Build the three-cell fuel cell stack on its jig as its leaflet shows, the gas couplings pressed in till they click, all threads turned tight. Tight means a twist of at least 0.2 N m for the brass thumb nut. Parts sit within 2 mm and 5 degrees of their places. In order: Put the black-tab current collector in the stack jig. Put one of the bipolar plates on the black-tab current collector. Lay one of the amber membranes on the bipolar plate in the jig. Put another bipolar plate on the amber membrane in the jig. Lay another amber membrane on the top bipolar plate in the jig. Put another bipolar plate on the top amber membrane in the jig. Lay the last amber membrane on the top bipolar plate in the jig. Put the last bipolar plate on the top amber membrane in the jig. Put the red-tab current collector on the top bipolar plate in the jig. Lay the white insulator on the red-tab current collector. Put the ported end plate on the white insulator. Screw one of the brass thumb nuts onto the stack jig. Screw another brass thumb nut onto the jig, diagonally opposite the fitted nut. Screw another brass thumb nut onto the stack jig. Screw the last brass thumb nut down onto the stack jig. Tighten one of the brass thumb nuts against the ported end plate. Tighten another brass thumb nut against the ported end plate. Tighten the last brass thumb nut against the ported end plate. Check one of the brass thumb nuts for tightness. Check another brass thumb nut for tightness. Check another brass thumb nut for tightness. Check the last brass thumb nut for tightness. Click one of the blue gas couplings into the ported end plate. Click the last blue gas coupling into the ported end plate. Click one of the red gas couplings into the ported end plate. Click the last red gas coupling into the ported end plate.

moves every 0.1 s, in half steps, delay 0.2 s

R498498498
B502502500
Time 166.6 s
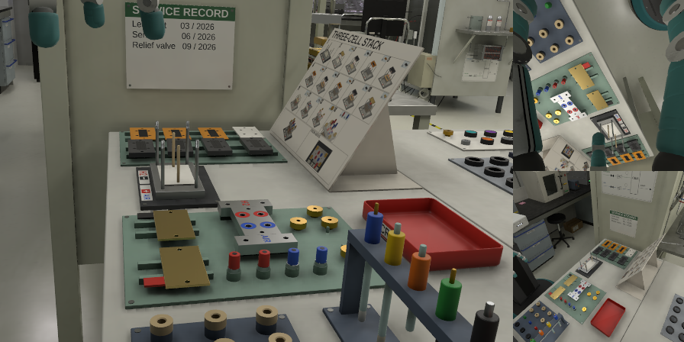C519 R455508367500600500461500592158t500410647i585472647m553573647r447573647l415472647e370389374

B508506500
B517511500
B525516500
B532521500
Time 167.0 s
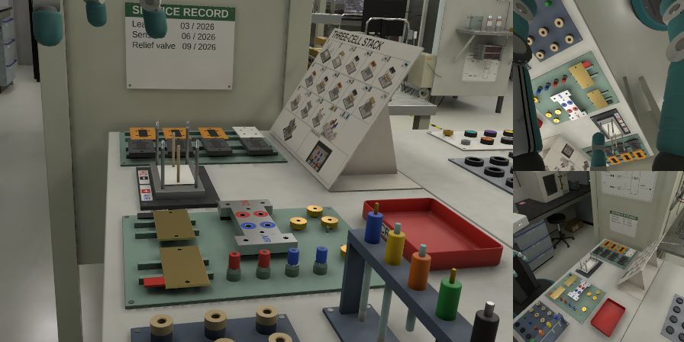C519 R456508369500600500461500592158t500410647i585472647m553573647r447573647l415472647e371389375

B538526501
B543529501
B547532501
B550533500
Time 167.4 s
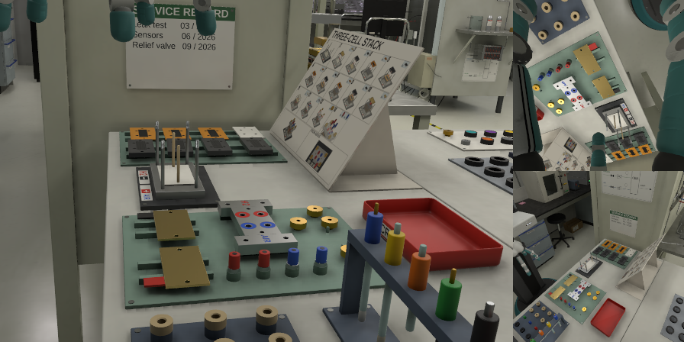C519 R466508384500600500461500592158t500410647i585472647m553573647r447573647l415472647e380389389

B551534500
B550534501
B549533501
B546530500
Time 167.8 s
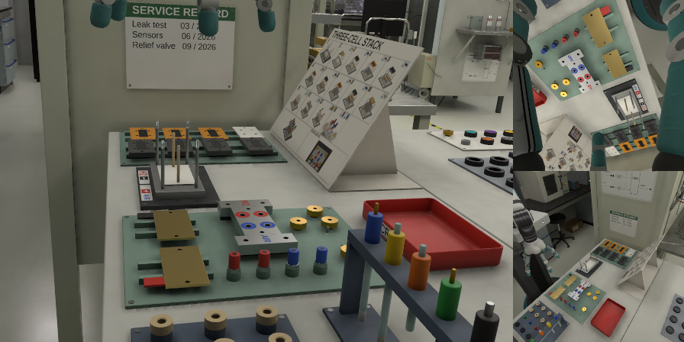C519 R480508407500600500461500592158t500410647i585472647m553573647r447573647l415472647e394389410

B541527500
B535524500
B529520500
B522515501
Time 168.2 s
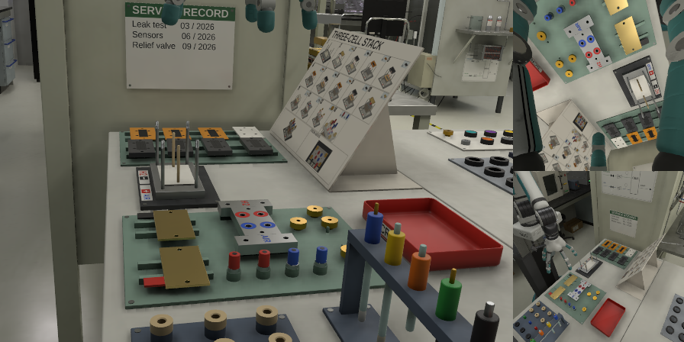C519 R493508426500600500461500592158t500410647i585472647m553573647r447573647l415472647e407389430

B514509501
hold
hold
hold
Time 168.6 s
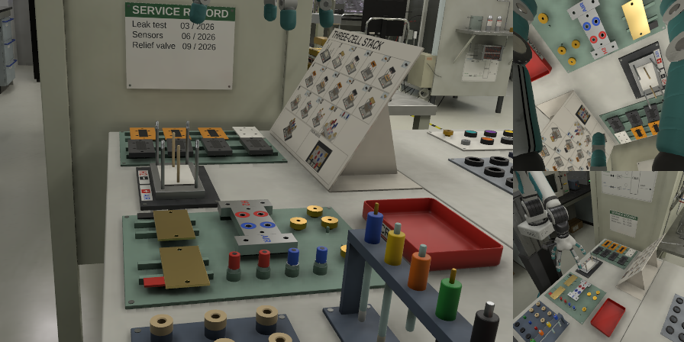C519 R499508435500600500461500592158t500410647i585472647m553573647r447573647l415472647e413389440

hold
hold
hold
hold
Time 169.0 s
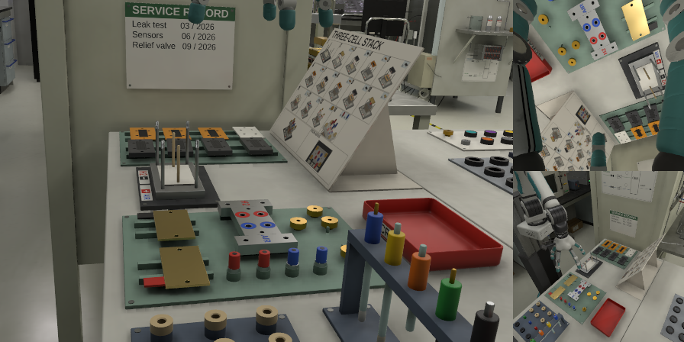C519 R498508434500600500461500592158t500410647i585472647m553573647r447573647l415472647e414389440

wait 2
Ri505499498l495499498
Ri513496493l487496493
Ri519494489l481494489
Ri518494489l482494489
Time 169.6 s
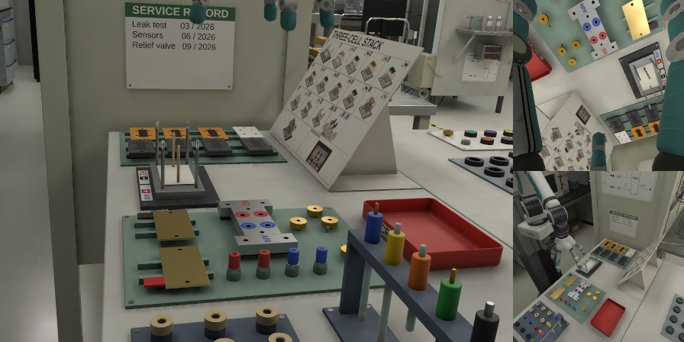C519 R499508434500600500461500592158t500410647i586472646m553573647r447573647l414472646e414389441

Ri512496491l488496491
Ri510497492l490497492
Ri504498496l496498496
hold
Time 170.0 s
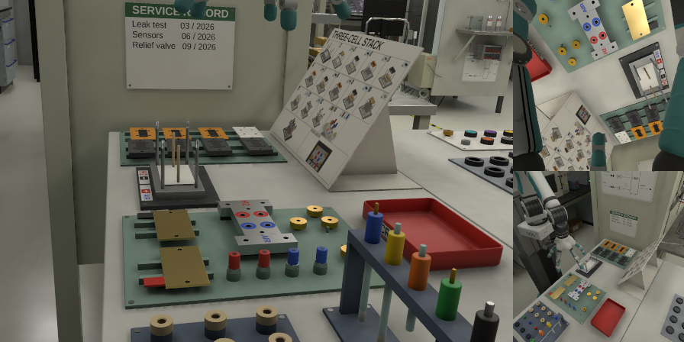C519 R499508434500600500461500592158t500410647i608465634m553573647r447573647l392465634e414389441

R498500498t500502500i503499497m499499500r501499500l497499497
R494510499t500505500m497496500r503496500
R488524500500506500500t500508500i501500499m495493500r505493500l499500499
R480548502500520500500t500510500m494492500r506492500
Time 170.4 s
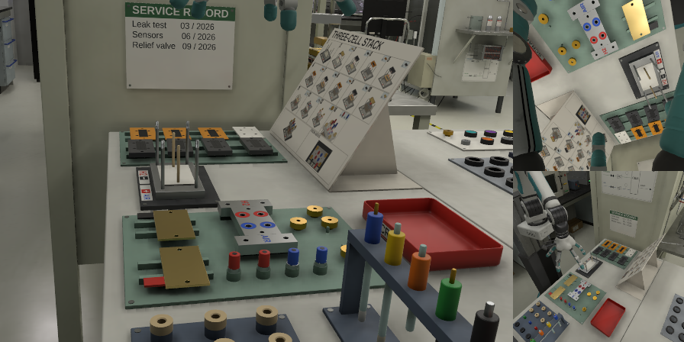C519 R499508434500600500461500592158t500411647i612463630m553572647r447572647l388463630e414389441

R472572503500538500500t500510500m494492500r506492500
R467590506500566500500t500508500m494492500r506492500
R463598507500590500500t500506500m494491500r506491500
R460602505500600498500t500505500m494491500r506491500
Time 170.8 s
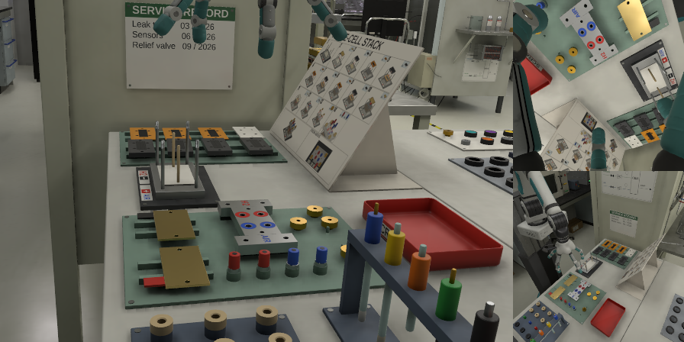C519 R495519435499600500476500597139t500422647i613463629m546563647r454563647l387463629e417391440

R460602505500602498500t500506500m494491500r506491500
R460600505500604500500t500507500m498497500r502497500
R460600505500602500500t500508500m497497500r503497500
R462596505500594498500t500508500m498497500r502497500
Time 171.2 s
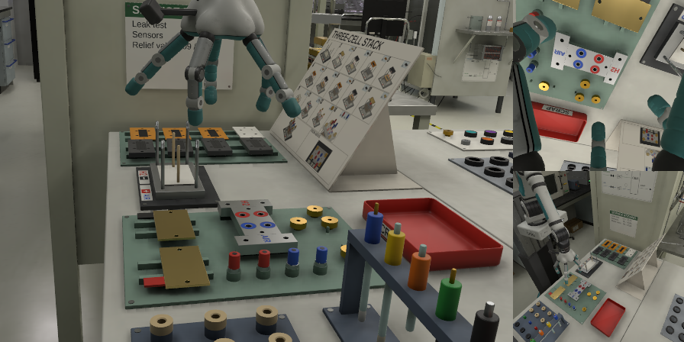C519 R487541436500600500545500589117t500430647i613463629m538552647r462553647l387463629e427396440

R466590504500582498500t500504500i498501502m495493499r505493499l502501502
R470576503500558500500t500497500i501500500m500500499r500500499l499500500
R474558503500532500500t500498500m500501500r500501500
R482538501500514498500t500500499m499500500r501500500
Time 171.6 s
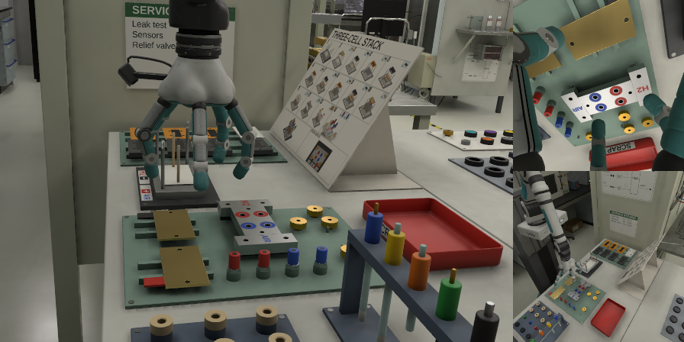C519 R479562438500600500592500538104t500439647i612464629m535548647r465548647l388463629e441405440

R490522500t500515498i497501502m492489499r508489499l503501502
R496508499t500501500i500500499m501500500r499500500l500500499
R498502500t500502500m501500500r499500500
Rt500496501i502499498m504505501r496505501l498499498
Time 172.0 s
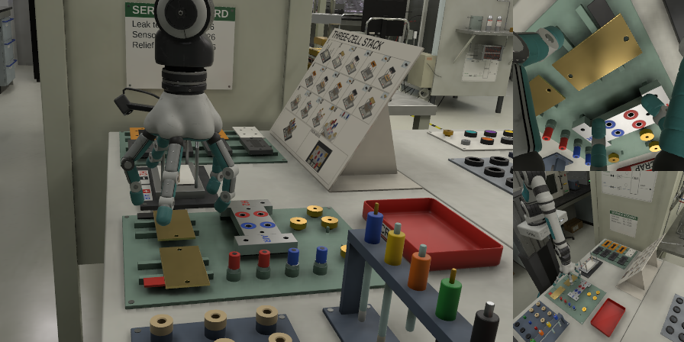C519 R476572438500600500597500523098t500441646i611464631m533546646r467546646l389464631e447412440

Rt500498500m502503500r498503500
R498498498
Ri504499496l496499496
R498498498
R498496498
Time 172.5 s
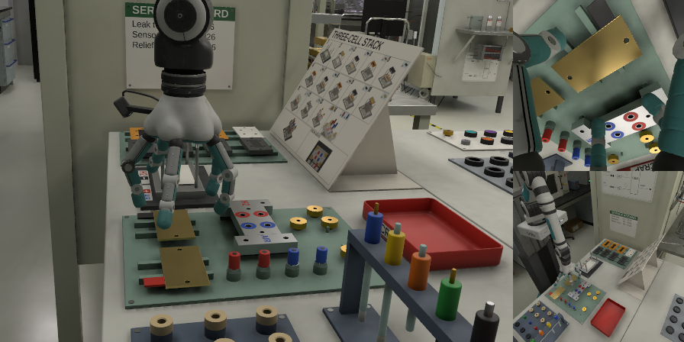C519 R475573438500600500597500524103t500440647i608465633m535548647r465548647l392465633e447412440

hold
R498498498l494498494
hold
Rl496499496
Rt500504500m498497500r502497500l497499497
Rt500505500m497496500r503496500
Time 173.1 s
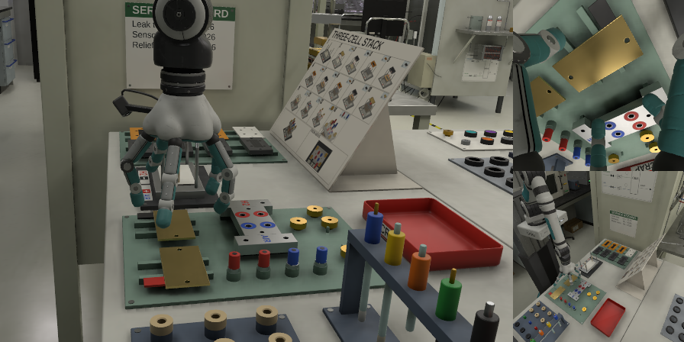C519 R475572438500600500597500524103t500440647i608465633m535548646r465548646l390464632e447412439

Rt500505500m497496500r503496500
Rt500505500m497496500r503496500
Rt500502500m499499500r501499500
Rt500505500i503499497m497496500r503496500l498499498
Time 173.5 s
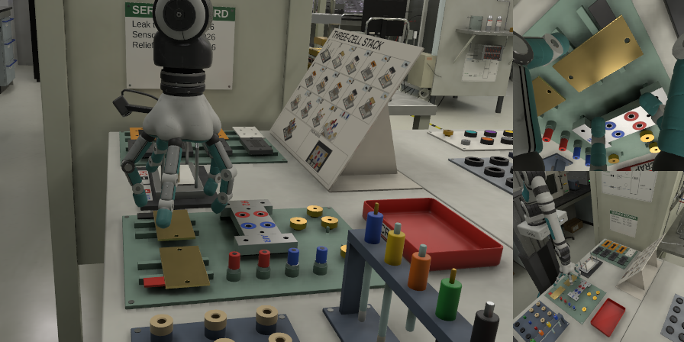C519 R475572438500600500597500524094t500445647i608465633m533545646r467545646l390465632e447412439

Rt500502500i505498496m498498500r502498500l497499497
Rt500504500i504498496m498497500r502497500
R498506500t500499500m499500500r501500500
R498516502502502500500t500499500i502499498
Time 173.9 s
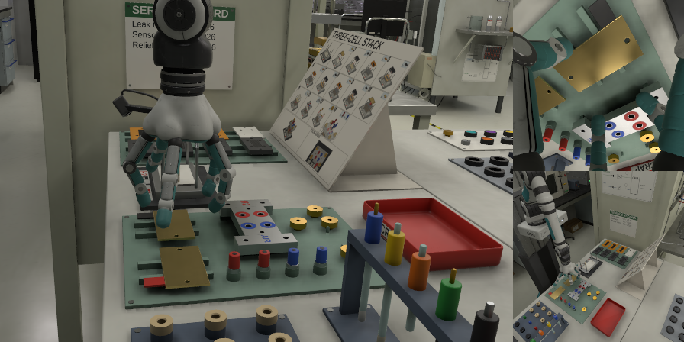C519 R475572438500600500597500524086t500449647i610464632m530542647r470542647l391465632e447412439

R501530504m500501500
R503540504r499500500
R501540504
R498528502
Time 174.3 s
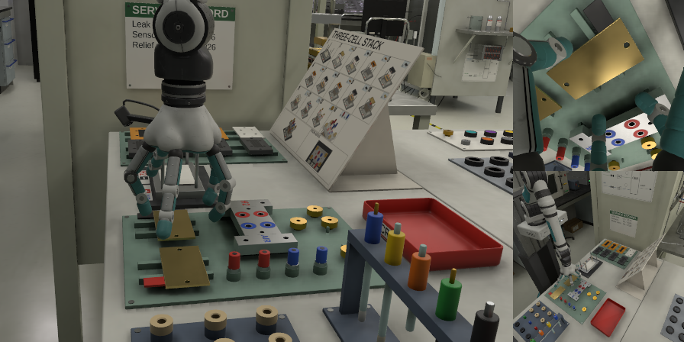C519 R476577439500600500597500523086t500449647i613463629m530542647r470541647l391465632e450415439

R496514501
R498504498
hold
hold
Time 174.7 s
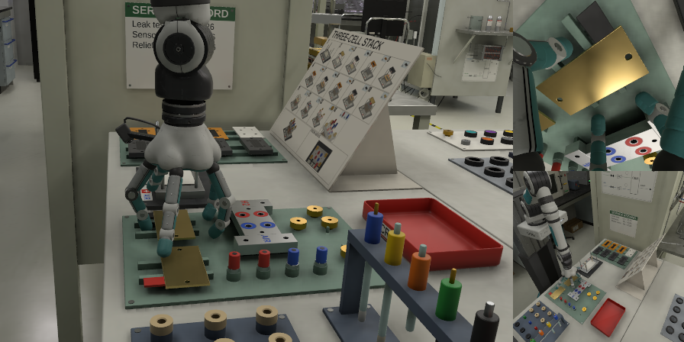C519 R476583439500600500597500523086t500449647i613463629m530541647r470541646l391465632e454420440

Rt500503500m498497500r502498500
Rt500507500m496495500r504495500
Rt500510500m494492500r506492500
Rt500511500m493491500r507491500
Rt500498500m493490500r507491500
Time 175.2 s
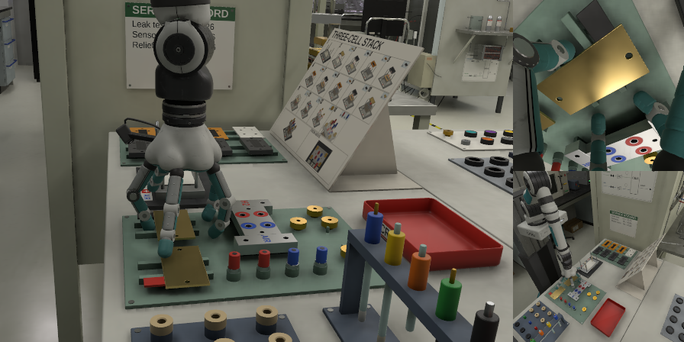C519 R476583439500600500597500523079t500453647i613463629m528538647r472539646l391465632e454420440

Rm493490500r507491500
Rm494491500r507491500
Rt500508499i499501501m500500499r500500499
Rt500514498i496502503m499499498r500499498l500500499
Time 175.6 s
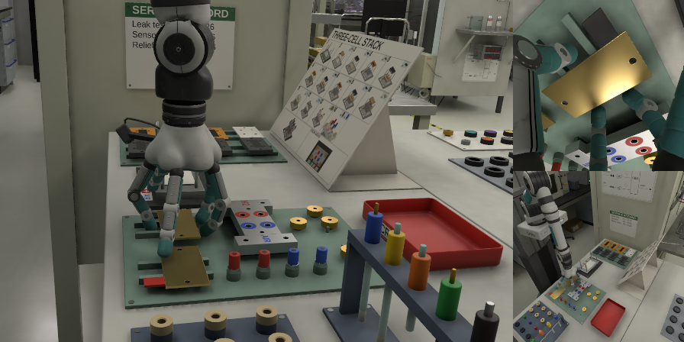C519 R476583439500600500597500523060t500454647i613463629m520528647r480528647l391465632e454420440

Rt500515497i494502505m497497497r502497497l503501503
Ri494502505l505502504
Rt500508498i494502505m496493498r504493498l505502504
R498496500i494502505r504493498l505501504
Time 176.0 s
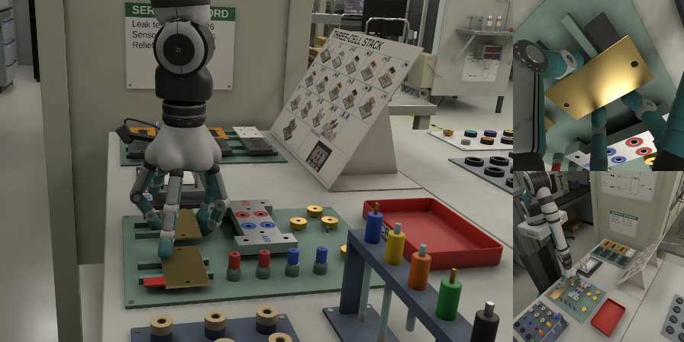C519 R476583439500600500597500523053t500464646i608465633m519528646r481528645l393466635e455421440

R498494500i494502504l506502505
R498490498i494502504
R498484498t500508497i494502504m496493497
R498468500i493502504
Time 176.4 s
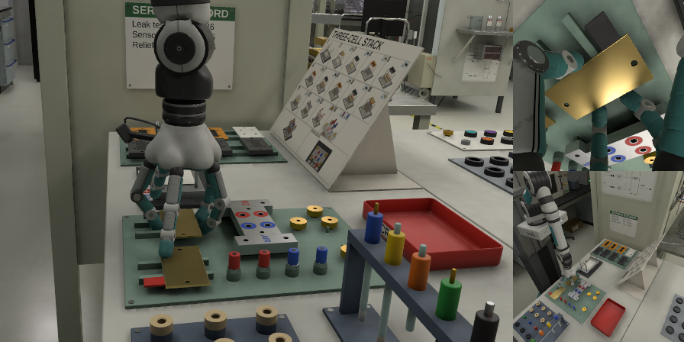C519 R476582439500600500597500523052t500463646i601467639m518527646r482527645l397467638e454420440

R500448502t500509497i493502504
R499430504
R495418509i495502503m497494498
R497416517
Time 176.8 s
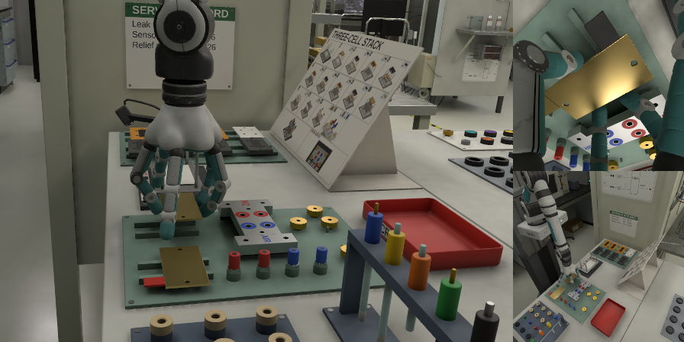C519 R476574439500600500597500523051t500463646i593470643m518527646r482527645l400468640e450415440

R496418523
R493422530
R492426536
R491432542
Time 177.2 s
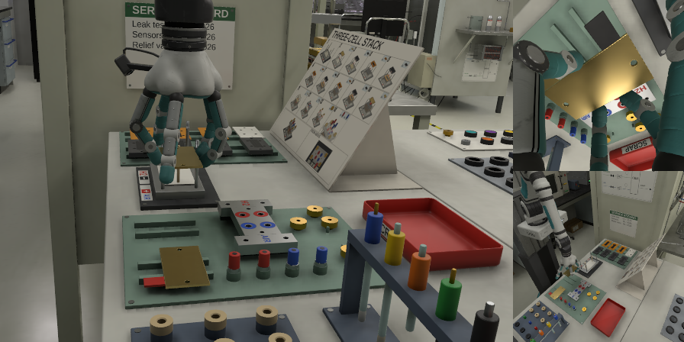C519 R475556444500600500597500523051t500463646i590471645m518527646r482527645l401468640e436402443

R490438548
R491444554
R490454559
R488464559
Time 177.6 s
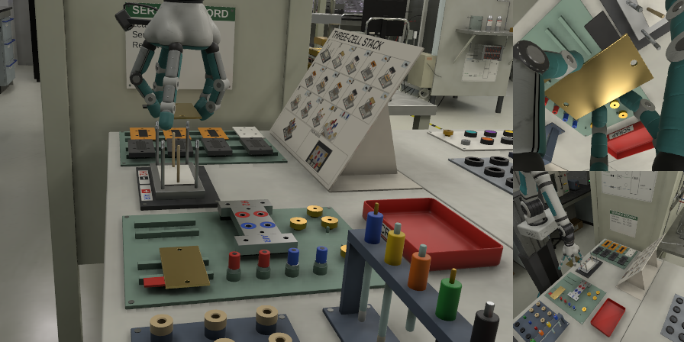C519 R473542454500600500597500523051t500463646i589471645m518527646r482527645l401468640e422393447

R488474561
R489488563
R489502563
R488514559
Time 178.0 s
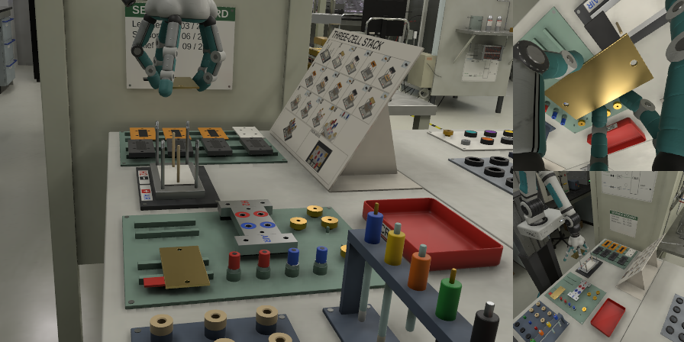C519 R471535467500600500597500523051t500463646i589471645m518527646r482527645l401468640e414390451

R491526552
R494538544
R492552534
R492560526
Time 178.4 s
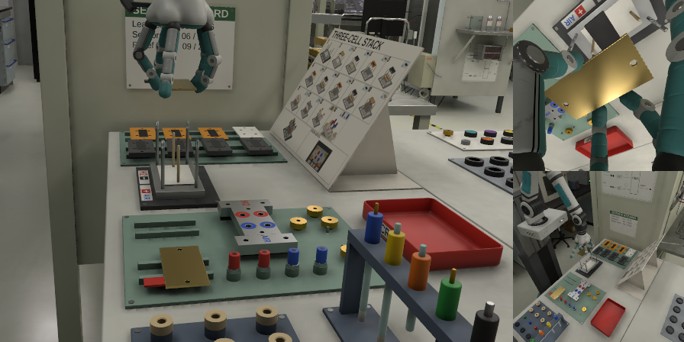C519 R469540480500600500597500523051t500463646i589471645m518527646r482527645l401468640e416392457

R495562519
R496558511
R497550505
R498536500
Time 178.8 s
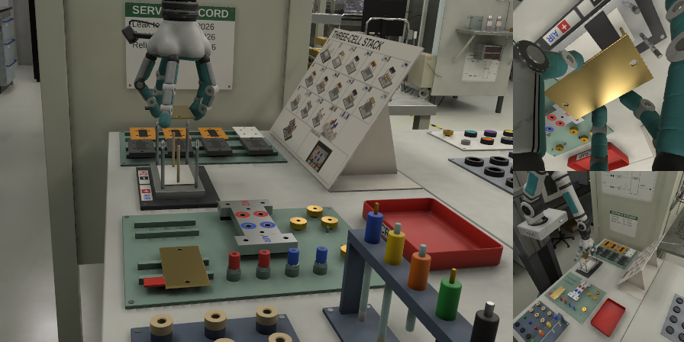C519 R468553486500600500597500523051t500463646i589471645m518527646r482527645l401468640e426398465

R500522498
R498512498
hold
R499498496
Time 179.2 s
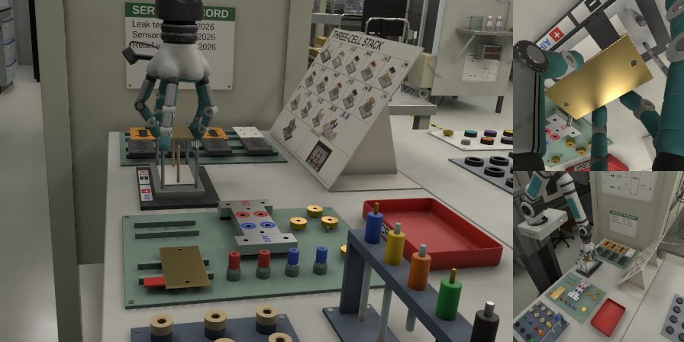C519 R468561487500600500597500523051t500463646i589471645m518527646r482527645l401468640e433404468

hold
hold
hold
R500502498502500502500
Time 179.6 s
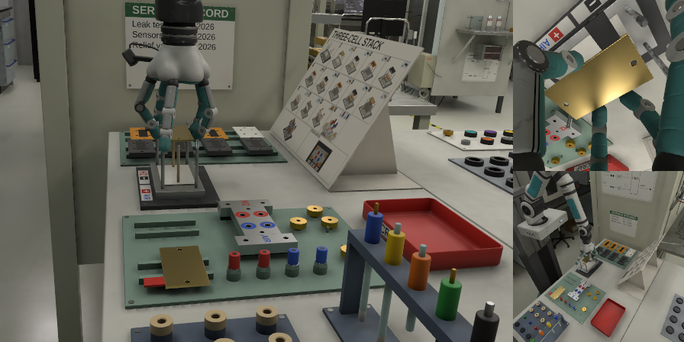C519 R468561487500600500597500523051t500463646i589471645m518527646r482527645l401468640e433404469

R500506498
R499506496
R500506498
R500506498
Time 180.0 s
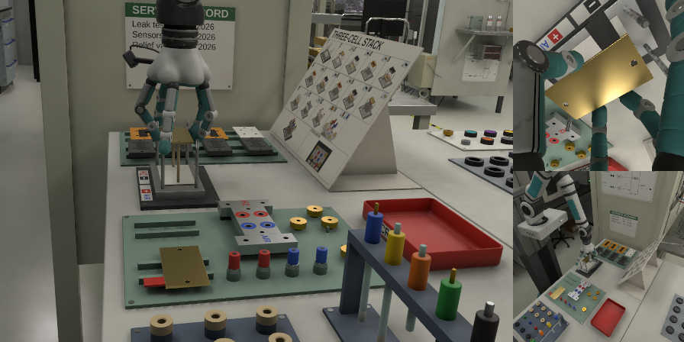C519 R468563487499600501597500523051t500463646i589471645m518527646r482527645l401468640e434405469

R500506498
hold
hold
hold
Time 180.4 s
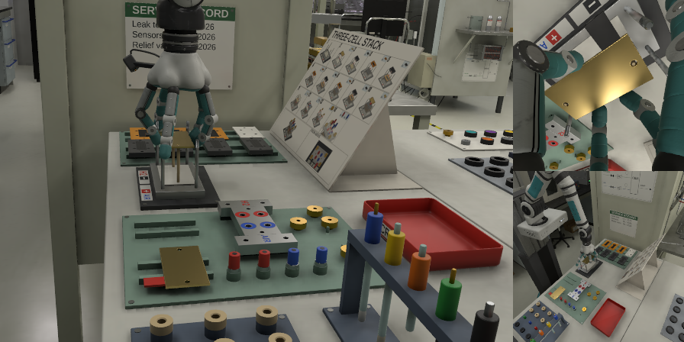C519 R468564487499600501597500523051t500463646i589471645m518527646r482527645l401468640e436406469

R498506498500500502500m498494498r503495498
R498518498
R500532498499500506500
R500544498497500509500
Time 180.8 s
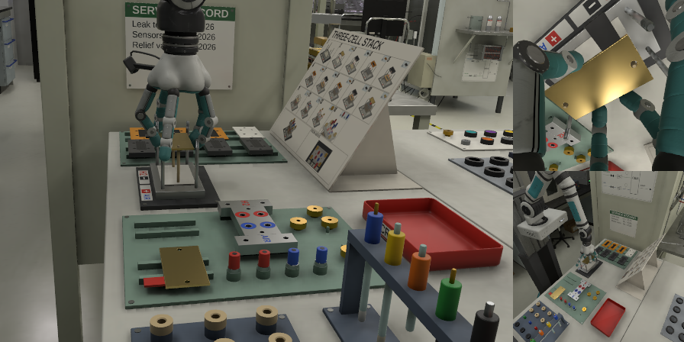C519 R468566487499600501597501523051t500463646i589471645m518527646r482527645l401468640e436407470

R500544498
R499536496500500502500
R497524496
R498512498
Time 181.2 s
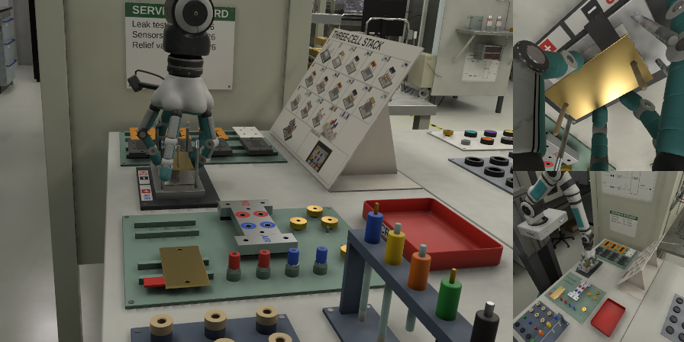C519 R468575487494600500597506523051t500463646i589471645m518527646r482527645l401468640e443414472

R500504498
hold
hold
Rt500507497m499495498r501497499
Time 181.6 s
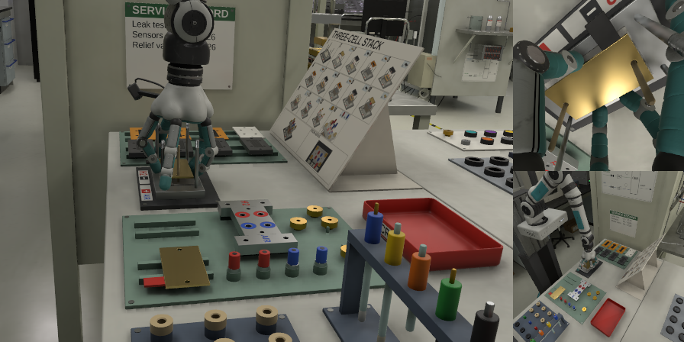C519 R468577487494600500597505523051t500463646i589471645m518527646r482527645l401468640e445417473

Rt500503499m500498500r500499500
Rt500499500m500501500r500501500
hold
Rm501501500r499501500
Rt500499500m501501500r499501500
Rt500497500m503503500r497503500
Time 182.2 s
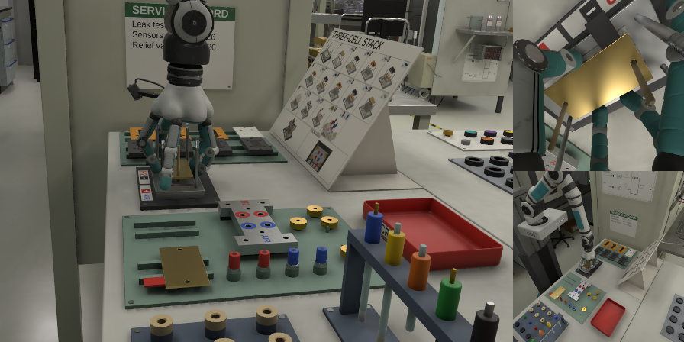C519 R468577487495600500597505523053t500462646i589471645m518527646r482528645l401468640e445417473

Rt500495500i508497496m507508501r494507501l496498497
Ri513496492m508509501r492509502l493498495
Rt500498500i516495489m506506501r493507502l494498495
R498496498i514495489m502502500r497502501l495498496
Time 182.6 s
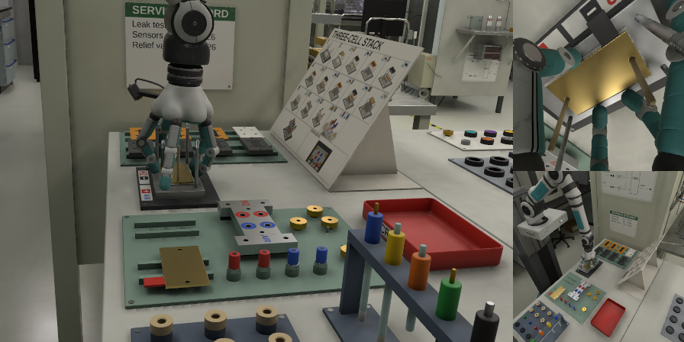C519 R468578487494600500597506523059t500459646i591471645m521530645r480530645l400468640e445417473

R498486498i511496491l496499497
R498470498m500499500l495498496
R496446501500504500500i504499497
R495428505500512500500i502499498l496499496
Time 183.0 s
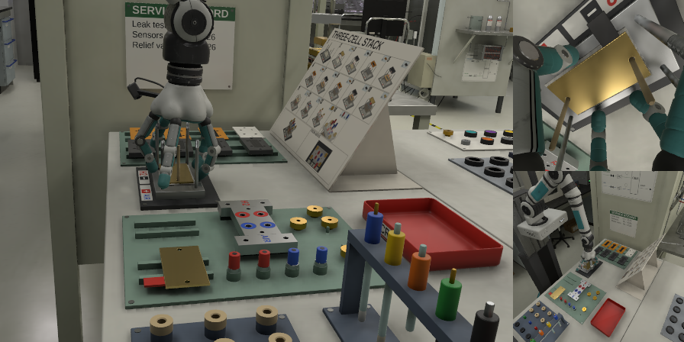C519 R468577487494600500597506523071t500457646i608465633m526535646r474536647l394466636e445417473

R490422514500524498500l496499496
R485428521500536498500t500497500i501500499m501502500r499502500l496499496
R481438530500546500500t500494500m503505500r497504500
R476450539500552500500t500491500m505508500r495507500
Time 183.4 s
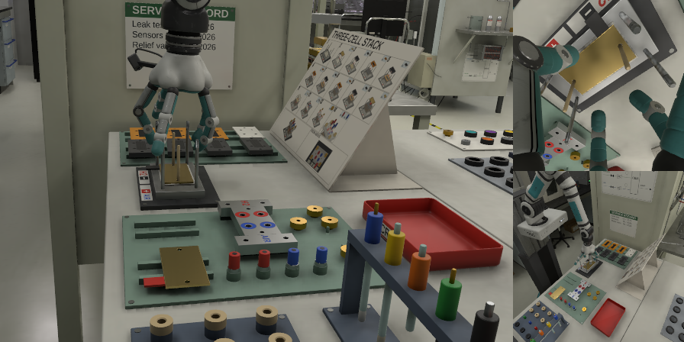C519 R467563489495600501599505513070t500457646i612463630m526535646r474535647l390464632e435406470

R470464550500558498500t500490500m506509500r494509500
R462478560500562498500t500489500m507509500r493509500
R457494568500566500500t500489500m507509500r493510500
R456508573500570500500t500492500m505507500
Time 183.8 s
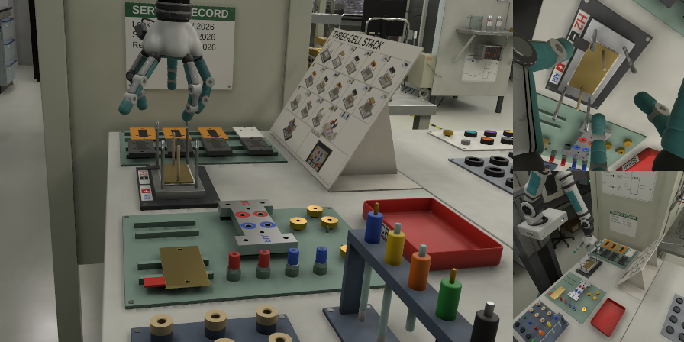C519 R462552498497600502597503475087t500448646i613464629m530542646r470541647l387464629e424399470

R456524573498572498500
R458536570498572498500
R459546568500572500500
R460556562500568500500
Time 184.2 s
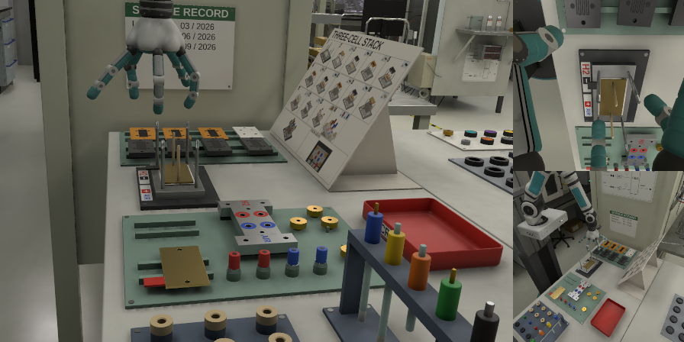C519 R453554513499600501572501430109t500437646i613464629m537550646r464551647l387464629e420401479

R468558550500554500500
R478554534502534500500
R487542519502516500500
R493528507
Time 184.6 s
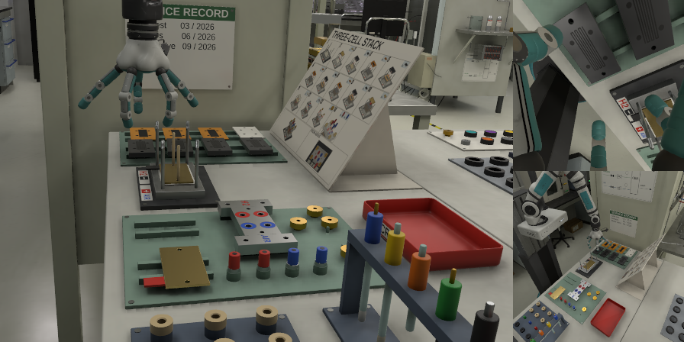C519 R445565527500600499531500405110t500437646i613464629m537551646r463551647l387464629e420410493

R496516501
hold
hold
R500496498500502500500
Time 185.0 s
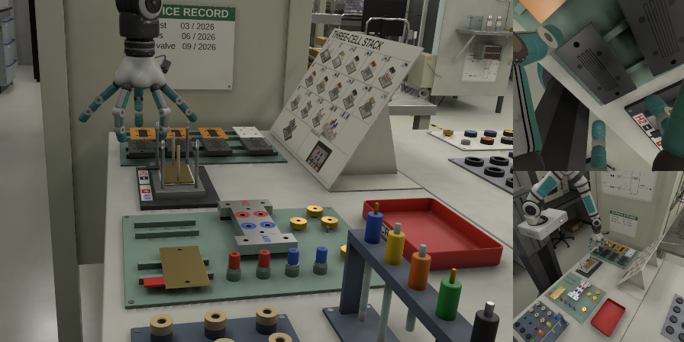C519 R443573530500600500524500403110t500437646i613464629m537551646r463551647l387464629e421415499

hold
R500498498
hold
hold
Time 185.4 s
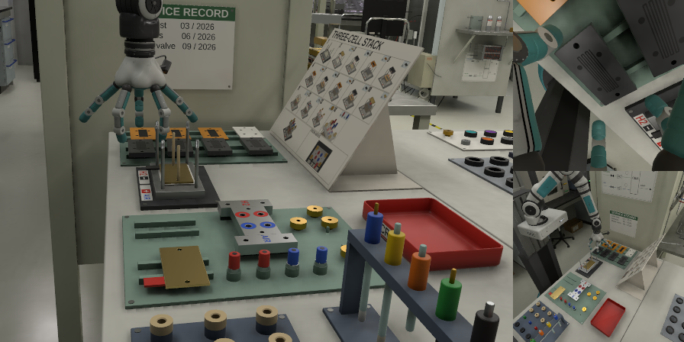C519 R443573530500600500523500403110t500437646i613464629m537551646r463551647l387464629e421415499

hold
R499498496
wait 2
R500500498
R500508498
R500518498
R497528496
R497532496502498498500
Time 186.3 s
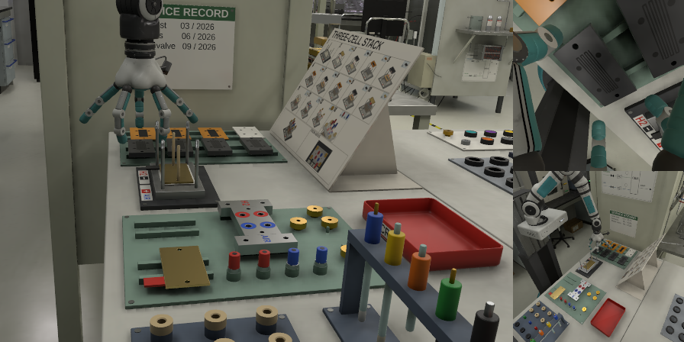C519 R443574530500600500523500403110t500437646i613464629m537551646r463551647l387464629e422416499

R500528498
R500516498500500500500
R500506498
hold
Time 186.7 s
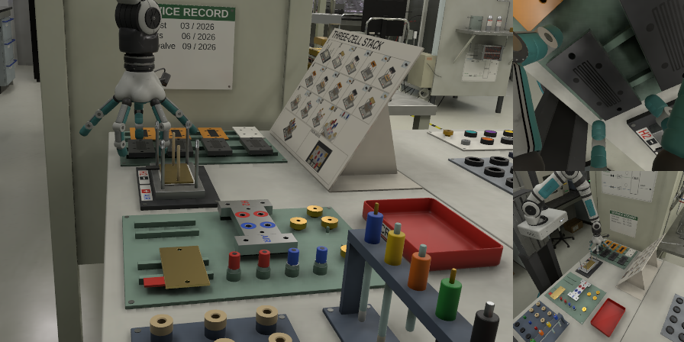C519 R443580530500600500524500403110t500437646i613464629m537551646r463551647l387464629e424421502

hold
Rt500503500m499498500r501498500
Rt500506500m497495500r503496500
hold
Rt500505500m497496500r503496500
Rt500504500m497496500r503496500
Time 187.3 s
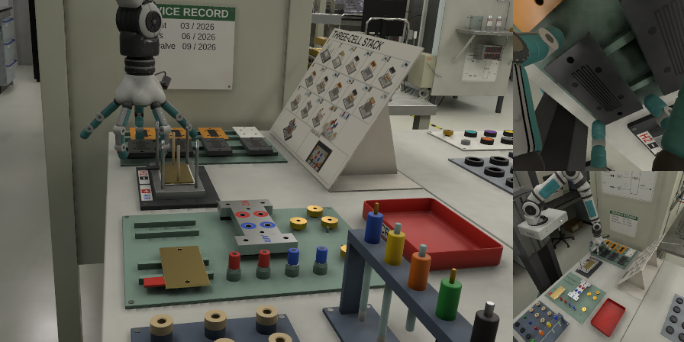C519 R443581530500600500524500403106t500440646i613464629m536549646r464550647l387464629e424422503

Rt500502500i500500501m498498500r501498500
Rt500505500i497501503m497496500r503496500l503501503
Rt500509499i494502505m495494499r505494499l506502505
Rt500510498i492502507m495493499r505493499
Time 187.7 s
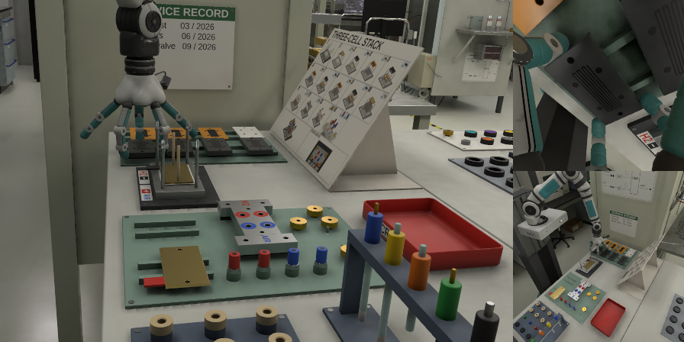C519 R443581530500600500524500403096t500444647i614463628m533545646r467546647l387464629e424422503

Rt500511498i494502505m493491499r507492499l506502505
Rt500509499i495501503m491492499r509492499l506502505
Ri495501503m490492499r510492499l506502505
Rt500505499i496501503m492496499r508495499l506502504
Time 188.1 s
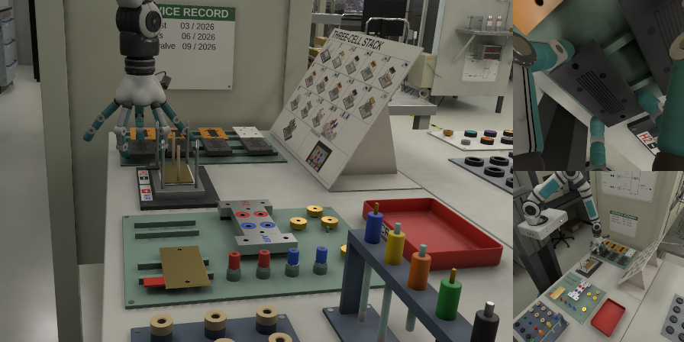C519 R443581530500600500524500403085t500452645i605466636m532540646r468541646l394466635e424422503

Rt500503499m492498499r507497499l506502504
Rt500501500i499501501m493500499r507499499l507502504
R497500496t500500501i500500499m494500500r506500500
Rt500504500i501500499m491497499r509497499l501500501
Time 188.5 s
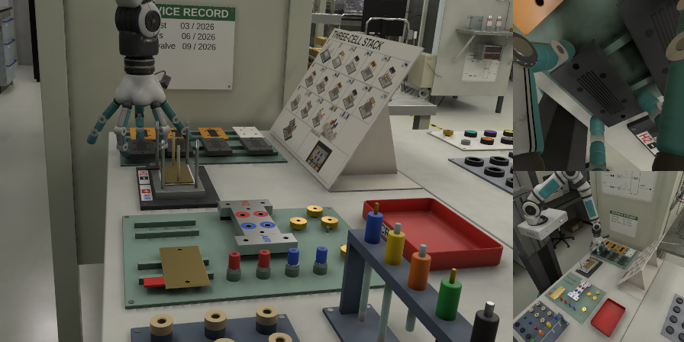C519 R443581530501600501524500403085t500452646i603467638m532540646r468541647l401468640e424422503

Rt500508498i499500500m489495498r511494498l502500501
R499498496i499501501m488495498r512494498l503501502
R499496496i498501502
R500490498t500506499m488494498r513494498l504501502
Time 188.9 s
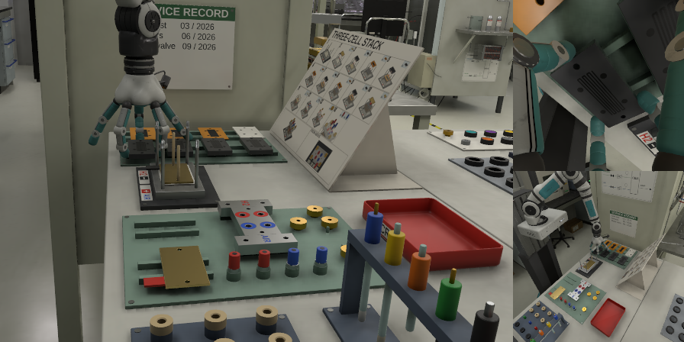C519 R443581530501600500524500403085t500453646i603467638m531541646r468542647l405469642e424422503

R498482498i498501502m487495498
R499468496
R503450491l502501501
R507436484
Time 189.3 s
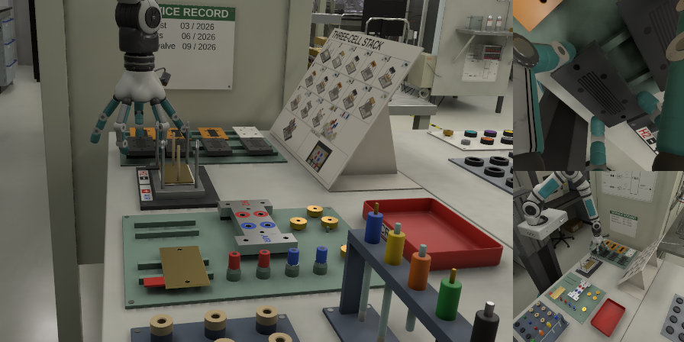C519 R443579530500600500524500403085t500453646i601467640m531541646r468542647l409470644e423420502

R510432478t500505499m486495498r514495498
R515434469
R521438460
R527446448m486496498r514496498
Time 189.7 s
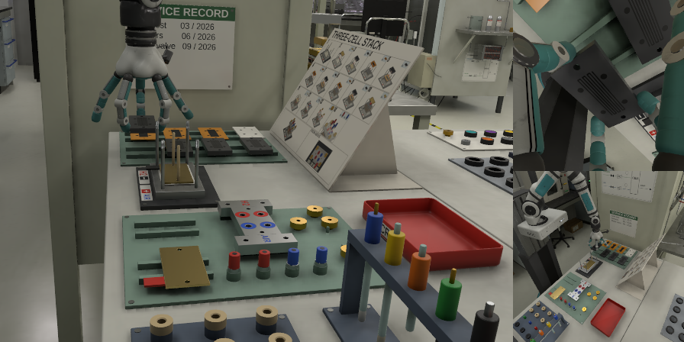C519 R445565527500600500524500403085t500453646i598468641m531541646r468542647l410471645e420411494

R532454440l501500500
R535462433
R538468428
R541480424r513496498
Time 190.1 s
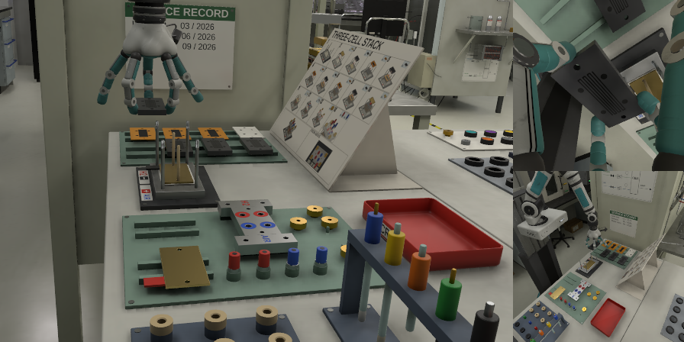C519 R451554516500600501524500403085t500453646i598468641m531541647r468542647l411471645e419402482

R543490421
R540504426
R535514433
R527524446
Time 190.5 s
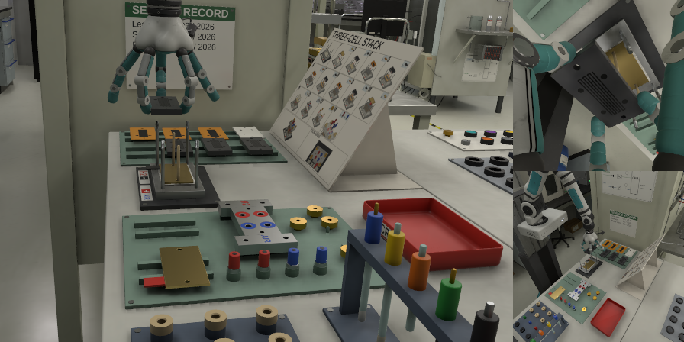C519 R460551499500600501524501403085t500453646i598468641m531541647r468543647l411471645e422398472

R518532462
R510530476
R504520487
R501510496
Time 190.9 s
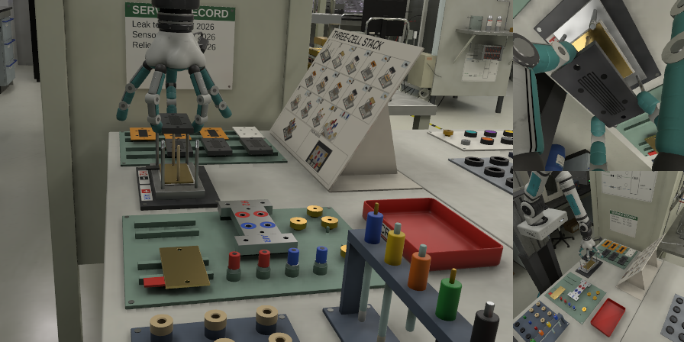C519 R466558489500600500524500403085t500453646i598468641m531541647r468543647l411471645e429401469

hold
hold
hold
R497502496500500498500
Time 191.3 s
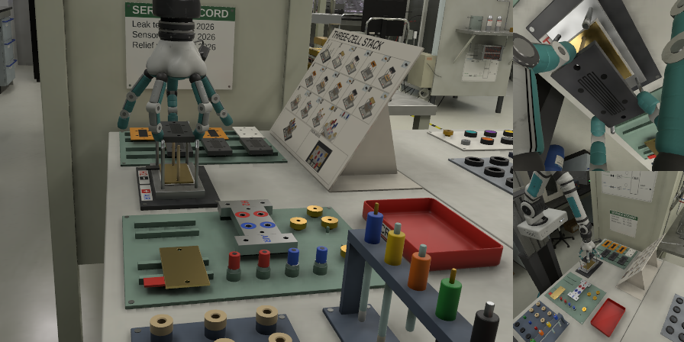C519 R466560489500600500524500403085t500453646i598468641m531541647r468543647l411471645e431403469

R498506498497500496500
R500508498
R500506498
R499506496
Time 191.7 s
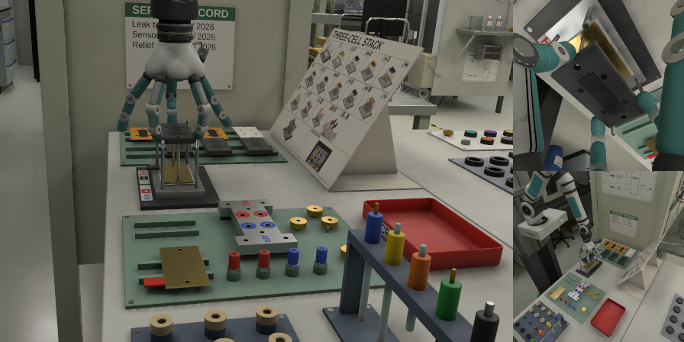C519 R466561489502600499524498403085t500453646i598468641m531541647r468543647l411471645e432404470

R499506496
hold
R498498498
hold
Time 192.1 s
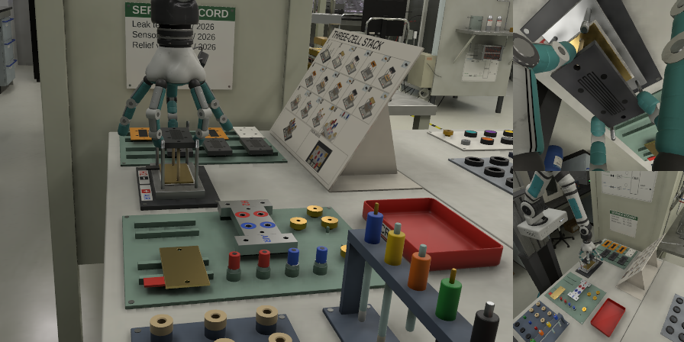C519 R466563489502600499524498403085t500453646i598468641m531541647r468543647l411471645e433405471

hold
R500508498t500504499
R500520498498500502500
R500536498
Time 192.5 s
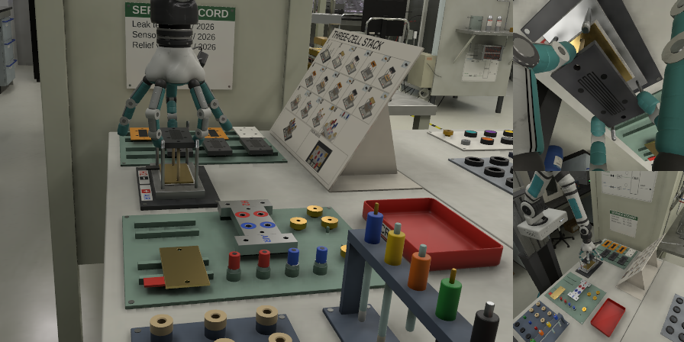C519 R466563489502600499524498403085t500453646i598468641m531541647r468543647l411471645e433405471

R500548498
R497548496
R497542496m487496498
R499528496
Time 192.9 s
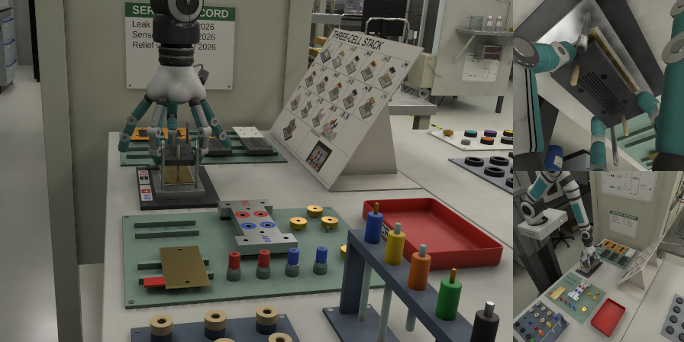C519 R466572489500600498524498403085t500453646i598468641m531541647r468543647l411471645e438411474

R500516498r514495498
hold
hold
hold
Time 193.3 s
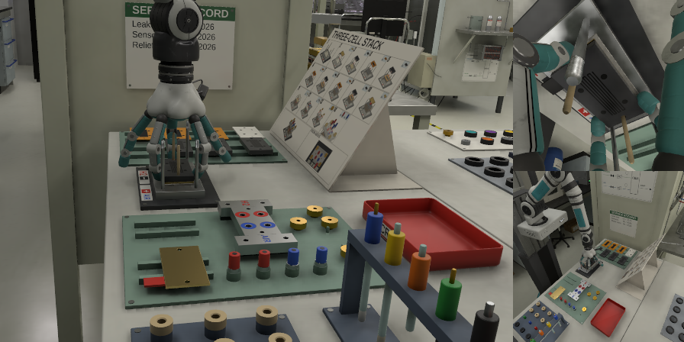C519 R466578489500600498524498403085t500453646i598468641m531541647r468543647l411471645e443416477

hold
R499500496t500502500i501500499m494497499r506497499
Rt500499500i501500500m500500501r500500501
Rm500501500r500501500
Rm500501500r500501500
Rt500499500m500501500r500501500
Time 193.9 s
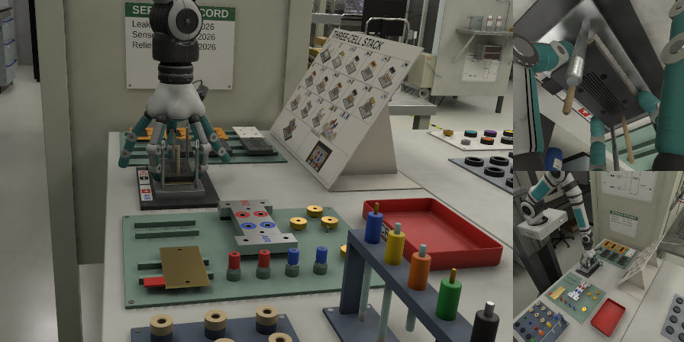C519 R466578489501600498524498403087t500452646i597469642m532541647r467543647l411471645e443417477

Ri499500501m500502500r500502500
Rt500495500i500500501m502505500r498505500l498500499
Rt500489500i507497495m504509499r496509499l488496494
Rt500487500i510496492m506511499r494510499l487496492
Ri508497494m504507500r496506500l487496492
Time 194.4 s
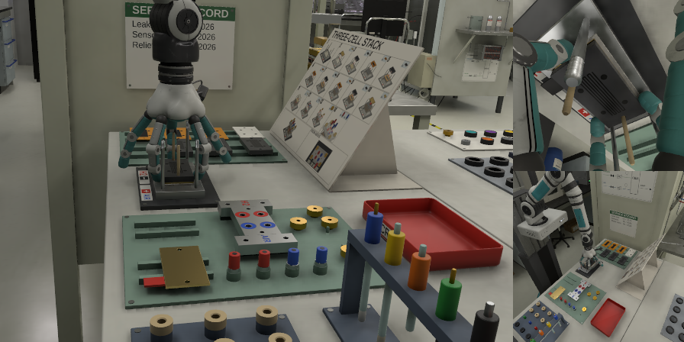C519 R466578489501600498524498403091t500450646i599468641m533544647r466545647l411471645e443417477

Rt500495500i505498495m501502500r499502500l488496491
Ri505498495r501499500l489496492
R498492498i504499497r501498500
R498480500i506498494l496499496
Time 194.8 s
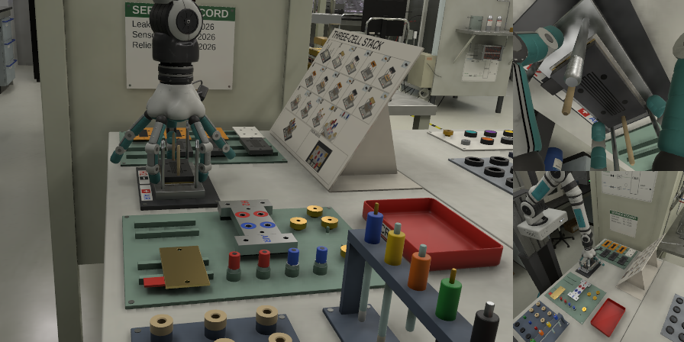C519 R466578489501600498524498403113t500437646i607465634m538553646r461553646l395466636e443417477

R498464502i506498494
R497446507i504499497
R497438515
R496440523
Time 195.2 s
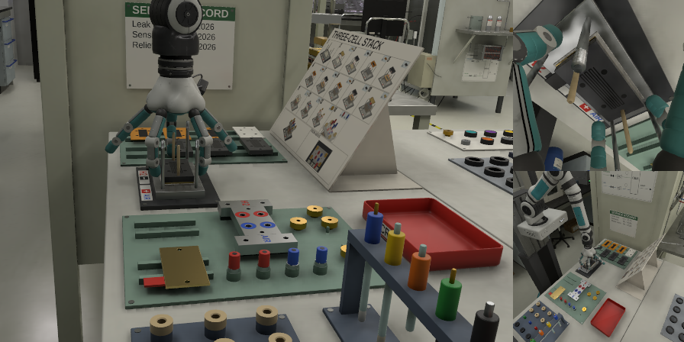C519 R466574489501600498524498403112t500437646i611464631m538552646r462552646l389464630e440413476

R494448534
R494454546i501500499
R492462558t500496500m502503500r498503500
R491470567t500495500r498504500
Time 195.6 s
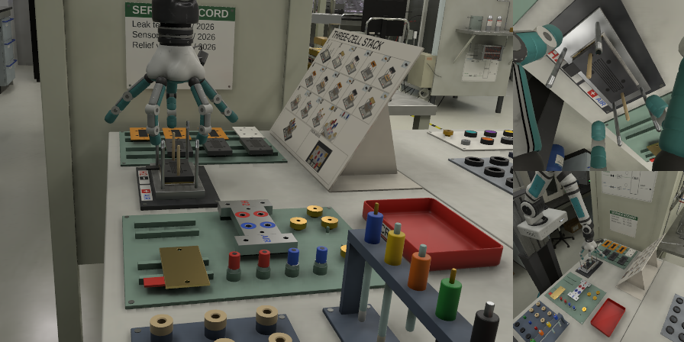C519 R465561495501600498524498403112t500437646i612464630m538552646r462552646l388464629e431405474

R491480575502500500500m502503500r498503500
R489490585
R486500594502500502500
R485508598
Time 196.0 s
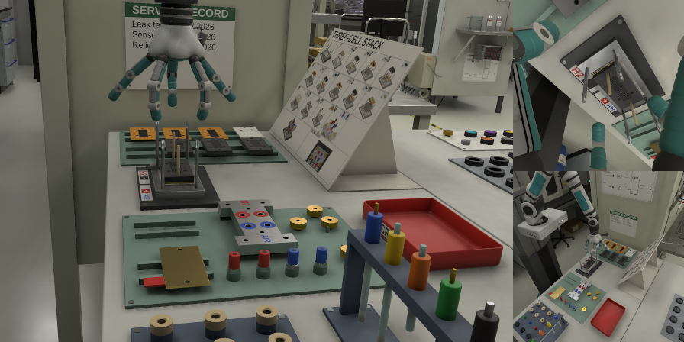C519 R464555509501600498524498403119t500432646i611464631m539554646r460555647l388464629e425403478

R487516600
R487522598504500499500
R486528596
R486534596
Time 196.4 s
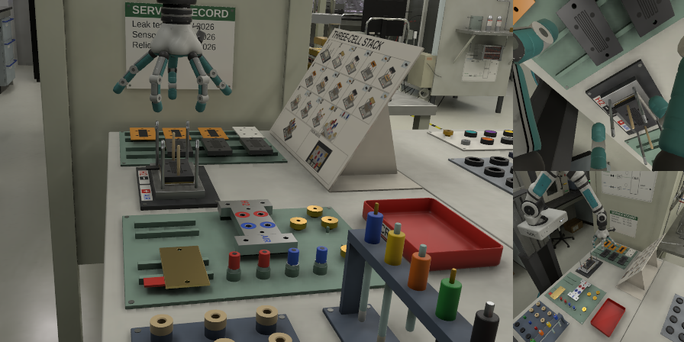C519 R461557531500600498524498403120t500432646i611464631m540555646r460555646l388464629e424409489

R488538592
R488540583
R490538569
R491536550
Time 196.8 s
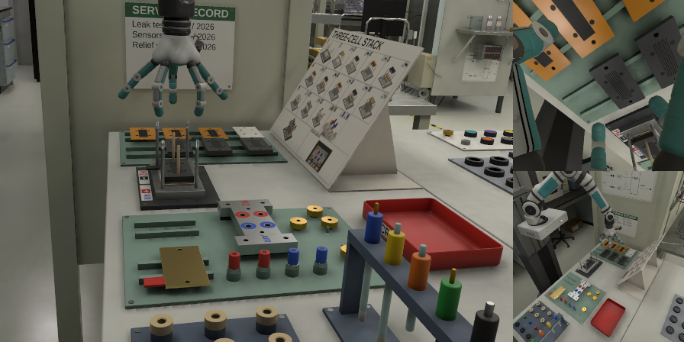C519 R458564553501600499523499403120t500432646i611464631m540555646r460555646l388464629e423420502

R494528534
R497520517
R499512504
R498504498502500502500
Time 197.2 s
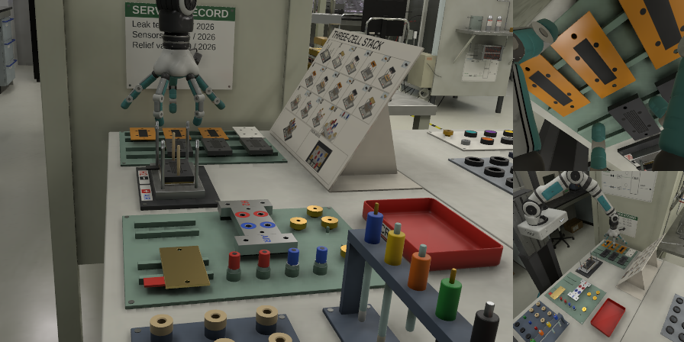C519 R456572565501600499523499403120t500432646i611464631m540555646r460555646l388464629e423430510

hold
hold
R500508498
R500518498
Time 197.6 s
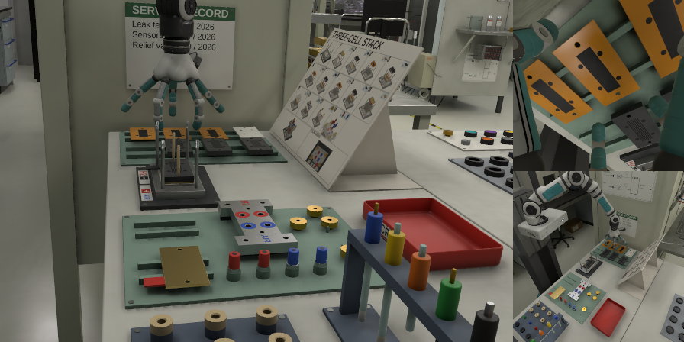C519 R456574566500600500523500403120t500432646i611464631m540555646r460555646l388464629e423432511

R502528498
R502532498502500498500
R499526496
R498514498
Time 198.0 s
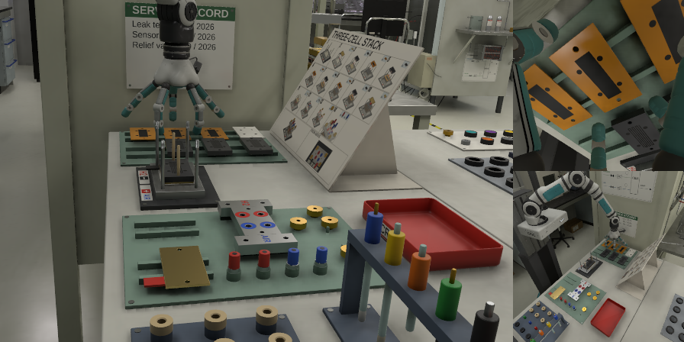C519 R457578566500600500524500403120t500432646i611464631m540555646r460555646l388464629e424435512

R498506498
hold
hold
Rt500506500m498496500r502497500
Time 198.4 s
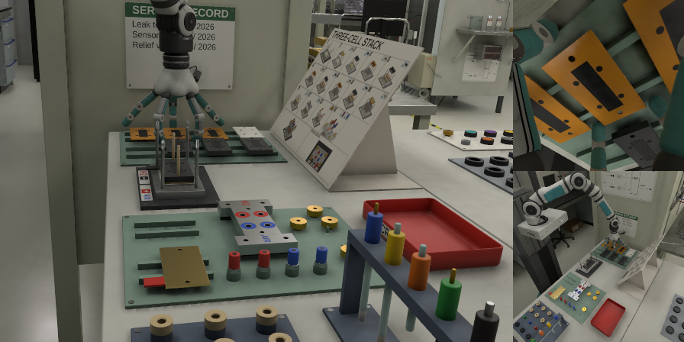C519 R457583566501600500524500403120t500432646i611464631m540555646r460555646l388464629e425438513

Rt500508500m497495500r503496500
Rt500506500m497495500r503495500
Rm496495500r503495500
Rr503495500
Rr503496500
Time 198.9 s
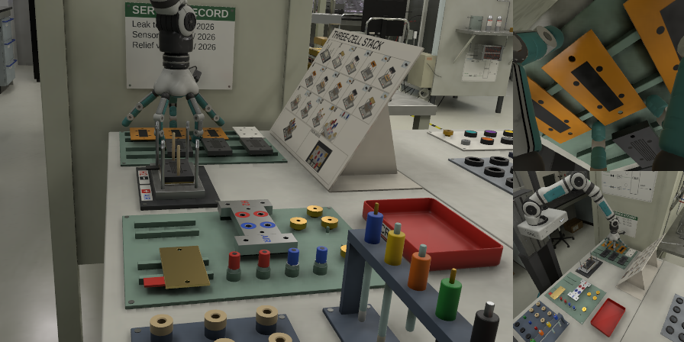C519 R456583566501600500524500403110t500439646i611464631m537551646r462552646l388464629e425438513

Rt500501500m499500500r501500500
Rt500500501m499499500r501499500
Rt500504500i500499500m497496500r503497500l501500501
Rt500506500i496501503m495495500r505495500l504501503
Ri493502506l506502505
Rt500506500m495494500r506493500l506502505
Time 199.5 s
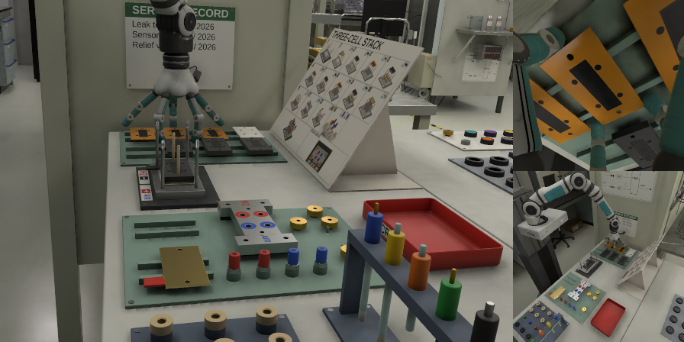C519 R456583566501600500524500403104t500440647i611464631m535548646r463549646l388464629e425438513

Ri494502505m494494500l506502505
Ri495502504r506494500l506502505
Rm494497500r507495500l506502504
R500494498i497501502m494498499l506502504
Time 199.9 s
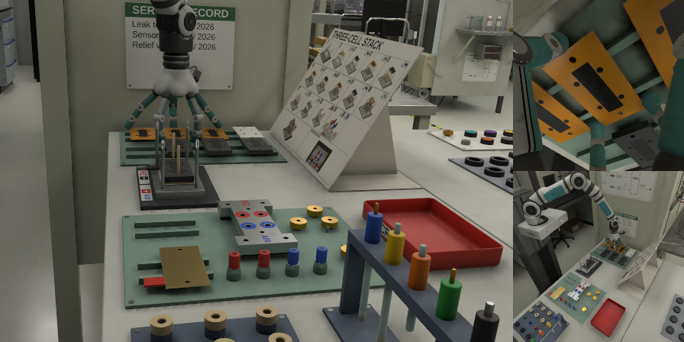C519 R456583566501600500524500403097t500444647i605466636m535544647r464546646l394466635e425438513

R500488498m493498499r507497499l506502504
R499484496l506502504
R500474490i498501501r507499499l506502504
R500462480i497501502r507499500l506502503
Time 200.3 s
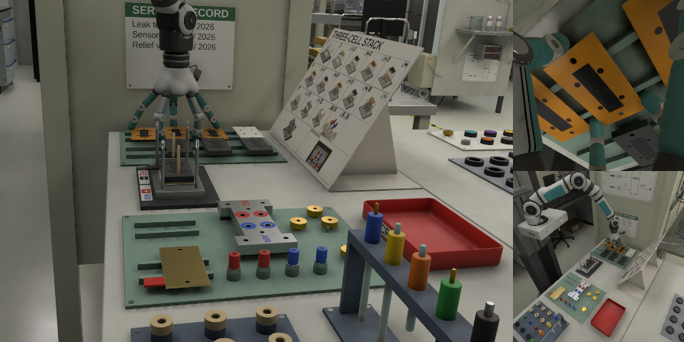C519 R457582566501600500524500403096t500445647i600467640m535544647r465544647l401468639e425437513

R504452465i497501502m492498499l506502503
R505448446i497501502r507499500
R508446430
R509448415i499500500r508499500
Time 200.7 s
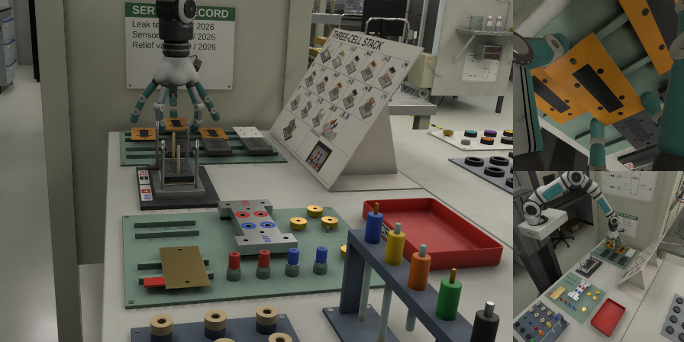C519 R457575562501600501524501403096t500445647i598468641m534544646r465545646l408470644e424430509

R510450407
R512454405i499500500
R511460403i497501501
R511464399i496501502
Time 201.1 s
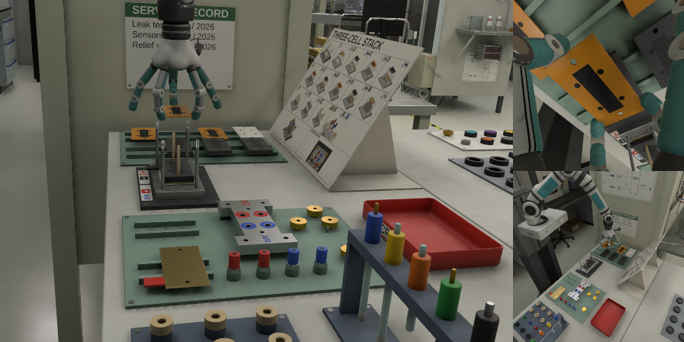C519 R459564545501600501524501403096t500445647i595469642m534545646r466545647l410471645e424417498

R512468396i496501502
R512472396i497501501
R512478396
R511484401r508498499
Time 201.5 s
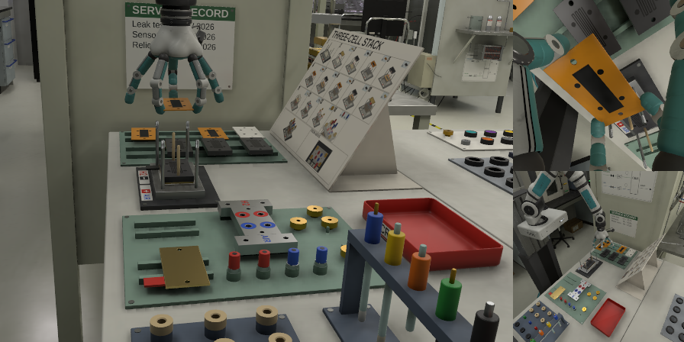C519 R462556524501600501524501403095t500445647i592470644m534545646r466545647l410471645e424406485

R510492409m492498500
R510500417
R508508430r508499500
R506516440r508499499
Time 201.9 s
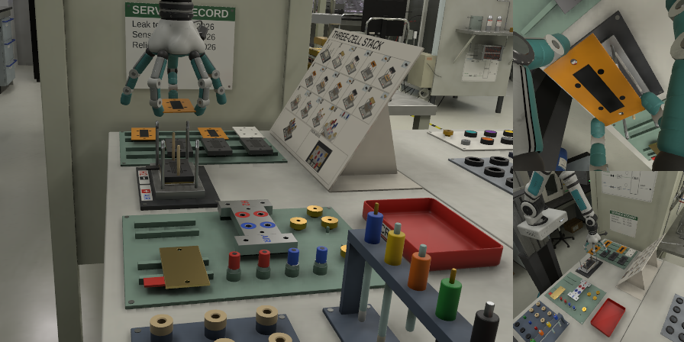C519 R465553503501600501524501403096t500445647i590471644m535545646r466546647l410471645e425400473

R504524453m490498499
R502530467r509498499
R500528480
R500520490t500501500
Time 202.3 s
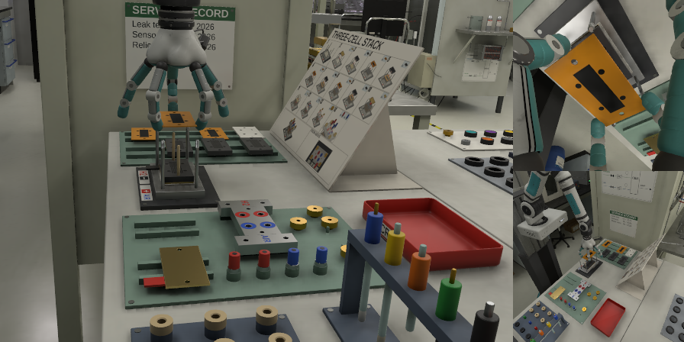C519 R466556490500600501524501403097t500446647i590471644m535545647r465546646l410471645e429401468

R499510496
Rr508498500
hold
hold
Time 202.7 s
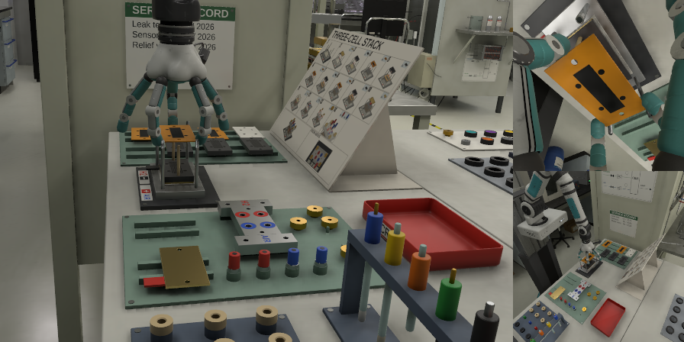C519 R467561487501600501523500403097t500446647i590471644m535546646r465546646l410471645e433404469

R498502498498500500500r509498499
R498506500
R498508500498500502500
R500508500
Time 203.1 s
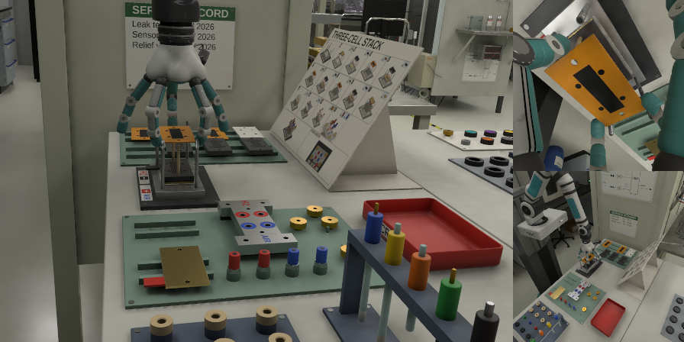C519 R467562487500600500524500403097t500446647i590471644m534546646r465546647l410471645e433404469

R500506498
R500506498
hold
hold
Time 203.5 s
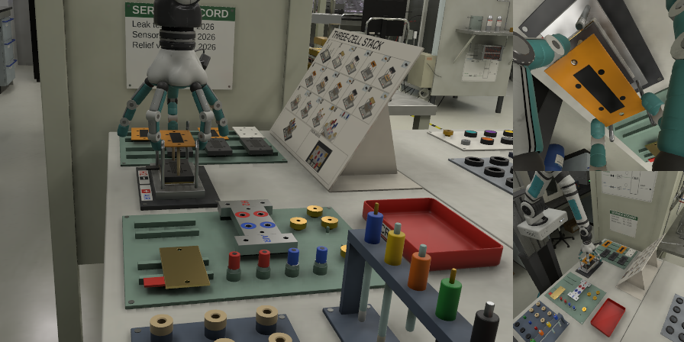C519 R467564488499600499524499403097t500446647i590471644m534546646r465546646l410471645e434406470

hold
R497506496
R497516496
R500532498502500498500
R500542498
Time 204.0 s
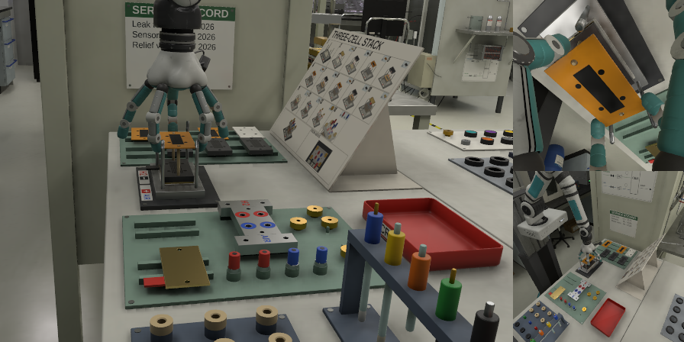C519 R466565488499600499524499403097t500446647i590471644m534546646r465546646l410471645e435407471

R499540496
R499532496
R498522498
R498514498
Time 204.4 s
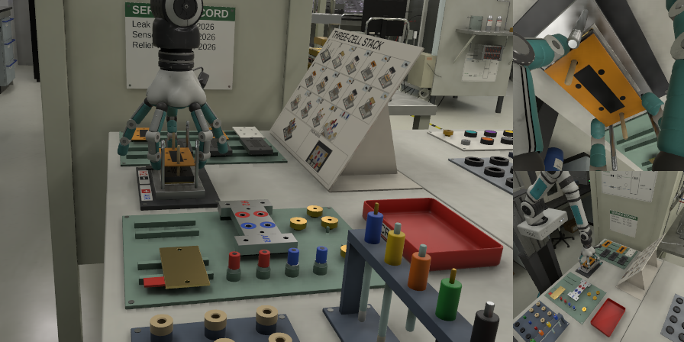C519 R467573488500600500524499403097t500446647i590471644m534546646r465546646l410471645e440413474

hold
hold
hold
hold
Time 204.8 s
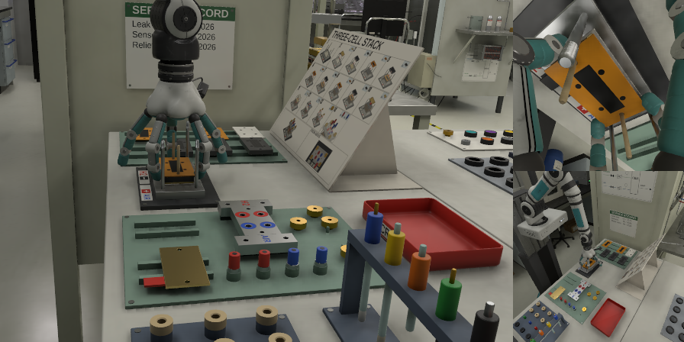C519 R467576488500600500524500403097t500446647i590471644m534546646r465546646l410471645e443416475

Rm495499500r504499500
Rt500499500m500500501r500500501
Rm500501500r500501500
Rm500501500r500501500
Rt500498500
Ri502500499m500501500r500502500l499500499
Rt500494500i503499499m502504500r498505500l497499499
Rt500491500i512496493m505509500r496509500l489496494
Rt500489500i516495490m506510500r494510500l487496492
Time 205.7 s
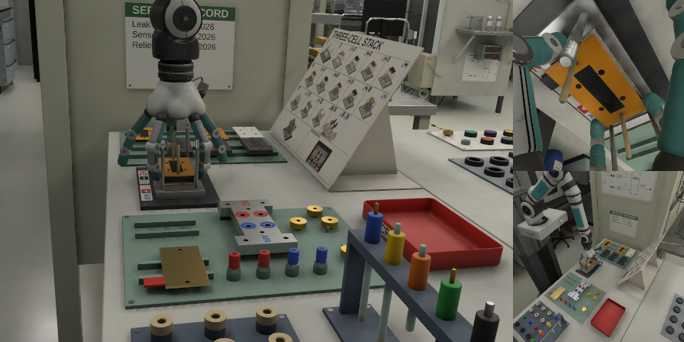C519 R467576488500600500524500403101t500444647i590471644m536547647r463548647l410471645e443415475

Ri515495490m503506500r497505500l487496492
Ri512496491m501502500r499501500l489496492
Rr501499500l491497493
R500494500i504499496l495498495
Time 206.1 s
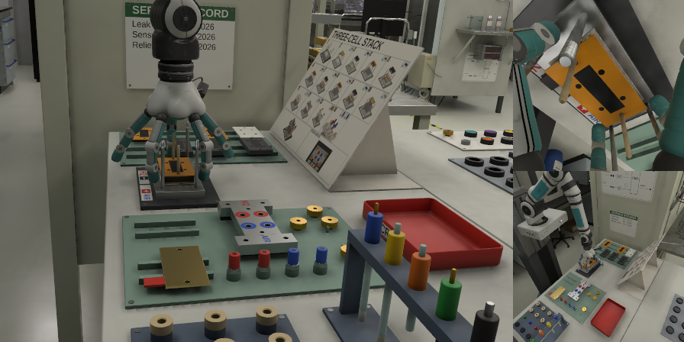C519 R467576488500600500524500403122t500433647i605466636m541556647r459557647l397467637e443415475

R499484504
R497470517l496499497
R496456533i501500499l497499498
R495446552l497499497
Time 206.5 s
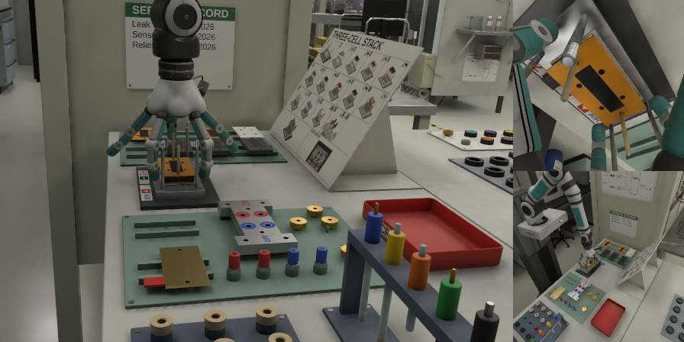C519 R467575488500600500524500403122t500432647i611464630m541556647r459556647l391464632e442414475

R494438568
R491438577500502502500t500503500m498498500r502497500
R490442581500504502500t500504500m498497500r503496500
R492452583t500504500m498497500
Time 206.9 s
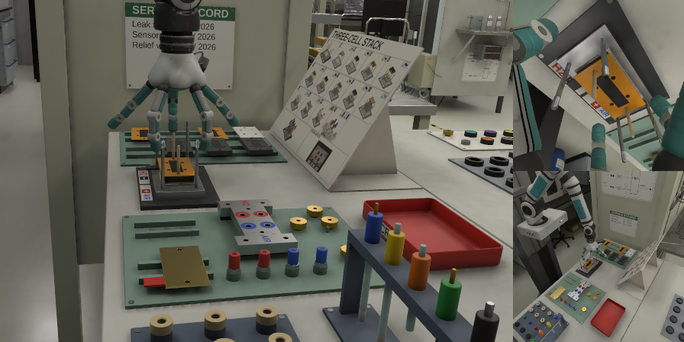C519 R466564499501600500523499403122t500432647i612464629m541556647r459556647l389464631e432407477

R492464579500502502500m498497500r502497500
R492480572502504502500m498497500
R493494564i500500501r502497500l499500499
R494510556502502500500t500498500i501500500m499500500r500499500l498499498
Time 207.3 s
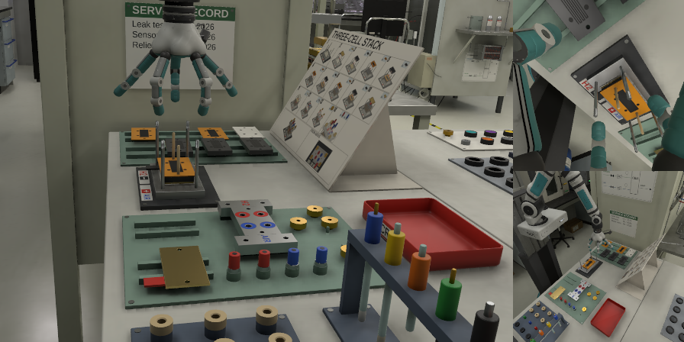C519 R464554518500600499521499402114t500436647i612464629m539553647r462552647l389464631e424404481

R494526548500502500500t500499500
R496542537500502500500t500504500i498500502m498497500r502497500l499500498
R497556527502502500500t500501500i499500500m500499500r500501500l498500498
R497560517502502500500t500502500m499498500r501499500l499500499
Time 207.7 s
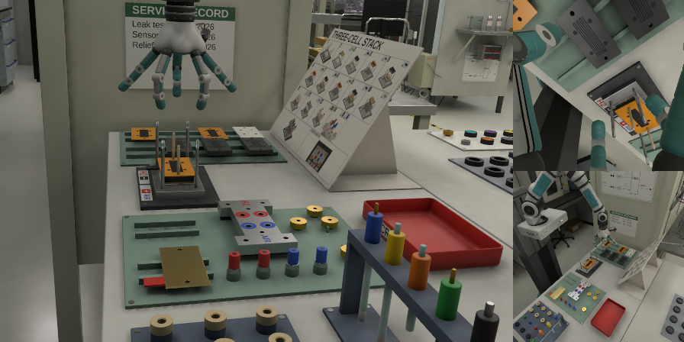C519 R462556531500600499519499402112t500435647i613464629m537552647r463551647l389464631e424409489

R497554509502502500500t500499500i501500499m501501500r499502500
R498542500i502499498
R500528498l496499496
R500514498i504499496
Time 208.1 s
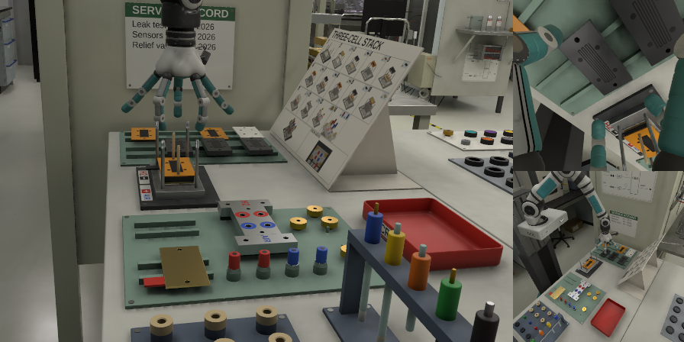C519 R462569536499600499518500402109t500437647i609464632m537550647r464550647l390464632e428418496

hold
hold
Rl498499497
hold
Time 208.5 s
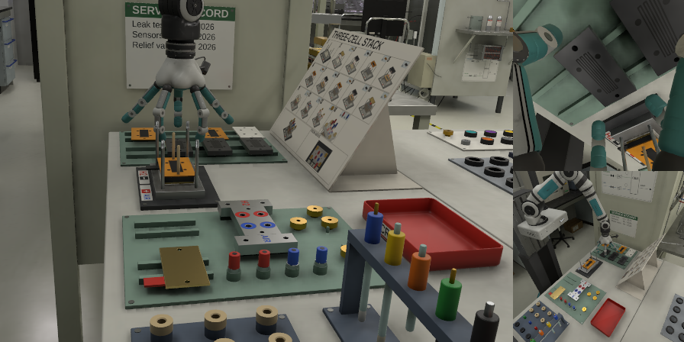C519 R462573536500600500518500402111t500437647i610464632m537551647r463551647l390465632e430421498

R497502496
R497512494500498500500l498499498
R497524494500496500500l498499498
R497532496
R497530496502498500500
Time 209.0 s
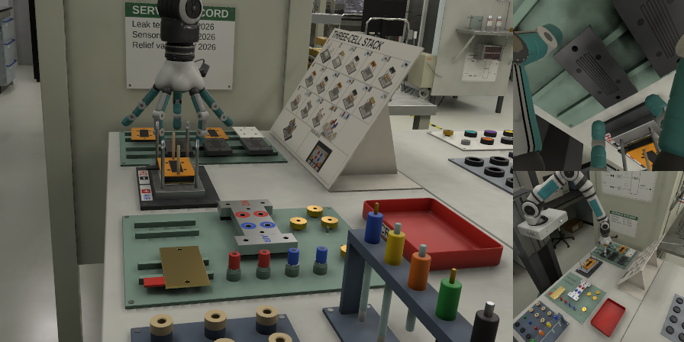C519 R462575535500600500519500402111t500436647i610464632m537551647r463551647l392465633e430422498

R500520498l496499496
R499512496
Rl497499498
hold
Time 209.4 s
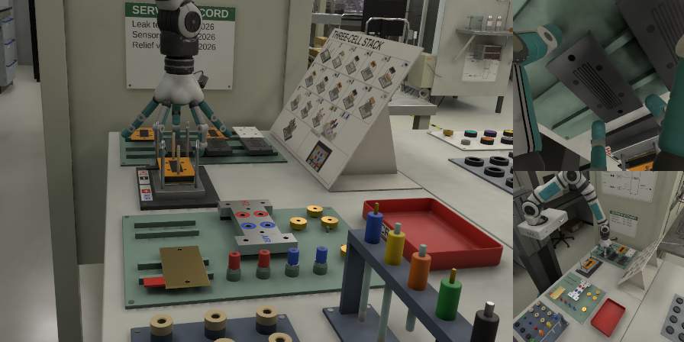C519 R462581535500600501520501402111t500436647i610464632m537551647r463551647l392465633e432426500

Rt500501500i502499498m499499500r501499500l496499496
Rt500505500m497496500r503496500
Rt500508500
Rt500504500m497496500r503496500
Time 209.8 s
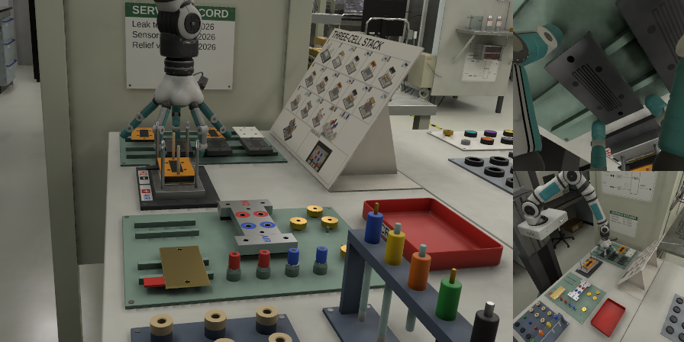C519 R462581535500600501520501402110t500437647i610464632m537551647r463551647l389464631e433427500

Rt500504500i502499498m497496500r503496500
Rt500503500m497496500r503496500
Rt500504500m498498500l500500501
Rt500507499i499501501m497495499r503495499l504501504
Rt500511498i495502505m495493499r505493499l506502505
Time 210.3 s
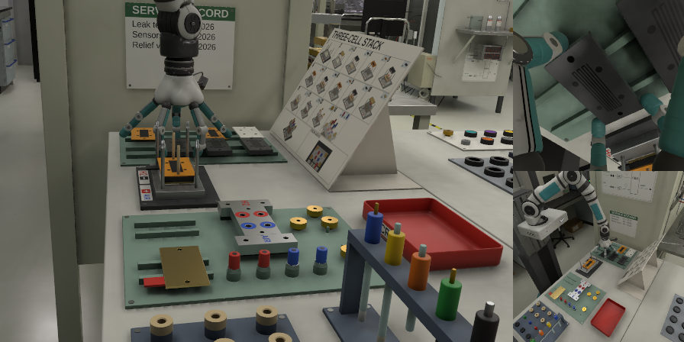C519 R462581535500600501520501402097t500443647i611464631m533546647r467546647l388464629e433427500

Rt500509498i492503507m494493499l508502507
Rt500510499i493502506m491492499r508492499l507502506
Ri494502505m491492499r509492499l505501504
Rt500508499i495502504m491492498r510493498l504501503
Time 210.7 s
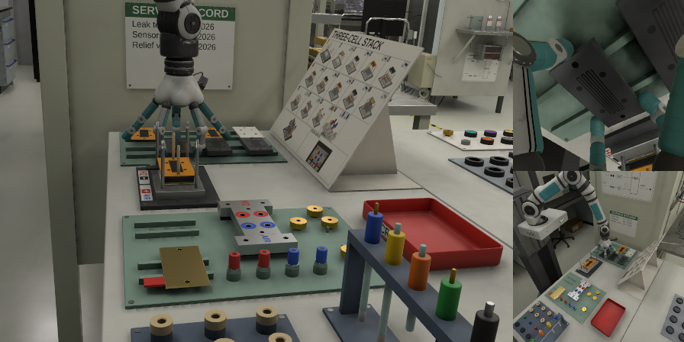C519 R462581535500600501520501402088t500450646i607465634m532542646r468542646l394466636e433427500

Rm490493498l503501502
Ri496501503m490494498r511494498
R497496496i496501503
R498492498m489495498r511495498l502501501
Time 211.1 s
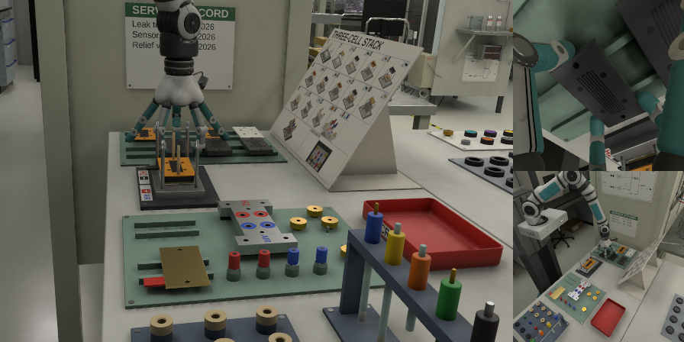C519 R462581535500600501520501402085t500452646i604467637m532541646r468540646l400467640e432427500

R500486498
R500476498r512495498l503501502
R501458494m488495498r512496498l504501502
R500442488
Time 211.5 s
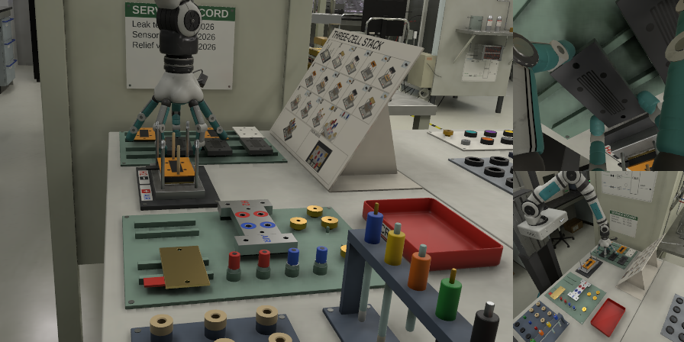C519 R462579535500600501520501402085t500452646i601467640m532541646r469540646l402468641e432426500

R500434480
R503432471498498500500m487495498r513495498l503501501
R503436459
R503442449t500506499m486495498l503501502
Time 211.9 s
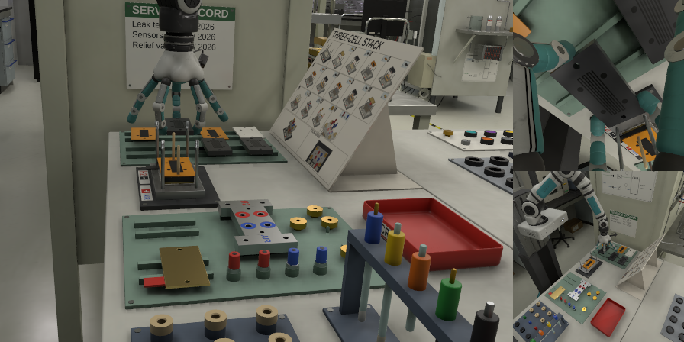C519 R462567532500600501520501402085t500452646i600468640m532541646r469541646l406469643e429417495

R503450438m486496498r513496498l503501501
R506456430500498500500
R506464422
R507472415
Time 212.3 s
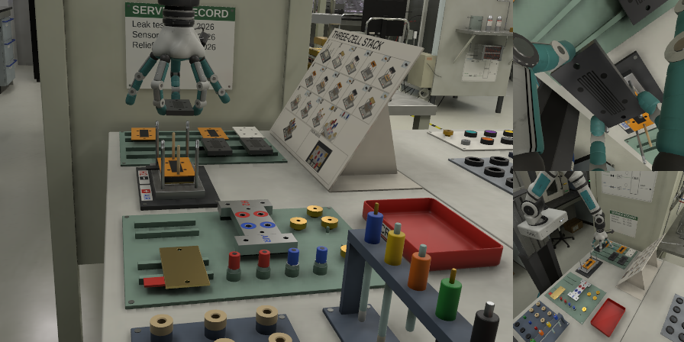C519 R463556521500600500521500402085t500452646i600468640m531542647r469541646l410471645e425407485

R507486411500498500500
R507498411
R506510420
R506518432
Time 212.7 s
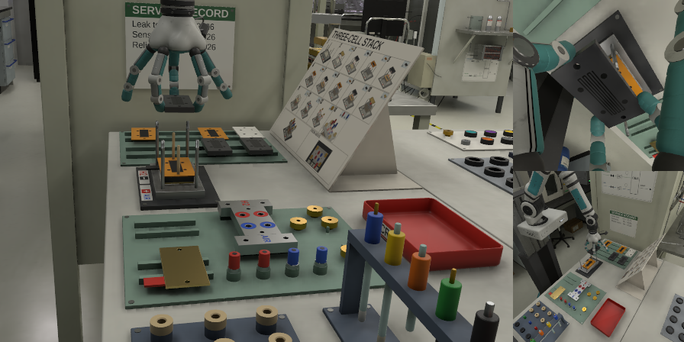C519 R465551503500600501523501403085t500453646i600468640m531542647r469541646l411471645e424400474

R503528451
R500532465
R499526482
R501516492
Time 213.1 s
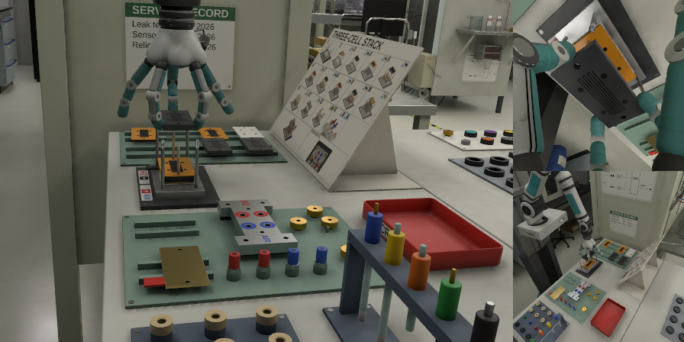C519 R466556490500600501523501403085t500453646i600468640m531542647r469541646l411471645e428401468

hold
hold
hold
R498502498498496498500
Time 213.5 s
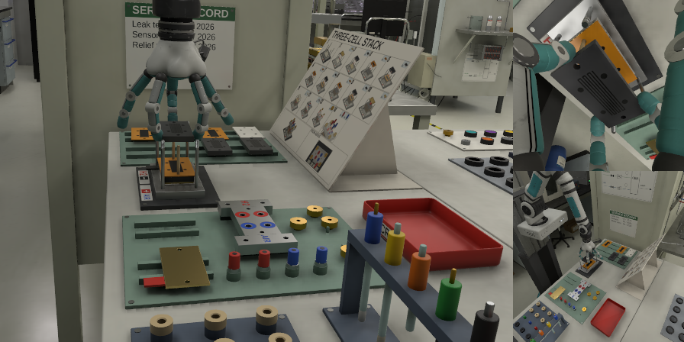C519 R466560489500600501523501403085t500453646i600468640m531542647r469541646l411471645e431403469

R498506498
R500508498498498498500
R499508496
R499506496
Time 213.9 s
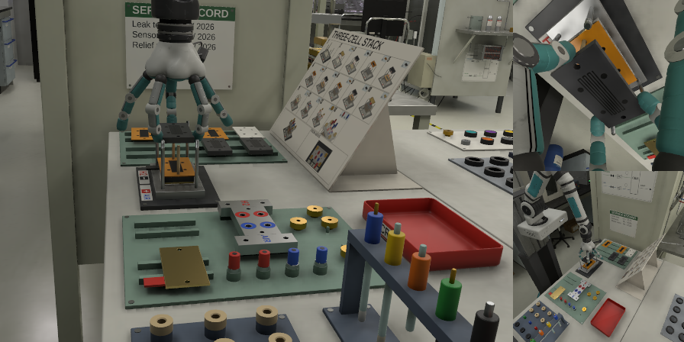C519 R466561489500600499524499403085t500453646i600468640m531542647r469541646l411471645e432404470

R500504498
R500502498
hold
hold
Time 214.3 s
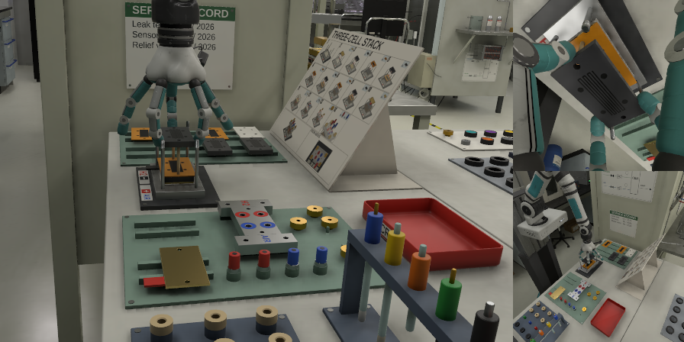C519 R466562489501600499525499403085t500453646i600468640m531542647r468541646l411471645e433405471

R497504496502500500500
R497514496
R499530496
R500540498
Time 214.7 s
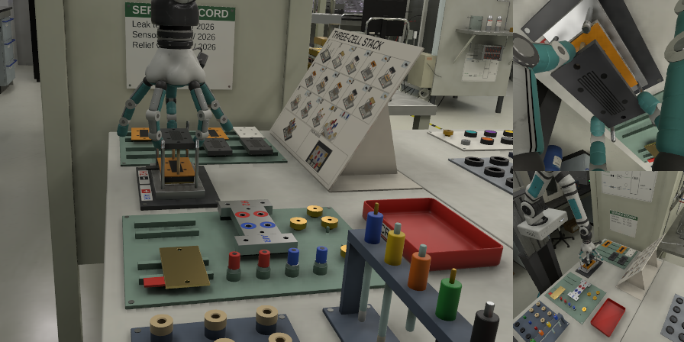C519 R466564489501600499525499403085t500453646i600468640m531542647r468541646l411471645e433405471

R500538498
R500530498
R497520496
R498512498
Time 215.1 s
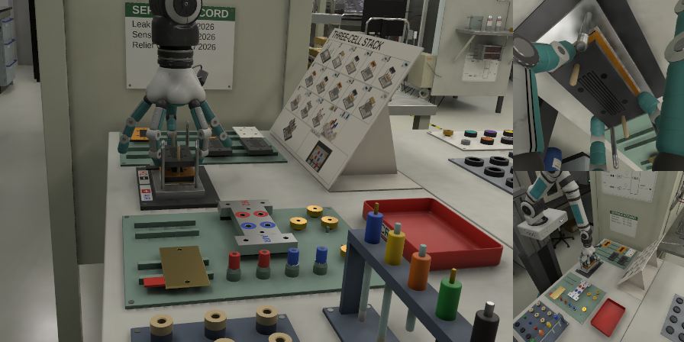C519 R466572489501600499525499403085t500453646i600468640m531542647r468541646l411471645e439411474

hold
Rt500505499m487496498r513497498
hold
hold
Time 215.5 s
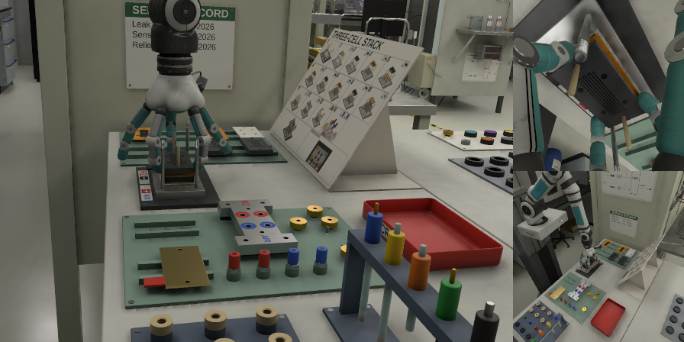C519 R466574489501600499524499403085t500453646i600468640m531542647r468542646l411471645e441413475

R500498498500500500500
hold
Rr514495498
Rr514496499
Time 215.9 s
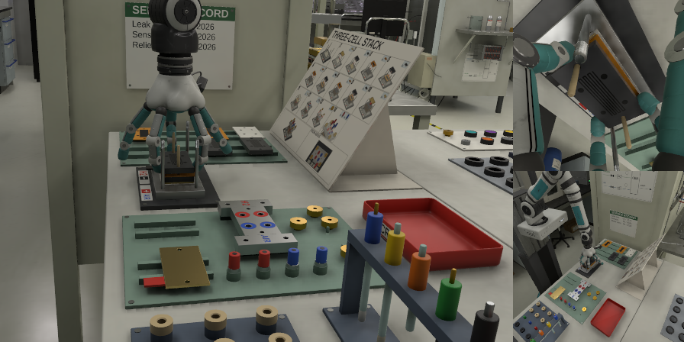C519 R466574489501600499525498403086t500453646i600468640m531543647r468542646l411471645e440413475

Rt500504499m492494499r509494499
Rt500502500m495498500r505498500
Rt500499500m500501500r500500499
Rr500501500
Rt500499500m500501500r500501500
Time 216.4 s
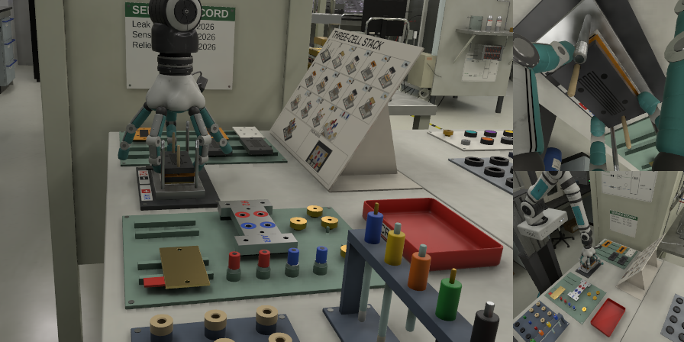C519 R466574489501600499524498403086t500453646i600468640m532542647r468542646l411471645e441413475

Rt500499500m500501500r500501500
Rt500497500i501500499m500502500r500502500l498500499
Rt500493500i503499498m502505500r497506500l494498497
Rt500489500i505498496m505509499r495510500l486495492
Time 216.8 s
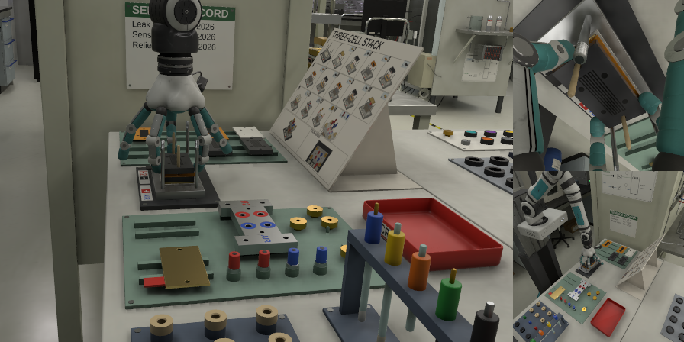C519 R466574489501600499525499403089t500451646i600468640m533544647r467543646l411471645e441413475

Rt500488500i511496491m506510499r494510500l484495490
Ri509497493m504505500r497505500l488496492
Ri506498495m501501500r500501500l491497493
Ri504499496m499498500r501498500l493498495
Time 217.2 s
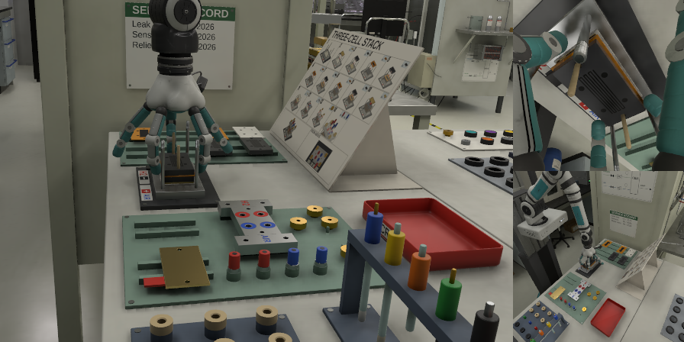C519 R466574489501600499524499403108t500441646i603466638m537551646r462552646l399467638e441413475

R498490498502500502500i504499496l494498496
R498480498i504499496r501499500
R498462500l499500499
R495446507l499500499
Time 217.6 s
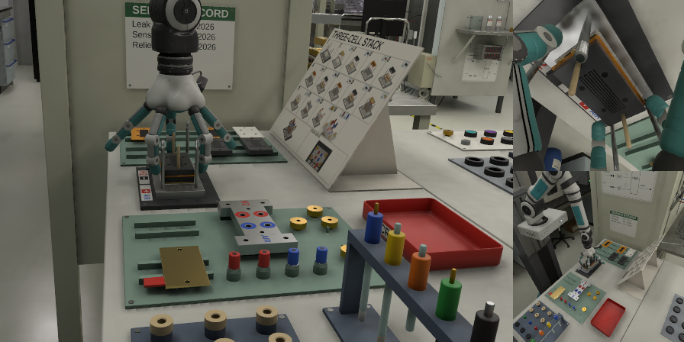C519 R466573489500600499525499403112t500437646i610464632m538552646r462552646l388464630e440413475

R491440516
R488442526t500499500m501501500r500501500l497499497
R484452537t500495500m503503500r497503500
R481464544
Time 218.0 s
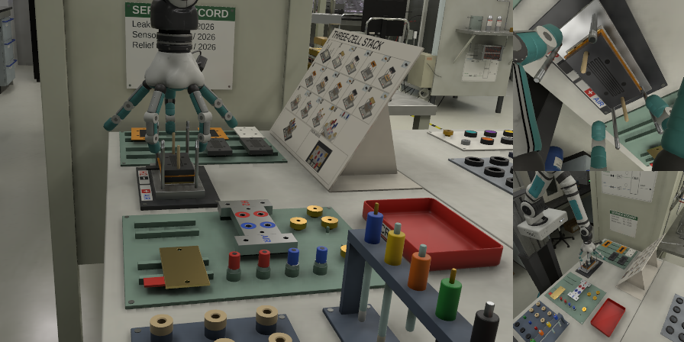C519 R465563491500600500524500403112t500436646i613464629m538552646r462552646l389464631e433405472

R477476555m502503500
R475484563
R470494574r500501500
R466502583
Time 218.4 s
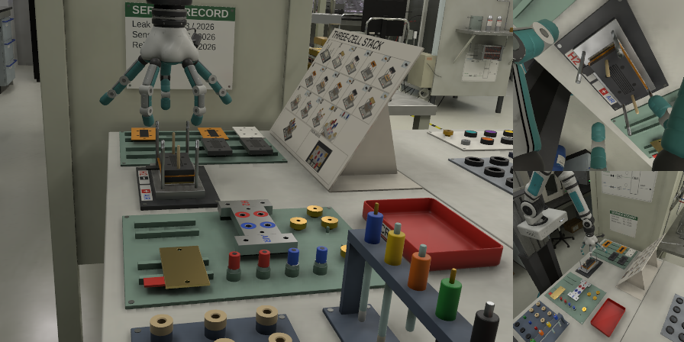C519 R461555501500600499524499403119t500432646i613464629m540554646r460554646l388464630e425401474

R463512590502502502500
R463520592
R463526592
R463530590
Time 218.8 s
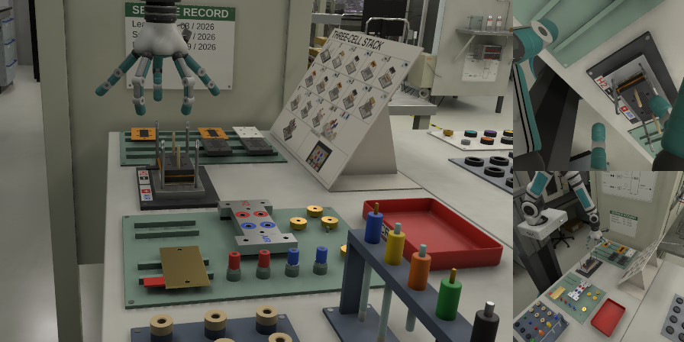C519 R454556519500600499524499403120t500432646i613464629m540555646r460555647l388464630e421404484

R465534587
R465536587
R466538583
R469538577
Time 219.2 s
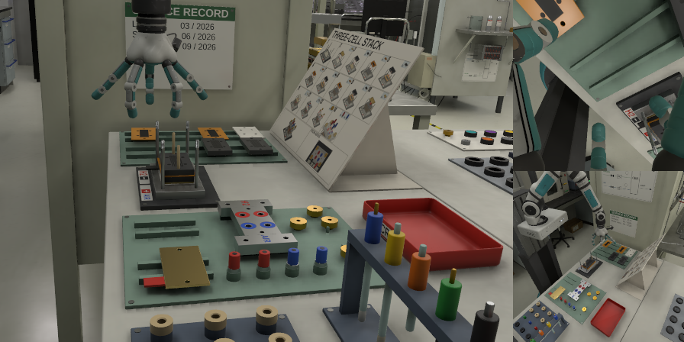C519 R447563540500600499524499403120t500432646i613464629m540555646r460555647l388464630e418412497

R475532563
R480526548502502502500
R486518533
R491510520502500500500
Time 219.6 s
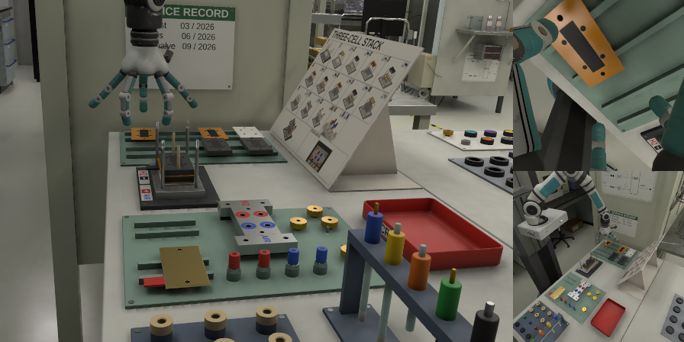C519 R440571557500600499524499403120t500432646i613464629m540555646r460555647l388464630e416422508

R494504509
hold
hold
hold
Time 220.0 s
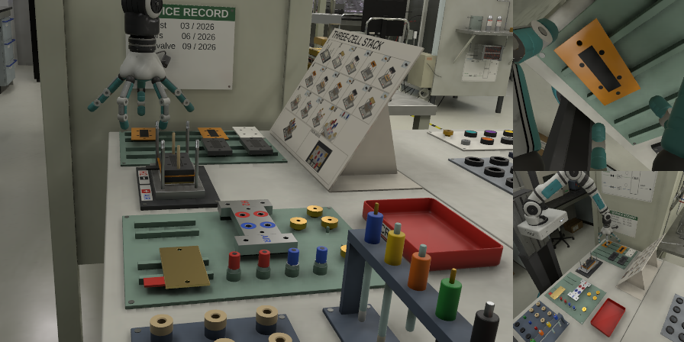C519 R438574563499600500523500403120t500432646i613464629m540555646r460555647l388464630e415426511

R502508498502502500500
R504518497502504500500
R503528495500504498500
R501532496
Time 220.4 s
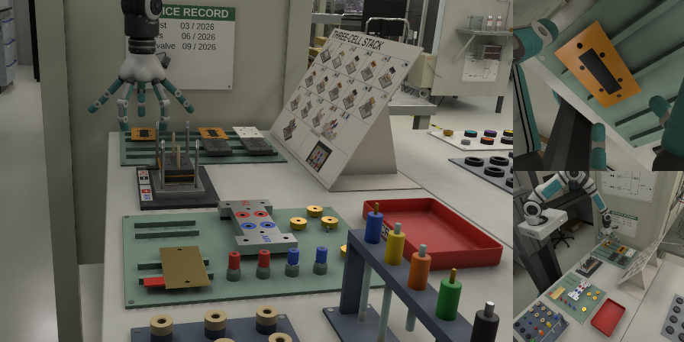C519 R438576563499600501522501402120t500432646i613464629m540555646r460555647l388464630e415427512

R499526496500502500500
R499516496
R500506498
hold
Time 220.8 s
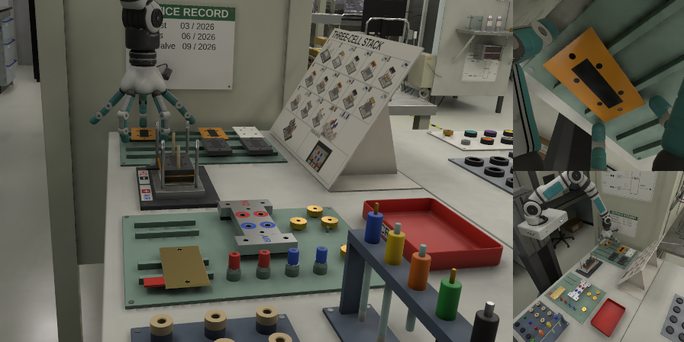C519 R438582562500600500520500402120t500432646i613464629m540555646r460555647l388464630e416431514

hold
Rt500502500m499498500r501498500l499500499
Rt500506500m497495500r503496500
Rr503496500
Rm496496500r503496500
Rm496496500r503496500l498499498
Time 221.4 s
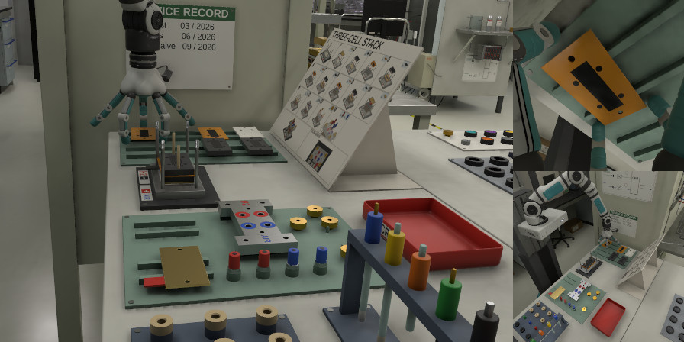C519 R438583562500600500520500402114t500435646i613464629m539552646r462553646l389464631e416432514

Rt500501500m497496500r503496500
Rt500502500m500499500r500499500
Rt500503500r500501500
Rt500499500m499500500r501500500
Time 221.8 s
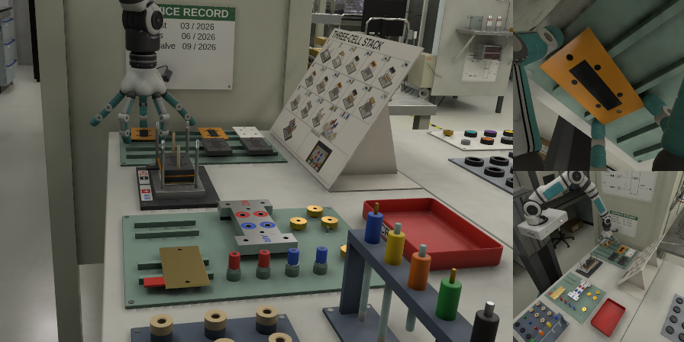C519 R438583562500600500520500402106t500438646i613464629m536548646r464549646l388464630e416432514

Rt500502500i499500501m497497500r503497500l501500500
Rt500506500i495501504m495494500r505494500l504501503
Ri494502505l506502506
Rt500507500i494502505m494494500r505494500l506502505
Ri494502505r506494500l504502503
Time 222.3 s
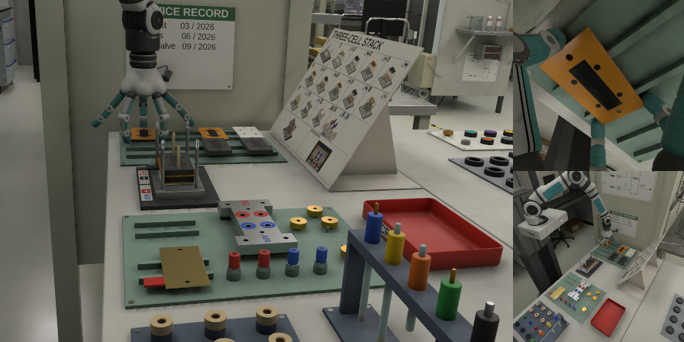C519 R438583562500600500520500402101t500441646i610464631m535546646r464547647l393465634e416432514

Ri494502505m494496500l504502503
Ri494502504m493497499r507496499l505502503
Ri494502504l505501503
R500496498i494502504r508497499l505501503
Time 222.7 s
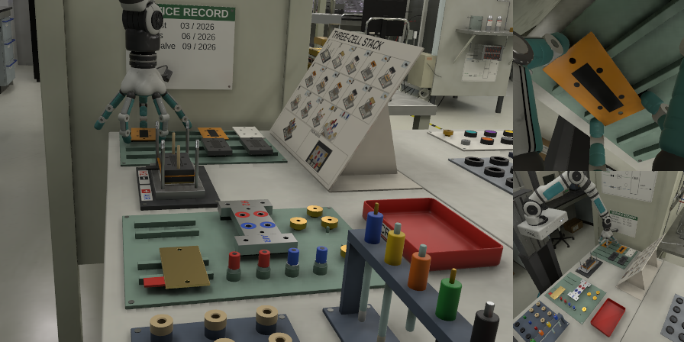C519 R438583562500600500520500402096t500444647i603466637m535544647r465545647l398467638e416432514

R500492498i493502504l506502503
R499486496i493502504r508498500
R501478494i494502503m492498500l504501502
R504466487i496502502l504501502
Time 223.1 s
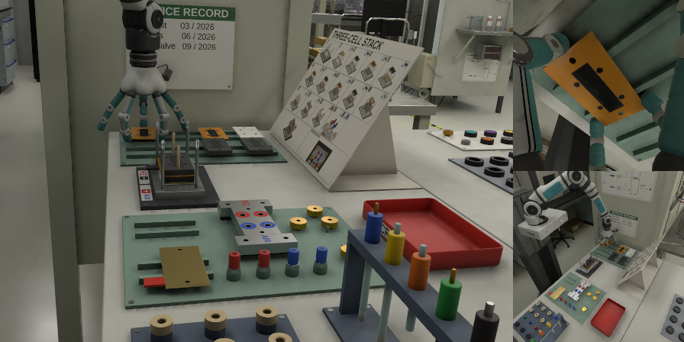C519 R439582562500600500520500402096t500444647i595469642m535544646r465544646l405469642e416432514

R508456474
R513450457r509498499
R518448442m491498499
R526448428
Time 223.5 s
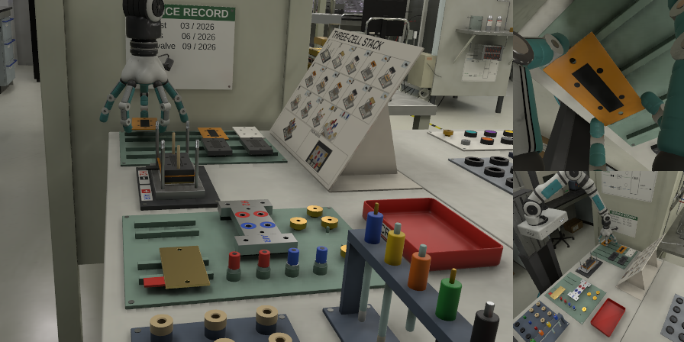C519 R440574559500600501520501402097t500445647i591471644m535545647r465545647l409470644e416426511

R530450417500498500500
R533454409
R532456405
R534460405498498500500r509498499
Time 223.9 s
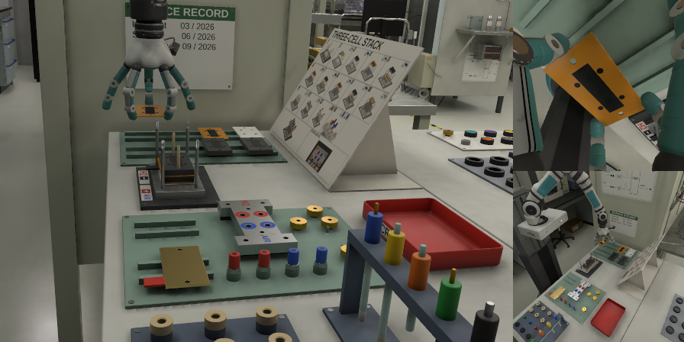C519 R446564543500600501521501402097t500445647i591471644m535545647r465546647l410471645e418414500

R534466405m491498499
R534472403
R533476401t500501500
R534480403500498498500m491499500
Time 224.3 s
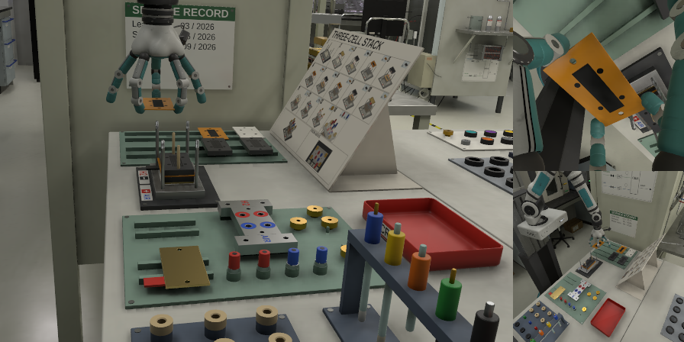C519 R454556522500600501522501402097t500445647i591471644m535545646r465546646l410471645e420405486

R534486407
R531496413
R527504424498500500500m490497499
R521514437
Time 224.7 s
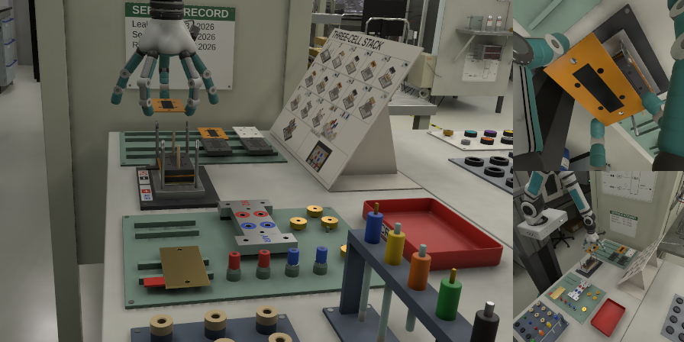C519 R461552502500600502523501403097t500445647i591471644m535546647r465546646l410471645e423400474

R518520450
R512526463m491498500r509498500
R506528475
R503524485
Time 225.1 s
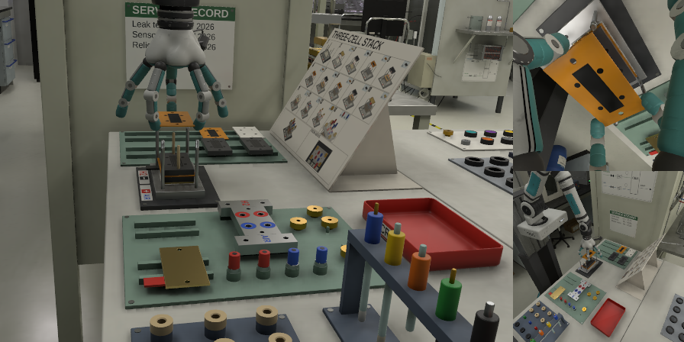C519 R466556490500600501523501403097t500445647i591471644m534545647r465546646l410471645e428401468

R501516494m491497499
hold
hold
R497500496m491498499
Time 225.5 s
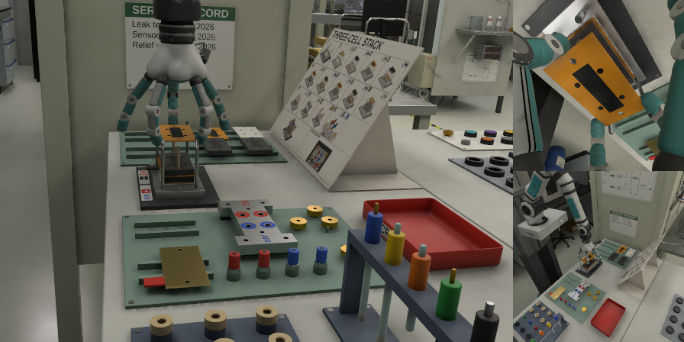C519 R467561487500600501523501403097t500445647i591471644m534545647r465546647l410471645e433404469

hold
hold
R500502498500498500500
R500504500
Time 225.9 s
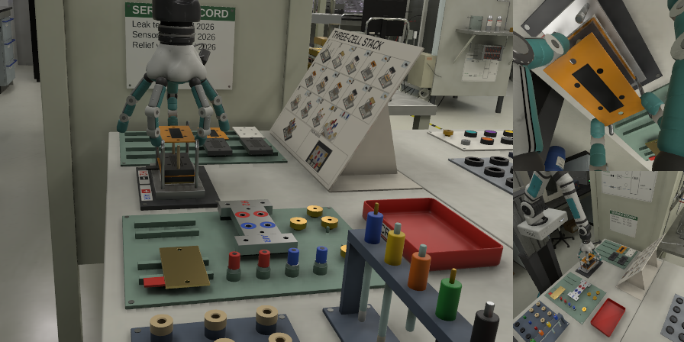C519 R467561487500600501523501403097t500445647i591471644m534545647r465546647l410471645e433404469

R500506500
R500506498
R500506498
R500506498
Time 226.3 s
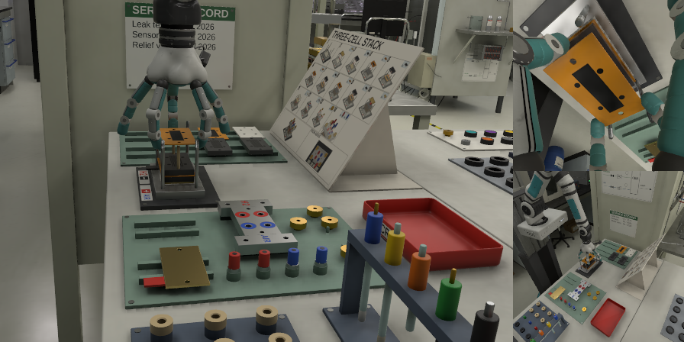C519 R467563487500600500524500403097t500445647i591471644m534545647r465546647l410471645e434405469

hold
hold
Rt500506499m496493499r504493499
Rt500508499m500493500r501492499
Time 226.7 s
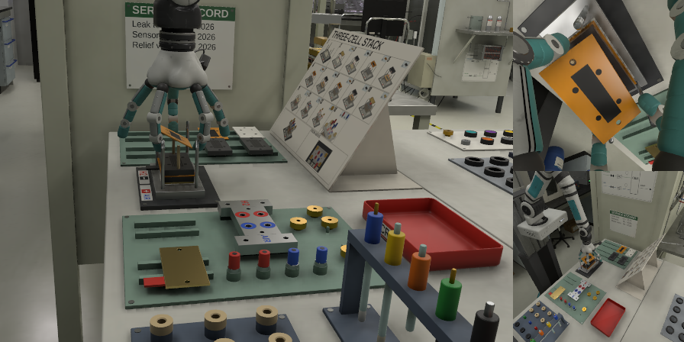C519 R467564488500600500524500403092t500445647i591471644m529544646r471545647l410471645e435406470

Rt500508499m500493500
Rt500508499m498495500r502495500
Rt500508499r502496500
Rt500508499m498497500r502497500
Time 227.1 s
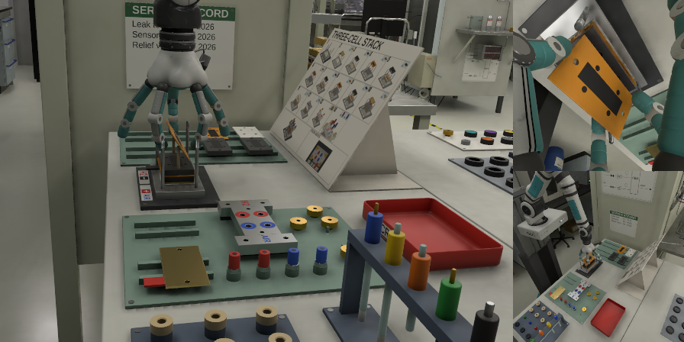C519 R467564488500600500524500403080t500448646i591471644m527537646r473538646l410471645e435406470

hold
Rm499499500
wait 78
R500498498
hold
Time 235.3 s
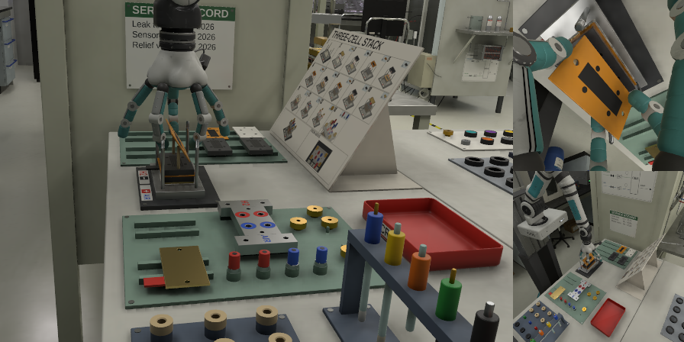C519 R467564488500600501524501403074t500449646i591471644m525534646r475534646l410471645e435406470

Rt500508499m498497500r502497500
hold
Rm498497500r502497500
Rt500506499m498497499r502497499
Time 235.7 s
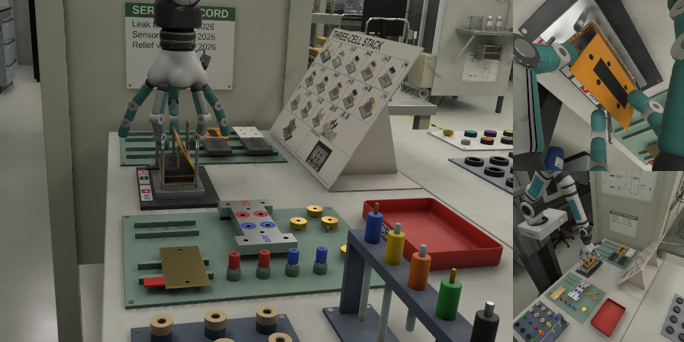C519 R467564488500600501523501403068t500455646i591471644m524533646r476533646l410471645e435406470

Rt500506499
Rt500507499m498498500r502498500
hold
Rt500506499
Rt500500499i506498497m503504501r497504501l493498496
Rt500491500i516495490m510513501r491512501l487496492
Rt500486501i521493486m513517501r488517501l483495489
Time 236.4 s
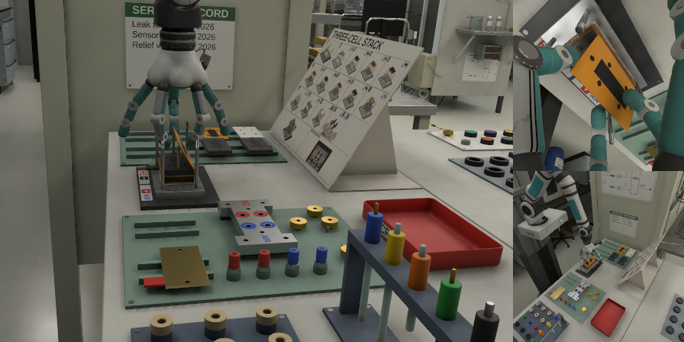C519 R467564488500600501524501403060t500457646i591471644m521529646r479529645l410471645e434406470

Rt500487501i515495489
Ri508497493m506508500r494508500l490497492
Rl493497494
hold
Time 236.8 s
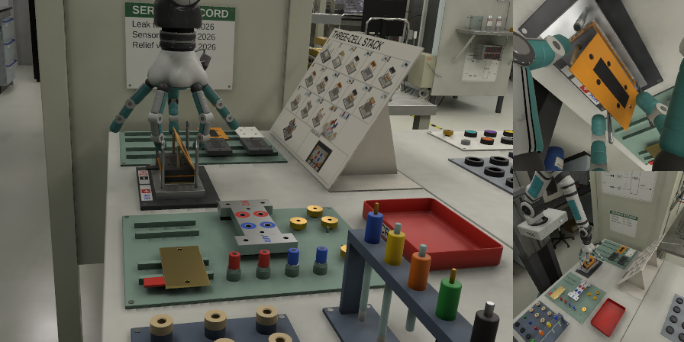C519 R467564488500600501523501403093t500444647i610464632m532544647r469544647l394466635e435406470

Rt500499500i502499498m501502500r498502500
Rt500495500m503504500r497505500
Rt500493500m505506500r495506500
Rt500494500i504499496r496505500
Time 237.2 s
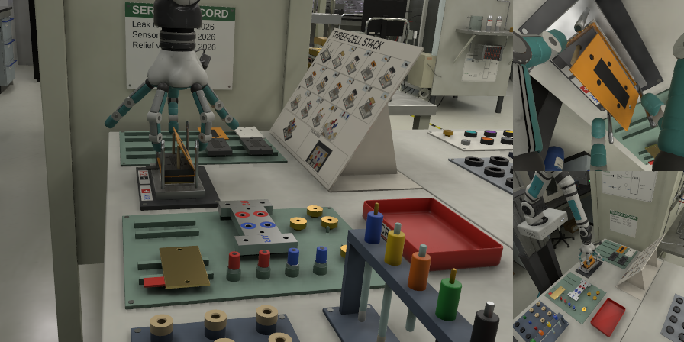C519 R467564488500600500524500403101t500441647i608465633m534547647r466547647l387463629e435406470

hold
Rm501502500
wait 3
R500488498t500498500m501501500r499502500
R500476498m501502500
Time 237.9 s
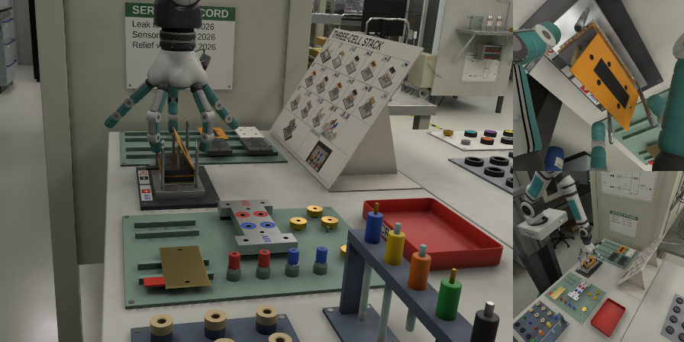C519 R467564488500600500524500403115t500434647i609465633m539553647r461553647l387463629e435406470

R499460496500494500500t500498500
R501452496500488500500
R511462494500480500500
R523478492498474500500
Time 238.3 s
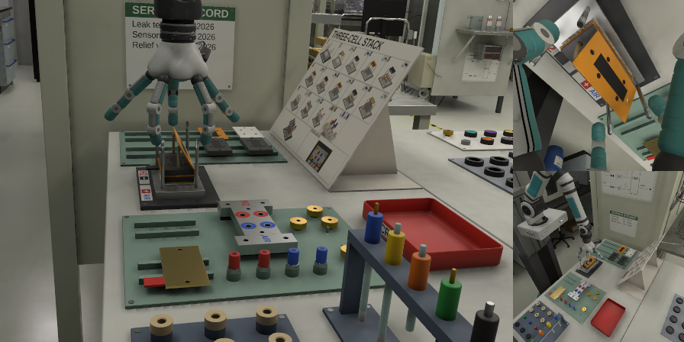C519 R467559488500600500525500403119t500433647i609465633m540555647r460554647l387463629e431403468

R528502489498472500500
R528518489500472500500
R523520492500480500500
R513512494
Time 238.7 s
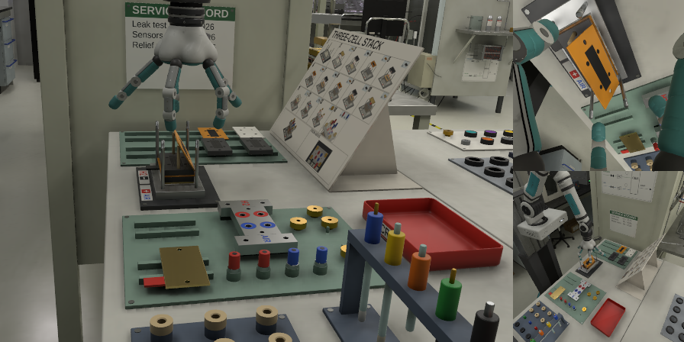C519 R471554487500600500542500409119t500432647i609465633m540555647r460555647l387463629e430401466

R503504495
R499500496
hold
hold
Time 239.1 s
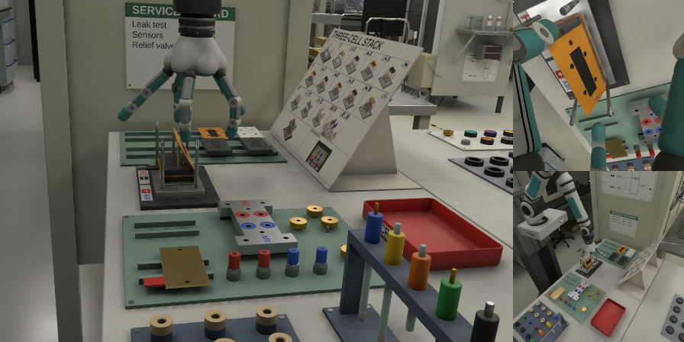C519 R475558486500600499550500413119t500432647i609465633m540555647r460555647l387463629e434404467

R500506498502498500500t500501500m500499500
R500514498
R500524498
R500530498
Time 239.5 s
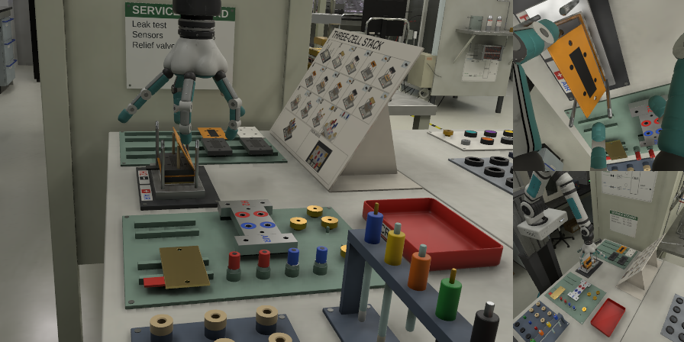C519 R475559486500600500551500414119t500433647i609465633m540555647r460555647l387463629e434404467

R498528498
R500522498
R497516496
R499510496
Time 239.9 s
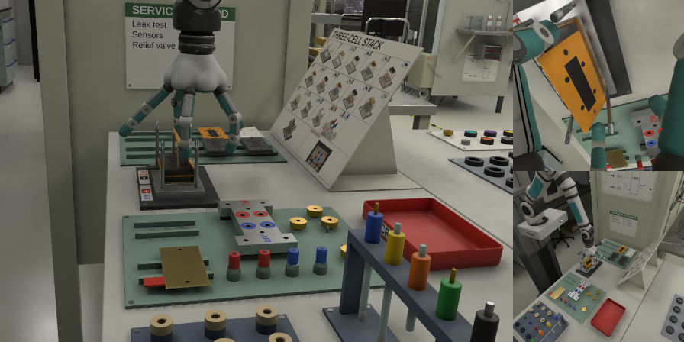C519 R475565486500600500551500414118t500433647i609465633m540554647r460555647l387463629e438408468

R500506498
hold
R498498498
Rt500501500m499499500r501499500
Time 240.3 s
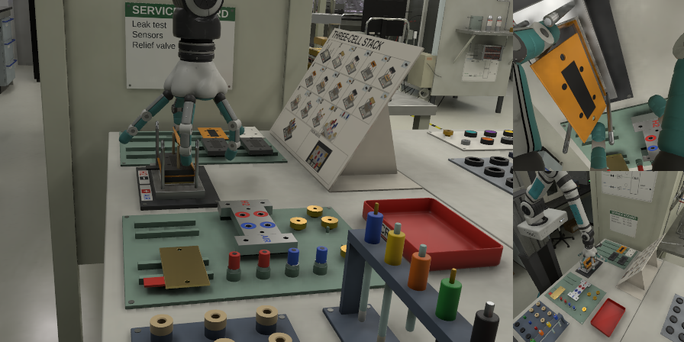C519 R475567486500600500551500414118t500433647i609465633m540554647r460555647l387463629e440410469

Rt500504500m497497500r503496500
Rt500503500m498498500r502497500l501501501
Rt500499500m499500500r500499500l500501500
Rt500498500m500500499r500499500
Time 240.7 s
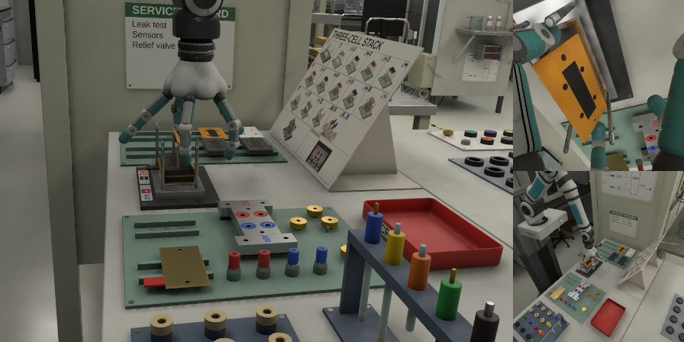C519 R475567486500600500551500414114t500435647i609465633m538553647r462553647l387463629e440410469

Rt500502500i503499497m498497500r502497500l501500501
Rt500501500i504499496m500499500r501499500l499499500
Rt500502500m499498500r501499500
Rt500505500i503499498m497496500r503497500l503501502
Rt500502500i504498496m499499500r501499500l501500500
Rm499499500r501498500
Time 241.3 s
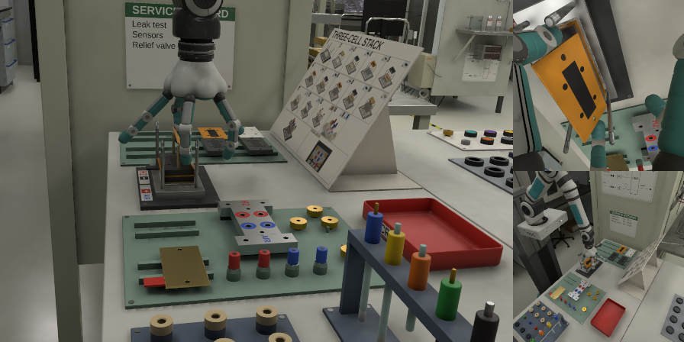C519 R475567486500600500551500414110t500436647i609465633m537551646r463550647l387463629e440410469

Rt500504500i499500500m498497500r503495500l498500498
Rt500507500i494502505m497495500r504494500l502501501
Rm497496500l504502503
Rt500508499i494502505m497495499r505492499l504501503
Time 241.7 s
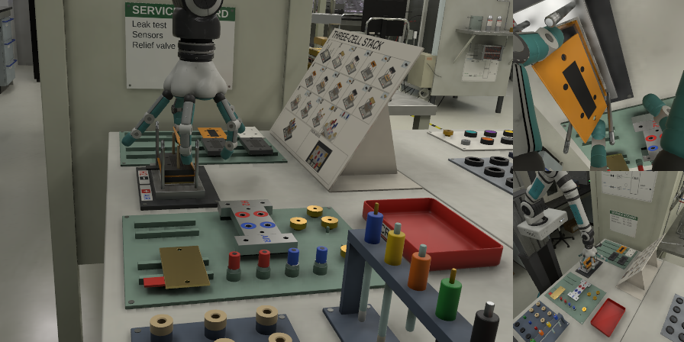C519 R475567486500600500551500414105t500438647i610464631m535548647r464549647l393465634e440410469

Rt500509499i494502505m497496499l502501502
Ri494502504r505491499l501500500
Rt500509499i494502504m498498500r505490499
Rt500507499i494502504m497497500r506489499l501500500
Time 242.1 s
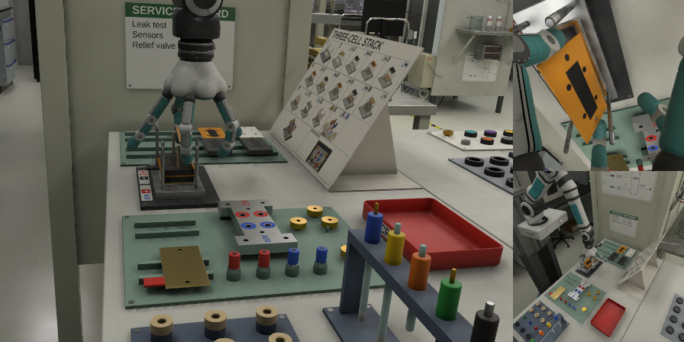C519 R475567486500600500551500414097t500442646i603466637m531542646r466548646l400468640e440410469

Rt500505500i493502504m499498501r504491500l505501503
R498494498t500497501i512496491m503504501r499502501l488496491
R498490500r497505501
R498490500i514496490l490497492
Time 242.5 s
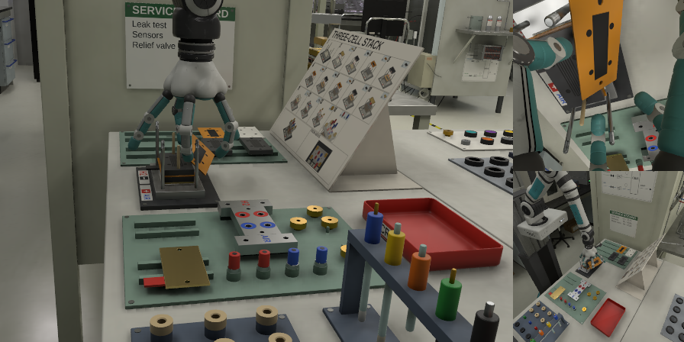C519 R475567486500600500551500414084t500449646i596469642m529540646r470540646l402468641e440410469

Ri507498494l494498495
Rr499501500
hold
Rt500501500m499499500r500499500
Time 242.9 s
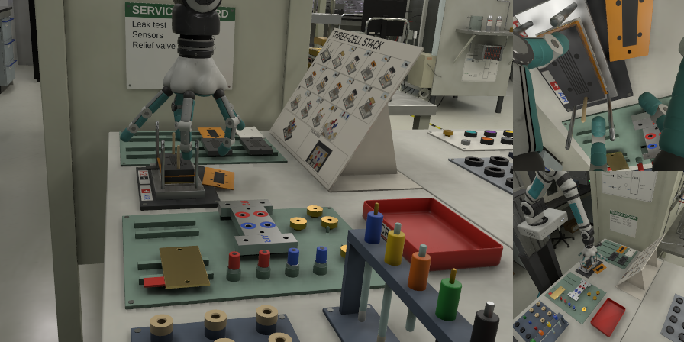C519 R475566486500600500551500414094t500444647i612464630m532544647r468545647l389464631e439409469

R500490498t500504500m497497500r503496500
R498476498t500508500m495494500r505494500
R498454498500498500500t500510500m494492500r506492500
R499430496500496500500t500511500m494491500r507491500
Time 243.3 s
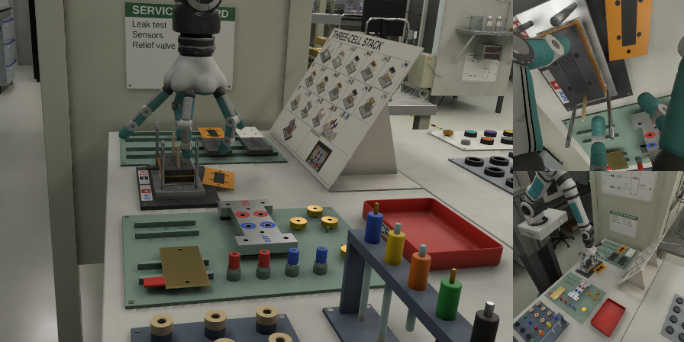C519 R475565486500600500551500414090t500446647i611464631m531543647r469543647l388463630e439409469

R502416498502488502500t500501500m500499500r501499500
R502410500502478502500t500505499i500500499m497496499r503496499l502501502
R507410505503466504500t500503500i501500498m499498500r501498500l500500499
R512412510503456504500t500505500m497496500r503496500l499500499
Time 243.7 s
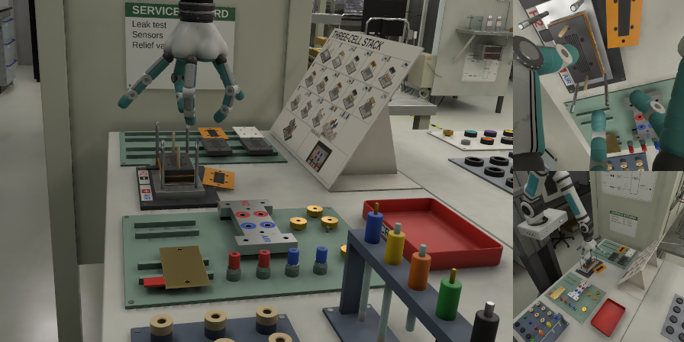C519 R475549486500600501556501417073t500455647i611464631m526536647r474536647l388463630e429400464

R517428517503456504500t500501500m499499500r501499500l499500499
R522448522503462506500t500505499i502499498m497496499r503496499l502501502
R527482528503466506500t500501500i504498496m499499500r501498500l499500500
R530516529503466504500t500502500i504499496m499498500r501498500l500500501
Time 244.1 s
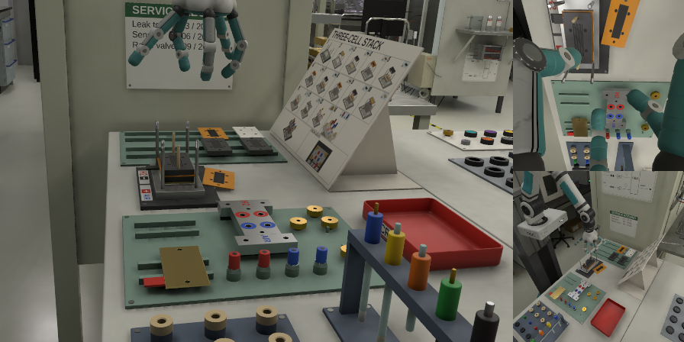C519 R478532490497600503579504438065t500460646i609465633m524533646r476533647l387463629e419393459

R529548527503462504500t500499501i503499498m500500501r500500501l499499499
R527570524503456506500i503499498
R520584519503450506500t500499500i504499496l499500499
R515586514503450506500
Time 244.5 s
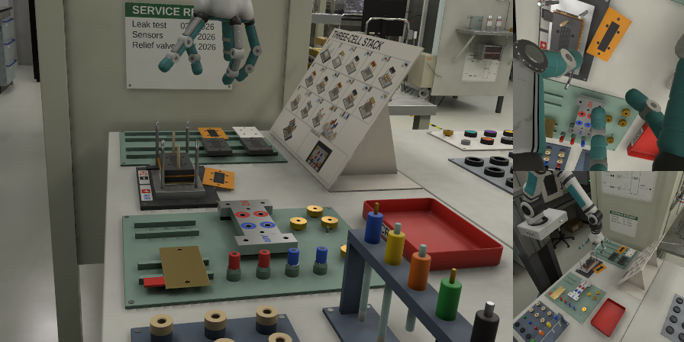C519 R484538496492600503593508463061t500461647i610464632m523531647r477531647l388464630e426398464

R510586508501452504500
R505586505501456504500i503499497
R503580504500468502500i502499498
R502568500500482500500i503499497l498499498
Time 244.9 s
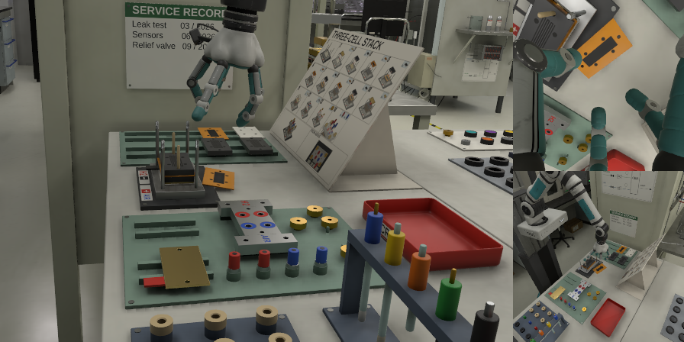C519 R487557499487599500599513499062t500461647i610464632m523532647r477531647l389464631e440411471

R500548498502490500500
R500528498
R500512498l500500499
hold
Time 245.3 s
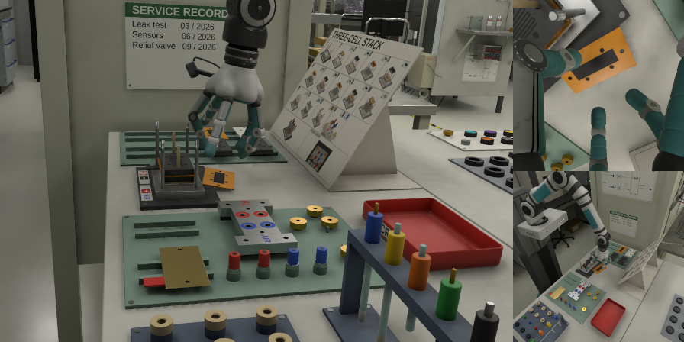C519 R488571500486599498598514513062t500461647i611464631m523532647r477531647l387463629e448422476

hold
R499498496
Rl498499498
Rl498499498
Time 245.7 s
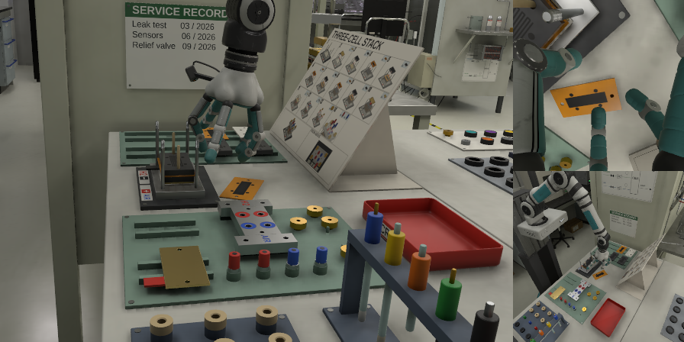C519 R488572500486599498598514513062t500461647i611464631m523532647r477531647l391465633e448423476

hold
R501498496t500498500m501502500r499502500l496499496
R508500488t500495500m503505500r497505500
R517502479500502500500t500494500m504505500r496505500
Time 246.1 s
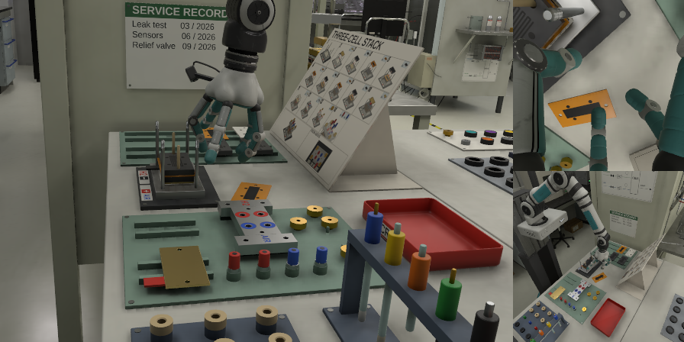C519 R488572500486599498598514512062t500461647i611464631m523532647r477531647l392465633e448423476

R525504469499508496500t500496500
R531506460501516492500
R531506460500524488500
R530506462500530486500
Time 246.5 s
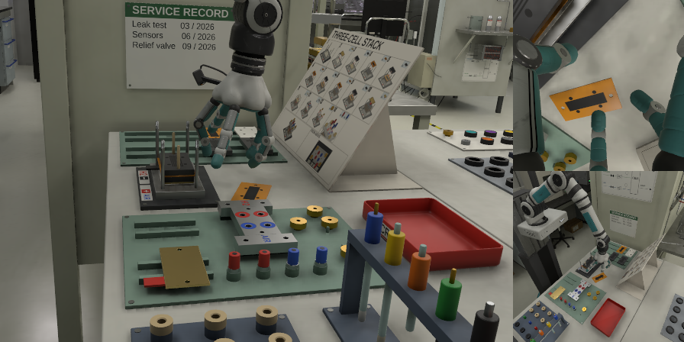C519 R492573495488599499599512508074t500455647i611464631m527536647r474536647l391465633e450424474

R530504464500530486500
R527504467500524488500
R520502476499514492500
R511502484499506496500
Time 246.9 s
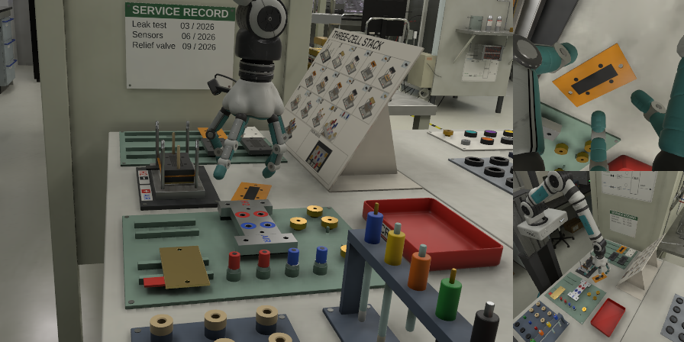C519 R500575487497600500599503487075t500455647i611464631m527537647r473537647l391465633e452424469

R505500491500502498500
hold
hold
hold
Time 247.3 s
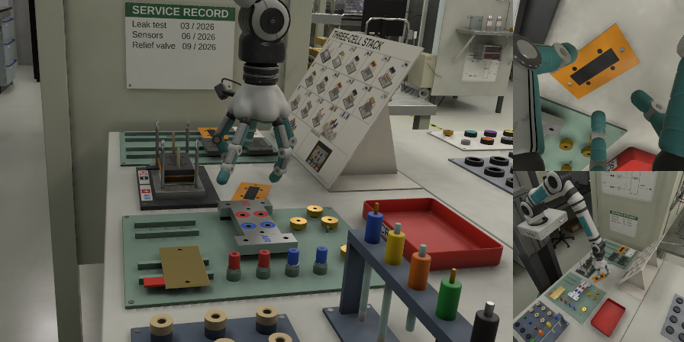C519 R502575484500600500598500482075t500455647i611464631m527537647r473537647l391465633e453424467

hold
R500508498
R499520496
R499530496
R501532496
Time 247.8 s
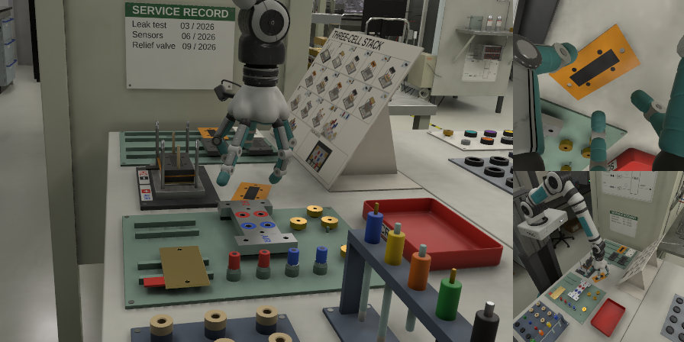C519 R502577484500600500598500483075t500455647i611464631m527537647r473537647l391465633e453425467

R499526496
R499518496
R500512498
R500510498
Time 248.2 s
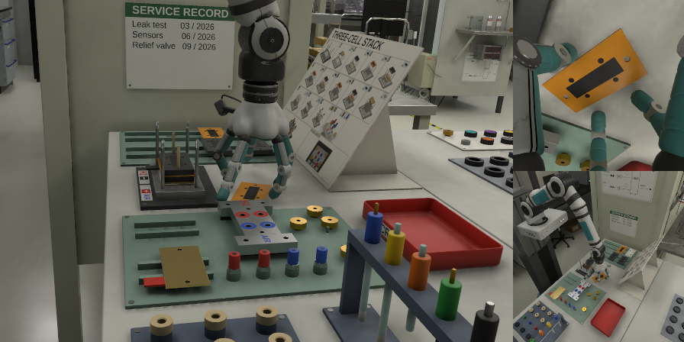C519 R502583484500600500598500483075t500455647i611464631m527537647r473537647l391465633e456430468

Rr500501500
Rt500502500i502499498m498499500r502499500
Rt500505500m496496500r504496500
Rt500509500m494493500r506493500
R496506499t500511500m493491500r507491500
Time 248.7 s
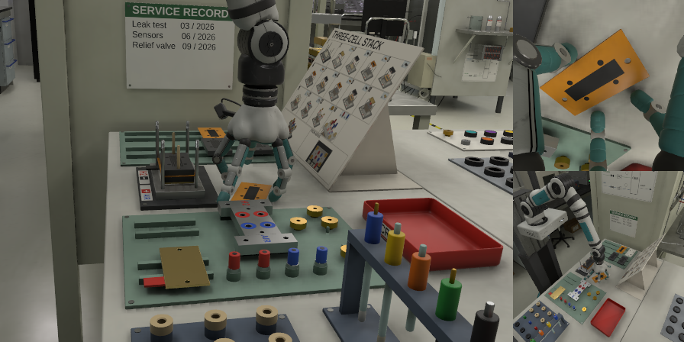C519 R503584484501600500598499483074t500455646i611464631m527536647r473536647l391465633e457431468

Rt500512500m493491500r507491500
Rt500512500m493490500r507491500
Rt500512500m495493500
Rt500503498m498497498r502497498
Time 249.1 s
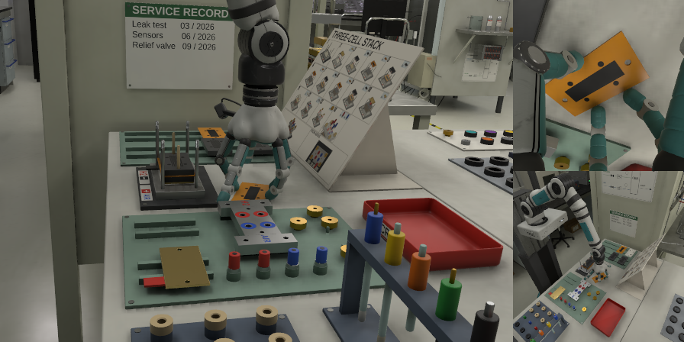C519 R502584484500600500598500483053t500465647i612463630m520528647r479528647l391465633e457431468

Rt500507495i497501503m496494496r505494496l499500499
Rt500511493i494502506m494490494r507491494l502501502
Rt500511495i492503507m494491496l505501504
Ri493502506r505491496l505501504
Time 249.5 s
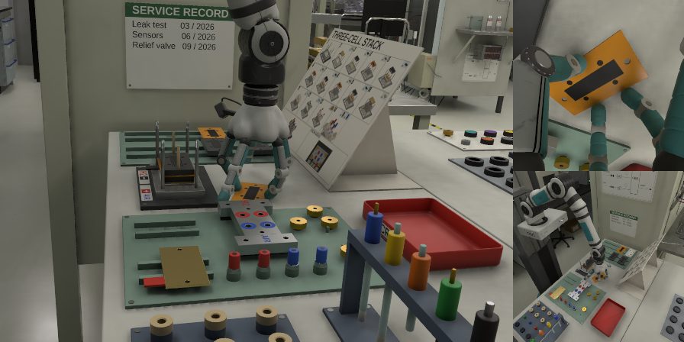C519 R503584484500600500598500483050t500467647i612463630m519527647r480527647l392465634e457431468

Ri494502505l505501503
Ri495502504l504501503
hold
Rl504502503
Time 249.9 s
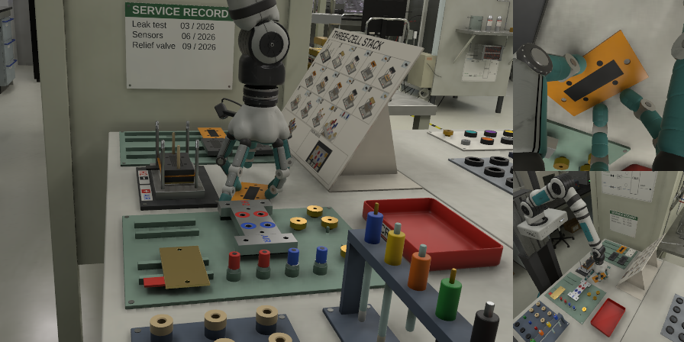C519 R503584484500600500599500483049t500467646i604466637m518527646r483527646l398467638e457431468

Ri499500501l501501501
hold
R497502496
R497500496
R495496497
R496492499
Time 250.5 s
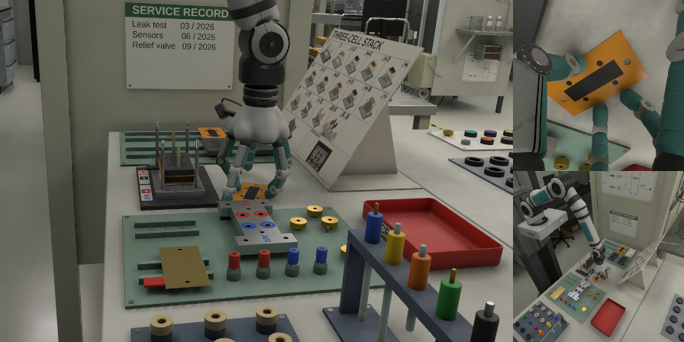C519 R503584484500600500599500483049t500467646i600468640m518527646r483527646l400468640e457431468

R500486498
R500482498
R500480498
R498478498
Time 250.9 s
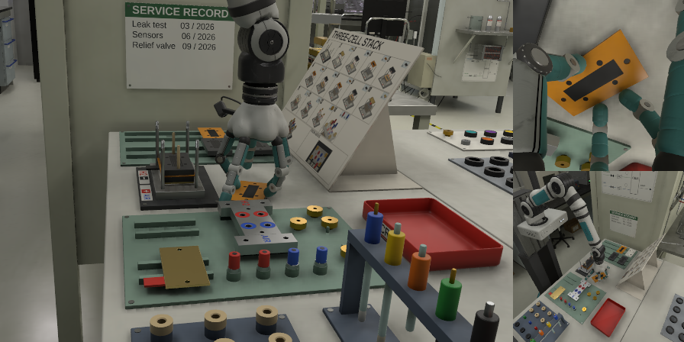C519 R502583484500600500598500483048t500467646i600468640m517527646r483527646l400468640e456430468

R498480498
R498482498
hold
hold
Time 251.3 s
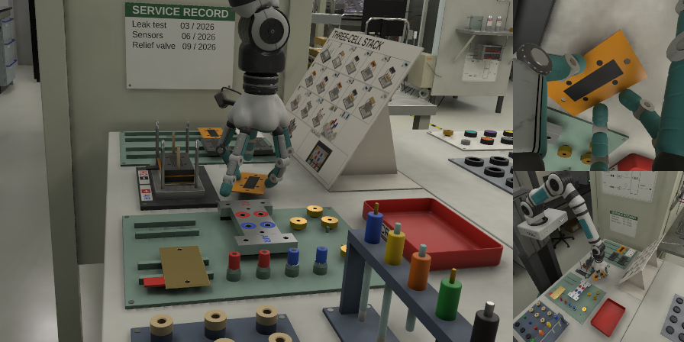C519 R502579484500600500598500483048t500467646i600468640m517527646r483527646l400468640e455427468

hold
hold
R500488498500498500500
R498476498
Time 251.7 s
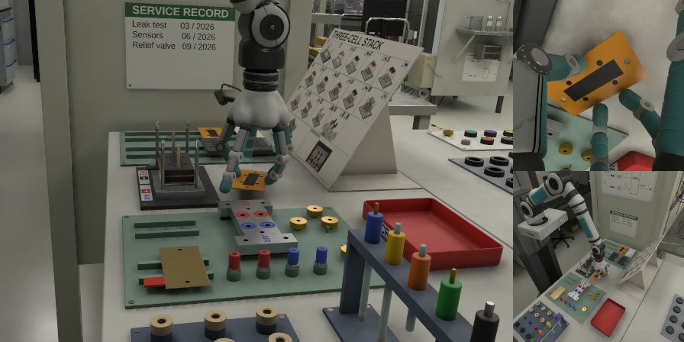C519 R502578484500600500598500483048t500467646i600468640m517527646r483527646l400468640e454426467

R490458500500496500500
R482442499500490500500
R470432501502484500500
R456432504502480500500
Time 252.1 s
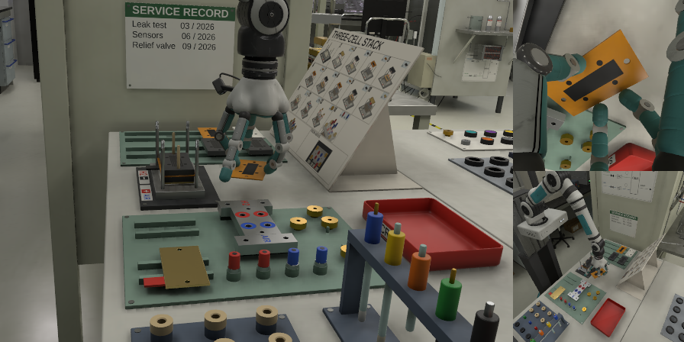C519 R501571484500600500599500486048t500467646i600468640m517527646r483527646l400468640e452422467

R442438504500476500500
R430446504500474500500
R422458508500474502500
R420470508500476502500
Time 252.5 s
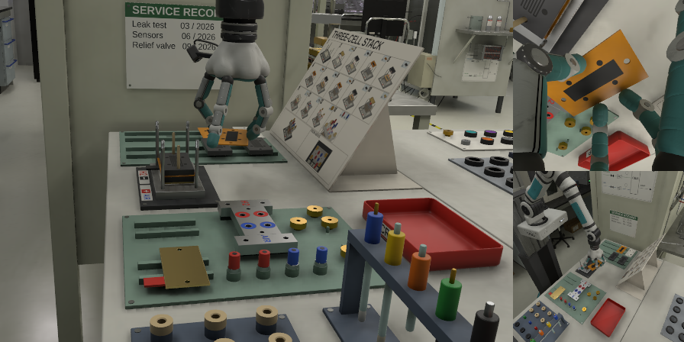C519 R491557485501600500600499502048t500467646i600468640m517527646r483527646l400468640e441410465

R424488505500478502500
R434506504500482500500
R452522502502488500500
R468530502502494502500
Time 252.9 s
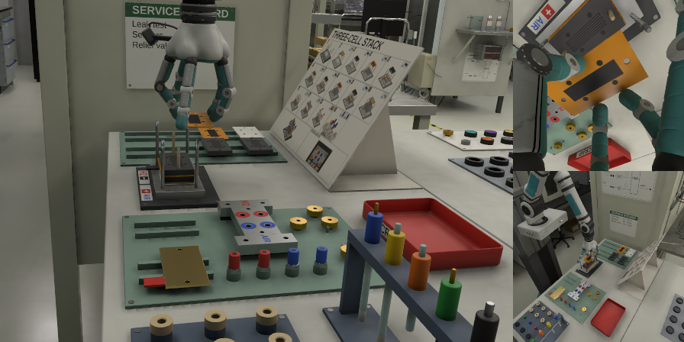C519 R474553487501600501598499519048t500467646i600468640m517527646r483527646l400468640e430401465

R482526499500496502500
R491518497
R497508496
hold
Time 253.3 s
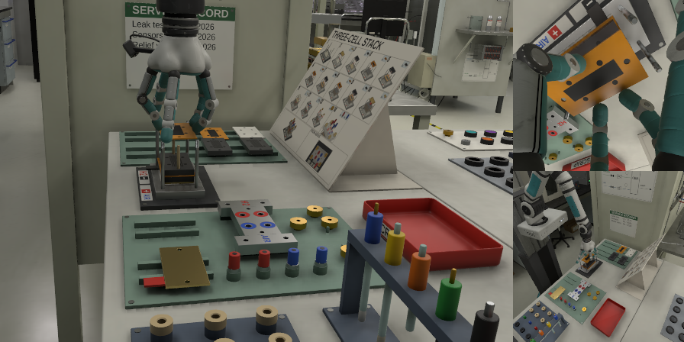C519 R468558488500600501597500524048t500467646i600468640m517527646r483527646l400468640e431402468

R500498498
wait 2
R500502498500502500500
R500506498
R500508498
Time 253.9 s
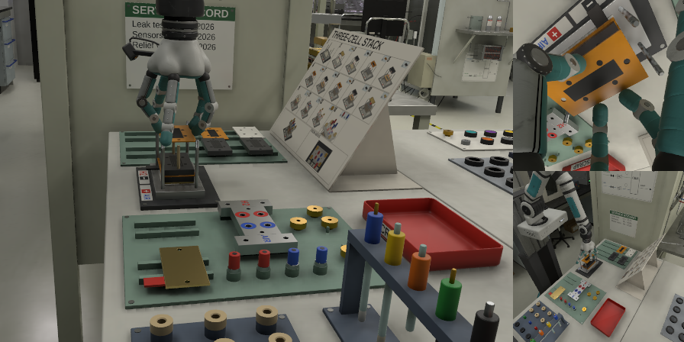C519 R468559488500600501597500524048t500467646i600468640m517527646r483527646l400468640e432403468

R500506498
R500506498
R499506496
hold
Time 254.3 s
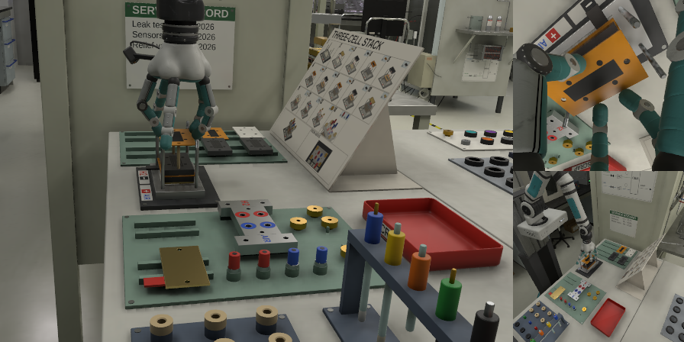C519 R468561488500600501597500523048t500467646i600468640m517527646r483527646l400468640e433404469

hold
hold
R500508498
R498522498
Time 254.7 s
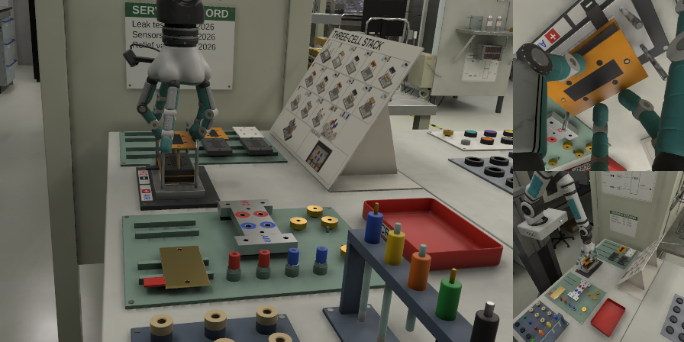C519 R468562488500600501597500523048t500467646i600468640m516527646r483527646l400468640e434405469

R498534498
R500538498
R499530496500500498500
R499518496
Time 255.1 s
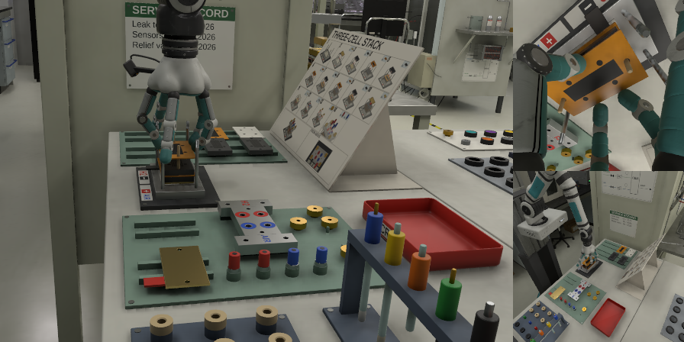C519 R468568488500600501597500523048t500467646i600468640m516526646r483527646l400468640e437408471

R498508498
hold
hold
Rr503492497
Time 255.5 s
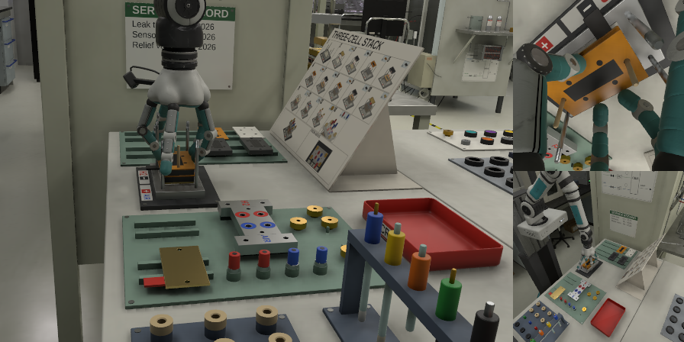C519 R468571488501600501597499523048t500467646i600468640m516527646r483527646l400468640e440412473

Rt500507497i503499498m500495498r500495498l497499498
Rt500498499i509497493m505502500r496502500l496498497
Rt500492501m508507501r492506501l490496491
Rt500491501m509508501r492507501
Rt500490502i504499496m505506501l493498494
Ri504499496l494498495
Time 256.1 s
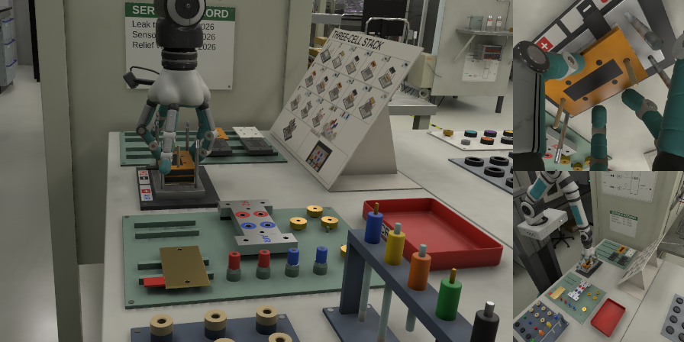C519 R468571488500600501597499523057t500464646i607465634m521530646r479530646l395466636e440412473

Rt500499500l494498495
R500496498i502499498
R500486498t500502499l497499497
R500474498
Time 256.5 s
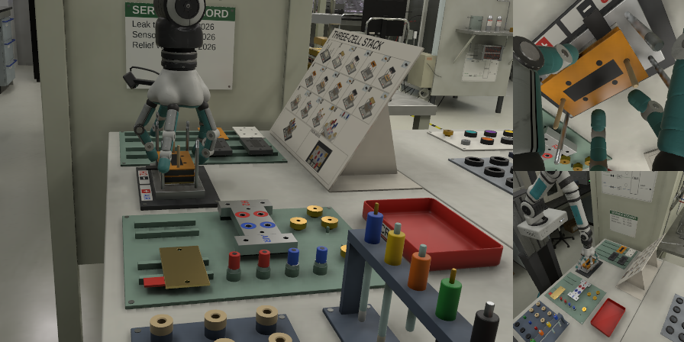C519 R468571488501600501597499523069t500456647i608465634m525534647r475534646l390464632e440412473

R503460504t500501500
R508450509l497499497
R514448520
R520454531t500498500m501501500r499501500
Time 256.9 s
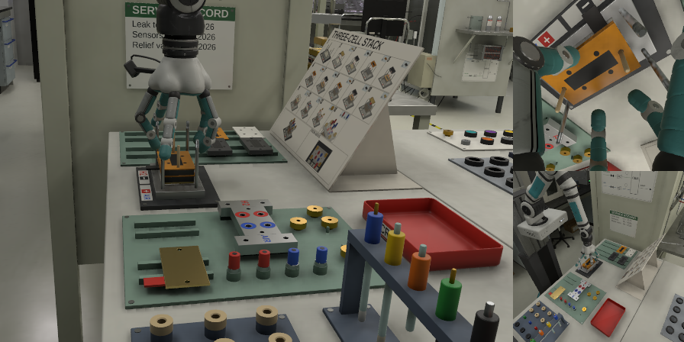C519 R469565489501600501597499523068t500458646i607465634m525534647r475534646l389464631e437408471

R528464542t500495500m503504500r497504500
R535472551t500491500m505507500r495507500
R543482561t500490500m506509500r494509500
R549492573500500502500
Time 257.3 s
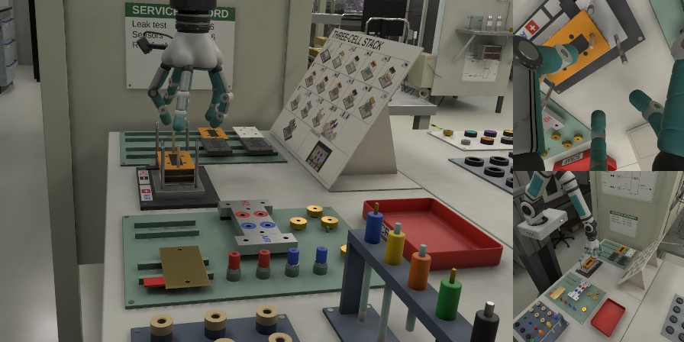C519 R474556497501600501597499523074t500455647i607465634m526536647r474536646l388463630e431404471

R553502580t500496500
R555510582
R555516582
R555522580
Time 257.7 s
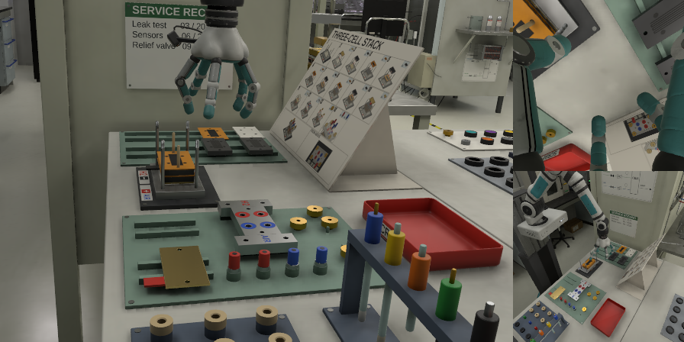C519 R485555513500600500597500523091t500446647i607465634m531544647r469544646l388463630e434409478

R554528578
R552532576
R547536571
R544538563
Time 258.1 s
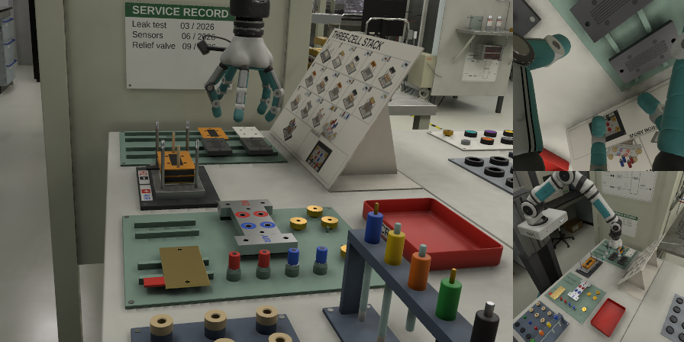C519 R497561531499600500597501523092t500446647i607465634m531544647r468544646l388463630e441422487

R535536549
R524532534
R513524518500500498500
R505516507
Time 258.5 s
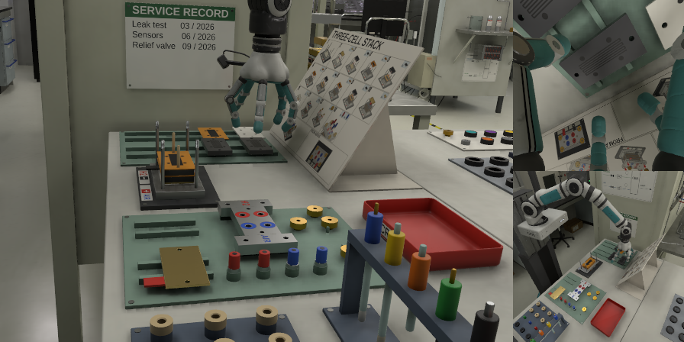C519 R506570545499600500597501523092t500446647i607465634m531544647r468544646l388463630e446438495

R500506502
hold
hold
hold
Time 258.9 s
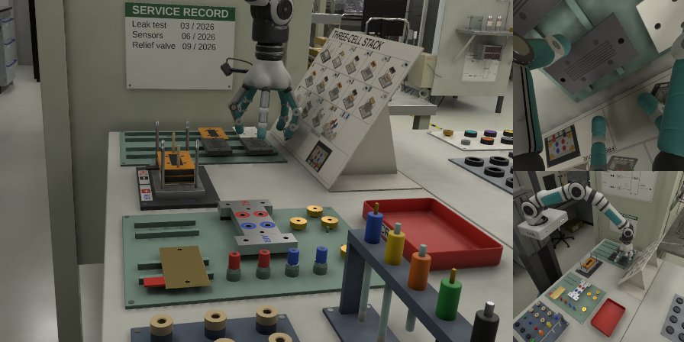C519 R507573547500600500597500523092t500446647i607465634m531544647r468544646l388463630e447444497

R499508496
R499518496502500500500
R499528496
R499532496
R500526498
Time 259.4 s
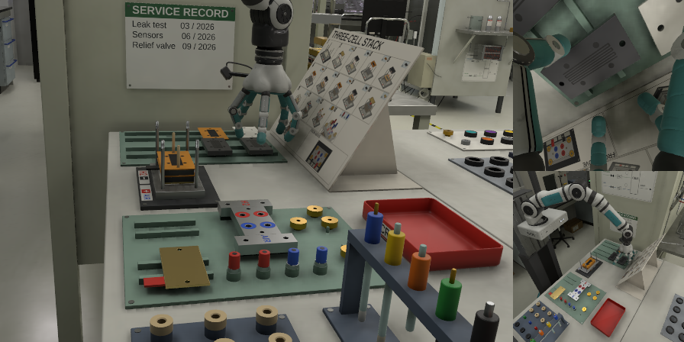C519 R507576547500600500597500523092t500446647i607465634m531544647r468544646l388463630e448445497

R498516498
hold
hold
hold
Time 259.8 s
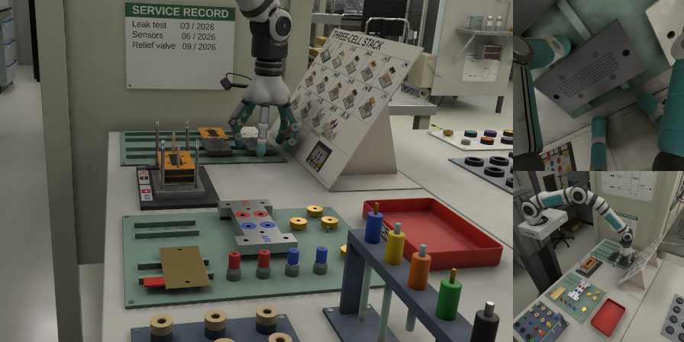C519 R507581547500600500597500523092t500446647i607465634m531544647r468544646l388463630e449450498

Rt500502500i506498495m499498500r501498500l499500499
Rt500505500m497495500r503496500
Rt500509500m495493500r505493500
Rt500510500m494491500r506491500
Rt500499500m493491500r507491500
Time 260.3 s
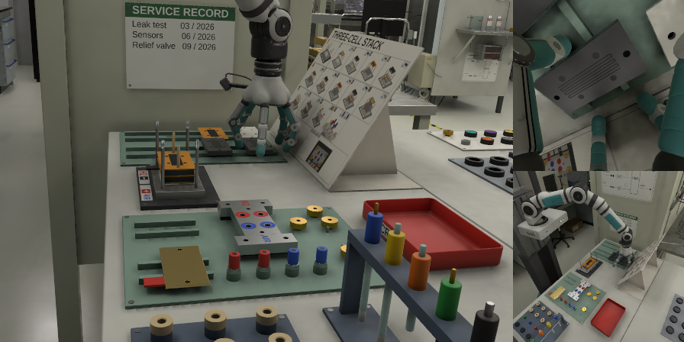C519 R507581547500600500597500523088t500448647i609464632m531542647r469542646l389464631e449450498

Rm493490500r507490500
Rm493490500r507490500
Rm493491500r507490500
Rt500507499i501500499m499499499r500499499l499500499
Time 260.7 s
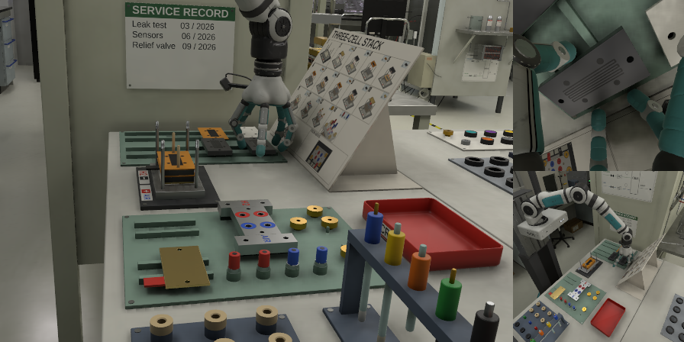C519 R507581547500600500597500523069t500451647i611464631m523532647r477532647l389464631e449450498

Rt500511498i499501501m498497497r500499498l501500501
R499500496t500513497i495502504m497495496r501498497l504501504
Rt500509498i494502505l506502505
Rt500507499i494502504m496493498r503496499l507502506
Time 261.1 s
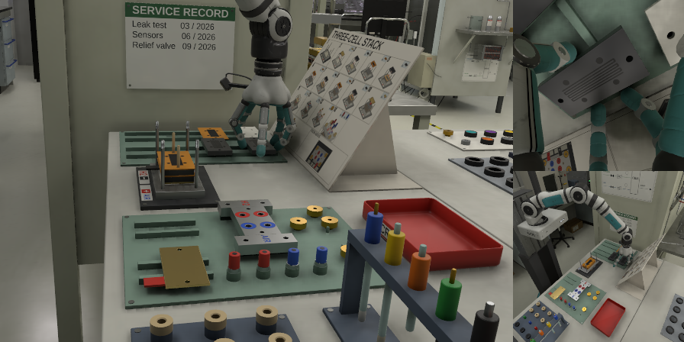C519 R507581547500600500597500523057t500456646i610464632m519528647r481526646l390464632e449450498

Ri497501502m496493498r503495499l506502505
Rt500506499i499500501l505502504
R497494496m495492497r504494498
R497492496t500506498i502499499
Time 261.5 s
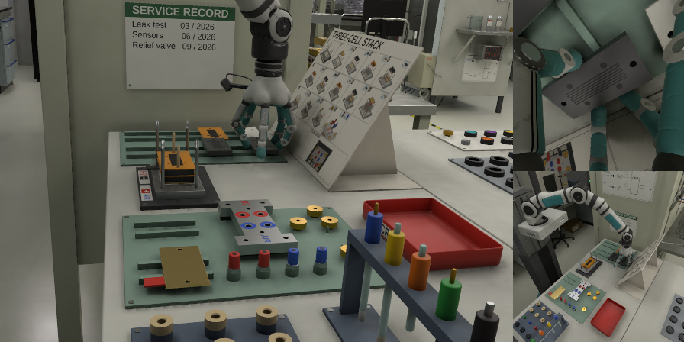C519 R508581547500600500597500523052t500461645i599468640m518527646r482525645l397466637e449450498

R497486496
R495478495m497492498r503493498
R494466491t500508498
R488458480
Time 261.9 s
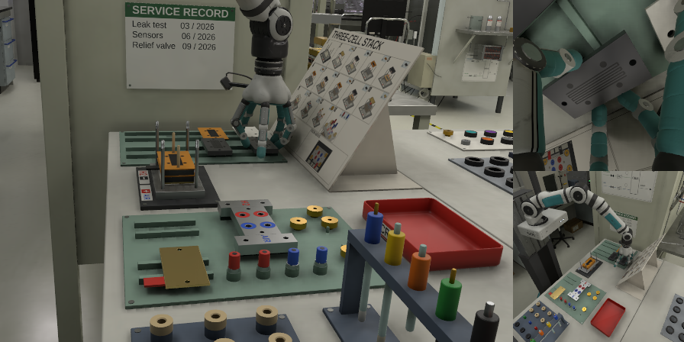C519 R507580546500600500597500523050t500461645i599468640m516525645r483525645l400468640e449449497

R480452465
R469450453i499500501r502493498l501500500
R459450440
R453452429
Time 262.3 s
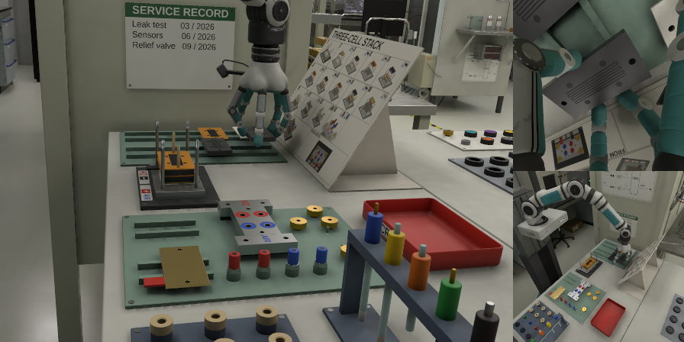C519 R505572542500600501597500523050t500461646i600468640m516524646r483525645l400468640e447439495

R450456422t500509497m498495498l504501502
R449460418i501500499r502493497l506502503
R447466418
R447470416m499495498r501493497l505502503
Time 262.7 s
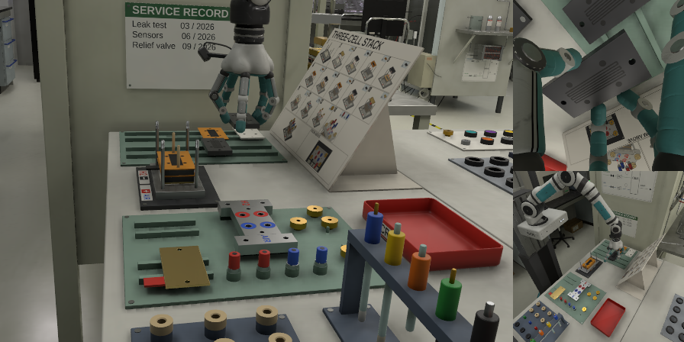C519 R495562528501600501597499523049t500461646i598468641m516524646r483524646l402468641e441422487

R444474414l505502502
R444478414
R447486418
R452492421
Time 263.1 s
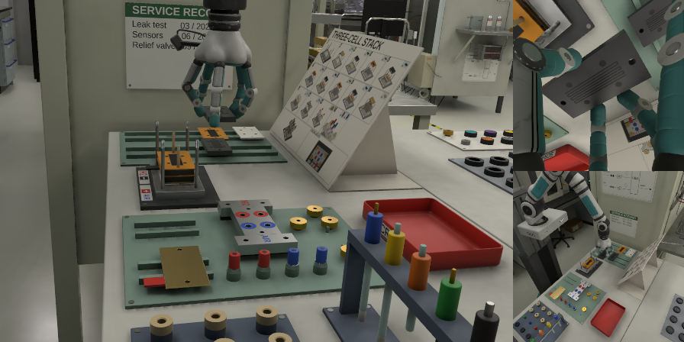C519 R484556510501600501597499523049t500461646i595469643m516524646r482524645l409470644e435409477

R458500432
R464506443
R472516456
R480520469
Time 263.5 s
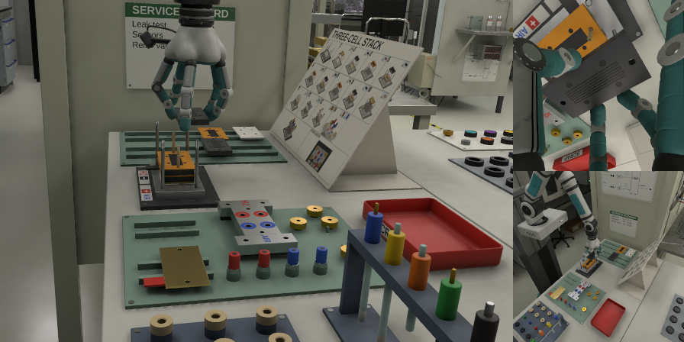C519 R473554494500600501597499523049t500461646i595469643m516524646r482524645l411471645e430402469

R489518482
R494514491
hold
Rm500495499r501492498
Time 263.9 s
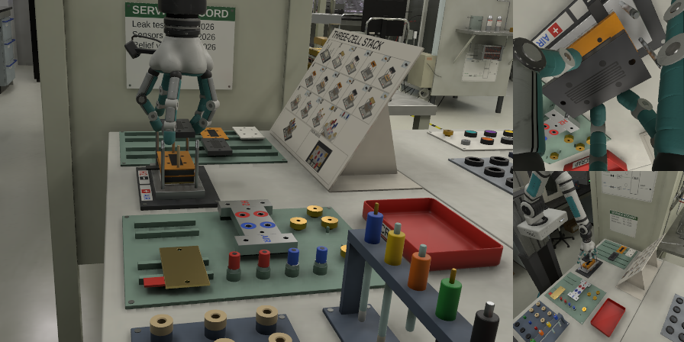C519 R469559487500600501597500523049t500461646i595469643m516524646r482524645l411471645e432403468

hold
hold
R500502498502500502500
R500504498504498501500
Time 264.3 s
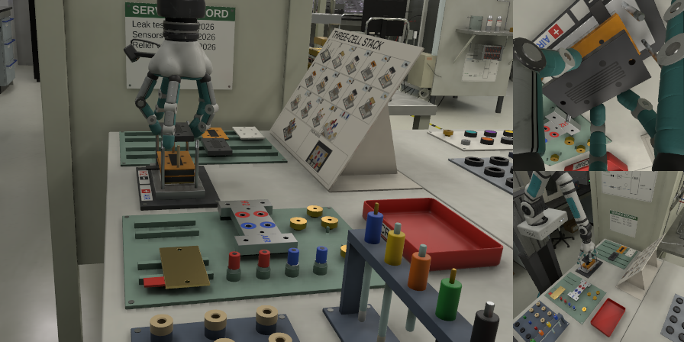C519 R469560487500600500597500523050t500461646i595469643m516525646r482524646l411471645e432403468

R500506498
R500506498
R500506498
R500504498t500510497m501495499
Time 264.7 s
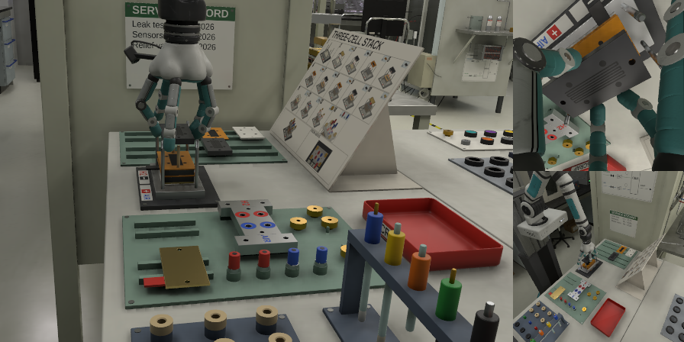C519 R469561487499600502597500524050t500461646i595469643m516524646r482524646l411471645e433404468

R500502498
hold
hold
hold
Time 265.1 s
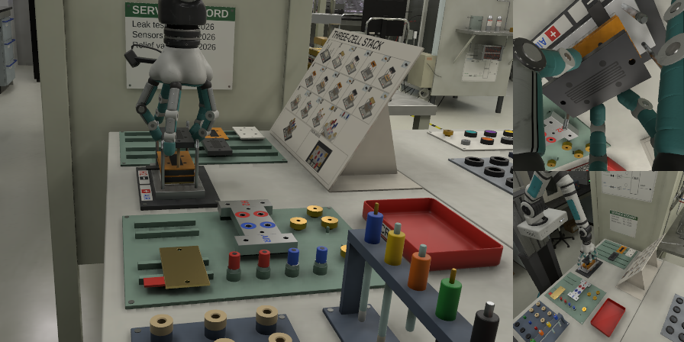C519 R469562487499600502597500524050t500461646i595469643m517525646r482524646l411471645e435405468

R498508498502500498500
R497520496
R497530496
R500536498
R500528498
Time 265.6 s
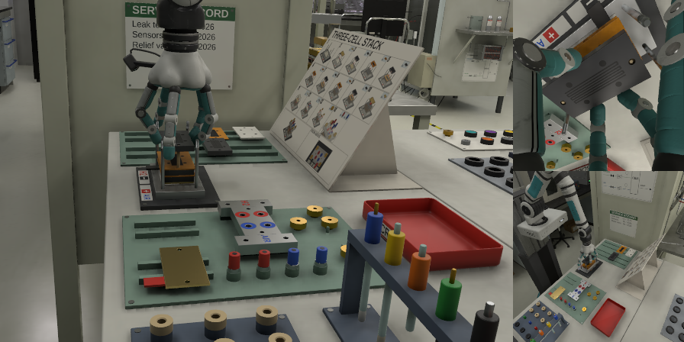C519 R469564487500600503597499524050t500461646i595469643m517524646r482524646l411471645e436407469

R498516498
R497506496m502495499r501492497
hold
hold
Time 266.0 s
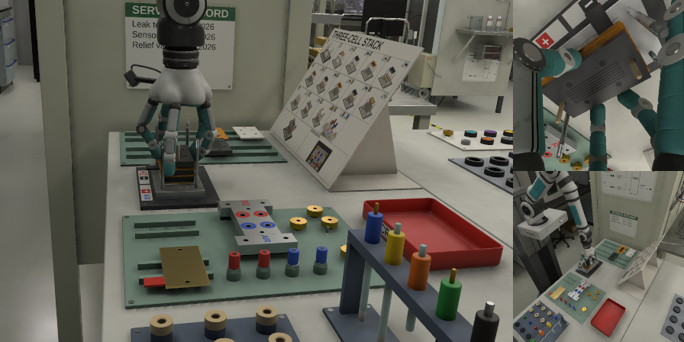C519 R469571487500600503597499524050t500461646i595469643m517524646r482524646l411471645e440411471

hold
R500500498t500505499i503499498m501498500r500496499
Rt500501500i501500500m499500500r500500501
Rt500499500m500501500r500501500
Rm501501500r499501500
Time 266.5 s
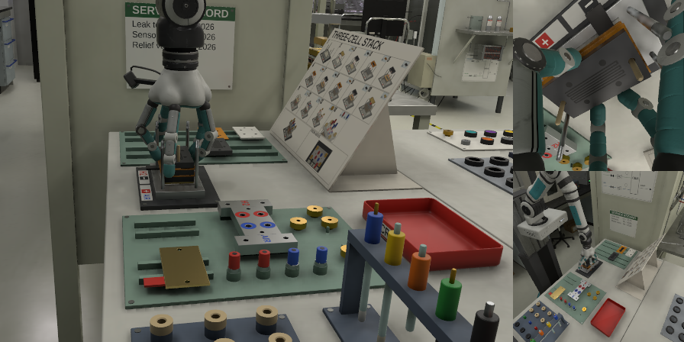C519 R469571487501600503597499524050t500460646i595469643m517524646r482524645l411471645e440411471

Rt500499500m502501500r499501500
Rm502501500r498502500l498499499
Rt500495500i504499497m504505500r495507501l494498497
Rt500493500i510497493m506508500r491512501l488496494
Rt500495500i513496490m506508500l483494490
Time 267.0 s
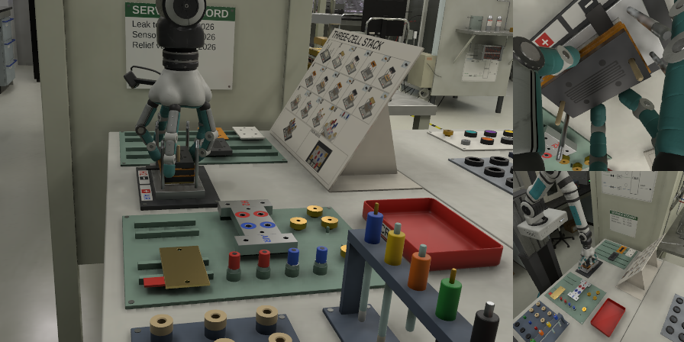C519 R469571487501600503597499524053t500458646i595469643m518526646r482524645l411471645e440411471

Rt500499500i512496490r497505501l485495490
R498492498t500502500l489497492
R498480498t500503500i505498495l495498495
R500466500t500503500i503499497l496499496
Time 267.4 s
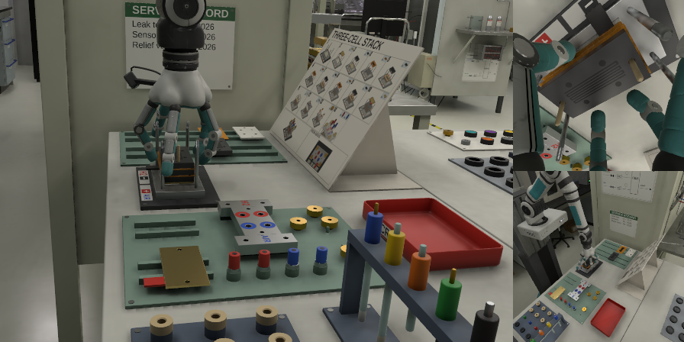C519 R469571487500600503597499524072t500452646i607466634m524534646r474535646l394465635e441412471

R501452506500502500500t500503500i502499498m501500500l497499497
R501448516500508500500
R501452528500512500500
R503462542500520500500t500496500m503504500r498503500
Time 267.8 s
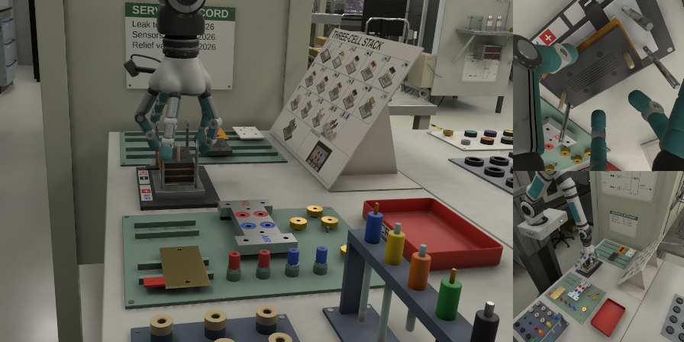C519 R469565488501600503597499524071t500456646i612464630m525535646r475535647l388464630e436407470

R506470558500528500500t500493500i501500500m504507500r496506500
R509480572500538500500t500490500m506509500r494509500
R508488582500550500500t500489500m507509500r493509500
R508498592500558502500t500489500m507509500r493510500
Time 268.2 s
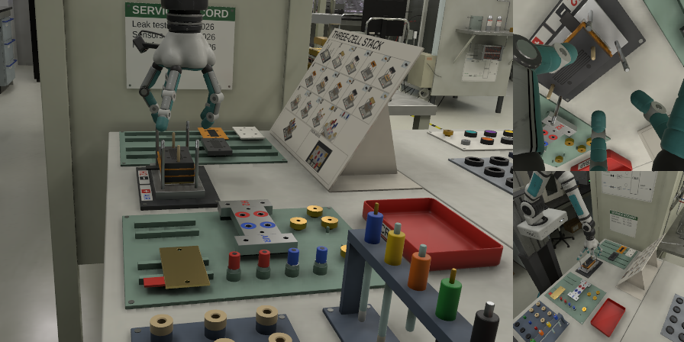C519 R470556497501600502600499509077t500453647i613463629m527538646r473537647l387464629e429403471

R509506598500562502500t500489500m507509500r493510500
R510514600500564500500t500489500m507510500r493510500
R510518600500564500500m505507500
R510522600502564500500
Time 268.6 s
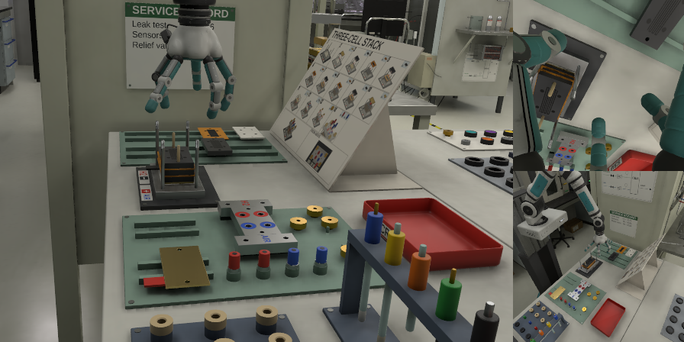C519 R472556517501600501595499468104t500440647i613464629m535548647r465549647l387464629e429407481

R509524598502564500500
R509528596502564500500
R511532596502564502500
R510534594502558502500
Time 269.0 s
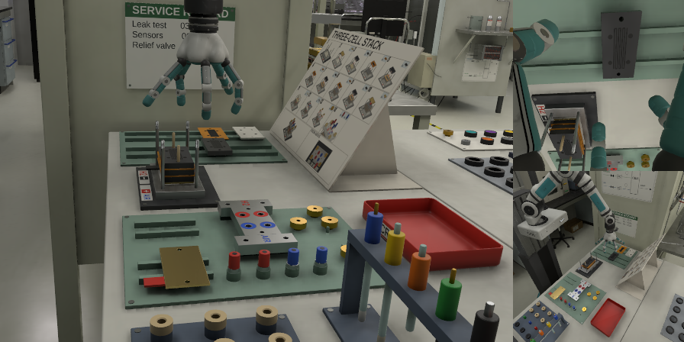C519 R474561540501600499569499427120t500432647i613464629m540555647r460555647l387464629e430418494

R509534588502546500500
R505530574502532500500
R504526558502518500500
R505520540502508500500
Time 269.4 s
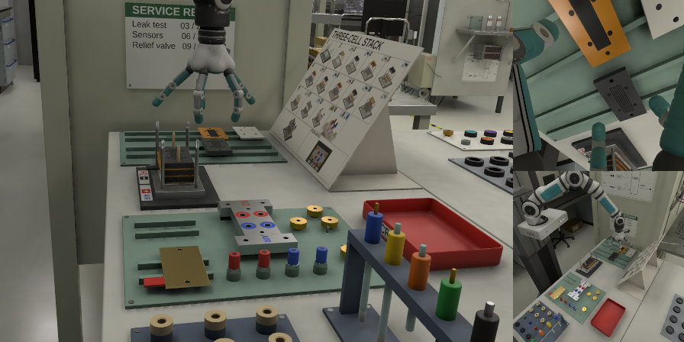C519 R477569561500600499532499405120t500432647i613464629m540555647r460555647l387464629e432433505

R502516522
R500508510
hold
hold
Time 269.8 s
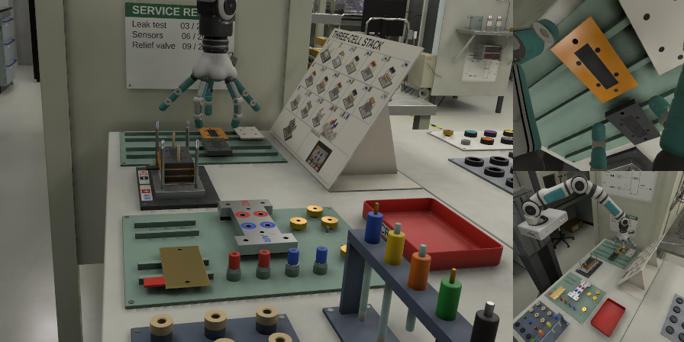C519 R477574571500600499523499403120t500432647i613464629m540555647r460555647l387464629e432442510

hold
R499508496
R499520496
R499530496
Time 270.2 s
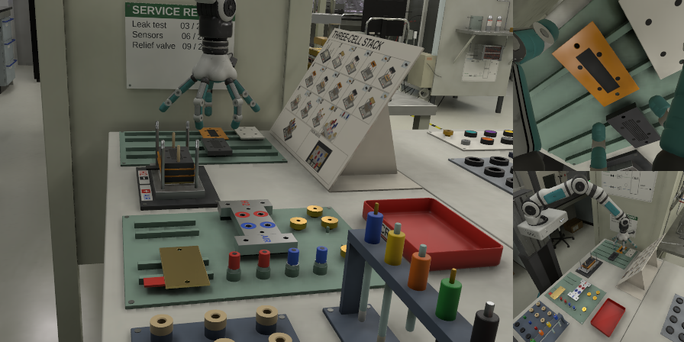C519 R477574571500600500524500403120t500432647i613464629m540555647r460555647l387464629e432443510

R500532498502500498500
R497526496
R498514498
R498506498
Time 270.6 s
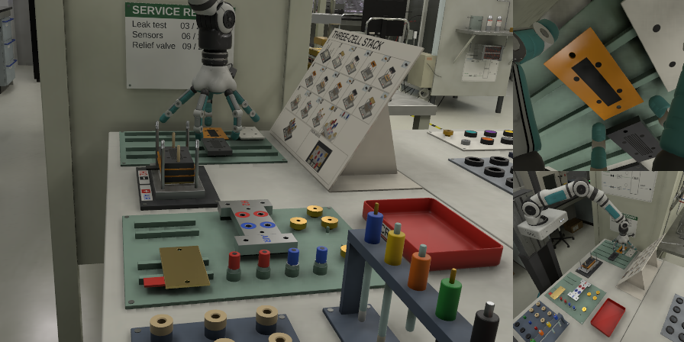C519 R478581571501600500524500403120t500432647i613464629m540555647r460555647l387464629e433447511

hold
R499498496
Rt500506500m498497500r501497500
Rt500508500m496494500r503495500
Rt500506500m497496500r505492500
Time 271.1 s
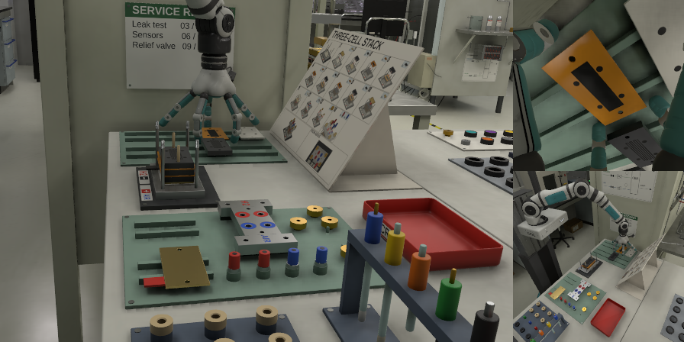C519 R477583571501600500524500403120t500432647i613464629m540555647r460555647l387464629e433449512

Rt500502500m497496500r503496500
Rm497496500r503496500
Rr503497500
Rt500501500m499500500r501500500
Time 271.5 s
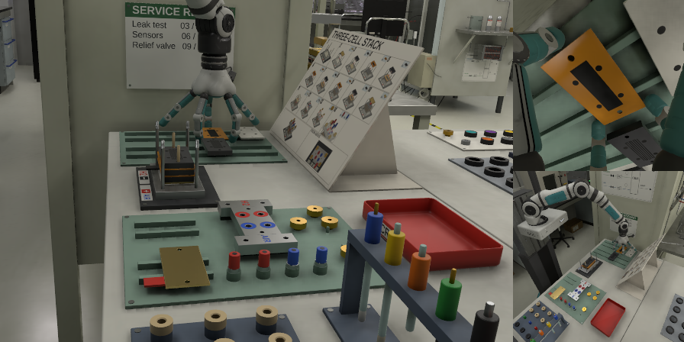C519 R477583571501600500524500403107t500439647i613464629m536550647r463550647l387464629e433449512

Rt500499500m499500500
Rt500503500i499500501m497497500r502497500l501500501
Rt500506500i496501504m495495500r504495500l506502505
Ri493502506
Rt500506500i493502506m495494500r506494500l506502505
Rt500506499i494502505m495494499r507493499l506502505
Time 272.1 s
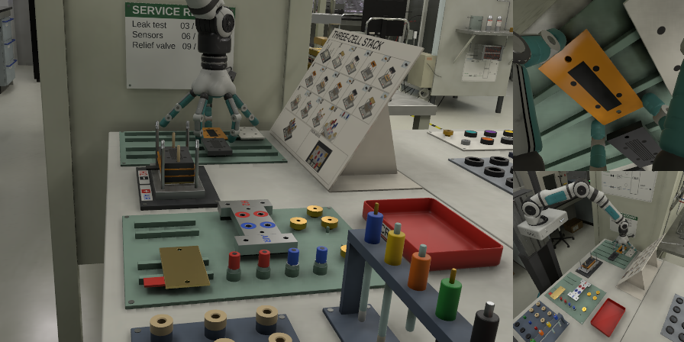C519 R477583571501600500524500403102t500441647i611464631m535547647r464549647l390464632e433449512

Ri494502505m494495499l506502505
Ri494502505l506502504
R498494498t500502500m493498500r507497500l506502504
R497488496i496501502m492498500r507498500l507502504
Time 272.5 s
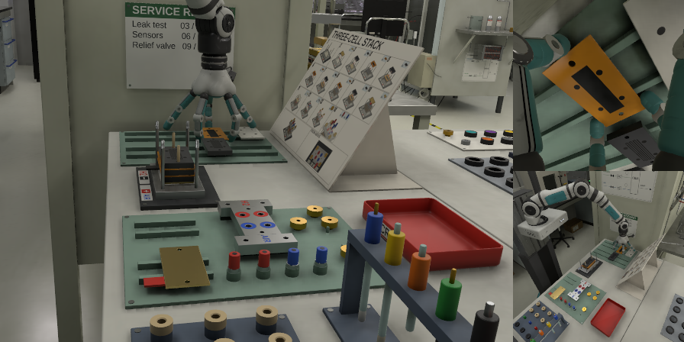C519 R477583571501600500524500403095t500446646i604466637m535543646r465545646l397467638e433449512

R499482496m492499500l507502504
R498474490i498501501r508498500l506502503
R496462478i494502503l505502503
R495450460i493502504m492498499r509498500l504501502
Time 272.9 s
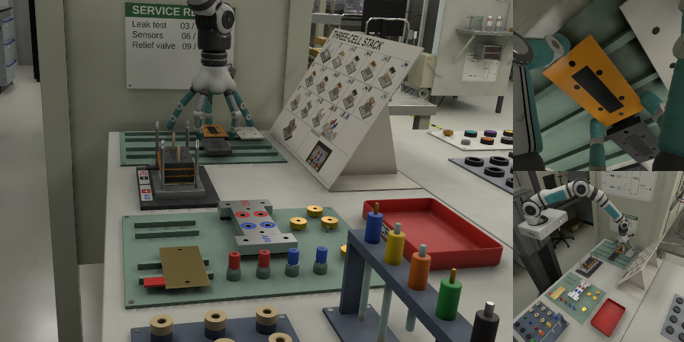C519 R477580571501600500524500403095t500446646i599468640m534544647r465545646l405469642e433447511

R492446441
R489446425t500501500i495502502m491498499
R488448411m491499499r509498499
R487450403i498501501
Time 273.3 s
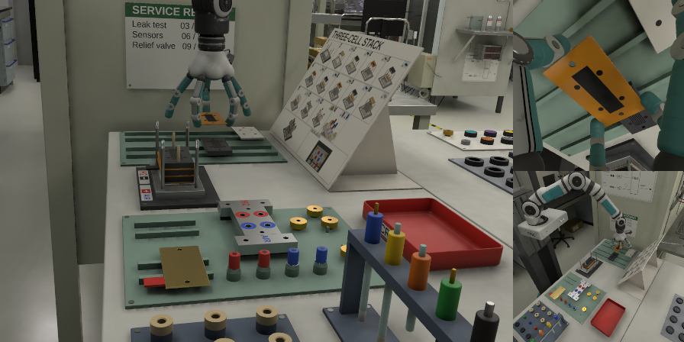C519 R476570561501600501524500403095t500446646i593470643m534544647r465546647l410470645e432435506

R486454399
R486460397r509499499
R485466395
R485470395498502500500
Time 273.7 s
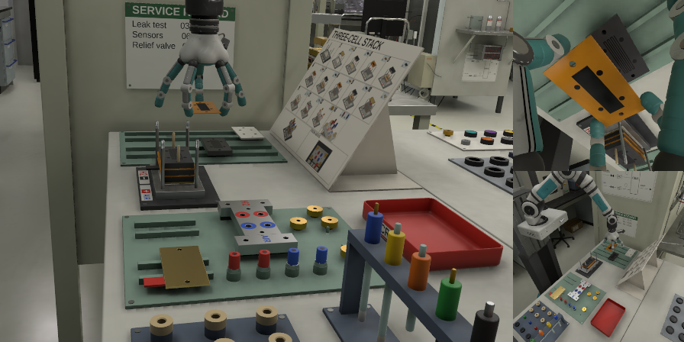C519 R473560540501600501524501403096t500446646i590471645m534544647r465546646l410470645e430419495

R485472393
R485478393
R485484393
R486492399
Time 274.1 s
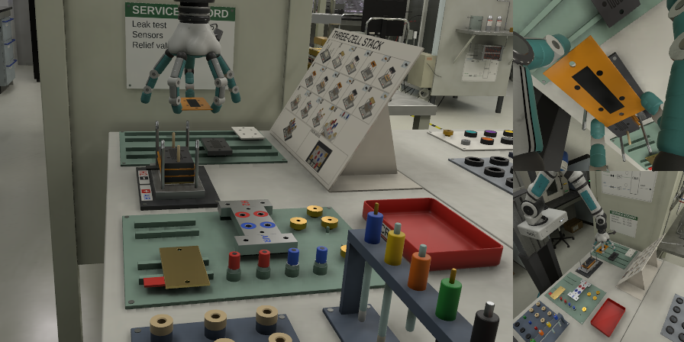C519 R470554517501600501523500403096t500446646i590471645m534544646r465546646l410470645e428407482

R488498411
R491508424
R491516437
R491524451
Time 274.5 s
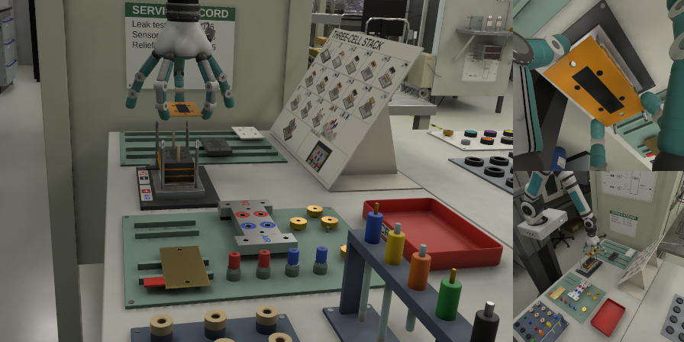C519 R468553497501600501523500403096t500446646i590471645m534544646r465546646l410470645e426401471

R494528467
R496528478
R498520488500500500500
R499512494
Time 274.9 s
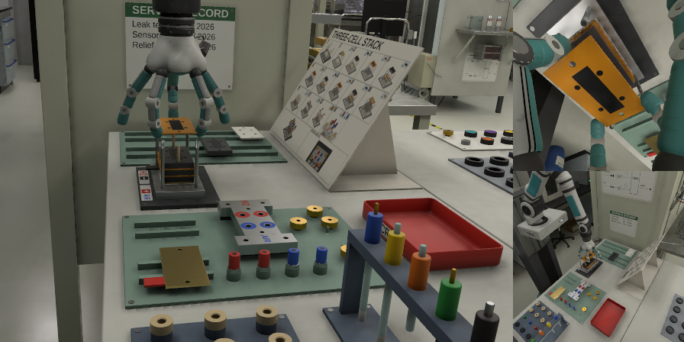C519 R467559488501600500523500403096t500446646i590471645m534544646r465546646l410470645e430402469

hold
hold
hold
R500502500500502500500
R500504502498502500500
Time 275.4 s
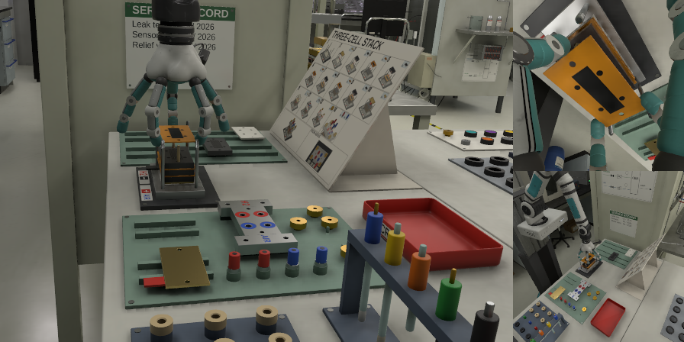C519 R467561487501600500523500403096t500446646i590471645m534544646r465546646l410470645e433404469

R500506502498502500500
R498506500
R498502498500502500500
hold
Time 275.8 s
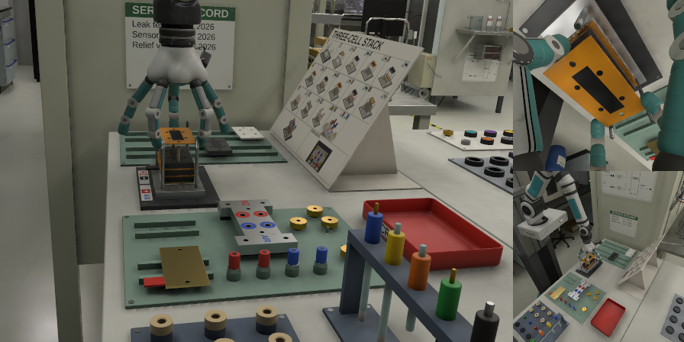C519 R467563488500600499522499402096t500446646i590471645m534544646r465546646l410470645e433405470

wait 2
R499500496
R499504496
R500504498
R500504498
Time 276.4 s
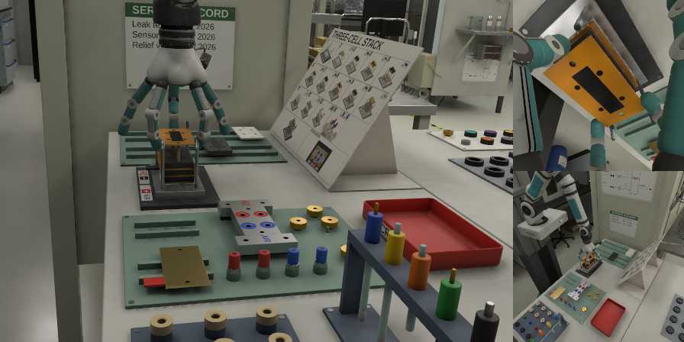C519 R467563488500600499521499402096t500446646i590471645m534544646r465546646l410470645e434405470

hold
hold
hold
R500506498
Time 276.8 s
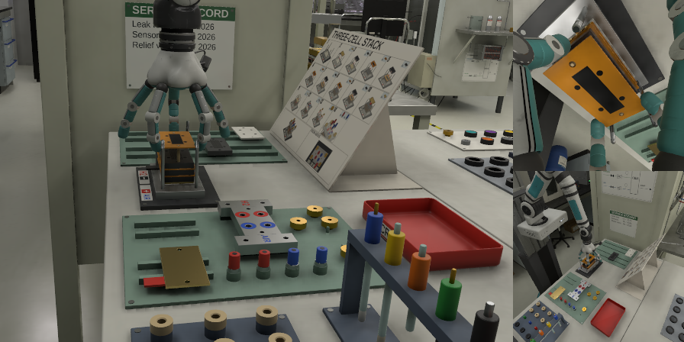C519 R467564488500600499521499402096t500446646i590471645m534544646r465546646l410470645e435406471

R500514498
R500522498
R500526498
R497520496
R497512496r509498500
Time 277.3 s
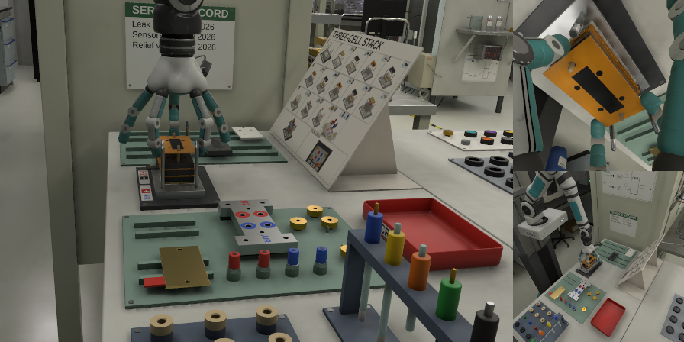C519 R467567488500600499521499402096t500446646i590471645m534544646r465547646l410470645e437408472

hold
R500500498
R500498498502498500500
hold
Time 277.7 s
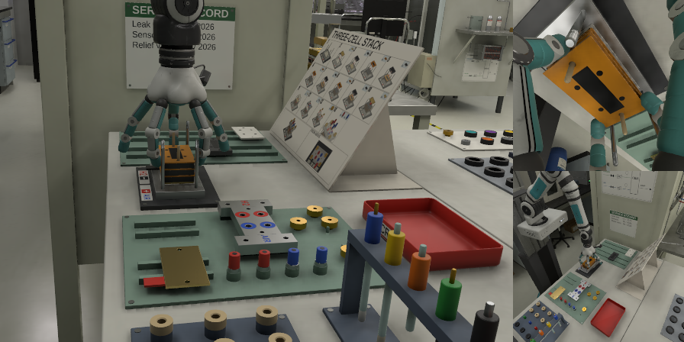C519 R467571488500600499521499402096t500446646i590471645m534544646r465547646l410470645e439411473

R500498498500500500500
hold
hold
Rm495498500r506498500
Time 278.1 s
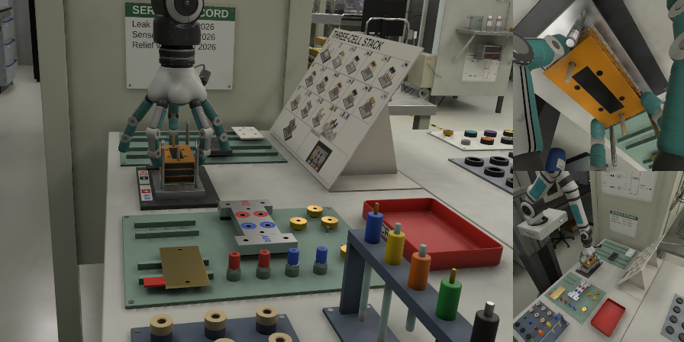C519 R467570488500600499522499402096t500446646i590471645m534544646r465547647l410470645e439411473

Rt500501500m498500500r502499500
Rt500499500m500501500r500501500
Rm500501500r500501500
Rt500498500m500501500r500501500
Rt500498500m500501500r500501500
Rt500496500m501503500r499503500
R497500496t500492500i507497496m504507500r497507500l493498496
Rt500490500i515495491m505510500r494511500l487496492
Rt500490500i516495490r495508500l487496492
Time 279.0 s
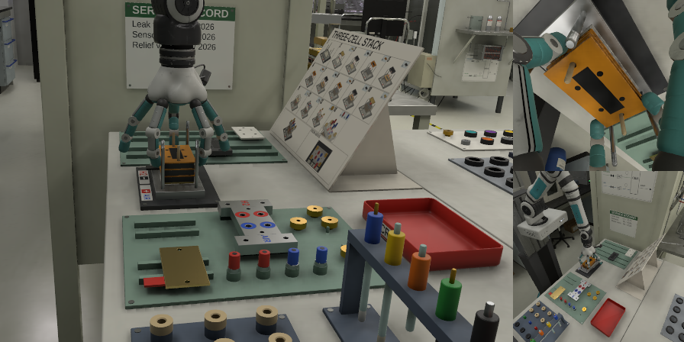C519 R467570488500600499522499402101t500443646i590471645m536546647r463548647l410470645e439411473

Rt500494500i514496490m502504500r498503500l488496492
R500498498i509497493r501499500l490497493
R500496498i506498495r502498500l492497493
R500488500i503499497l495498495
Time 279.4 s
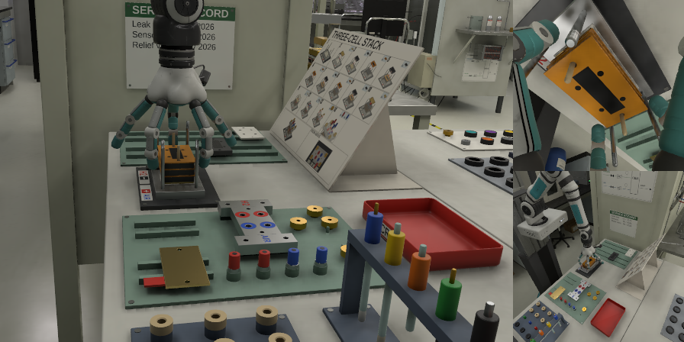C519 R467571488500600499522499402122t500432646i606466635m540555647r458557647l396466636e439411473

R501476504
R505460517i501499499l498500498
R508450533i502499498l498500498
R513448552i504499496
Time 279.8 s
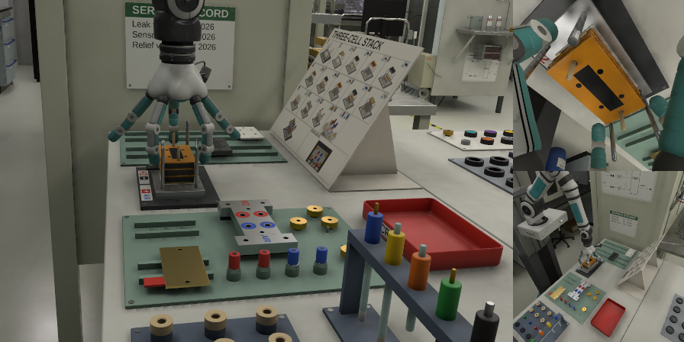C519 R467568489500600499522499402121t500431646i610464632m540555647r459556647l391464633e437409473

R518452568t500502500i502500498m499499500r501499500l495498495
R524460581t500505500m497496500r503496500
R526470587
R524480589t500501500m500500499r500501500
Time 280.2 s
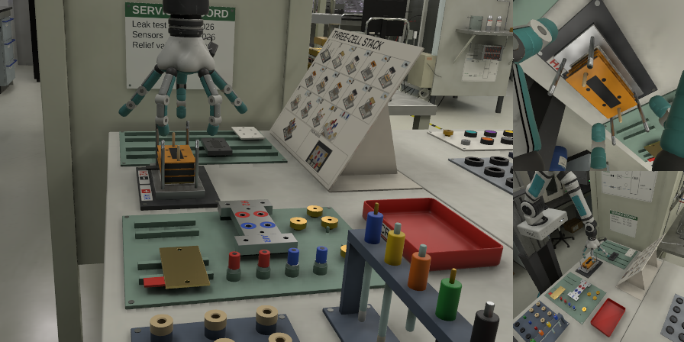C519 R470558500501600499522499402121t500432646i613464629m540555647r459556647l393465634e430405474

R524490589502498500500t500502500i498500502m498498500r501498500l497499497
R523502583t500498500i500499500m499499500r501499500l496499496
R521512573t500501500r502498500
R517524564t500503500i499500500m498497500r502498500l497499497
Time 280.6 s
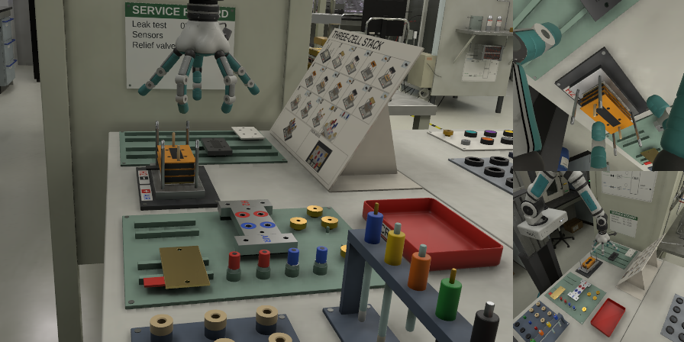C519 R476553520500600499522499402114t500435647i613464629m538553646r461553647l391464633e429408482

R514534556t500501500i500501500m500499500r500499500l496499496
R512544545t500502500m499498500r501498500
R510550533502498500500t500499500i501500499m501501500r499500500
R505550519
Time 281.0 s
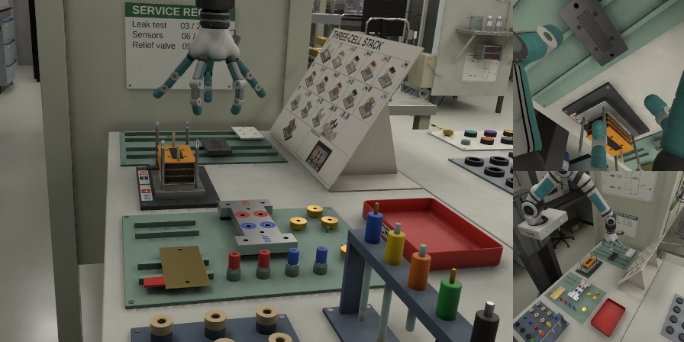C519 R480559535500600499522499403109t500437647i612463630m537550646r463551647l391465633e433417491

R502546510502500500500r500501500
R500534502
R498520498
R498508498
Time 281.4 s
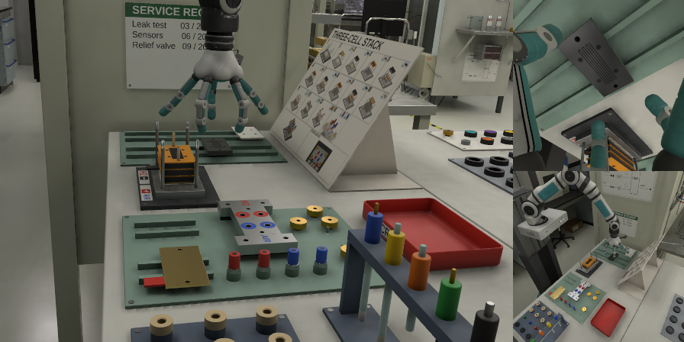C519 R481570540500600499523499403110t500436647i612464629m537551647r463551647l391465633e437427496

R500500498
hold
hold
R500508498
R500518498
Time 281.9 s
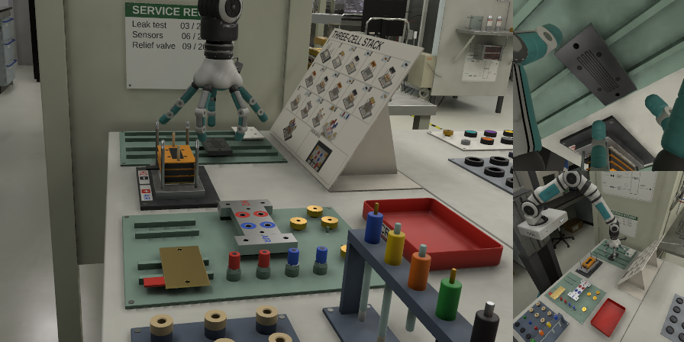C519 R481573541500600500523500403111t500436647i612464629m537551646r463551647l391465633e437429497

R500528498
R499532496
R499526496
R497516496
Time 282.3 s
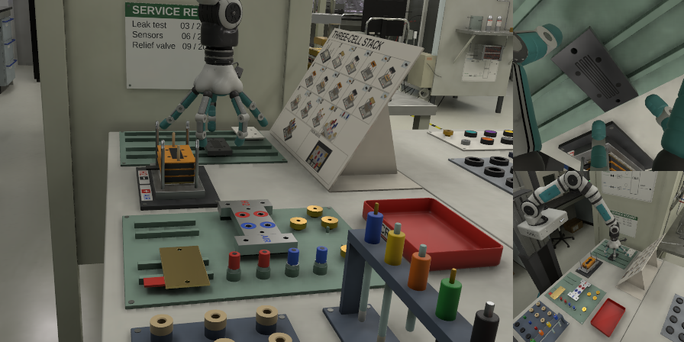C519 R481577541500600500523500403111t500436647i613464629m537551646r463551647l391465633e439432498

R498506498502498500500
hold
R499498496500500500500
Rt500502500m499499500r501499500
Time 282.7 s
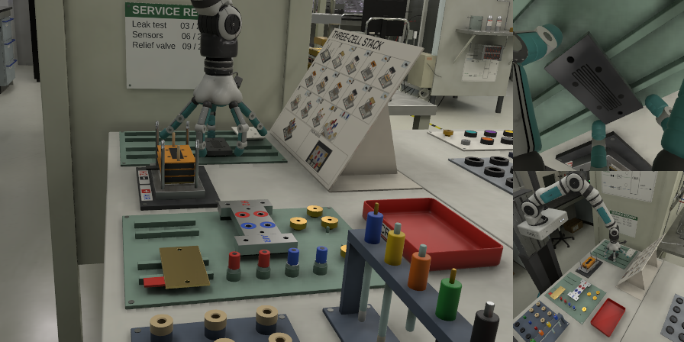C519 R481581541500600500523500403111t500436647i612464629m537551646r463551647l391465633e440435499

Rt500505500m497496500r502496500
hold
Rt500504500m497496500r502496500
Rt500504500m497496500r503496500
Rt500505500m497496500r503496500
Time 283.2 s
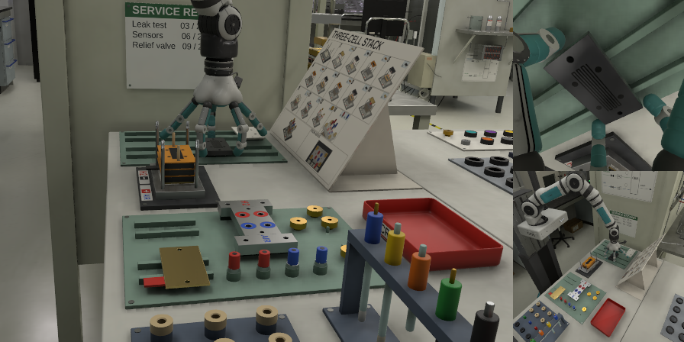C519 R481581540500600500523500403104t500440647i612464629m535548646r465549647l391465633e440435499

Rt500502500m498498500r501498500
Rt500506500i497501503m497496500r503496500l498499498
Rt500509499i495501504m495493499r505493499l501500501
Rt500510499i494502505m494493499r506493499l504501504
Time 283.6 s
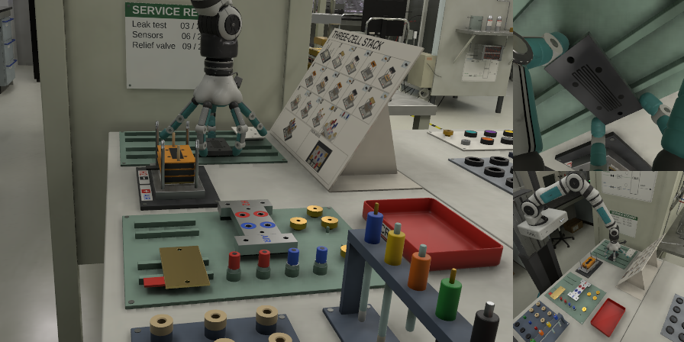C519 R481581540500600500523500403096t500444647i612464629m533545647r467545647l391465633e440435499

Rt500510498i494502505m492491498r508492498l506502504
Ri494502505m492493499r508494499l506502504
Rt500507499i494502504m491493499r509494499l506502504
Rt500505499i494502504m492496499r508496499l506502504
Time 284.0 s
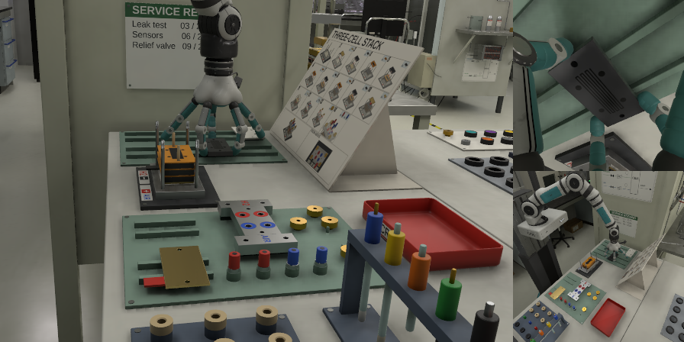C519 R481581540500600500523500403087t500450646i607465634m532541646r468542646l396466636e440435499

Ri494502504m491495499r509495499l506502504
Rt500507499i493502504m490495499r510494499l506502504
Ri493502504l505502503
R500494498i494502504m489495498r511494498
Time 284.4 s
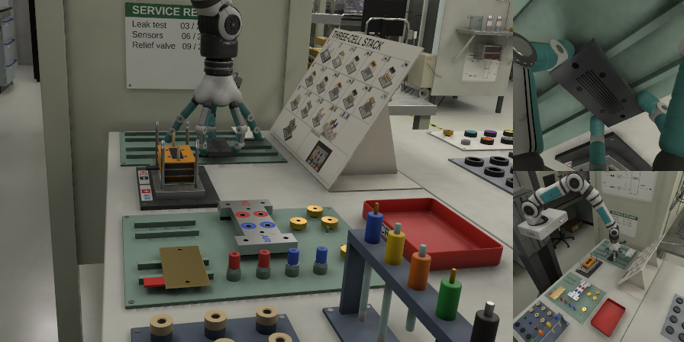C519 R481581540500600500523500403085t500451646i600468639m532540646r468541646l403468641e440435499

R500490498i495502503r511495498
R500486498
R497478496
R497462494i498501501m488495498r512495498l502500500
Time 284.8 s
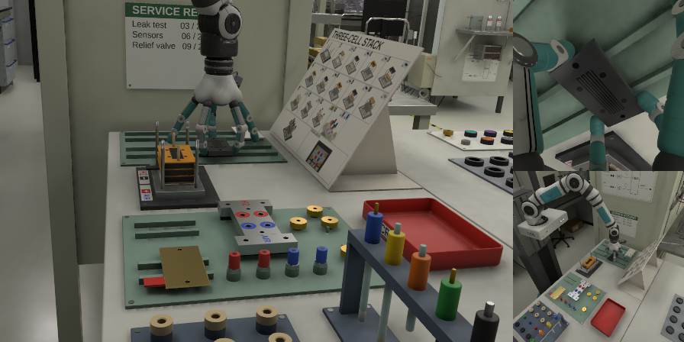C519 R481580541500600500523500403085t500451646i592470644m531541646r468541647l407470644e440434499

R496446491
R495438481m487496498r513495498l502501501
R493438473
R489442463
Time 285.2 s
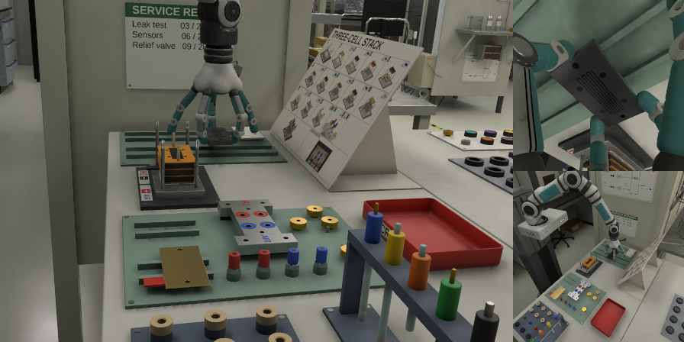C519 R481573540500600500523500403085t500452646i590471645m531541646r468541647l409470644e438428497

R486446456
R484450446t500506499m487496498r513496498l501500500
R481454436
R479462429
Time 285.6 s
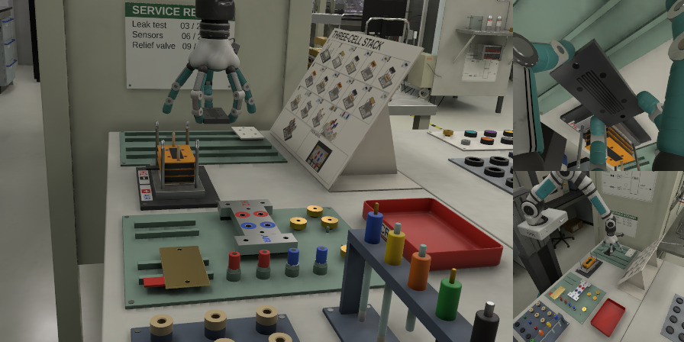C519 R479561533500600500523500403085t500452646i589471645m531541646r468541647l410471645e433417490

R478468421
R475476415
R472484411
R472494411
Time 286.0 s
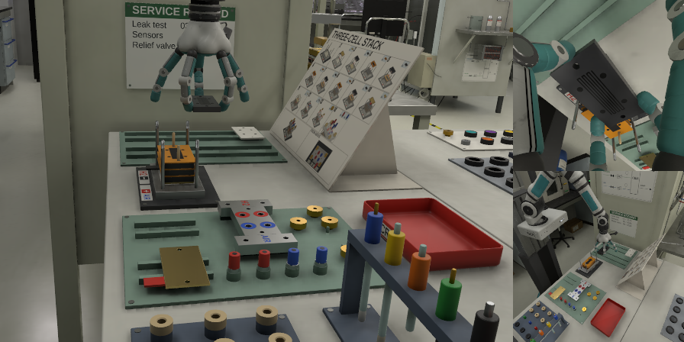C519 R475553518500600501523500403085t500452646i589471645m531541646r468542647l411471645e429407480

R475504417
R479514427
R483522438
R486526456
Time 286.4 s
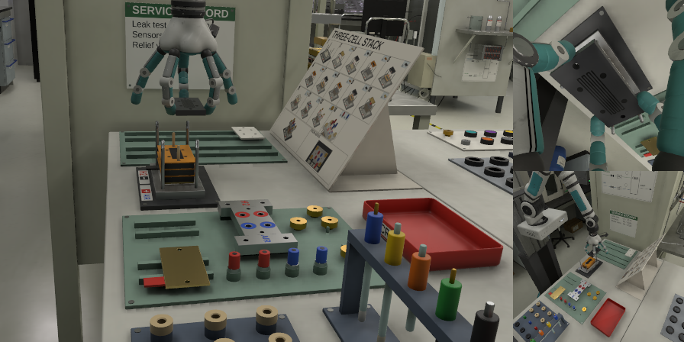C519 R469551499500600501523501403085t500452646i589471645m531541646r468542647l411471645e426401471

R491528471
R495524483
R497514492
R497506496
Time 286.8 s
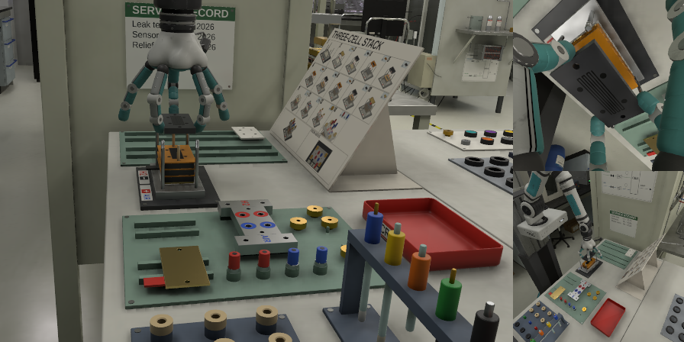C519 R466557489500600500523500403085t500452646i589471645m531541646r468542647l411471645e430402469

hold
hold
hold
R500502498
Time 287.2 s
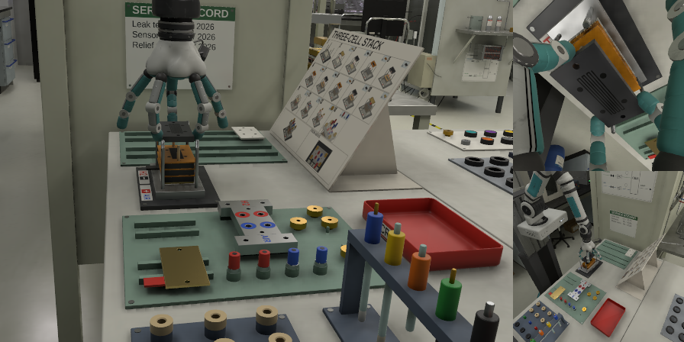C519 R466560489500600500523500403085t500452646i589471645m531541646r468542647l411471645e431403469

R499506496498500498500
R499506496
R500506498
R500506498
R497506496
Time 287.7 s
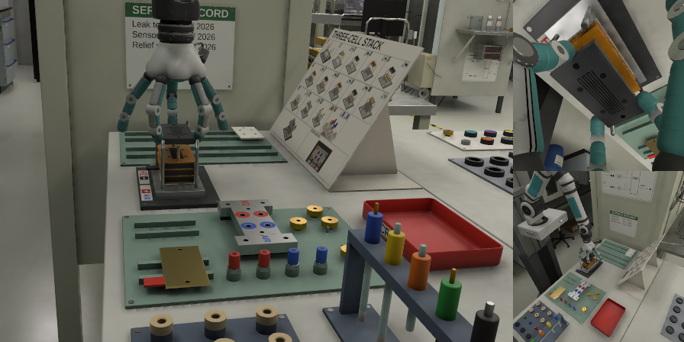C519 R466561489501600499524499403085t500452646i589471645m531541646r468542647l411471645e432404470

hold
hold
hold
R500504498
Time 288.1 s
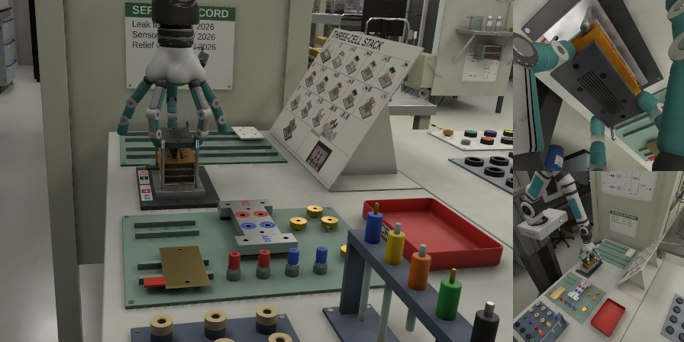C519 R466562489501600499523499403085t500452646i589471645m531541646r468542647l411471645e433405471

R500512498
R500520498500500502500
R500522498
R500518498
R500510498
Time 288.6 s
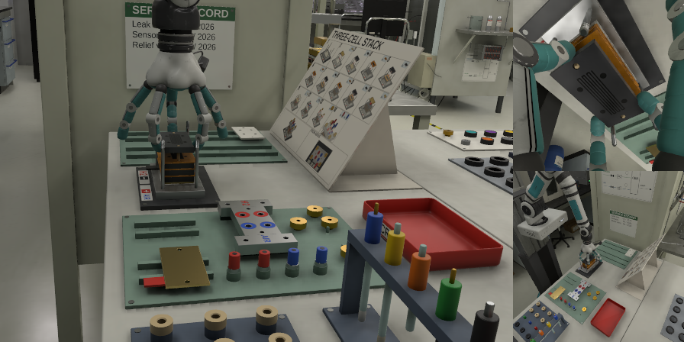C519 R466565489500600499524499403085t500452646i589471645m531541646r468542647l411471645e435407472

hold
Rt500505499m487496498r514497498
hold
hold
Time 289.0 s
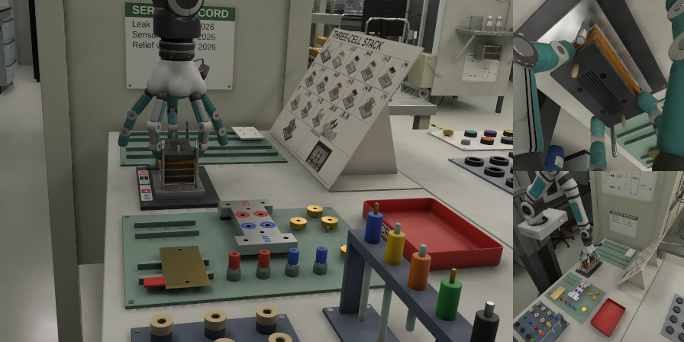C519 R466568489500600499523499403085t500452646i589471645m531541646r468542647l411471645e437409473

R500498498
hold
Rm487496498
hold
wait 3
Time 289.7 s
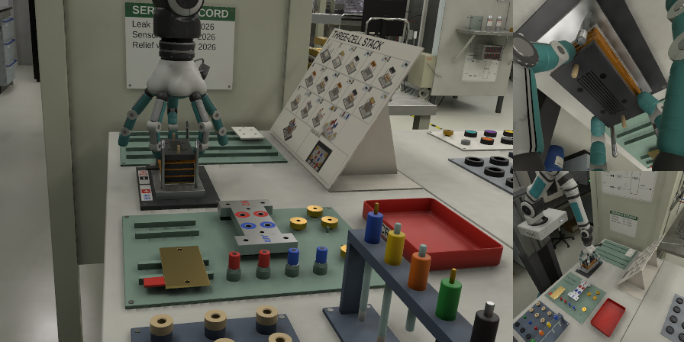C519 R466568489500600499523499403086t500452646i589471645m531542646r468542647l411471645e437409473

hold
Rt500503499m493496499r507496499
Rt500501500m497499500r503499500
Rt500499500m500501500r500501500
Rm500501500r500501500
Rt500499500m500501500r500501500
Rt500499500m500501500r500501500
Rt500496500m502503500r499503500
Rt500491500i509497495m504507500r497507500l491497495
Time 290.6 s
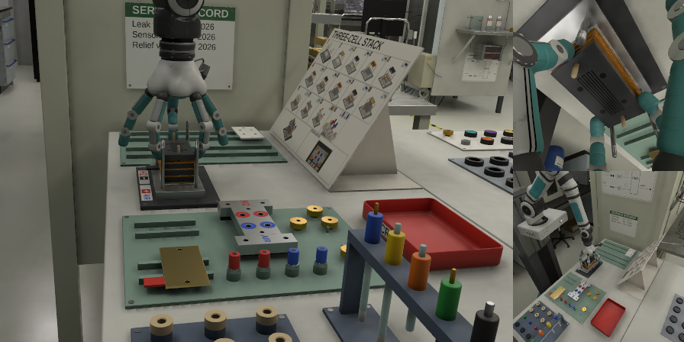C519 R467568489500600499523499403089t500451646i589471645m532543646r466543647l411471645e437409473

Rt500488501i513495492m506509500r495511500l487496492
Rt500490500i513495492m504507500r496508500l487496492
Rt500494500i513496491m502503500r498503500l488496492
Ri510497493r500499500
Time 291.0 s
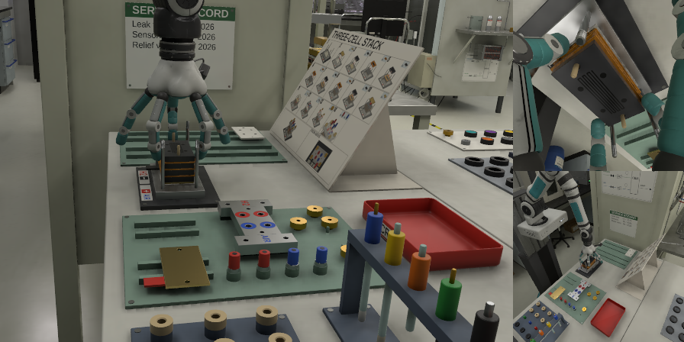C519 R467568489500600499523499403104t500442646i596469641m536548647r463550647l404469641e437409473

R498496498i509497493r501498500l493498495
R497484496l494498495
R499470496l495498496
R501452494500496500500
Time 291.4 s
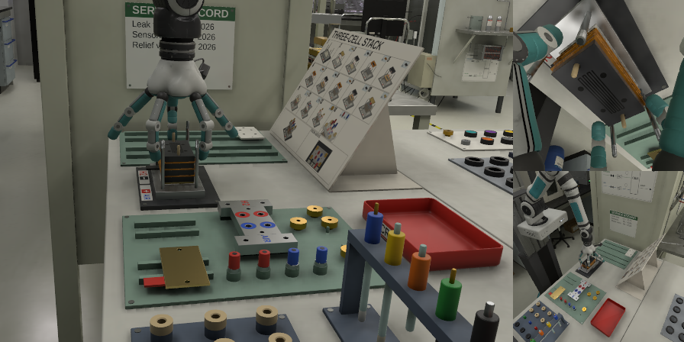C519 R466568489500600499523499403112t500437646i610464632m538551647r462552647l392465633e437409473

R501440492500492500500
R501440482500484500500t500503500m498497500r502498500
R503446469500472500500t500500501m499500500r501500500
R508456452500458500500t500499500
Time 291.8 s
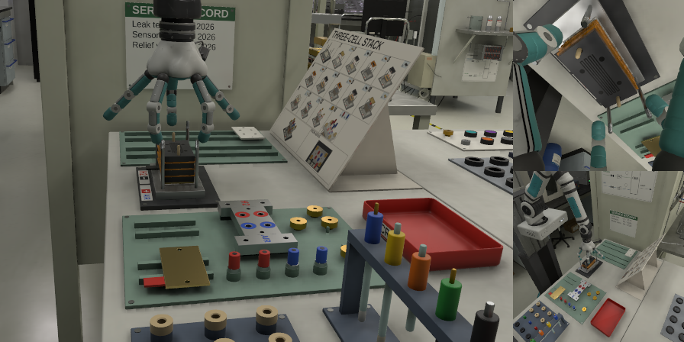C519 R467558488500600499526499404111t500437646i612463630m538551647r462552647l387463629e430402469

R510468439500446500500t500499500
R509480433500434500500r499500500
R508486432500426500500
R510492431500422500500
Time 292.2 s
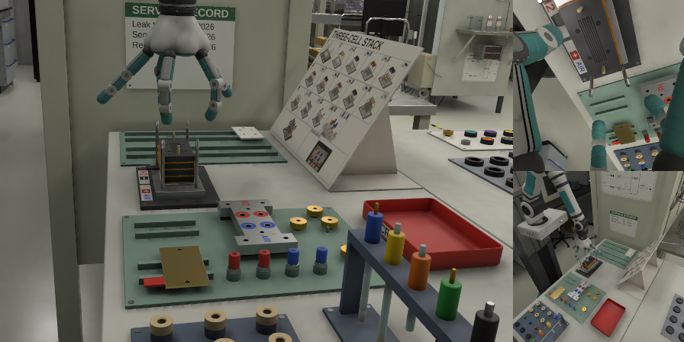C519 R468549479500600499554499416110t500437647i612463630m537551647r463551647l387463629e424396460

R510500429500420500500
R509506427498418500500
R508508430498418500500
R508510432500420500500
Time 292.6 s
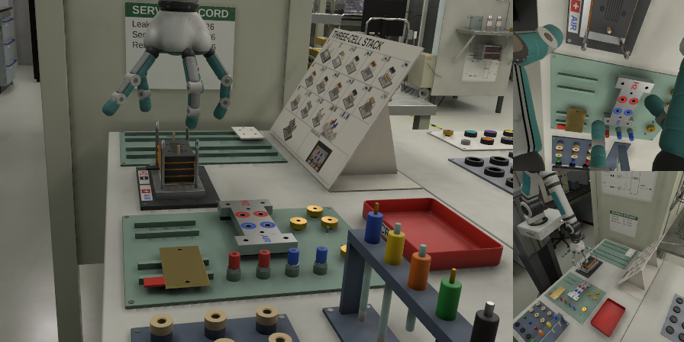C519 R470547464501600501591500459110t500437647i612463630m537551647r463551647l387463629e424395453

R510514431500420500500
R510516431498418500500
R508518432498418498500
R508520432500418498500
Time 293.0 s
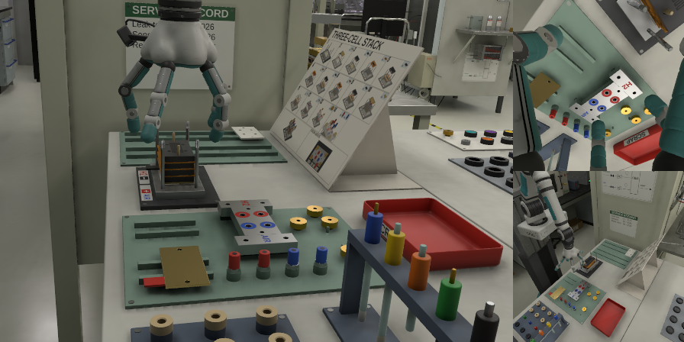C519 R473550449500600501598500519110t500437647i612463630m537551647r463551647l387463629e428396446

R508524432498418500500
R508526432498416500500
R508528432498414500500
R508532432498414498500
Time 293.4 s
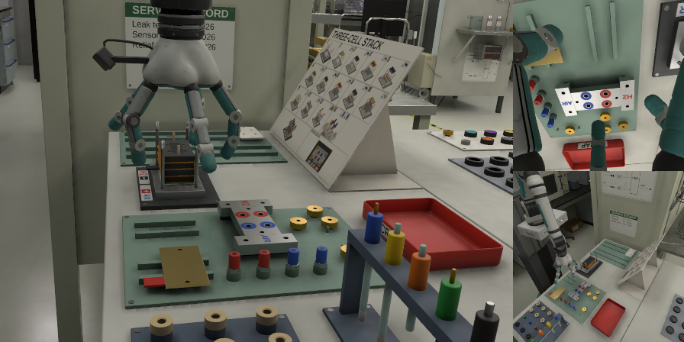C519 R475555434500600501569500572110t500437647i612463630m537551647r463551647l387463629e433400438

R511540427500418498500
R511548423500424500500
R509550433498444500500
R503546451498468498500
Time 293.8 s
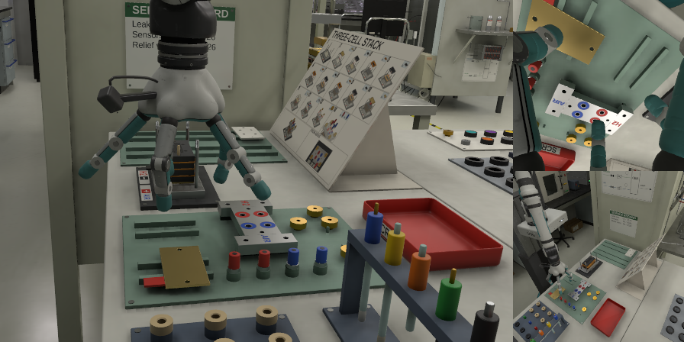C519 R477562419500600501512499599110t500437647i612463630m537551647r463551647l387463629e439406428

R501536471498484498500
R500524488
R498512498
R498502500
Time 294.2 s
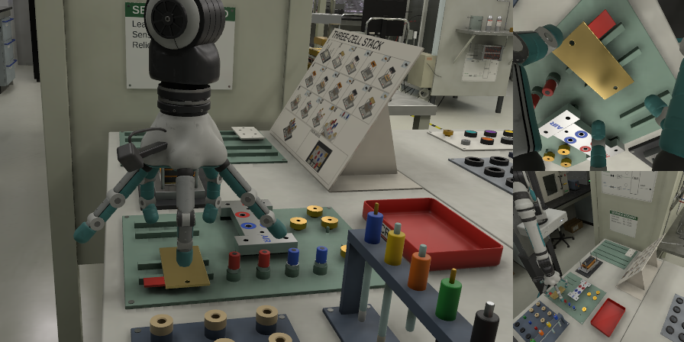C519 R479573408500600500483500599110t500437647i612463630m537551647r463551647l387463629e446414420

hold
hold
hold
hold
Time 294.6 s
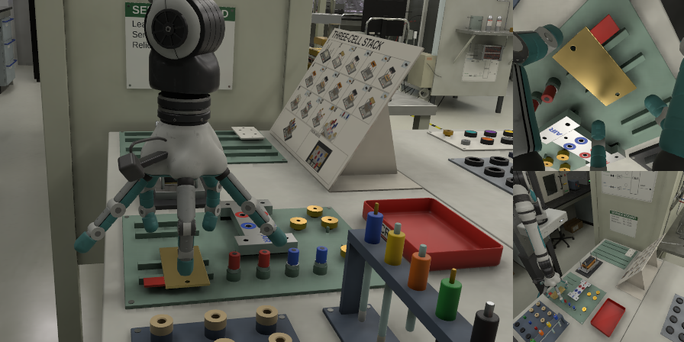C519 R479574408500600500483500598110t500437647i612463630m537551647r463551647l387463629e447416419

R496498503
hold
hold
hold
R498508500
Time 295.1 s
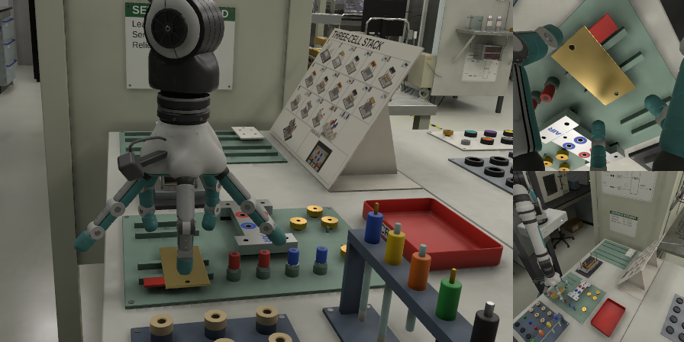C519 R479574408500600499483501598110t500437647i612463630m537551647r463551647l387463629e447416420

R498520500
R498530500502500500500
R500534498
R498528498
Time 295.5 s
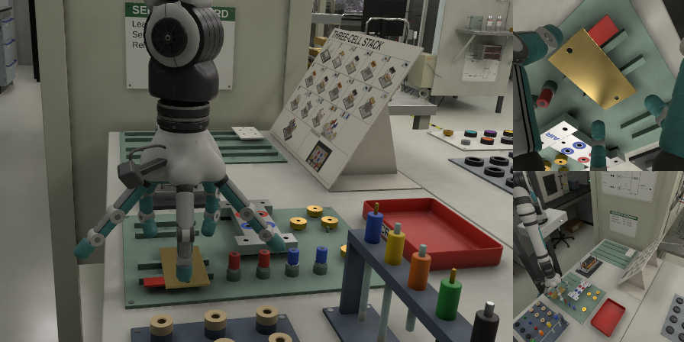C519 R479577408500600500483500598110t500437647i612463630m537551647r463551647l387463629e448417419

R498516500
R498506500
hold
hold
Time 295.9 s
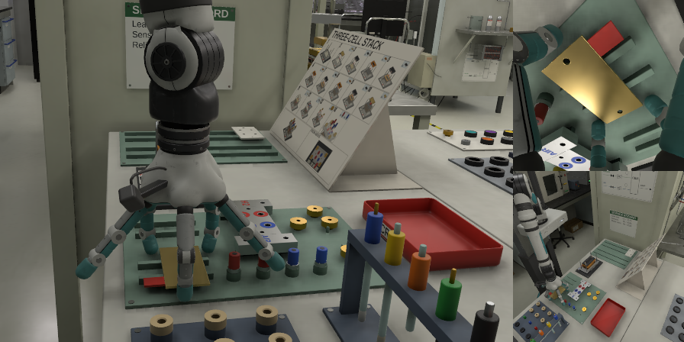C519 R479583408500600500483500598110t500437647i612463630m537551647r463551647l387463629e451422418

Rt500501500m499498500r501499500
Rt500504500m498496500r503496500
hold
Rt500504500m497496500r503496500
Rt500504500m497496500r503496500
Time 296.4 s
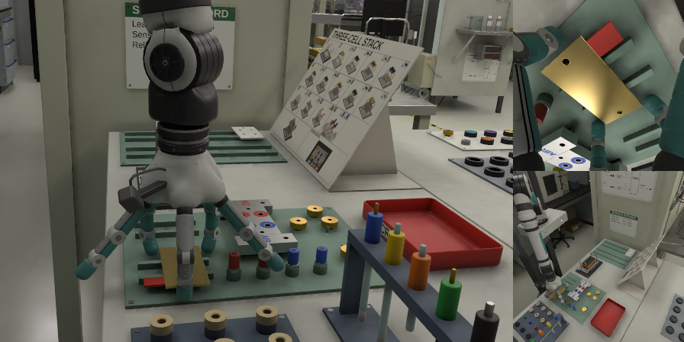C519 R479583408500600501483499599106t500439647i612463630m536549647r463550647l387463629e451423417

Rt500504500m497496500r503496500
Rt500504500r503496500
Rr502498500
Rt500506499i497501502m497495499r504496499l503501503
Rt500509498i494502505m495493499r505493499l507502506
Ri492503507l507503506
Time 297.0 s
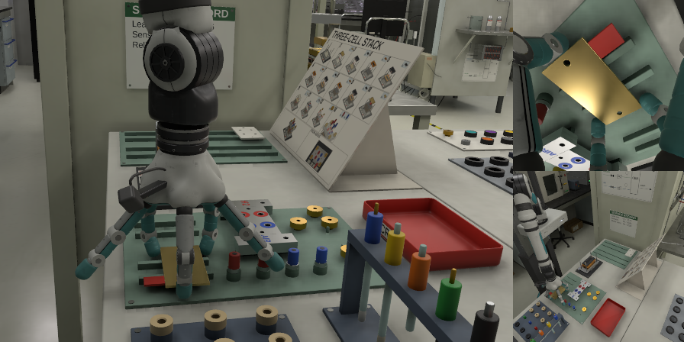C519 R479583408500600501483499599096t500444647i612463630m533545647r466546647l387463629e451423417

Rt500510499i494502504m492492499r508491499l507502505
Rt500509499i497501502m491493499r509491499l506502505
Ri498501501m491493499l506502504
Rm491494499r510493499l506502504
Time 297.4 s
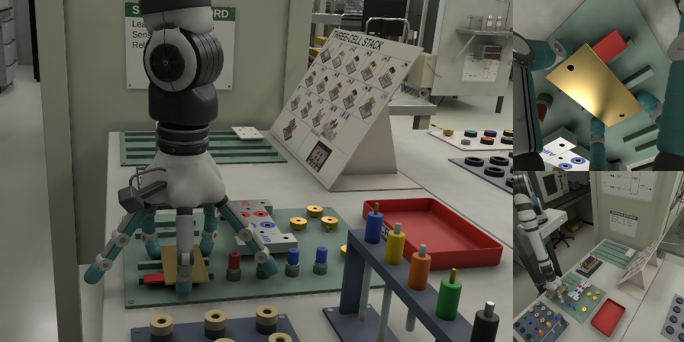C519 R479583408500600501483499598087t500450646i602467638m532541646r467542646l395466636e452423418

Ri502499499m490495498l505502503
Ri503499498l506502503
Rr511494498l506502503
Rm489496498r511495498l506502503
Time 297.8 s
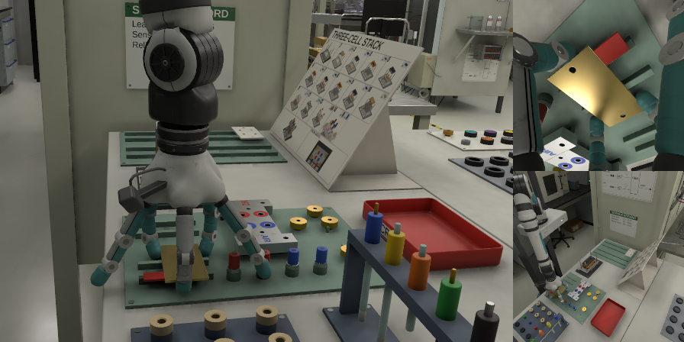C519 R479583408500600501483499598084t500452646i597469642m531539646r468541646l402468640e451423417

R498496500l506502503
R498492500i499500500m488497498
R498486500r512495498
R498478500i498501501r513495498
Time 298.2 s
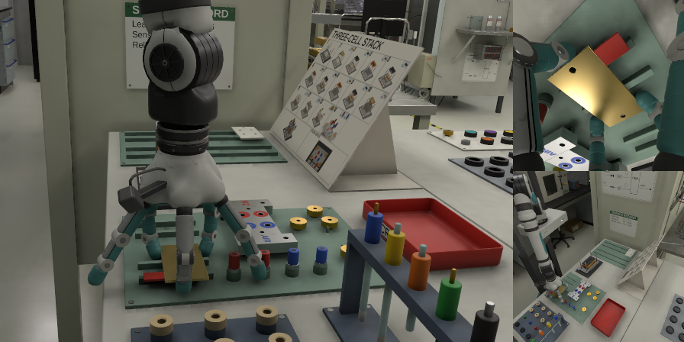C519 R479583408500600501483499599083t500453646i599468640m531539646r468541646l408470644e451422418

R498466500i496502502m488497498
R498456502t500505499i495502503m487497498
R496458513i495501503r513496498
R493464530t500504499i496501502
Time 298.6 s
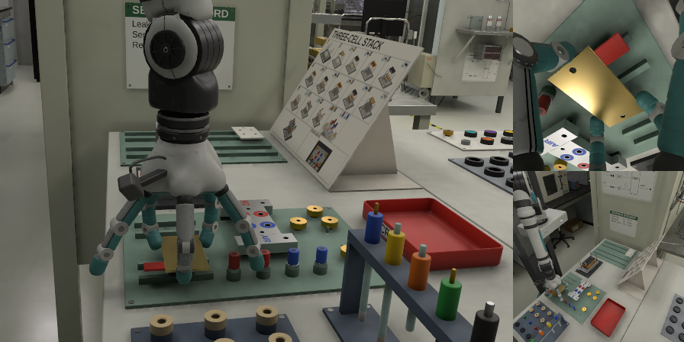C519 R479578408500600500483500599084t500453646i597469641m531540646r468541646l411471645e449419419

R489464555m487497498r514497498
R487458575
R483456590i498501501m487498498
R481458599t500504500
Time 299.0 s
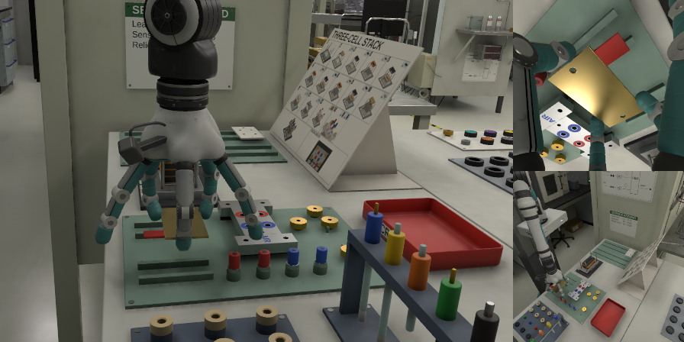C519 R478570414500600500483500599084t500453646i591470644m530540646r468542646l411471645e445412424

R480460603
R480462603
R482464605
R482468605
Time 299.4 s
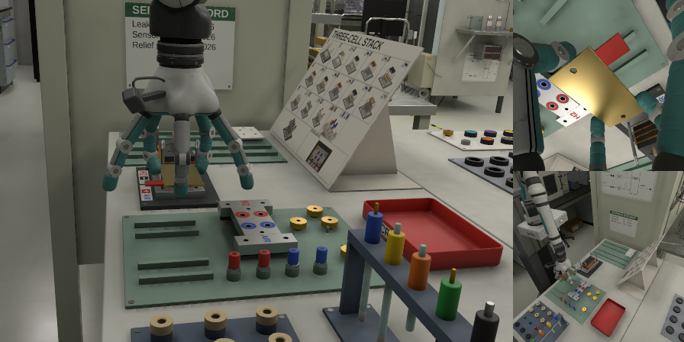C519 R475561435500600500483500599084t500453646i590471645m531541646r468542646l411471645e438404438

R482474605
R482480605
R483488597
R485496586
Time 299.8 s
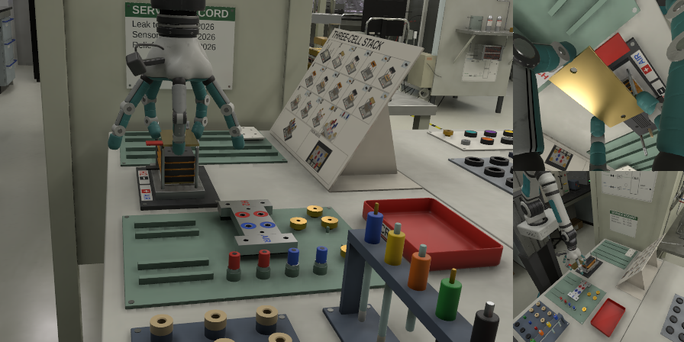C519 R471555459500600499483501599084t500453646i590471645m531541646r468542646l411471645e431399452

R488506571
R492514556
R492524538
R494530525
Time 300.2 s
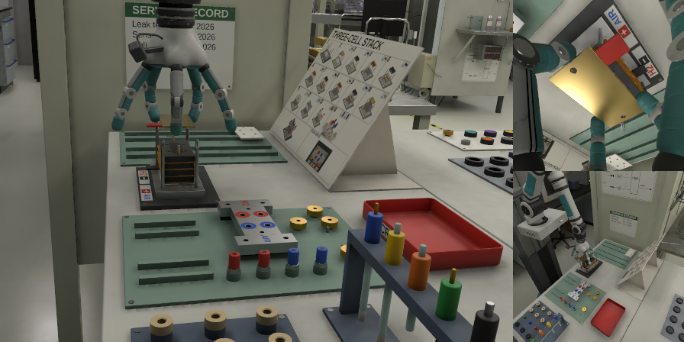C519 R467554478500600499483501599084t500453646i590471645m531541646r468542646l411471645e428399462

R498526513
R498518502
hold
hold
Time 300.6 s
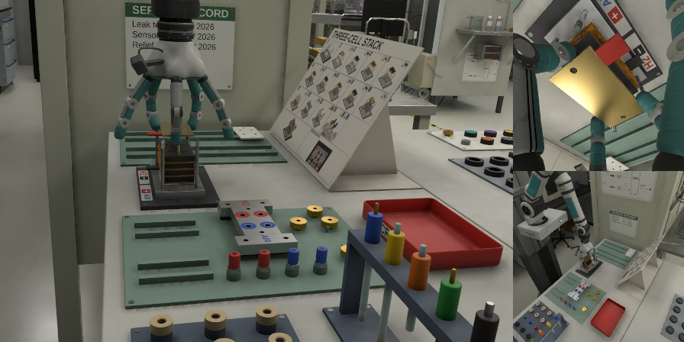C519 R467560485500600500483500599084t500453646i590471645m531541646r468542646l411471645e432403467

hold
R500498498
hold
R501498496
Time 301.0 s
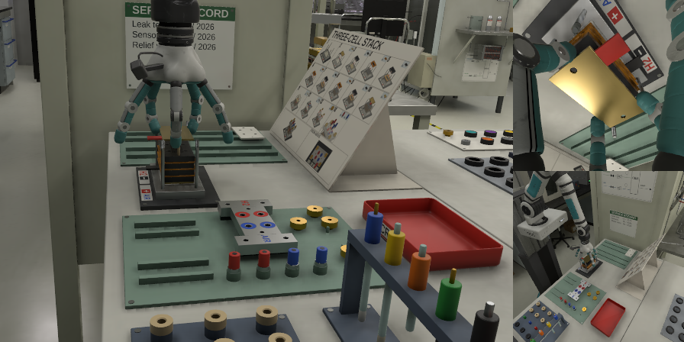C519 R466561485500600500483500599084t500453646i590471645m531541646r468542646l411471645e433404468

hold
hold
Rt500503499
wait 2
R500502498502498500500
R499504496504498501500
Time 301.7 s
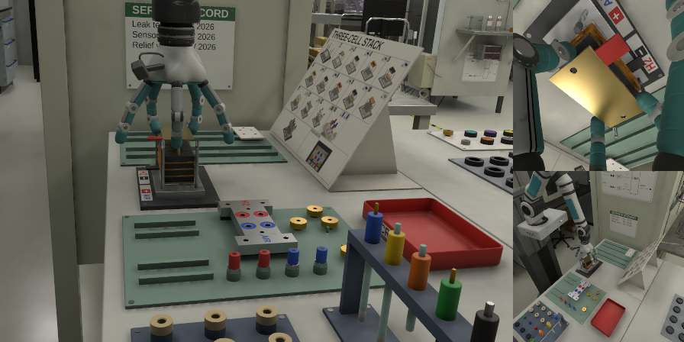C519 R467561484500600500483500599084t500453646i590471645m531541646r468542646l411471645e433404468

R499504496
R499504496504500499500
hold
hold
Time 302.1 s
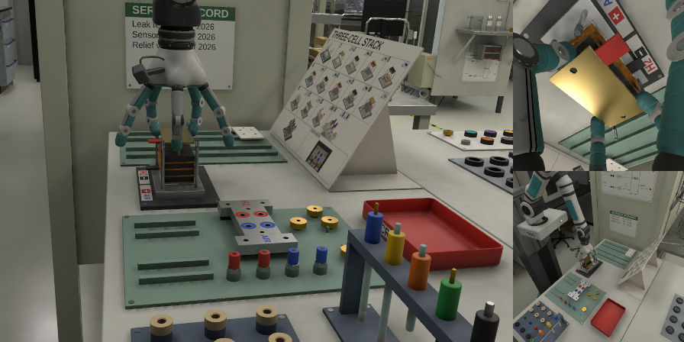C519 R467563484499600502482498598084t500453646i590471645m531541646r468542646l411471645e434405467

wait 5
R497500496
R497502496
R497504496
R498504498
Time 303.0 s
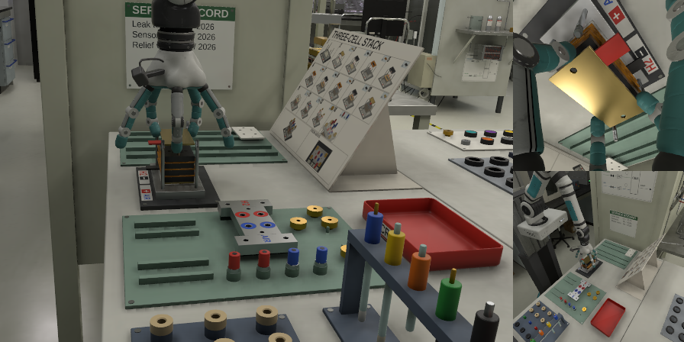C519 R467563484500600503482497598084t500453646i590471645m531541646r468542646l411471645e435405467

Rm487497498
hold
hold
R499506496
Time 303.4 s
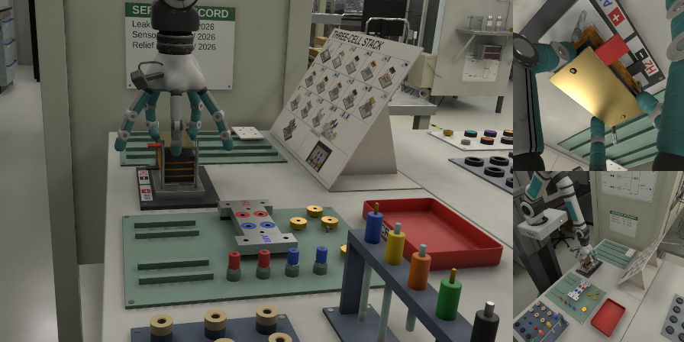C519 R466564484500600503482497598084t500453646i590471645m531541646r468542646l411471645e436406467

R499514496m487496498
R500514498
R498510498
R498504498m487497498
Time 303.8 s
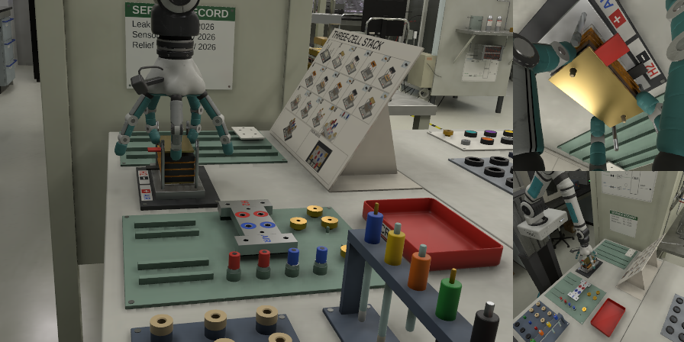C519 R467567484500600503482497598084t500453646i590471645m531541646r468542646l411471645e437407468

Rm486496498
Rm487496498
Rm487497498
Rt500502500m491497499r510497499
Rt500501500m497499500r503499500
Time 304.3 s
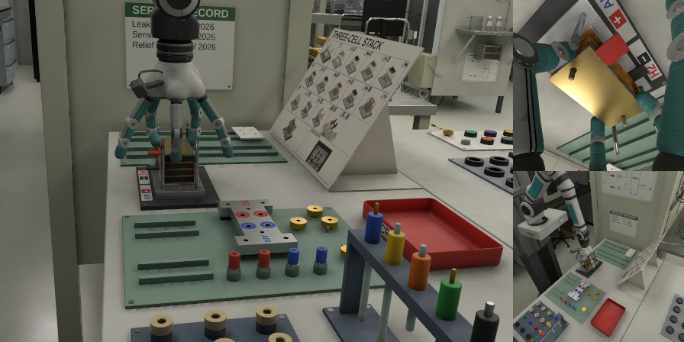C519 R467567484500600503482497598084t500453646i590471645m531541646r468542646l411471645e438408468

Rt500499500m500501500r500501500
Rm500501500r500501500
R500500498t500499500m500501500r500501500
Rt500499500m500501500r500501500
Rt500497500m501503500r499503500
Rt500491500i508497496m503507500r497507500l492497496
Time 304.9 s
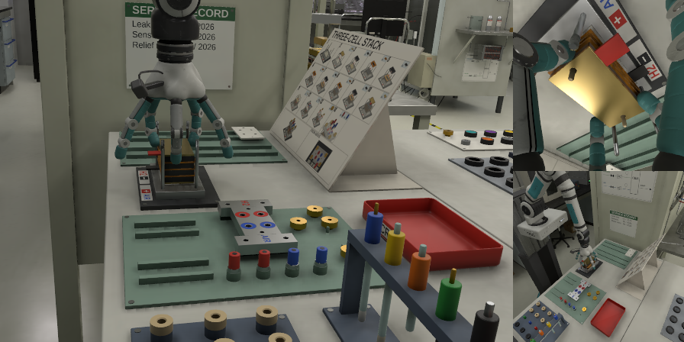C519 R467568484500600503482497598088t500452646i590471645m532541646r466543646l411471645e438408469

Rt500488500i513496492m506511500r495511500l487496492
Rt500488500i516495489l487496492
Ri515495489m503504500r498504500l487496491
Ri511496492r500499500l490497493
R498496498i506498494r501498500l492497494
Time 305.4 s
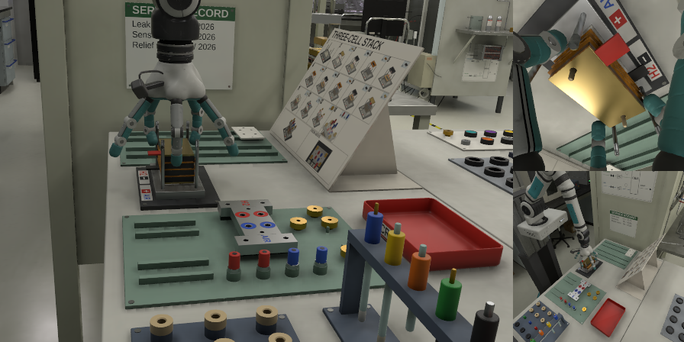C519 R467568484500600503482497598109t500440646i601467639m537551646r462553647l401468639e438408469

R498486498l494498495
R497472496i503499497
R500454498500502500500i502499498
R500438502500504500500t500501500i504499496m499498500r501498500
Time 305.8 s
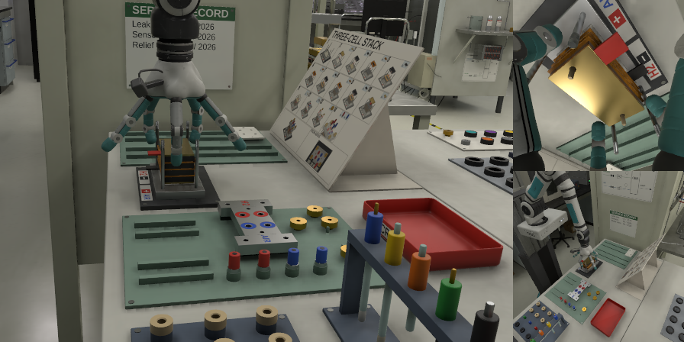C519 R466567484500600503482497598112t500436646i609465633m538552646r462552646l389464631e437407468

R504436509500508500500t500505500m496496500r503496500
R507444519500510500500t500508500m495493500r505493500
R514452532500514502500t500510500m494492500r507492500
R516460542500520502500t500504500m497496500r503496500
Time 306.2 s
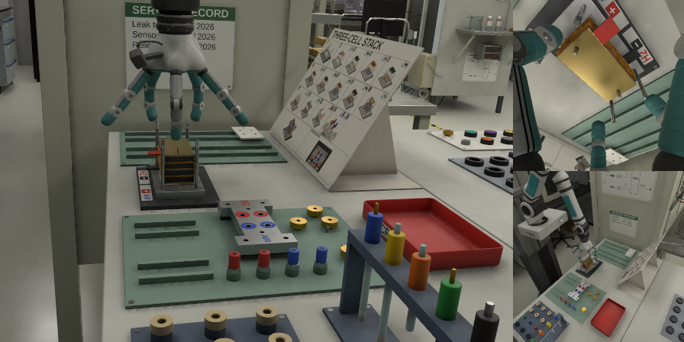C519 R467555485500600503485497599108t500438646i609465632m537550646r463550646l388463629e428400465

R519470549500526500500t500504500m497496500r503496500
R522480557500530500500t500503500i503499497
R528490568500534500500t500501500i504499496m499499500r501499500
R532500578500540500500t500501500m499499500r501499500
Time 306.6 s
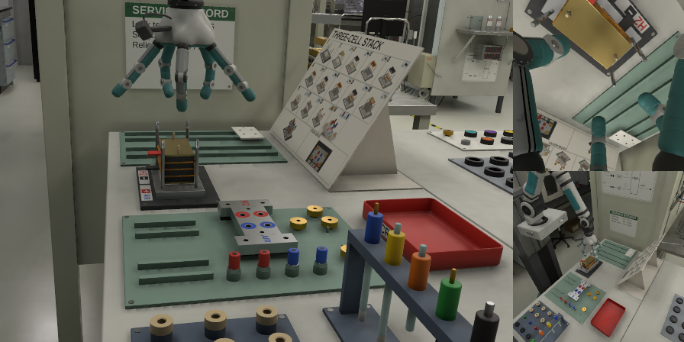C519 R470546494500600503500497600092t500446646i609465633m532544646r468544646l388463629e423397466

R533510585500546500500i502499498
R534516591500550502500
R537522593500552502500
R536528591500554500500i504499496
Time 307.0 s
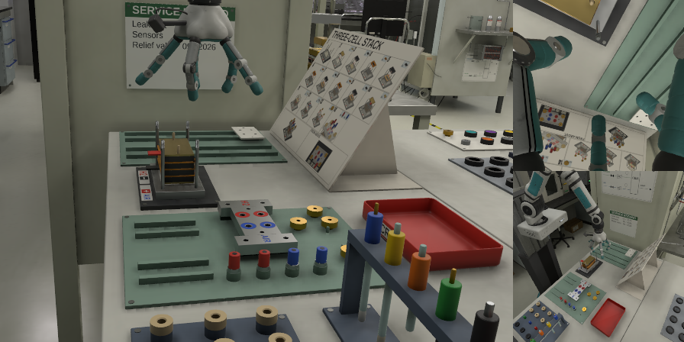C519 R477546511501600502530498596088t500448646i609465633m530542646r469542646l388463629e427402474

R536532589500552500500
R536536589502552500500
R536538589502552500500
R536540589500552500500
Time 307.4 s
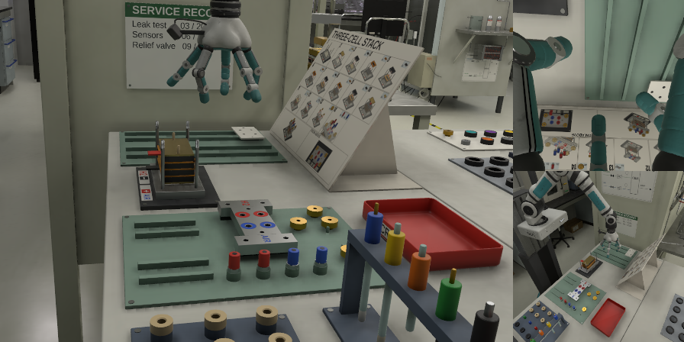C519 R485553532500600500564500577087t500448646i609465633m530542646r470542647l388463629e434414487

R534542587500552500500
R533544585502548500500
R533542582502538500500
R531540574502528500500
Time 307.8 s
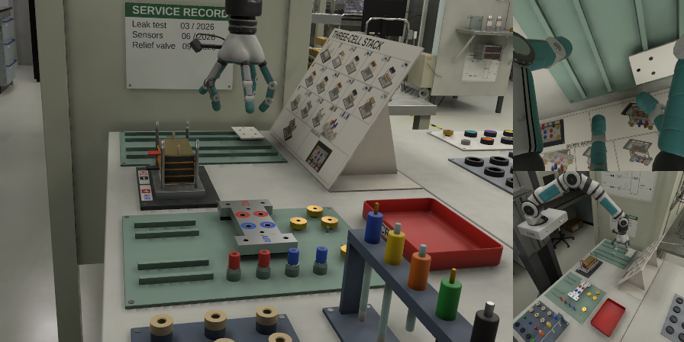C519 R493562552499600499589501546087t500448646i609465633m530542646r470542647l388463629e439432498

R525534561502518498500
R519526547502508498500
R513516530
R507510515502502500500
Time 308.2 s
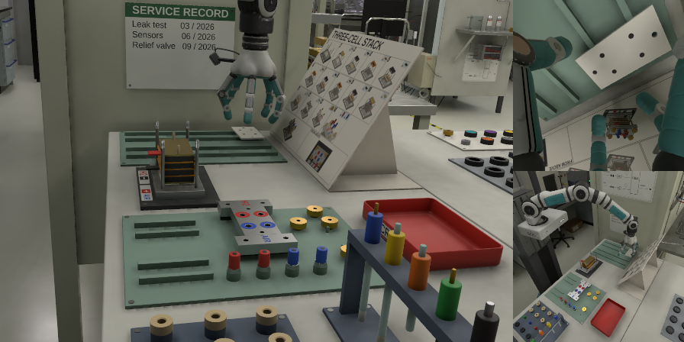C519 R500571569499600499597501524087t500448646i609465633m530542646r470542647l388463629e442453506

R501504506
hold
hold
hold
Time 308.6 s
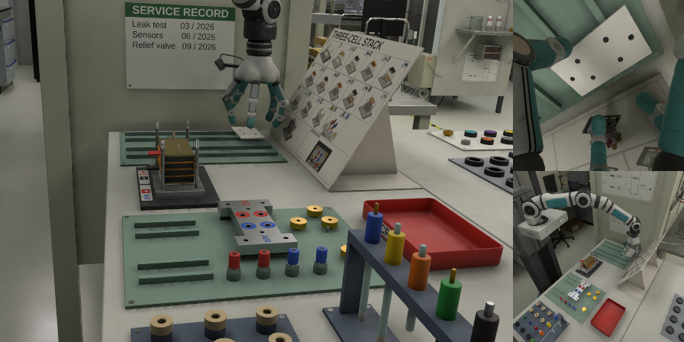C519 R502574574499600500597501522087t500448646i609465633m530542646r470542647l388463629e442461508

R499506496502496500500
R499516496
R499528496500496498500
R500530498500496498500
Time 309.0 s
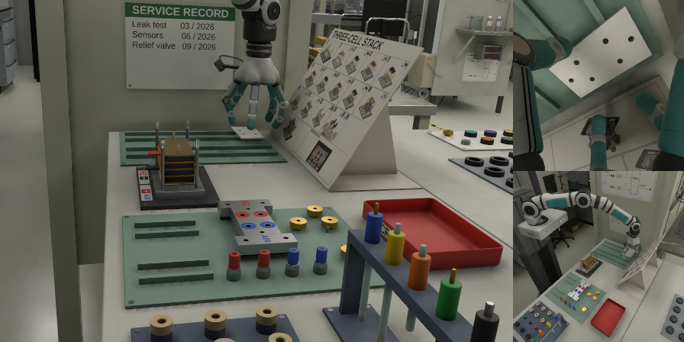C519 R502576574499600501597500524087t500448646i609465633m530542646r470542647l388463629e442462508

R497526496
R497516496
hold
hold
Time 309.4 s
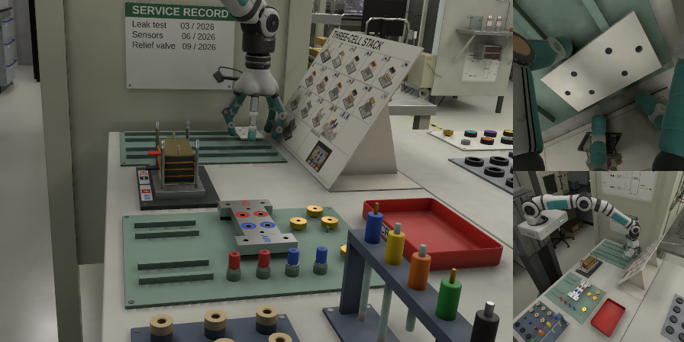C519 R502582574500600500597500526087t500448646i609465633m530542646r470542647l388463629e442467508

Rt500501500m499499500r501499500
Rt500505500m497496500r503496500
Rt500508500m495493500r505493500
Rt500510500m494491500r506491500
Rt500511500m493491500r507490500
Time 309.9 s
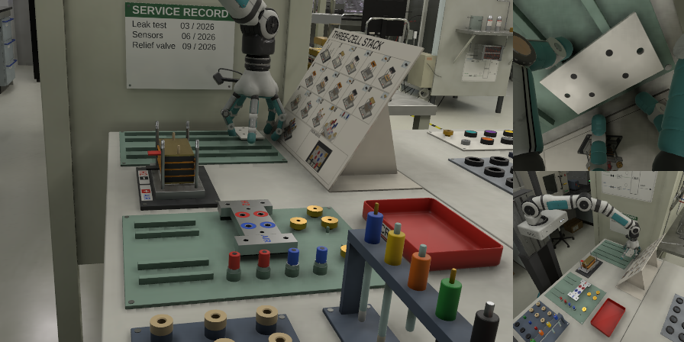C519 R502582574500600500597500526085t500450646i609465633m529541647r470541647l388463629e442467508

Rt500511500m493490500r507490500
Rt500511500m493490500r507490500
Rt500502499m500499499r501498499
Rt500506497i502499498m499497498r502495497l503501503
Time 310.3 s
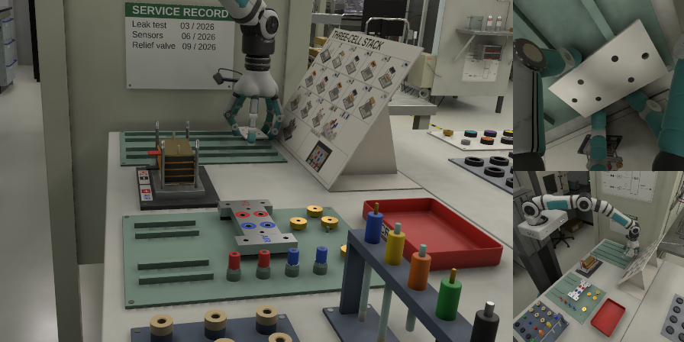C519 R502582574500600500597500526062t500461647i609465633m522531647r477532647l388463629e442467508

Rt500510495i498500501m497494496r504493496l506502505
Rt500511496i495501504m496493497r504492497l506502505
R500494498i495502504r504491497l506502505
R500490498t500511497i497501503l506502505
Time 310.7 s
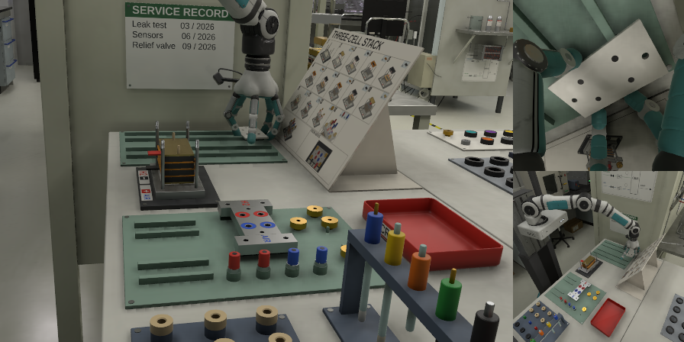C519 R502582574500600500597500526060t500461646i608465634m522530646r478531647l390464632e442468508

R497486496i498501501m497493498l506502505
R496482491l506502504
R492476479i497501502
R487470464i495502503l503501502
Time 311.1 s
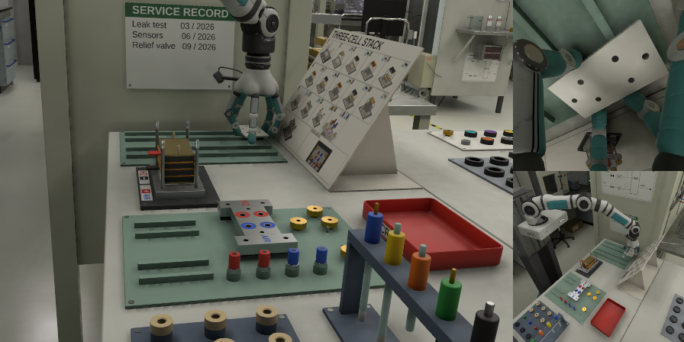C519 R502581574500600500597500526059t500461646i600467640m521530646r478531646l397466638e442466508

R478464443i494502503r503491497l504502503
R473460426
R469456414i496501502m498492498l502501501
R466458409i495501502r503491498
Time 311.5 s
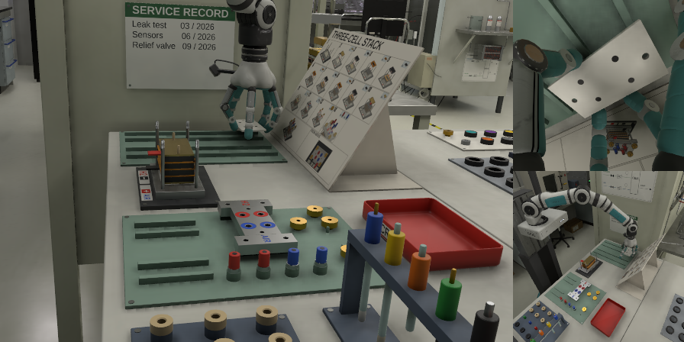C519 R499576567500600500597499526059t500461647i596469642m521530646r478531646l402468641e442453506

R465460405
R465462405498502502500r502491498l502500501
R465462407
R465464405
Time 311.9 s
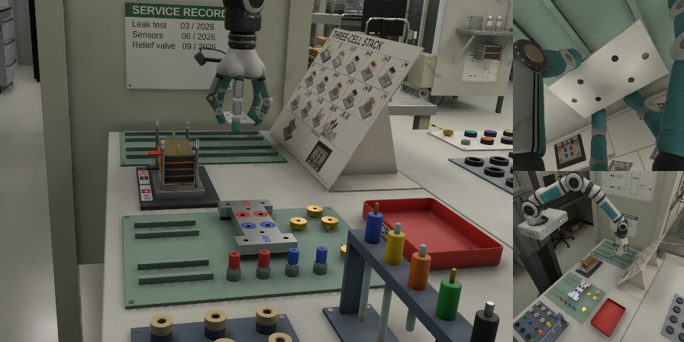C519 R492567547501600501597499526059t500461647i590471644m521530646r478531646l404469642e440432497

R465468403500502500500
R463470403
R463472403
R465474403
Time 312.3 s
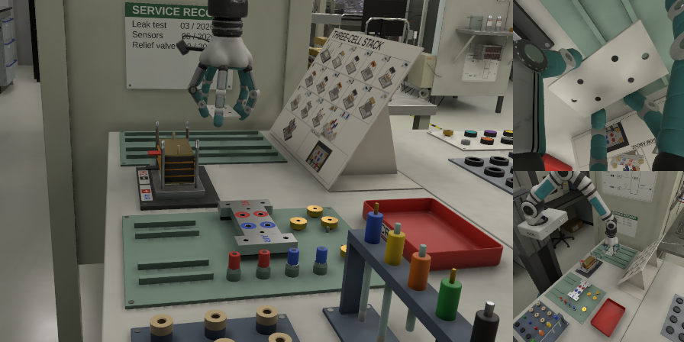C519 R485560527500600501597499525059t500461647i589471645m521530646r478531647l406469643e436416486

R465480403
R465484407498502500500
R469492416
R473498426
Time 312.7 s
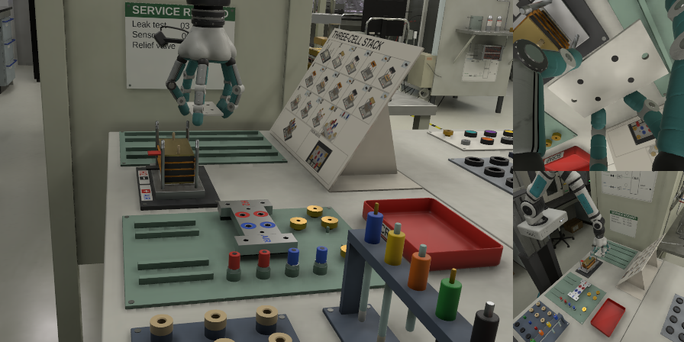C519 R477555506500600501597499524059t500461647i589471645m521530646r478531647l406469644e431406475

R477506439
R481514451
R486522464
R491526473
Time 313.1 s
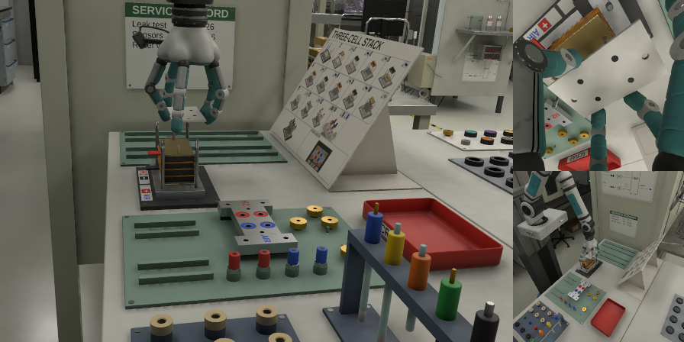C519 R471555490500600501597499523059t500461647i589471645m521530646r478531647l406469644e430401468

R493522485
R497514492m499492498r502490497l501501500
R497506496
hold
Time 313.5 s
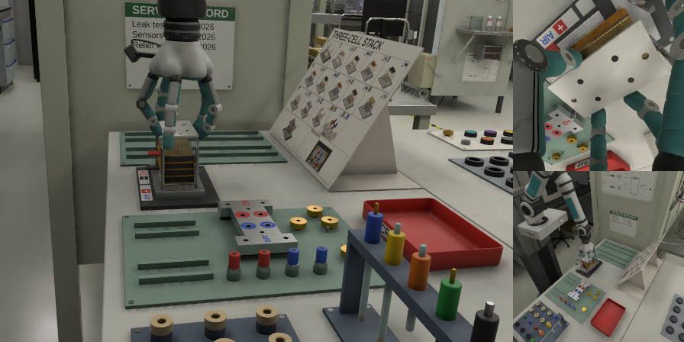C519 R469560485500600500597500523059t500461647i589471645m521530646r478531647l406469644e433403467

Rl503501501
hold
hold
R499502494500502502500
R499506494501506504500
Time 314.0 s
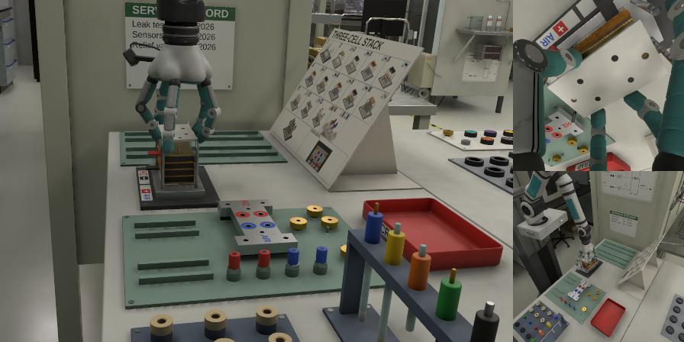C519 R469561484500600500597500523059t500461647i589471645m522530646r478530646l410471645e434404467

R499508494
R499506496
R498506498
R498506498
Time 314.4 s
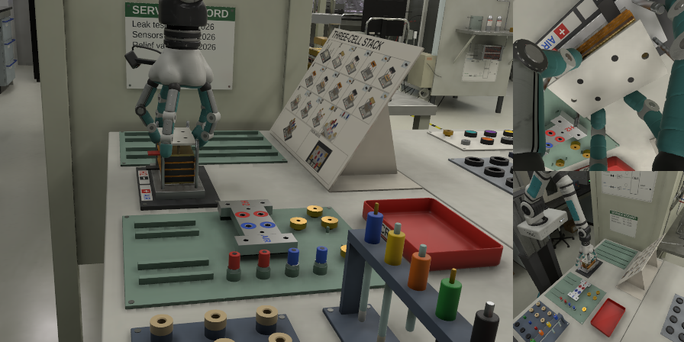C519 R469563484498600500598502521059t500461647i589471645m522530646r478530646l410471645e435405467

hold
hold
R500498498
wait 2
R500504498
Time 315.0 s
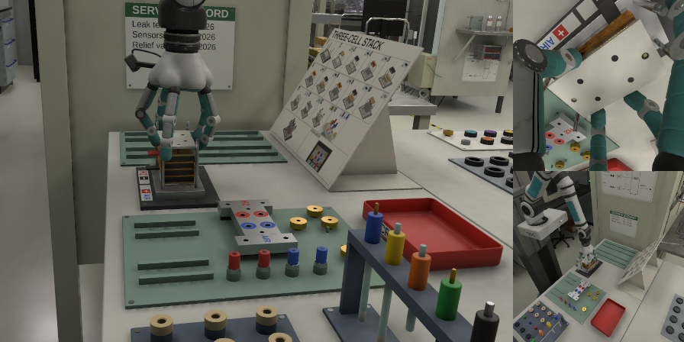C519 R469564484499600500598501521059t500461647i589471645m522530646r478530646l410471645e436406468

R500510498
R500512498t500512496m500492499r501490498
R500510498
hold
hold
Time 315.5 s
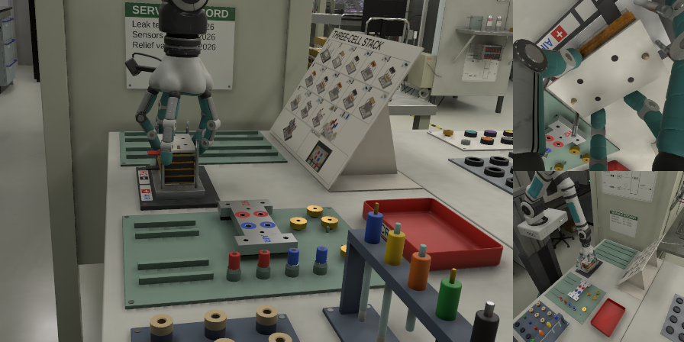C519 R469566484498600500598501521060t500461647i589471645m522529646r477530646l410471645e438408468

hold
R497500496t500509497m500494498r501493498
Rt500503499m500498499r500498499
Rt500499500m500501500r499500500
Rm501501500r499501500
hold
Rt500499500m501501500r499501500
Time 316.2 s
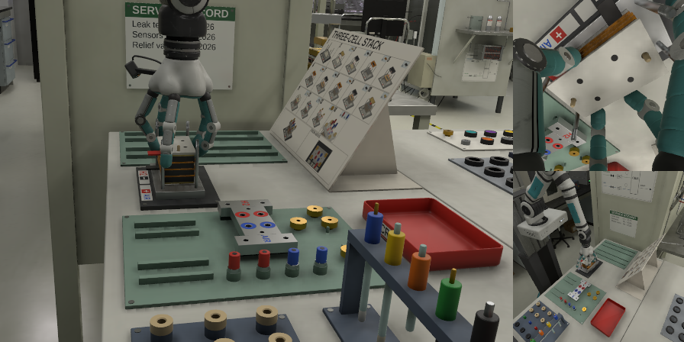C519 R469567484499600500598501521062t500459647i589471645m522530647r477531647l410471645e438408468

Rt500497500m502502500r498502500
Rt500493500i505498497m506507500r495506500l492497496
R500498498t500495500i515495491m505506500r496505500l487496492
Rt500498500i521493486r498504500l487496492
R500496498i514495491m501502500l487496491
R502486498i508497494
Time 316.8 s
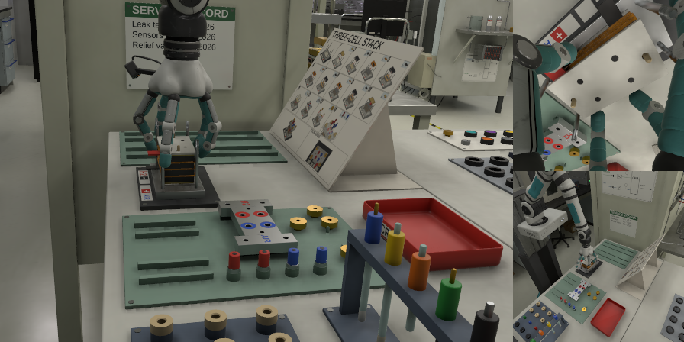C519 R469567484498600500598501521075t500453647i595469642m527536647r473536647l404469642e438408469

R503476493i505499496l493497494
R508462486l495498495
R514452477t500503500m499499500r501498500l496498496
R526456463t500503499l497499498
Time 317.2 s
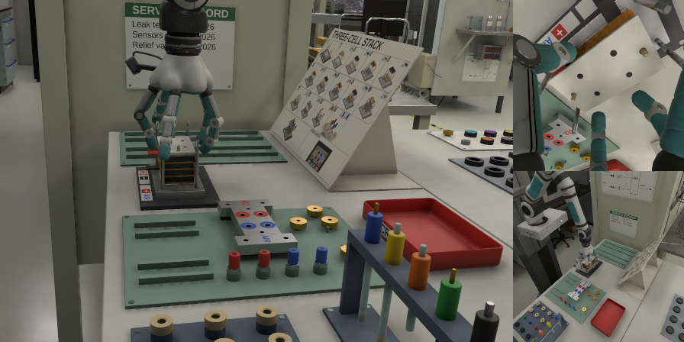C519 R469564483499600500598501521077t500453647i610464632m528538647r473538647l392465633e436406467

R538466449t500506498i498500502m497496499r503496499l500500501
R547478435500498498500t500502500i501499499m498498500r501498500l499500500
R554488425t500503500i499500500m498498500r502498500l501501501
R559500419t500499501i501500499m500500501r500500501l500500499
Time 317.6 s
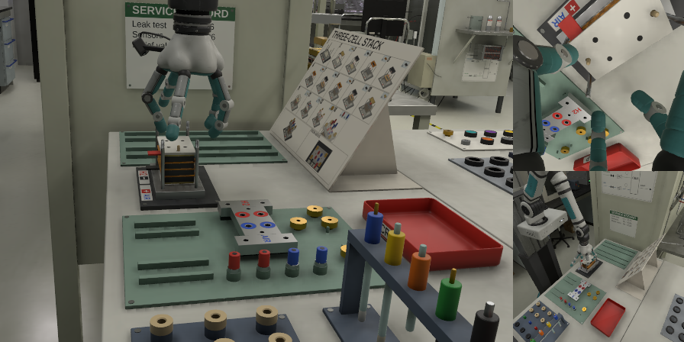C519 R475555476499600501598501521072t500457646i612464630m526536647r474536647l387463629e433401460

R560512416r500501500
R558524417r500501500l497499497
R557530421500498498500t500499500
R552538428
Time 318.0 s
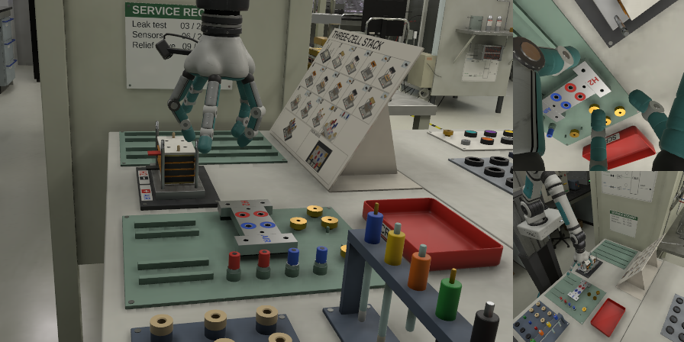C519 R488555459499600501598501522069t500458647i613464629m525535647r475535647l390464632e438404451

R544544437
R532546454498500498500
R521542470
R509532484
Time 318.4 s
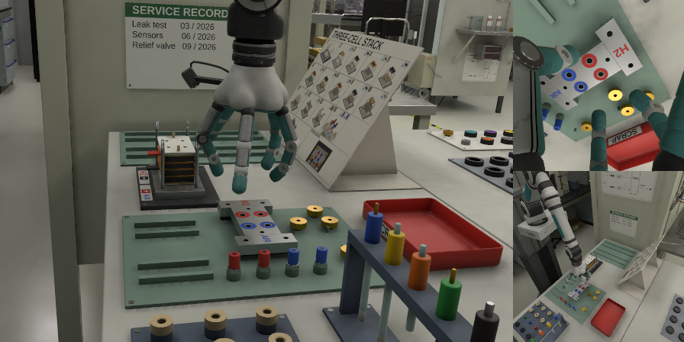C519 R499564444499600501597500523070t500457647i613464629m526535647r475535647l389464631e448413443

R503520493
R498508498500500498500
hold
R498498500
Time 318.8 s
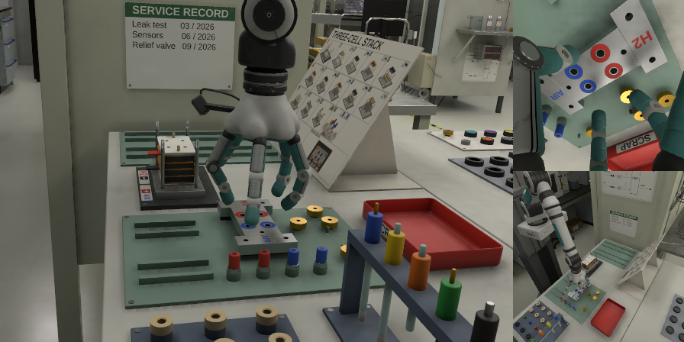C519 R503571439500600501597500523070t500457647i613464629m526535647r475535647l389464631e454419441

hold
hold
hold
hold
R498498500
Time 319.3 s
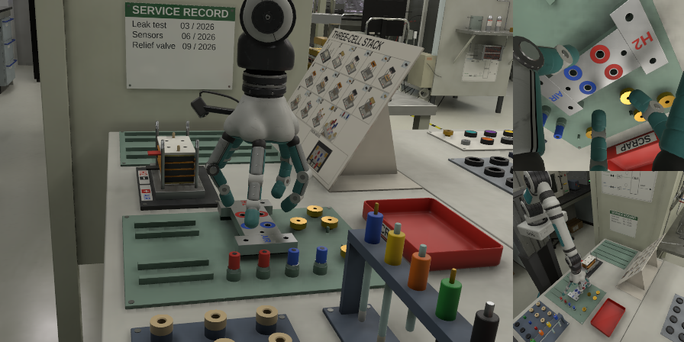C519 R503572440500600500597500523070t500457647i613464629m526535647r475535647l389464631e454419441

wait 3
R498508500
R498520500
R500530500
R500532500
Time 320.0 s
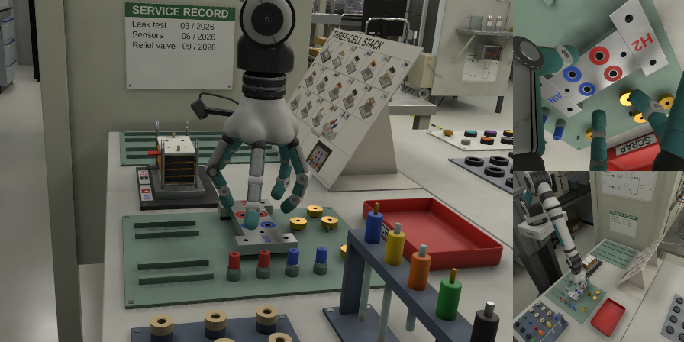C519 R503573440500600500597500523070t500457647i613464629m526535647r475535647l389464631e454420441

R498526498498500500500
R496516499
R498506500
hold
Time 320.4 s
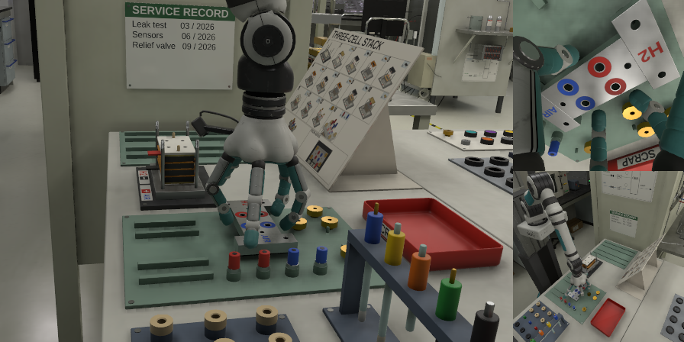C519 R503579440500600500597500523070t500457647i613464629m526535647r475535647l389464631e457425441

hold
Rt500502500m498498500r501498500l498499498
Rt500505500m496495500r503495500
Rt500508500m494492500r505493500
Rt500510500m494491499r506491500l499500499
Rt500510500m496495499r504494500
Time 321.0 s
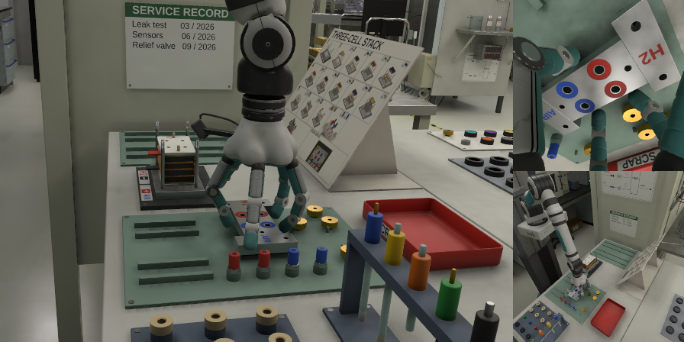C519 R503580440500600500597500523066t500459647i613464629m524533647r476533647l388464630e458425441

Rt500502499m499498499r501499499
Rt500512495i497501502m494490496r506491496l501500500
Rt500523489i494502505m488482491r512483491l502501502
Rt500531483i494502505m484476486r516477487l505502504
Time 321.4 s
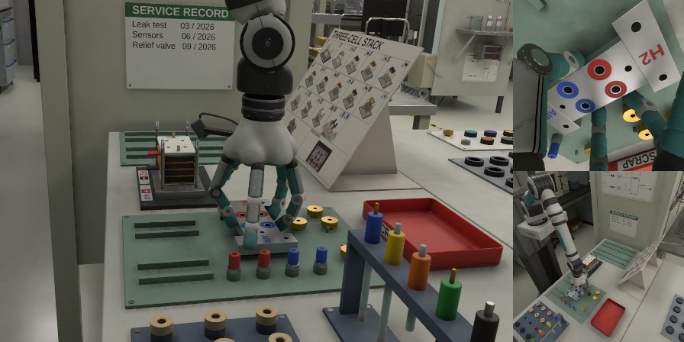C519 R503580440500600499597500523055t500464648i613464629m520529647r480529647l389464631e458425441

R498496498i494502505m486477487r513478488l505502504
R498492498t500531483i494502505l506502504
R498484500t500530484i494502505m489476488r510477489l506502504
R498474500i494502504l506502504
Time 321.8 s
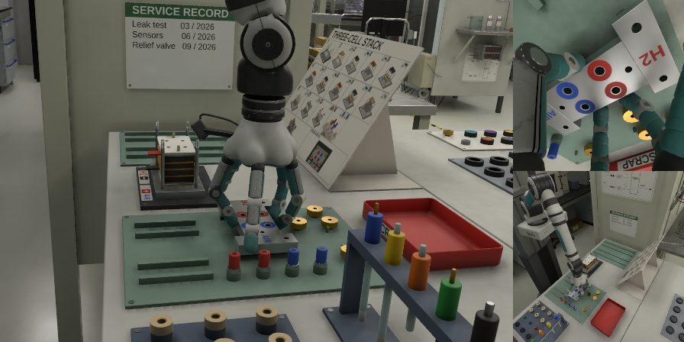C519 R503580440500600500597500523049t500466646i606466635m516527646r484527646l395466636e458426441

R494458503i494502504l507502504
R491440508i493502504m490475488r509476488l507502504
R485432519i493502504l507502504
R479434528i493502504m491475488l506502503
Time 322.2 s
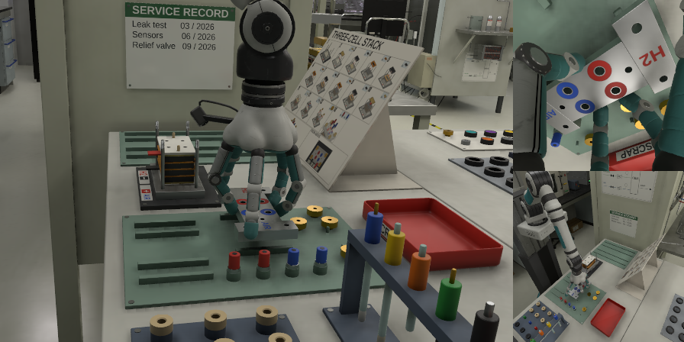C519 R502573440500600500597500523049t500466646i599468640m516527646r484527646l403469641e455422441

R470438538
R466444547i496501502r508476488l503501501
R456448559
R447454568m492474488r508475488
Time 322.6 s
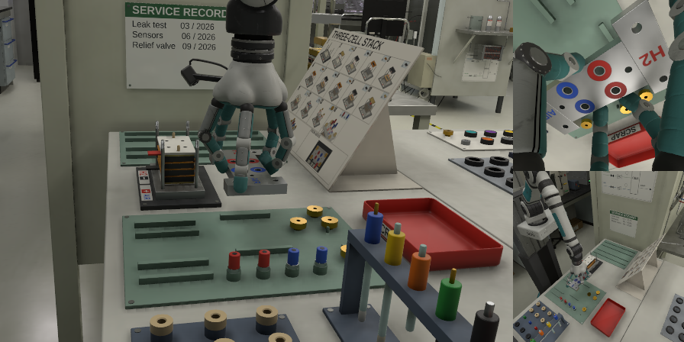C519 R497560447500600499597500523049t500466646i591470644m516527646r483527646l409471644e446411445

R441462578
R437470582
R438480584m493474488r507475488
R438490584
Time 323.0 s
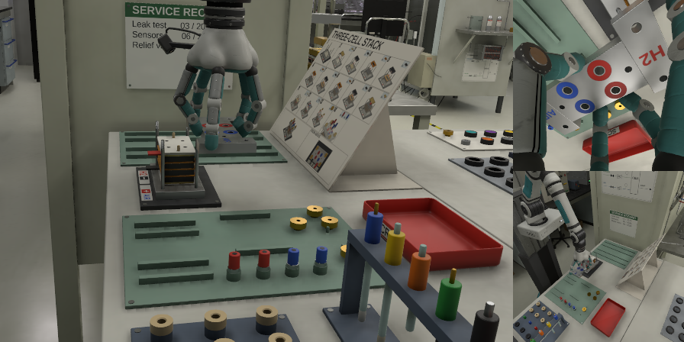C519 R486551463500600499597500523049t500465646i590471645m517527646r483527646l409471644e435402452

R443498577r506475489
R449506566
R460512552
R472516535m494474488r505475489
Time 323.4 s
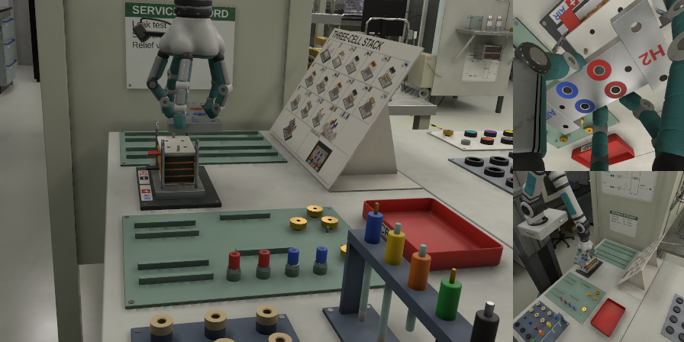C519 R473550481501600499597500523049t500465646i590471645m517526646r483527646l409471644e428398461

R483514521
R491512508
hold
R500498498m495474489r503475489
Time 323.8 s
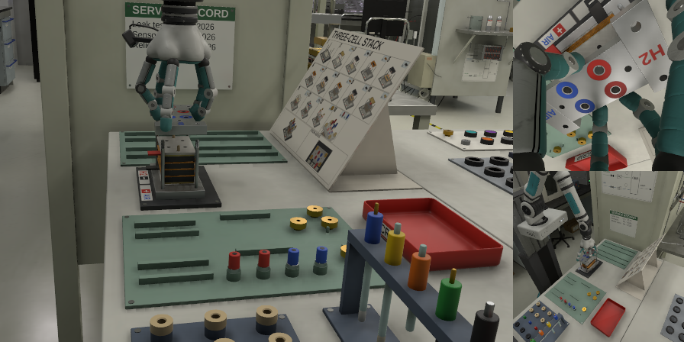C519 R467554488500600499597500523049t500465646i590471645m517526646r483526646l409471644e427400467

R500496498
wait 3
R499496496
Rm496474489r502475490
R499496496
hold
Rm497474489
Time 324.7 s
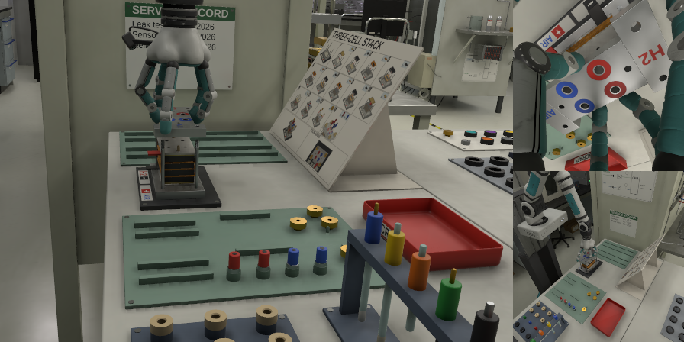C519 R467555488500600500597500523049t500465646i590471645m517526646r483526646l409471644e428400467

hold
R500500498m498474489r501475490
R500504498
R500506498
R498508498500498498500
R498508498
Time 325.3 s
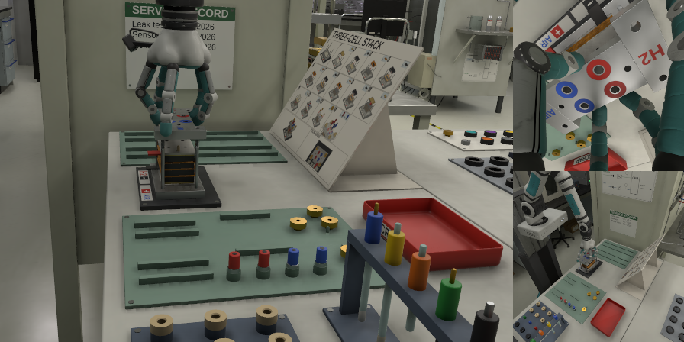C519 R468556488500600500597500523049t500465646i590471645m518526646r483526646l409471644e429401467

R497508496500500500500t500532483m499474489r500475490
R500508498
R500508498
R499508496
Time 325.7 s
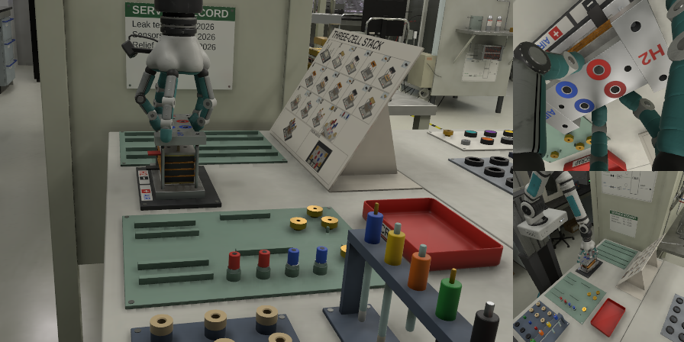C519 R468558488501600499597500523049t500465646i590471645m518526646r483526646l409471644e430402469

R499506496
R500506498m500474489r499475490
R498508498
R498508498
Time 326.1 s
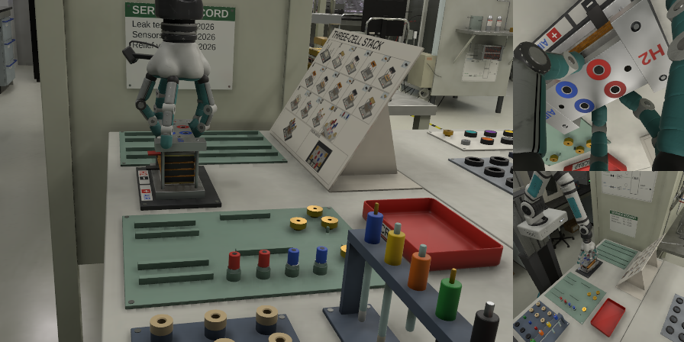C519 R468561488501600499597500523049t500465646i590471645m518526646r482526646l409471644e432404469

R500508498
R499506496r498475490
R499502496
R500496498
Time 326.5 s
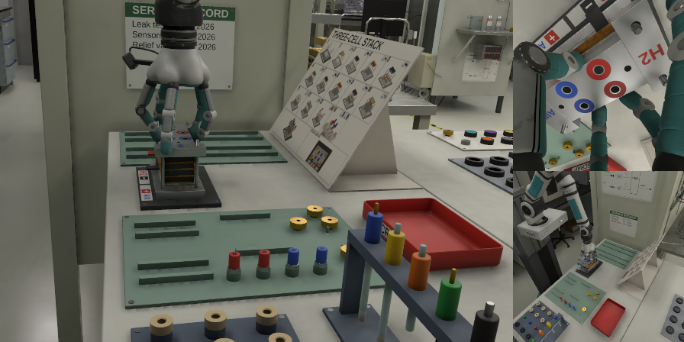C519 R468563488501600499597500523049t500464646i590471645m518526646r482526646l409471644e434406471

hold
Rm501474489r497475490
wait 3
R497500496t500520492m498484495r501485495l501500501
Rt500504499m500497499r500497499l501500500
Rt500499500m501500500r499500500l501500500
Rm501500500r499500500
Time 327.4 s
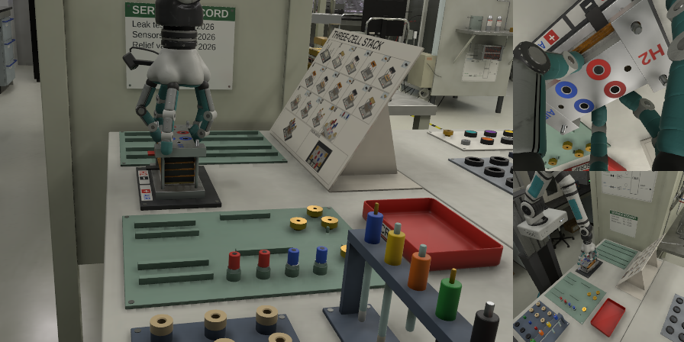C519 R468563488501600499597500523051t500463647i590471645m518527646r483527646l409471644e434406471

Rt500500499m501500500r498500500
Rt500500499m501500500r498500500
Rt500496500m503503500r496502500
Rt500492500i510497494m508508500r492508500l492497496
Ri515495491m509509500r492509500l486495492
Rt500497500i516495490m505505500r495506500l485495491
Rt500501500i514496490r499502500l486496490
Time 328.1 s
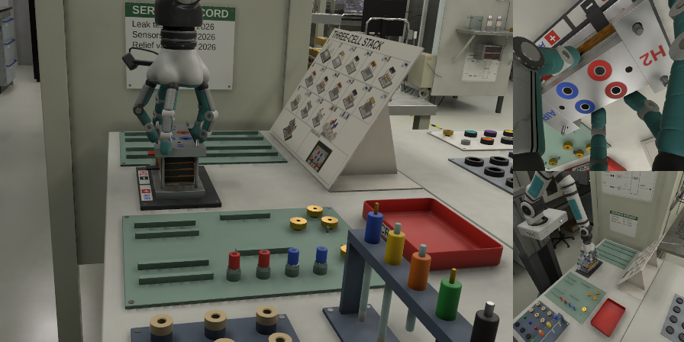C519 R468563488501600499597500523066t500456646i594469643m523532647r477532646l405469642e434406471

Ri509497493m499499500r501499500l491497493
R500494498i506498495r501499500
R500484498l498499498
R500472498
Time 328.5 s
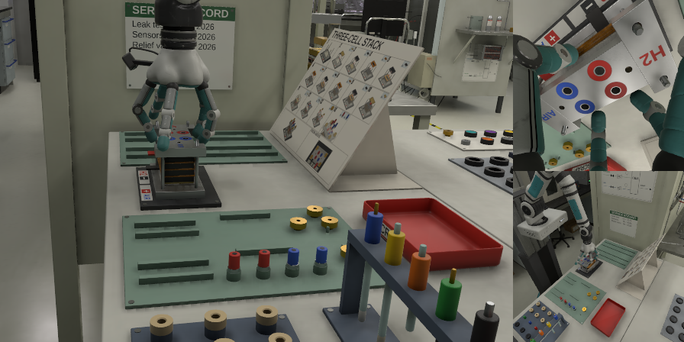C519 R468563488501600499597500523072t500456646i611464631m526536647r474536646l389464631e434406471

R500460498l499500499
R500458498
R500466498
R500480498l498499498
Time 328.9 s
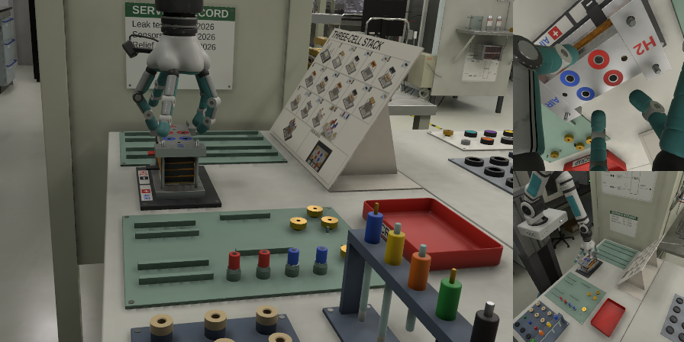C519 R468557488501600499597499523071t500456646i612464630m526535647r474535646l389464631e430402469

hold
hold
R499498496l499500499
hold
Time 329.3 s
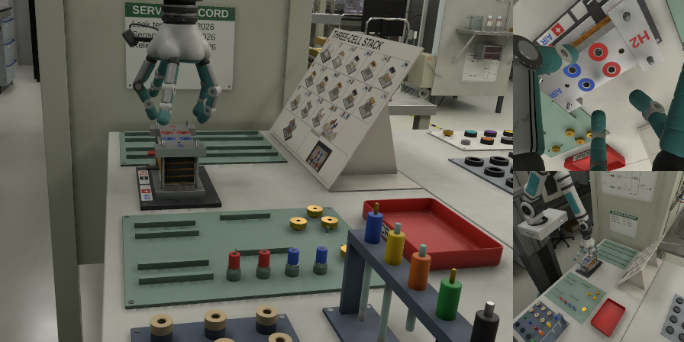C519 R468553489501600499597500523071t500456646i613464629m526535647r474535646l388463630e427400467

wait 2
Rt500496502i498501502m503504502r497504502l501500501
Rt500482504i490503508m511515504r489515504l508503506
Rt500469503i481506513m520528502r480527502l518506512
Rt500464499i477507514m523532498r477531498l522507513
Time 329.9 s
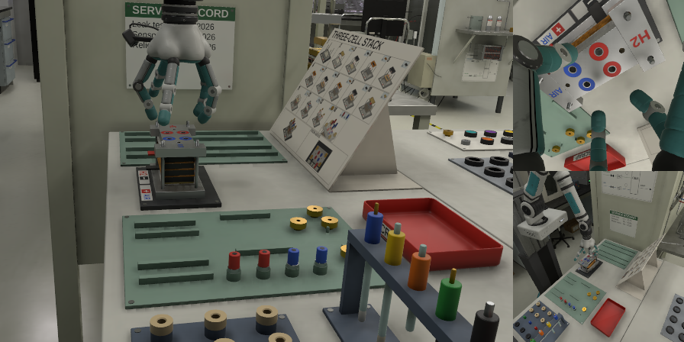C519 R468553488501600499597500523076t500453648i612464630m527537648r473537648l390464632e427399467

Rt500472496i482506510m517524496r483524496l517505509
Rl510503505
Rt500493498
hold
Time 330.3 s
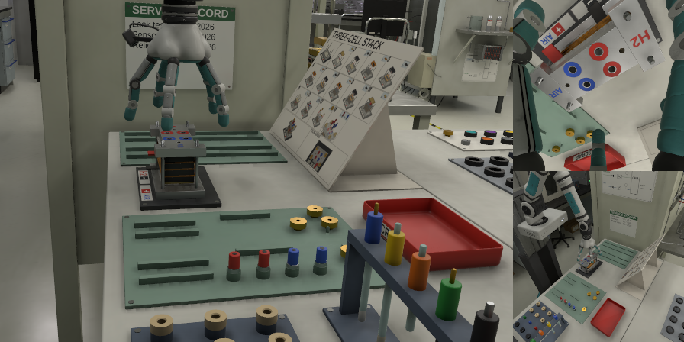C519 R468553488501600499597500523157t500414648i588471645m551570648r449570648l412471645e427399467

Rt500499500
Rt500504500i499500500m500499500r500499500l501500500
R505494495t500508500i495501500m498496500r503496500l504501500
R514490489500498500500t500510500i493502500m495494500r505493500l507503500
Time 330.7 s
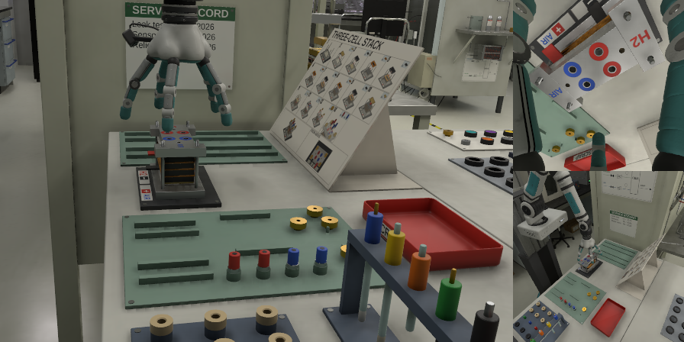C519 R468553488501600499597500523158t500410646i586472647m553573647r447573647l414472647e427399467

R533492480500492500500t500510500i491503500m494492500r506492500l509503500
R551496469500484500500t500509500i490503500m494492500r506492500l510503500
R572502459500468500500t500506500i490504500m494492500r506492500l510503500
R583506453500450500500t500504500i490503500m494492500r506492500l510503500
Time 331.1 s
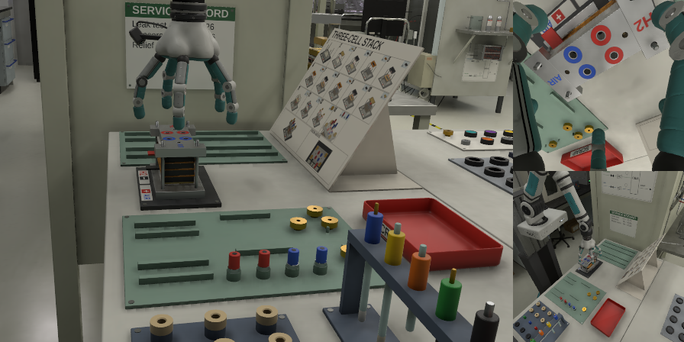C519 R473552486501600499596500528142t500422647i576475647m547565647r453564647l424475647e428400465

R587510450500438500500t500504500i490503500m494492500r506491500l510503500
R587514450500434500500t500505500i490503500m494492500r506491500l510504500
R587518452500434500500t500507500i490503500m494492500r507491500l510504500
R587520452500434498500t500508500i490504500m494492500r507491500l510504500
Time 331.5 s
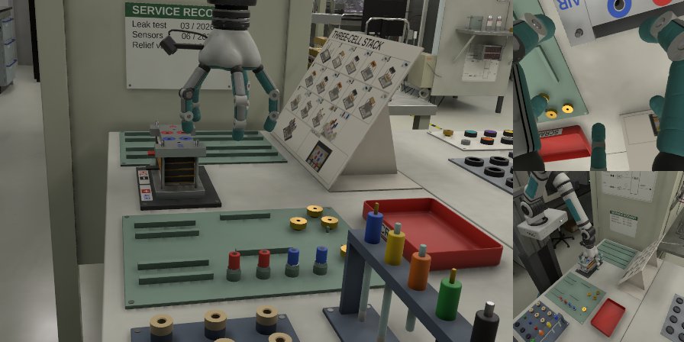C519 R491554476500600500578500562121t500429647i564479647m540555647r461554647l436479647e437405460

R585524452500434498500t500508500i490504500m494491500r507491500l511503500
R583528453500436498500t500508500i489504500m494491500r507491500l511503500
R576534458500444498500t500508500i489503500m493491500r507490500l511503500
R567538464500452500500t500508500i489503500m493491500r507490500l511504500
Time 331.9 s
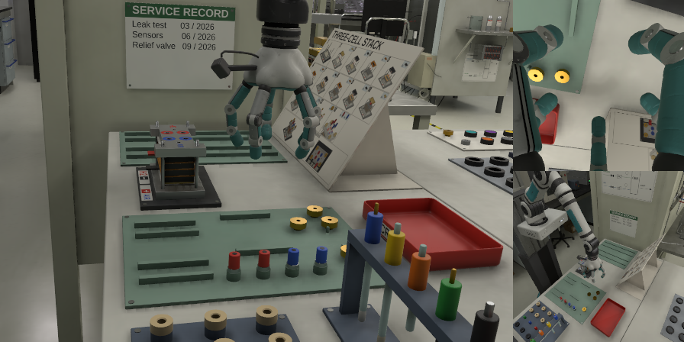C519 R511559466500600500539500592098t500438647i552483647m533545647r469544647l448483647e448414455

R552540471500466500500t500509500i489504500m493490500r507490500l511504500
R535538480500482498500t500510500i489504500m493490500r507490500l512504500
R518528489t500511500i489504500m493490500r507490500l512504500
R507518495500498498500t500511499i488504499m493490499r507490499l512504499
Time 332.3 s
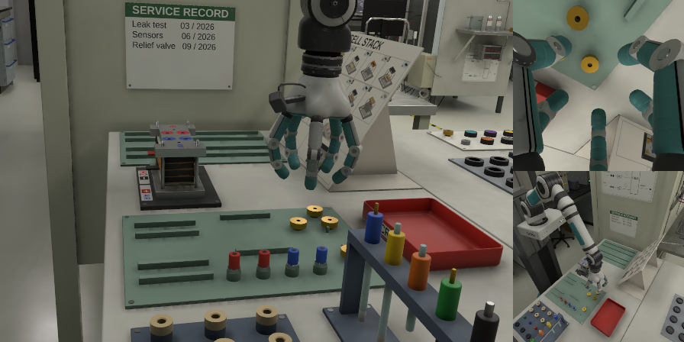C519 R524568459499600500509500600072t500449647i539487647m525534647r477532647l461488647e458426451

R500510498t500511499i494502499m496494499r504495499l506502499
Rt500511500i494502500m496495500r503496500l505502500
Rt500511500m497497500l503501500
Rt500501500i497501499m498497499r502497499l503501499
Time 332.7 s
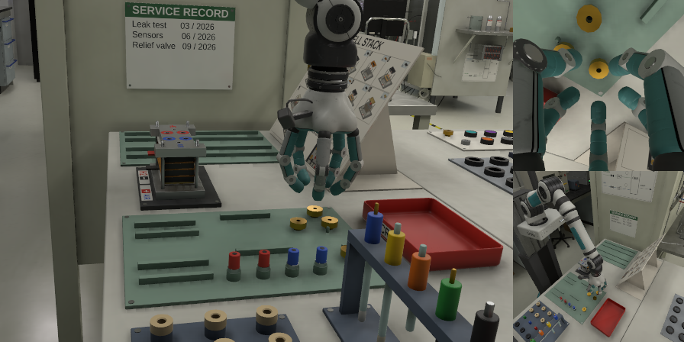C519 R526572458500600500507500600047t500463646i528491647m518524647r484523646l472491647e461431451

Rt500509496i484505493m490486493r509487493l516505493
Rt500502500i499500500m500499500r499500500l501500500
Rt500503501r498503501
R498498500t500500502r496506503
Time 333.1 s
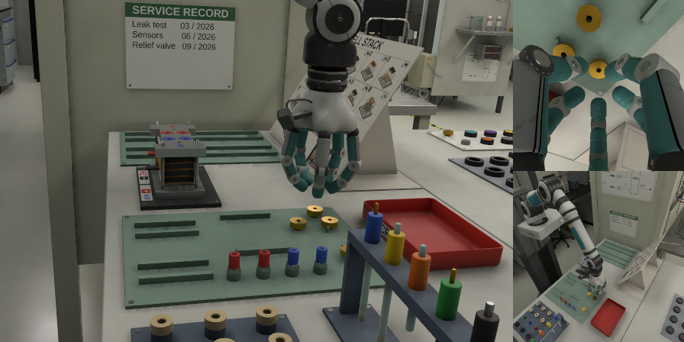C519 R526572458500600500507500600028t500472645i519494644m512516644r489515644l481494644e461431451

Rt500505497i493502496m495494496r505494496l507502496
Rt500501500i501500500m501501500r499501500l498499500
Rt500500501r498502501l497499501
hold
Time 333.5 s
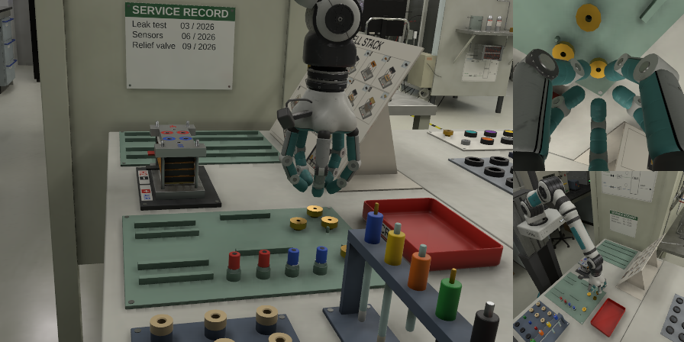C519 R526572458500600500507500600028t500475645i520493645m512517645r488517644l480494644e461431451

R498500498i503499501
R498506500
R500518500
R500530500
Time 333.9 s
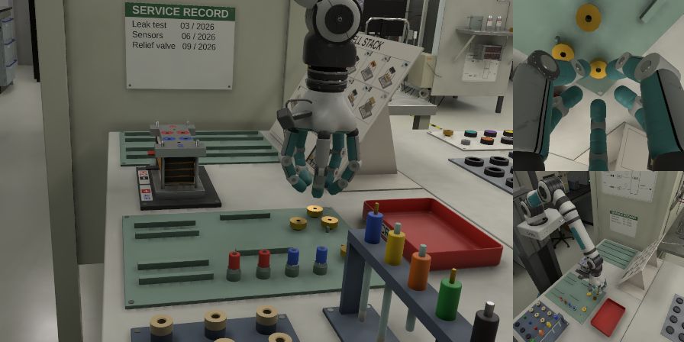C519 R526572458500600500507500600035t500474647i524492646m515520646r485520646l476492646e461431451

R500536500
R498534500
R498526498500500498500
R498516498
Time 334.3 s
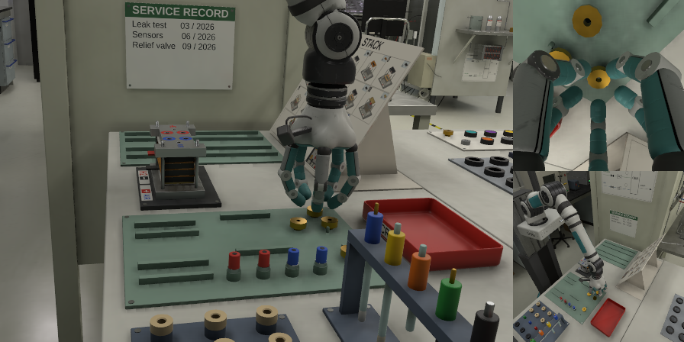C519 R526579458500600500507500600035t500474647i525492646m515521646r485520646l475492646e463436451

R498510498t500503500i498501500m499499500r501499500l502501500
Rt500506500i494502500m497496500r503496500l505502500
Rt500509500i491503500m495493500r505493500l509503500
R498498500t500510500i490503500m493491500r507491500l510503500
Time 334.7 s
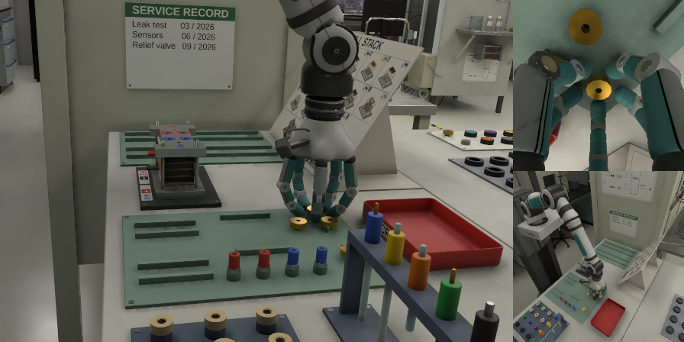C519 R526583458500600500507500600034t500476647i524492646m515520646r485520646l476492646e464439451

Rt500505500i495501500m497496500r503496500l505501500
Rt500502499i498501499m499499499r501499499l502500499
Rt500505497i493502496m496496497r504495496l507502496
Rt500509495i489504493m494492494r507491493l511504493
Ri488504493m493491494r507490494l512504493
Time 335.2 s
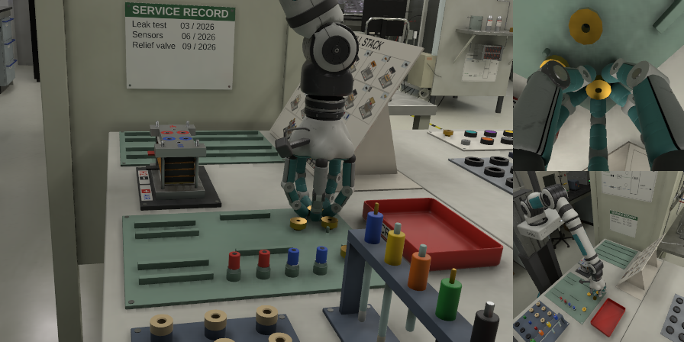C519 R526582458500600500507500600021t500482648i518494648m511515647r488515648l482494648e464439451

R498496500r507491494l511503494
R498490500
R500484500
R496474501500498500500
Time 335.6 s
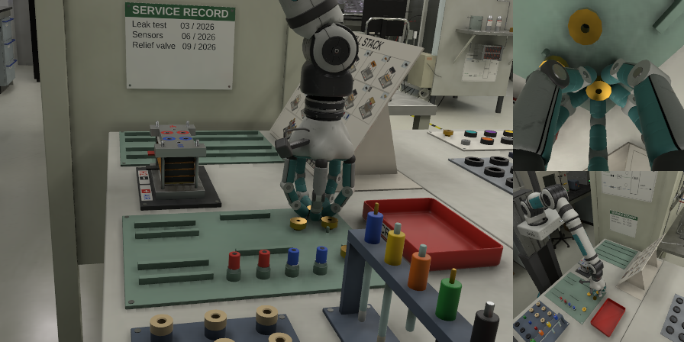C519 R526582458500600500507500600020t500483647i517494647m511514646r489515646l483495646e464439452

R490460502500492500500
R478450504500482500500
R463448509500464500500
R448448515500444500500
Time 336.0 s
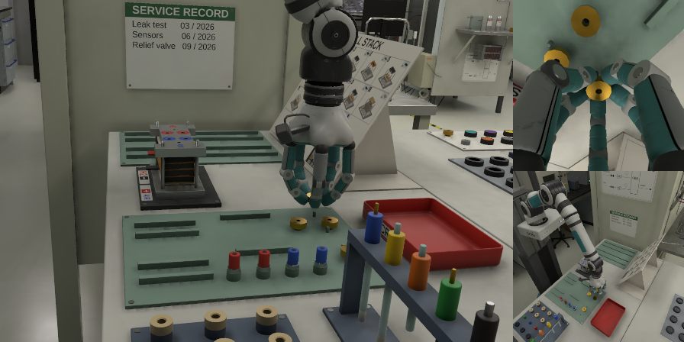C519 R525576459501600500503500600020t500483647i517494647m511515646r489515646l483495646e462434452

R432448520500422500500
R421452522500408502500
R413456524500402502500
R411462524500402500500
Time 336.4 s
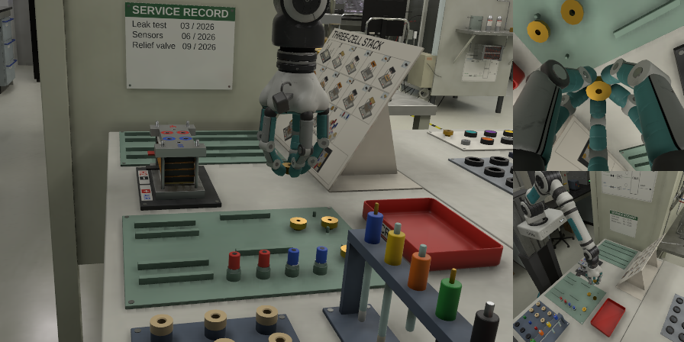C519 R513565462501600500456500590020t500483647i517494647m511515646r489515646l483495646e454421453

R409468524500402500500
R413472524500408502500
R423478522500424502500
R432484518500444500500
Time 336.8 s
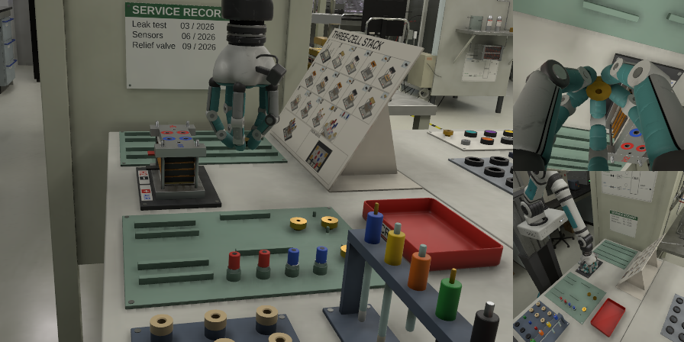C519 R493557468501600500407501537020t500483647i517494647m511515646r489515646l483495646e443409456

R446490514500466500500
R459496509500484502500l511501495
R472502505500494502500
R486502502
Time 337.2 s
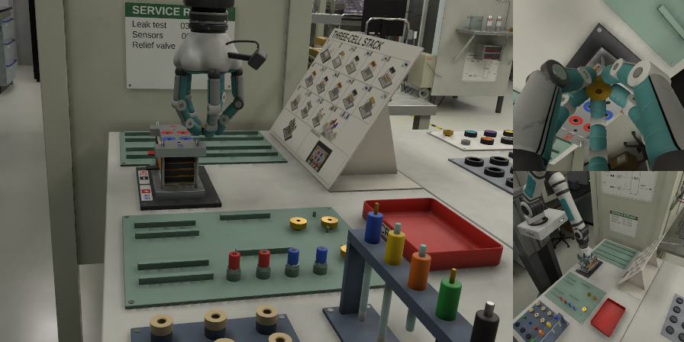C519 R480554472501600500400501501020t500483647i517494647m511515646r489515646l483495646e434402458

R494500499
hold
Rm495491495r508492495
hold
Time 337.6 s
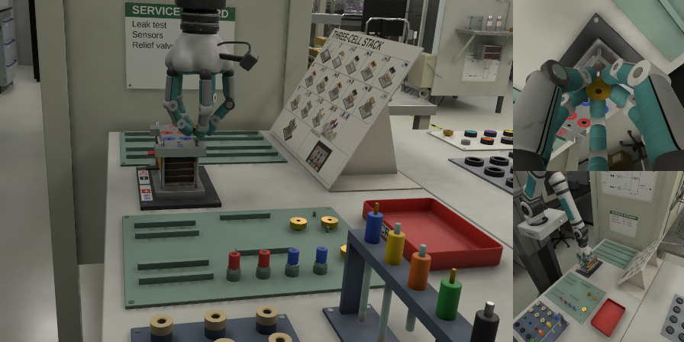C519 R477555473500600500400500500020t500483647i517494647m511515646r489514646l483494647e433401459

R500500498500496500500
R500504498500488500500
R498508498502484498500
R497510496
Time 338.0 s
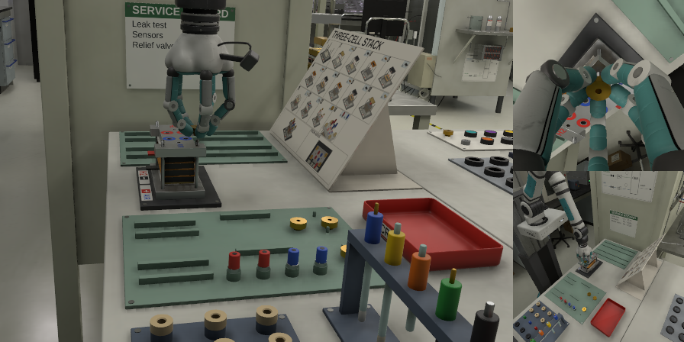C519 R477555473500600500400500497020t500483647i517494647m511514646r489515647l483494647e434402459

R497510496500496500500
R500510498
R500510498
R500506498
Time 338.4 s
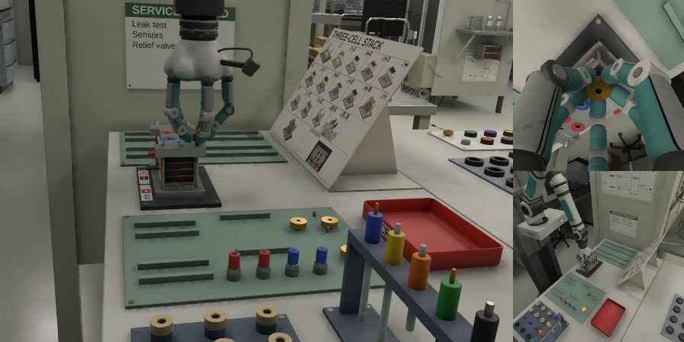C519 R477558473500600500400500491020t500483647i517494647m511514646r489515647l483494647e435403459

R498502498
hold
hold
R498502498500544500500t500510494i487504493m493490493r509491493l513503493
R498502498500588500500t500512494i485505492m491488492r510489492l515504492
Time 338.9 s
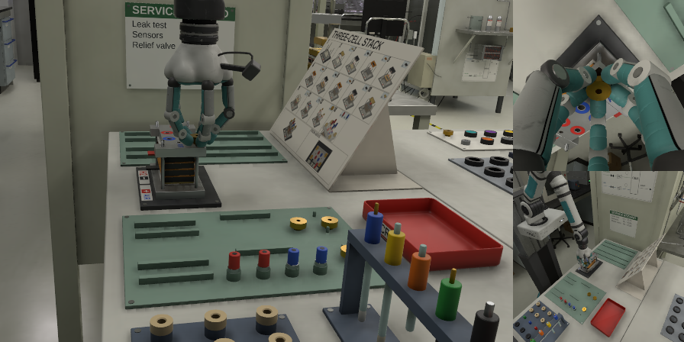C519 R477559473501600500400501491019t500483647i517494647m511514646r489515646l483494647e436404459

R498500498500602502500
R498500498500604502500r509488492
R497500496500606500500l515502492
R496500499500604500500
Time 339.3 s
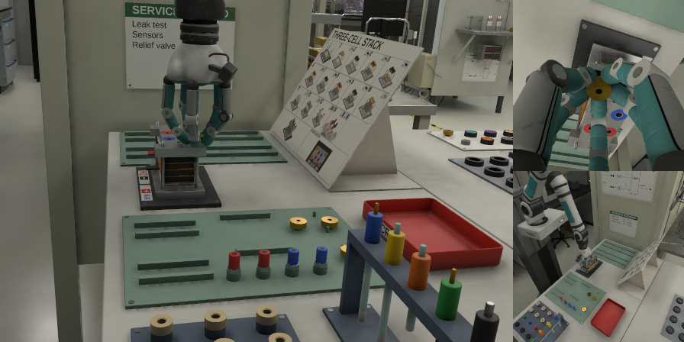C519 R477559473500600500413500549019t500483647i517494647m512514646r490515646l483495646e436404459

R496500499500604500500
R496500499500604500500
R496500499500604500500
R496500499500604500500t500512493i485507491m490489492
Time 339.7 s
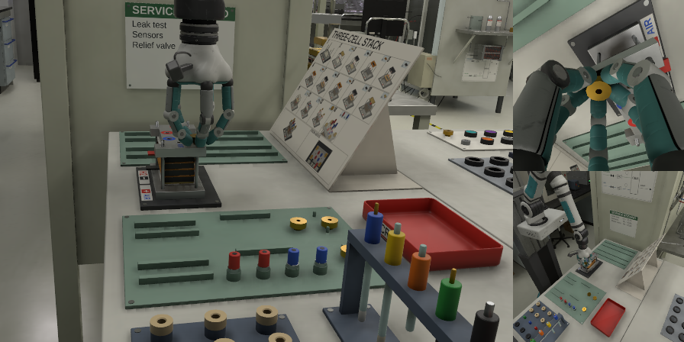C519 R477559472500600500473500596019t500483647i517494647m511514646r489514646l483495646e436404460

R498500500500604500500
R498500500502602500500
R498500500502602500500
R498500500500604500500
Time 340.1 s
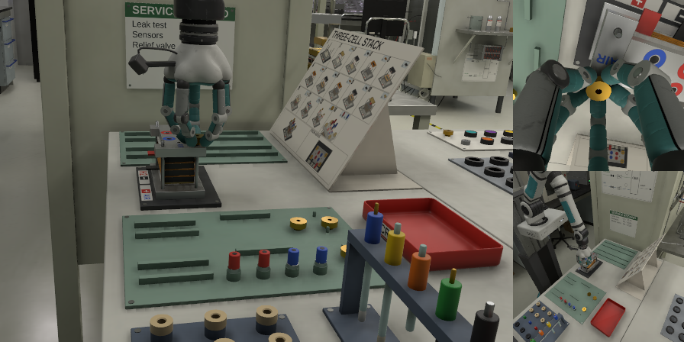C519 R477559473500600499549500587019t500483647i517495646m511514646r489514646l483495646e436404460

R498500500500604500500
R498500500502604500500
R500500500502604500500
R500500500500604500500
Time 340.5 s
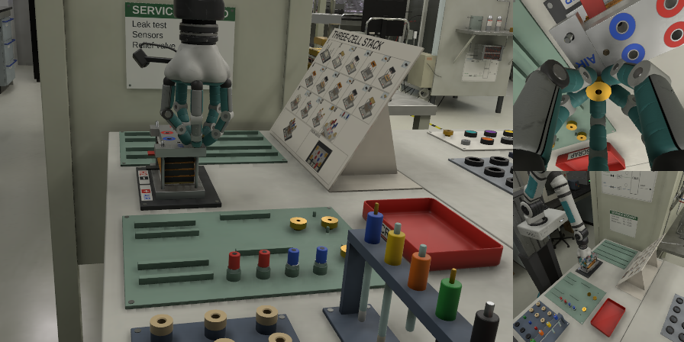C519 R477559473500600499596500528019t500483646i517495646m510514646r489514646l483495646e436404460

R500500500500604500500t500511494i485505492m492488492l516502492
R500500500502602500500
R500500500502602500500
R500500500500604500500
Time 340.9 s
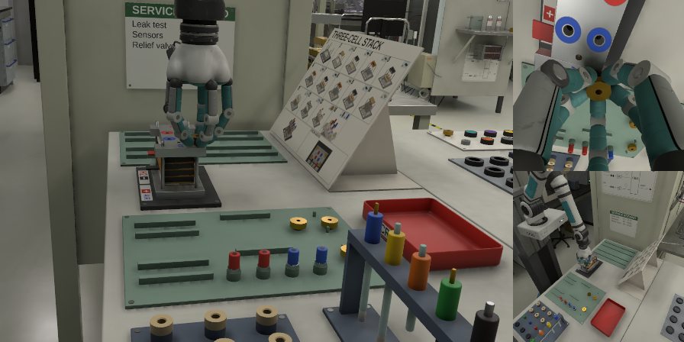C519 R477559473500600500588500452019t500484646i517495646m511514646r489515646l483495646e436404460

R500500500500604500500
R500500498500604500500
R500500498500604498500
R500500498500604498500
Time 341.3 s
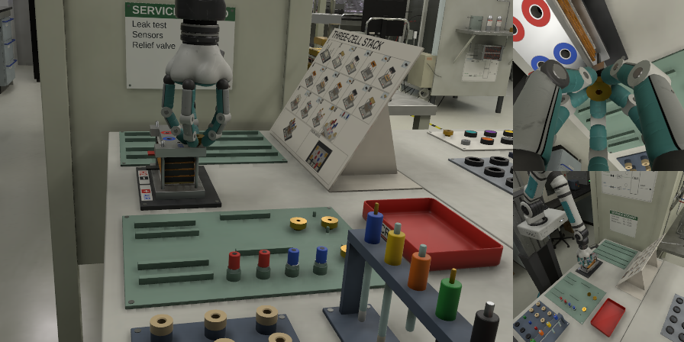C519 R477559473499600500529500404019t500484646i517495646m511514646r489515646l483495646e437404460

R500498498500604500500
R500500498500604500500t500506497i491503496m495493496r506493496l509501496
R500500498500602500500t500501500i499500500m499499500r501499500l501500500
R500498498500584500500t500499500i501500500m500501500r499500500l499500500
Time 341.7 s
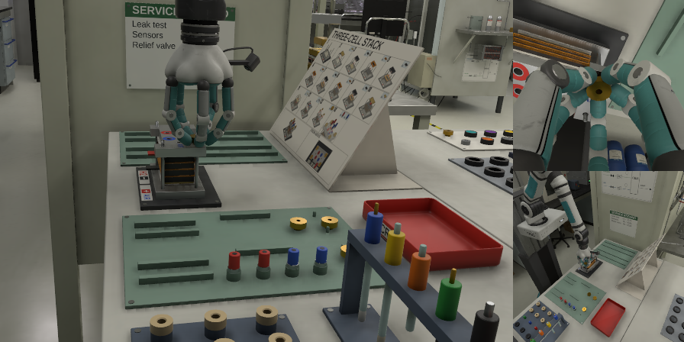C519 R477559473499600500453499412019t500483646i517495647m511514646r489515646l483495646e437404460

R500500498500510500500r499500500
R500500498502434498500t500499499i500500499m500501499r499500499l500499499
R498500498502402498500i501500499r500501499l499499499
R497498496500396500500t500496500i504498500m503503500r499504500l496498500
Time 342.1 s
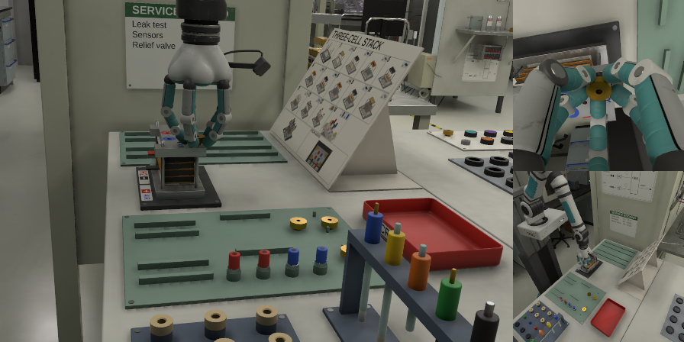C519 R478559473499600500429499430023t500482647i519494647m512516647r487516647l481495647e437404460

R500498498500396500500t500494500m504504500r498505500l495498500
R500498498500398500500r498503500
R498498498500398500500m501501500
R498498498500398500500i501500500
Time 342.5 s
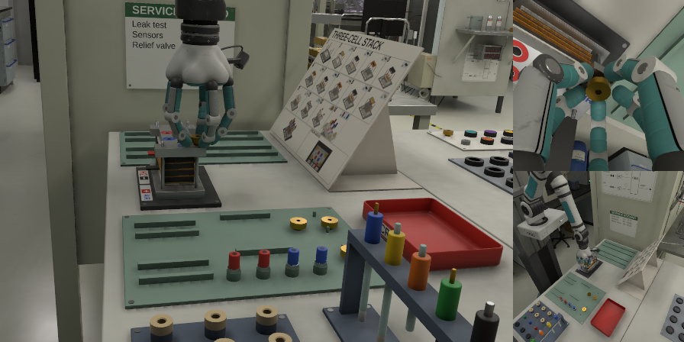C519 R478559473500600500499500400032t500477646i522493647m514519646r486519647l478493646e437404460

R498498498500398500500
R500498498500396500500t500501500
R500498498500396500500
R500498498500398500500
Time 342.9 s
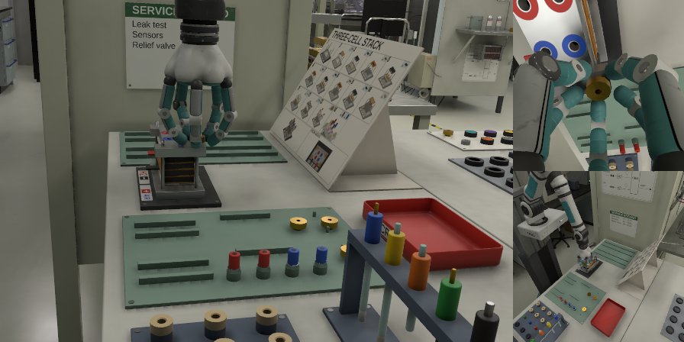C519 R477559473500600500569500427034t500475646i523493647m515520646r485520646l477492646e436404460

R498498498500398500500
R498498498500398500500
R498498498500396500500
R500498498500396500500
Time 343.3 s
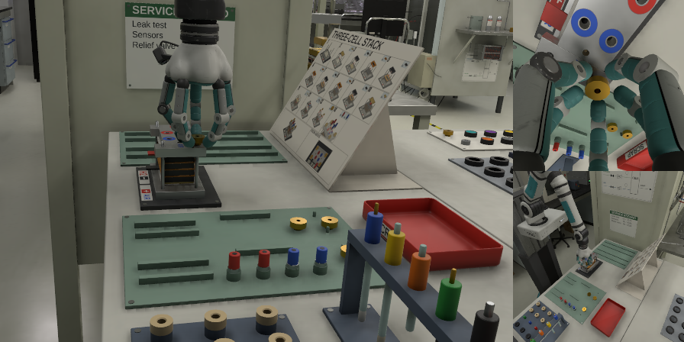C519 R477559473500600500600500496033t500476646i523493647m515520646r485520646l477492646e436404460

R500498498500398500500
R500498498500398500500
R498498498500398500500
R498498498500398500500
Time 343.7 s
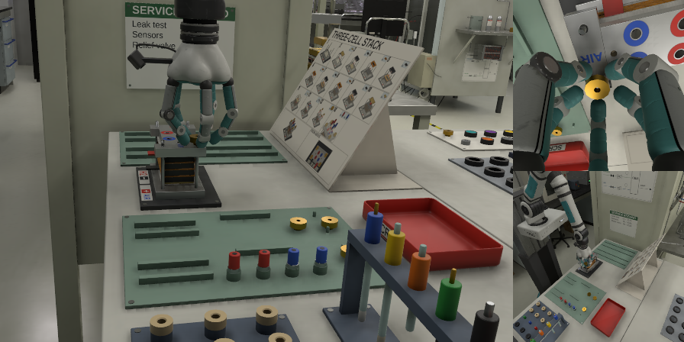C519 R477559473500600500574500568033t500476646i523493647m515520646r485520646l477492646e436404460

R498498498500396500500
R500498498500396500500
R500498498500398500500
R498498498500398500500
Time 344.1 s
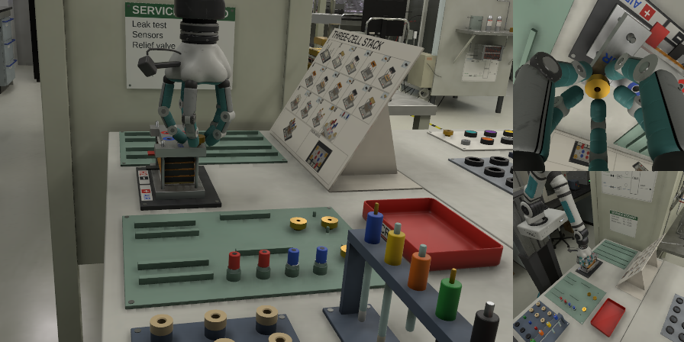C519 R477559473500600500505500600033t500476646i523493647m515520646r485520646l477492646e436404460

R498498498500398500500
R500498498500398500500
R500498498500396500500
R498498498500396500500t500503500i496501500m498498500r502498500l503501500
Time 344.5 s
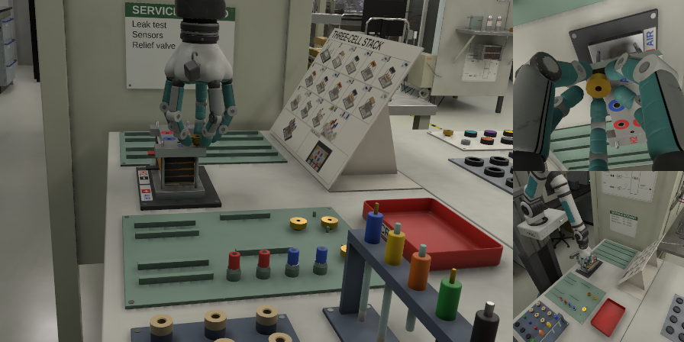C519 R477559473500600500434500575033t500476646i523493647m515520646r485520646l477492646e436404460

R498498498500398500500t500507500i493502500m496495500r504495500l506502500
R500498498500424500500t500509500i490503500m494493500r506492500l509503500
R500500498502500500500t500505500i499500499r504494500l505501500
R500500498502570498500t500499500i500499499m500499500r503496500l505502500
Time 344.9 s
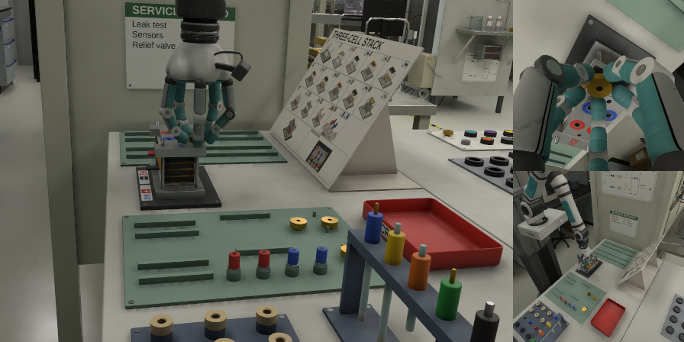C519 R477559473499600500400500510025t500480647i520494647m513517646r487517647l480493647e436404460

R498500498500600498500t500504498i492502497m497496498r502497498l504501498
R498500498500606500500t500509495i486504494m493492494r505492494l510502494
R498500498500606500500t500513493i481506490m489488491r508488491l514503491
R498500498500606500500i482506490m489488491l515503491
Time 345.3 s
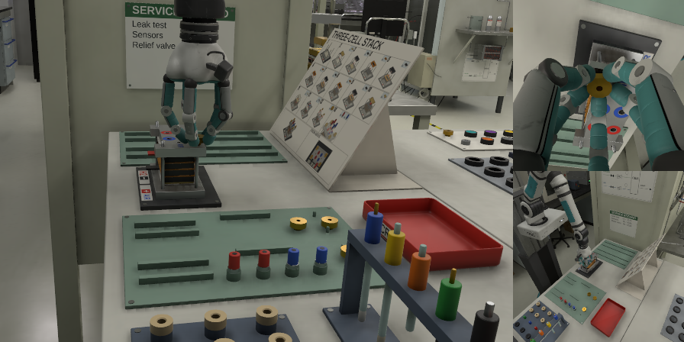C519 R477559473500600500416500555021t500481647i519494648m512515647r490514647l483495647e436404460

R498498498500604500500
R498498498500604500500t500512494i483505491
R498498500502604500500r509489492
R498498500502602500500
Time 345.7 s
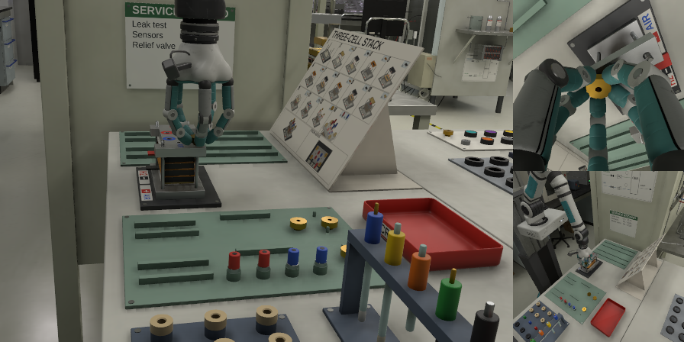C519 R477559473500600500480500598019t500482647i518495647m511514646r490513646l483495646e436404460

R498498498500602500500
R498498500500604500500
R498498500500604500500l516502492
R498498500500604500500
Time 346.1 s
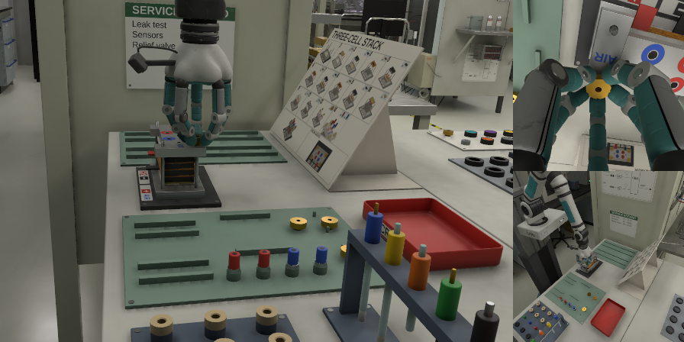C519 R477559473500600500554500584019t500482647i518496647m510514646r489513646l483495646e436404460

R498498500502604500500
R498498500502604500500i484503492m492489493r511490492l517502491
R498498500500604500500
R498498500500604500500
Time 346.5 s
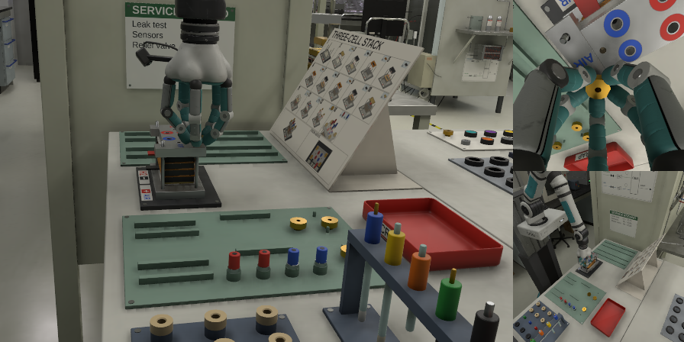C519 R477559473500600500598500521019t500482647i517496647m510514646r489513646l483495647e436404460

R498498500500604498500
R498498500500604498500
R498498500500602500500
R500498500502602500500
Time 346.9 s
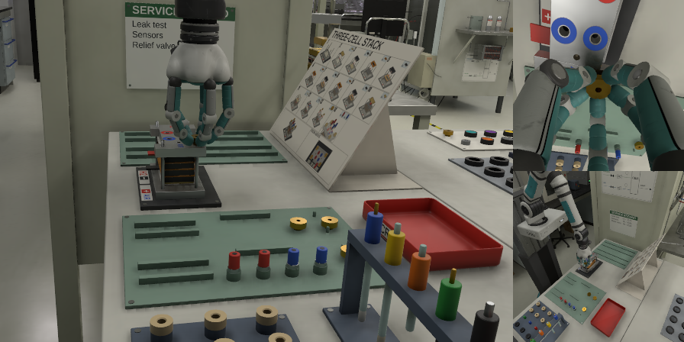C519 R477559473500600499584500446019t500483647i517496647m510515646r489514646l483495647e436404460

R500500500502604500500
R500498500500604500500
R500498500500604500500
R500500502500604498500
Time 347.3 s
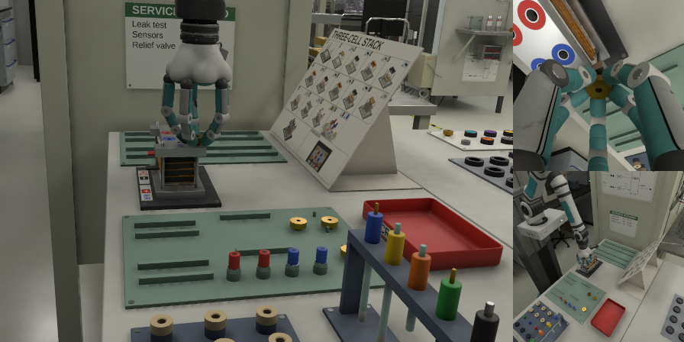C519 R477559473500600500522500403019t500483647i518496647m510515646r489514646l483495646e436404460

R500498500500604498500
R500498500500604500500i483502492m491488492r511489492
R500500500500604500500
R500500500500586500500
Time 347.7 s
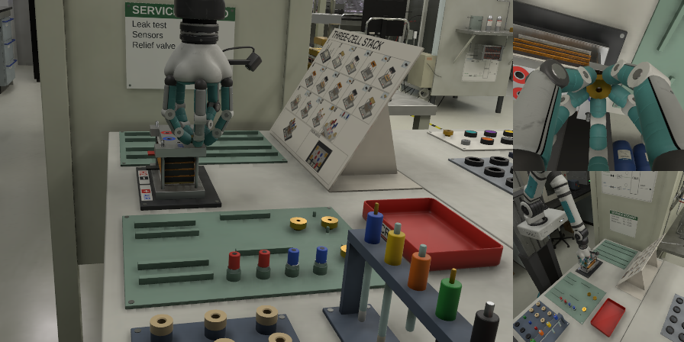C519 R477559473500600500447500415019t500483646i518496647m511515646r490514646l483495646e436404460

R500498500500546500500
R500498500500514500500
hold
hold
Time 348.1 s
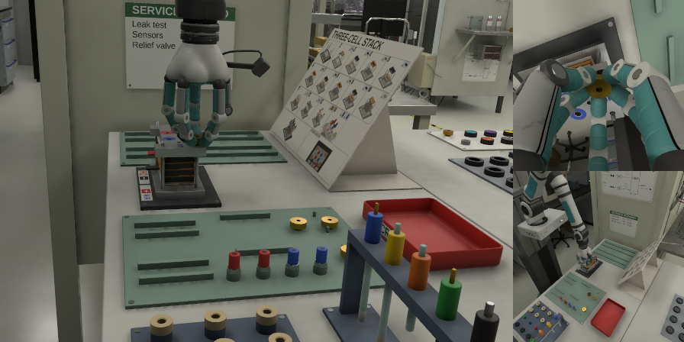C519 R477559473499600500413499451019t500483646i518495648m511515646r490514646l483495646e436404460

Rt500507497i489501495m494493496r506493496l510500495
Rt500501499i498500499m499499499r501499499l502500499
Rt500499500i501500500m500501500r500501500l499500500
hold
Rt500499500i500499500m500500499r500500499l499499500
Rt500499500i500499500r499500500
Rt500496500i503498500m502503500r497503500l496498500
Rt500495500i506497499m503504500r496505500l495498500
Ri504497499m503504500r497504500
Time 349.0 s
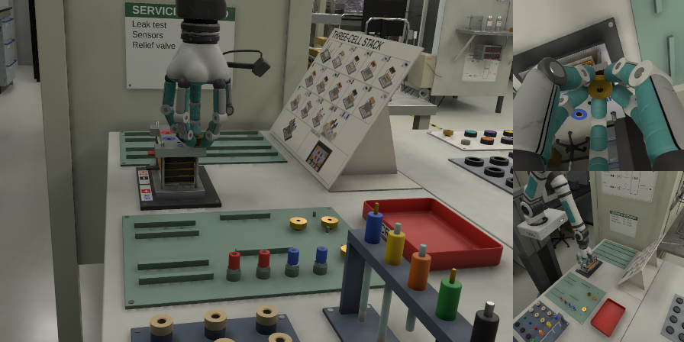C519 R477559473500600500413499451024t500481647i520495648m513517647r489516647l481495647e436404460

Ri502498499m501502500r499502500l498499500
Ri500499499m499500500
Ri499500500m499499500
R498500498502484500500i499500500
R498500498502444500500
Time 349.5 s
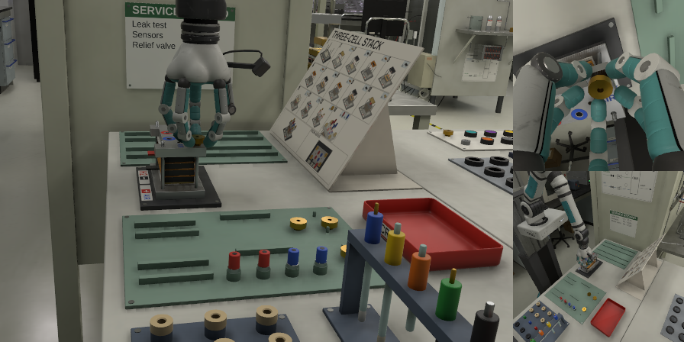C519 R477559473500600500413499451033t500476647i524492647m515521647r486520647l477493647e436404460

R497498496500412500500
R499498496500400500500
R500498498500396500500
R500498498500396500500
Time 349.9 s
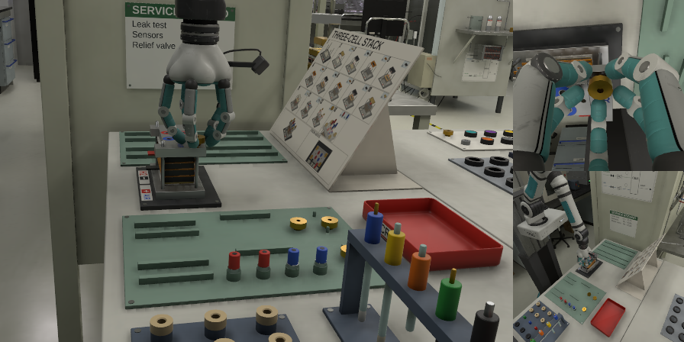C519 R477559473500600500437500422032t500476647i523492647m514520647r486520647l477493647e436404460

R498498498500396500500
R498500498500398500500
R500500498502398500500
R500498498502396500500
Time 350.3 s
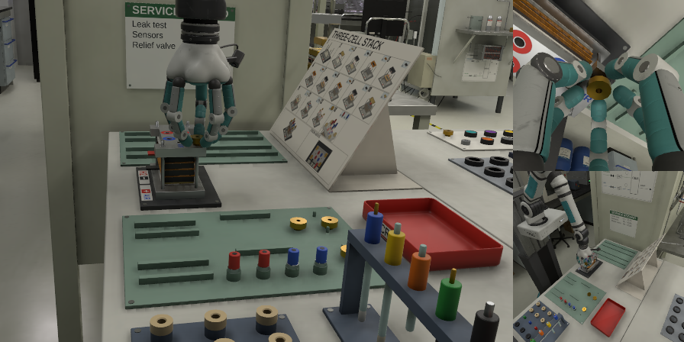C519 R477559473500600500510500400032t500476647i523492647m514520647r486520647l477493647e436404460

R500498498500396500500
R498498498500396500500
R498498498500398500500
R500498498500398500500
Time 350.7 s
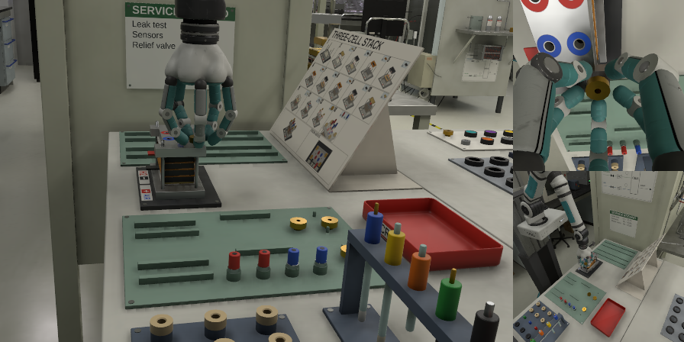C519 R477559473500600500577500436032t500476647i523492647m514520647r486520647l477493647e436404460

R500500498500396500500
R498500498500396500500
R497498496500396500500
R500498498500396500500
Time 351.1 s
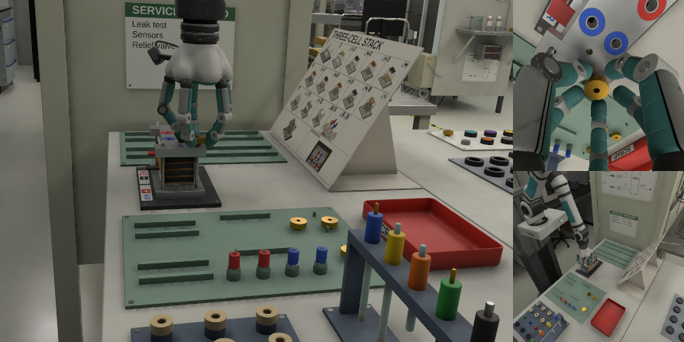C519 R477559473500600500600500509032t500476647i523492647m514520647r486520647l477493647e436404460

R500498498500398500500
R498498498500398500500
R498498498500396500500
R500498498500396500500
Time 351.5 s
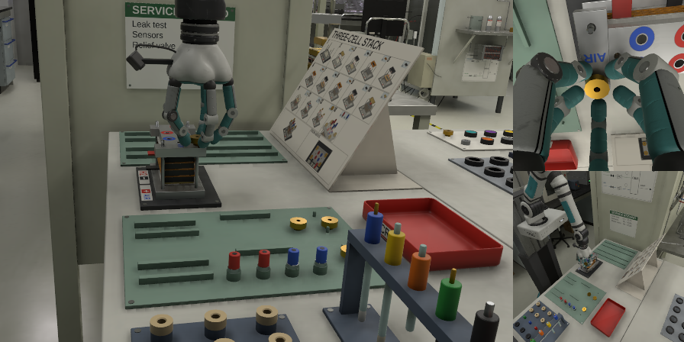C519 R477559473500600500565500576032t500476647i523492647m514520647r486520647l477493647e436404460

R500500498500398500500
R498500498500398500500
R498498498500396500500
R500498498500396500500
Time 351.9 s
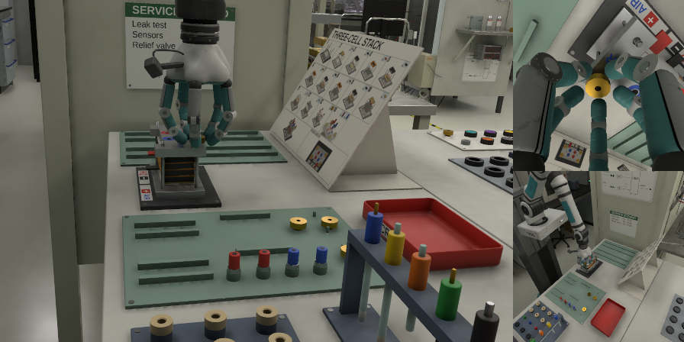C519 R477559473500600500493500600032t500476647i523492647m514520647r486520647l477493647e436404460

R500498498500396500500
R497498496500396500500t500501500i499501500m500499500r500499500l501500500
R498498498500398500500t500505500i496502500m498496500r502496500l504501500
R500498498502398500500t500508500i493503500m496494500r504494500l507502500
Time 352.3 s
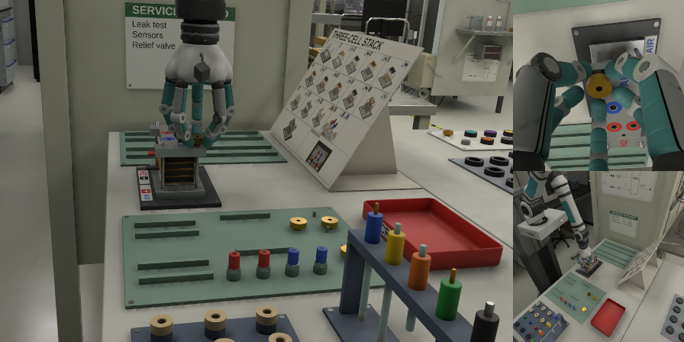C519 R477559473500600500424500566032t500476647i523492647m514520647r486520647l477493647e436404460

R500498498502436500500t500505500i493502500m494492500r506492500l510503500
R499500496500516500500t500503500i499500500m496496500r503496500l505502500
R498500498500578500500t500502499i497500499m499498499r501499499l503501499
R498500500500602500500t500507497i491503496m495494496r504494496l507501496
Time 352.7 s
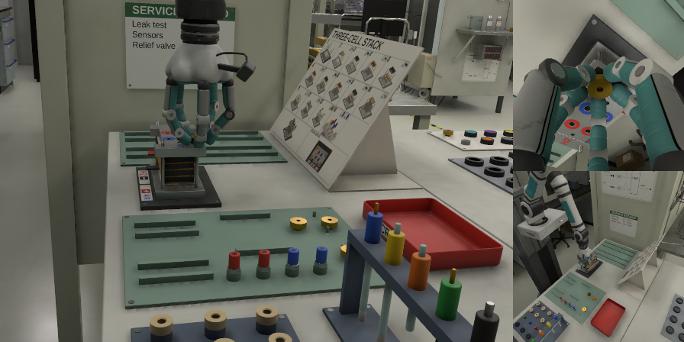C519 R477559473500600500400500505022t500481647i520494648m511516648r489515647l483494647e436404460

R498500498500606500500t500511495i485506492m491489492r507490493l512503493
R498500498500604500500t500513493i482508490m488487490r509487491l515504491
R498500498500604500500l515503491
R498498500500604500500
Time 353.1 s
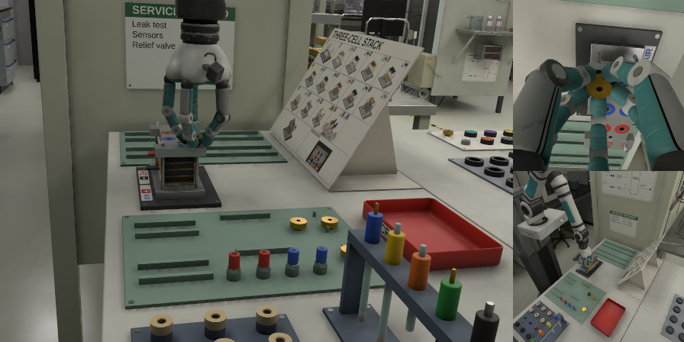C519 R477559473500600500425500566020t500482647i519493648m511514647r490514647l484495647e436404460

R498498500500604500500i484507491m490487491
R498498500500604500500r510489492l516502491
R498498500500604500500
R498498500500604500500
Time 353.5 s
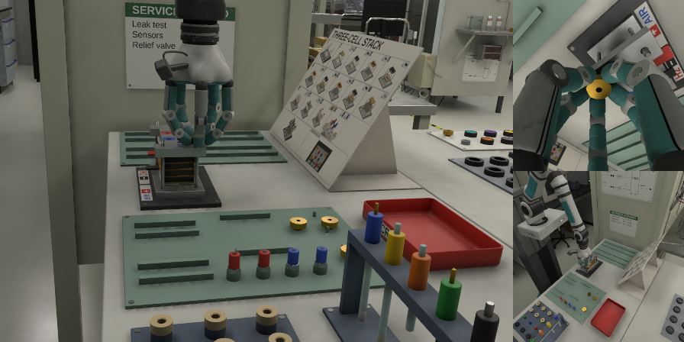C519 R477559473500600500492500600019t500482647i518494647m510514647r489513646l484495647e436404460

R498498500500604500500
R498498500500604500500
R498498500502604500500
R498498502502604498500i485508491r510490492l516502491
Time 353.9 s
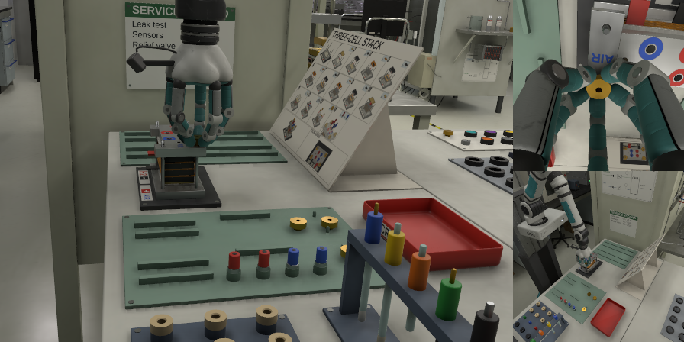C519 R477559473500600499565501576019t500482647i518494647m510514647r489513646l484495647e437404460

R498498502500604500500
R498498502500604500500
R500498502500604500500
R500498502500604500500
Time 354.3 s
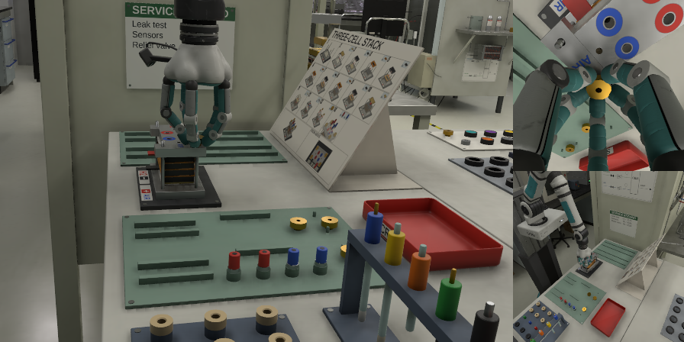C519 R477559473500600500600500509019t500483647i518495647m510515647r488514646l484495647e437404460

R500498500500604498500m492486491r512489492
R500498500500604498500
R500498500502602498500
R500498500502602500500
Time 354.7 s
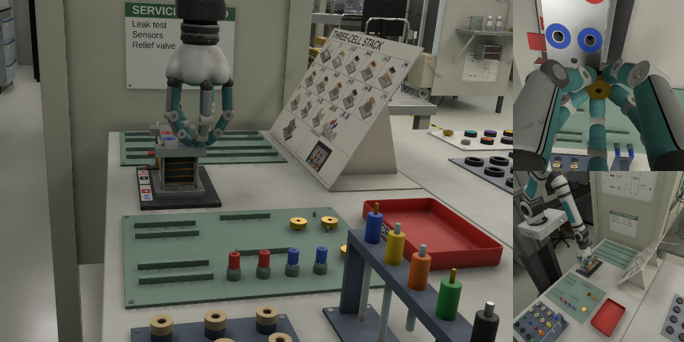C519 R477559473500600499577500437019t500483647i518495647m510515647r488514646l484495647e437404460

R500498500500604500500
R500498500500604500500
R500498500500604498500
R500498500500604498500t500509495i487506492m492488492r510491493l514501492
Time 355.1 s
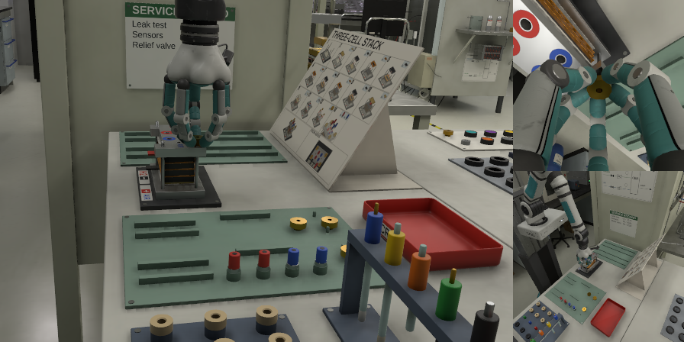C519 R477559473499600500511500401019t500483647i518495647m510515647r489514646l484495646e437404460

R500498500500604500500t500504498i494503497m497495497r504496497l506500497
R500498498502602500500t500499500i499500500m499500500r499500500l499500500
Ri501500500m500501500r499500500
R498498498500474500500t500499500r499500500l499499500
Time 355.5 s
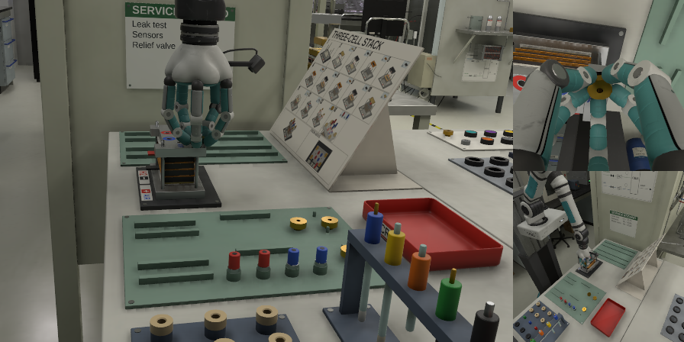C519 R477559473500600500438499422020t500483646i518495647m511515647r489515647l484496646e437404460

R498500498500416500500t500499500r500501500
R498500498500398500500t500498500i502499500m501501500r499502500l498499500
R500498498500396500500t500494499i505498499m504503499r498505499l495498500
R500498498500396500500t500495500i504498500m504503499
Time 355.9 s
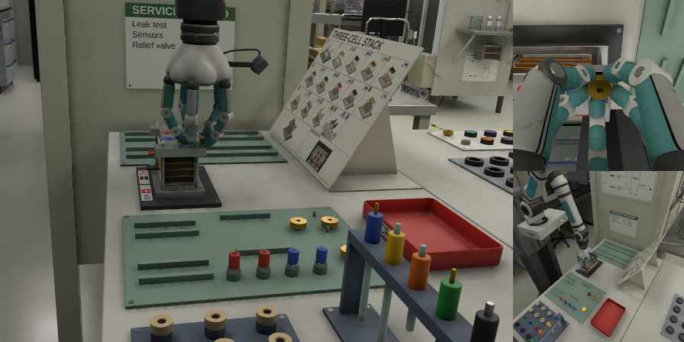C519 R477559473500600500442500419024t500481647i520494647m511518647r487515647l482495647e437404460

R500498498500396500500i502499500m503502499r499503500
R498500498500398500500m501501500l498499500
R498500498502398500500
R498498498502396500500
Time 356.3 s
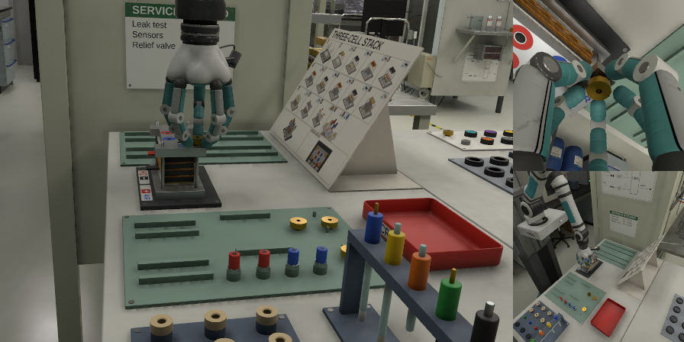C519 R477559473500600499516500401033t500476647i523493647m515520646r485520646l478493647e437404460

R500498498500396500500
R500498498500396500500
R500498498500398500500
R499498496500398500500
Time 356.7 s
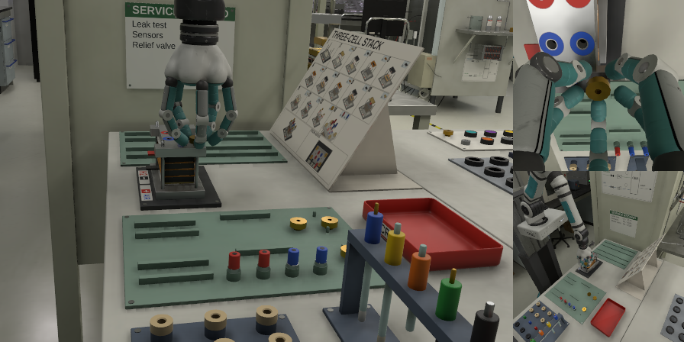C519 R477559473500600500581500441034t500475647i523493647m515520647r486520647l477493646e437404460

R498500498500396500500
R498500498500396500500
R498498498500396500500
R500498498500398500500
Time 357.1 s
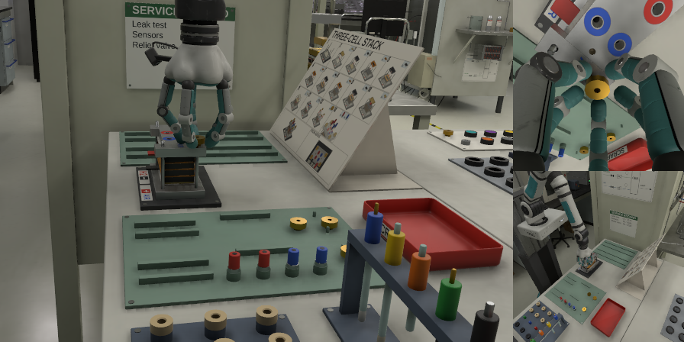C519 R477559473500600500599500515034t500475647i523493647m515520647r486520647l477493647e437404460

R500498498500398500500
R500498498500396500500
R498498498500396500500
R498498498500396500500
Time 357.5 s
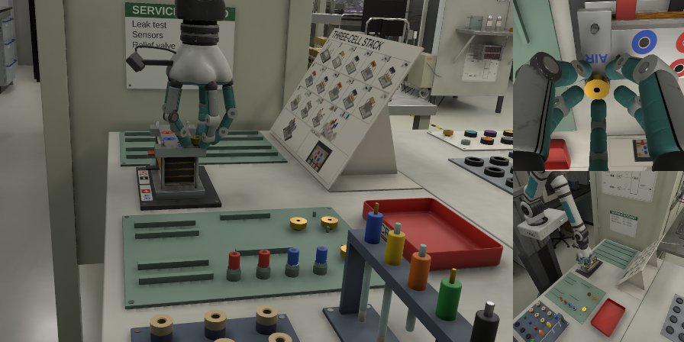C519 R477559473500600500560500580034t500475647i523493647m515520647r486520647l477493647e437404460

R498498498500396500500
R500498498500398500500
R500500498500398500500
R500500498500396500500
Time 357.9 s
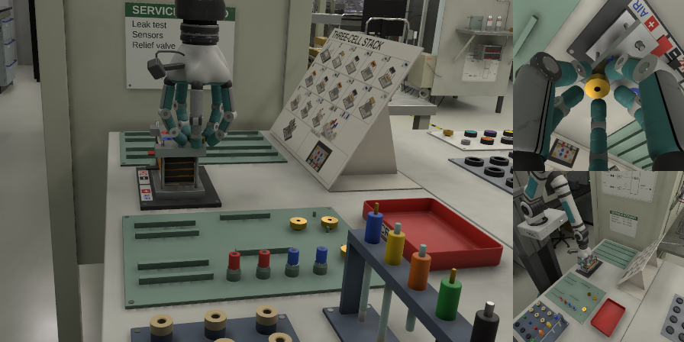C519 R477559473500600500486500599034t500475647i523493647m515520647r486520647l477493647e437404460

R498498498500396500500
R497498496502398500500t500502500i498501500m499499500r501499500l501500500
R497498496502398500500t500506500i494502500m497496500r503496500l504501500
R500498498500396500500t500509500m495493500r505493500l508502500
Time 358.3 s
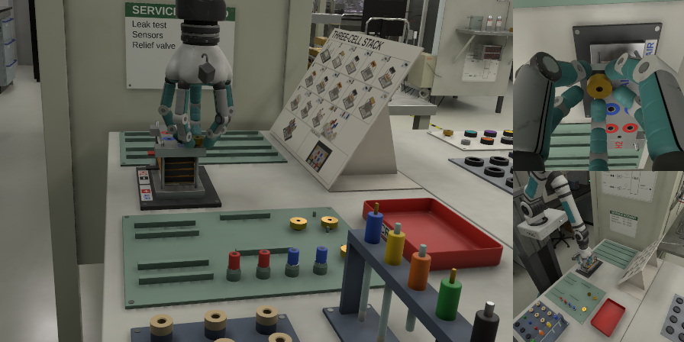C519 R477559473500600500420500561034t500475647i523493647m515520647r486520647l477493647e437404460

R500498498500422500500t500506500i494502499m494492500r506491500l510503500
R500500498500466500500t500501500i498500499m497495500r503495500l505502500
R498500498t500502499i497500499m499498499r502498499l503501500
Rt500508496i491502496m496493495r506494495l506502496
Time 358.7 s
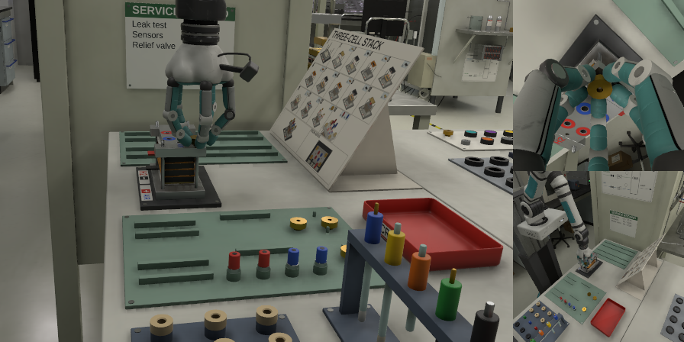C519 R477559473500600500400500495022t500481648i519494648m511516647r489515648l483494647e437404460

Rt500512494i486505492m492489492r509489492l512504492
R500500498500528500500t500514493i482506490m490486490r511486490l515505490
R498498498500568498500i483506491m490486491
R498498498500596498500i484506491l514503492
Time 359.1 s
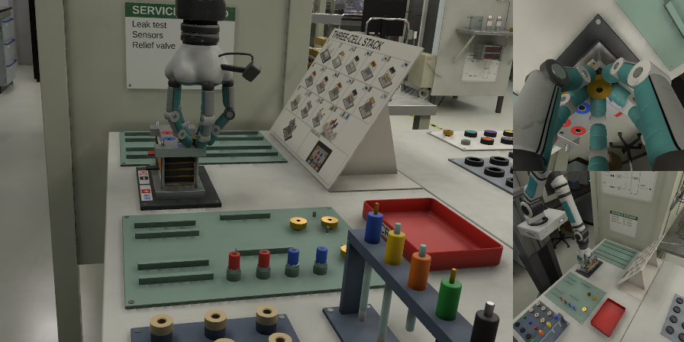C519 R477559473499600500400499492020t500482647i518494647m511515647r489514647l484495647e437404460

R498498498502604500500i484507491
R498498498502604500500i485508491m489487491
R498498498500604500500
R498498500500604500500l515502492
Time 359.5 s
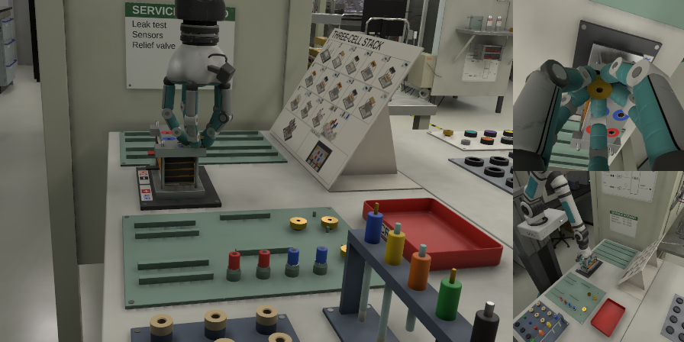C519 R477559473500600500415500552019t500483647i517493647m511514647r490514647l484496646e437404460

R498498500500604500500
R498498500500602500500
R498498500500602500500
R498498500500604500500i485509491m489488492l515502492
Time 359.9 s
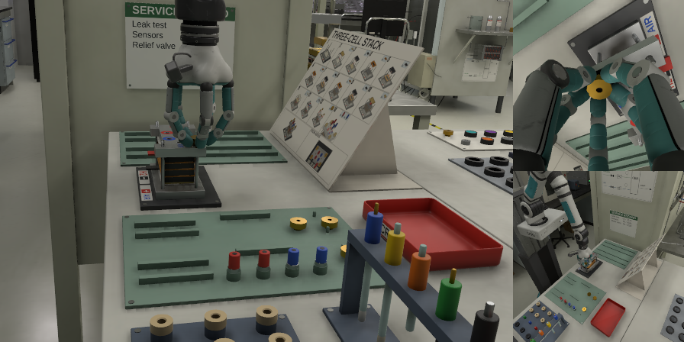C519 R478559473500600500476500597019t500482647i518493647m511514647r490514647l484495646e437404460

R498498500502604500500
R498498500502604500500
R498498500500604500500
R498498502500604500500
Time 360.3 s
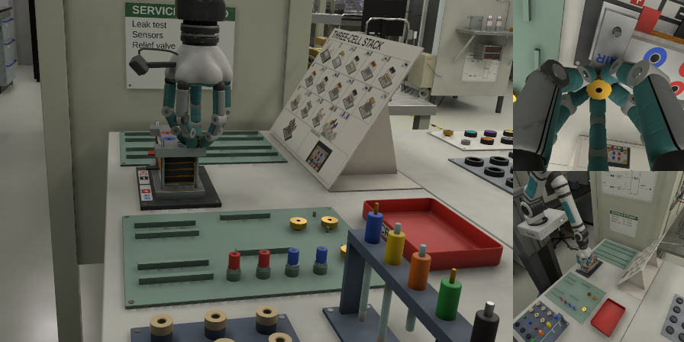C519 R477559472500600500551500586019t500482647i517494647m510514647r489514647l484495647e437404460

R498498502500604500500
R498498502500604500500
R498498502500604500500
R500498500502602498500i486508492m491487492r513488491l516502491
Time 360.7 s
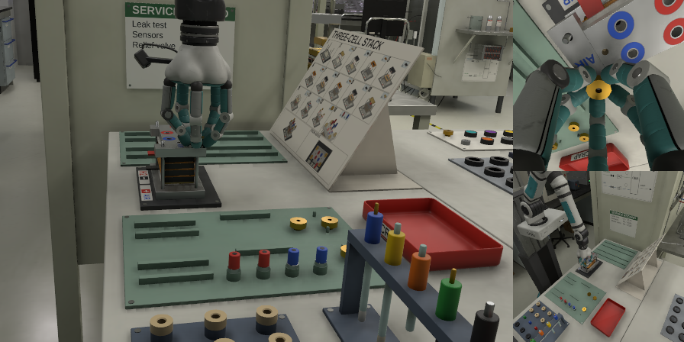C519 R477559472500600500597500525019t500482647i517494647m510515647r488514647l484495647e437404460

R500498500502600498500
R500498502500570500500
R500498502500528500500
hold
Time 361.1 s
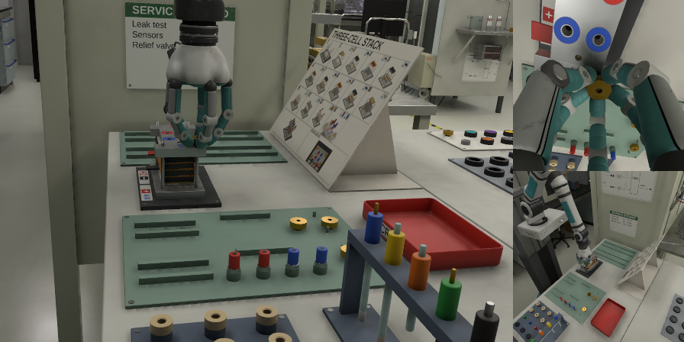C519 R477559473500600500587500451020t500483647i517495647m510515647r488514647l484495647e437404460

Rm491486491r513487490
R498498498500500500500
hold
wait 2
R498498498500500500500
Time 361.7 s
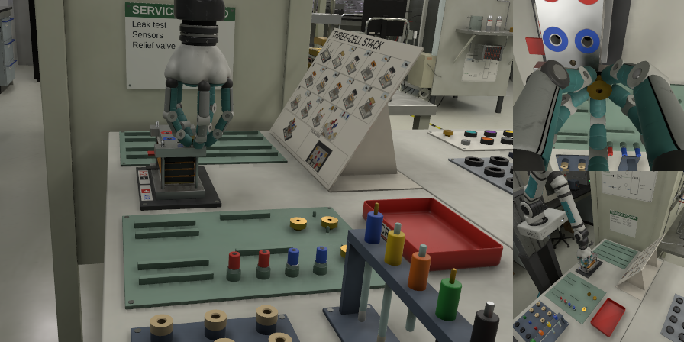C519 R477559473500600499580500440020t500483647i517495647m510515647r489514647l484495646e437404460

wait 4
Rt500507497i492504496m495492496r508493495l509501496
Rt500501500i499500500m499499500r501499500l501500500
Rt500499500i501500500m500501500r499500500l499500500
Rr499500500
Rt500499499i501500499m500500499r500500499l500499499
Rm501500499r500501499l499499499
Rt500495499i504499499m503503499r498504499l496498499
Rt500493500i506498500m505506499r496507499l492497500
Ri505498500r497505500l494498501
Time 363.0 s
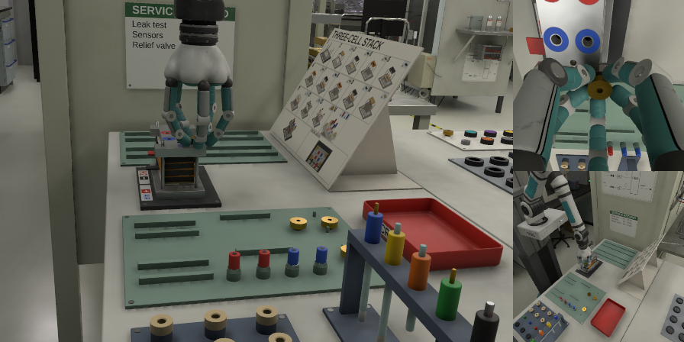C519 R477559473500600499580500440024t500481647i520494647m511517647r487516648l482494646e437404460

Rt500497500m502502500
Rr500501500l499500500
Rr500499500
R500494498
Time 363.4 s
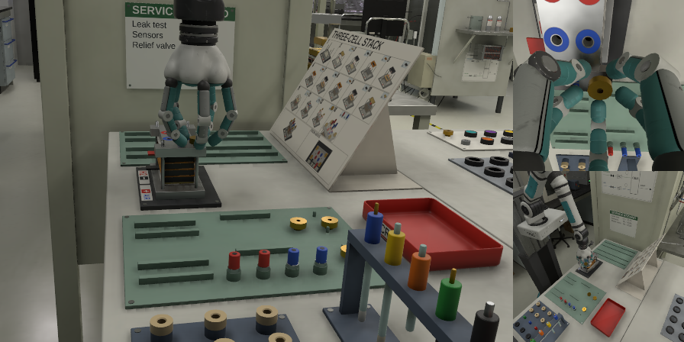C519 R477559473500600499580500440037t500474647i525492647m516522646r484522647l476492647e437404460

R502482498502498500500
R507472495502494500500
R516466487500490500500
R531470478500476500500
R545484468500452500500
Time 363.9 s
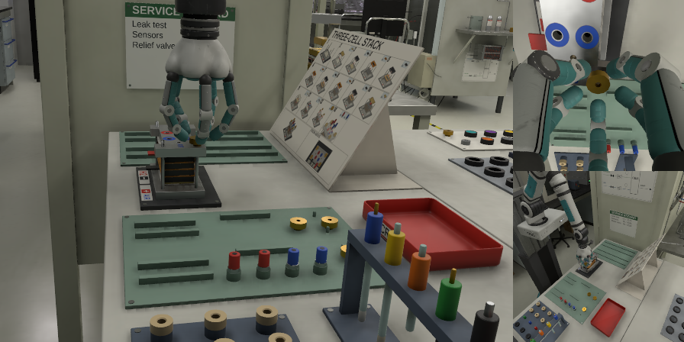C519 R478556472500600500581500441036t500474647i525492647m515521646r484521647l476492646e434402459

R554502462500432500500
R556514460500418500500
R552522462500410500500
R550526463500408500500
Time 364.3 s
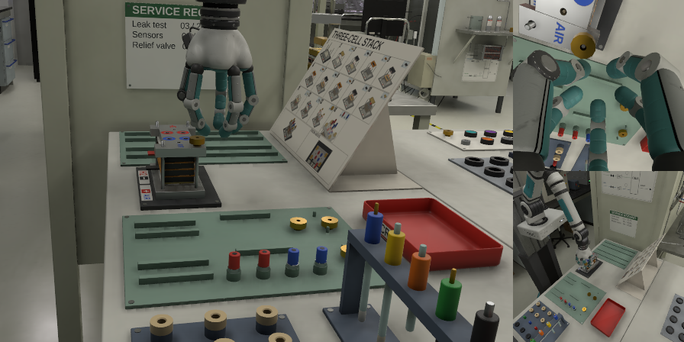C519 R487553467500600500596500471036t500474647i525492647m515521646r484521647l476492646e436403455

R550528463500408498500
R551532465500406498500
R549534465500404500500
R549536465500404500500
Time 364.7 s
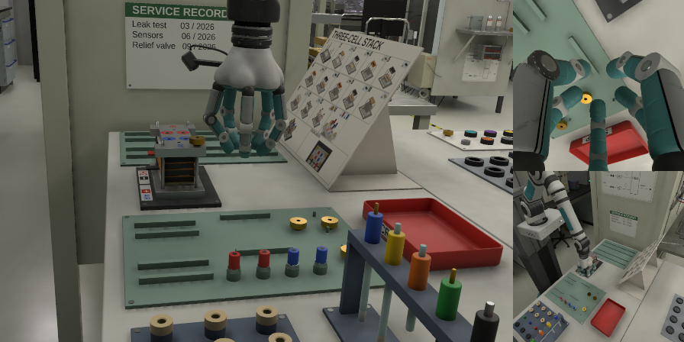C519 R499559459500600500593500538036t500474647i525492647m515521646r484521647l476492646e445410451

R550540463500404498500
R549540465500416498500
R545536468500442500500
R534528476500466500500
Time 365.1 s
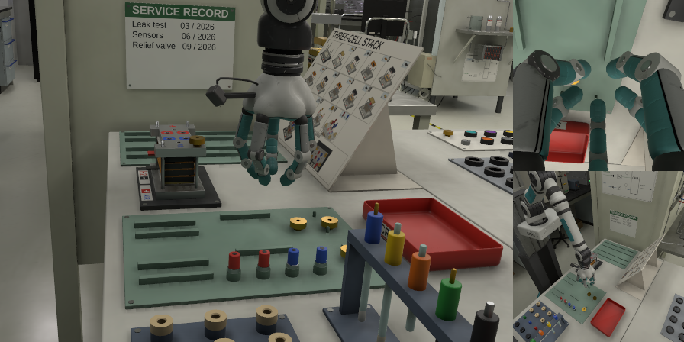C519 R510567451499600500544500590036t500474647i525492647m515521646r484521647l476492646e454420447

R522520484500484498500
R510510490
hold
hold
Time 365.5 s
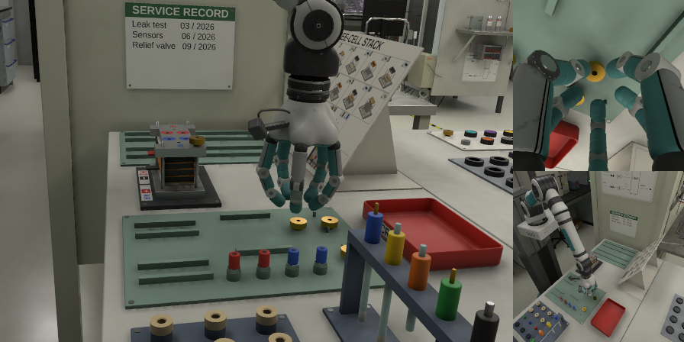C519 R518574446499600500515500599036t500474647i525492647m515521646r484521647l476492646e459428444

hold
R498508502
R500518502
R500528500
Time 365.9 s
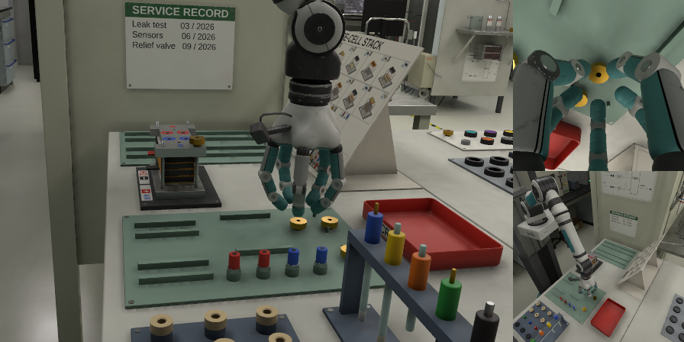C519 R518575445499600500515500599036t500474647i525492647m515521646r484521647l476492646e460429444

R498532500500502498500
R498524500
R498514500t500502500i498500500m499499500r502498500l501500500
R500506500t500505500i494502500m497496500r504496500l505501500
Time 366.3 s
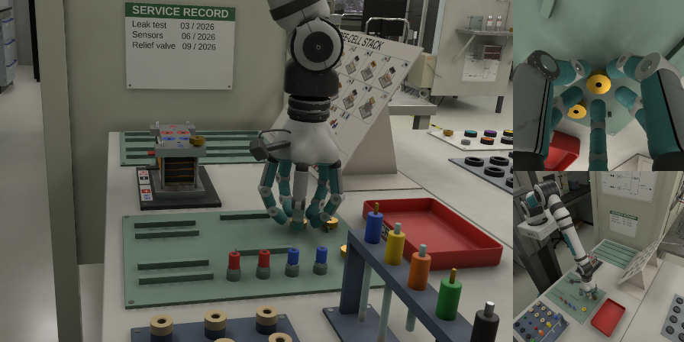C519 R519581446500600500516500599036t500474647i525492647m515521646r484521647l476492646e462433444

Rt500508500i491503500m495493500r506493500l508502500
Rt500510500i490503500m494491500r507491500l510503500
Rt500505500i494502500m497496500r504495500l505502500
R496500499t500500499i499500499m500499500r500499499l505502500
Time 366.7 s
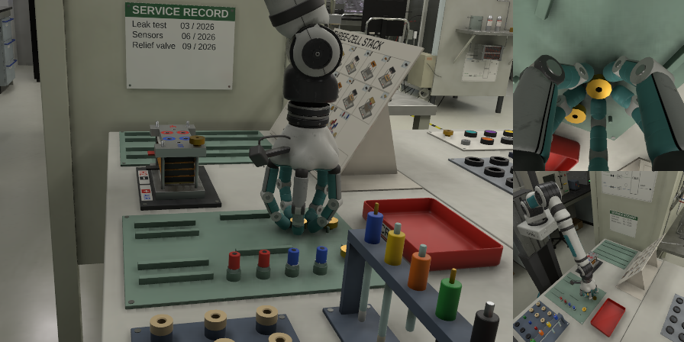C519 R519583446500600500516500599024t500480647i519494647m512517647r488516647l481493647e463434444

Rt500505497i493502496m497495497r504494496l504502497
Rt500509496i489504494m494491495r507490494l509503495
Rt500510496i487504493m492489493r509488493l510504493
R498496498
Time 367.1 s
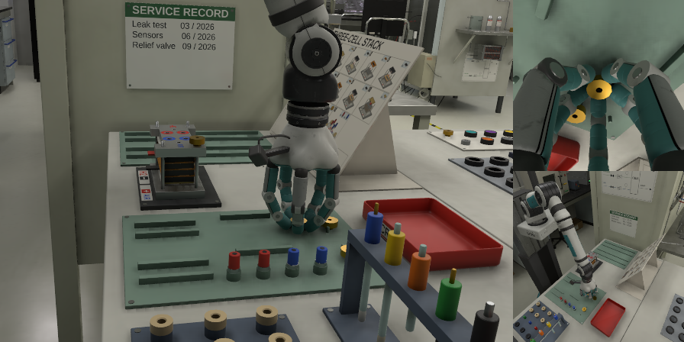C519 R519582446500600500516500599022t500481647i518494647m511516647r489515648l483494647e463434444

R498492498
R500486500m494490494
R498478500500498500500
R496462503500496500500
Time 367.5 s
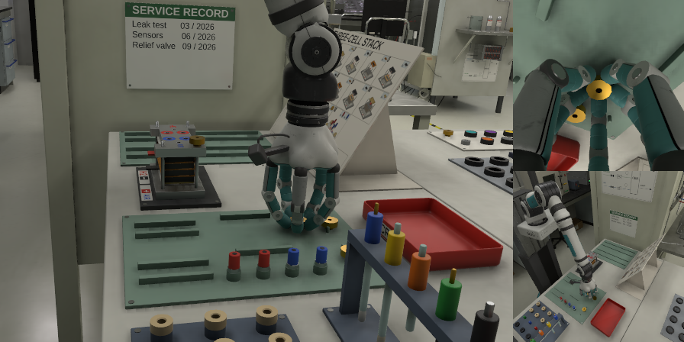C519 R519582445500600500516500599020t500482647i517494647m510515647r490515647l484494646e463434444

R491448506500492500500
R484444511500486500500
R477446518500478500500
R466448528500466500500
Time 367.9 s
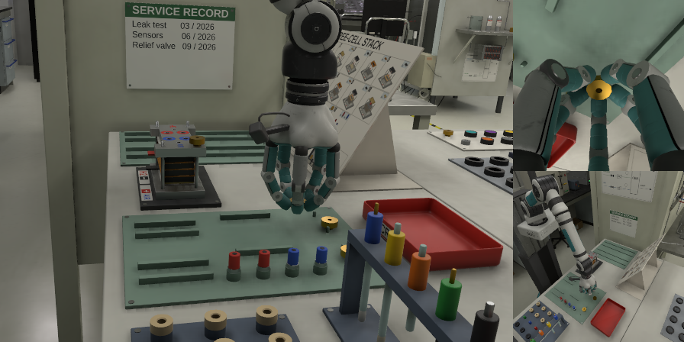C519 R517573447500600500511500599020t500482647i517494647m510515647r490515647l484494646e459428445

R458450536500454500500
R449456546500440500500
R440460551500430502500
R431464559500422502500
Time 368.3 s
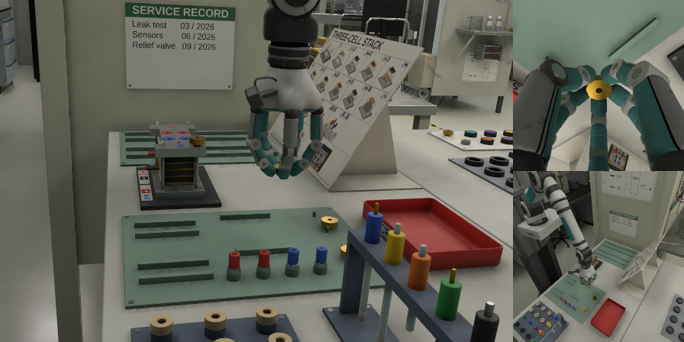C519 R510562453501600500482501598020t500482647i517494647m510515647r490515647l484494646e452417448

R424468566500416502500
R419476569500412500500
R417480572502412500500
R417486572502412502500
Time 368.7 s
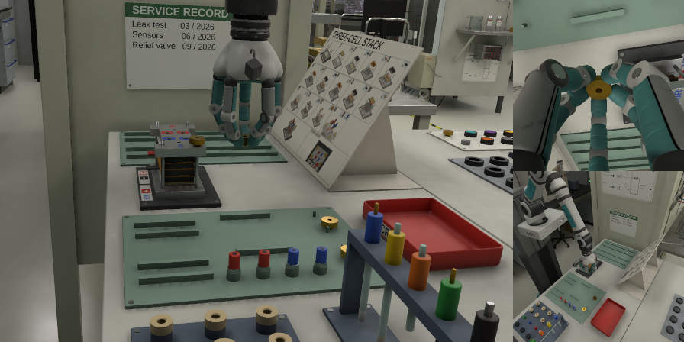C519 R495555467500600500429501571020t500482647i517494647m510515647r490515647l484494646e442408454

R415490572500410502500
R417494570500412502500t500509495i488505494m494489494r507488493l510503495
R419496569500418502500
R426500562502436502500
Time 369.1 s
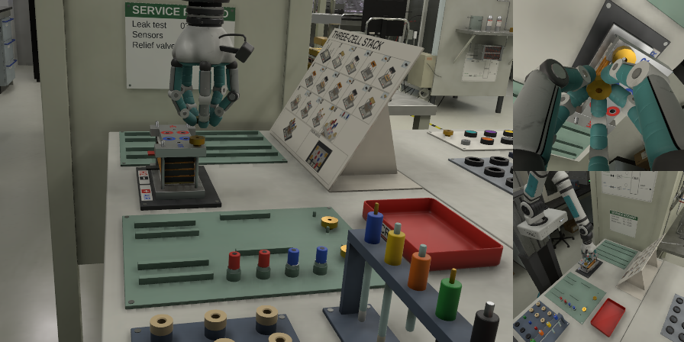C519 R476553483500600500401500511020t500482647i517494647m510515647r490515647l484494646e432401462

R436504554502456500500
R448506542502474500500
R461506533502488502500
R473506519500496502500
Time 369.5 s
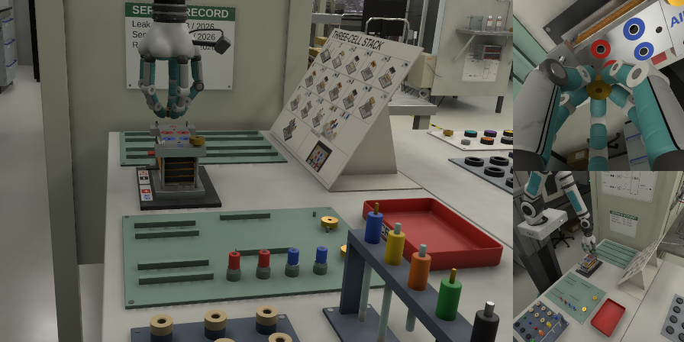C519 R461553496501600500405500468020t500482647i517495647m510515647r489514647l484494646e425399470

R483506509
R492504503502500502500
hold
hold
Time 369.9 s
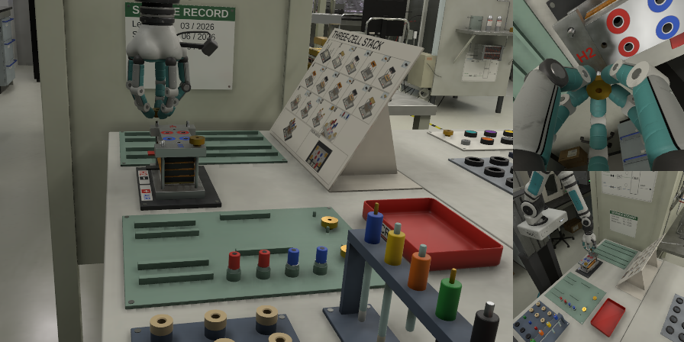C519 R456555501500600500407500464020t500482647i517495647m510515647r489514647l484494646e423400474

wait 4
R499498496
Ri488503494m495489494r508489493l509504495
R499498496500500498500
hold
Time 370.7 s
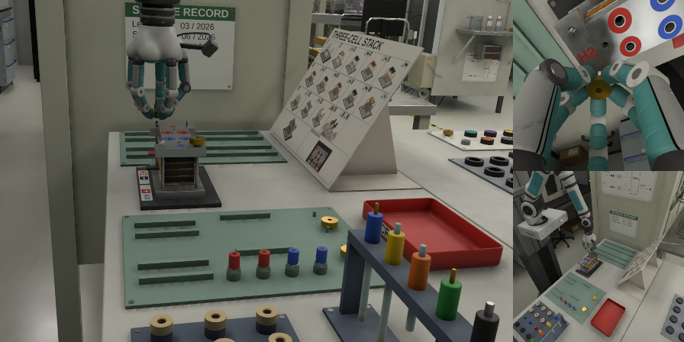C519 R456555501499600501407500464020t500482647i517495647m510515647r489514647l484494646e423400474

hold
R500500498500496500500
R500504498498488500500
R498508498496486501500
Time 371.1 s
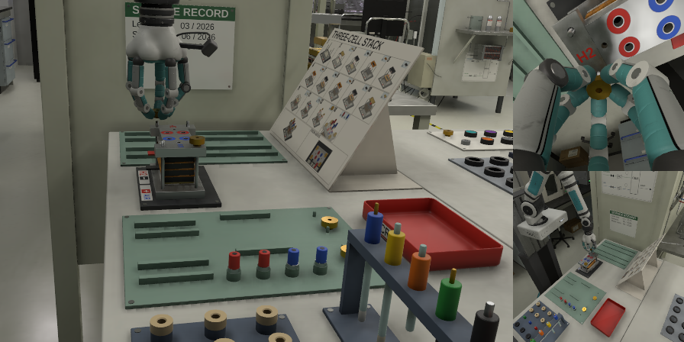C519 R456555501500600500407500464020t500482647i517494647m511515647r490515647l484494646e423400474

R498510498
R498510498i488505493
R500508498
R500508498
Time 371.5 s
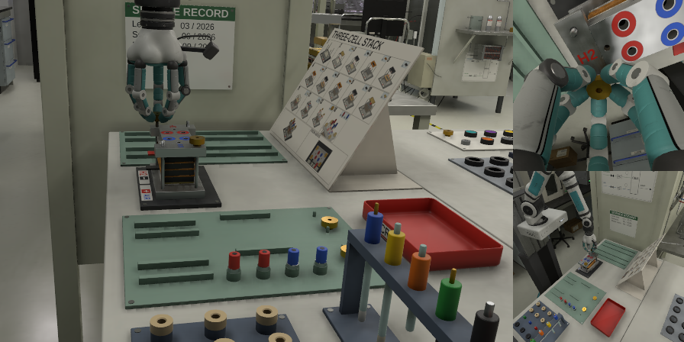C519 R456557501500600498409499458020t500482647i517494647m511515647r490515647l484494646e424401476

R499506496
hold
R500498498
hold
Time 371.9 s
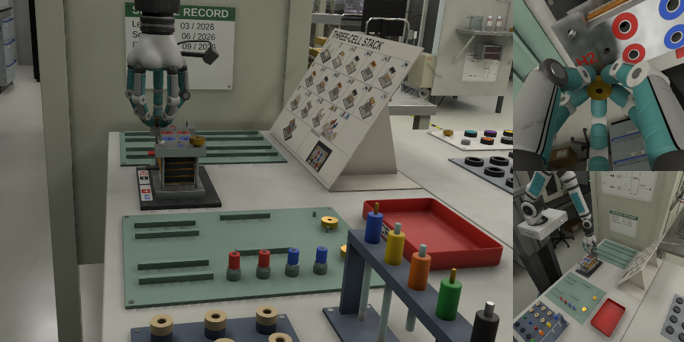C519 R456559501500600498409499458020t500482647i517494647m511515647r490515647l484495646e425402477

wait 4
R500498498502544500500t500511494i485506491m492486491r509485490l512503493
R500498498504590497500t500512494i484506491m491485491r509484490l513503493
R500498498504604497500i484507491m491486490
R500498498502604498500
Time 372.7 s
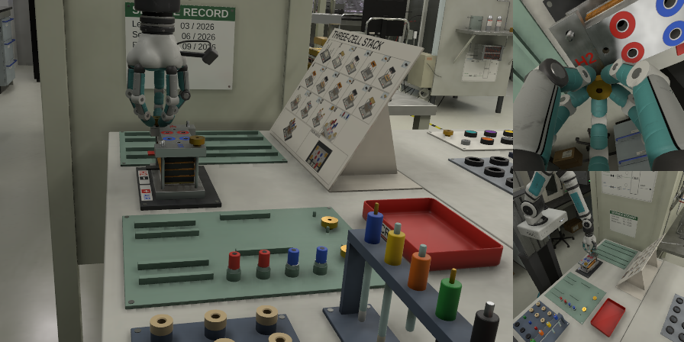C519 R456559501500600499405499470020t500482647i517494647m511515647r490515647l484495646e425402476

R500498498500604500500
R500498498500602500500
R500498498500602500500
R498498498500602500500
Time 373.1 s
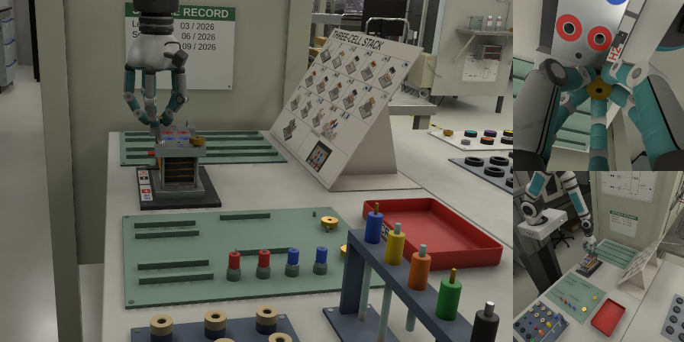C519 R456559501501600500411501546020t500482647i517494647m511514646r490514647l484494646e425402476

R498498498502602500500
R498498498502602500500
R500498498500604500500
R498498498500604500500
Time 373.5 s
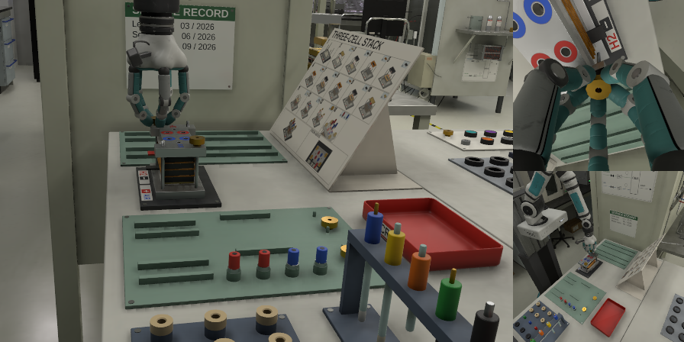C519 R456559501500600500468500595019t500481647i517494647m510514646r490514647l484494646e425402476

R498498498500606500500
R498498498500608500500m493487492l513505493
R498500498500608500500
R498500498502606500500
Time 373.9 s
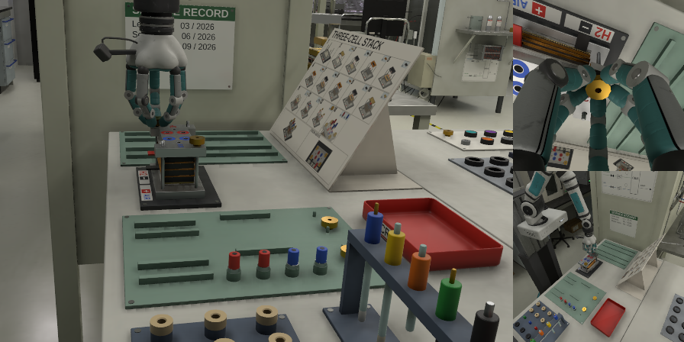C519 R456559501500600499545501589019t500481647i517494647m510514646r489514647l484493646e425402476

R498498498502606500500
R498498498500608500500
R498500498500608500500
R498500498502608500500
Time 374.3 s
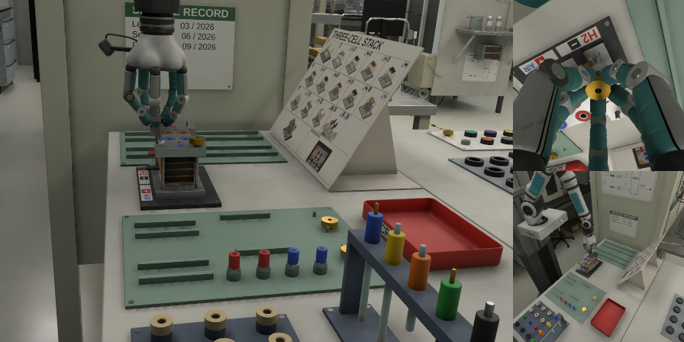C519 R456559501500600500596500530020t500482647i516494647m510514646r489514647l483494646e425402476

R498498498502608500500
R498498500500608500500
R498500500500606500500
R500500498500604500500
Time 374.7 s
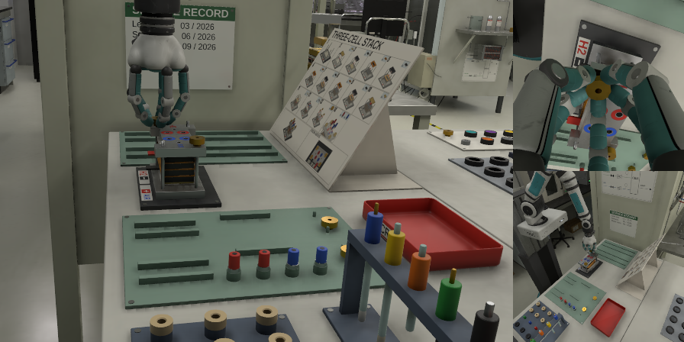C519 R456559501499600500587500451020t500482647i516495647m510515646r489514647l483494646e426402476

R500498498500604500500
R498500500500602500500
R498500498500602498500t500509495i489504494m495489494r507487493l511503494
R500500498500602498500t500503498i496501498m498496498r502495498l504501498
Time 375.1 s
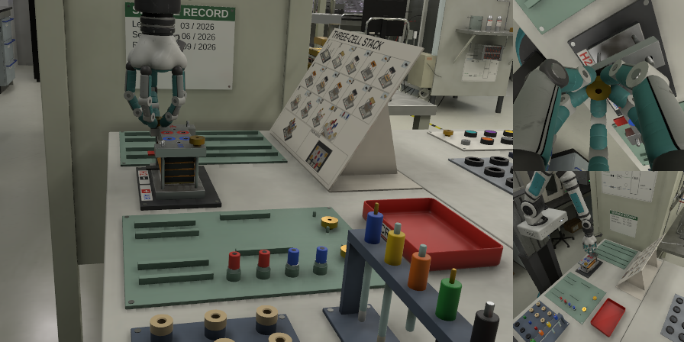C519 R456559501499600500526500403020t500482647i516495647m510515646r489515647l483494646e426402476

R500500498502600500500t500499500i500499500m499500500r499500500l499500500
R500500498502542500500m500501500
R500500498500458500500t500499500i500500499r499500499l499499500
R498500498500410500500t500499500i501500500m501500500r500500499l499499500
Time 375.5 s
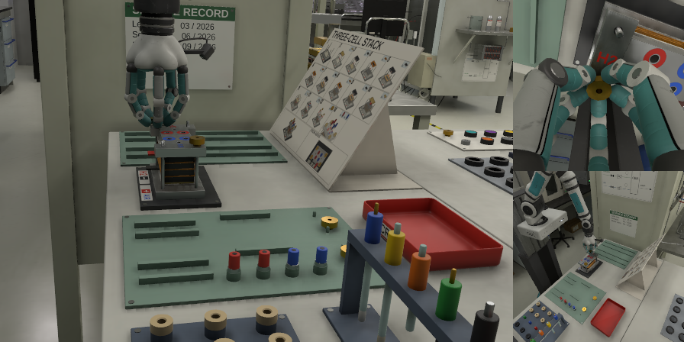C519 R456559501500600500452500412022t500481647i518494647m511516647r489516648l483495647e426402476

R500498498500398500500t500497500i503499499m502501499r499502499l497499500
R500498498500396500500t500495500i506498500m504503499r497505500l494498500
R499498496500396500500r497505500
R497498496502396500500i503499500m502502500r498504499l497499500
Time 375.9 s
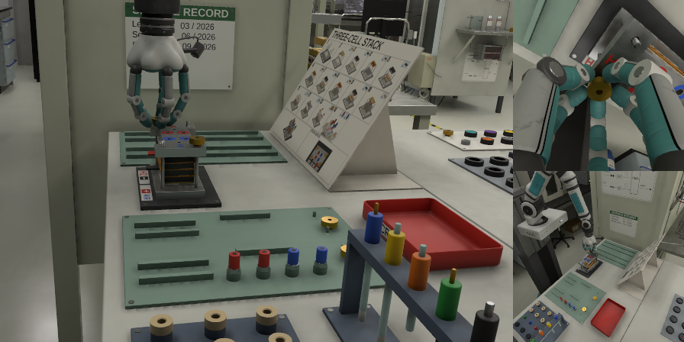C519 R456559501500600500500500400025t500480647i519494647m512518647r487517647l481493647e426402476

R497498496502396500500r500501500l499500500
R500498498500396500500r501499500
R500498498500396500500
R500498498500394500500
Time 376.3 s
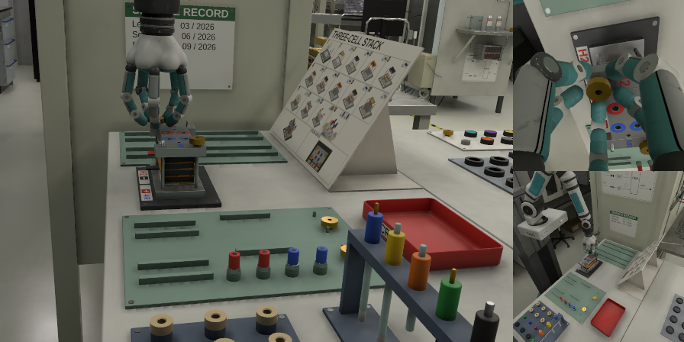C519 R456559501500600500571501430034t500476647i524493647m514520646r485521647l477492647e426402476

R499498496500392500500
R499498496500392500500
R498498498500392500500
R498498498500392500500
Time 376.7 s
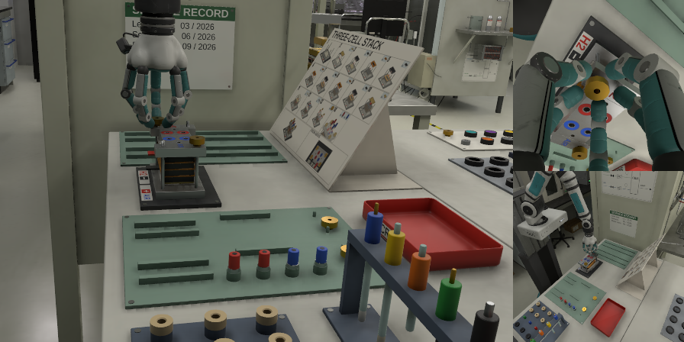C519 R456559501500600500600500502033t500476647i523493647m514520646r486520647l476492647e426402476

R500498498500392500500
R499498496500394500500
R499498496500396500500
R500498498500398500500
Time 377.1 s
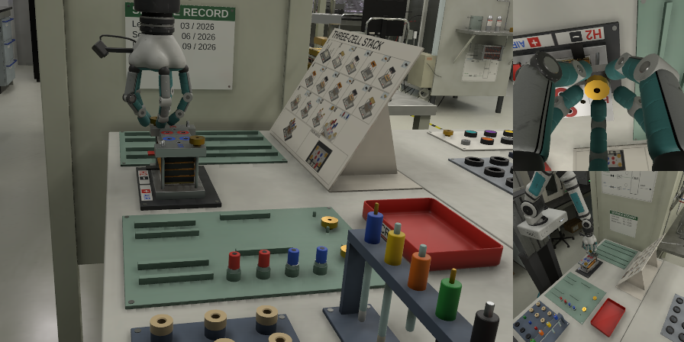C519 R456559501500600499567500574033t500476647i523493647m514520646r486520647l476492647e425402476

R500498498500398500500
R498500498500396500500
R497500496500396500500
R497498496500396500500
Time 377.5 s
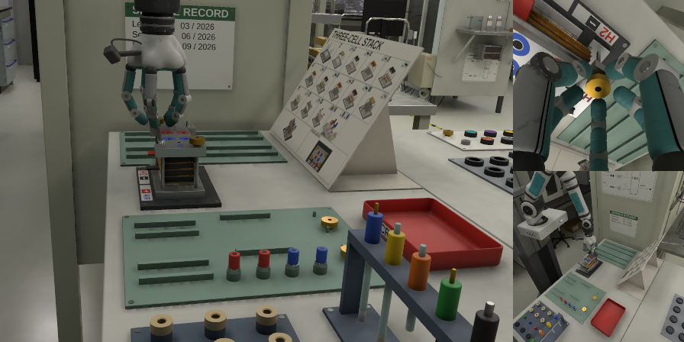C519 R456559501500600499496501600033t500476647i523493647m514520646r486520647l476492647e425402476

R500496498500396500500
R500498498500398500500
R500498498502398500500
R499498496502396500500
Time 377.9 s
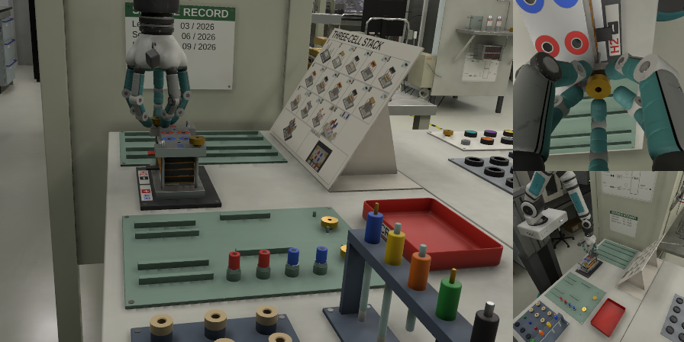C519 R456559501500600499426501568033t500476647i523493647m514520646r486520647l476492647e425402476

R499498496500396500500t500504500i497501500m499498501r502497500l503501500
R498498498500398500500t500507500i494502500m497495501r504494500l506502500
R498498498500416500500t500510500i491503500m495493500r506492500l509503500
R499498496500492500500t500506500i495502500m497495500r503495500l505502500
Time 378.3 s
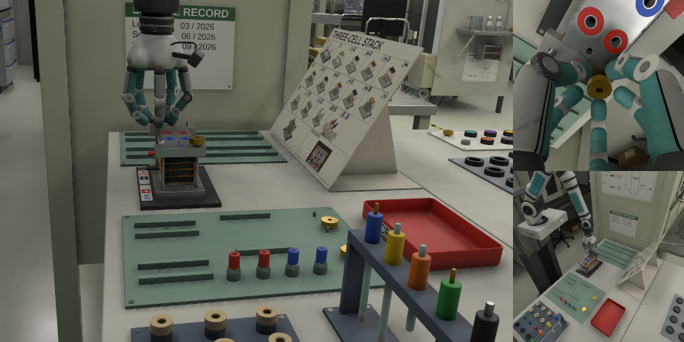C519 R456559501500600500400500497032t500476647i523493647m514520646r486520647l477492647e425402476

R499498496500566500500t500500499i499500499m499499499r501499499l506502499
R500500498500598500500t500505497i495501497m497495497r504495497l503501498
R498500498500604500500t500510495i489504494m493491494r507490493l509502495
R497500496500604500500t500513494i484506492m490487492r510485491l513504492
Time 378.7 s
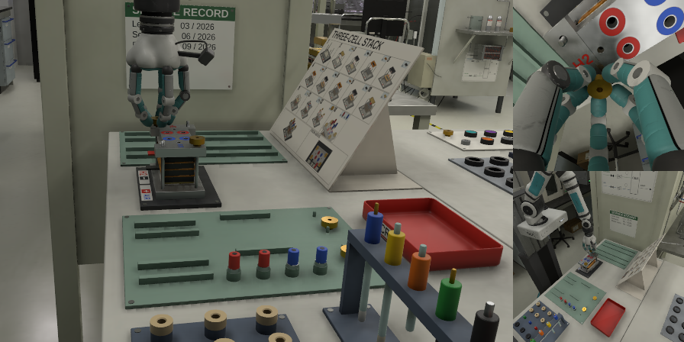C519 R456559501500600500401500486023t500481648i519494648m512517648r489516648l483495647e425402476

R497498496500604498500t500514493i483507491m489486491r510485491l514504492
R498498498500604500500m491486491
R498498498500604500500l513505492
R498498498500604500500i483505491m492487492l513506492
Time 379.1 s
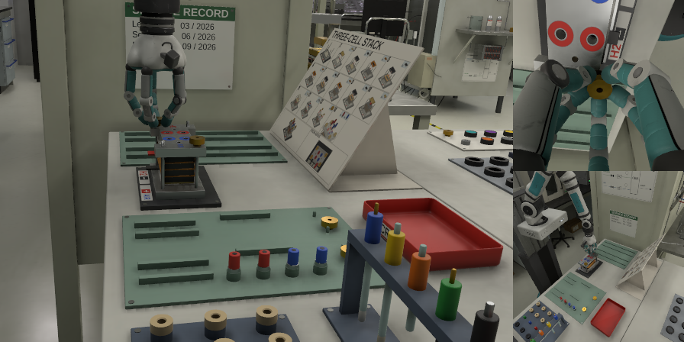C519 R456559501501600500420501560019t500482647i518495647m510516647r490514647l485494646e425402476

R498498498500602500500
R498498498500602500500
R498498498500604500500m493486492l513507492
R498498500502604500500
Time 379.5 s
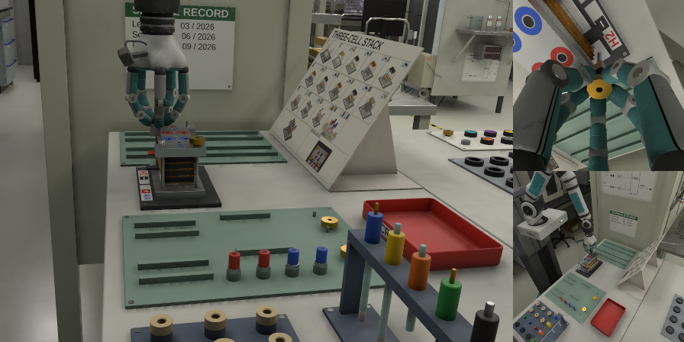C519 R457559501500600499485501599019t500482647i518494647m510515646r490514647l485494646e425402476

R498498500502604500500
R498498500500606500500
R498498500500608500500
R498498500500608500500
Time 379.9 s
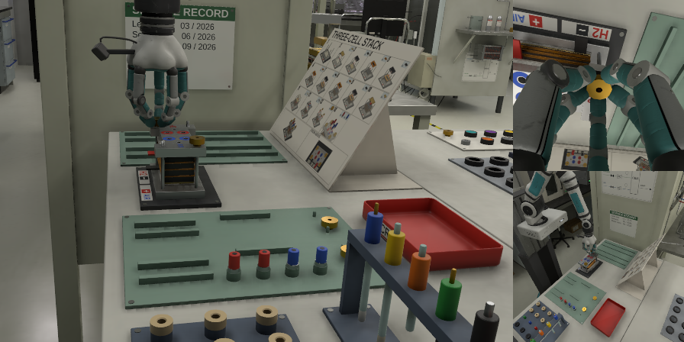C519 R456559500500600500559500581019t500482647i517494647m510515647r490514647l484494646e425402476

R498498502500608500500
R500498502500608500500
R500498502502608500500
R500498502502608498500
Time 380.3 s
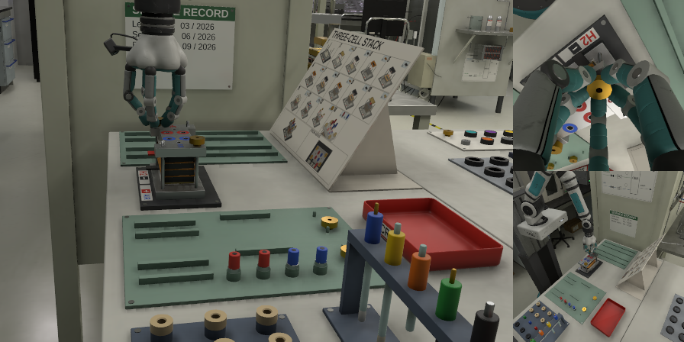C519 R456559500499600499599501513020t500482647i517494647m510515647r490514647l484495646e426402476

R500498500500606498500i485506491m494485492r510485490l514505492
R500498500500604500500
R500498500502602500500
R502498500502604500500
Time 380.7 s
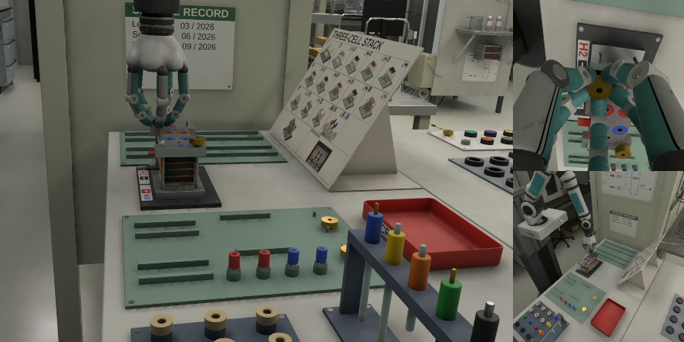C519 R456559500499600499578500437020t500482647i517495647m510516647r490514647l484495646e426402476

R502498500500604500500
R502498500500604498500
R502498500500604498500
R502498500502602500500
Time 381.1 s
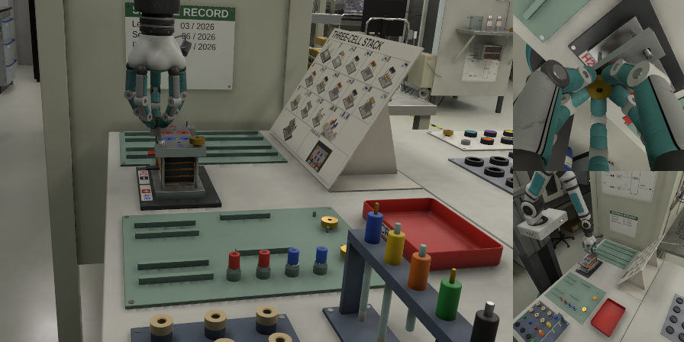C519 R456559501499600500512500401020t500483647i517495647m510516647r490514647l485495646e426402476

R502498498502580500500
R500498498500540500500
hold
hold
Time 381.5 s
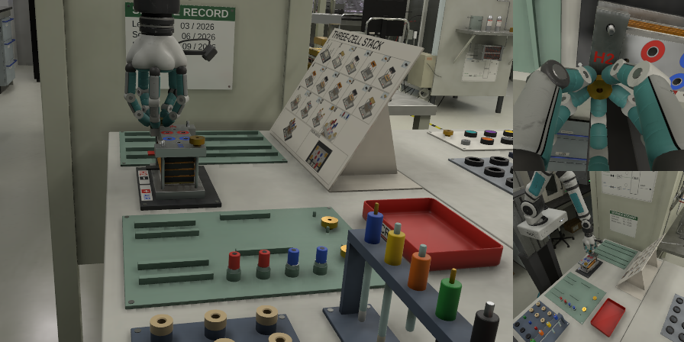C519 R456559501500600501444500417020t500483647i517495647m510516647r490514647l485495646e426402476

Rt500510496i487504494m495488494r507488493l510504495
Rt500503498i496501498m498496498r503496498l503501498
Rt500499500i501500500m501500500r500501500l499500500
hold
Rm501500500r500500499
R500500498t500499499i501500499m501500499r500500499l499500499
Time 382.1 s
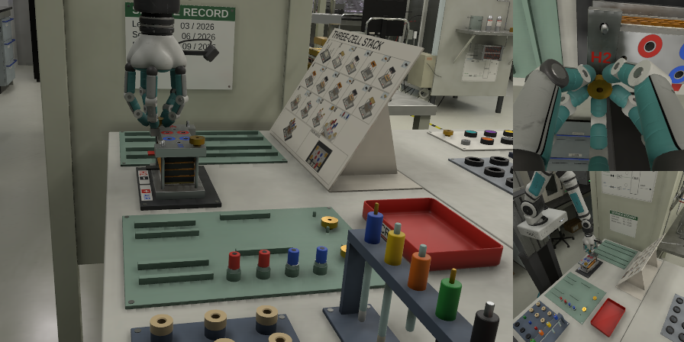C519 R456559501500600500440500420023t500481648i519495647m511517647r489516648l483494647e426402476

Rt500497499i503499499m502502499r498502499l497499499
Rt500493499i506497499m504505499r496506499l493498499
Rt500495500i505498500r496505499l494498500
Ri502499500m502502500r498503500l496499501
R499498496500492498500m500499500r499500500
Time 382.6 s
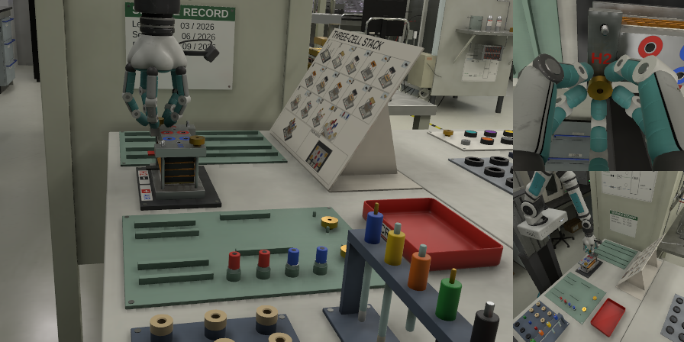C519 R456559501500600500440500420031t500476646i523493646m514520646r487519646l479493645e426402476

R499498496500456498500r500499500
R500498498500420500500t500501500
R500498498500402502500
R500498498500398502500
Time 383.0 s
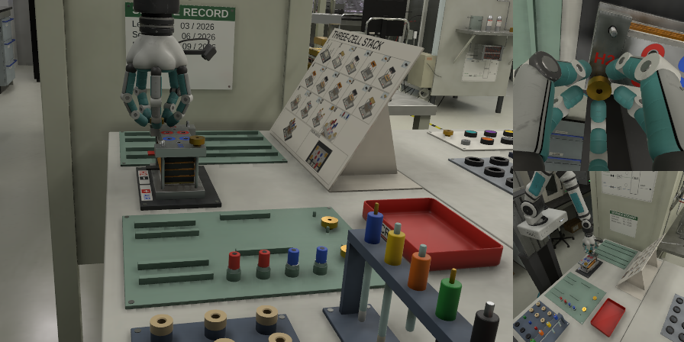C519 R456559501500600500460500409034t500475647i524493646m514520646r485520646l476492646e425402476

R497498496502398500500
R497498496502398500500
R500498498500398500500
R500500498500396500500
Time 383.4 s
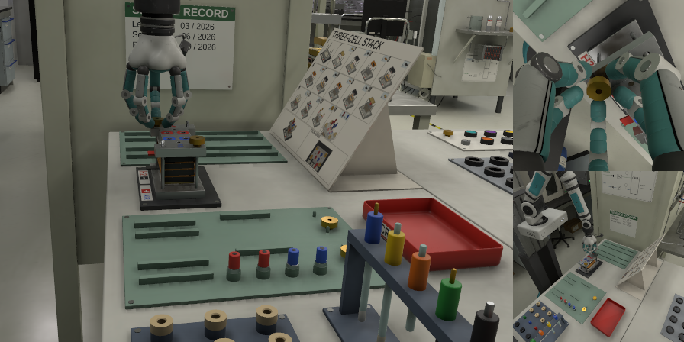C519 R456559501500600500534500406033t500476647i524493646m514520646r485520646l476492646e426402476

R500500498500394500500
R499498496500392500500
R500498498500392500500
R498498498500394500500
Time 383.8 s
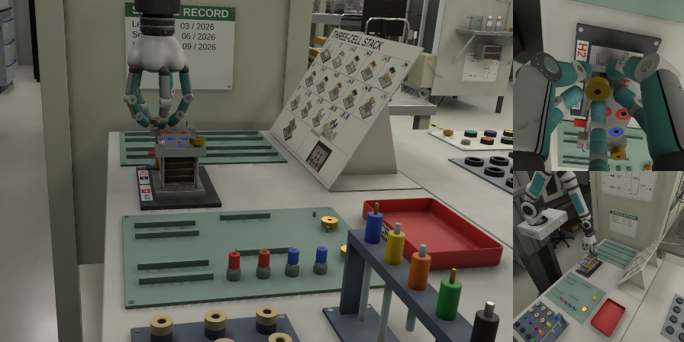C519 R456559501500600500591500458033t500476647i524493646m514520646r485520646l476492646e426403476

R498498498500394500500
R499498496500392500500
R499498496500392500500
R500498498500394500500
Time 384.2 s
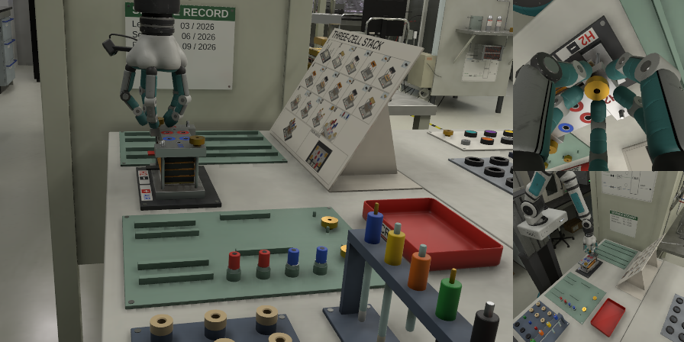C519 R456559501500600499593500537033t500476647i524493646m514520646r485520646l476492646e425402477

R500498498500394500500
R500498498500394500500
R497498496500394500500
R497498496500396500500
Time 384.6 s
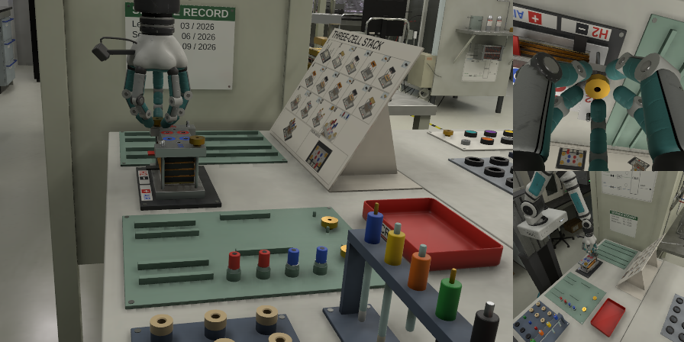C519 R456559501500600499538500593033t500476647i524493646m514520646r485520646l476492646e425402477

R500500498500398500500
R500500498500398500500
R500498498500398500500
R499498496500398500500
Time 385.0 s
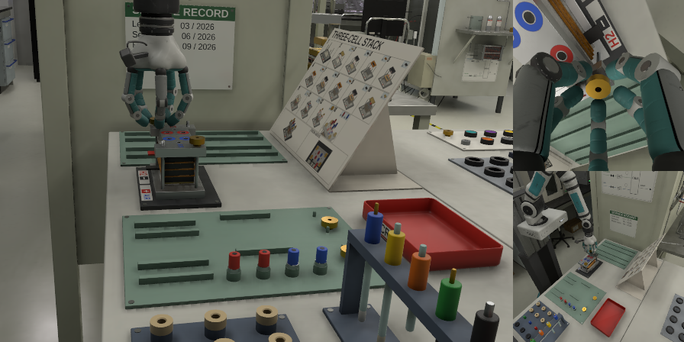C519 R456559501500600500462501592033t500476647i524493646m514520646r485520646l476492646e425402477

R497498496500398500500
R498498498500398500500
R500498498500398500500t500502500i499500500m500499500l501500500
R500498498500398500500t500505500i496501500m498496500r503497500l504502500
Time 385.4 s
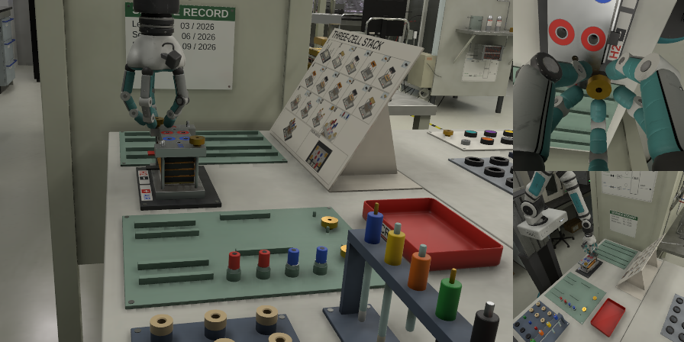C519 R456559501500600500408500540033t500476647i524493646m514520646r485520646l476492646e425402476

R499498496502398500500t500508500i493502500m496494500r505494500l508503500
R499498496502452500500t500505500i490503500m494492500r506492500l510503500
R499498496500534500500t500505500i495501500m499500500r503496500l505502500
R498500498500586500500t500502499i499500499m499498499r501499499l502500499
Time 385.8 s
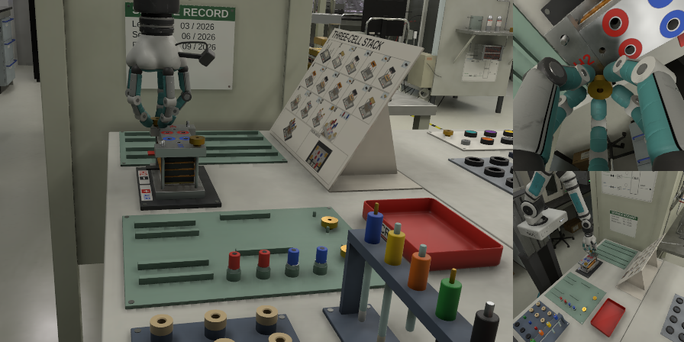C519 R456559501500600501405500469024t500482647i520494647m512517647r488517647l481494647e425402476

R498500498500604500500t500507496i494503495m495493495r504494495l508502495
R498500498500606500500t500510494i487505492m491487492r506489493l513503492
R498500498500604500500t500512493i484506491m489486491r508487492l515504491
R498498498500602500500i485506492r507488493
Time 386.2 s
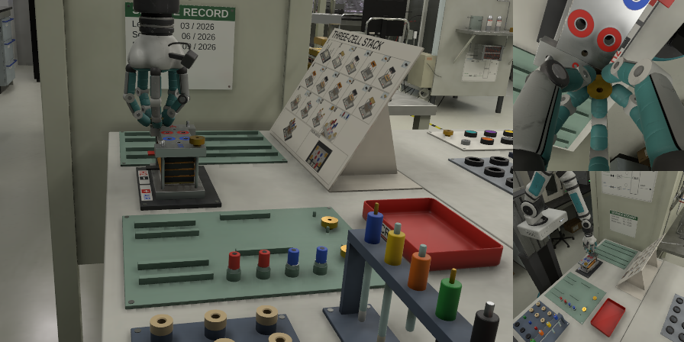C519 R456559501500600500405500530021t500482647i518494646m512516647r490515646l484495647e425402476

R498498498500602500500
R498498498500604500500m491487492l513505492
R498498498500604500500t500512494
R498498498500604500500
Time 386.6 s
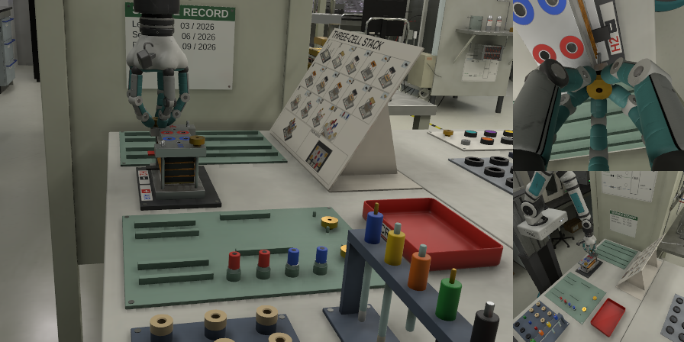C519 R456559501500600499453501588019t500482647i518494646m511515646r490514646l484494646e426403477

R498498498502604500500
R498498500502604500500
R498498500500604500500
R498498500500604500500
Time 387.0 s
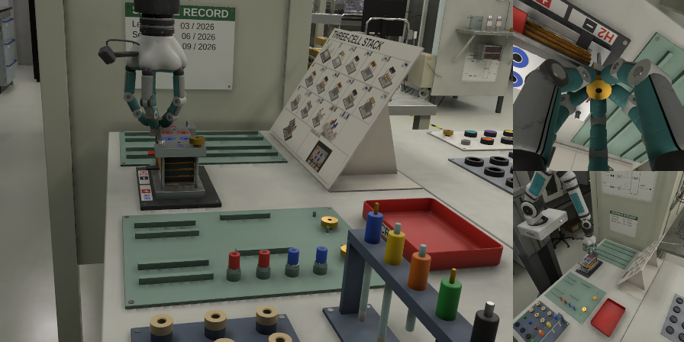C519 R456559500500600500529500596019t500482647i517494646m510515646r490514646l484494646e426403477

R498498500500606500500m493487492l514506492
R498498500502608500500
R500498500502608500500
R500498500500608500500
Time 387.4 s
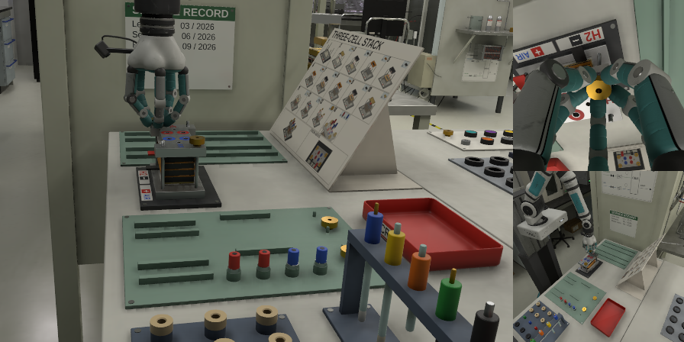C519 R456559500500600499589501546019t500483647i517494646m510515646r489514646l484494646e426403477

R500498500500608500500
R500498500500608500500
R500498500502606500500
R500498500502604498500
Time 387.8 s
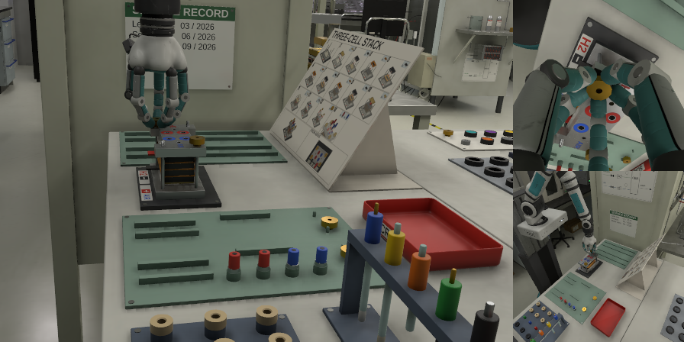C519 R456559500499600499595501468020t500483647i517494646m511516646r490514646l484495646e426403477

R500498500500604498500m493485492
R500498500500604500500
R502498500502604500500
R502498500502604500500
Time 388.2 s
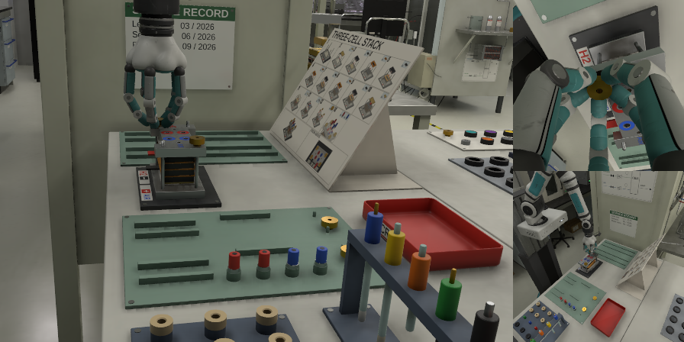C519 R456560501499600500544500410020t500483646i517495646m511516647r490514646l484495646e426403477

R502498500500604500500t500507497i492503496m495491495r504493496l508503496
R502498500500604500500t500501499i498501499m499498499r501499499l501500499
R500498498500588498500t500499500i501500500m500501500r500501500l499500500
R500498498500516498500
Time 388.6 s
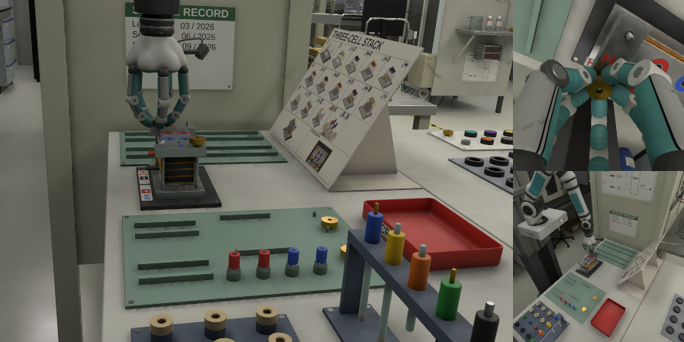C519 R456559501499600500467500405020t500483647i518494646m512516647r490515646l484495646e426403476

R500500498500440500500t500499500i501500500m501500500r499500500
R500500498500404500500m501500500l499500500
R499498496500396500500t500496499i503498499m503503499r498503499l496499499
R499498496502396500500t500495499i505498499m504504499r497505499l494498499
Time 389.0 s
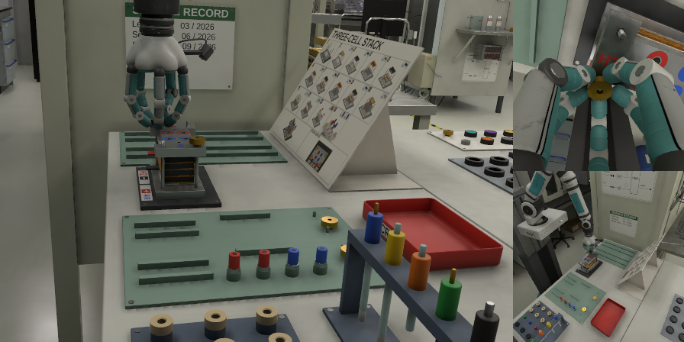C519 R456560501500600500472500404024t500481647i520494647m512517647r488516647l482494647e426403477

R500498498502398502500t500495500i504498500m502503499l495498500
R500498498500396500500i502499501m500501501r499502501l497499501
R500498498500396500500m499500501r500500501
R497498496500396500500m499499500
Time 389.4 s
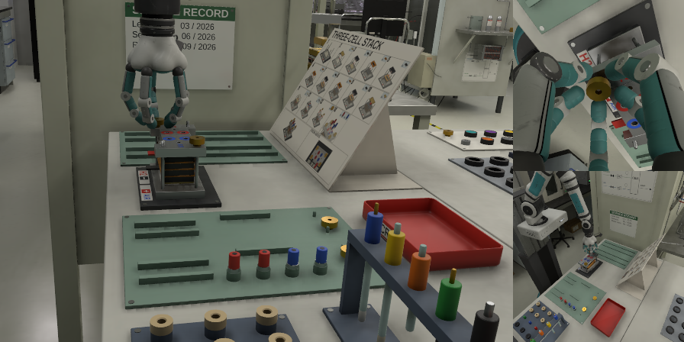C519 R456559501499600500547501412033t500476646i523492646m515520646r486520646l477493646e426403476

R499498496500396500500
R500498498500394500500
R500500498500392500500
R498500498500392500500
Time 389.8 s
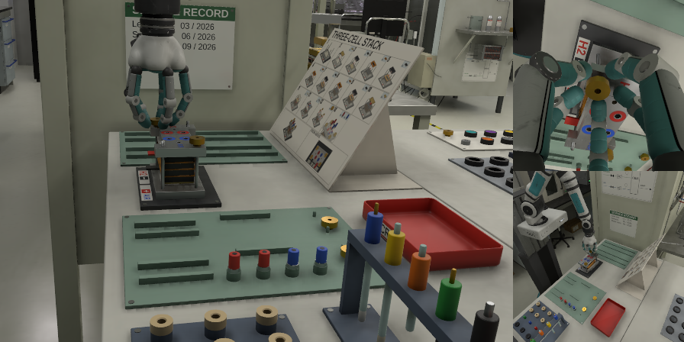C519 R456559501500600500596500472033t500476646i523492647m514520647r486520647l476493647e426403476

R498498498500392500500
R500498498500392500500
R499498496500392500500
R499498496500394500500
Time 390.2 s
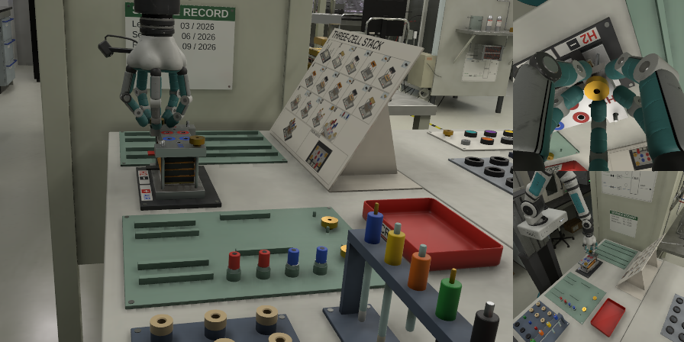C519 R456560501500600499586500551033t500476646i523492647m514520646r486520647l476493647e426403477

R500498498500396500500
R500498498500398500500
R498498498500398500500
R497498496500396500500
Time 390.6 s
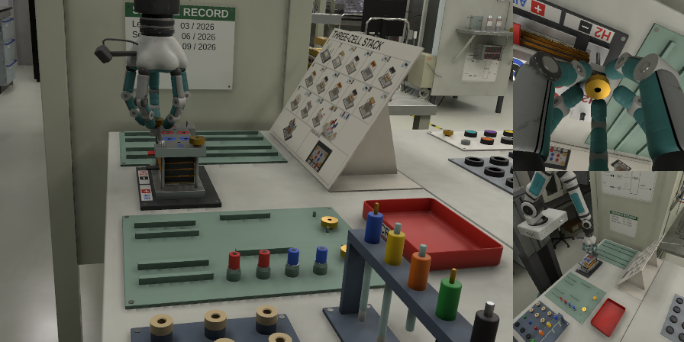C519 R456560501500600499524501597033t500476646i523492647m514520646r486520647l476493647e426403477

R499498496500396500500
R500498498500396500500
R500498498500396500500
R500500498500398500500
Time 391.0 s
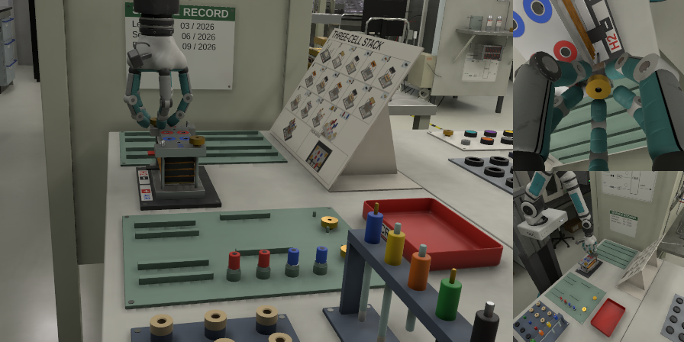C519 R456559501500600499449501586033t500476646i523492647m514520646r486520647l476493647e426403477

R499500496500398500500
R497498496502396500500i499500500r500499500l501500500
R497498496502396500500t500504500i496502500m498497500r502496500l504501500
R500498498500398500500t500507500i493503500m496494500r504493500l507502500
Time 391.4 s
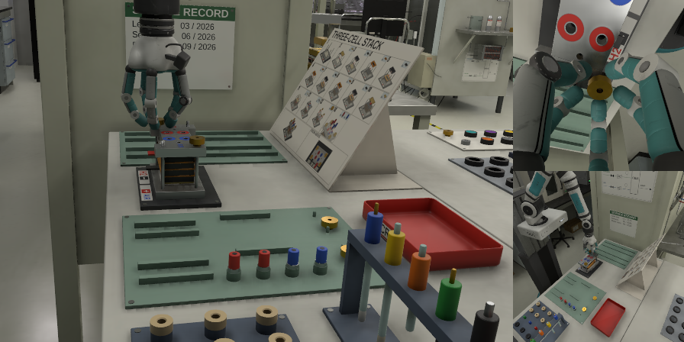C519 R456560501500600500403500526033t500476646i523492647m514520646r486520647l476493647e426403477

R500498498500416500500t500510500i490503500m494492500r506492500l510503500
R500498498500456500500t500505500i494502500m497496500r504495500l505502500
Rt500500499i499499499m501500499r501499499l503501499
Rt500504497i492501495m496493495r505494495l507502495
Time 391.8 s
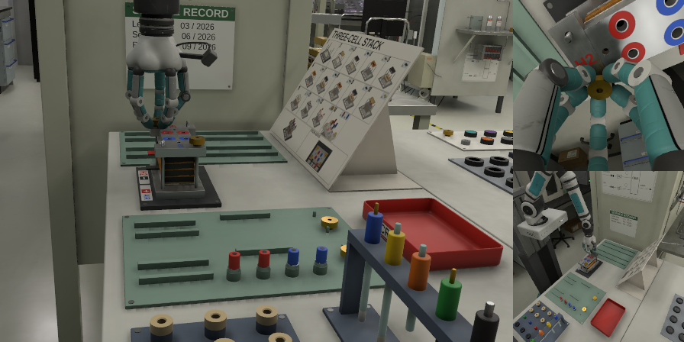C519 R456559501500600500408500460021t500482647i519495648m511517648r489515648l482494648e426403476

Rt500509495i486503492m492487492r509489492l512504492
Rt500510495i484504491m491486492r510488492l513505492
R500498498500506500500t500511495i482504491m490485491r511487491l515505492
R500498498500540500500
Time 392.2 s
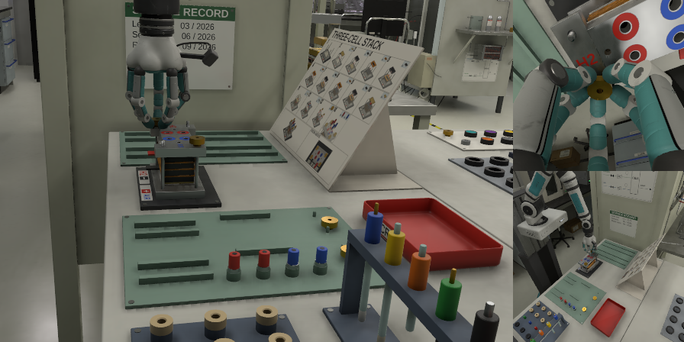C519 R456560501500600500409500459020t500483646i518495647m511516647r489514647l484495646e426403477

R500498498502578500500t500507497i487503494m493490494r508491494l510504495
R500498498502598500500m492489494r508490494l511504494
R498498498500602500500t500509495i485504492m490488492r508488492l512504493
R498498498500604500500t500511494i483505490m489486491r509486491l515504492
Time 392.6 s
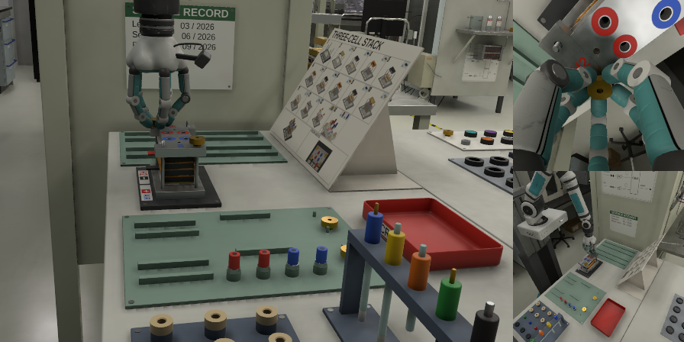C519 R456560501500600500400500497020t500483647i518495647m512516647r490514647l484495646e426403477

R498498498500604500500i482506490r509487491
R498498498500604500500i483506490m489487491
R498498498500602500500
R498498498500602500500
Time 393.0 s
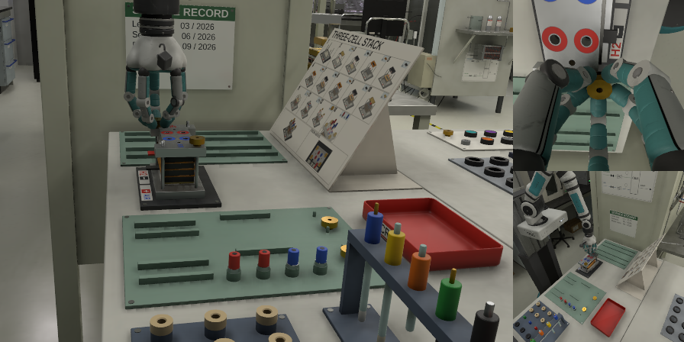C519 R456560501501600500427501568019t500483647i518494647m512515647r490513646l484494647e426403477

R498498498500604500500
R498498498500604500500
R498498498502604500500
R498498500502604500500
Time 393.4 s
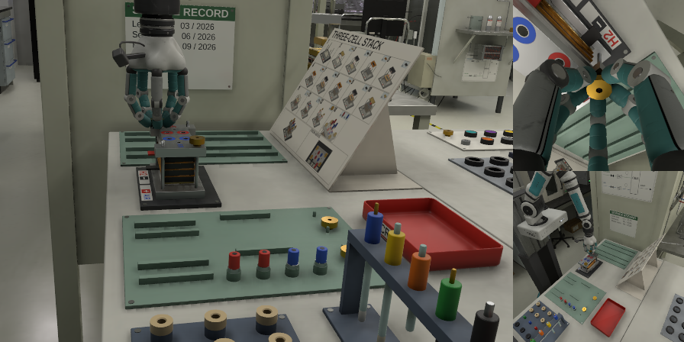C519 R457560501500600499496501600019t500483647i518495647m511515647r490513646l484494647e426403477

R498498500500604500500
R498498500500604500500
R498498500500606500500
R498498500502608500500
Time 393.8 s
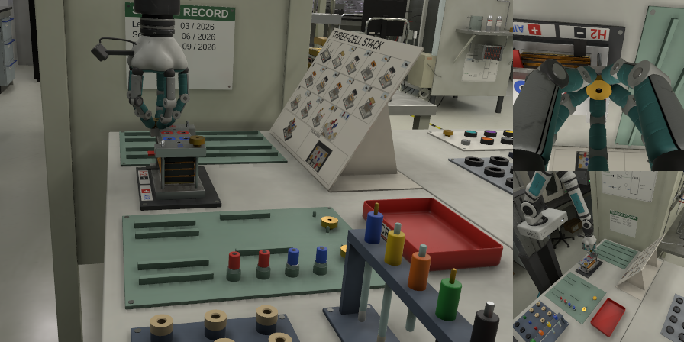C519 R456560500500600499567501574019t500483647i518495647m511515647r489513647l483494647e426403477

R498498500502608500500
R500498500500608500500
R500498500500608500500
R500498500500608500500
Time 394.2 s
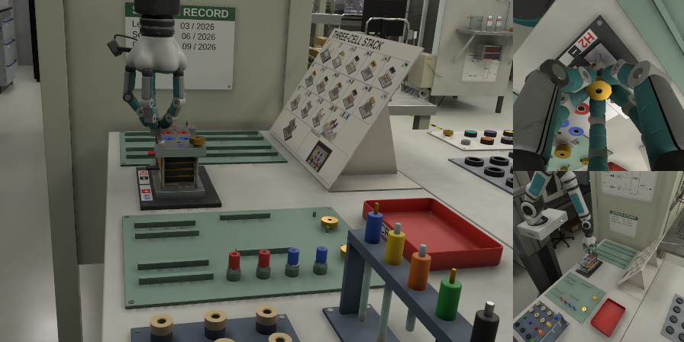C519 R456560500499600500600501502019t500483646i517495647m511515647r489513647l483494647e426403477

R500498500502608500500
R500498500502608498500m490488492l516506491
R500498500500606498500
R500498500500604500500
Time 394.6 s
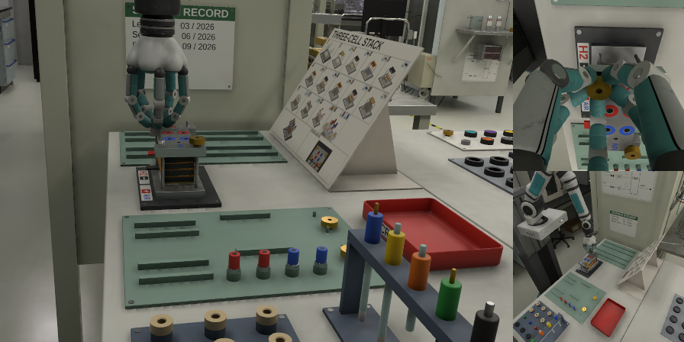C519 R456560500499600500570501429019t500483646i517495647m511515647r489513647l483494647e426403476

R500498500500604500500i484504491r511488491
R500498500500604500500
R500498498502602500500
R500498498502602500500
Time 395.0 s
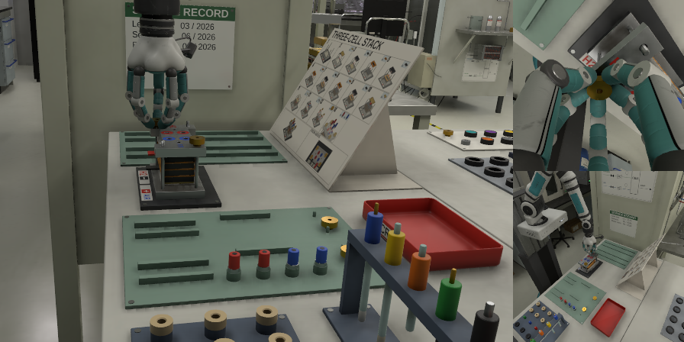C519 R456560501499600500499500400019t500483646i517495647m511515647r490514647l483495647e426403477

R500498498500584500500m488488491r510487491
R500498498500544500500
Rt500509495i486504493m489490493r509488493l514504492
Rr509488492
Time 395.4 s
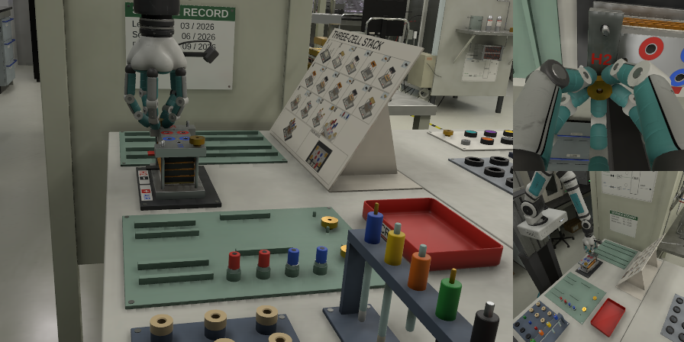C519 R456560501500600500438500421019t500483646i517495647m511516647r490514647l484495647e426403477

R500498498500500500500t500511494i484505491m488488491r510486490l516504490
Rm488487490
Rm489487491r510486491l515504491
Rt500506497i491503496m494493496r506492496l509503496
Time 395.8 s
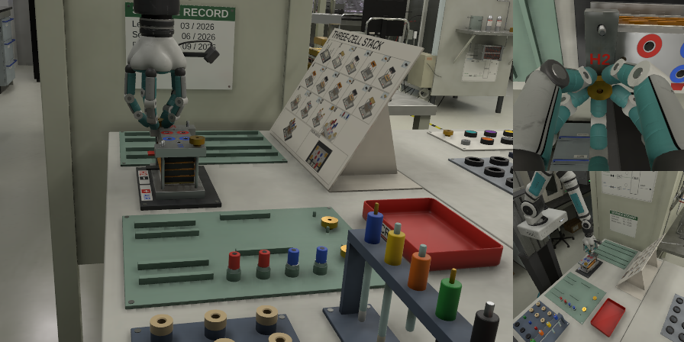C519 R456560501500600500437500422020t500484646i518495647m511516647r490514647l484495647e426403477

Rt500501500i499500500m499499500r501499500l501501500
Rt500499500i501500500m500501500r500501500l499500500
Rm500501500
Rt500499499i501499499m500501499r500500499l500500499
Rm500501499r500501499l499500499
Rt500496499i504498499m503503499r498503499l496498499
Rt500493500i506497500m505505499r495506499l492497499
Rm503503500r496505500l494498501
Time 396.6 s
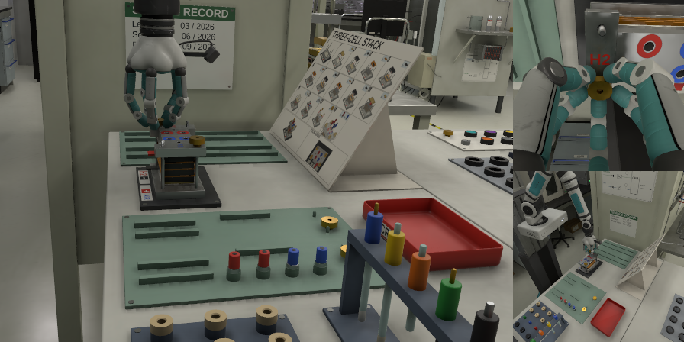C519 R456560501500600500437500422024t500481646i520495647m512518647r488516647l482494647e426403477

Rt500496501i503499501m501501500l496499501
R499494496r499501500
R500486498
R503474495500498500500
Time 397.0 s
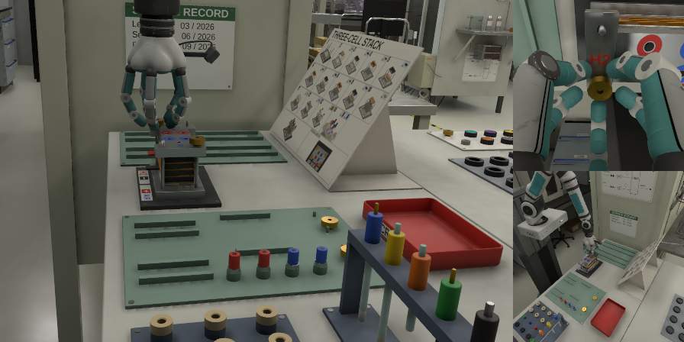C519 R456560501500600500437500422036t500475646i525492647m516522647r485521647l475492647e426403477

R510462488500496500500
R521458480500490500500
R532464474500482500500
R545474466500468500500
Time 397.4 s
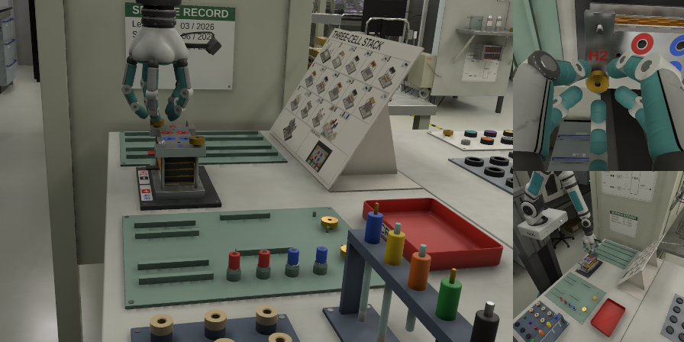C519 R458555500500600500438500421036t500474647i525492647m515521646r484521646l475492647e423400473

R557486457500448500500
R565496452500432500500
R562504450500424500500
R561508453500418498500
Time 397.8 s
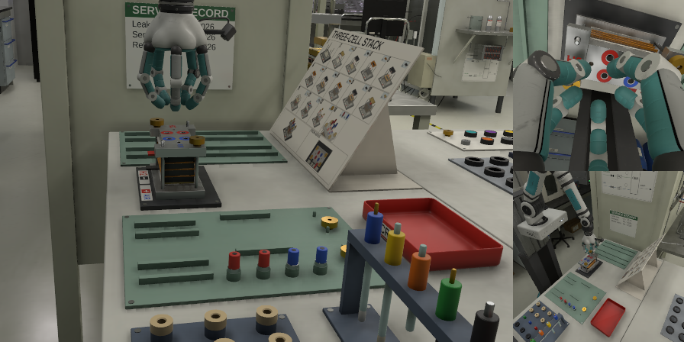C519 R467549493500600501460501409036t500474647i525492647m515521646r484521646l475492647e424398467

R561512453500414498500
R561514453500414498500
R561518453500412500500
R561522453500412500500
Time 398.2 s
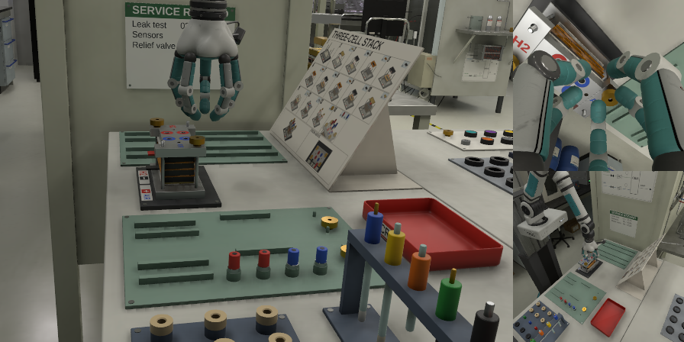C519 R481551483499600501519501402036t500474647i525492647m515521646r484521646l475492647e432401463

R561524455500412498500
R561524455500410498500
R561526453500410498500
R561528453500410498500
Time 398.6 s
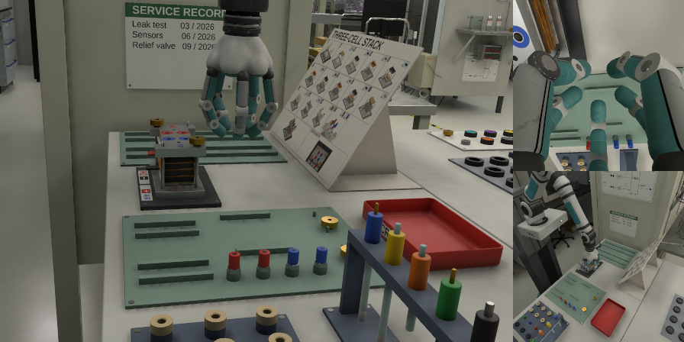C519 R495556473499600500575501434036t500474647i525492647m515521646r484521646l475492647e441408458

R561530453500408498500
R561530453500408500500
R561532453500410500500
R563534452500420498500
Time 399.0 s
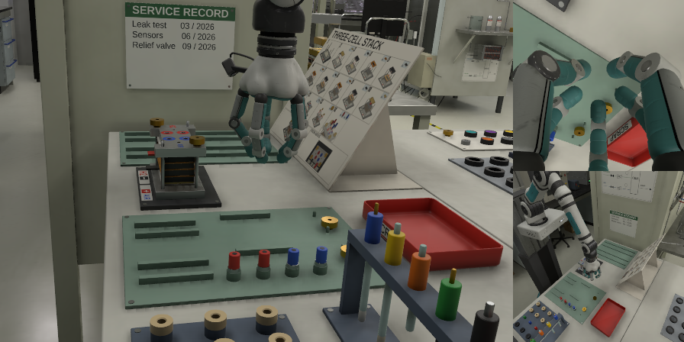C519 R509562463499600500600501496036t500474647i525492647m515521646r484521646l475492647e451416454

R565534452500432498500
R555530458500454498500
R545526466500474498500
R530518476500488498500
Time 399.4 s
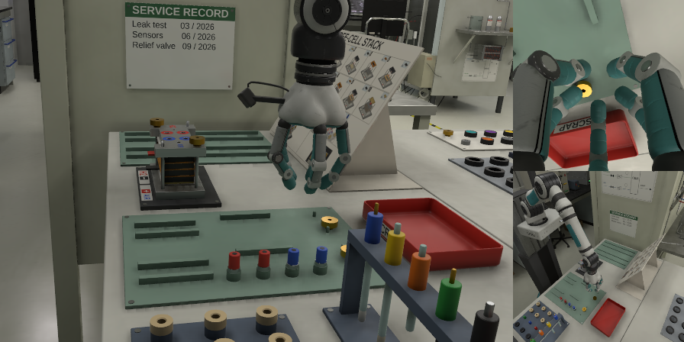C519 R523570453499600500584501554036t500474647i525492647m515521646r484521646l475492647e459428448

R518510485
R507502493
hold
R498498500
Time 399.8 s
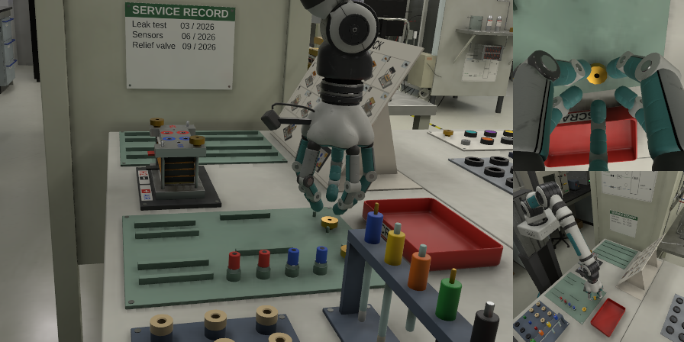C519 R530575448500600500577500564036t500474647i525492647m515521646r484521646l475492647e463435445

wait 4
R496498501
hold
R498498500
hold
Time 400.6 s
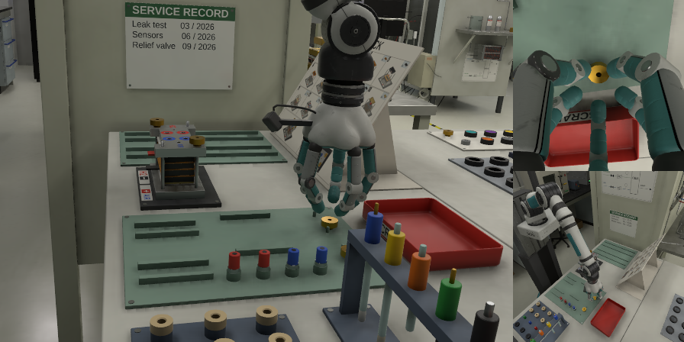C519 R530575448500600500577500564036t500474647i525492647m515521646r484521646l475492647e463435445

hold
R500508498
R500518498
R500528498
R500530498
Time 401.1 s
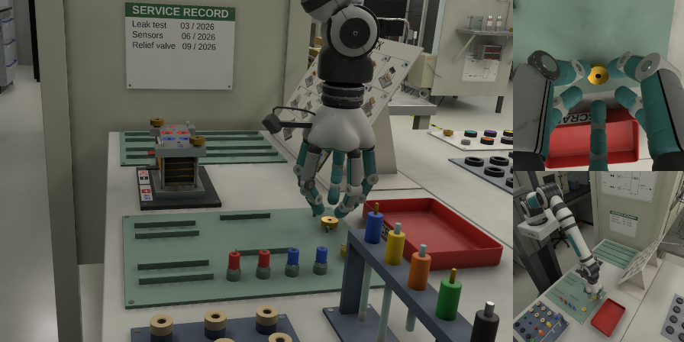C519 R531576448500600500577500564036t500474647i525492647m515521646r484521646l475492647e463436445

R500526498
R500516500t500502500i497500500m499499500r501499500l502500500
Rt500505500i494501500m497496500r503496500l506501500
Rt500508500i491503500m495493500r505494500l509503500
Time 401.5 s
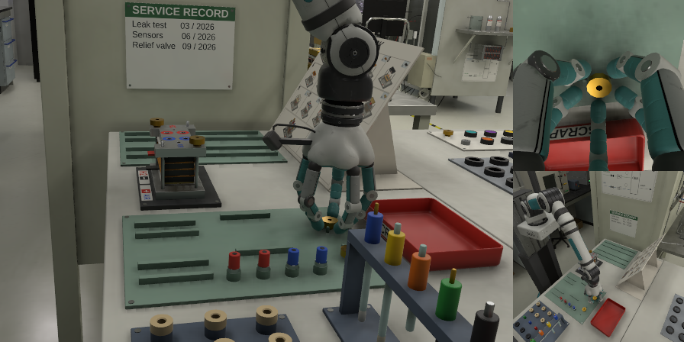C519 R531582447500600500577500564036t500474647i525492647m515521646r484521646l475492647e465441445

Rt500510500i489503500m494491500r506492500l510504500
Rt500505500i494502500m497496500l506502500
Rt500500499i500500499m500499500l501500499
Rt500504497i493502496m497495496r502497497l507502496
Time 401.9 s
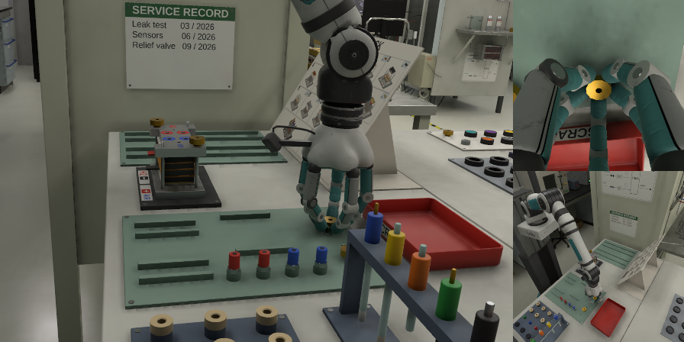C519 R531582448500600500577500564022t500482648i518494648m511516648r489516647l482494648e466441445

Rt500508496i489504494m494491494r505493495l511503494
Rt500510496i486504493m492489493r506491494l513504493
R498498498m492490494l513504493
R498494498
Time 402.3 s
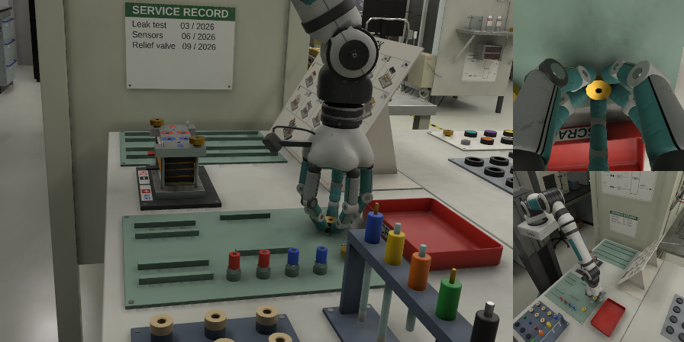C519 R531583448500600500577500564020t500482647i517495647m511515647r489515646l482494647e466441445

R498486498
R498476500
R490464502500494500500
R481456505500488500500
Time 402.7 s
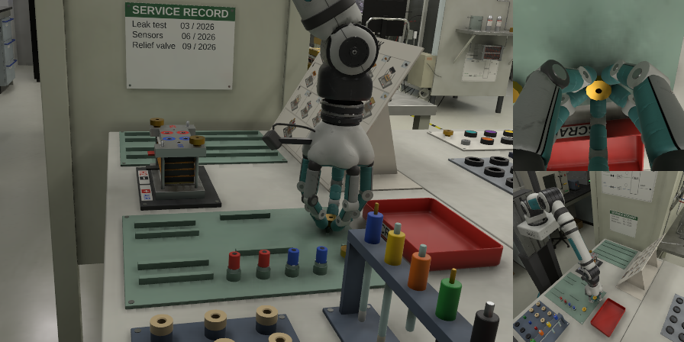C519 R531581447500600500577500564020t500483647i517495647m511515647r489514646l482494647e465440445

R463450511500472500500
R448450517500454500500
R435452522500428500500
R425454523500408500500
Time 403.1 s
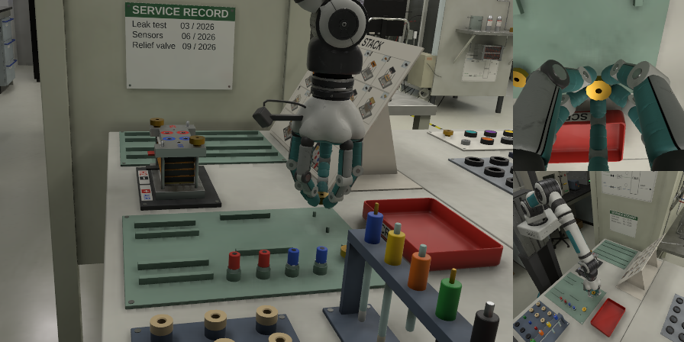C519 R525572449500600500566500575020t500483647i517495647m511515647r489514646l482494647e461432446

R419458524500400502500i487502494r507492495
R417462525500396502500
R417468527500396502500
R415470527500396500500
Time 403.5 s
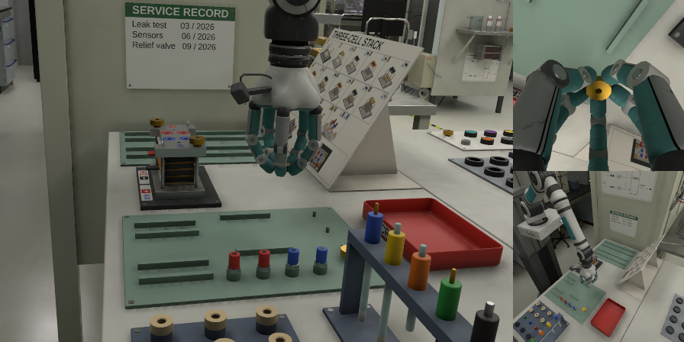C519 R509562454500600500504500600020t500483647i517495647m511515647r489515646l482494647e452417449

R415474527500396500500
R415476525500396502500
R415478525500396502500
R415482525500400500500
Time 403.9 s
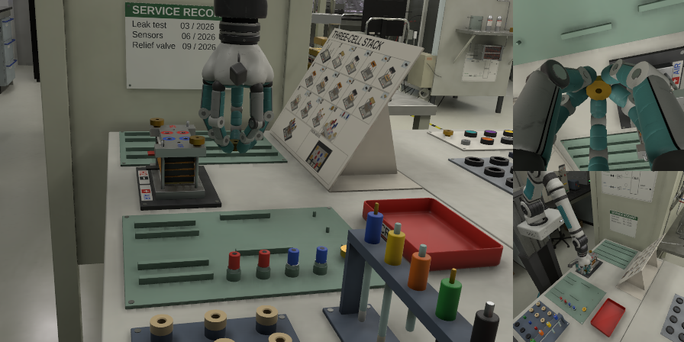C519 R491556461500600500432500573020t500483647i517495647m511515647r489515646l483495647e441407452

R417486525500416500500
R423492524500436502500
R436498519500460502500
R451504513500480502500
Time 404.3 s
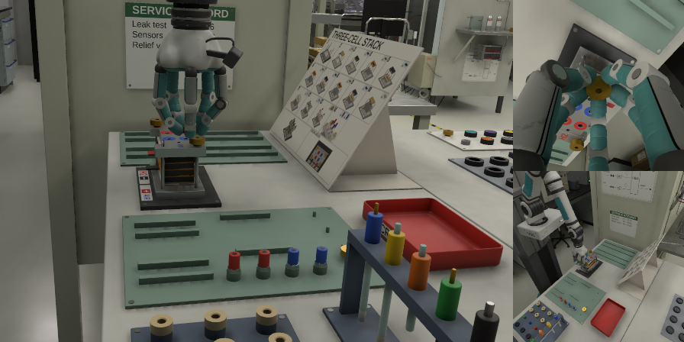C519 R473553466501600500401501513020t500483647i517495647m511515647r489515646l482495647e431399455

R470510505500492500500
R486510502
R494506499502500502500
Ri486501493r507491494
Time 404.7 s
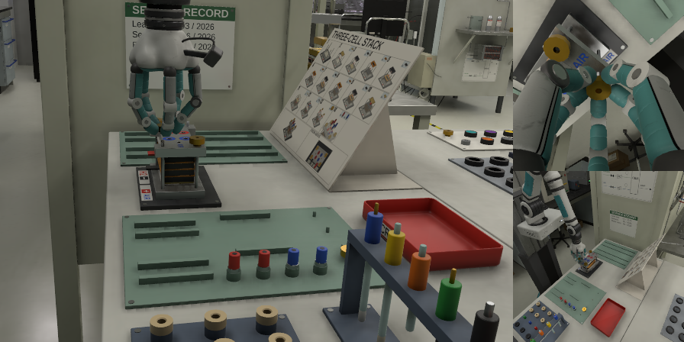C519 R464555469500600499400500499020t500483647i517495647m511515647r489515646l483495647e428397457

hold
hold
hold
hold
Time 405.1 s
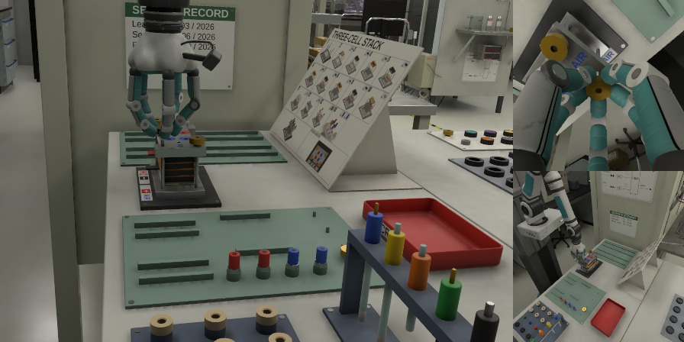C519 R464555469499600500400499499019t500483647i517494647m511515647r490514646l482494647e428398457

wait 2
R500502498500496498500
R498506498499488494500t500509495m492491495r507492495l513503494
R498508498499486494500
R498508498
R498510498
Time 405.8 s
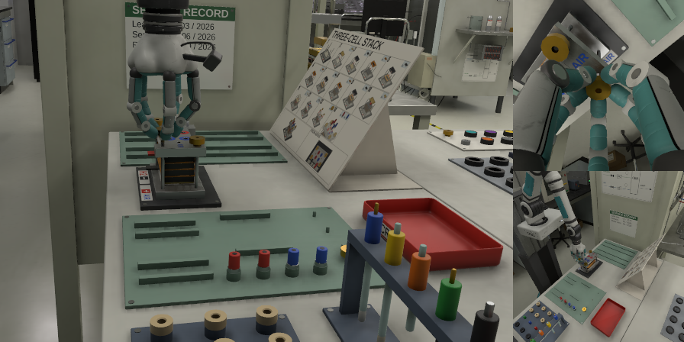C519 R464556469501600500400501495019t500483647i517494647m511515647r490514646l482494647e429398458

R500510498
R499510496
hold
R498498498
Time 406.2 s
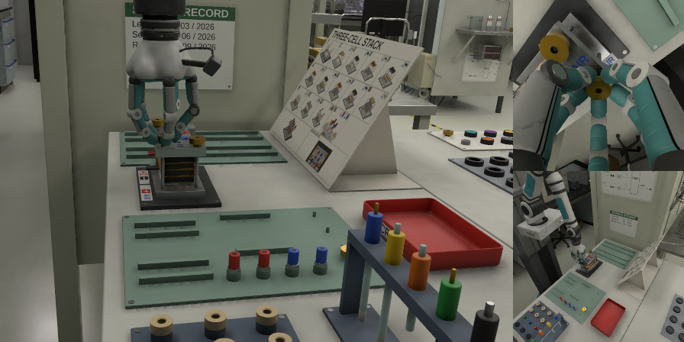C519 R464558469502600500400502491020t500483647i517494647m511515647r490515646l483494647e431400459

hold
hold
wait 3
R499498496500550502500
R499500496503598504500t500511494i483504491m490488491r508488492l516505491
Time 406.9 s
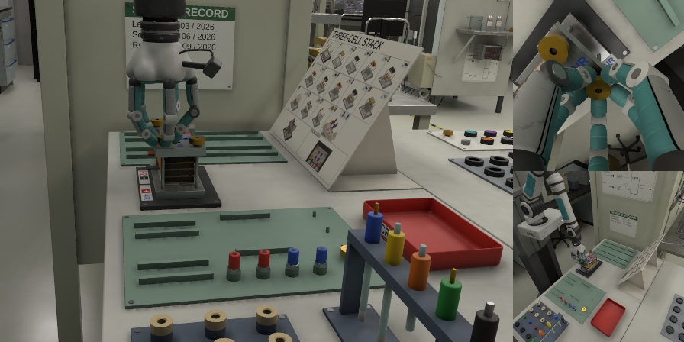C519 R464559469502600500400502491019t500483647i517494647m511515647r490515646l483494647e431400459

R500500498503610504500t500512494m489488491l517505491
R498498498500604502500r509487492
R498498498500602500500l517505490
R498500498500602500500
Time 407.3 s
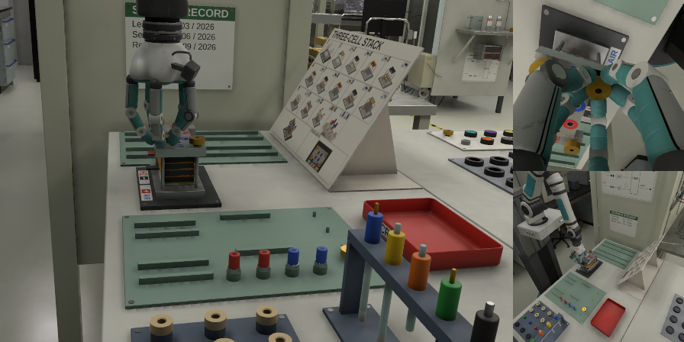C519 R464559469500600500411500546019t500483647i517494647m511514647r490514646l483494647e431400459

R498500498500602500500
R498498498500602500500
R498498498500604500500
R498500498500606500500
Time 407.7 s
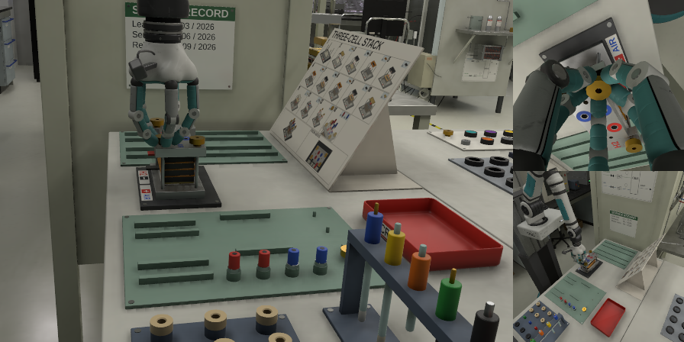C519 R464559469500600500468500595019t500483647i517494647m511514647r490514646l483494647e432400459

R498500498500606500500
R498498498500606500500
R498500498500608500500
R500500498500608500500
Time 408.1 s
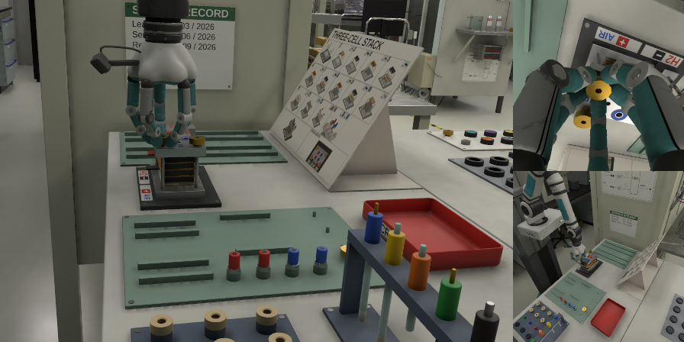C519 R464559469500600500545500589019t500483647i517494647m511514647r490514646l483494647e432400459

R500498498500606500500
R500500498500606498500
R500500498500608498500
R500498498502608500500
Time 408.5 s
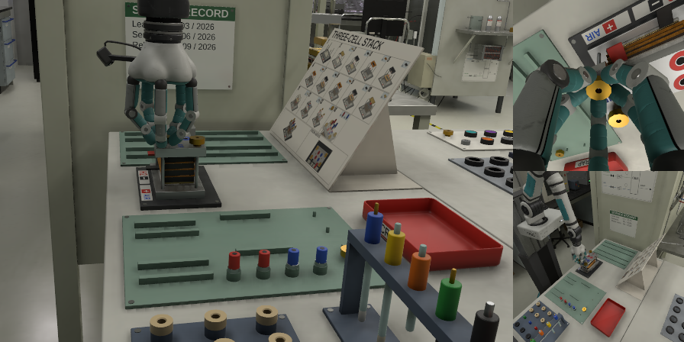C519 R464559469499600500595501530019t500483647i517494647m511514647r490514646l483494647e432400459

R500500498502606500500
R500500498500606500500
R500500498500604500500
R500500498500604500500
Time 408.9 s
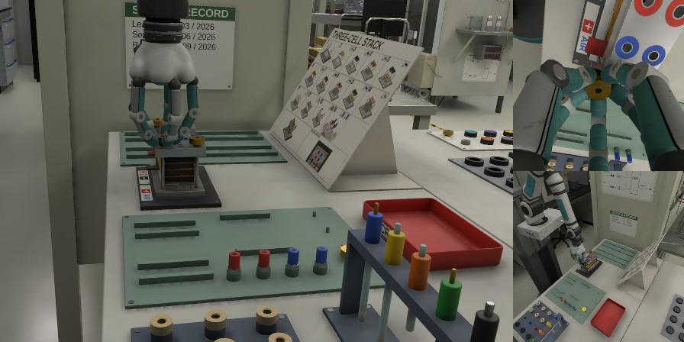C519 R464559469500600500587500452019t500483647i517494647m511514647r490514646l483494647e432400459

R500500498500604500500
R500500498500602500500
R500500498500602498500
R500500498500602498500
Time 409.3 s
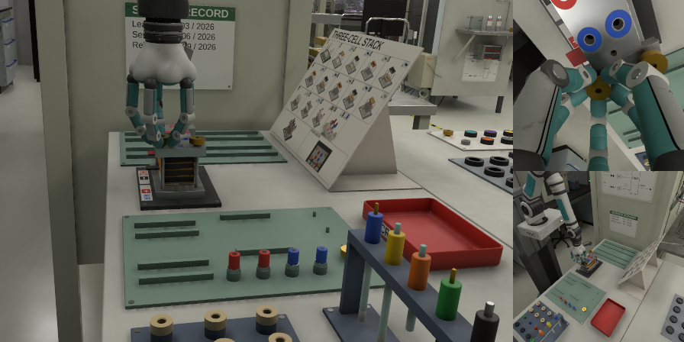C519 R464559469500600500527500404019t500483647i517495647m511514647r490514646l483494647e432400459

R500500498500602500500t500508496i488502494m492492495r506492495l511503494
R499500496500602500500t500502499i497500499m498498499r501498499l503501499
R499500496500594500500t500499500i501500500m501500500r499500500l499500500
R500500498500526500500m501500500
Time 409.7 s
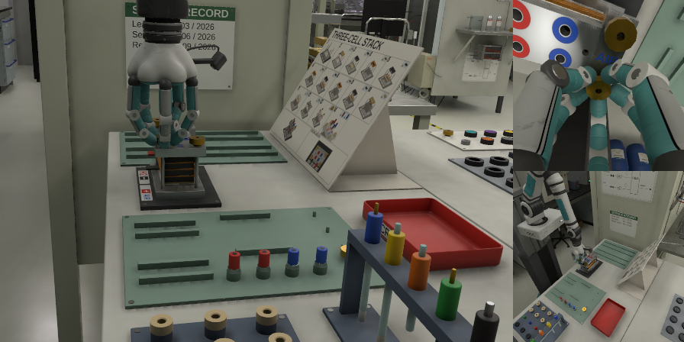C519 R464559469500600500453500412019t500483647i517494647m511515647r490514646l483494647e432400459

R500500498500444500500t500499500i501500500m500501500r500501500
R498500498500404500500m500501500l500499500
R497500496500396500500t500496499i503498499m502503499r499503499l497499499
R499498496500396500500t500493499i505498499m503504499r498505499l495498499
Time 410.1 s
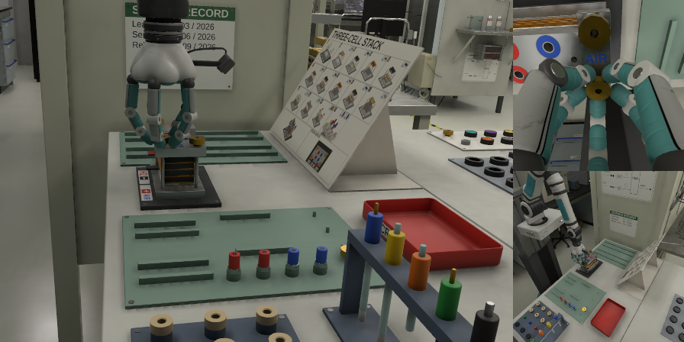C519 R464559469500600500438500422023t500481647i519495648m512516647r487515647l481494648e432400459

R500498498500398500500l496499499
R498498498500398500500t500498500i503499500r499502500
R498498498500396500500
R498498498502396500500
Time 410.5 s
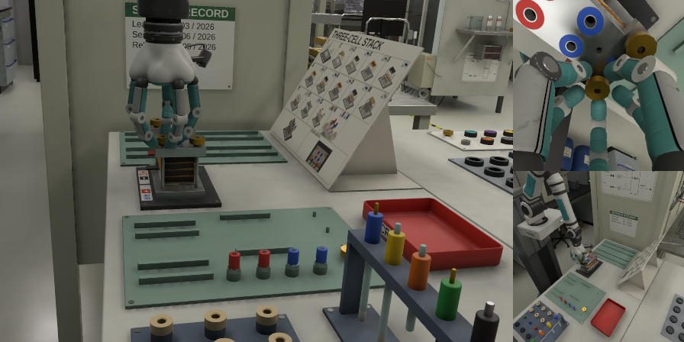C519 R464559469500600500510500401032t500475646i522493647m514519646r486520646l478492646e432400459

R500498498500396500500
R499498496500396500500
R498498498500398500500
R498498498500398500500
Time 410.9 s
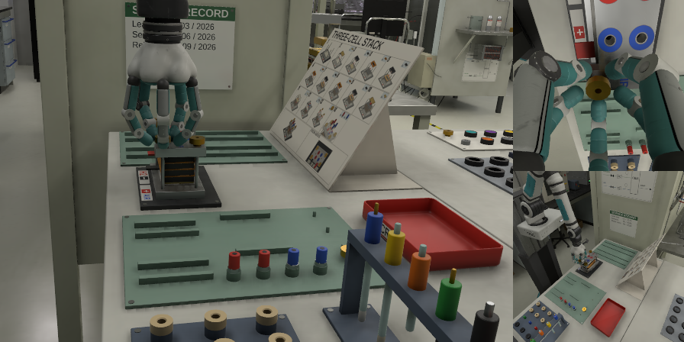C519 R464559469500600500578500437033t500475646i523492647m515520647r486520646l477492646e432400459

R500498498500396500500
R500500498500396500500
R497500496500396500500
R498498498500398500500
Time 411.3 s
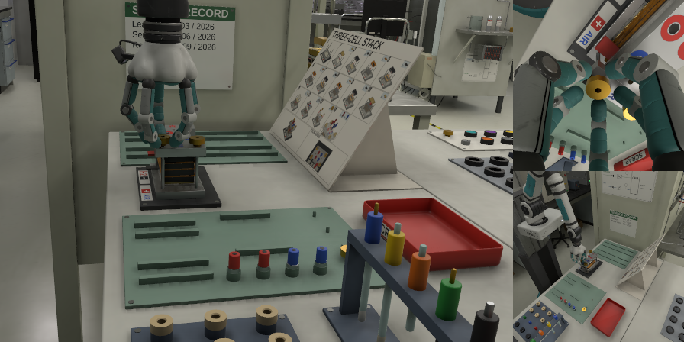C519 R464559469500600500600500510033t500475646i523492647m515520647r486520646l477492646e432400459

R500498498500398500500
R500498498500396500500
R497498496500396500500
R498498498500396500500
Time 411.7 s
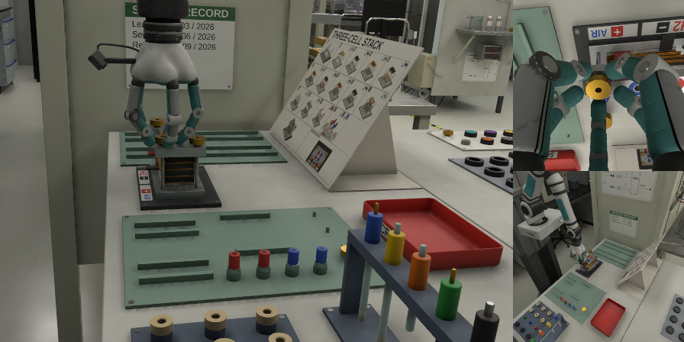C519 R464559469500600500564500577033t500475646i523492647m515520647r486520646l477492646e432400459

R498498498500396500500
R498498498500398500500
R500498498500398500500
R500498498500396500500
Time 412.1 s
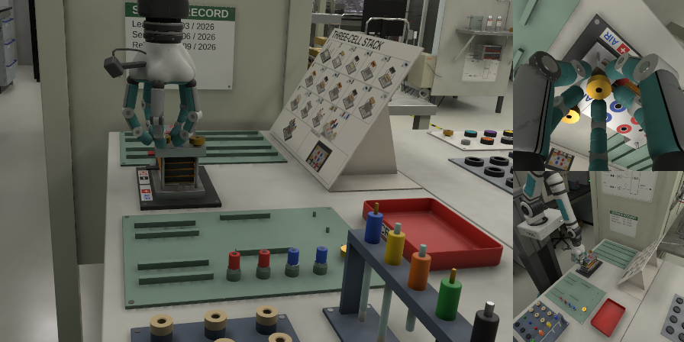C519 R464559469500600500491500600033t500475646i523492647m515520647r486520646l477492646e432400459

R497498496500396500500
R497498496500398500500
R498498498500398500500t500502500i497501500m498498500r501498500l502501500
R500498498502396500500t500506500i494502500m496495500r503495500l505502500
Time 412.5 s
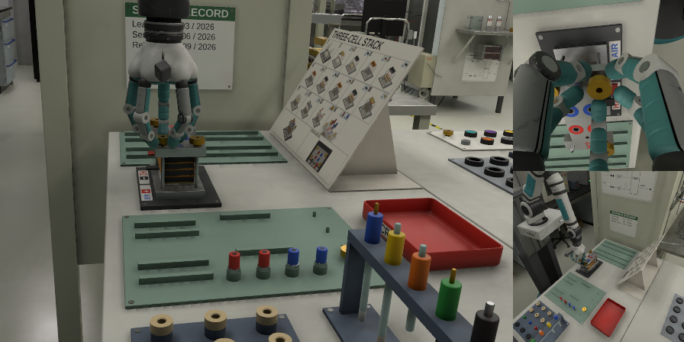C519 R464559469500600500424500565033t500475646i523492647m515520647r486520646l477492646e432400459

R500500498502410500500t500509500i491503500m495492500r505493500l509503500
R498500498500484498500i494502500m497496500r506492500l507502500
R498498498500560498500t500505500m498498500r501500500l502501500
R497498496500596500500t500502498i494502496m496495497r503496497l505501497
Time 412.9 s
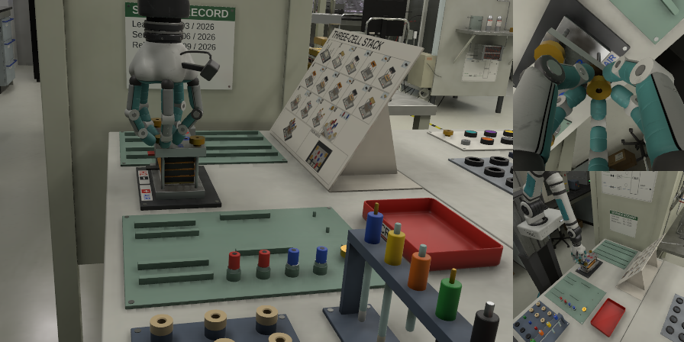C519 R464559469500600500400500497024t500481646i519494647m512516647r488516647l481494647e432400459

R499500496500604500500t500507496i487505493m492491494r505491494l510503494
R498500498500606500500t500510493i483506489m489486490r509486490l516504490
R498498498500604500500i484506490
R500498498500604500500m489488491r509488492
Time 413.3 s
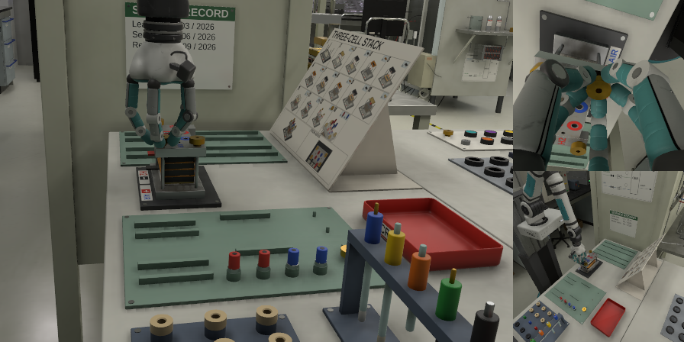C519 R464559469500600500415500553020t500483646i517494647m511515647r489515647l482495647e432400459

R500498498500604500500i485506491r508488492l515504492
R500498498500604500500
R500498498500604500500t500509495i484505491
R500498498500604498500
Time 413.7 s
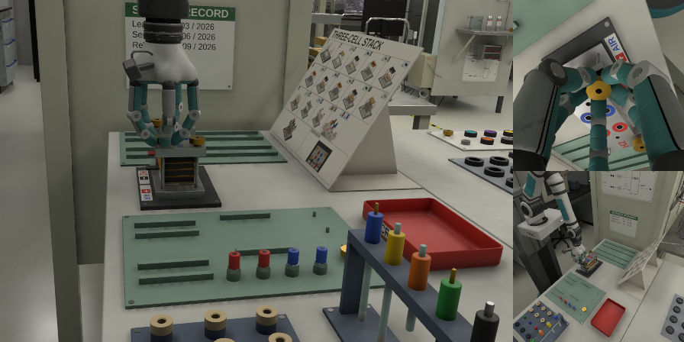C519 R464559469500600500477500597019t500483646i517495647m511514646r490514646l483494646e432400459

R500498498500602498500
R500498498502602500500
R500498498502604500500
R500498498500604500500m489490492
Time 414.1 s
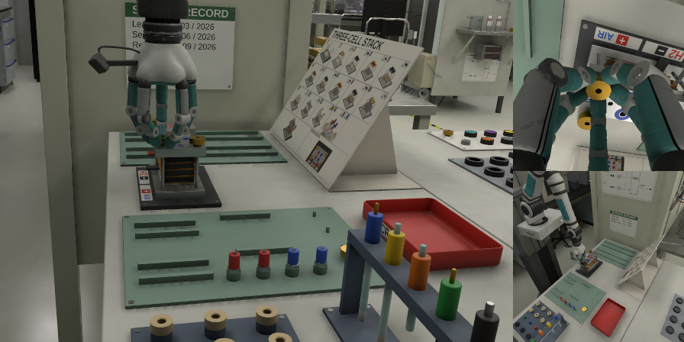C519 R464559469500600499552501586019t500483646i517495647m511514646r489514646l483494646e432400459

R500498498500604500500
R500498498500604500500
R500498498500604500500
R500498498500602500500
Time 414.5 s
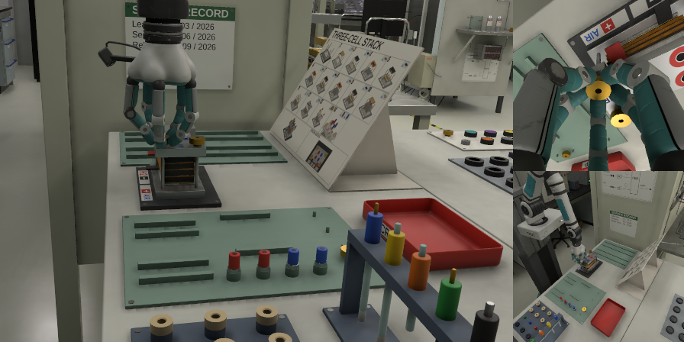C519 R464559469500600500597500524019t500483646i517494647m511514646r489514646l483494646e432400459

R499498496500602500500
R499498496500604500500
R500498498500604500500
R499498496500604498500
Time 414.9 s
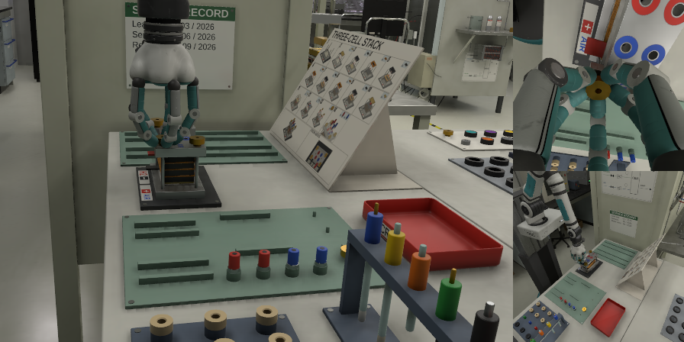C519 R464559469499600500586500449019t500483646i517494647m511514646r489514646l483494646e432400459

R499498496500604498500
R500498498500604500500t500510495i484505491m489490492r509490493
R500498498500604500500
R499498496500602500500
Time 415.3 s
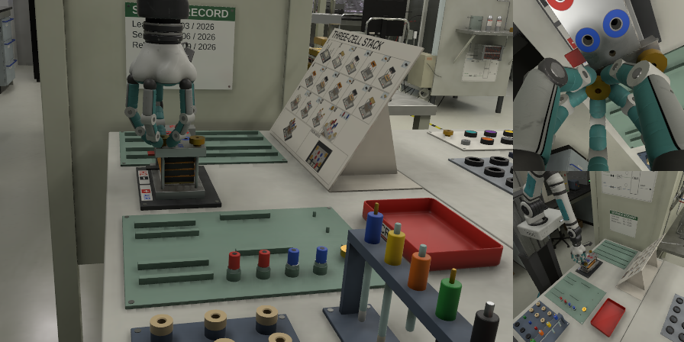C519 R464559469500600500525500403019t500483646i517494647m510514646r489514646l483494646e432400459

R497498496500602500500
R498498498500604498500
R498498498500594498500
R498498498500556500500
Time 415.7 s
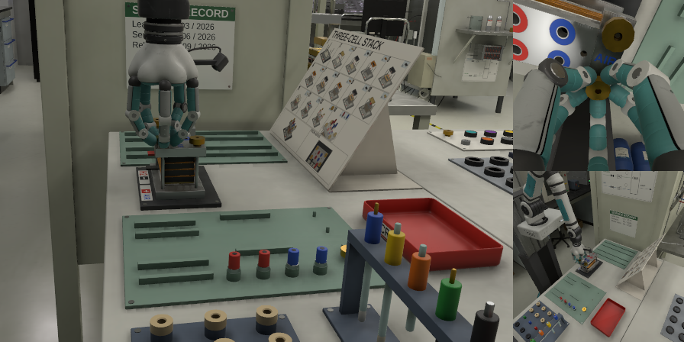C519 R464559469500600500450500413019t500483646i517494647m510514646r489514646l482494647e432401459

hold
R500498498500502500500
hold
Rt500507497i489503494m492492495r507492495l511504494
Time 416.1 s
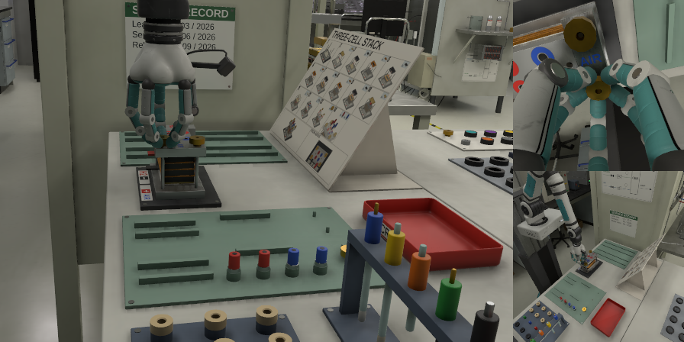C519 R464559469500600500418500443019t500483646i517495647m510514646r489514646l482494646e432400459

Rt500502500i497501499m498498499r502498499l503501499
Rt500499500i501500500m500501500r500501500l500499500
Rl499499500
Rt500499499m500500499r500500499
Rt500499499i501500499m500500499r500500499l499500499
Rt500496500i503499500m502502500r498502500l497499500
R497498496i504498500m503504500r497503500l496498500
Rm502503500l497499500
Rt500498500i503499500r499502500
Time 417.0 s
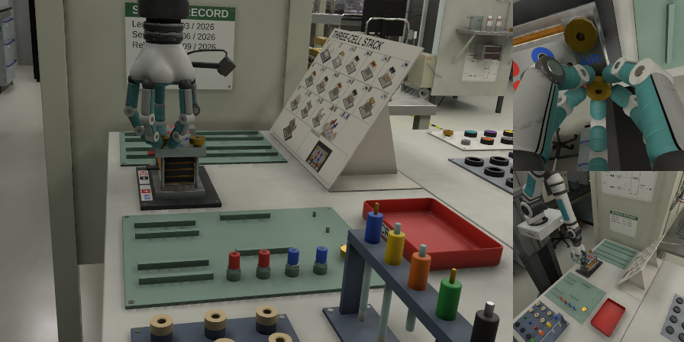C519 R464559469500600500418500443025t500480646i519494647m512516646r487517646l480493646e432400459

R498498498500490500500
R498498498500454500500i501500500
R500498498500418500500t500499501
R500500498502400500500
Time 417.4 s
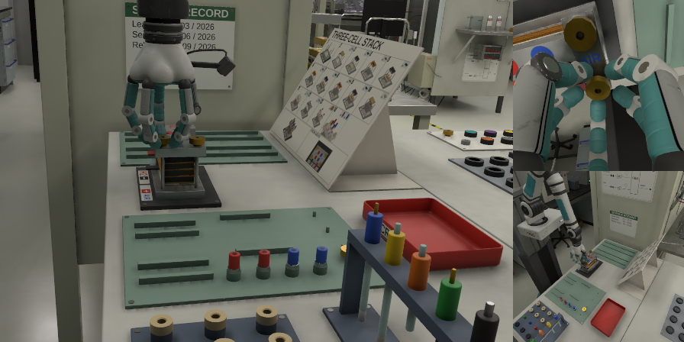C519 R464559469500600500419500441031t500477646i523492647m514519646r485519646l477492646e432400459

R498500498502398500500
R497498496500398500500
R500498498500398500500
R500498498500398500500
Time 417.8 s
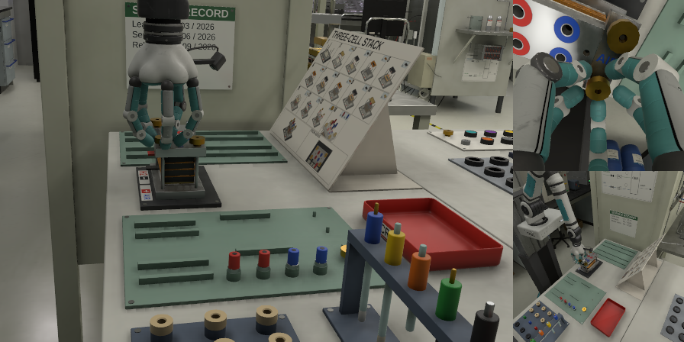C519 R464559469500600500475500403032t500476647i523492647m514519647r486519646l477492646e432400459

R498498498500398500500
R498498498500396500500
R498498498500396500500
R500498498500394500500
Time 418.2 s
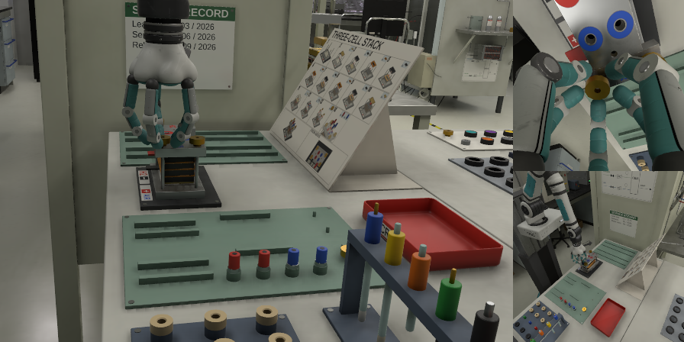C519 R464559469500600500550500413032t500476647i523492647m514519647r486519646l477492646e432400459

R499498496500394500500
R497500496500394500500
R498500498500392500500
R498498498500392500500
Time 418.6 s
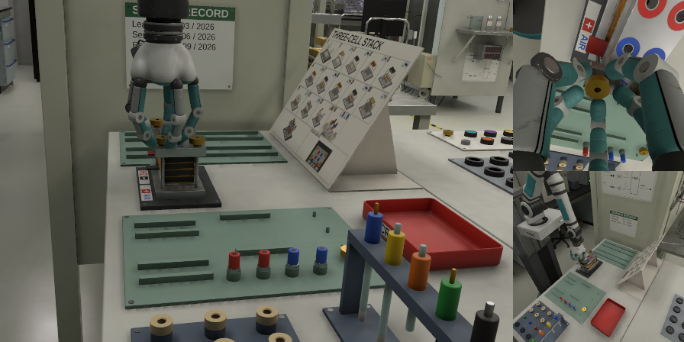C519 R464559469500600500597500475032t500476647i523492647m514519647r486519646l477492646e432400459

R500498498500394500500
R500498498500394500500
R500498498500392500500
R498498498500392500500
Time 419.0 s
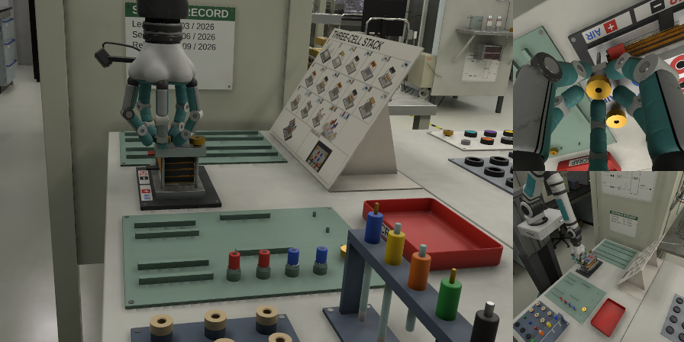C519 R464559469500600500585500552032t500476647i523492647m514519647r486519646l477492646e432400459

R498498498500394500500
R498500498500396500500
R499500496500396500500
R499498496500398500500
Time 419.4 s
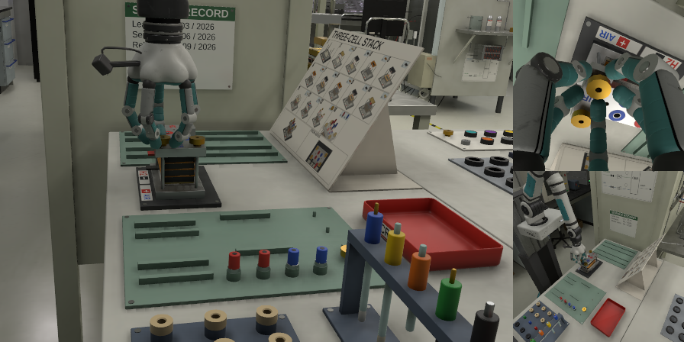C519 R464559469500600500521500598032t500476647i523492647m514519647r486519646l477492646e432400459

R498498498500398500500
R498498498500398500500
R498498498500398500500
R500498498500398500500t500503500i498501500m499499500r501499500l501501500
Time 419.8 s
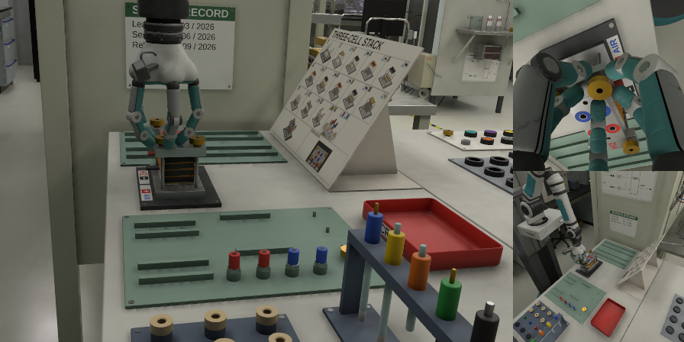C519 R464559469500600500447500585032t500476647i523492647m514519647r486519646l477492646e432400459

R498498498500398500500t500506500i495502500m497496500r503496500l505502500
R497498496500400500500t500507500i492503500m495493500r505494500l508503500
R497498496500460500500t500506500i494502500m497496500r506492500
R500500498502542500500t500506500i494502500m497496500r503496500l505502500
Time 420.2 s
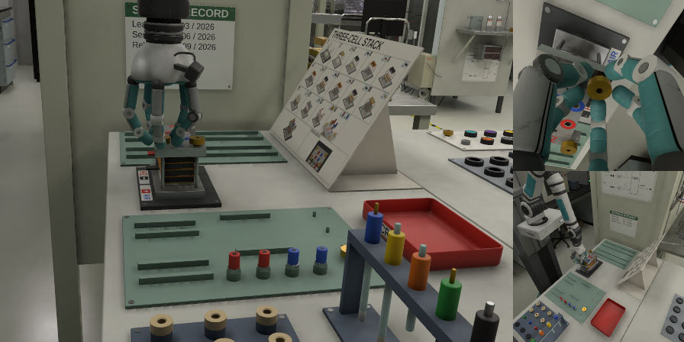C519 R464559469500600500403500523029t500478647i522493647m513518647r486518646l478493647e432400459

R500500498502590500500t500504498i494501497m497496497r503496497l505501497
R497500496500604500500t500508495i488504493m492491494r506491493l510502494
R498500498500606500500t500511492i483506489m489486489r509486489l516503490
R498500498500604500500i485506491m490487491r509487491
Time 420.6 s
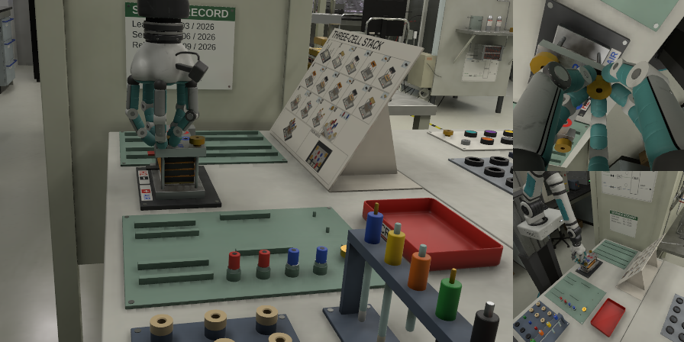C519 R464559469500600500406500535021t500483648i518494648m512515648r489516648l482495648e432400459

R500498498500604500500t500511494i485506491m490488492l515503492
R500498498500604500500t500510495
R500498498500604500500
R500498498500602500500
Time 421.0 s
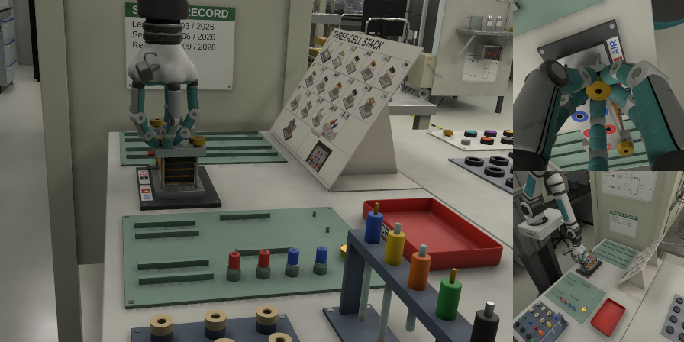C519 R464559469500600500459500591019t500483646i517494647m511514646r489514646l483495646e432400459

R500498498500602500500
R500498498500604500500
R500498498500604500500
R500498498500604500500i485507491m490489492r510489492l515502492
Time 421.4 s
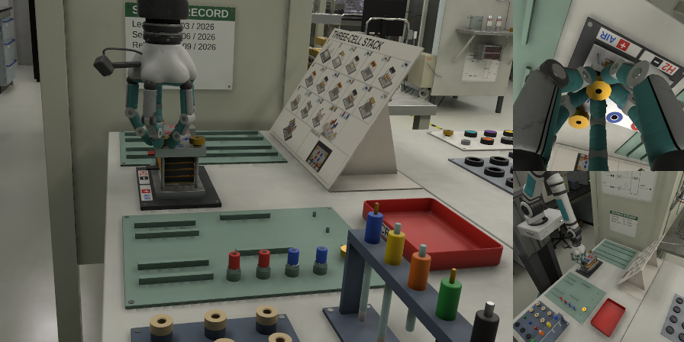C519 R464559469500600500534500594019t500483646i517494647m511514646r489514646l483495646e432401459

R500498498500604500500
R500498498500604498500
R500498498500604498500
R500498498500602500500
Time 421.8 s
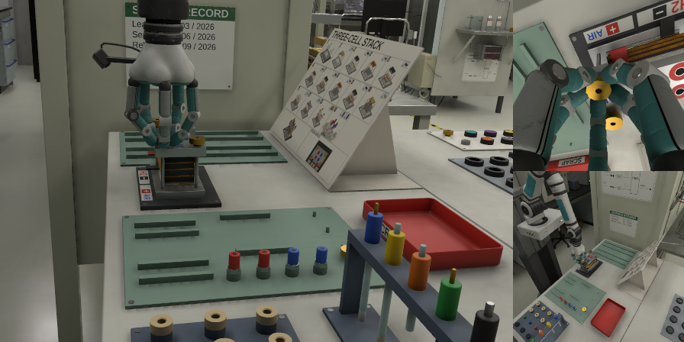C519 R464559469499600500591501542019t500483646i517494647m511514646r489514646l483495646e432401459

R500498498500602500500
R500498498500604500500
R499498496502604500500
R499498496500604500500
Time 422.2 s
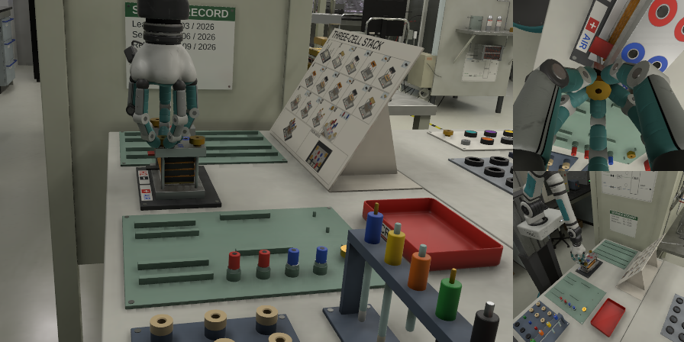C519 R464559469500600500594500467019t500483646i517494647m510514646r489514646l483495646e432401459

R500498498500604500500
R500498498500602498500
R499498496500602498500
R499498496500604500500
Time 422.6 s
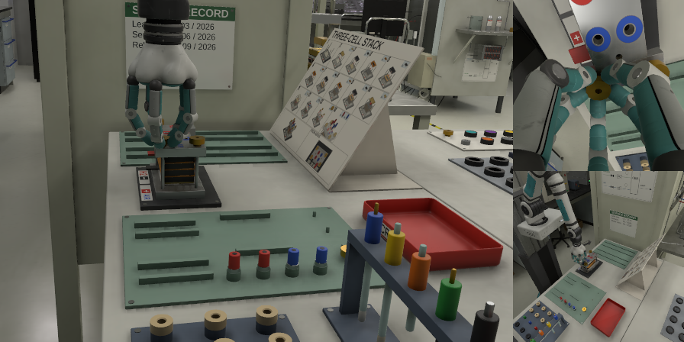C519 R464559469499600500543500410019t500483646i517495647m510514646r489514646l483495646e432401459

R499498496500604500500
R499498496500604500500t500507497i489505494m493492495r507492495l511501495
R500498498500604500500t500502499i497501499m498498499r502498499l503500499
R500498498500598500500t500499500i501500500m501500500r500501500l499500500
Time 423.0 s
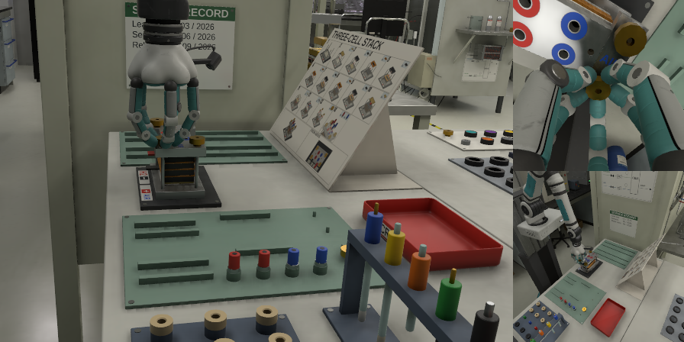C519 R464560469500600500468500405019t500483646i517495647m510514646r489514646l483495646e432401459

R498500498500532500500m501500500
R498500498500450500500m500500499r500500499
R497500496500408500500t500499499i501500499m500501499r500500499l500499499
R499498496500398500500t500496499i503499499m502503499r499503499l497499499
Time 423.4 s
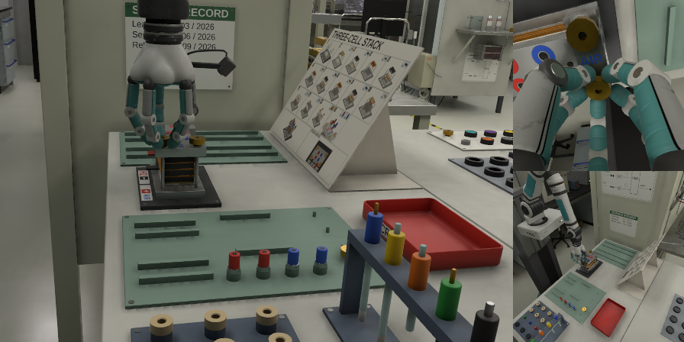C519 R464559469500600500422500438023t500481647i519494647m511515647r488516647l481495647e432401459

R498498498500396500500t500494500i505498500m504504500r498505500l494498500
R498498498500396500500t500495500l494498500
R497498496502396500500t500498500m502502500r499502500l497499500
R500498498502396500500m500501500l500500501
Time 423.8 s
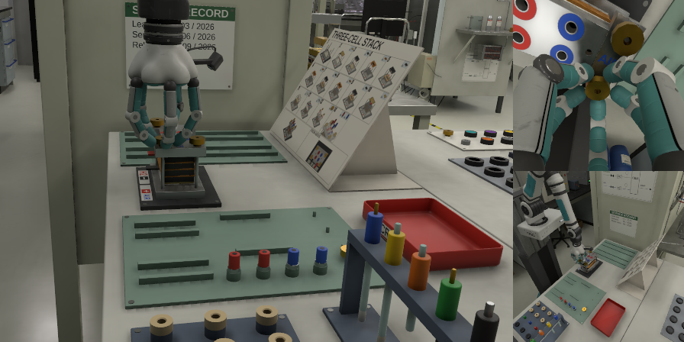C519 R464559469500600500483500401029t500477646i521494646m513518646r486518646l479493646e432401459

R500500498500398500500r500499500l501500500
R500500498500398500500
R498498498500396500500
R498498498500396500500
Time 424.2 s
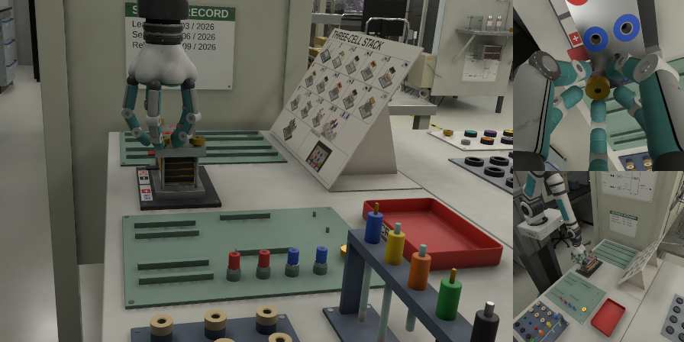C519 R464560469500600500557500418033t500475646i524493647m514520646r485520646l476492647e432401459

R498498498500396500500
R500498498500398500500
R499498496500398500500
R499498496500396500500
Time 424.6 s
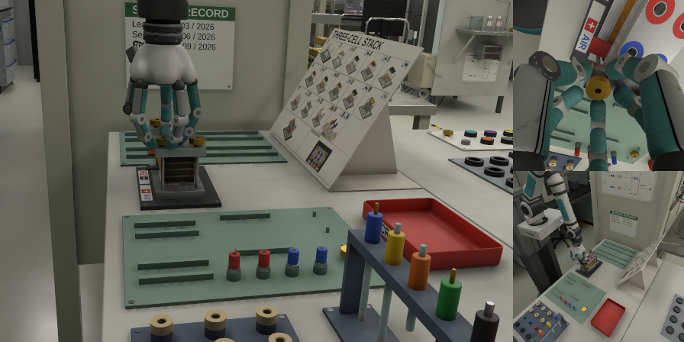C519 R464559469500600500598500483033t500475646i524493647m514520646r485519646l477492646e432401459

R498500498500396500500
R498500498500396500500
R498498498500396500500
R500498498500398500500
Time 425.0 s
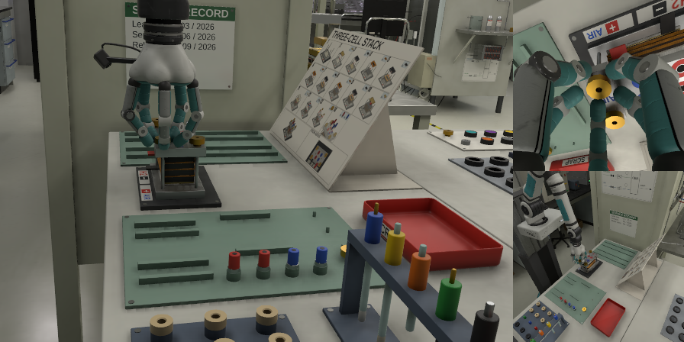C519 R464560469500600500582500557033t500475646i524493647m514520646r485519646l477492646e432401459

R500498498500398500500
R498498498500396500500
R498498498500396500500
R497498496500398500500
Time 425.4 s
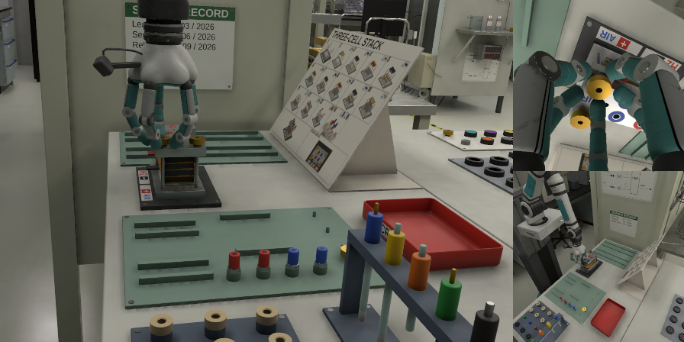C519 R464560469500600500519500598033t500475646i524493647m514520646r485519646l477492646e432401459

R499498496500398500500
R500500498500396500500
R498500498500396500500
R498498498500396500500t500502500i497501499m499499500r501499500l501501500
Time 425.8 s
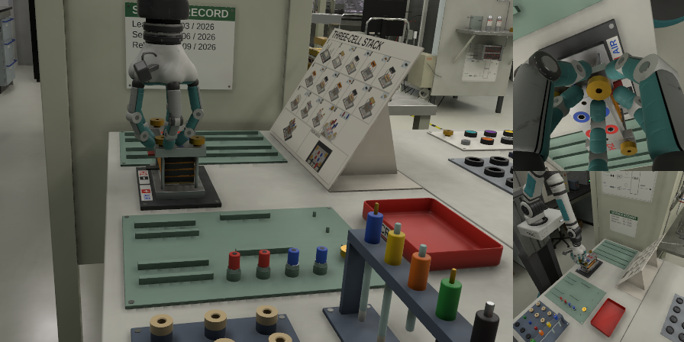C519 R464559469500600500445500583033t500475646i524493647m514520646r485519646l477492646e432401459

R498498498502396500500t500505500i494502499m497496500r504496500l505502500
R500498498502402500500t500508500i491503500m495493500r505493500l508503500
R499498496500436500500t500510500i493502500m494491500r506492500l510503500
Rt500502499i496501498m498497498r502497498l503501498
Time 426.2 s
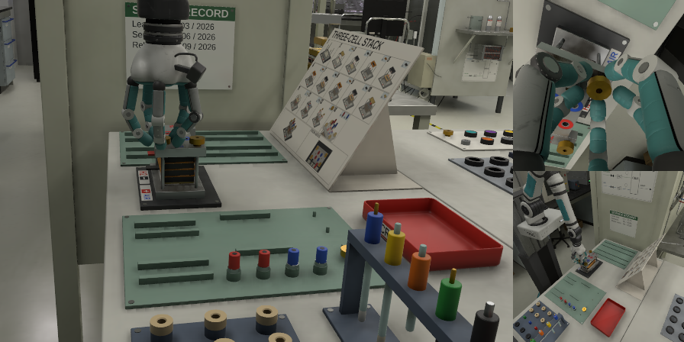C519 R464560469500600500402500519030t500477646i521493646m513519646r486518646l478493646e432401459

Rt500503497i492502494m496494495r506493494l507502495
Rt500506494i488503492m494491492r509491491l510503492
R500498498500504500500i489503493m495492494r508492493
R500496498500538500500i490503494r508493494
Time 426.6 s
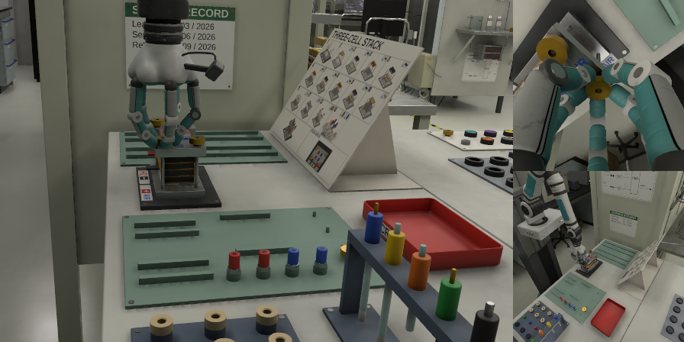C519 R464560469500600500400500491021t500482646i518495646m511515646r488515647l482494646e432401459

R500496498500580498500t500505497l509503495
R500496498500600498500m494493495
R500496498502604500500t500506497i489505494m493492494r507490494l511502494
R500496498502604500500t500507497i488506493m492492494
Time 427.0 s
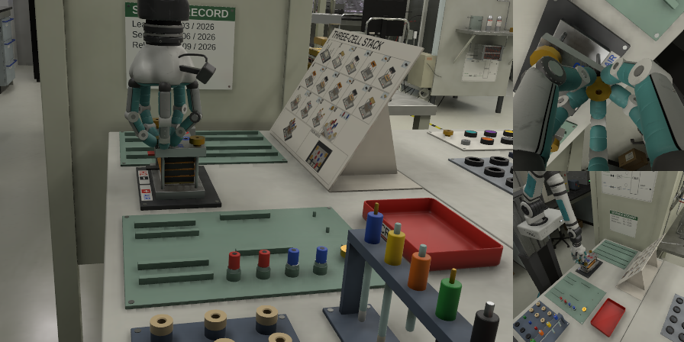C519 R464560469500600499402500521020t500482645i517494645m511514645r489515645l483495645e432401459

R500496498500604500500
R500496498500602500500
R500496498500602500500
R500496498500604500500
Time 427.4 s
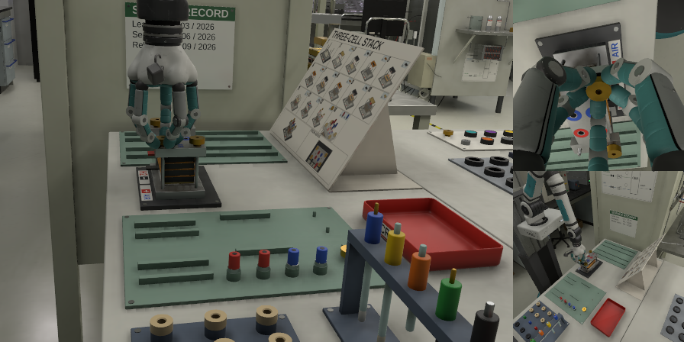C519 R464560469500600500445500584020t500483645i518494645m511514645r489514645l483495645e432401459

R500496498500604500500l511502494
R500496498500604500500
R500496498500604500500
R500496498500604500500
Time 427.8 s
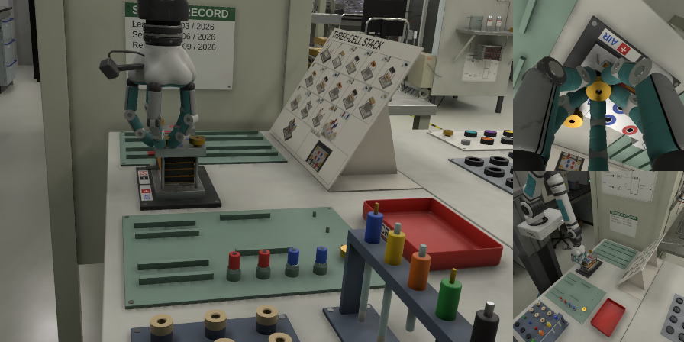C519 R464560469500600500519500598020t500483645i518494646m511514645r489514645l483495645e432401459

R500496498500604500500
R500496498500604498500
R500496498500602498500
R500496498502602500500
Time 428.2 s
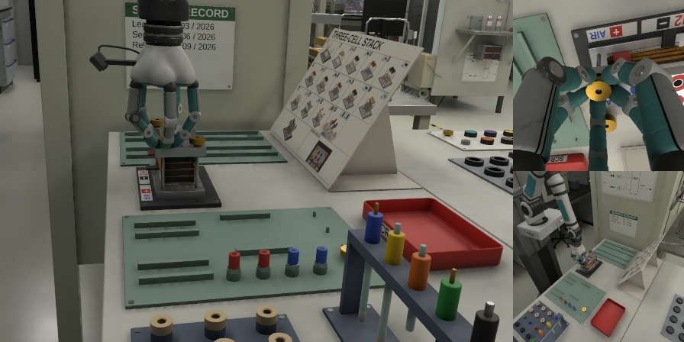C519 R464560469499600500583501556020t500482645i518494646m511514645r489514645l483494645e433401459

R500496498502604500500
R500496498500604500500
R500496498500602500500
R500496498500604500500
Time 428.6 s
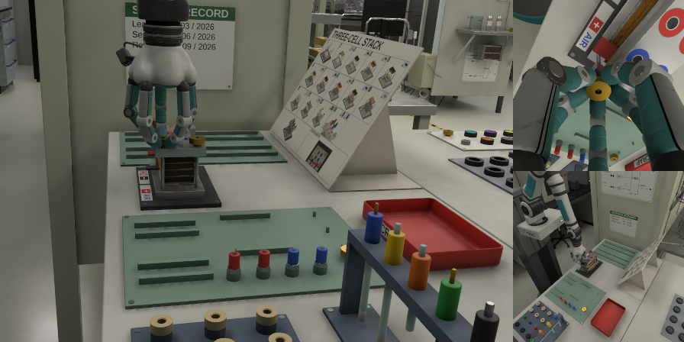C519 R464560469500600500598500481020t500482645i518494645m511514645r489514645l483494645e433401459

R500496498500604500500t500507496r509492494
R500496498500602500500
R499496496500604498500
R499496496500604498500
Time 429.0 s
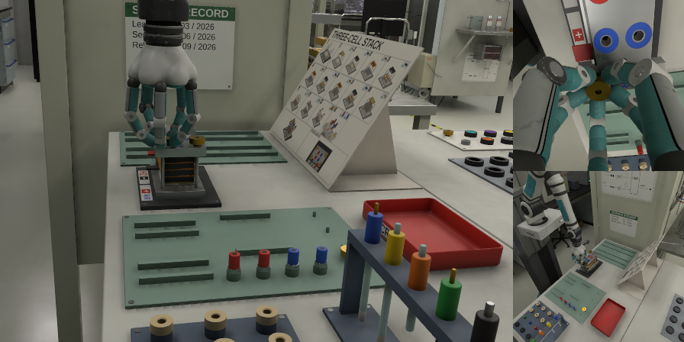C519 R464560469499600500557500418020t500482645i517494645m510514645r488514645l483494645e433401459

R500496498500604500500
R500496498500604500500
R500496498500602500500
R500496498500602500500
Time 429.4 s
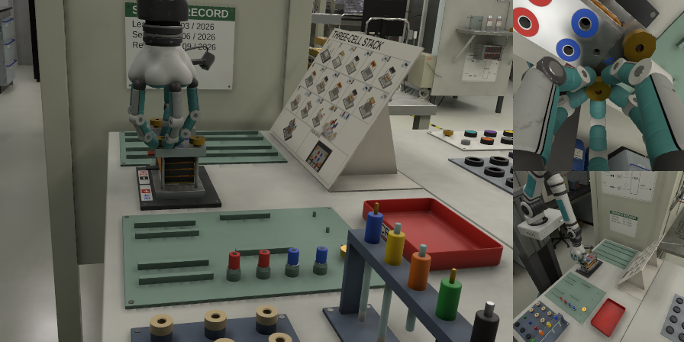C519 R464560469500600500482500402020t500482645i517494645m510514645r489514645l483495645e433401459

R499496496500596500500r508491493l511501494
R499496496500560498500
R500496498500522498500
hold
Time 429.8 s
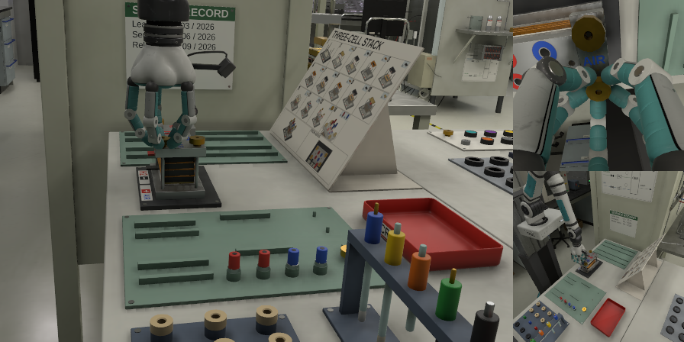C519 R464560469500600500420500440020t500483645i517494645m510514645r489515645l483495645e433401459

hold
Rt500505497i492504495m495494496r507493495l509501496
Rt500502499i497501499m498498499r502498499l503500499
Rt500499500i501500500m500501500r500501500l499500500
hold
R497496496t500499500i501500500m500500499r500500499
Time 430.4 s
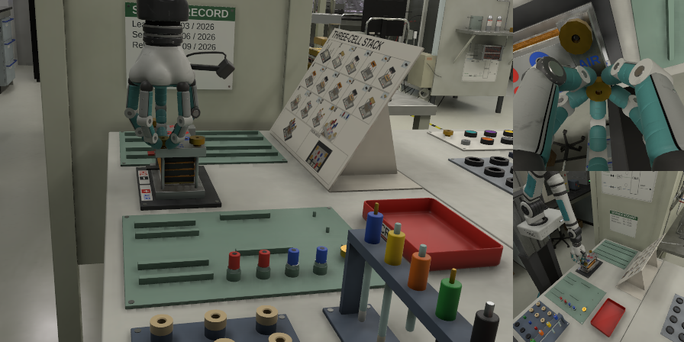C519 R464560469500600500414500448021t500482645i518495645m511515645r488515645l482495645e433401459

Rt500499500m501500500r500500499l499499500
Rt500497500i503499500m502502500r499502500l497499500
Rt500497500r498502500l497498500
Rl498499500
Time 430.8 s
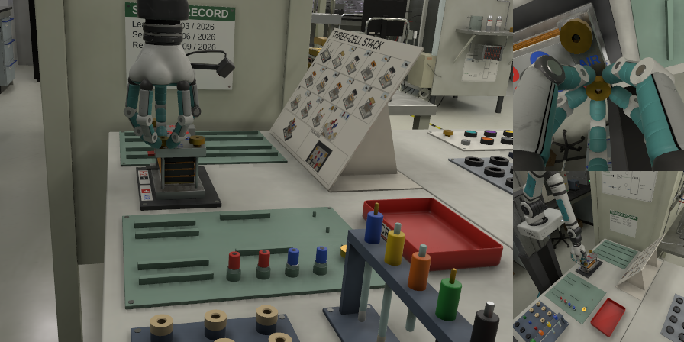C519 R464560469500600500414500448024t500481645i519494646m511516645r487516646l480494646e432401459

Rt500497500i503499500m502502500r499502500l498499500
R498498498t500497501m502502501r499502501l498499501
R500490498t500497501i503499501m502502501
R501480496t500498501m501502501r499502501l498499501
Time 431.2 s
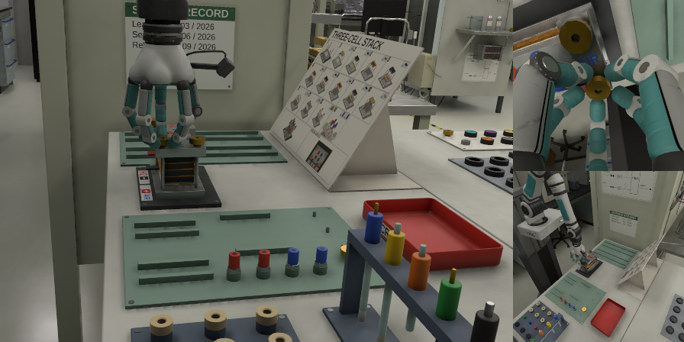C519 R464560469500600500414500448030t500477645i522493646m514519645r485519646l478493645e432401459

R507470493500498500500
R516466487500492500500r500501500
R536474473500478500500
R552488462500462502500
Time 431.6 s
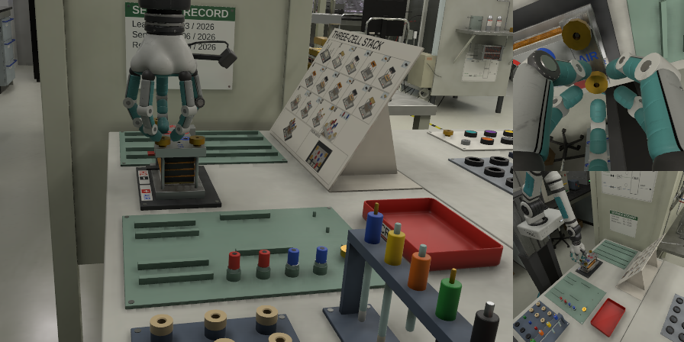C519 R465555468500600500415500447035t500475646i524492647m515521646r485521647l476492646e429398458

R561500457500442502500
R563506456500424500500
R563510456500414498500
R561514457500410500500
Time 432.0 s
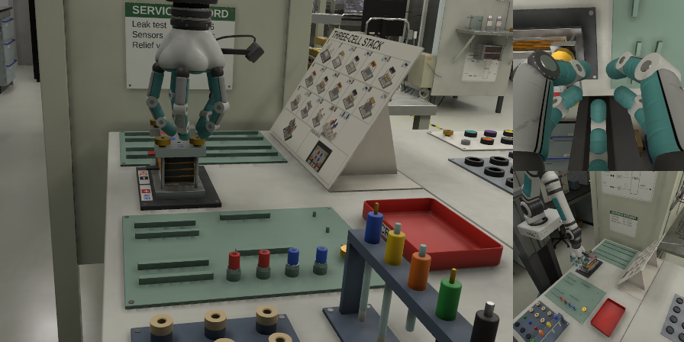C519 R477553461500600500439500421035t500475646i524492647m515521646r485521646l475492646e431399453

R559516457500408500500
R558518459500408500500
R558518459500408498500
R558520459500408498500
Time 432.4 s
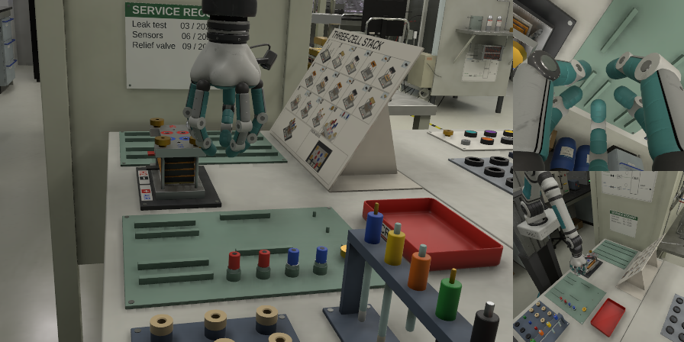C519 R490557452499600500502500400035t500475646i524492647m515521646r485521646l475492646e440405448

R560520459500408500500
R560520459500406500500
R560522459500404498500
R559524457500404498500
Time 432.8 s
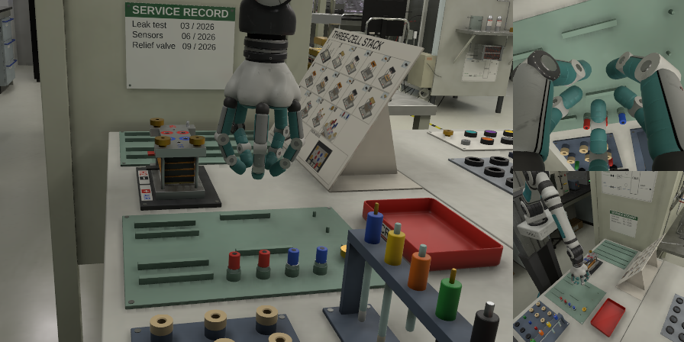C519 R504561443499600500565501424035t500475646i524492647m515521646r485521646l475492646e448412443

R559524457500404500500
R561526457500406500500
R567528456500410498500
R567528456500424498500
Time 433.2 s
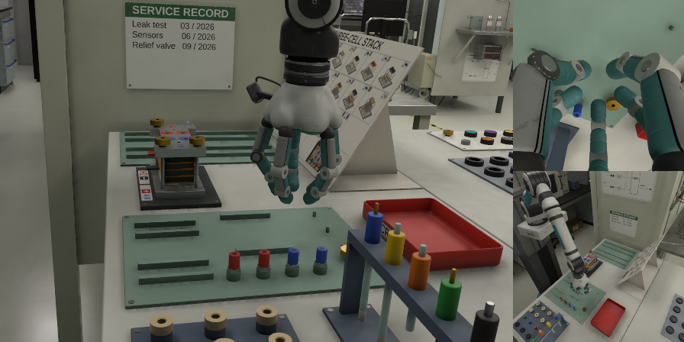C519 R517567434499600500599501487035t500475646i524492647m515521646r485521646l475492646e455422438

R558526459500450498500
R545520468500474498500
R529512481500488498500
R514506489
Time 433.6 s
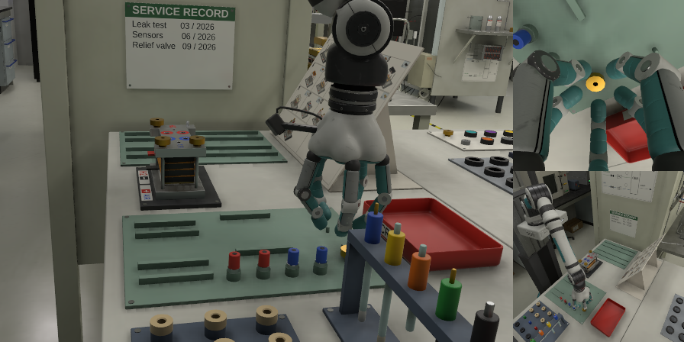C519 R531573425500600500594500534035t500475646i524492647m515521646r485521646l475492646e462434433

hold
hold
R498496500
hold
hold
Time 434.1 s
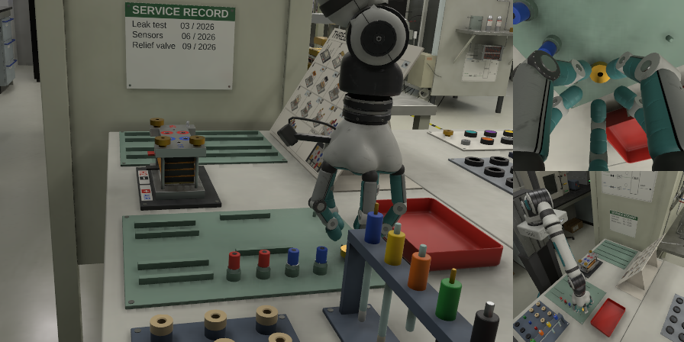C519 R534575423500600500593500537035t500475646i524492647m515521646r485521646l475492646e464439432

hold
R498498502
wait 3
R498506500
R498516500
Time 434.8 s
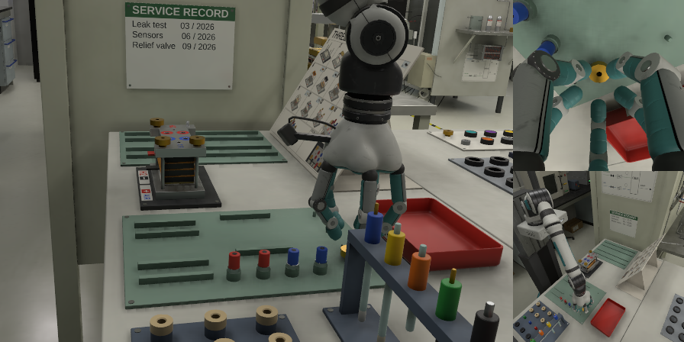C519 R534575423500600500593500537035t500475646i524492647m515521646r485521646l475492646e464439432

R498528500
R498532500
R498526500
R498516500t500501500i498500500m499499500r501499500l501501500
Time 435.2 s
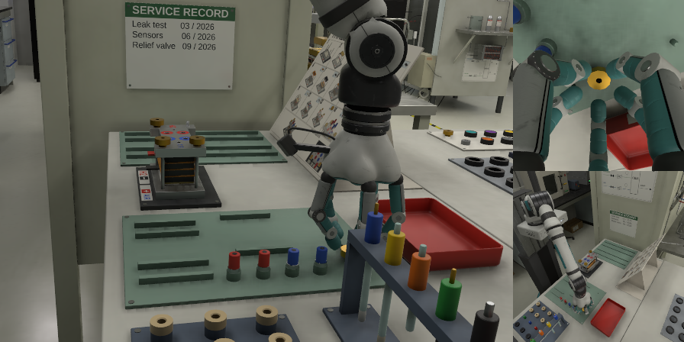C519 R534579423500600500593500537035t500475646i524492647m515521646r485521646l475492646e465441432

Rt500504500i495501500m497496500r503496500l505502500
Rt500508500i492502500m495493500r505493500l508503500
Rt500510500i490503500m494491500r506491500l510503500
Rt500501500i497501499m498497499r502497499l503501499
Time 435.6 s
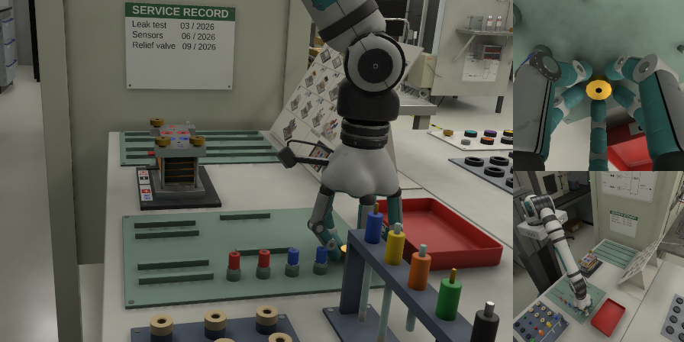C519 R535583423500600500593500537030t500477646i522493647m513519647r486519647l478493647e466444432

Rt500503498i493502496m496494496r504495496l507502496
Rt500506496i490503493m494491493r506493494l510503493
R498496500m494492494r505493495
R498492500i491503495m495493495r504494496
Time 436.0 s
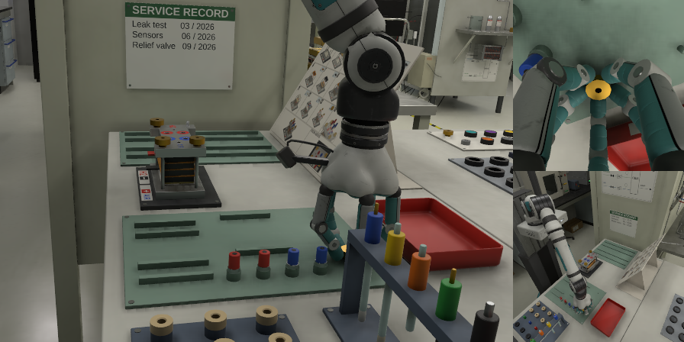C519 R535583423500600500593500537021t500481646i518494647m511515646r489514646l482494646e466444432

R498486500
R498478500
R495470505500498500500r505495497
R488464512500496500500
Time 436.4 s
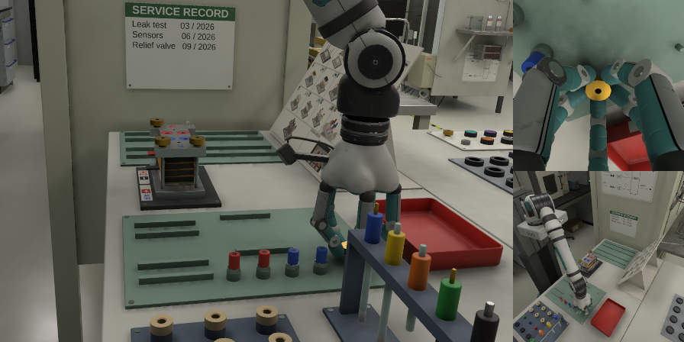C519 R534581423500600500593500537020t500482646i517494646m511515646r489514645l482494646e466444432

R476462527500488500500
R466460538500476500500
R457462554500456500500
R447462566500438502500
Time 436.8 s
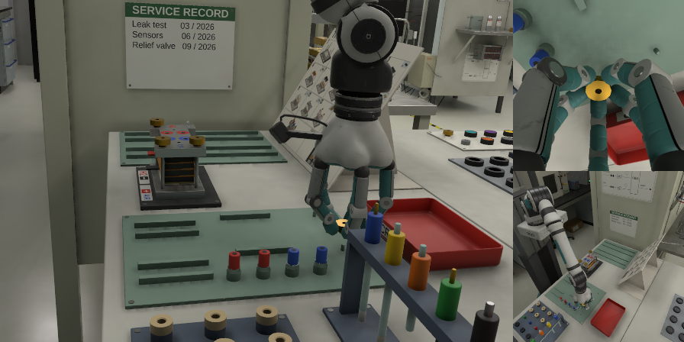C519 R531574427500600500590500543020t500482646i517494646m511515646r490514646l482494646e463437434

R442466571500420502500
R441470569500408500500
R442474571500402500500
R442476571500402502500
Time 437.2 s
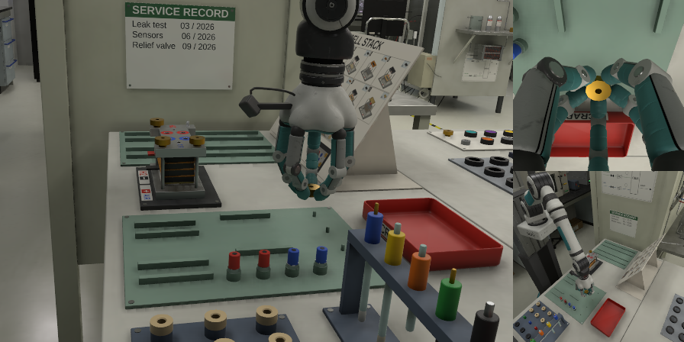C519 R520566441500600500557500582020t500482646i517494646m511515646r490514646l482494646e457425441

R440478572500402502500i491501495m494494496
R440478572500400500500
R442480571500400500500
R440482572500402502500
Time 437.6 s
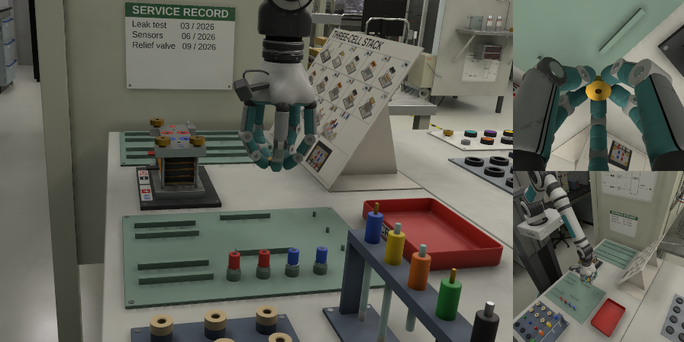C519 R507561457500600500487500599020t500482646i517494646m511515646r490514646l482494646e451416449

R440484572502402502500
R440484572502402500500
R442484571500402500500
R442486573500402502500
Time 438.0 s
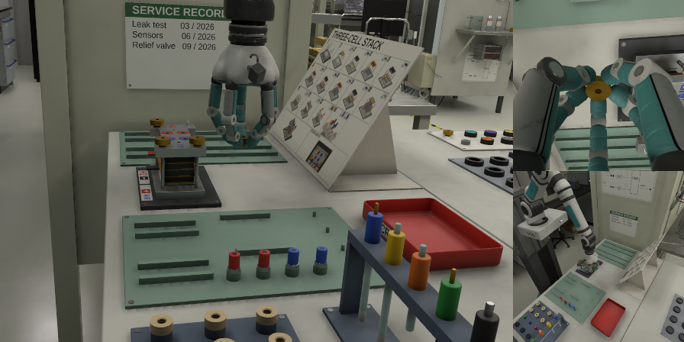C519 R494558473500600500423500563020t500482646i517494646m511515646r490514646l482494646e443409458

R440488574500408502500
R440490572502418502500
R444490565502440500500
R453492555502462500500t500506496i491502496m495493496r504494497l509503496
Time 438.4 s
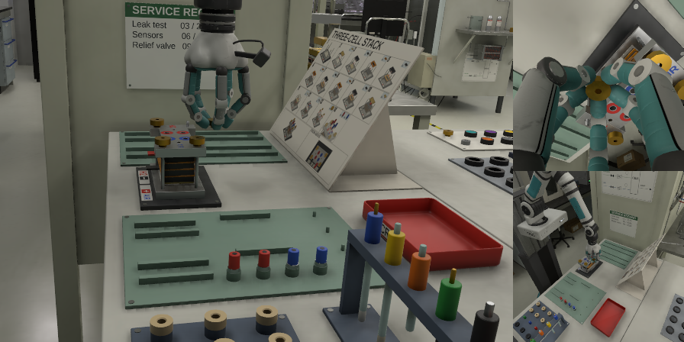C519 R482555490500600499400500497020t500482646i517494646m511515646r490514646l482494646e436405466

R461496543502478502500
R471500532500488502500
R481502522
R488502512
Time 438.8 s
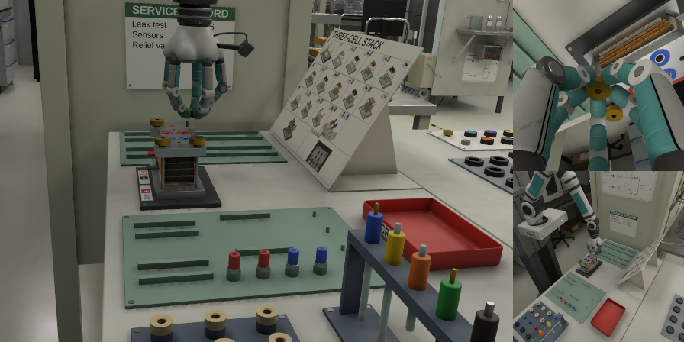C519 R472555501500600500404500471020t500482645i517494646m511515646r489514646l482494646e430403473

hold
R498498498502500500500
hold
hold
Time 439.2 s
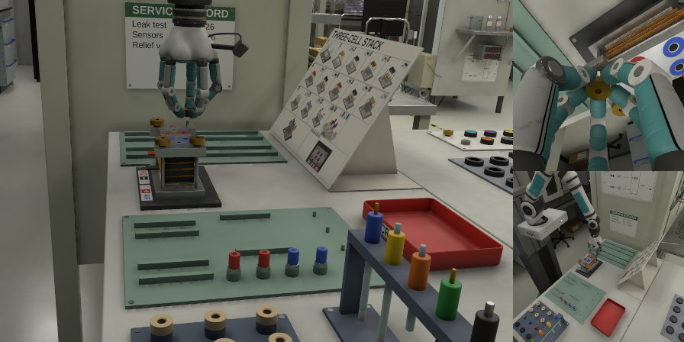C519 R470555504500600500405500470020t500482645i517494646m511515646r489514646l482494646e429404475

hold
hold
R499498496
R499500494
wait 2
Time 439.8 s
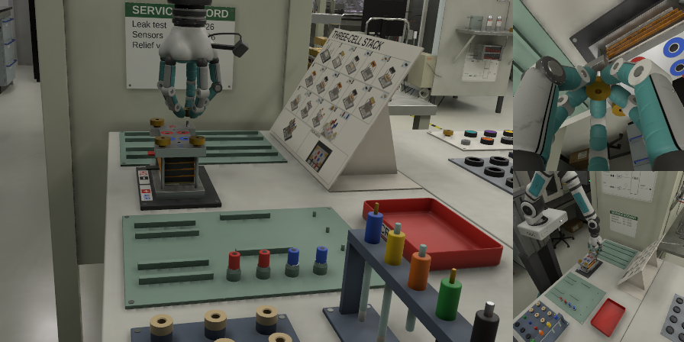C519 R470555504500600500405500470020t500482645i517494646m511515646r489514646l482494646e429404475

hold
R500500498500496502500
R500504498500486502500
R499508496500486502500
R499510496502492502500
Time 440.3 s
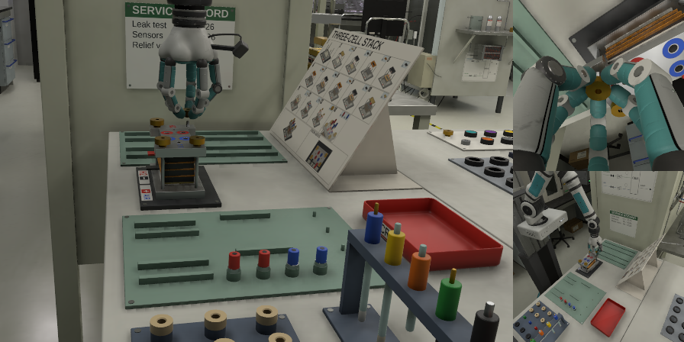C519 R470555504499600500405500468020t500482645i517494646m511515646r489514646l482494646e429404475

R500510498
R500508498500500500500i491501496m495494496r504494496l510503495
R500508498
R499506496
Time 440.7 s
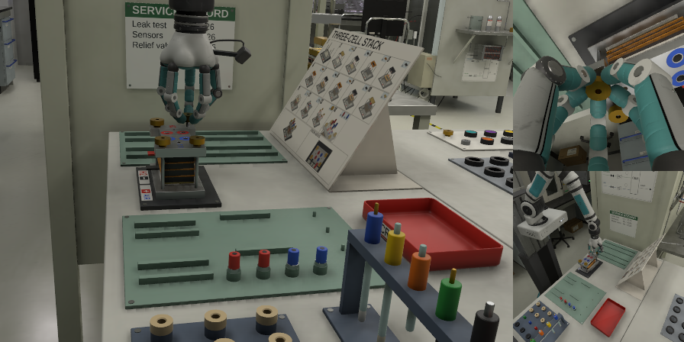C519 R470558504498600501408499462020t500482645i517494646m511515646r489514646l482494646e431406475

R500502498
R500500498
hold
hold
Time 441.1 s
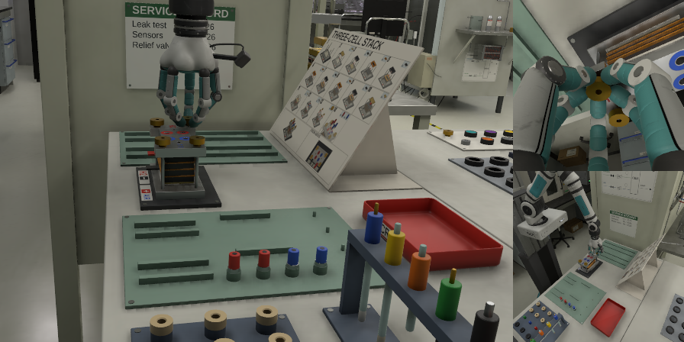C519 R470559504498600501408499462020t500482645i517494646m511515646r489514646l482494646e432406476

R500500498500524498500t500507497i488502494m493490494r507491494l513504493
R500500498500562498500i487502494m492490494r507490494l514504492
R499500496499586496500t500508496i487502493m491490493
R499500496500596498500
R498500498500602500500
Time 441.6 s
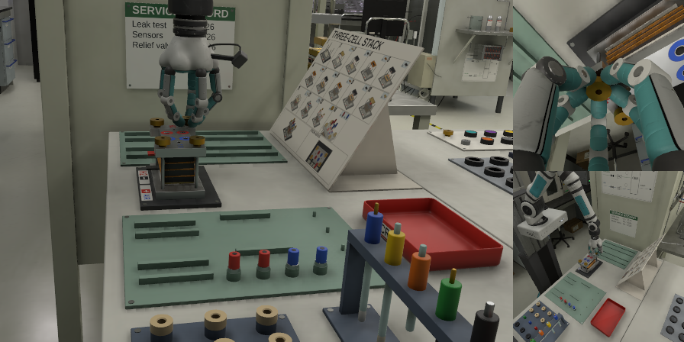C519 R470559504499600500402499482020t500482645i517494646m511515646r490514645l483495646e431406476

R498500498500604500500
R498500498500604500500
R498500498500604500500
R498500498500604500500
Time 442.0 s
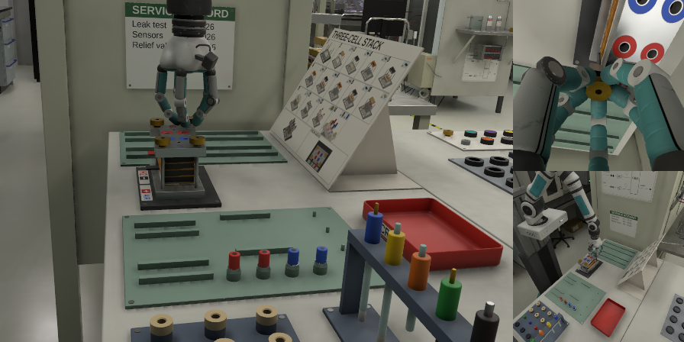C519 R470559504500600500416500554020t500482645i517494646m511515646r490514645l483494646e431406476

R498500498500604500500
R498500498500604500500
R498500498500604500500
R498500498500602500500
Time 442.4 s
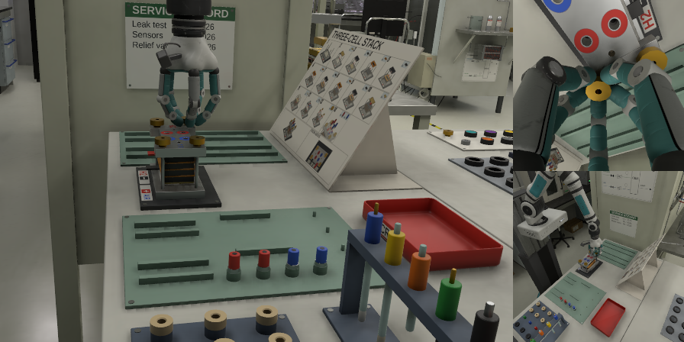C519 R470559504500600500478500598019t500482645i517494646m511515645r490514645l483494646e431406477

R500500498500602500500
R500500498502604500500
R498498498502604500500
R500498498500604500500i488504493m492491494l514504492
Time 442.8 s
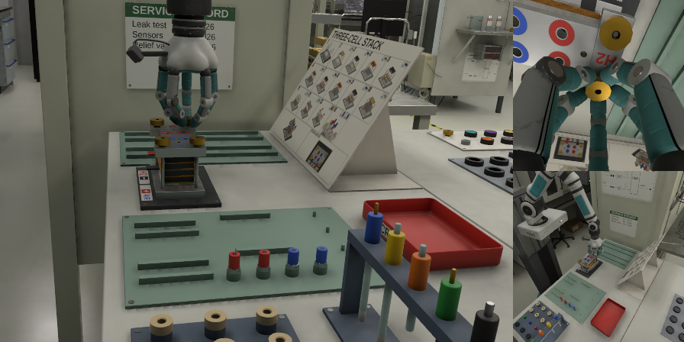C519 R470559504500600499553501585019t500482645i517494646m511515645r490514645l483494646e431406477

R500500500500604500500
R500500500502604500500
R500498498502602500500
R500498498500602500500
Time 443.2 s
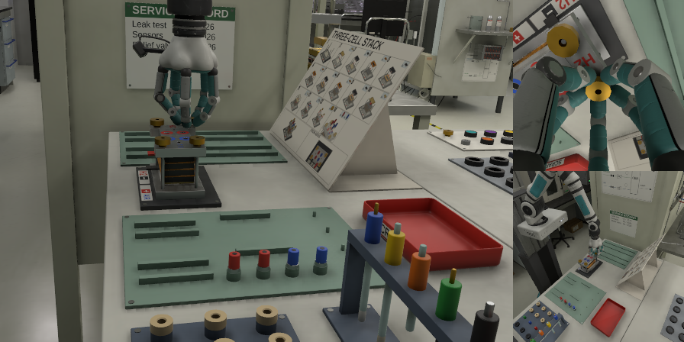C519 R470559504500600499597500523019t500482645i517494645m510515645r489514645l482494646e431406477

R500500500500604500500
R500498500502604500500
R500498498502604500500
R500498498500604500500
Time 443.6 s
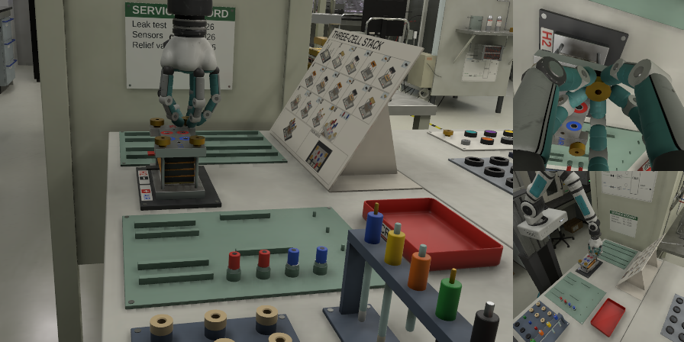C519 R470559504500600499586500448019t500482645i517495645m510515645r489514646l483494646e431407477

R500498498500604500500
R500498498500604498500i488502494
R500498498500604498500t500507496i489502494r506491494l513504492
R500498498502602500500t500503499i495501498m497496498r503496498l506502497
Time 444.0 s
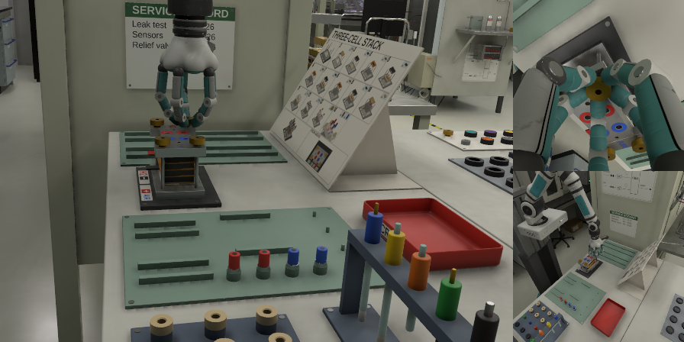C519 R470559504499600500524500403019t500483645i517495645m510515646r489514646l483494646e431406477

R500498498502602500500t500499500i500501500m499500500r499500500l500500501
R500498498500566500500i501500500m500501500l499500500
R500500498500484500500r499500500l500499500
R500500498500422500500t500499499i501500499m500500499r500500499l499499499
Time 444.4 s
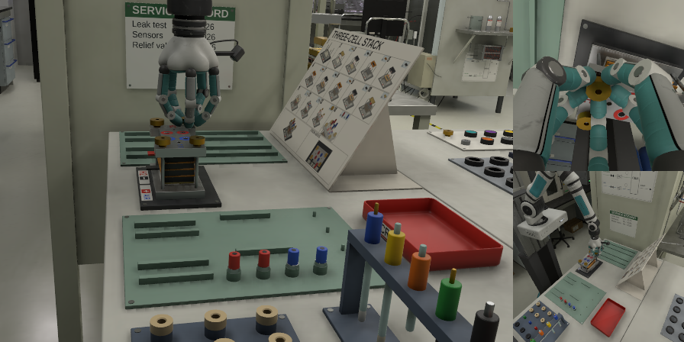C519 R470559504500600500449500414021t500482645i518495646m511516646r489515646l482494646e431406476

R499498496500400500500t500498500i501499500m501501500r499501500l498499500
R499498496500396500500i502499499m502502499r500502499l498500499
R499498496500398500500i501499500m501501500
R500498498500398500500t500499500l499500500
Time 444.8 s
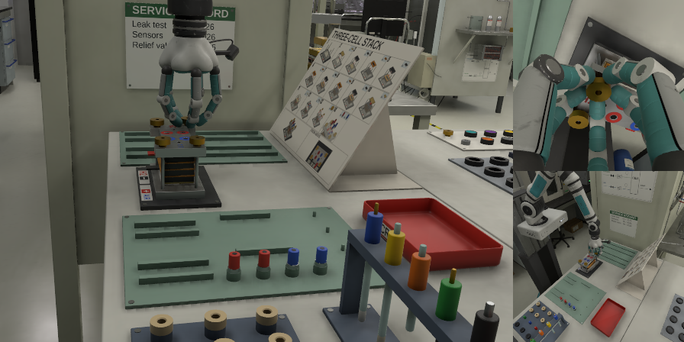C519 R470559504500600500485500401025t500480645i519495646m511517646r487516646l480493646e431406477

R498496498502398500500i501499500m501501500r499501500
R498496498502398500500t500498501i502499501m501501501r499502501l499500501
R499498496500398500500t500498501r499502501l498500501
R499500496500396500500t500498501i502499501m501501501
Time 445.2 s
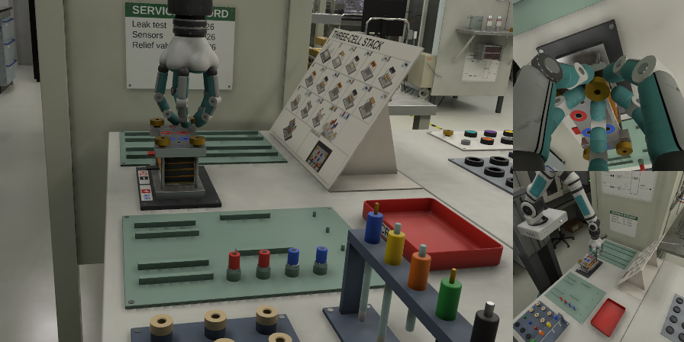C519 R470559504500600500559500419027t500479645i520493645m513518646r487517645l479493646e431406476

R500498498500396500500t500498501
R500498498500396500500
R500498498500396500500
R497498496500394500500i501500500
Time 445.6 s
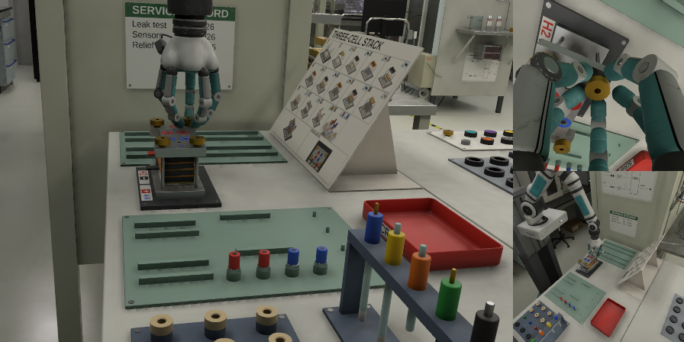C519 R470559504500600500599500484031t500477646i522493646m514519647r486519646l477493646e431406476

R497496496500392500500
R500496498500392500500
R500498498500394500500
R500498498500394500500
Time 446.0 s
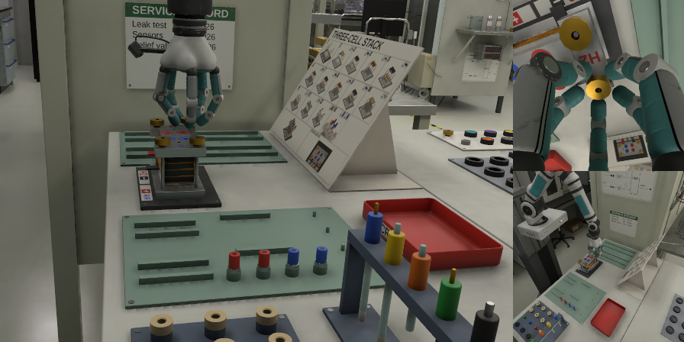C519 R470559504500600500581500559031t500476647i523492646m514519647r486519646l477493646e431406476

R497498496500396500500
R497498496500398500500
R500498498500398500500
R500498498500398500500
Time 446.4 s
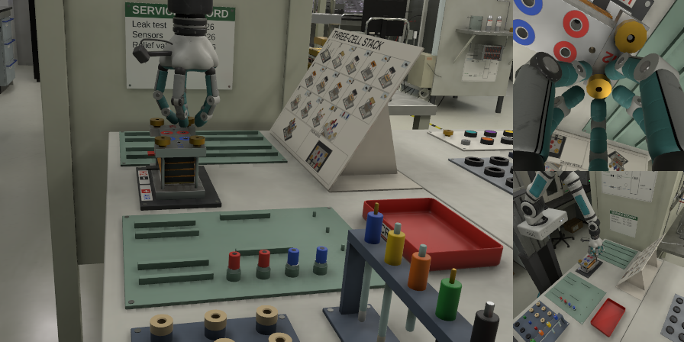C519 R470559504500600500514500599031t500476647i523492646m514519647r486519646l477493646e431406476

R500498498500398500500
R497498496500398500500
R497498496500398500500
R500498498502396500500
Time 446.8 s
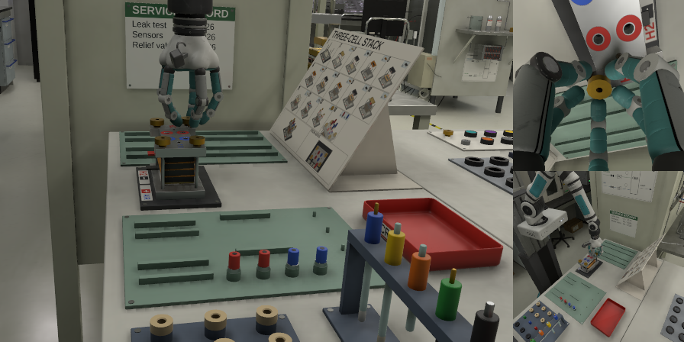C519 R470559504500600500441500581031t500476647i523492646m514519647r486519646l477493646e431406476

R500498498502396500500t500502500i499500500m499498500r501499500l502500500
R499496496500398500500t500506500i495502500m497495500r503496500l505501500
R499496496500404500500t500509500i492503500m495493500r505494500l508502500
R500498498500468500500t500505500i490503500m497496500r505492500l505502500
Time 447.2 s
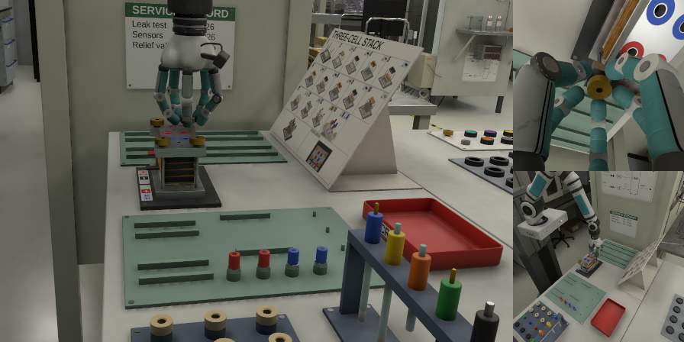C519 R470559504500600500401500516031t500476647i523492646m514519647r486519646l477493647e431406476

R500500498500550500500t500503500i495501500m500500499r501498500l501500500
R498500498500592500500t500503498i497501498m496495497r502497498l504502498
R500500498500604500500t500507496i492503494m492490494r505492494l510503494
R500500498500606500500t500511494i486505491m488486491r508487491l516505491
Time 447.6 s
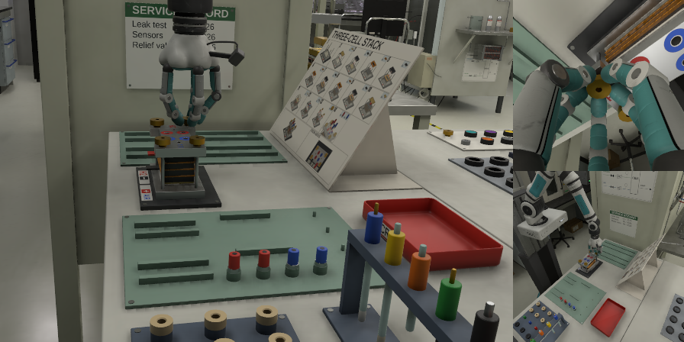C519 R470558504500600500400500494022t500482647i517494648m512516648r489516648l481494647e431406476

R500498498500604498500t500511494i486506491r509486491
R500498498500604498500m488487491r508487492
R500498498500604500500
R500498498502604500500
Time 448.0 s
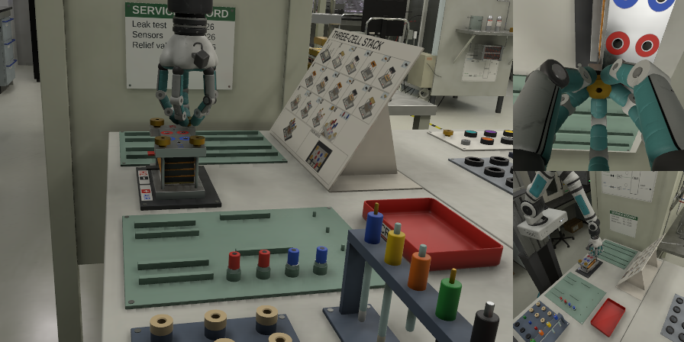C519 R470559504500600499425500566019t500483646i517494646m512514647r490515646l483494646e431406476

R500498498500604500500
R500498498500604500500
R500498500500602500500
R500498498500602500500
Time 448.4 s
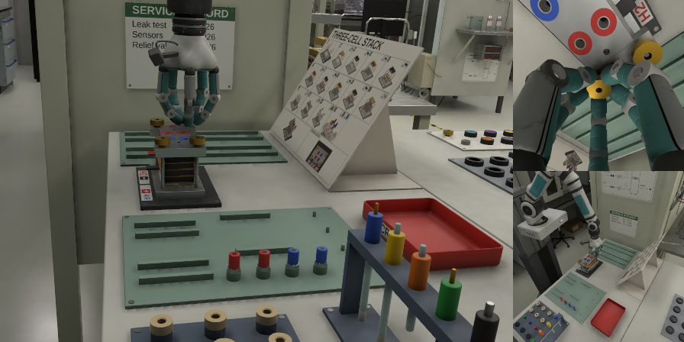C519 R470559504500600500494500600019t500483646i517495646m512514647r490515646l483494646e431406476

R500498498500604500500m487488491
R502498498500604498500
R502498498500604498500
R502498498502604500500
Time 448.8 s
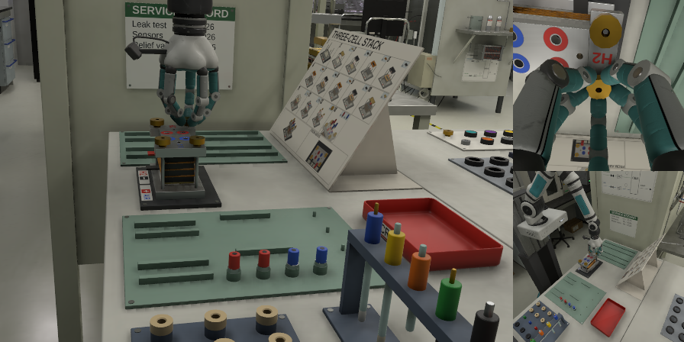C519 R470559504499600499565501576019t500483646i517495646m511514647r489514646l483494646e431406476

R502498498502604500500
R502498498500604500500
R502498498500602500500
R502498498500602500500t500511494i486505492m488489491r509488492l514507492
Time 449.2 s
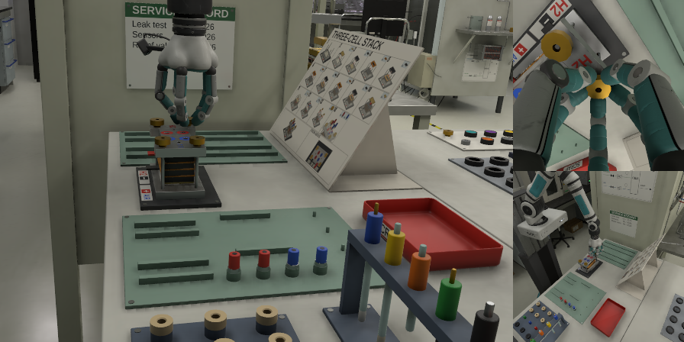C519 R470559504500600500600500508019t500483646i517495646m511514647r489514646l483493646e431406476

R502498498500604498500
R499498496500604498500
R499498496502604500500
R499498496502604500500
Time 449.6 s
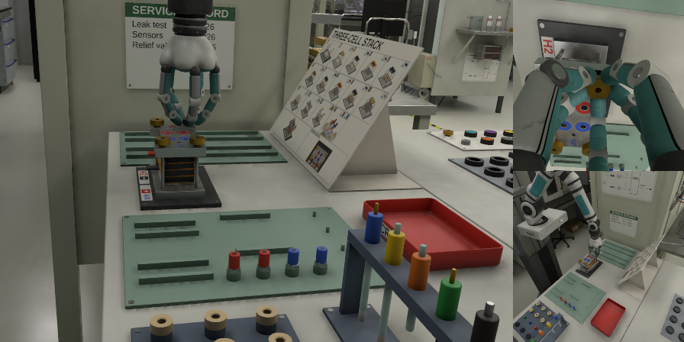C519 R470559504500600500576500436019t500483646i516495646m511514647r489514646l483493646e431406476

R499498496500604500500
R499498496500602500500
R499498496500602500500
R499498496500604500500i487504493r510488492l514507492
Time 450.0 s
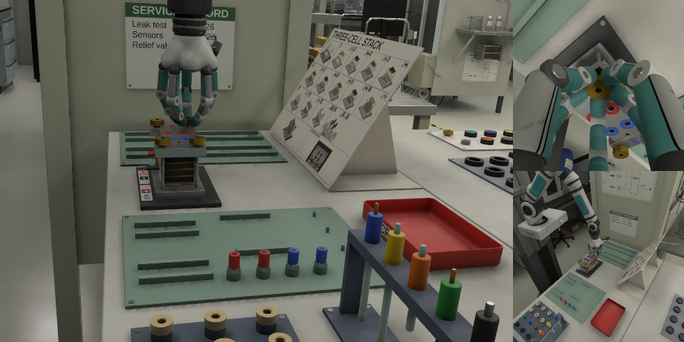C519 R470559504500600500509500400019t500483646i516495646m511514647r489514646l483493646e431406476

R500498498500600500500
R500498498500564500500
R499498496500524500500
hold
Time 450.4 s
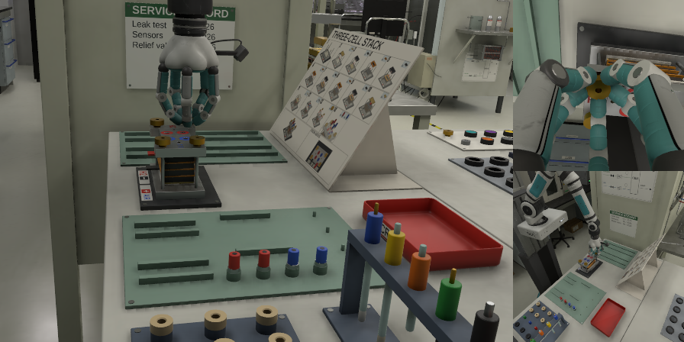C519 R470559504500600500437500422019t500483646i516495646m511515647r489515646l483494646e431406476

hold
Rt500509495i489503494m490491493r508490493l511506493
Rt500503499i496501498m496496498r503496498l504502498
Rt500499500i501500500m501500500r500501500l499500500
hold
Ri501500500m500501500r500501500
Rt500499500m500501500r500501500l500500499
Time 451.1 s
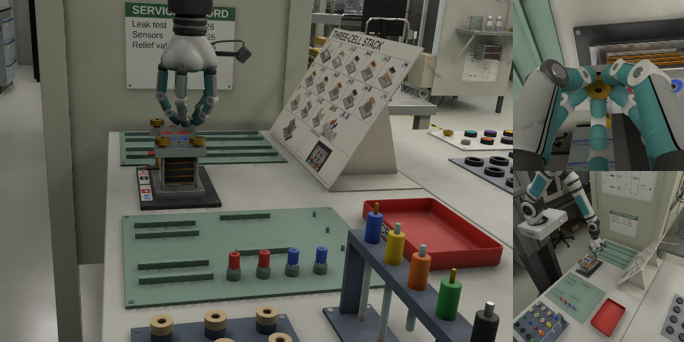C519 R470559504500600500429500429022t500482647i518494646m512515647r488516647l481493647e431406476

Rt500498500i502499500m501502500r499502500l498499500
Rt500494499i505498499m503505499r497504499l495499499
Rt500495500i504499500m502504500l495499500
Rr498502500l497500500
R498498498500496498500i502500501
R498498498500460498500
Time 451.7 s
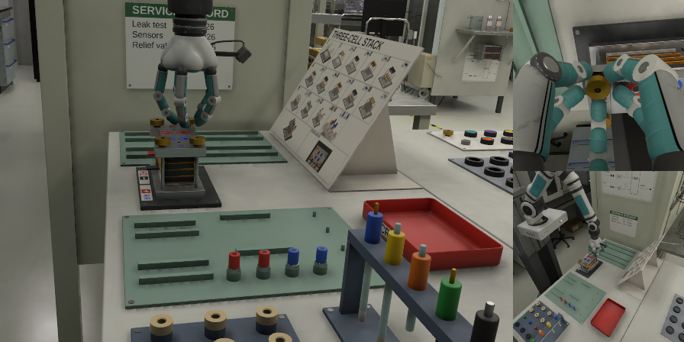C519 R470559504500600500429500429032t500476646i522493646m514520647r486520646l477492646e431406476

R500498498500420500500
R500498498500402500500
R500498498500398500500
R500498498500396500500
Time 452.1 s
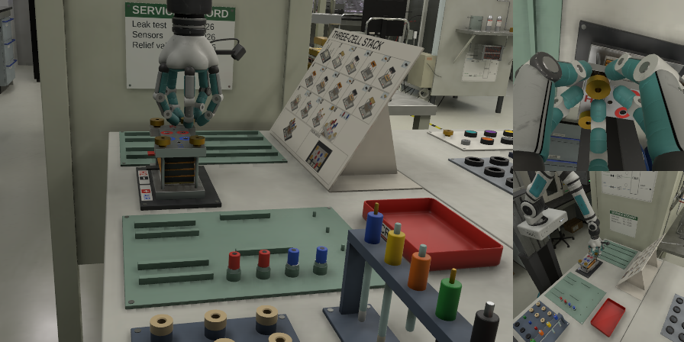C519 R470559504500600500462500407033t500475647i523493647m514520647r485520647l476492646e431406476

R500498498500396500500
R497498496500398500500
R497498496500398500500
R500498498500396502500
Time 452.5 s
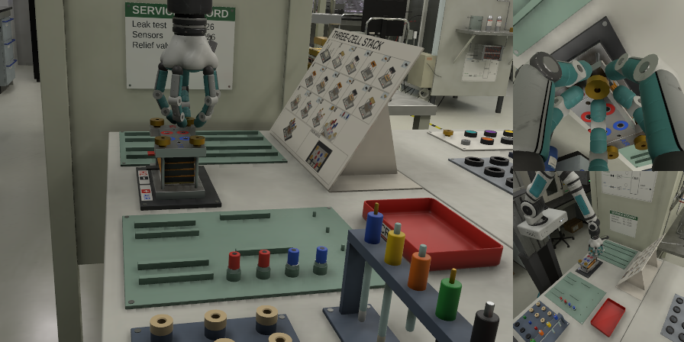C519 R470559504500600500538500408033t500475647i523493647m514520647r485520647l476492646e431406476

R500500498500396502500
R500500498500396500500
R499498496500396500500
R499498496500398500500
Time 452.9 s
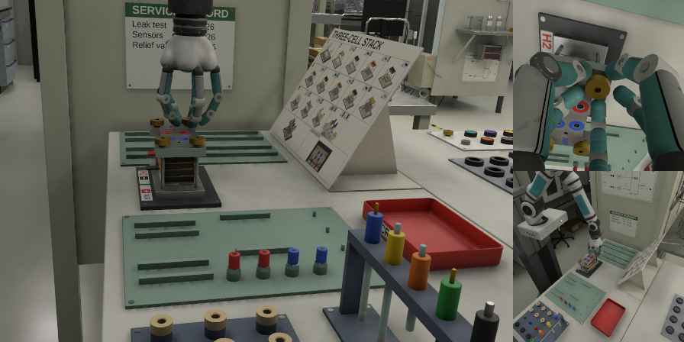C519 R470559504500600500592500461033t500475647i523493647m514520647r485520647l476492646e431406476

R500498498502398500500
R498498498500396500500
R500498498500396500500
R500498498500398500500
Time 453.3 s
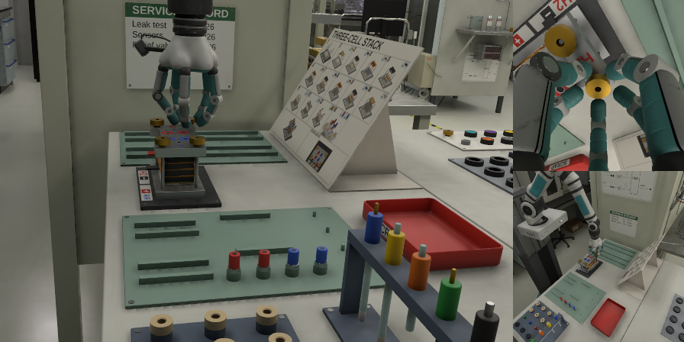C519 R470559504500600500593500537033t500475647i523493647m514520647r485520647l476492646e431406476

R499498496500398500500
R497498496500396500500
R498498498500396500500
R500498498500396500500
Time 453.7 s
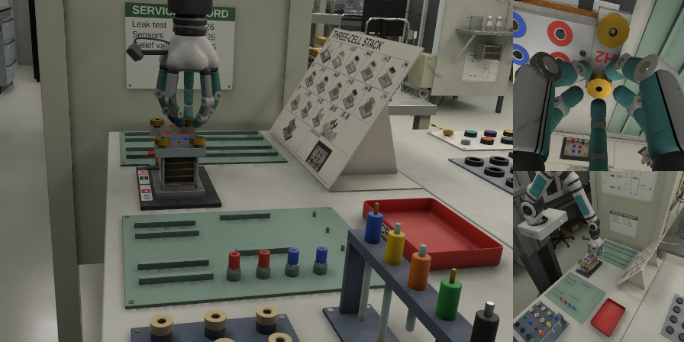C519 R470559504500600500540500592033t500475647i523493647m514520647r485520647l476492646e431406476

R500498498500396500500
R500498498500398500500
R498498498500398500500
R497498496500396500500
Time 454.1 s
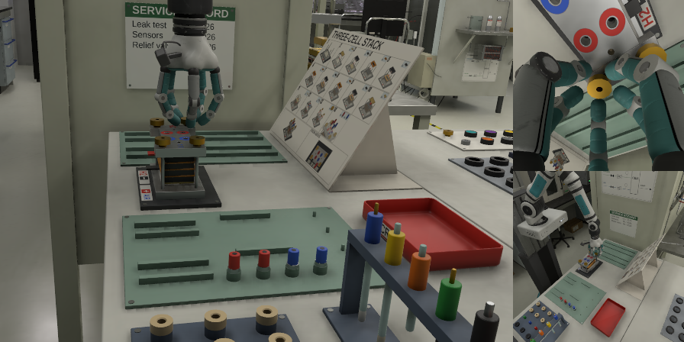C519 R470559504500600500464500593033t500475647i523493647m514520647r485520647l476492646e431406476

R499498496500396500500
R500498498500398500500
R500500498502398500500t500503500i497500500m498497499r502498500l502501500
R499500496502396500500t500507500i494501500m496494499r504495500l506502500
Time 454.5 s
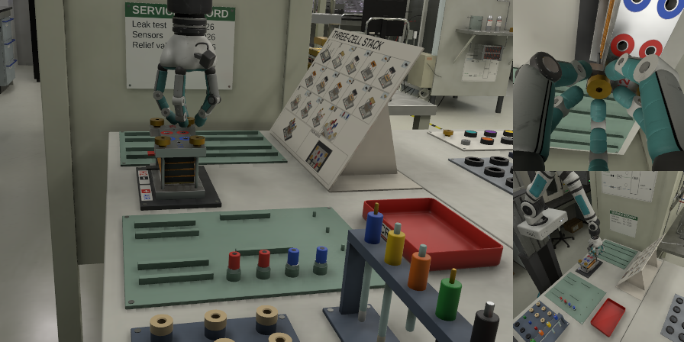C519 R470559504500600499409500541033t500475647i523493647m514520647r485520647l476492646e431406476

R499498496500410500500t500509500i491503500m494491500r506492500l509503500
R498498498500482500500t500505500i495502500m497496500r503496500l510503500
R498498498500560500500t500503500m500500499r500500499l503501500
R500498498500598500500t500504497i494502496m496494495r504495496l505501496
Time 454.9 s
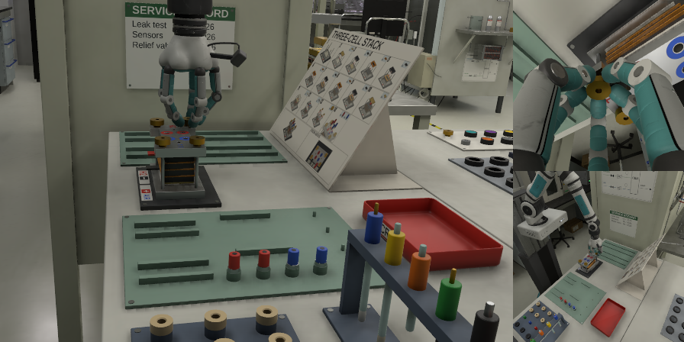C519 R470559504500600500403500477022t500482647i518494647m511516648r488516648l482494647e431406476

R500500498500604500500t500508495i488505493m491489493r507489493l510503493
R497500496500604500500t500511493i483506489m488486490r510486491l515504490
R498498498500604500500i484506490m489487491r509487492l514503492
R500496498500602500500r509489492
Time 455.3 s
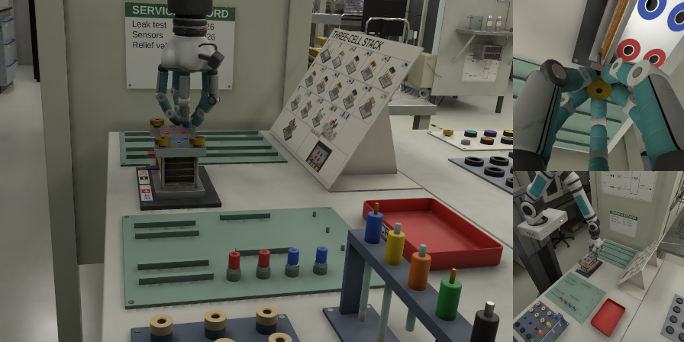C519 R470559504500600500411500545020t500483646i517494647m511514646r489515646l483495646e431406476

R500496498500602500500t500510495i486507492
R500496498500604498500r510489493
R500496498500604498500
R500498498500602500500
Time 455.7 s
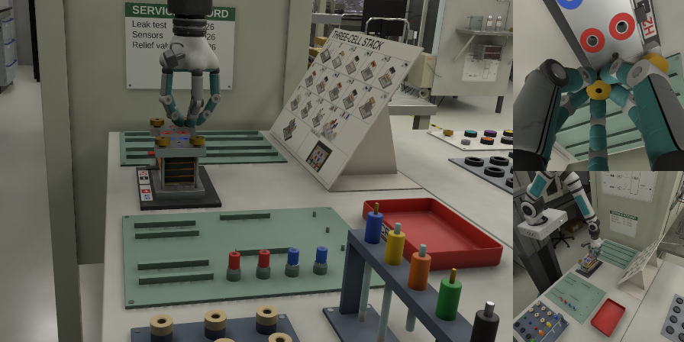C519 R470559504500600500468500595019t500483646i517494646m511514646r489514646l483495646e431406476

R500498498502602500500
R500496498502604500500i485507491m489488492l514502493
R500498498500604500500
R500498498500602500500
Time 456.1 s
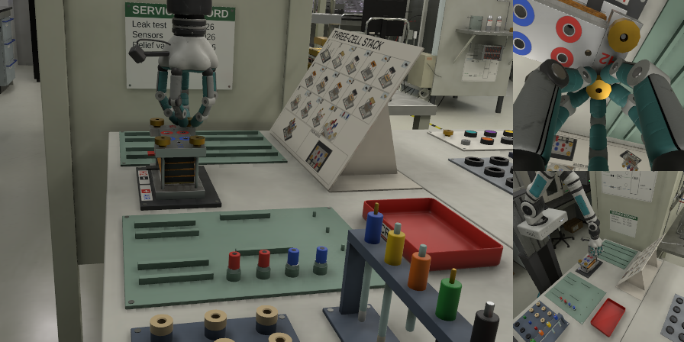C519 R470559504500600500543500590019t500483646i517494647m511514646r489514646l483495646e431406476

R500498498500602500500
R502498498500604500500
R502498498500604500500
R500498498500602500500
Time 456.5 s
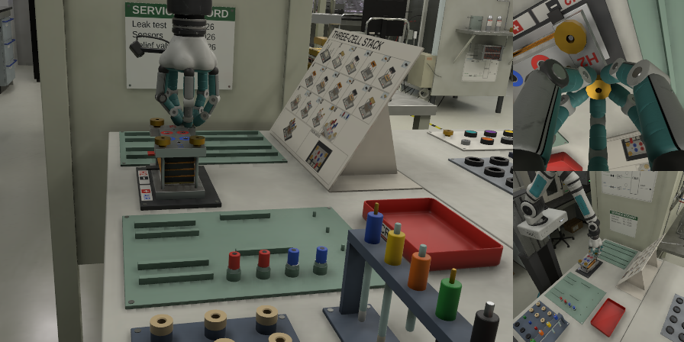C519 R470559504500600500594500534019t500483646i517494647m511514646r489514646l483494646e431406476

R500498498502602500500t500511494m489489492r510491493l515502492
R500498498502602500500
R500498498500602500500
R500498498500604500500
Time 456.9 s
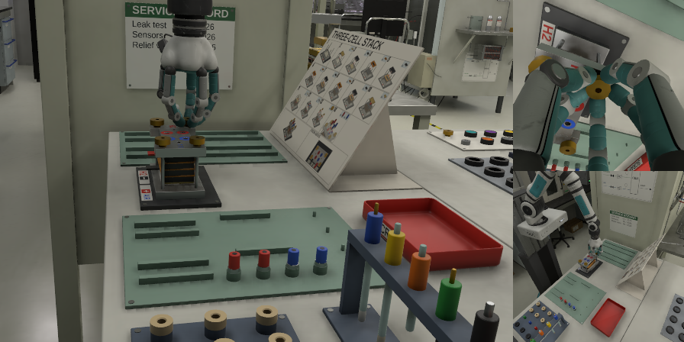C519 R470559504500600500591501459019t500483646i517494646m510514646r489514646l483494646e431406476

R500498498500604500500
R501498496500602500500
R499498496500602500500
R500498498500604500500r512491492
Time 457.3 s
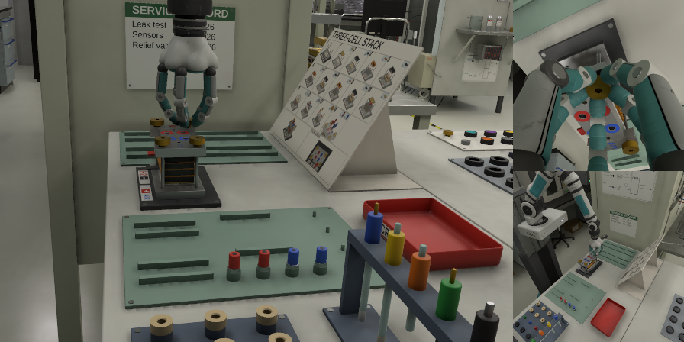C519 R470559504500600500536500407019t500483646i517494646m510514646r489514646l483494646e431406476

R500498498500604500500t500506497i492504495m494493495r507495496l509501495
R499498496500602498500t500501500i499500500m499499500r501499500l501500500
R499498496500582498500t500499500i501500500m500501500r499500500l499500500
R500498498500508500500t500499500i501500500
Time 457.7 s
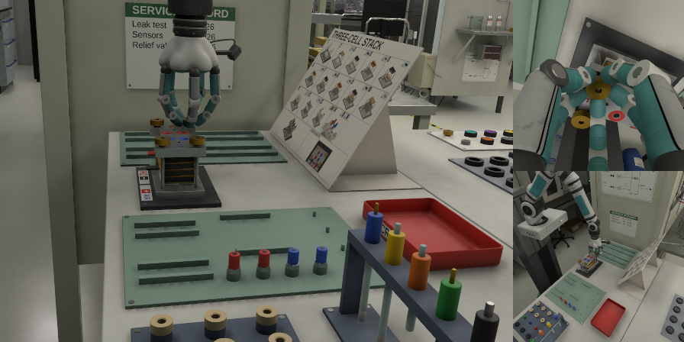C519 R470559504500600500460500408020t500483646i517494646m510515647r488515647l482494647e431406476

R500498498500434500500t500499499m500500499r500500499l500499499
R500500498500402500500t500499499i501500499m501500499r500501499l499499499
R497498496500396500500t500495500i504498500m503503500r499504500l496498500
R499498496500396500500t500494500i505499500m504504499r499505499l495499500
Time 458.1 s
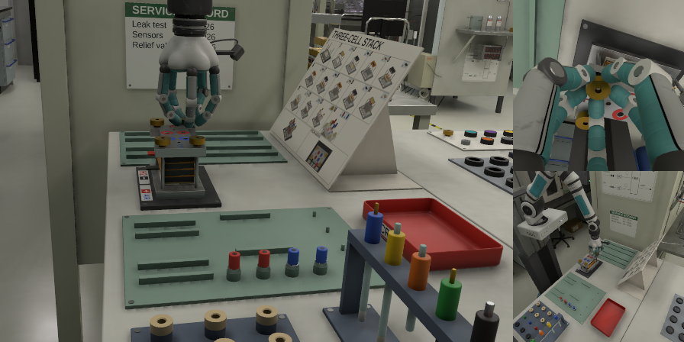C519 R470559504500600500469500405024t500481646i518494647m511516647r486515647l481493647e431406476

R500498498500398500500m503504500r499504500l497499500
R498498498500398500500t500498500m502502500r500502500l499500500
R497498496500396500500
R499498496500396502500t500501500
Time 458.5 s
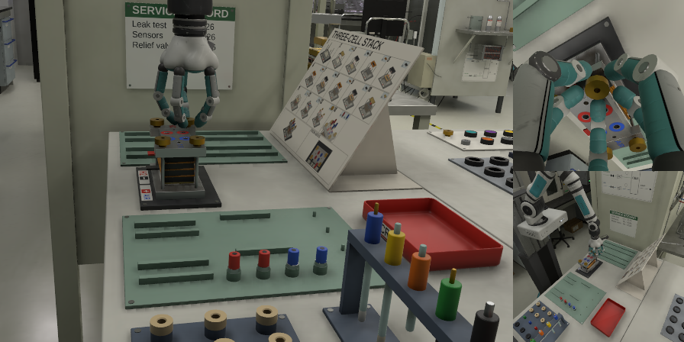C519 R470559504500600500544500410033t500475646i523493646m514520646r485520646l477492646e431406476

R500500498500396502500
R500500498500398500500
R500498498502398500500
R498496498502396500500
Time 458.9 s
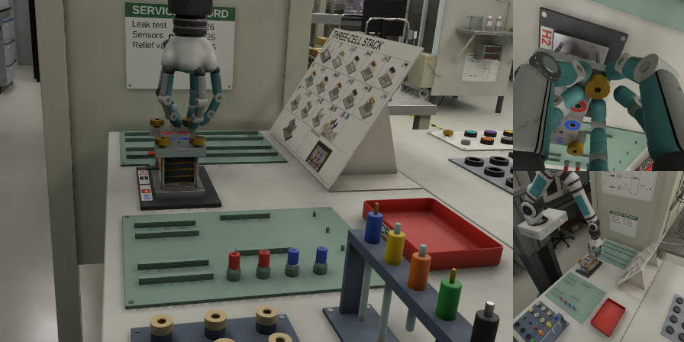C519 R470559504500600500595500468033t500476646i523493646m515520646r485520646l477492646e431406477

R499498496500396500500
R499498496500396500500
R500498498500398500500
R498498498500398500500
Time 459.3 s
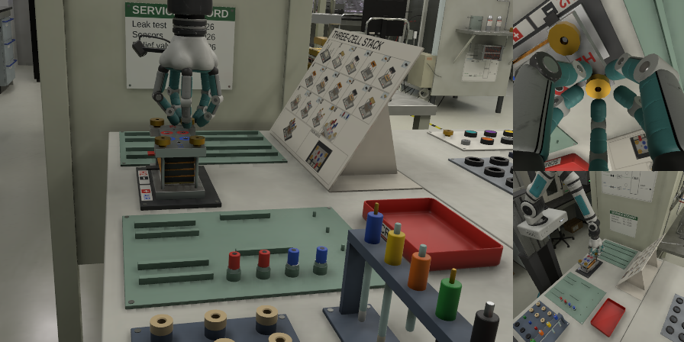C519 R470559504500600500590500544033t500476646i523493646m515520646r485520646l477492646e431406476

R498500498500396500500
R499498496500396500500
R499498496500396500500
R500498498500396500500
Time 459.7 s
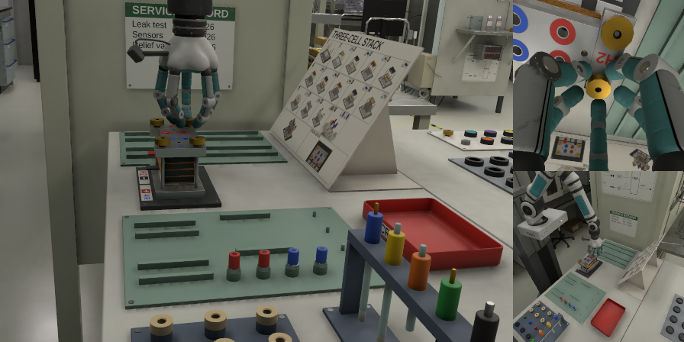C519 R470559504500600500533500594033t500476646i523493646m515520646r485520646l477492646e431406477

R498498498500398500500
R500498498500398500500
R500498498500396500500
R499498496502396500500
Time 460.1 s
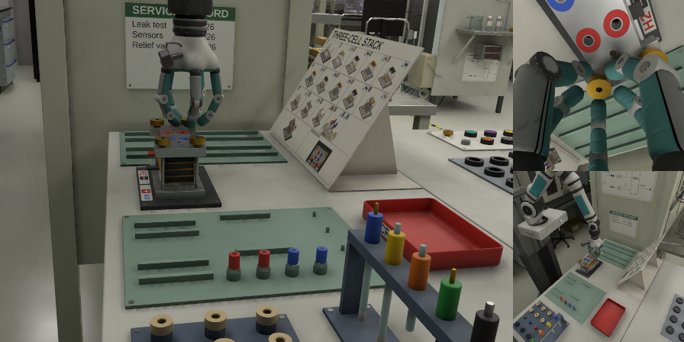C519 R470559504500600499458500591033t500476646i523493646m515520646r485520646l477492646e431406477

R497498496502396500500
R497498496500398500500
R500498498500398500500t500503500i497501500m498498500r502498500l503501500
R500498498500396500500t500506500i494502500m496495500r504495500l506502500
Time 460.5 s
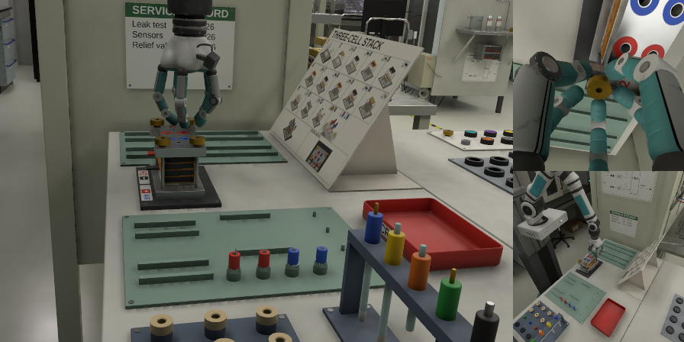C519 R470559504500600500406500534033t500476646i523493646m515520646r485520646l477492646e431406476

R500500498500410500500t500509500i491503500m494492500r506492500l509503500
R498498498502448500500t500504500i495501500m494492500r503496500l505502500
Rt500502500i499500500m499498500r500500499l500501500
R499500496t500503498i493502496m497495496r504495496l505502497
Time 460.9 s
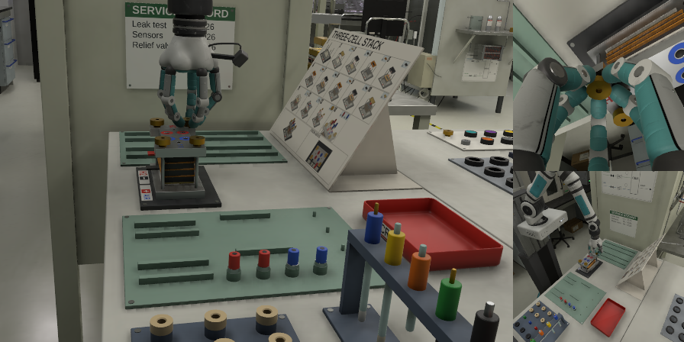C519 R470559504500600500406500467022t500482647i518494647m511516647r488516647l482494647e431406477

Rt500508495i488504493m494491493r508490493l511504493
R500498498500514500500
R500498498500552500500l511503494
R500498498500586500500m493491494
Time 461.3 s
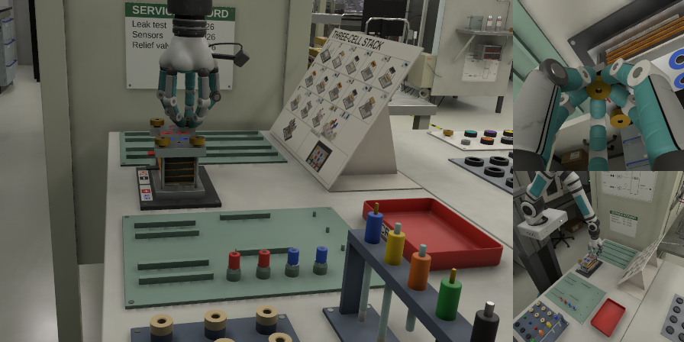C519 R470559504500600500406500465020t500483646i517494646m511515646r488515646l483495646e431406476

R500496498500600500500t500508496i488505493r508490494l512502494
R500498498500604500500i487506492m491489492r509489493l513503493
R500498498500604498500t500510495i486507491r509488492l515503492
R500496498500604498500
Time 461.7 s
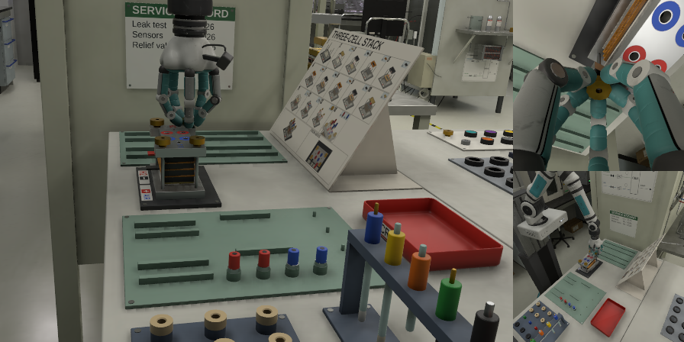C519 R470559504500600500404500528020t500483646i517494646m511515646r489515646l483495646e431406476

R500496498500604500500
R500498498500604500500
R500498498500604500500
R500496498500602500500
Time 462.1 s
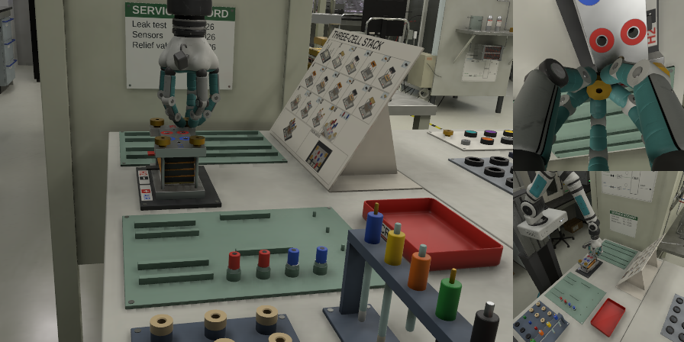C519 R470559504500600500451500587019t500483646i517494646m511515646r489515646l483495646e431406477

R500496498500602500500
R500498498502604500500
R500498498502604500500i486508492m490489492l514502493
R500496498500604500500
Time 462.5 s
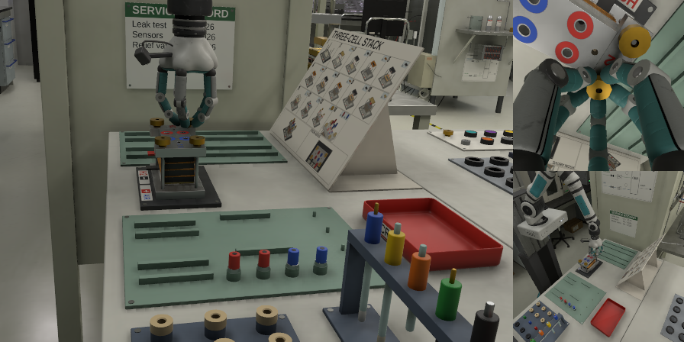C519 R470559504500600499526501596019t500483646i517494646m511514646r489514646l483495646e431406477

R500496500500604500500
R500498498500604500500
R502498498500604500500r510490493l515503492
R502496498500604500500
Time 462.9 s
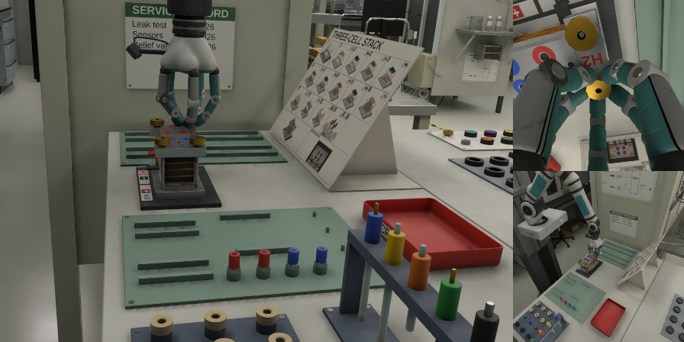C519 R470559504500600500587501550019t500483646i517494646m510515646r488514646l483494646e431406477

R502496498500602498500
R502498498502602498500
R502496498502604500500
R502496498500604500500
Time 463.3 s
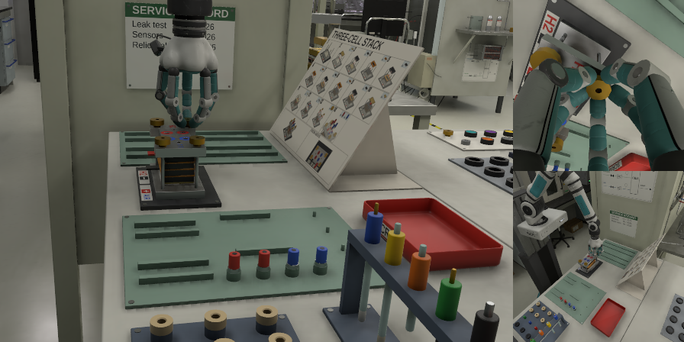C519 R470560504500600499597500475019t500483646i517494646m510515646r489514646l483494646e431407477

R502498498500604500500
R502496498500604498500
R501496496500604498500
R499498496502604500500
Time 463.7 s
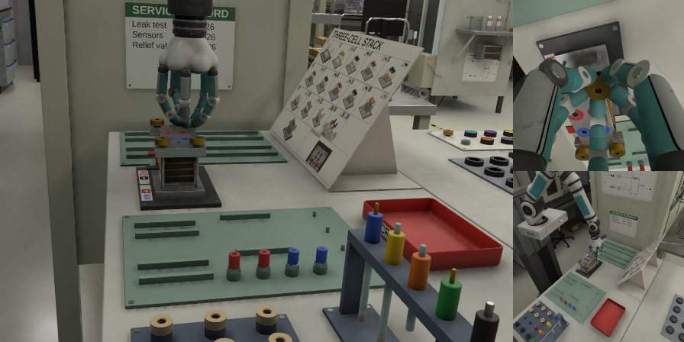C519 R470560504499600500551500414019t500483646i517494646m510515646r488514646l483494646e431407477

R499496496502604500500m492488493r511490493
R499496496500602500500
R500496498500602500500
R499496496500588500500
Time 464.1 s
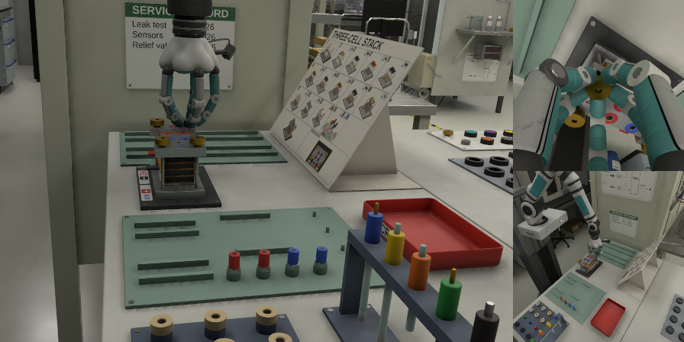C519 R470560504500600500475500403019t500483646i517494646m510515646r489515646l483494646e431406476

R499498496500548500500
hold
hold
Rt500508496i488506493m492490493r509491494l513501493
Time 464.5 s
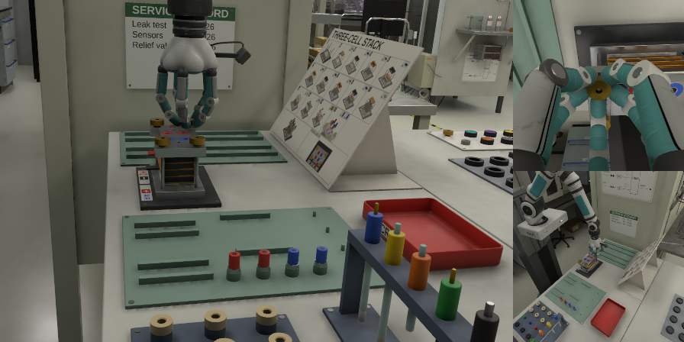C519 R470560504500600500432500427019t500483646i517494646m511515646r489515646l483495646e431406476

Rt500503498i495503497m497496497r504496497l506501497
Rt500499500i501500500m501500500r500501500l499500500
hold
Rm500501500r500501500
Rt500499500i501500500m500501500r500501500l500500499
Rt500498500i502500500m501502500r499502500l498499500
Rt500495500i505499500m503504500r497504500l495498500
hold
Ri503499500m502502500r499502500l497499500
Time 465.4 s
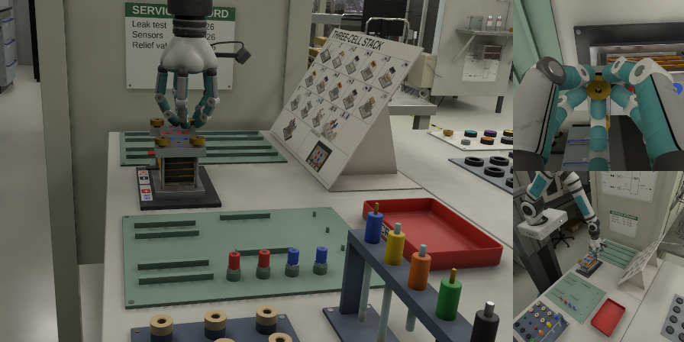C519 R470559504500600500432500427026t500480646i520494647m512517647r487518647l480494647e431406476

R500498498500498500500
R500498498500466500500t500499500
R500498498500424500500
R500498498500402500500
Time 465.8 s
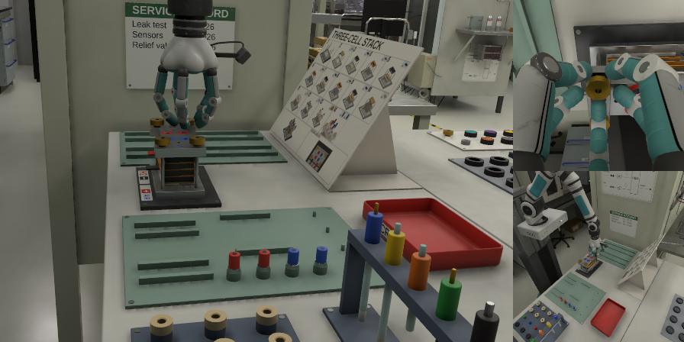C519 R470559504500600500435500424032t500476646i523493647m514520647r486520647l477493647e431406476

R498498498500398500500
R497498496502398500500
R499498496502396500500
R500498498500396500500
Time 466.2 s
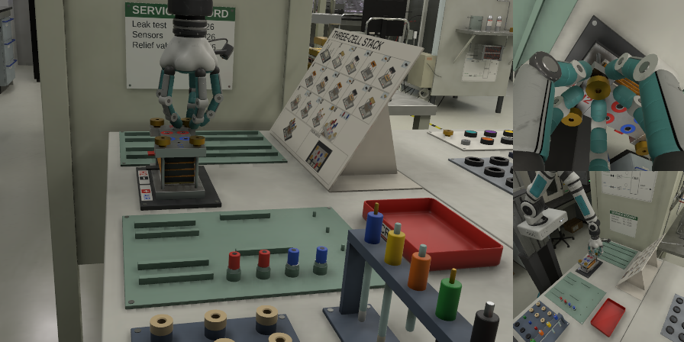C519 R470559504500600500501500400033t500476646i523493647m514520647r486520647l477493647e431406477

R500498498500398500500
R500498498500398500500
R499498496500396500500
R500498498500396500500
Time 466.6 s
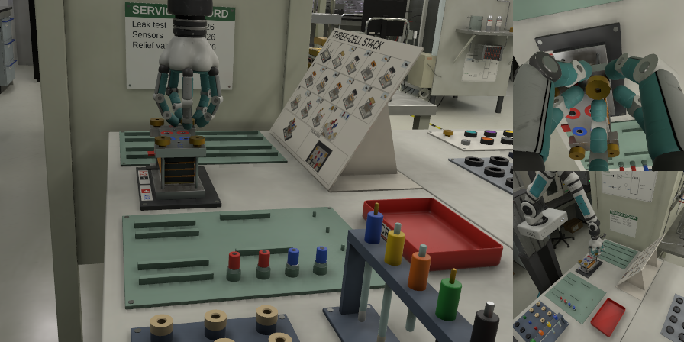C519 R470559504500600500571500430033t500476646i523493647m514520647r486520647l477493647e431406477

R500498498502398500500
R498498498500398500500
R497498496500396500500
R500498498500396500500
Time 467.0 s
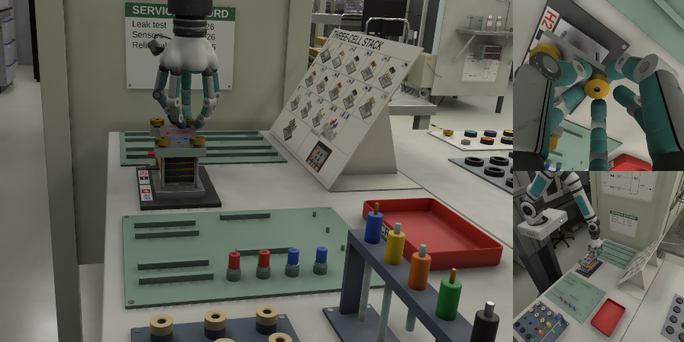C519 R470559504500600500600500500033t500476646i523493647m514520647r486520647l477493647e431406476

R499498496500396500500
R497498496500396500500
R500498498500398500500
R500498498500398500500
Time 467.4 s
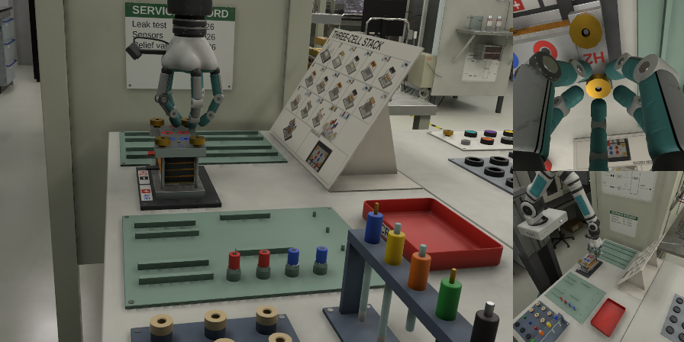C519 R470559504500600500571500571033t500476646i523493647m514520647r486520647l477493647e431406477

R498498498500396500500
R498498498500396500500
R500498498500398500500
R499500496500398500500
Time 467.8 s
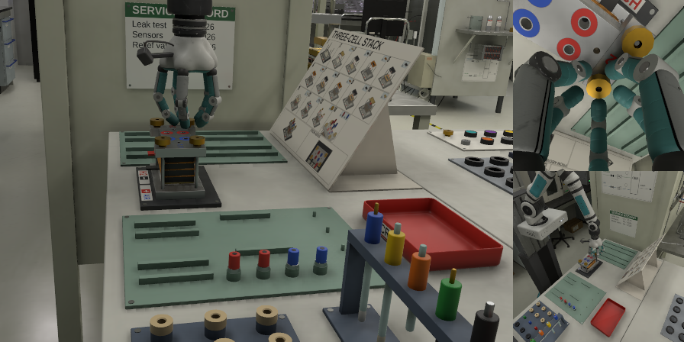C519 R470559504500600500501500600033t500476646i523493647m514520647r486520647l477493647e431406477

R499500496500396500500
R499498496500396500500
R500498498500398500500
R498498498500398500500
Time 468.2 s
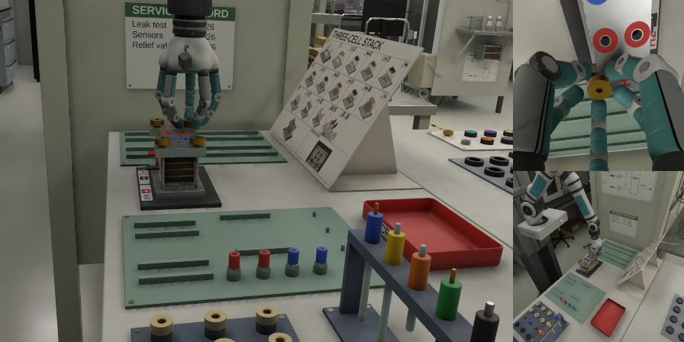C519 R470559504500600500430500572033t500476646i523493647m514520647r486520647l477493647e431406477

R498498498500396500500t500502500i497501500m498498500r502497500l502501500
R500498498502396500500t500505500i494502500m496495500r504495500l506502500
R499498496502402500500t500509500i491503500m494493500r505492500l509503500
R499498496500436500500i494502500m497495500r503495500l505501500
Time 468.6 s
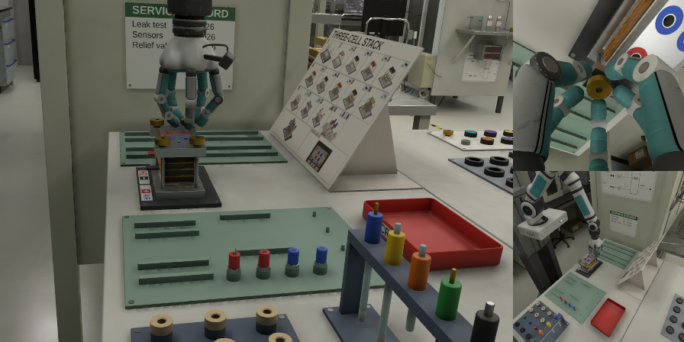C519 R470559504500600500400500502031t500477646i522493647m514519647r486519647l477493647e431406477

R500498498500476500500t500503500i494502499m500499499r501499499l506501499
Rt500503498i494501497m497493496r505494496l506502497
Rt500507495i488503493m493488493r509489493l511504494
R499498496500504500500t500512493i483504489m490483489r512484489l516506490
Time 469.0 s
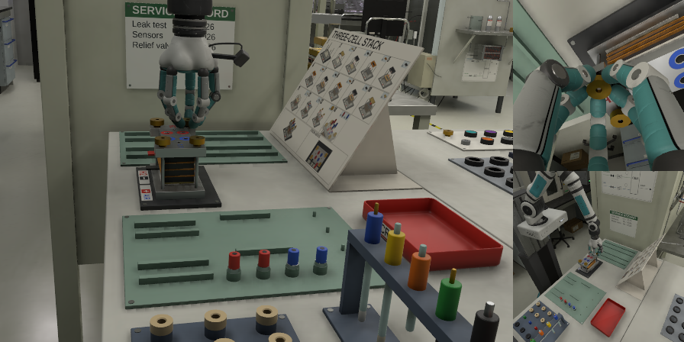C519 R470559504500600500407500464023t500481647i517495648m511517648r488516648l483494647e431406477

R500498498500538500500t500518489i475507483m485477483r517478483l524509483
R500498498500578500500t500520488i472509480m484474480r518475480l527510480
R500496498500598498500r517475480
R500496498500602498500i473512480m482477480r515474480l528507481
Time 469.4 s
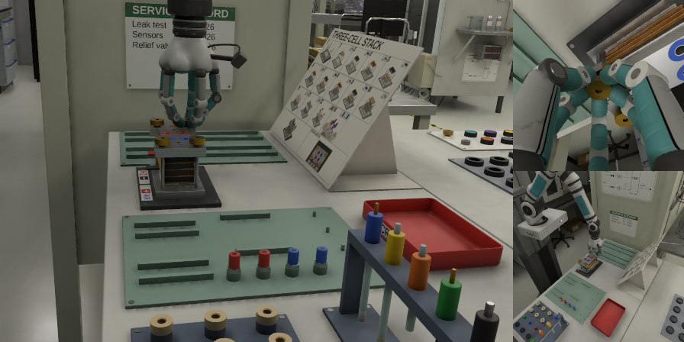C519 R470560504500600500401500484019t500483646i516493647m510514646r491515647l484496646e431407477

R500496498500602500500t500519488i474514480r513473480l528505481
R500496498502602500500i474515479m480478480r511472480l528504481
R500496498500602500500
R500496498500600500500i474516479m480478480r511472480l528503481
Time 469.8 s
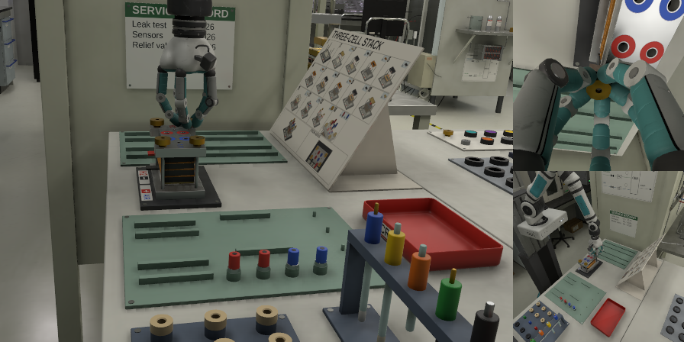C519 R470560504500600500417500556018t500483646i515492646m512513646r493516646l484497646e431407477

R500496498500584500500
R500496498500564500500
R500496498500554500500
R500496498500550498500i475517480m480478481r511472480
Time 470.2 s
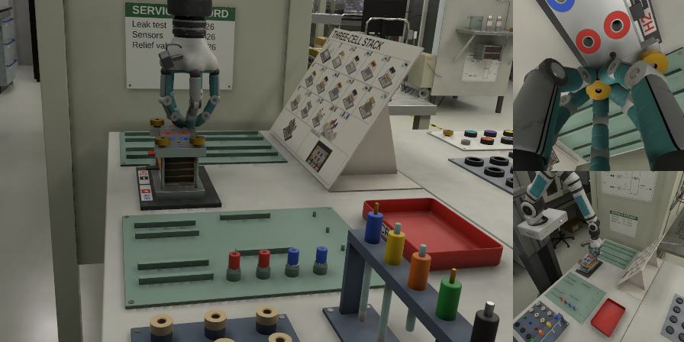C519 R470560504500600500471500596018t500483646i515493646m511513646r492515647l484496646e431407477

R500496498500538498500
R502496498502524500500
R502496498502518500500
R502496498500516500500i475516479m482478480r511472479l529505480
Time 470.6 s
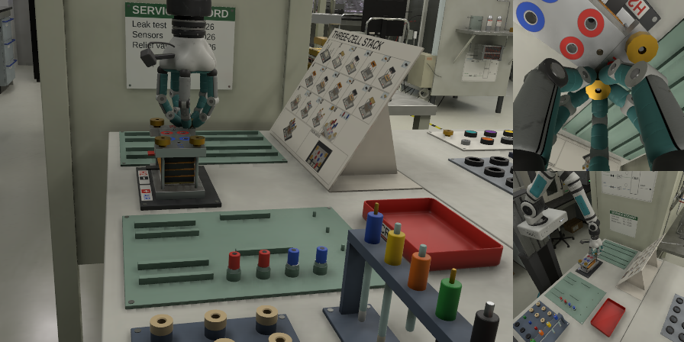C519 R470560504500600499503501600018t500483646i515494646m510514646r491515647l484495646e431407477

R502496498500516500500
R502496498500516500500
R502496498500516500500
R502496498500516500500
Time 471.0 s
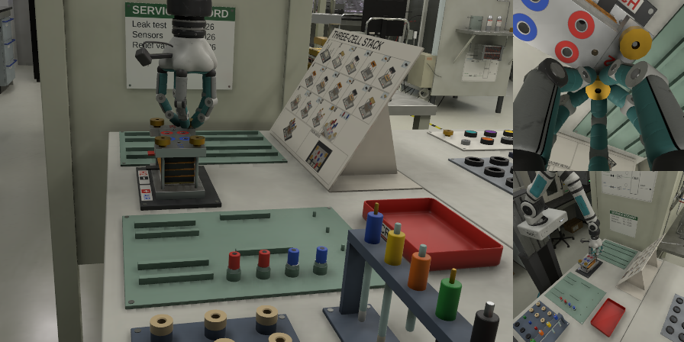C519 R470560504500600500515500599018t500483646i515494646m509514646r490515647l484495646e431407477

R502496498500518500500
R502496498500518500500
R502496498502516500500
R502496498502518498500
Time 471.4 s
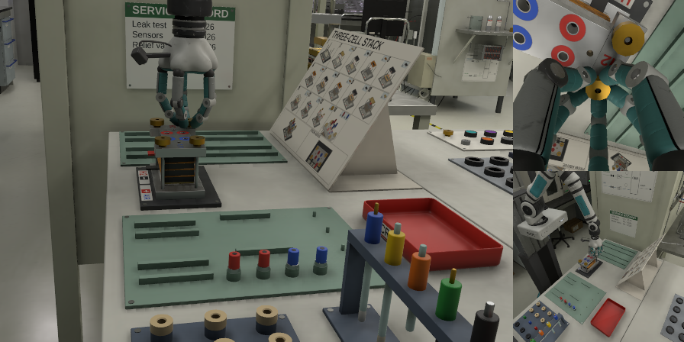C519 R470560504499600499528501596018t500483646i515494646m509514646r490514647l484494646e431407477

R502496498500530498500
R502496498500542500500i475516480m484477481r511471479
R502496498500550500500
R502496498500550500500
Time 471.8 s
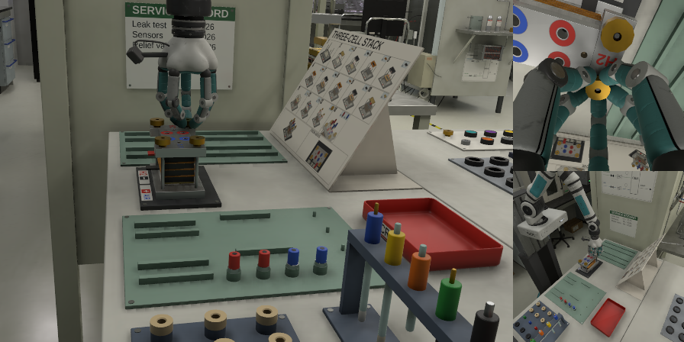C519 R470560504500600500546500589018t500483646i515494646m509514646r490514647l483494646e431407477

R501496496500538500500
R501496496502524500500
R501496496502518500500
R501496496500518500500
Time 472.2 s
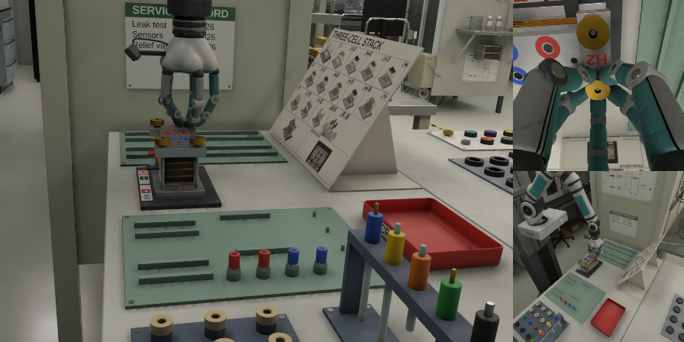C519 R470560504500600499571501570018t500482646i515494646m509514646r489514647l483494646e431407477

R501496496500518500500
R501496496500518500500
R501496496500530500500
R501496496500542500500
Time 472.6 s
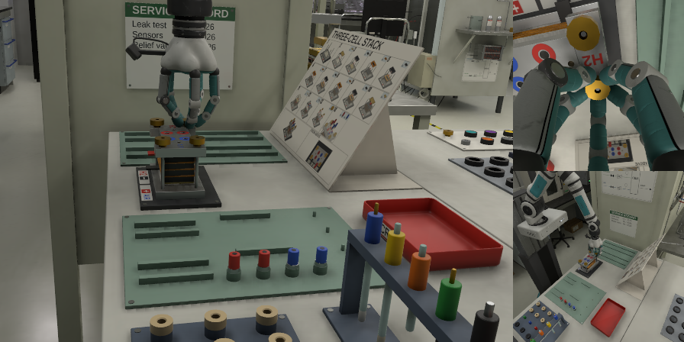C519 R470560504500600500580500560018t500482646i515494646m509514646r489514647l484494646e431407477

R501496496500536500500
R501496496500524500500t500520487i476517480m484478482r511471480l529507480
R501496496500518500500
R499496496500518500500
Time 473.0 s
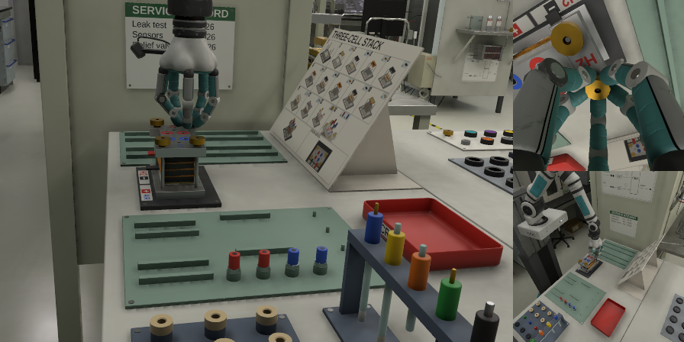C519 R470560504499600500592501539018t500482646i515494646m509514646r489514647l483494646e432407477

R499496496502518500500
R501496496502518500500
R501496496500530500500
R501496496500542500500
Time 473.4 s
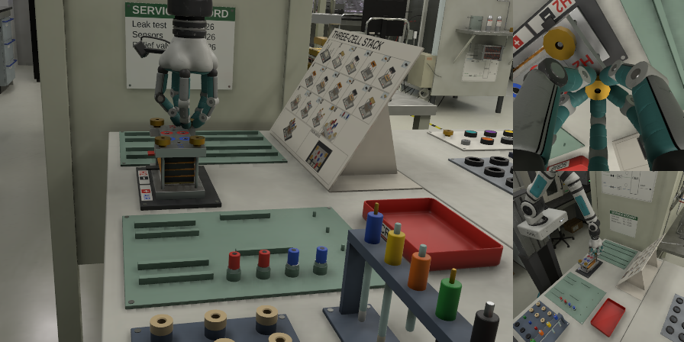C519 R470560504499600500597500526018t500482646i515495646m509514646r489514647l483494646e432407477

R499496496500536500500
R499494496500524500500
R499496496500518500500
R499496496500518500500
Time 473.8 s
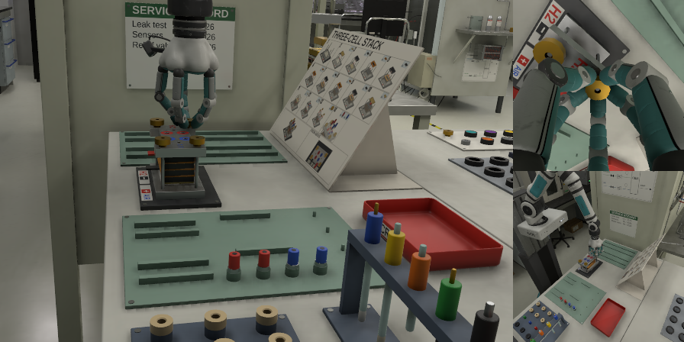C519 R470560504499600500600501502018t500482646i515495646m509514646r489514647l483494646e432407477

R499494496500518500500
R499496496500518500500
R499496496500530500500
R499494496500544500500
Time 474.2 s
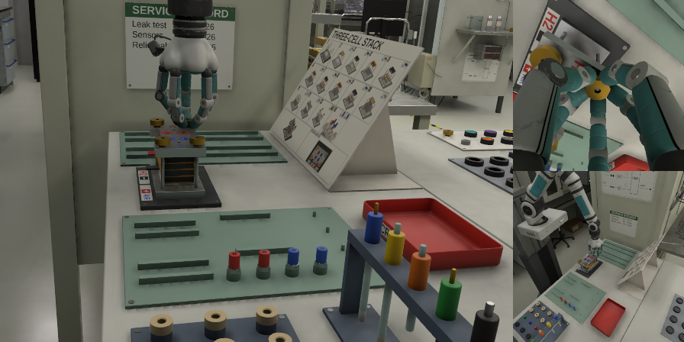C519 R470560504499600500599500488018t500482646i515495646m509514646r489514647l483494646e432407477

R499496496500550500500
R499496496502548500500m485477482r511470479l529508479
R499494496502538500500
R499494496500526500500
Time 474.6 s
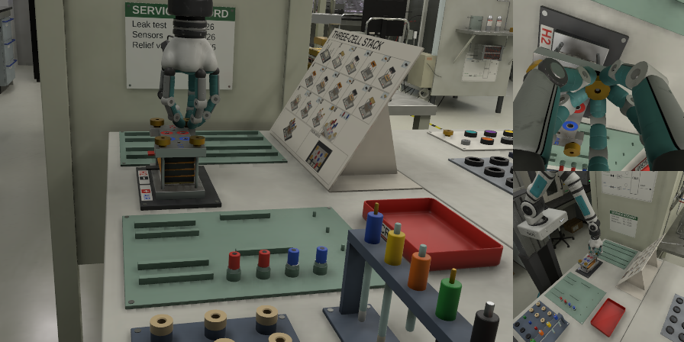C519 R470560504499600500591500458018t500483646i515495646m509514646r489514647l483494646e432407477

R499496496500520500500
R499496496500518500500
R499494496500518500500
R500498498500498500500m484478482l530506478
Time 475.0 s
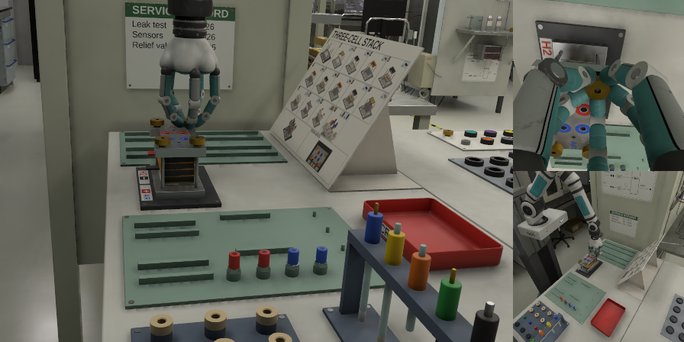C519 R470560504500600500581500441018t500483646i515494646m509513646r488514647l483495646e432407477

hold
hold
Ri476516481r514472479l530508479
hold
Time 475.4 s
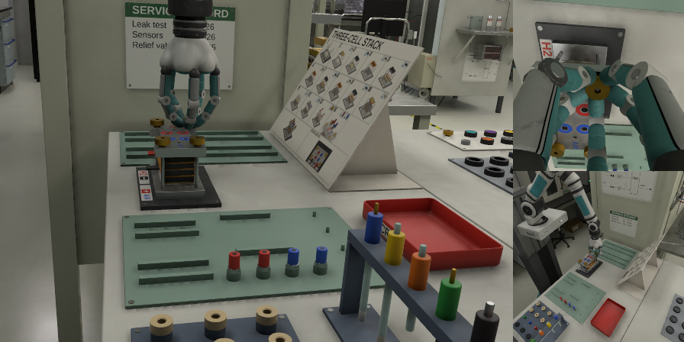C519 R470560504500600500581500441019t500482646i515495646m509514646r487513647l483494646e432407477

R499498496502502500500
R499498496502516500500
R499498496500528500500
R499498496500520500500
Rt499520487r515473479
R499498496500502500500
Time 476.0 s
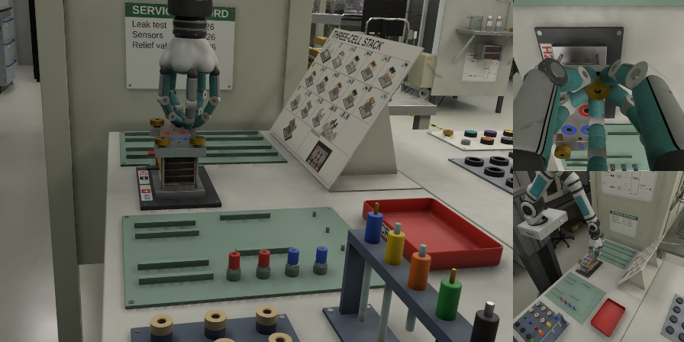C519 R470560504500600500574500433019t500483646i515495646m509514646r487513647l483495646e432407477

hold
hold
R499498496502522500500
R499498496502544500500
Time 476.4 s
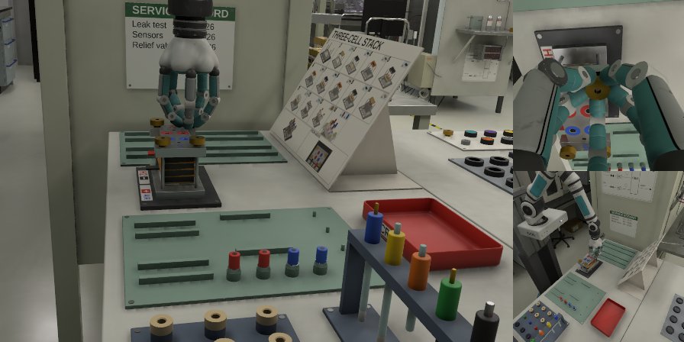C519 R470560504499600500572500430018t500483646i515495646m509514646r488514647l483495646e432407477

R500498498500552500500
R500498498500552500500
R500498498500550500500
R499498496500550500500
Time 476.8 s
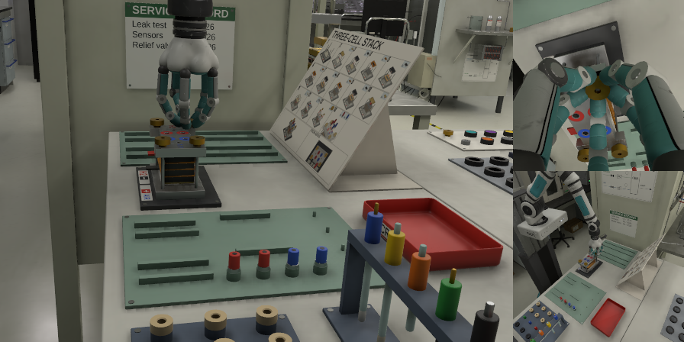C519 R470560504500600500552500415018t500483646i515495646m509514646r489514647l483495646e432407477

R498498498500552500500
R498498498500552500500
R500498498502552498500t499520488i477518481m482479483l531504478
R501498496502550498500t499519489i477520480m480480482r518477480l531500478
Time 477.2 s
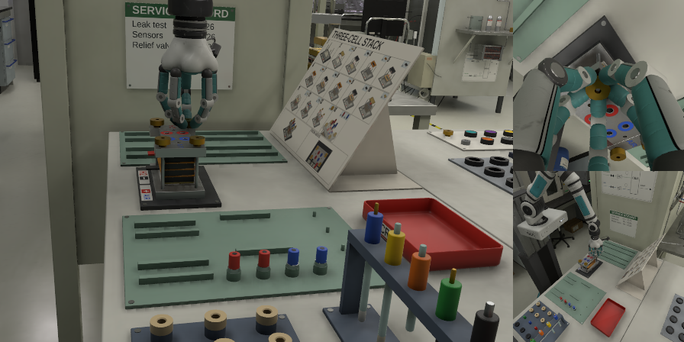C519 R470560504499600500517500401018t500483645i515493646m511513646r489514647l483497646e432407477

R500498498500480502500t499518489i477522480m478481481l531497479
Rt499518489i478524480m476482481l531495479
hold
Rt499518489m478481481r520478480
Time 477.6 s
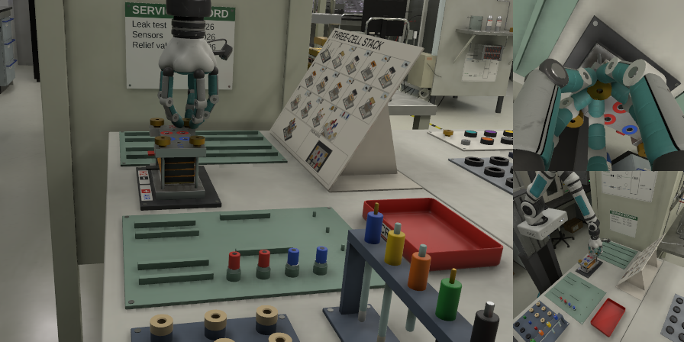C519 R470560504500600500500500400018t500484645i515492646m514512647r487512646l484499645e432407477

hold
Rt499518489m477481481r521479480l532497479
R499498496500510500500
R499498496500526500500t499518489r521479480l532496479
R499498496500528500500
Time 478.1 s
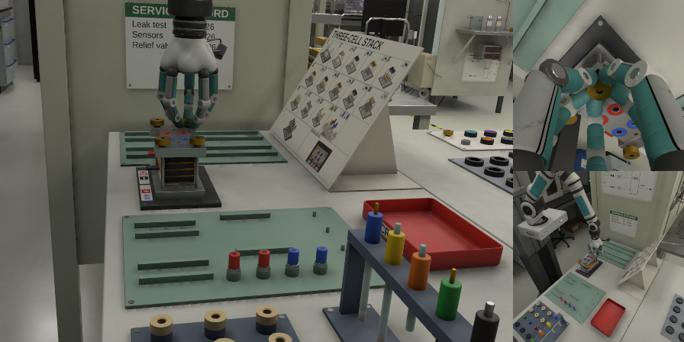C519 R470560504499600500507500400018t500484645i515493646m512513647r486511646l484497646e432407477

Rt499517489i477523479m475482480r521479479l532494478
hold
Rt499517489i478525479m473483480l532492478
hold
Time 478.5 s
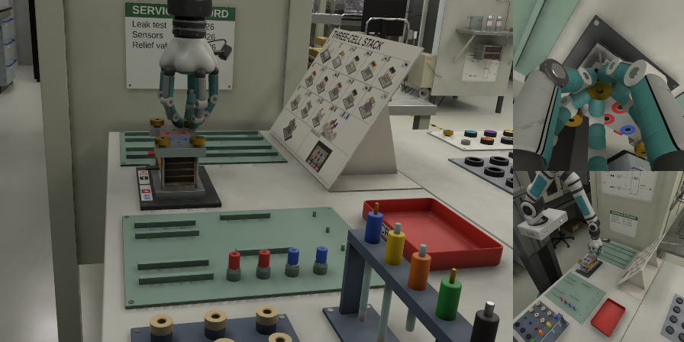C519 R470560504499600500494500400018t500484645i515492646m513512647r488512646l484497646e432407477

R499498496500512500500
R499498496500526500500t499517490i478526479m472484480r521479480l532491479
R499498496502530500500
Rt499515491m471484479r520477479l525502482
Rt500517489i480521482m472482479r518474478l520518483
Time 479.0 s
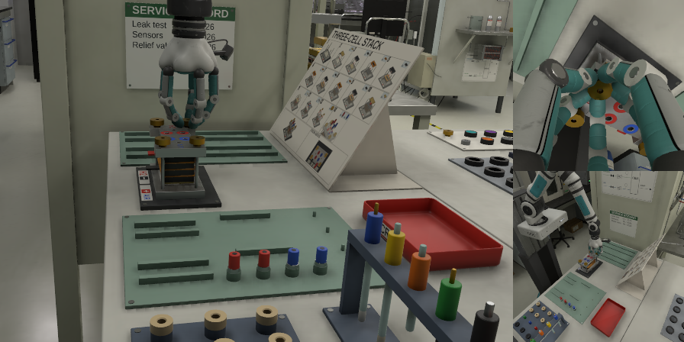C519 R470560504500600500486500401018t500485645i515492646m514513647r489514647l489490644e431407477

Ri481521483m473483479
Rt500513492i482522483m471483479l521517483
R499498496500500500500t500513492i482523483m470484479r519473478l523510483
hold
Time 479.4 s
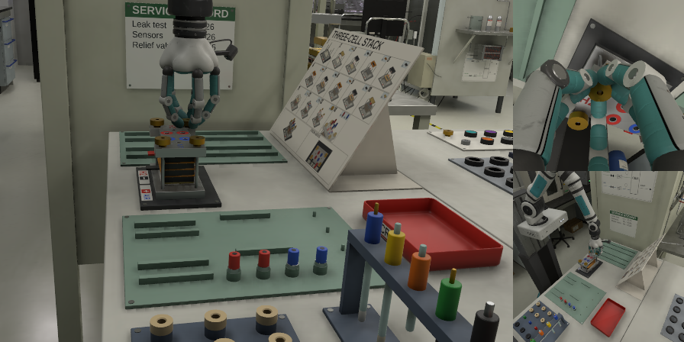C519 R470560505500600500480500402019t500486644i513492646m513513647r489516647l489490644e431407477

Rm469484478l523509483
hold
R500498498500500500500
hold
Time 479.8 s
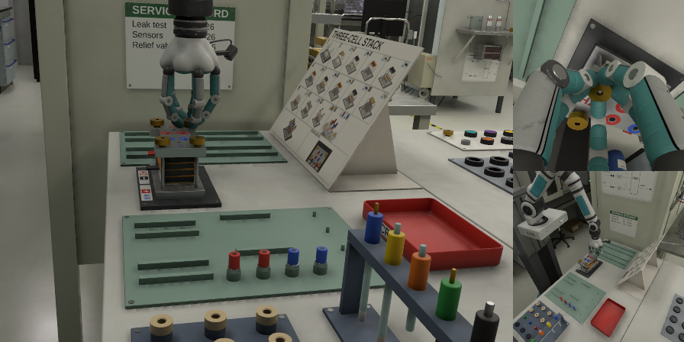C519 R470560505500600500481500402019t500486644i513493646m512514647r488516647l489489644e432407477

Rt500512492i483521484m471483478l521516483
Rt500513492m471483478l522512483
R500498498500500500500l521512483
Rt500512492l522511483
Rt500511492l520512483
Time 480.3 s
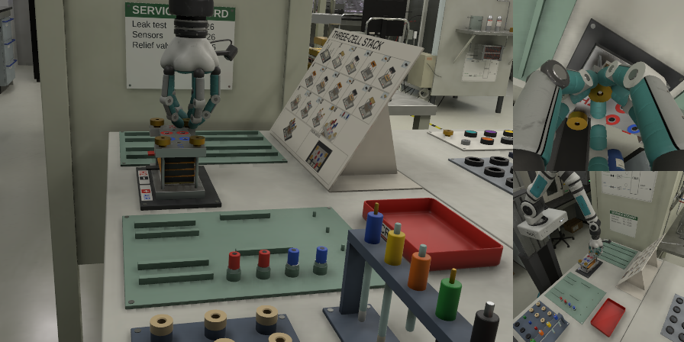C519 R470560505499600499482499402019t500486644i513494646m512514647r488517647l489489644e432407477

Rt500512492r521473477l521512483
Rt500509494i485516488m476484482r518477483l517510487
Rt500503498i494505496m491493495r507491495l505504496
Rt500499500i501500500m499500500r500499500l498501501
Rt500499500m500501500r499500500l497501501
Rt500499500i501501500l498501500
Rt500499500i501501500m500501500r500500499l498501500
Rt500497499i503500499m501502499r499502499l498499499
Rt500493501i509499500m503506499r497504499l493499501
Rt500491502i511499501m503507499r497505499l491501502
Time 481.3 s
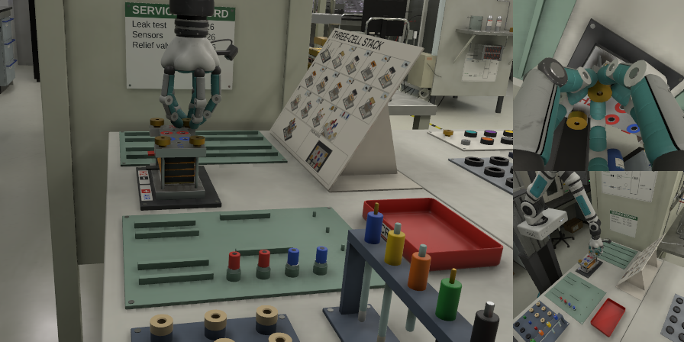C519 R471560505499600499482499402024t500484644i514492646m514516648r486519648l485490645e432407477

Rt500493502m502505500r499503499l492502502
Rt500495501r500501500l495502501
Rr501499500
Rm499500500l498501500
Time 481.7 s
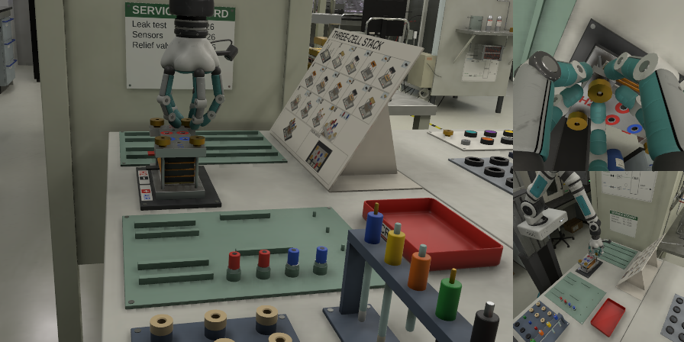C519 R470560505499600499482499402037t500476646i524492646m516522647r483523647l477490646e432407477

R497488494502506500500t500500501l499500500
R496474489502504500500i499501500m499499500r501499500l500501500
R495464481500474500500t500501500i496502499m498497499r502497499l503501499
R493462471500440500500i499500500m500499500r500499500l501500500
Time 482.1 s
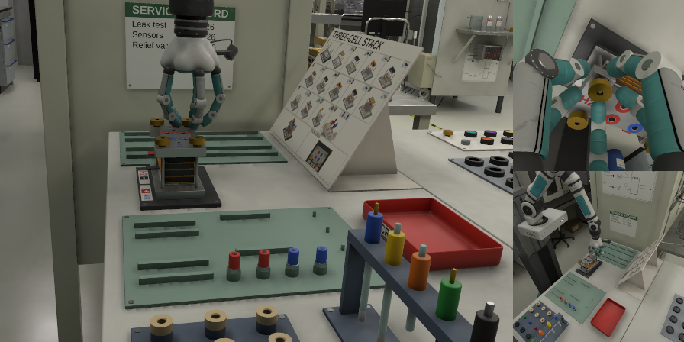C519 R470559505499600500480500402038t500473646i526491647m516522647r484522647l474492646e431406477

R494470468500416500500
R495480470500404500500
R495486474500398500500i501500500
R494490477500398500500
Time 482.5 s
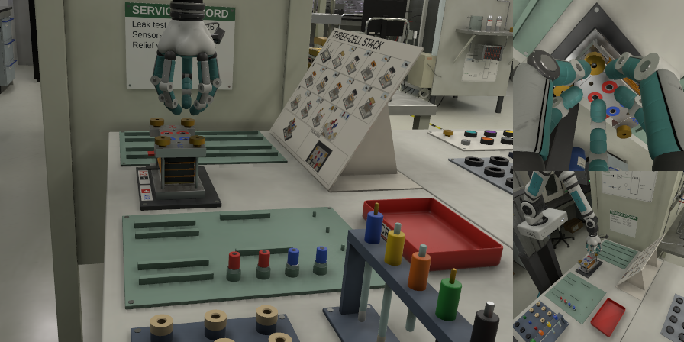C519 R469552500500600500518500402035t500474646i524492647m515521646r485520646l476492646e427401471

R496492476500400500500
R496494476498400500500
R494494475498400500500
R494496475500400500500
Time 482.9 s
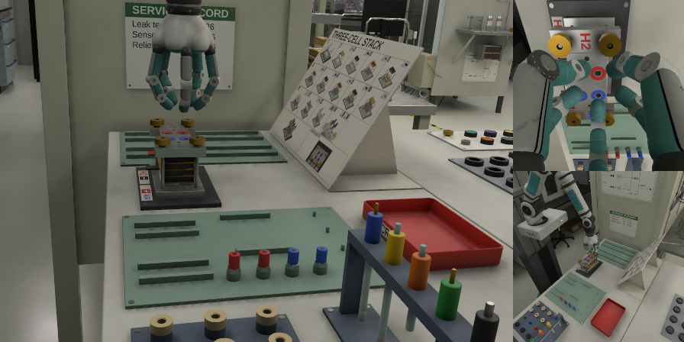C519 R468550495500600500581500441035t500474646i525492647m515521646r485520646l476492646e425399468

R495496474500398500500
R495498474500398500500
R496498476500400500500
R494498477500402500500
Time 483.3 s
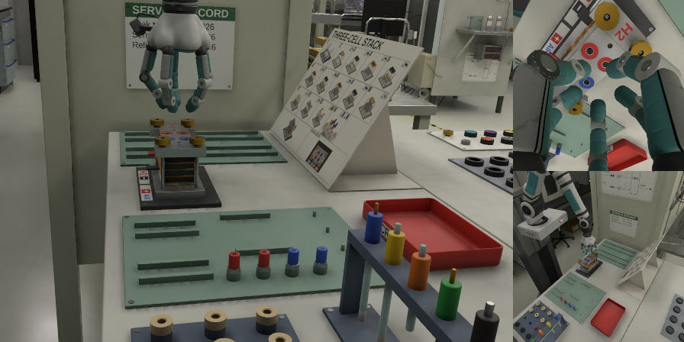C519 R467549490500600499599500514035t500474646i525492647m515521646r485521646l476492646e424397466

R494500475500404500500
R495500474500404500500
R496500476500404500500
R494502477500404500500
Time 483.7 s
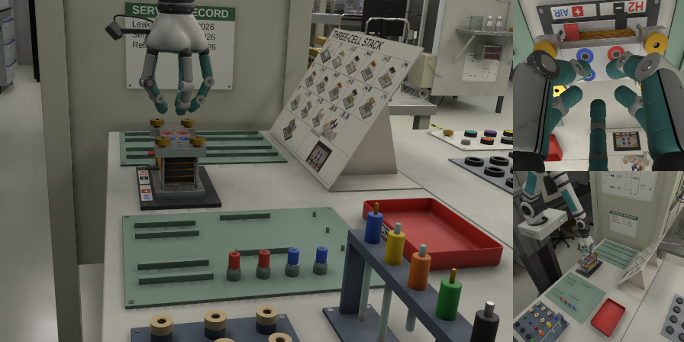C519 R466549485500600500564500577035t500474646i525492647m515521646r485521646l476492646e424396463

R494502477500404500500
R494502477500404500500
R494504477500404500500
R494504477500404498500
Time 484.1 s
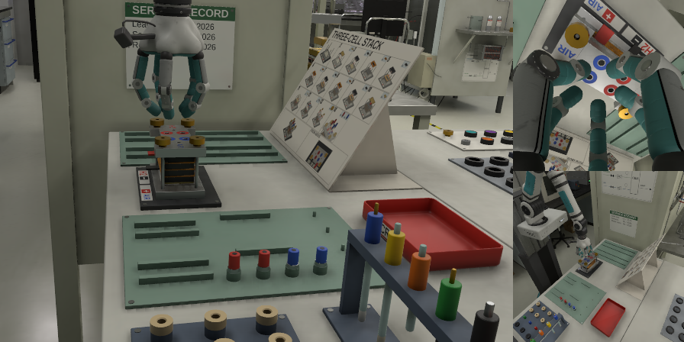C519 R466550480500600501497499600035t500474646i525492647m515521646r485521646l476492646e424396461

R494506477500404498500
R496506476500404500500
R495510474500402500500
R493516473500408500500
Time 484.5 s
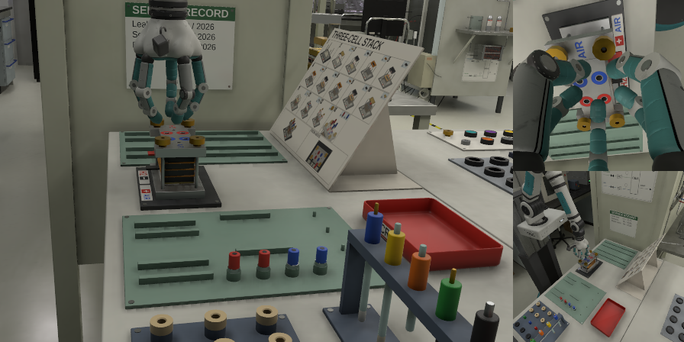C519 R465551476500600501431500573035t500474646i525492647m515521646r485521646l476492646e425396459

R493528473500418500500
R494532479500440500500
R498526488500470500500
R499516494
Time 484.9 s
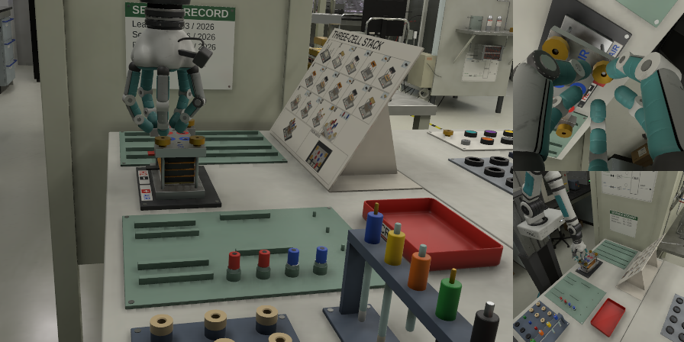C519 R464555471499600501401499513035t500474646i525492647m515521646r485521646l476492646e428398458

R497506496500500498500
hold
hold
hold
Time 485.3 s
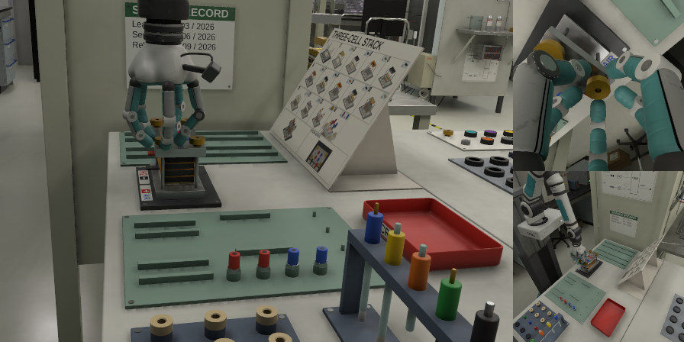C519 R464559469500600500400500500035t500474646i525492647m515521646r485521646l476492646e432400459

Rt500502500i497501500m498498500r502498500l502501500
Rt500506500i494502500m496495500r504495500l505502500
Rt500509500i491503500m494492500r506493500l509503500
Rt500511500i490503500m494491500r506492500l511504500
Rt500503498i493502497m496495497r504495497l506502497
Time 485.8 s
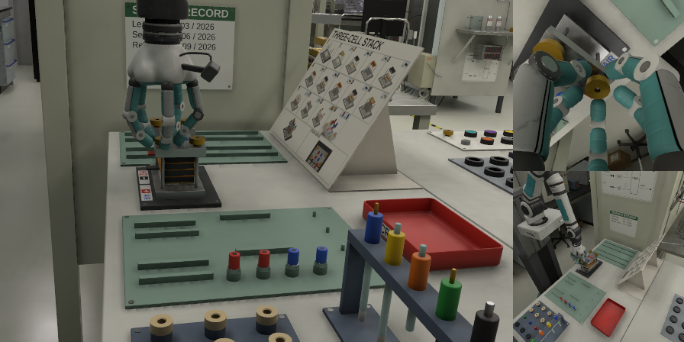C519 R464559469500600500400500500031t500476646i523493647m514519647r486519647l477492646e432400459

R498500498t500510493i485505490m491487489r509487489l514505490
Rt500517488i476508482m485479481r515478481l523507482
Rt500519488i475508482m485479482r515478482l525508482
R498496498500520500500i476508483l524508483
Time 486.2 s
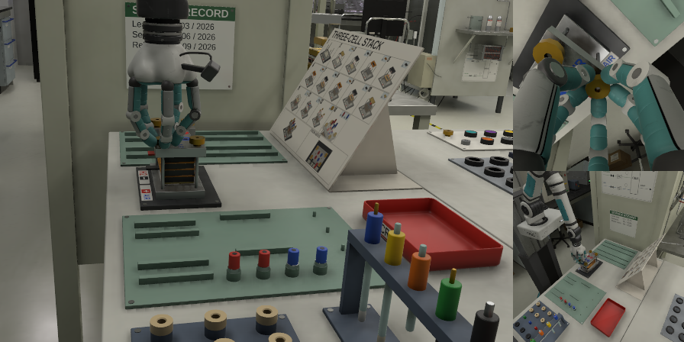C519 R464559469500600500400500500020t500481646i517494646m510514646r490515646l483494646e432401459

R498496498500560500500
R500496498500590500500i477510483r513478483l524507483
R500496498500602500500t500517489m484482484r511477483l525505483
R500496498500590500500i478513483r510476483l525503484
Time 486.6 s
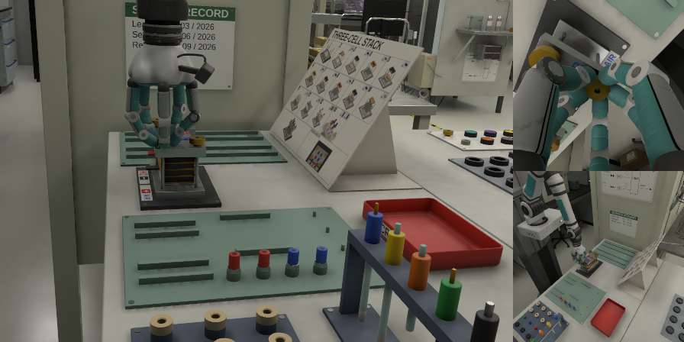C519 R464560469500600500402500520018t500482645i515492645m511512645r492515645l483496645e432401459

R500496498500562500500i478514483r509475483l525502484
R500494498500542500500
R500494498502536500500t500516490i479514483m483483484r508474483l526501484
R500496498502534500500
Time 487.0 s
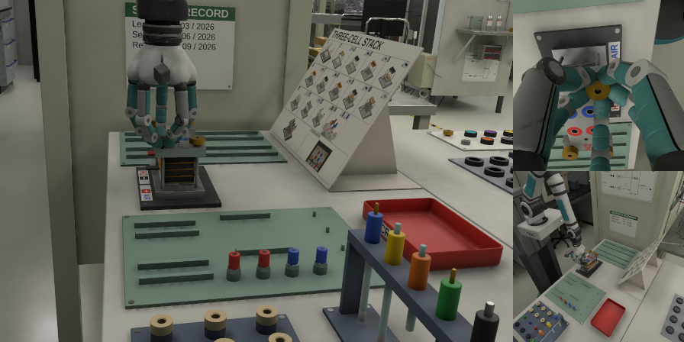C519 R464560469500600500433500574018t500483645i515492645m511512645r493516645l483497645e432401459

R500496498500534500500
R500494498500548500500
R500496498500576500500i479515483l526502483
R500496498500586500500
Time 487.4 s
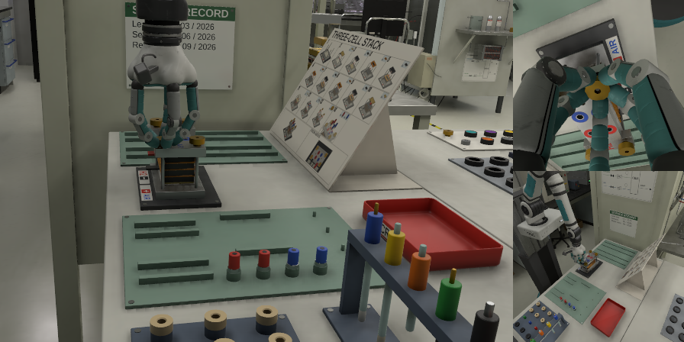C519 R463560469500600501454499589018t500483645i515493645m510513645r491515645l483495645e432401459

R500494498500572500500r508474482
R499496496500556500500
R499496496500552500500
R499494496500546500500
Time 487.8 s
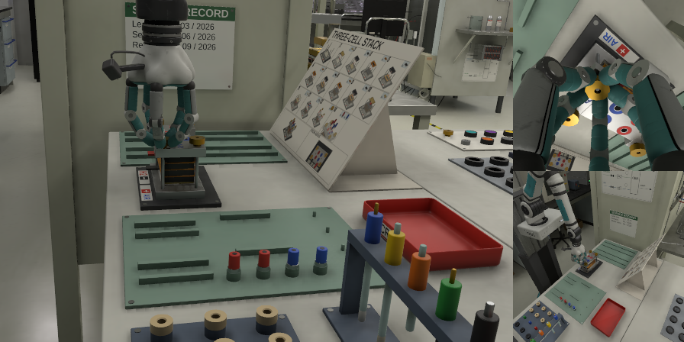C519 R463560469500600500507500600018t500482645i515494645m510513645r491515645l483495645e432401459

R499494496500532500500
R499496496500520500500
R499496496500518500500
R499494496500518500500i479515483r508473482l526502483
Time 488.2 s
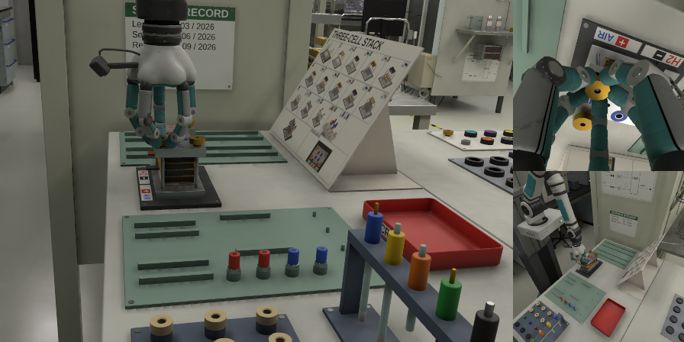C519 R463560469500600500538500592018t500482645i515494645m510513645r491515645l483495645e432401459

R499494496500518500500
R499496496500524500500
R499496496500536500500
R499494496500540500500
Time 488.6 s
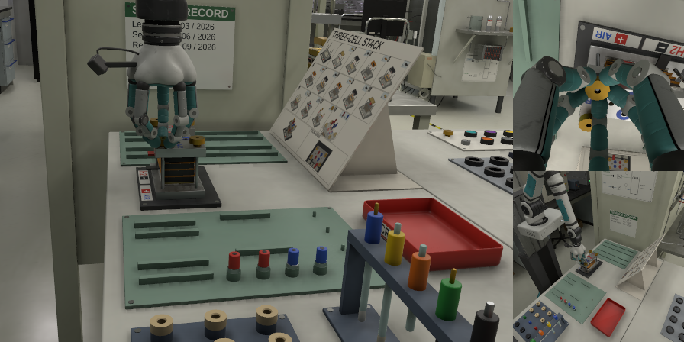C519 R463560470500600500550500587018t500482645i515494645m510513645r490515645l483495645e432401459

R499494496500532500500
R499496496500522500500i479516483m484483485r507473482l527502482
R499494496502518500500
R499494496502518500500
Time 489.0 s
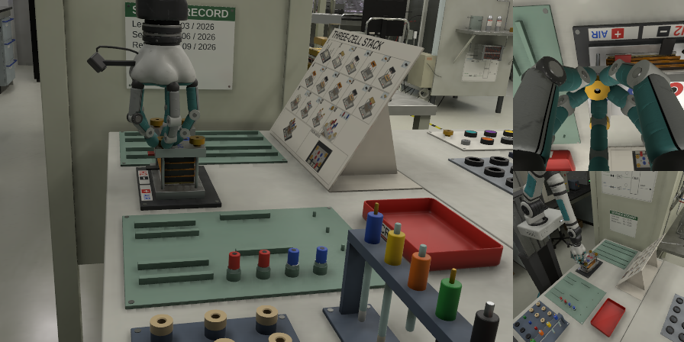C519 R464560470500600500570500571018t500482645i515494645m510513645r490515645l483494645e432401459

R499496494500518500500
R500498498500498500500
hold
R499498496i480513484m487482486l526505482
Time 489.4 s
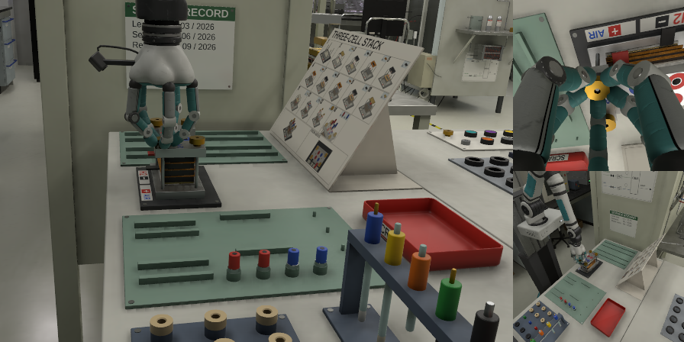C519 R464560470501600500579500561018t500482645i516495645m509514645r489514645l483494645e432401459

hold
hold
R499498496500516500500m488481486r510475482l526507482
R499498496500528500500
R499498496502520500500
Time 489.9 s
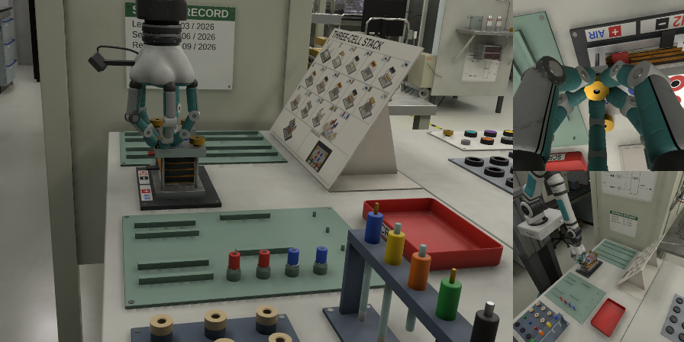C519 R464560470501600500576500565018t500482645i515496645m508514645r488513645l483493645e432401459

R499498496502508500500
hold
hold
R499498496500516500500
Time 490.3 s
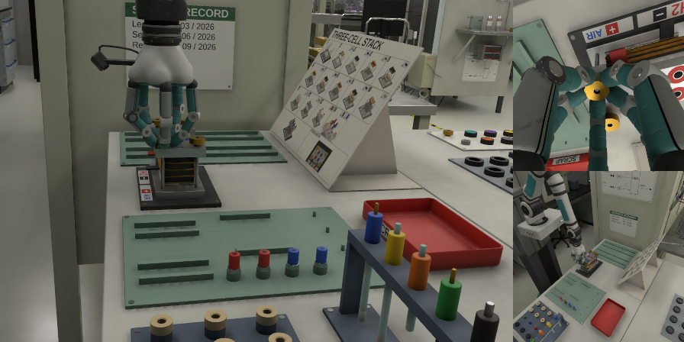C519 R464560470501600500584499554018t500482645i515495645m509513645r489514645l483494645e432401459

R499498496500530500500
R499498496500522500500i479512484m488482486r510474481l527506481
hold
hold
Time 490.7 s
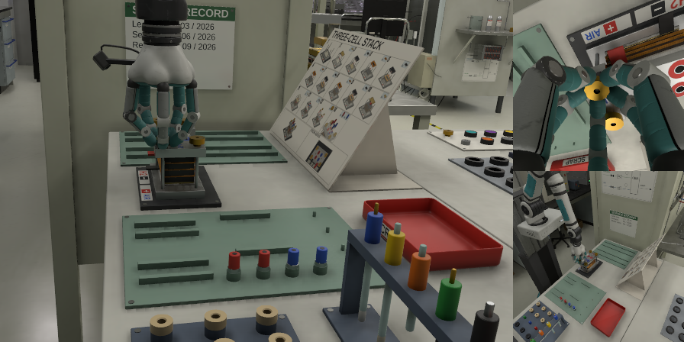C519 R464560470501600500589499545018t500482645i515495645m509513645r489514645l483494645e432401459

R497498496500524500500
R497498496500544500500
R497498496500550500500
R497498496502552500500
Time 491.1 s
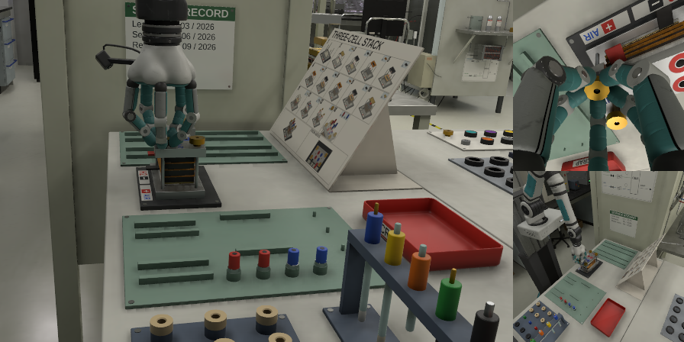C519 R464560470501600500593499536018t500482645i515494645m509513645r489514645l483494645e432401459

R497498496502552500500
R497498496500552500500
R497498496500552500500
R497498496500550500500
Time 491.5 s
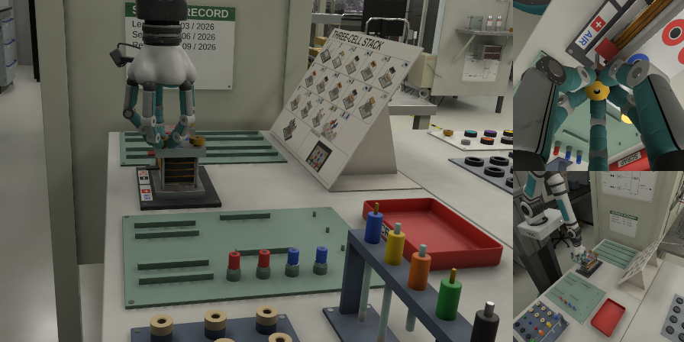C519 R464560470501600500600499499018t500482645i515494645m509513645r489514645l483494645e432401459

R497498496500538500500t499517489i480514484
R496498499500524500500
R498498498500518500500t499517490i480517484m485485487r508472481l528502481
R498496498500518500500m483484486r511475482l527500482
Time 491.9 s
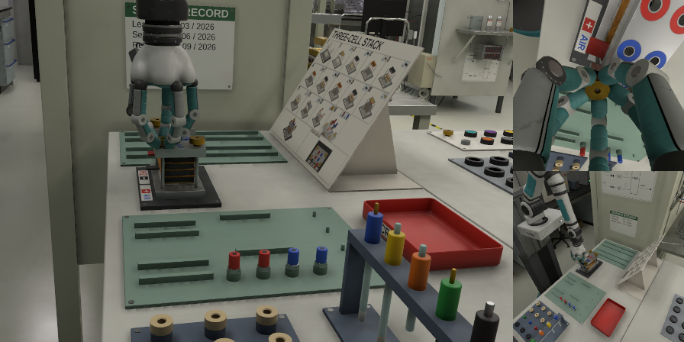C519 R464560469501600499594499466018t500482645i515492645m511512645r490515645l483496645e432401459

R498498498500500500500t499516491i480518483m482484485r514478483l527499482
Rt499515491m481484485l527498482
Rt499515491r515479483l527497482
Rt499515491m480484485
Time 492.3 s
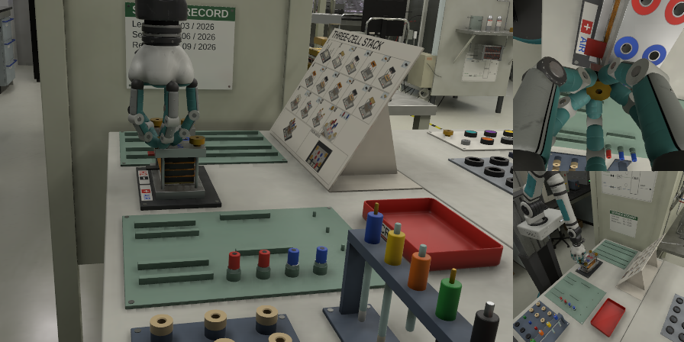C519 R464560469501600499591499459018t500484644i515492645m513512645r486510644l483497644e432401459

Rt499515491r516480483l527497483
hold
R500498498500512500500t499515491i479518483m479484484r517481483l527496483
R500500498500528500500
R500500498500526500500t499515491m478485484r517481483l527495483
Rt499515491i480520482m477486483l528494482
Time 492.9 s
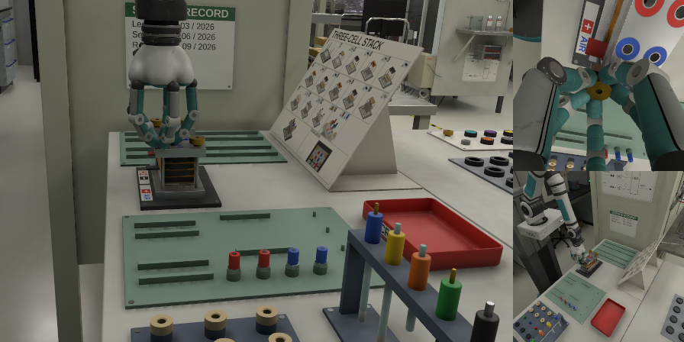C519 R463560469501600499591499458018t500484644i516493645m512512645r487511645l484497644e432401459

hold
R500498500500504500500t499515491i480522482m476486483r517480483l528492483
hold
Rt499515491i480523482m475487483r517480482l528491482
R500500500500514500500
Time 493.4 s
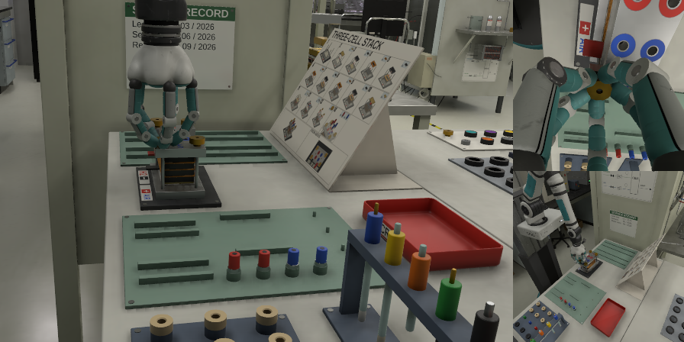C519 R463560469501600499586499449018t500484644i516491645m513512645r488512645l484496644e432401459

R500500500500528500500
R499498496500526500500t499511493i482519484m476483480l514519487
R499498494500514500500t499513492i482505488m477486482r519479481
Rt500515490i482503488m476487483
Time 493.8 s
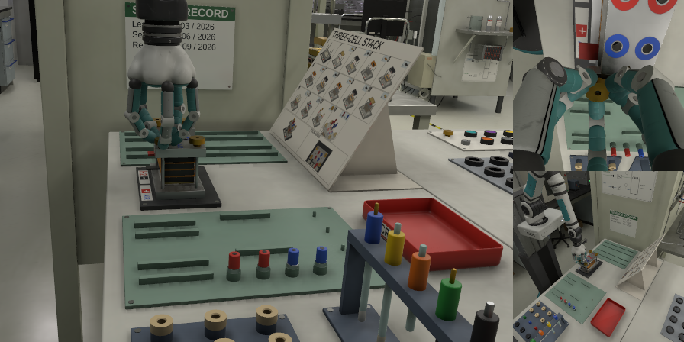C519 R464560470501600499580499439018t500484644i516504643m511512645r487514645l491484642e432401460

R499500494m475488483r519478481l517515487
Ri482503489
R499498494500514500500t500515491i482502489m474488483r520478481l517515486
R499500494500528500500
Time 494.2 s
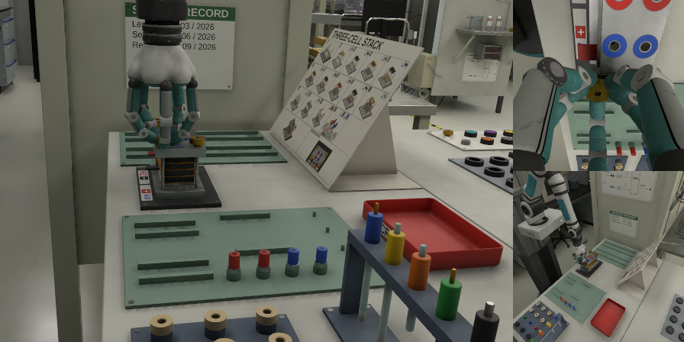C519 R464560470501600499578498437019t500484644i515502643m511512645r487515646l490486642e432401460

R499500494502524500500i482502489m473489483l518516486
R497500492502512502500m473490483
Ri483503490m474491484l519515485
Rt500514492l519516485
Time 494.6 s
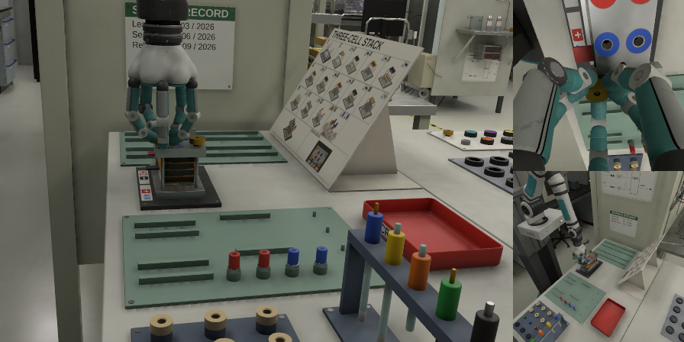C519 R464560470501600499568499427018t500484644i514499644m511511645r489516646l489487642e432401460

R497500492500502500500t500514491l519516484
R497500492500512500500m474491484
R497500492500526500500i483503490
R497500492500524500500
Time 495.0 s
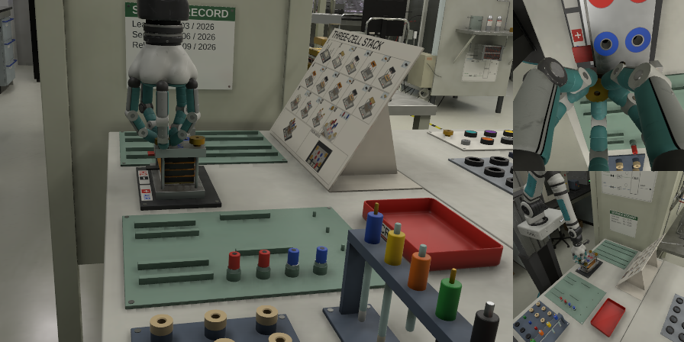C519 R464560470501600499567499426018t500484644i514499644m511511645r489516646l489487642e432401460

R495500493500512500500l521516483
hold
Ri484504490m473492484r516475480l521516482
R499498496500500500500
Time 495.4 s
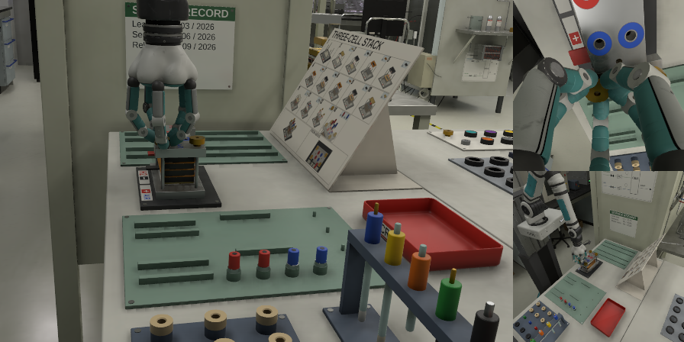C519 R464560470501600499557499418018t500485644i514497644m512511645r491518646l490487642e432401460

hold
Rt500514491i485504491r515474481l521516482
hold
Rl522516481
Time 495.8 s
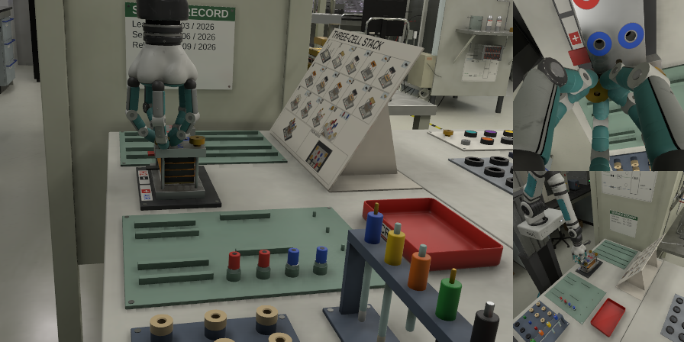C519 R464560470501600499557498418018t500485643i514497644m511511645r491518646l490487642e432401460

R500498498500500500500
Ri486504492m474493485r514473481
Rl521516481
Ri487503492r514473480l521517480
R500498498500500500500t500513491l520517480
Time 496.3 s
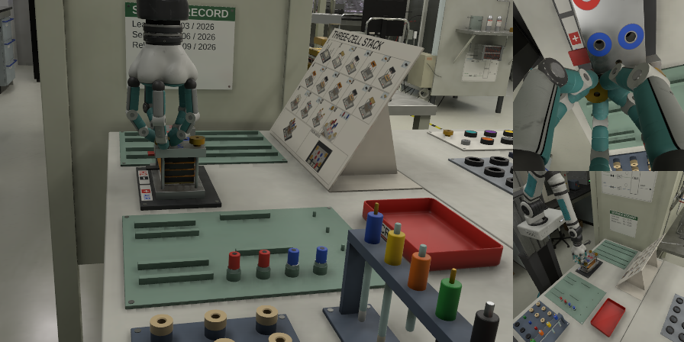C519 R464560470501600498558498418018t500486643i513498644m511511645r490518646l490487642e432401460

Ri487503493r514472480l519517481
Ri488502493
Rt500512491r514472479l518517481
Rt500508494i492501496m485491490r511479487l513512488
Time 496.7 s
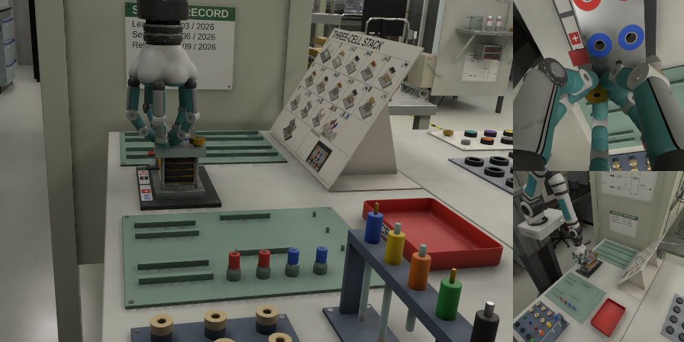C519 R464560471501600498558498419018t500486643i513498644m511511644r489518646l489487641e432401460

Rt500501498i498501499m495498498r504493497l501505497
Rt500498500i501500500m500501500r501500500l495501501
Rm500501500r500501500
Rt500499500i501500500m500502500l496502501
R497500496t500499500r500500499l498501500
Rt500497500i503499500m501503500r498502499l498500500
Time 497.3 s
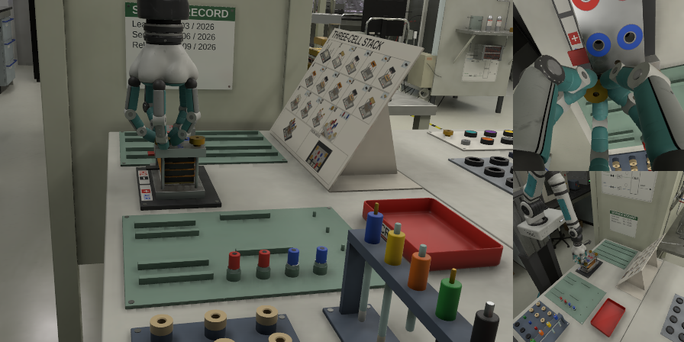C519 R464560471501600498558498419021t500484643i514497644m512512645r488520647l485486642e432401460

Rt500496501i504499500m502504500r497503500l498499500
Rt500498500m502505500l499498500
Rt500499500i503499500l499500500
R500496498t500496502i506497501m502504501r499500500l496503502
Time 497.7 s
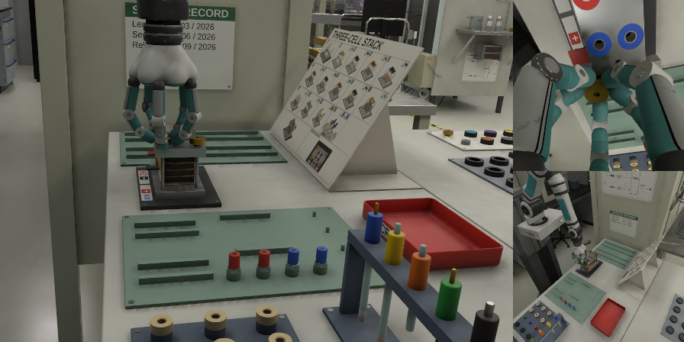C519 R464560470501600498558498419026t500481643i517497644m513515645r487521646l483487642e432401460

R500486498500504502500t500495503i506497502m501504501l494505503
R498474500500498502500t500495503i505497502m501503501r499498500l492505504
R495470509502474502500i500499501m499500500r500497499l495503502
R493472519502446500500t500498501i501499501m500501501r500499500l498502502
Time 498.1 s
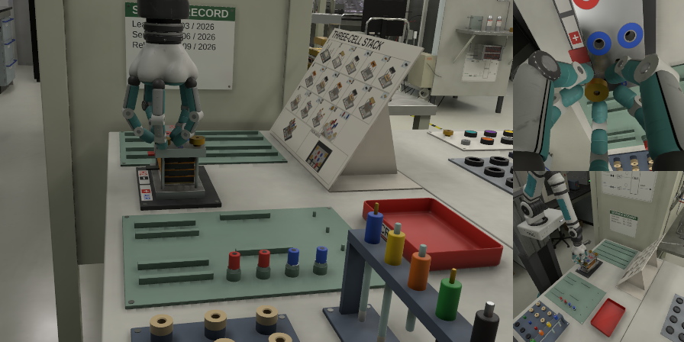C519 R464559470501600498557498418033t500477645i522494645m515519645r485522646l479489644e431400460

R492480524500422500500
R492486524500406500500i501499500l501500500
R494490521500398500500
R493494519500394500500
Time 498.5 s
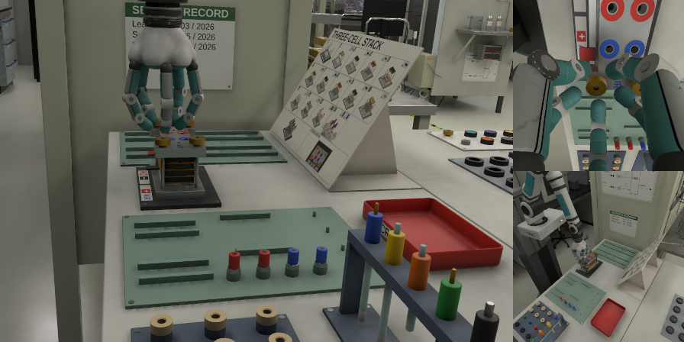C519 R463553474501600499583499444036t500474646i524493647m515521646r485521646l474492647e426397460

R493496519500394502500
R493496519500394502500
R493496519500394500500
R493496519500396500500
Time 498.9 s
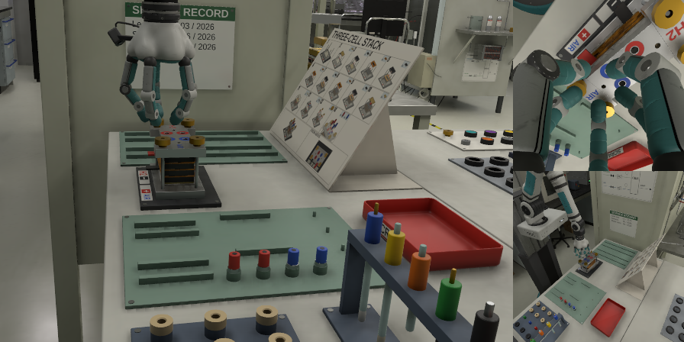C519 R462552479501600500598499519036t500474646i524492646m515521647r485521646l475492646e424396462

R493496519500396500500
R493496519500394500500
R493498519500394500500
R493498519500394500500
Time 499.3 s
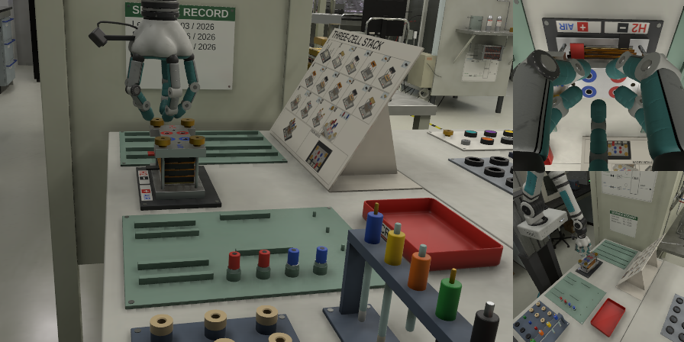C519 R461552484501600500556500583036t500474646i524492646m515521647r485521646l475492646e423396464

R493498519500394500500
R493500519500396500500
R493500519500396500500
R493500519500394500500
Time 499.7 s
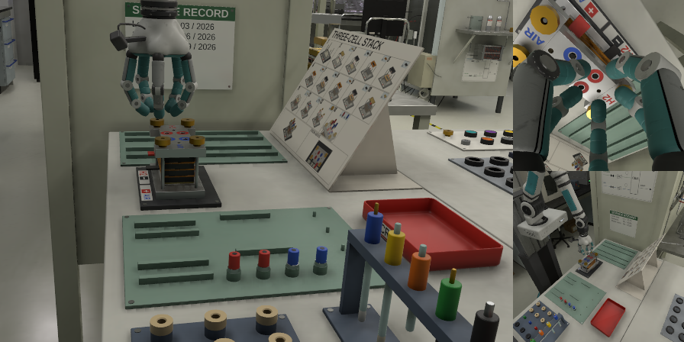C519 R459551489501600500479500598036t500474646i524492646m515521647r485521646l475492646e422397466

R493502519500394500500
R491504520500396500500
R491504520502396500500
R493508519502400500500
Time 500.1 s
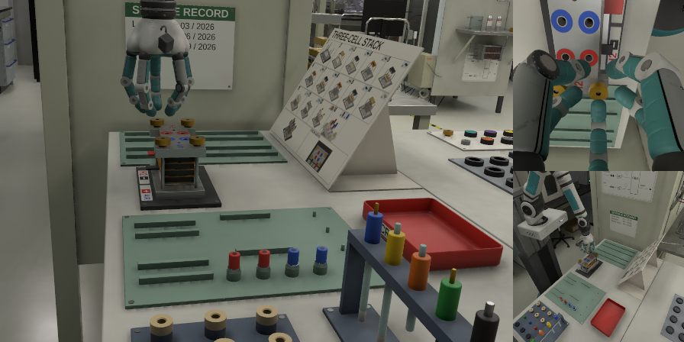C519 R458552494500600500415500553036t500474646i524492646m515521647r485521646l475492646e422397469

R493520519502410500500
R493528517500428500500
R496528511500460500500
R498520502
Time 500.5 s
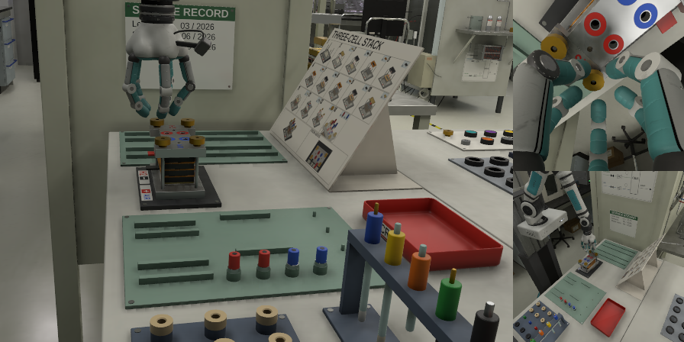C519 R457555499500600501402500482036t500474646i524492646m515521647r485521646l475492646e423399473

hold
hold
hold
hold
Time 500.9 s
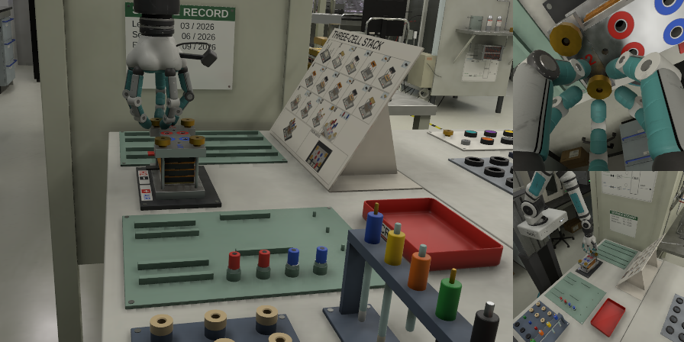C519 R456560501500600501406500465036t500474646i524492646m515521647r485521646l475492646e426403476

R500500498t500502500i499500500m499498500r501499500l501501500
Rt500505500i495502500m497495500r503496500l505502500
Rt500509500i492503500m495493500r505493500l508503500
Rt500510500i490503500m494491500r506491500l510503500
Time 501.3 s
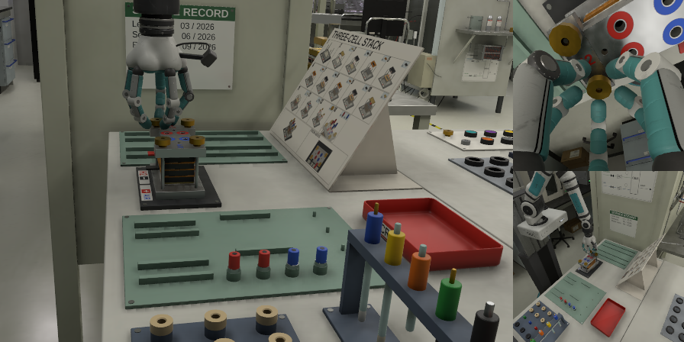C519 R456560501500600501406500466034t500475647i524492646m515520647r485521646l476492646e426403476

Rt500503499i496501498m497496498r502496498l504501498
Rt500508495i487504492m492489492r508489492l512504493
Rt500515489i478507484m486481484r514482484l521507485
Rt500513492i481507488m488484488r512485488l518506489
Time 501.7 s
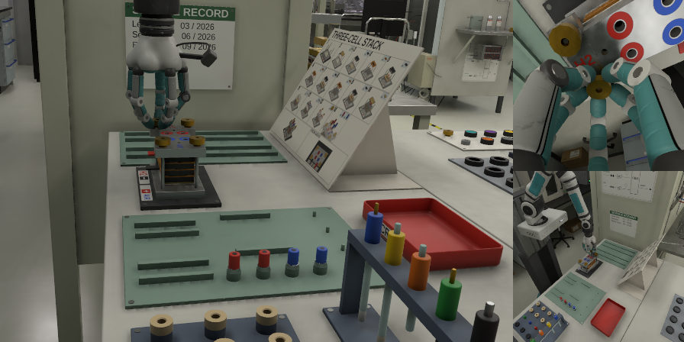C519 R456560501500600501406500466021t500481647i518494647m511515647r488515647l482494646e426402476

R500496498502508500500r512486489
R500494498502544500500l517504490
R500494498500582500500
R498496498500596500500t500513493i482509489m488483488r512485489l518504489
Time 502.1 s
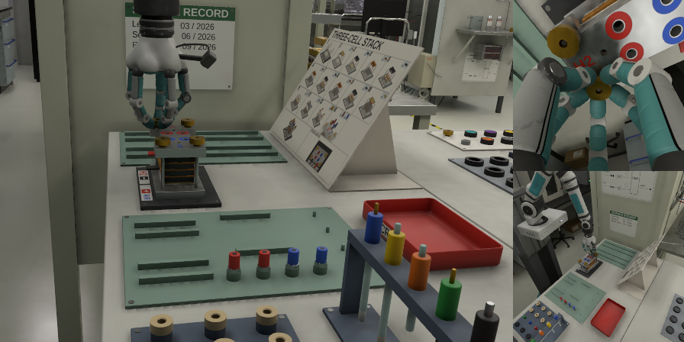C519 R456560501500600501404500472019t500483645i517493645m511514646r489514645l483495645e426403476

R498496498500598500500t500516490i478510485m485480484r515482485l522505485
R500494498500600500500t500518489i475511482m483478481r516480483l525506483
R500494498500600500500
R498494498500600500500
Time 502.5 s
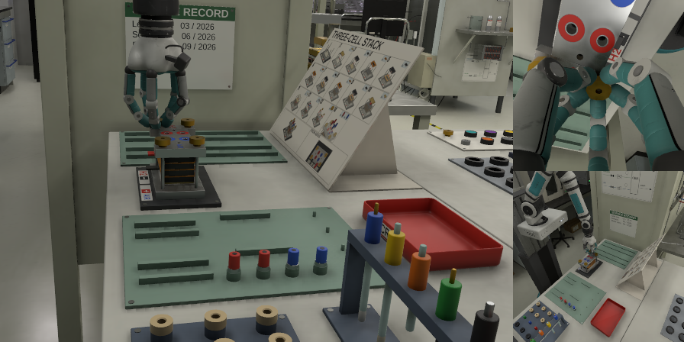C519 R456560501501600501409500542018t500483645i517493645m511514646r489514645l484495645e426403476

R498494498500598500500
R498494498500584500500
R498494498500566500500
R500494498500554500500
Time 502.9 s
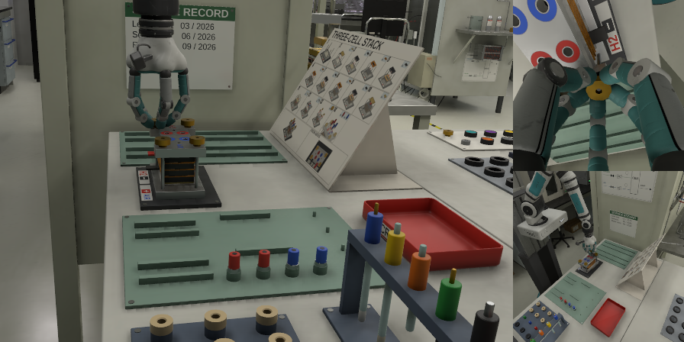C519 R456560500501600500460500592018t500483645i516493645m510514646r489513645l484495645e426403477

R500494498500550500500i476512483m484479482l525505484
R498494498500540500500t500517489i477512483r516482484l524505484
R498494498500526500500t500517490i478512484m485480483r516482485l523504485
R500494498500518500500t500518489i476512482m484479482r517481483l525505483
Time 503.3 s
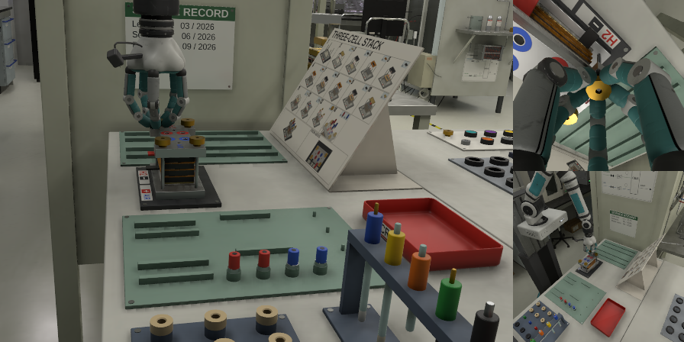C519 R456560500500600499500501600018t500483645i516493645m510514646r489513645l484495645e426403477

R500494498500516500500
R498494498502518498500t500517489i477512483r517482484l524505484
R498494498502518498500t500517490i478512484m485480484r517483485l523505485
R500494498500526500500t500518489i476512482m485478482r518481483l525505483
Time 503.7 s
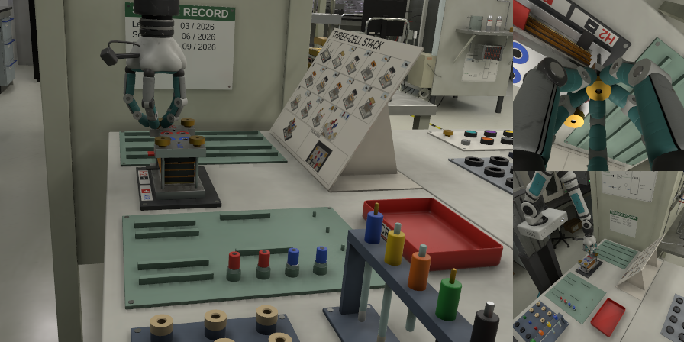C519 R456560500500600499515501599018t500483645i517494645m510514645r489513645l484495645e426403477

R500494498500540500500
R500494498500548500500t500517489i477512483m485479482r517482484l524505484
R498494498500550500500t500512493i483510489m488484489r513487490l518503490
R500494498500550500500t500515491i480511486m487482486r515485487l520504487
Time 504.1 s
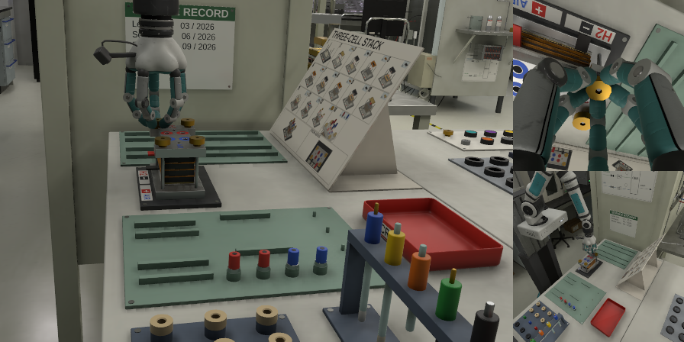C519 R456560500501600499539501592018t500483645i517494645m510514645r489513645l484495645e426403477

R500494498500550500500t500513493i483510489m489484488r514487489l518503489
R500494498502552500500t500512493i484510489r513488489
R500494498502552500500i483510489r514487489
R500494498500550500500i483510489r513488490l517502490
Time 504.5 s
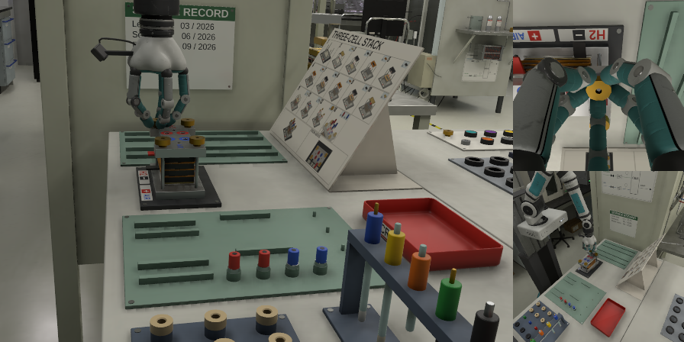C519 R456560500500600499570501571019t500483645i517494646m510514646r489514645l484495645e426403477

R500494498500550500500t500514492i481510487m487483487r515486488l519503488
R500494498500550500500t500512493i483510489m489485489r513488490l517502490
R500494498500550500500t500514492i481510487m487483487r514486488l519503488
R500494498500550500500t500516491i478511485m486480485r516484486l522504486
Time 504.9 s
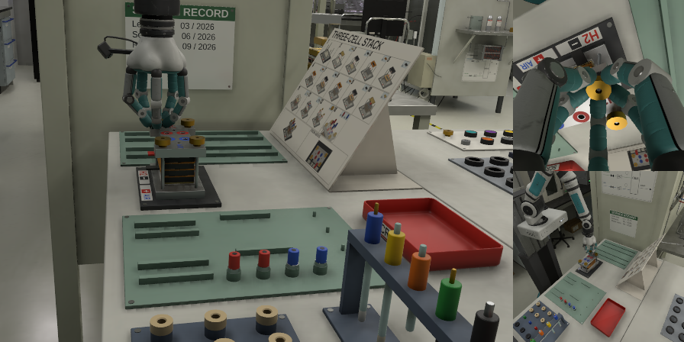C519 R456560500500600499592501539019t500483645i517494646m510514646r489514645l484495645e426403477

R500494498500550500500t500518489i476512482m484478482r518481483l525505483
R500494498500550500500i475512482
R500494498500550500500
R500494498500550500500
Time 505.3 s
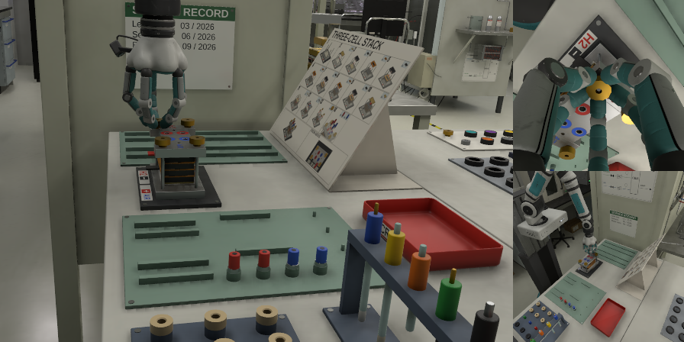C519 R456560500499600499600501502018t500483645i517494645m510514646r489514645l484495645e426403477

R500494498500550500500
R500494498500552498500
R500494498500552498500
R500494498502550500500
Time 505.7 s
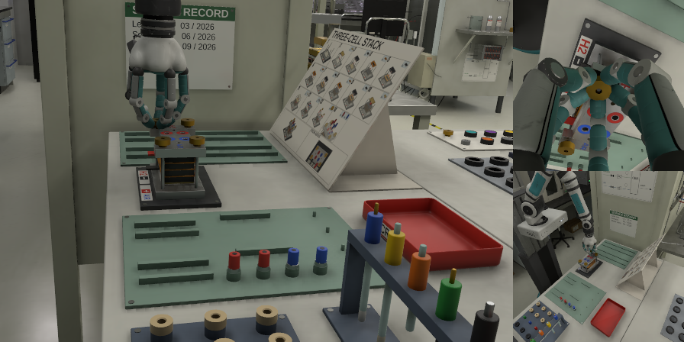C519 R456560500499600499594501465018t500483645i517494645m510514646r489514645l484495645e426403477

R500494498502550500500
R500494498500550500500
R500494498500550500500
R500494498500550500500
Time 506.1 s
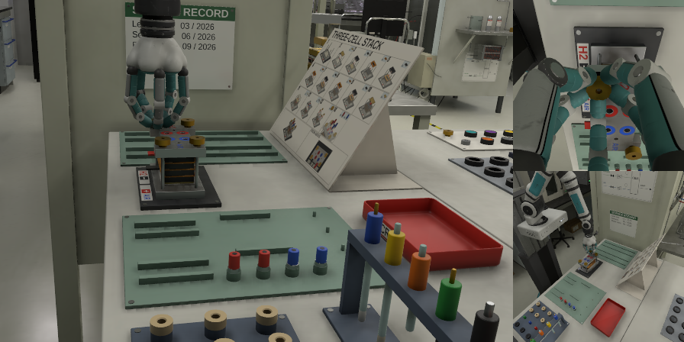C519 R456560500499600500573501432018t500483645i517494645m511514646r489514645l484495645e426403477

R500494498500550500500
R500494498500550500500
R500494498500552500500i476513482m483478481l525503483
R500494498500552500500
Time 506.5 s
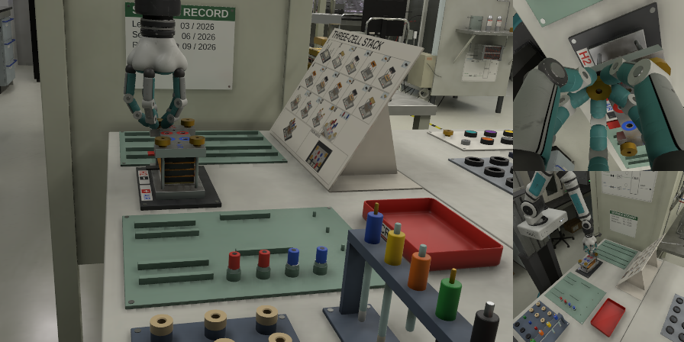C519 R456560501499600500543500410018t500483645i517494645m511514646r490514645l484495645e426403477

R500494498500550500500
R500494498502550500500
R500494498502552500500
R500494498500552500500
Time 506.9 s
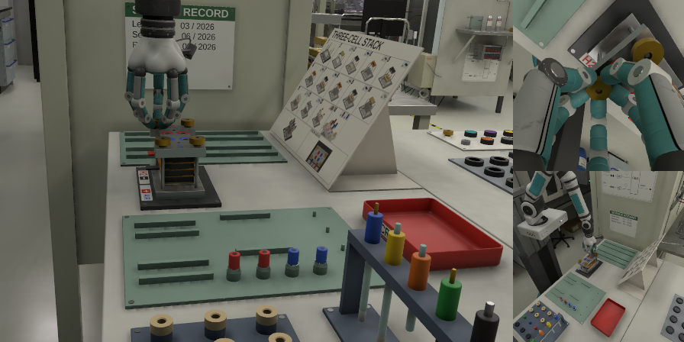C519 R456560501499600500506500400018t500483645i517494645m511514646r490514645l484495645e426403477

R500494498500550500500
R500494498500534500500
R500494498500514500500i476514482m482479481l525501484
R500494498500504500500
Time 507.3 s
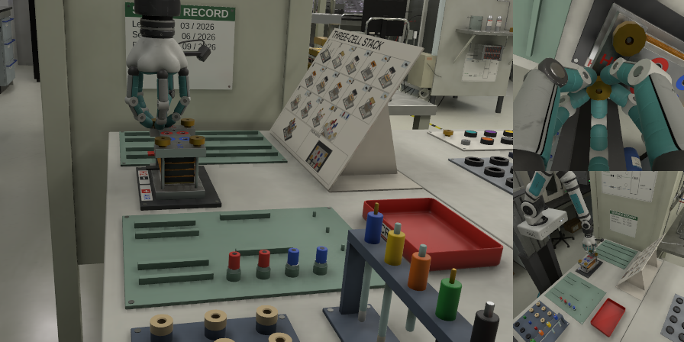C519 R456560501499600501470501405018t500483645i517494645m511513646r490514645l484496645e426403476

hold
Rt500516490i477510484m483481484r515482485l523503486
Rt500507496i489506494m492491494r507492494l511501494
Rt500499500i499500500m500499500r501500500l500499500
Ri501500500m501500500r500501500
Rt500499500l500499500
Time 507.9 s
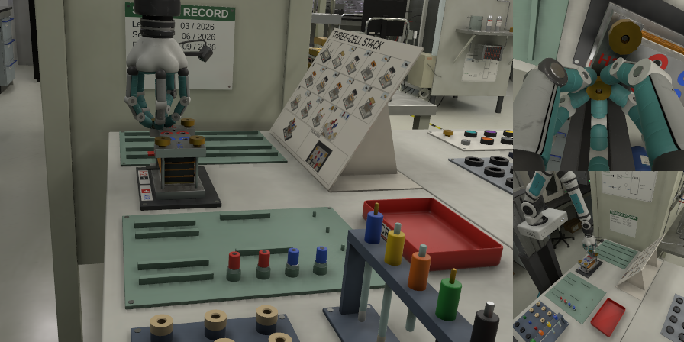C519 R456560501499600501467500406019t500483645i517493646m511514646r490515645l483496645e426403476

Ri501500499m500500499r500500499l500499499
Rt500498500i502500499m500501499r500501499l499499499
Rt500497500i503500500m501502499r499502499l498499499
Ri502500500l498499500
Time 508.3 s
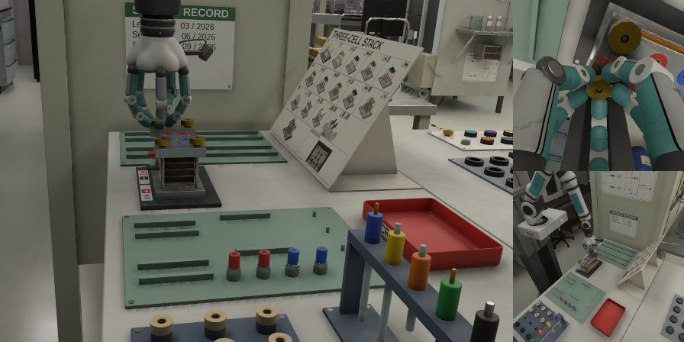C519 R456560501499600501466500406023t500481646i519493646m513515646r489517646l481495646e426403476

hold
R497498496500498500500t500499500i501500500m501502500r499501500
R497498496500466498500t500498501i501500501m501502501r499501501l498499501
R499498496500418498500i502500501r498501501
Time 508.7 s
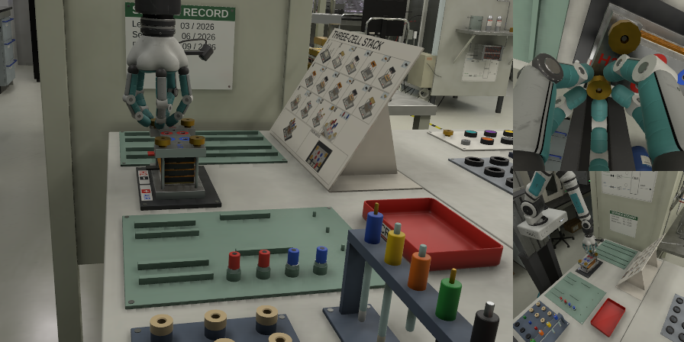C519 R456560501499600501467500406028t500478646i521493646m514517646r488519645l479494645e426403476

R499498496498394498500t500498501l498499501
R499500496500392500500m500501500
R498500498500396500500
R500498498500396500500
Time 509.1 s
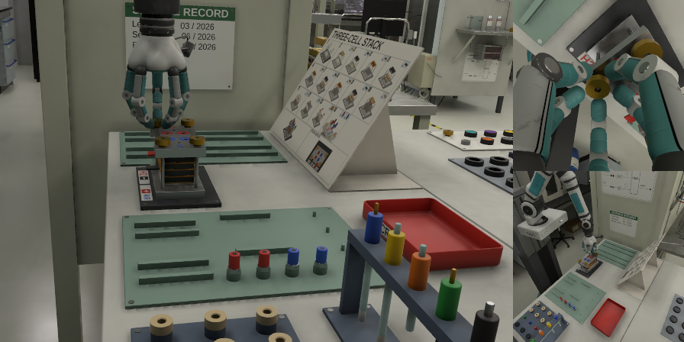C519 R456559500500600500526500403031t500476647i523493646m515519647r486519646l478493646e426403476

R500498498500394500500
R499498496500394500500
R497498496500396500500
R500498498500396500500
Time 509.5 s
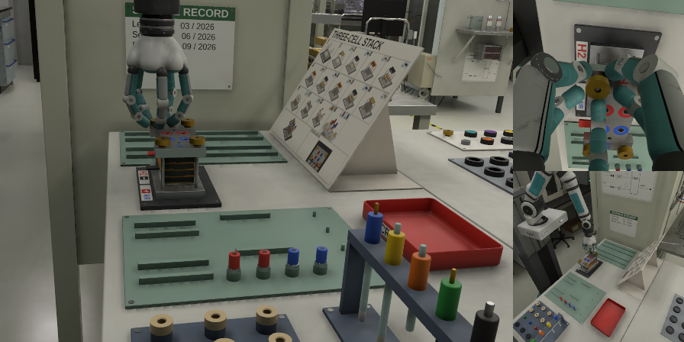C519 R456560501500600500587500451032t500476647i523493647m514519646r486519646l477493646e426403477

R500498498500394500500
R499498496500394500500
R499498496500396500500
R499498496500396500500
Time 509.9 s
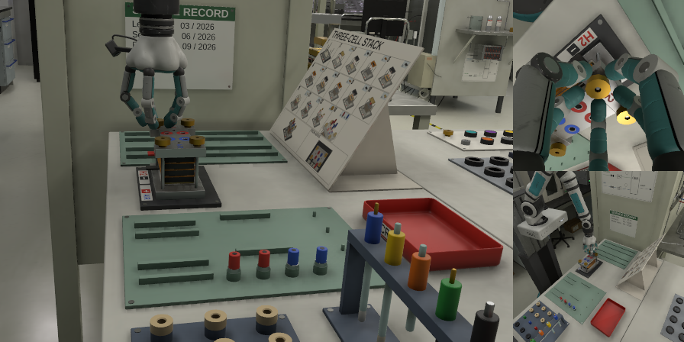C519 R456560501500600500596500527032t500476647i523493647m514519646r486519646l477493646e426403477

R498498498500394500500
R498498498500394500500t500504500i497501500m498498500r501498500l503500500
R500498498500396500500t500507500i493502500m496495500r503495500l506502500
R499498496500412500500t500508500i490503500m494492500r505493500l509503500
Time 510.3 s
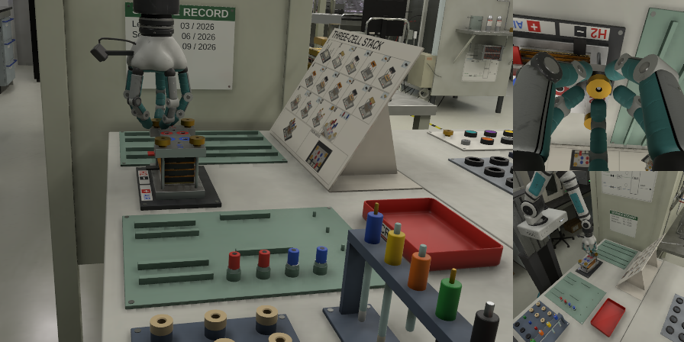C519 R456560500500600500548500588032t500476647i523493647m514519646r486519646l477493646e426403476

R499498496500452500500i495501500m497496500l504501500
R500498498500486500500t500500499i500500499m500499500r500501500l502501500
R500500498t500508495i489503493m495491494r507492494l509503494
Rt500517490i478506486m488481486r513484487l520507487
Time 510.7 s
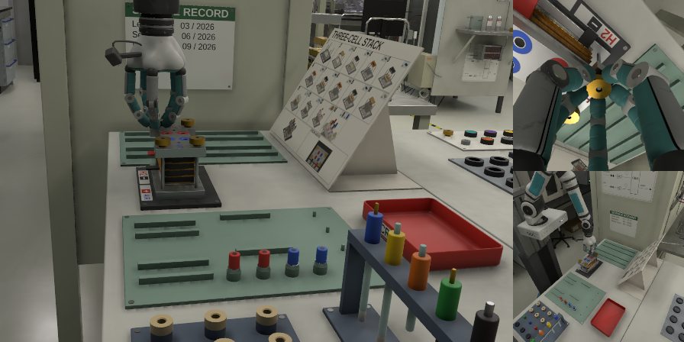C519 R456559500500600500499500600022t500481648i518495648m511516648r488515648l482494647e426402476

Rt500523486i470509479m483475479r518476480l527510480
Ri471509480r517477481
R500496498500516500500m485475481r516477482
R500496498500538500500t500521487
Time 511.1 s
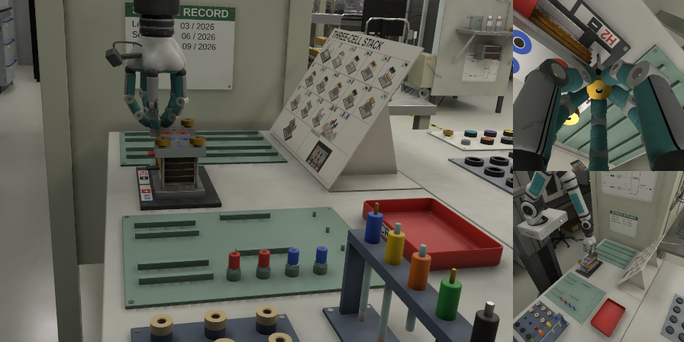C519 R456560500500600500499500600019t500483646i516495646m509515646r490515646l484495646e426403476

R500496498500550500500i473509481
R500496498502552500500i474511481r513475482l527507482
R500496498502550500500i474513481m482478481l527504482
R500496498500550500500i475516481m480480481r511474482l527502482
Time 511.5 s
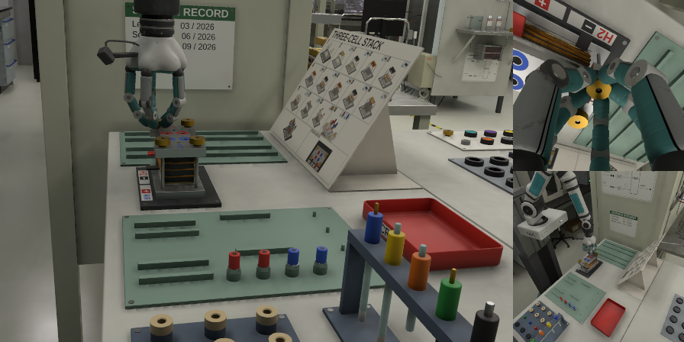C519 R456560500500600500527500596019t500483646i515491646m512512646r492516645l484498645e426403476

R498496498500550500500i475518481m478481481r510474482l527500482
R498496498500552500500i476519480l528499482
R500496498500552500500
R500496498500550500500i476519480m478481481l528498482
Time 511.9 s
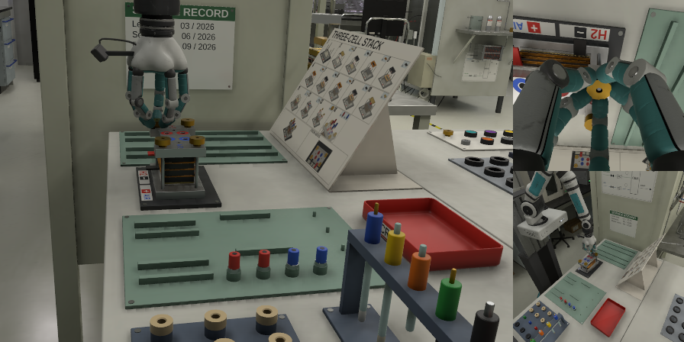C519 R456560500500600500561500579018t500484646i514491646m513512646r491514645l484499645e426403476

R500496498500550498500
R500496498500552498500i476519480l529497481
R500496498502552500500
R500496498502552500500
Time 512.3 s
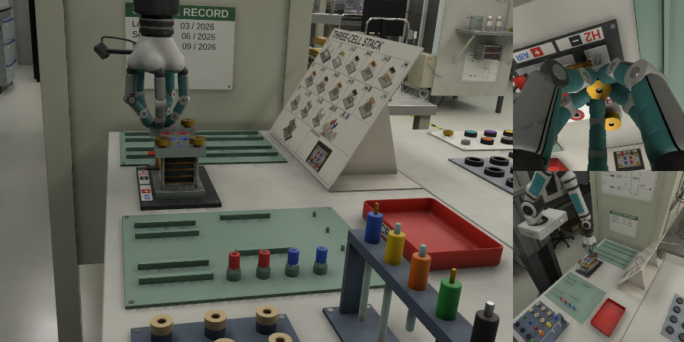C519 R456560500500600499586500551018t500484646i515492646m512513646r489513645l484497646e426403477

R500496498500552500500i476519480m479481481r516479482
R500496498500550500500
R502496498500540500500
R502496498500526500500i476520480m478480480r517479482l530497480
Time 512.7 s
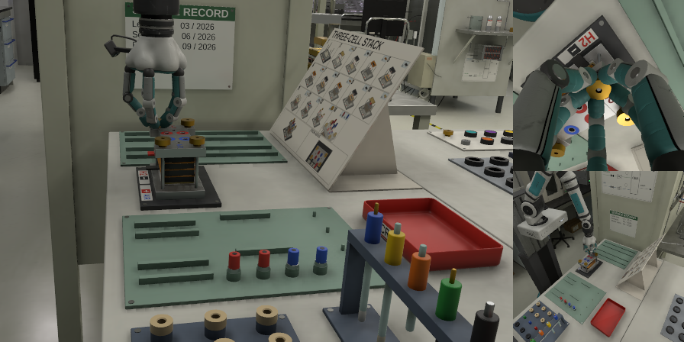C519 R456560500500600500599500515018t500484646i515493646m511513646r488512645l484496646e426403477

R502496498500520500500
R501496496502518498500
R501496496502516498500
R502496498500516500500m479480481r518480483
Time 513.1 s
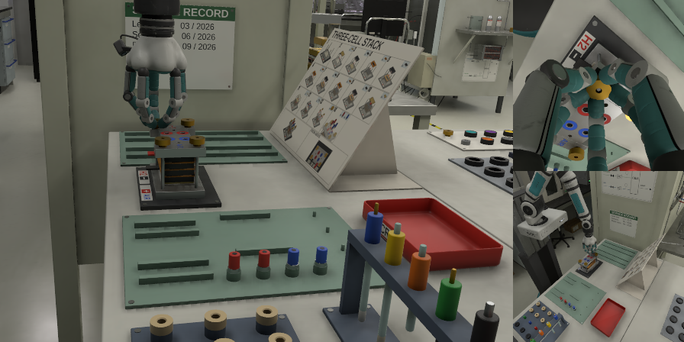C519 R456560500500600500600500495018t500483646i516493646m510514646r488512645l484495646e426403477

R502496498500518500500
R501496496500518500500
R501496496500518500500
R502496498500518500500m478480480r519481482
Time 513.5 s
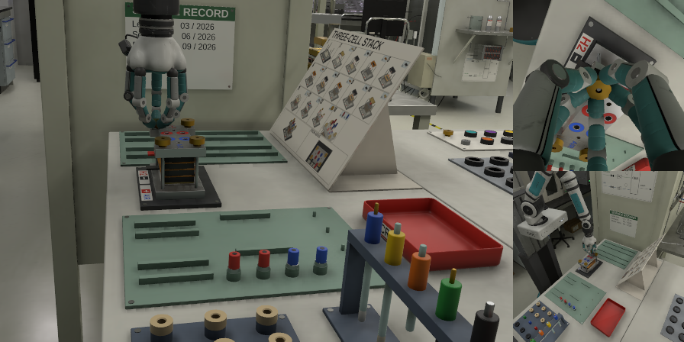C519 R456560500500600500598500483018t500484646i516494646m511514646r488512645l484495646e426403477

R502496498500518500500
R501496496500518498500
R501496496500528498500
R501496496500542500500
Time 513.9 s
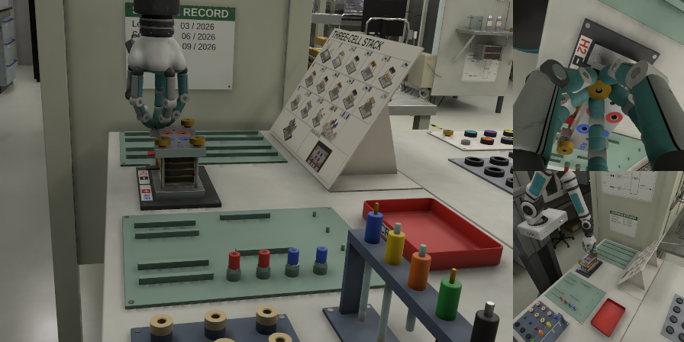C519 R456560500500600500595500470018t500484646i516493646m511514646r488513645l484494646e426403477

R501496496500538500500
R501496496502526500500
R501496496502520500500t500520488i476521480r519481482l529498481
R501496496500518500500
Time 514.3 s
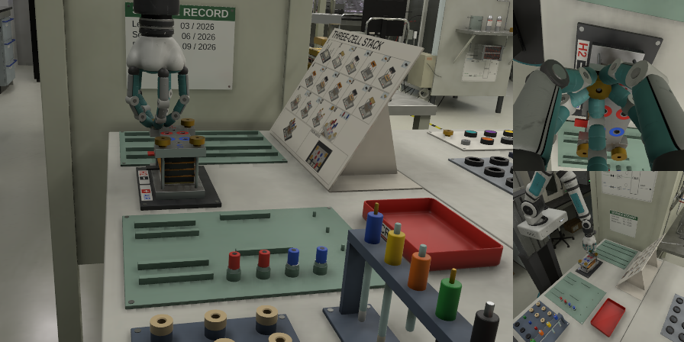C519 R456560501500600500585500448018t500484646i516494646m511514646r488513645l484494646e426403477

R501496496500518500500
R501496496500518500500
R501496496500530498500
R501496496500544498500
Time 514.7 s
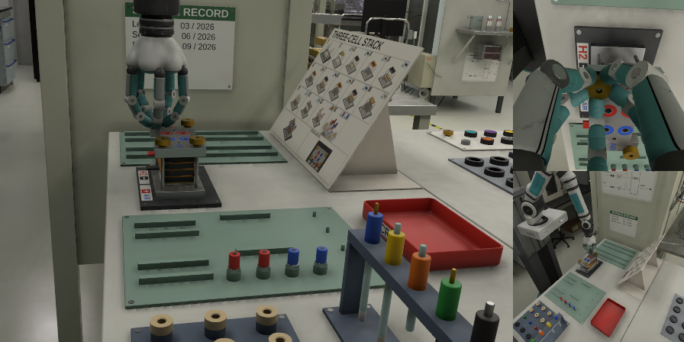C519 R456560501500600500577500436018t500484646i516494646m511514646r488513645l484494646e426403476

R501496496500550500500m477479479r520481482
R501496496500552500500
R501496496500552500500t500519488i476521479m477481480
R501496496500552500500
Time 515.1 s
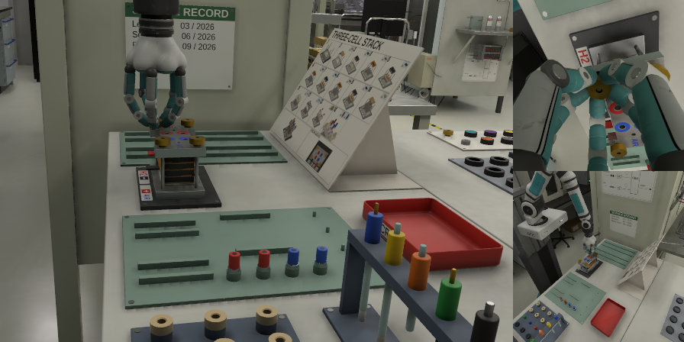C519 R456560501500600500554500416018t500484646i516493646m511513646r489514645l484494646e426403476

R501496494500542500500t500517489i478523479r516477481l520510485
R499498492500528500500t500515491i481522482m475480478r515474481l518520485
R498498490500520500500t500519488i482521483r514473480
R494498491498518500500i481510486m476482479r516473480l520516484
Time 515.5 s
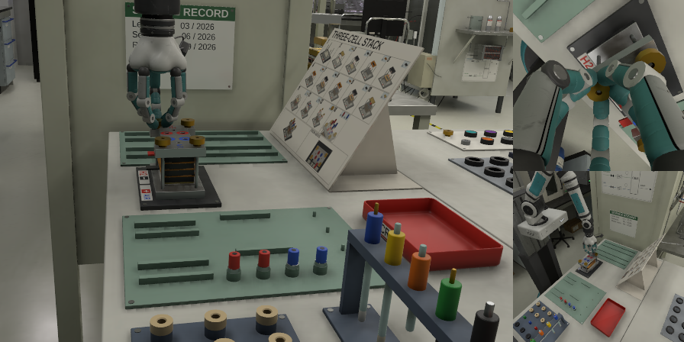C519 R457560501500600500524500403019t500485645i514498645m512512646r490518646l491487643e426403477

R494498491498518500500t500517490i482509487m476484480l521517483
R494498489500518502500t500516490i482508487m475485480
R492498489500528502500r515472479l520518482
R492498489500542500500i483509488m474486480r514471479
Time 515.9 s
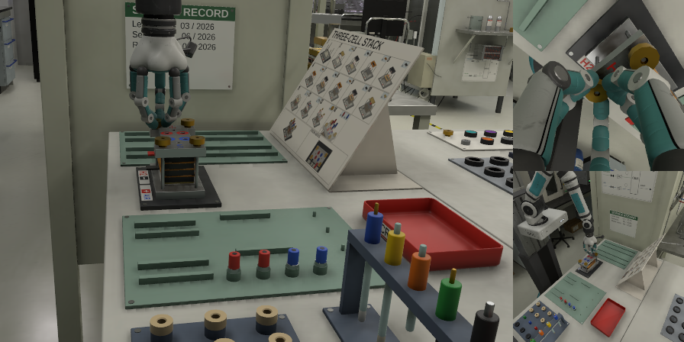C519 R457560501500600500511500401017t500486645i513501644m511511645r491519647l491487644e426403477

R492498489500538500500
R492498489498526502500m473488481r511469479l522517481
R490498490498520502500i484511488m472488480r509467479l522516481
R490498490498518500500
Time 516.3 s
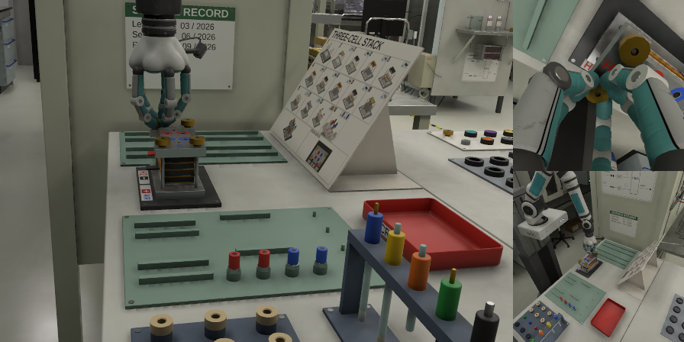C519 R457560501501600501487501401017t500487645i513498644m512510645r493521646l489488644e426403476

R497498496500500500500i486512489m470489480r507466478l524514480
hold
R497498496i487513490m471490481r506464478
hold
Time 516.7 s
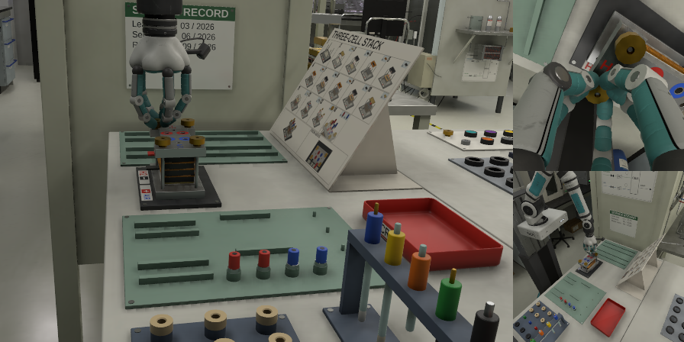C519 R458560501500600500482500402017t500488644i512498644m511510645r493521647l488489644e426403477

Ri488512491r505463478
hold
R495498497500512500500i489512491m472490482r505462477l526513479
R495498497500526500500t501514491i477505483m475493486r505463478l525514480
R495498497500526500500t501514490
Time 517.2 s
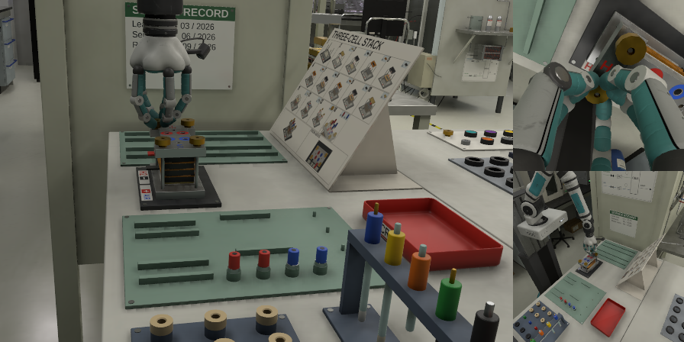C519 R458560501500600500482500402017t500488644i512498644m511510645r492521647l488489644e426403477

Rt501514490i483507487m474494485r503461477l526514479
Rt500515490i480507484m479495489r505461477l521514484
Rm481496490
Rl521515484
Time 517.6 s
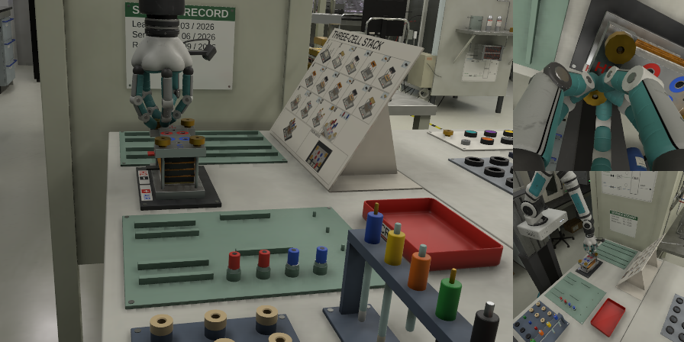C519 R459560501500600500469500405015t500489643i508497643m509509644r492522647l489489644e426403477

R489498498500512500500
R489498498500526500500
R490498500500524500500l521515483
Rl517516485
Rt500513491i481506485r505461476
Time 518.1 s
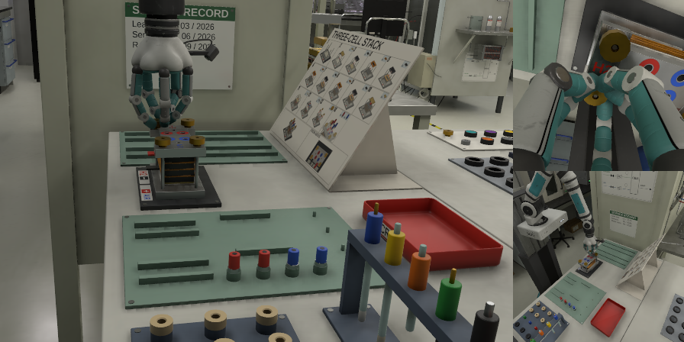C519 R459560501501600500459500409015t500490643i508497643m509509644r493522647l492489643e426403477

R488498500m484482482r513469479
R498498500500500500500
Rm484483483r511469480
Rr507469482
Rr506468482l518515485
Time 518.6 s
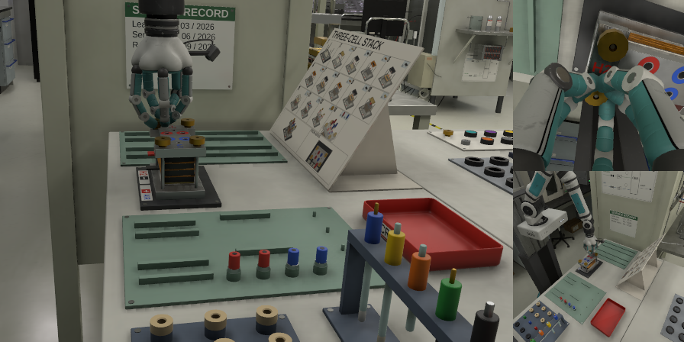C519 R459560501501600500457500410014t500490643i508497642m510508644r497523646l492489642e427403477

Rl518514485
R500498498r505468482
Rr505467482l517514485
Ri483507486m484484484
Rm483484484l516515485
R500498498i484507486r505467482
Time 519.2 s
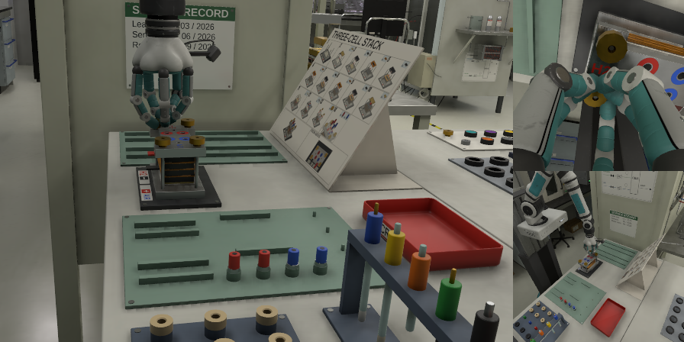C519 R459560501501600500456500410013t500491643i507498642m509508644r497523646l491489642e427403477

Rt500512491r504467482l515515485
Ri485507487m483484484
Rt500511491i486508487m482484483
Rt500507494i491506492m486488489r508477487l509510491
Rt500501498i500504498m493496497r501493497l499504498
Rt500498500i505503501m495500500r499500500l494501502
R498498498i505503501r499500500l494501502
Rt500498500i505502501m495500499r500499500l495501502
Rt500498500m496499498r500499500l496501501
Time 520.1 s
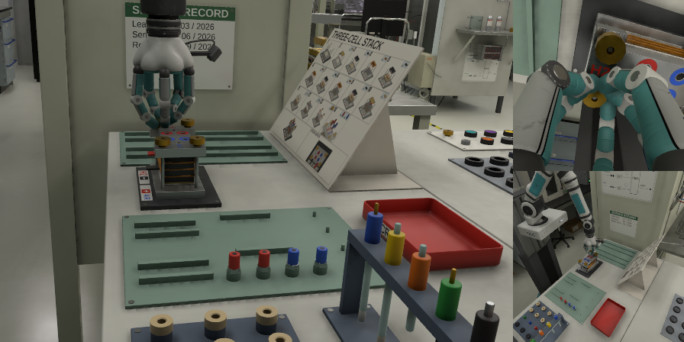C519 R460560501501600500456500410017t500489641i510499641m508510646r496525646l486489642e427403477

Rt500497500i505501500m497501498r498501499l497499500
Rt500490502i511499502m502508499r493502499l492499501
Rt500488503i513497503m504512499r490501499l490501502
Rt500490504i511496504m506513500r489501500l492502503
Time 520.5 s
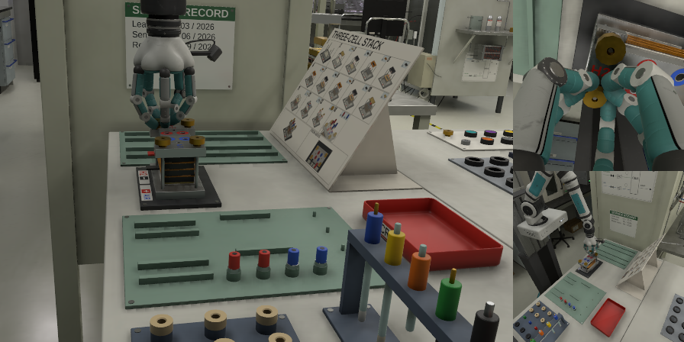C519 R460560501501600500456500410020t500486642i515499642m508511645r495526646l482489644e427403477

R497496496500500500500t500494502i506496503m505507501r491500500l496502502
R497484494500502502500t500497502m502502502r491497501
R498472490502496502500i500498501m501499502r497498501l499501501
R505462481502472500500m500498501r501497501l501501501
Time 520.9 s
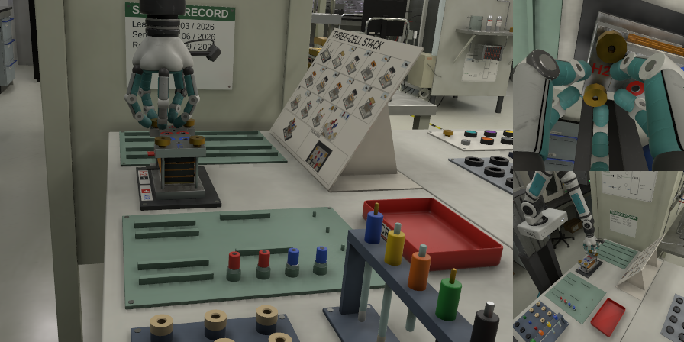C519 R459559501501600500456500410040t500474645i527495646m514523645r483527646l473491646e427403477

R512460476500446500500i499499500r504497500l502501500
R514470475500424500500i499499500m500499500r504497500
R512482478500410500500t500502499i496500498m498496498r502498498l504501498
R511490480498404500500t500501500i499499500m501500500r501499500l501500500
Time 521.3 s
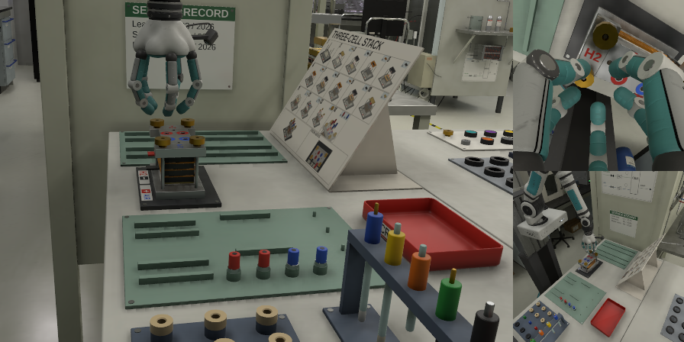C519 R461552497500600501483501402038t500473646i527493647m514522647r482523647l473492647e423399471

R509492480498402500500m501500500r501499500
R509492480500402500500i500499501m502501501
R511494480500402500500
R511496480500400500500
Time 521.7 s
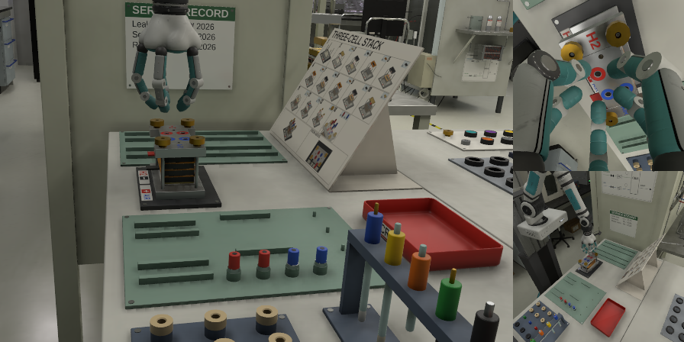C519 R463550494500600500552500415036t500474646i526492647m514521646r484522646l475492647e422397468

R511496482500400500500
R509496480500402500500
R509496480500402500500
R509498480500402500500
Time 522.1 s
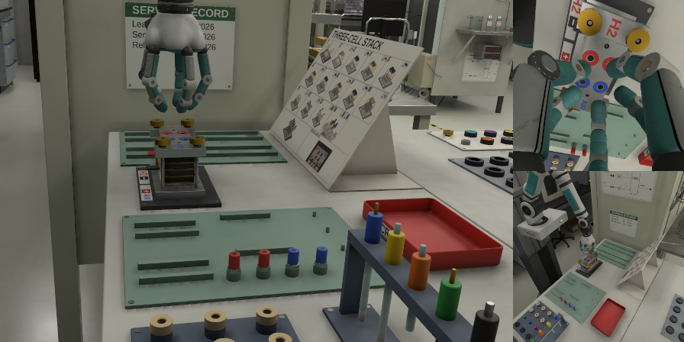C519 R466549490500600500596500473036t500474646i525492647m515521647r485521646l475492647e423397466

R511498482500402500500
R511498482500400500500
R509500480500400500500
R509500480500402500500
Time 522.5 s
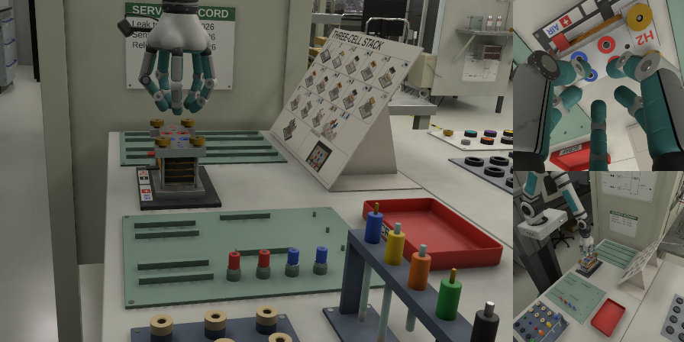C519 R468549486500600500589500545036t500474646i525492647m515521647r485521646l475492647e424397464

R509500480500402498500
R511502480500402498500
R509502482500400500500
R509504482500400500500
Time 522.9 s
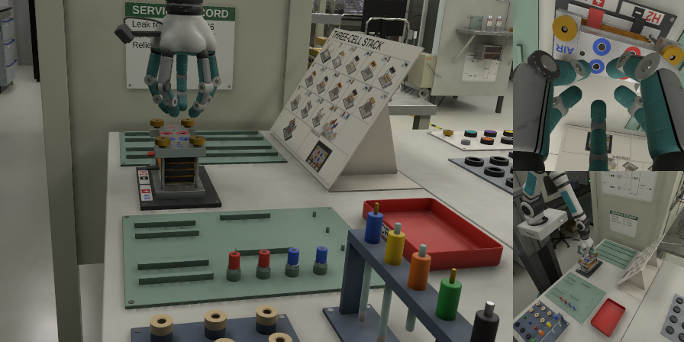C519 R470549482500600500535500594036t500474646i525492647m515521647r485521646l475492647e425397462

R509504482500402500500
R509504482500402498500
R509504480500402498500
R509506480500402500500
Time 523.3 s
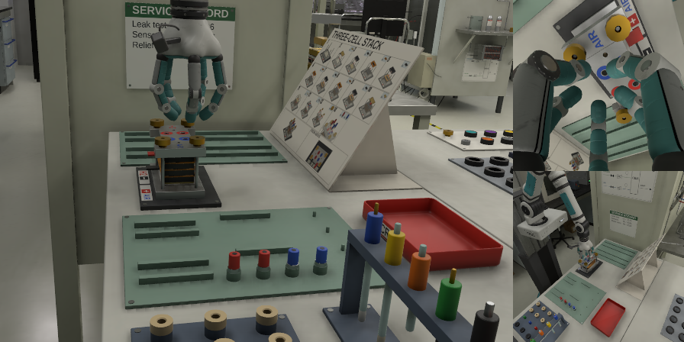C519 R473550479500600500462500593036t500474646i525492647m515521647r485521646l475492647e427398461

R511508482500402500500
R511512480500404500500
R509522480500414500500
R509530480500428500500
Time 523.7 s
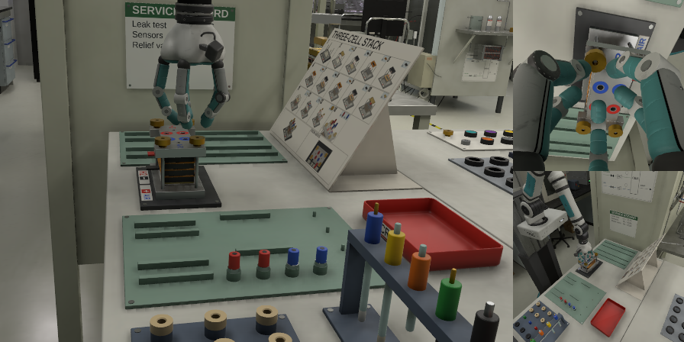C519 R475552475500600500410500543036t500474646i525492647m515521647r485521646l475492647e430399459

R506528487500456498500
R501522494502482498500
hold
R498502498
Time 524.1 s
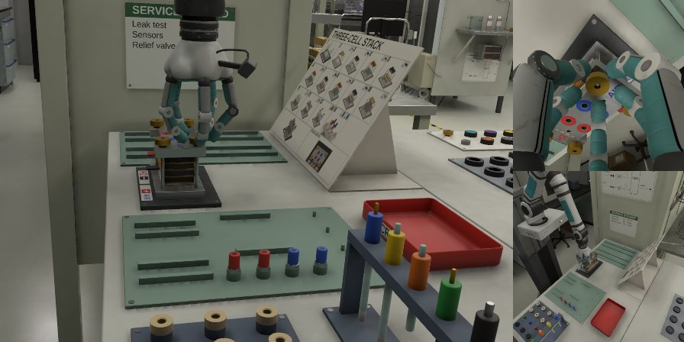C519 R477558472500600500400500500036t500474646i525492647m515521647r485521646l475492647e435403459

R500498498500502500500
hold
Rt500501500i498501500m499499500l502501500
Rt500505500i495502500m497496500r502497500l505502500
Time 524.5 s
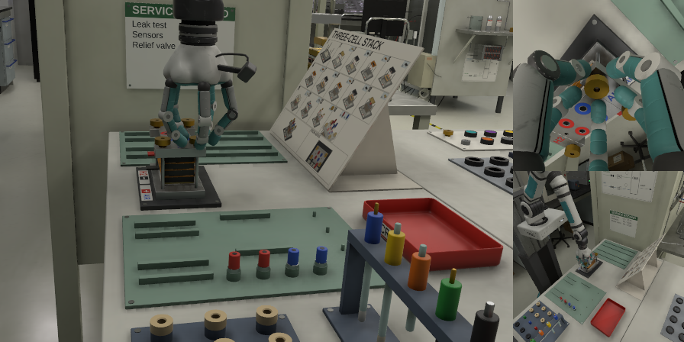C519 R477559472500600501400500500036t500474646i525492647m515521647r485521646l475492647e436404459

Rt500508500i492503500m495493500r504494500l508503500
Rt500510500i490503500m494491500r506492500l510503500
Rt500505500i494502499m497495499r506491500l506502499
Rt500499499i498500499m497495499r503496500l501500499
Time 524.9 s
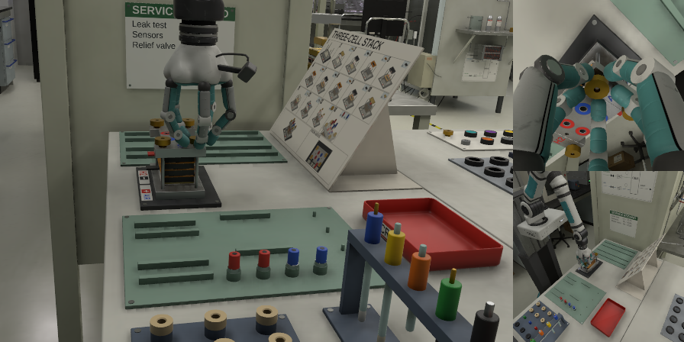C519 R477559472500600501400500500026t500480647i520494647m512516647r487518647l480494647e436404459

Rt500508496i489503494m493491494r505493495l512503494
Rt500516491i478507487m487483487r511485487l522507487
R500500498500504500500t500521488i473509482m484479483r515480483l528509482
R498498498500538500500m485479483l528508482
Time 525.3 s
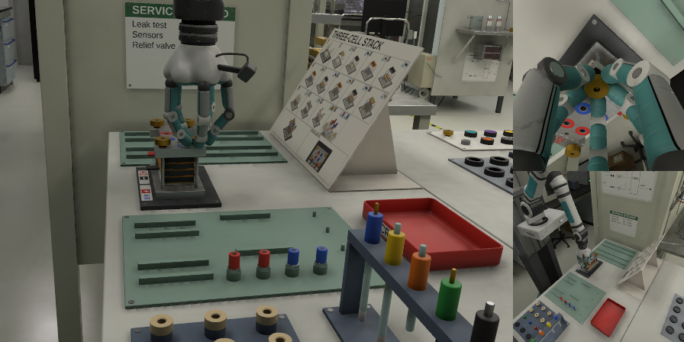C519 R477559472500600501400500500019t500481647i517494647m510513647r489515647l482494647e436404459

R498498498500578500500t500520488i474506482m484479482l528507481
R498498498500598500500t500521487i472507481m483478481r516479482l530506480
R498498498500602500500i471507480m482478480r516478481l531506479
R497498496500602500500
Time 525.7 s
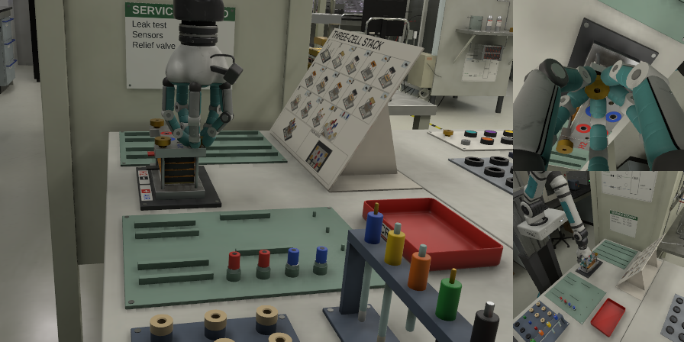C519 R477559472500600500408500538018t500483646i516496646m510512646r489514646l482496647e437404459

R499498496500602500500
R499498496500602500500
R499498496500602500500
R499498496500602500500t500521487m481478480l531505479
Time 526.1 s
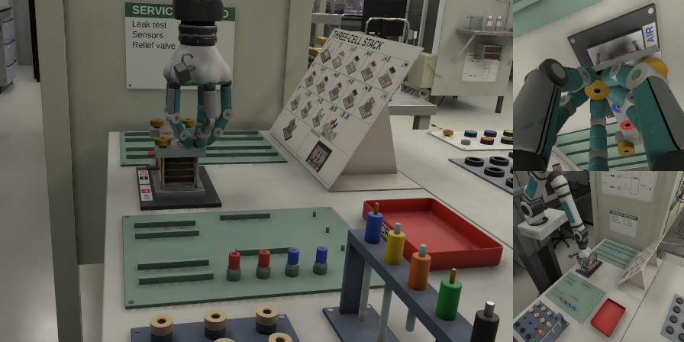C519 R477560473501600500460500592018t500483646i516496646m510512646r489514646l482496647e436404460

R499498496500602500500
R499498494500604500500
R497498494502604500500
R497498494502602500500i471506480r517478482l531504479
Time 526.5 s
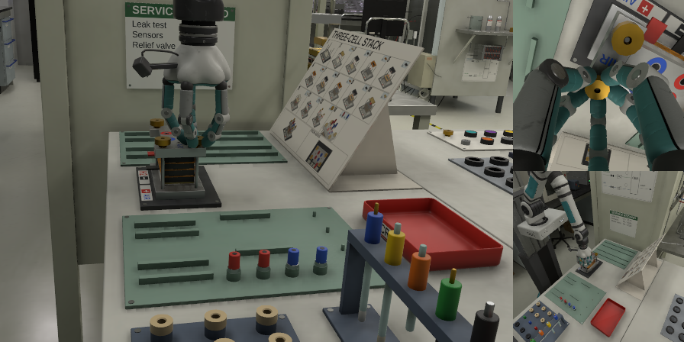C519 R477560473501600499535501594018t500483646i516496646m510512646r489514646l482496647e436404460

R497496494500602500500
R497496494500602500500
R497498494500602500500
R497498494500604502500m479479479l531502479
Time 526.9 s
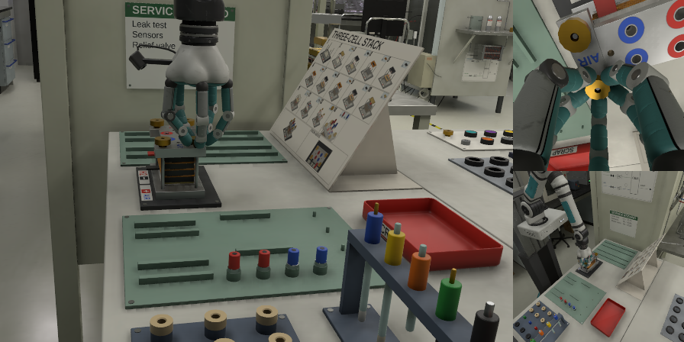C519 R477560473500600499590500543018t500483646i516495647m511512646r490515646l482496647e436404460

R495496495500602502500r514477482l531500479
R495496495500584500500
R495498495500564500500m477480479r513477482l531499480
R495496495500554500500
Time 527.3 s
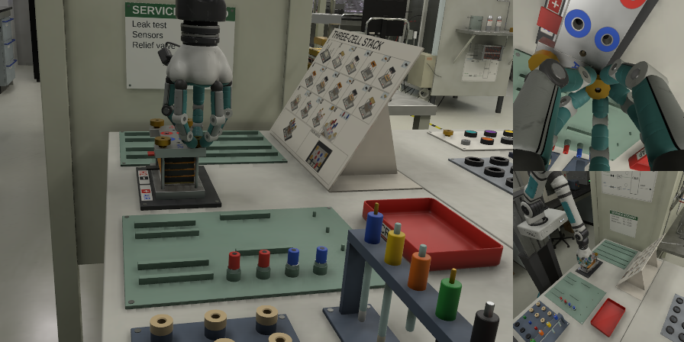C519 R477560473500600500595500470018t500483646i516494647m512511646r492515645l483497646e437404460

R495496497500552500500
R495498497500552500500i471509479m476481479r512477483l531498480
R495496497500552500500
R495496497500552502500i471510479l532497480
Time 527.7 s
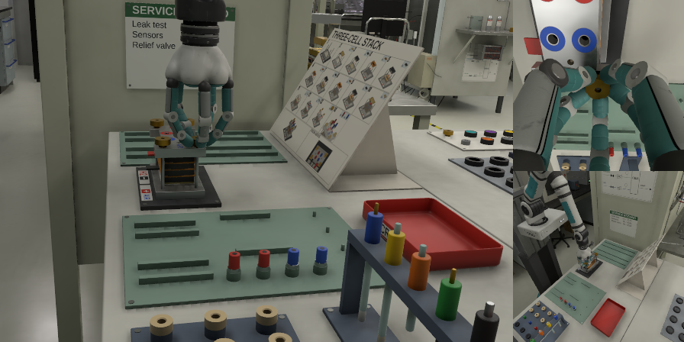C519 R477560472500600500576500435018t500483646i516494647m512511646r492515645l483497646e437404460

R495496497500552502500
R495496497500552500500
R495496497498552500500m475482479r511477483l532496479
R495496497498552500500
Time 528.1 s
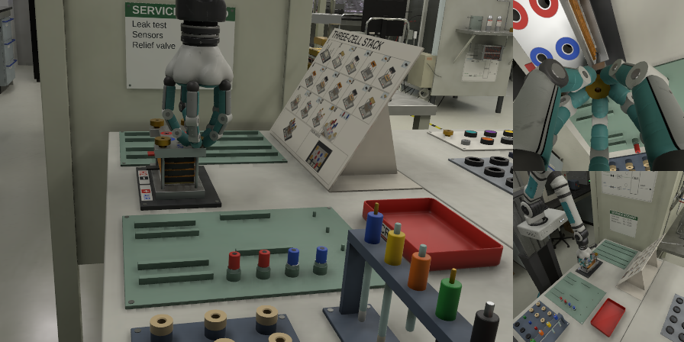C519 R477560472499600500546501411017t500482646i516494647m511511646r491514645l483496647e437404459

R495496497500550500500
R495496497500538500500
R495496497500526502500
R496496499500520502500
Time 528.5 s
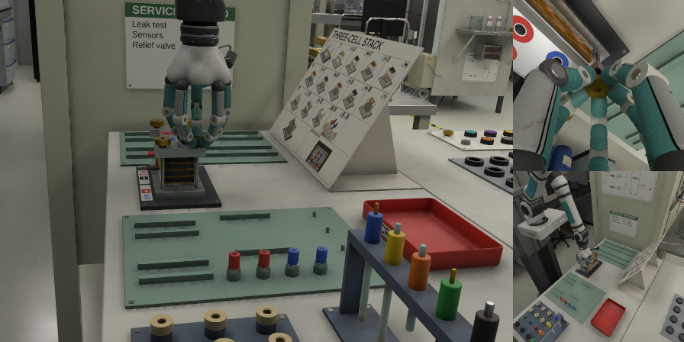C519 R477560472500600500511500401017t500482646i516495647m511512646r491514645l483495647e437404459

R496496499500518500500
R495496497500518500500
R496496499500520500500
R496496499500530500500
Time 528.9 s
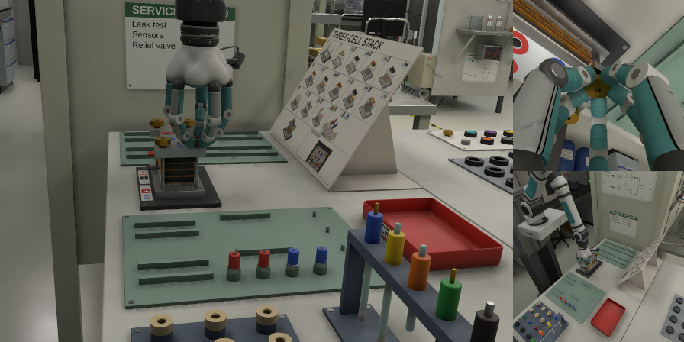C519 R477560472500600500497500400017t500482646i516495647m511512646r491514645l483495647e437404459

R496496499500542500500t501522487m475482479l533496479
R496496499500538502500
R496496499500526502500
R496496499500520500500
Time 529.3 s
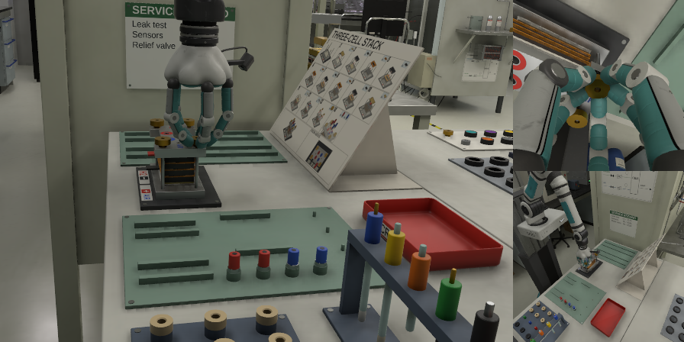C519 R477560472500600501473501404017t500482647i516495647m510512646r490514645l483495647e437404459

R496496499500518500500
R496496499500518500500
R496496499498518500500
R496496499498518502500
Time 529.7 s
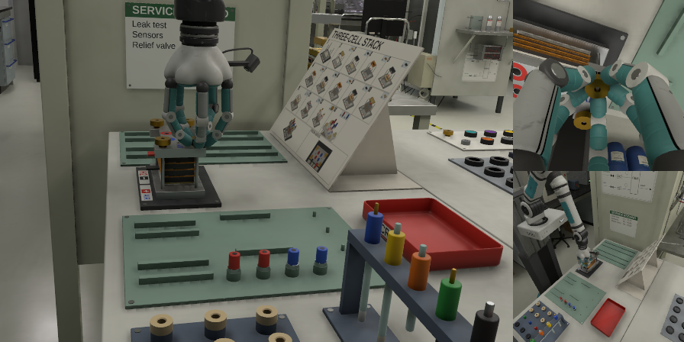C519 R477560472500600501460501409017t500482647i516495647m510512646r490513645l483494647e437404459

R498496498500518502500
R498496498500518500500
R496496499500518500500
R496496499500518500500
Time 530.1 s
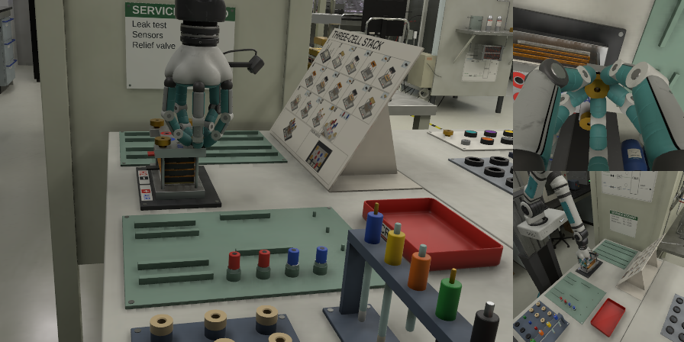C519 R477560472499600500448500414017t500482647i516495647m510512646r490513645l483494647e437404459

R498496498500518500500t501522486m476483480r512479484l533496479
R498496498500512500500
hold
R498498498500500500500
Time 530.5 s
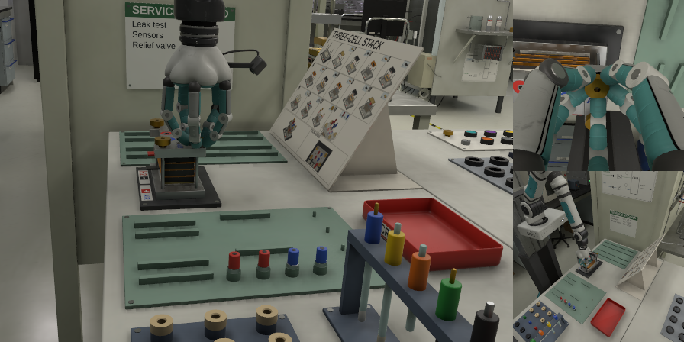C519 R477560472500600501438500421017t500482647i516495647m510512646r490513645l483494647e437404459

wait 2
Rt501523486i470508478l533496478
hold
R498498498500504500500
R498498498500516500500
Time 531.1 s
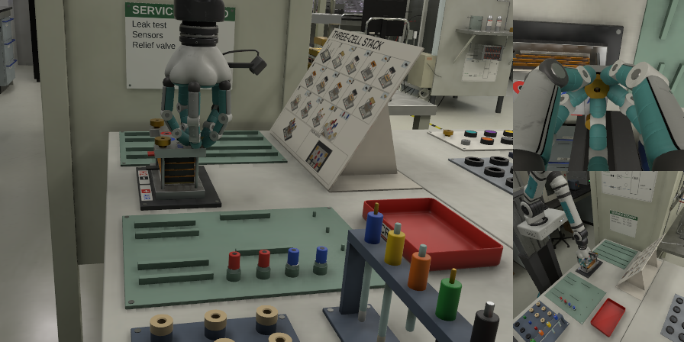C519 R477560472500600501439501421017t500482647i516495647m510512646r490513645l483494647e437404459

R498498498500528500500
R498498498500522500500
hold
hold
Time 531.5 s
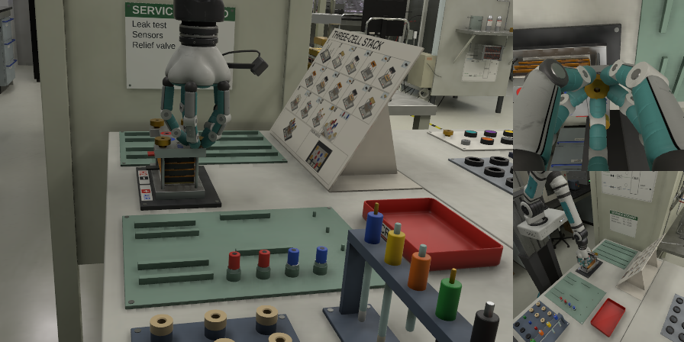C519 R477560472500600501430501429017t500482647i516495647m510512646r490513645l483494647e437404459

R498498498500518500500
R498498498500530500500
R500498498500524500500t501523486i470507479m477483481r513480485
hold
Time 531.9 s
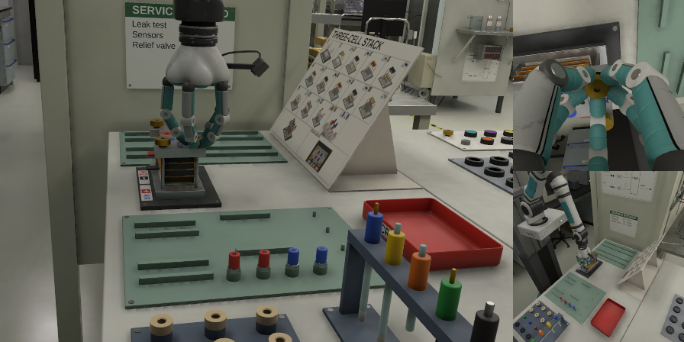C519 R477560472501600501423501436017t500482647i516495647m509512646r490513645l483494647e437404459

hold
Rt501518490i477506485m485485487r510484489l527501484
Rt500506497i492502496m493495496r503494497l510499496
Rt500499500i501500500m500501500r499500500l500499500
Rl500499500
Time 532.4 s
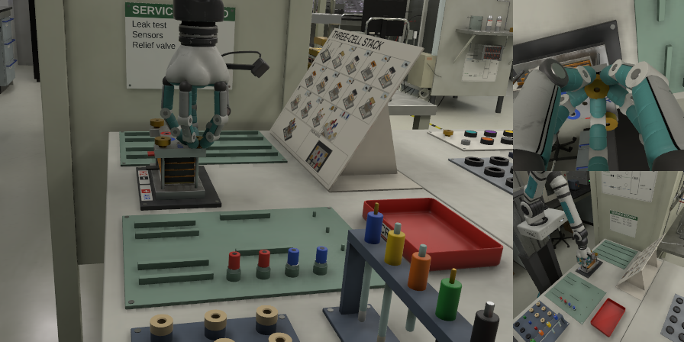C519 R477560472501600501419501441018t500482647i516495647m510512646r490513646l482495647e437404459

Rt500499500m500501500r500500499l500499500
Ri500500499r500500499l500499499
Rt500497499i502499499m501502499r499502499l498498499
Rt500495499i506498499m503507499r496505500l495497499
R498498498r496505501l495497499
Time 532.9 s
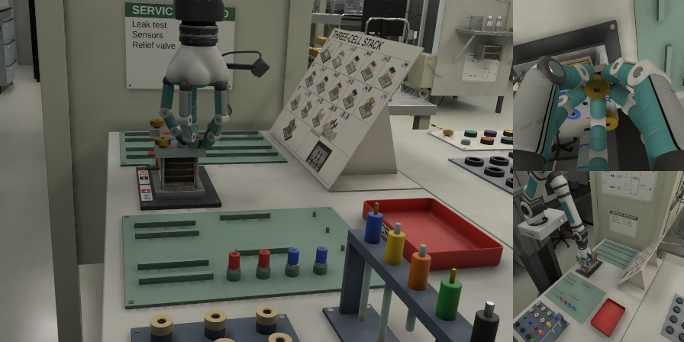C519 R477560472500600501419501441022t500479647i518494647m512514647r488516646l480494648e437404459

Rt500498500m502505500r498503501l498499499
R498498498500492500500i501500501m501502501
R500498498500454500500l501500500
R500498498498412500500
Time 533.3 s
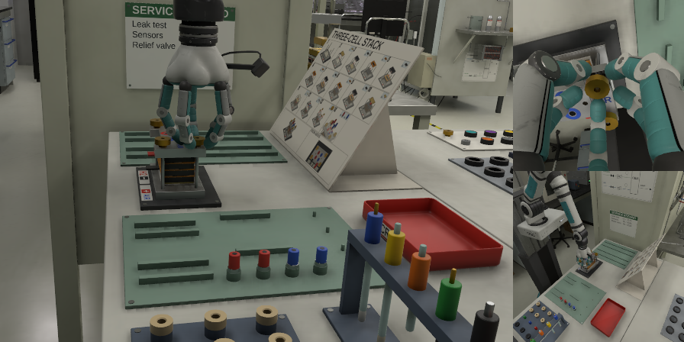C519 R477560472500600501419501441033t500475646i523492646m514520646r485520646l476492646e437404459

R498498498498396500500
R498498500500394500500
R498498498500394500500
R500500498500396500500
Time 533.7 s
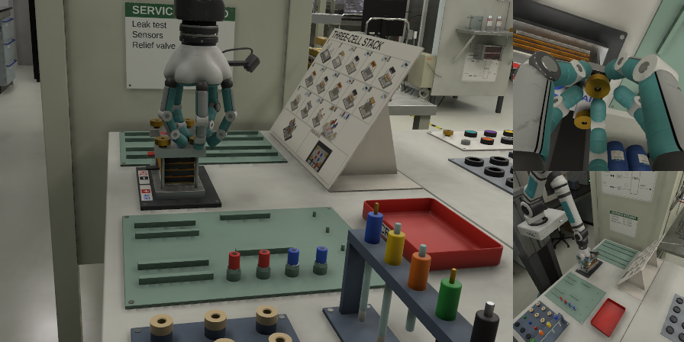C519 R477559472500600500470500405034t500475646i523492647m515520647r485520646l477492646e437404460

R500500498500396500500
R500498498500394500500
R498498498500394500500
R498498498500396502500
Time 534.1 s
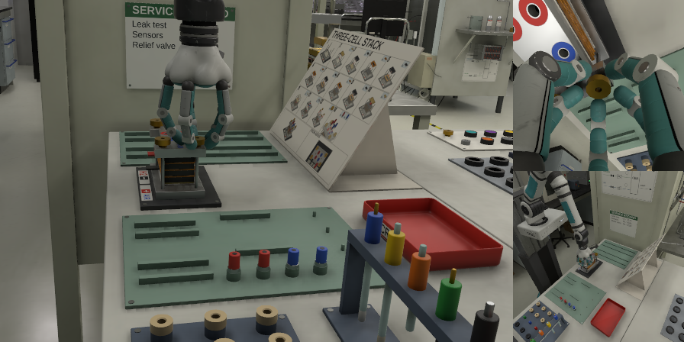C519 R477560472500600500547500412034t500475646i523492647m515520647r485520646l477492646e437404460

R500498498500396502500
R500498498500394500500
R498498498500394500500
R498498500500396500500
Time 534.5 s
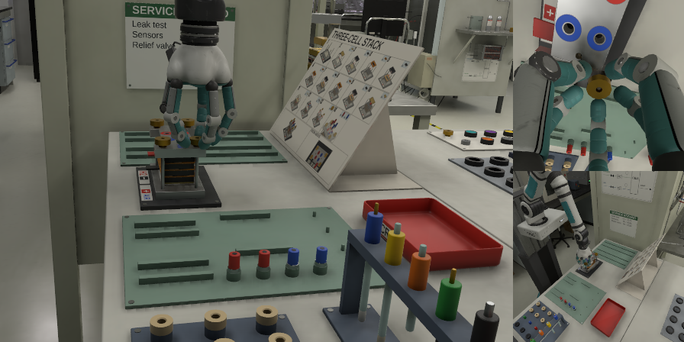C519 R477559472500600500596500471034t500475646i523492647m515520647r485520646l477492646e437404460

R500498500500396500500i499501500m500499500
R500498498500394500500t500504500i495502500m497496500r502497500l503502500
R498498498500394500500t500507500i492503500m495493500r505494500l507503500
R498498498500418500500t500510500i494502499m494491499r506492500l509503500
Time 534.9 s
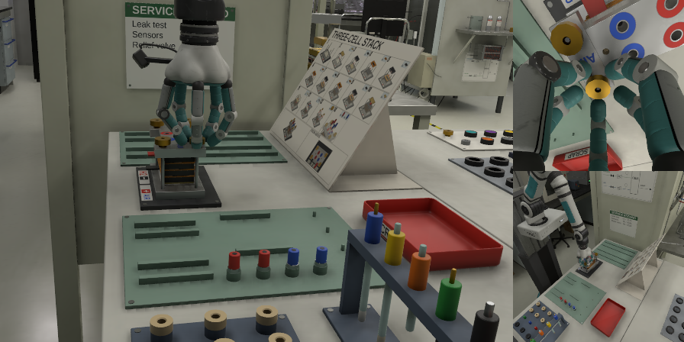C519 R477559473500600500588500548033t500475646i523493647m514520647r485520646l477492646e437404460

R500498498500462500500t500505500i494502499m496495499r503496500l505501500
R500500498500490500500t500501499i497500499m499498499l502501499
Rt500509495i487504493m493489493r508489493l512505493
R500500498t500517490i477507485m487480485r515481485l522508485
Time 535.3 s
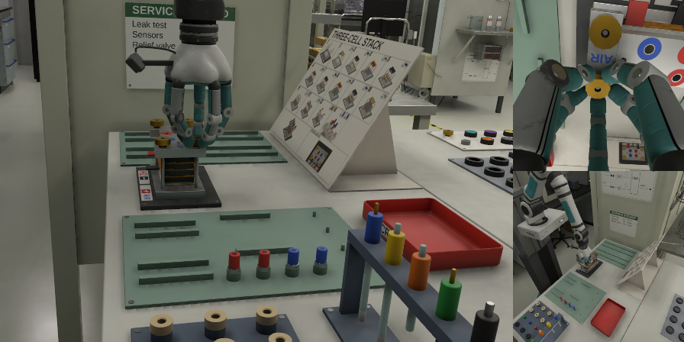C519 R477559473500600500556500583022t500481648i518495647m510515648r488516648l482493648e436404460

R500498498502512500500t500522486i471509479m483475479r519476478l528510479
R500498498502532500500m484476480r517476479
R500498498500546500500t500520487r516476480
R500496498500552500500i473511480r514475480l527508481
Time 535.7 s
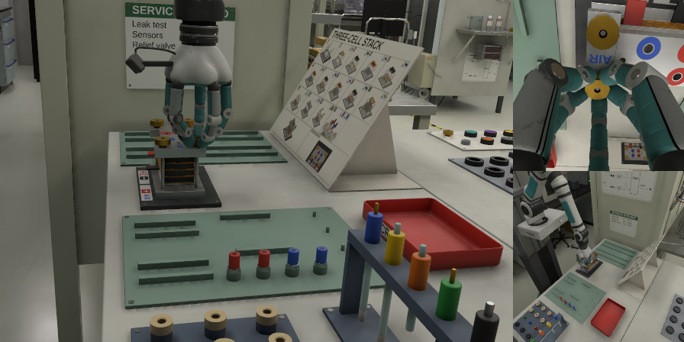C519 R477560473500600500561500579018t500483646i515494646m509513646r491515646l483495646e437404460

R500496498500552500500i474513480m481478480r512474481l528505481
R500496498500552500500t500519488i475516480m480480481r509473481l528502482
R498496498500552500500i475518480m478481481r508471481l529499482
R498496498500550498500i476520480m477483481r507471481l529497482
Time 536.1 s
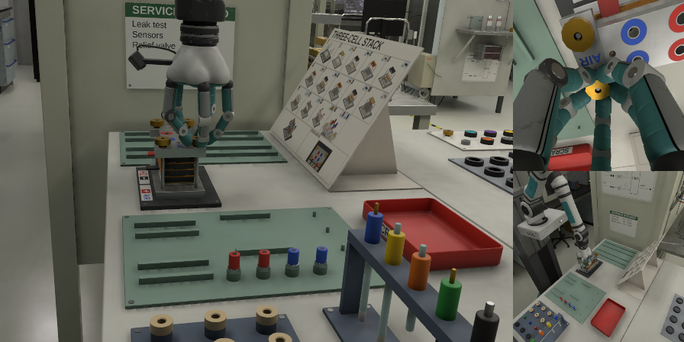C519 R477560473500600500586500551018t500483646i514490646m513510646r495517646l482499645e437404460

R498496498500544498500i477521480m475483481r507471481l529495483
R500496498500532500500i477523480m474485481l529491483
R498498498500488500500m472486481r507471481l530488483
Rt500521487m473488482r506471481l531486481
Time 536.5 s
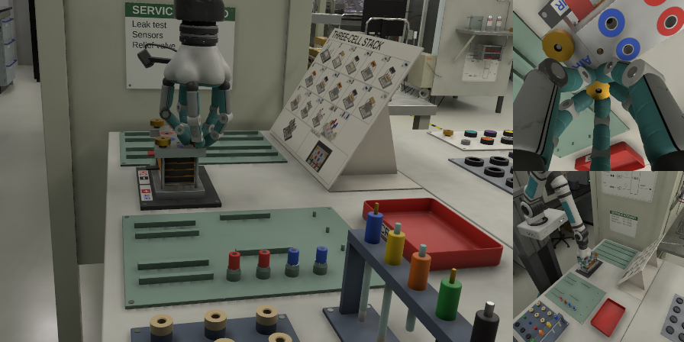C519 R477560473500600500598500520018t500483646i514491646m515508645r494516646l482502645e437404460

Rt500520487m473489482l532486480
Ri475513481m473489482l533487480
Rm472489482l533486479
R497498494500508500500
R497498494500524500500t501521487m471491482l534485479
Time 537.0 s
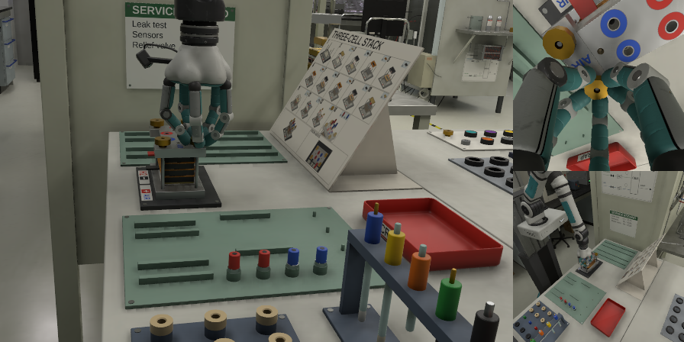C519 R477560473500600500596500528017t500482646i516497646m513508645r491515646l481500646e437404460

R497498494500530500500
R497498494500520500500t501522486i476514481m470492482
hold
Rt500519489i475508481m482481482r516475481l516523485
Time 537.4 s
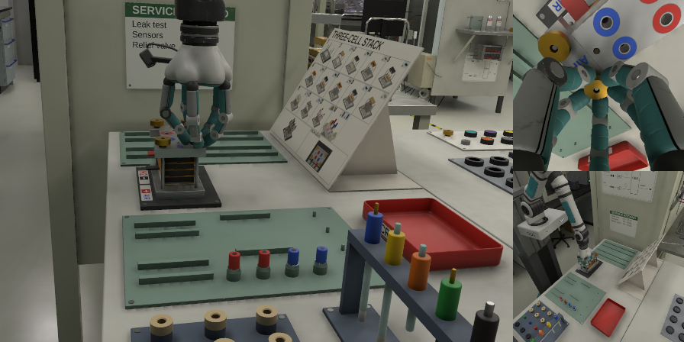C519 R477560473500600499599500517017t500482646i515496646m513508645r492515646l481499646e437404460

hold
R500498488500508500500
R502498489500522500500
R502498489500526502500
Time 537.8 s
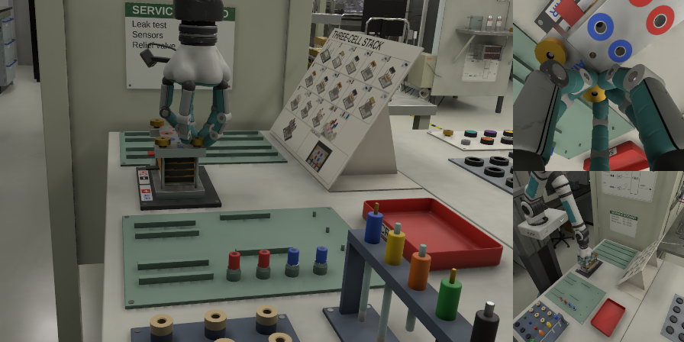C519 R477560474500600499599500514016t500486645i511496644m510508645r491518646l492484643e437404460

R502498489502516502500
R502498489500506500500r512471480l518520485
hold
Rt500516489r512472480
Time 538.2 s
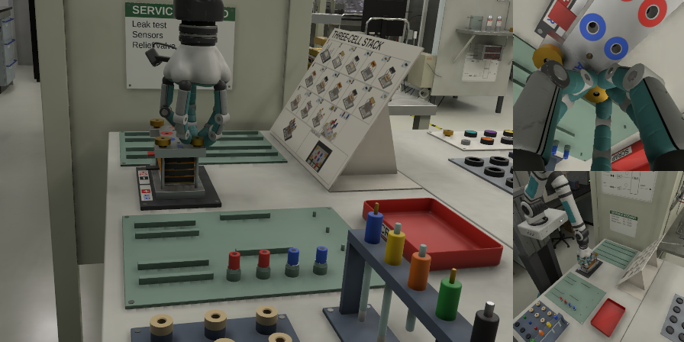C519 R477560474500600500600500500016t500486645i511495644m512507645r494519646l490486643e437404460

hold
R502498489500506500500
R502498489502520500500
R502498489500526500500
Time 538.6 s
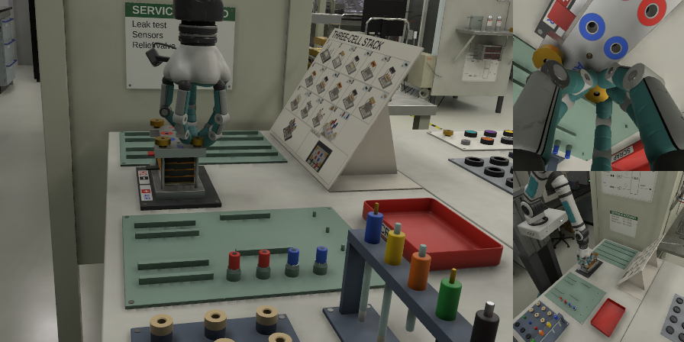C519 R477560474500600499600500499016t500486644i511495645m512507645r494519646l491486643e437404460

R502498489500516500500
hold
hold
R503498491500516500500
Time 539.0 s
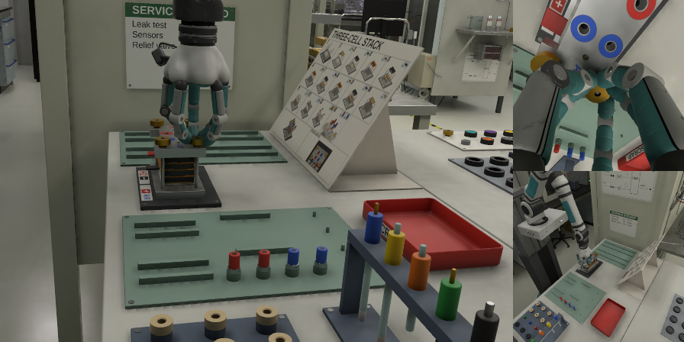C519 R477560474500600499599500486016t500486644i511494644m513506645r496520645l490487643e437404460

R503498491500528500500
R502498489500522500500
Rm479486483r508470482l519518484
Ri478512482r506470482
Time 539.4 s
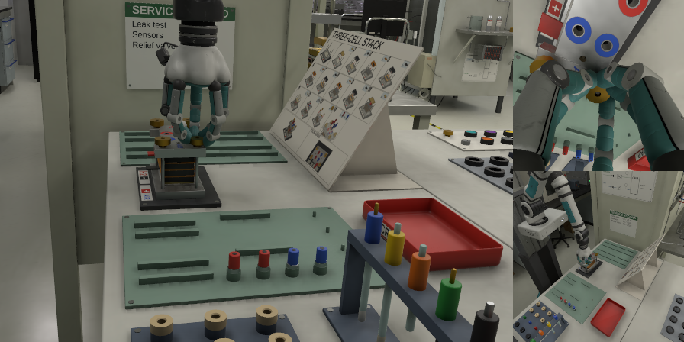C519 R477560474500600500597500476016t500486644i511493644m514505644r498520645l490487643e437404460

Rm478486483
R499498496
Rr506469482
Rr506469482
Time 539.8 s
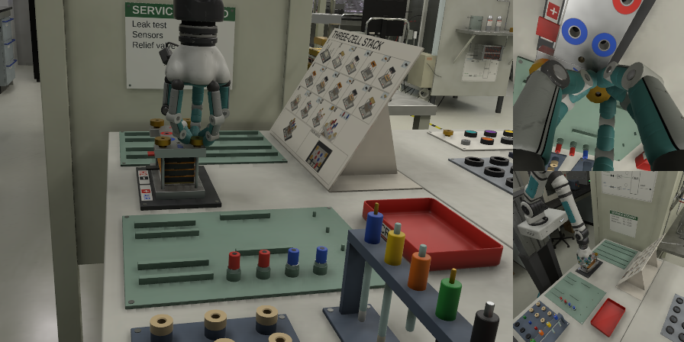C519 R477560474500600500596500472016t500486644i510493644m514505644r498520645l490487643e437404460

Ri479512482
R500498498r506468481
Rt500515490i479513483r505468481
hold
Ri481513484
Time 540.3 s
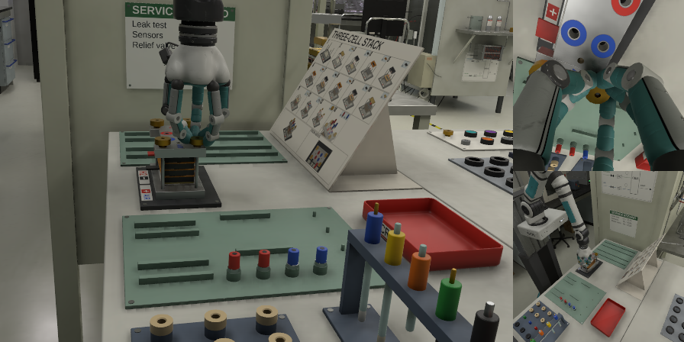C519 R477560474500600499596500472016t500487644i509494644m512505644r498521645l489488643e437404461

R500498498i480510483m481486484l518517484
Rr506467480l518518484
Ri481511484
Rt500514490i482511484m482486485r506467480l517518485
hold
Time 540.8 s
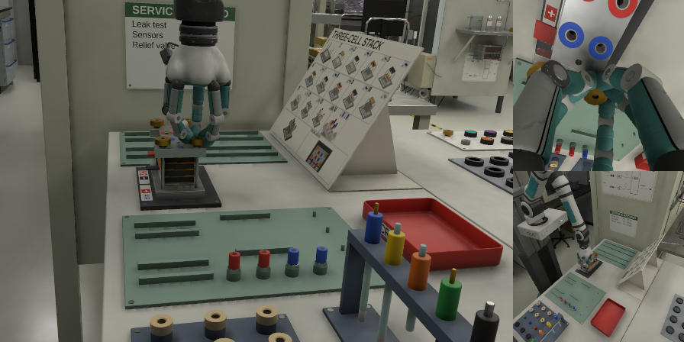C519 R477560475500600499596500471014t500487643i508494643m510505644r497521646l489488643e437404461

Rt500507495i491507493m488492493r504480491l509510493
R497498494t500499499i502502500m497499499r501498499l498502500
Rt500498500i504502501m497500500r500501500l496501501
Rt500498499i504502500m497500499
Rt500498500i503502500m497500499r499500500l497502501
Rt500498500i503502500m497501499l497501500
Rt500496500i505501500m499503498r497502499l496500499
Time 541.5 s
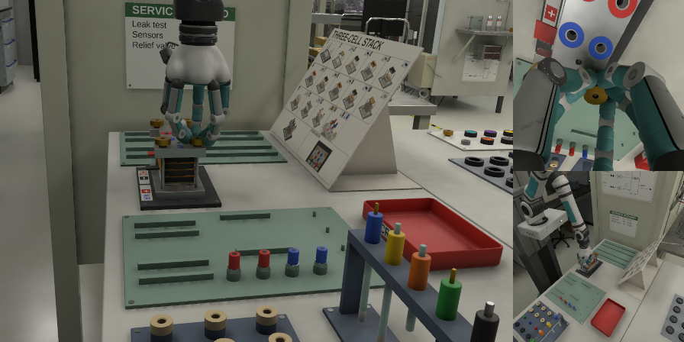C519 R477560475500600499596500472019t500485643i511494644m512507645r496523646l485486644e436404461

Rt500491501i513500502m502512499r492504499l490502501
Rt500491503i513500503m502514501r491504500l489503503
Ri510499503m503514502r489499501l492503503
R499494496t500497502m502507502r494496501l497503502
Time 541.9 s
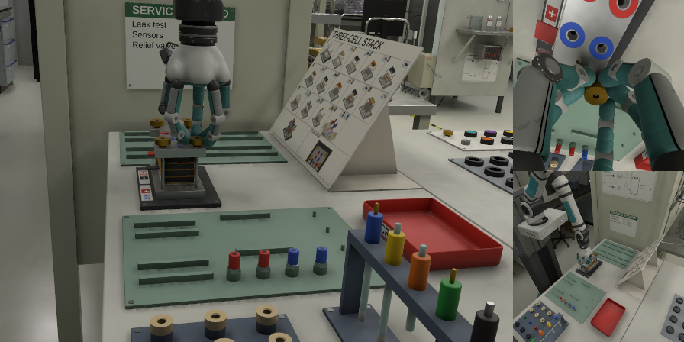C519 R477560474500600500596500472025t500480643i517494644m513510644r494525645l481487644e437404461

R497484492i502499501m501502502
R495476495i500499500m499499501l501502500
R495470505500498500500t500502499i496500499m498497499r501497499l503501499
R492470526500492500500t500507497i489502495m495492495r505492496l509503495
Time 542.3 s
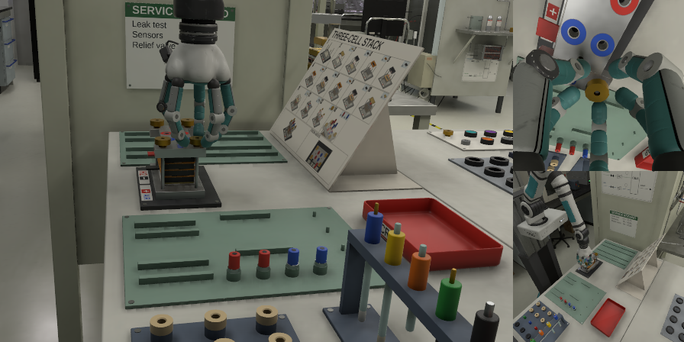C519 R477558474500600500596500472039t500473646i527494647m515523646r484523646l473491647e436403460

R489474551500482500500t500500499i499500500m500498500r500499500l501500500
R484482570500474500500t500502499i495501498m497495498r503496498l505501498
R480490581502470500500t500497502i505498502m503504502r498503502l497499502
R480500583502468500500
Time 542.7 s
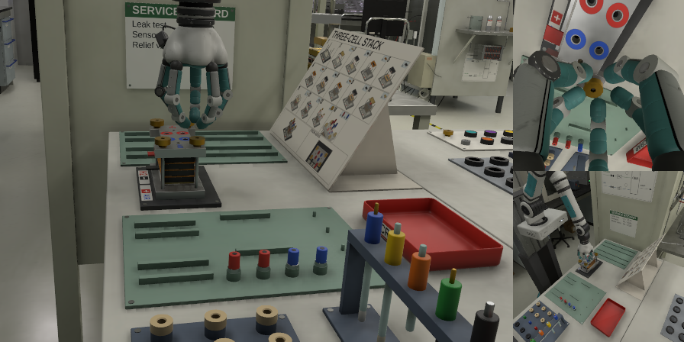C519 R475553479500600499598500478028t500477644i520494644m512518644r487518644l478493644e430400462

R481508576502470500500l497499502
R484518562502478500500
R491528538502486500500
R495532517
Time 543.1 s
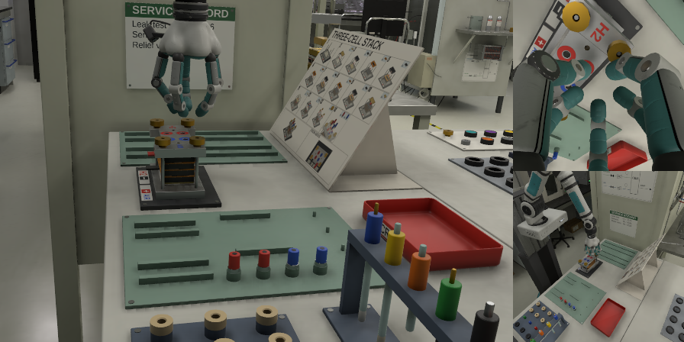C519 R471553497501600500600499501034t500474646i524493646m514521646r485520646l476492646e428401471

R497524505
R498512500
R500504498
hold
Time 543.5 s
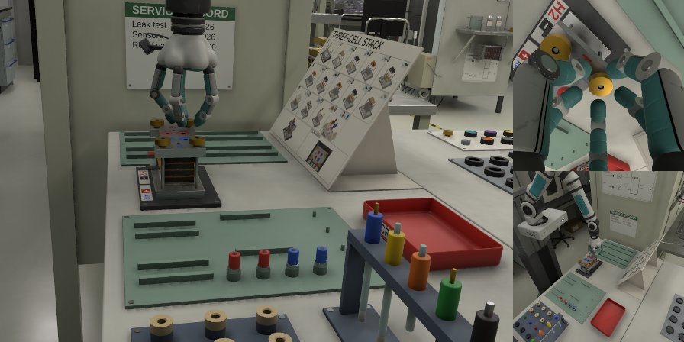C519 R470559503501600500600499507035t500474646i525492646m515521646r485521646l475492647e431406476

hold
R497498496t500501500i499500500m500500501r501500500l501500500
Rt500505500i496501500m498497500r503497500l505501500
Rt500508500i493502500m496494500r505494500l508502500
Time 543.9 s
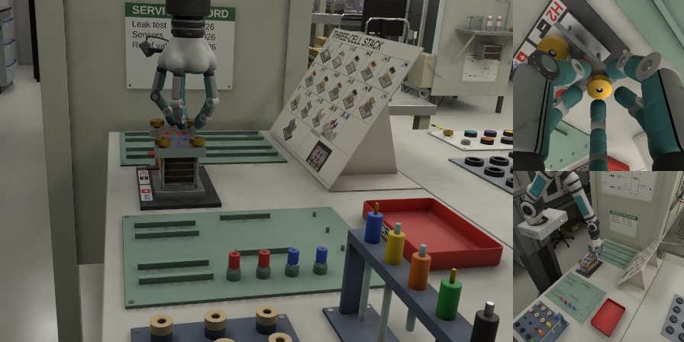C519 R470560503501600500600499507035t500474646i525492646m515521646r485521646l475492647e431406476

Rt500510500i490503500m494491500r506492500l510503500
Rt500505500i491503500m494492500r504494500l505502500
Rt500503500i500499500m500500499r500499500l506502500
Rt500507496i490504494m494491494r506492494l511504494
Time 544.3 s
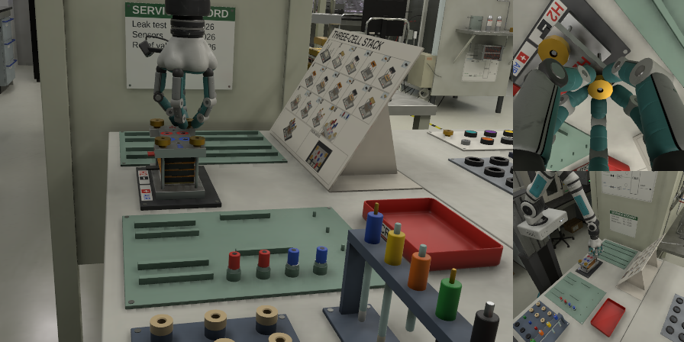C519 R470560503501600500600499507022t500482647i519494647m512516648r489516647l483494647e431406476

Rt500515491i479507486m488482486r513483486l521507486
Rt500516490i477508485m485479485r514481485l523507484
R500498498500514500500t500514492i479508487m486481487r513483488l520505487
R500496498500528500500t500513492i480508487
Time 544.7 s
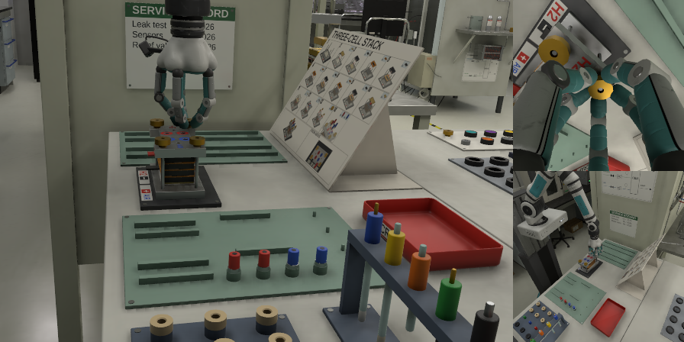C519 R470560503501600500600499507019t500484646i517494646m511516647r490514646l485496647e431406476

R500496498500536500500t500514491i479509486m485481485r513483487l521504486
R500498498500536500500t500516490i477512484m482480483r514480485l524504484
R500498498500524500500t500518488i475514481m479479480r514477482l527504481
Rt500519488i474516480m477479479r513475481l528504480
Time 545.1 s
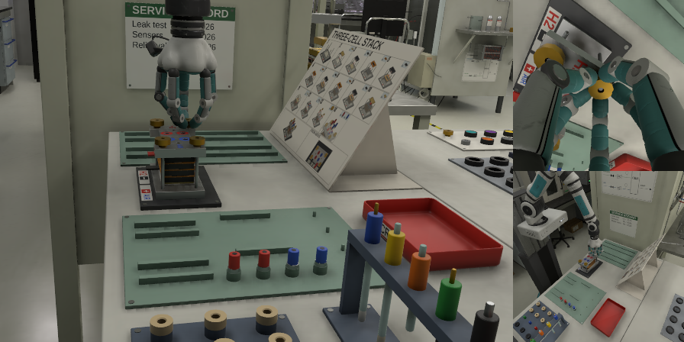C519 R469560503500600500599500487019t500484646i516491646m514514647r492515646l485497646e431406476

Ri475517480m476479479l527503480
Ri475518481m476480480r512475482l527503481
R502496498500502500500
R502496498500514500500i476519480m475481480r511474481l524508483
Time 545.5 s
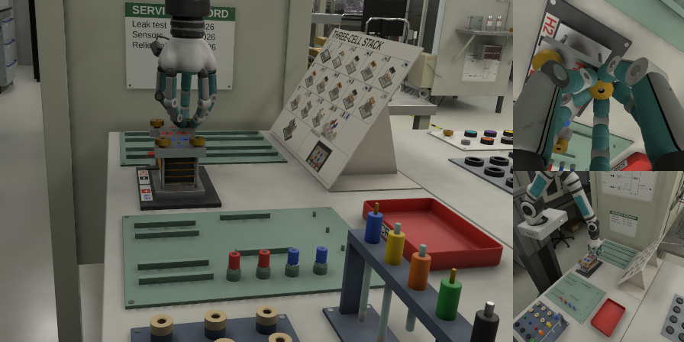C519 R469560503500600500598500480018t500485645i516491646m515513646r493516646l487494645e431406477

R502496498500528500500
R502496498500524500500
Ri476520480m474481479r510472480
hold
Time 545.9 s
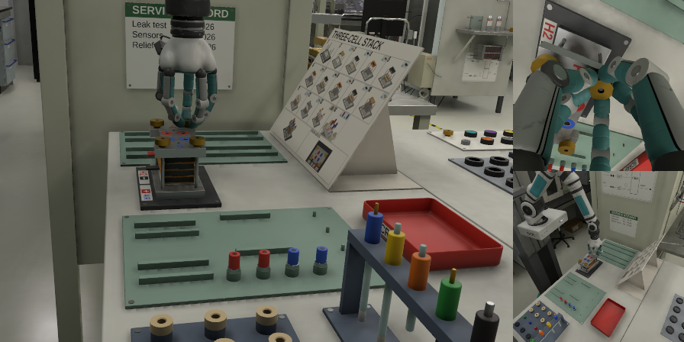C519 R469560503500600500595500469019t500485645i516492646m515513646r493516646l487494645e431406477

Rt501518488m473482479r509471480l525506482
R500498498500500500500
Rt501518489i475515481m472483479r508471481
Rt501518489i475514481m471483479
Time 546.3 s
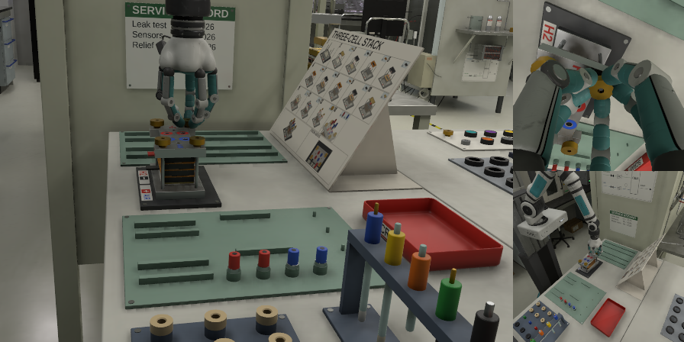C519 R469560503500600500595500468019t500485645i517496646m515513646r493516646l487494645e431406477

Rt501518489
R500498498500500500500t502518489
Rt502518488r508471480l525507482
Rt502518488m471484478
Rt502518488m470484478
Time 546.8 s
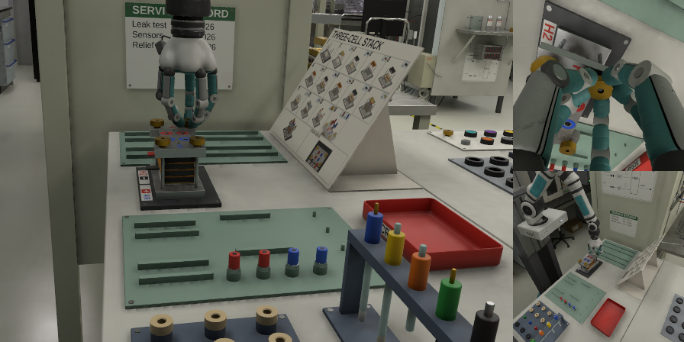C519 R469560504500600499595500470019t500485646i517496646m514513646r493516646l486494645e431406477

Rt502518489i476513482r508470480
Rt501509495i487507492m484490491r507485492l514504492
Rt500501500i500500501m500499500r501500500l501500500
Rt500499500i501500500m501500500r500501500l500499500
Rm500501500
Rt500500499i500501499r499499499l500500499
Rt500499499i501501499m499501499r499500499l500500499
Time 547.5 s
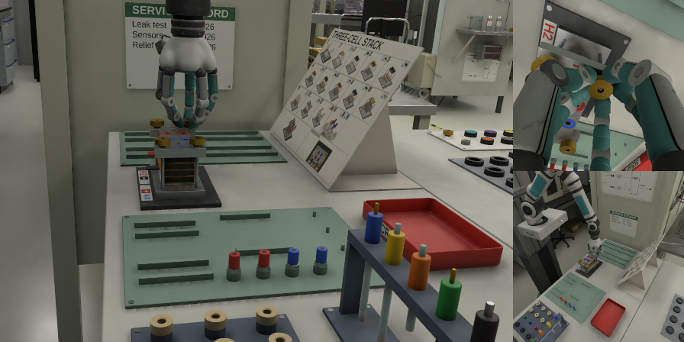C519 R469560503500600499595500469023t500483646i519495647m516514647r492518647l484494646e431406477

Rt500495499i505499499m501505499r496503499l495499499
Rt500491500i508497500m502509500r492505500l490497500
Rt500492501i506497501m502509500r493504501l490498501
R497498496i503498501m500504501r496502501l494499501
R497492496500502500500
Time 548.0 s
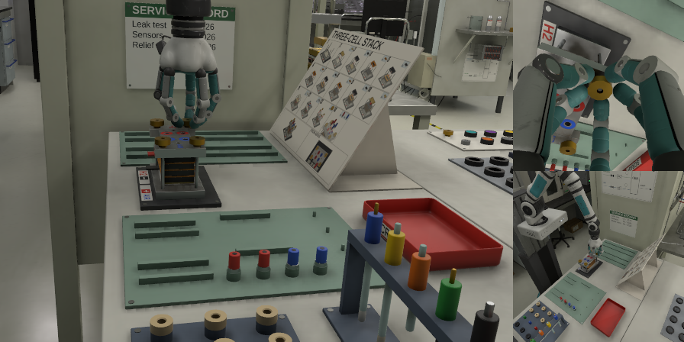C519 R470560504500600499595500469031t500478645i523494646m517518646r489520646l480492645e431406477

R497482496502504500500
R496474491502504500500m499500500
R497470482t500504499i494502498m495495497r503494498l505502498
R495472462500498500500t500501500i499500500m499499499r500499500l500501500
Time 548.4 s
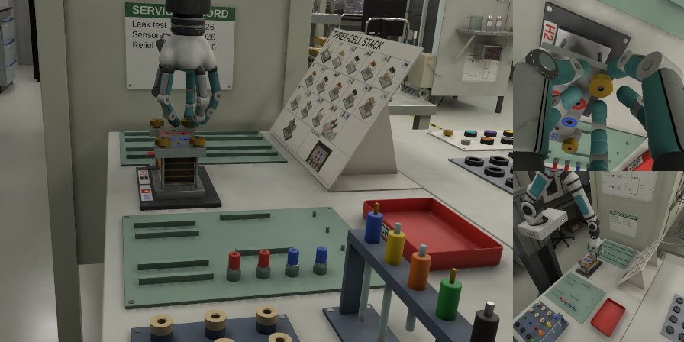C519 R469558503500600500595500467039t500473646i526492647m517522647r485522647l475491646e430405476

R489476437500494500500t500504498i493502497m496494497r503494497l506502497
R485482415500492500500t500499501i502499501m501501501r499502501l498500501
R483490402500490500500t500499501
R483500402500490500500l497499502
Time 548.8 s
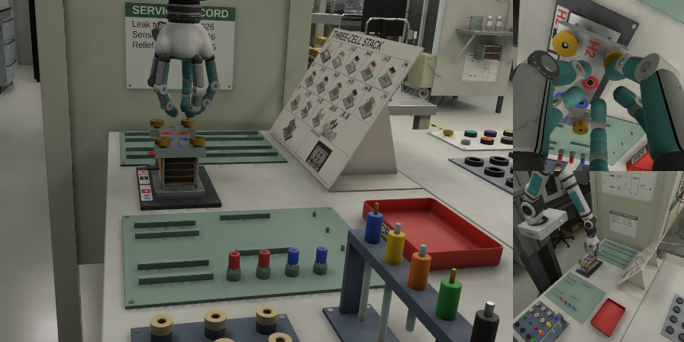C519 R468553496500600500595500469032t500475646i523493646m514520645r486519646l477493645e427400470

R484510411500490500500
R488520431500492500500
R492528453
R493530473
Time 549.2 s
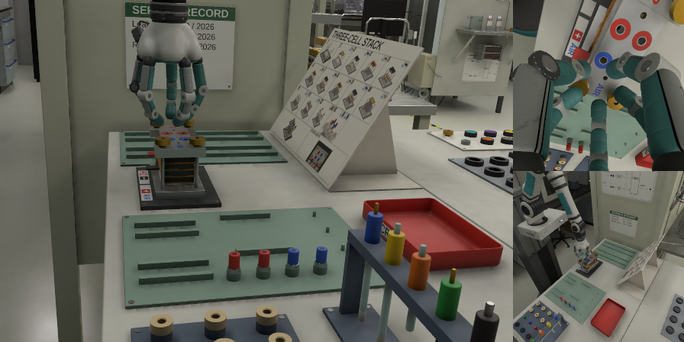C519 R465553476500600501597500476035t500474647i525492647m515520646r485521647l475492646e426397460

R496524489
R497514496
hold
R500500498
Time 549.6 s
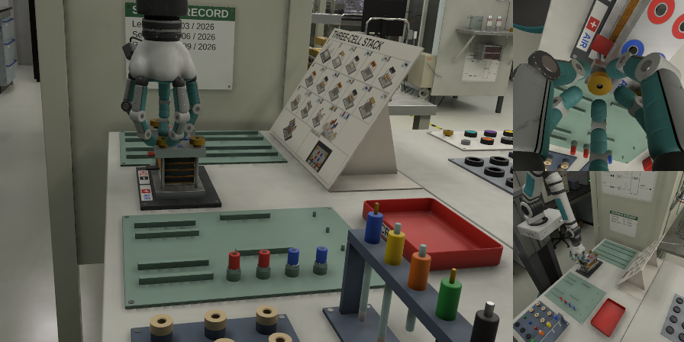C519 R463559469500600501597500477035t500474647i525492647m515521646r485521647l475492647e431400458

hold
hold
Rt500504500i497501500m498498500r502497500l503501500
R498498498t500507500i493502500m496495500r504494500l507502500
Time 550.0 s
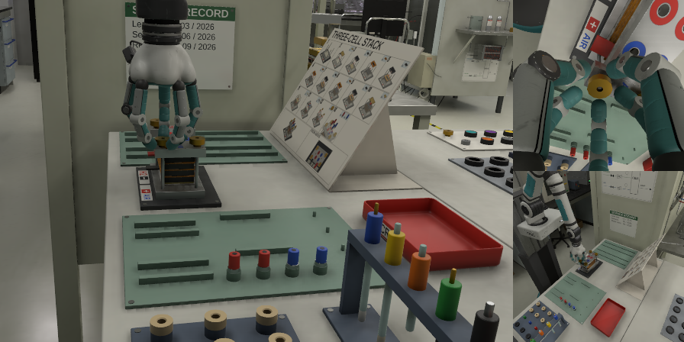C519 R464559469500600501597500477035t500474647i525492647m515521646r485521647l475492647e432400458

Rt500510500i490503500m494492500r506492500l510503500
Rt500506500i490503500m494492500l510503500
Rt500501500i499500500m497496500r503495500l506502500
Rt500506497i493502496m497495497r504494497l505502497
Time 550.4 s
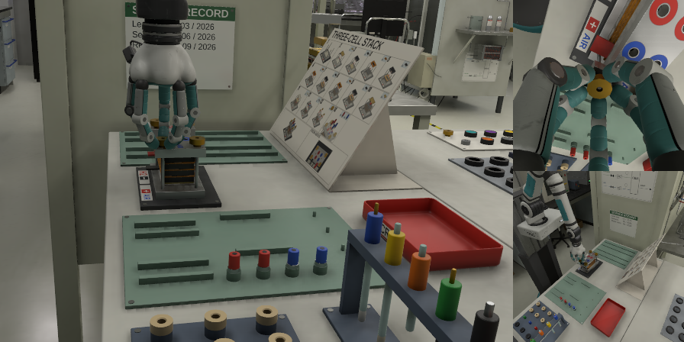C519 R464559469500600501597500477022t500481647i519494648m511516647r489516647l482494647e432400458

Rt500514492i482506489m490486489r511485489l516505489
Rt500521488i473509482m484478482r516478482l525508482
R498498498500508500500t500517491i477508486m487482487r513482486l520506487
R498498498500522500500
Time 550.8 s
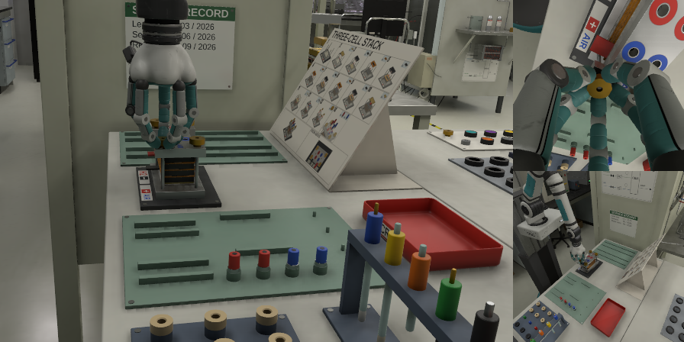C519 R464559469500600501597500477019t500482647i518494647m510515647r489514647l484495646e432400458

R500498498500532500500r514483486
R500498498500536500500i479509486l520504487
R500498498500530500500t500517490i478511485m485482485r513481485l522503486
Rt500518489i476514483m482481483r514478483l525502484
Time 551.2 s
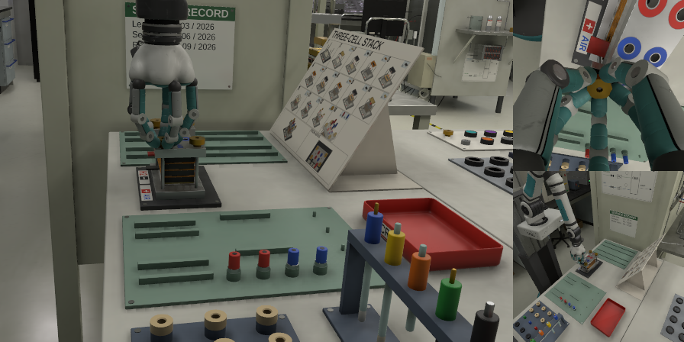C519 R463560469500600501592500461018t500483647i517492647m512513647r491514647l484497646e432400458

Rt500520487i474516480m479479480r514476481l527501482
Rt500521487i473517479m478479480r514475480l528501481
Ri473518479l529500481
Rt500511494i485508491m488489491r508486491l515501492
Rt500499500i500500501m500499500r501500500l500500501
Ri501500500m501500500r500501500l499500500
Rm500501500
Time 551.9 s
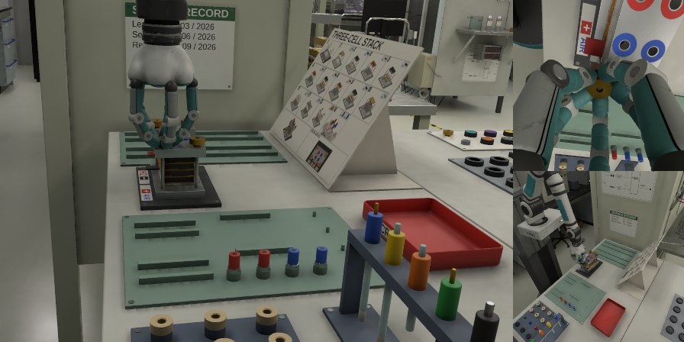C519 R463560469500600501588500452018t500483646i516491647m513513646r492515646l484498646e432401459

Rt500500499i500501499m500501499r500500499l500500499
Rt500499499i501500499r499500499l500499499
Rt500496499i505500499m502504499r497504499l496498499
Rt500491499i509500499m503508500r493507499l491495499
Rt500493500i508501500r494505500l492494500
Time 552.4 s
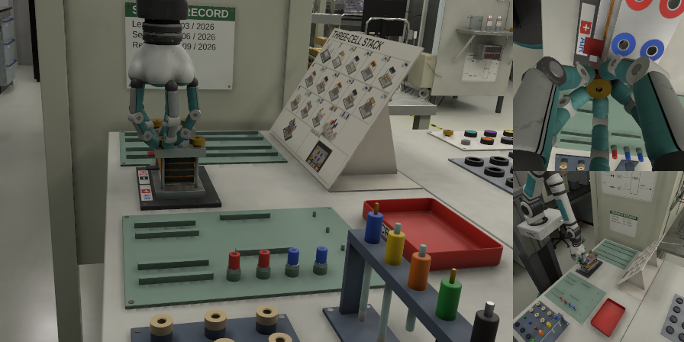C519 R464559469500600500588500452024t500480646i518489647m514514646r491517646l481497646e432400459

Ri504501501m501504501l495496501
R497492496l499498501
R497484496i500501500m499501500
R495472505500496500500i499501499l500499500
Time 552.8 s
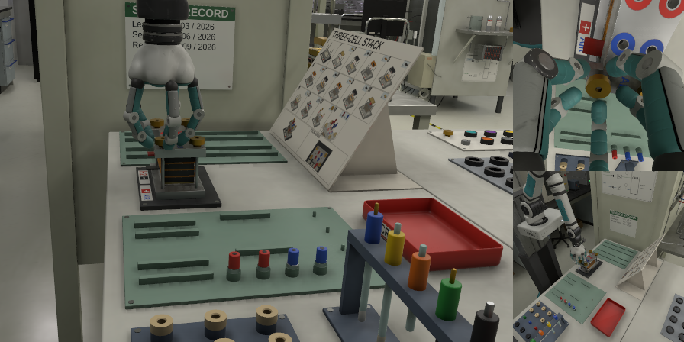C519 R464559469500600500588500452038t500473646i526490647m517521647r485522646l474492646e432400459

R494462521500490500500t500505498i492504496m494494496r504494497l507502497
R490462536500480500500t500501500i499501500m499499500r500500501l501500500
R488472547500472500500t500503499i496502498m497496498r502496498l505502498
R487484553500466500500t500509496i487504494m492489494r508489494l514505494
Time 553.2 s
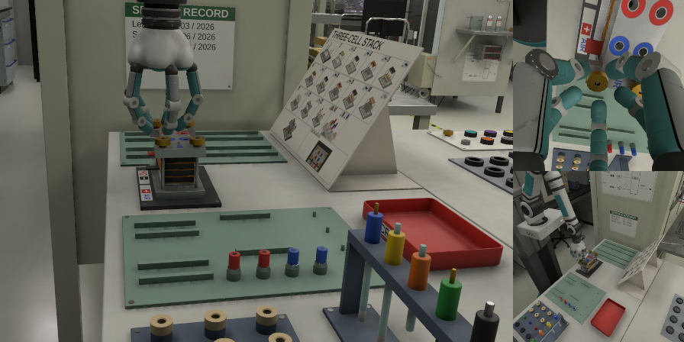C519 R463553472500600500590500457032t500475645i522493645m514519645r486520645l477492645e427397458

R487492555500464500500t500500501i499500500m500499500r500499500l501500500
R485498555500466500500t500496502i506498503m504505503r497504503l494498503
R485502553500466500500t500494503
R485508553502464500500
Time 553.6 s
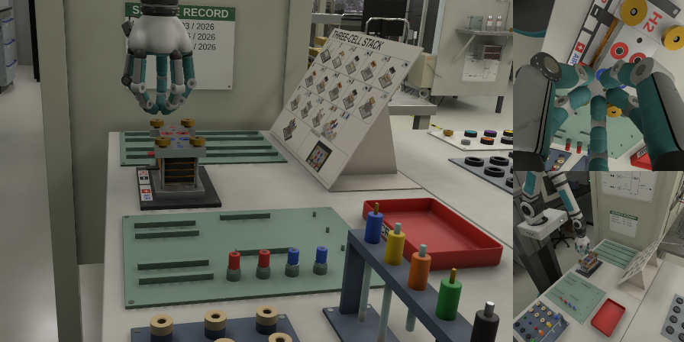C519 R460550484501600500598499481023t500478645i517495643m510514643r489515643l483494643e422395463

R487514553502464502500
R488524547500472502500
R492532534502482500500
R493532517502490500500
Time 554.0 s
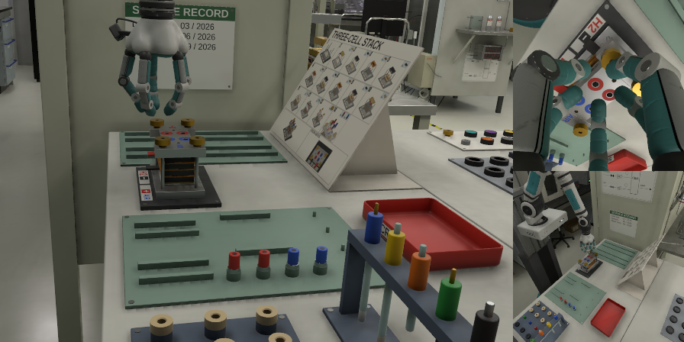C519 R457553496500600500600500507035t500474647i524492646m515521646r485520646l475492647e421397470

R497524505
R498514498
hold
hold
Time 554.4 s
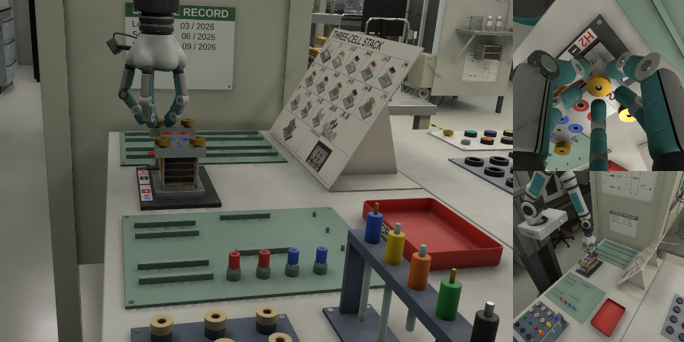C519 R456559500500600500599500513035t500474647i524492646m515521646r485520646l475492647e425402476

hold
Rt500504500i497501500m498497500r502497500l503501500
Rt500507500i494502500m496495500r504495500l507502500
Rt500510500i491503500m494492500r506492500l510503500
Rt500506500i492503500r503496500
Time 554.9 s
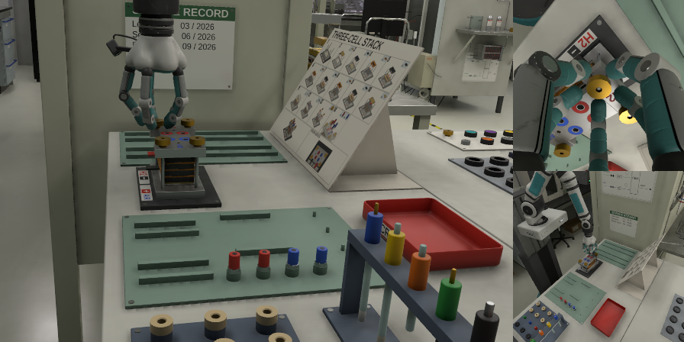C519 R456559500500600500599500513032t500476647i523492647m514520647r486519647l476492647e426402476

Rt500505497i493502496m495494496r505493496l507503496
Rt500512492i484505489m490485488r511485488l516505489
Rt500519487i475508481m484478480r516477480l525508481
Rt500519488m484478481r516477481
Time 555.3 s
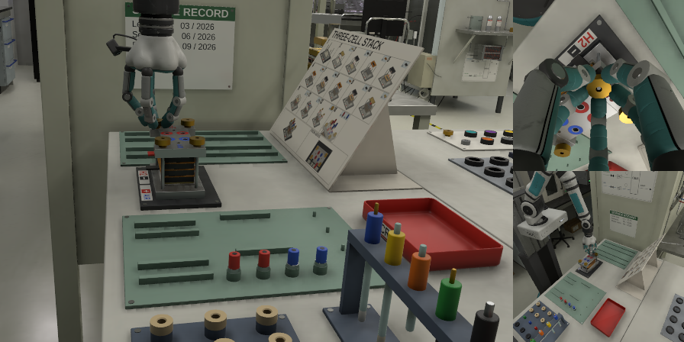C519 R456559500500600500599500513021t500481647i517494646m511515647r489515647l483494647e426402476

R500496498500508500500m485478482r515478482
R500496498500524500500m486478483
R500496498500534500500r514478482
R500496498500536500500i477510483r513477482
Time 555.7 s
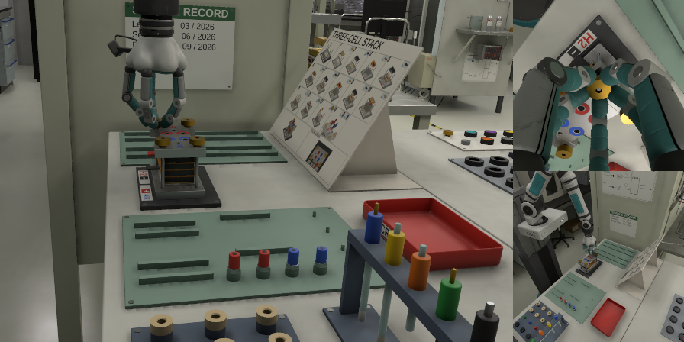C519 R456560500500600500600500508019t500482646i516494645m510514645r491515645l484495645e426403476

R500496498500528498500
R498496498502514498500i478513484m482481483r510475483l524504484
R500494498502504500500i479515484r509474483l525502484
hold
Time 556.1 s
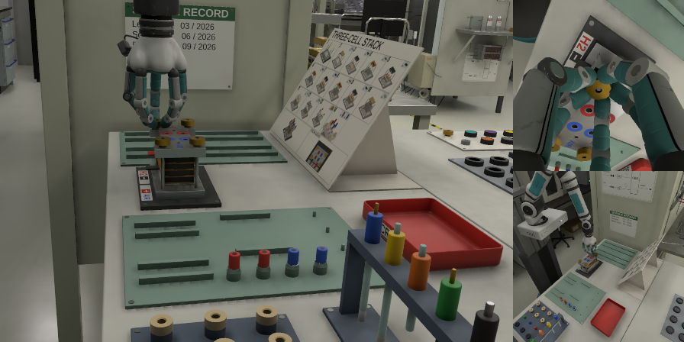C519 R456560500500600500599499486018t500483645i515491645m512512645r494516645l484498645e426403477

Ri479516484m481483483r508474483l525500484
R500496498500508500500
R500496498500524500500i479517483m481483483r507473482l526500483
R498496498500526500500
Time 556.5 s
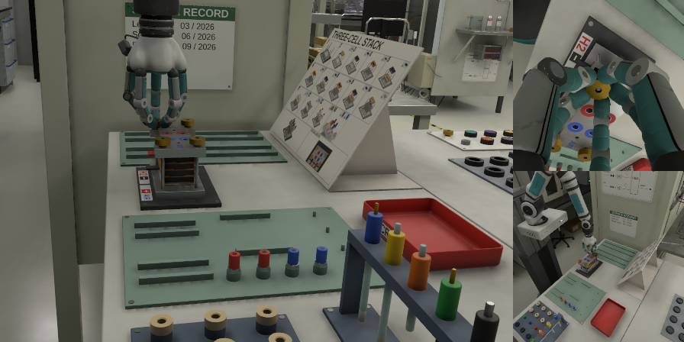C519 R456560500500600500599500485018t500483645i515491645m512512645r493516645l484497645e426403476

R498496498500516500500i480518483m480484483r507472482l526498483
hold
Ri480520483m478484483r513478483l526495484
hold
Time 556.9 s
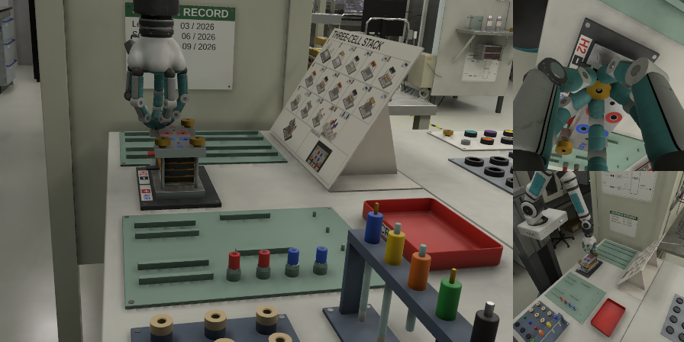C519 R456560500500600500596500472018t500483645i515491645m513512645r488512645l484498645e426403477

Rt500509495i488509492m489491492r507488492l514500493
Rt500499500i499500500m500499500r500499500l500501500
Ri501500500m500501500r499500500l499500500
R500496498m500501500r499500500
Rt500500499i501501499l500498499
Rt500499499i501501499m500501499r500500499
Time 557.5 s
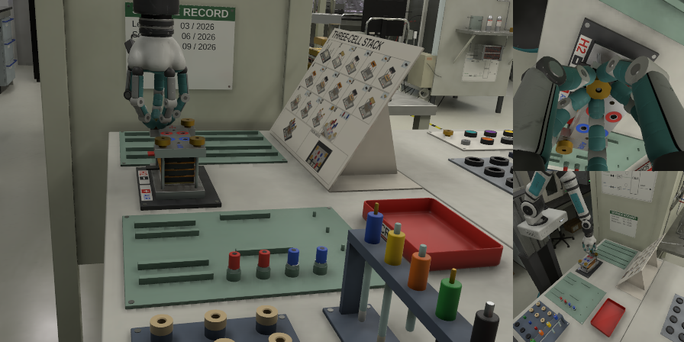C519 R456560501500600500596500472022t500481645i516489645m515513646r487514646l481499646e426403477

Rt500495500i505500500m502504500r497503499l496497500
Rt500492501i509501501m502507501r497507500l494495501
Rt500494501l494495501
Rt500497501i505501501m500505501r499505501
R499494496i502501501
R497484496
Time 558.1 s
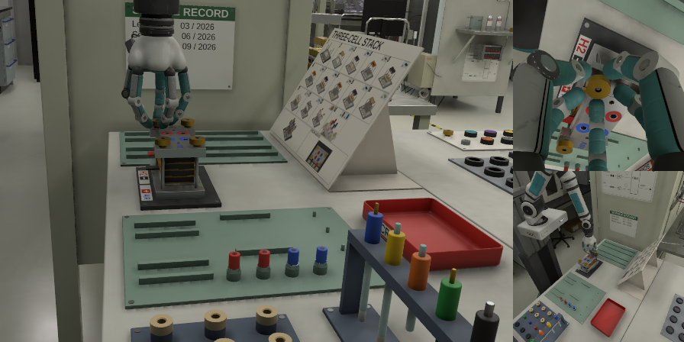C519 R456560501500600500596500472034t500474646i524491646m516519646r484519646l476494646e426403476

R501476492m499500500l500499500
R507472484t500504499i495502498m496495498r504496498l506501498
R521472470500498500500t500501500i499501500m499500500r501500500l501500500
R538476449500496500500t500503499i495502498m497496498r503497499l504501499
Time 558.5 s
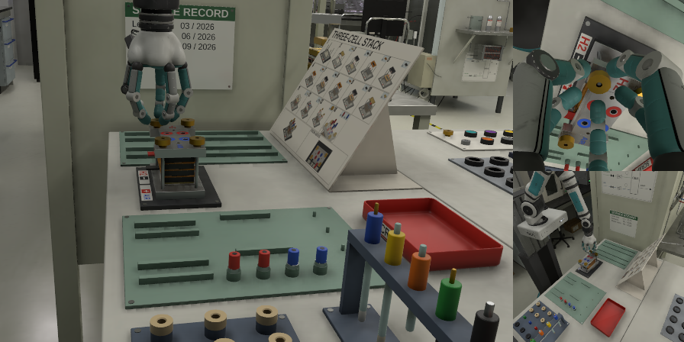C519 R456557500500600500596500472037t500474646i526491646m515521646r484521646l474492646e424401475

R551482430500496500500t500498501i502500501m502502501r499502501l498500501
R557490421500496498500m502502501
R557498421500494498500
R552508426500494500500r499501501
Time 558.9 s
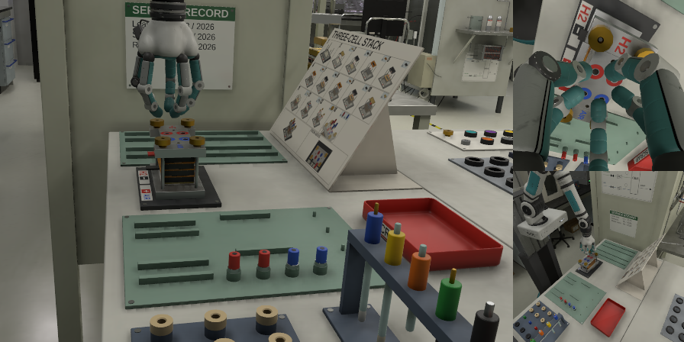C519 R464552490500600500596500474031t500476646i522493645m513518645r486519645l477493645e425398467

R540520440
R528530461
R513530479
R505522491
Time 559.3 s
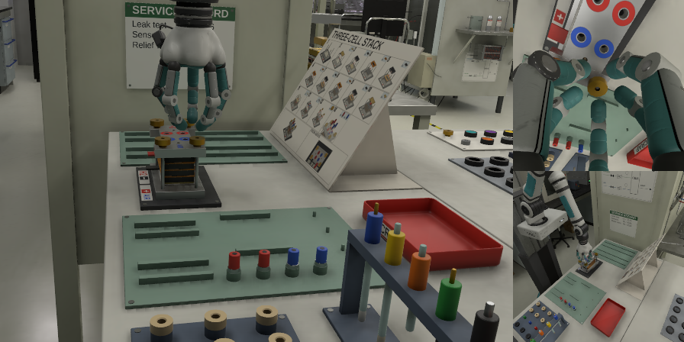C519 R475554475500600501597500477036t500474647i525492646m515521647r485521647l475492646e432400459

R497514496
hold
R498500498
hold
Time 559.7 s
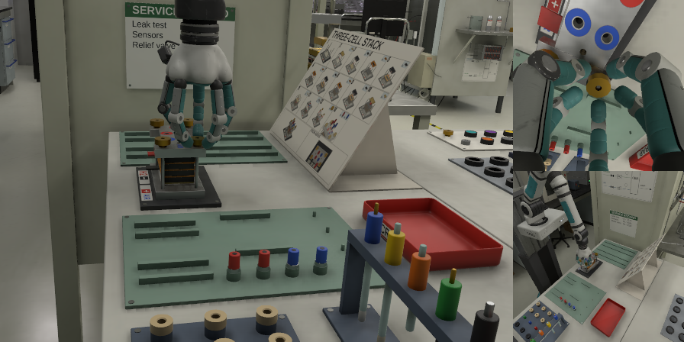C519 R477559472500600500597500477036t500474647i525492646m515521647r485521647l475492646e437404459

hold
Rt500504500i497501500m498497500r502497500l503500500
Rt500507500i494502500m496495500r504494500l506501500
Rt500510500i491503500m494492500r506492500l509503500
Rt500506500i490503500r506491500l510503500
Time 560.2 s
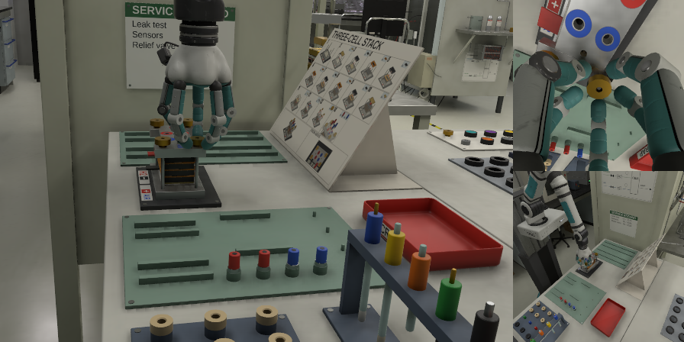C519 R477559472500600500597500477033t500476647i524493647m514520647r485520647l477492646e437404459

Rt500506500i495501500r504495500l505502500
Rt500505497i494502496m496494496r504495496l505502497
Rt500513492i483505489m489485489r511486489l516505489
Rt500520487i473508481m483477481r516478481l526508482
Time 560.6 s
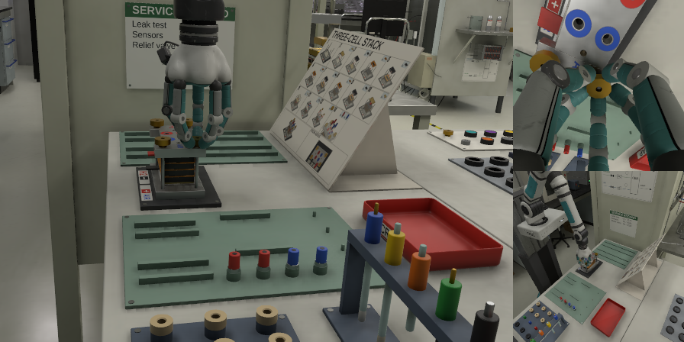C519 R477559472500600500597500477021t500482648i519494648m511516648r489515648l482494648e437404459

R500498498500508500500t500522486i471508480m482475479r518476479l528509480
R500498498500522500500t500519489i475507484m484479483r516479483l524507484
R500496498500532500500t500515491i480505487m486483487r512484487l519505488
R500496498500536498500t500517490i477507485m483482485r513481485l522505486
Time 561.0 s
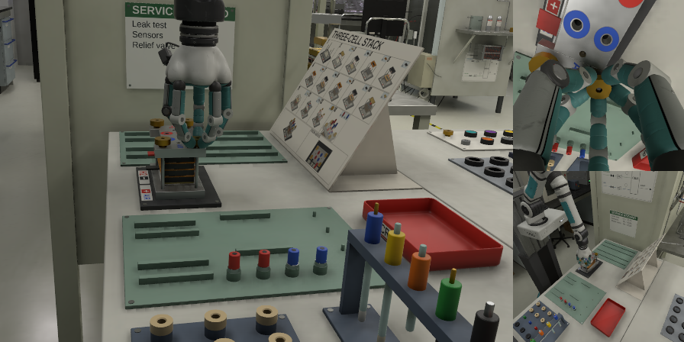C519 R477560472500600500596500472018t500483646i517495646m512513646r490514646l483495646e437404460

R500498498500530498500t500519488i475509483m480480482r513478483l525505483
Rt500521487i473511480m478479480r513475481l527505481
Ri473512480m476480480
Rl526504482
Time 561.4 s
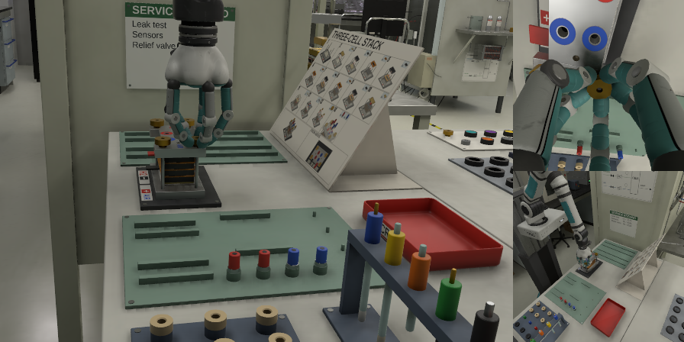C519 R477560472501600500588499452018t500483646i517493646m514512646r493515646l484496645e437404460

Rm475481480r512474481
R500496498500510500500
R500496498500526500500i474513481r511474481l526504483
R500496498500528500500
Rt501521487i474515480m473482479r510473481l526503483
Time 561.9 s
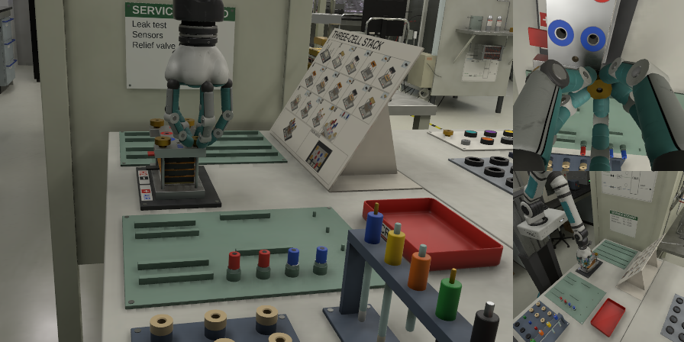C519 R477560472500600500585500448019t500483647i516493646m514512646r493515646l485496645e437404460

Rm472483479r509472480l526502483
Rt501521486i476516481m471483479r508471480l526501483
hold
Rt500511494i487508492m486489491r506485492l514501493
Rt500501500i499500500m501499500r501500500l500501500
Rt500499500i501500500m501500500r500501500
R500498498l500500499
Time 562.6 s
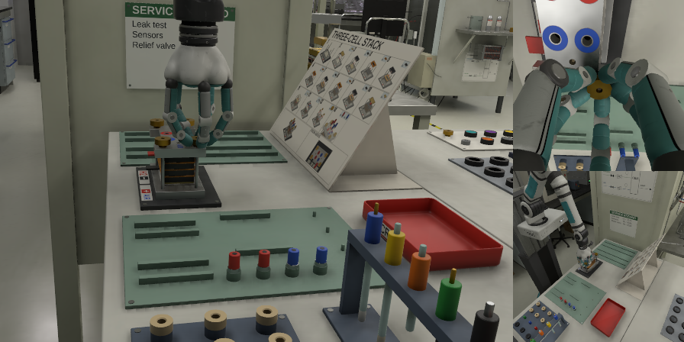C519 R477560472500600500580500441019t500483647i516492646m514512647r494516646l484496645e437404460

Rt500500499i500501499m499501499r499500499l500499499
Rt500500499i501501499m500501499l500499499
Rt500496499i505500499m502505499r496503499l496498499
Rt500492499i510499500m502509500r493505500l492496500
Ri508500501m500508501r493504501l492496501
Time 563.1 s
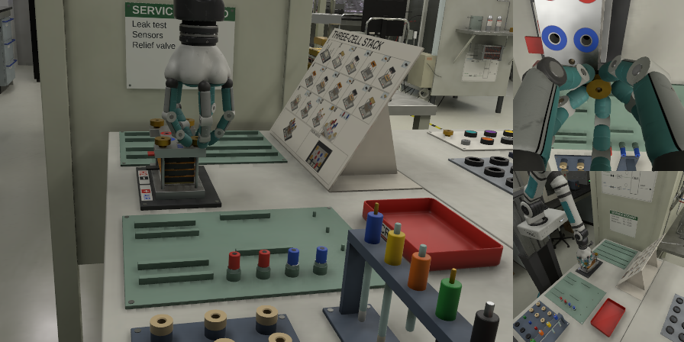C519 R477560472500600500580499440024t500480647i518491646m516513646r493518646l482495646e437404460

Ri504500501r495502501l495498502
Rt500500501m499502500r497501500l499499501
Ri500501500r498500500
R498496498
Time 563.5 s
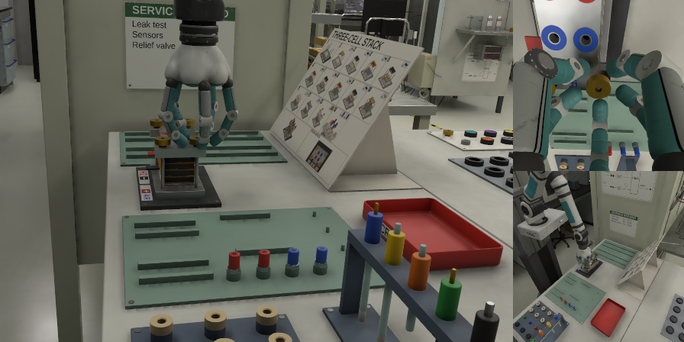C519 R477559472500600500580499440038t500472646i526491647m517521647r486522647l474492647e437404460

R498490498
R498480498
R498472498
R498472498
R500478498
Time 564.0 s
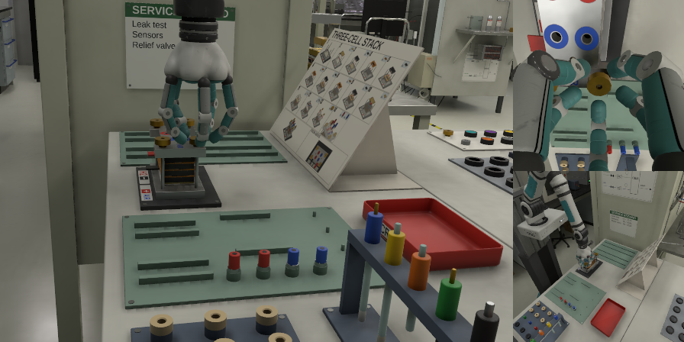C519 R477558473501600500580499440037t500473647i526492647m516521646r484522646l475491647e435403459

R500486498
hold
hold
hold
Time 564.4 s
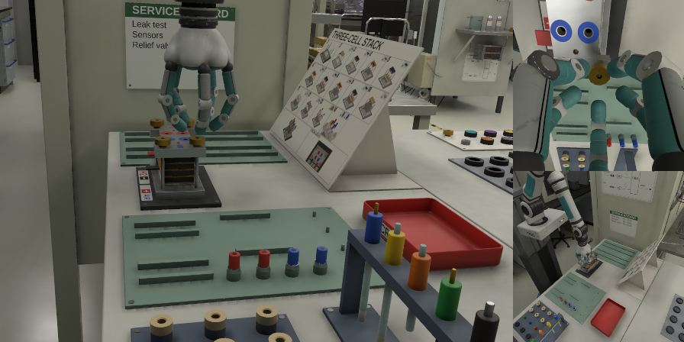C519 R477553473501600500580499440037t500473647i526492647m516521646r484522646l475491647e432400458

Rt500497501i504498502m501503501r498503501l495499502
Rt500482505i519494505m510515505r489515505l477493506
Rt500461505i558481500m523532505r477532505l451484503
Rt500449500i576475485m529540501r471540501l433478490
Rt500456495i564479478m527537496r473537496l443481483
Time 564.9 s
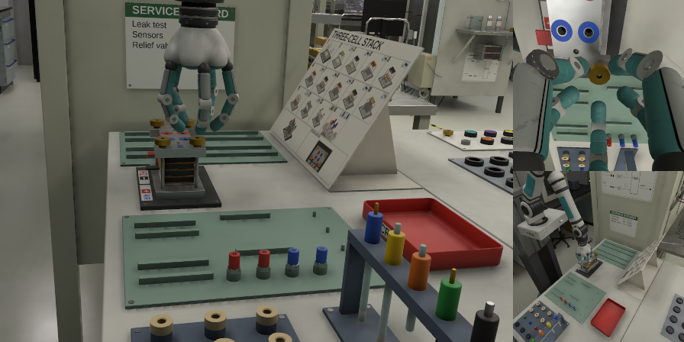C519 R477553473500600500580499440048t500468649i531490649m519526648r481526648l468490649e432400458

Rm517523494r483523494l465489484
Rt500489497i515495489
Rm503504498r497504498l489497491
Rt500499499l491497493
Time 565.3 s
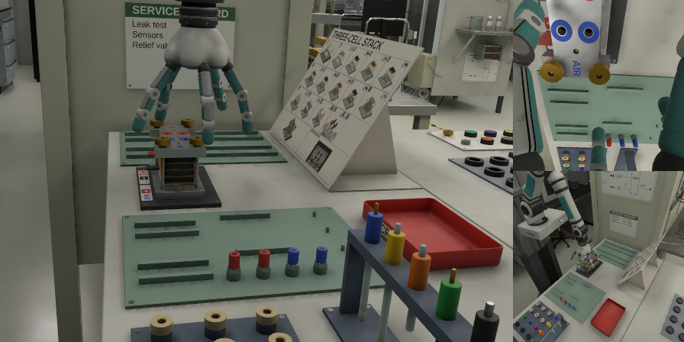C519 R477553473500600500580499440155t500413648i607465634m550569649r450569649l400467639e432400458

R503498493t500509500m498498500r502498500l492497494
R507494484t500512500m496494500r504494500
R521494468t500511500m494492500r506492500
R538498449502502500500t500508499m494492499r506492499
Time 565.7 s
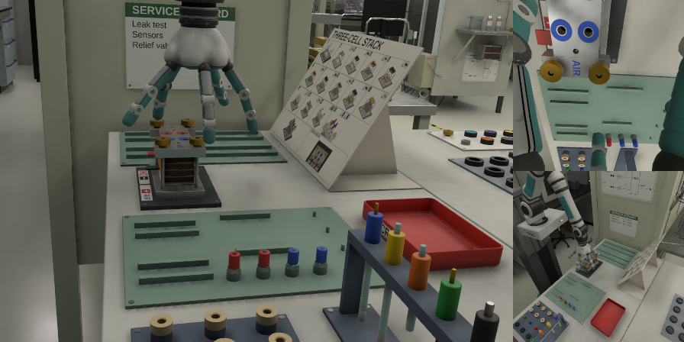C519 R477553472500600500580499440158t500413647i612464630m552572647r448572647l388464630e432400458

R549506432500504500500t500505499m494492499r506492499
R557512419500506500500t500504500m494492500r506492500
R562516414500508500500t500504500m494491500r506491500
R562518414500508500500t500506500m493491500r507491500
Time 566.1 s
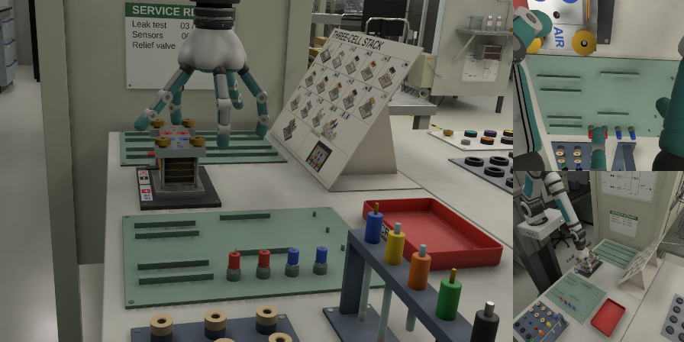C519 R485553462500600500579500439134t500426647i611464630m545561647r456561646l388464630e435402453

R562520414500508500500t500507500m493491500r507491500
R562520414500508498500t500508500m493491500r507491500
R562522416498506498500t500508500m493491500r507490500
R562524416498504500500t500508500m493490500r507490500
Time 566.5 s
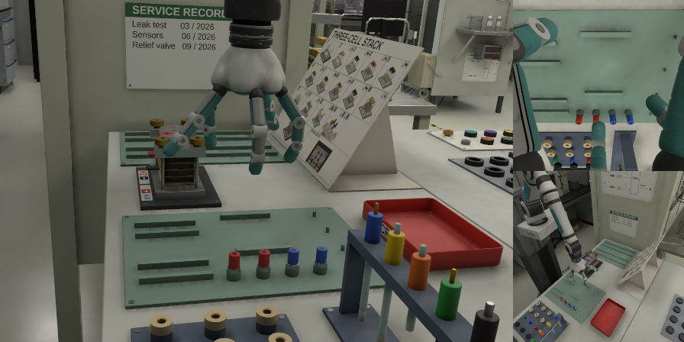C519 R499557444500600501575501434113t500432647i611464630m537551646r463551646l388464630e444409443

R559524419500504500500t500508500m493490500r507490500
R555524421t500508500m493490500r507491500
R549522432t500509500m493490500r507491500
R539520446498500498500t500509500m493490500r507490500
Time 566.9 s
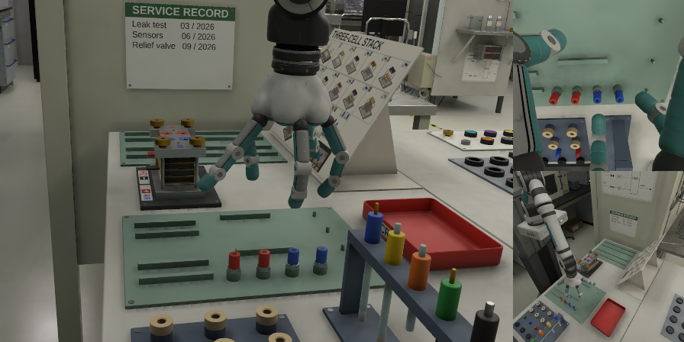C519 R513563426499600501573501431087t500442647i611464630m529540647r471540647l388464630e452418433

R526516463t500510500m493491500r507490500
R514512477t500511500m493491500r507490500
R506506489t500511500m493491500r507490500
R501502496t500511500m494491500r504494500
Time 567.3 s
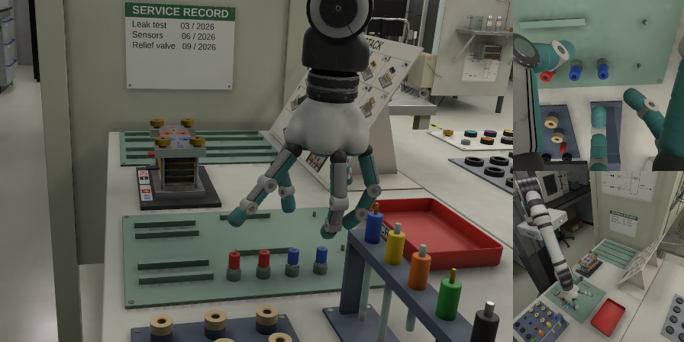C519 R522567414499600501572501431061t500454647i611464630m520528647r480528647l388464630e457427427

Rt500511500m497495500r503495500
Rt500511500m498496500r502496500
Rt500511500
Rt500505498m496495498r504495498l499500499
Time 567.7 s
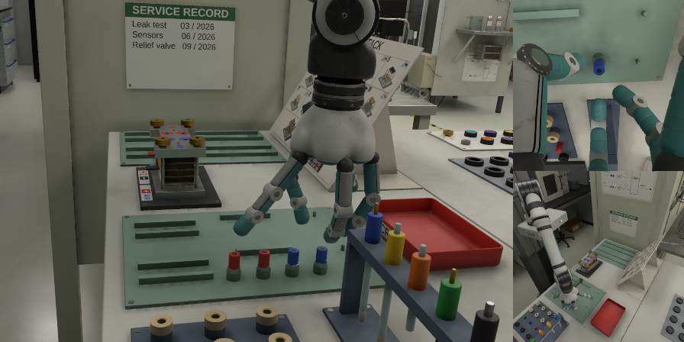C519 R523569412500600500572500431037t500468647i611464630m514519647r486520647l388464630e458429426

Rt500501500m499500500r501500500
R496496503t500502500m500501500
Rt500507498i500500499m497496498r503496498l499500499
R498498502t500501500i501500499m501501500r499501500l498499498
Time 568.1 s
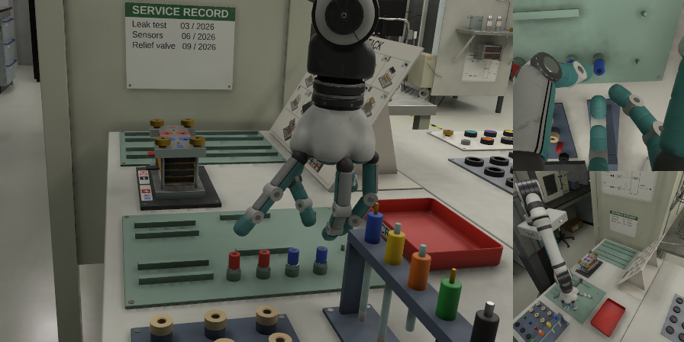C519 R523569412500600500572500431025t500477646i611464630m511515646r489516646l389464631e458429426

Rt500500501i503499497l497499497
Ri504499496
hold
R498504500
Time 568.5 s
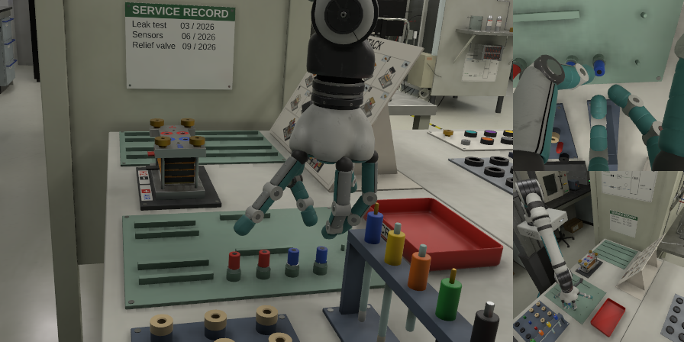C519 R523569412500600500572500431024t500479646i610464632m511516646r488516646l389464631e458428426

R498514500i502499498
R498526500
R498536500i503499497
R498536500
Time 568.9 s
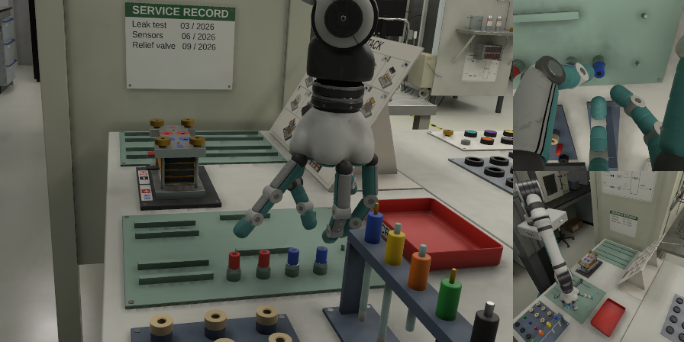C519 R523570412500600500572500431026t500479647i611464631m512517647r488517647l389464631e458430426

R498528500
R498518500
R496512501
hold
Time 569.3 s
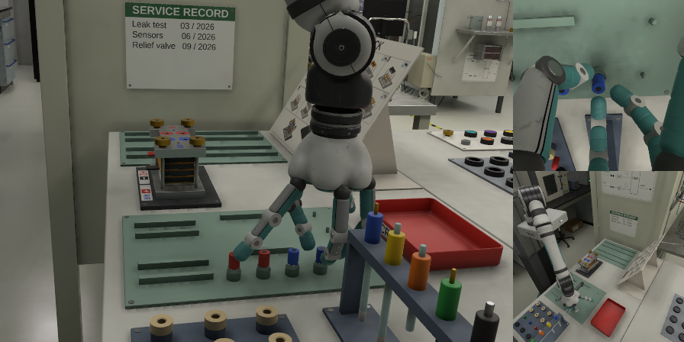C519 R523578412500600500572500431026t500479647i611464630m512517647r488517647l389464631e461435426

hold
Rt500503500i501500499m499499500r501499500l498499498
Rt500506500m497496500r503496500
Rt500506500
Rt500506500i502499498m497496500r503496500
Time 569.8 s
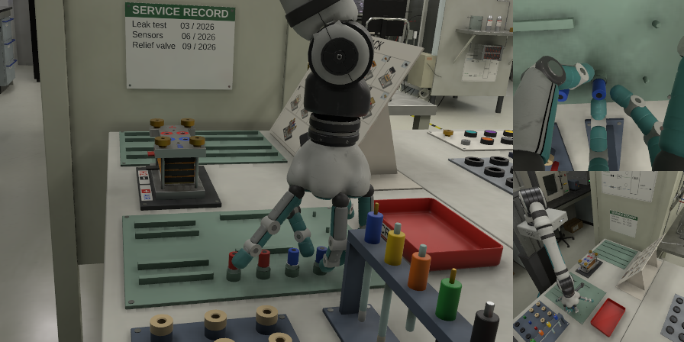C519 R523579413500600500572500431026t500480647i611464631m512517647r488517647l389464630e462436426

Rt500506500m497496500r503496500
Rt500506500m497496500r503496500
Rt500501500m497495500r503495500
Rt500503498m499498499r501498499
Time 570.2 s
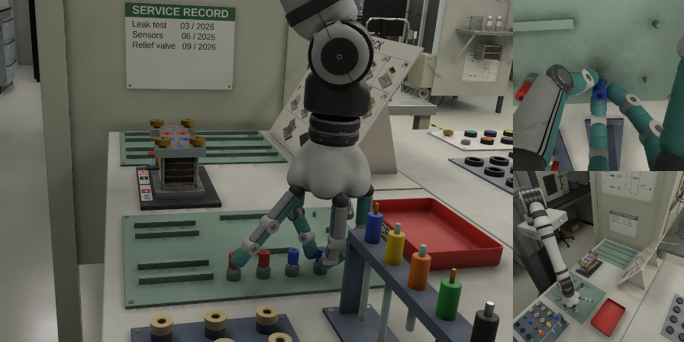C519 R523579413500600500572500431013t500487647i611464631m509513647r491513647l387463629e462436426

Rt500507496i500501500m497496497r503496497l501501501
Rt500511494i497501503m495494495r504495495l505502504
Rt500512494i494502505m495493495r505494495l508503507
R498496500t500510494i493502506l507502506
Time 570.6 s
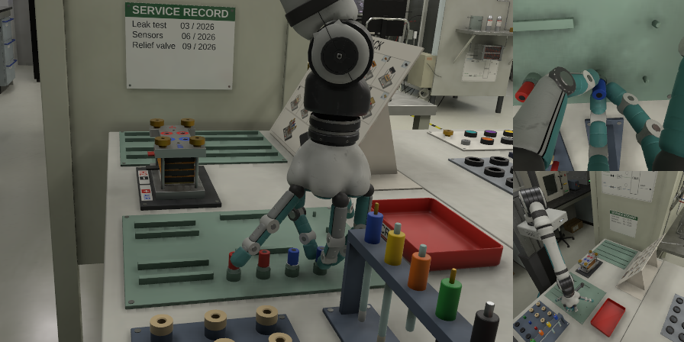C519 R523579413500600500572500431011t500488648i611464631m508511648r492511647l387463629e462436426

R498492498i493502505l505501504
R500484498i494502505l503501502
R498478500
R490470512i495502503r504493496
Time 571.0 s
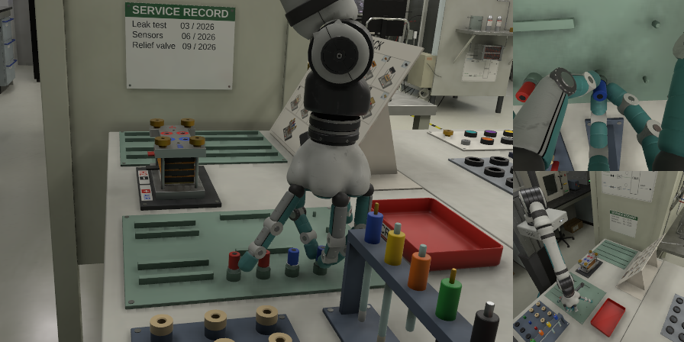C519 R523579413500600500572500431010t500489647i604466637m508511647r492511647l397467638e461436426

R480466524i498501502l503501502
R467460544
R454458563i497501501l504501502
R442458575500502500500t500509495i499500501
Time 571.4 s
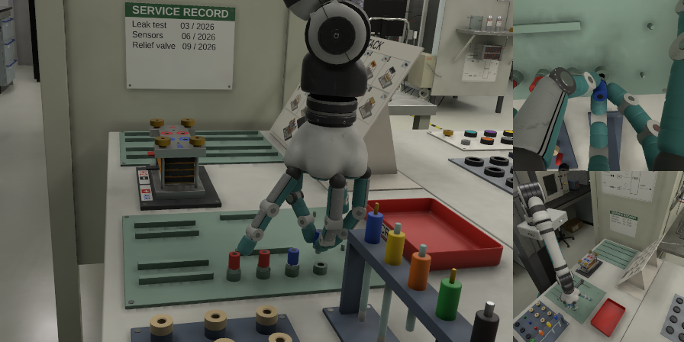C519 R521573415500600500572500431010t500489647i598468641m508511647r492511647l400468640e459430427

R437462582500504500500i498500501m494492495l502501501
R434464587500506500500i498500501l504501502
R434466587i501499499
R434470587500504502500
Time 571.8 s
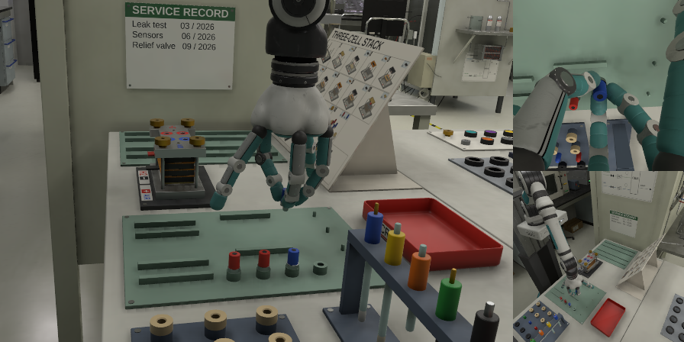C519 R510565430501600500571499430010t500489647i598468641m508511647r492511647l404469642e452418436

R434472587502504502500r505493496l503501501
R434474587502504502500
R434476585500504502500l503501501
R434480585500504500500
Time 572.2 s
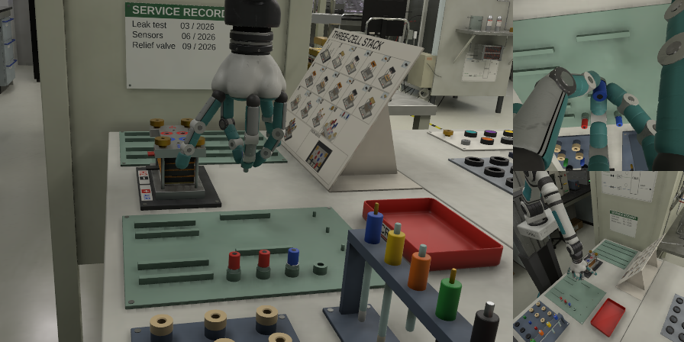C519 R496558450501600500569499428010t500489647i595468643m508512647r492511647l408470644e443408446

R436484584502504500500
R443488577502504502500
R449492566
R458498552
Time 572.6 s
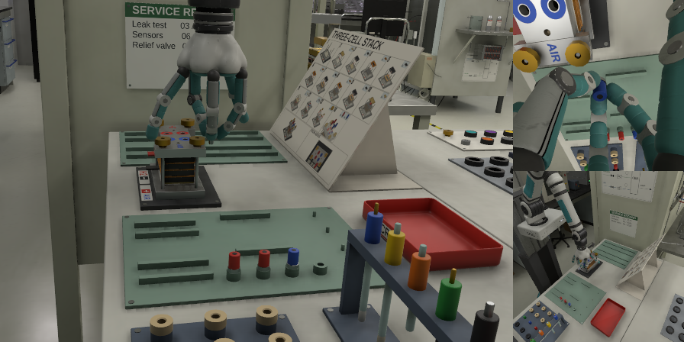C519 R481554468501600499567499425010t500489647i596468642m508512647r492511647l411471645e434402456

R469504540
R482508524
R490510510
hold
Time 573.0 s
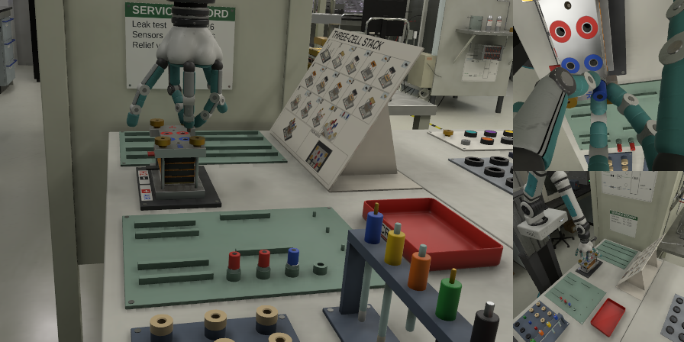C519 R472554481500600500566500425010t500489647i596468642m508511647r492511647l411471645e430400463

R498500498
hold
hold
hold
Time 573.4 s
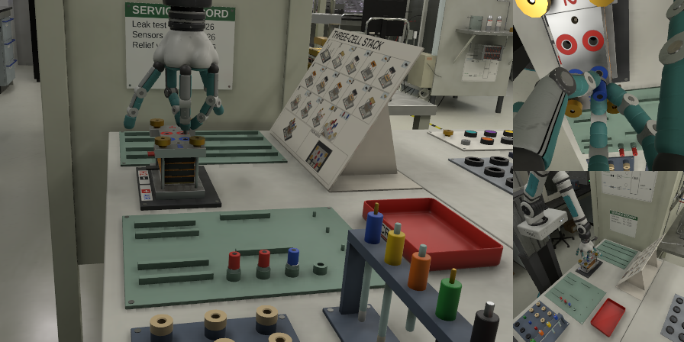C519 R471555483500600500566500425010t500489647i596468642m508511647r492511647l411471645e430401464

hold
R499500496
hold
R499498496
R499498496
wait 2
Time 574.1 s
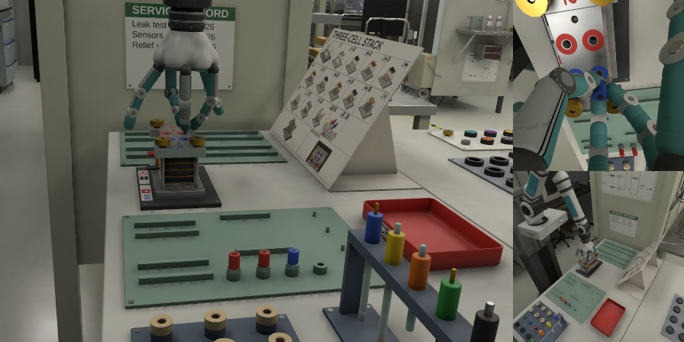C519 R471555482500600500566500425010t500489647i596468642m508511647r492511647l411471645e431401464

R500500498500502498500t500512494m492489493r507490494
R498506498499502494500t500512493m492489492r507490493
R496510501499500494500t500513493
R496510501
R498508498500500498500
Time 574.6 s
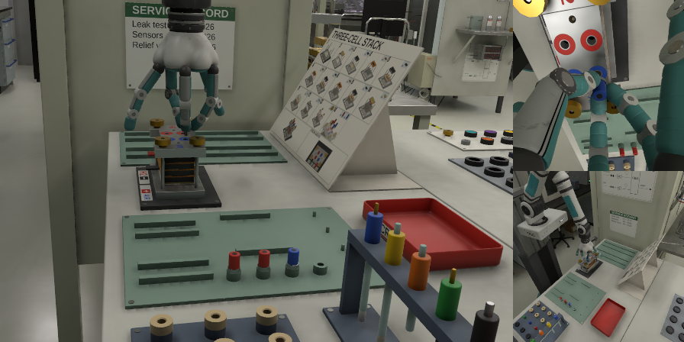C519 R471556482502600500565499424009t500489647i597468642m508511647r492511647l411471645e431401464

R500508498
R500510498
R499514496
R499516496
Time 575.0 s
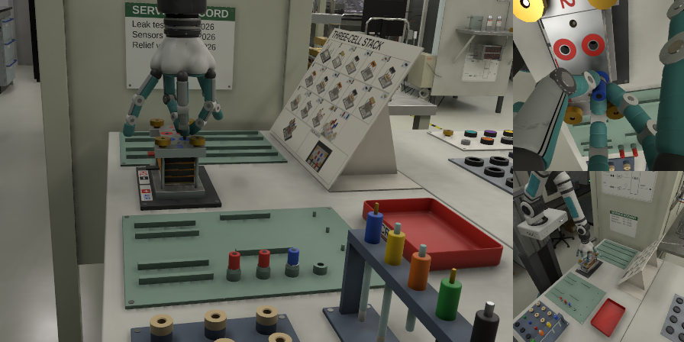C519 R471558483503600499565497424009t500489647i597468642m508510646r492510646l411471645e432402466

R499518496
R499518496t500515491m493491494
hold
R502500498
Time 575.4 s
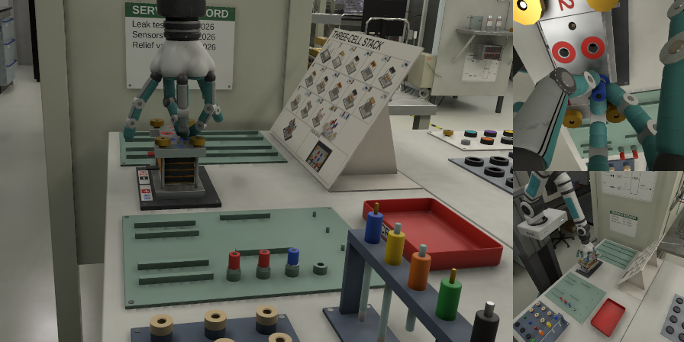C519 R471559483504600499565497424008t500489647i597468642m508510646r492510645l411471645e433403466

R499498496
hold
R499500496
hold
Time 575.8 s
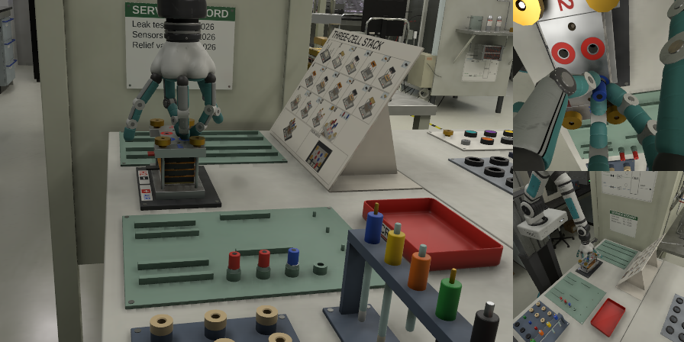C519 R471560483503600499565497424009t500489647i597468642m508511646r492511646l411471645e433403466

hold
R501500492507500503500
R501500492513500504500
R501500492
hold
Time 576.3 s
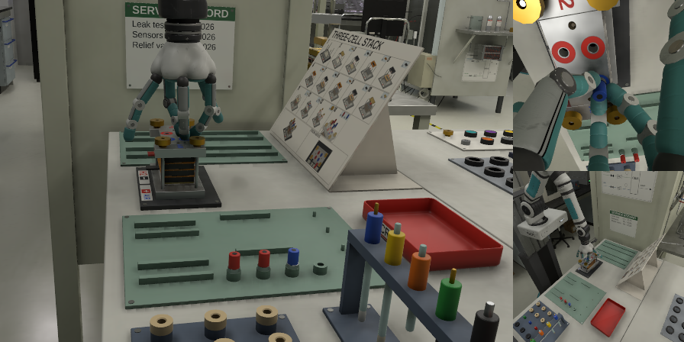C519 R471560483502600502565500424009t500489647i597468642m508511646r492511646l411471645e433403465

hold
R499498496
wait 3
Rt500512493m493492494r505492495
Rt500505497i501500499m497496498r502497498
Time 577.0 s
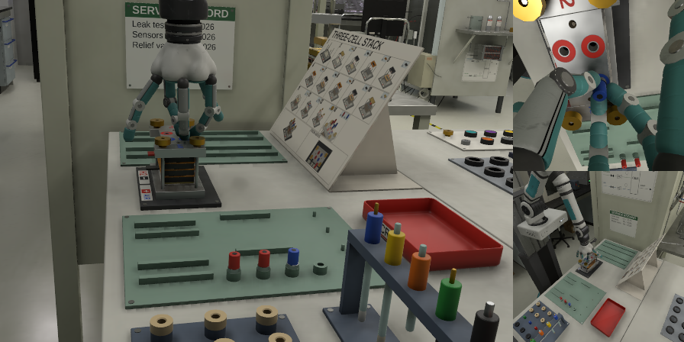C519 R471560482502600505565503424009t500489647i597468642m508511646r492511646l411471645e434403464

Rt500499500i501500500m501500500r500501500
Rm500501500
Ri501499499m500501500r499501500
Rt500500499m500501500
Rt500498500i501500500m501502500r498502500l498500499
Rt500493499i505499497m503505499r496505500l493498497
Rt500490499i510497493m504506500r496505500l485495492
Rt500494499i509497493m503504500l484495490
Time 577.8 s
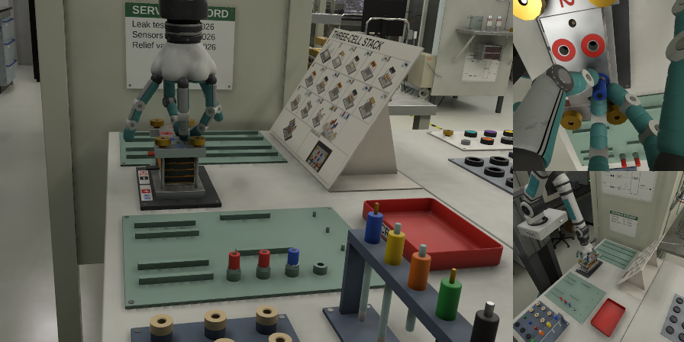C519 R471560482502600505565503424014t500486647i597468642m509513647r491512646l411471645e434403464

Rt500498500i506498495m501501500l489496492
R498490498i504499497
R500478498i504499497l496499496
R501466494
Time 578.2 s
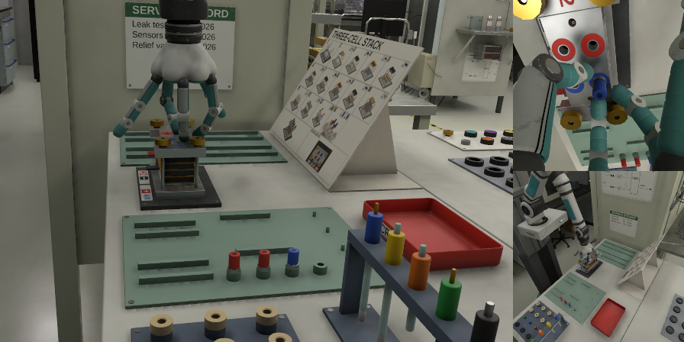C519 R471560482502600505565503424027t500478646i605466636m513517646r488517646l395466636e434403464

R504460487i504499497
R515466471500502500500i504499497
R526478453500504500500i504499496l495498496
R539492432500508502500i504499497
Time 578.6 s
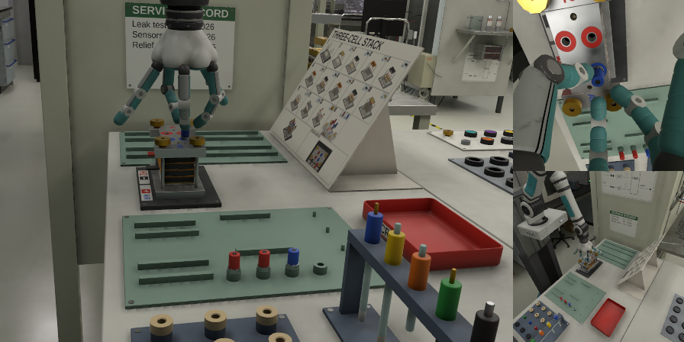C519 R472553481502600505565502424027t500479647i608465634m513517646r487517646l396466637e429399461

R548504416498512502500i504499496l495498496
R553514407498514500500i503499497l496499496
R552520405498514500500l496499496
R550524406496514501500
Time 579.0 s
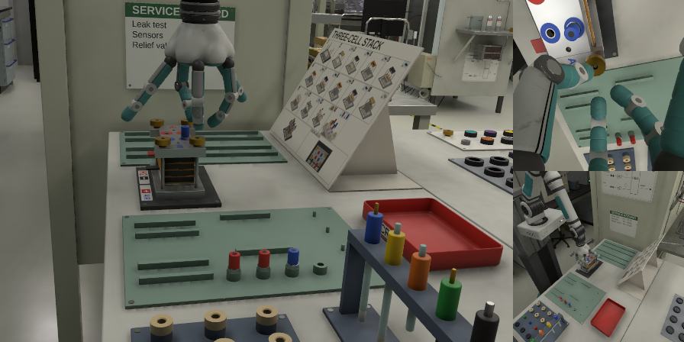C519 R480551468501600505561503421027t500479647i611464631m513517646r487517646l392465633e431399454

R551526408496516501500
R551528410496516499500
R551530410496514499500
R551532410498514500500
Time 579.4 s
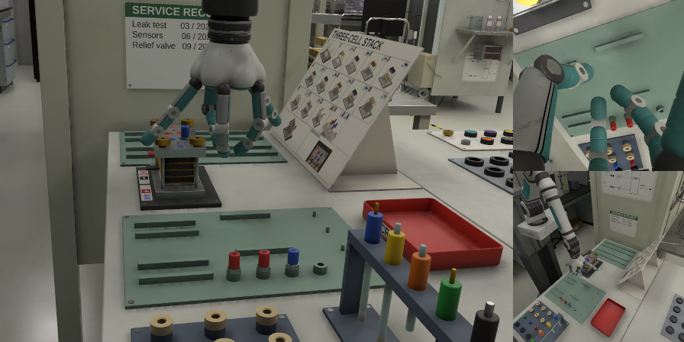C519 R491556448500600503552503414027t500479647i613463629m513517646r487517646l392465633e441405444

R551532410498516500500
R548532414498514500500
R545532419498510500500
R539528432498508498500
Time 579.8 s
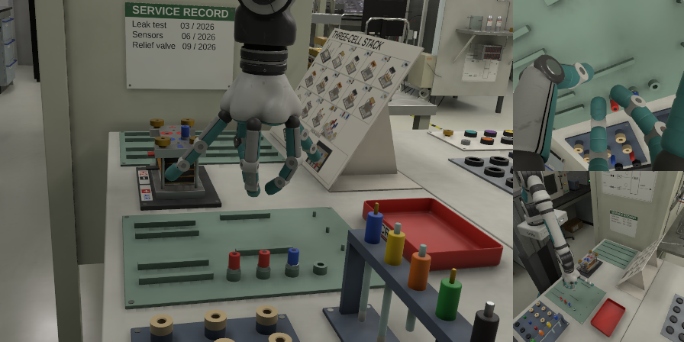C519 R503563428500600502541502409027t500479647i613463629m513517646r487517646l392465633e449414434

R529520446
R520514462498502498500
R512508478
R505502491
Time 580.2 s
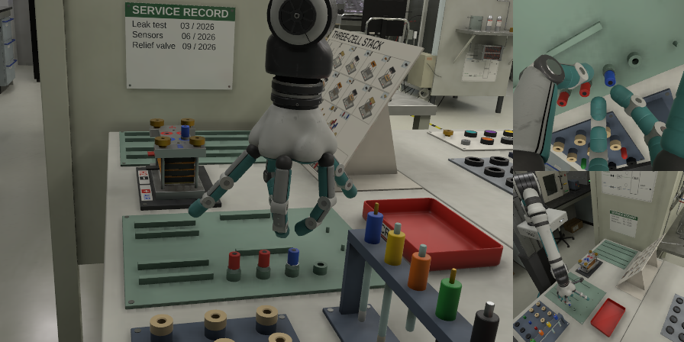C519 R512570413500600501536501407027t500479647i613463629m513517646r487517646l392465633e455424426

hold
hold
R498498500
hold
hold
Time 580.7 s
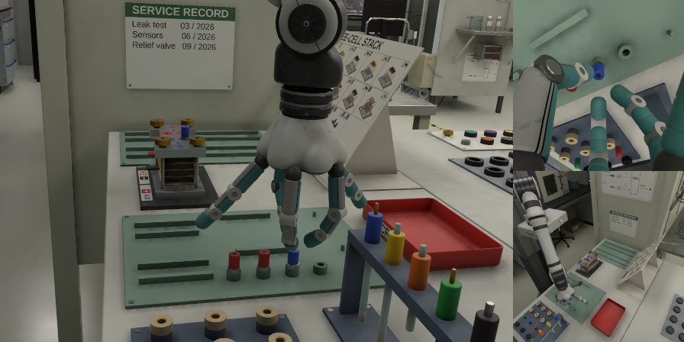C519 R514571410500600500536500407027t500479647i613463629m513517646r487517646l392465633e456426424

R496498503
hold
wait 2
R498508500
R498520500
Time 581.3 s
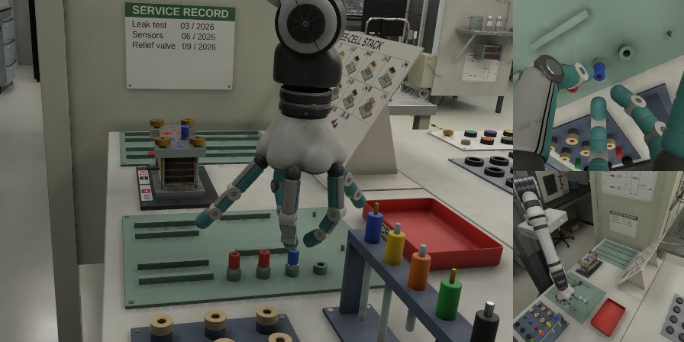C519 R514571410500600500536500407027t500479647i613463629m513517646r487517646l392465633e456426424

R500528500
R500532500498500500500
R498526500
R496516503
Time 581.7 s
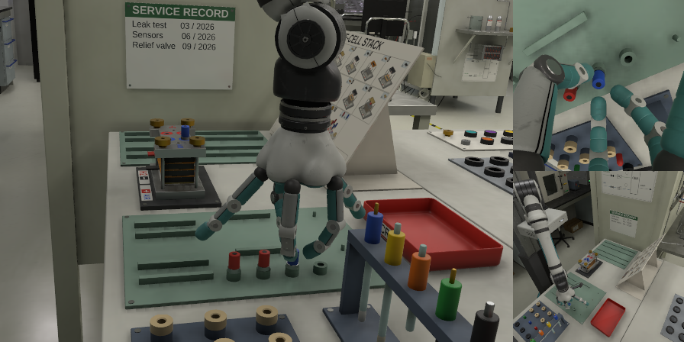C519 R514576410500600500536500407027t500479647i613463629m513517646r487517646l392465633e457429424

R498506500
hold
hold
Rt500502500m499499500r500499500
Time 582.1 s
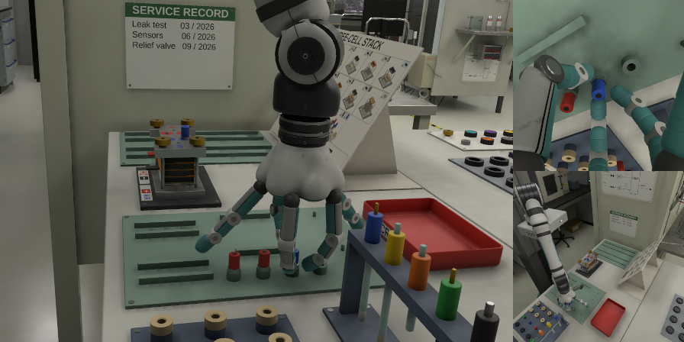C519 R514580410500600500536500407027t500479647i613463629m513517646r487517646l392465633e459432424

Rt500505500m497497500r502497500
hold
Rt500505500m497496500r503497500
Rt500505500m498496500r503497500
Rt500505500m498496500r503497500
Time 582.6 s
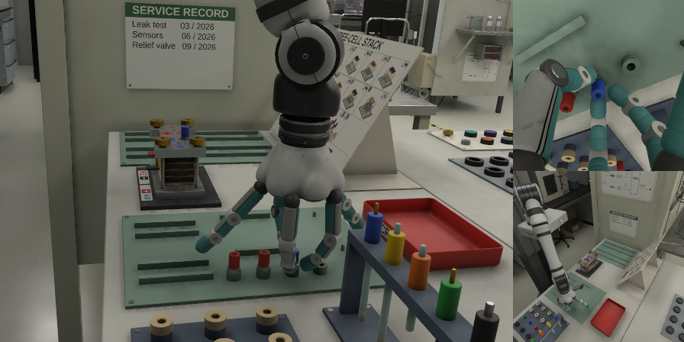C519 R514580410500600500536500407020t500483647i613463629m510515646r489515646l392465633e459432424

Rt500505500m497496500r503496500
Rt500500499m497496500r503496500
Rt500499499m500500499r503496500
Rt500505498i499500501m498498498r501498499
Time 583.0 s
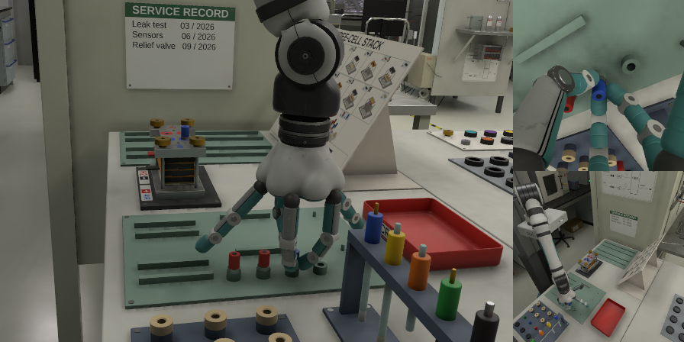C519 R514579410500600500536500407011t500487648i613463629m508511647r492512647l392465633e459432424

Rt500510496i496501504m497496497r502497497l498499498
Rt500511495i494502505m495494497r503496496l502501501
Rt500508496i494502505m496495497r503496497l504501503
R498496500i494502505l505501504
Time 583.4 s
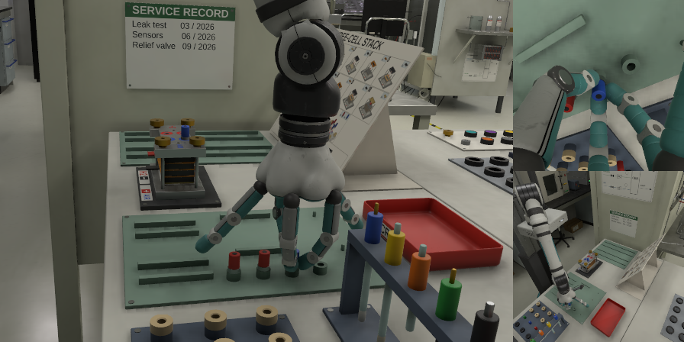C519 R514579410500600500536500407010t500488647i611464631m508511647r492511647l392465633e459432424

R498492500i494502505l502501502
R498484500i494502505m497494497r503495497l501500501
R496478503i494502504l501501501
R490470510
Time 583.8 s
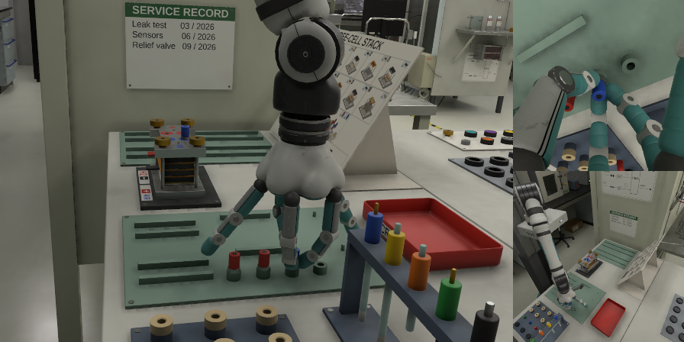C519 R514579410500600500536500407010t500488647i604466637m508511647r492511647l398467639e459431424

R482464524m496494496
R469460544500502500500i496501502l501500501
R456458563500506500500t500508496i495502503r504495496
R444460575500508500500i495502503
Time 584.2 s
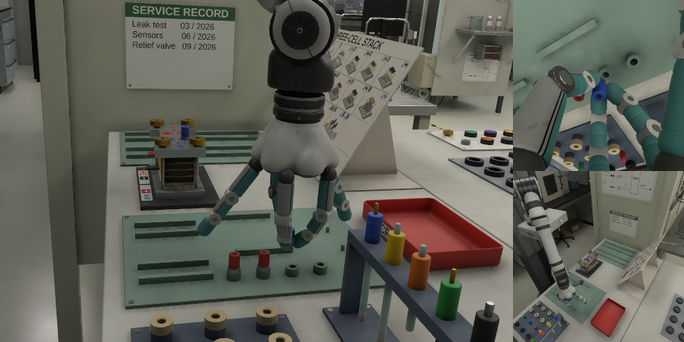C519 R511572414500600500535500406010t500488647i598468641m508511647r492511647l399468640e456426426

R440462584500510502500i495502502
R438464586502512502500m496493496
R438466586502512500500t500509495i497501501r504494496
R438470586500512500500i498501501
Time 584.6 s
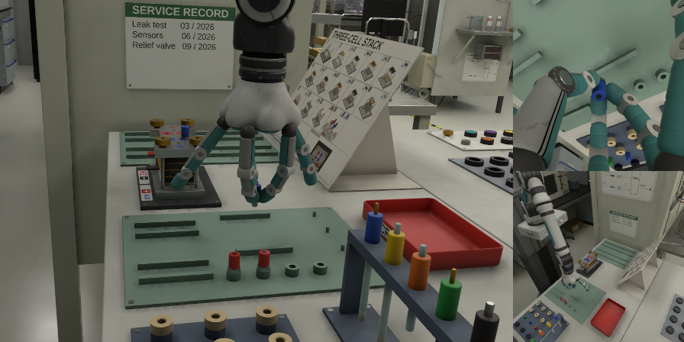C519 R500564431500600499529499404010t500488647i592470644m508511647r492511646l401468640e449415435

R436472588500512502500
R436474588502510502500i499500501
R436476588502510500500
R436480586500512500500
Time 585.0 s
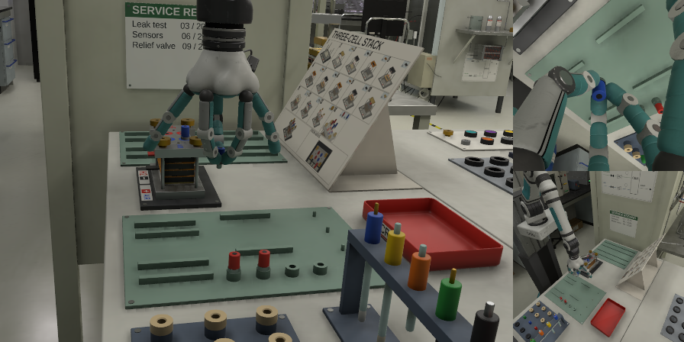C519 R486558450500600499520499402009t500488647i590471645m508511647r492511646l401468640e441405446

R438484584500512502500
R445488577502508502500
R453492567502506500500
R461498554
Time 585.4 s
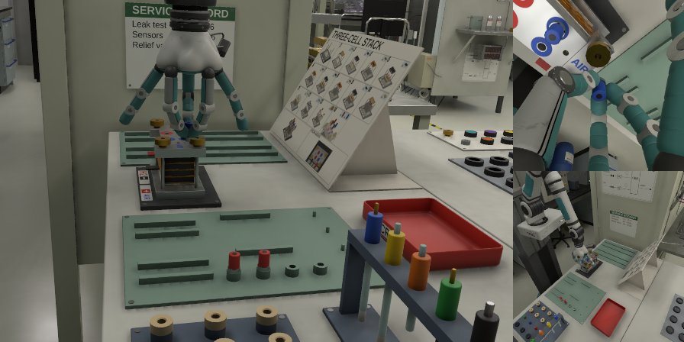C519 R473554469500600499512499401009t500488647i589471645m508511647r492511646l401468640e432400456

R470504540
R482508524
R490510510
R496506503
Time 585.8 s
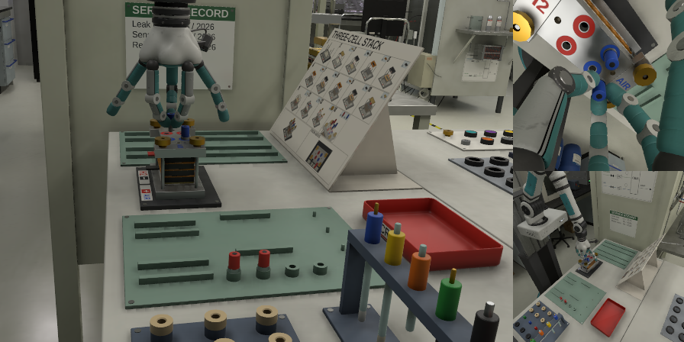C519 R465554480500600499510499401009t500488647i589471645m508511647r492511646l401468640e427398463

hold
hold
hold
hold
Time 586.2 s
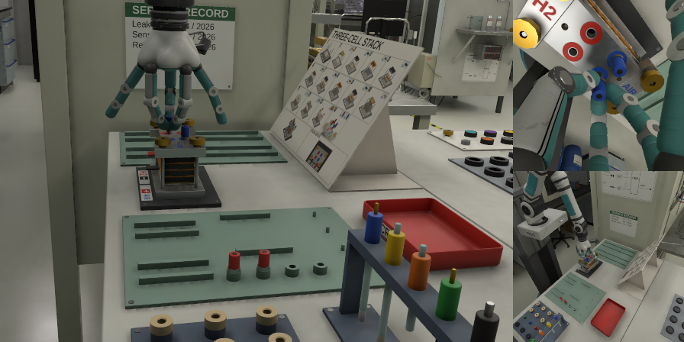C519 R464555481500600500510499401009t500488647i589471645m508511647r492511646l401468640e428399464

hold
R499498496
R499498494
hold
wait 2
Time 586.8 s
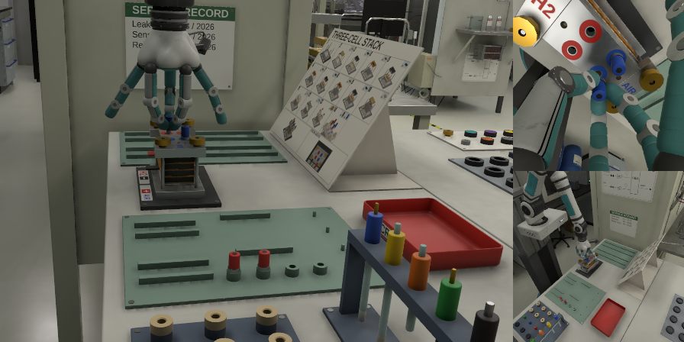C519 R465555481500600500510500401009t500488647i589471645m508511647r492511646l401468640e428399464

R498502498502500498500t500513493m494490494r506492495
R498506500503502495500t500513492m494489493r506491494
R498508500503502493500t500513492
R498510498503500495500
R497510496
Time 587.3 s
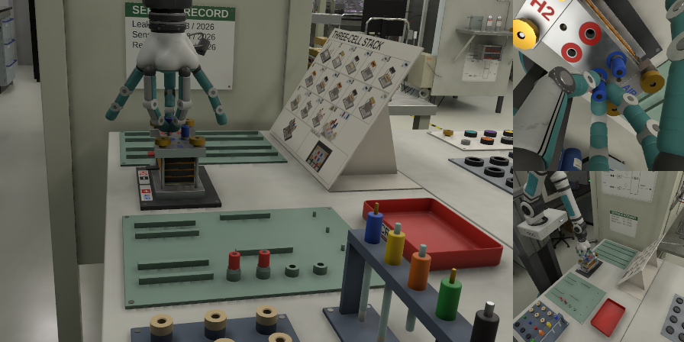C519 R465556481502600501509501400009t500489647i589471645m508511647r493511646l401468640e428399464

R497510496
R498510498
R498512498
R500514498
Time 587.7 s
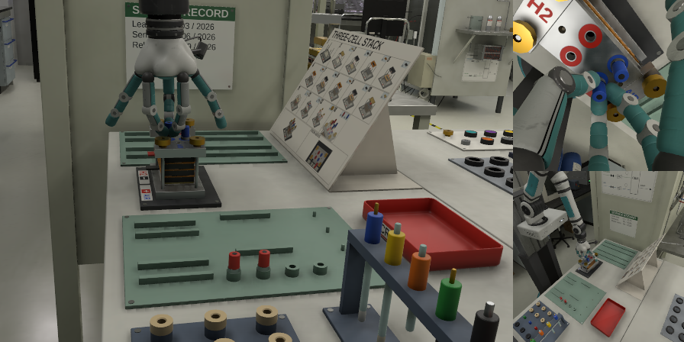C519 R464558481504600502510502400009t500489646i589471645m508510646r493511646l401468640e430400465

R498518498
R498518498
Rm493491494
R500506498
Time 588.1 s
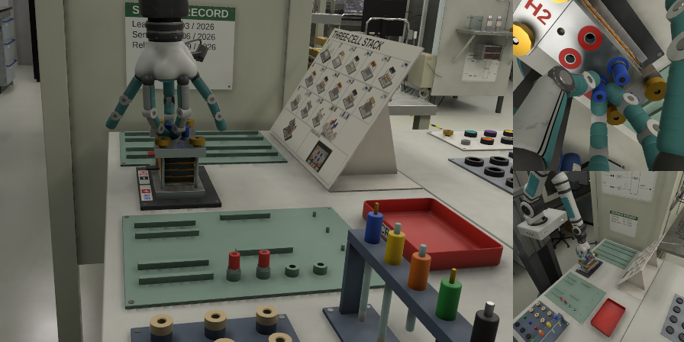C519 R464560481504600502510502400008t500489646i589471645m508510646r493511645l401468640e431401465

R500502498
R500498498
hold
hold
Rt500509495m495493496r504493496
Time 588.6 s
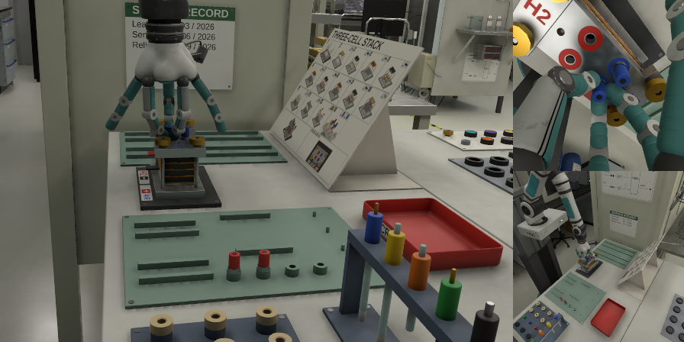C519 R464560481504600502510502400009t500489646i589471645m508510646r493511646l401468640e431401465

Rt500503499m499498499r501498499
Rt500499500m500501500r500501500
Rr500501500
Rm500501500r499501500
Rt500499500m501501500
Rt500497500m502503500r498503500
Rt500491500i509497495m505506500r495506500l495498496
Rt500490499i513496492l493498495
R497498496t500491499i513496492m503503500l490497492
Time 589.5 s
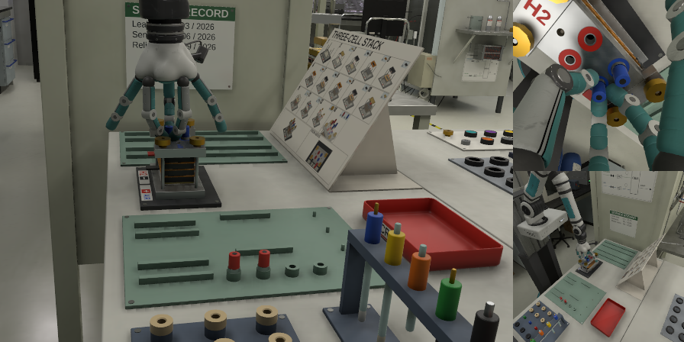C519 R464560481504600502510502400014t500486647i589471645m509513646r491513646l401468640e431402465

R497496496t500498500i513496491m501501500
R498486498t500502501i511497492r499501501l494498495
R499474496i508497493r500499501l496499496
R502464487i505498496r501498500
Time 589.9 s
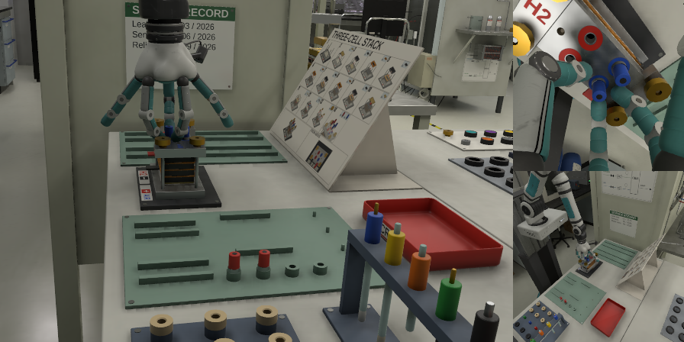C519 R464560481504600502510502400029t500476646i604466637m513517646r487519646l392465633e431401465

R508458478r501498500l497499497
R515464461500498500500l498499498
R522476443500494500500i501500499
R528490426498490502500l497499497
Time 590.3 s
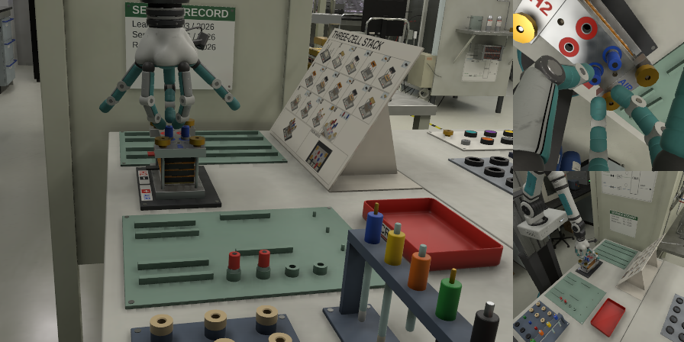C519 R465553479504600502510502401027t500479647i612464630m513517646r487517647l390465632e425397461

R534500415498486502500
R536512406498482500500
R537520402498480500500l497499497
R537524402498480500500
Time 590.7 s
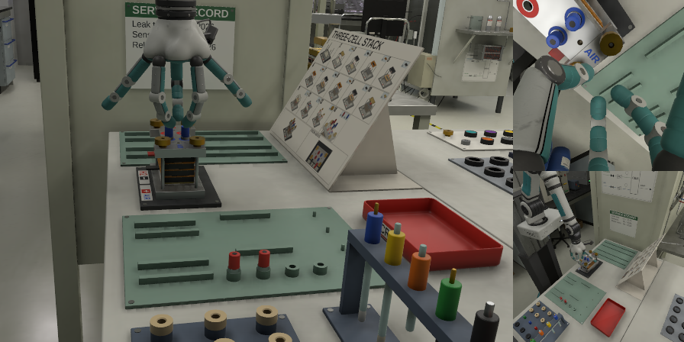C519 R471550464503600502517502401026t500479647i613464629m513517646r487517647l390464631e426396453

R537528402498480500500
R538532404498480500500
R536534404496478501500
R536534406496478501500
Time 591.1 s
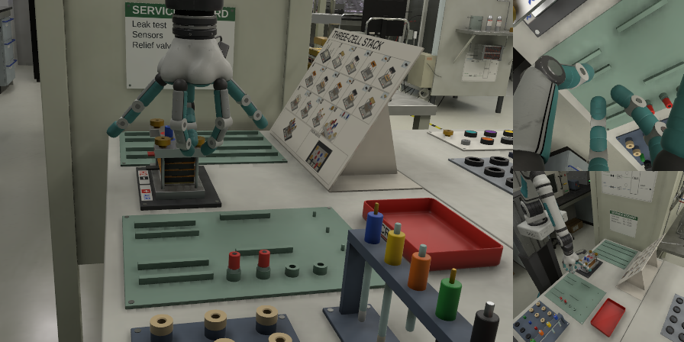C519 R480555444502600502532502405026t500479647i613464629m513517646r487517647l389464631e435401442

R535536409498480500500
R533536413498484500500
R530534419498488500500
R525528433498492500500
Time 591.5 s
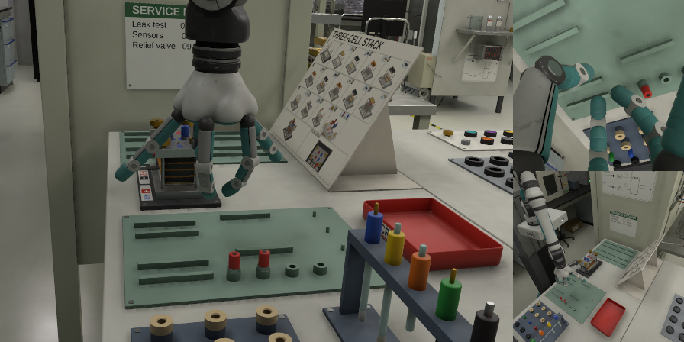C519 R488563423500600501547501412026t500479647i613464629m513517646r487517647l389464631e444409431

R518520450498496498500
R512512467498498498500
R507508481
hold
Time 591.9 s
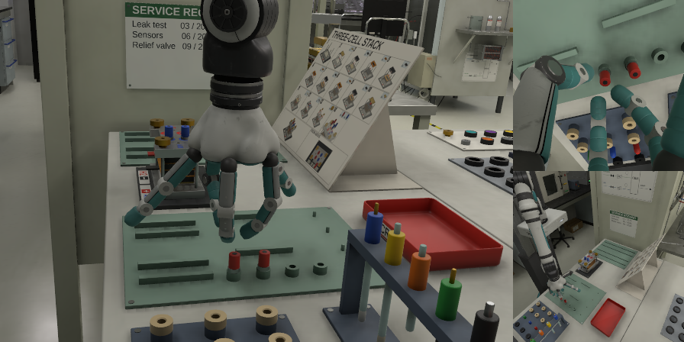C519 R494570408500600501552501415026t500479647i613464629m513517646r487517647l389464631e449417422

hold
hold
R498498500
hold
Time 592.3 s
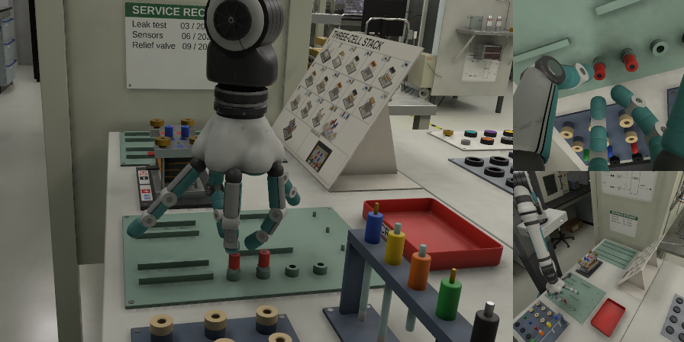C519 R495571406500600500553500415026t500479647i613464629m513517646r487517647l389464631e449418421

R498498502
hold
hold
R498500500
R498508500
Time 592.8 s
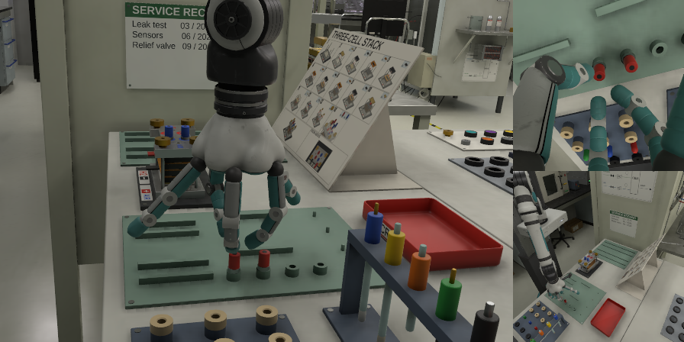C519 R495571406500600500553500415026t500479647i613464629m513517646r487517647l389464631e449418421

R498518500
R498528500
R498532498
R498526498
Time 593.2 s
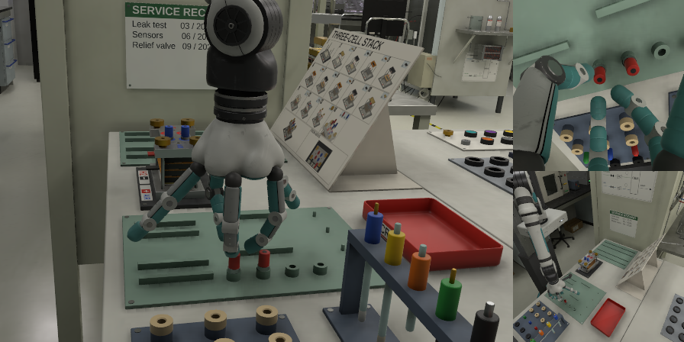C519 R495573406500600500553500415026t500479647i613464629m513517646r487517647l389464631e451420421

R498516500
R498506500
hold
hold
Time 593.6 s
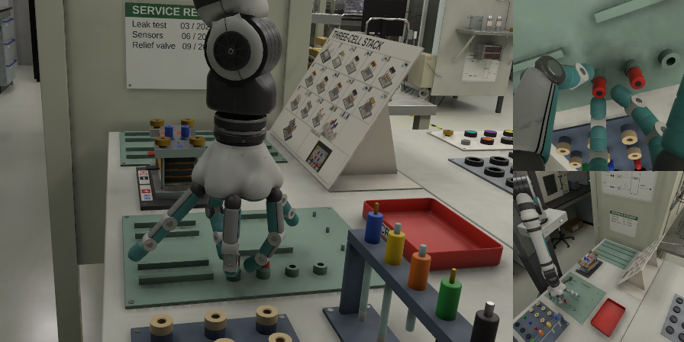C519 R495579406500600500553500415026t500479647i613464629m513517646r487517647l389464631e453424419

Rt500502500m499499500r501499500l498500498
Rt500505500m497497500r503496500
Rt500505500
Rt500505500m497496500r503496500l498499498
Rt500505500m497496500r503496500
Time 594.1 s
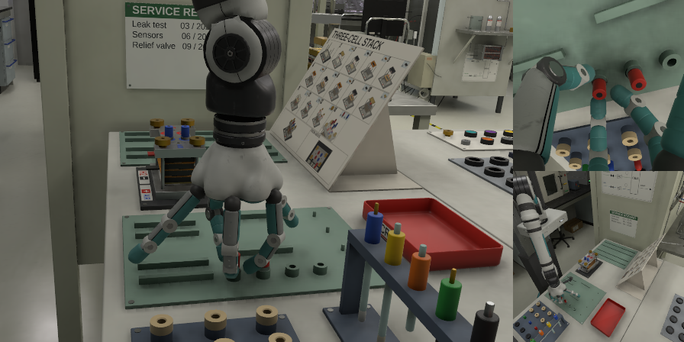C519 R495579406500600500553500415023t500481647i613464629m512517646r488516647l389464631e454425419

Rt500505500m497496500r503496500
Rt500506500m497496500r504495500
Rt500501499m500499499r501498499
R498500500t500504497i499500501m498497498r503497497
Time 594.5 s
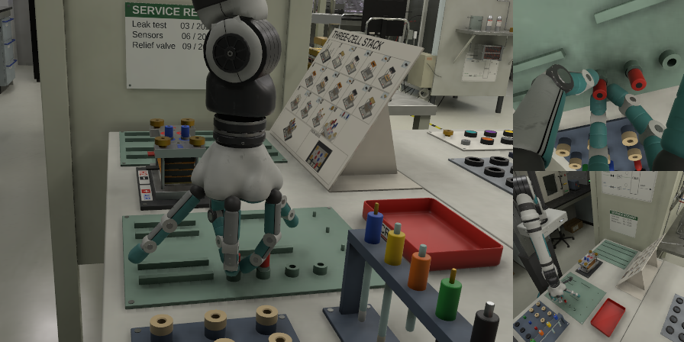C519 R495579406500600500553500415012t500487647i613464629m509513647r491511647l389464631e454425419

Rt500508495i495502505m496494496r504495495l502500501
Rt500510494i494502505m495493495r505493495l505502505
R498496500i494502505l507502506
R498492500i494502505m495494496l506502505
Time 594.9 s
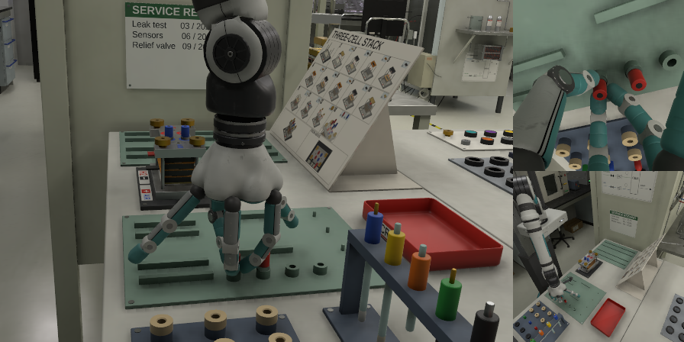C519 R495579406500600500553500415010t500488647i612464630m508512647r492510647l390464631e454425419

R498486500i494502505l505502504
R498480502i494502505l504501503
R496472511i494502504
R490464524500498500500
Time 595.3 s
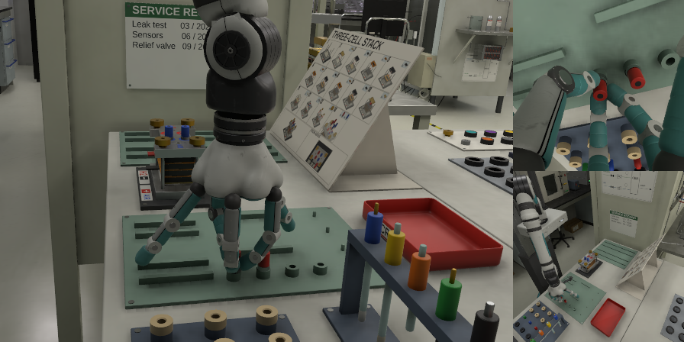C519 R495578406500600500553500415009t500489646i604466637m508512646r492510646l397467638e453424420

R484458546500494500500
R477456565500488500500t500508496i497501502r505494496l501501501
R474458582500482500500i496501502
R472460592500474500500
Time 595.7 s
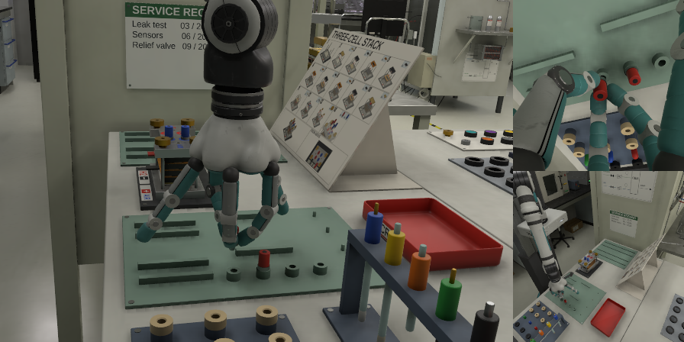C519 R494571411500600500554500416009t500489646i598468641m508512646r492510646l399467640e449417424

R468462595500470500500
R468462597500470500500i497501501
R468466597502470502500i496501502
R468468597502468502500
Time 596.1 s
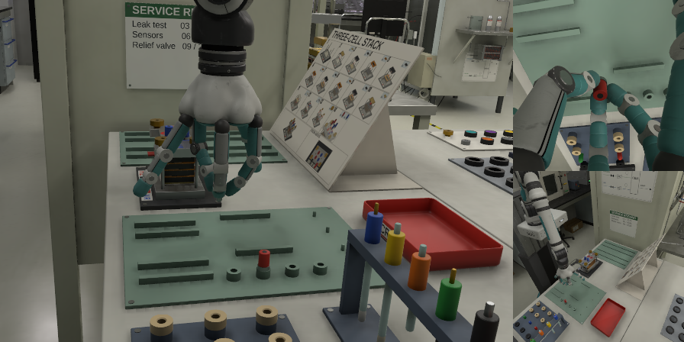C519 R488562431501600499569499427010t500488647i594469643m508512646r492510646l400468640e443408436

R468472597502468500500
R469474599502468500500
R469476599502468502500
R469478599500470502500
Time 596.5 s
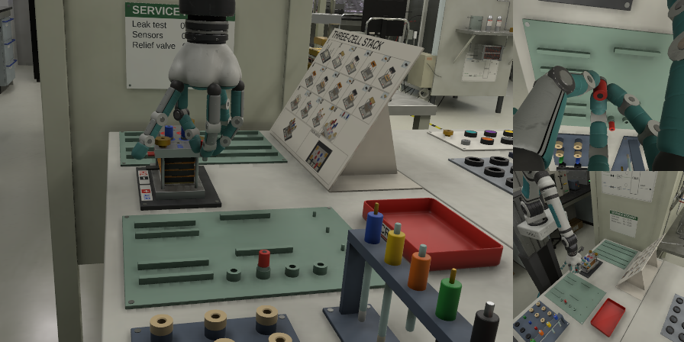C519 R481556452501600499584499445010t500489647i591470645m508512646r492510646l400468640e436402448

R468484597500472500500
R472490592502474500500
R475496579502482502500
R479502567502488502500
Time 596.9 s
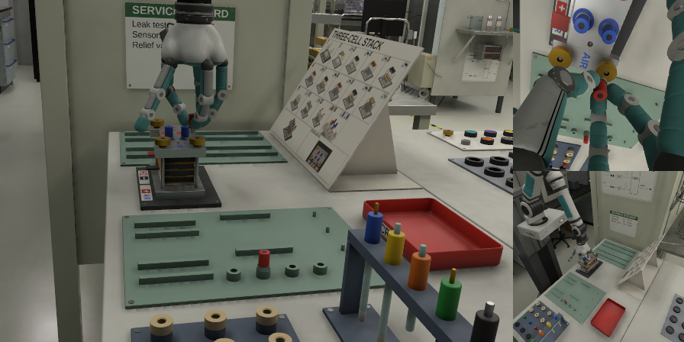C519 R474551474501600499594499466010t500488647i590471645m508512646r492510646l400468640e429399459

R483510552
R486516537502496500500
R493518519
R497514507
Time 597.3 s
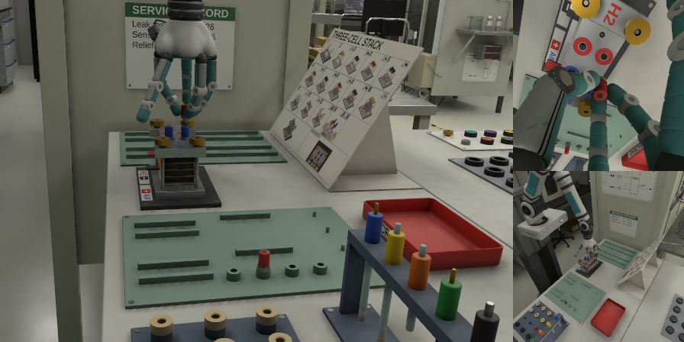C519 R470552490500600499597500476010t500488647i590471645m508512646r492510646l400468640e427400467

R498506498
hold
hold
hold
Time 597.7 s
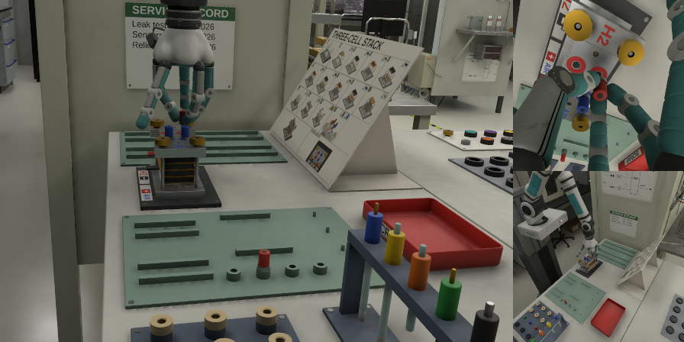C519 R469555493500600500597500477010t500489647i590471645m508512646r492510646l400468640e429402469

hold
hold
R499500496
hold
R499498496
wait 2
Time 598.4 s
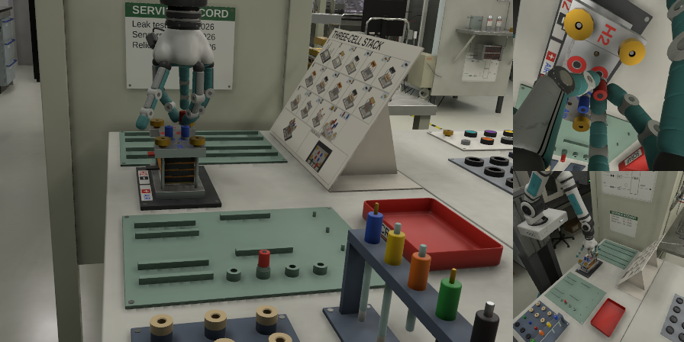C519 R469555492500600500597500477010t500489647i590471645m508512646r492510646l400468640e429402469

Rt500510494i499500500m495492495r505493496
R499502496502500500500t500512493m494490494r506492495
R497508496504500499500t500513492m493490493r507491494
R497510496
R499510496
R499510496
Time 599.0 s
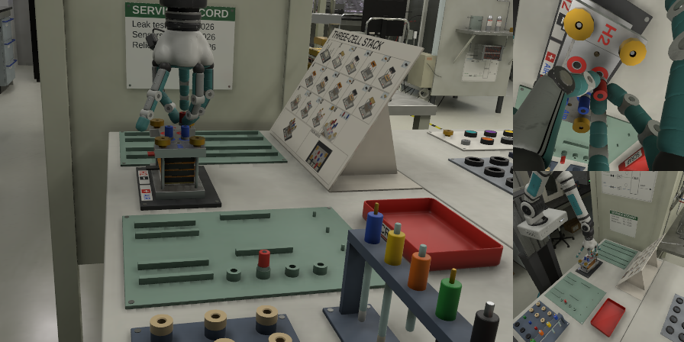C519 R469556492500600501597500477009t500489646i589471645m508511646r493510646l400468640e430402469

R498510498
R500512498
R500514498
R499516496
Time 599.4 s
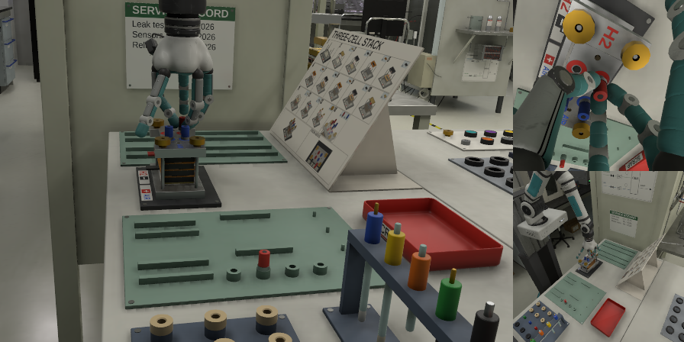C519 R469558492500600502597500477009t500489646i589471645m508511646r493510646l400468640e431403470

R497518496
hold
R500512498
R500504498
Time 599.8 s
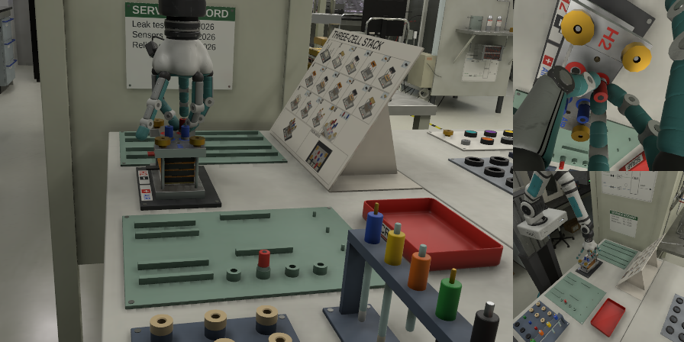C519 R469560492501600502597500477008t500489646i589471645m508511646r493510646l400468640e432404470

R500500498
R500498498
hold
hold
Rt500508495m496494496r505494496
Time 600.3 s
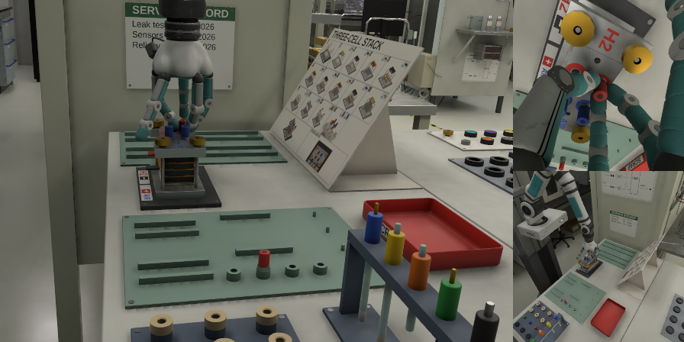C519 R469560492500600502597500477009t500489646i589471645m508511646r493510646l400468640e432404470

Rt500502499m499499499r501499499
Rt500499500m500501500r500501500
Rm500501500r500501500
Rt500499500m501501500r500501500
Rr499501500
Rt500497500m502503500r498503500
Rt500492499i510497495m504505500r496506499l495498496
Rt500492499i516495491r497505500l494498496
R497498496t500495500i516495490m502502501l490496492
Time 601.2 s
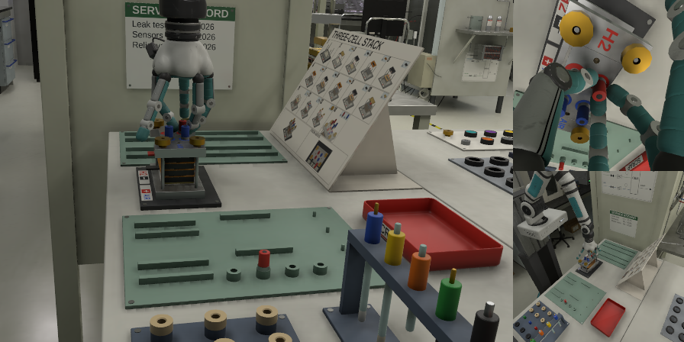C519 R469560492501600502597500477016t500485647i589471645m510514646r491513646l400468640e432404470

R497496496t500499501i512496491l492497493
R499486496i509497493l494498495
R499472496i506498494l495499496
R501462492
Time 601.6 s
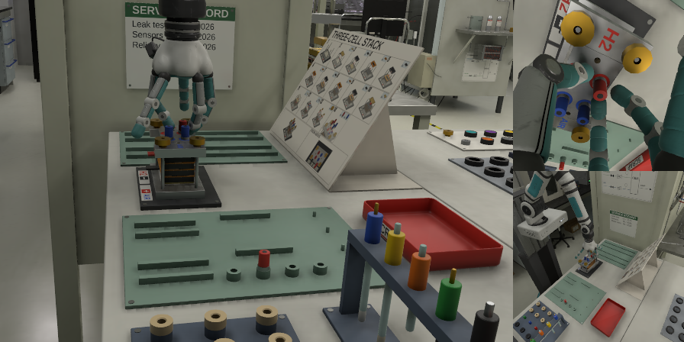C519 R469559492500600502597500477026t500478647i607465634m513517647r488517646l392465633e432404470

R505460483i503499497l498499498
R514468465i502500498
R522480443
R531494423i504499496
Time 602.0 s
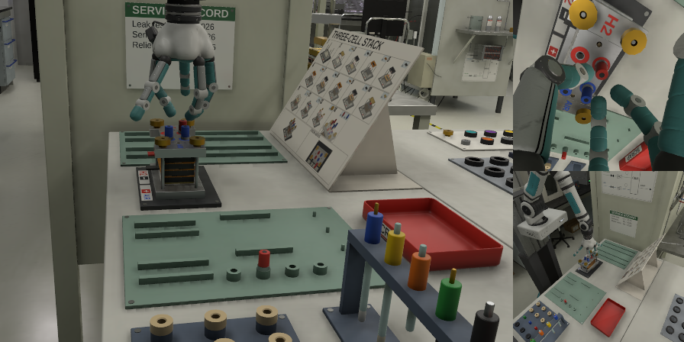C519 R470552490501600502597500477026t500479647i610464632m513517647r488517646l388464630e427400467

R537504410i502499498
R538512404
R540518404i502499498
R540520404498502500500i504499496
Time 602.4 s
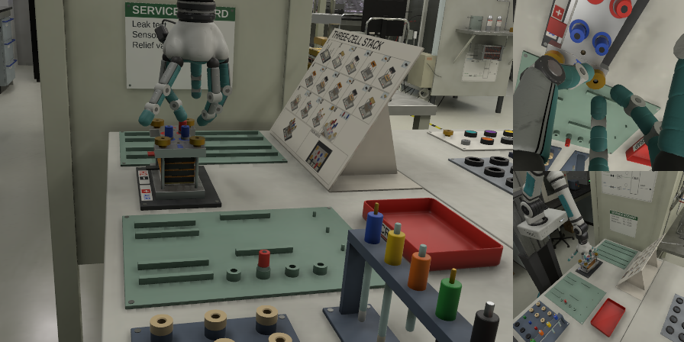C519 R477551473500600502597500477026t500479647i609465633m513517647r488517646l387463629e430399458

R538522404
R538524404
R538526406i502499498
R538528406
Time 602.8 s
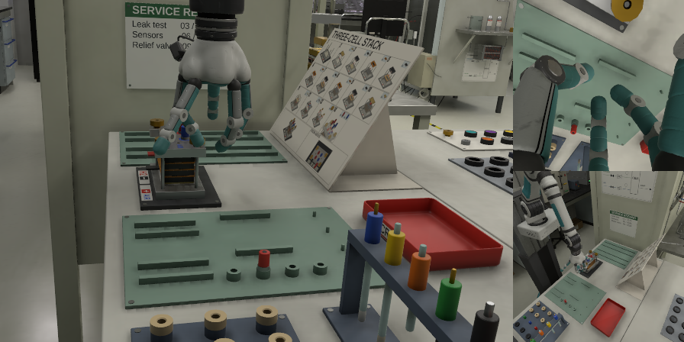C519 R486556452500600502597501476026t500479647i609465633m513517647r488517646l387463629e437403448

R538528406
R536528406i504499496
R537528410
R536528414496500499500
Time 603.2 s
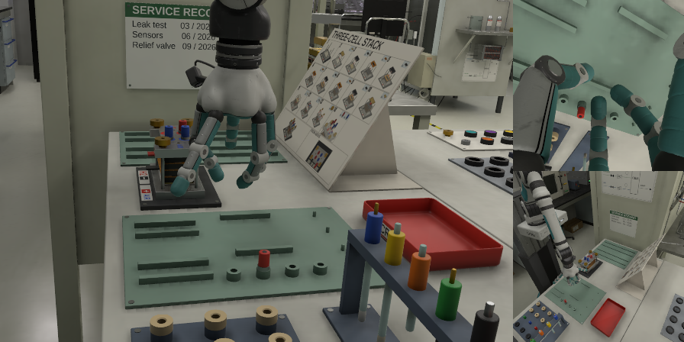C519 R494562432500600502597501476026t500479647i609465633m513517647r488517646l387463629e445410437

R531526421
R523522437
R518516452
R511510470
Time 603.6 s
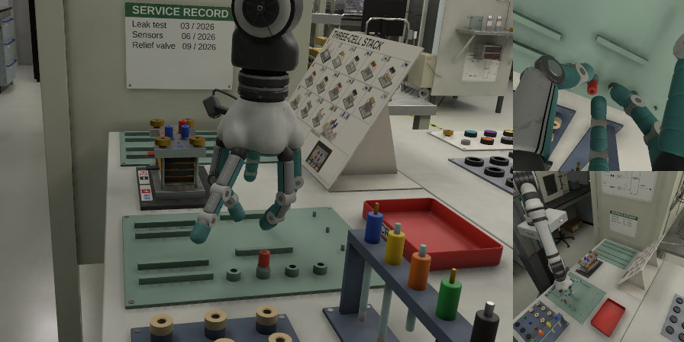C519 R502569414500600501597501476026t500479647i609465633m513517647r488517646l387463629e451418427

R505504483
R501500494500502500500
hold
R498498500
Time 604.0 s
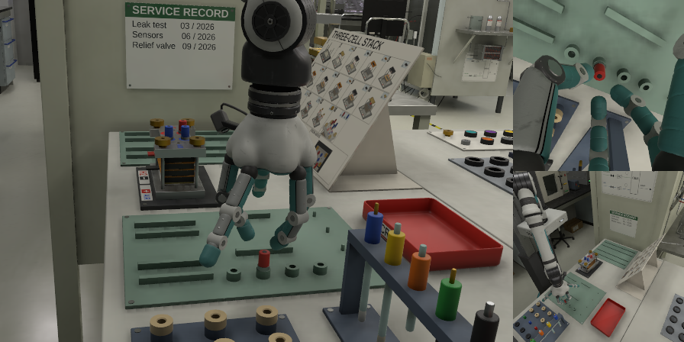C519 R505571408500600500597500476026t500479647i609465633m513517647r488517646l387463629e453422423

hold
hold
hold
R496498503
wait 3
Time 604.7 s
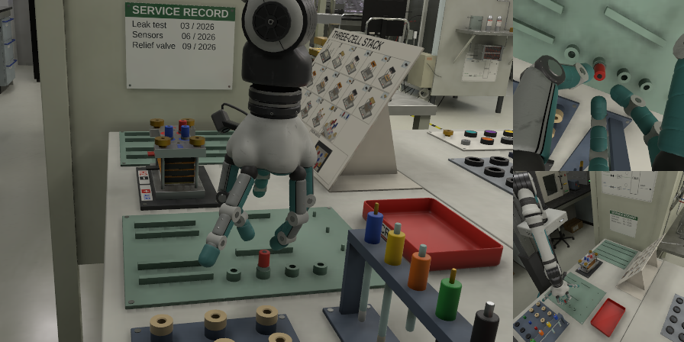C519 R504571408500600501597501475026t500479647i609465633m513517647r488517646l387463629e453422422

R498508502
R498518502
R498528500500498498500
R500532500
R500526500
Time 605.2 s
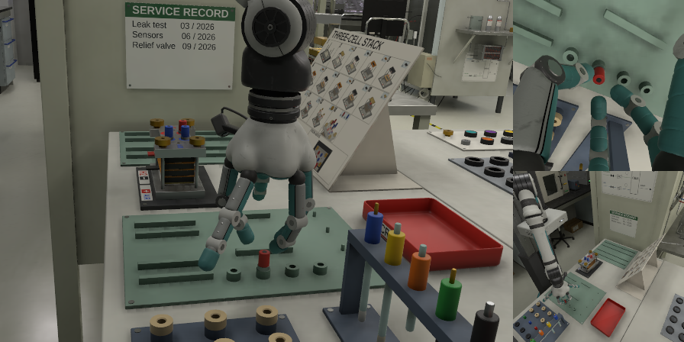C519 R504573408499600501597501475026t500479647i609465633m513517647r488517646l387463629e454423422

R498516500
R498508500
hold
hold
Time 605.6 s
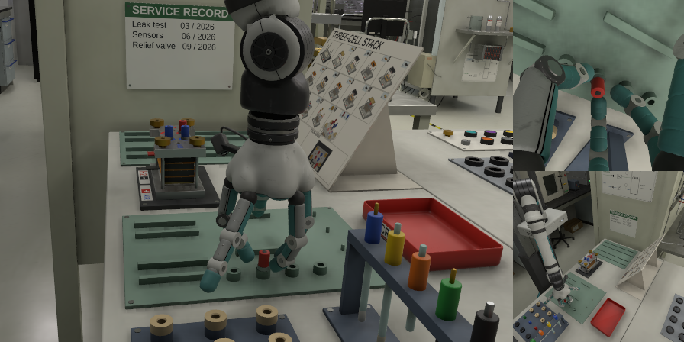C519 R505579408500600500597500476026t500479647i609465633m513517647r488517646l387463629e456427422

Rt500502500m499498500r500499500
Rt500505500m497496500r502496500
Rt500505500m497496500
Rt500505500m497496500r503496500
Rt500505500m496495500r503496500
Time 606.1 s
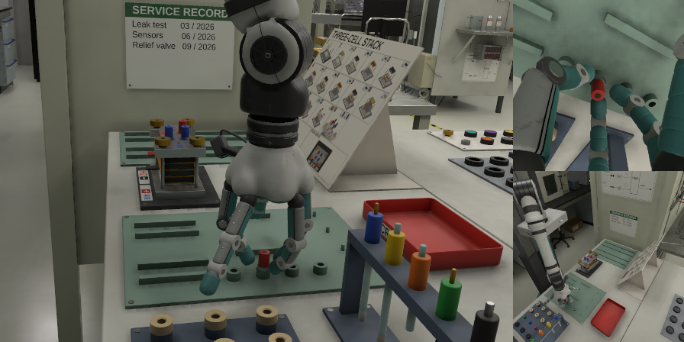C519 R505579408500600500597500476023t500481647i609465633m512516647r488516646l387463629e456428422

Rt500505500r503496500
Rt500506500m496495500r503496500
Rt500502498m498498498r501499499
Rt500505496i502499498m497495496r503497497l501501501
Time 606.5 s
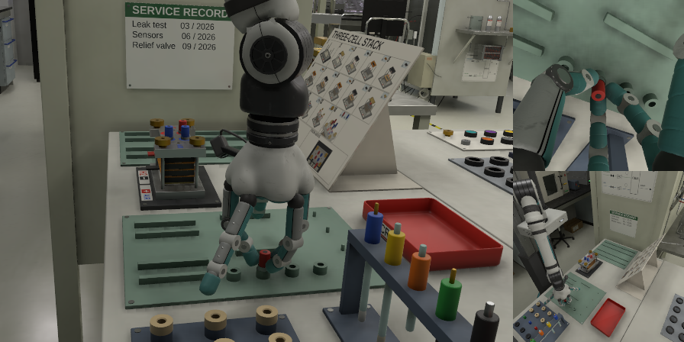C519 R505579408500600500597500476012t500487647i609465633m508511648r491512647l387463629e456428422

Rt500509494i499500501m495493494r505494495l505502504
R498498498i496501503l507502506
R498494498t500509495i495502504l506502505
R498490500i494502504l506502505
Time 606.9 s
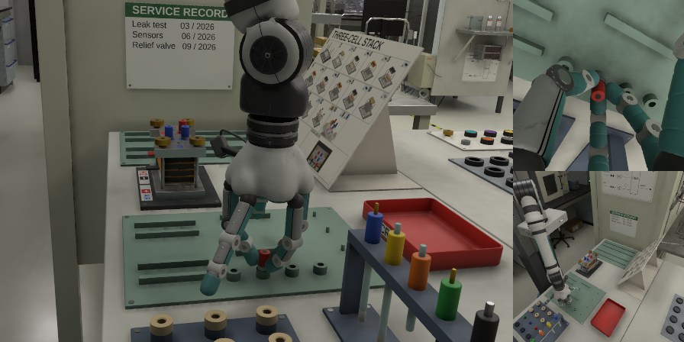C519 R505579408500600500597500476010t500487647i608465634m508510647r492511646l389464631e456428422

R498486500i494502504l506502505
R496482503i494502504l506502504
R495472507i493502504l506502504
R492460514i493502504
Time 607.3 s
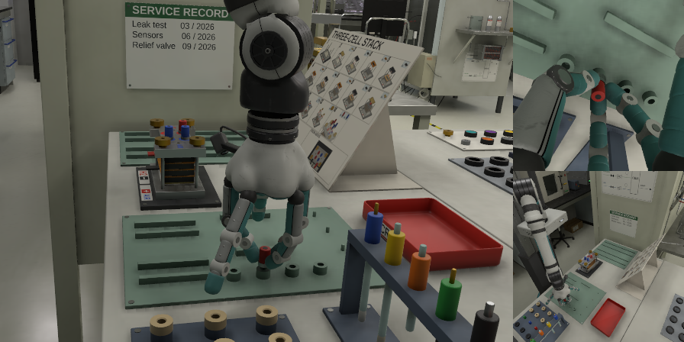C519 R505578408500600500597500476009t500488646i601467639m508510647r492511646l396466637e456427422

R484456527500498500500i494502503r504494496l505502503
R475458543500496500500i495502503
R468458559500494500500
R462456570500490500500i497501501l503501502
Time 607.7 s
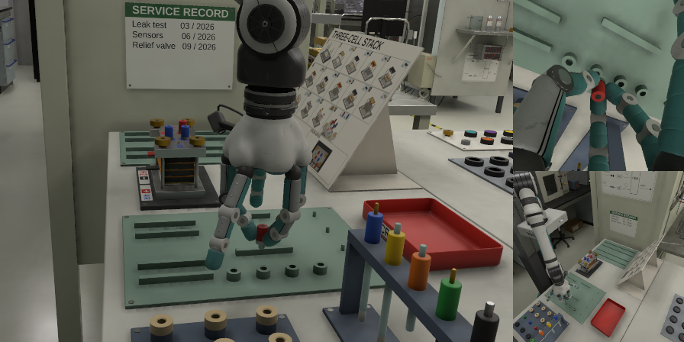C519 R503571411501600500597500477009t500488646i594470643m508510647r492511646l403468641e452420424

R457458581500488500500
R454462585500486502500
R455466587500486502500
R455470587500486500500
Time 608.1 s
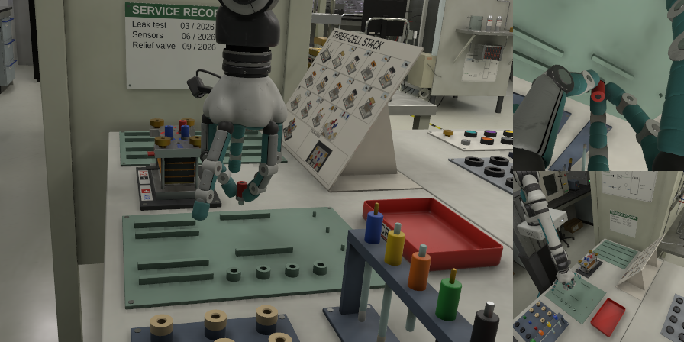C519 R495562426501600500599499483009t500488646i589471645m507510647r492511646l407470644e445410433

R453472588502484500500
R453474588502484502500
R453478590502484502500
R453480590500486500500
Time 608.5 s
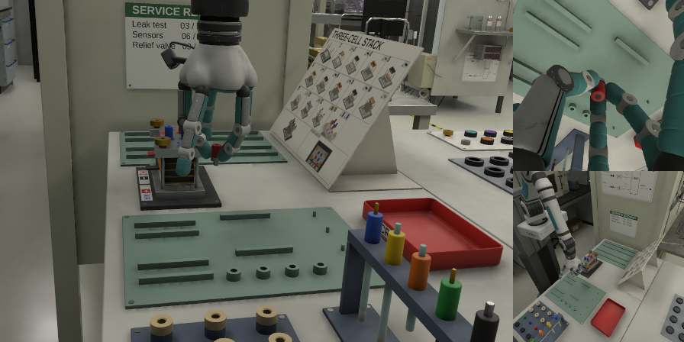C519 R486555445501600500600499495009t500488646i589471645m507510647r492511646l407470644e437402444

R453484590500486500500
R451486590502484502500
R454490585502486502500
R457496581502490500500
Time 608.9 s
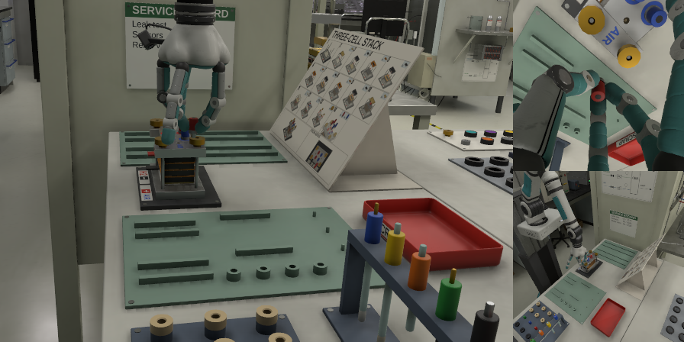C519 R475551465501600499600499506009t500488646i589471645m507510647r492511646l407470644e429398454

R464504569502494500500
R467508557502496502500
R475514543
R483518529502498500500
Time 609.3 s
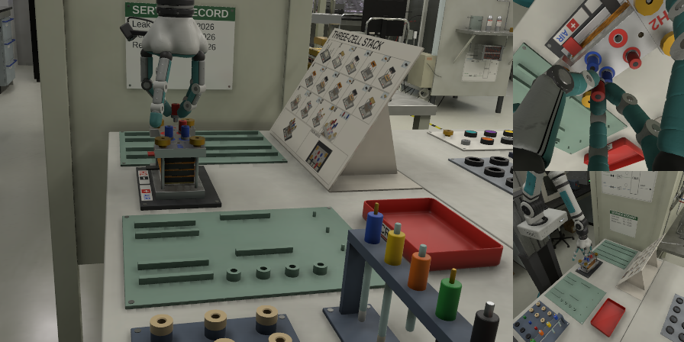C519 R466550483501600499599499514009t500488646i589471645m507510647r492511646l407470644e424397463

R491518516
R497514505
hold
hold
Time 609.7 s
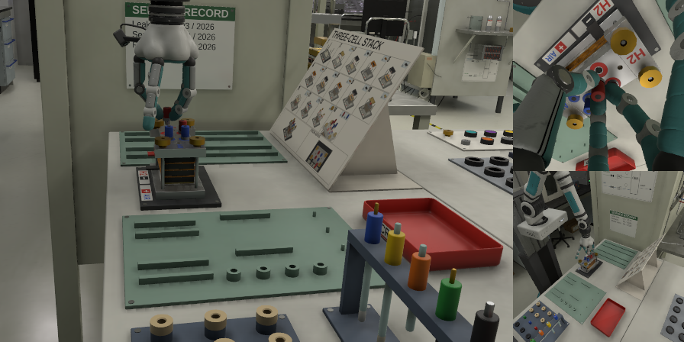C519 R462554491501600500599499515009t500488646i589471645m507510647r492511646l407470644e425399469

hold
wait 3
R499500496
hold
R499498496
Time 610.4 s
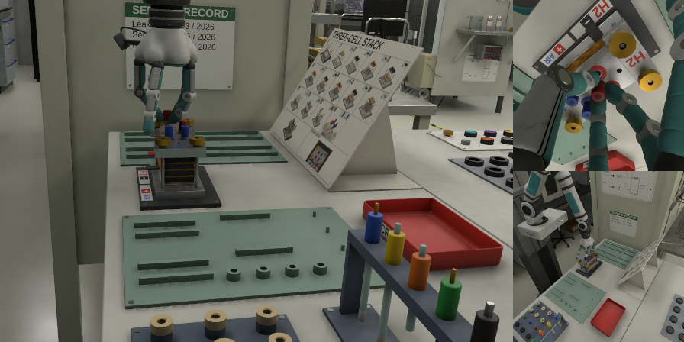C519 R462555491501600500599499515009t500488646i589471645m507510647r492511646l407470644e426400469

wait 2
Rt500510494m495493495r505493495l499499499
R498504498t500512493m493491494r507491494
R496508499500500498500l500500499
R496508499t500512493l501501500
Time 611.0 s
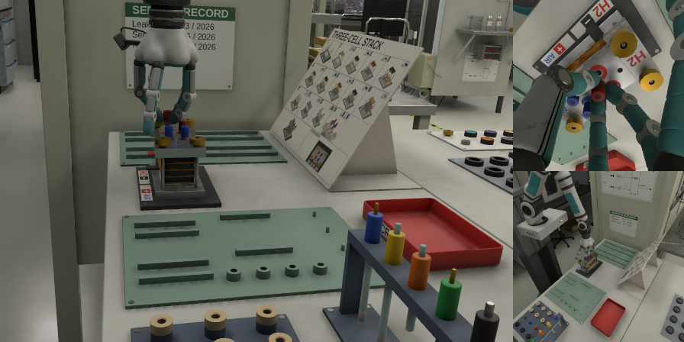C519 R462555491501600500599499515009t500488646i589471645m507510646r492510646l407470644e426400469

R498508498500500498500l502501501
R498510498l503501501
R497510496
R499510496
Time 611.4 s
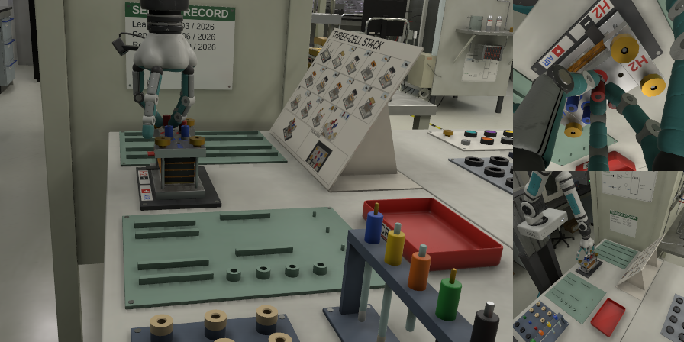C519 R462558491502600500599498515009t500488646i589471645m507510647r492510646l408470644e427401470

R499512496
R497516496
R497518496
hold
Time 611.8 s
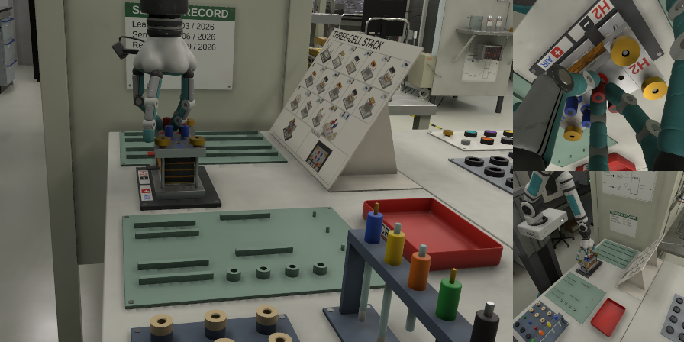C519 R462559491502600500599498515008t500488646i589471645m507510646r492510646l411471645e428402471

hold
R497504496
R497500496
R497498496
hold
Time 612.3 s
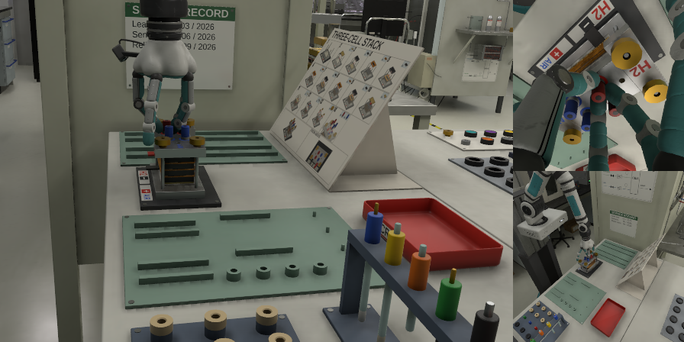C519 R462560491502600500599498515008t500488646i589471645m507510646r492510646l411471645e429403471

hold
Rt500506497m496495497r503495497
Rt500499500m500499500r500499500
Rm500501500r500501500
Rm500501500r500501500
Rt500499499m500501499r499501499
R500500498t500499500i502499499m501501500l498499499
Rt500495500i503499499m503504499r497504499l497499499
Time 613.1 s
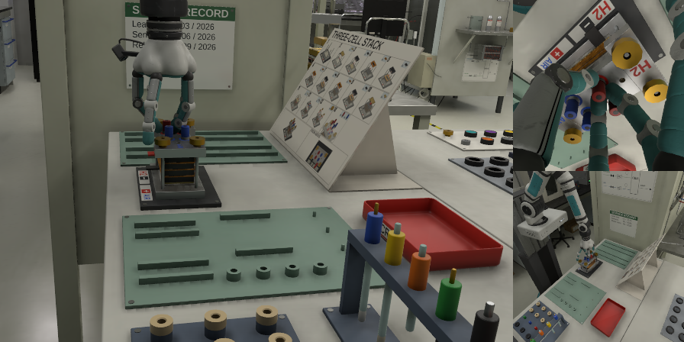C519 R462560491502600500599498515013t500487646i589471645m508512647r491512646l411471645e429402471

Rt500493500i511496494m505506499r496506500l487496493
Ri513496492m505506500r497504501l484495490
Rt500497500i513496492m502503500l485495490
R500492498t500499501i511496492m500501501l489496492
R500482498i509497493l493497494
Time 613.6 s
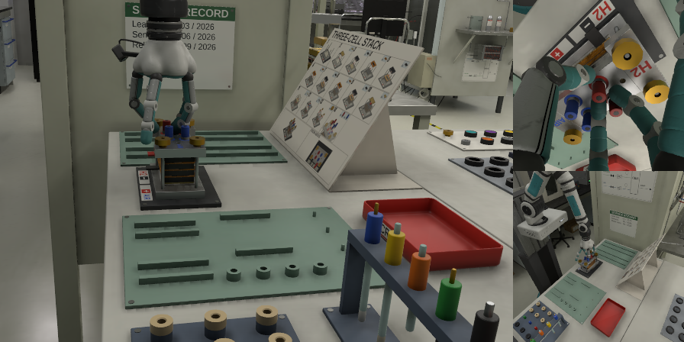C519 R462560491502600500599498515025t500480646i598468640m512517646r488517646l400468639e429402471

R499462496t500495500i506498494m502503500r497503500l496499496
R497438496t500492500i504499496m505506500r495506500
R493422497t500489500m506508500r494509500
R489414496t500489500m507509500r493510500
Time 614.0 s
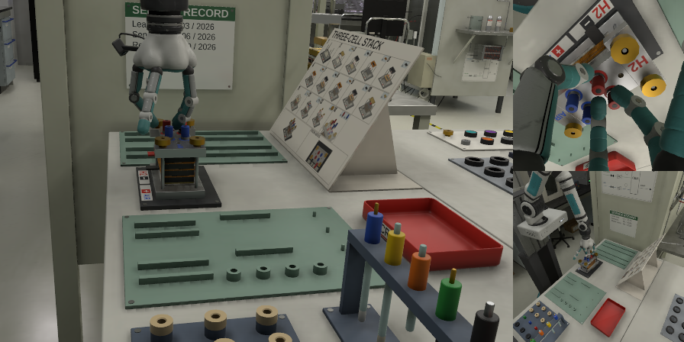C519 R462556491502600500599498515028t500478647i610464631m513518647r487518646l389464631e426400469

R483422493t500491500m506508500r494509500
R476438492t500494500
R479458494r498503500
R483474493i501500500
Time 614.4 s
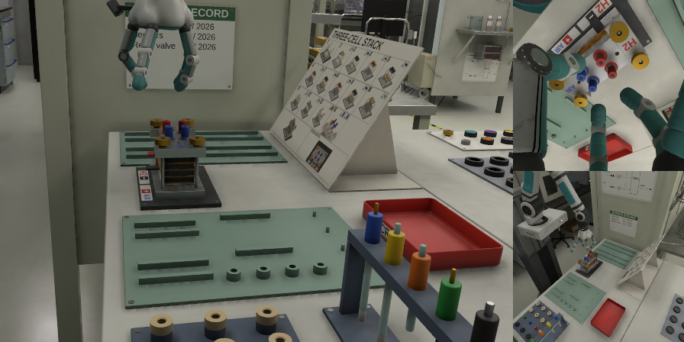C519 R460539490502600500599498515053t500465647i612464629m520528646r480528646l388464629e412391461

R489488494
R495496497
hold
hold
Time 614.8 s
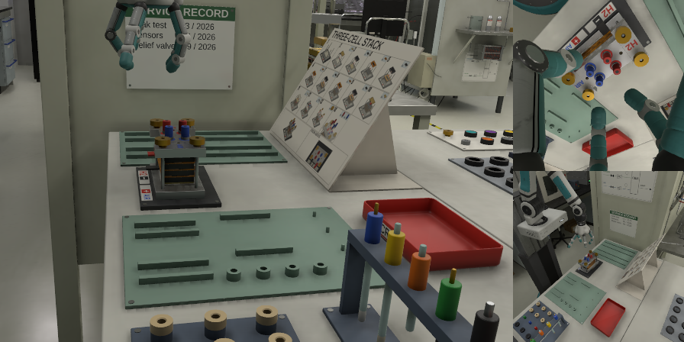C519 R456533489502600500599498515060t500462647i613463629m522530647r478531646l388464629e404388457

hold
hold
hold
hold
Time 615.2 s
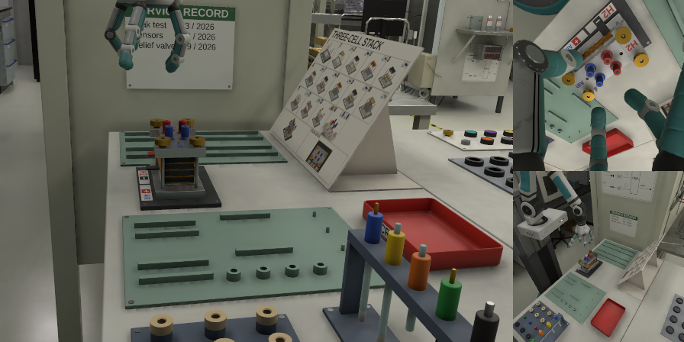C519 R456533489502600500599498515060t500462647i613464629m522530647r478531646l388464629e404388457

hold
hold
hold
hold
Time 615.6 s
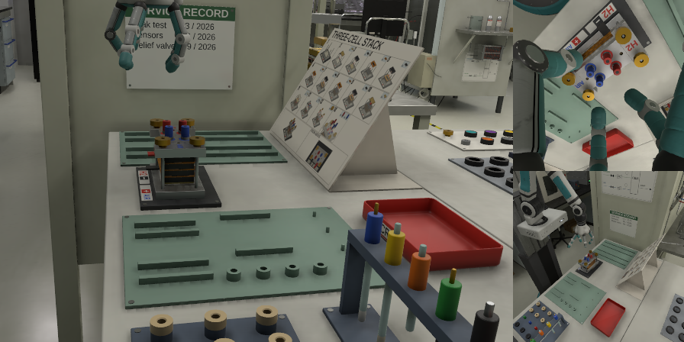C519 R456533489502600500599498515060t500462647i613464629m522530647r478531646l388464629e404388457

hold
hold
hold
hold
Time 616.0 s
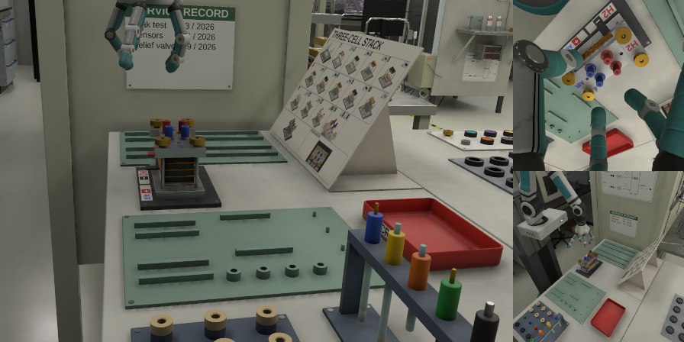C519 R456533489502600500599498515060t500462647i613464629m522530647r478531646l388464629e404388457

done
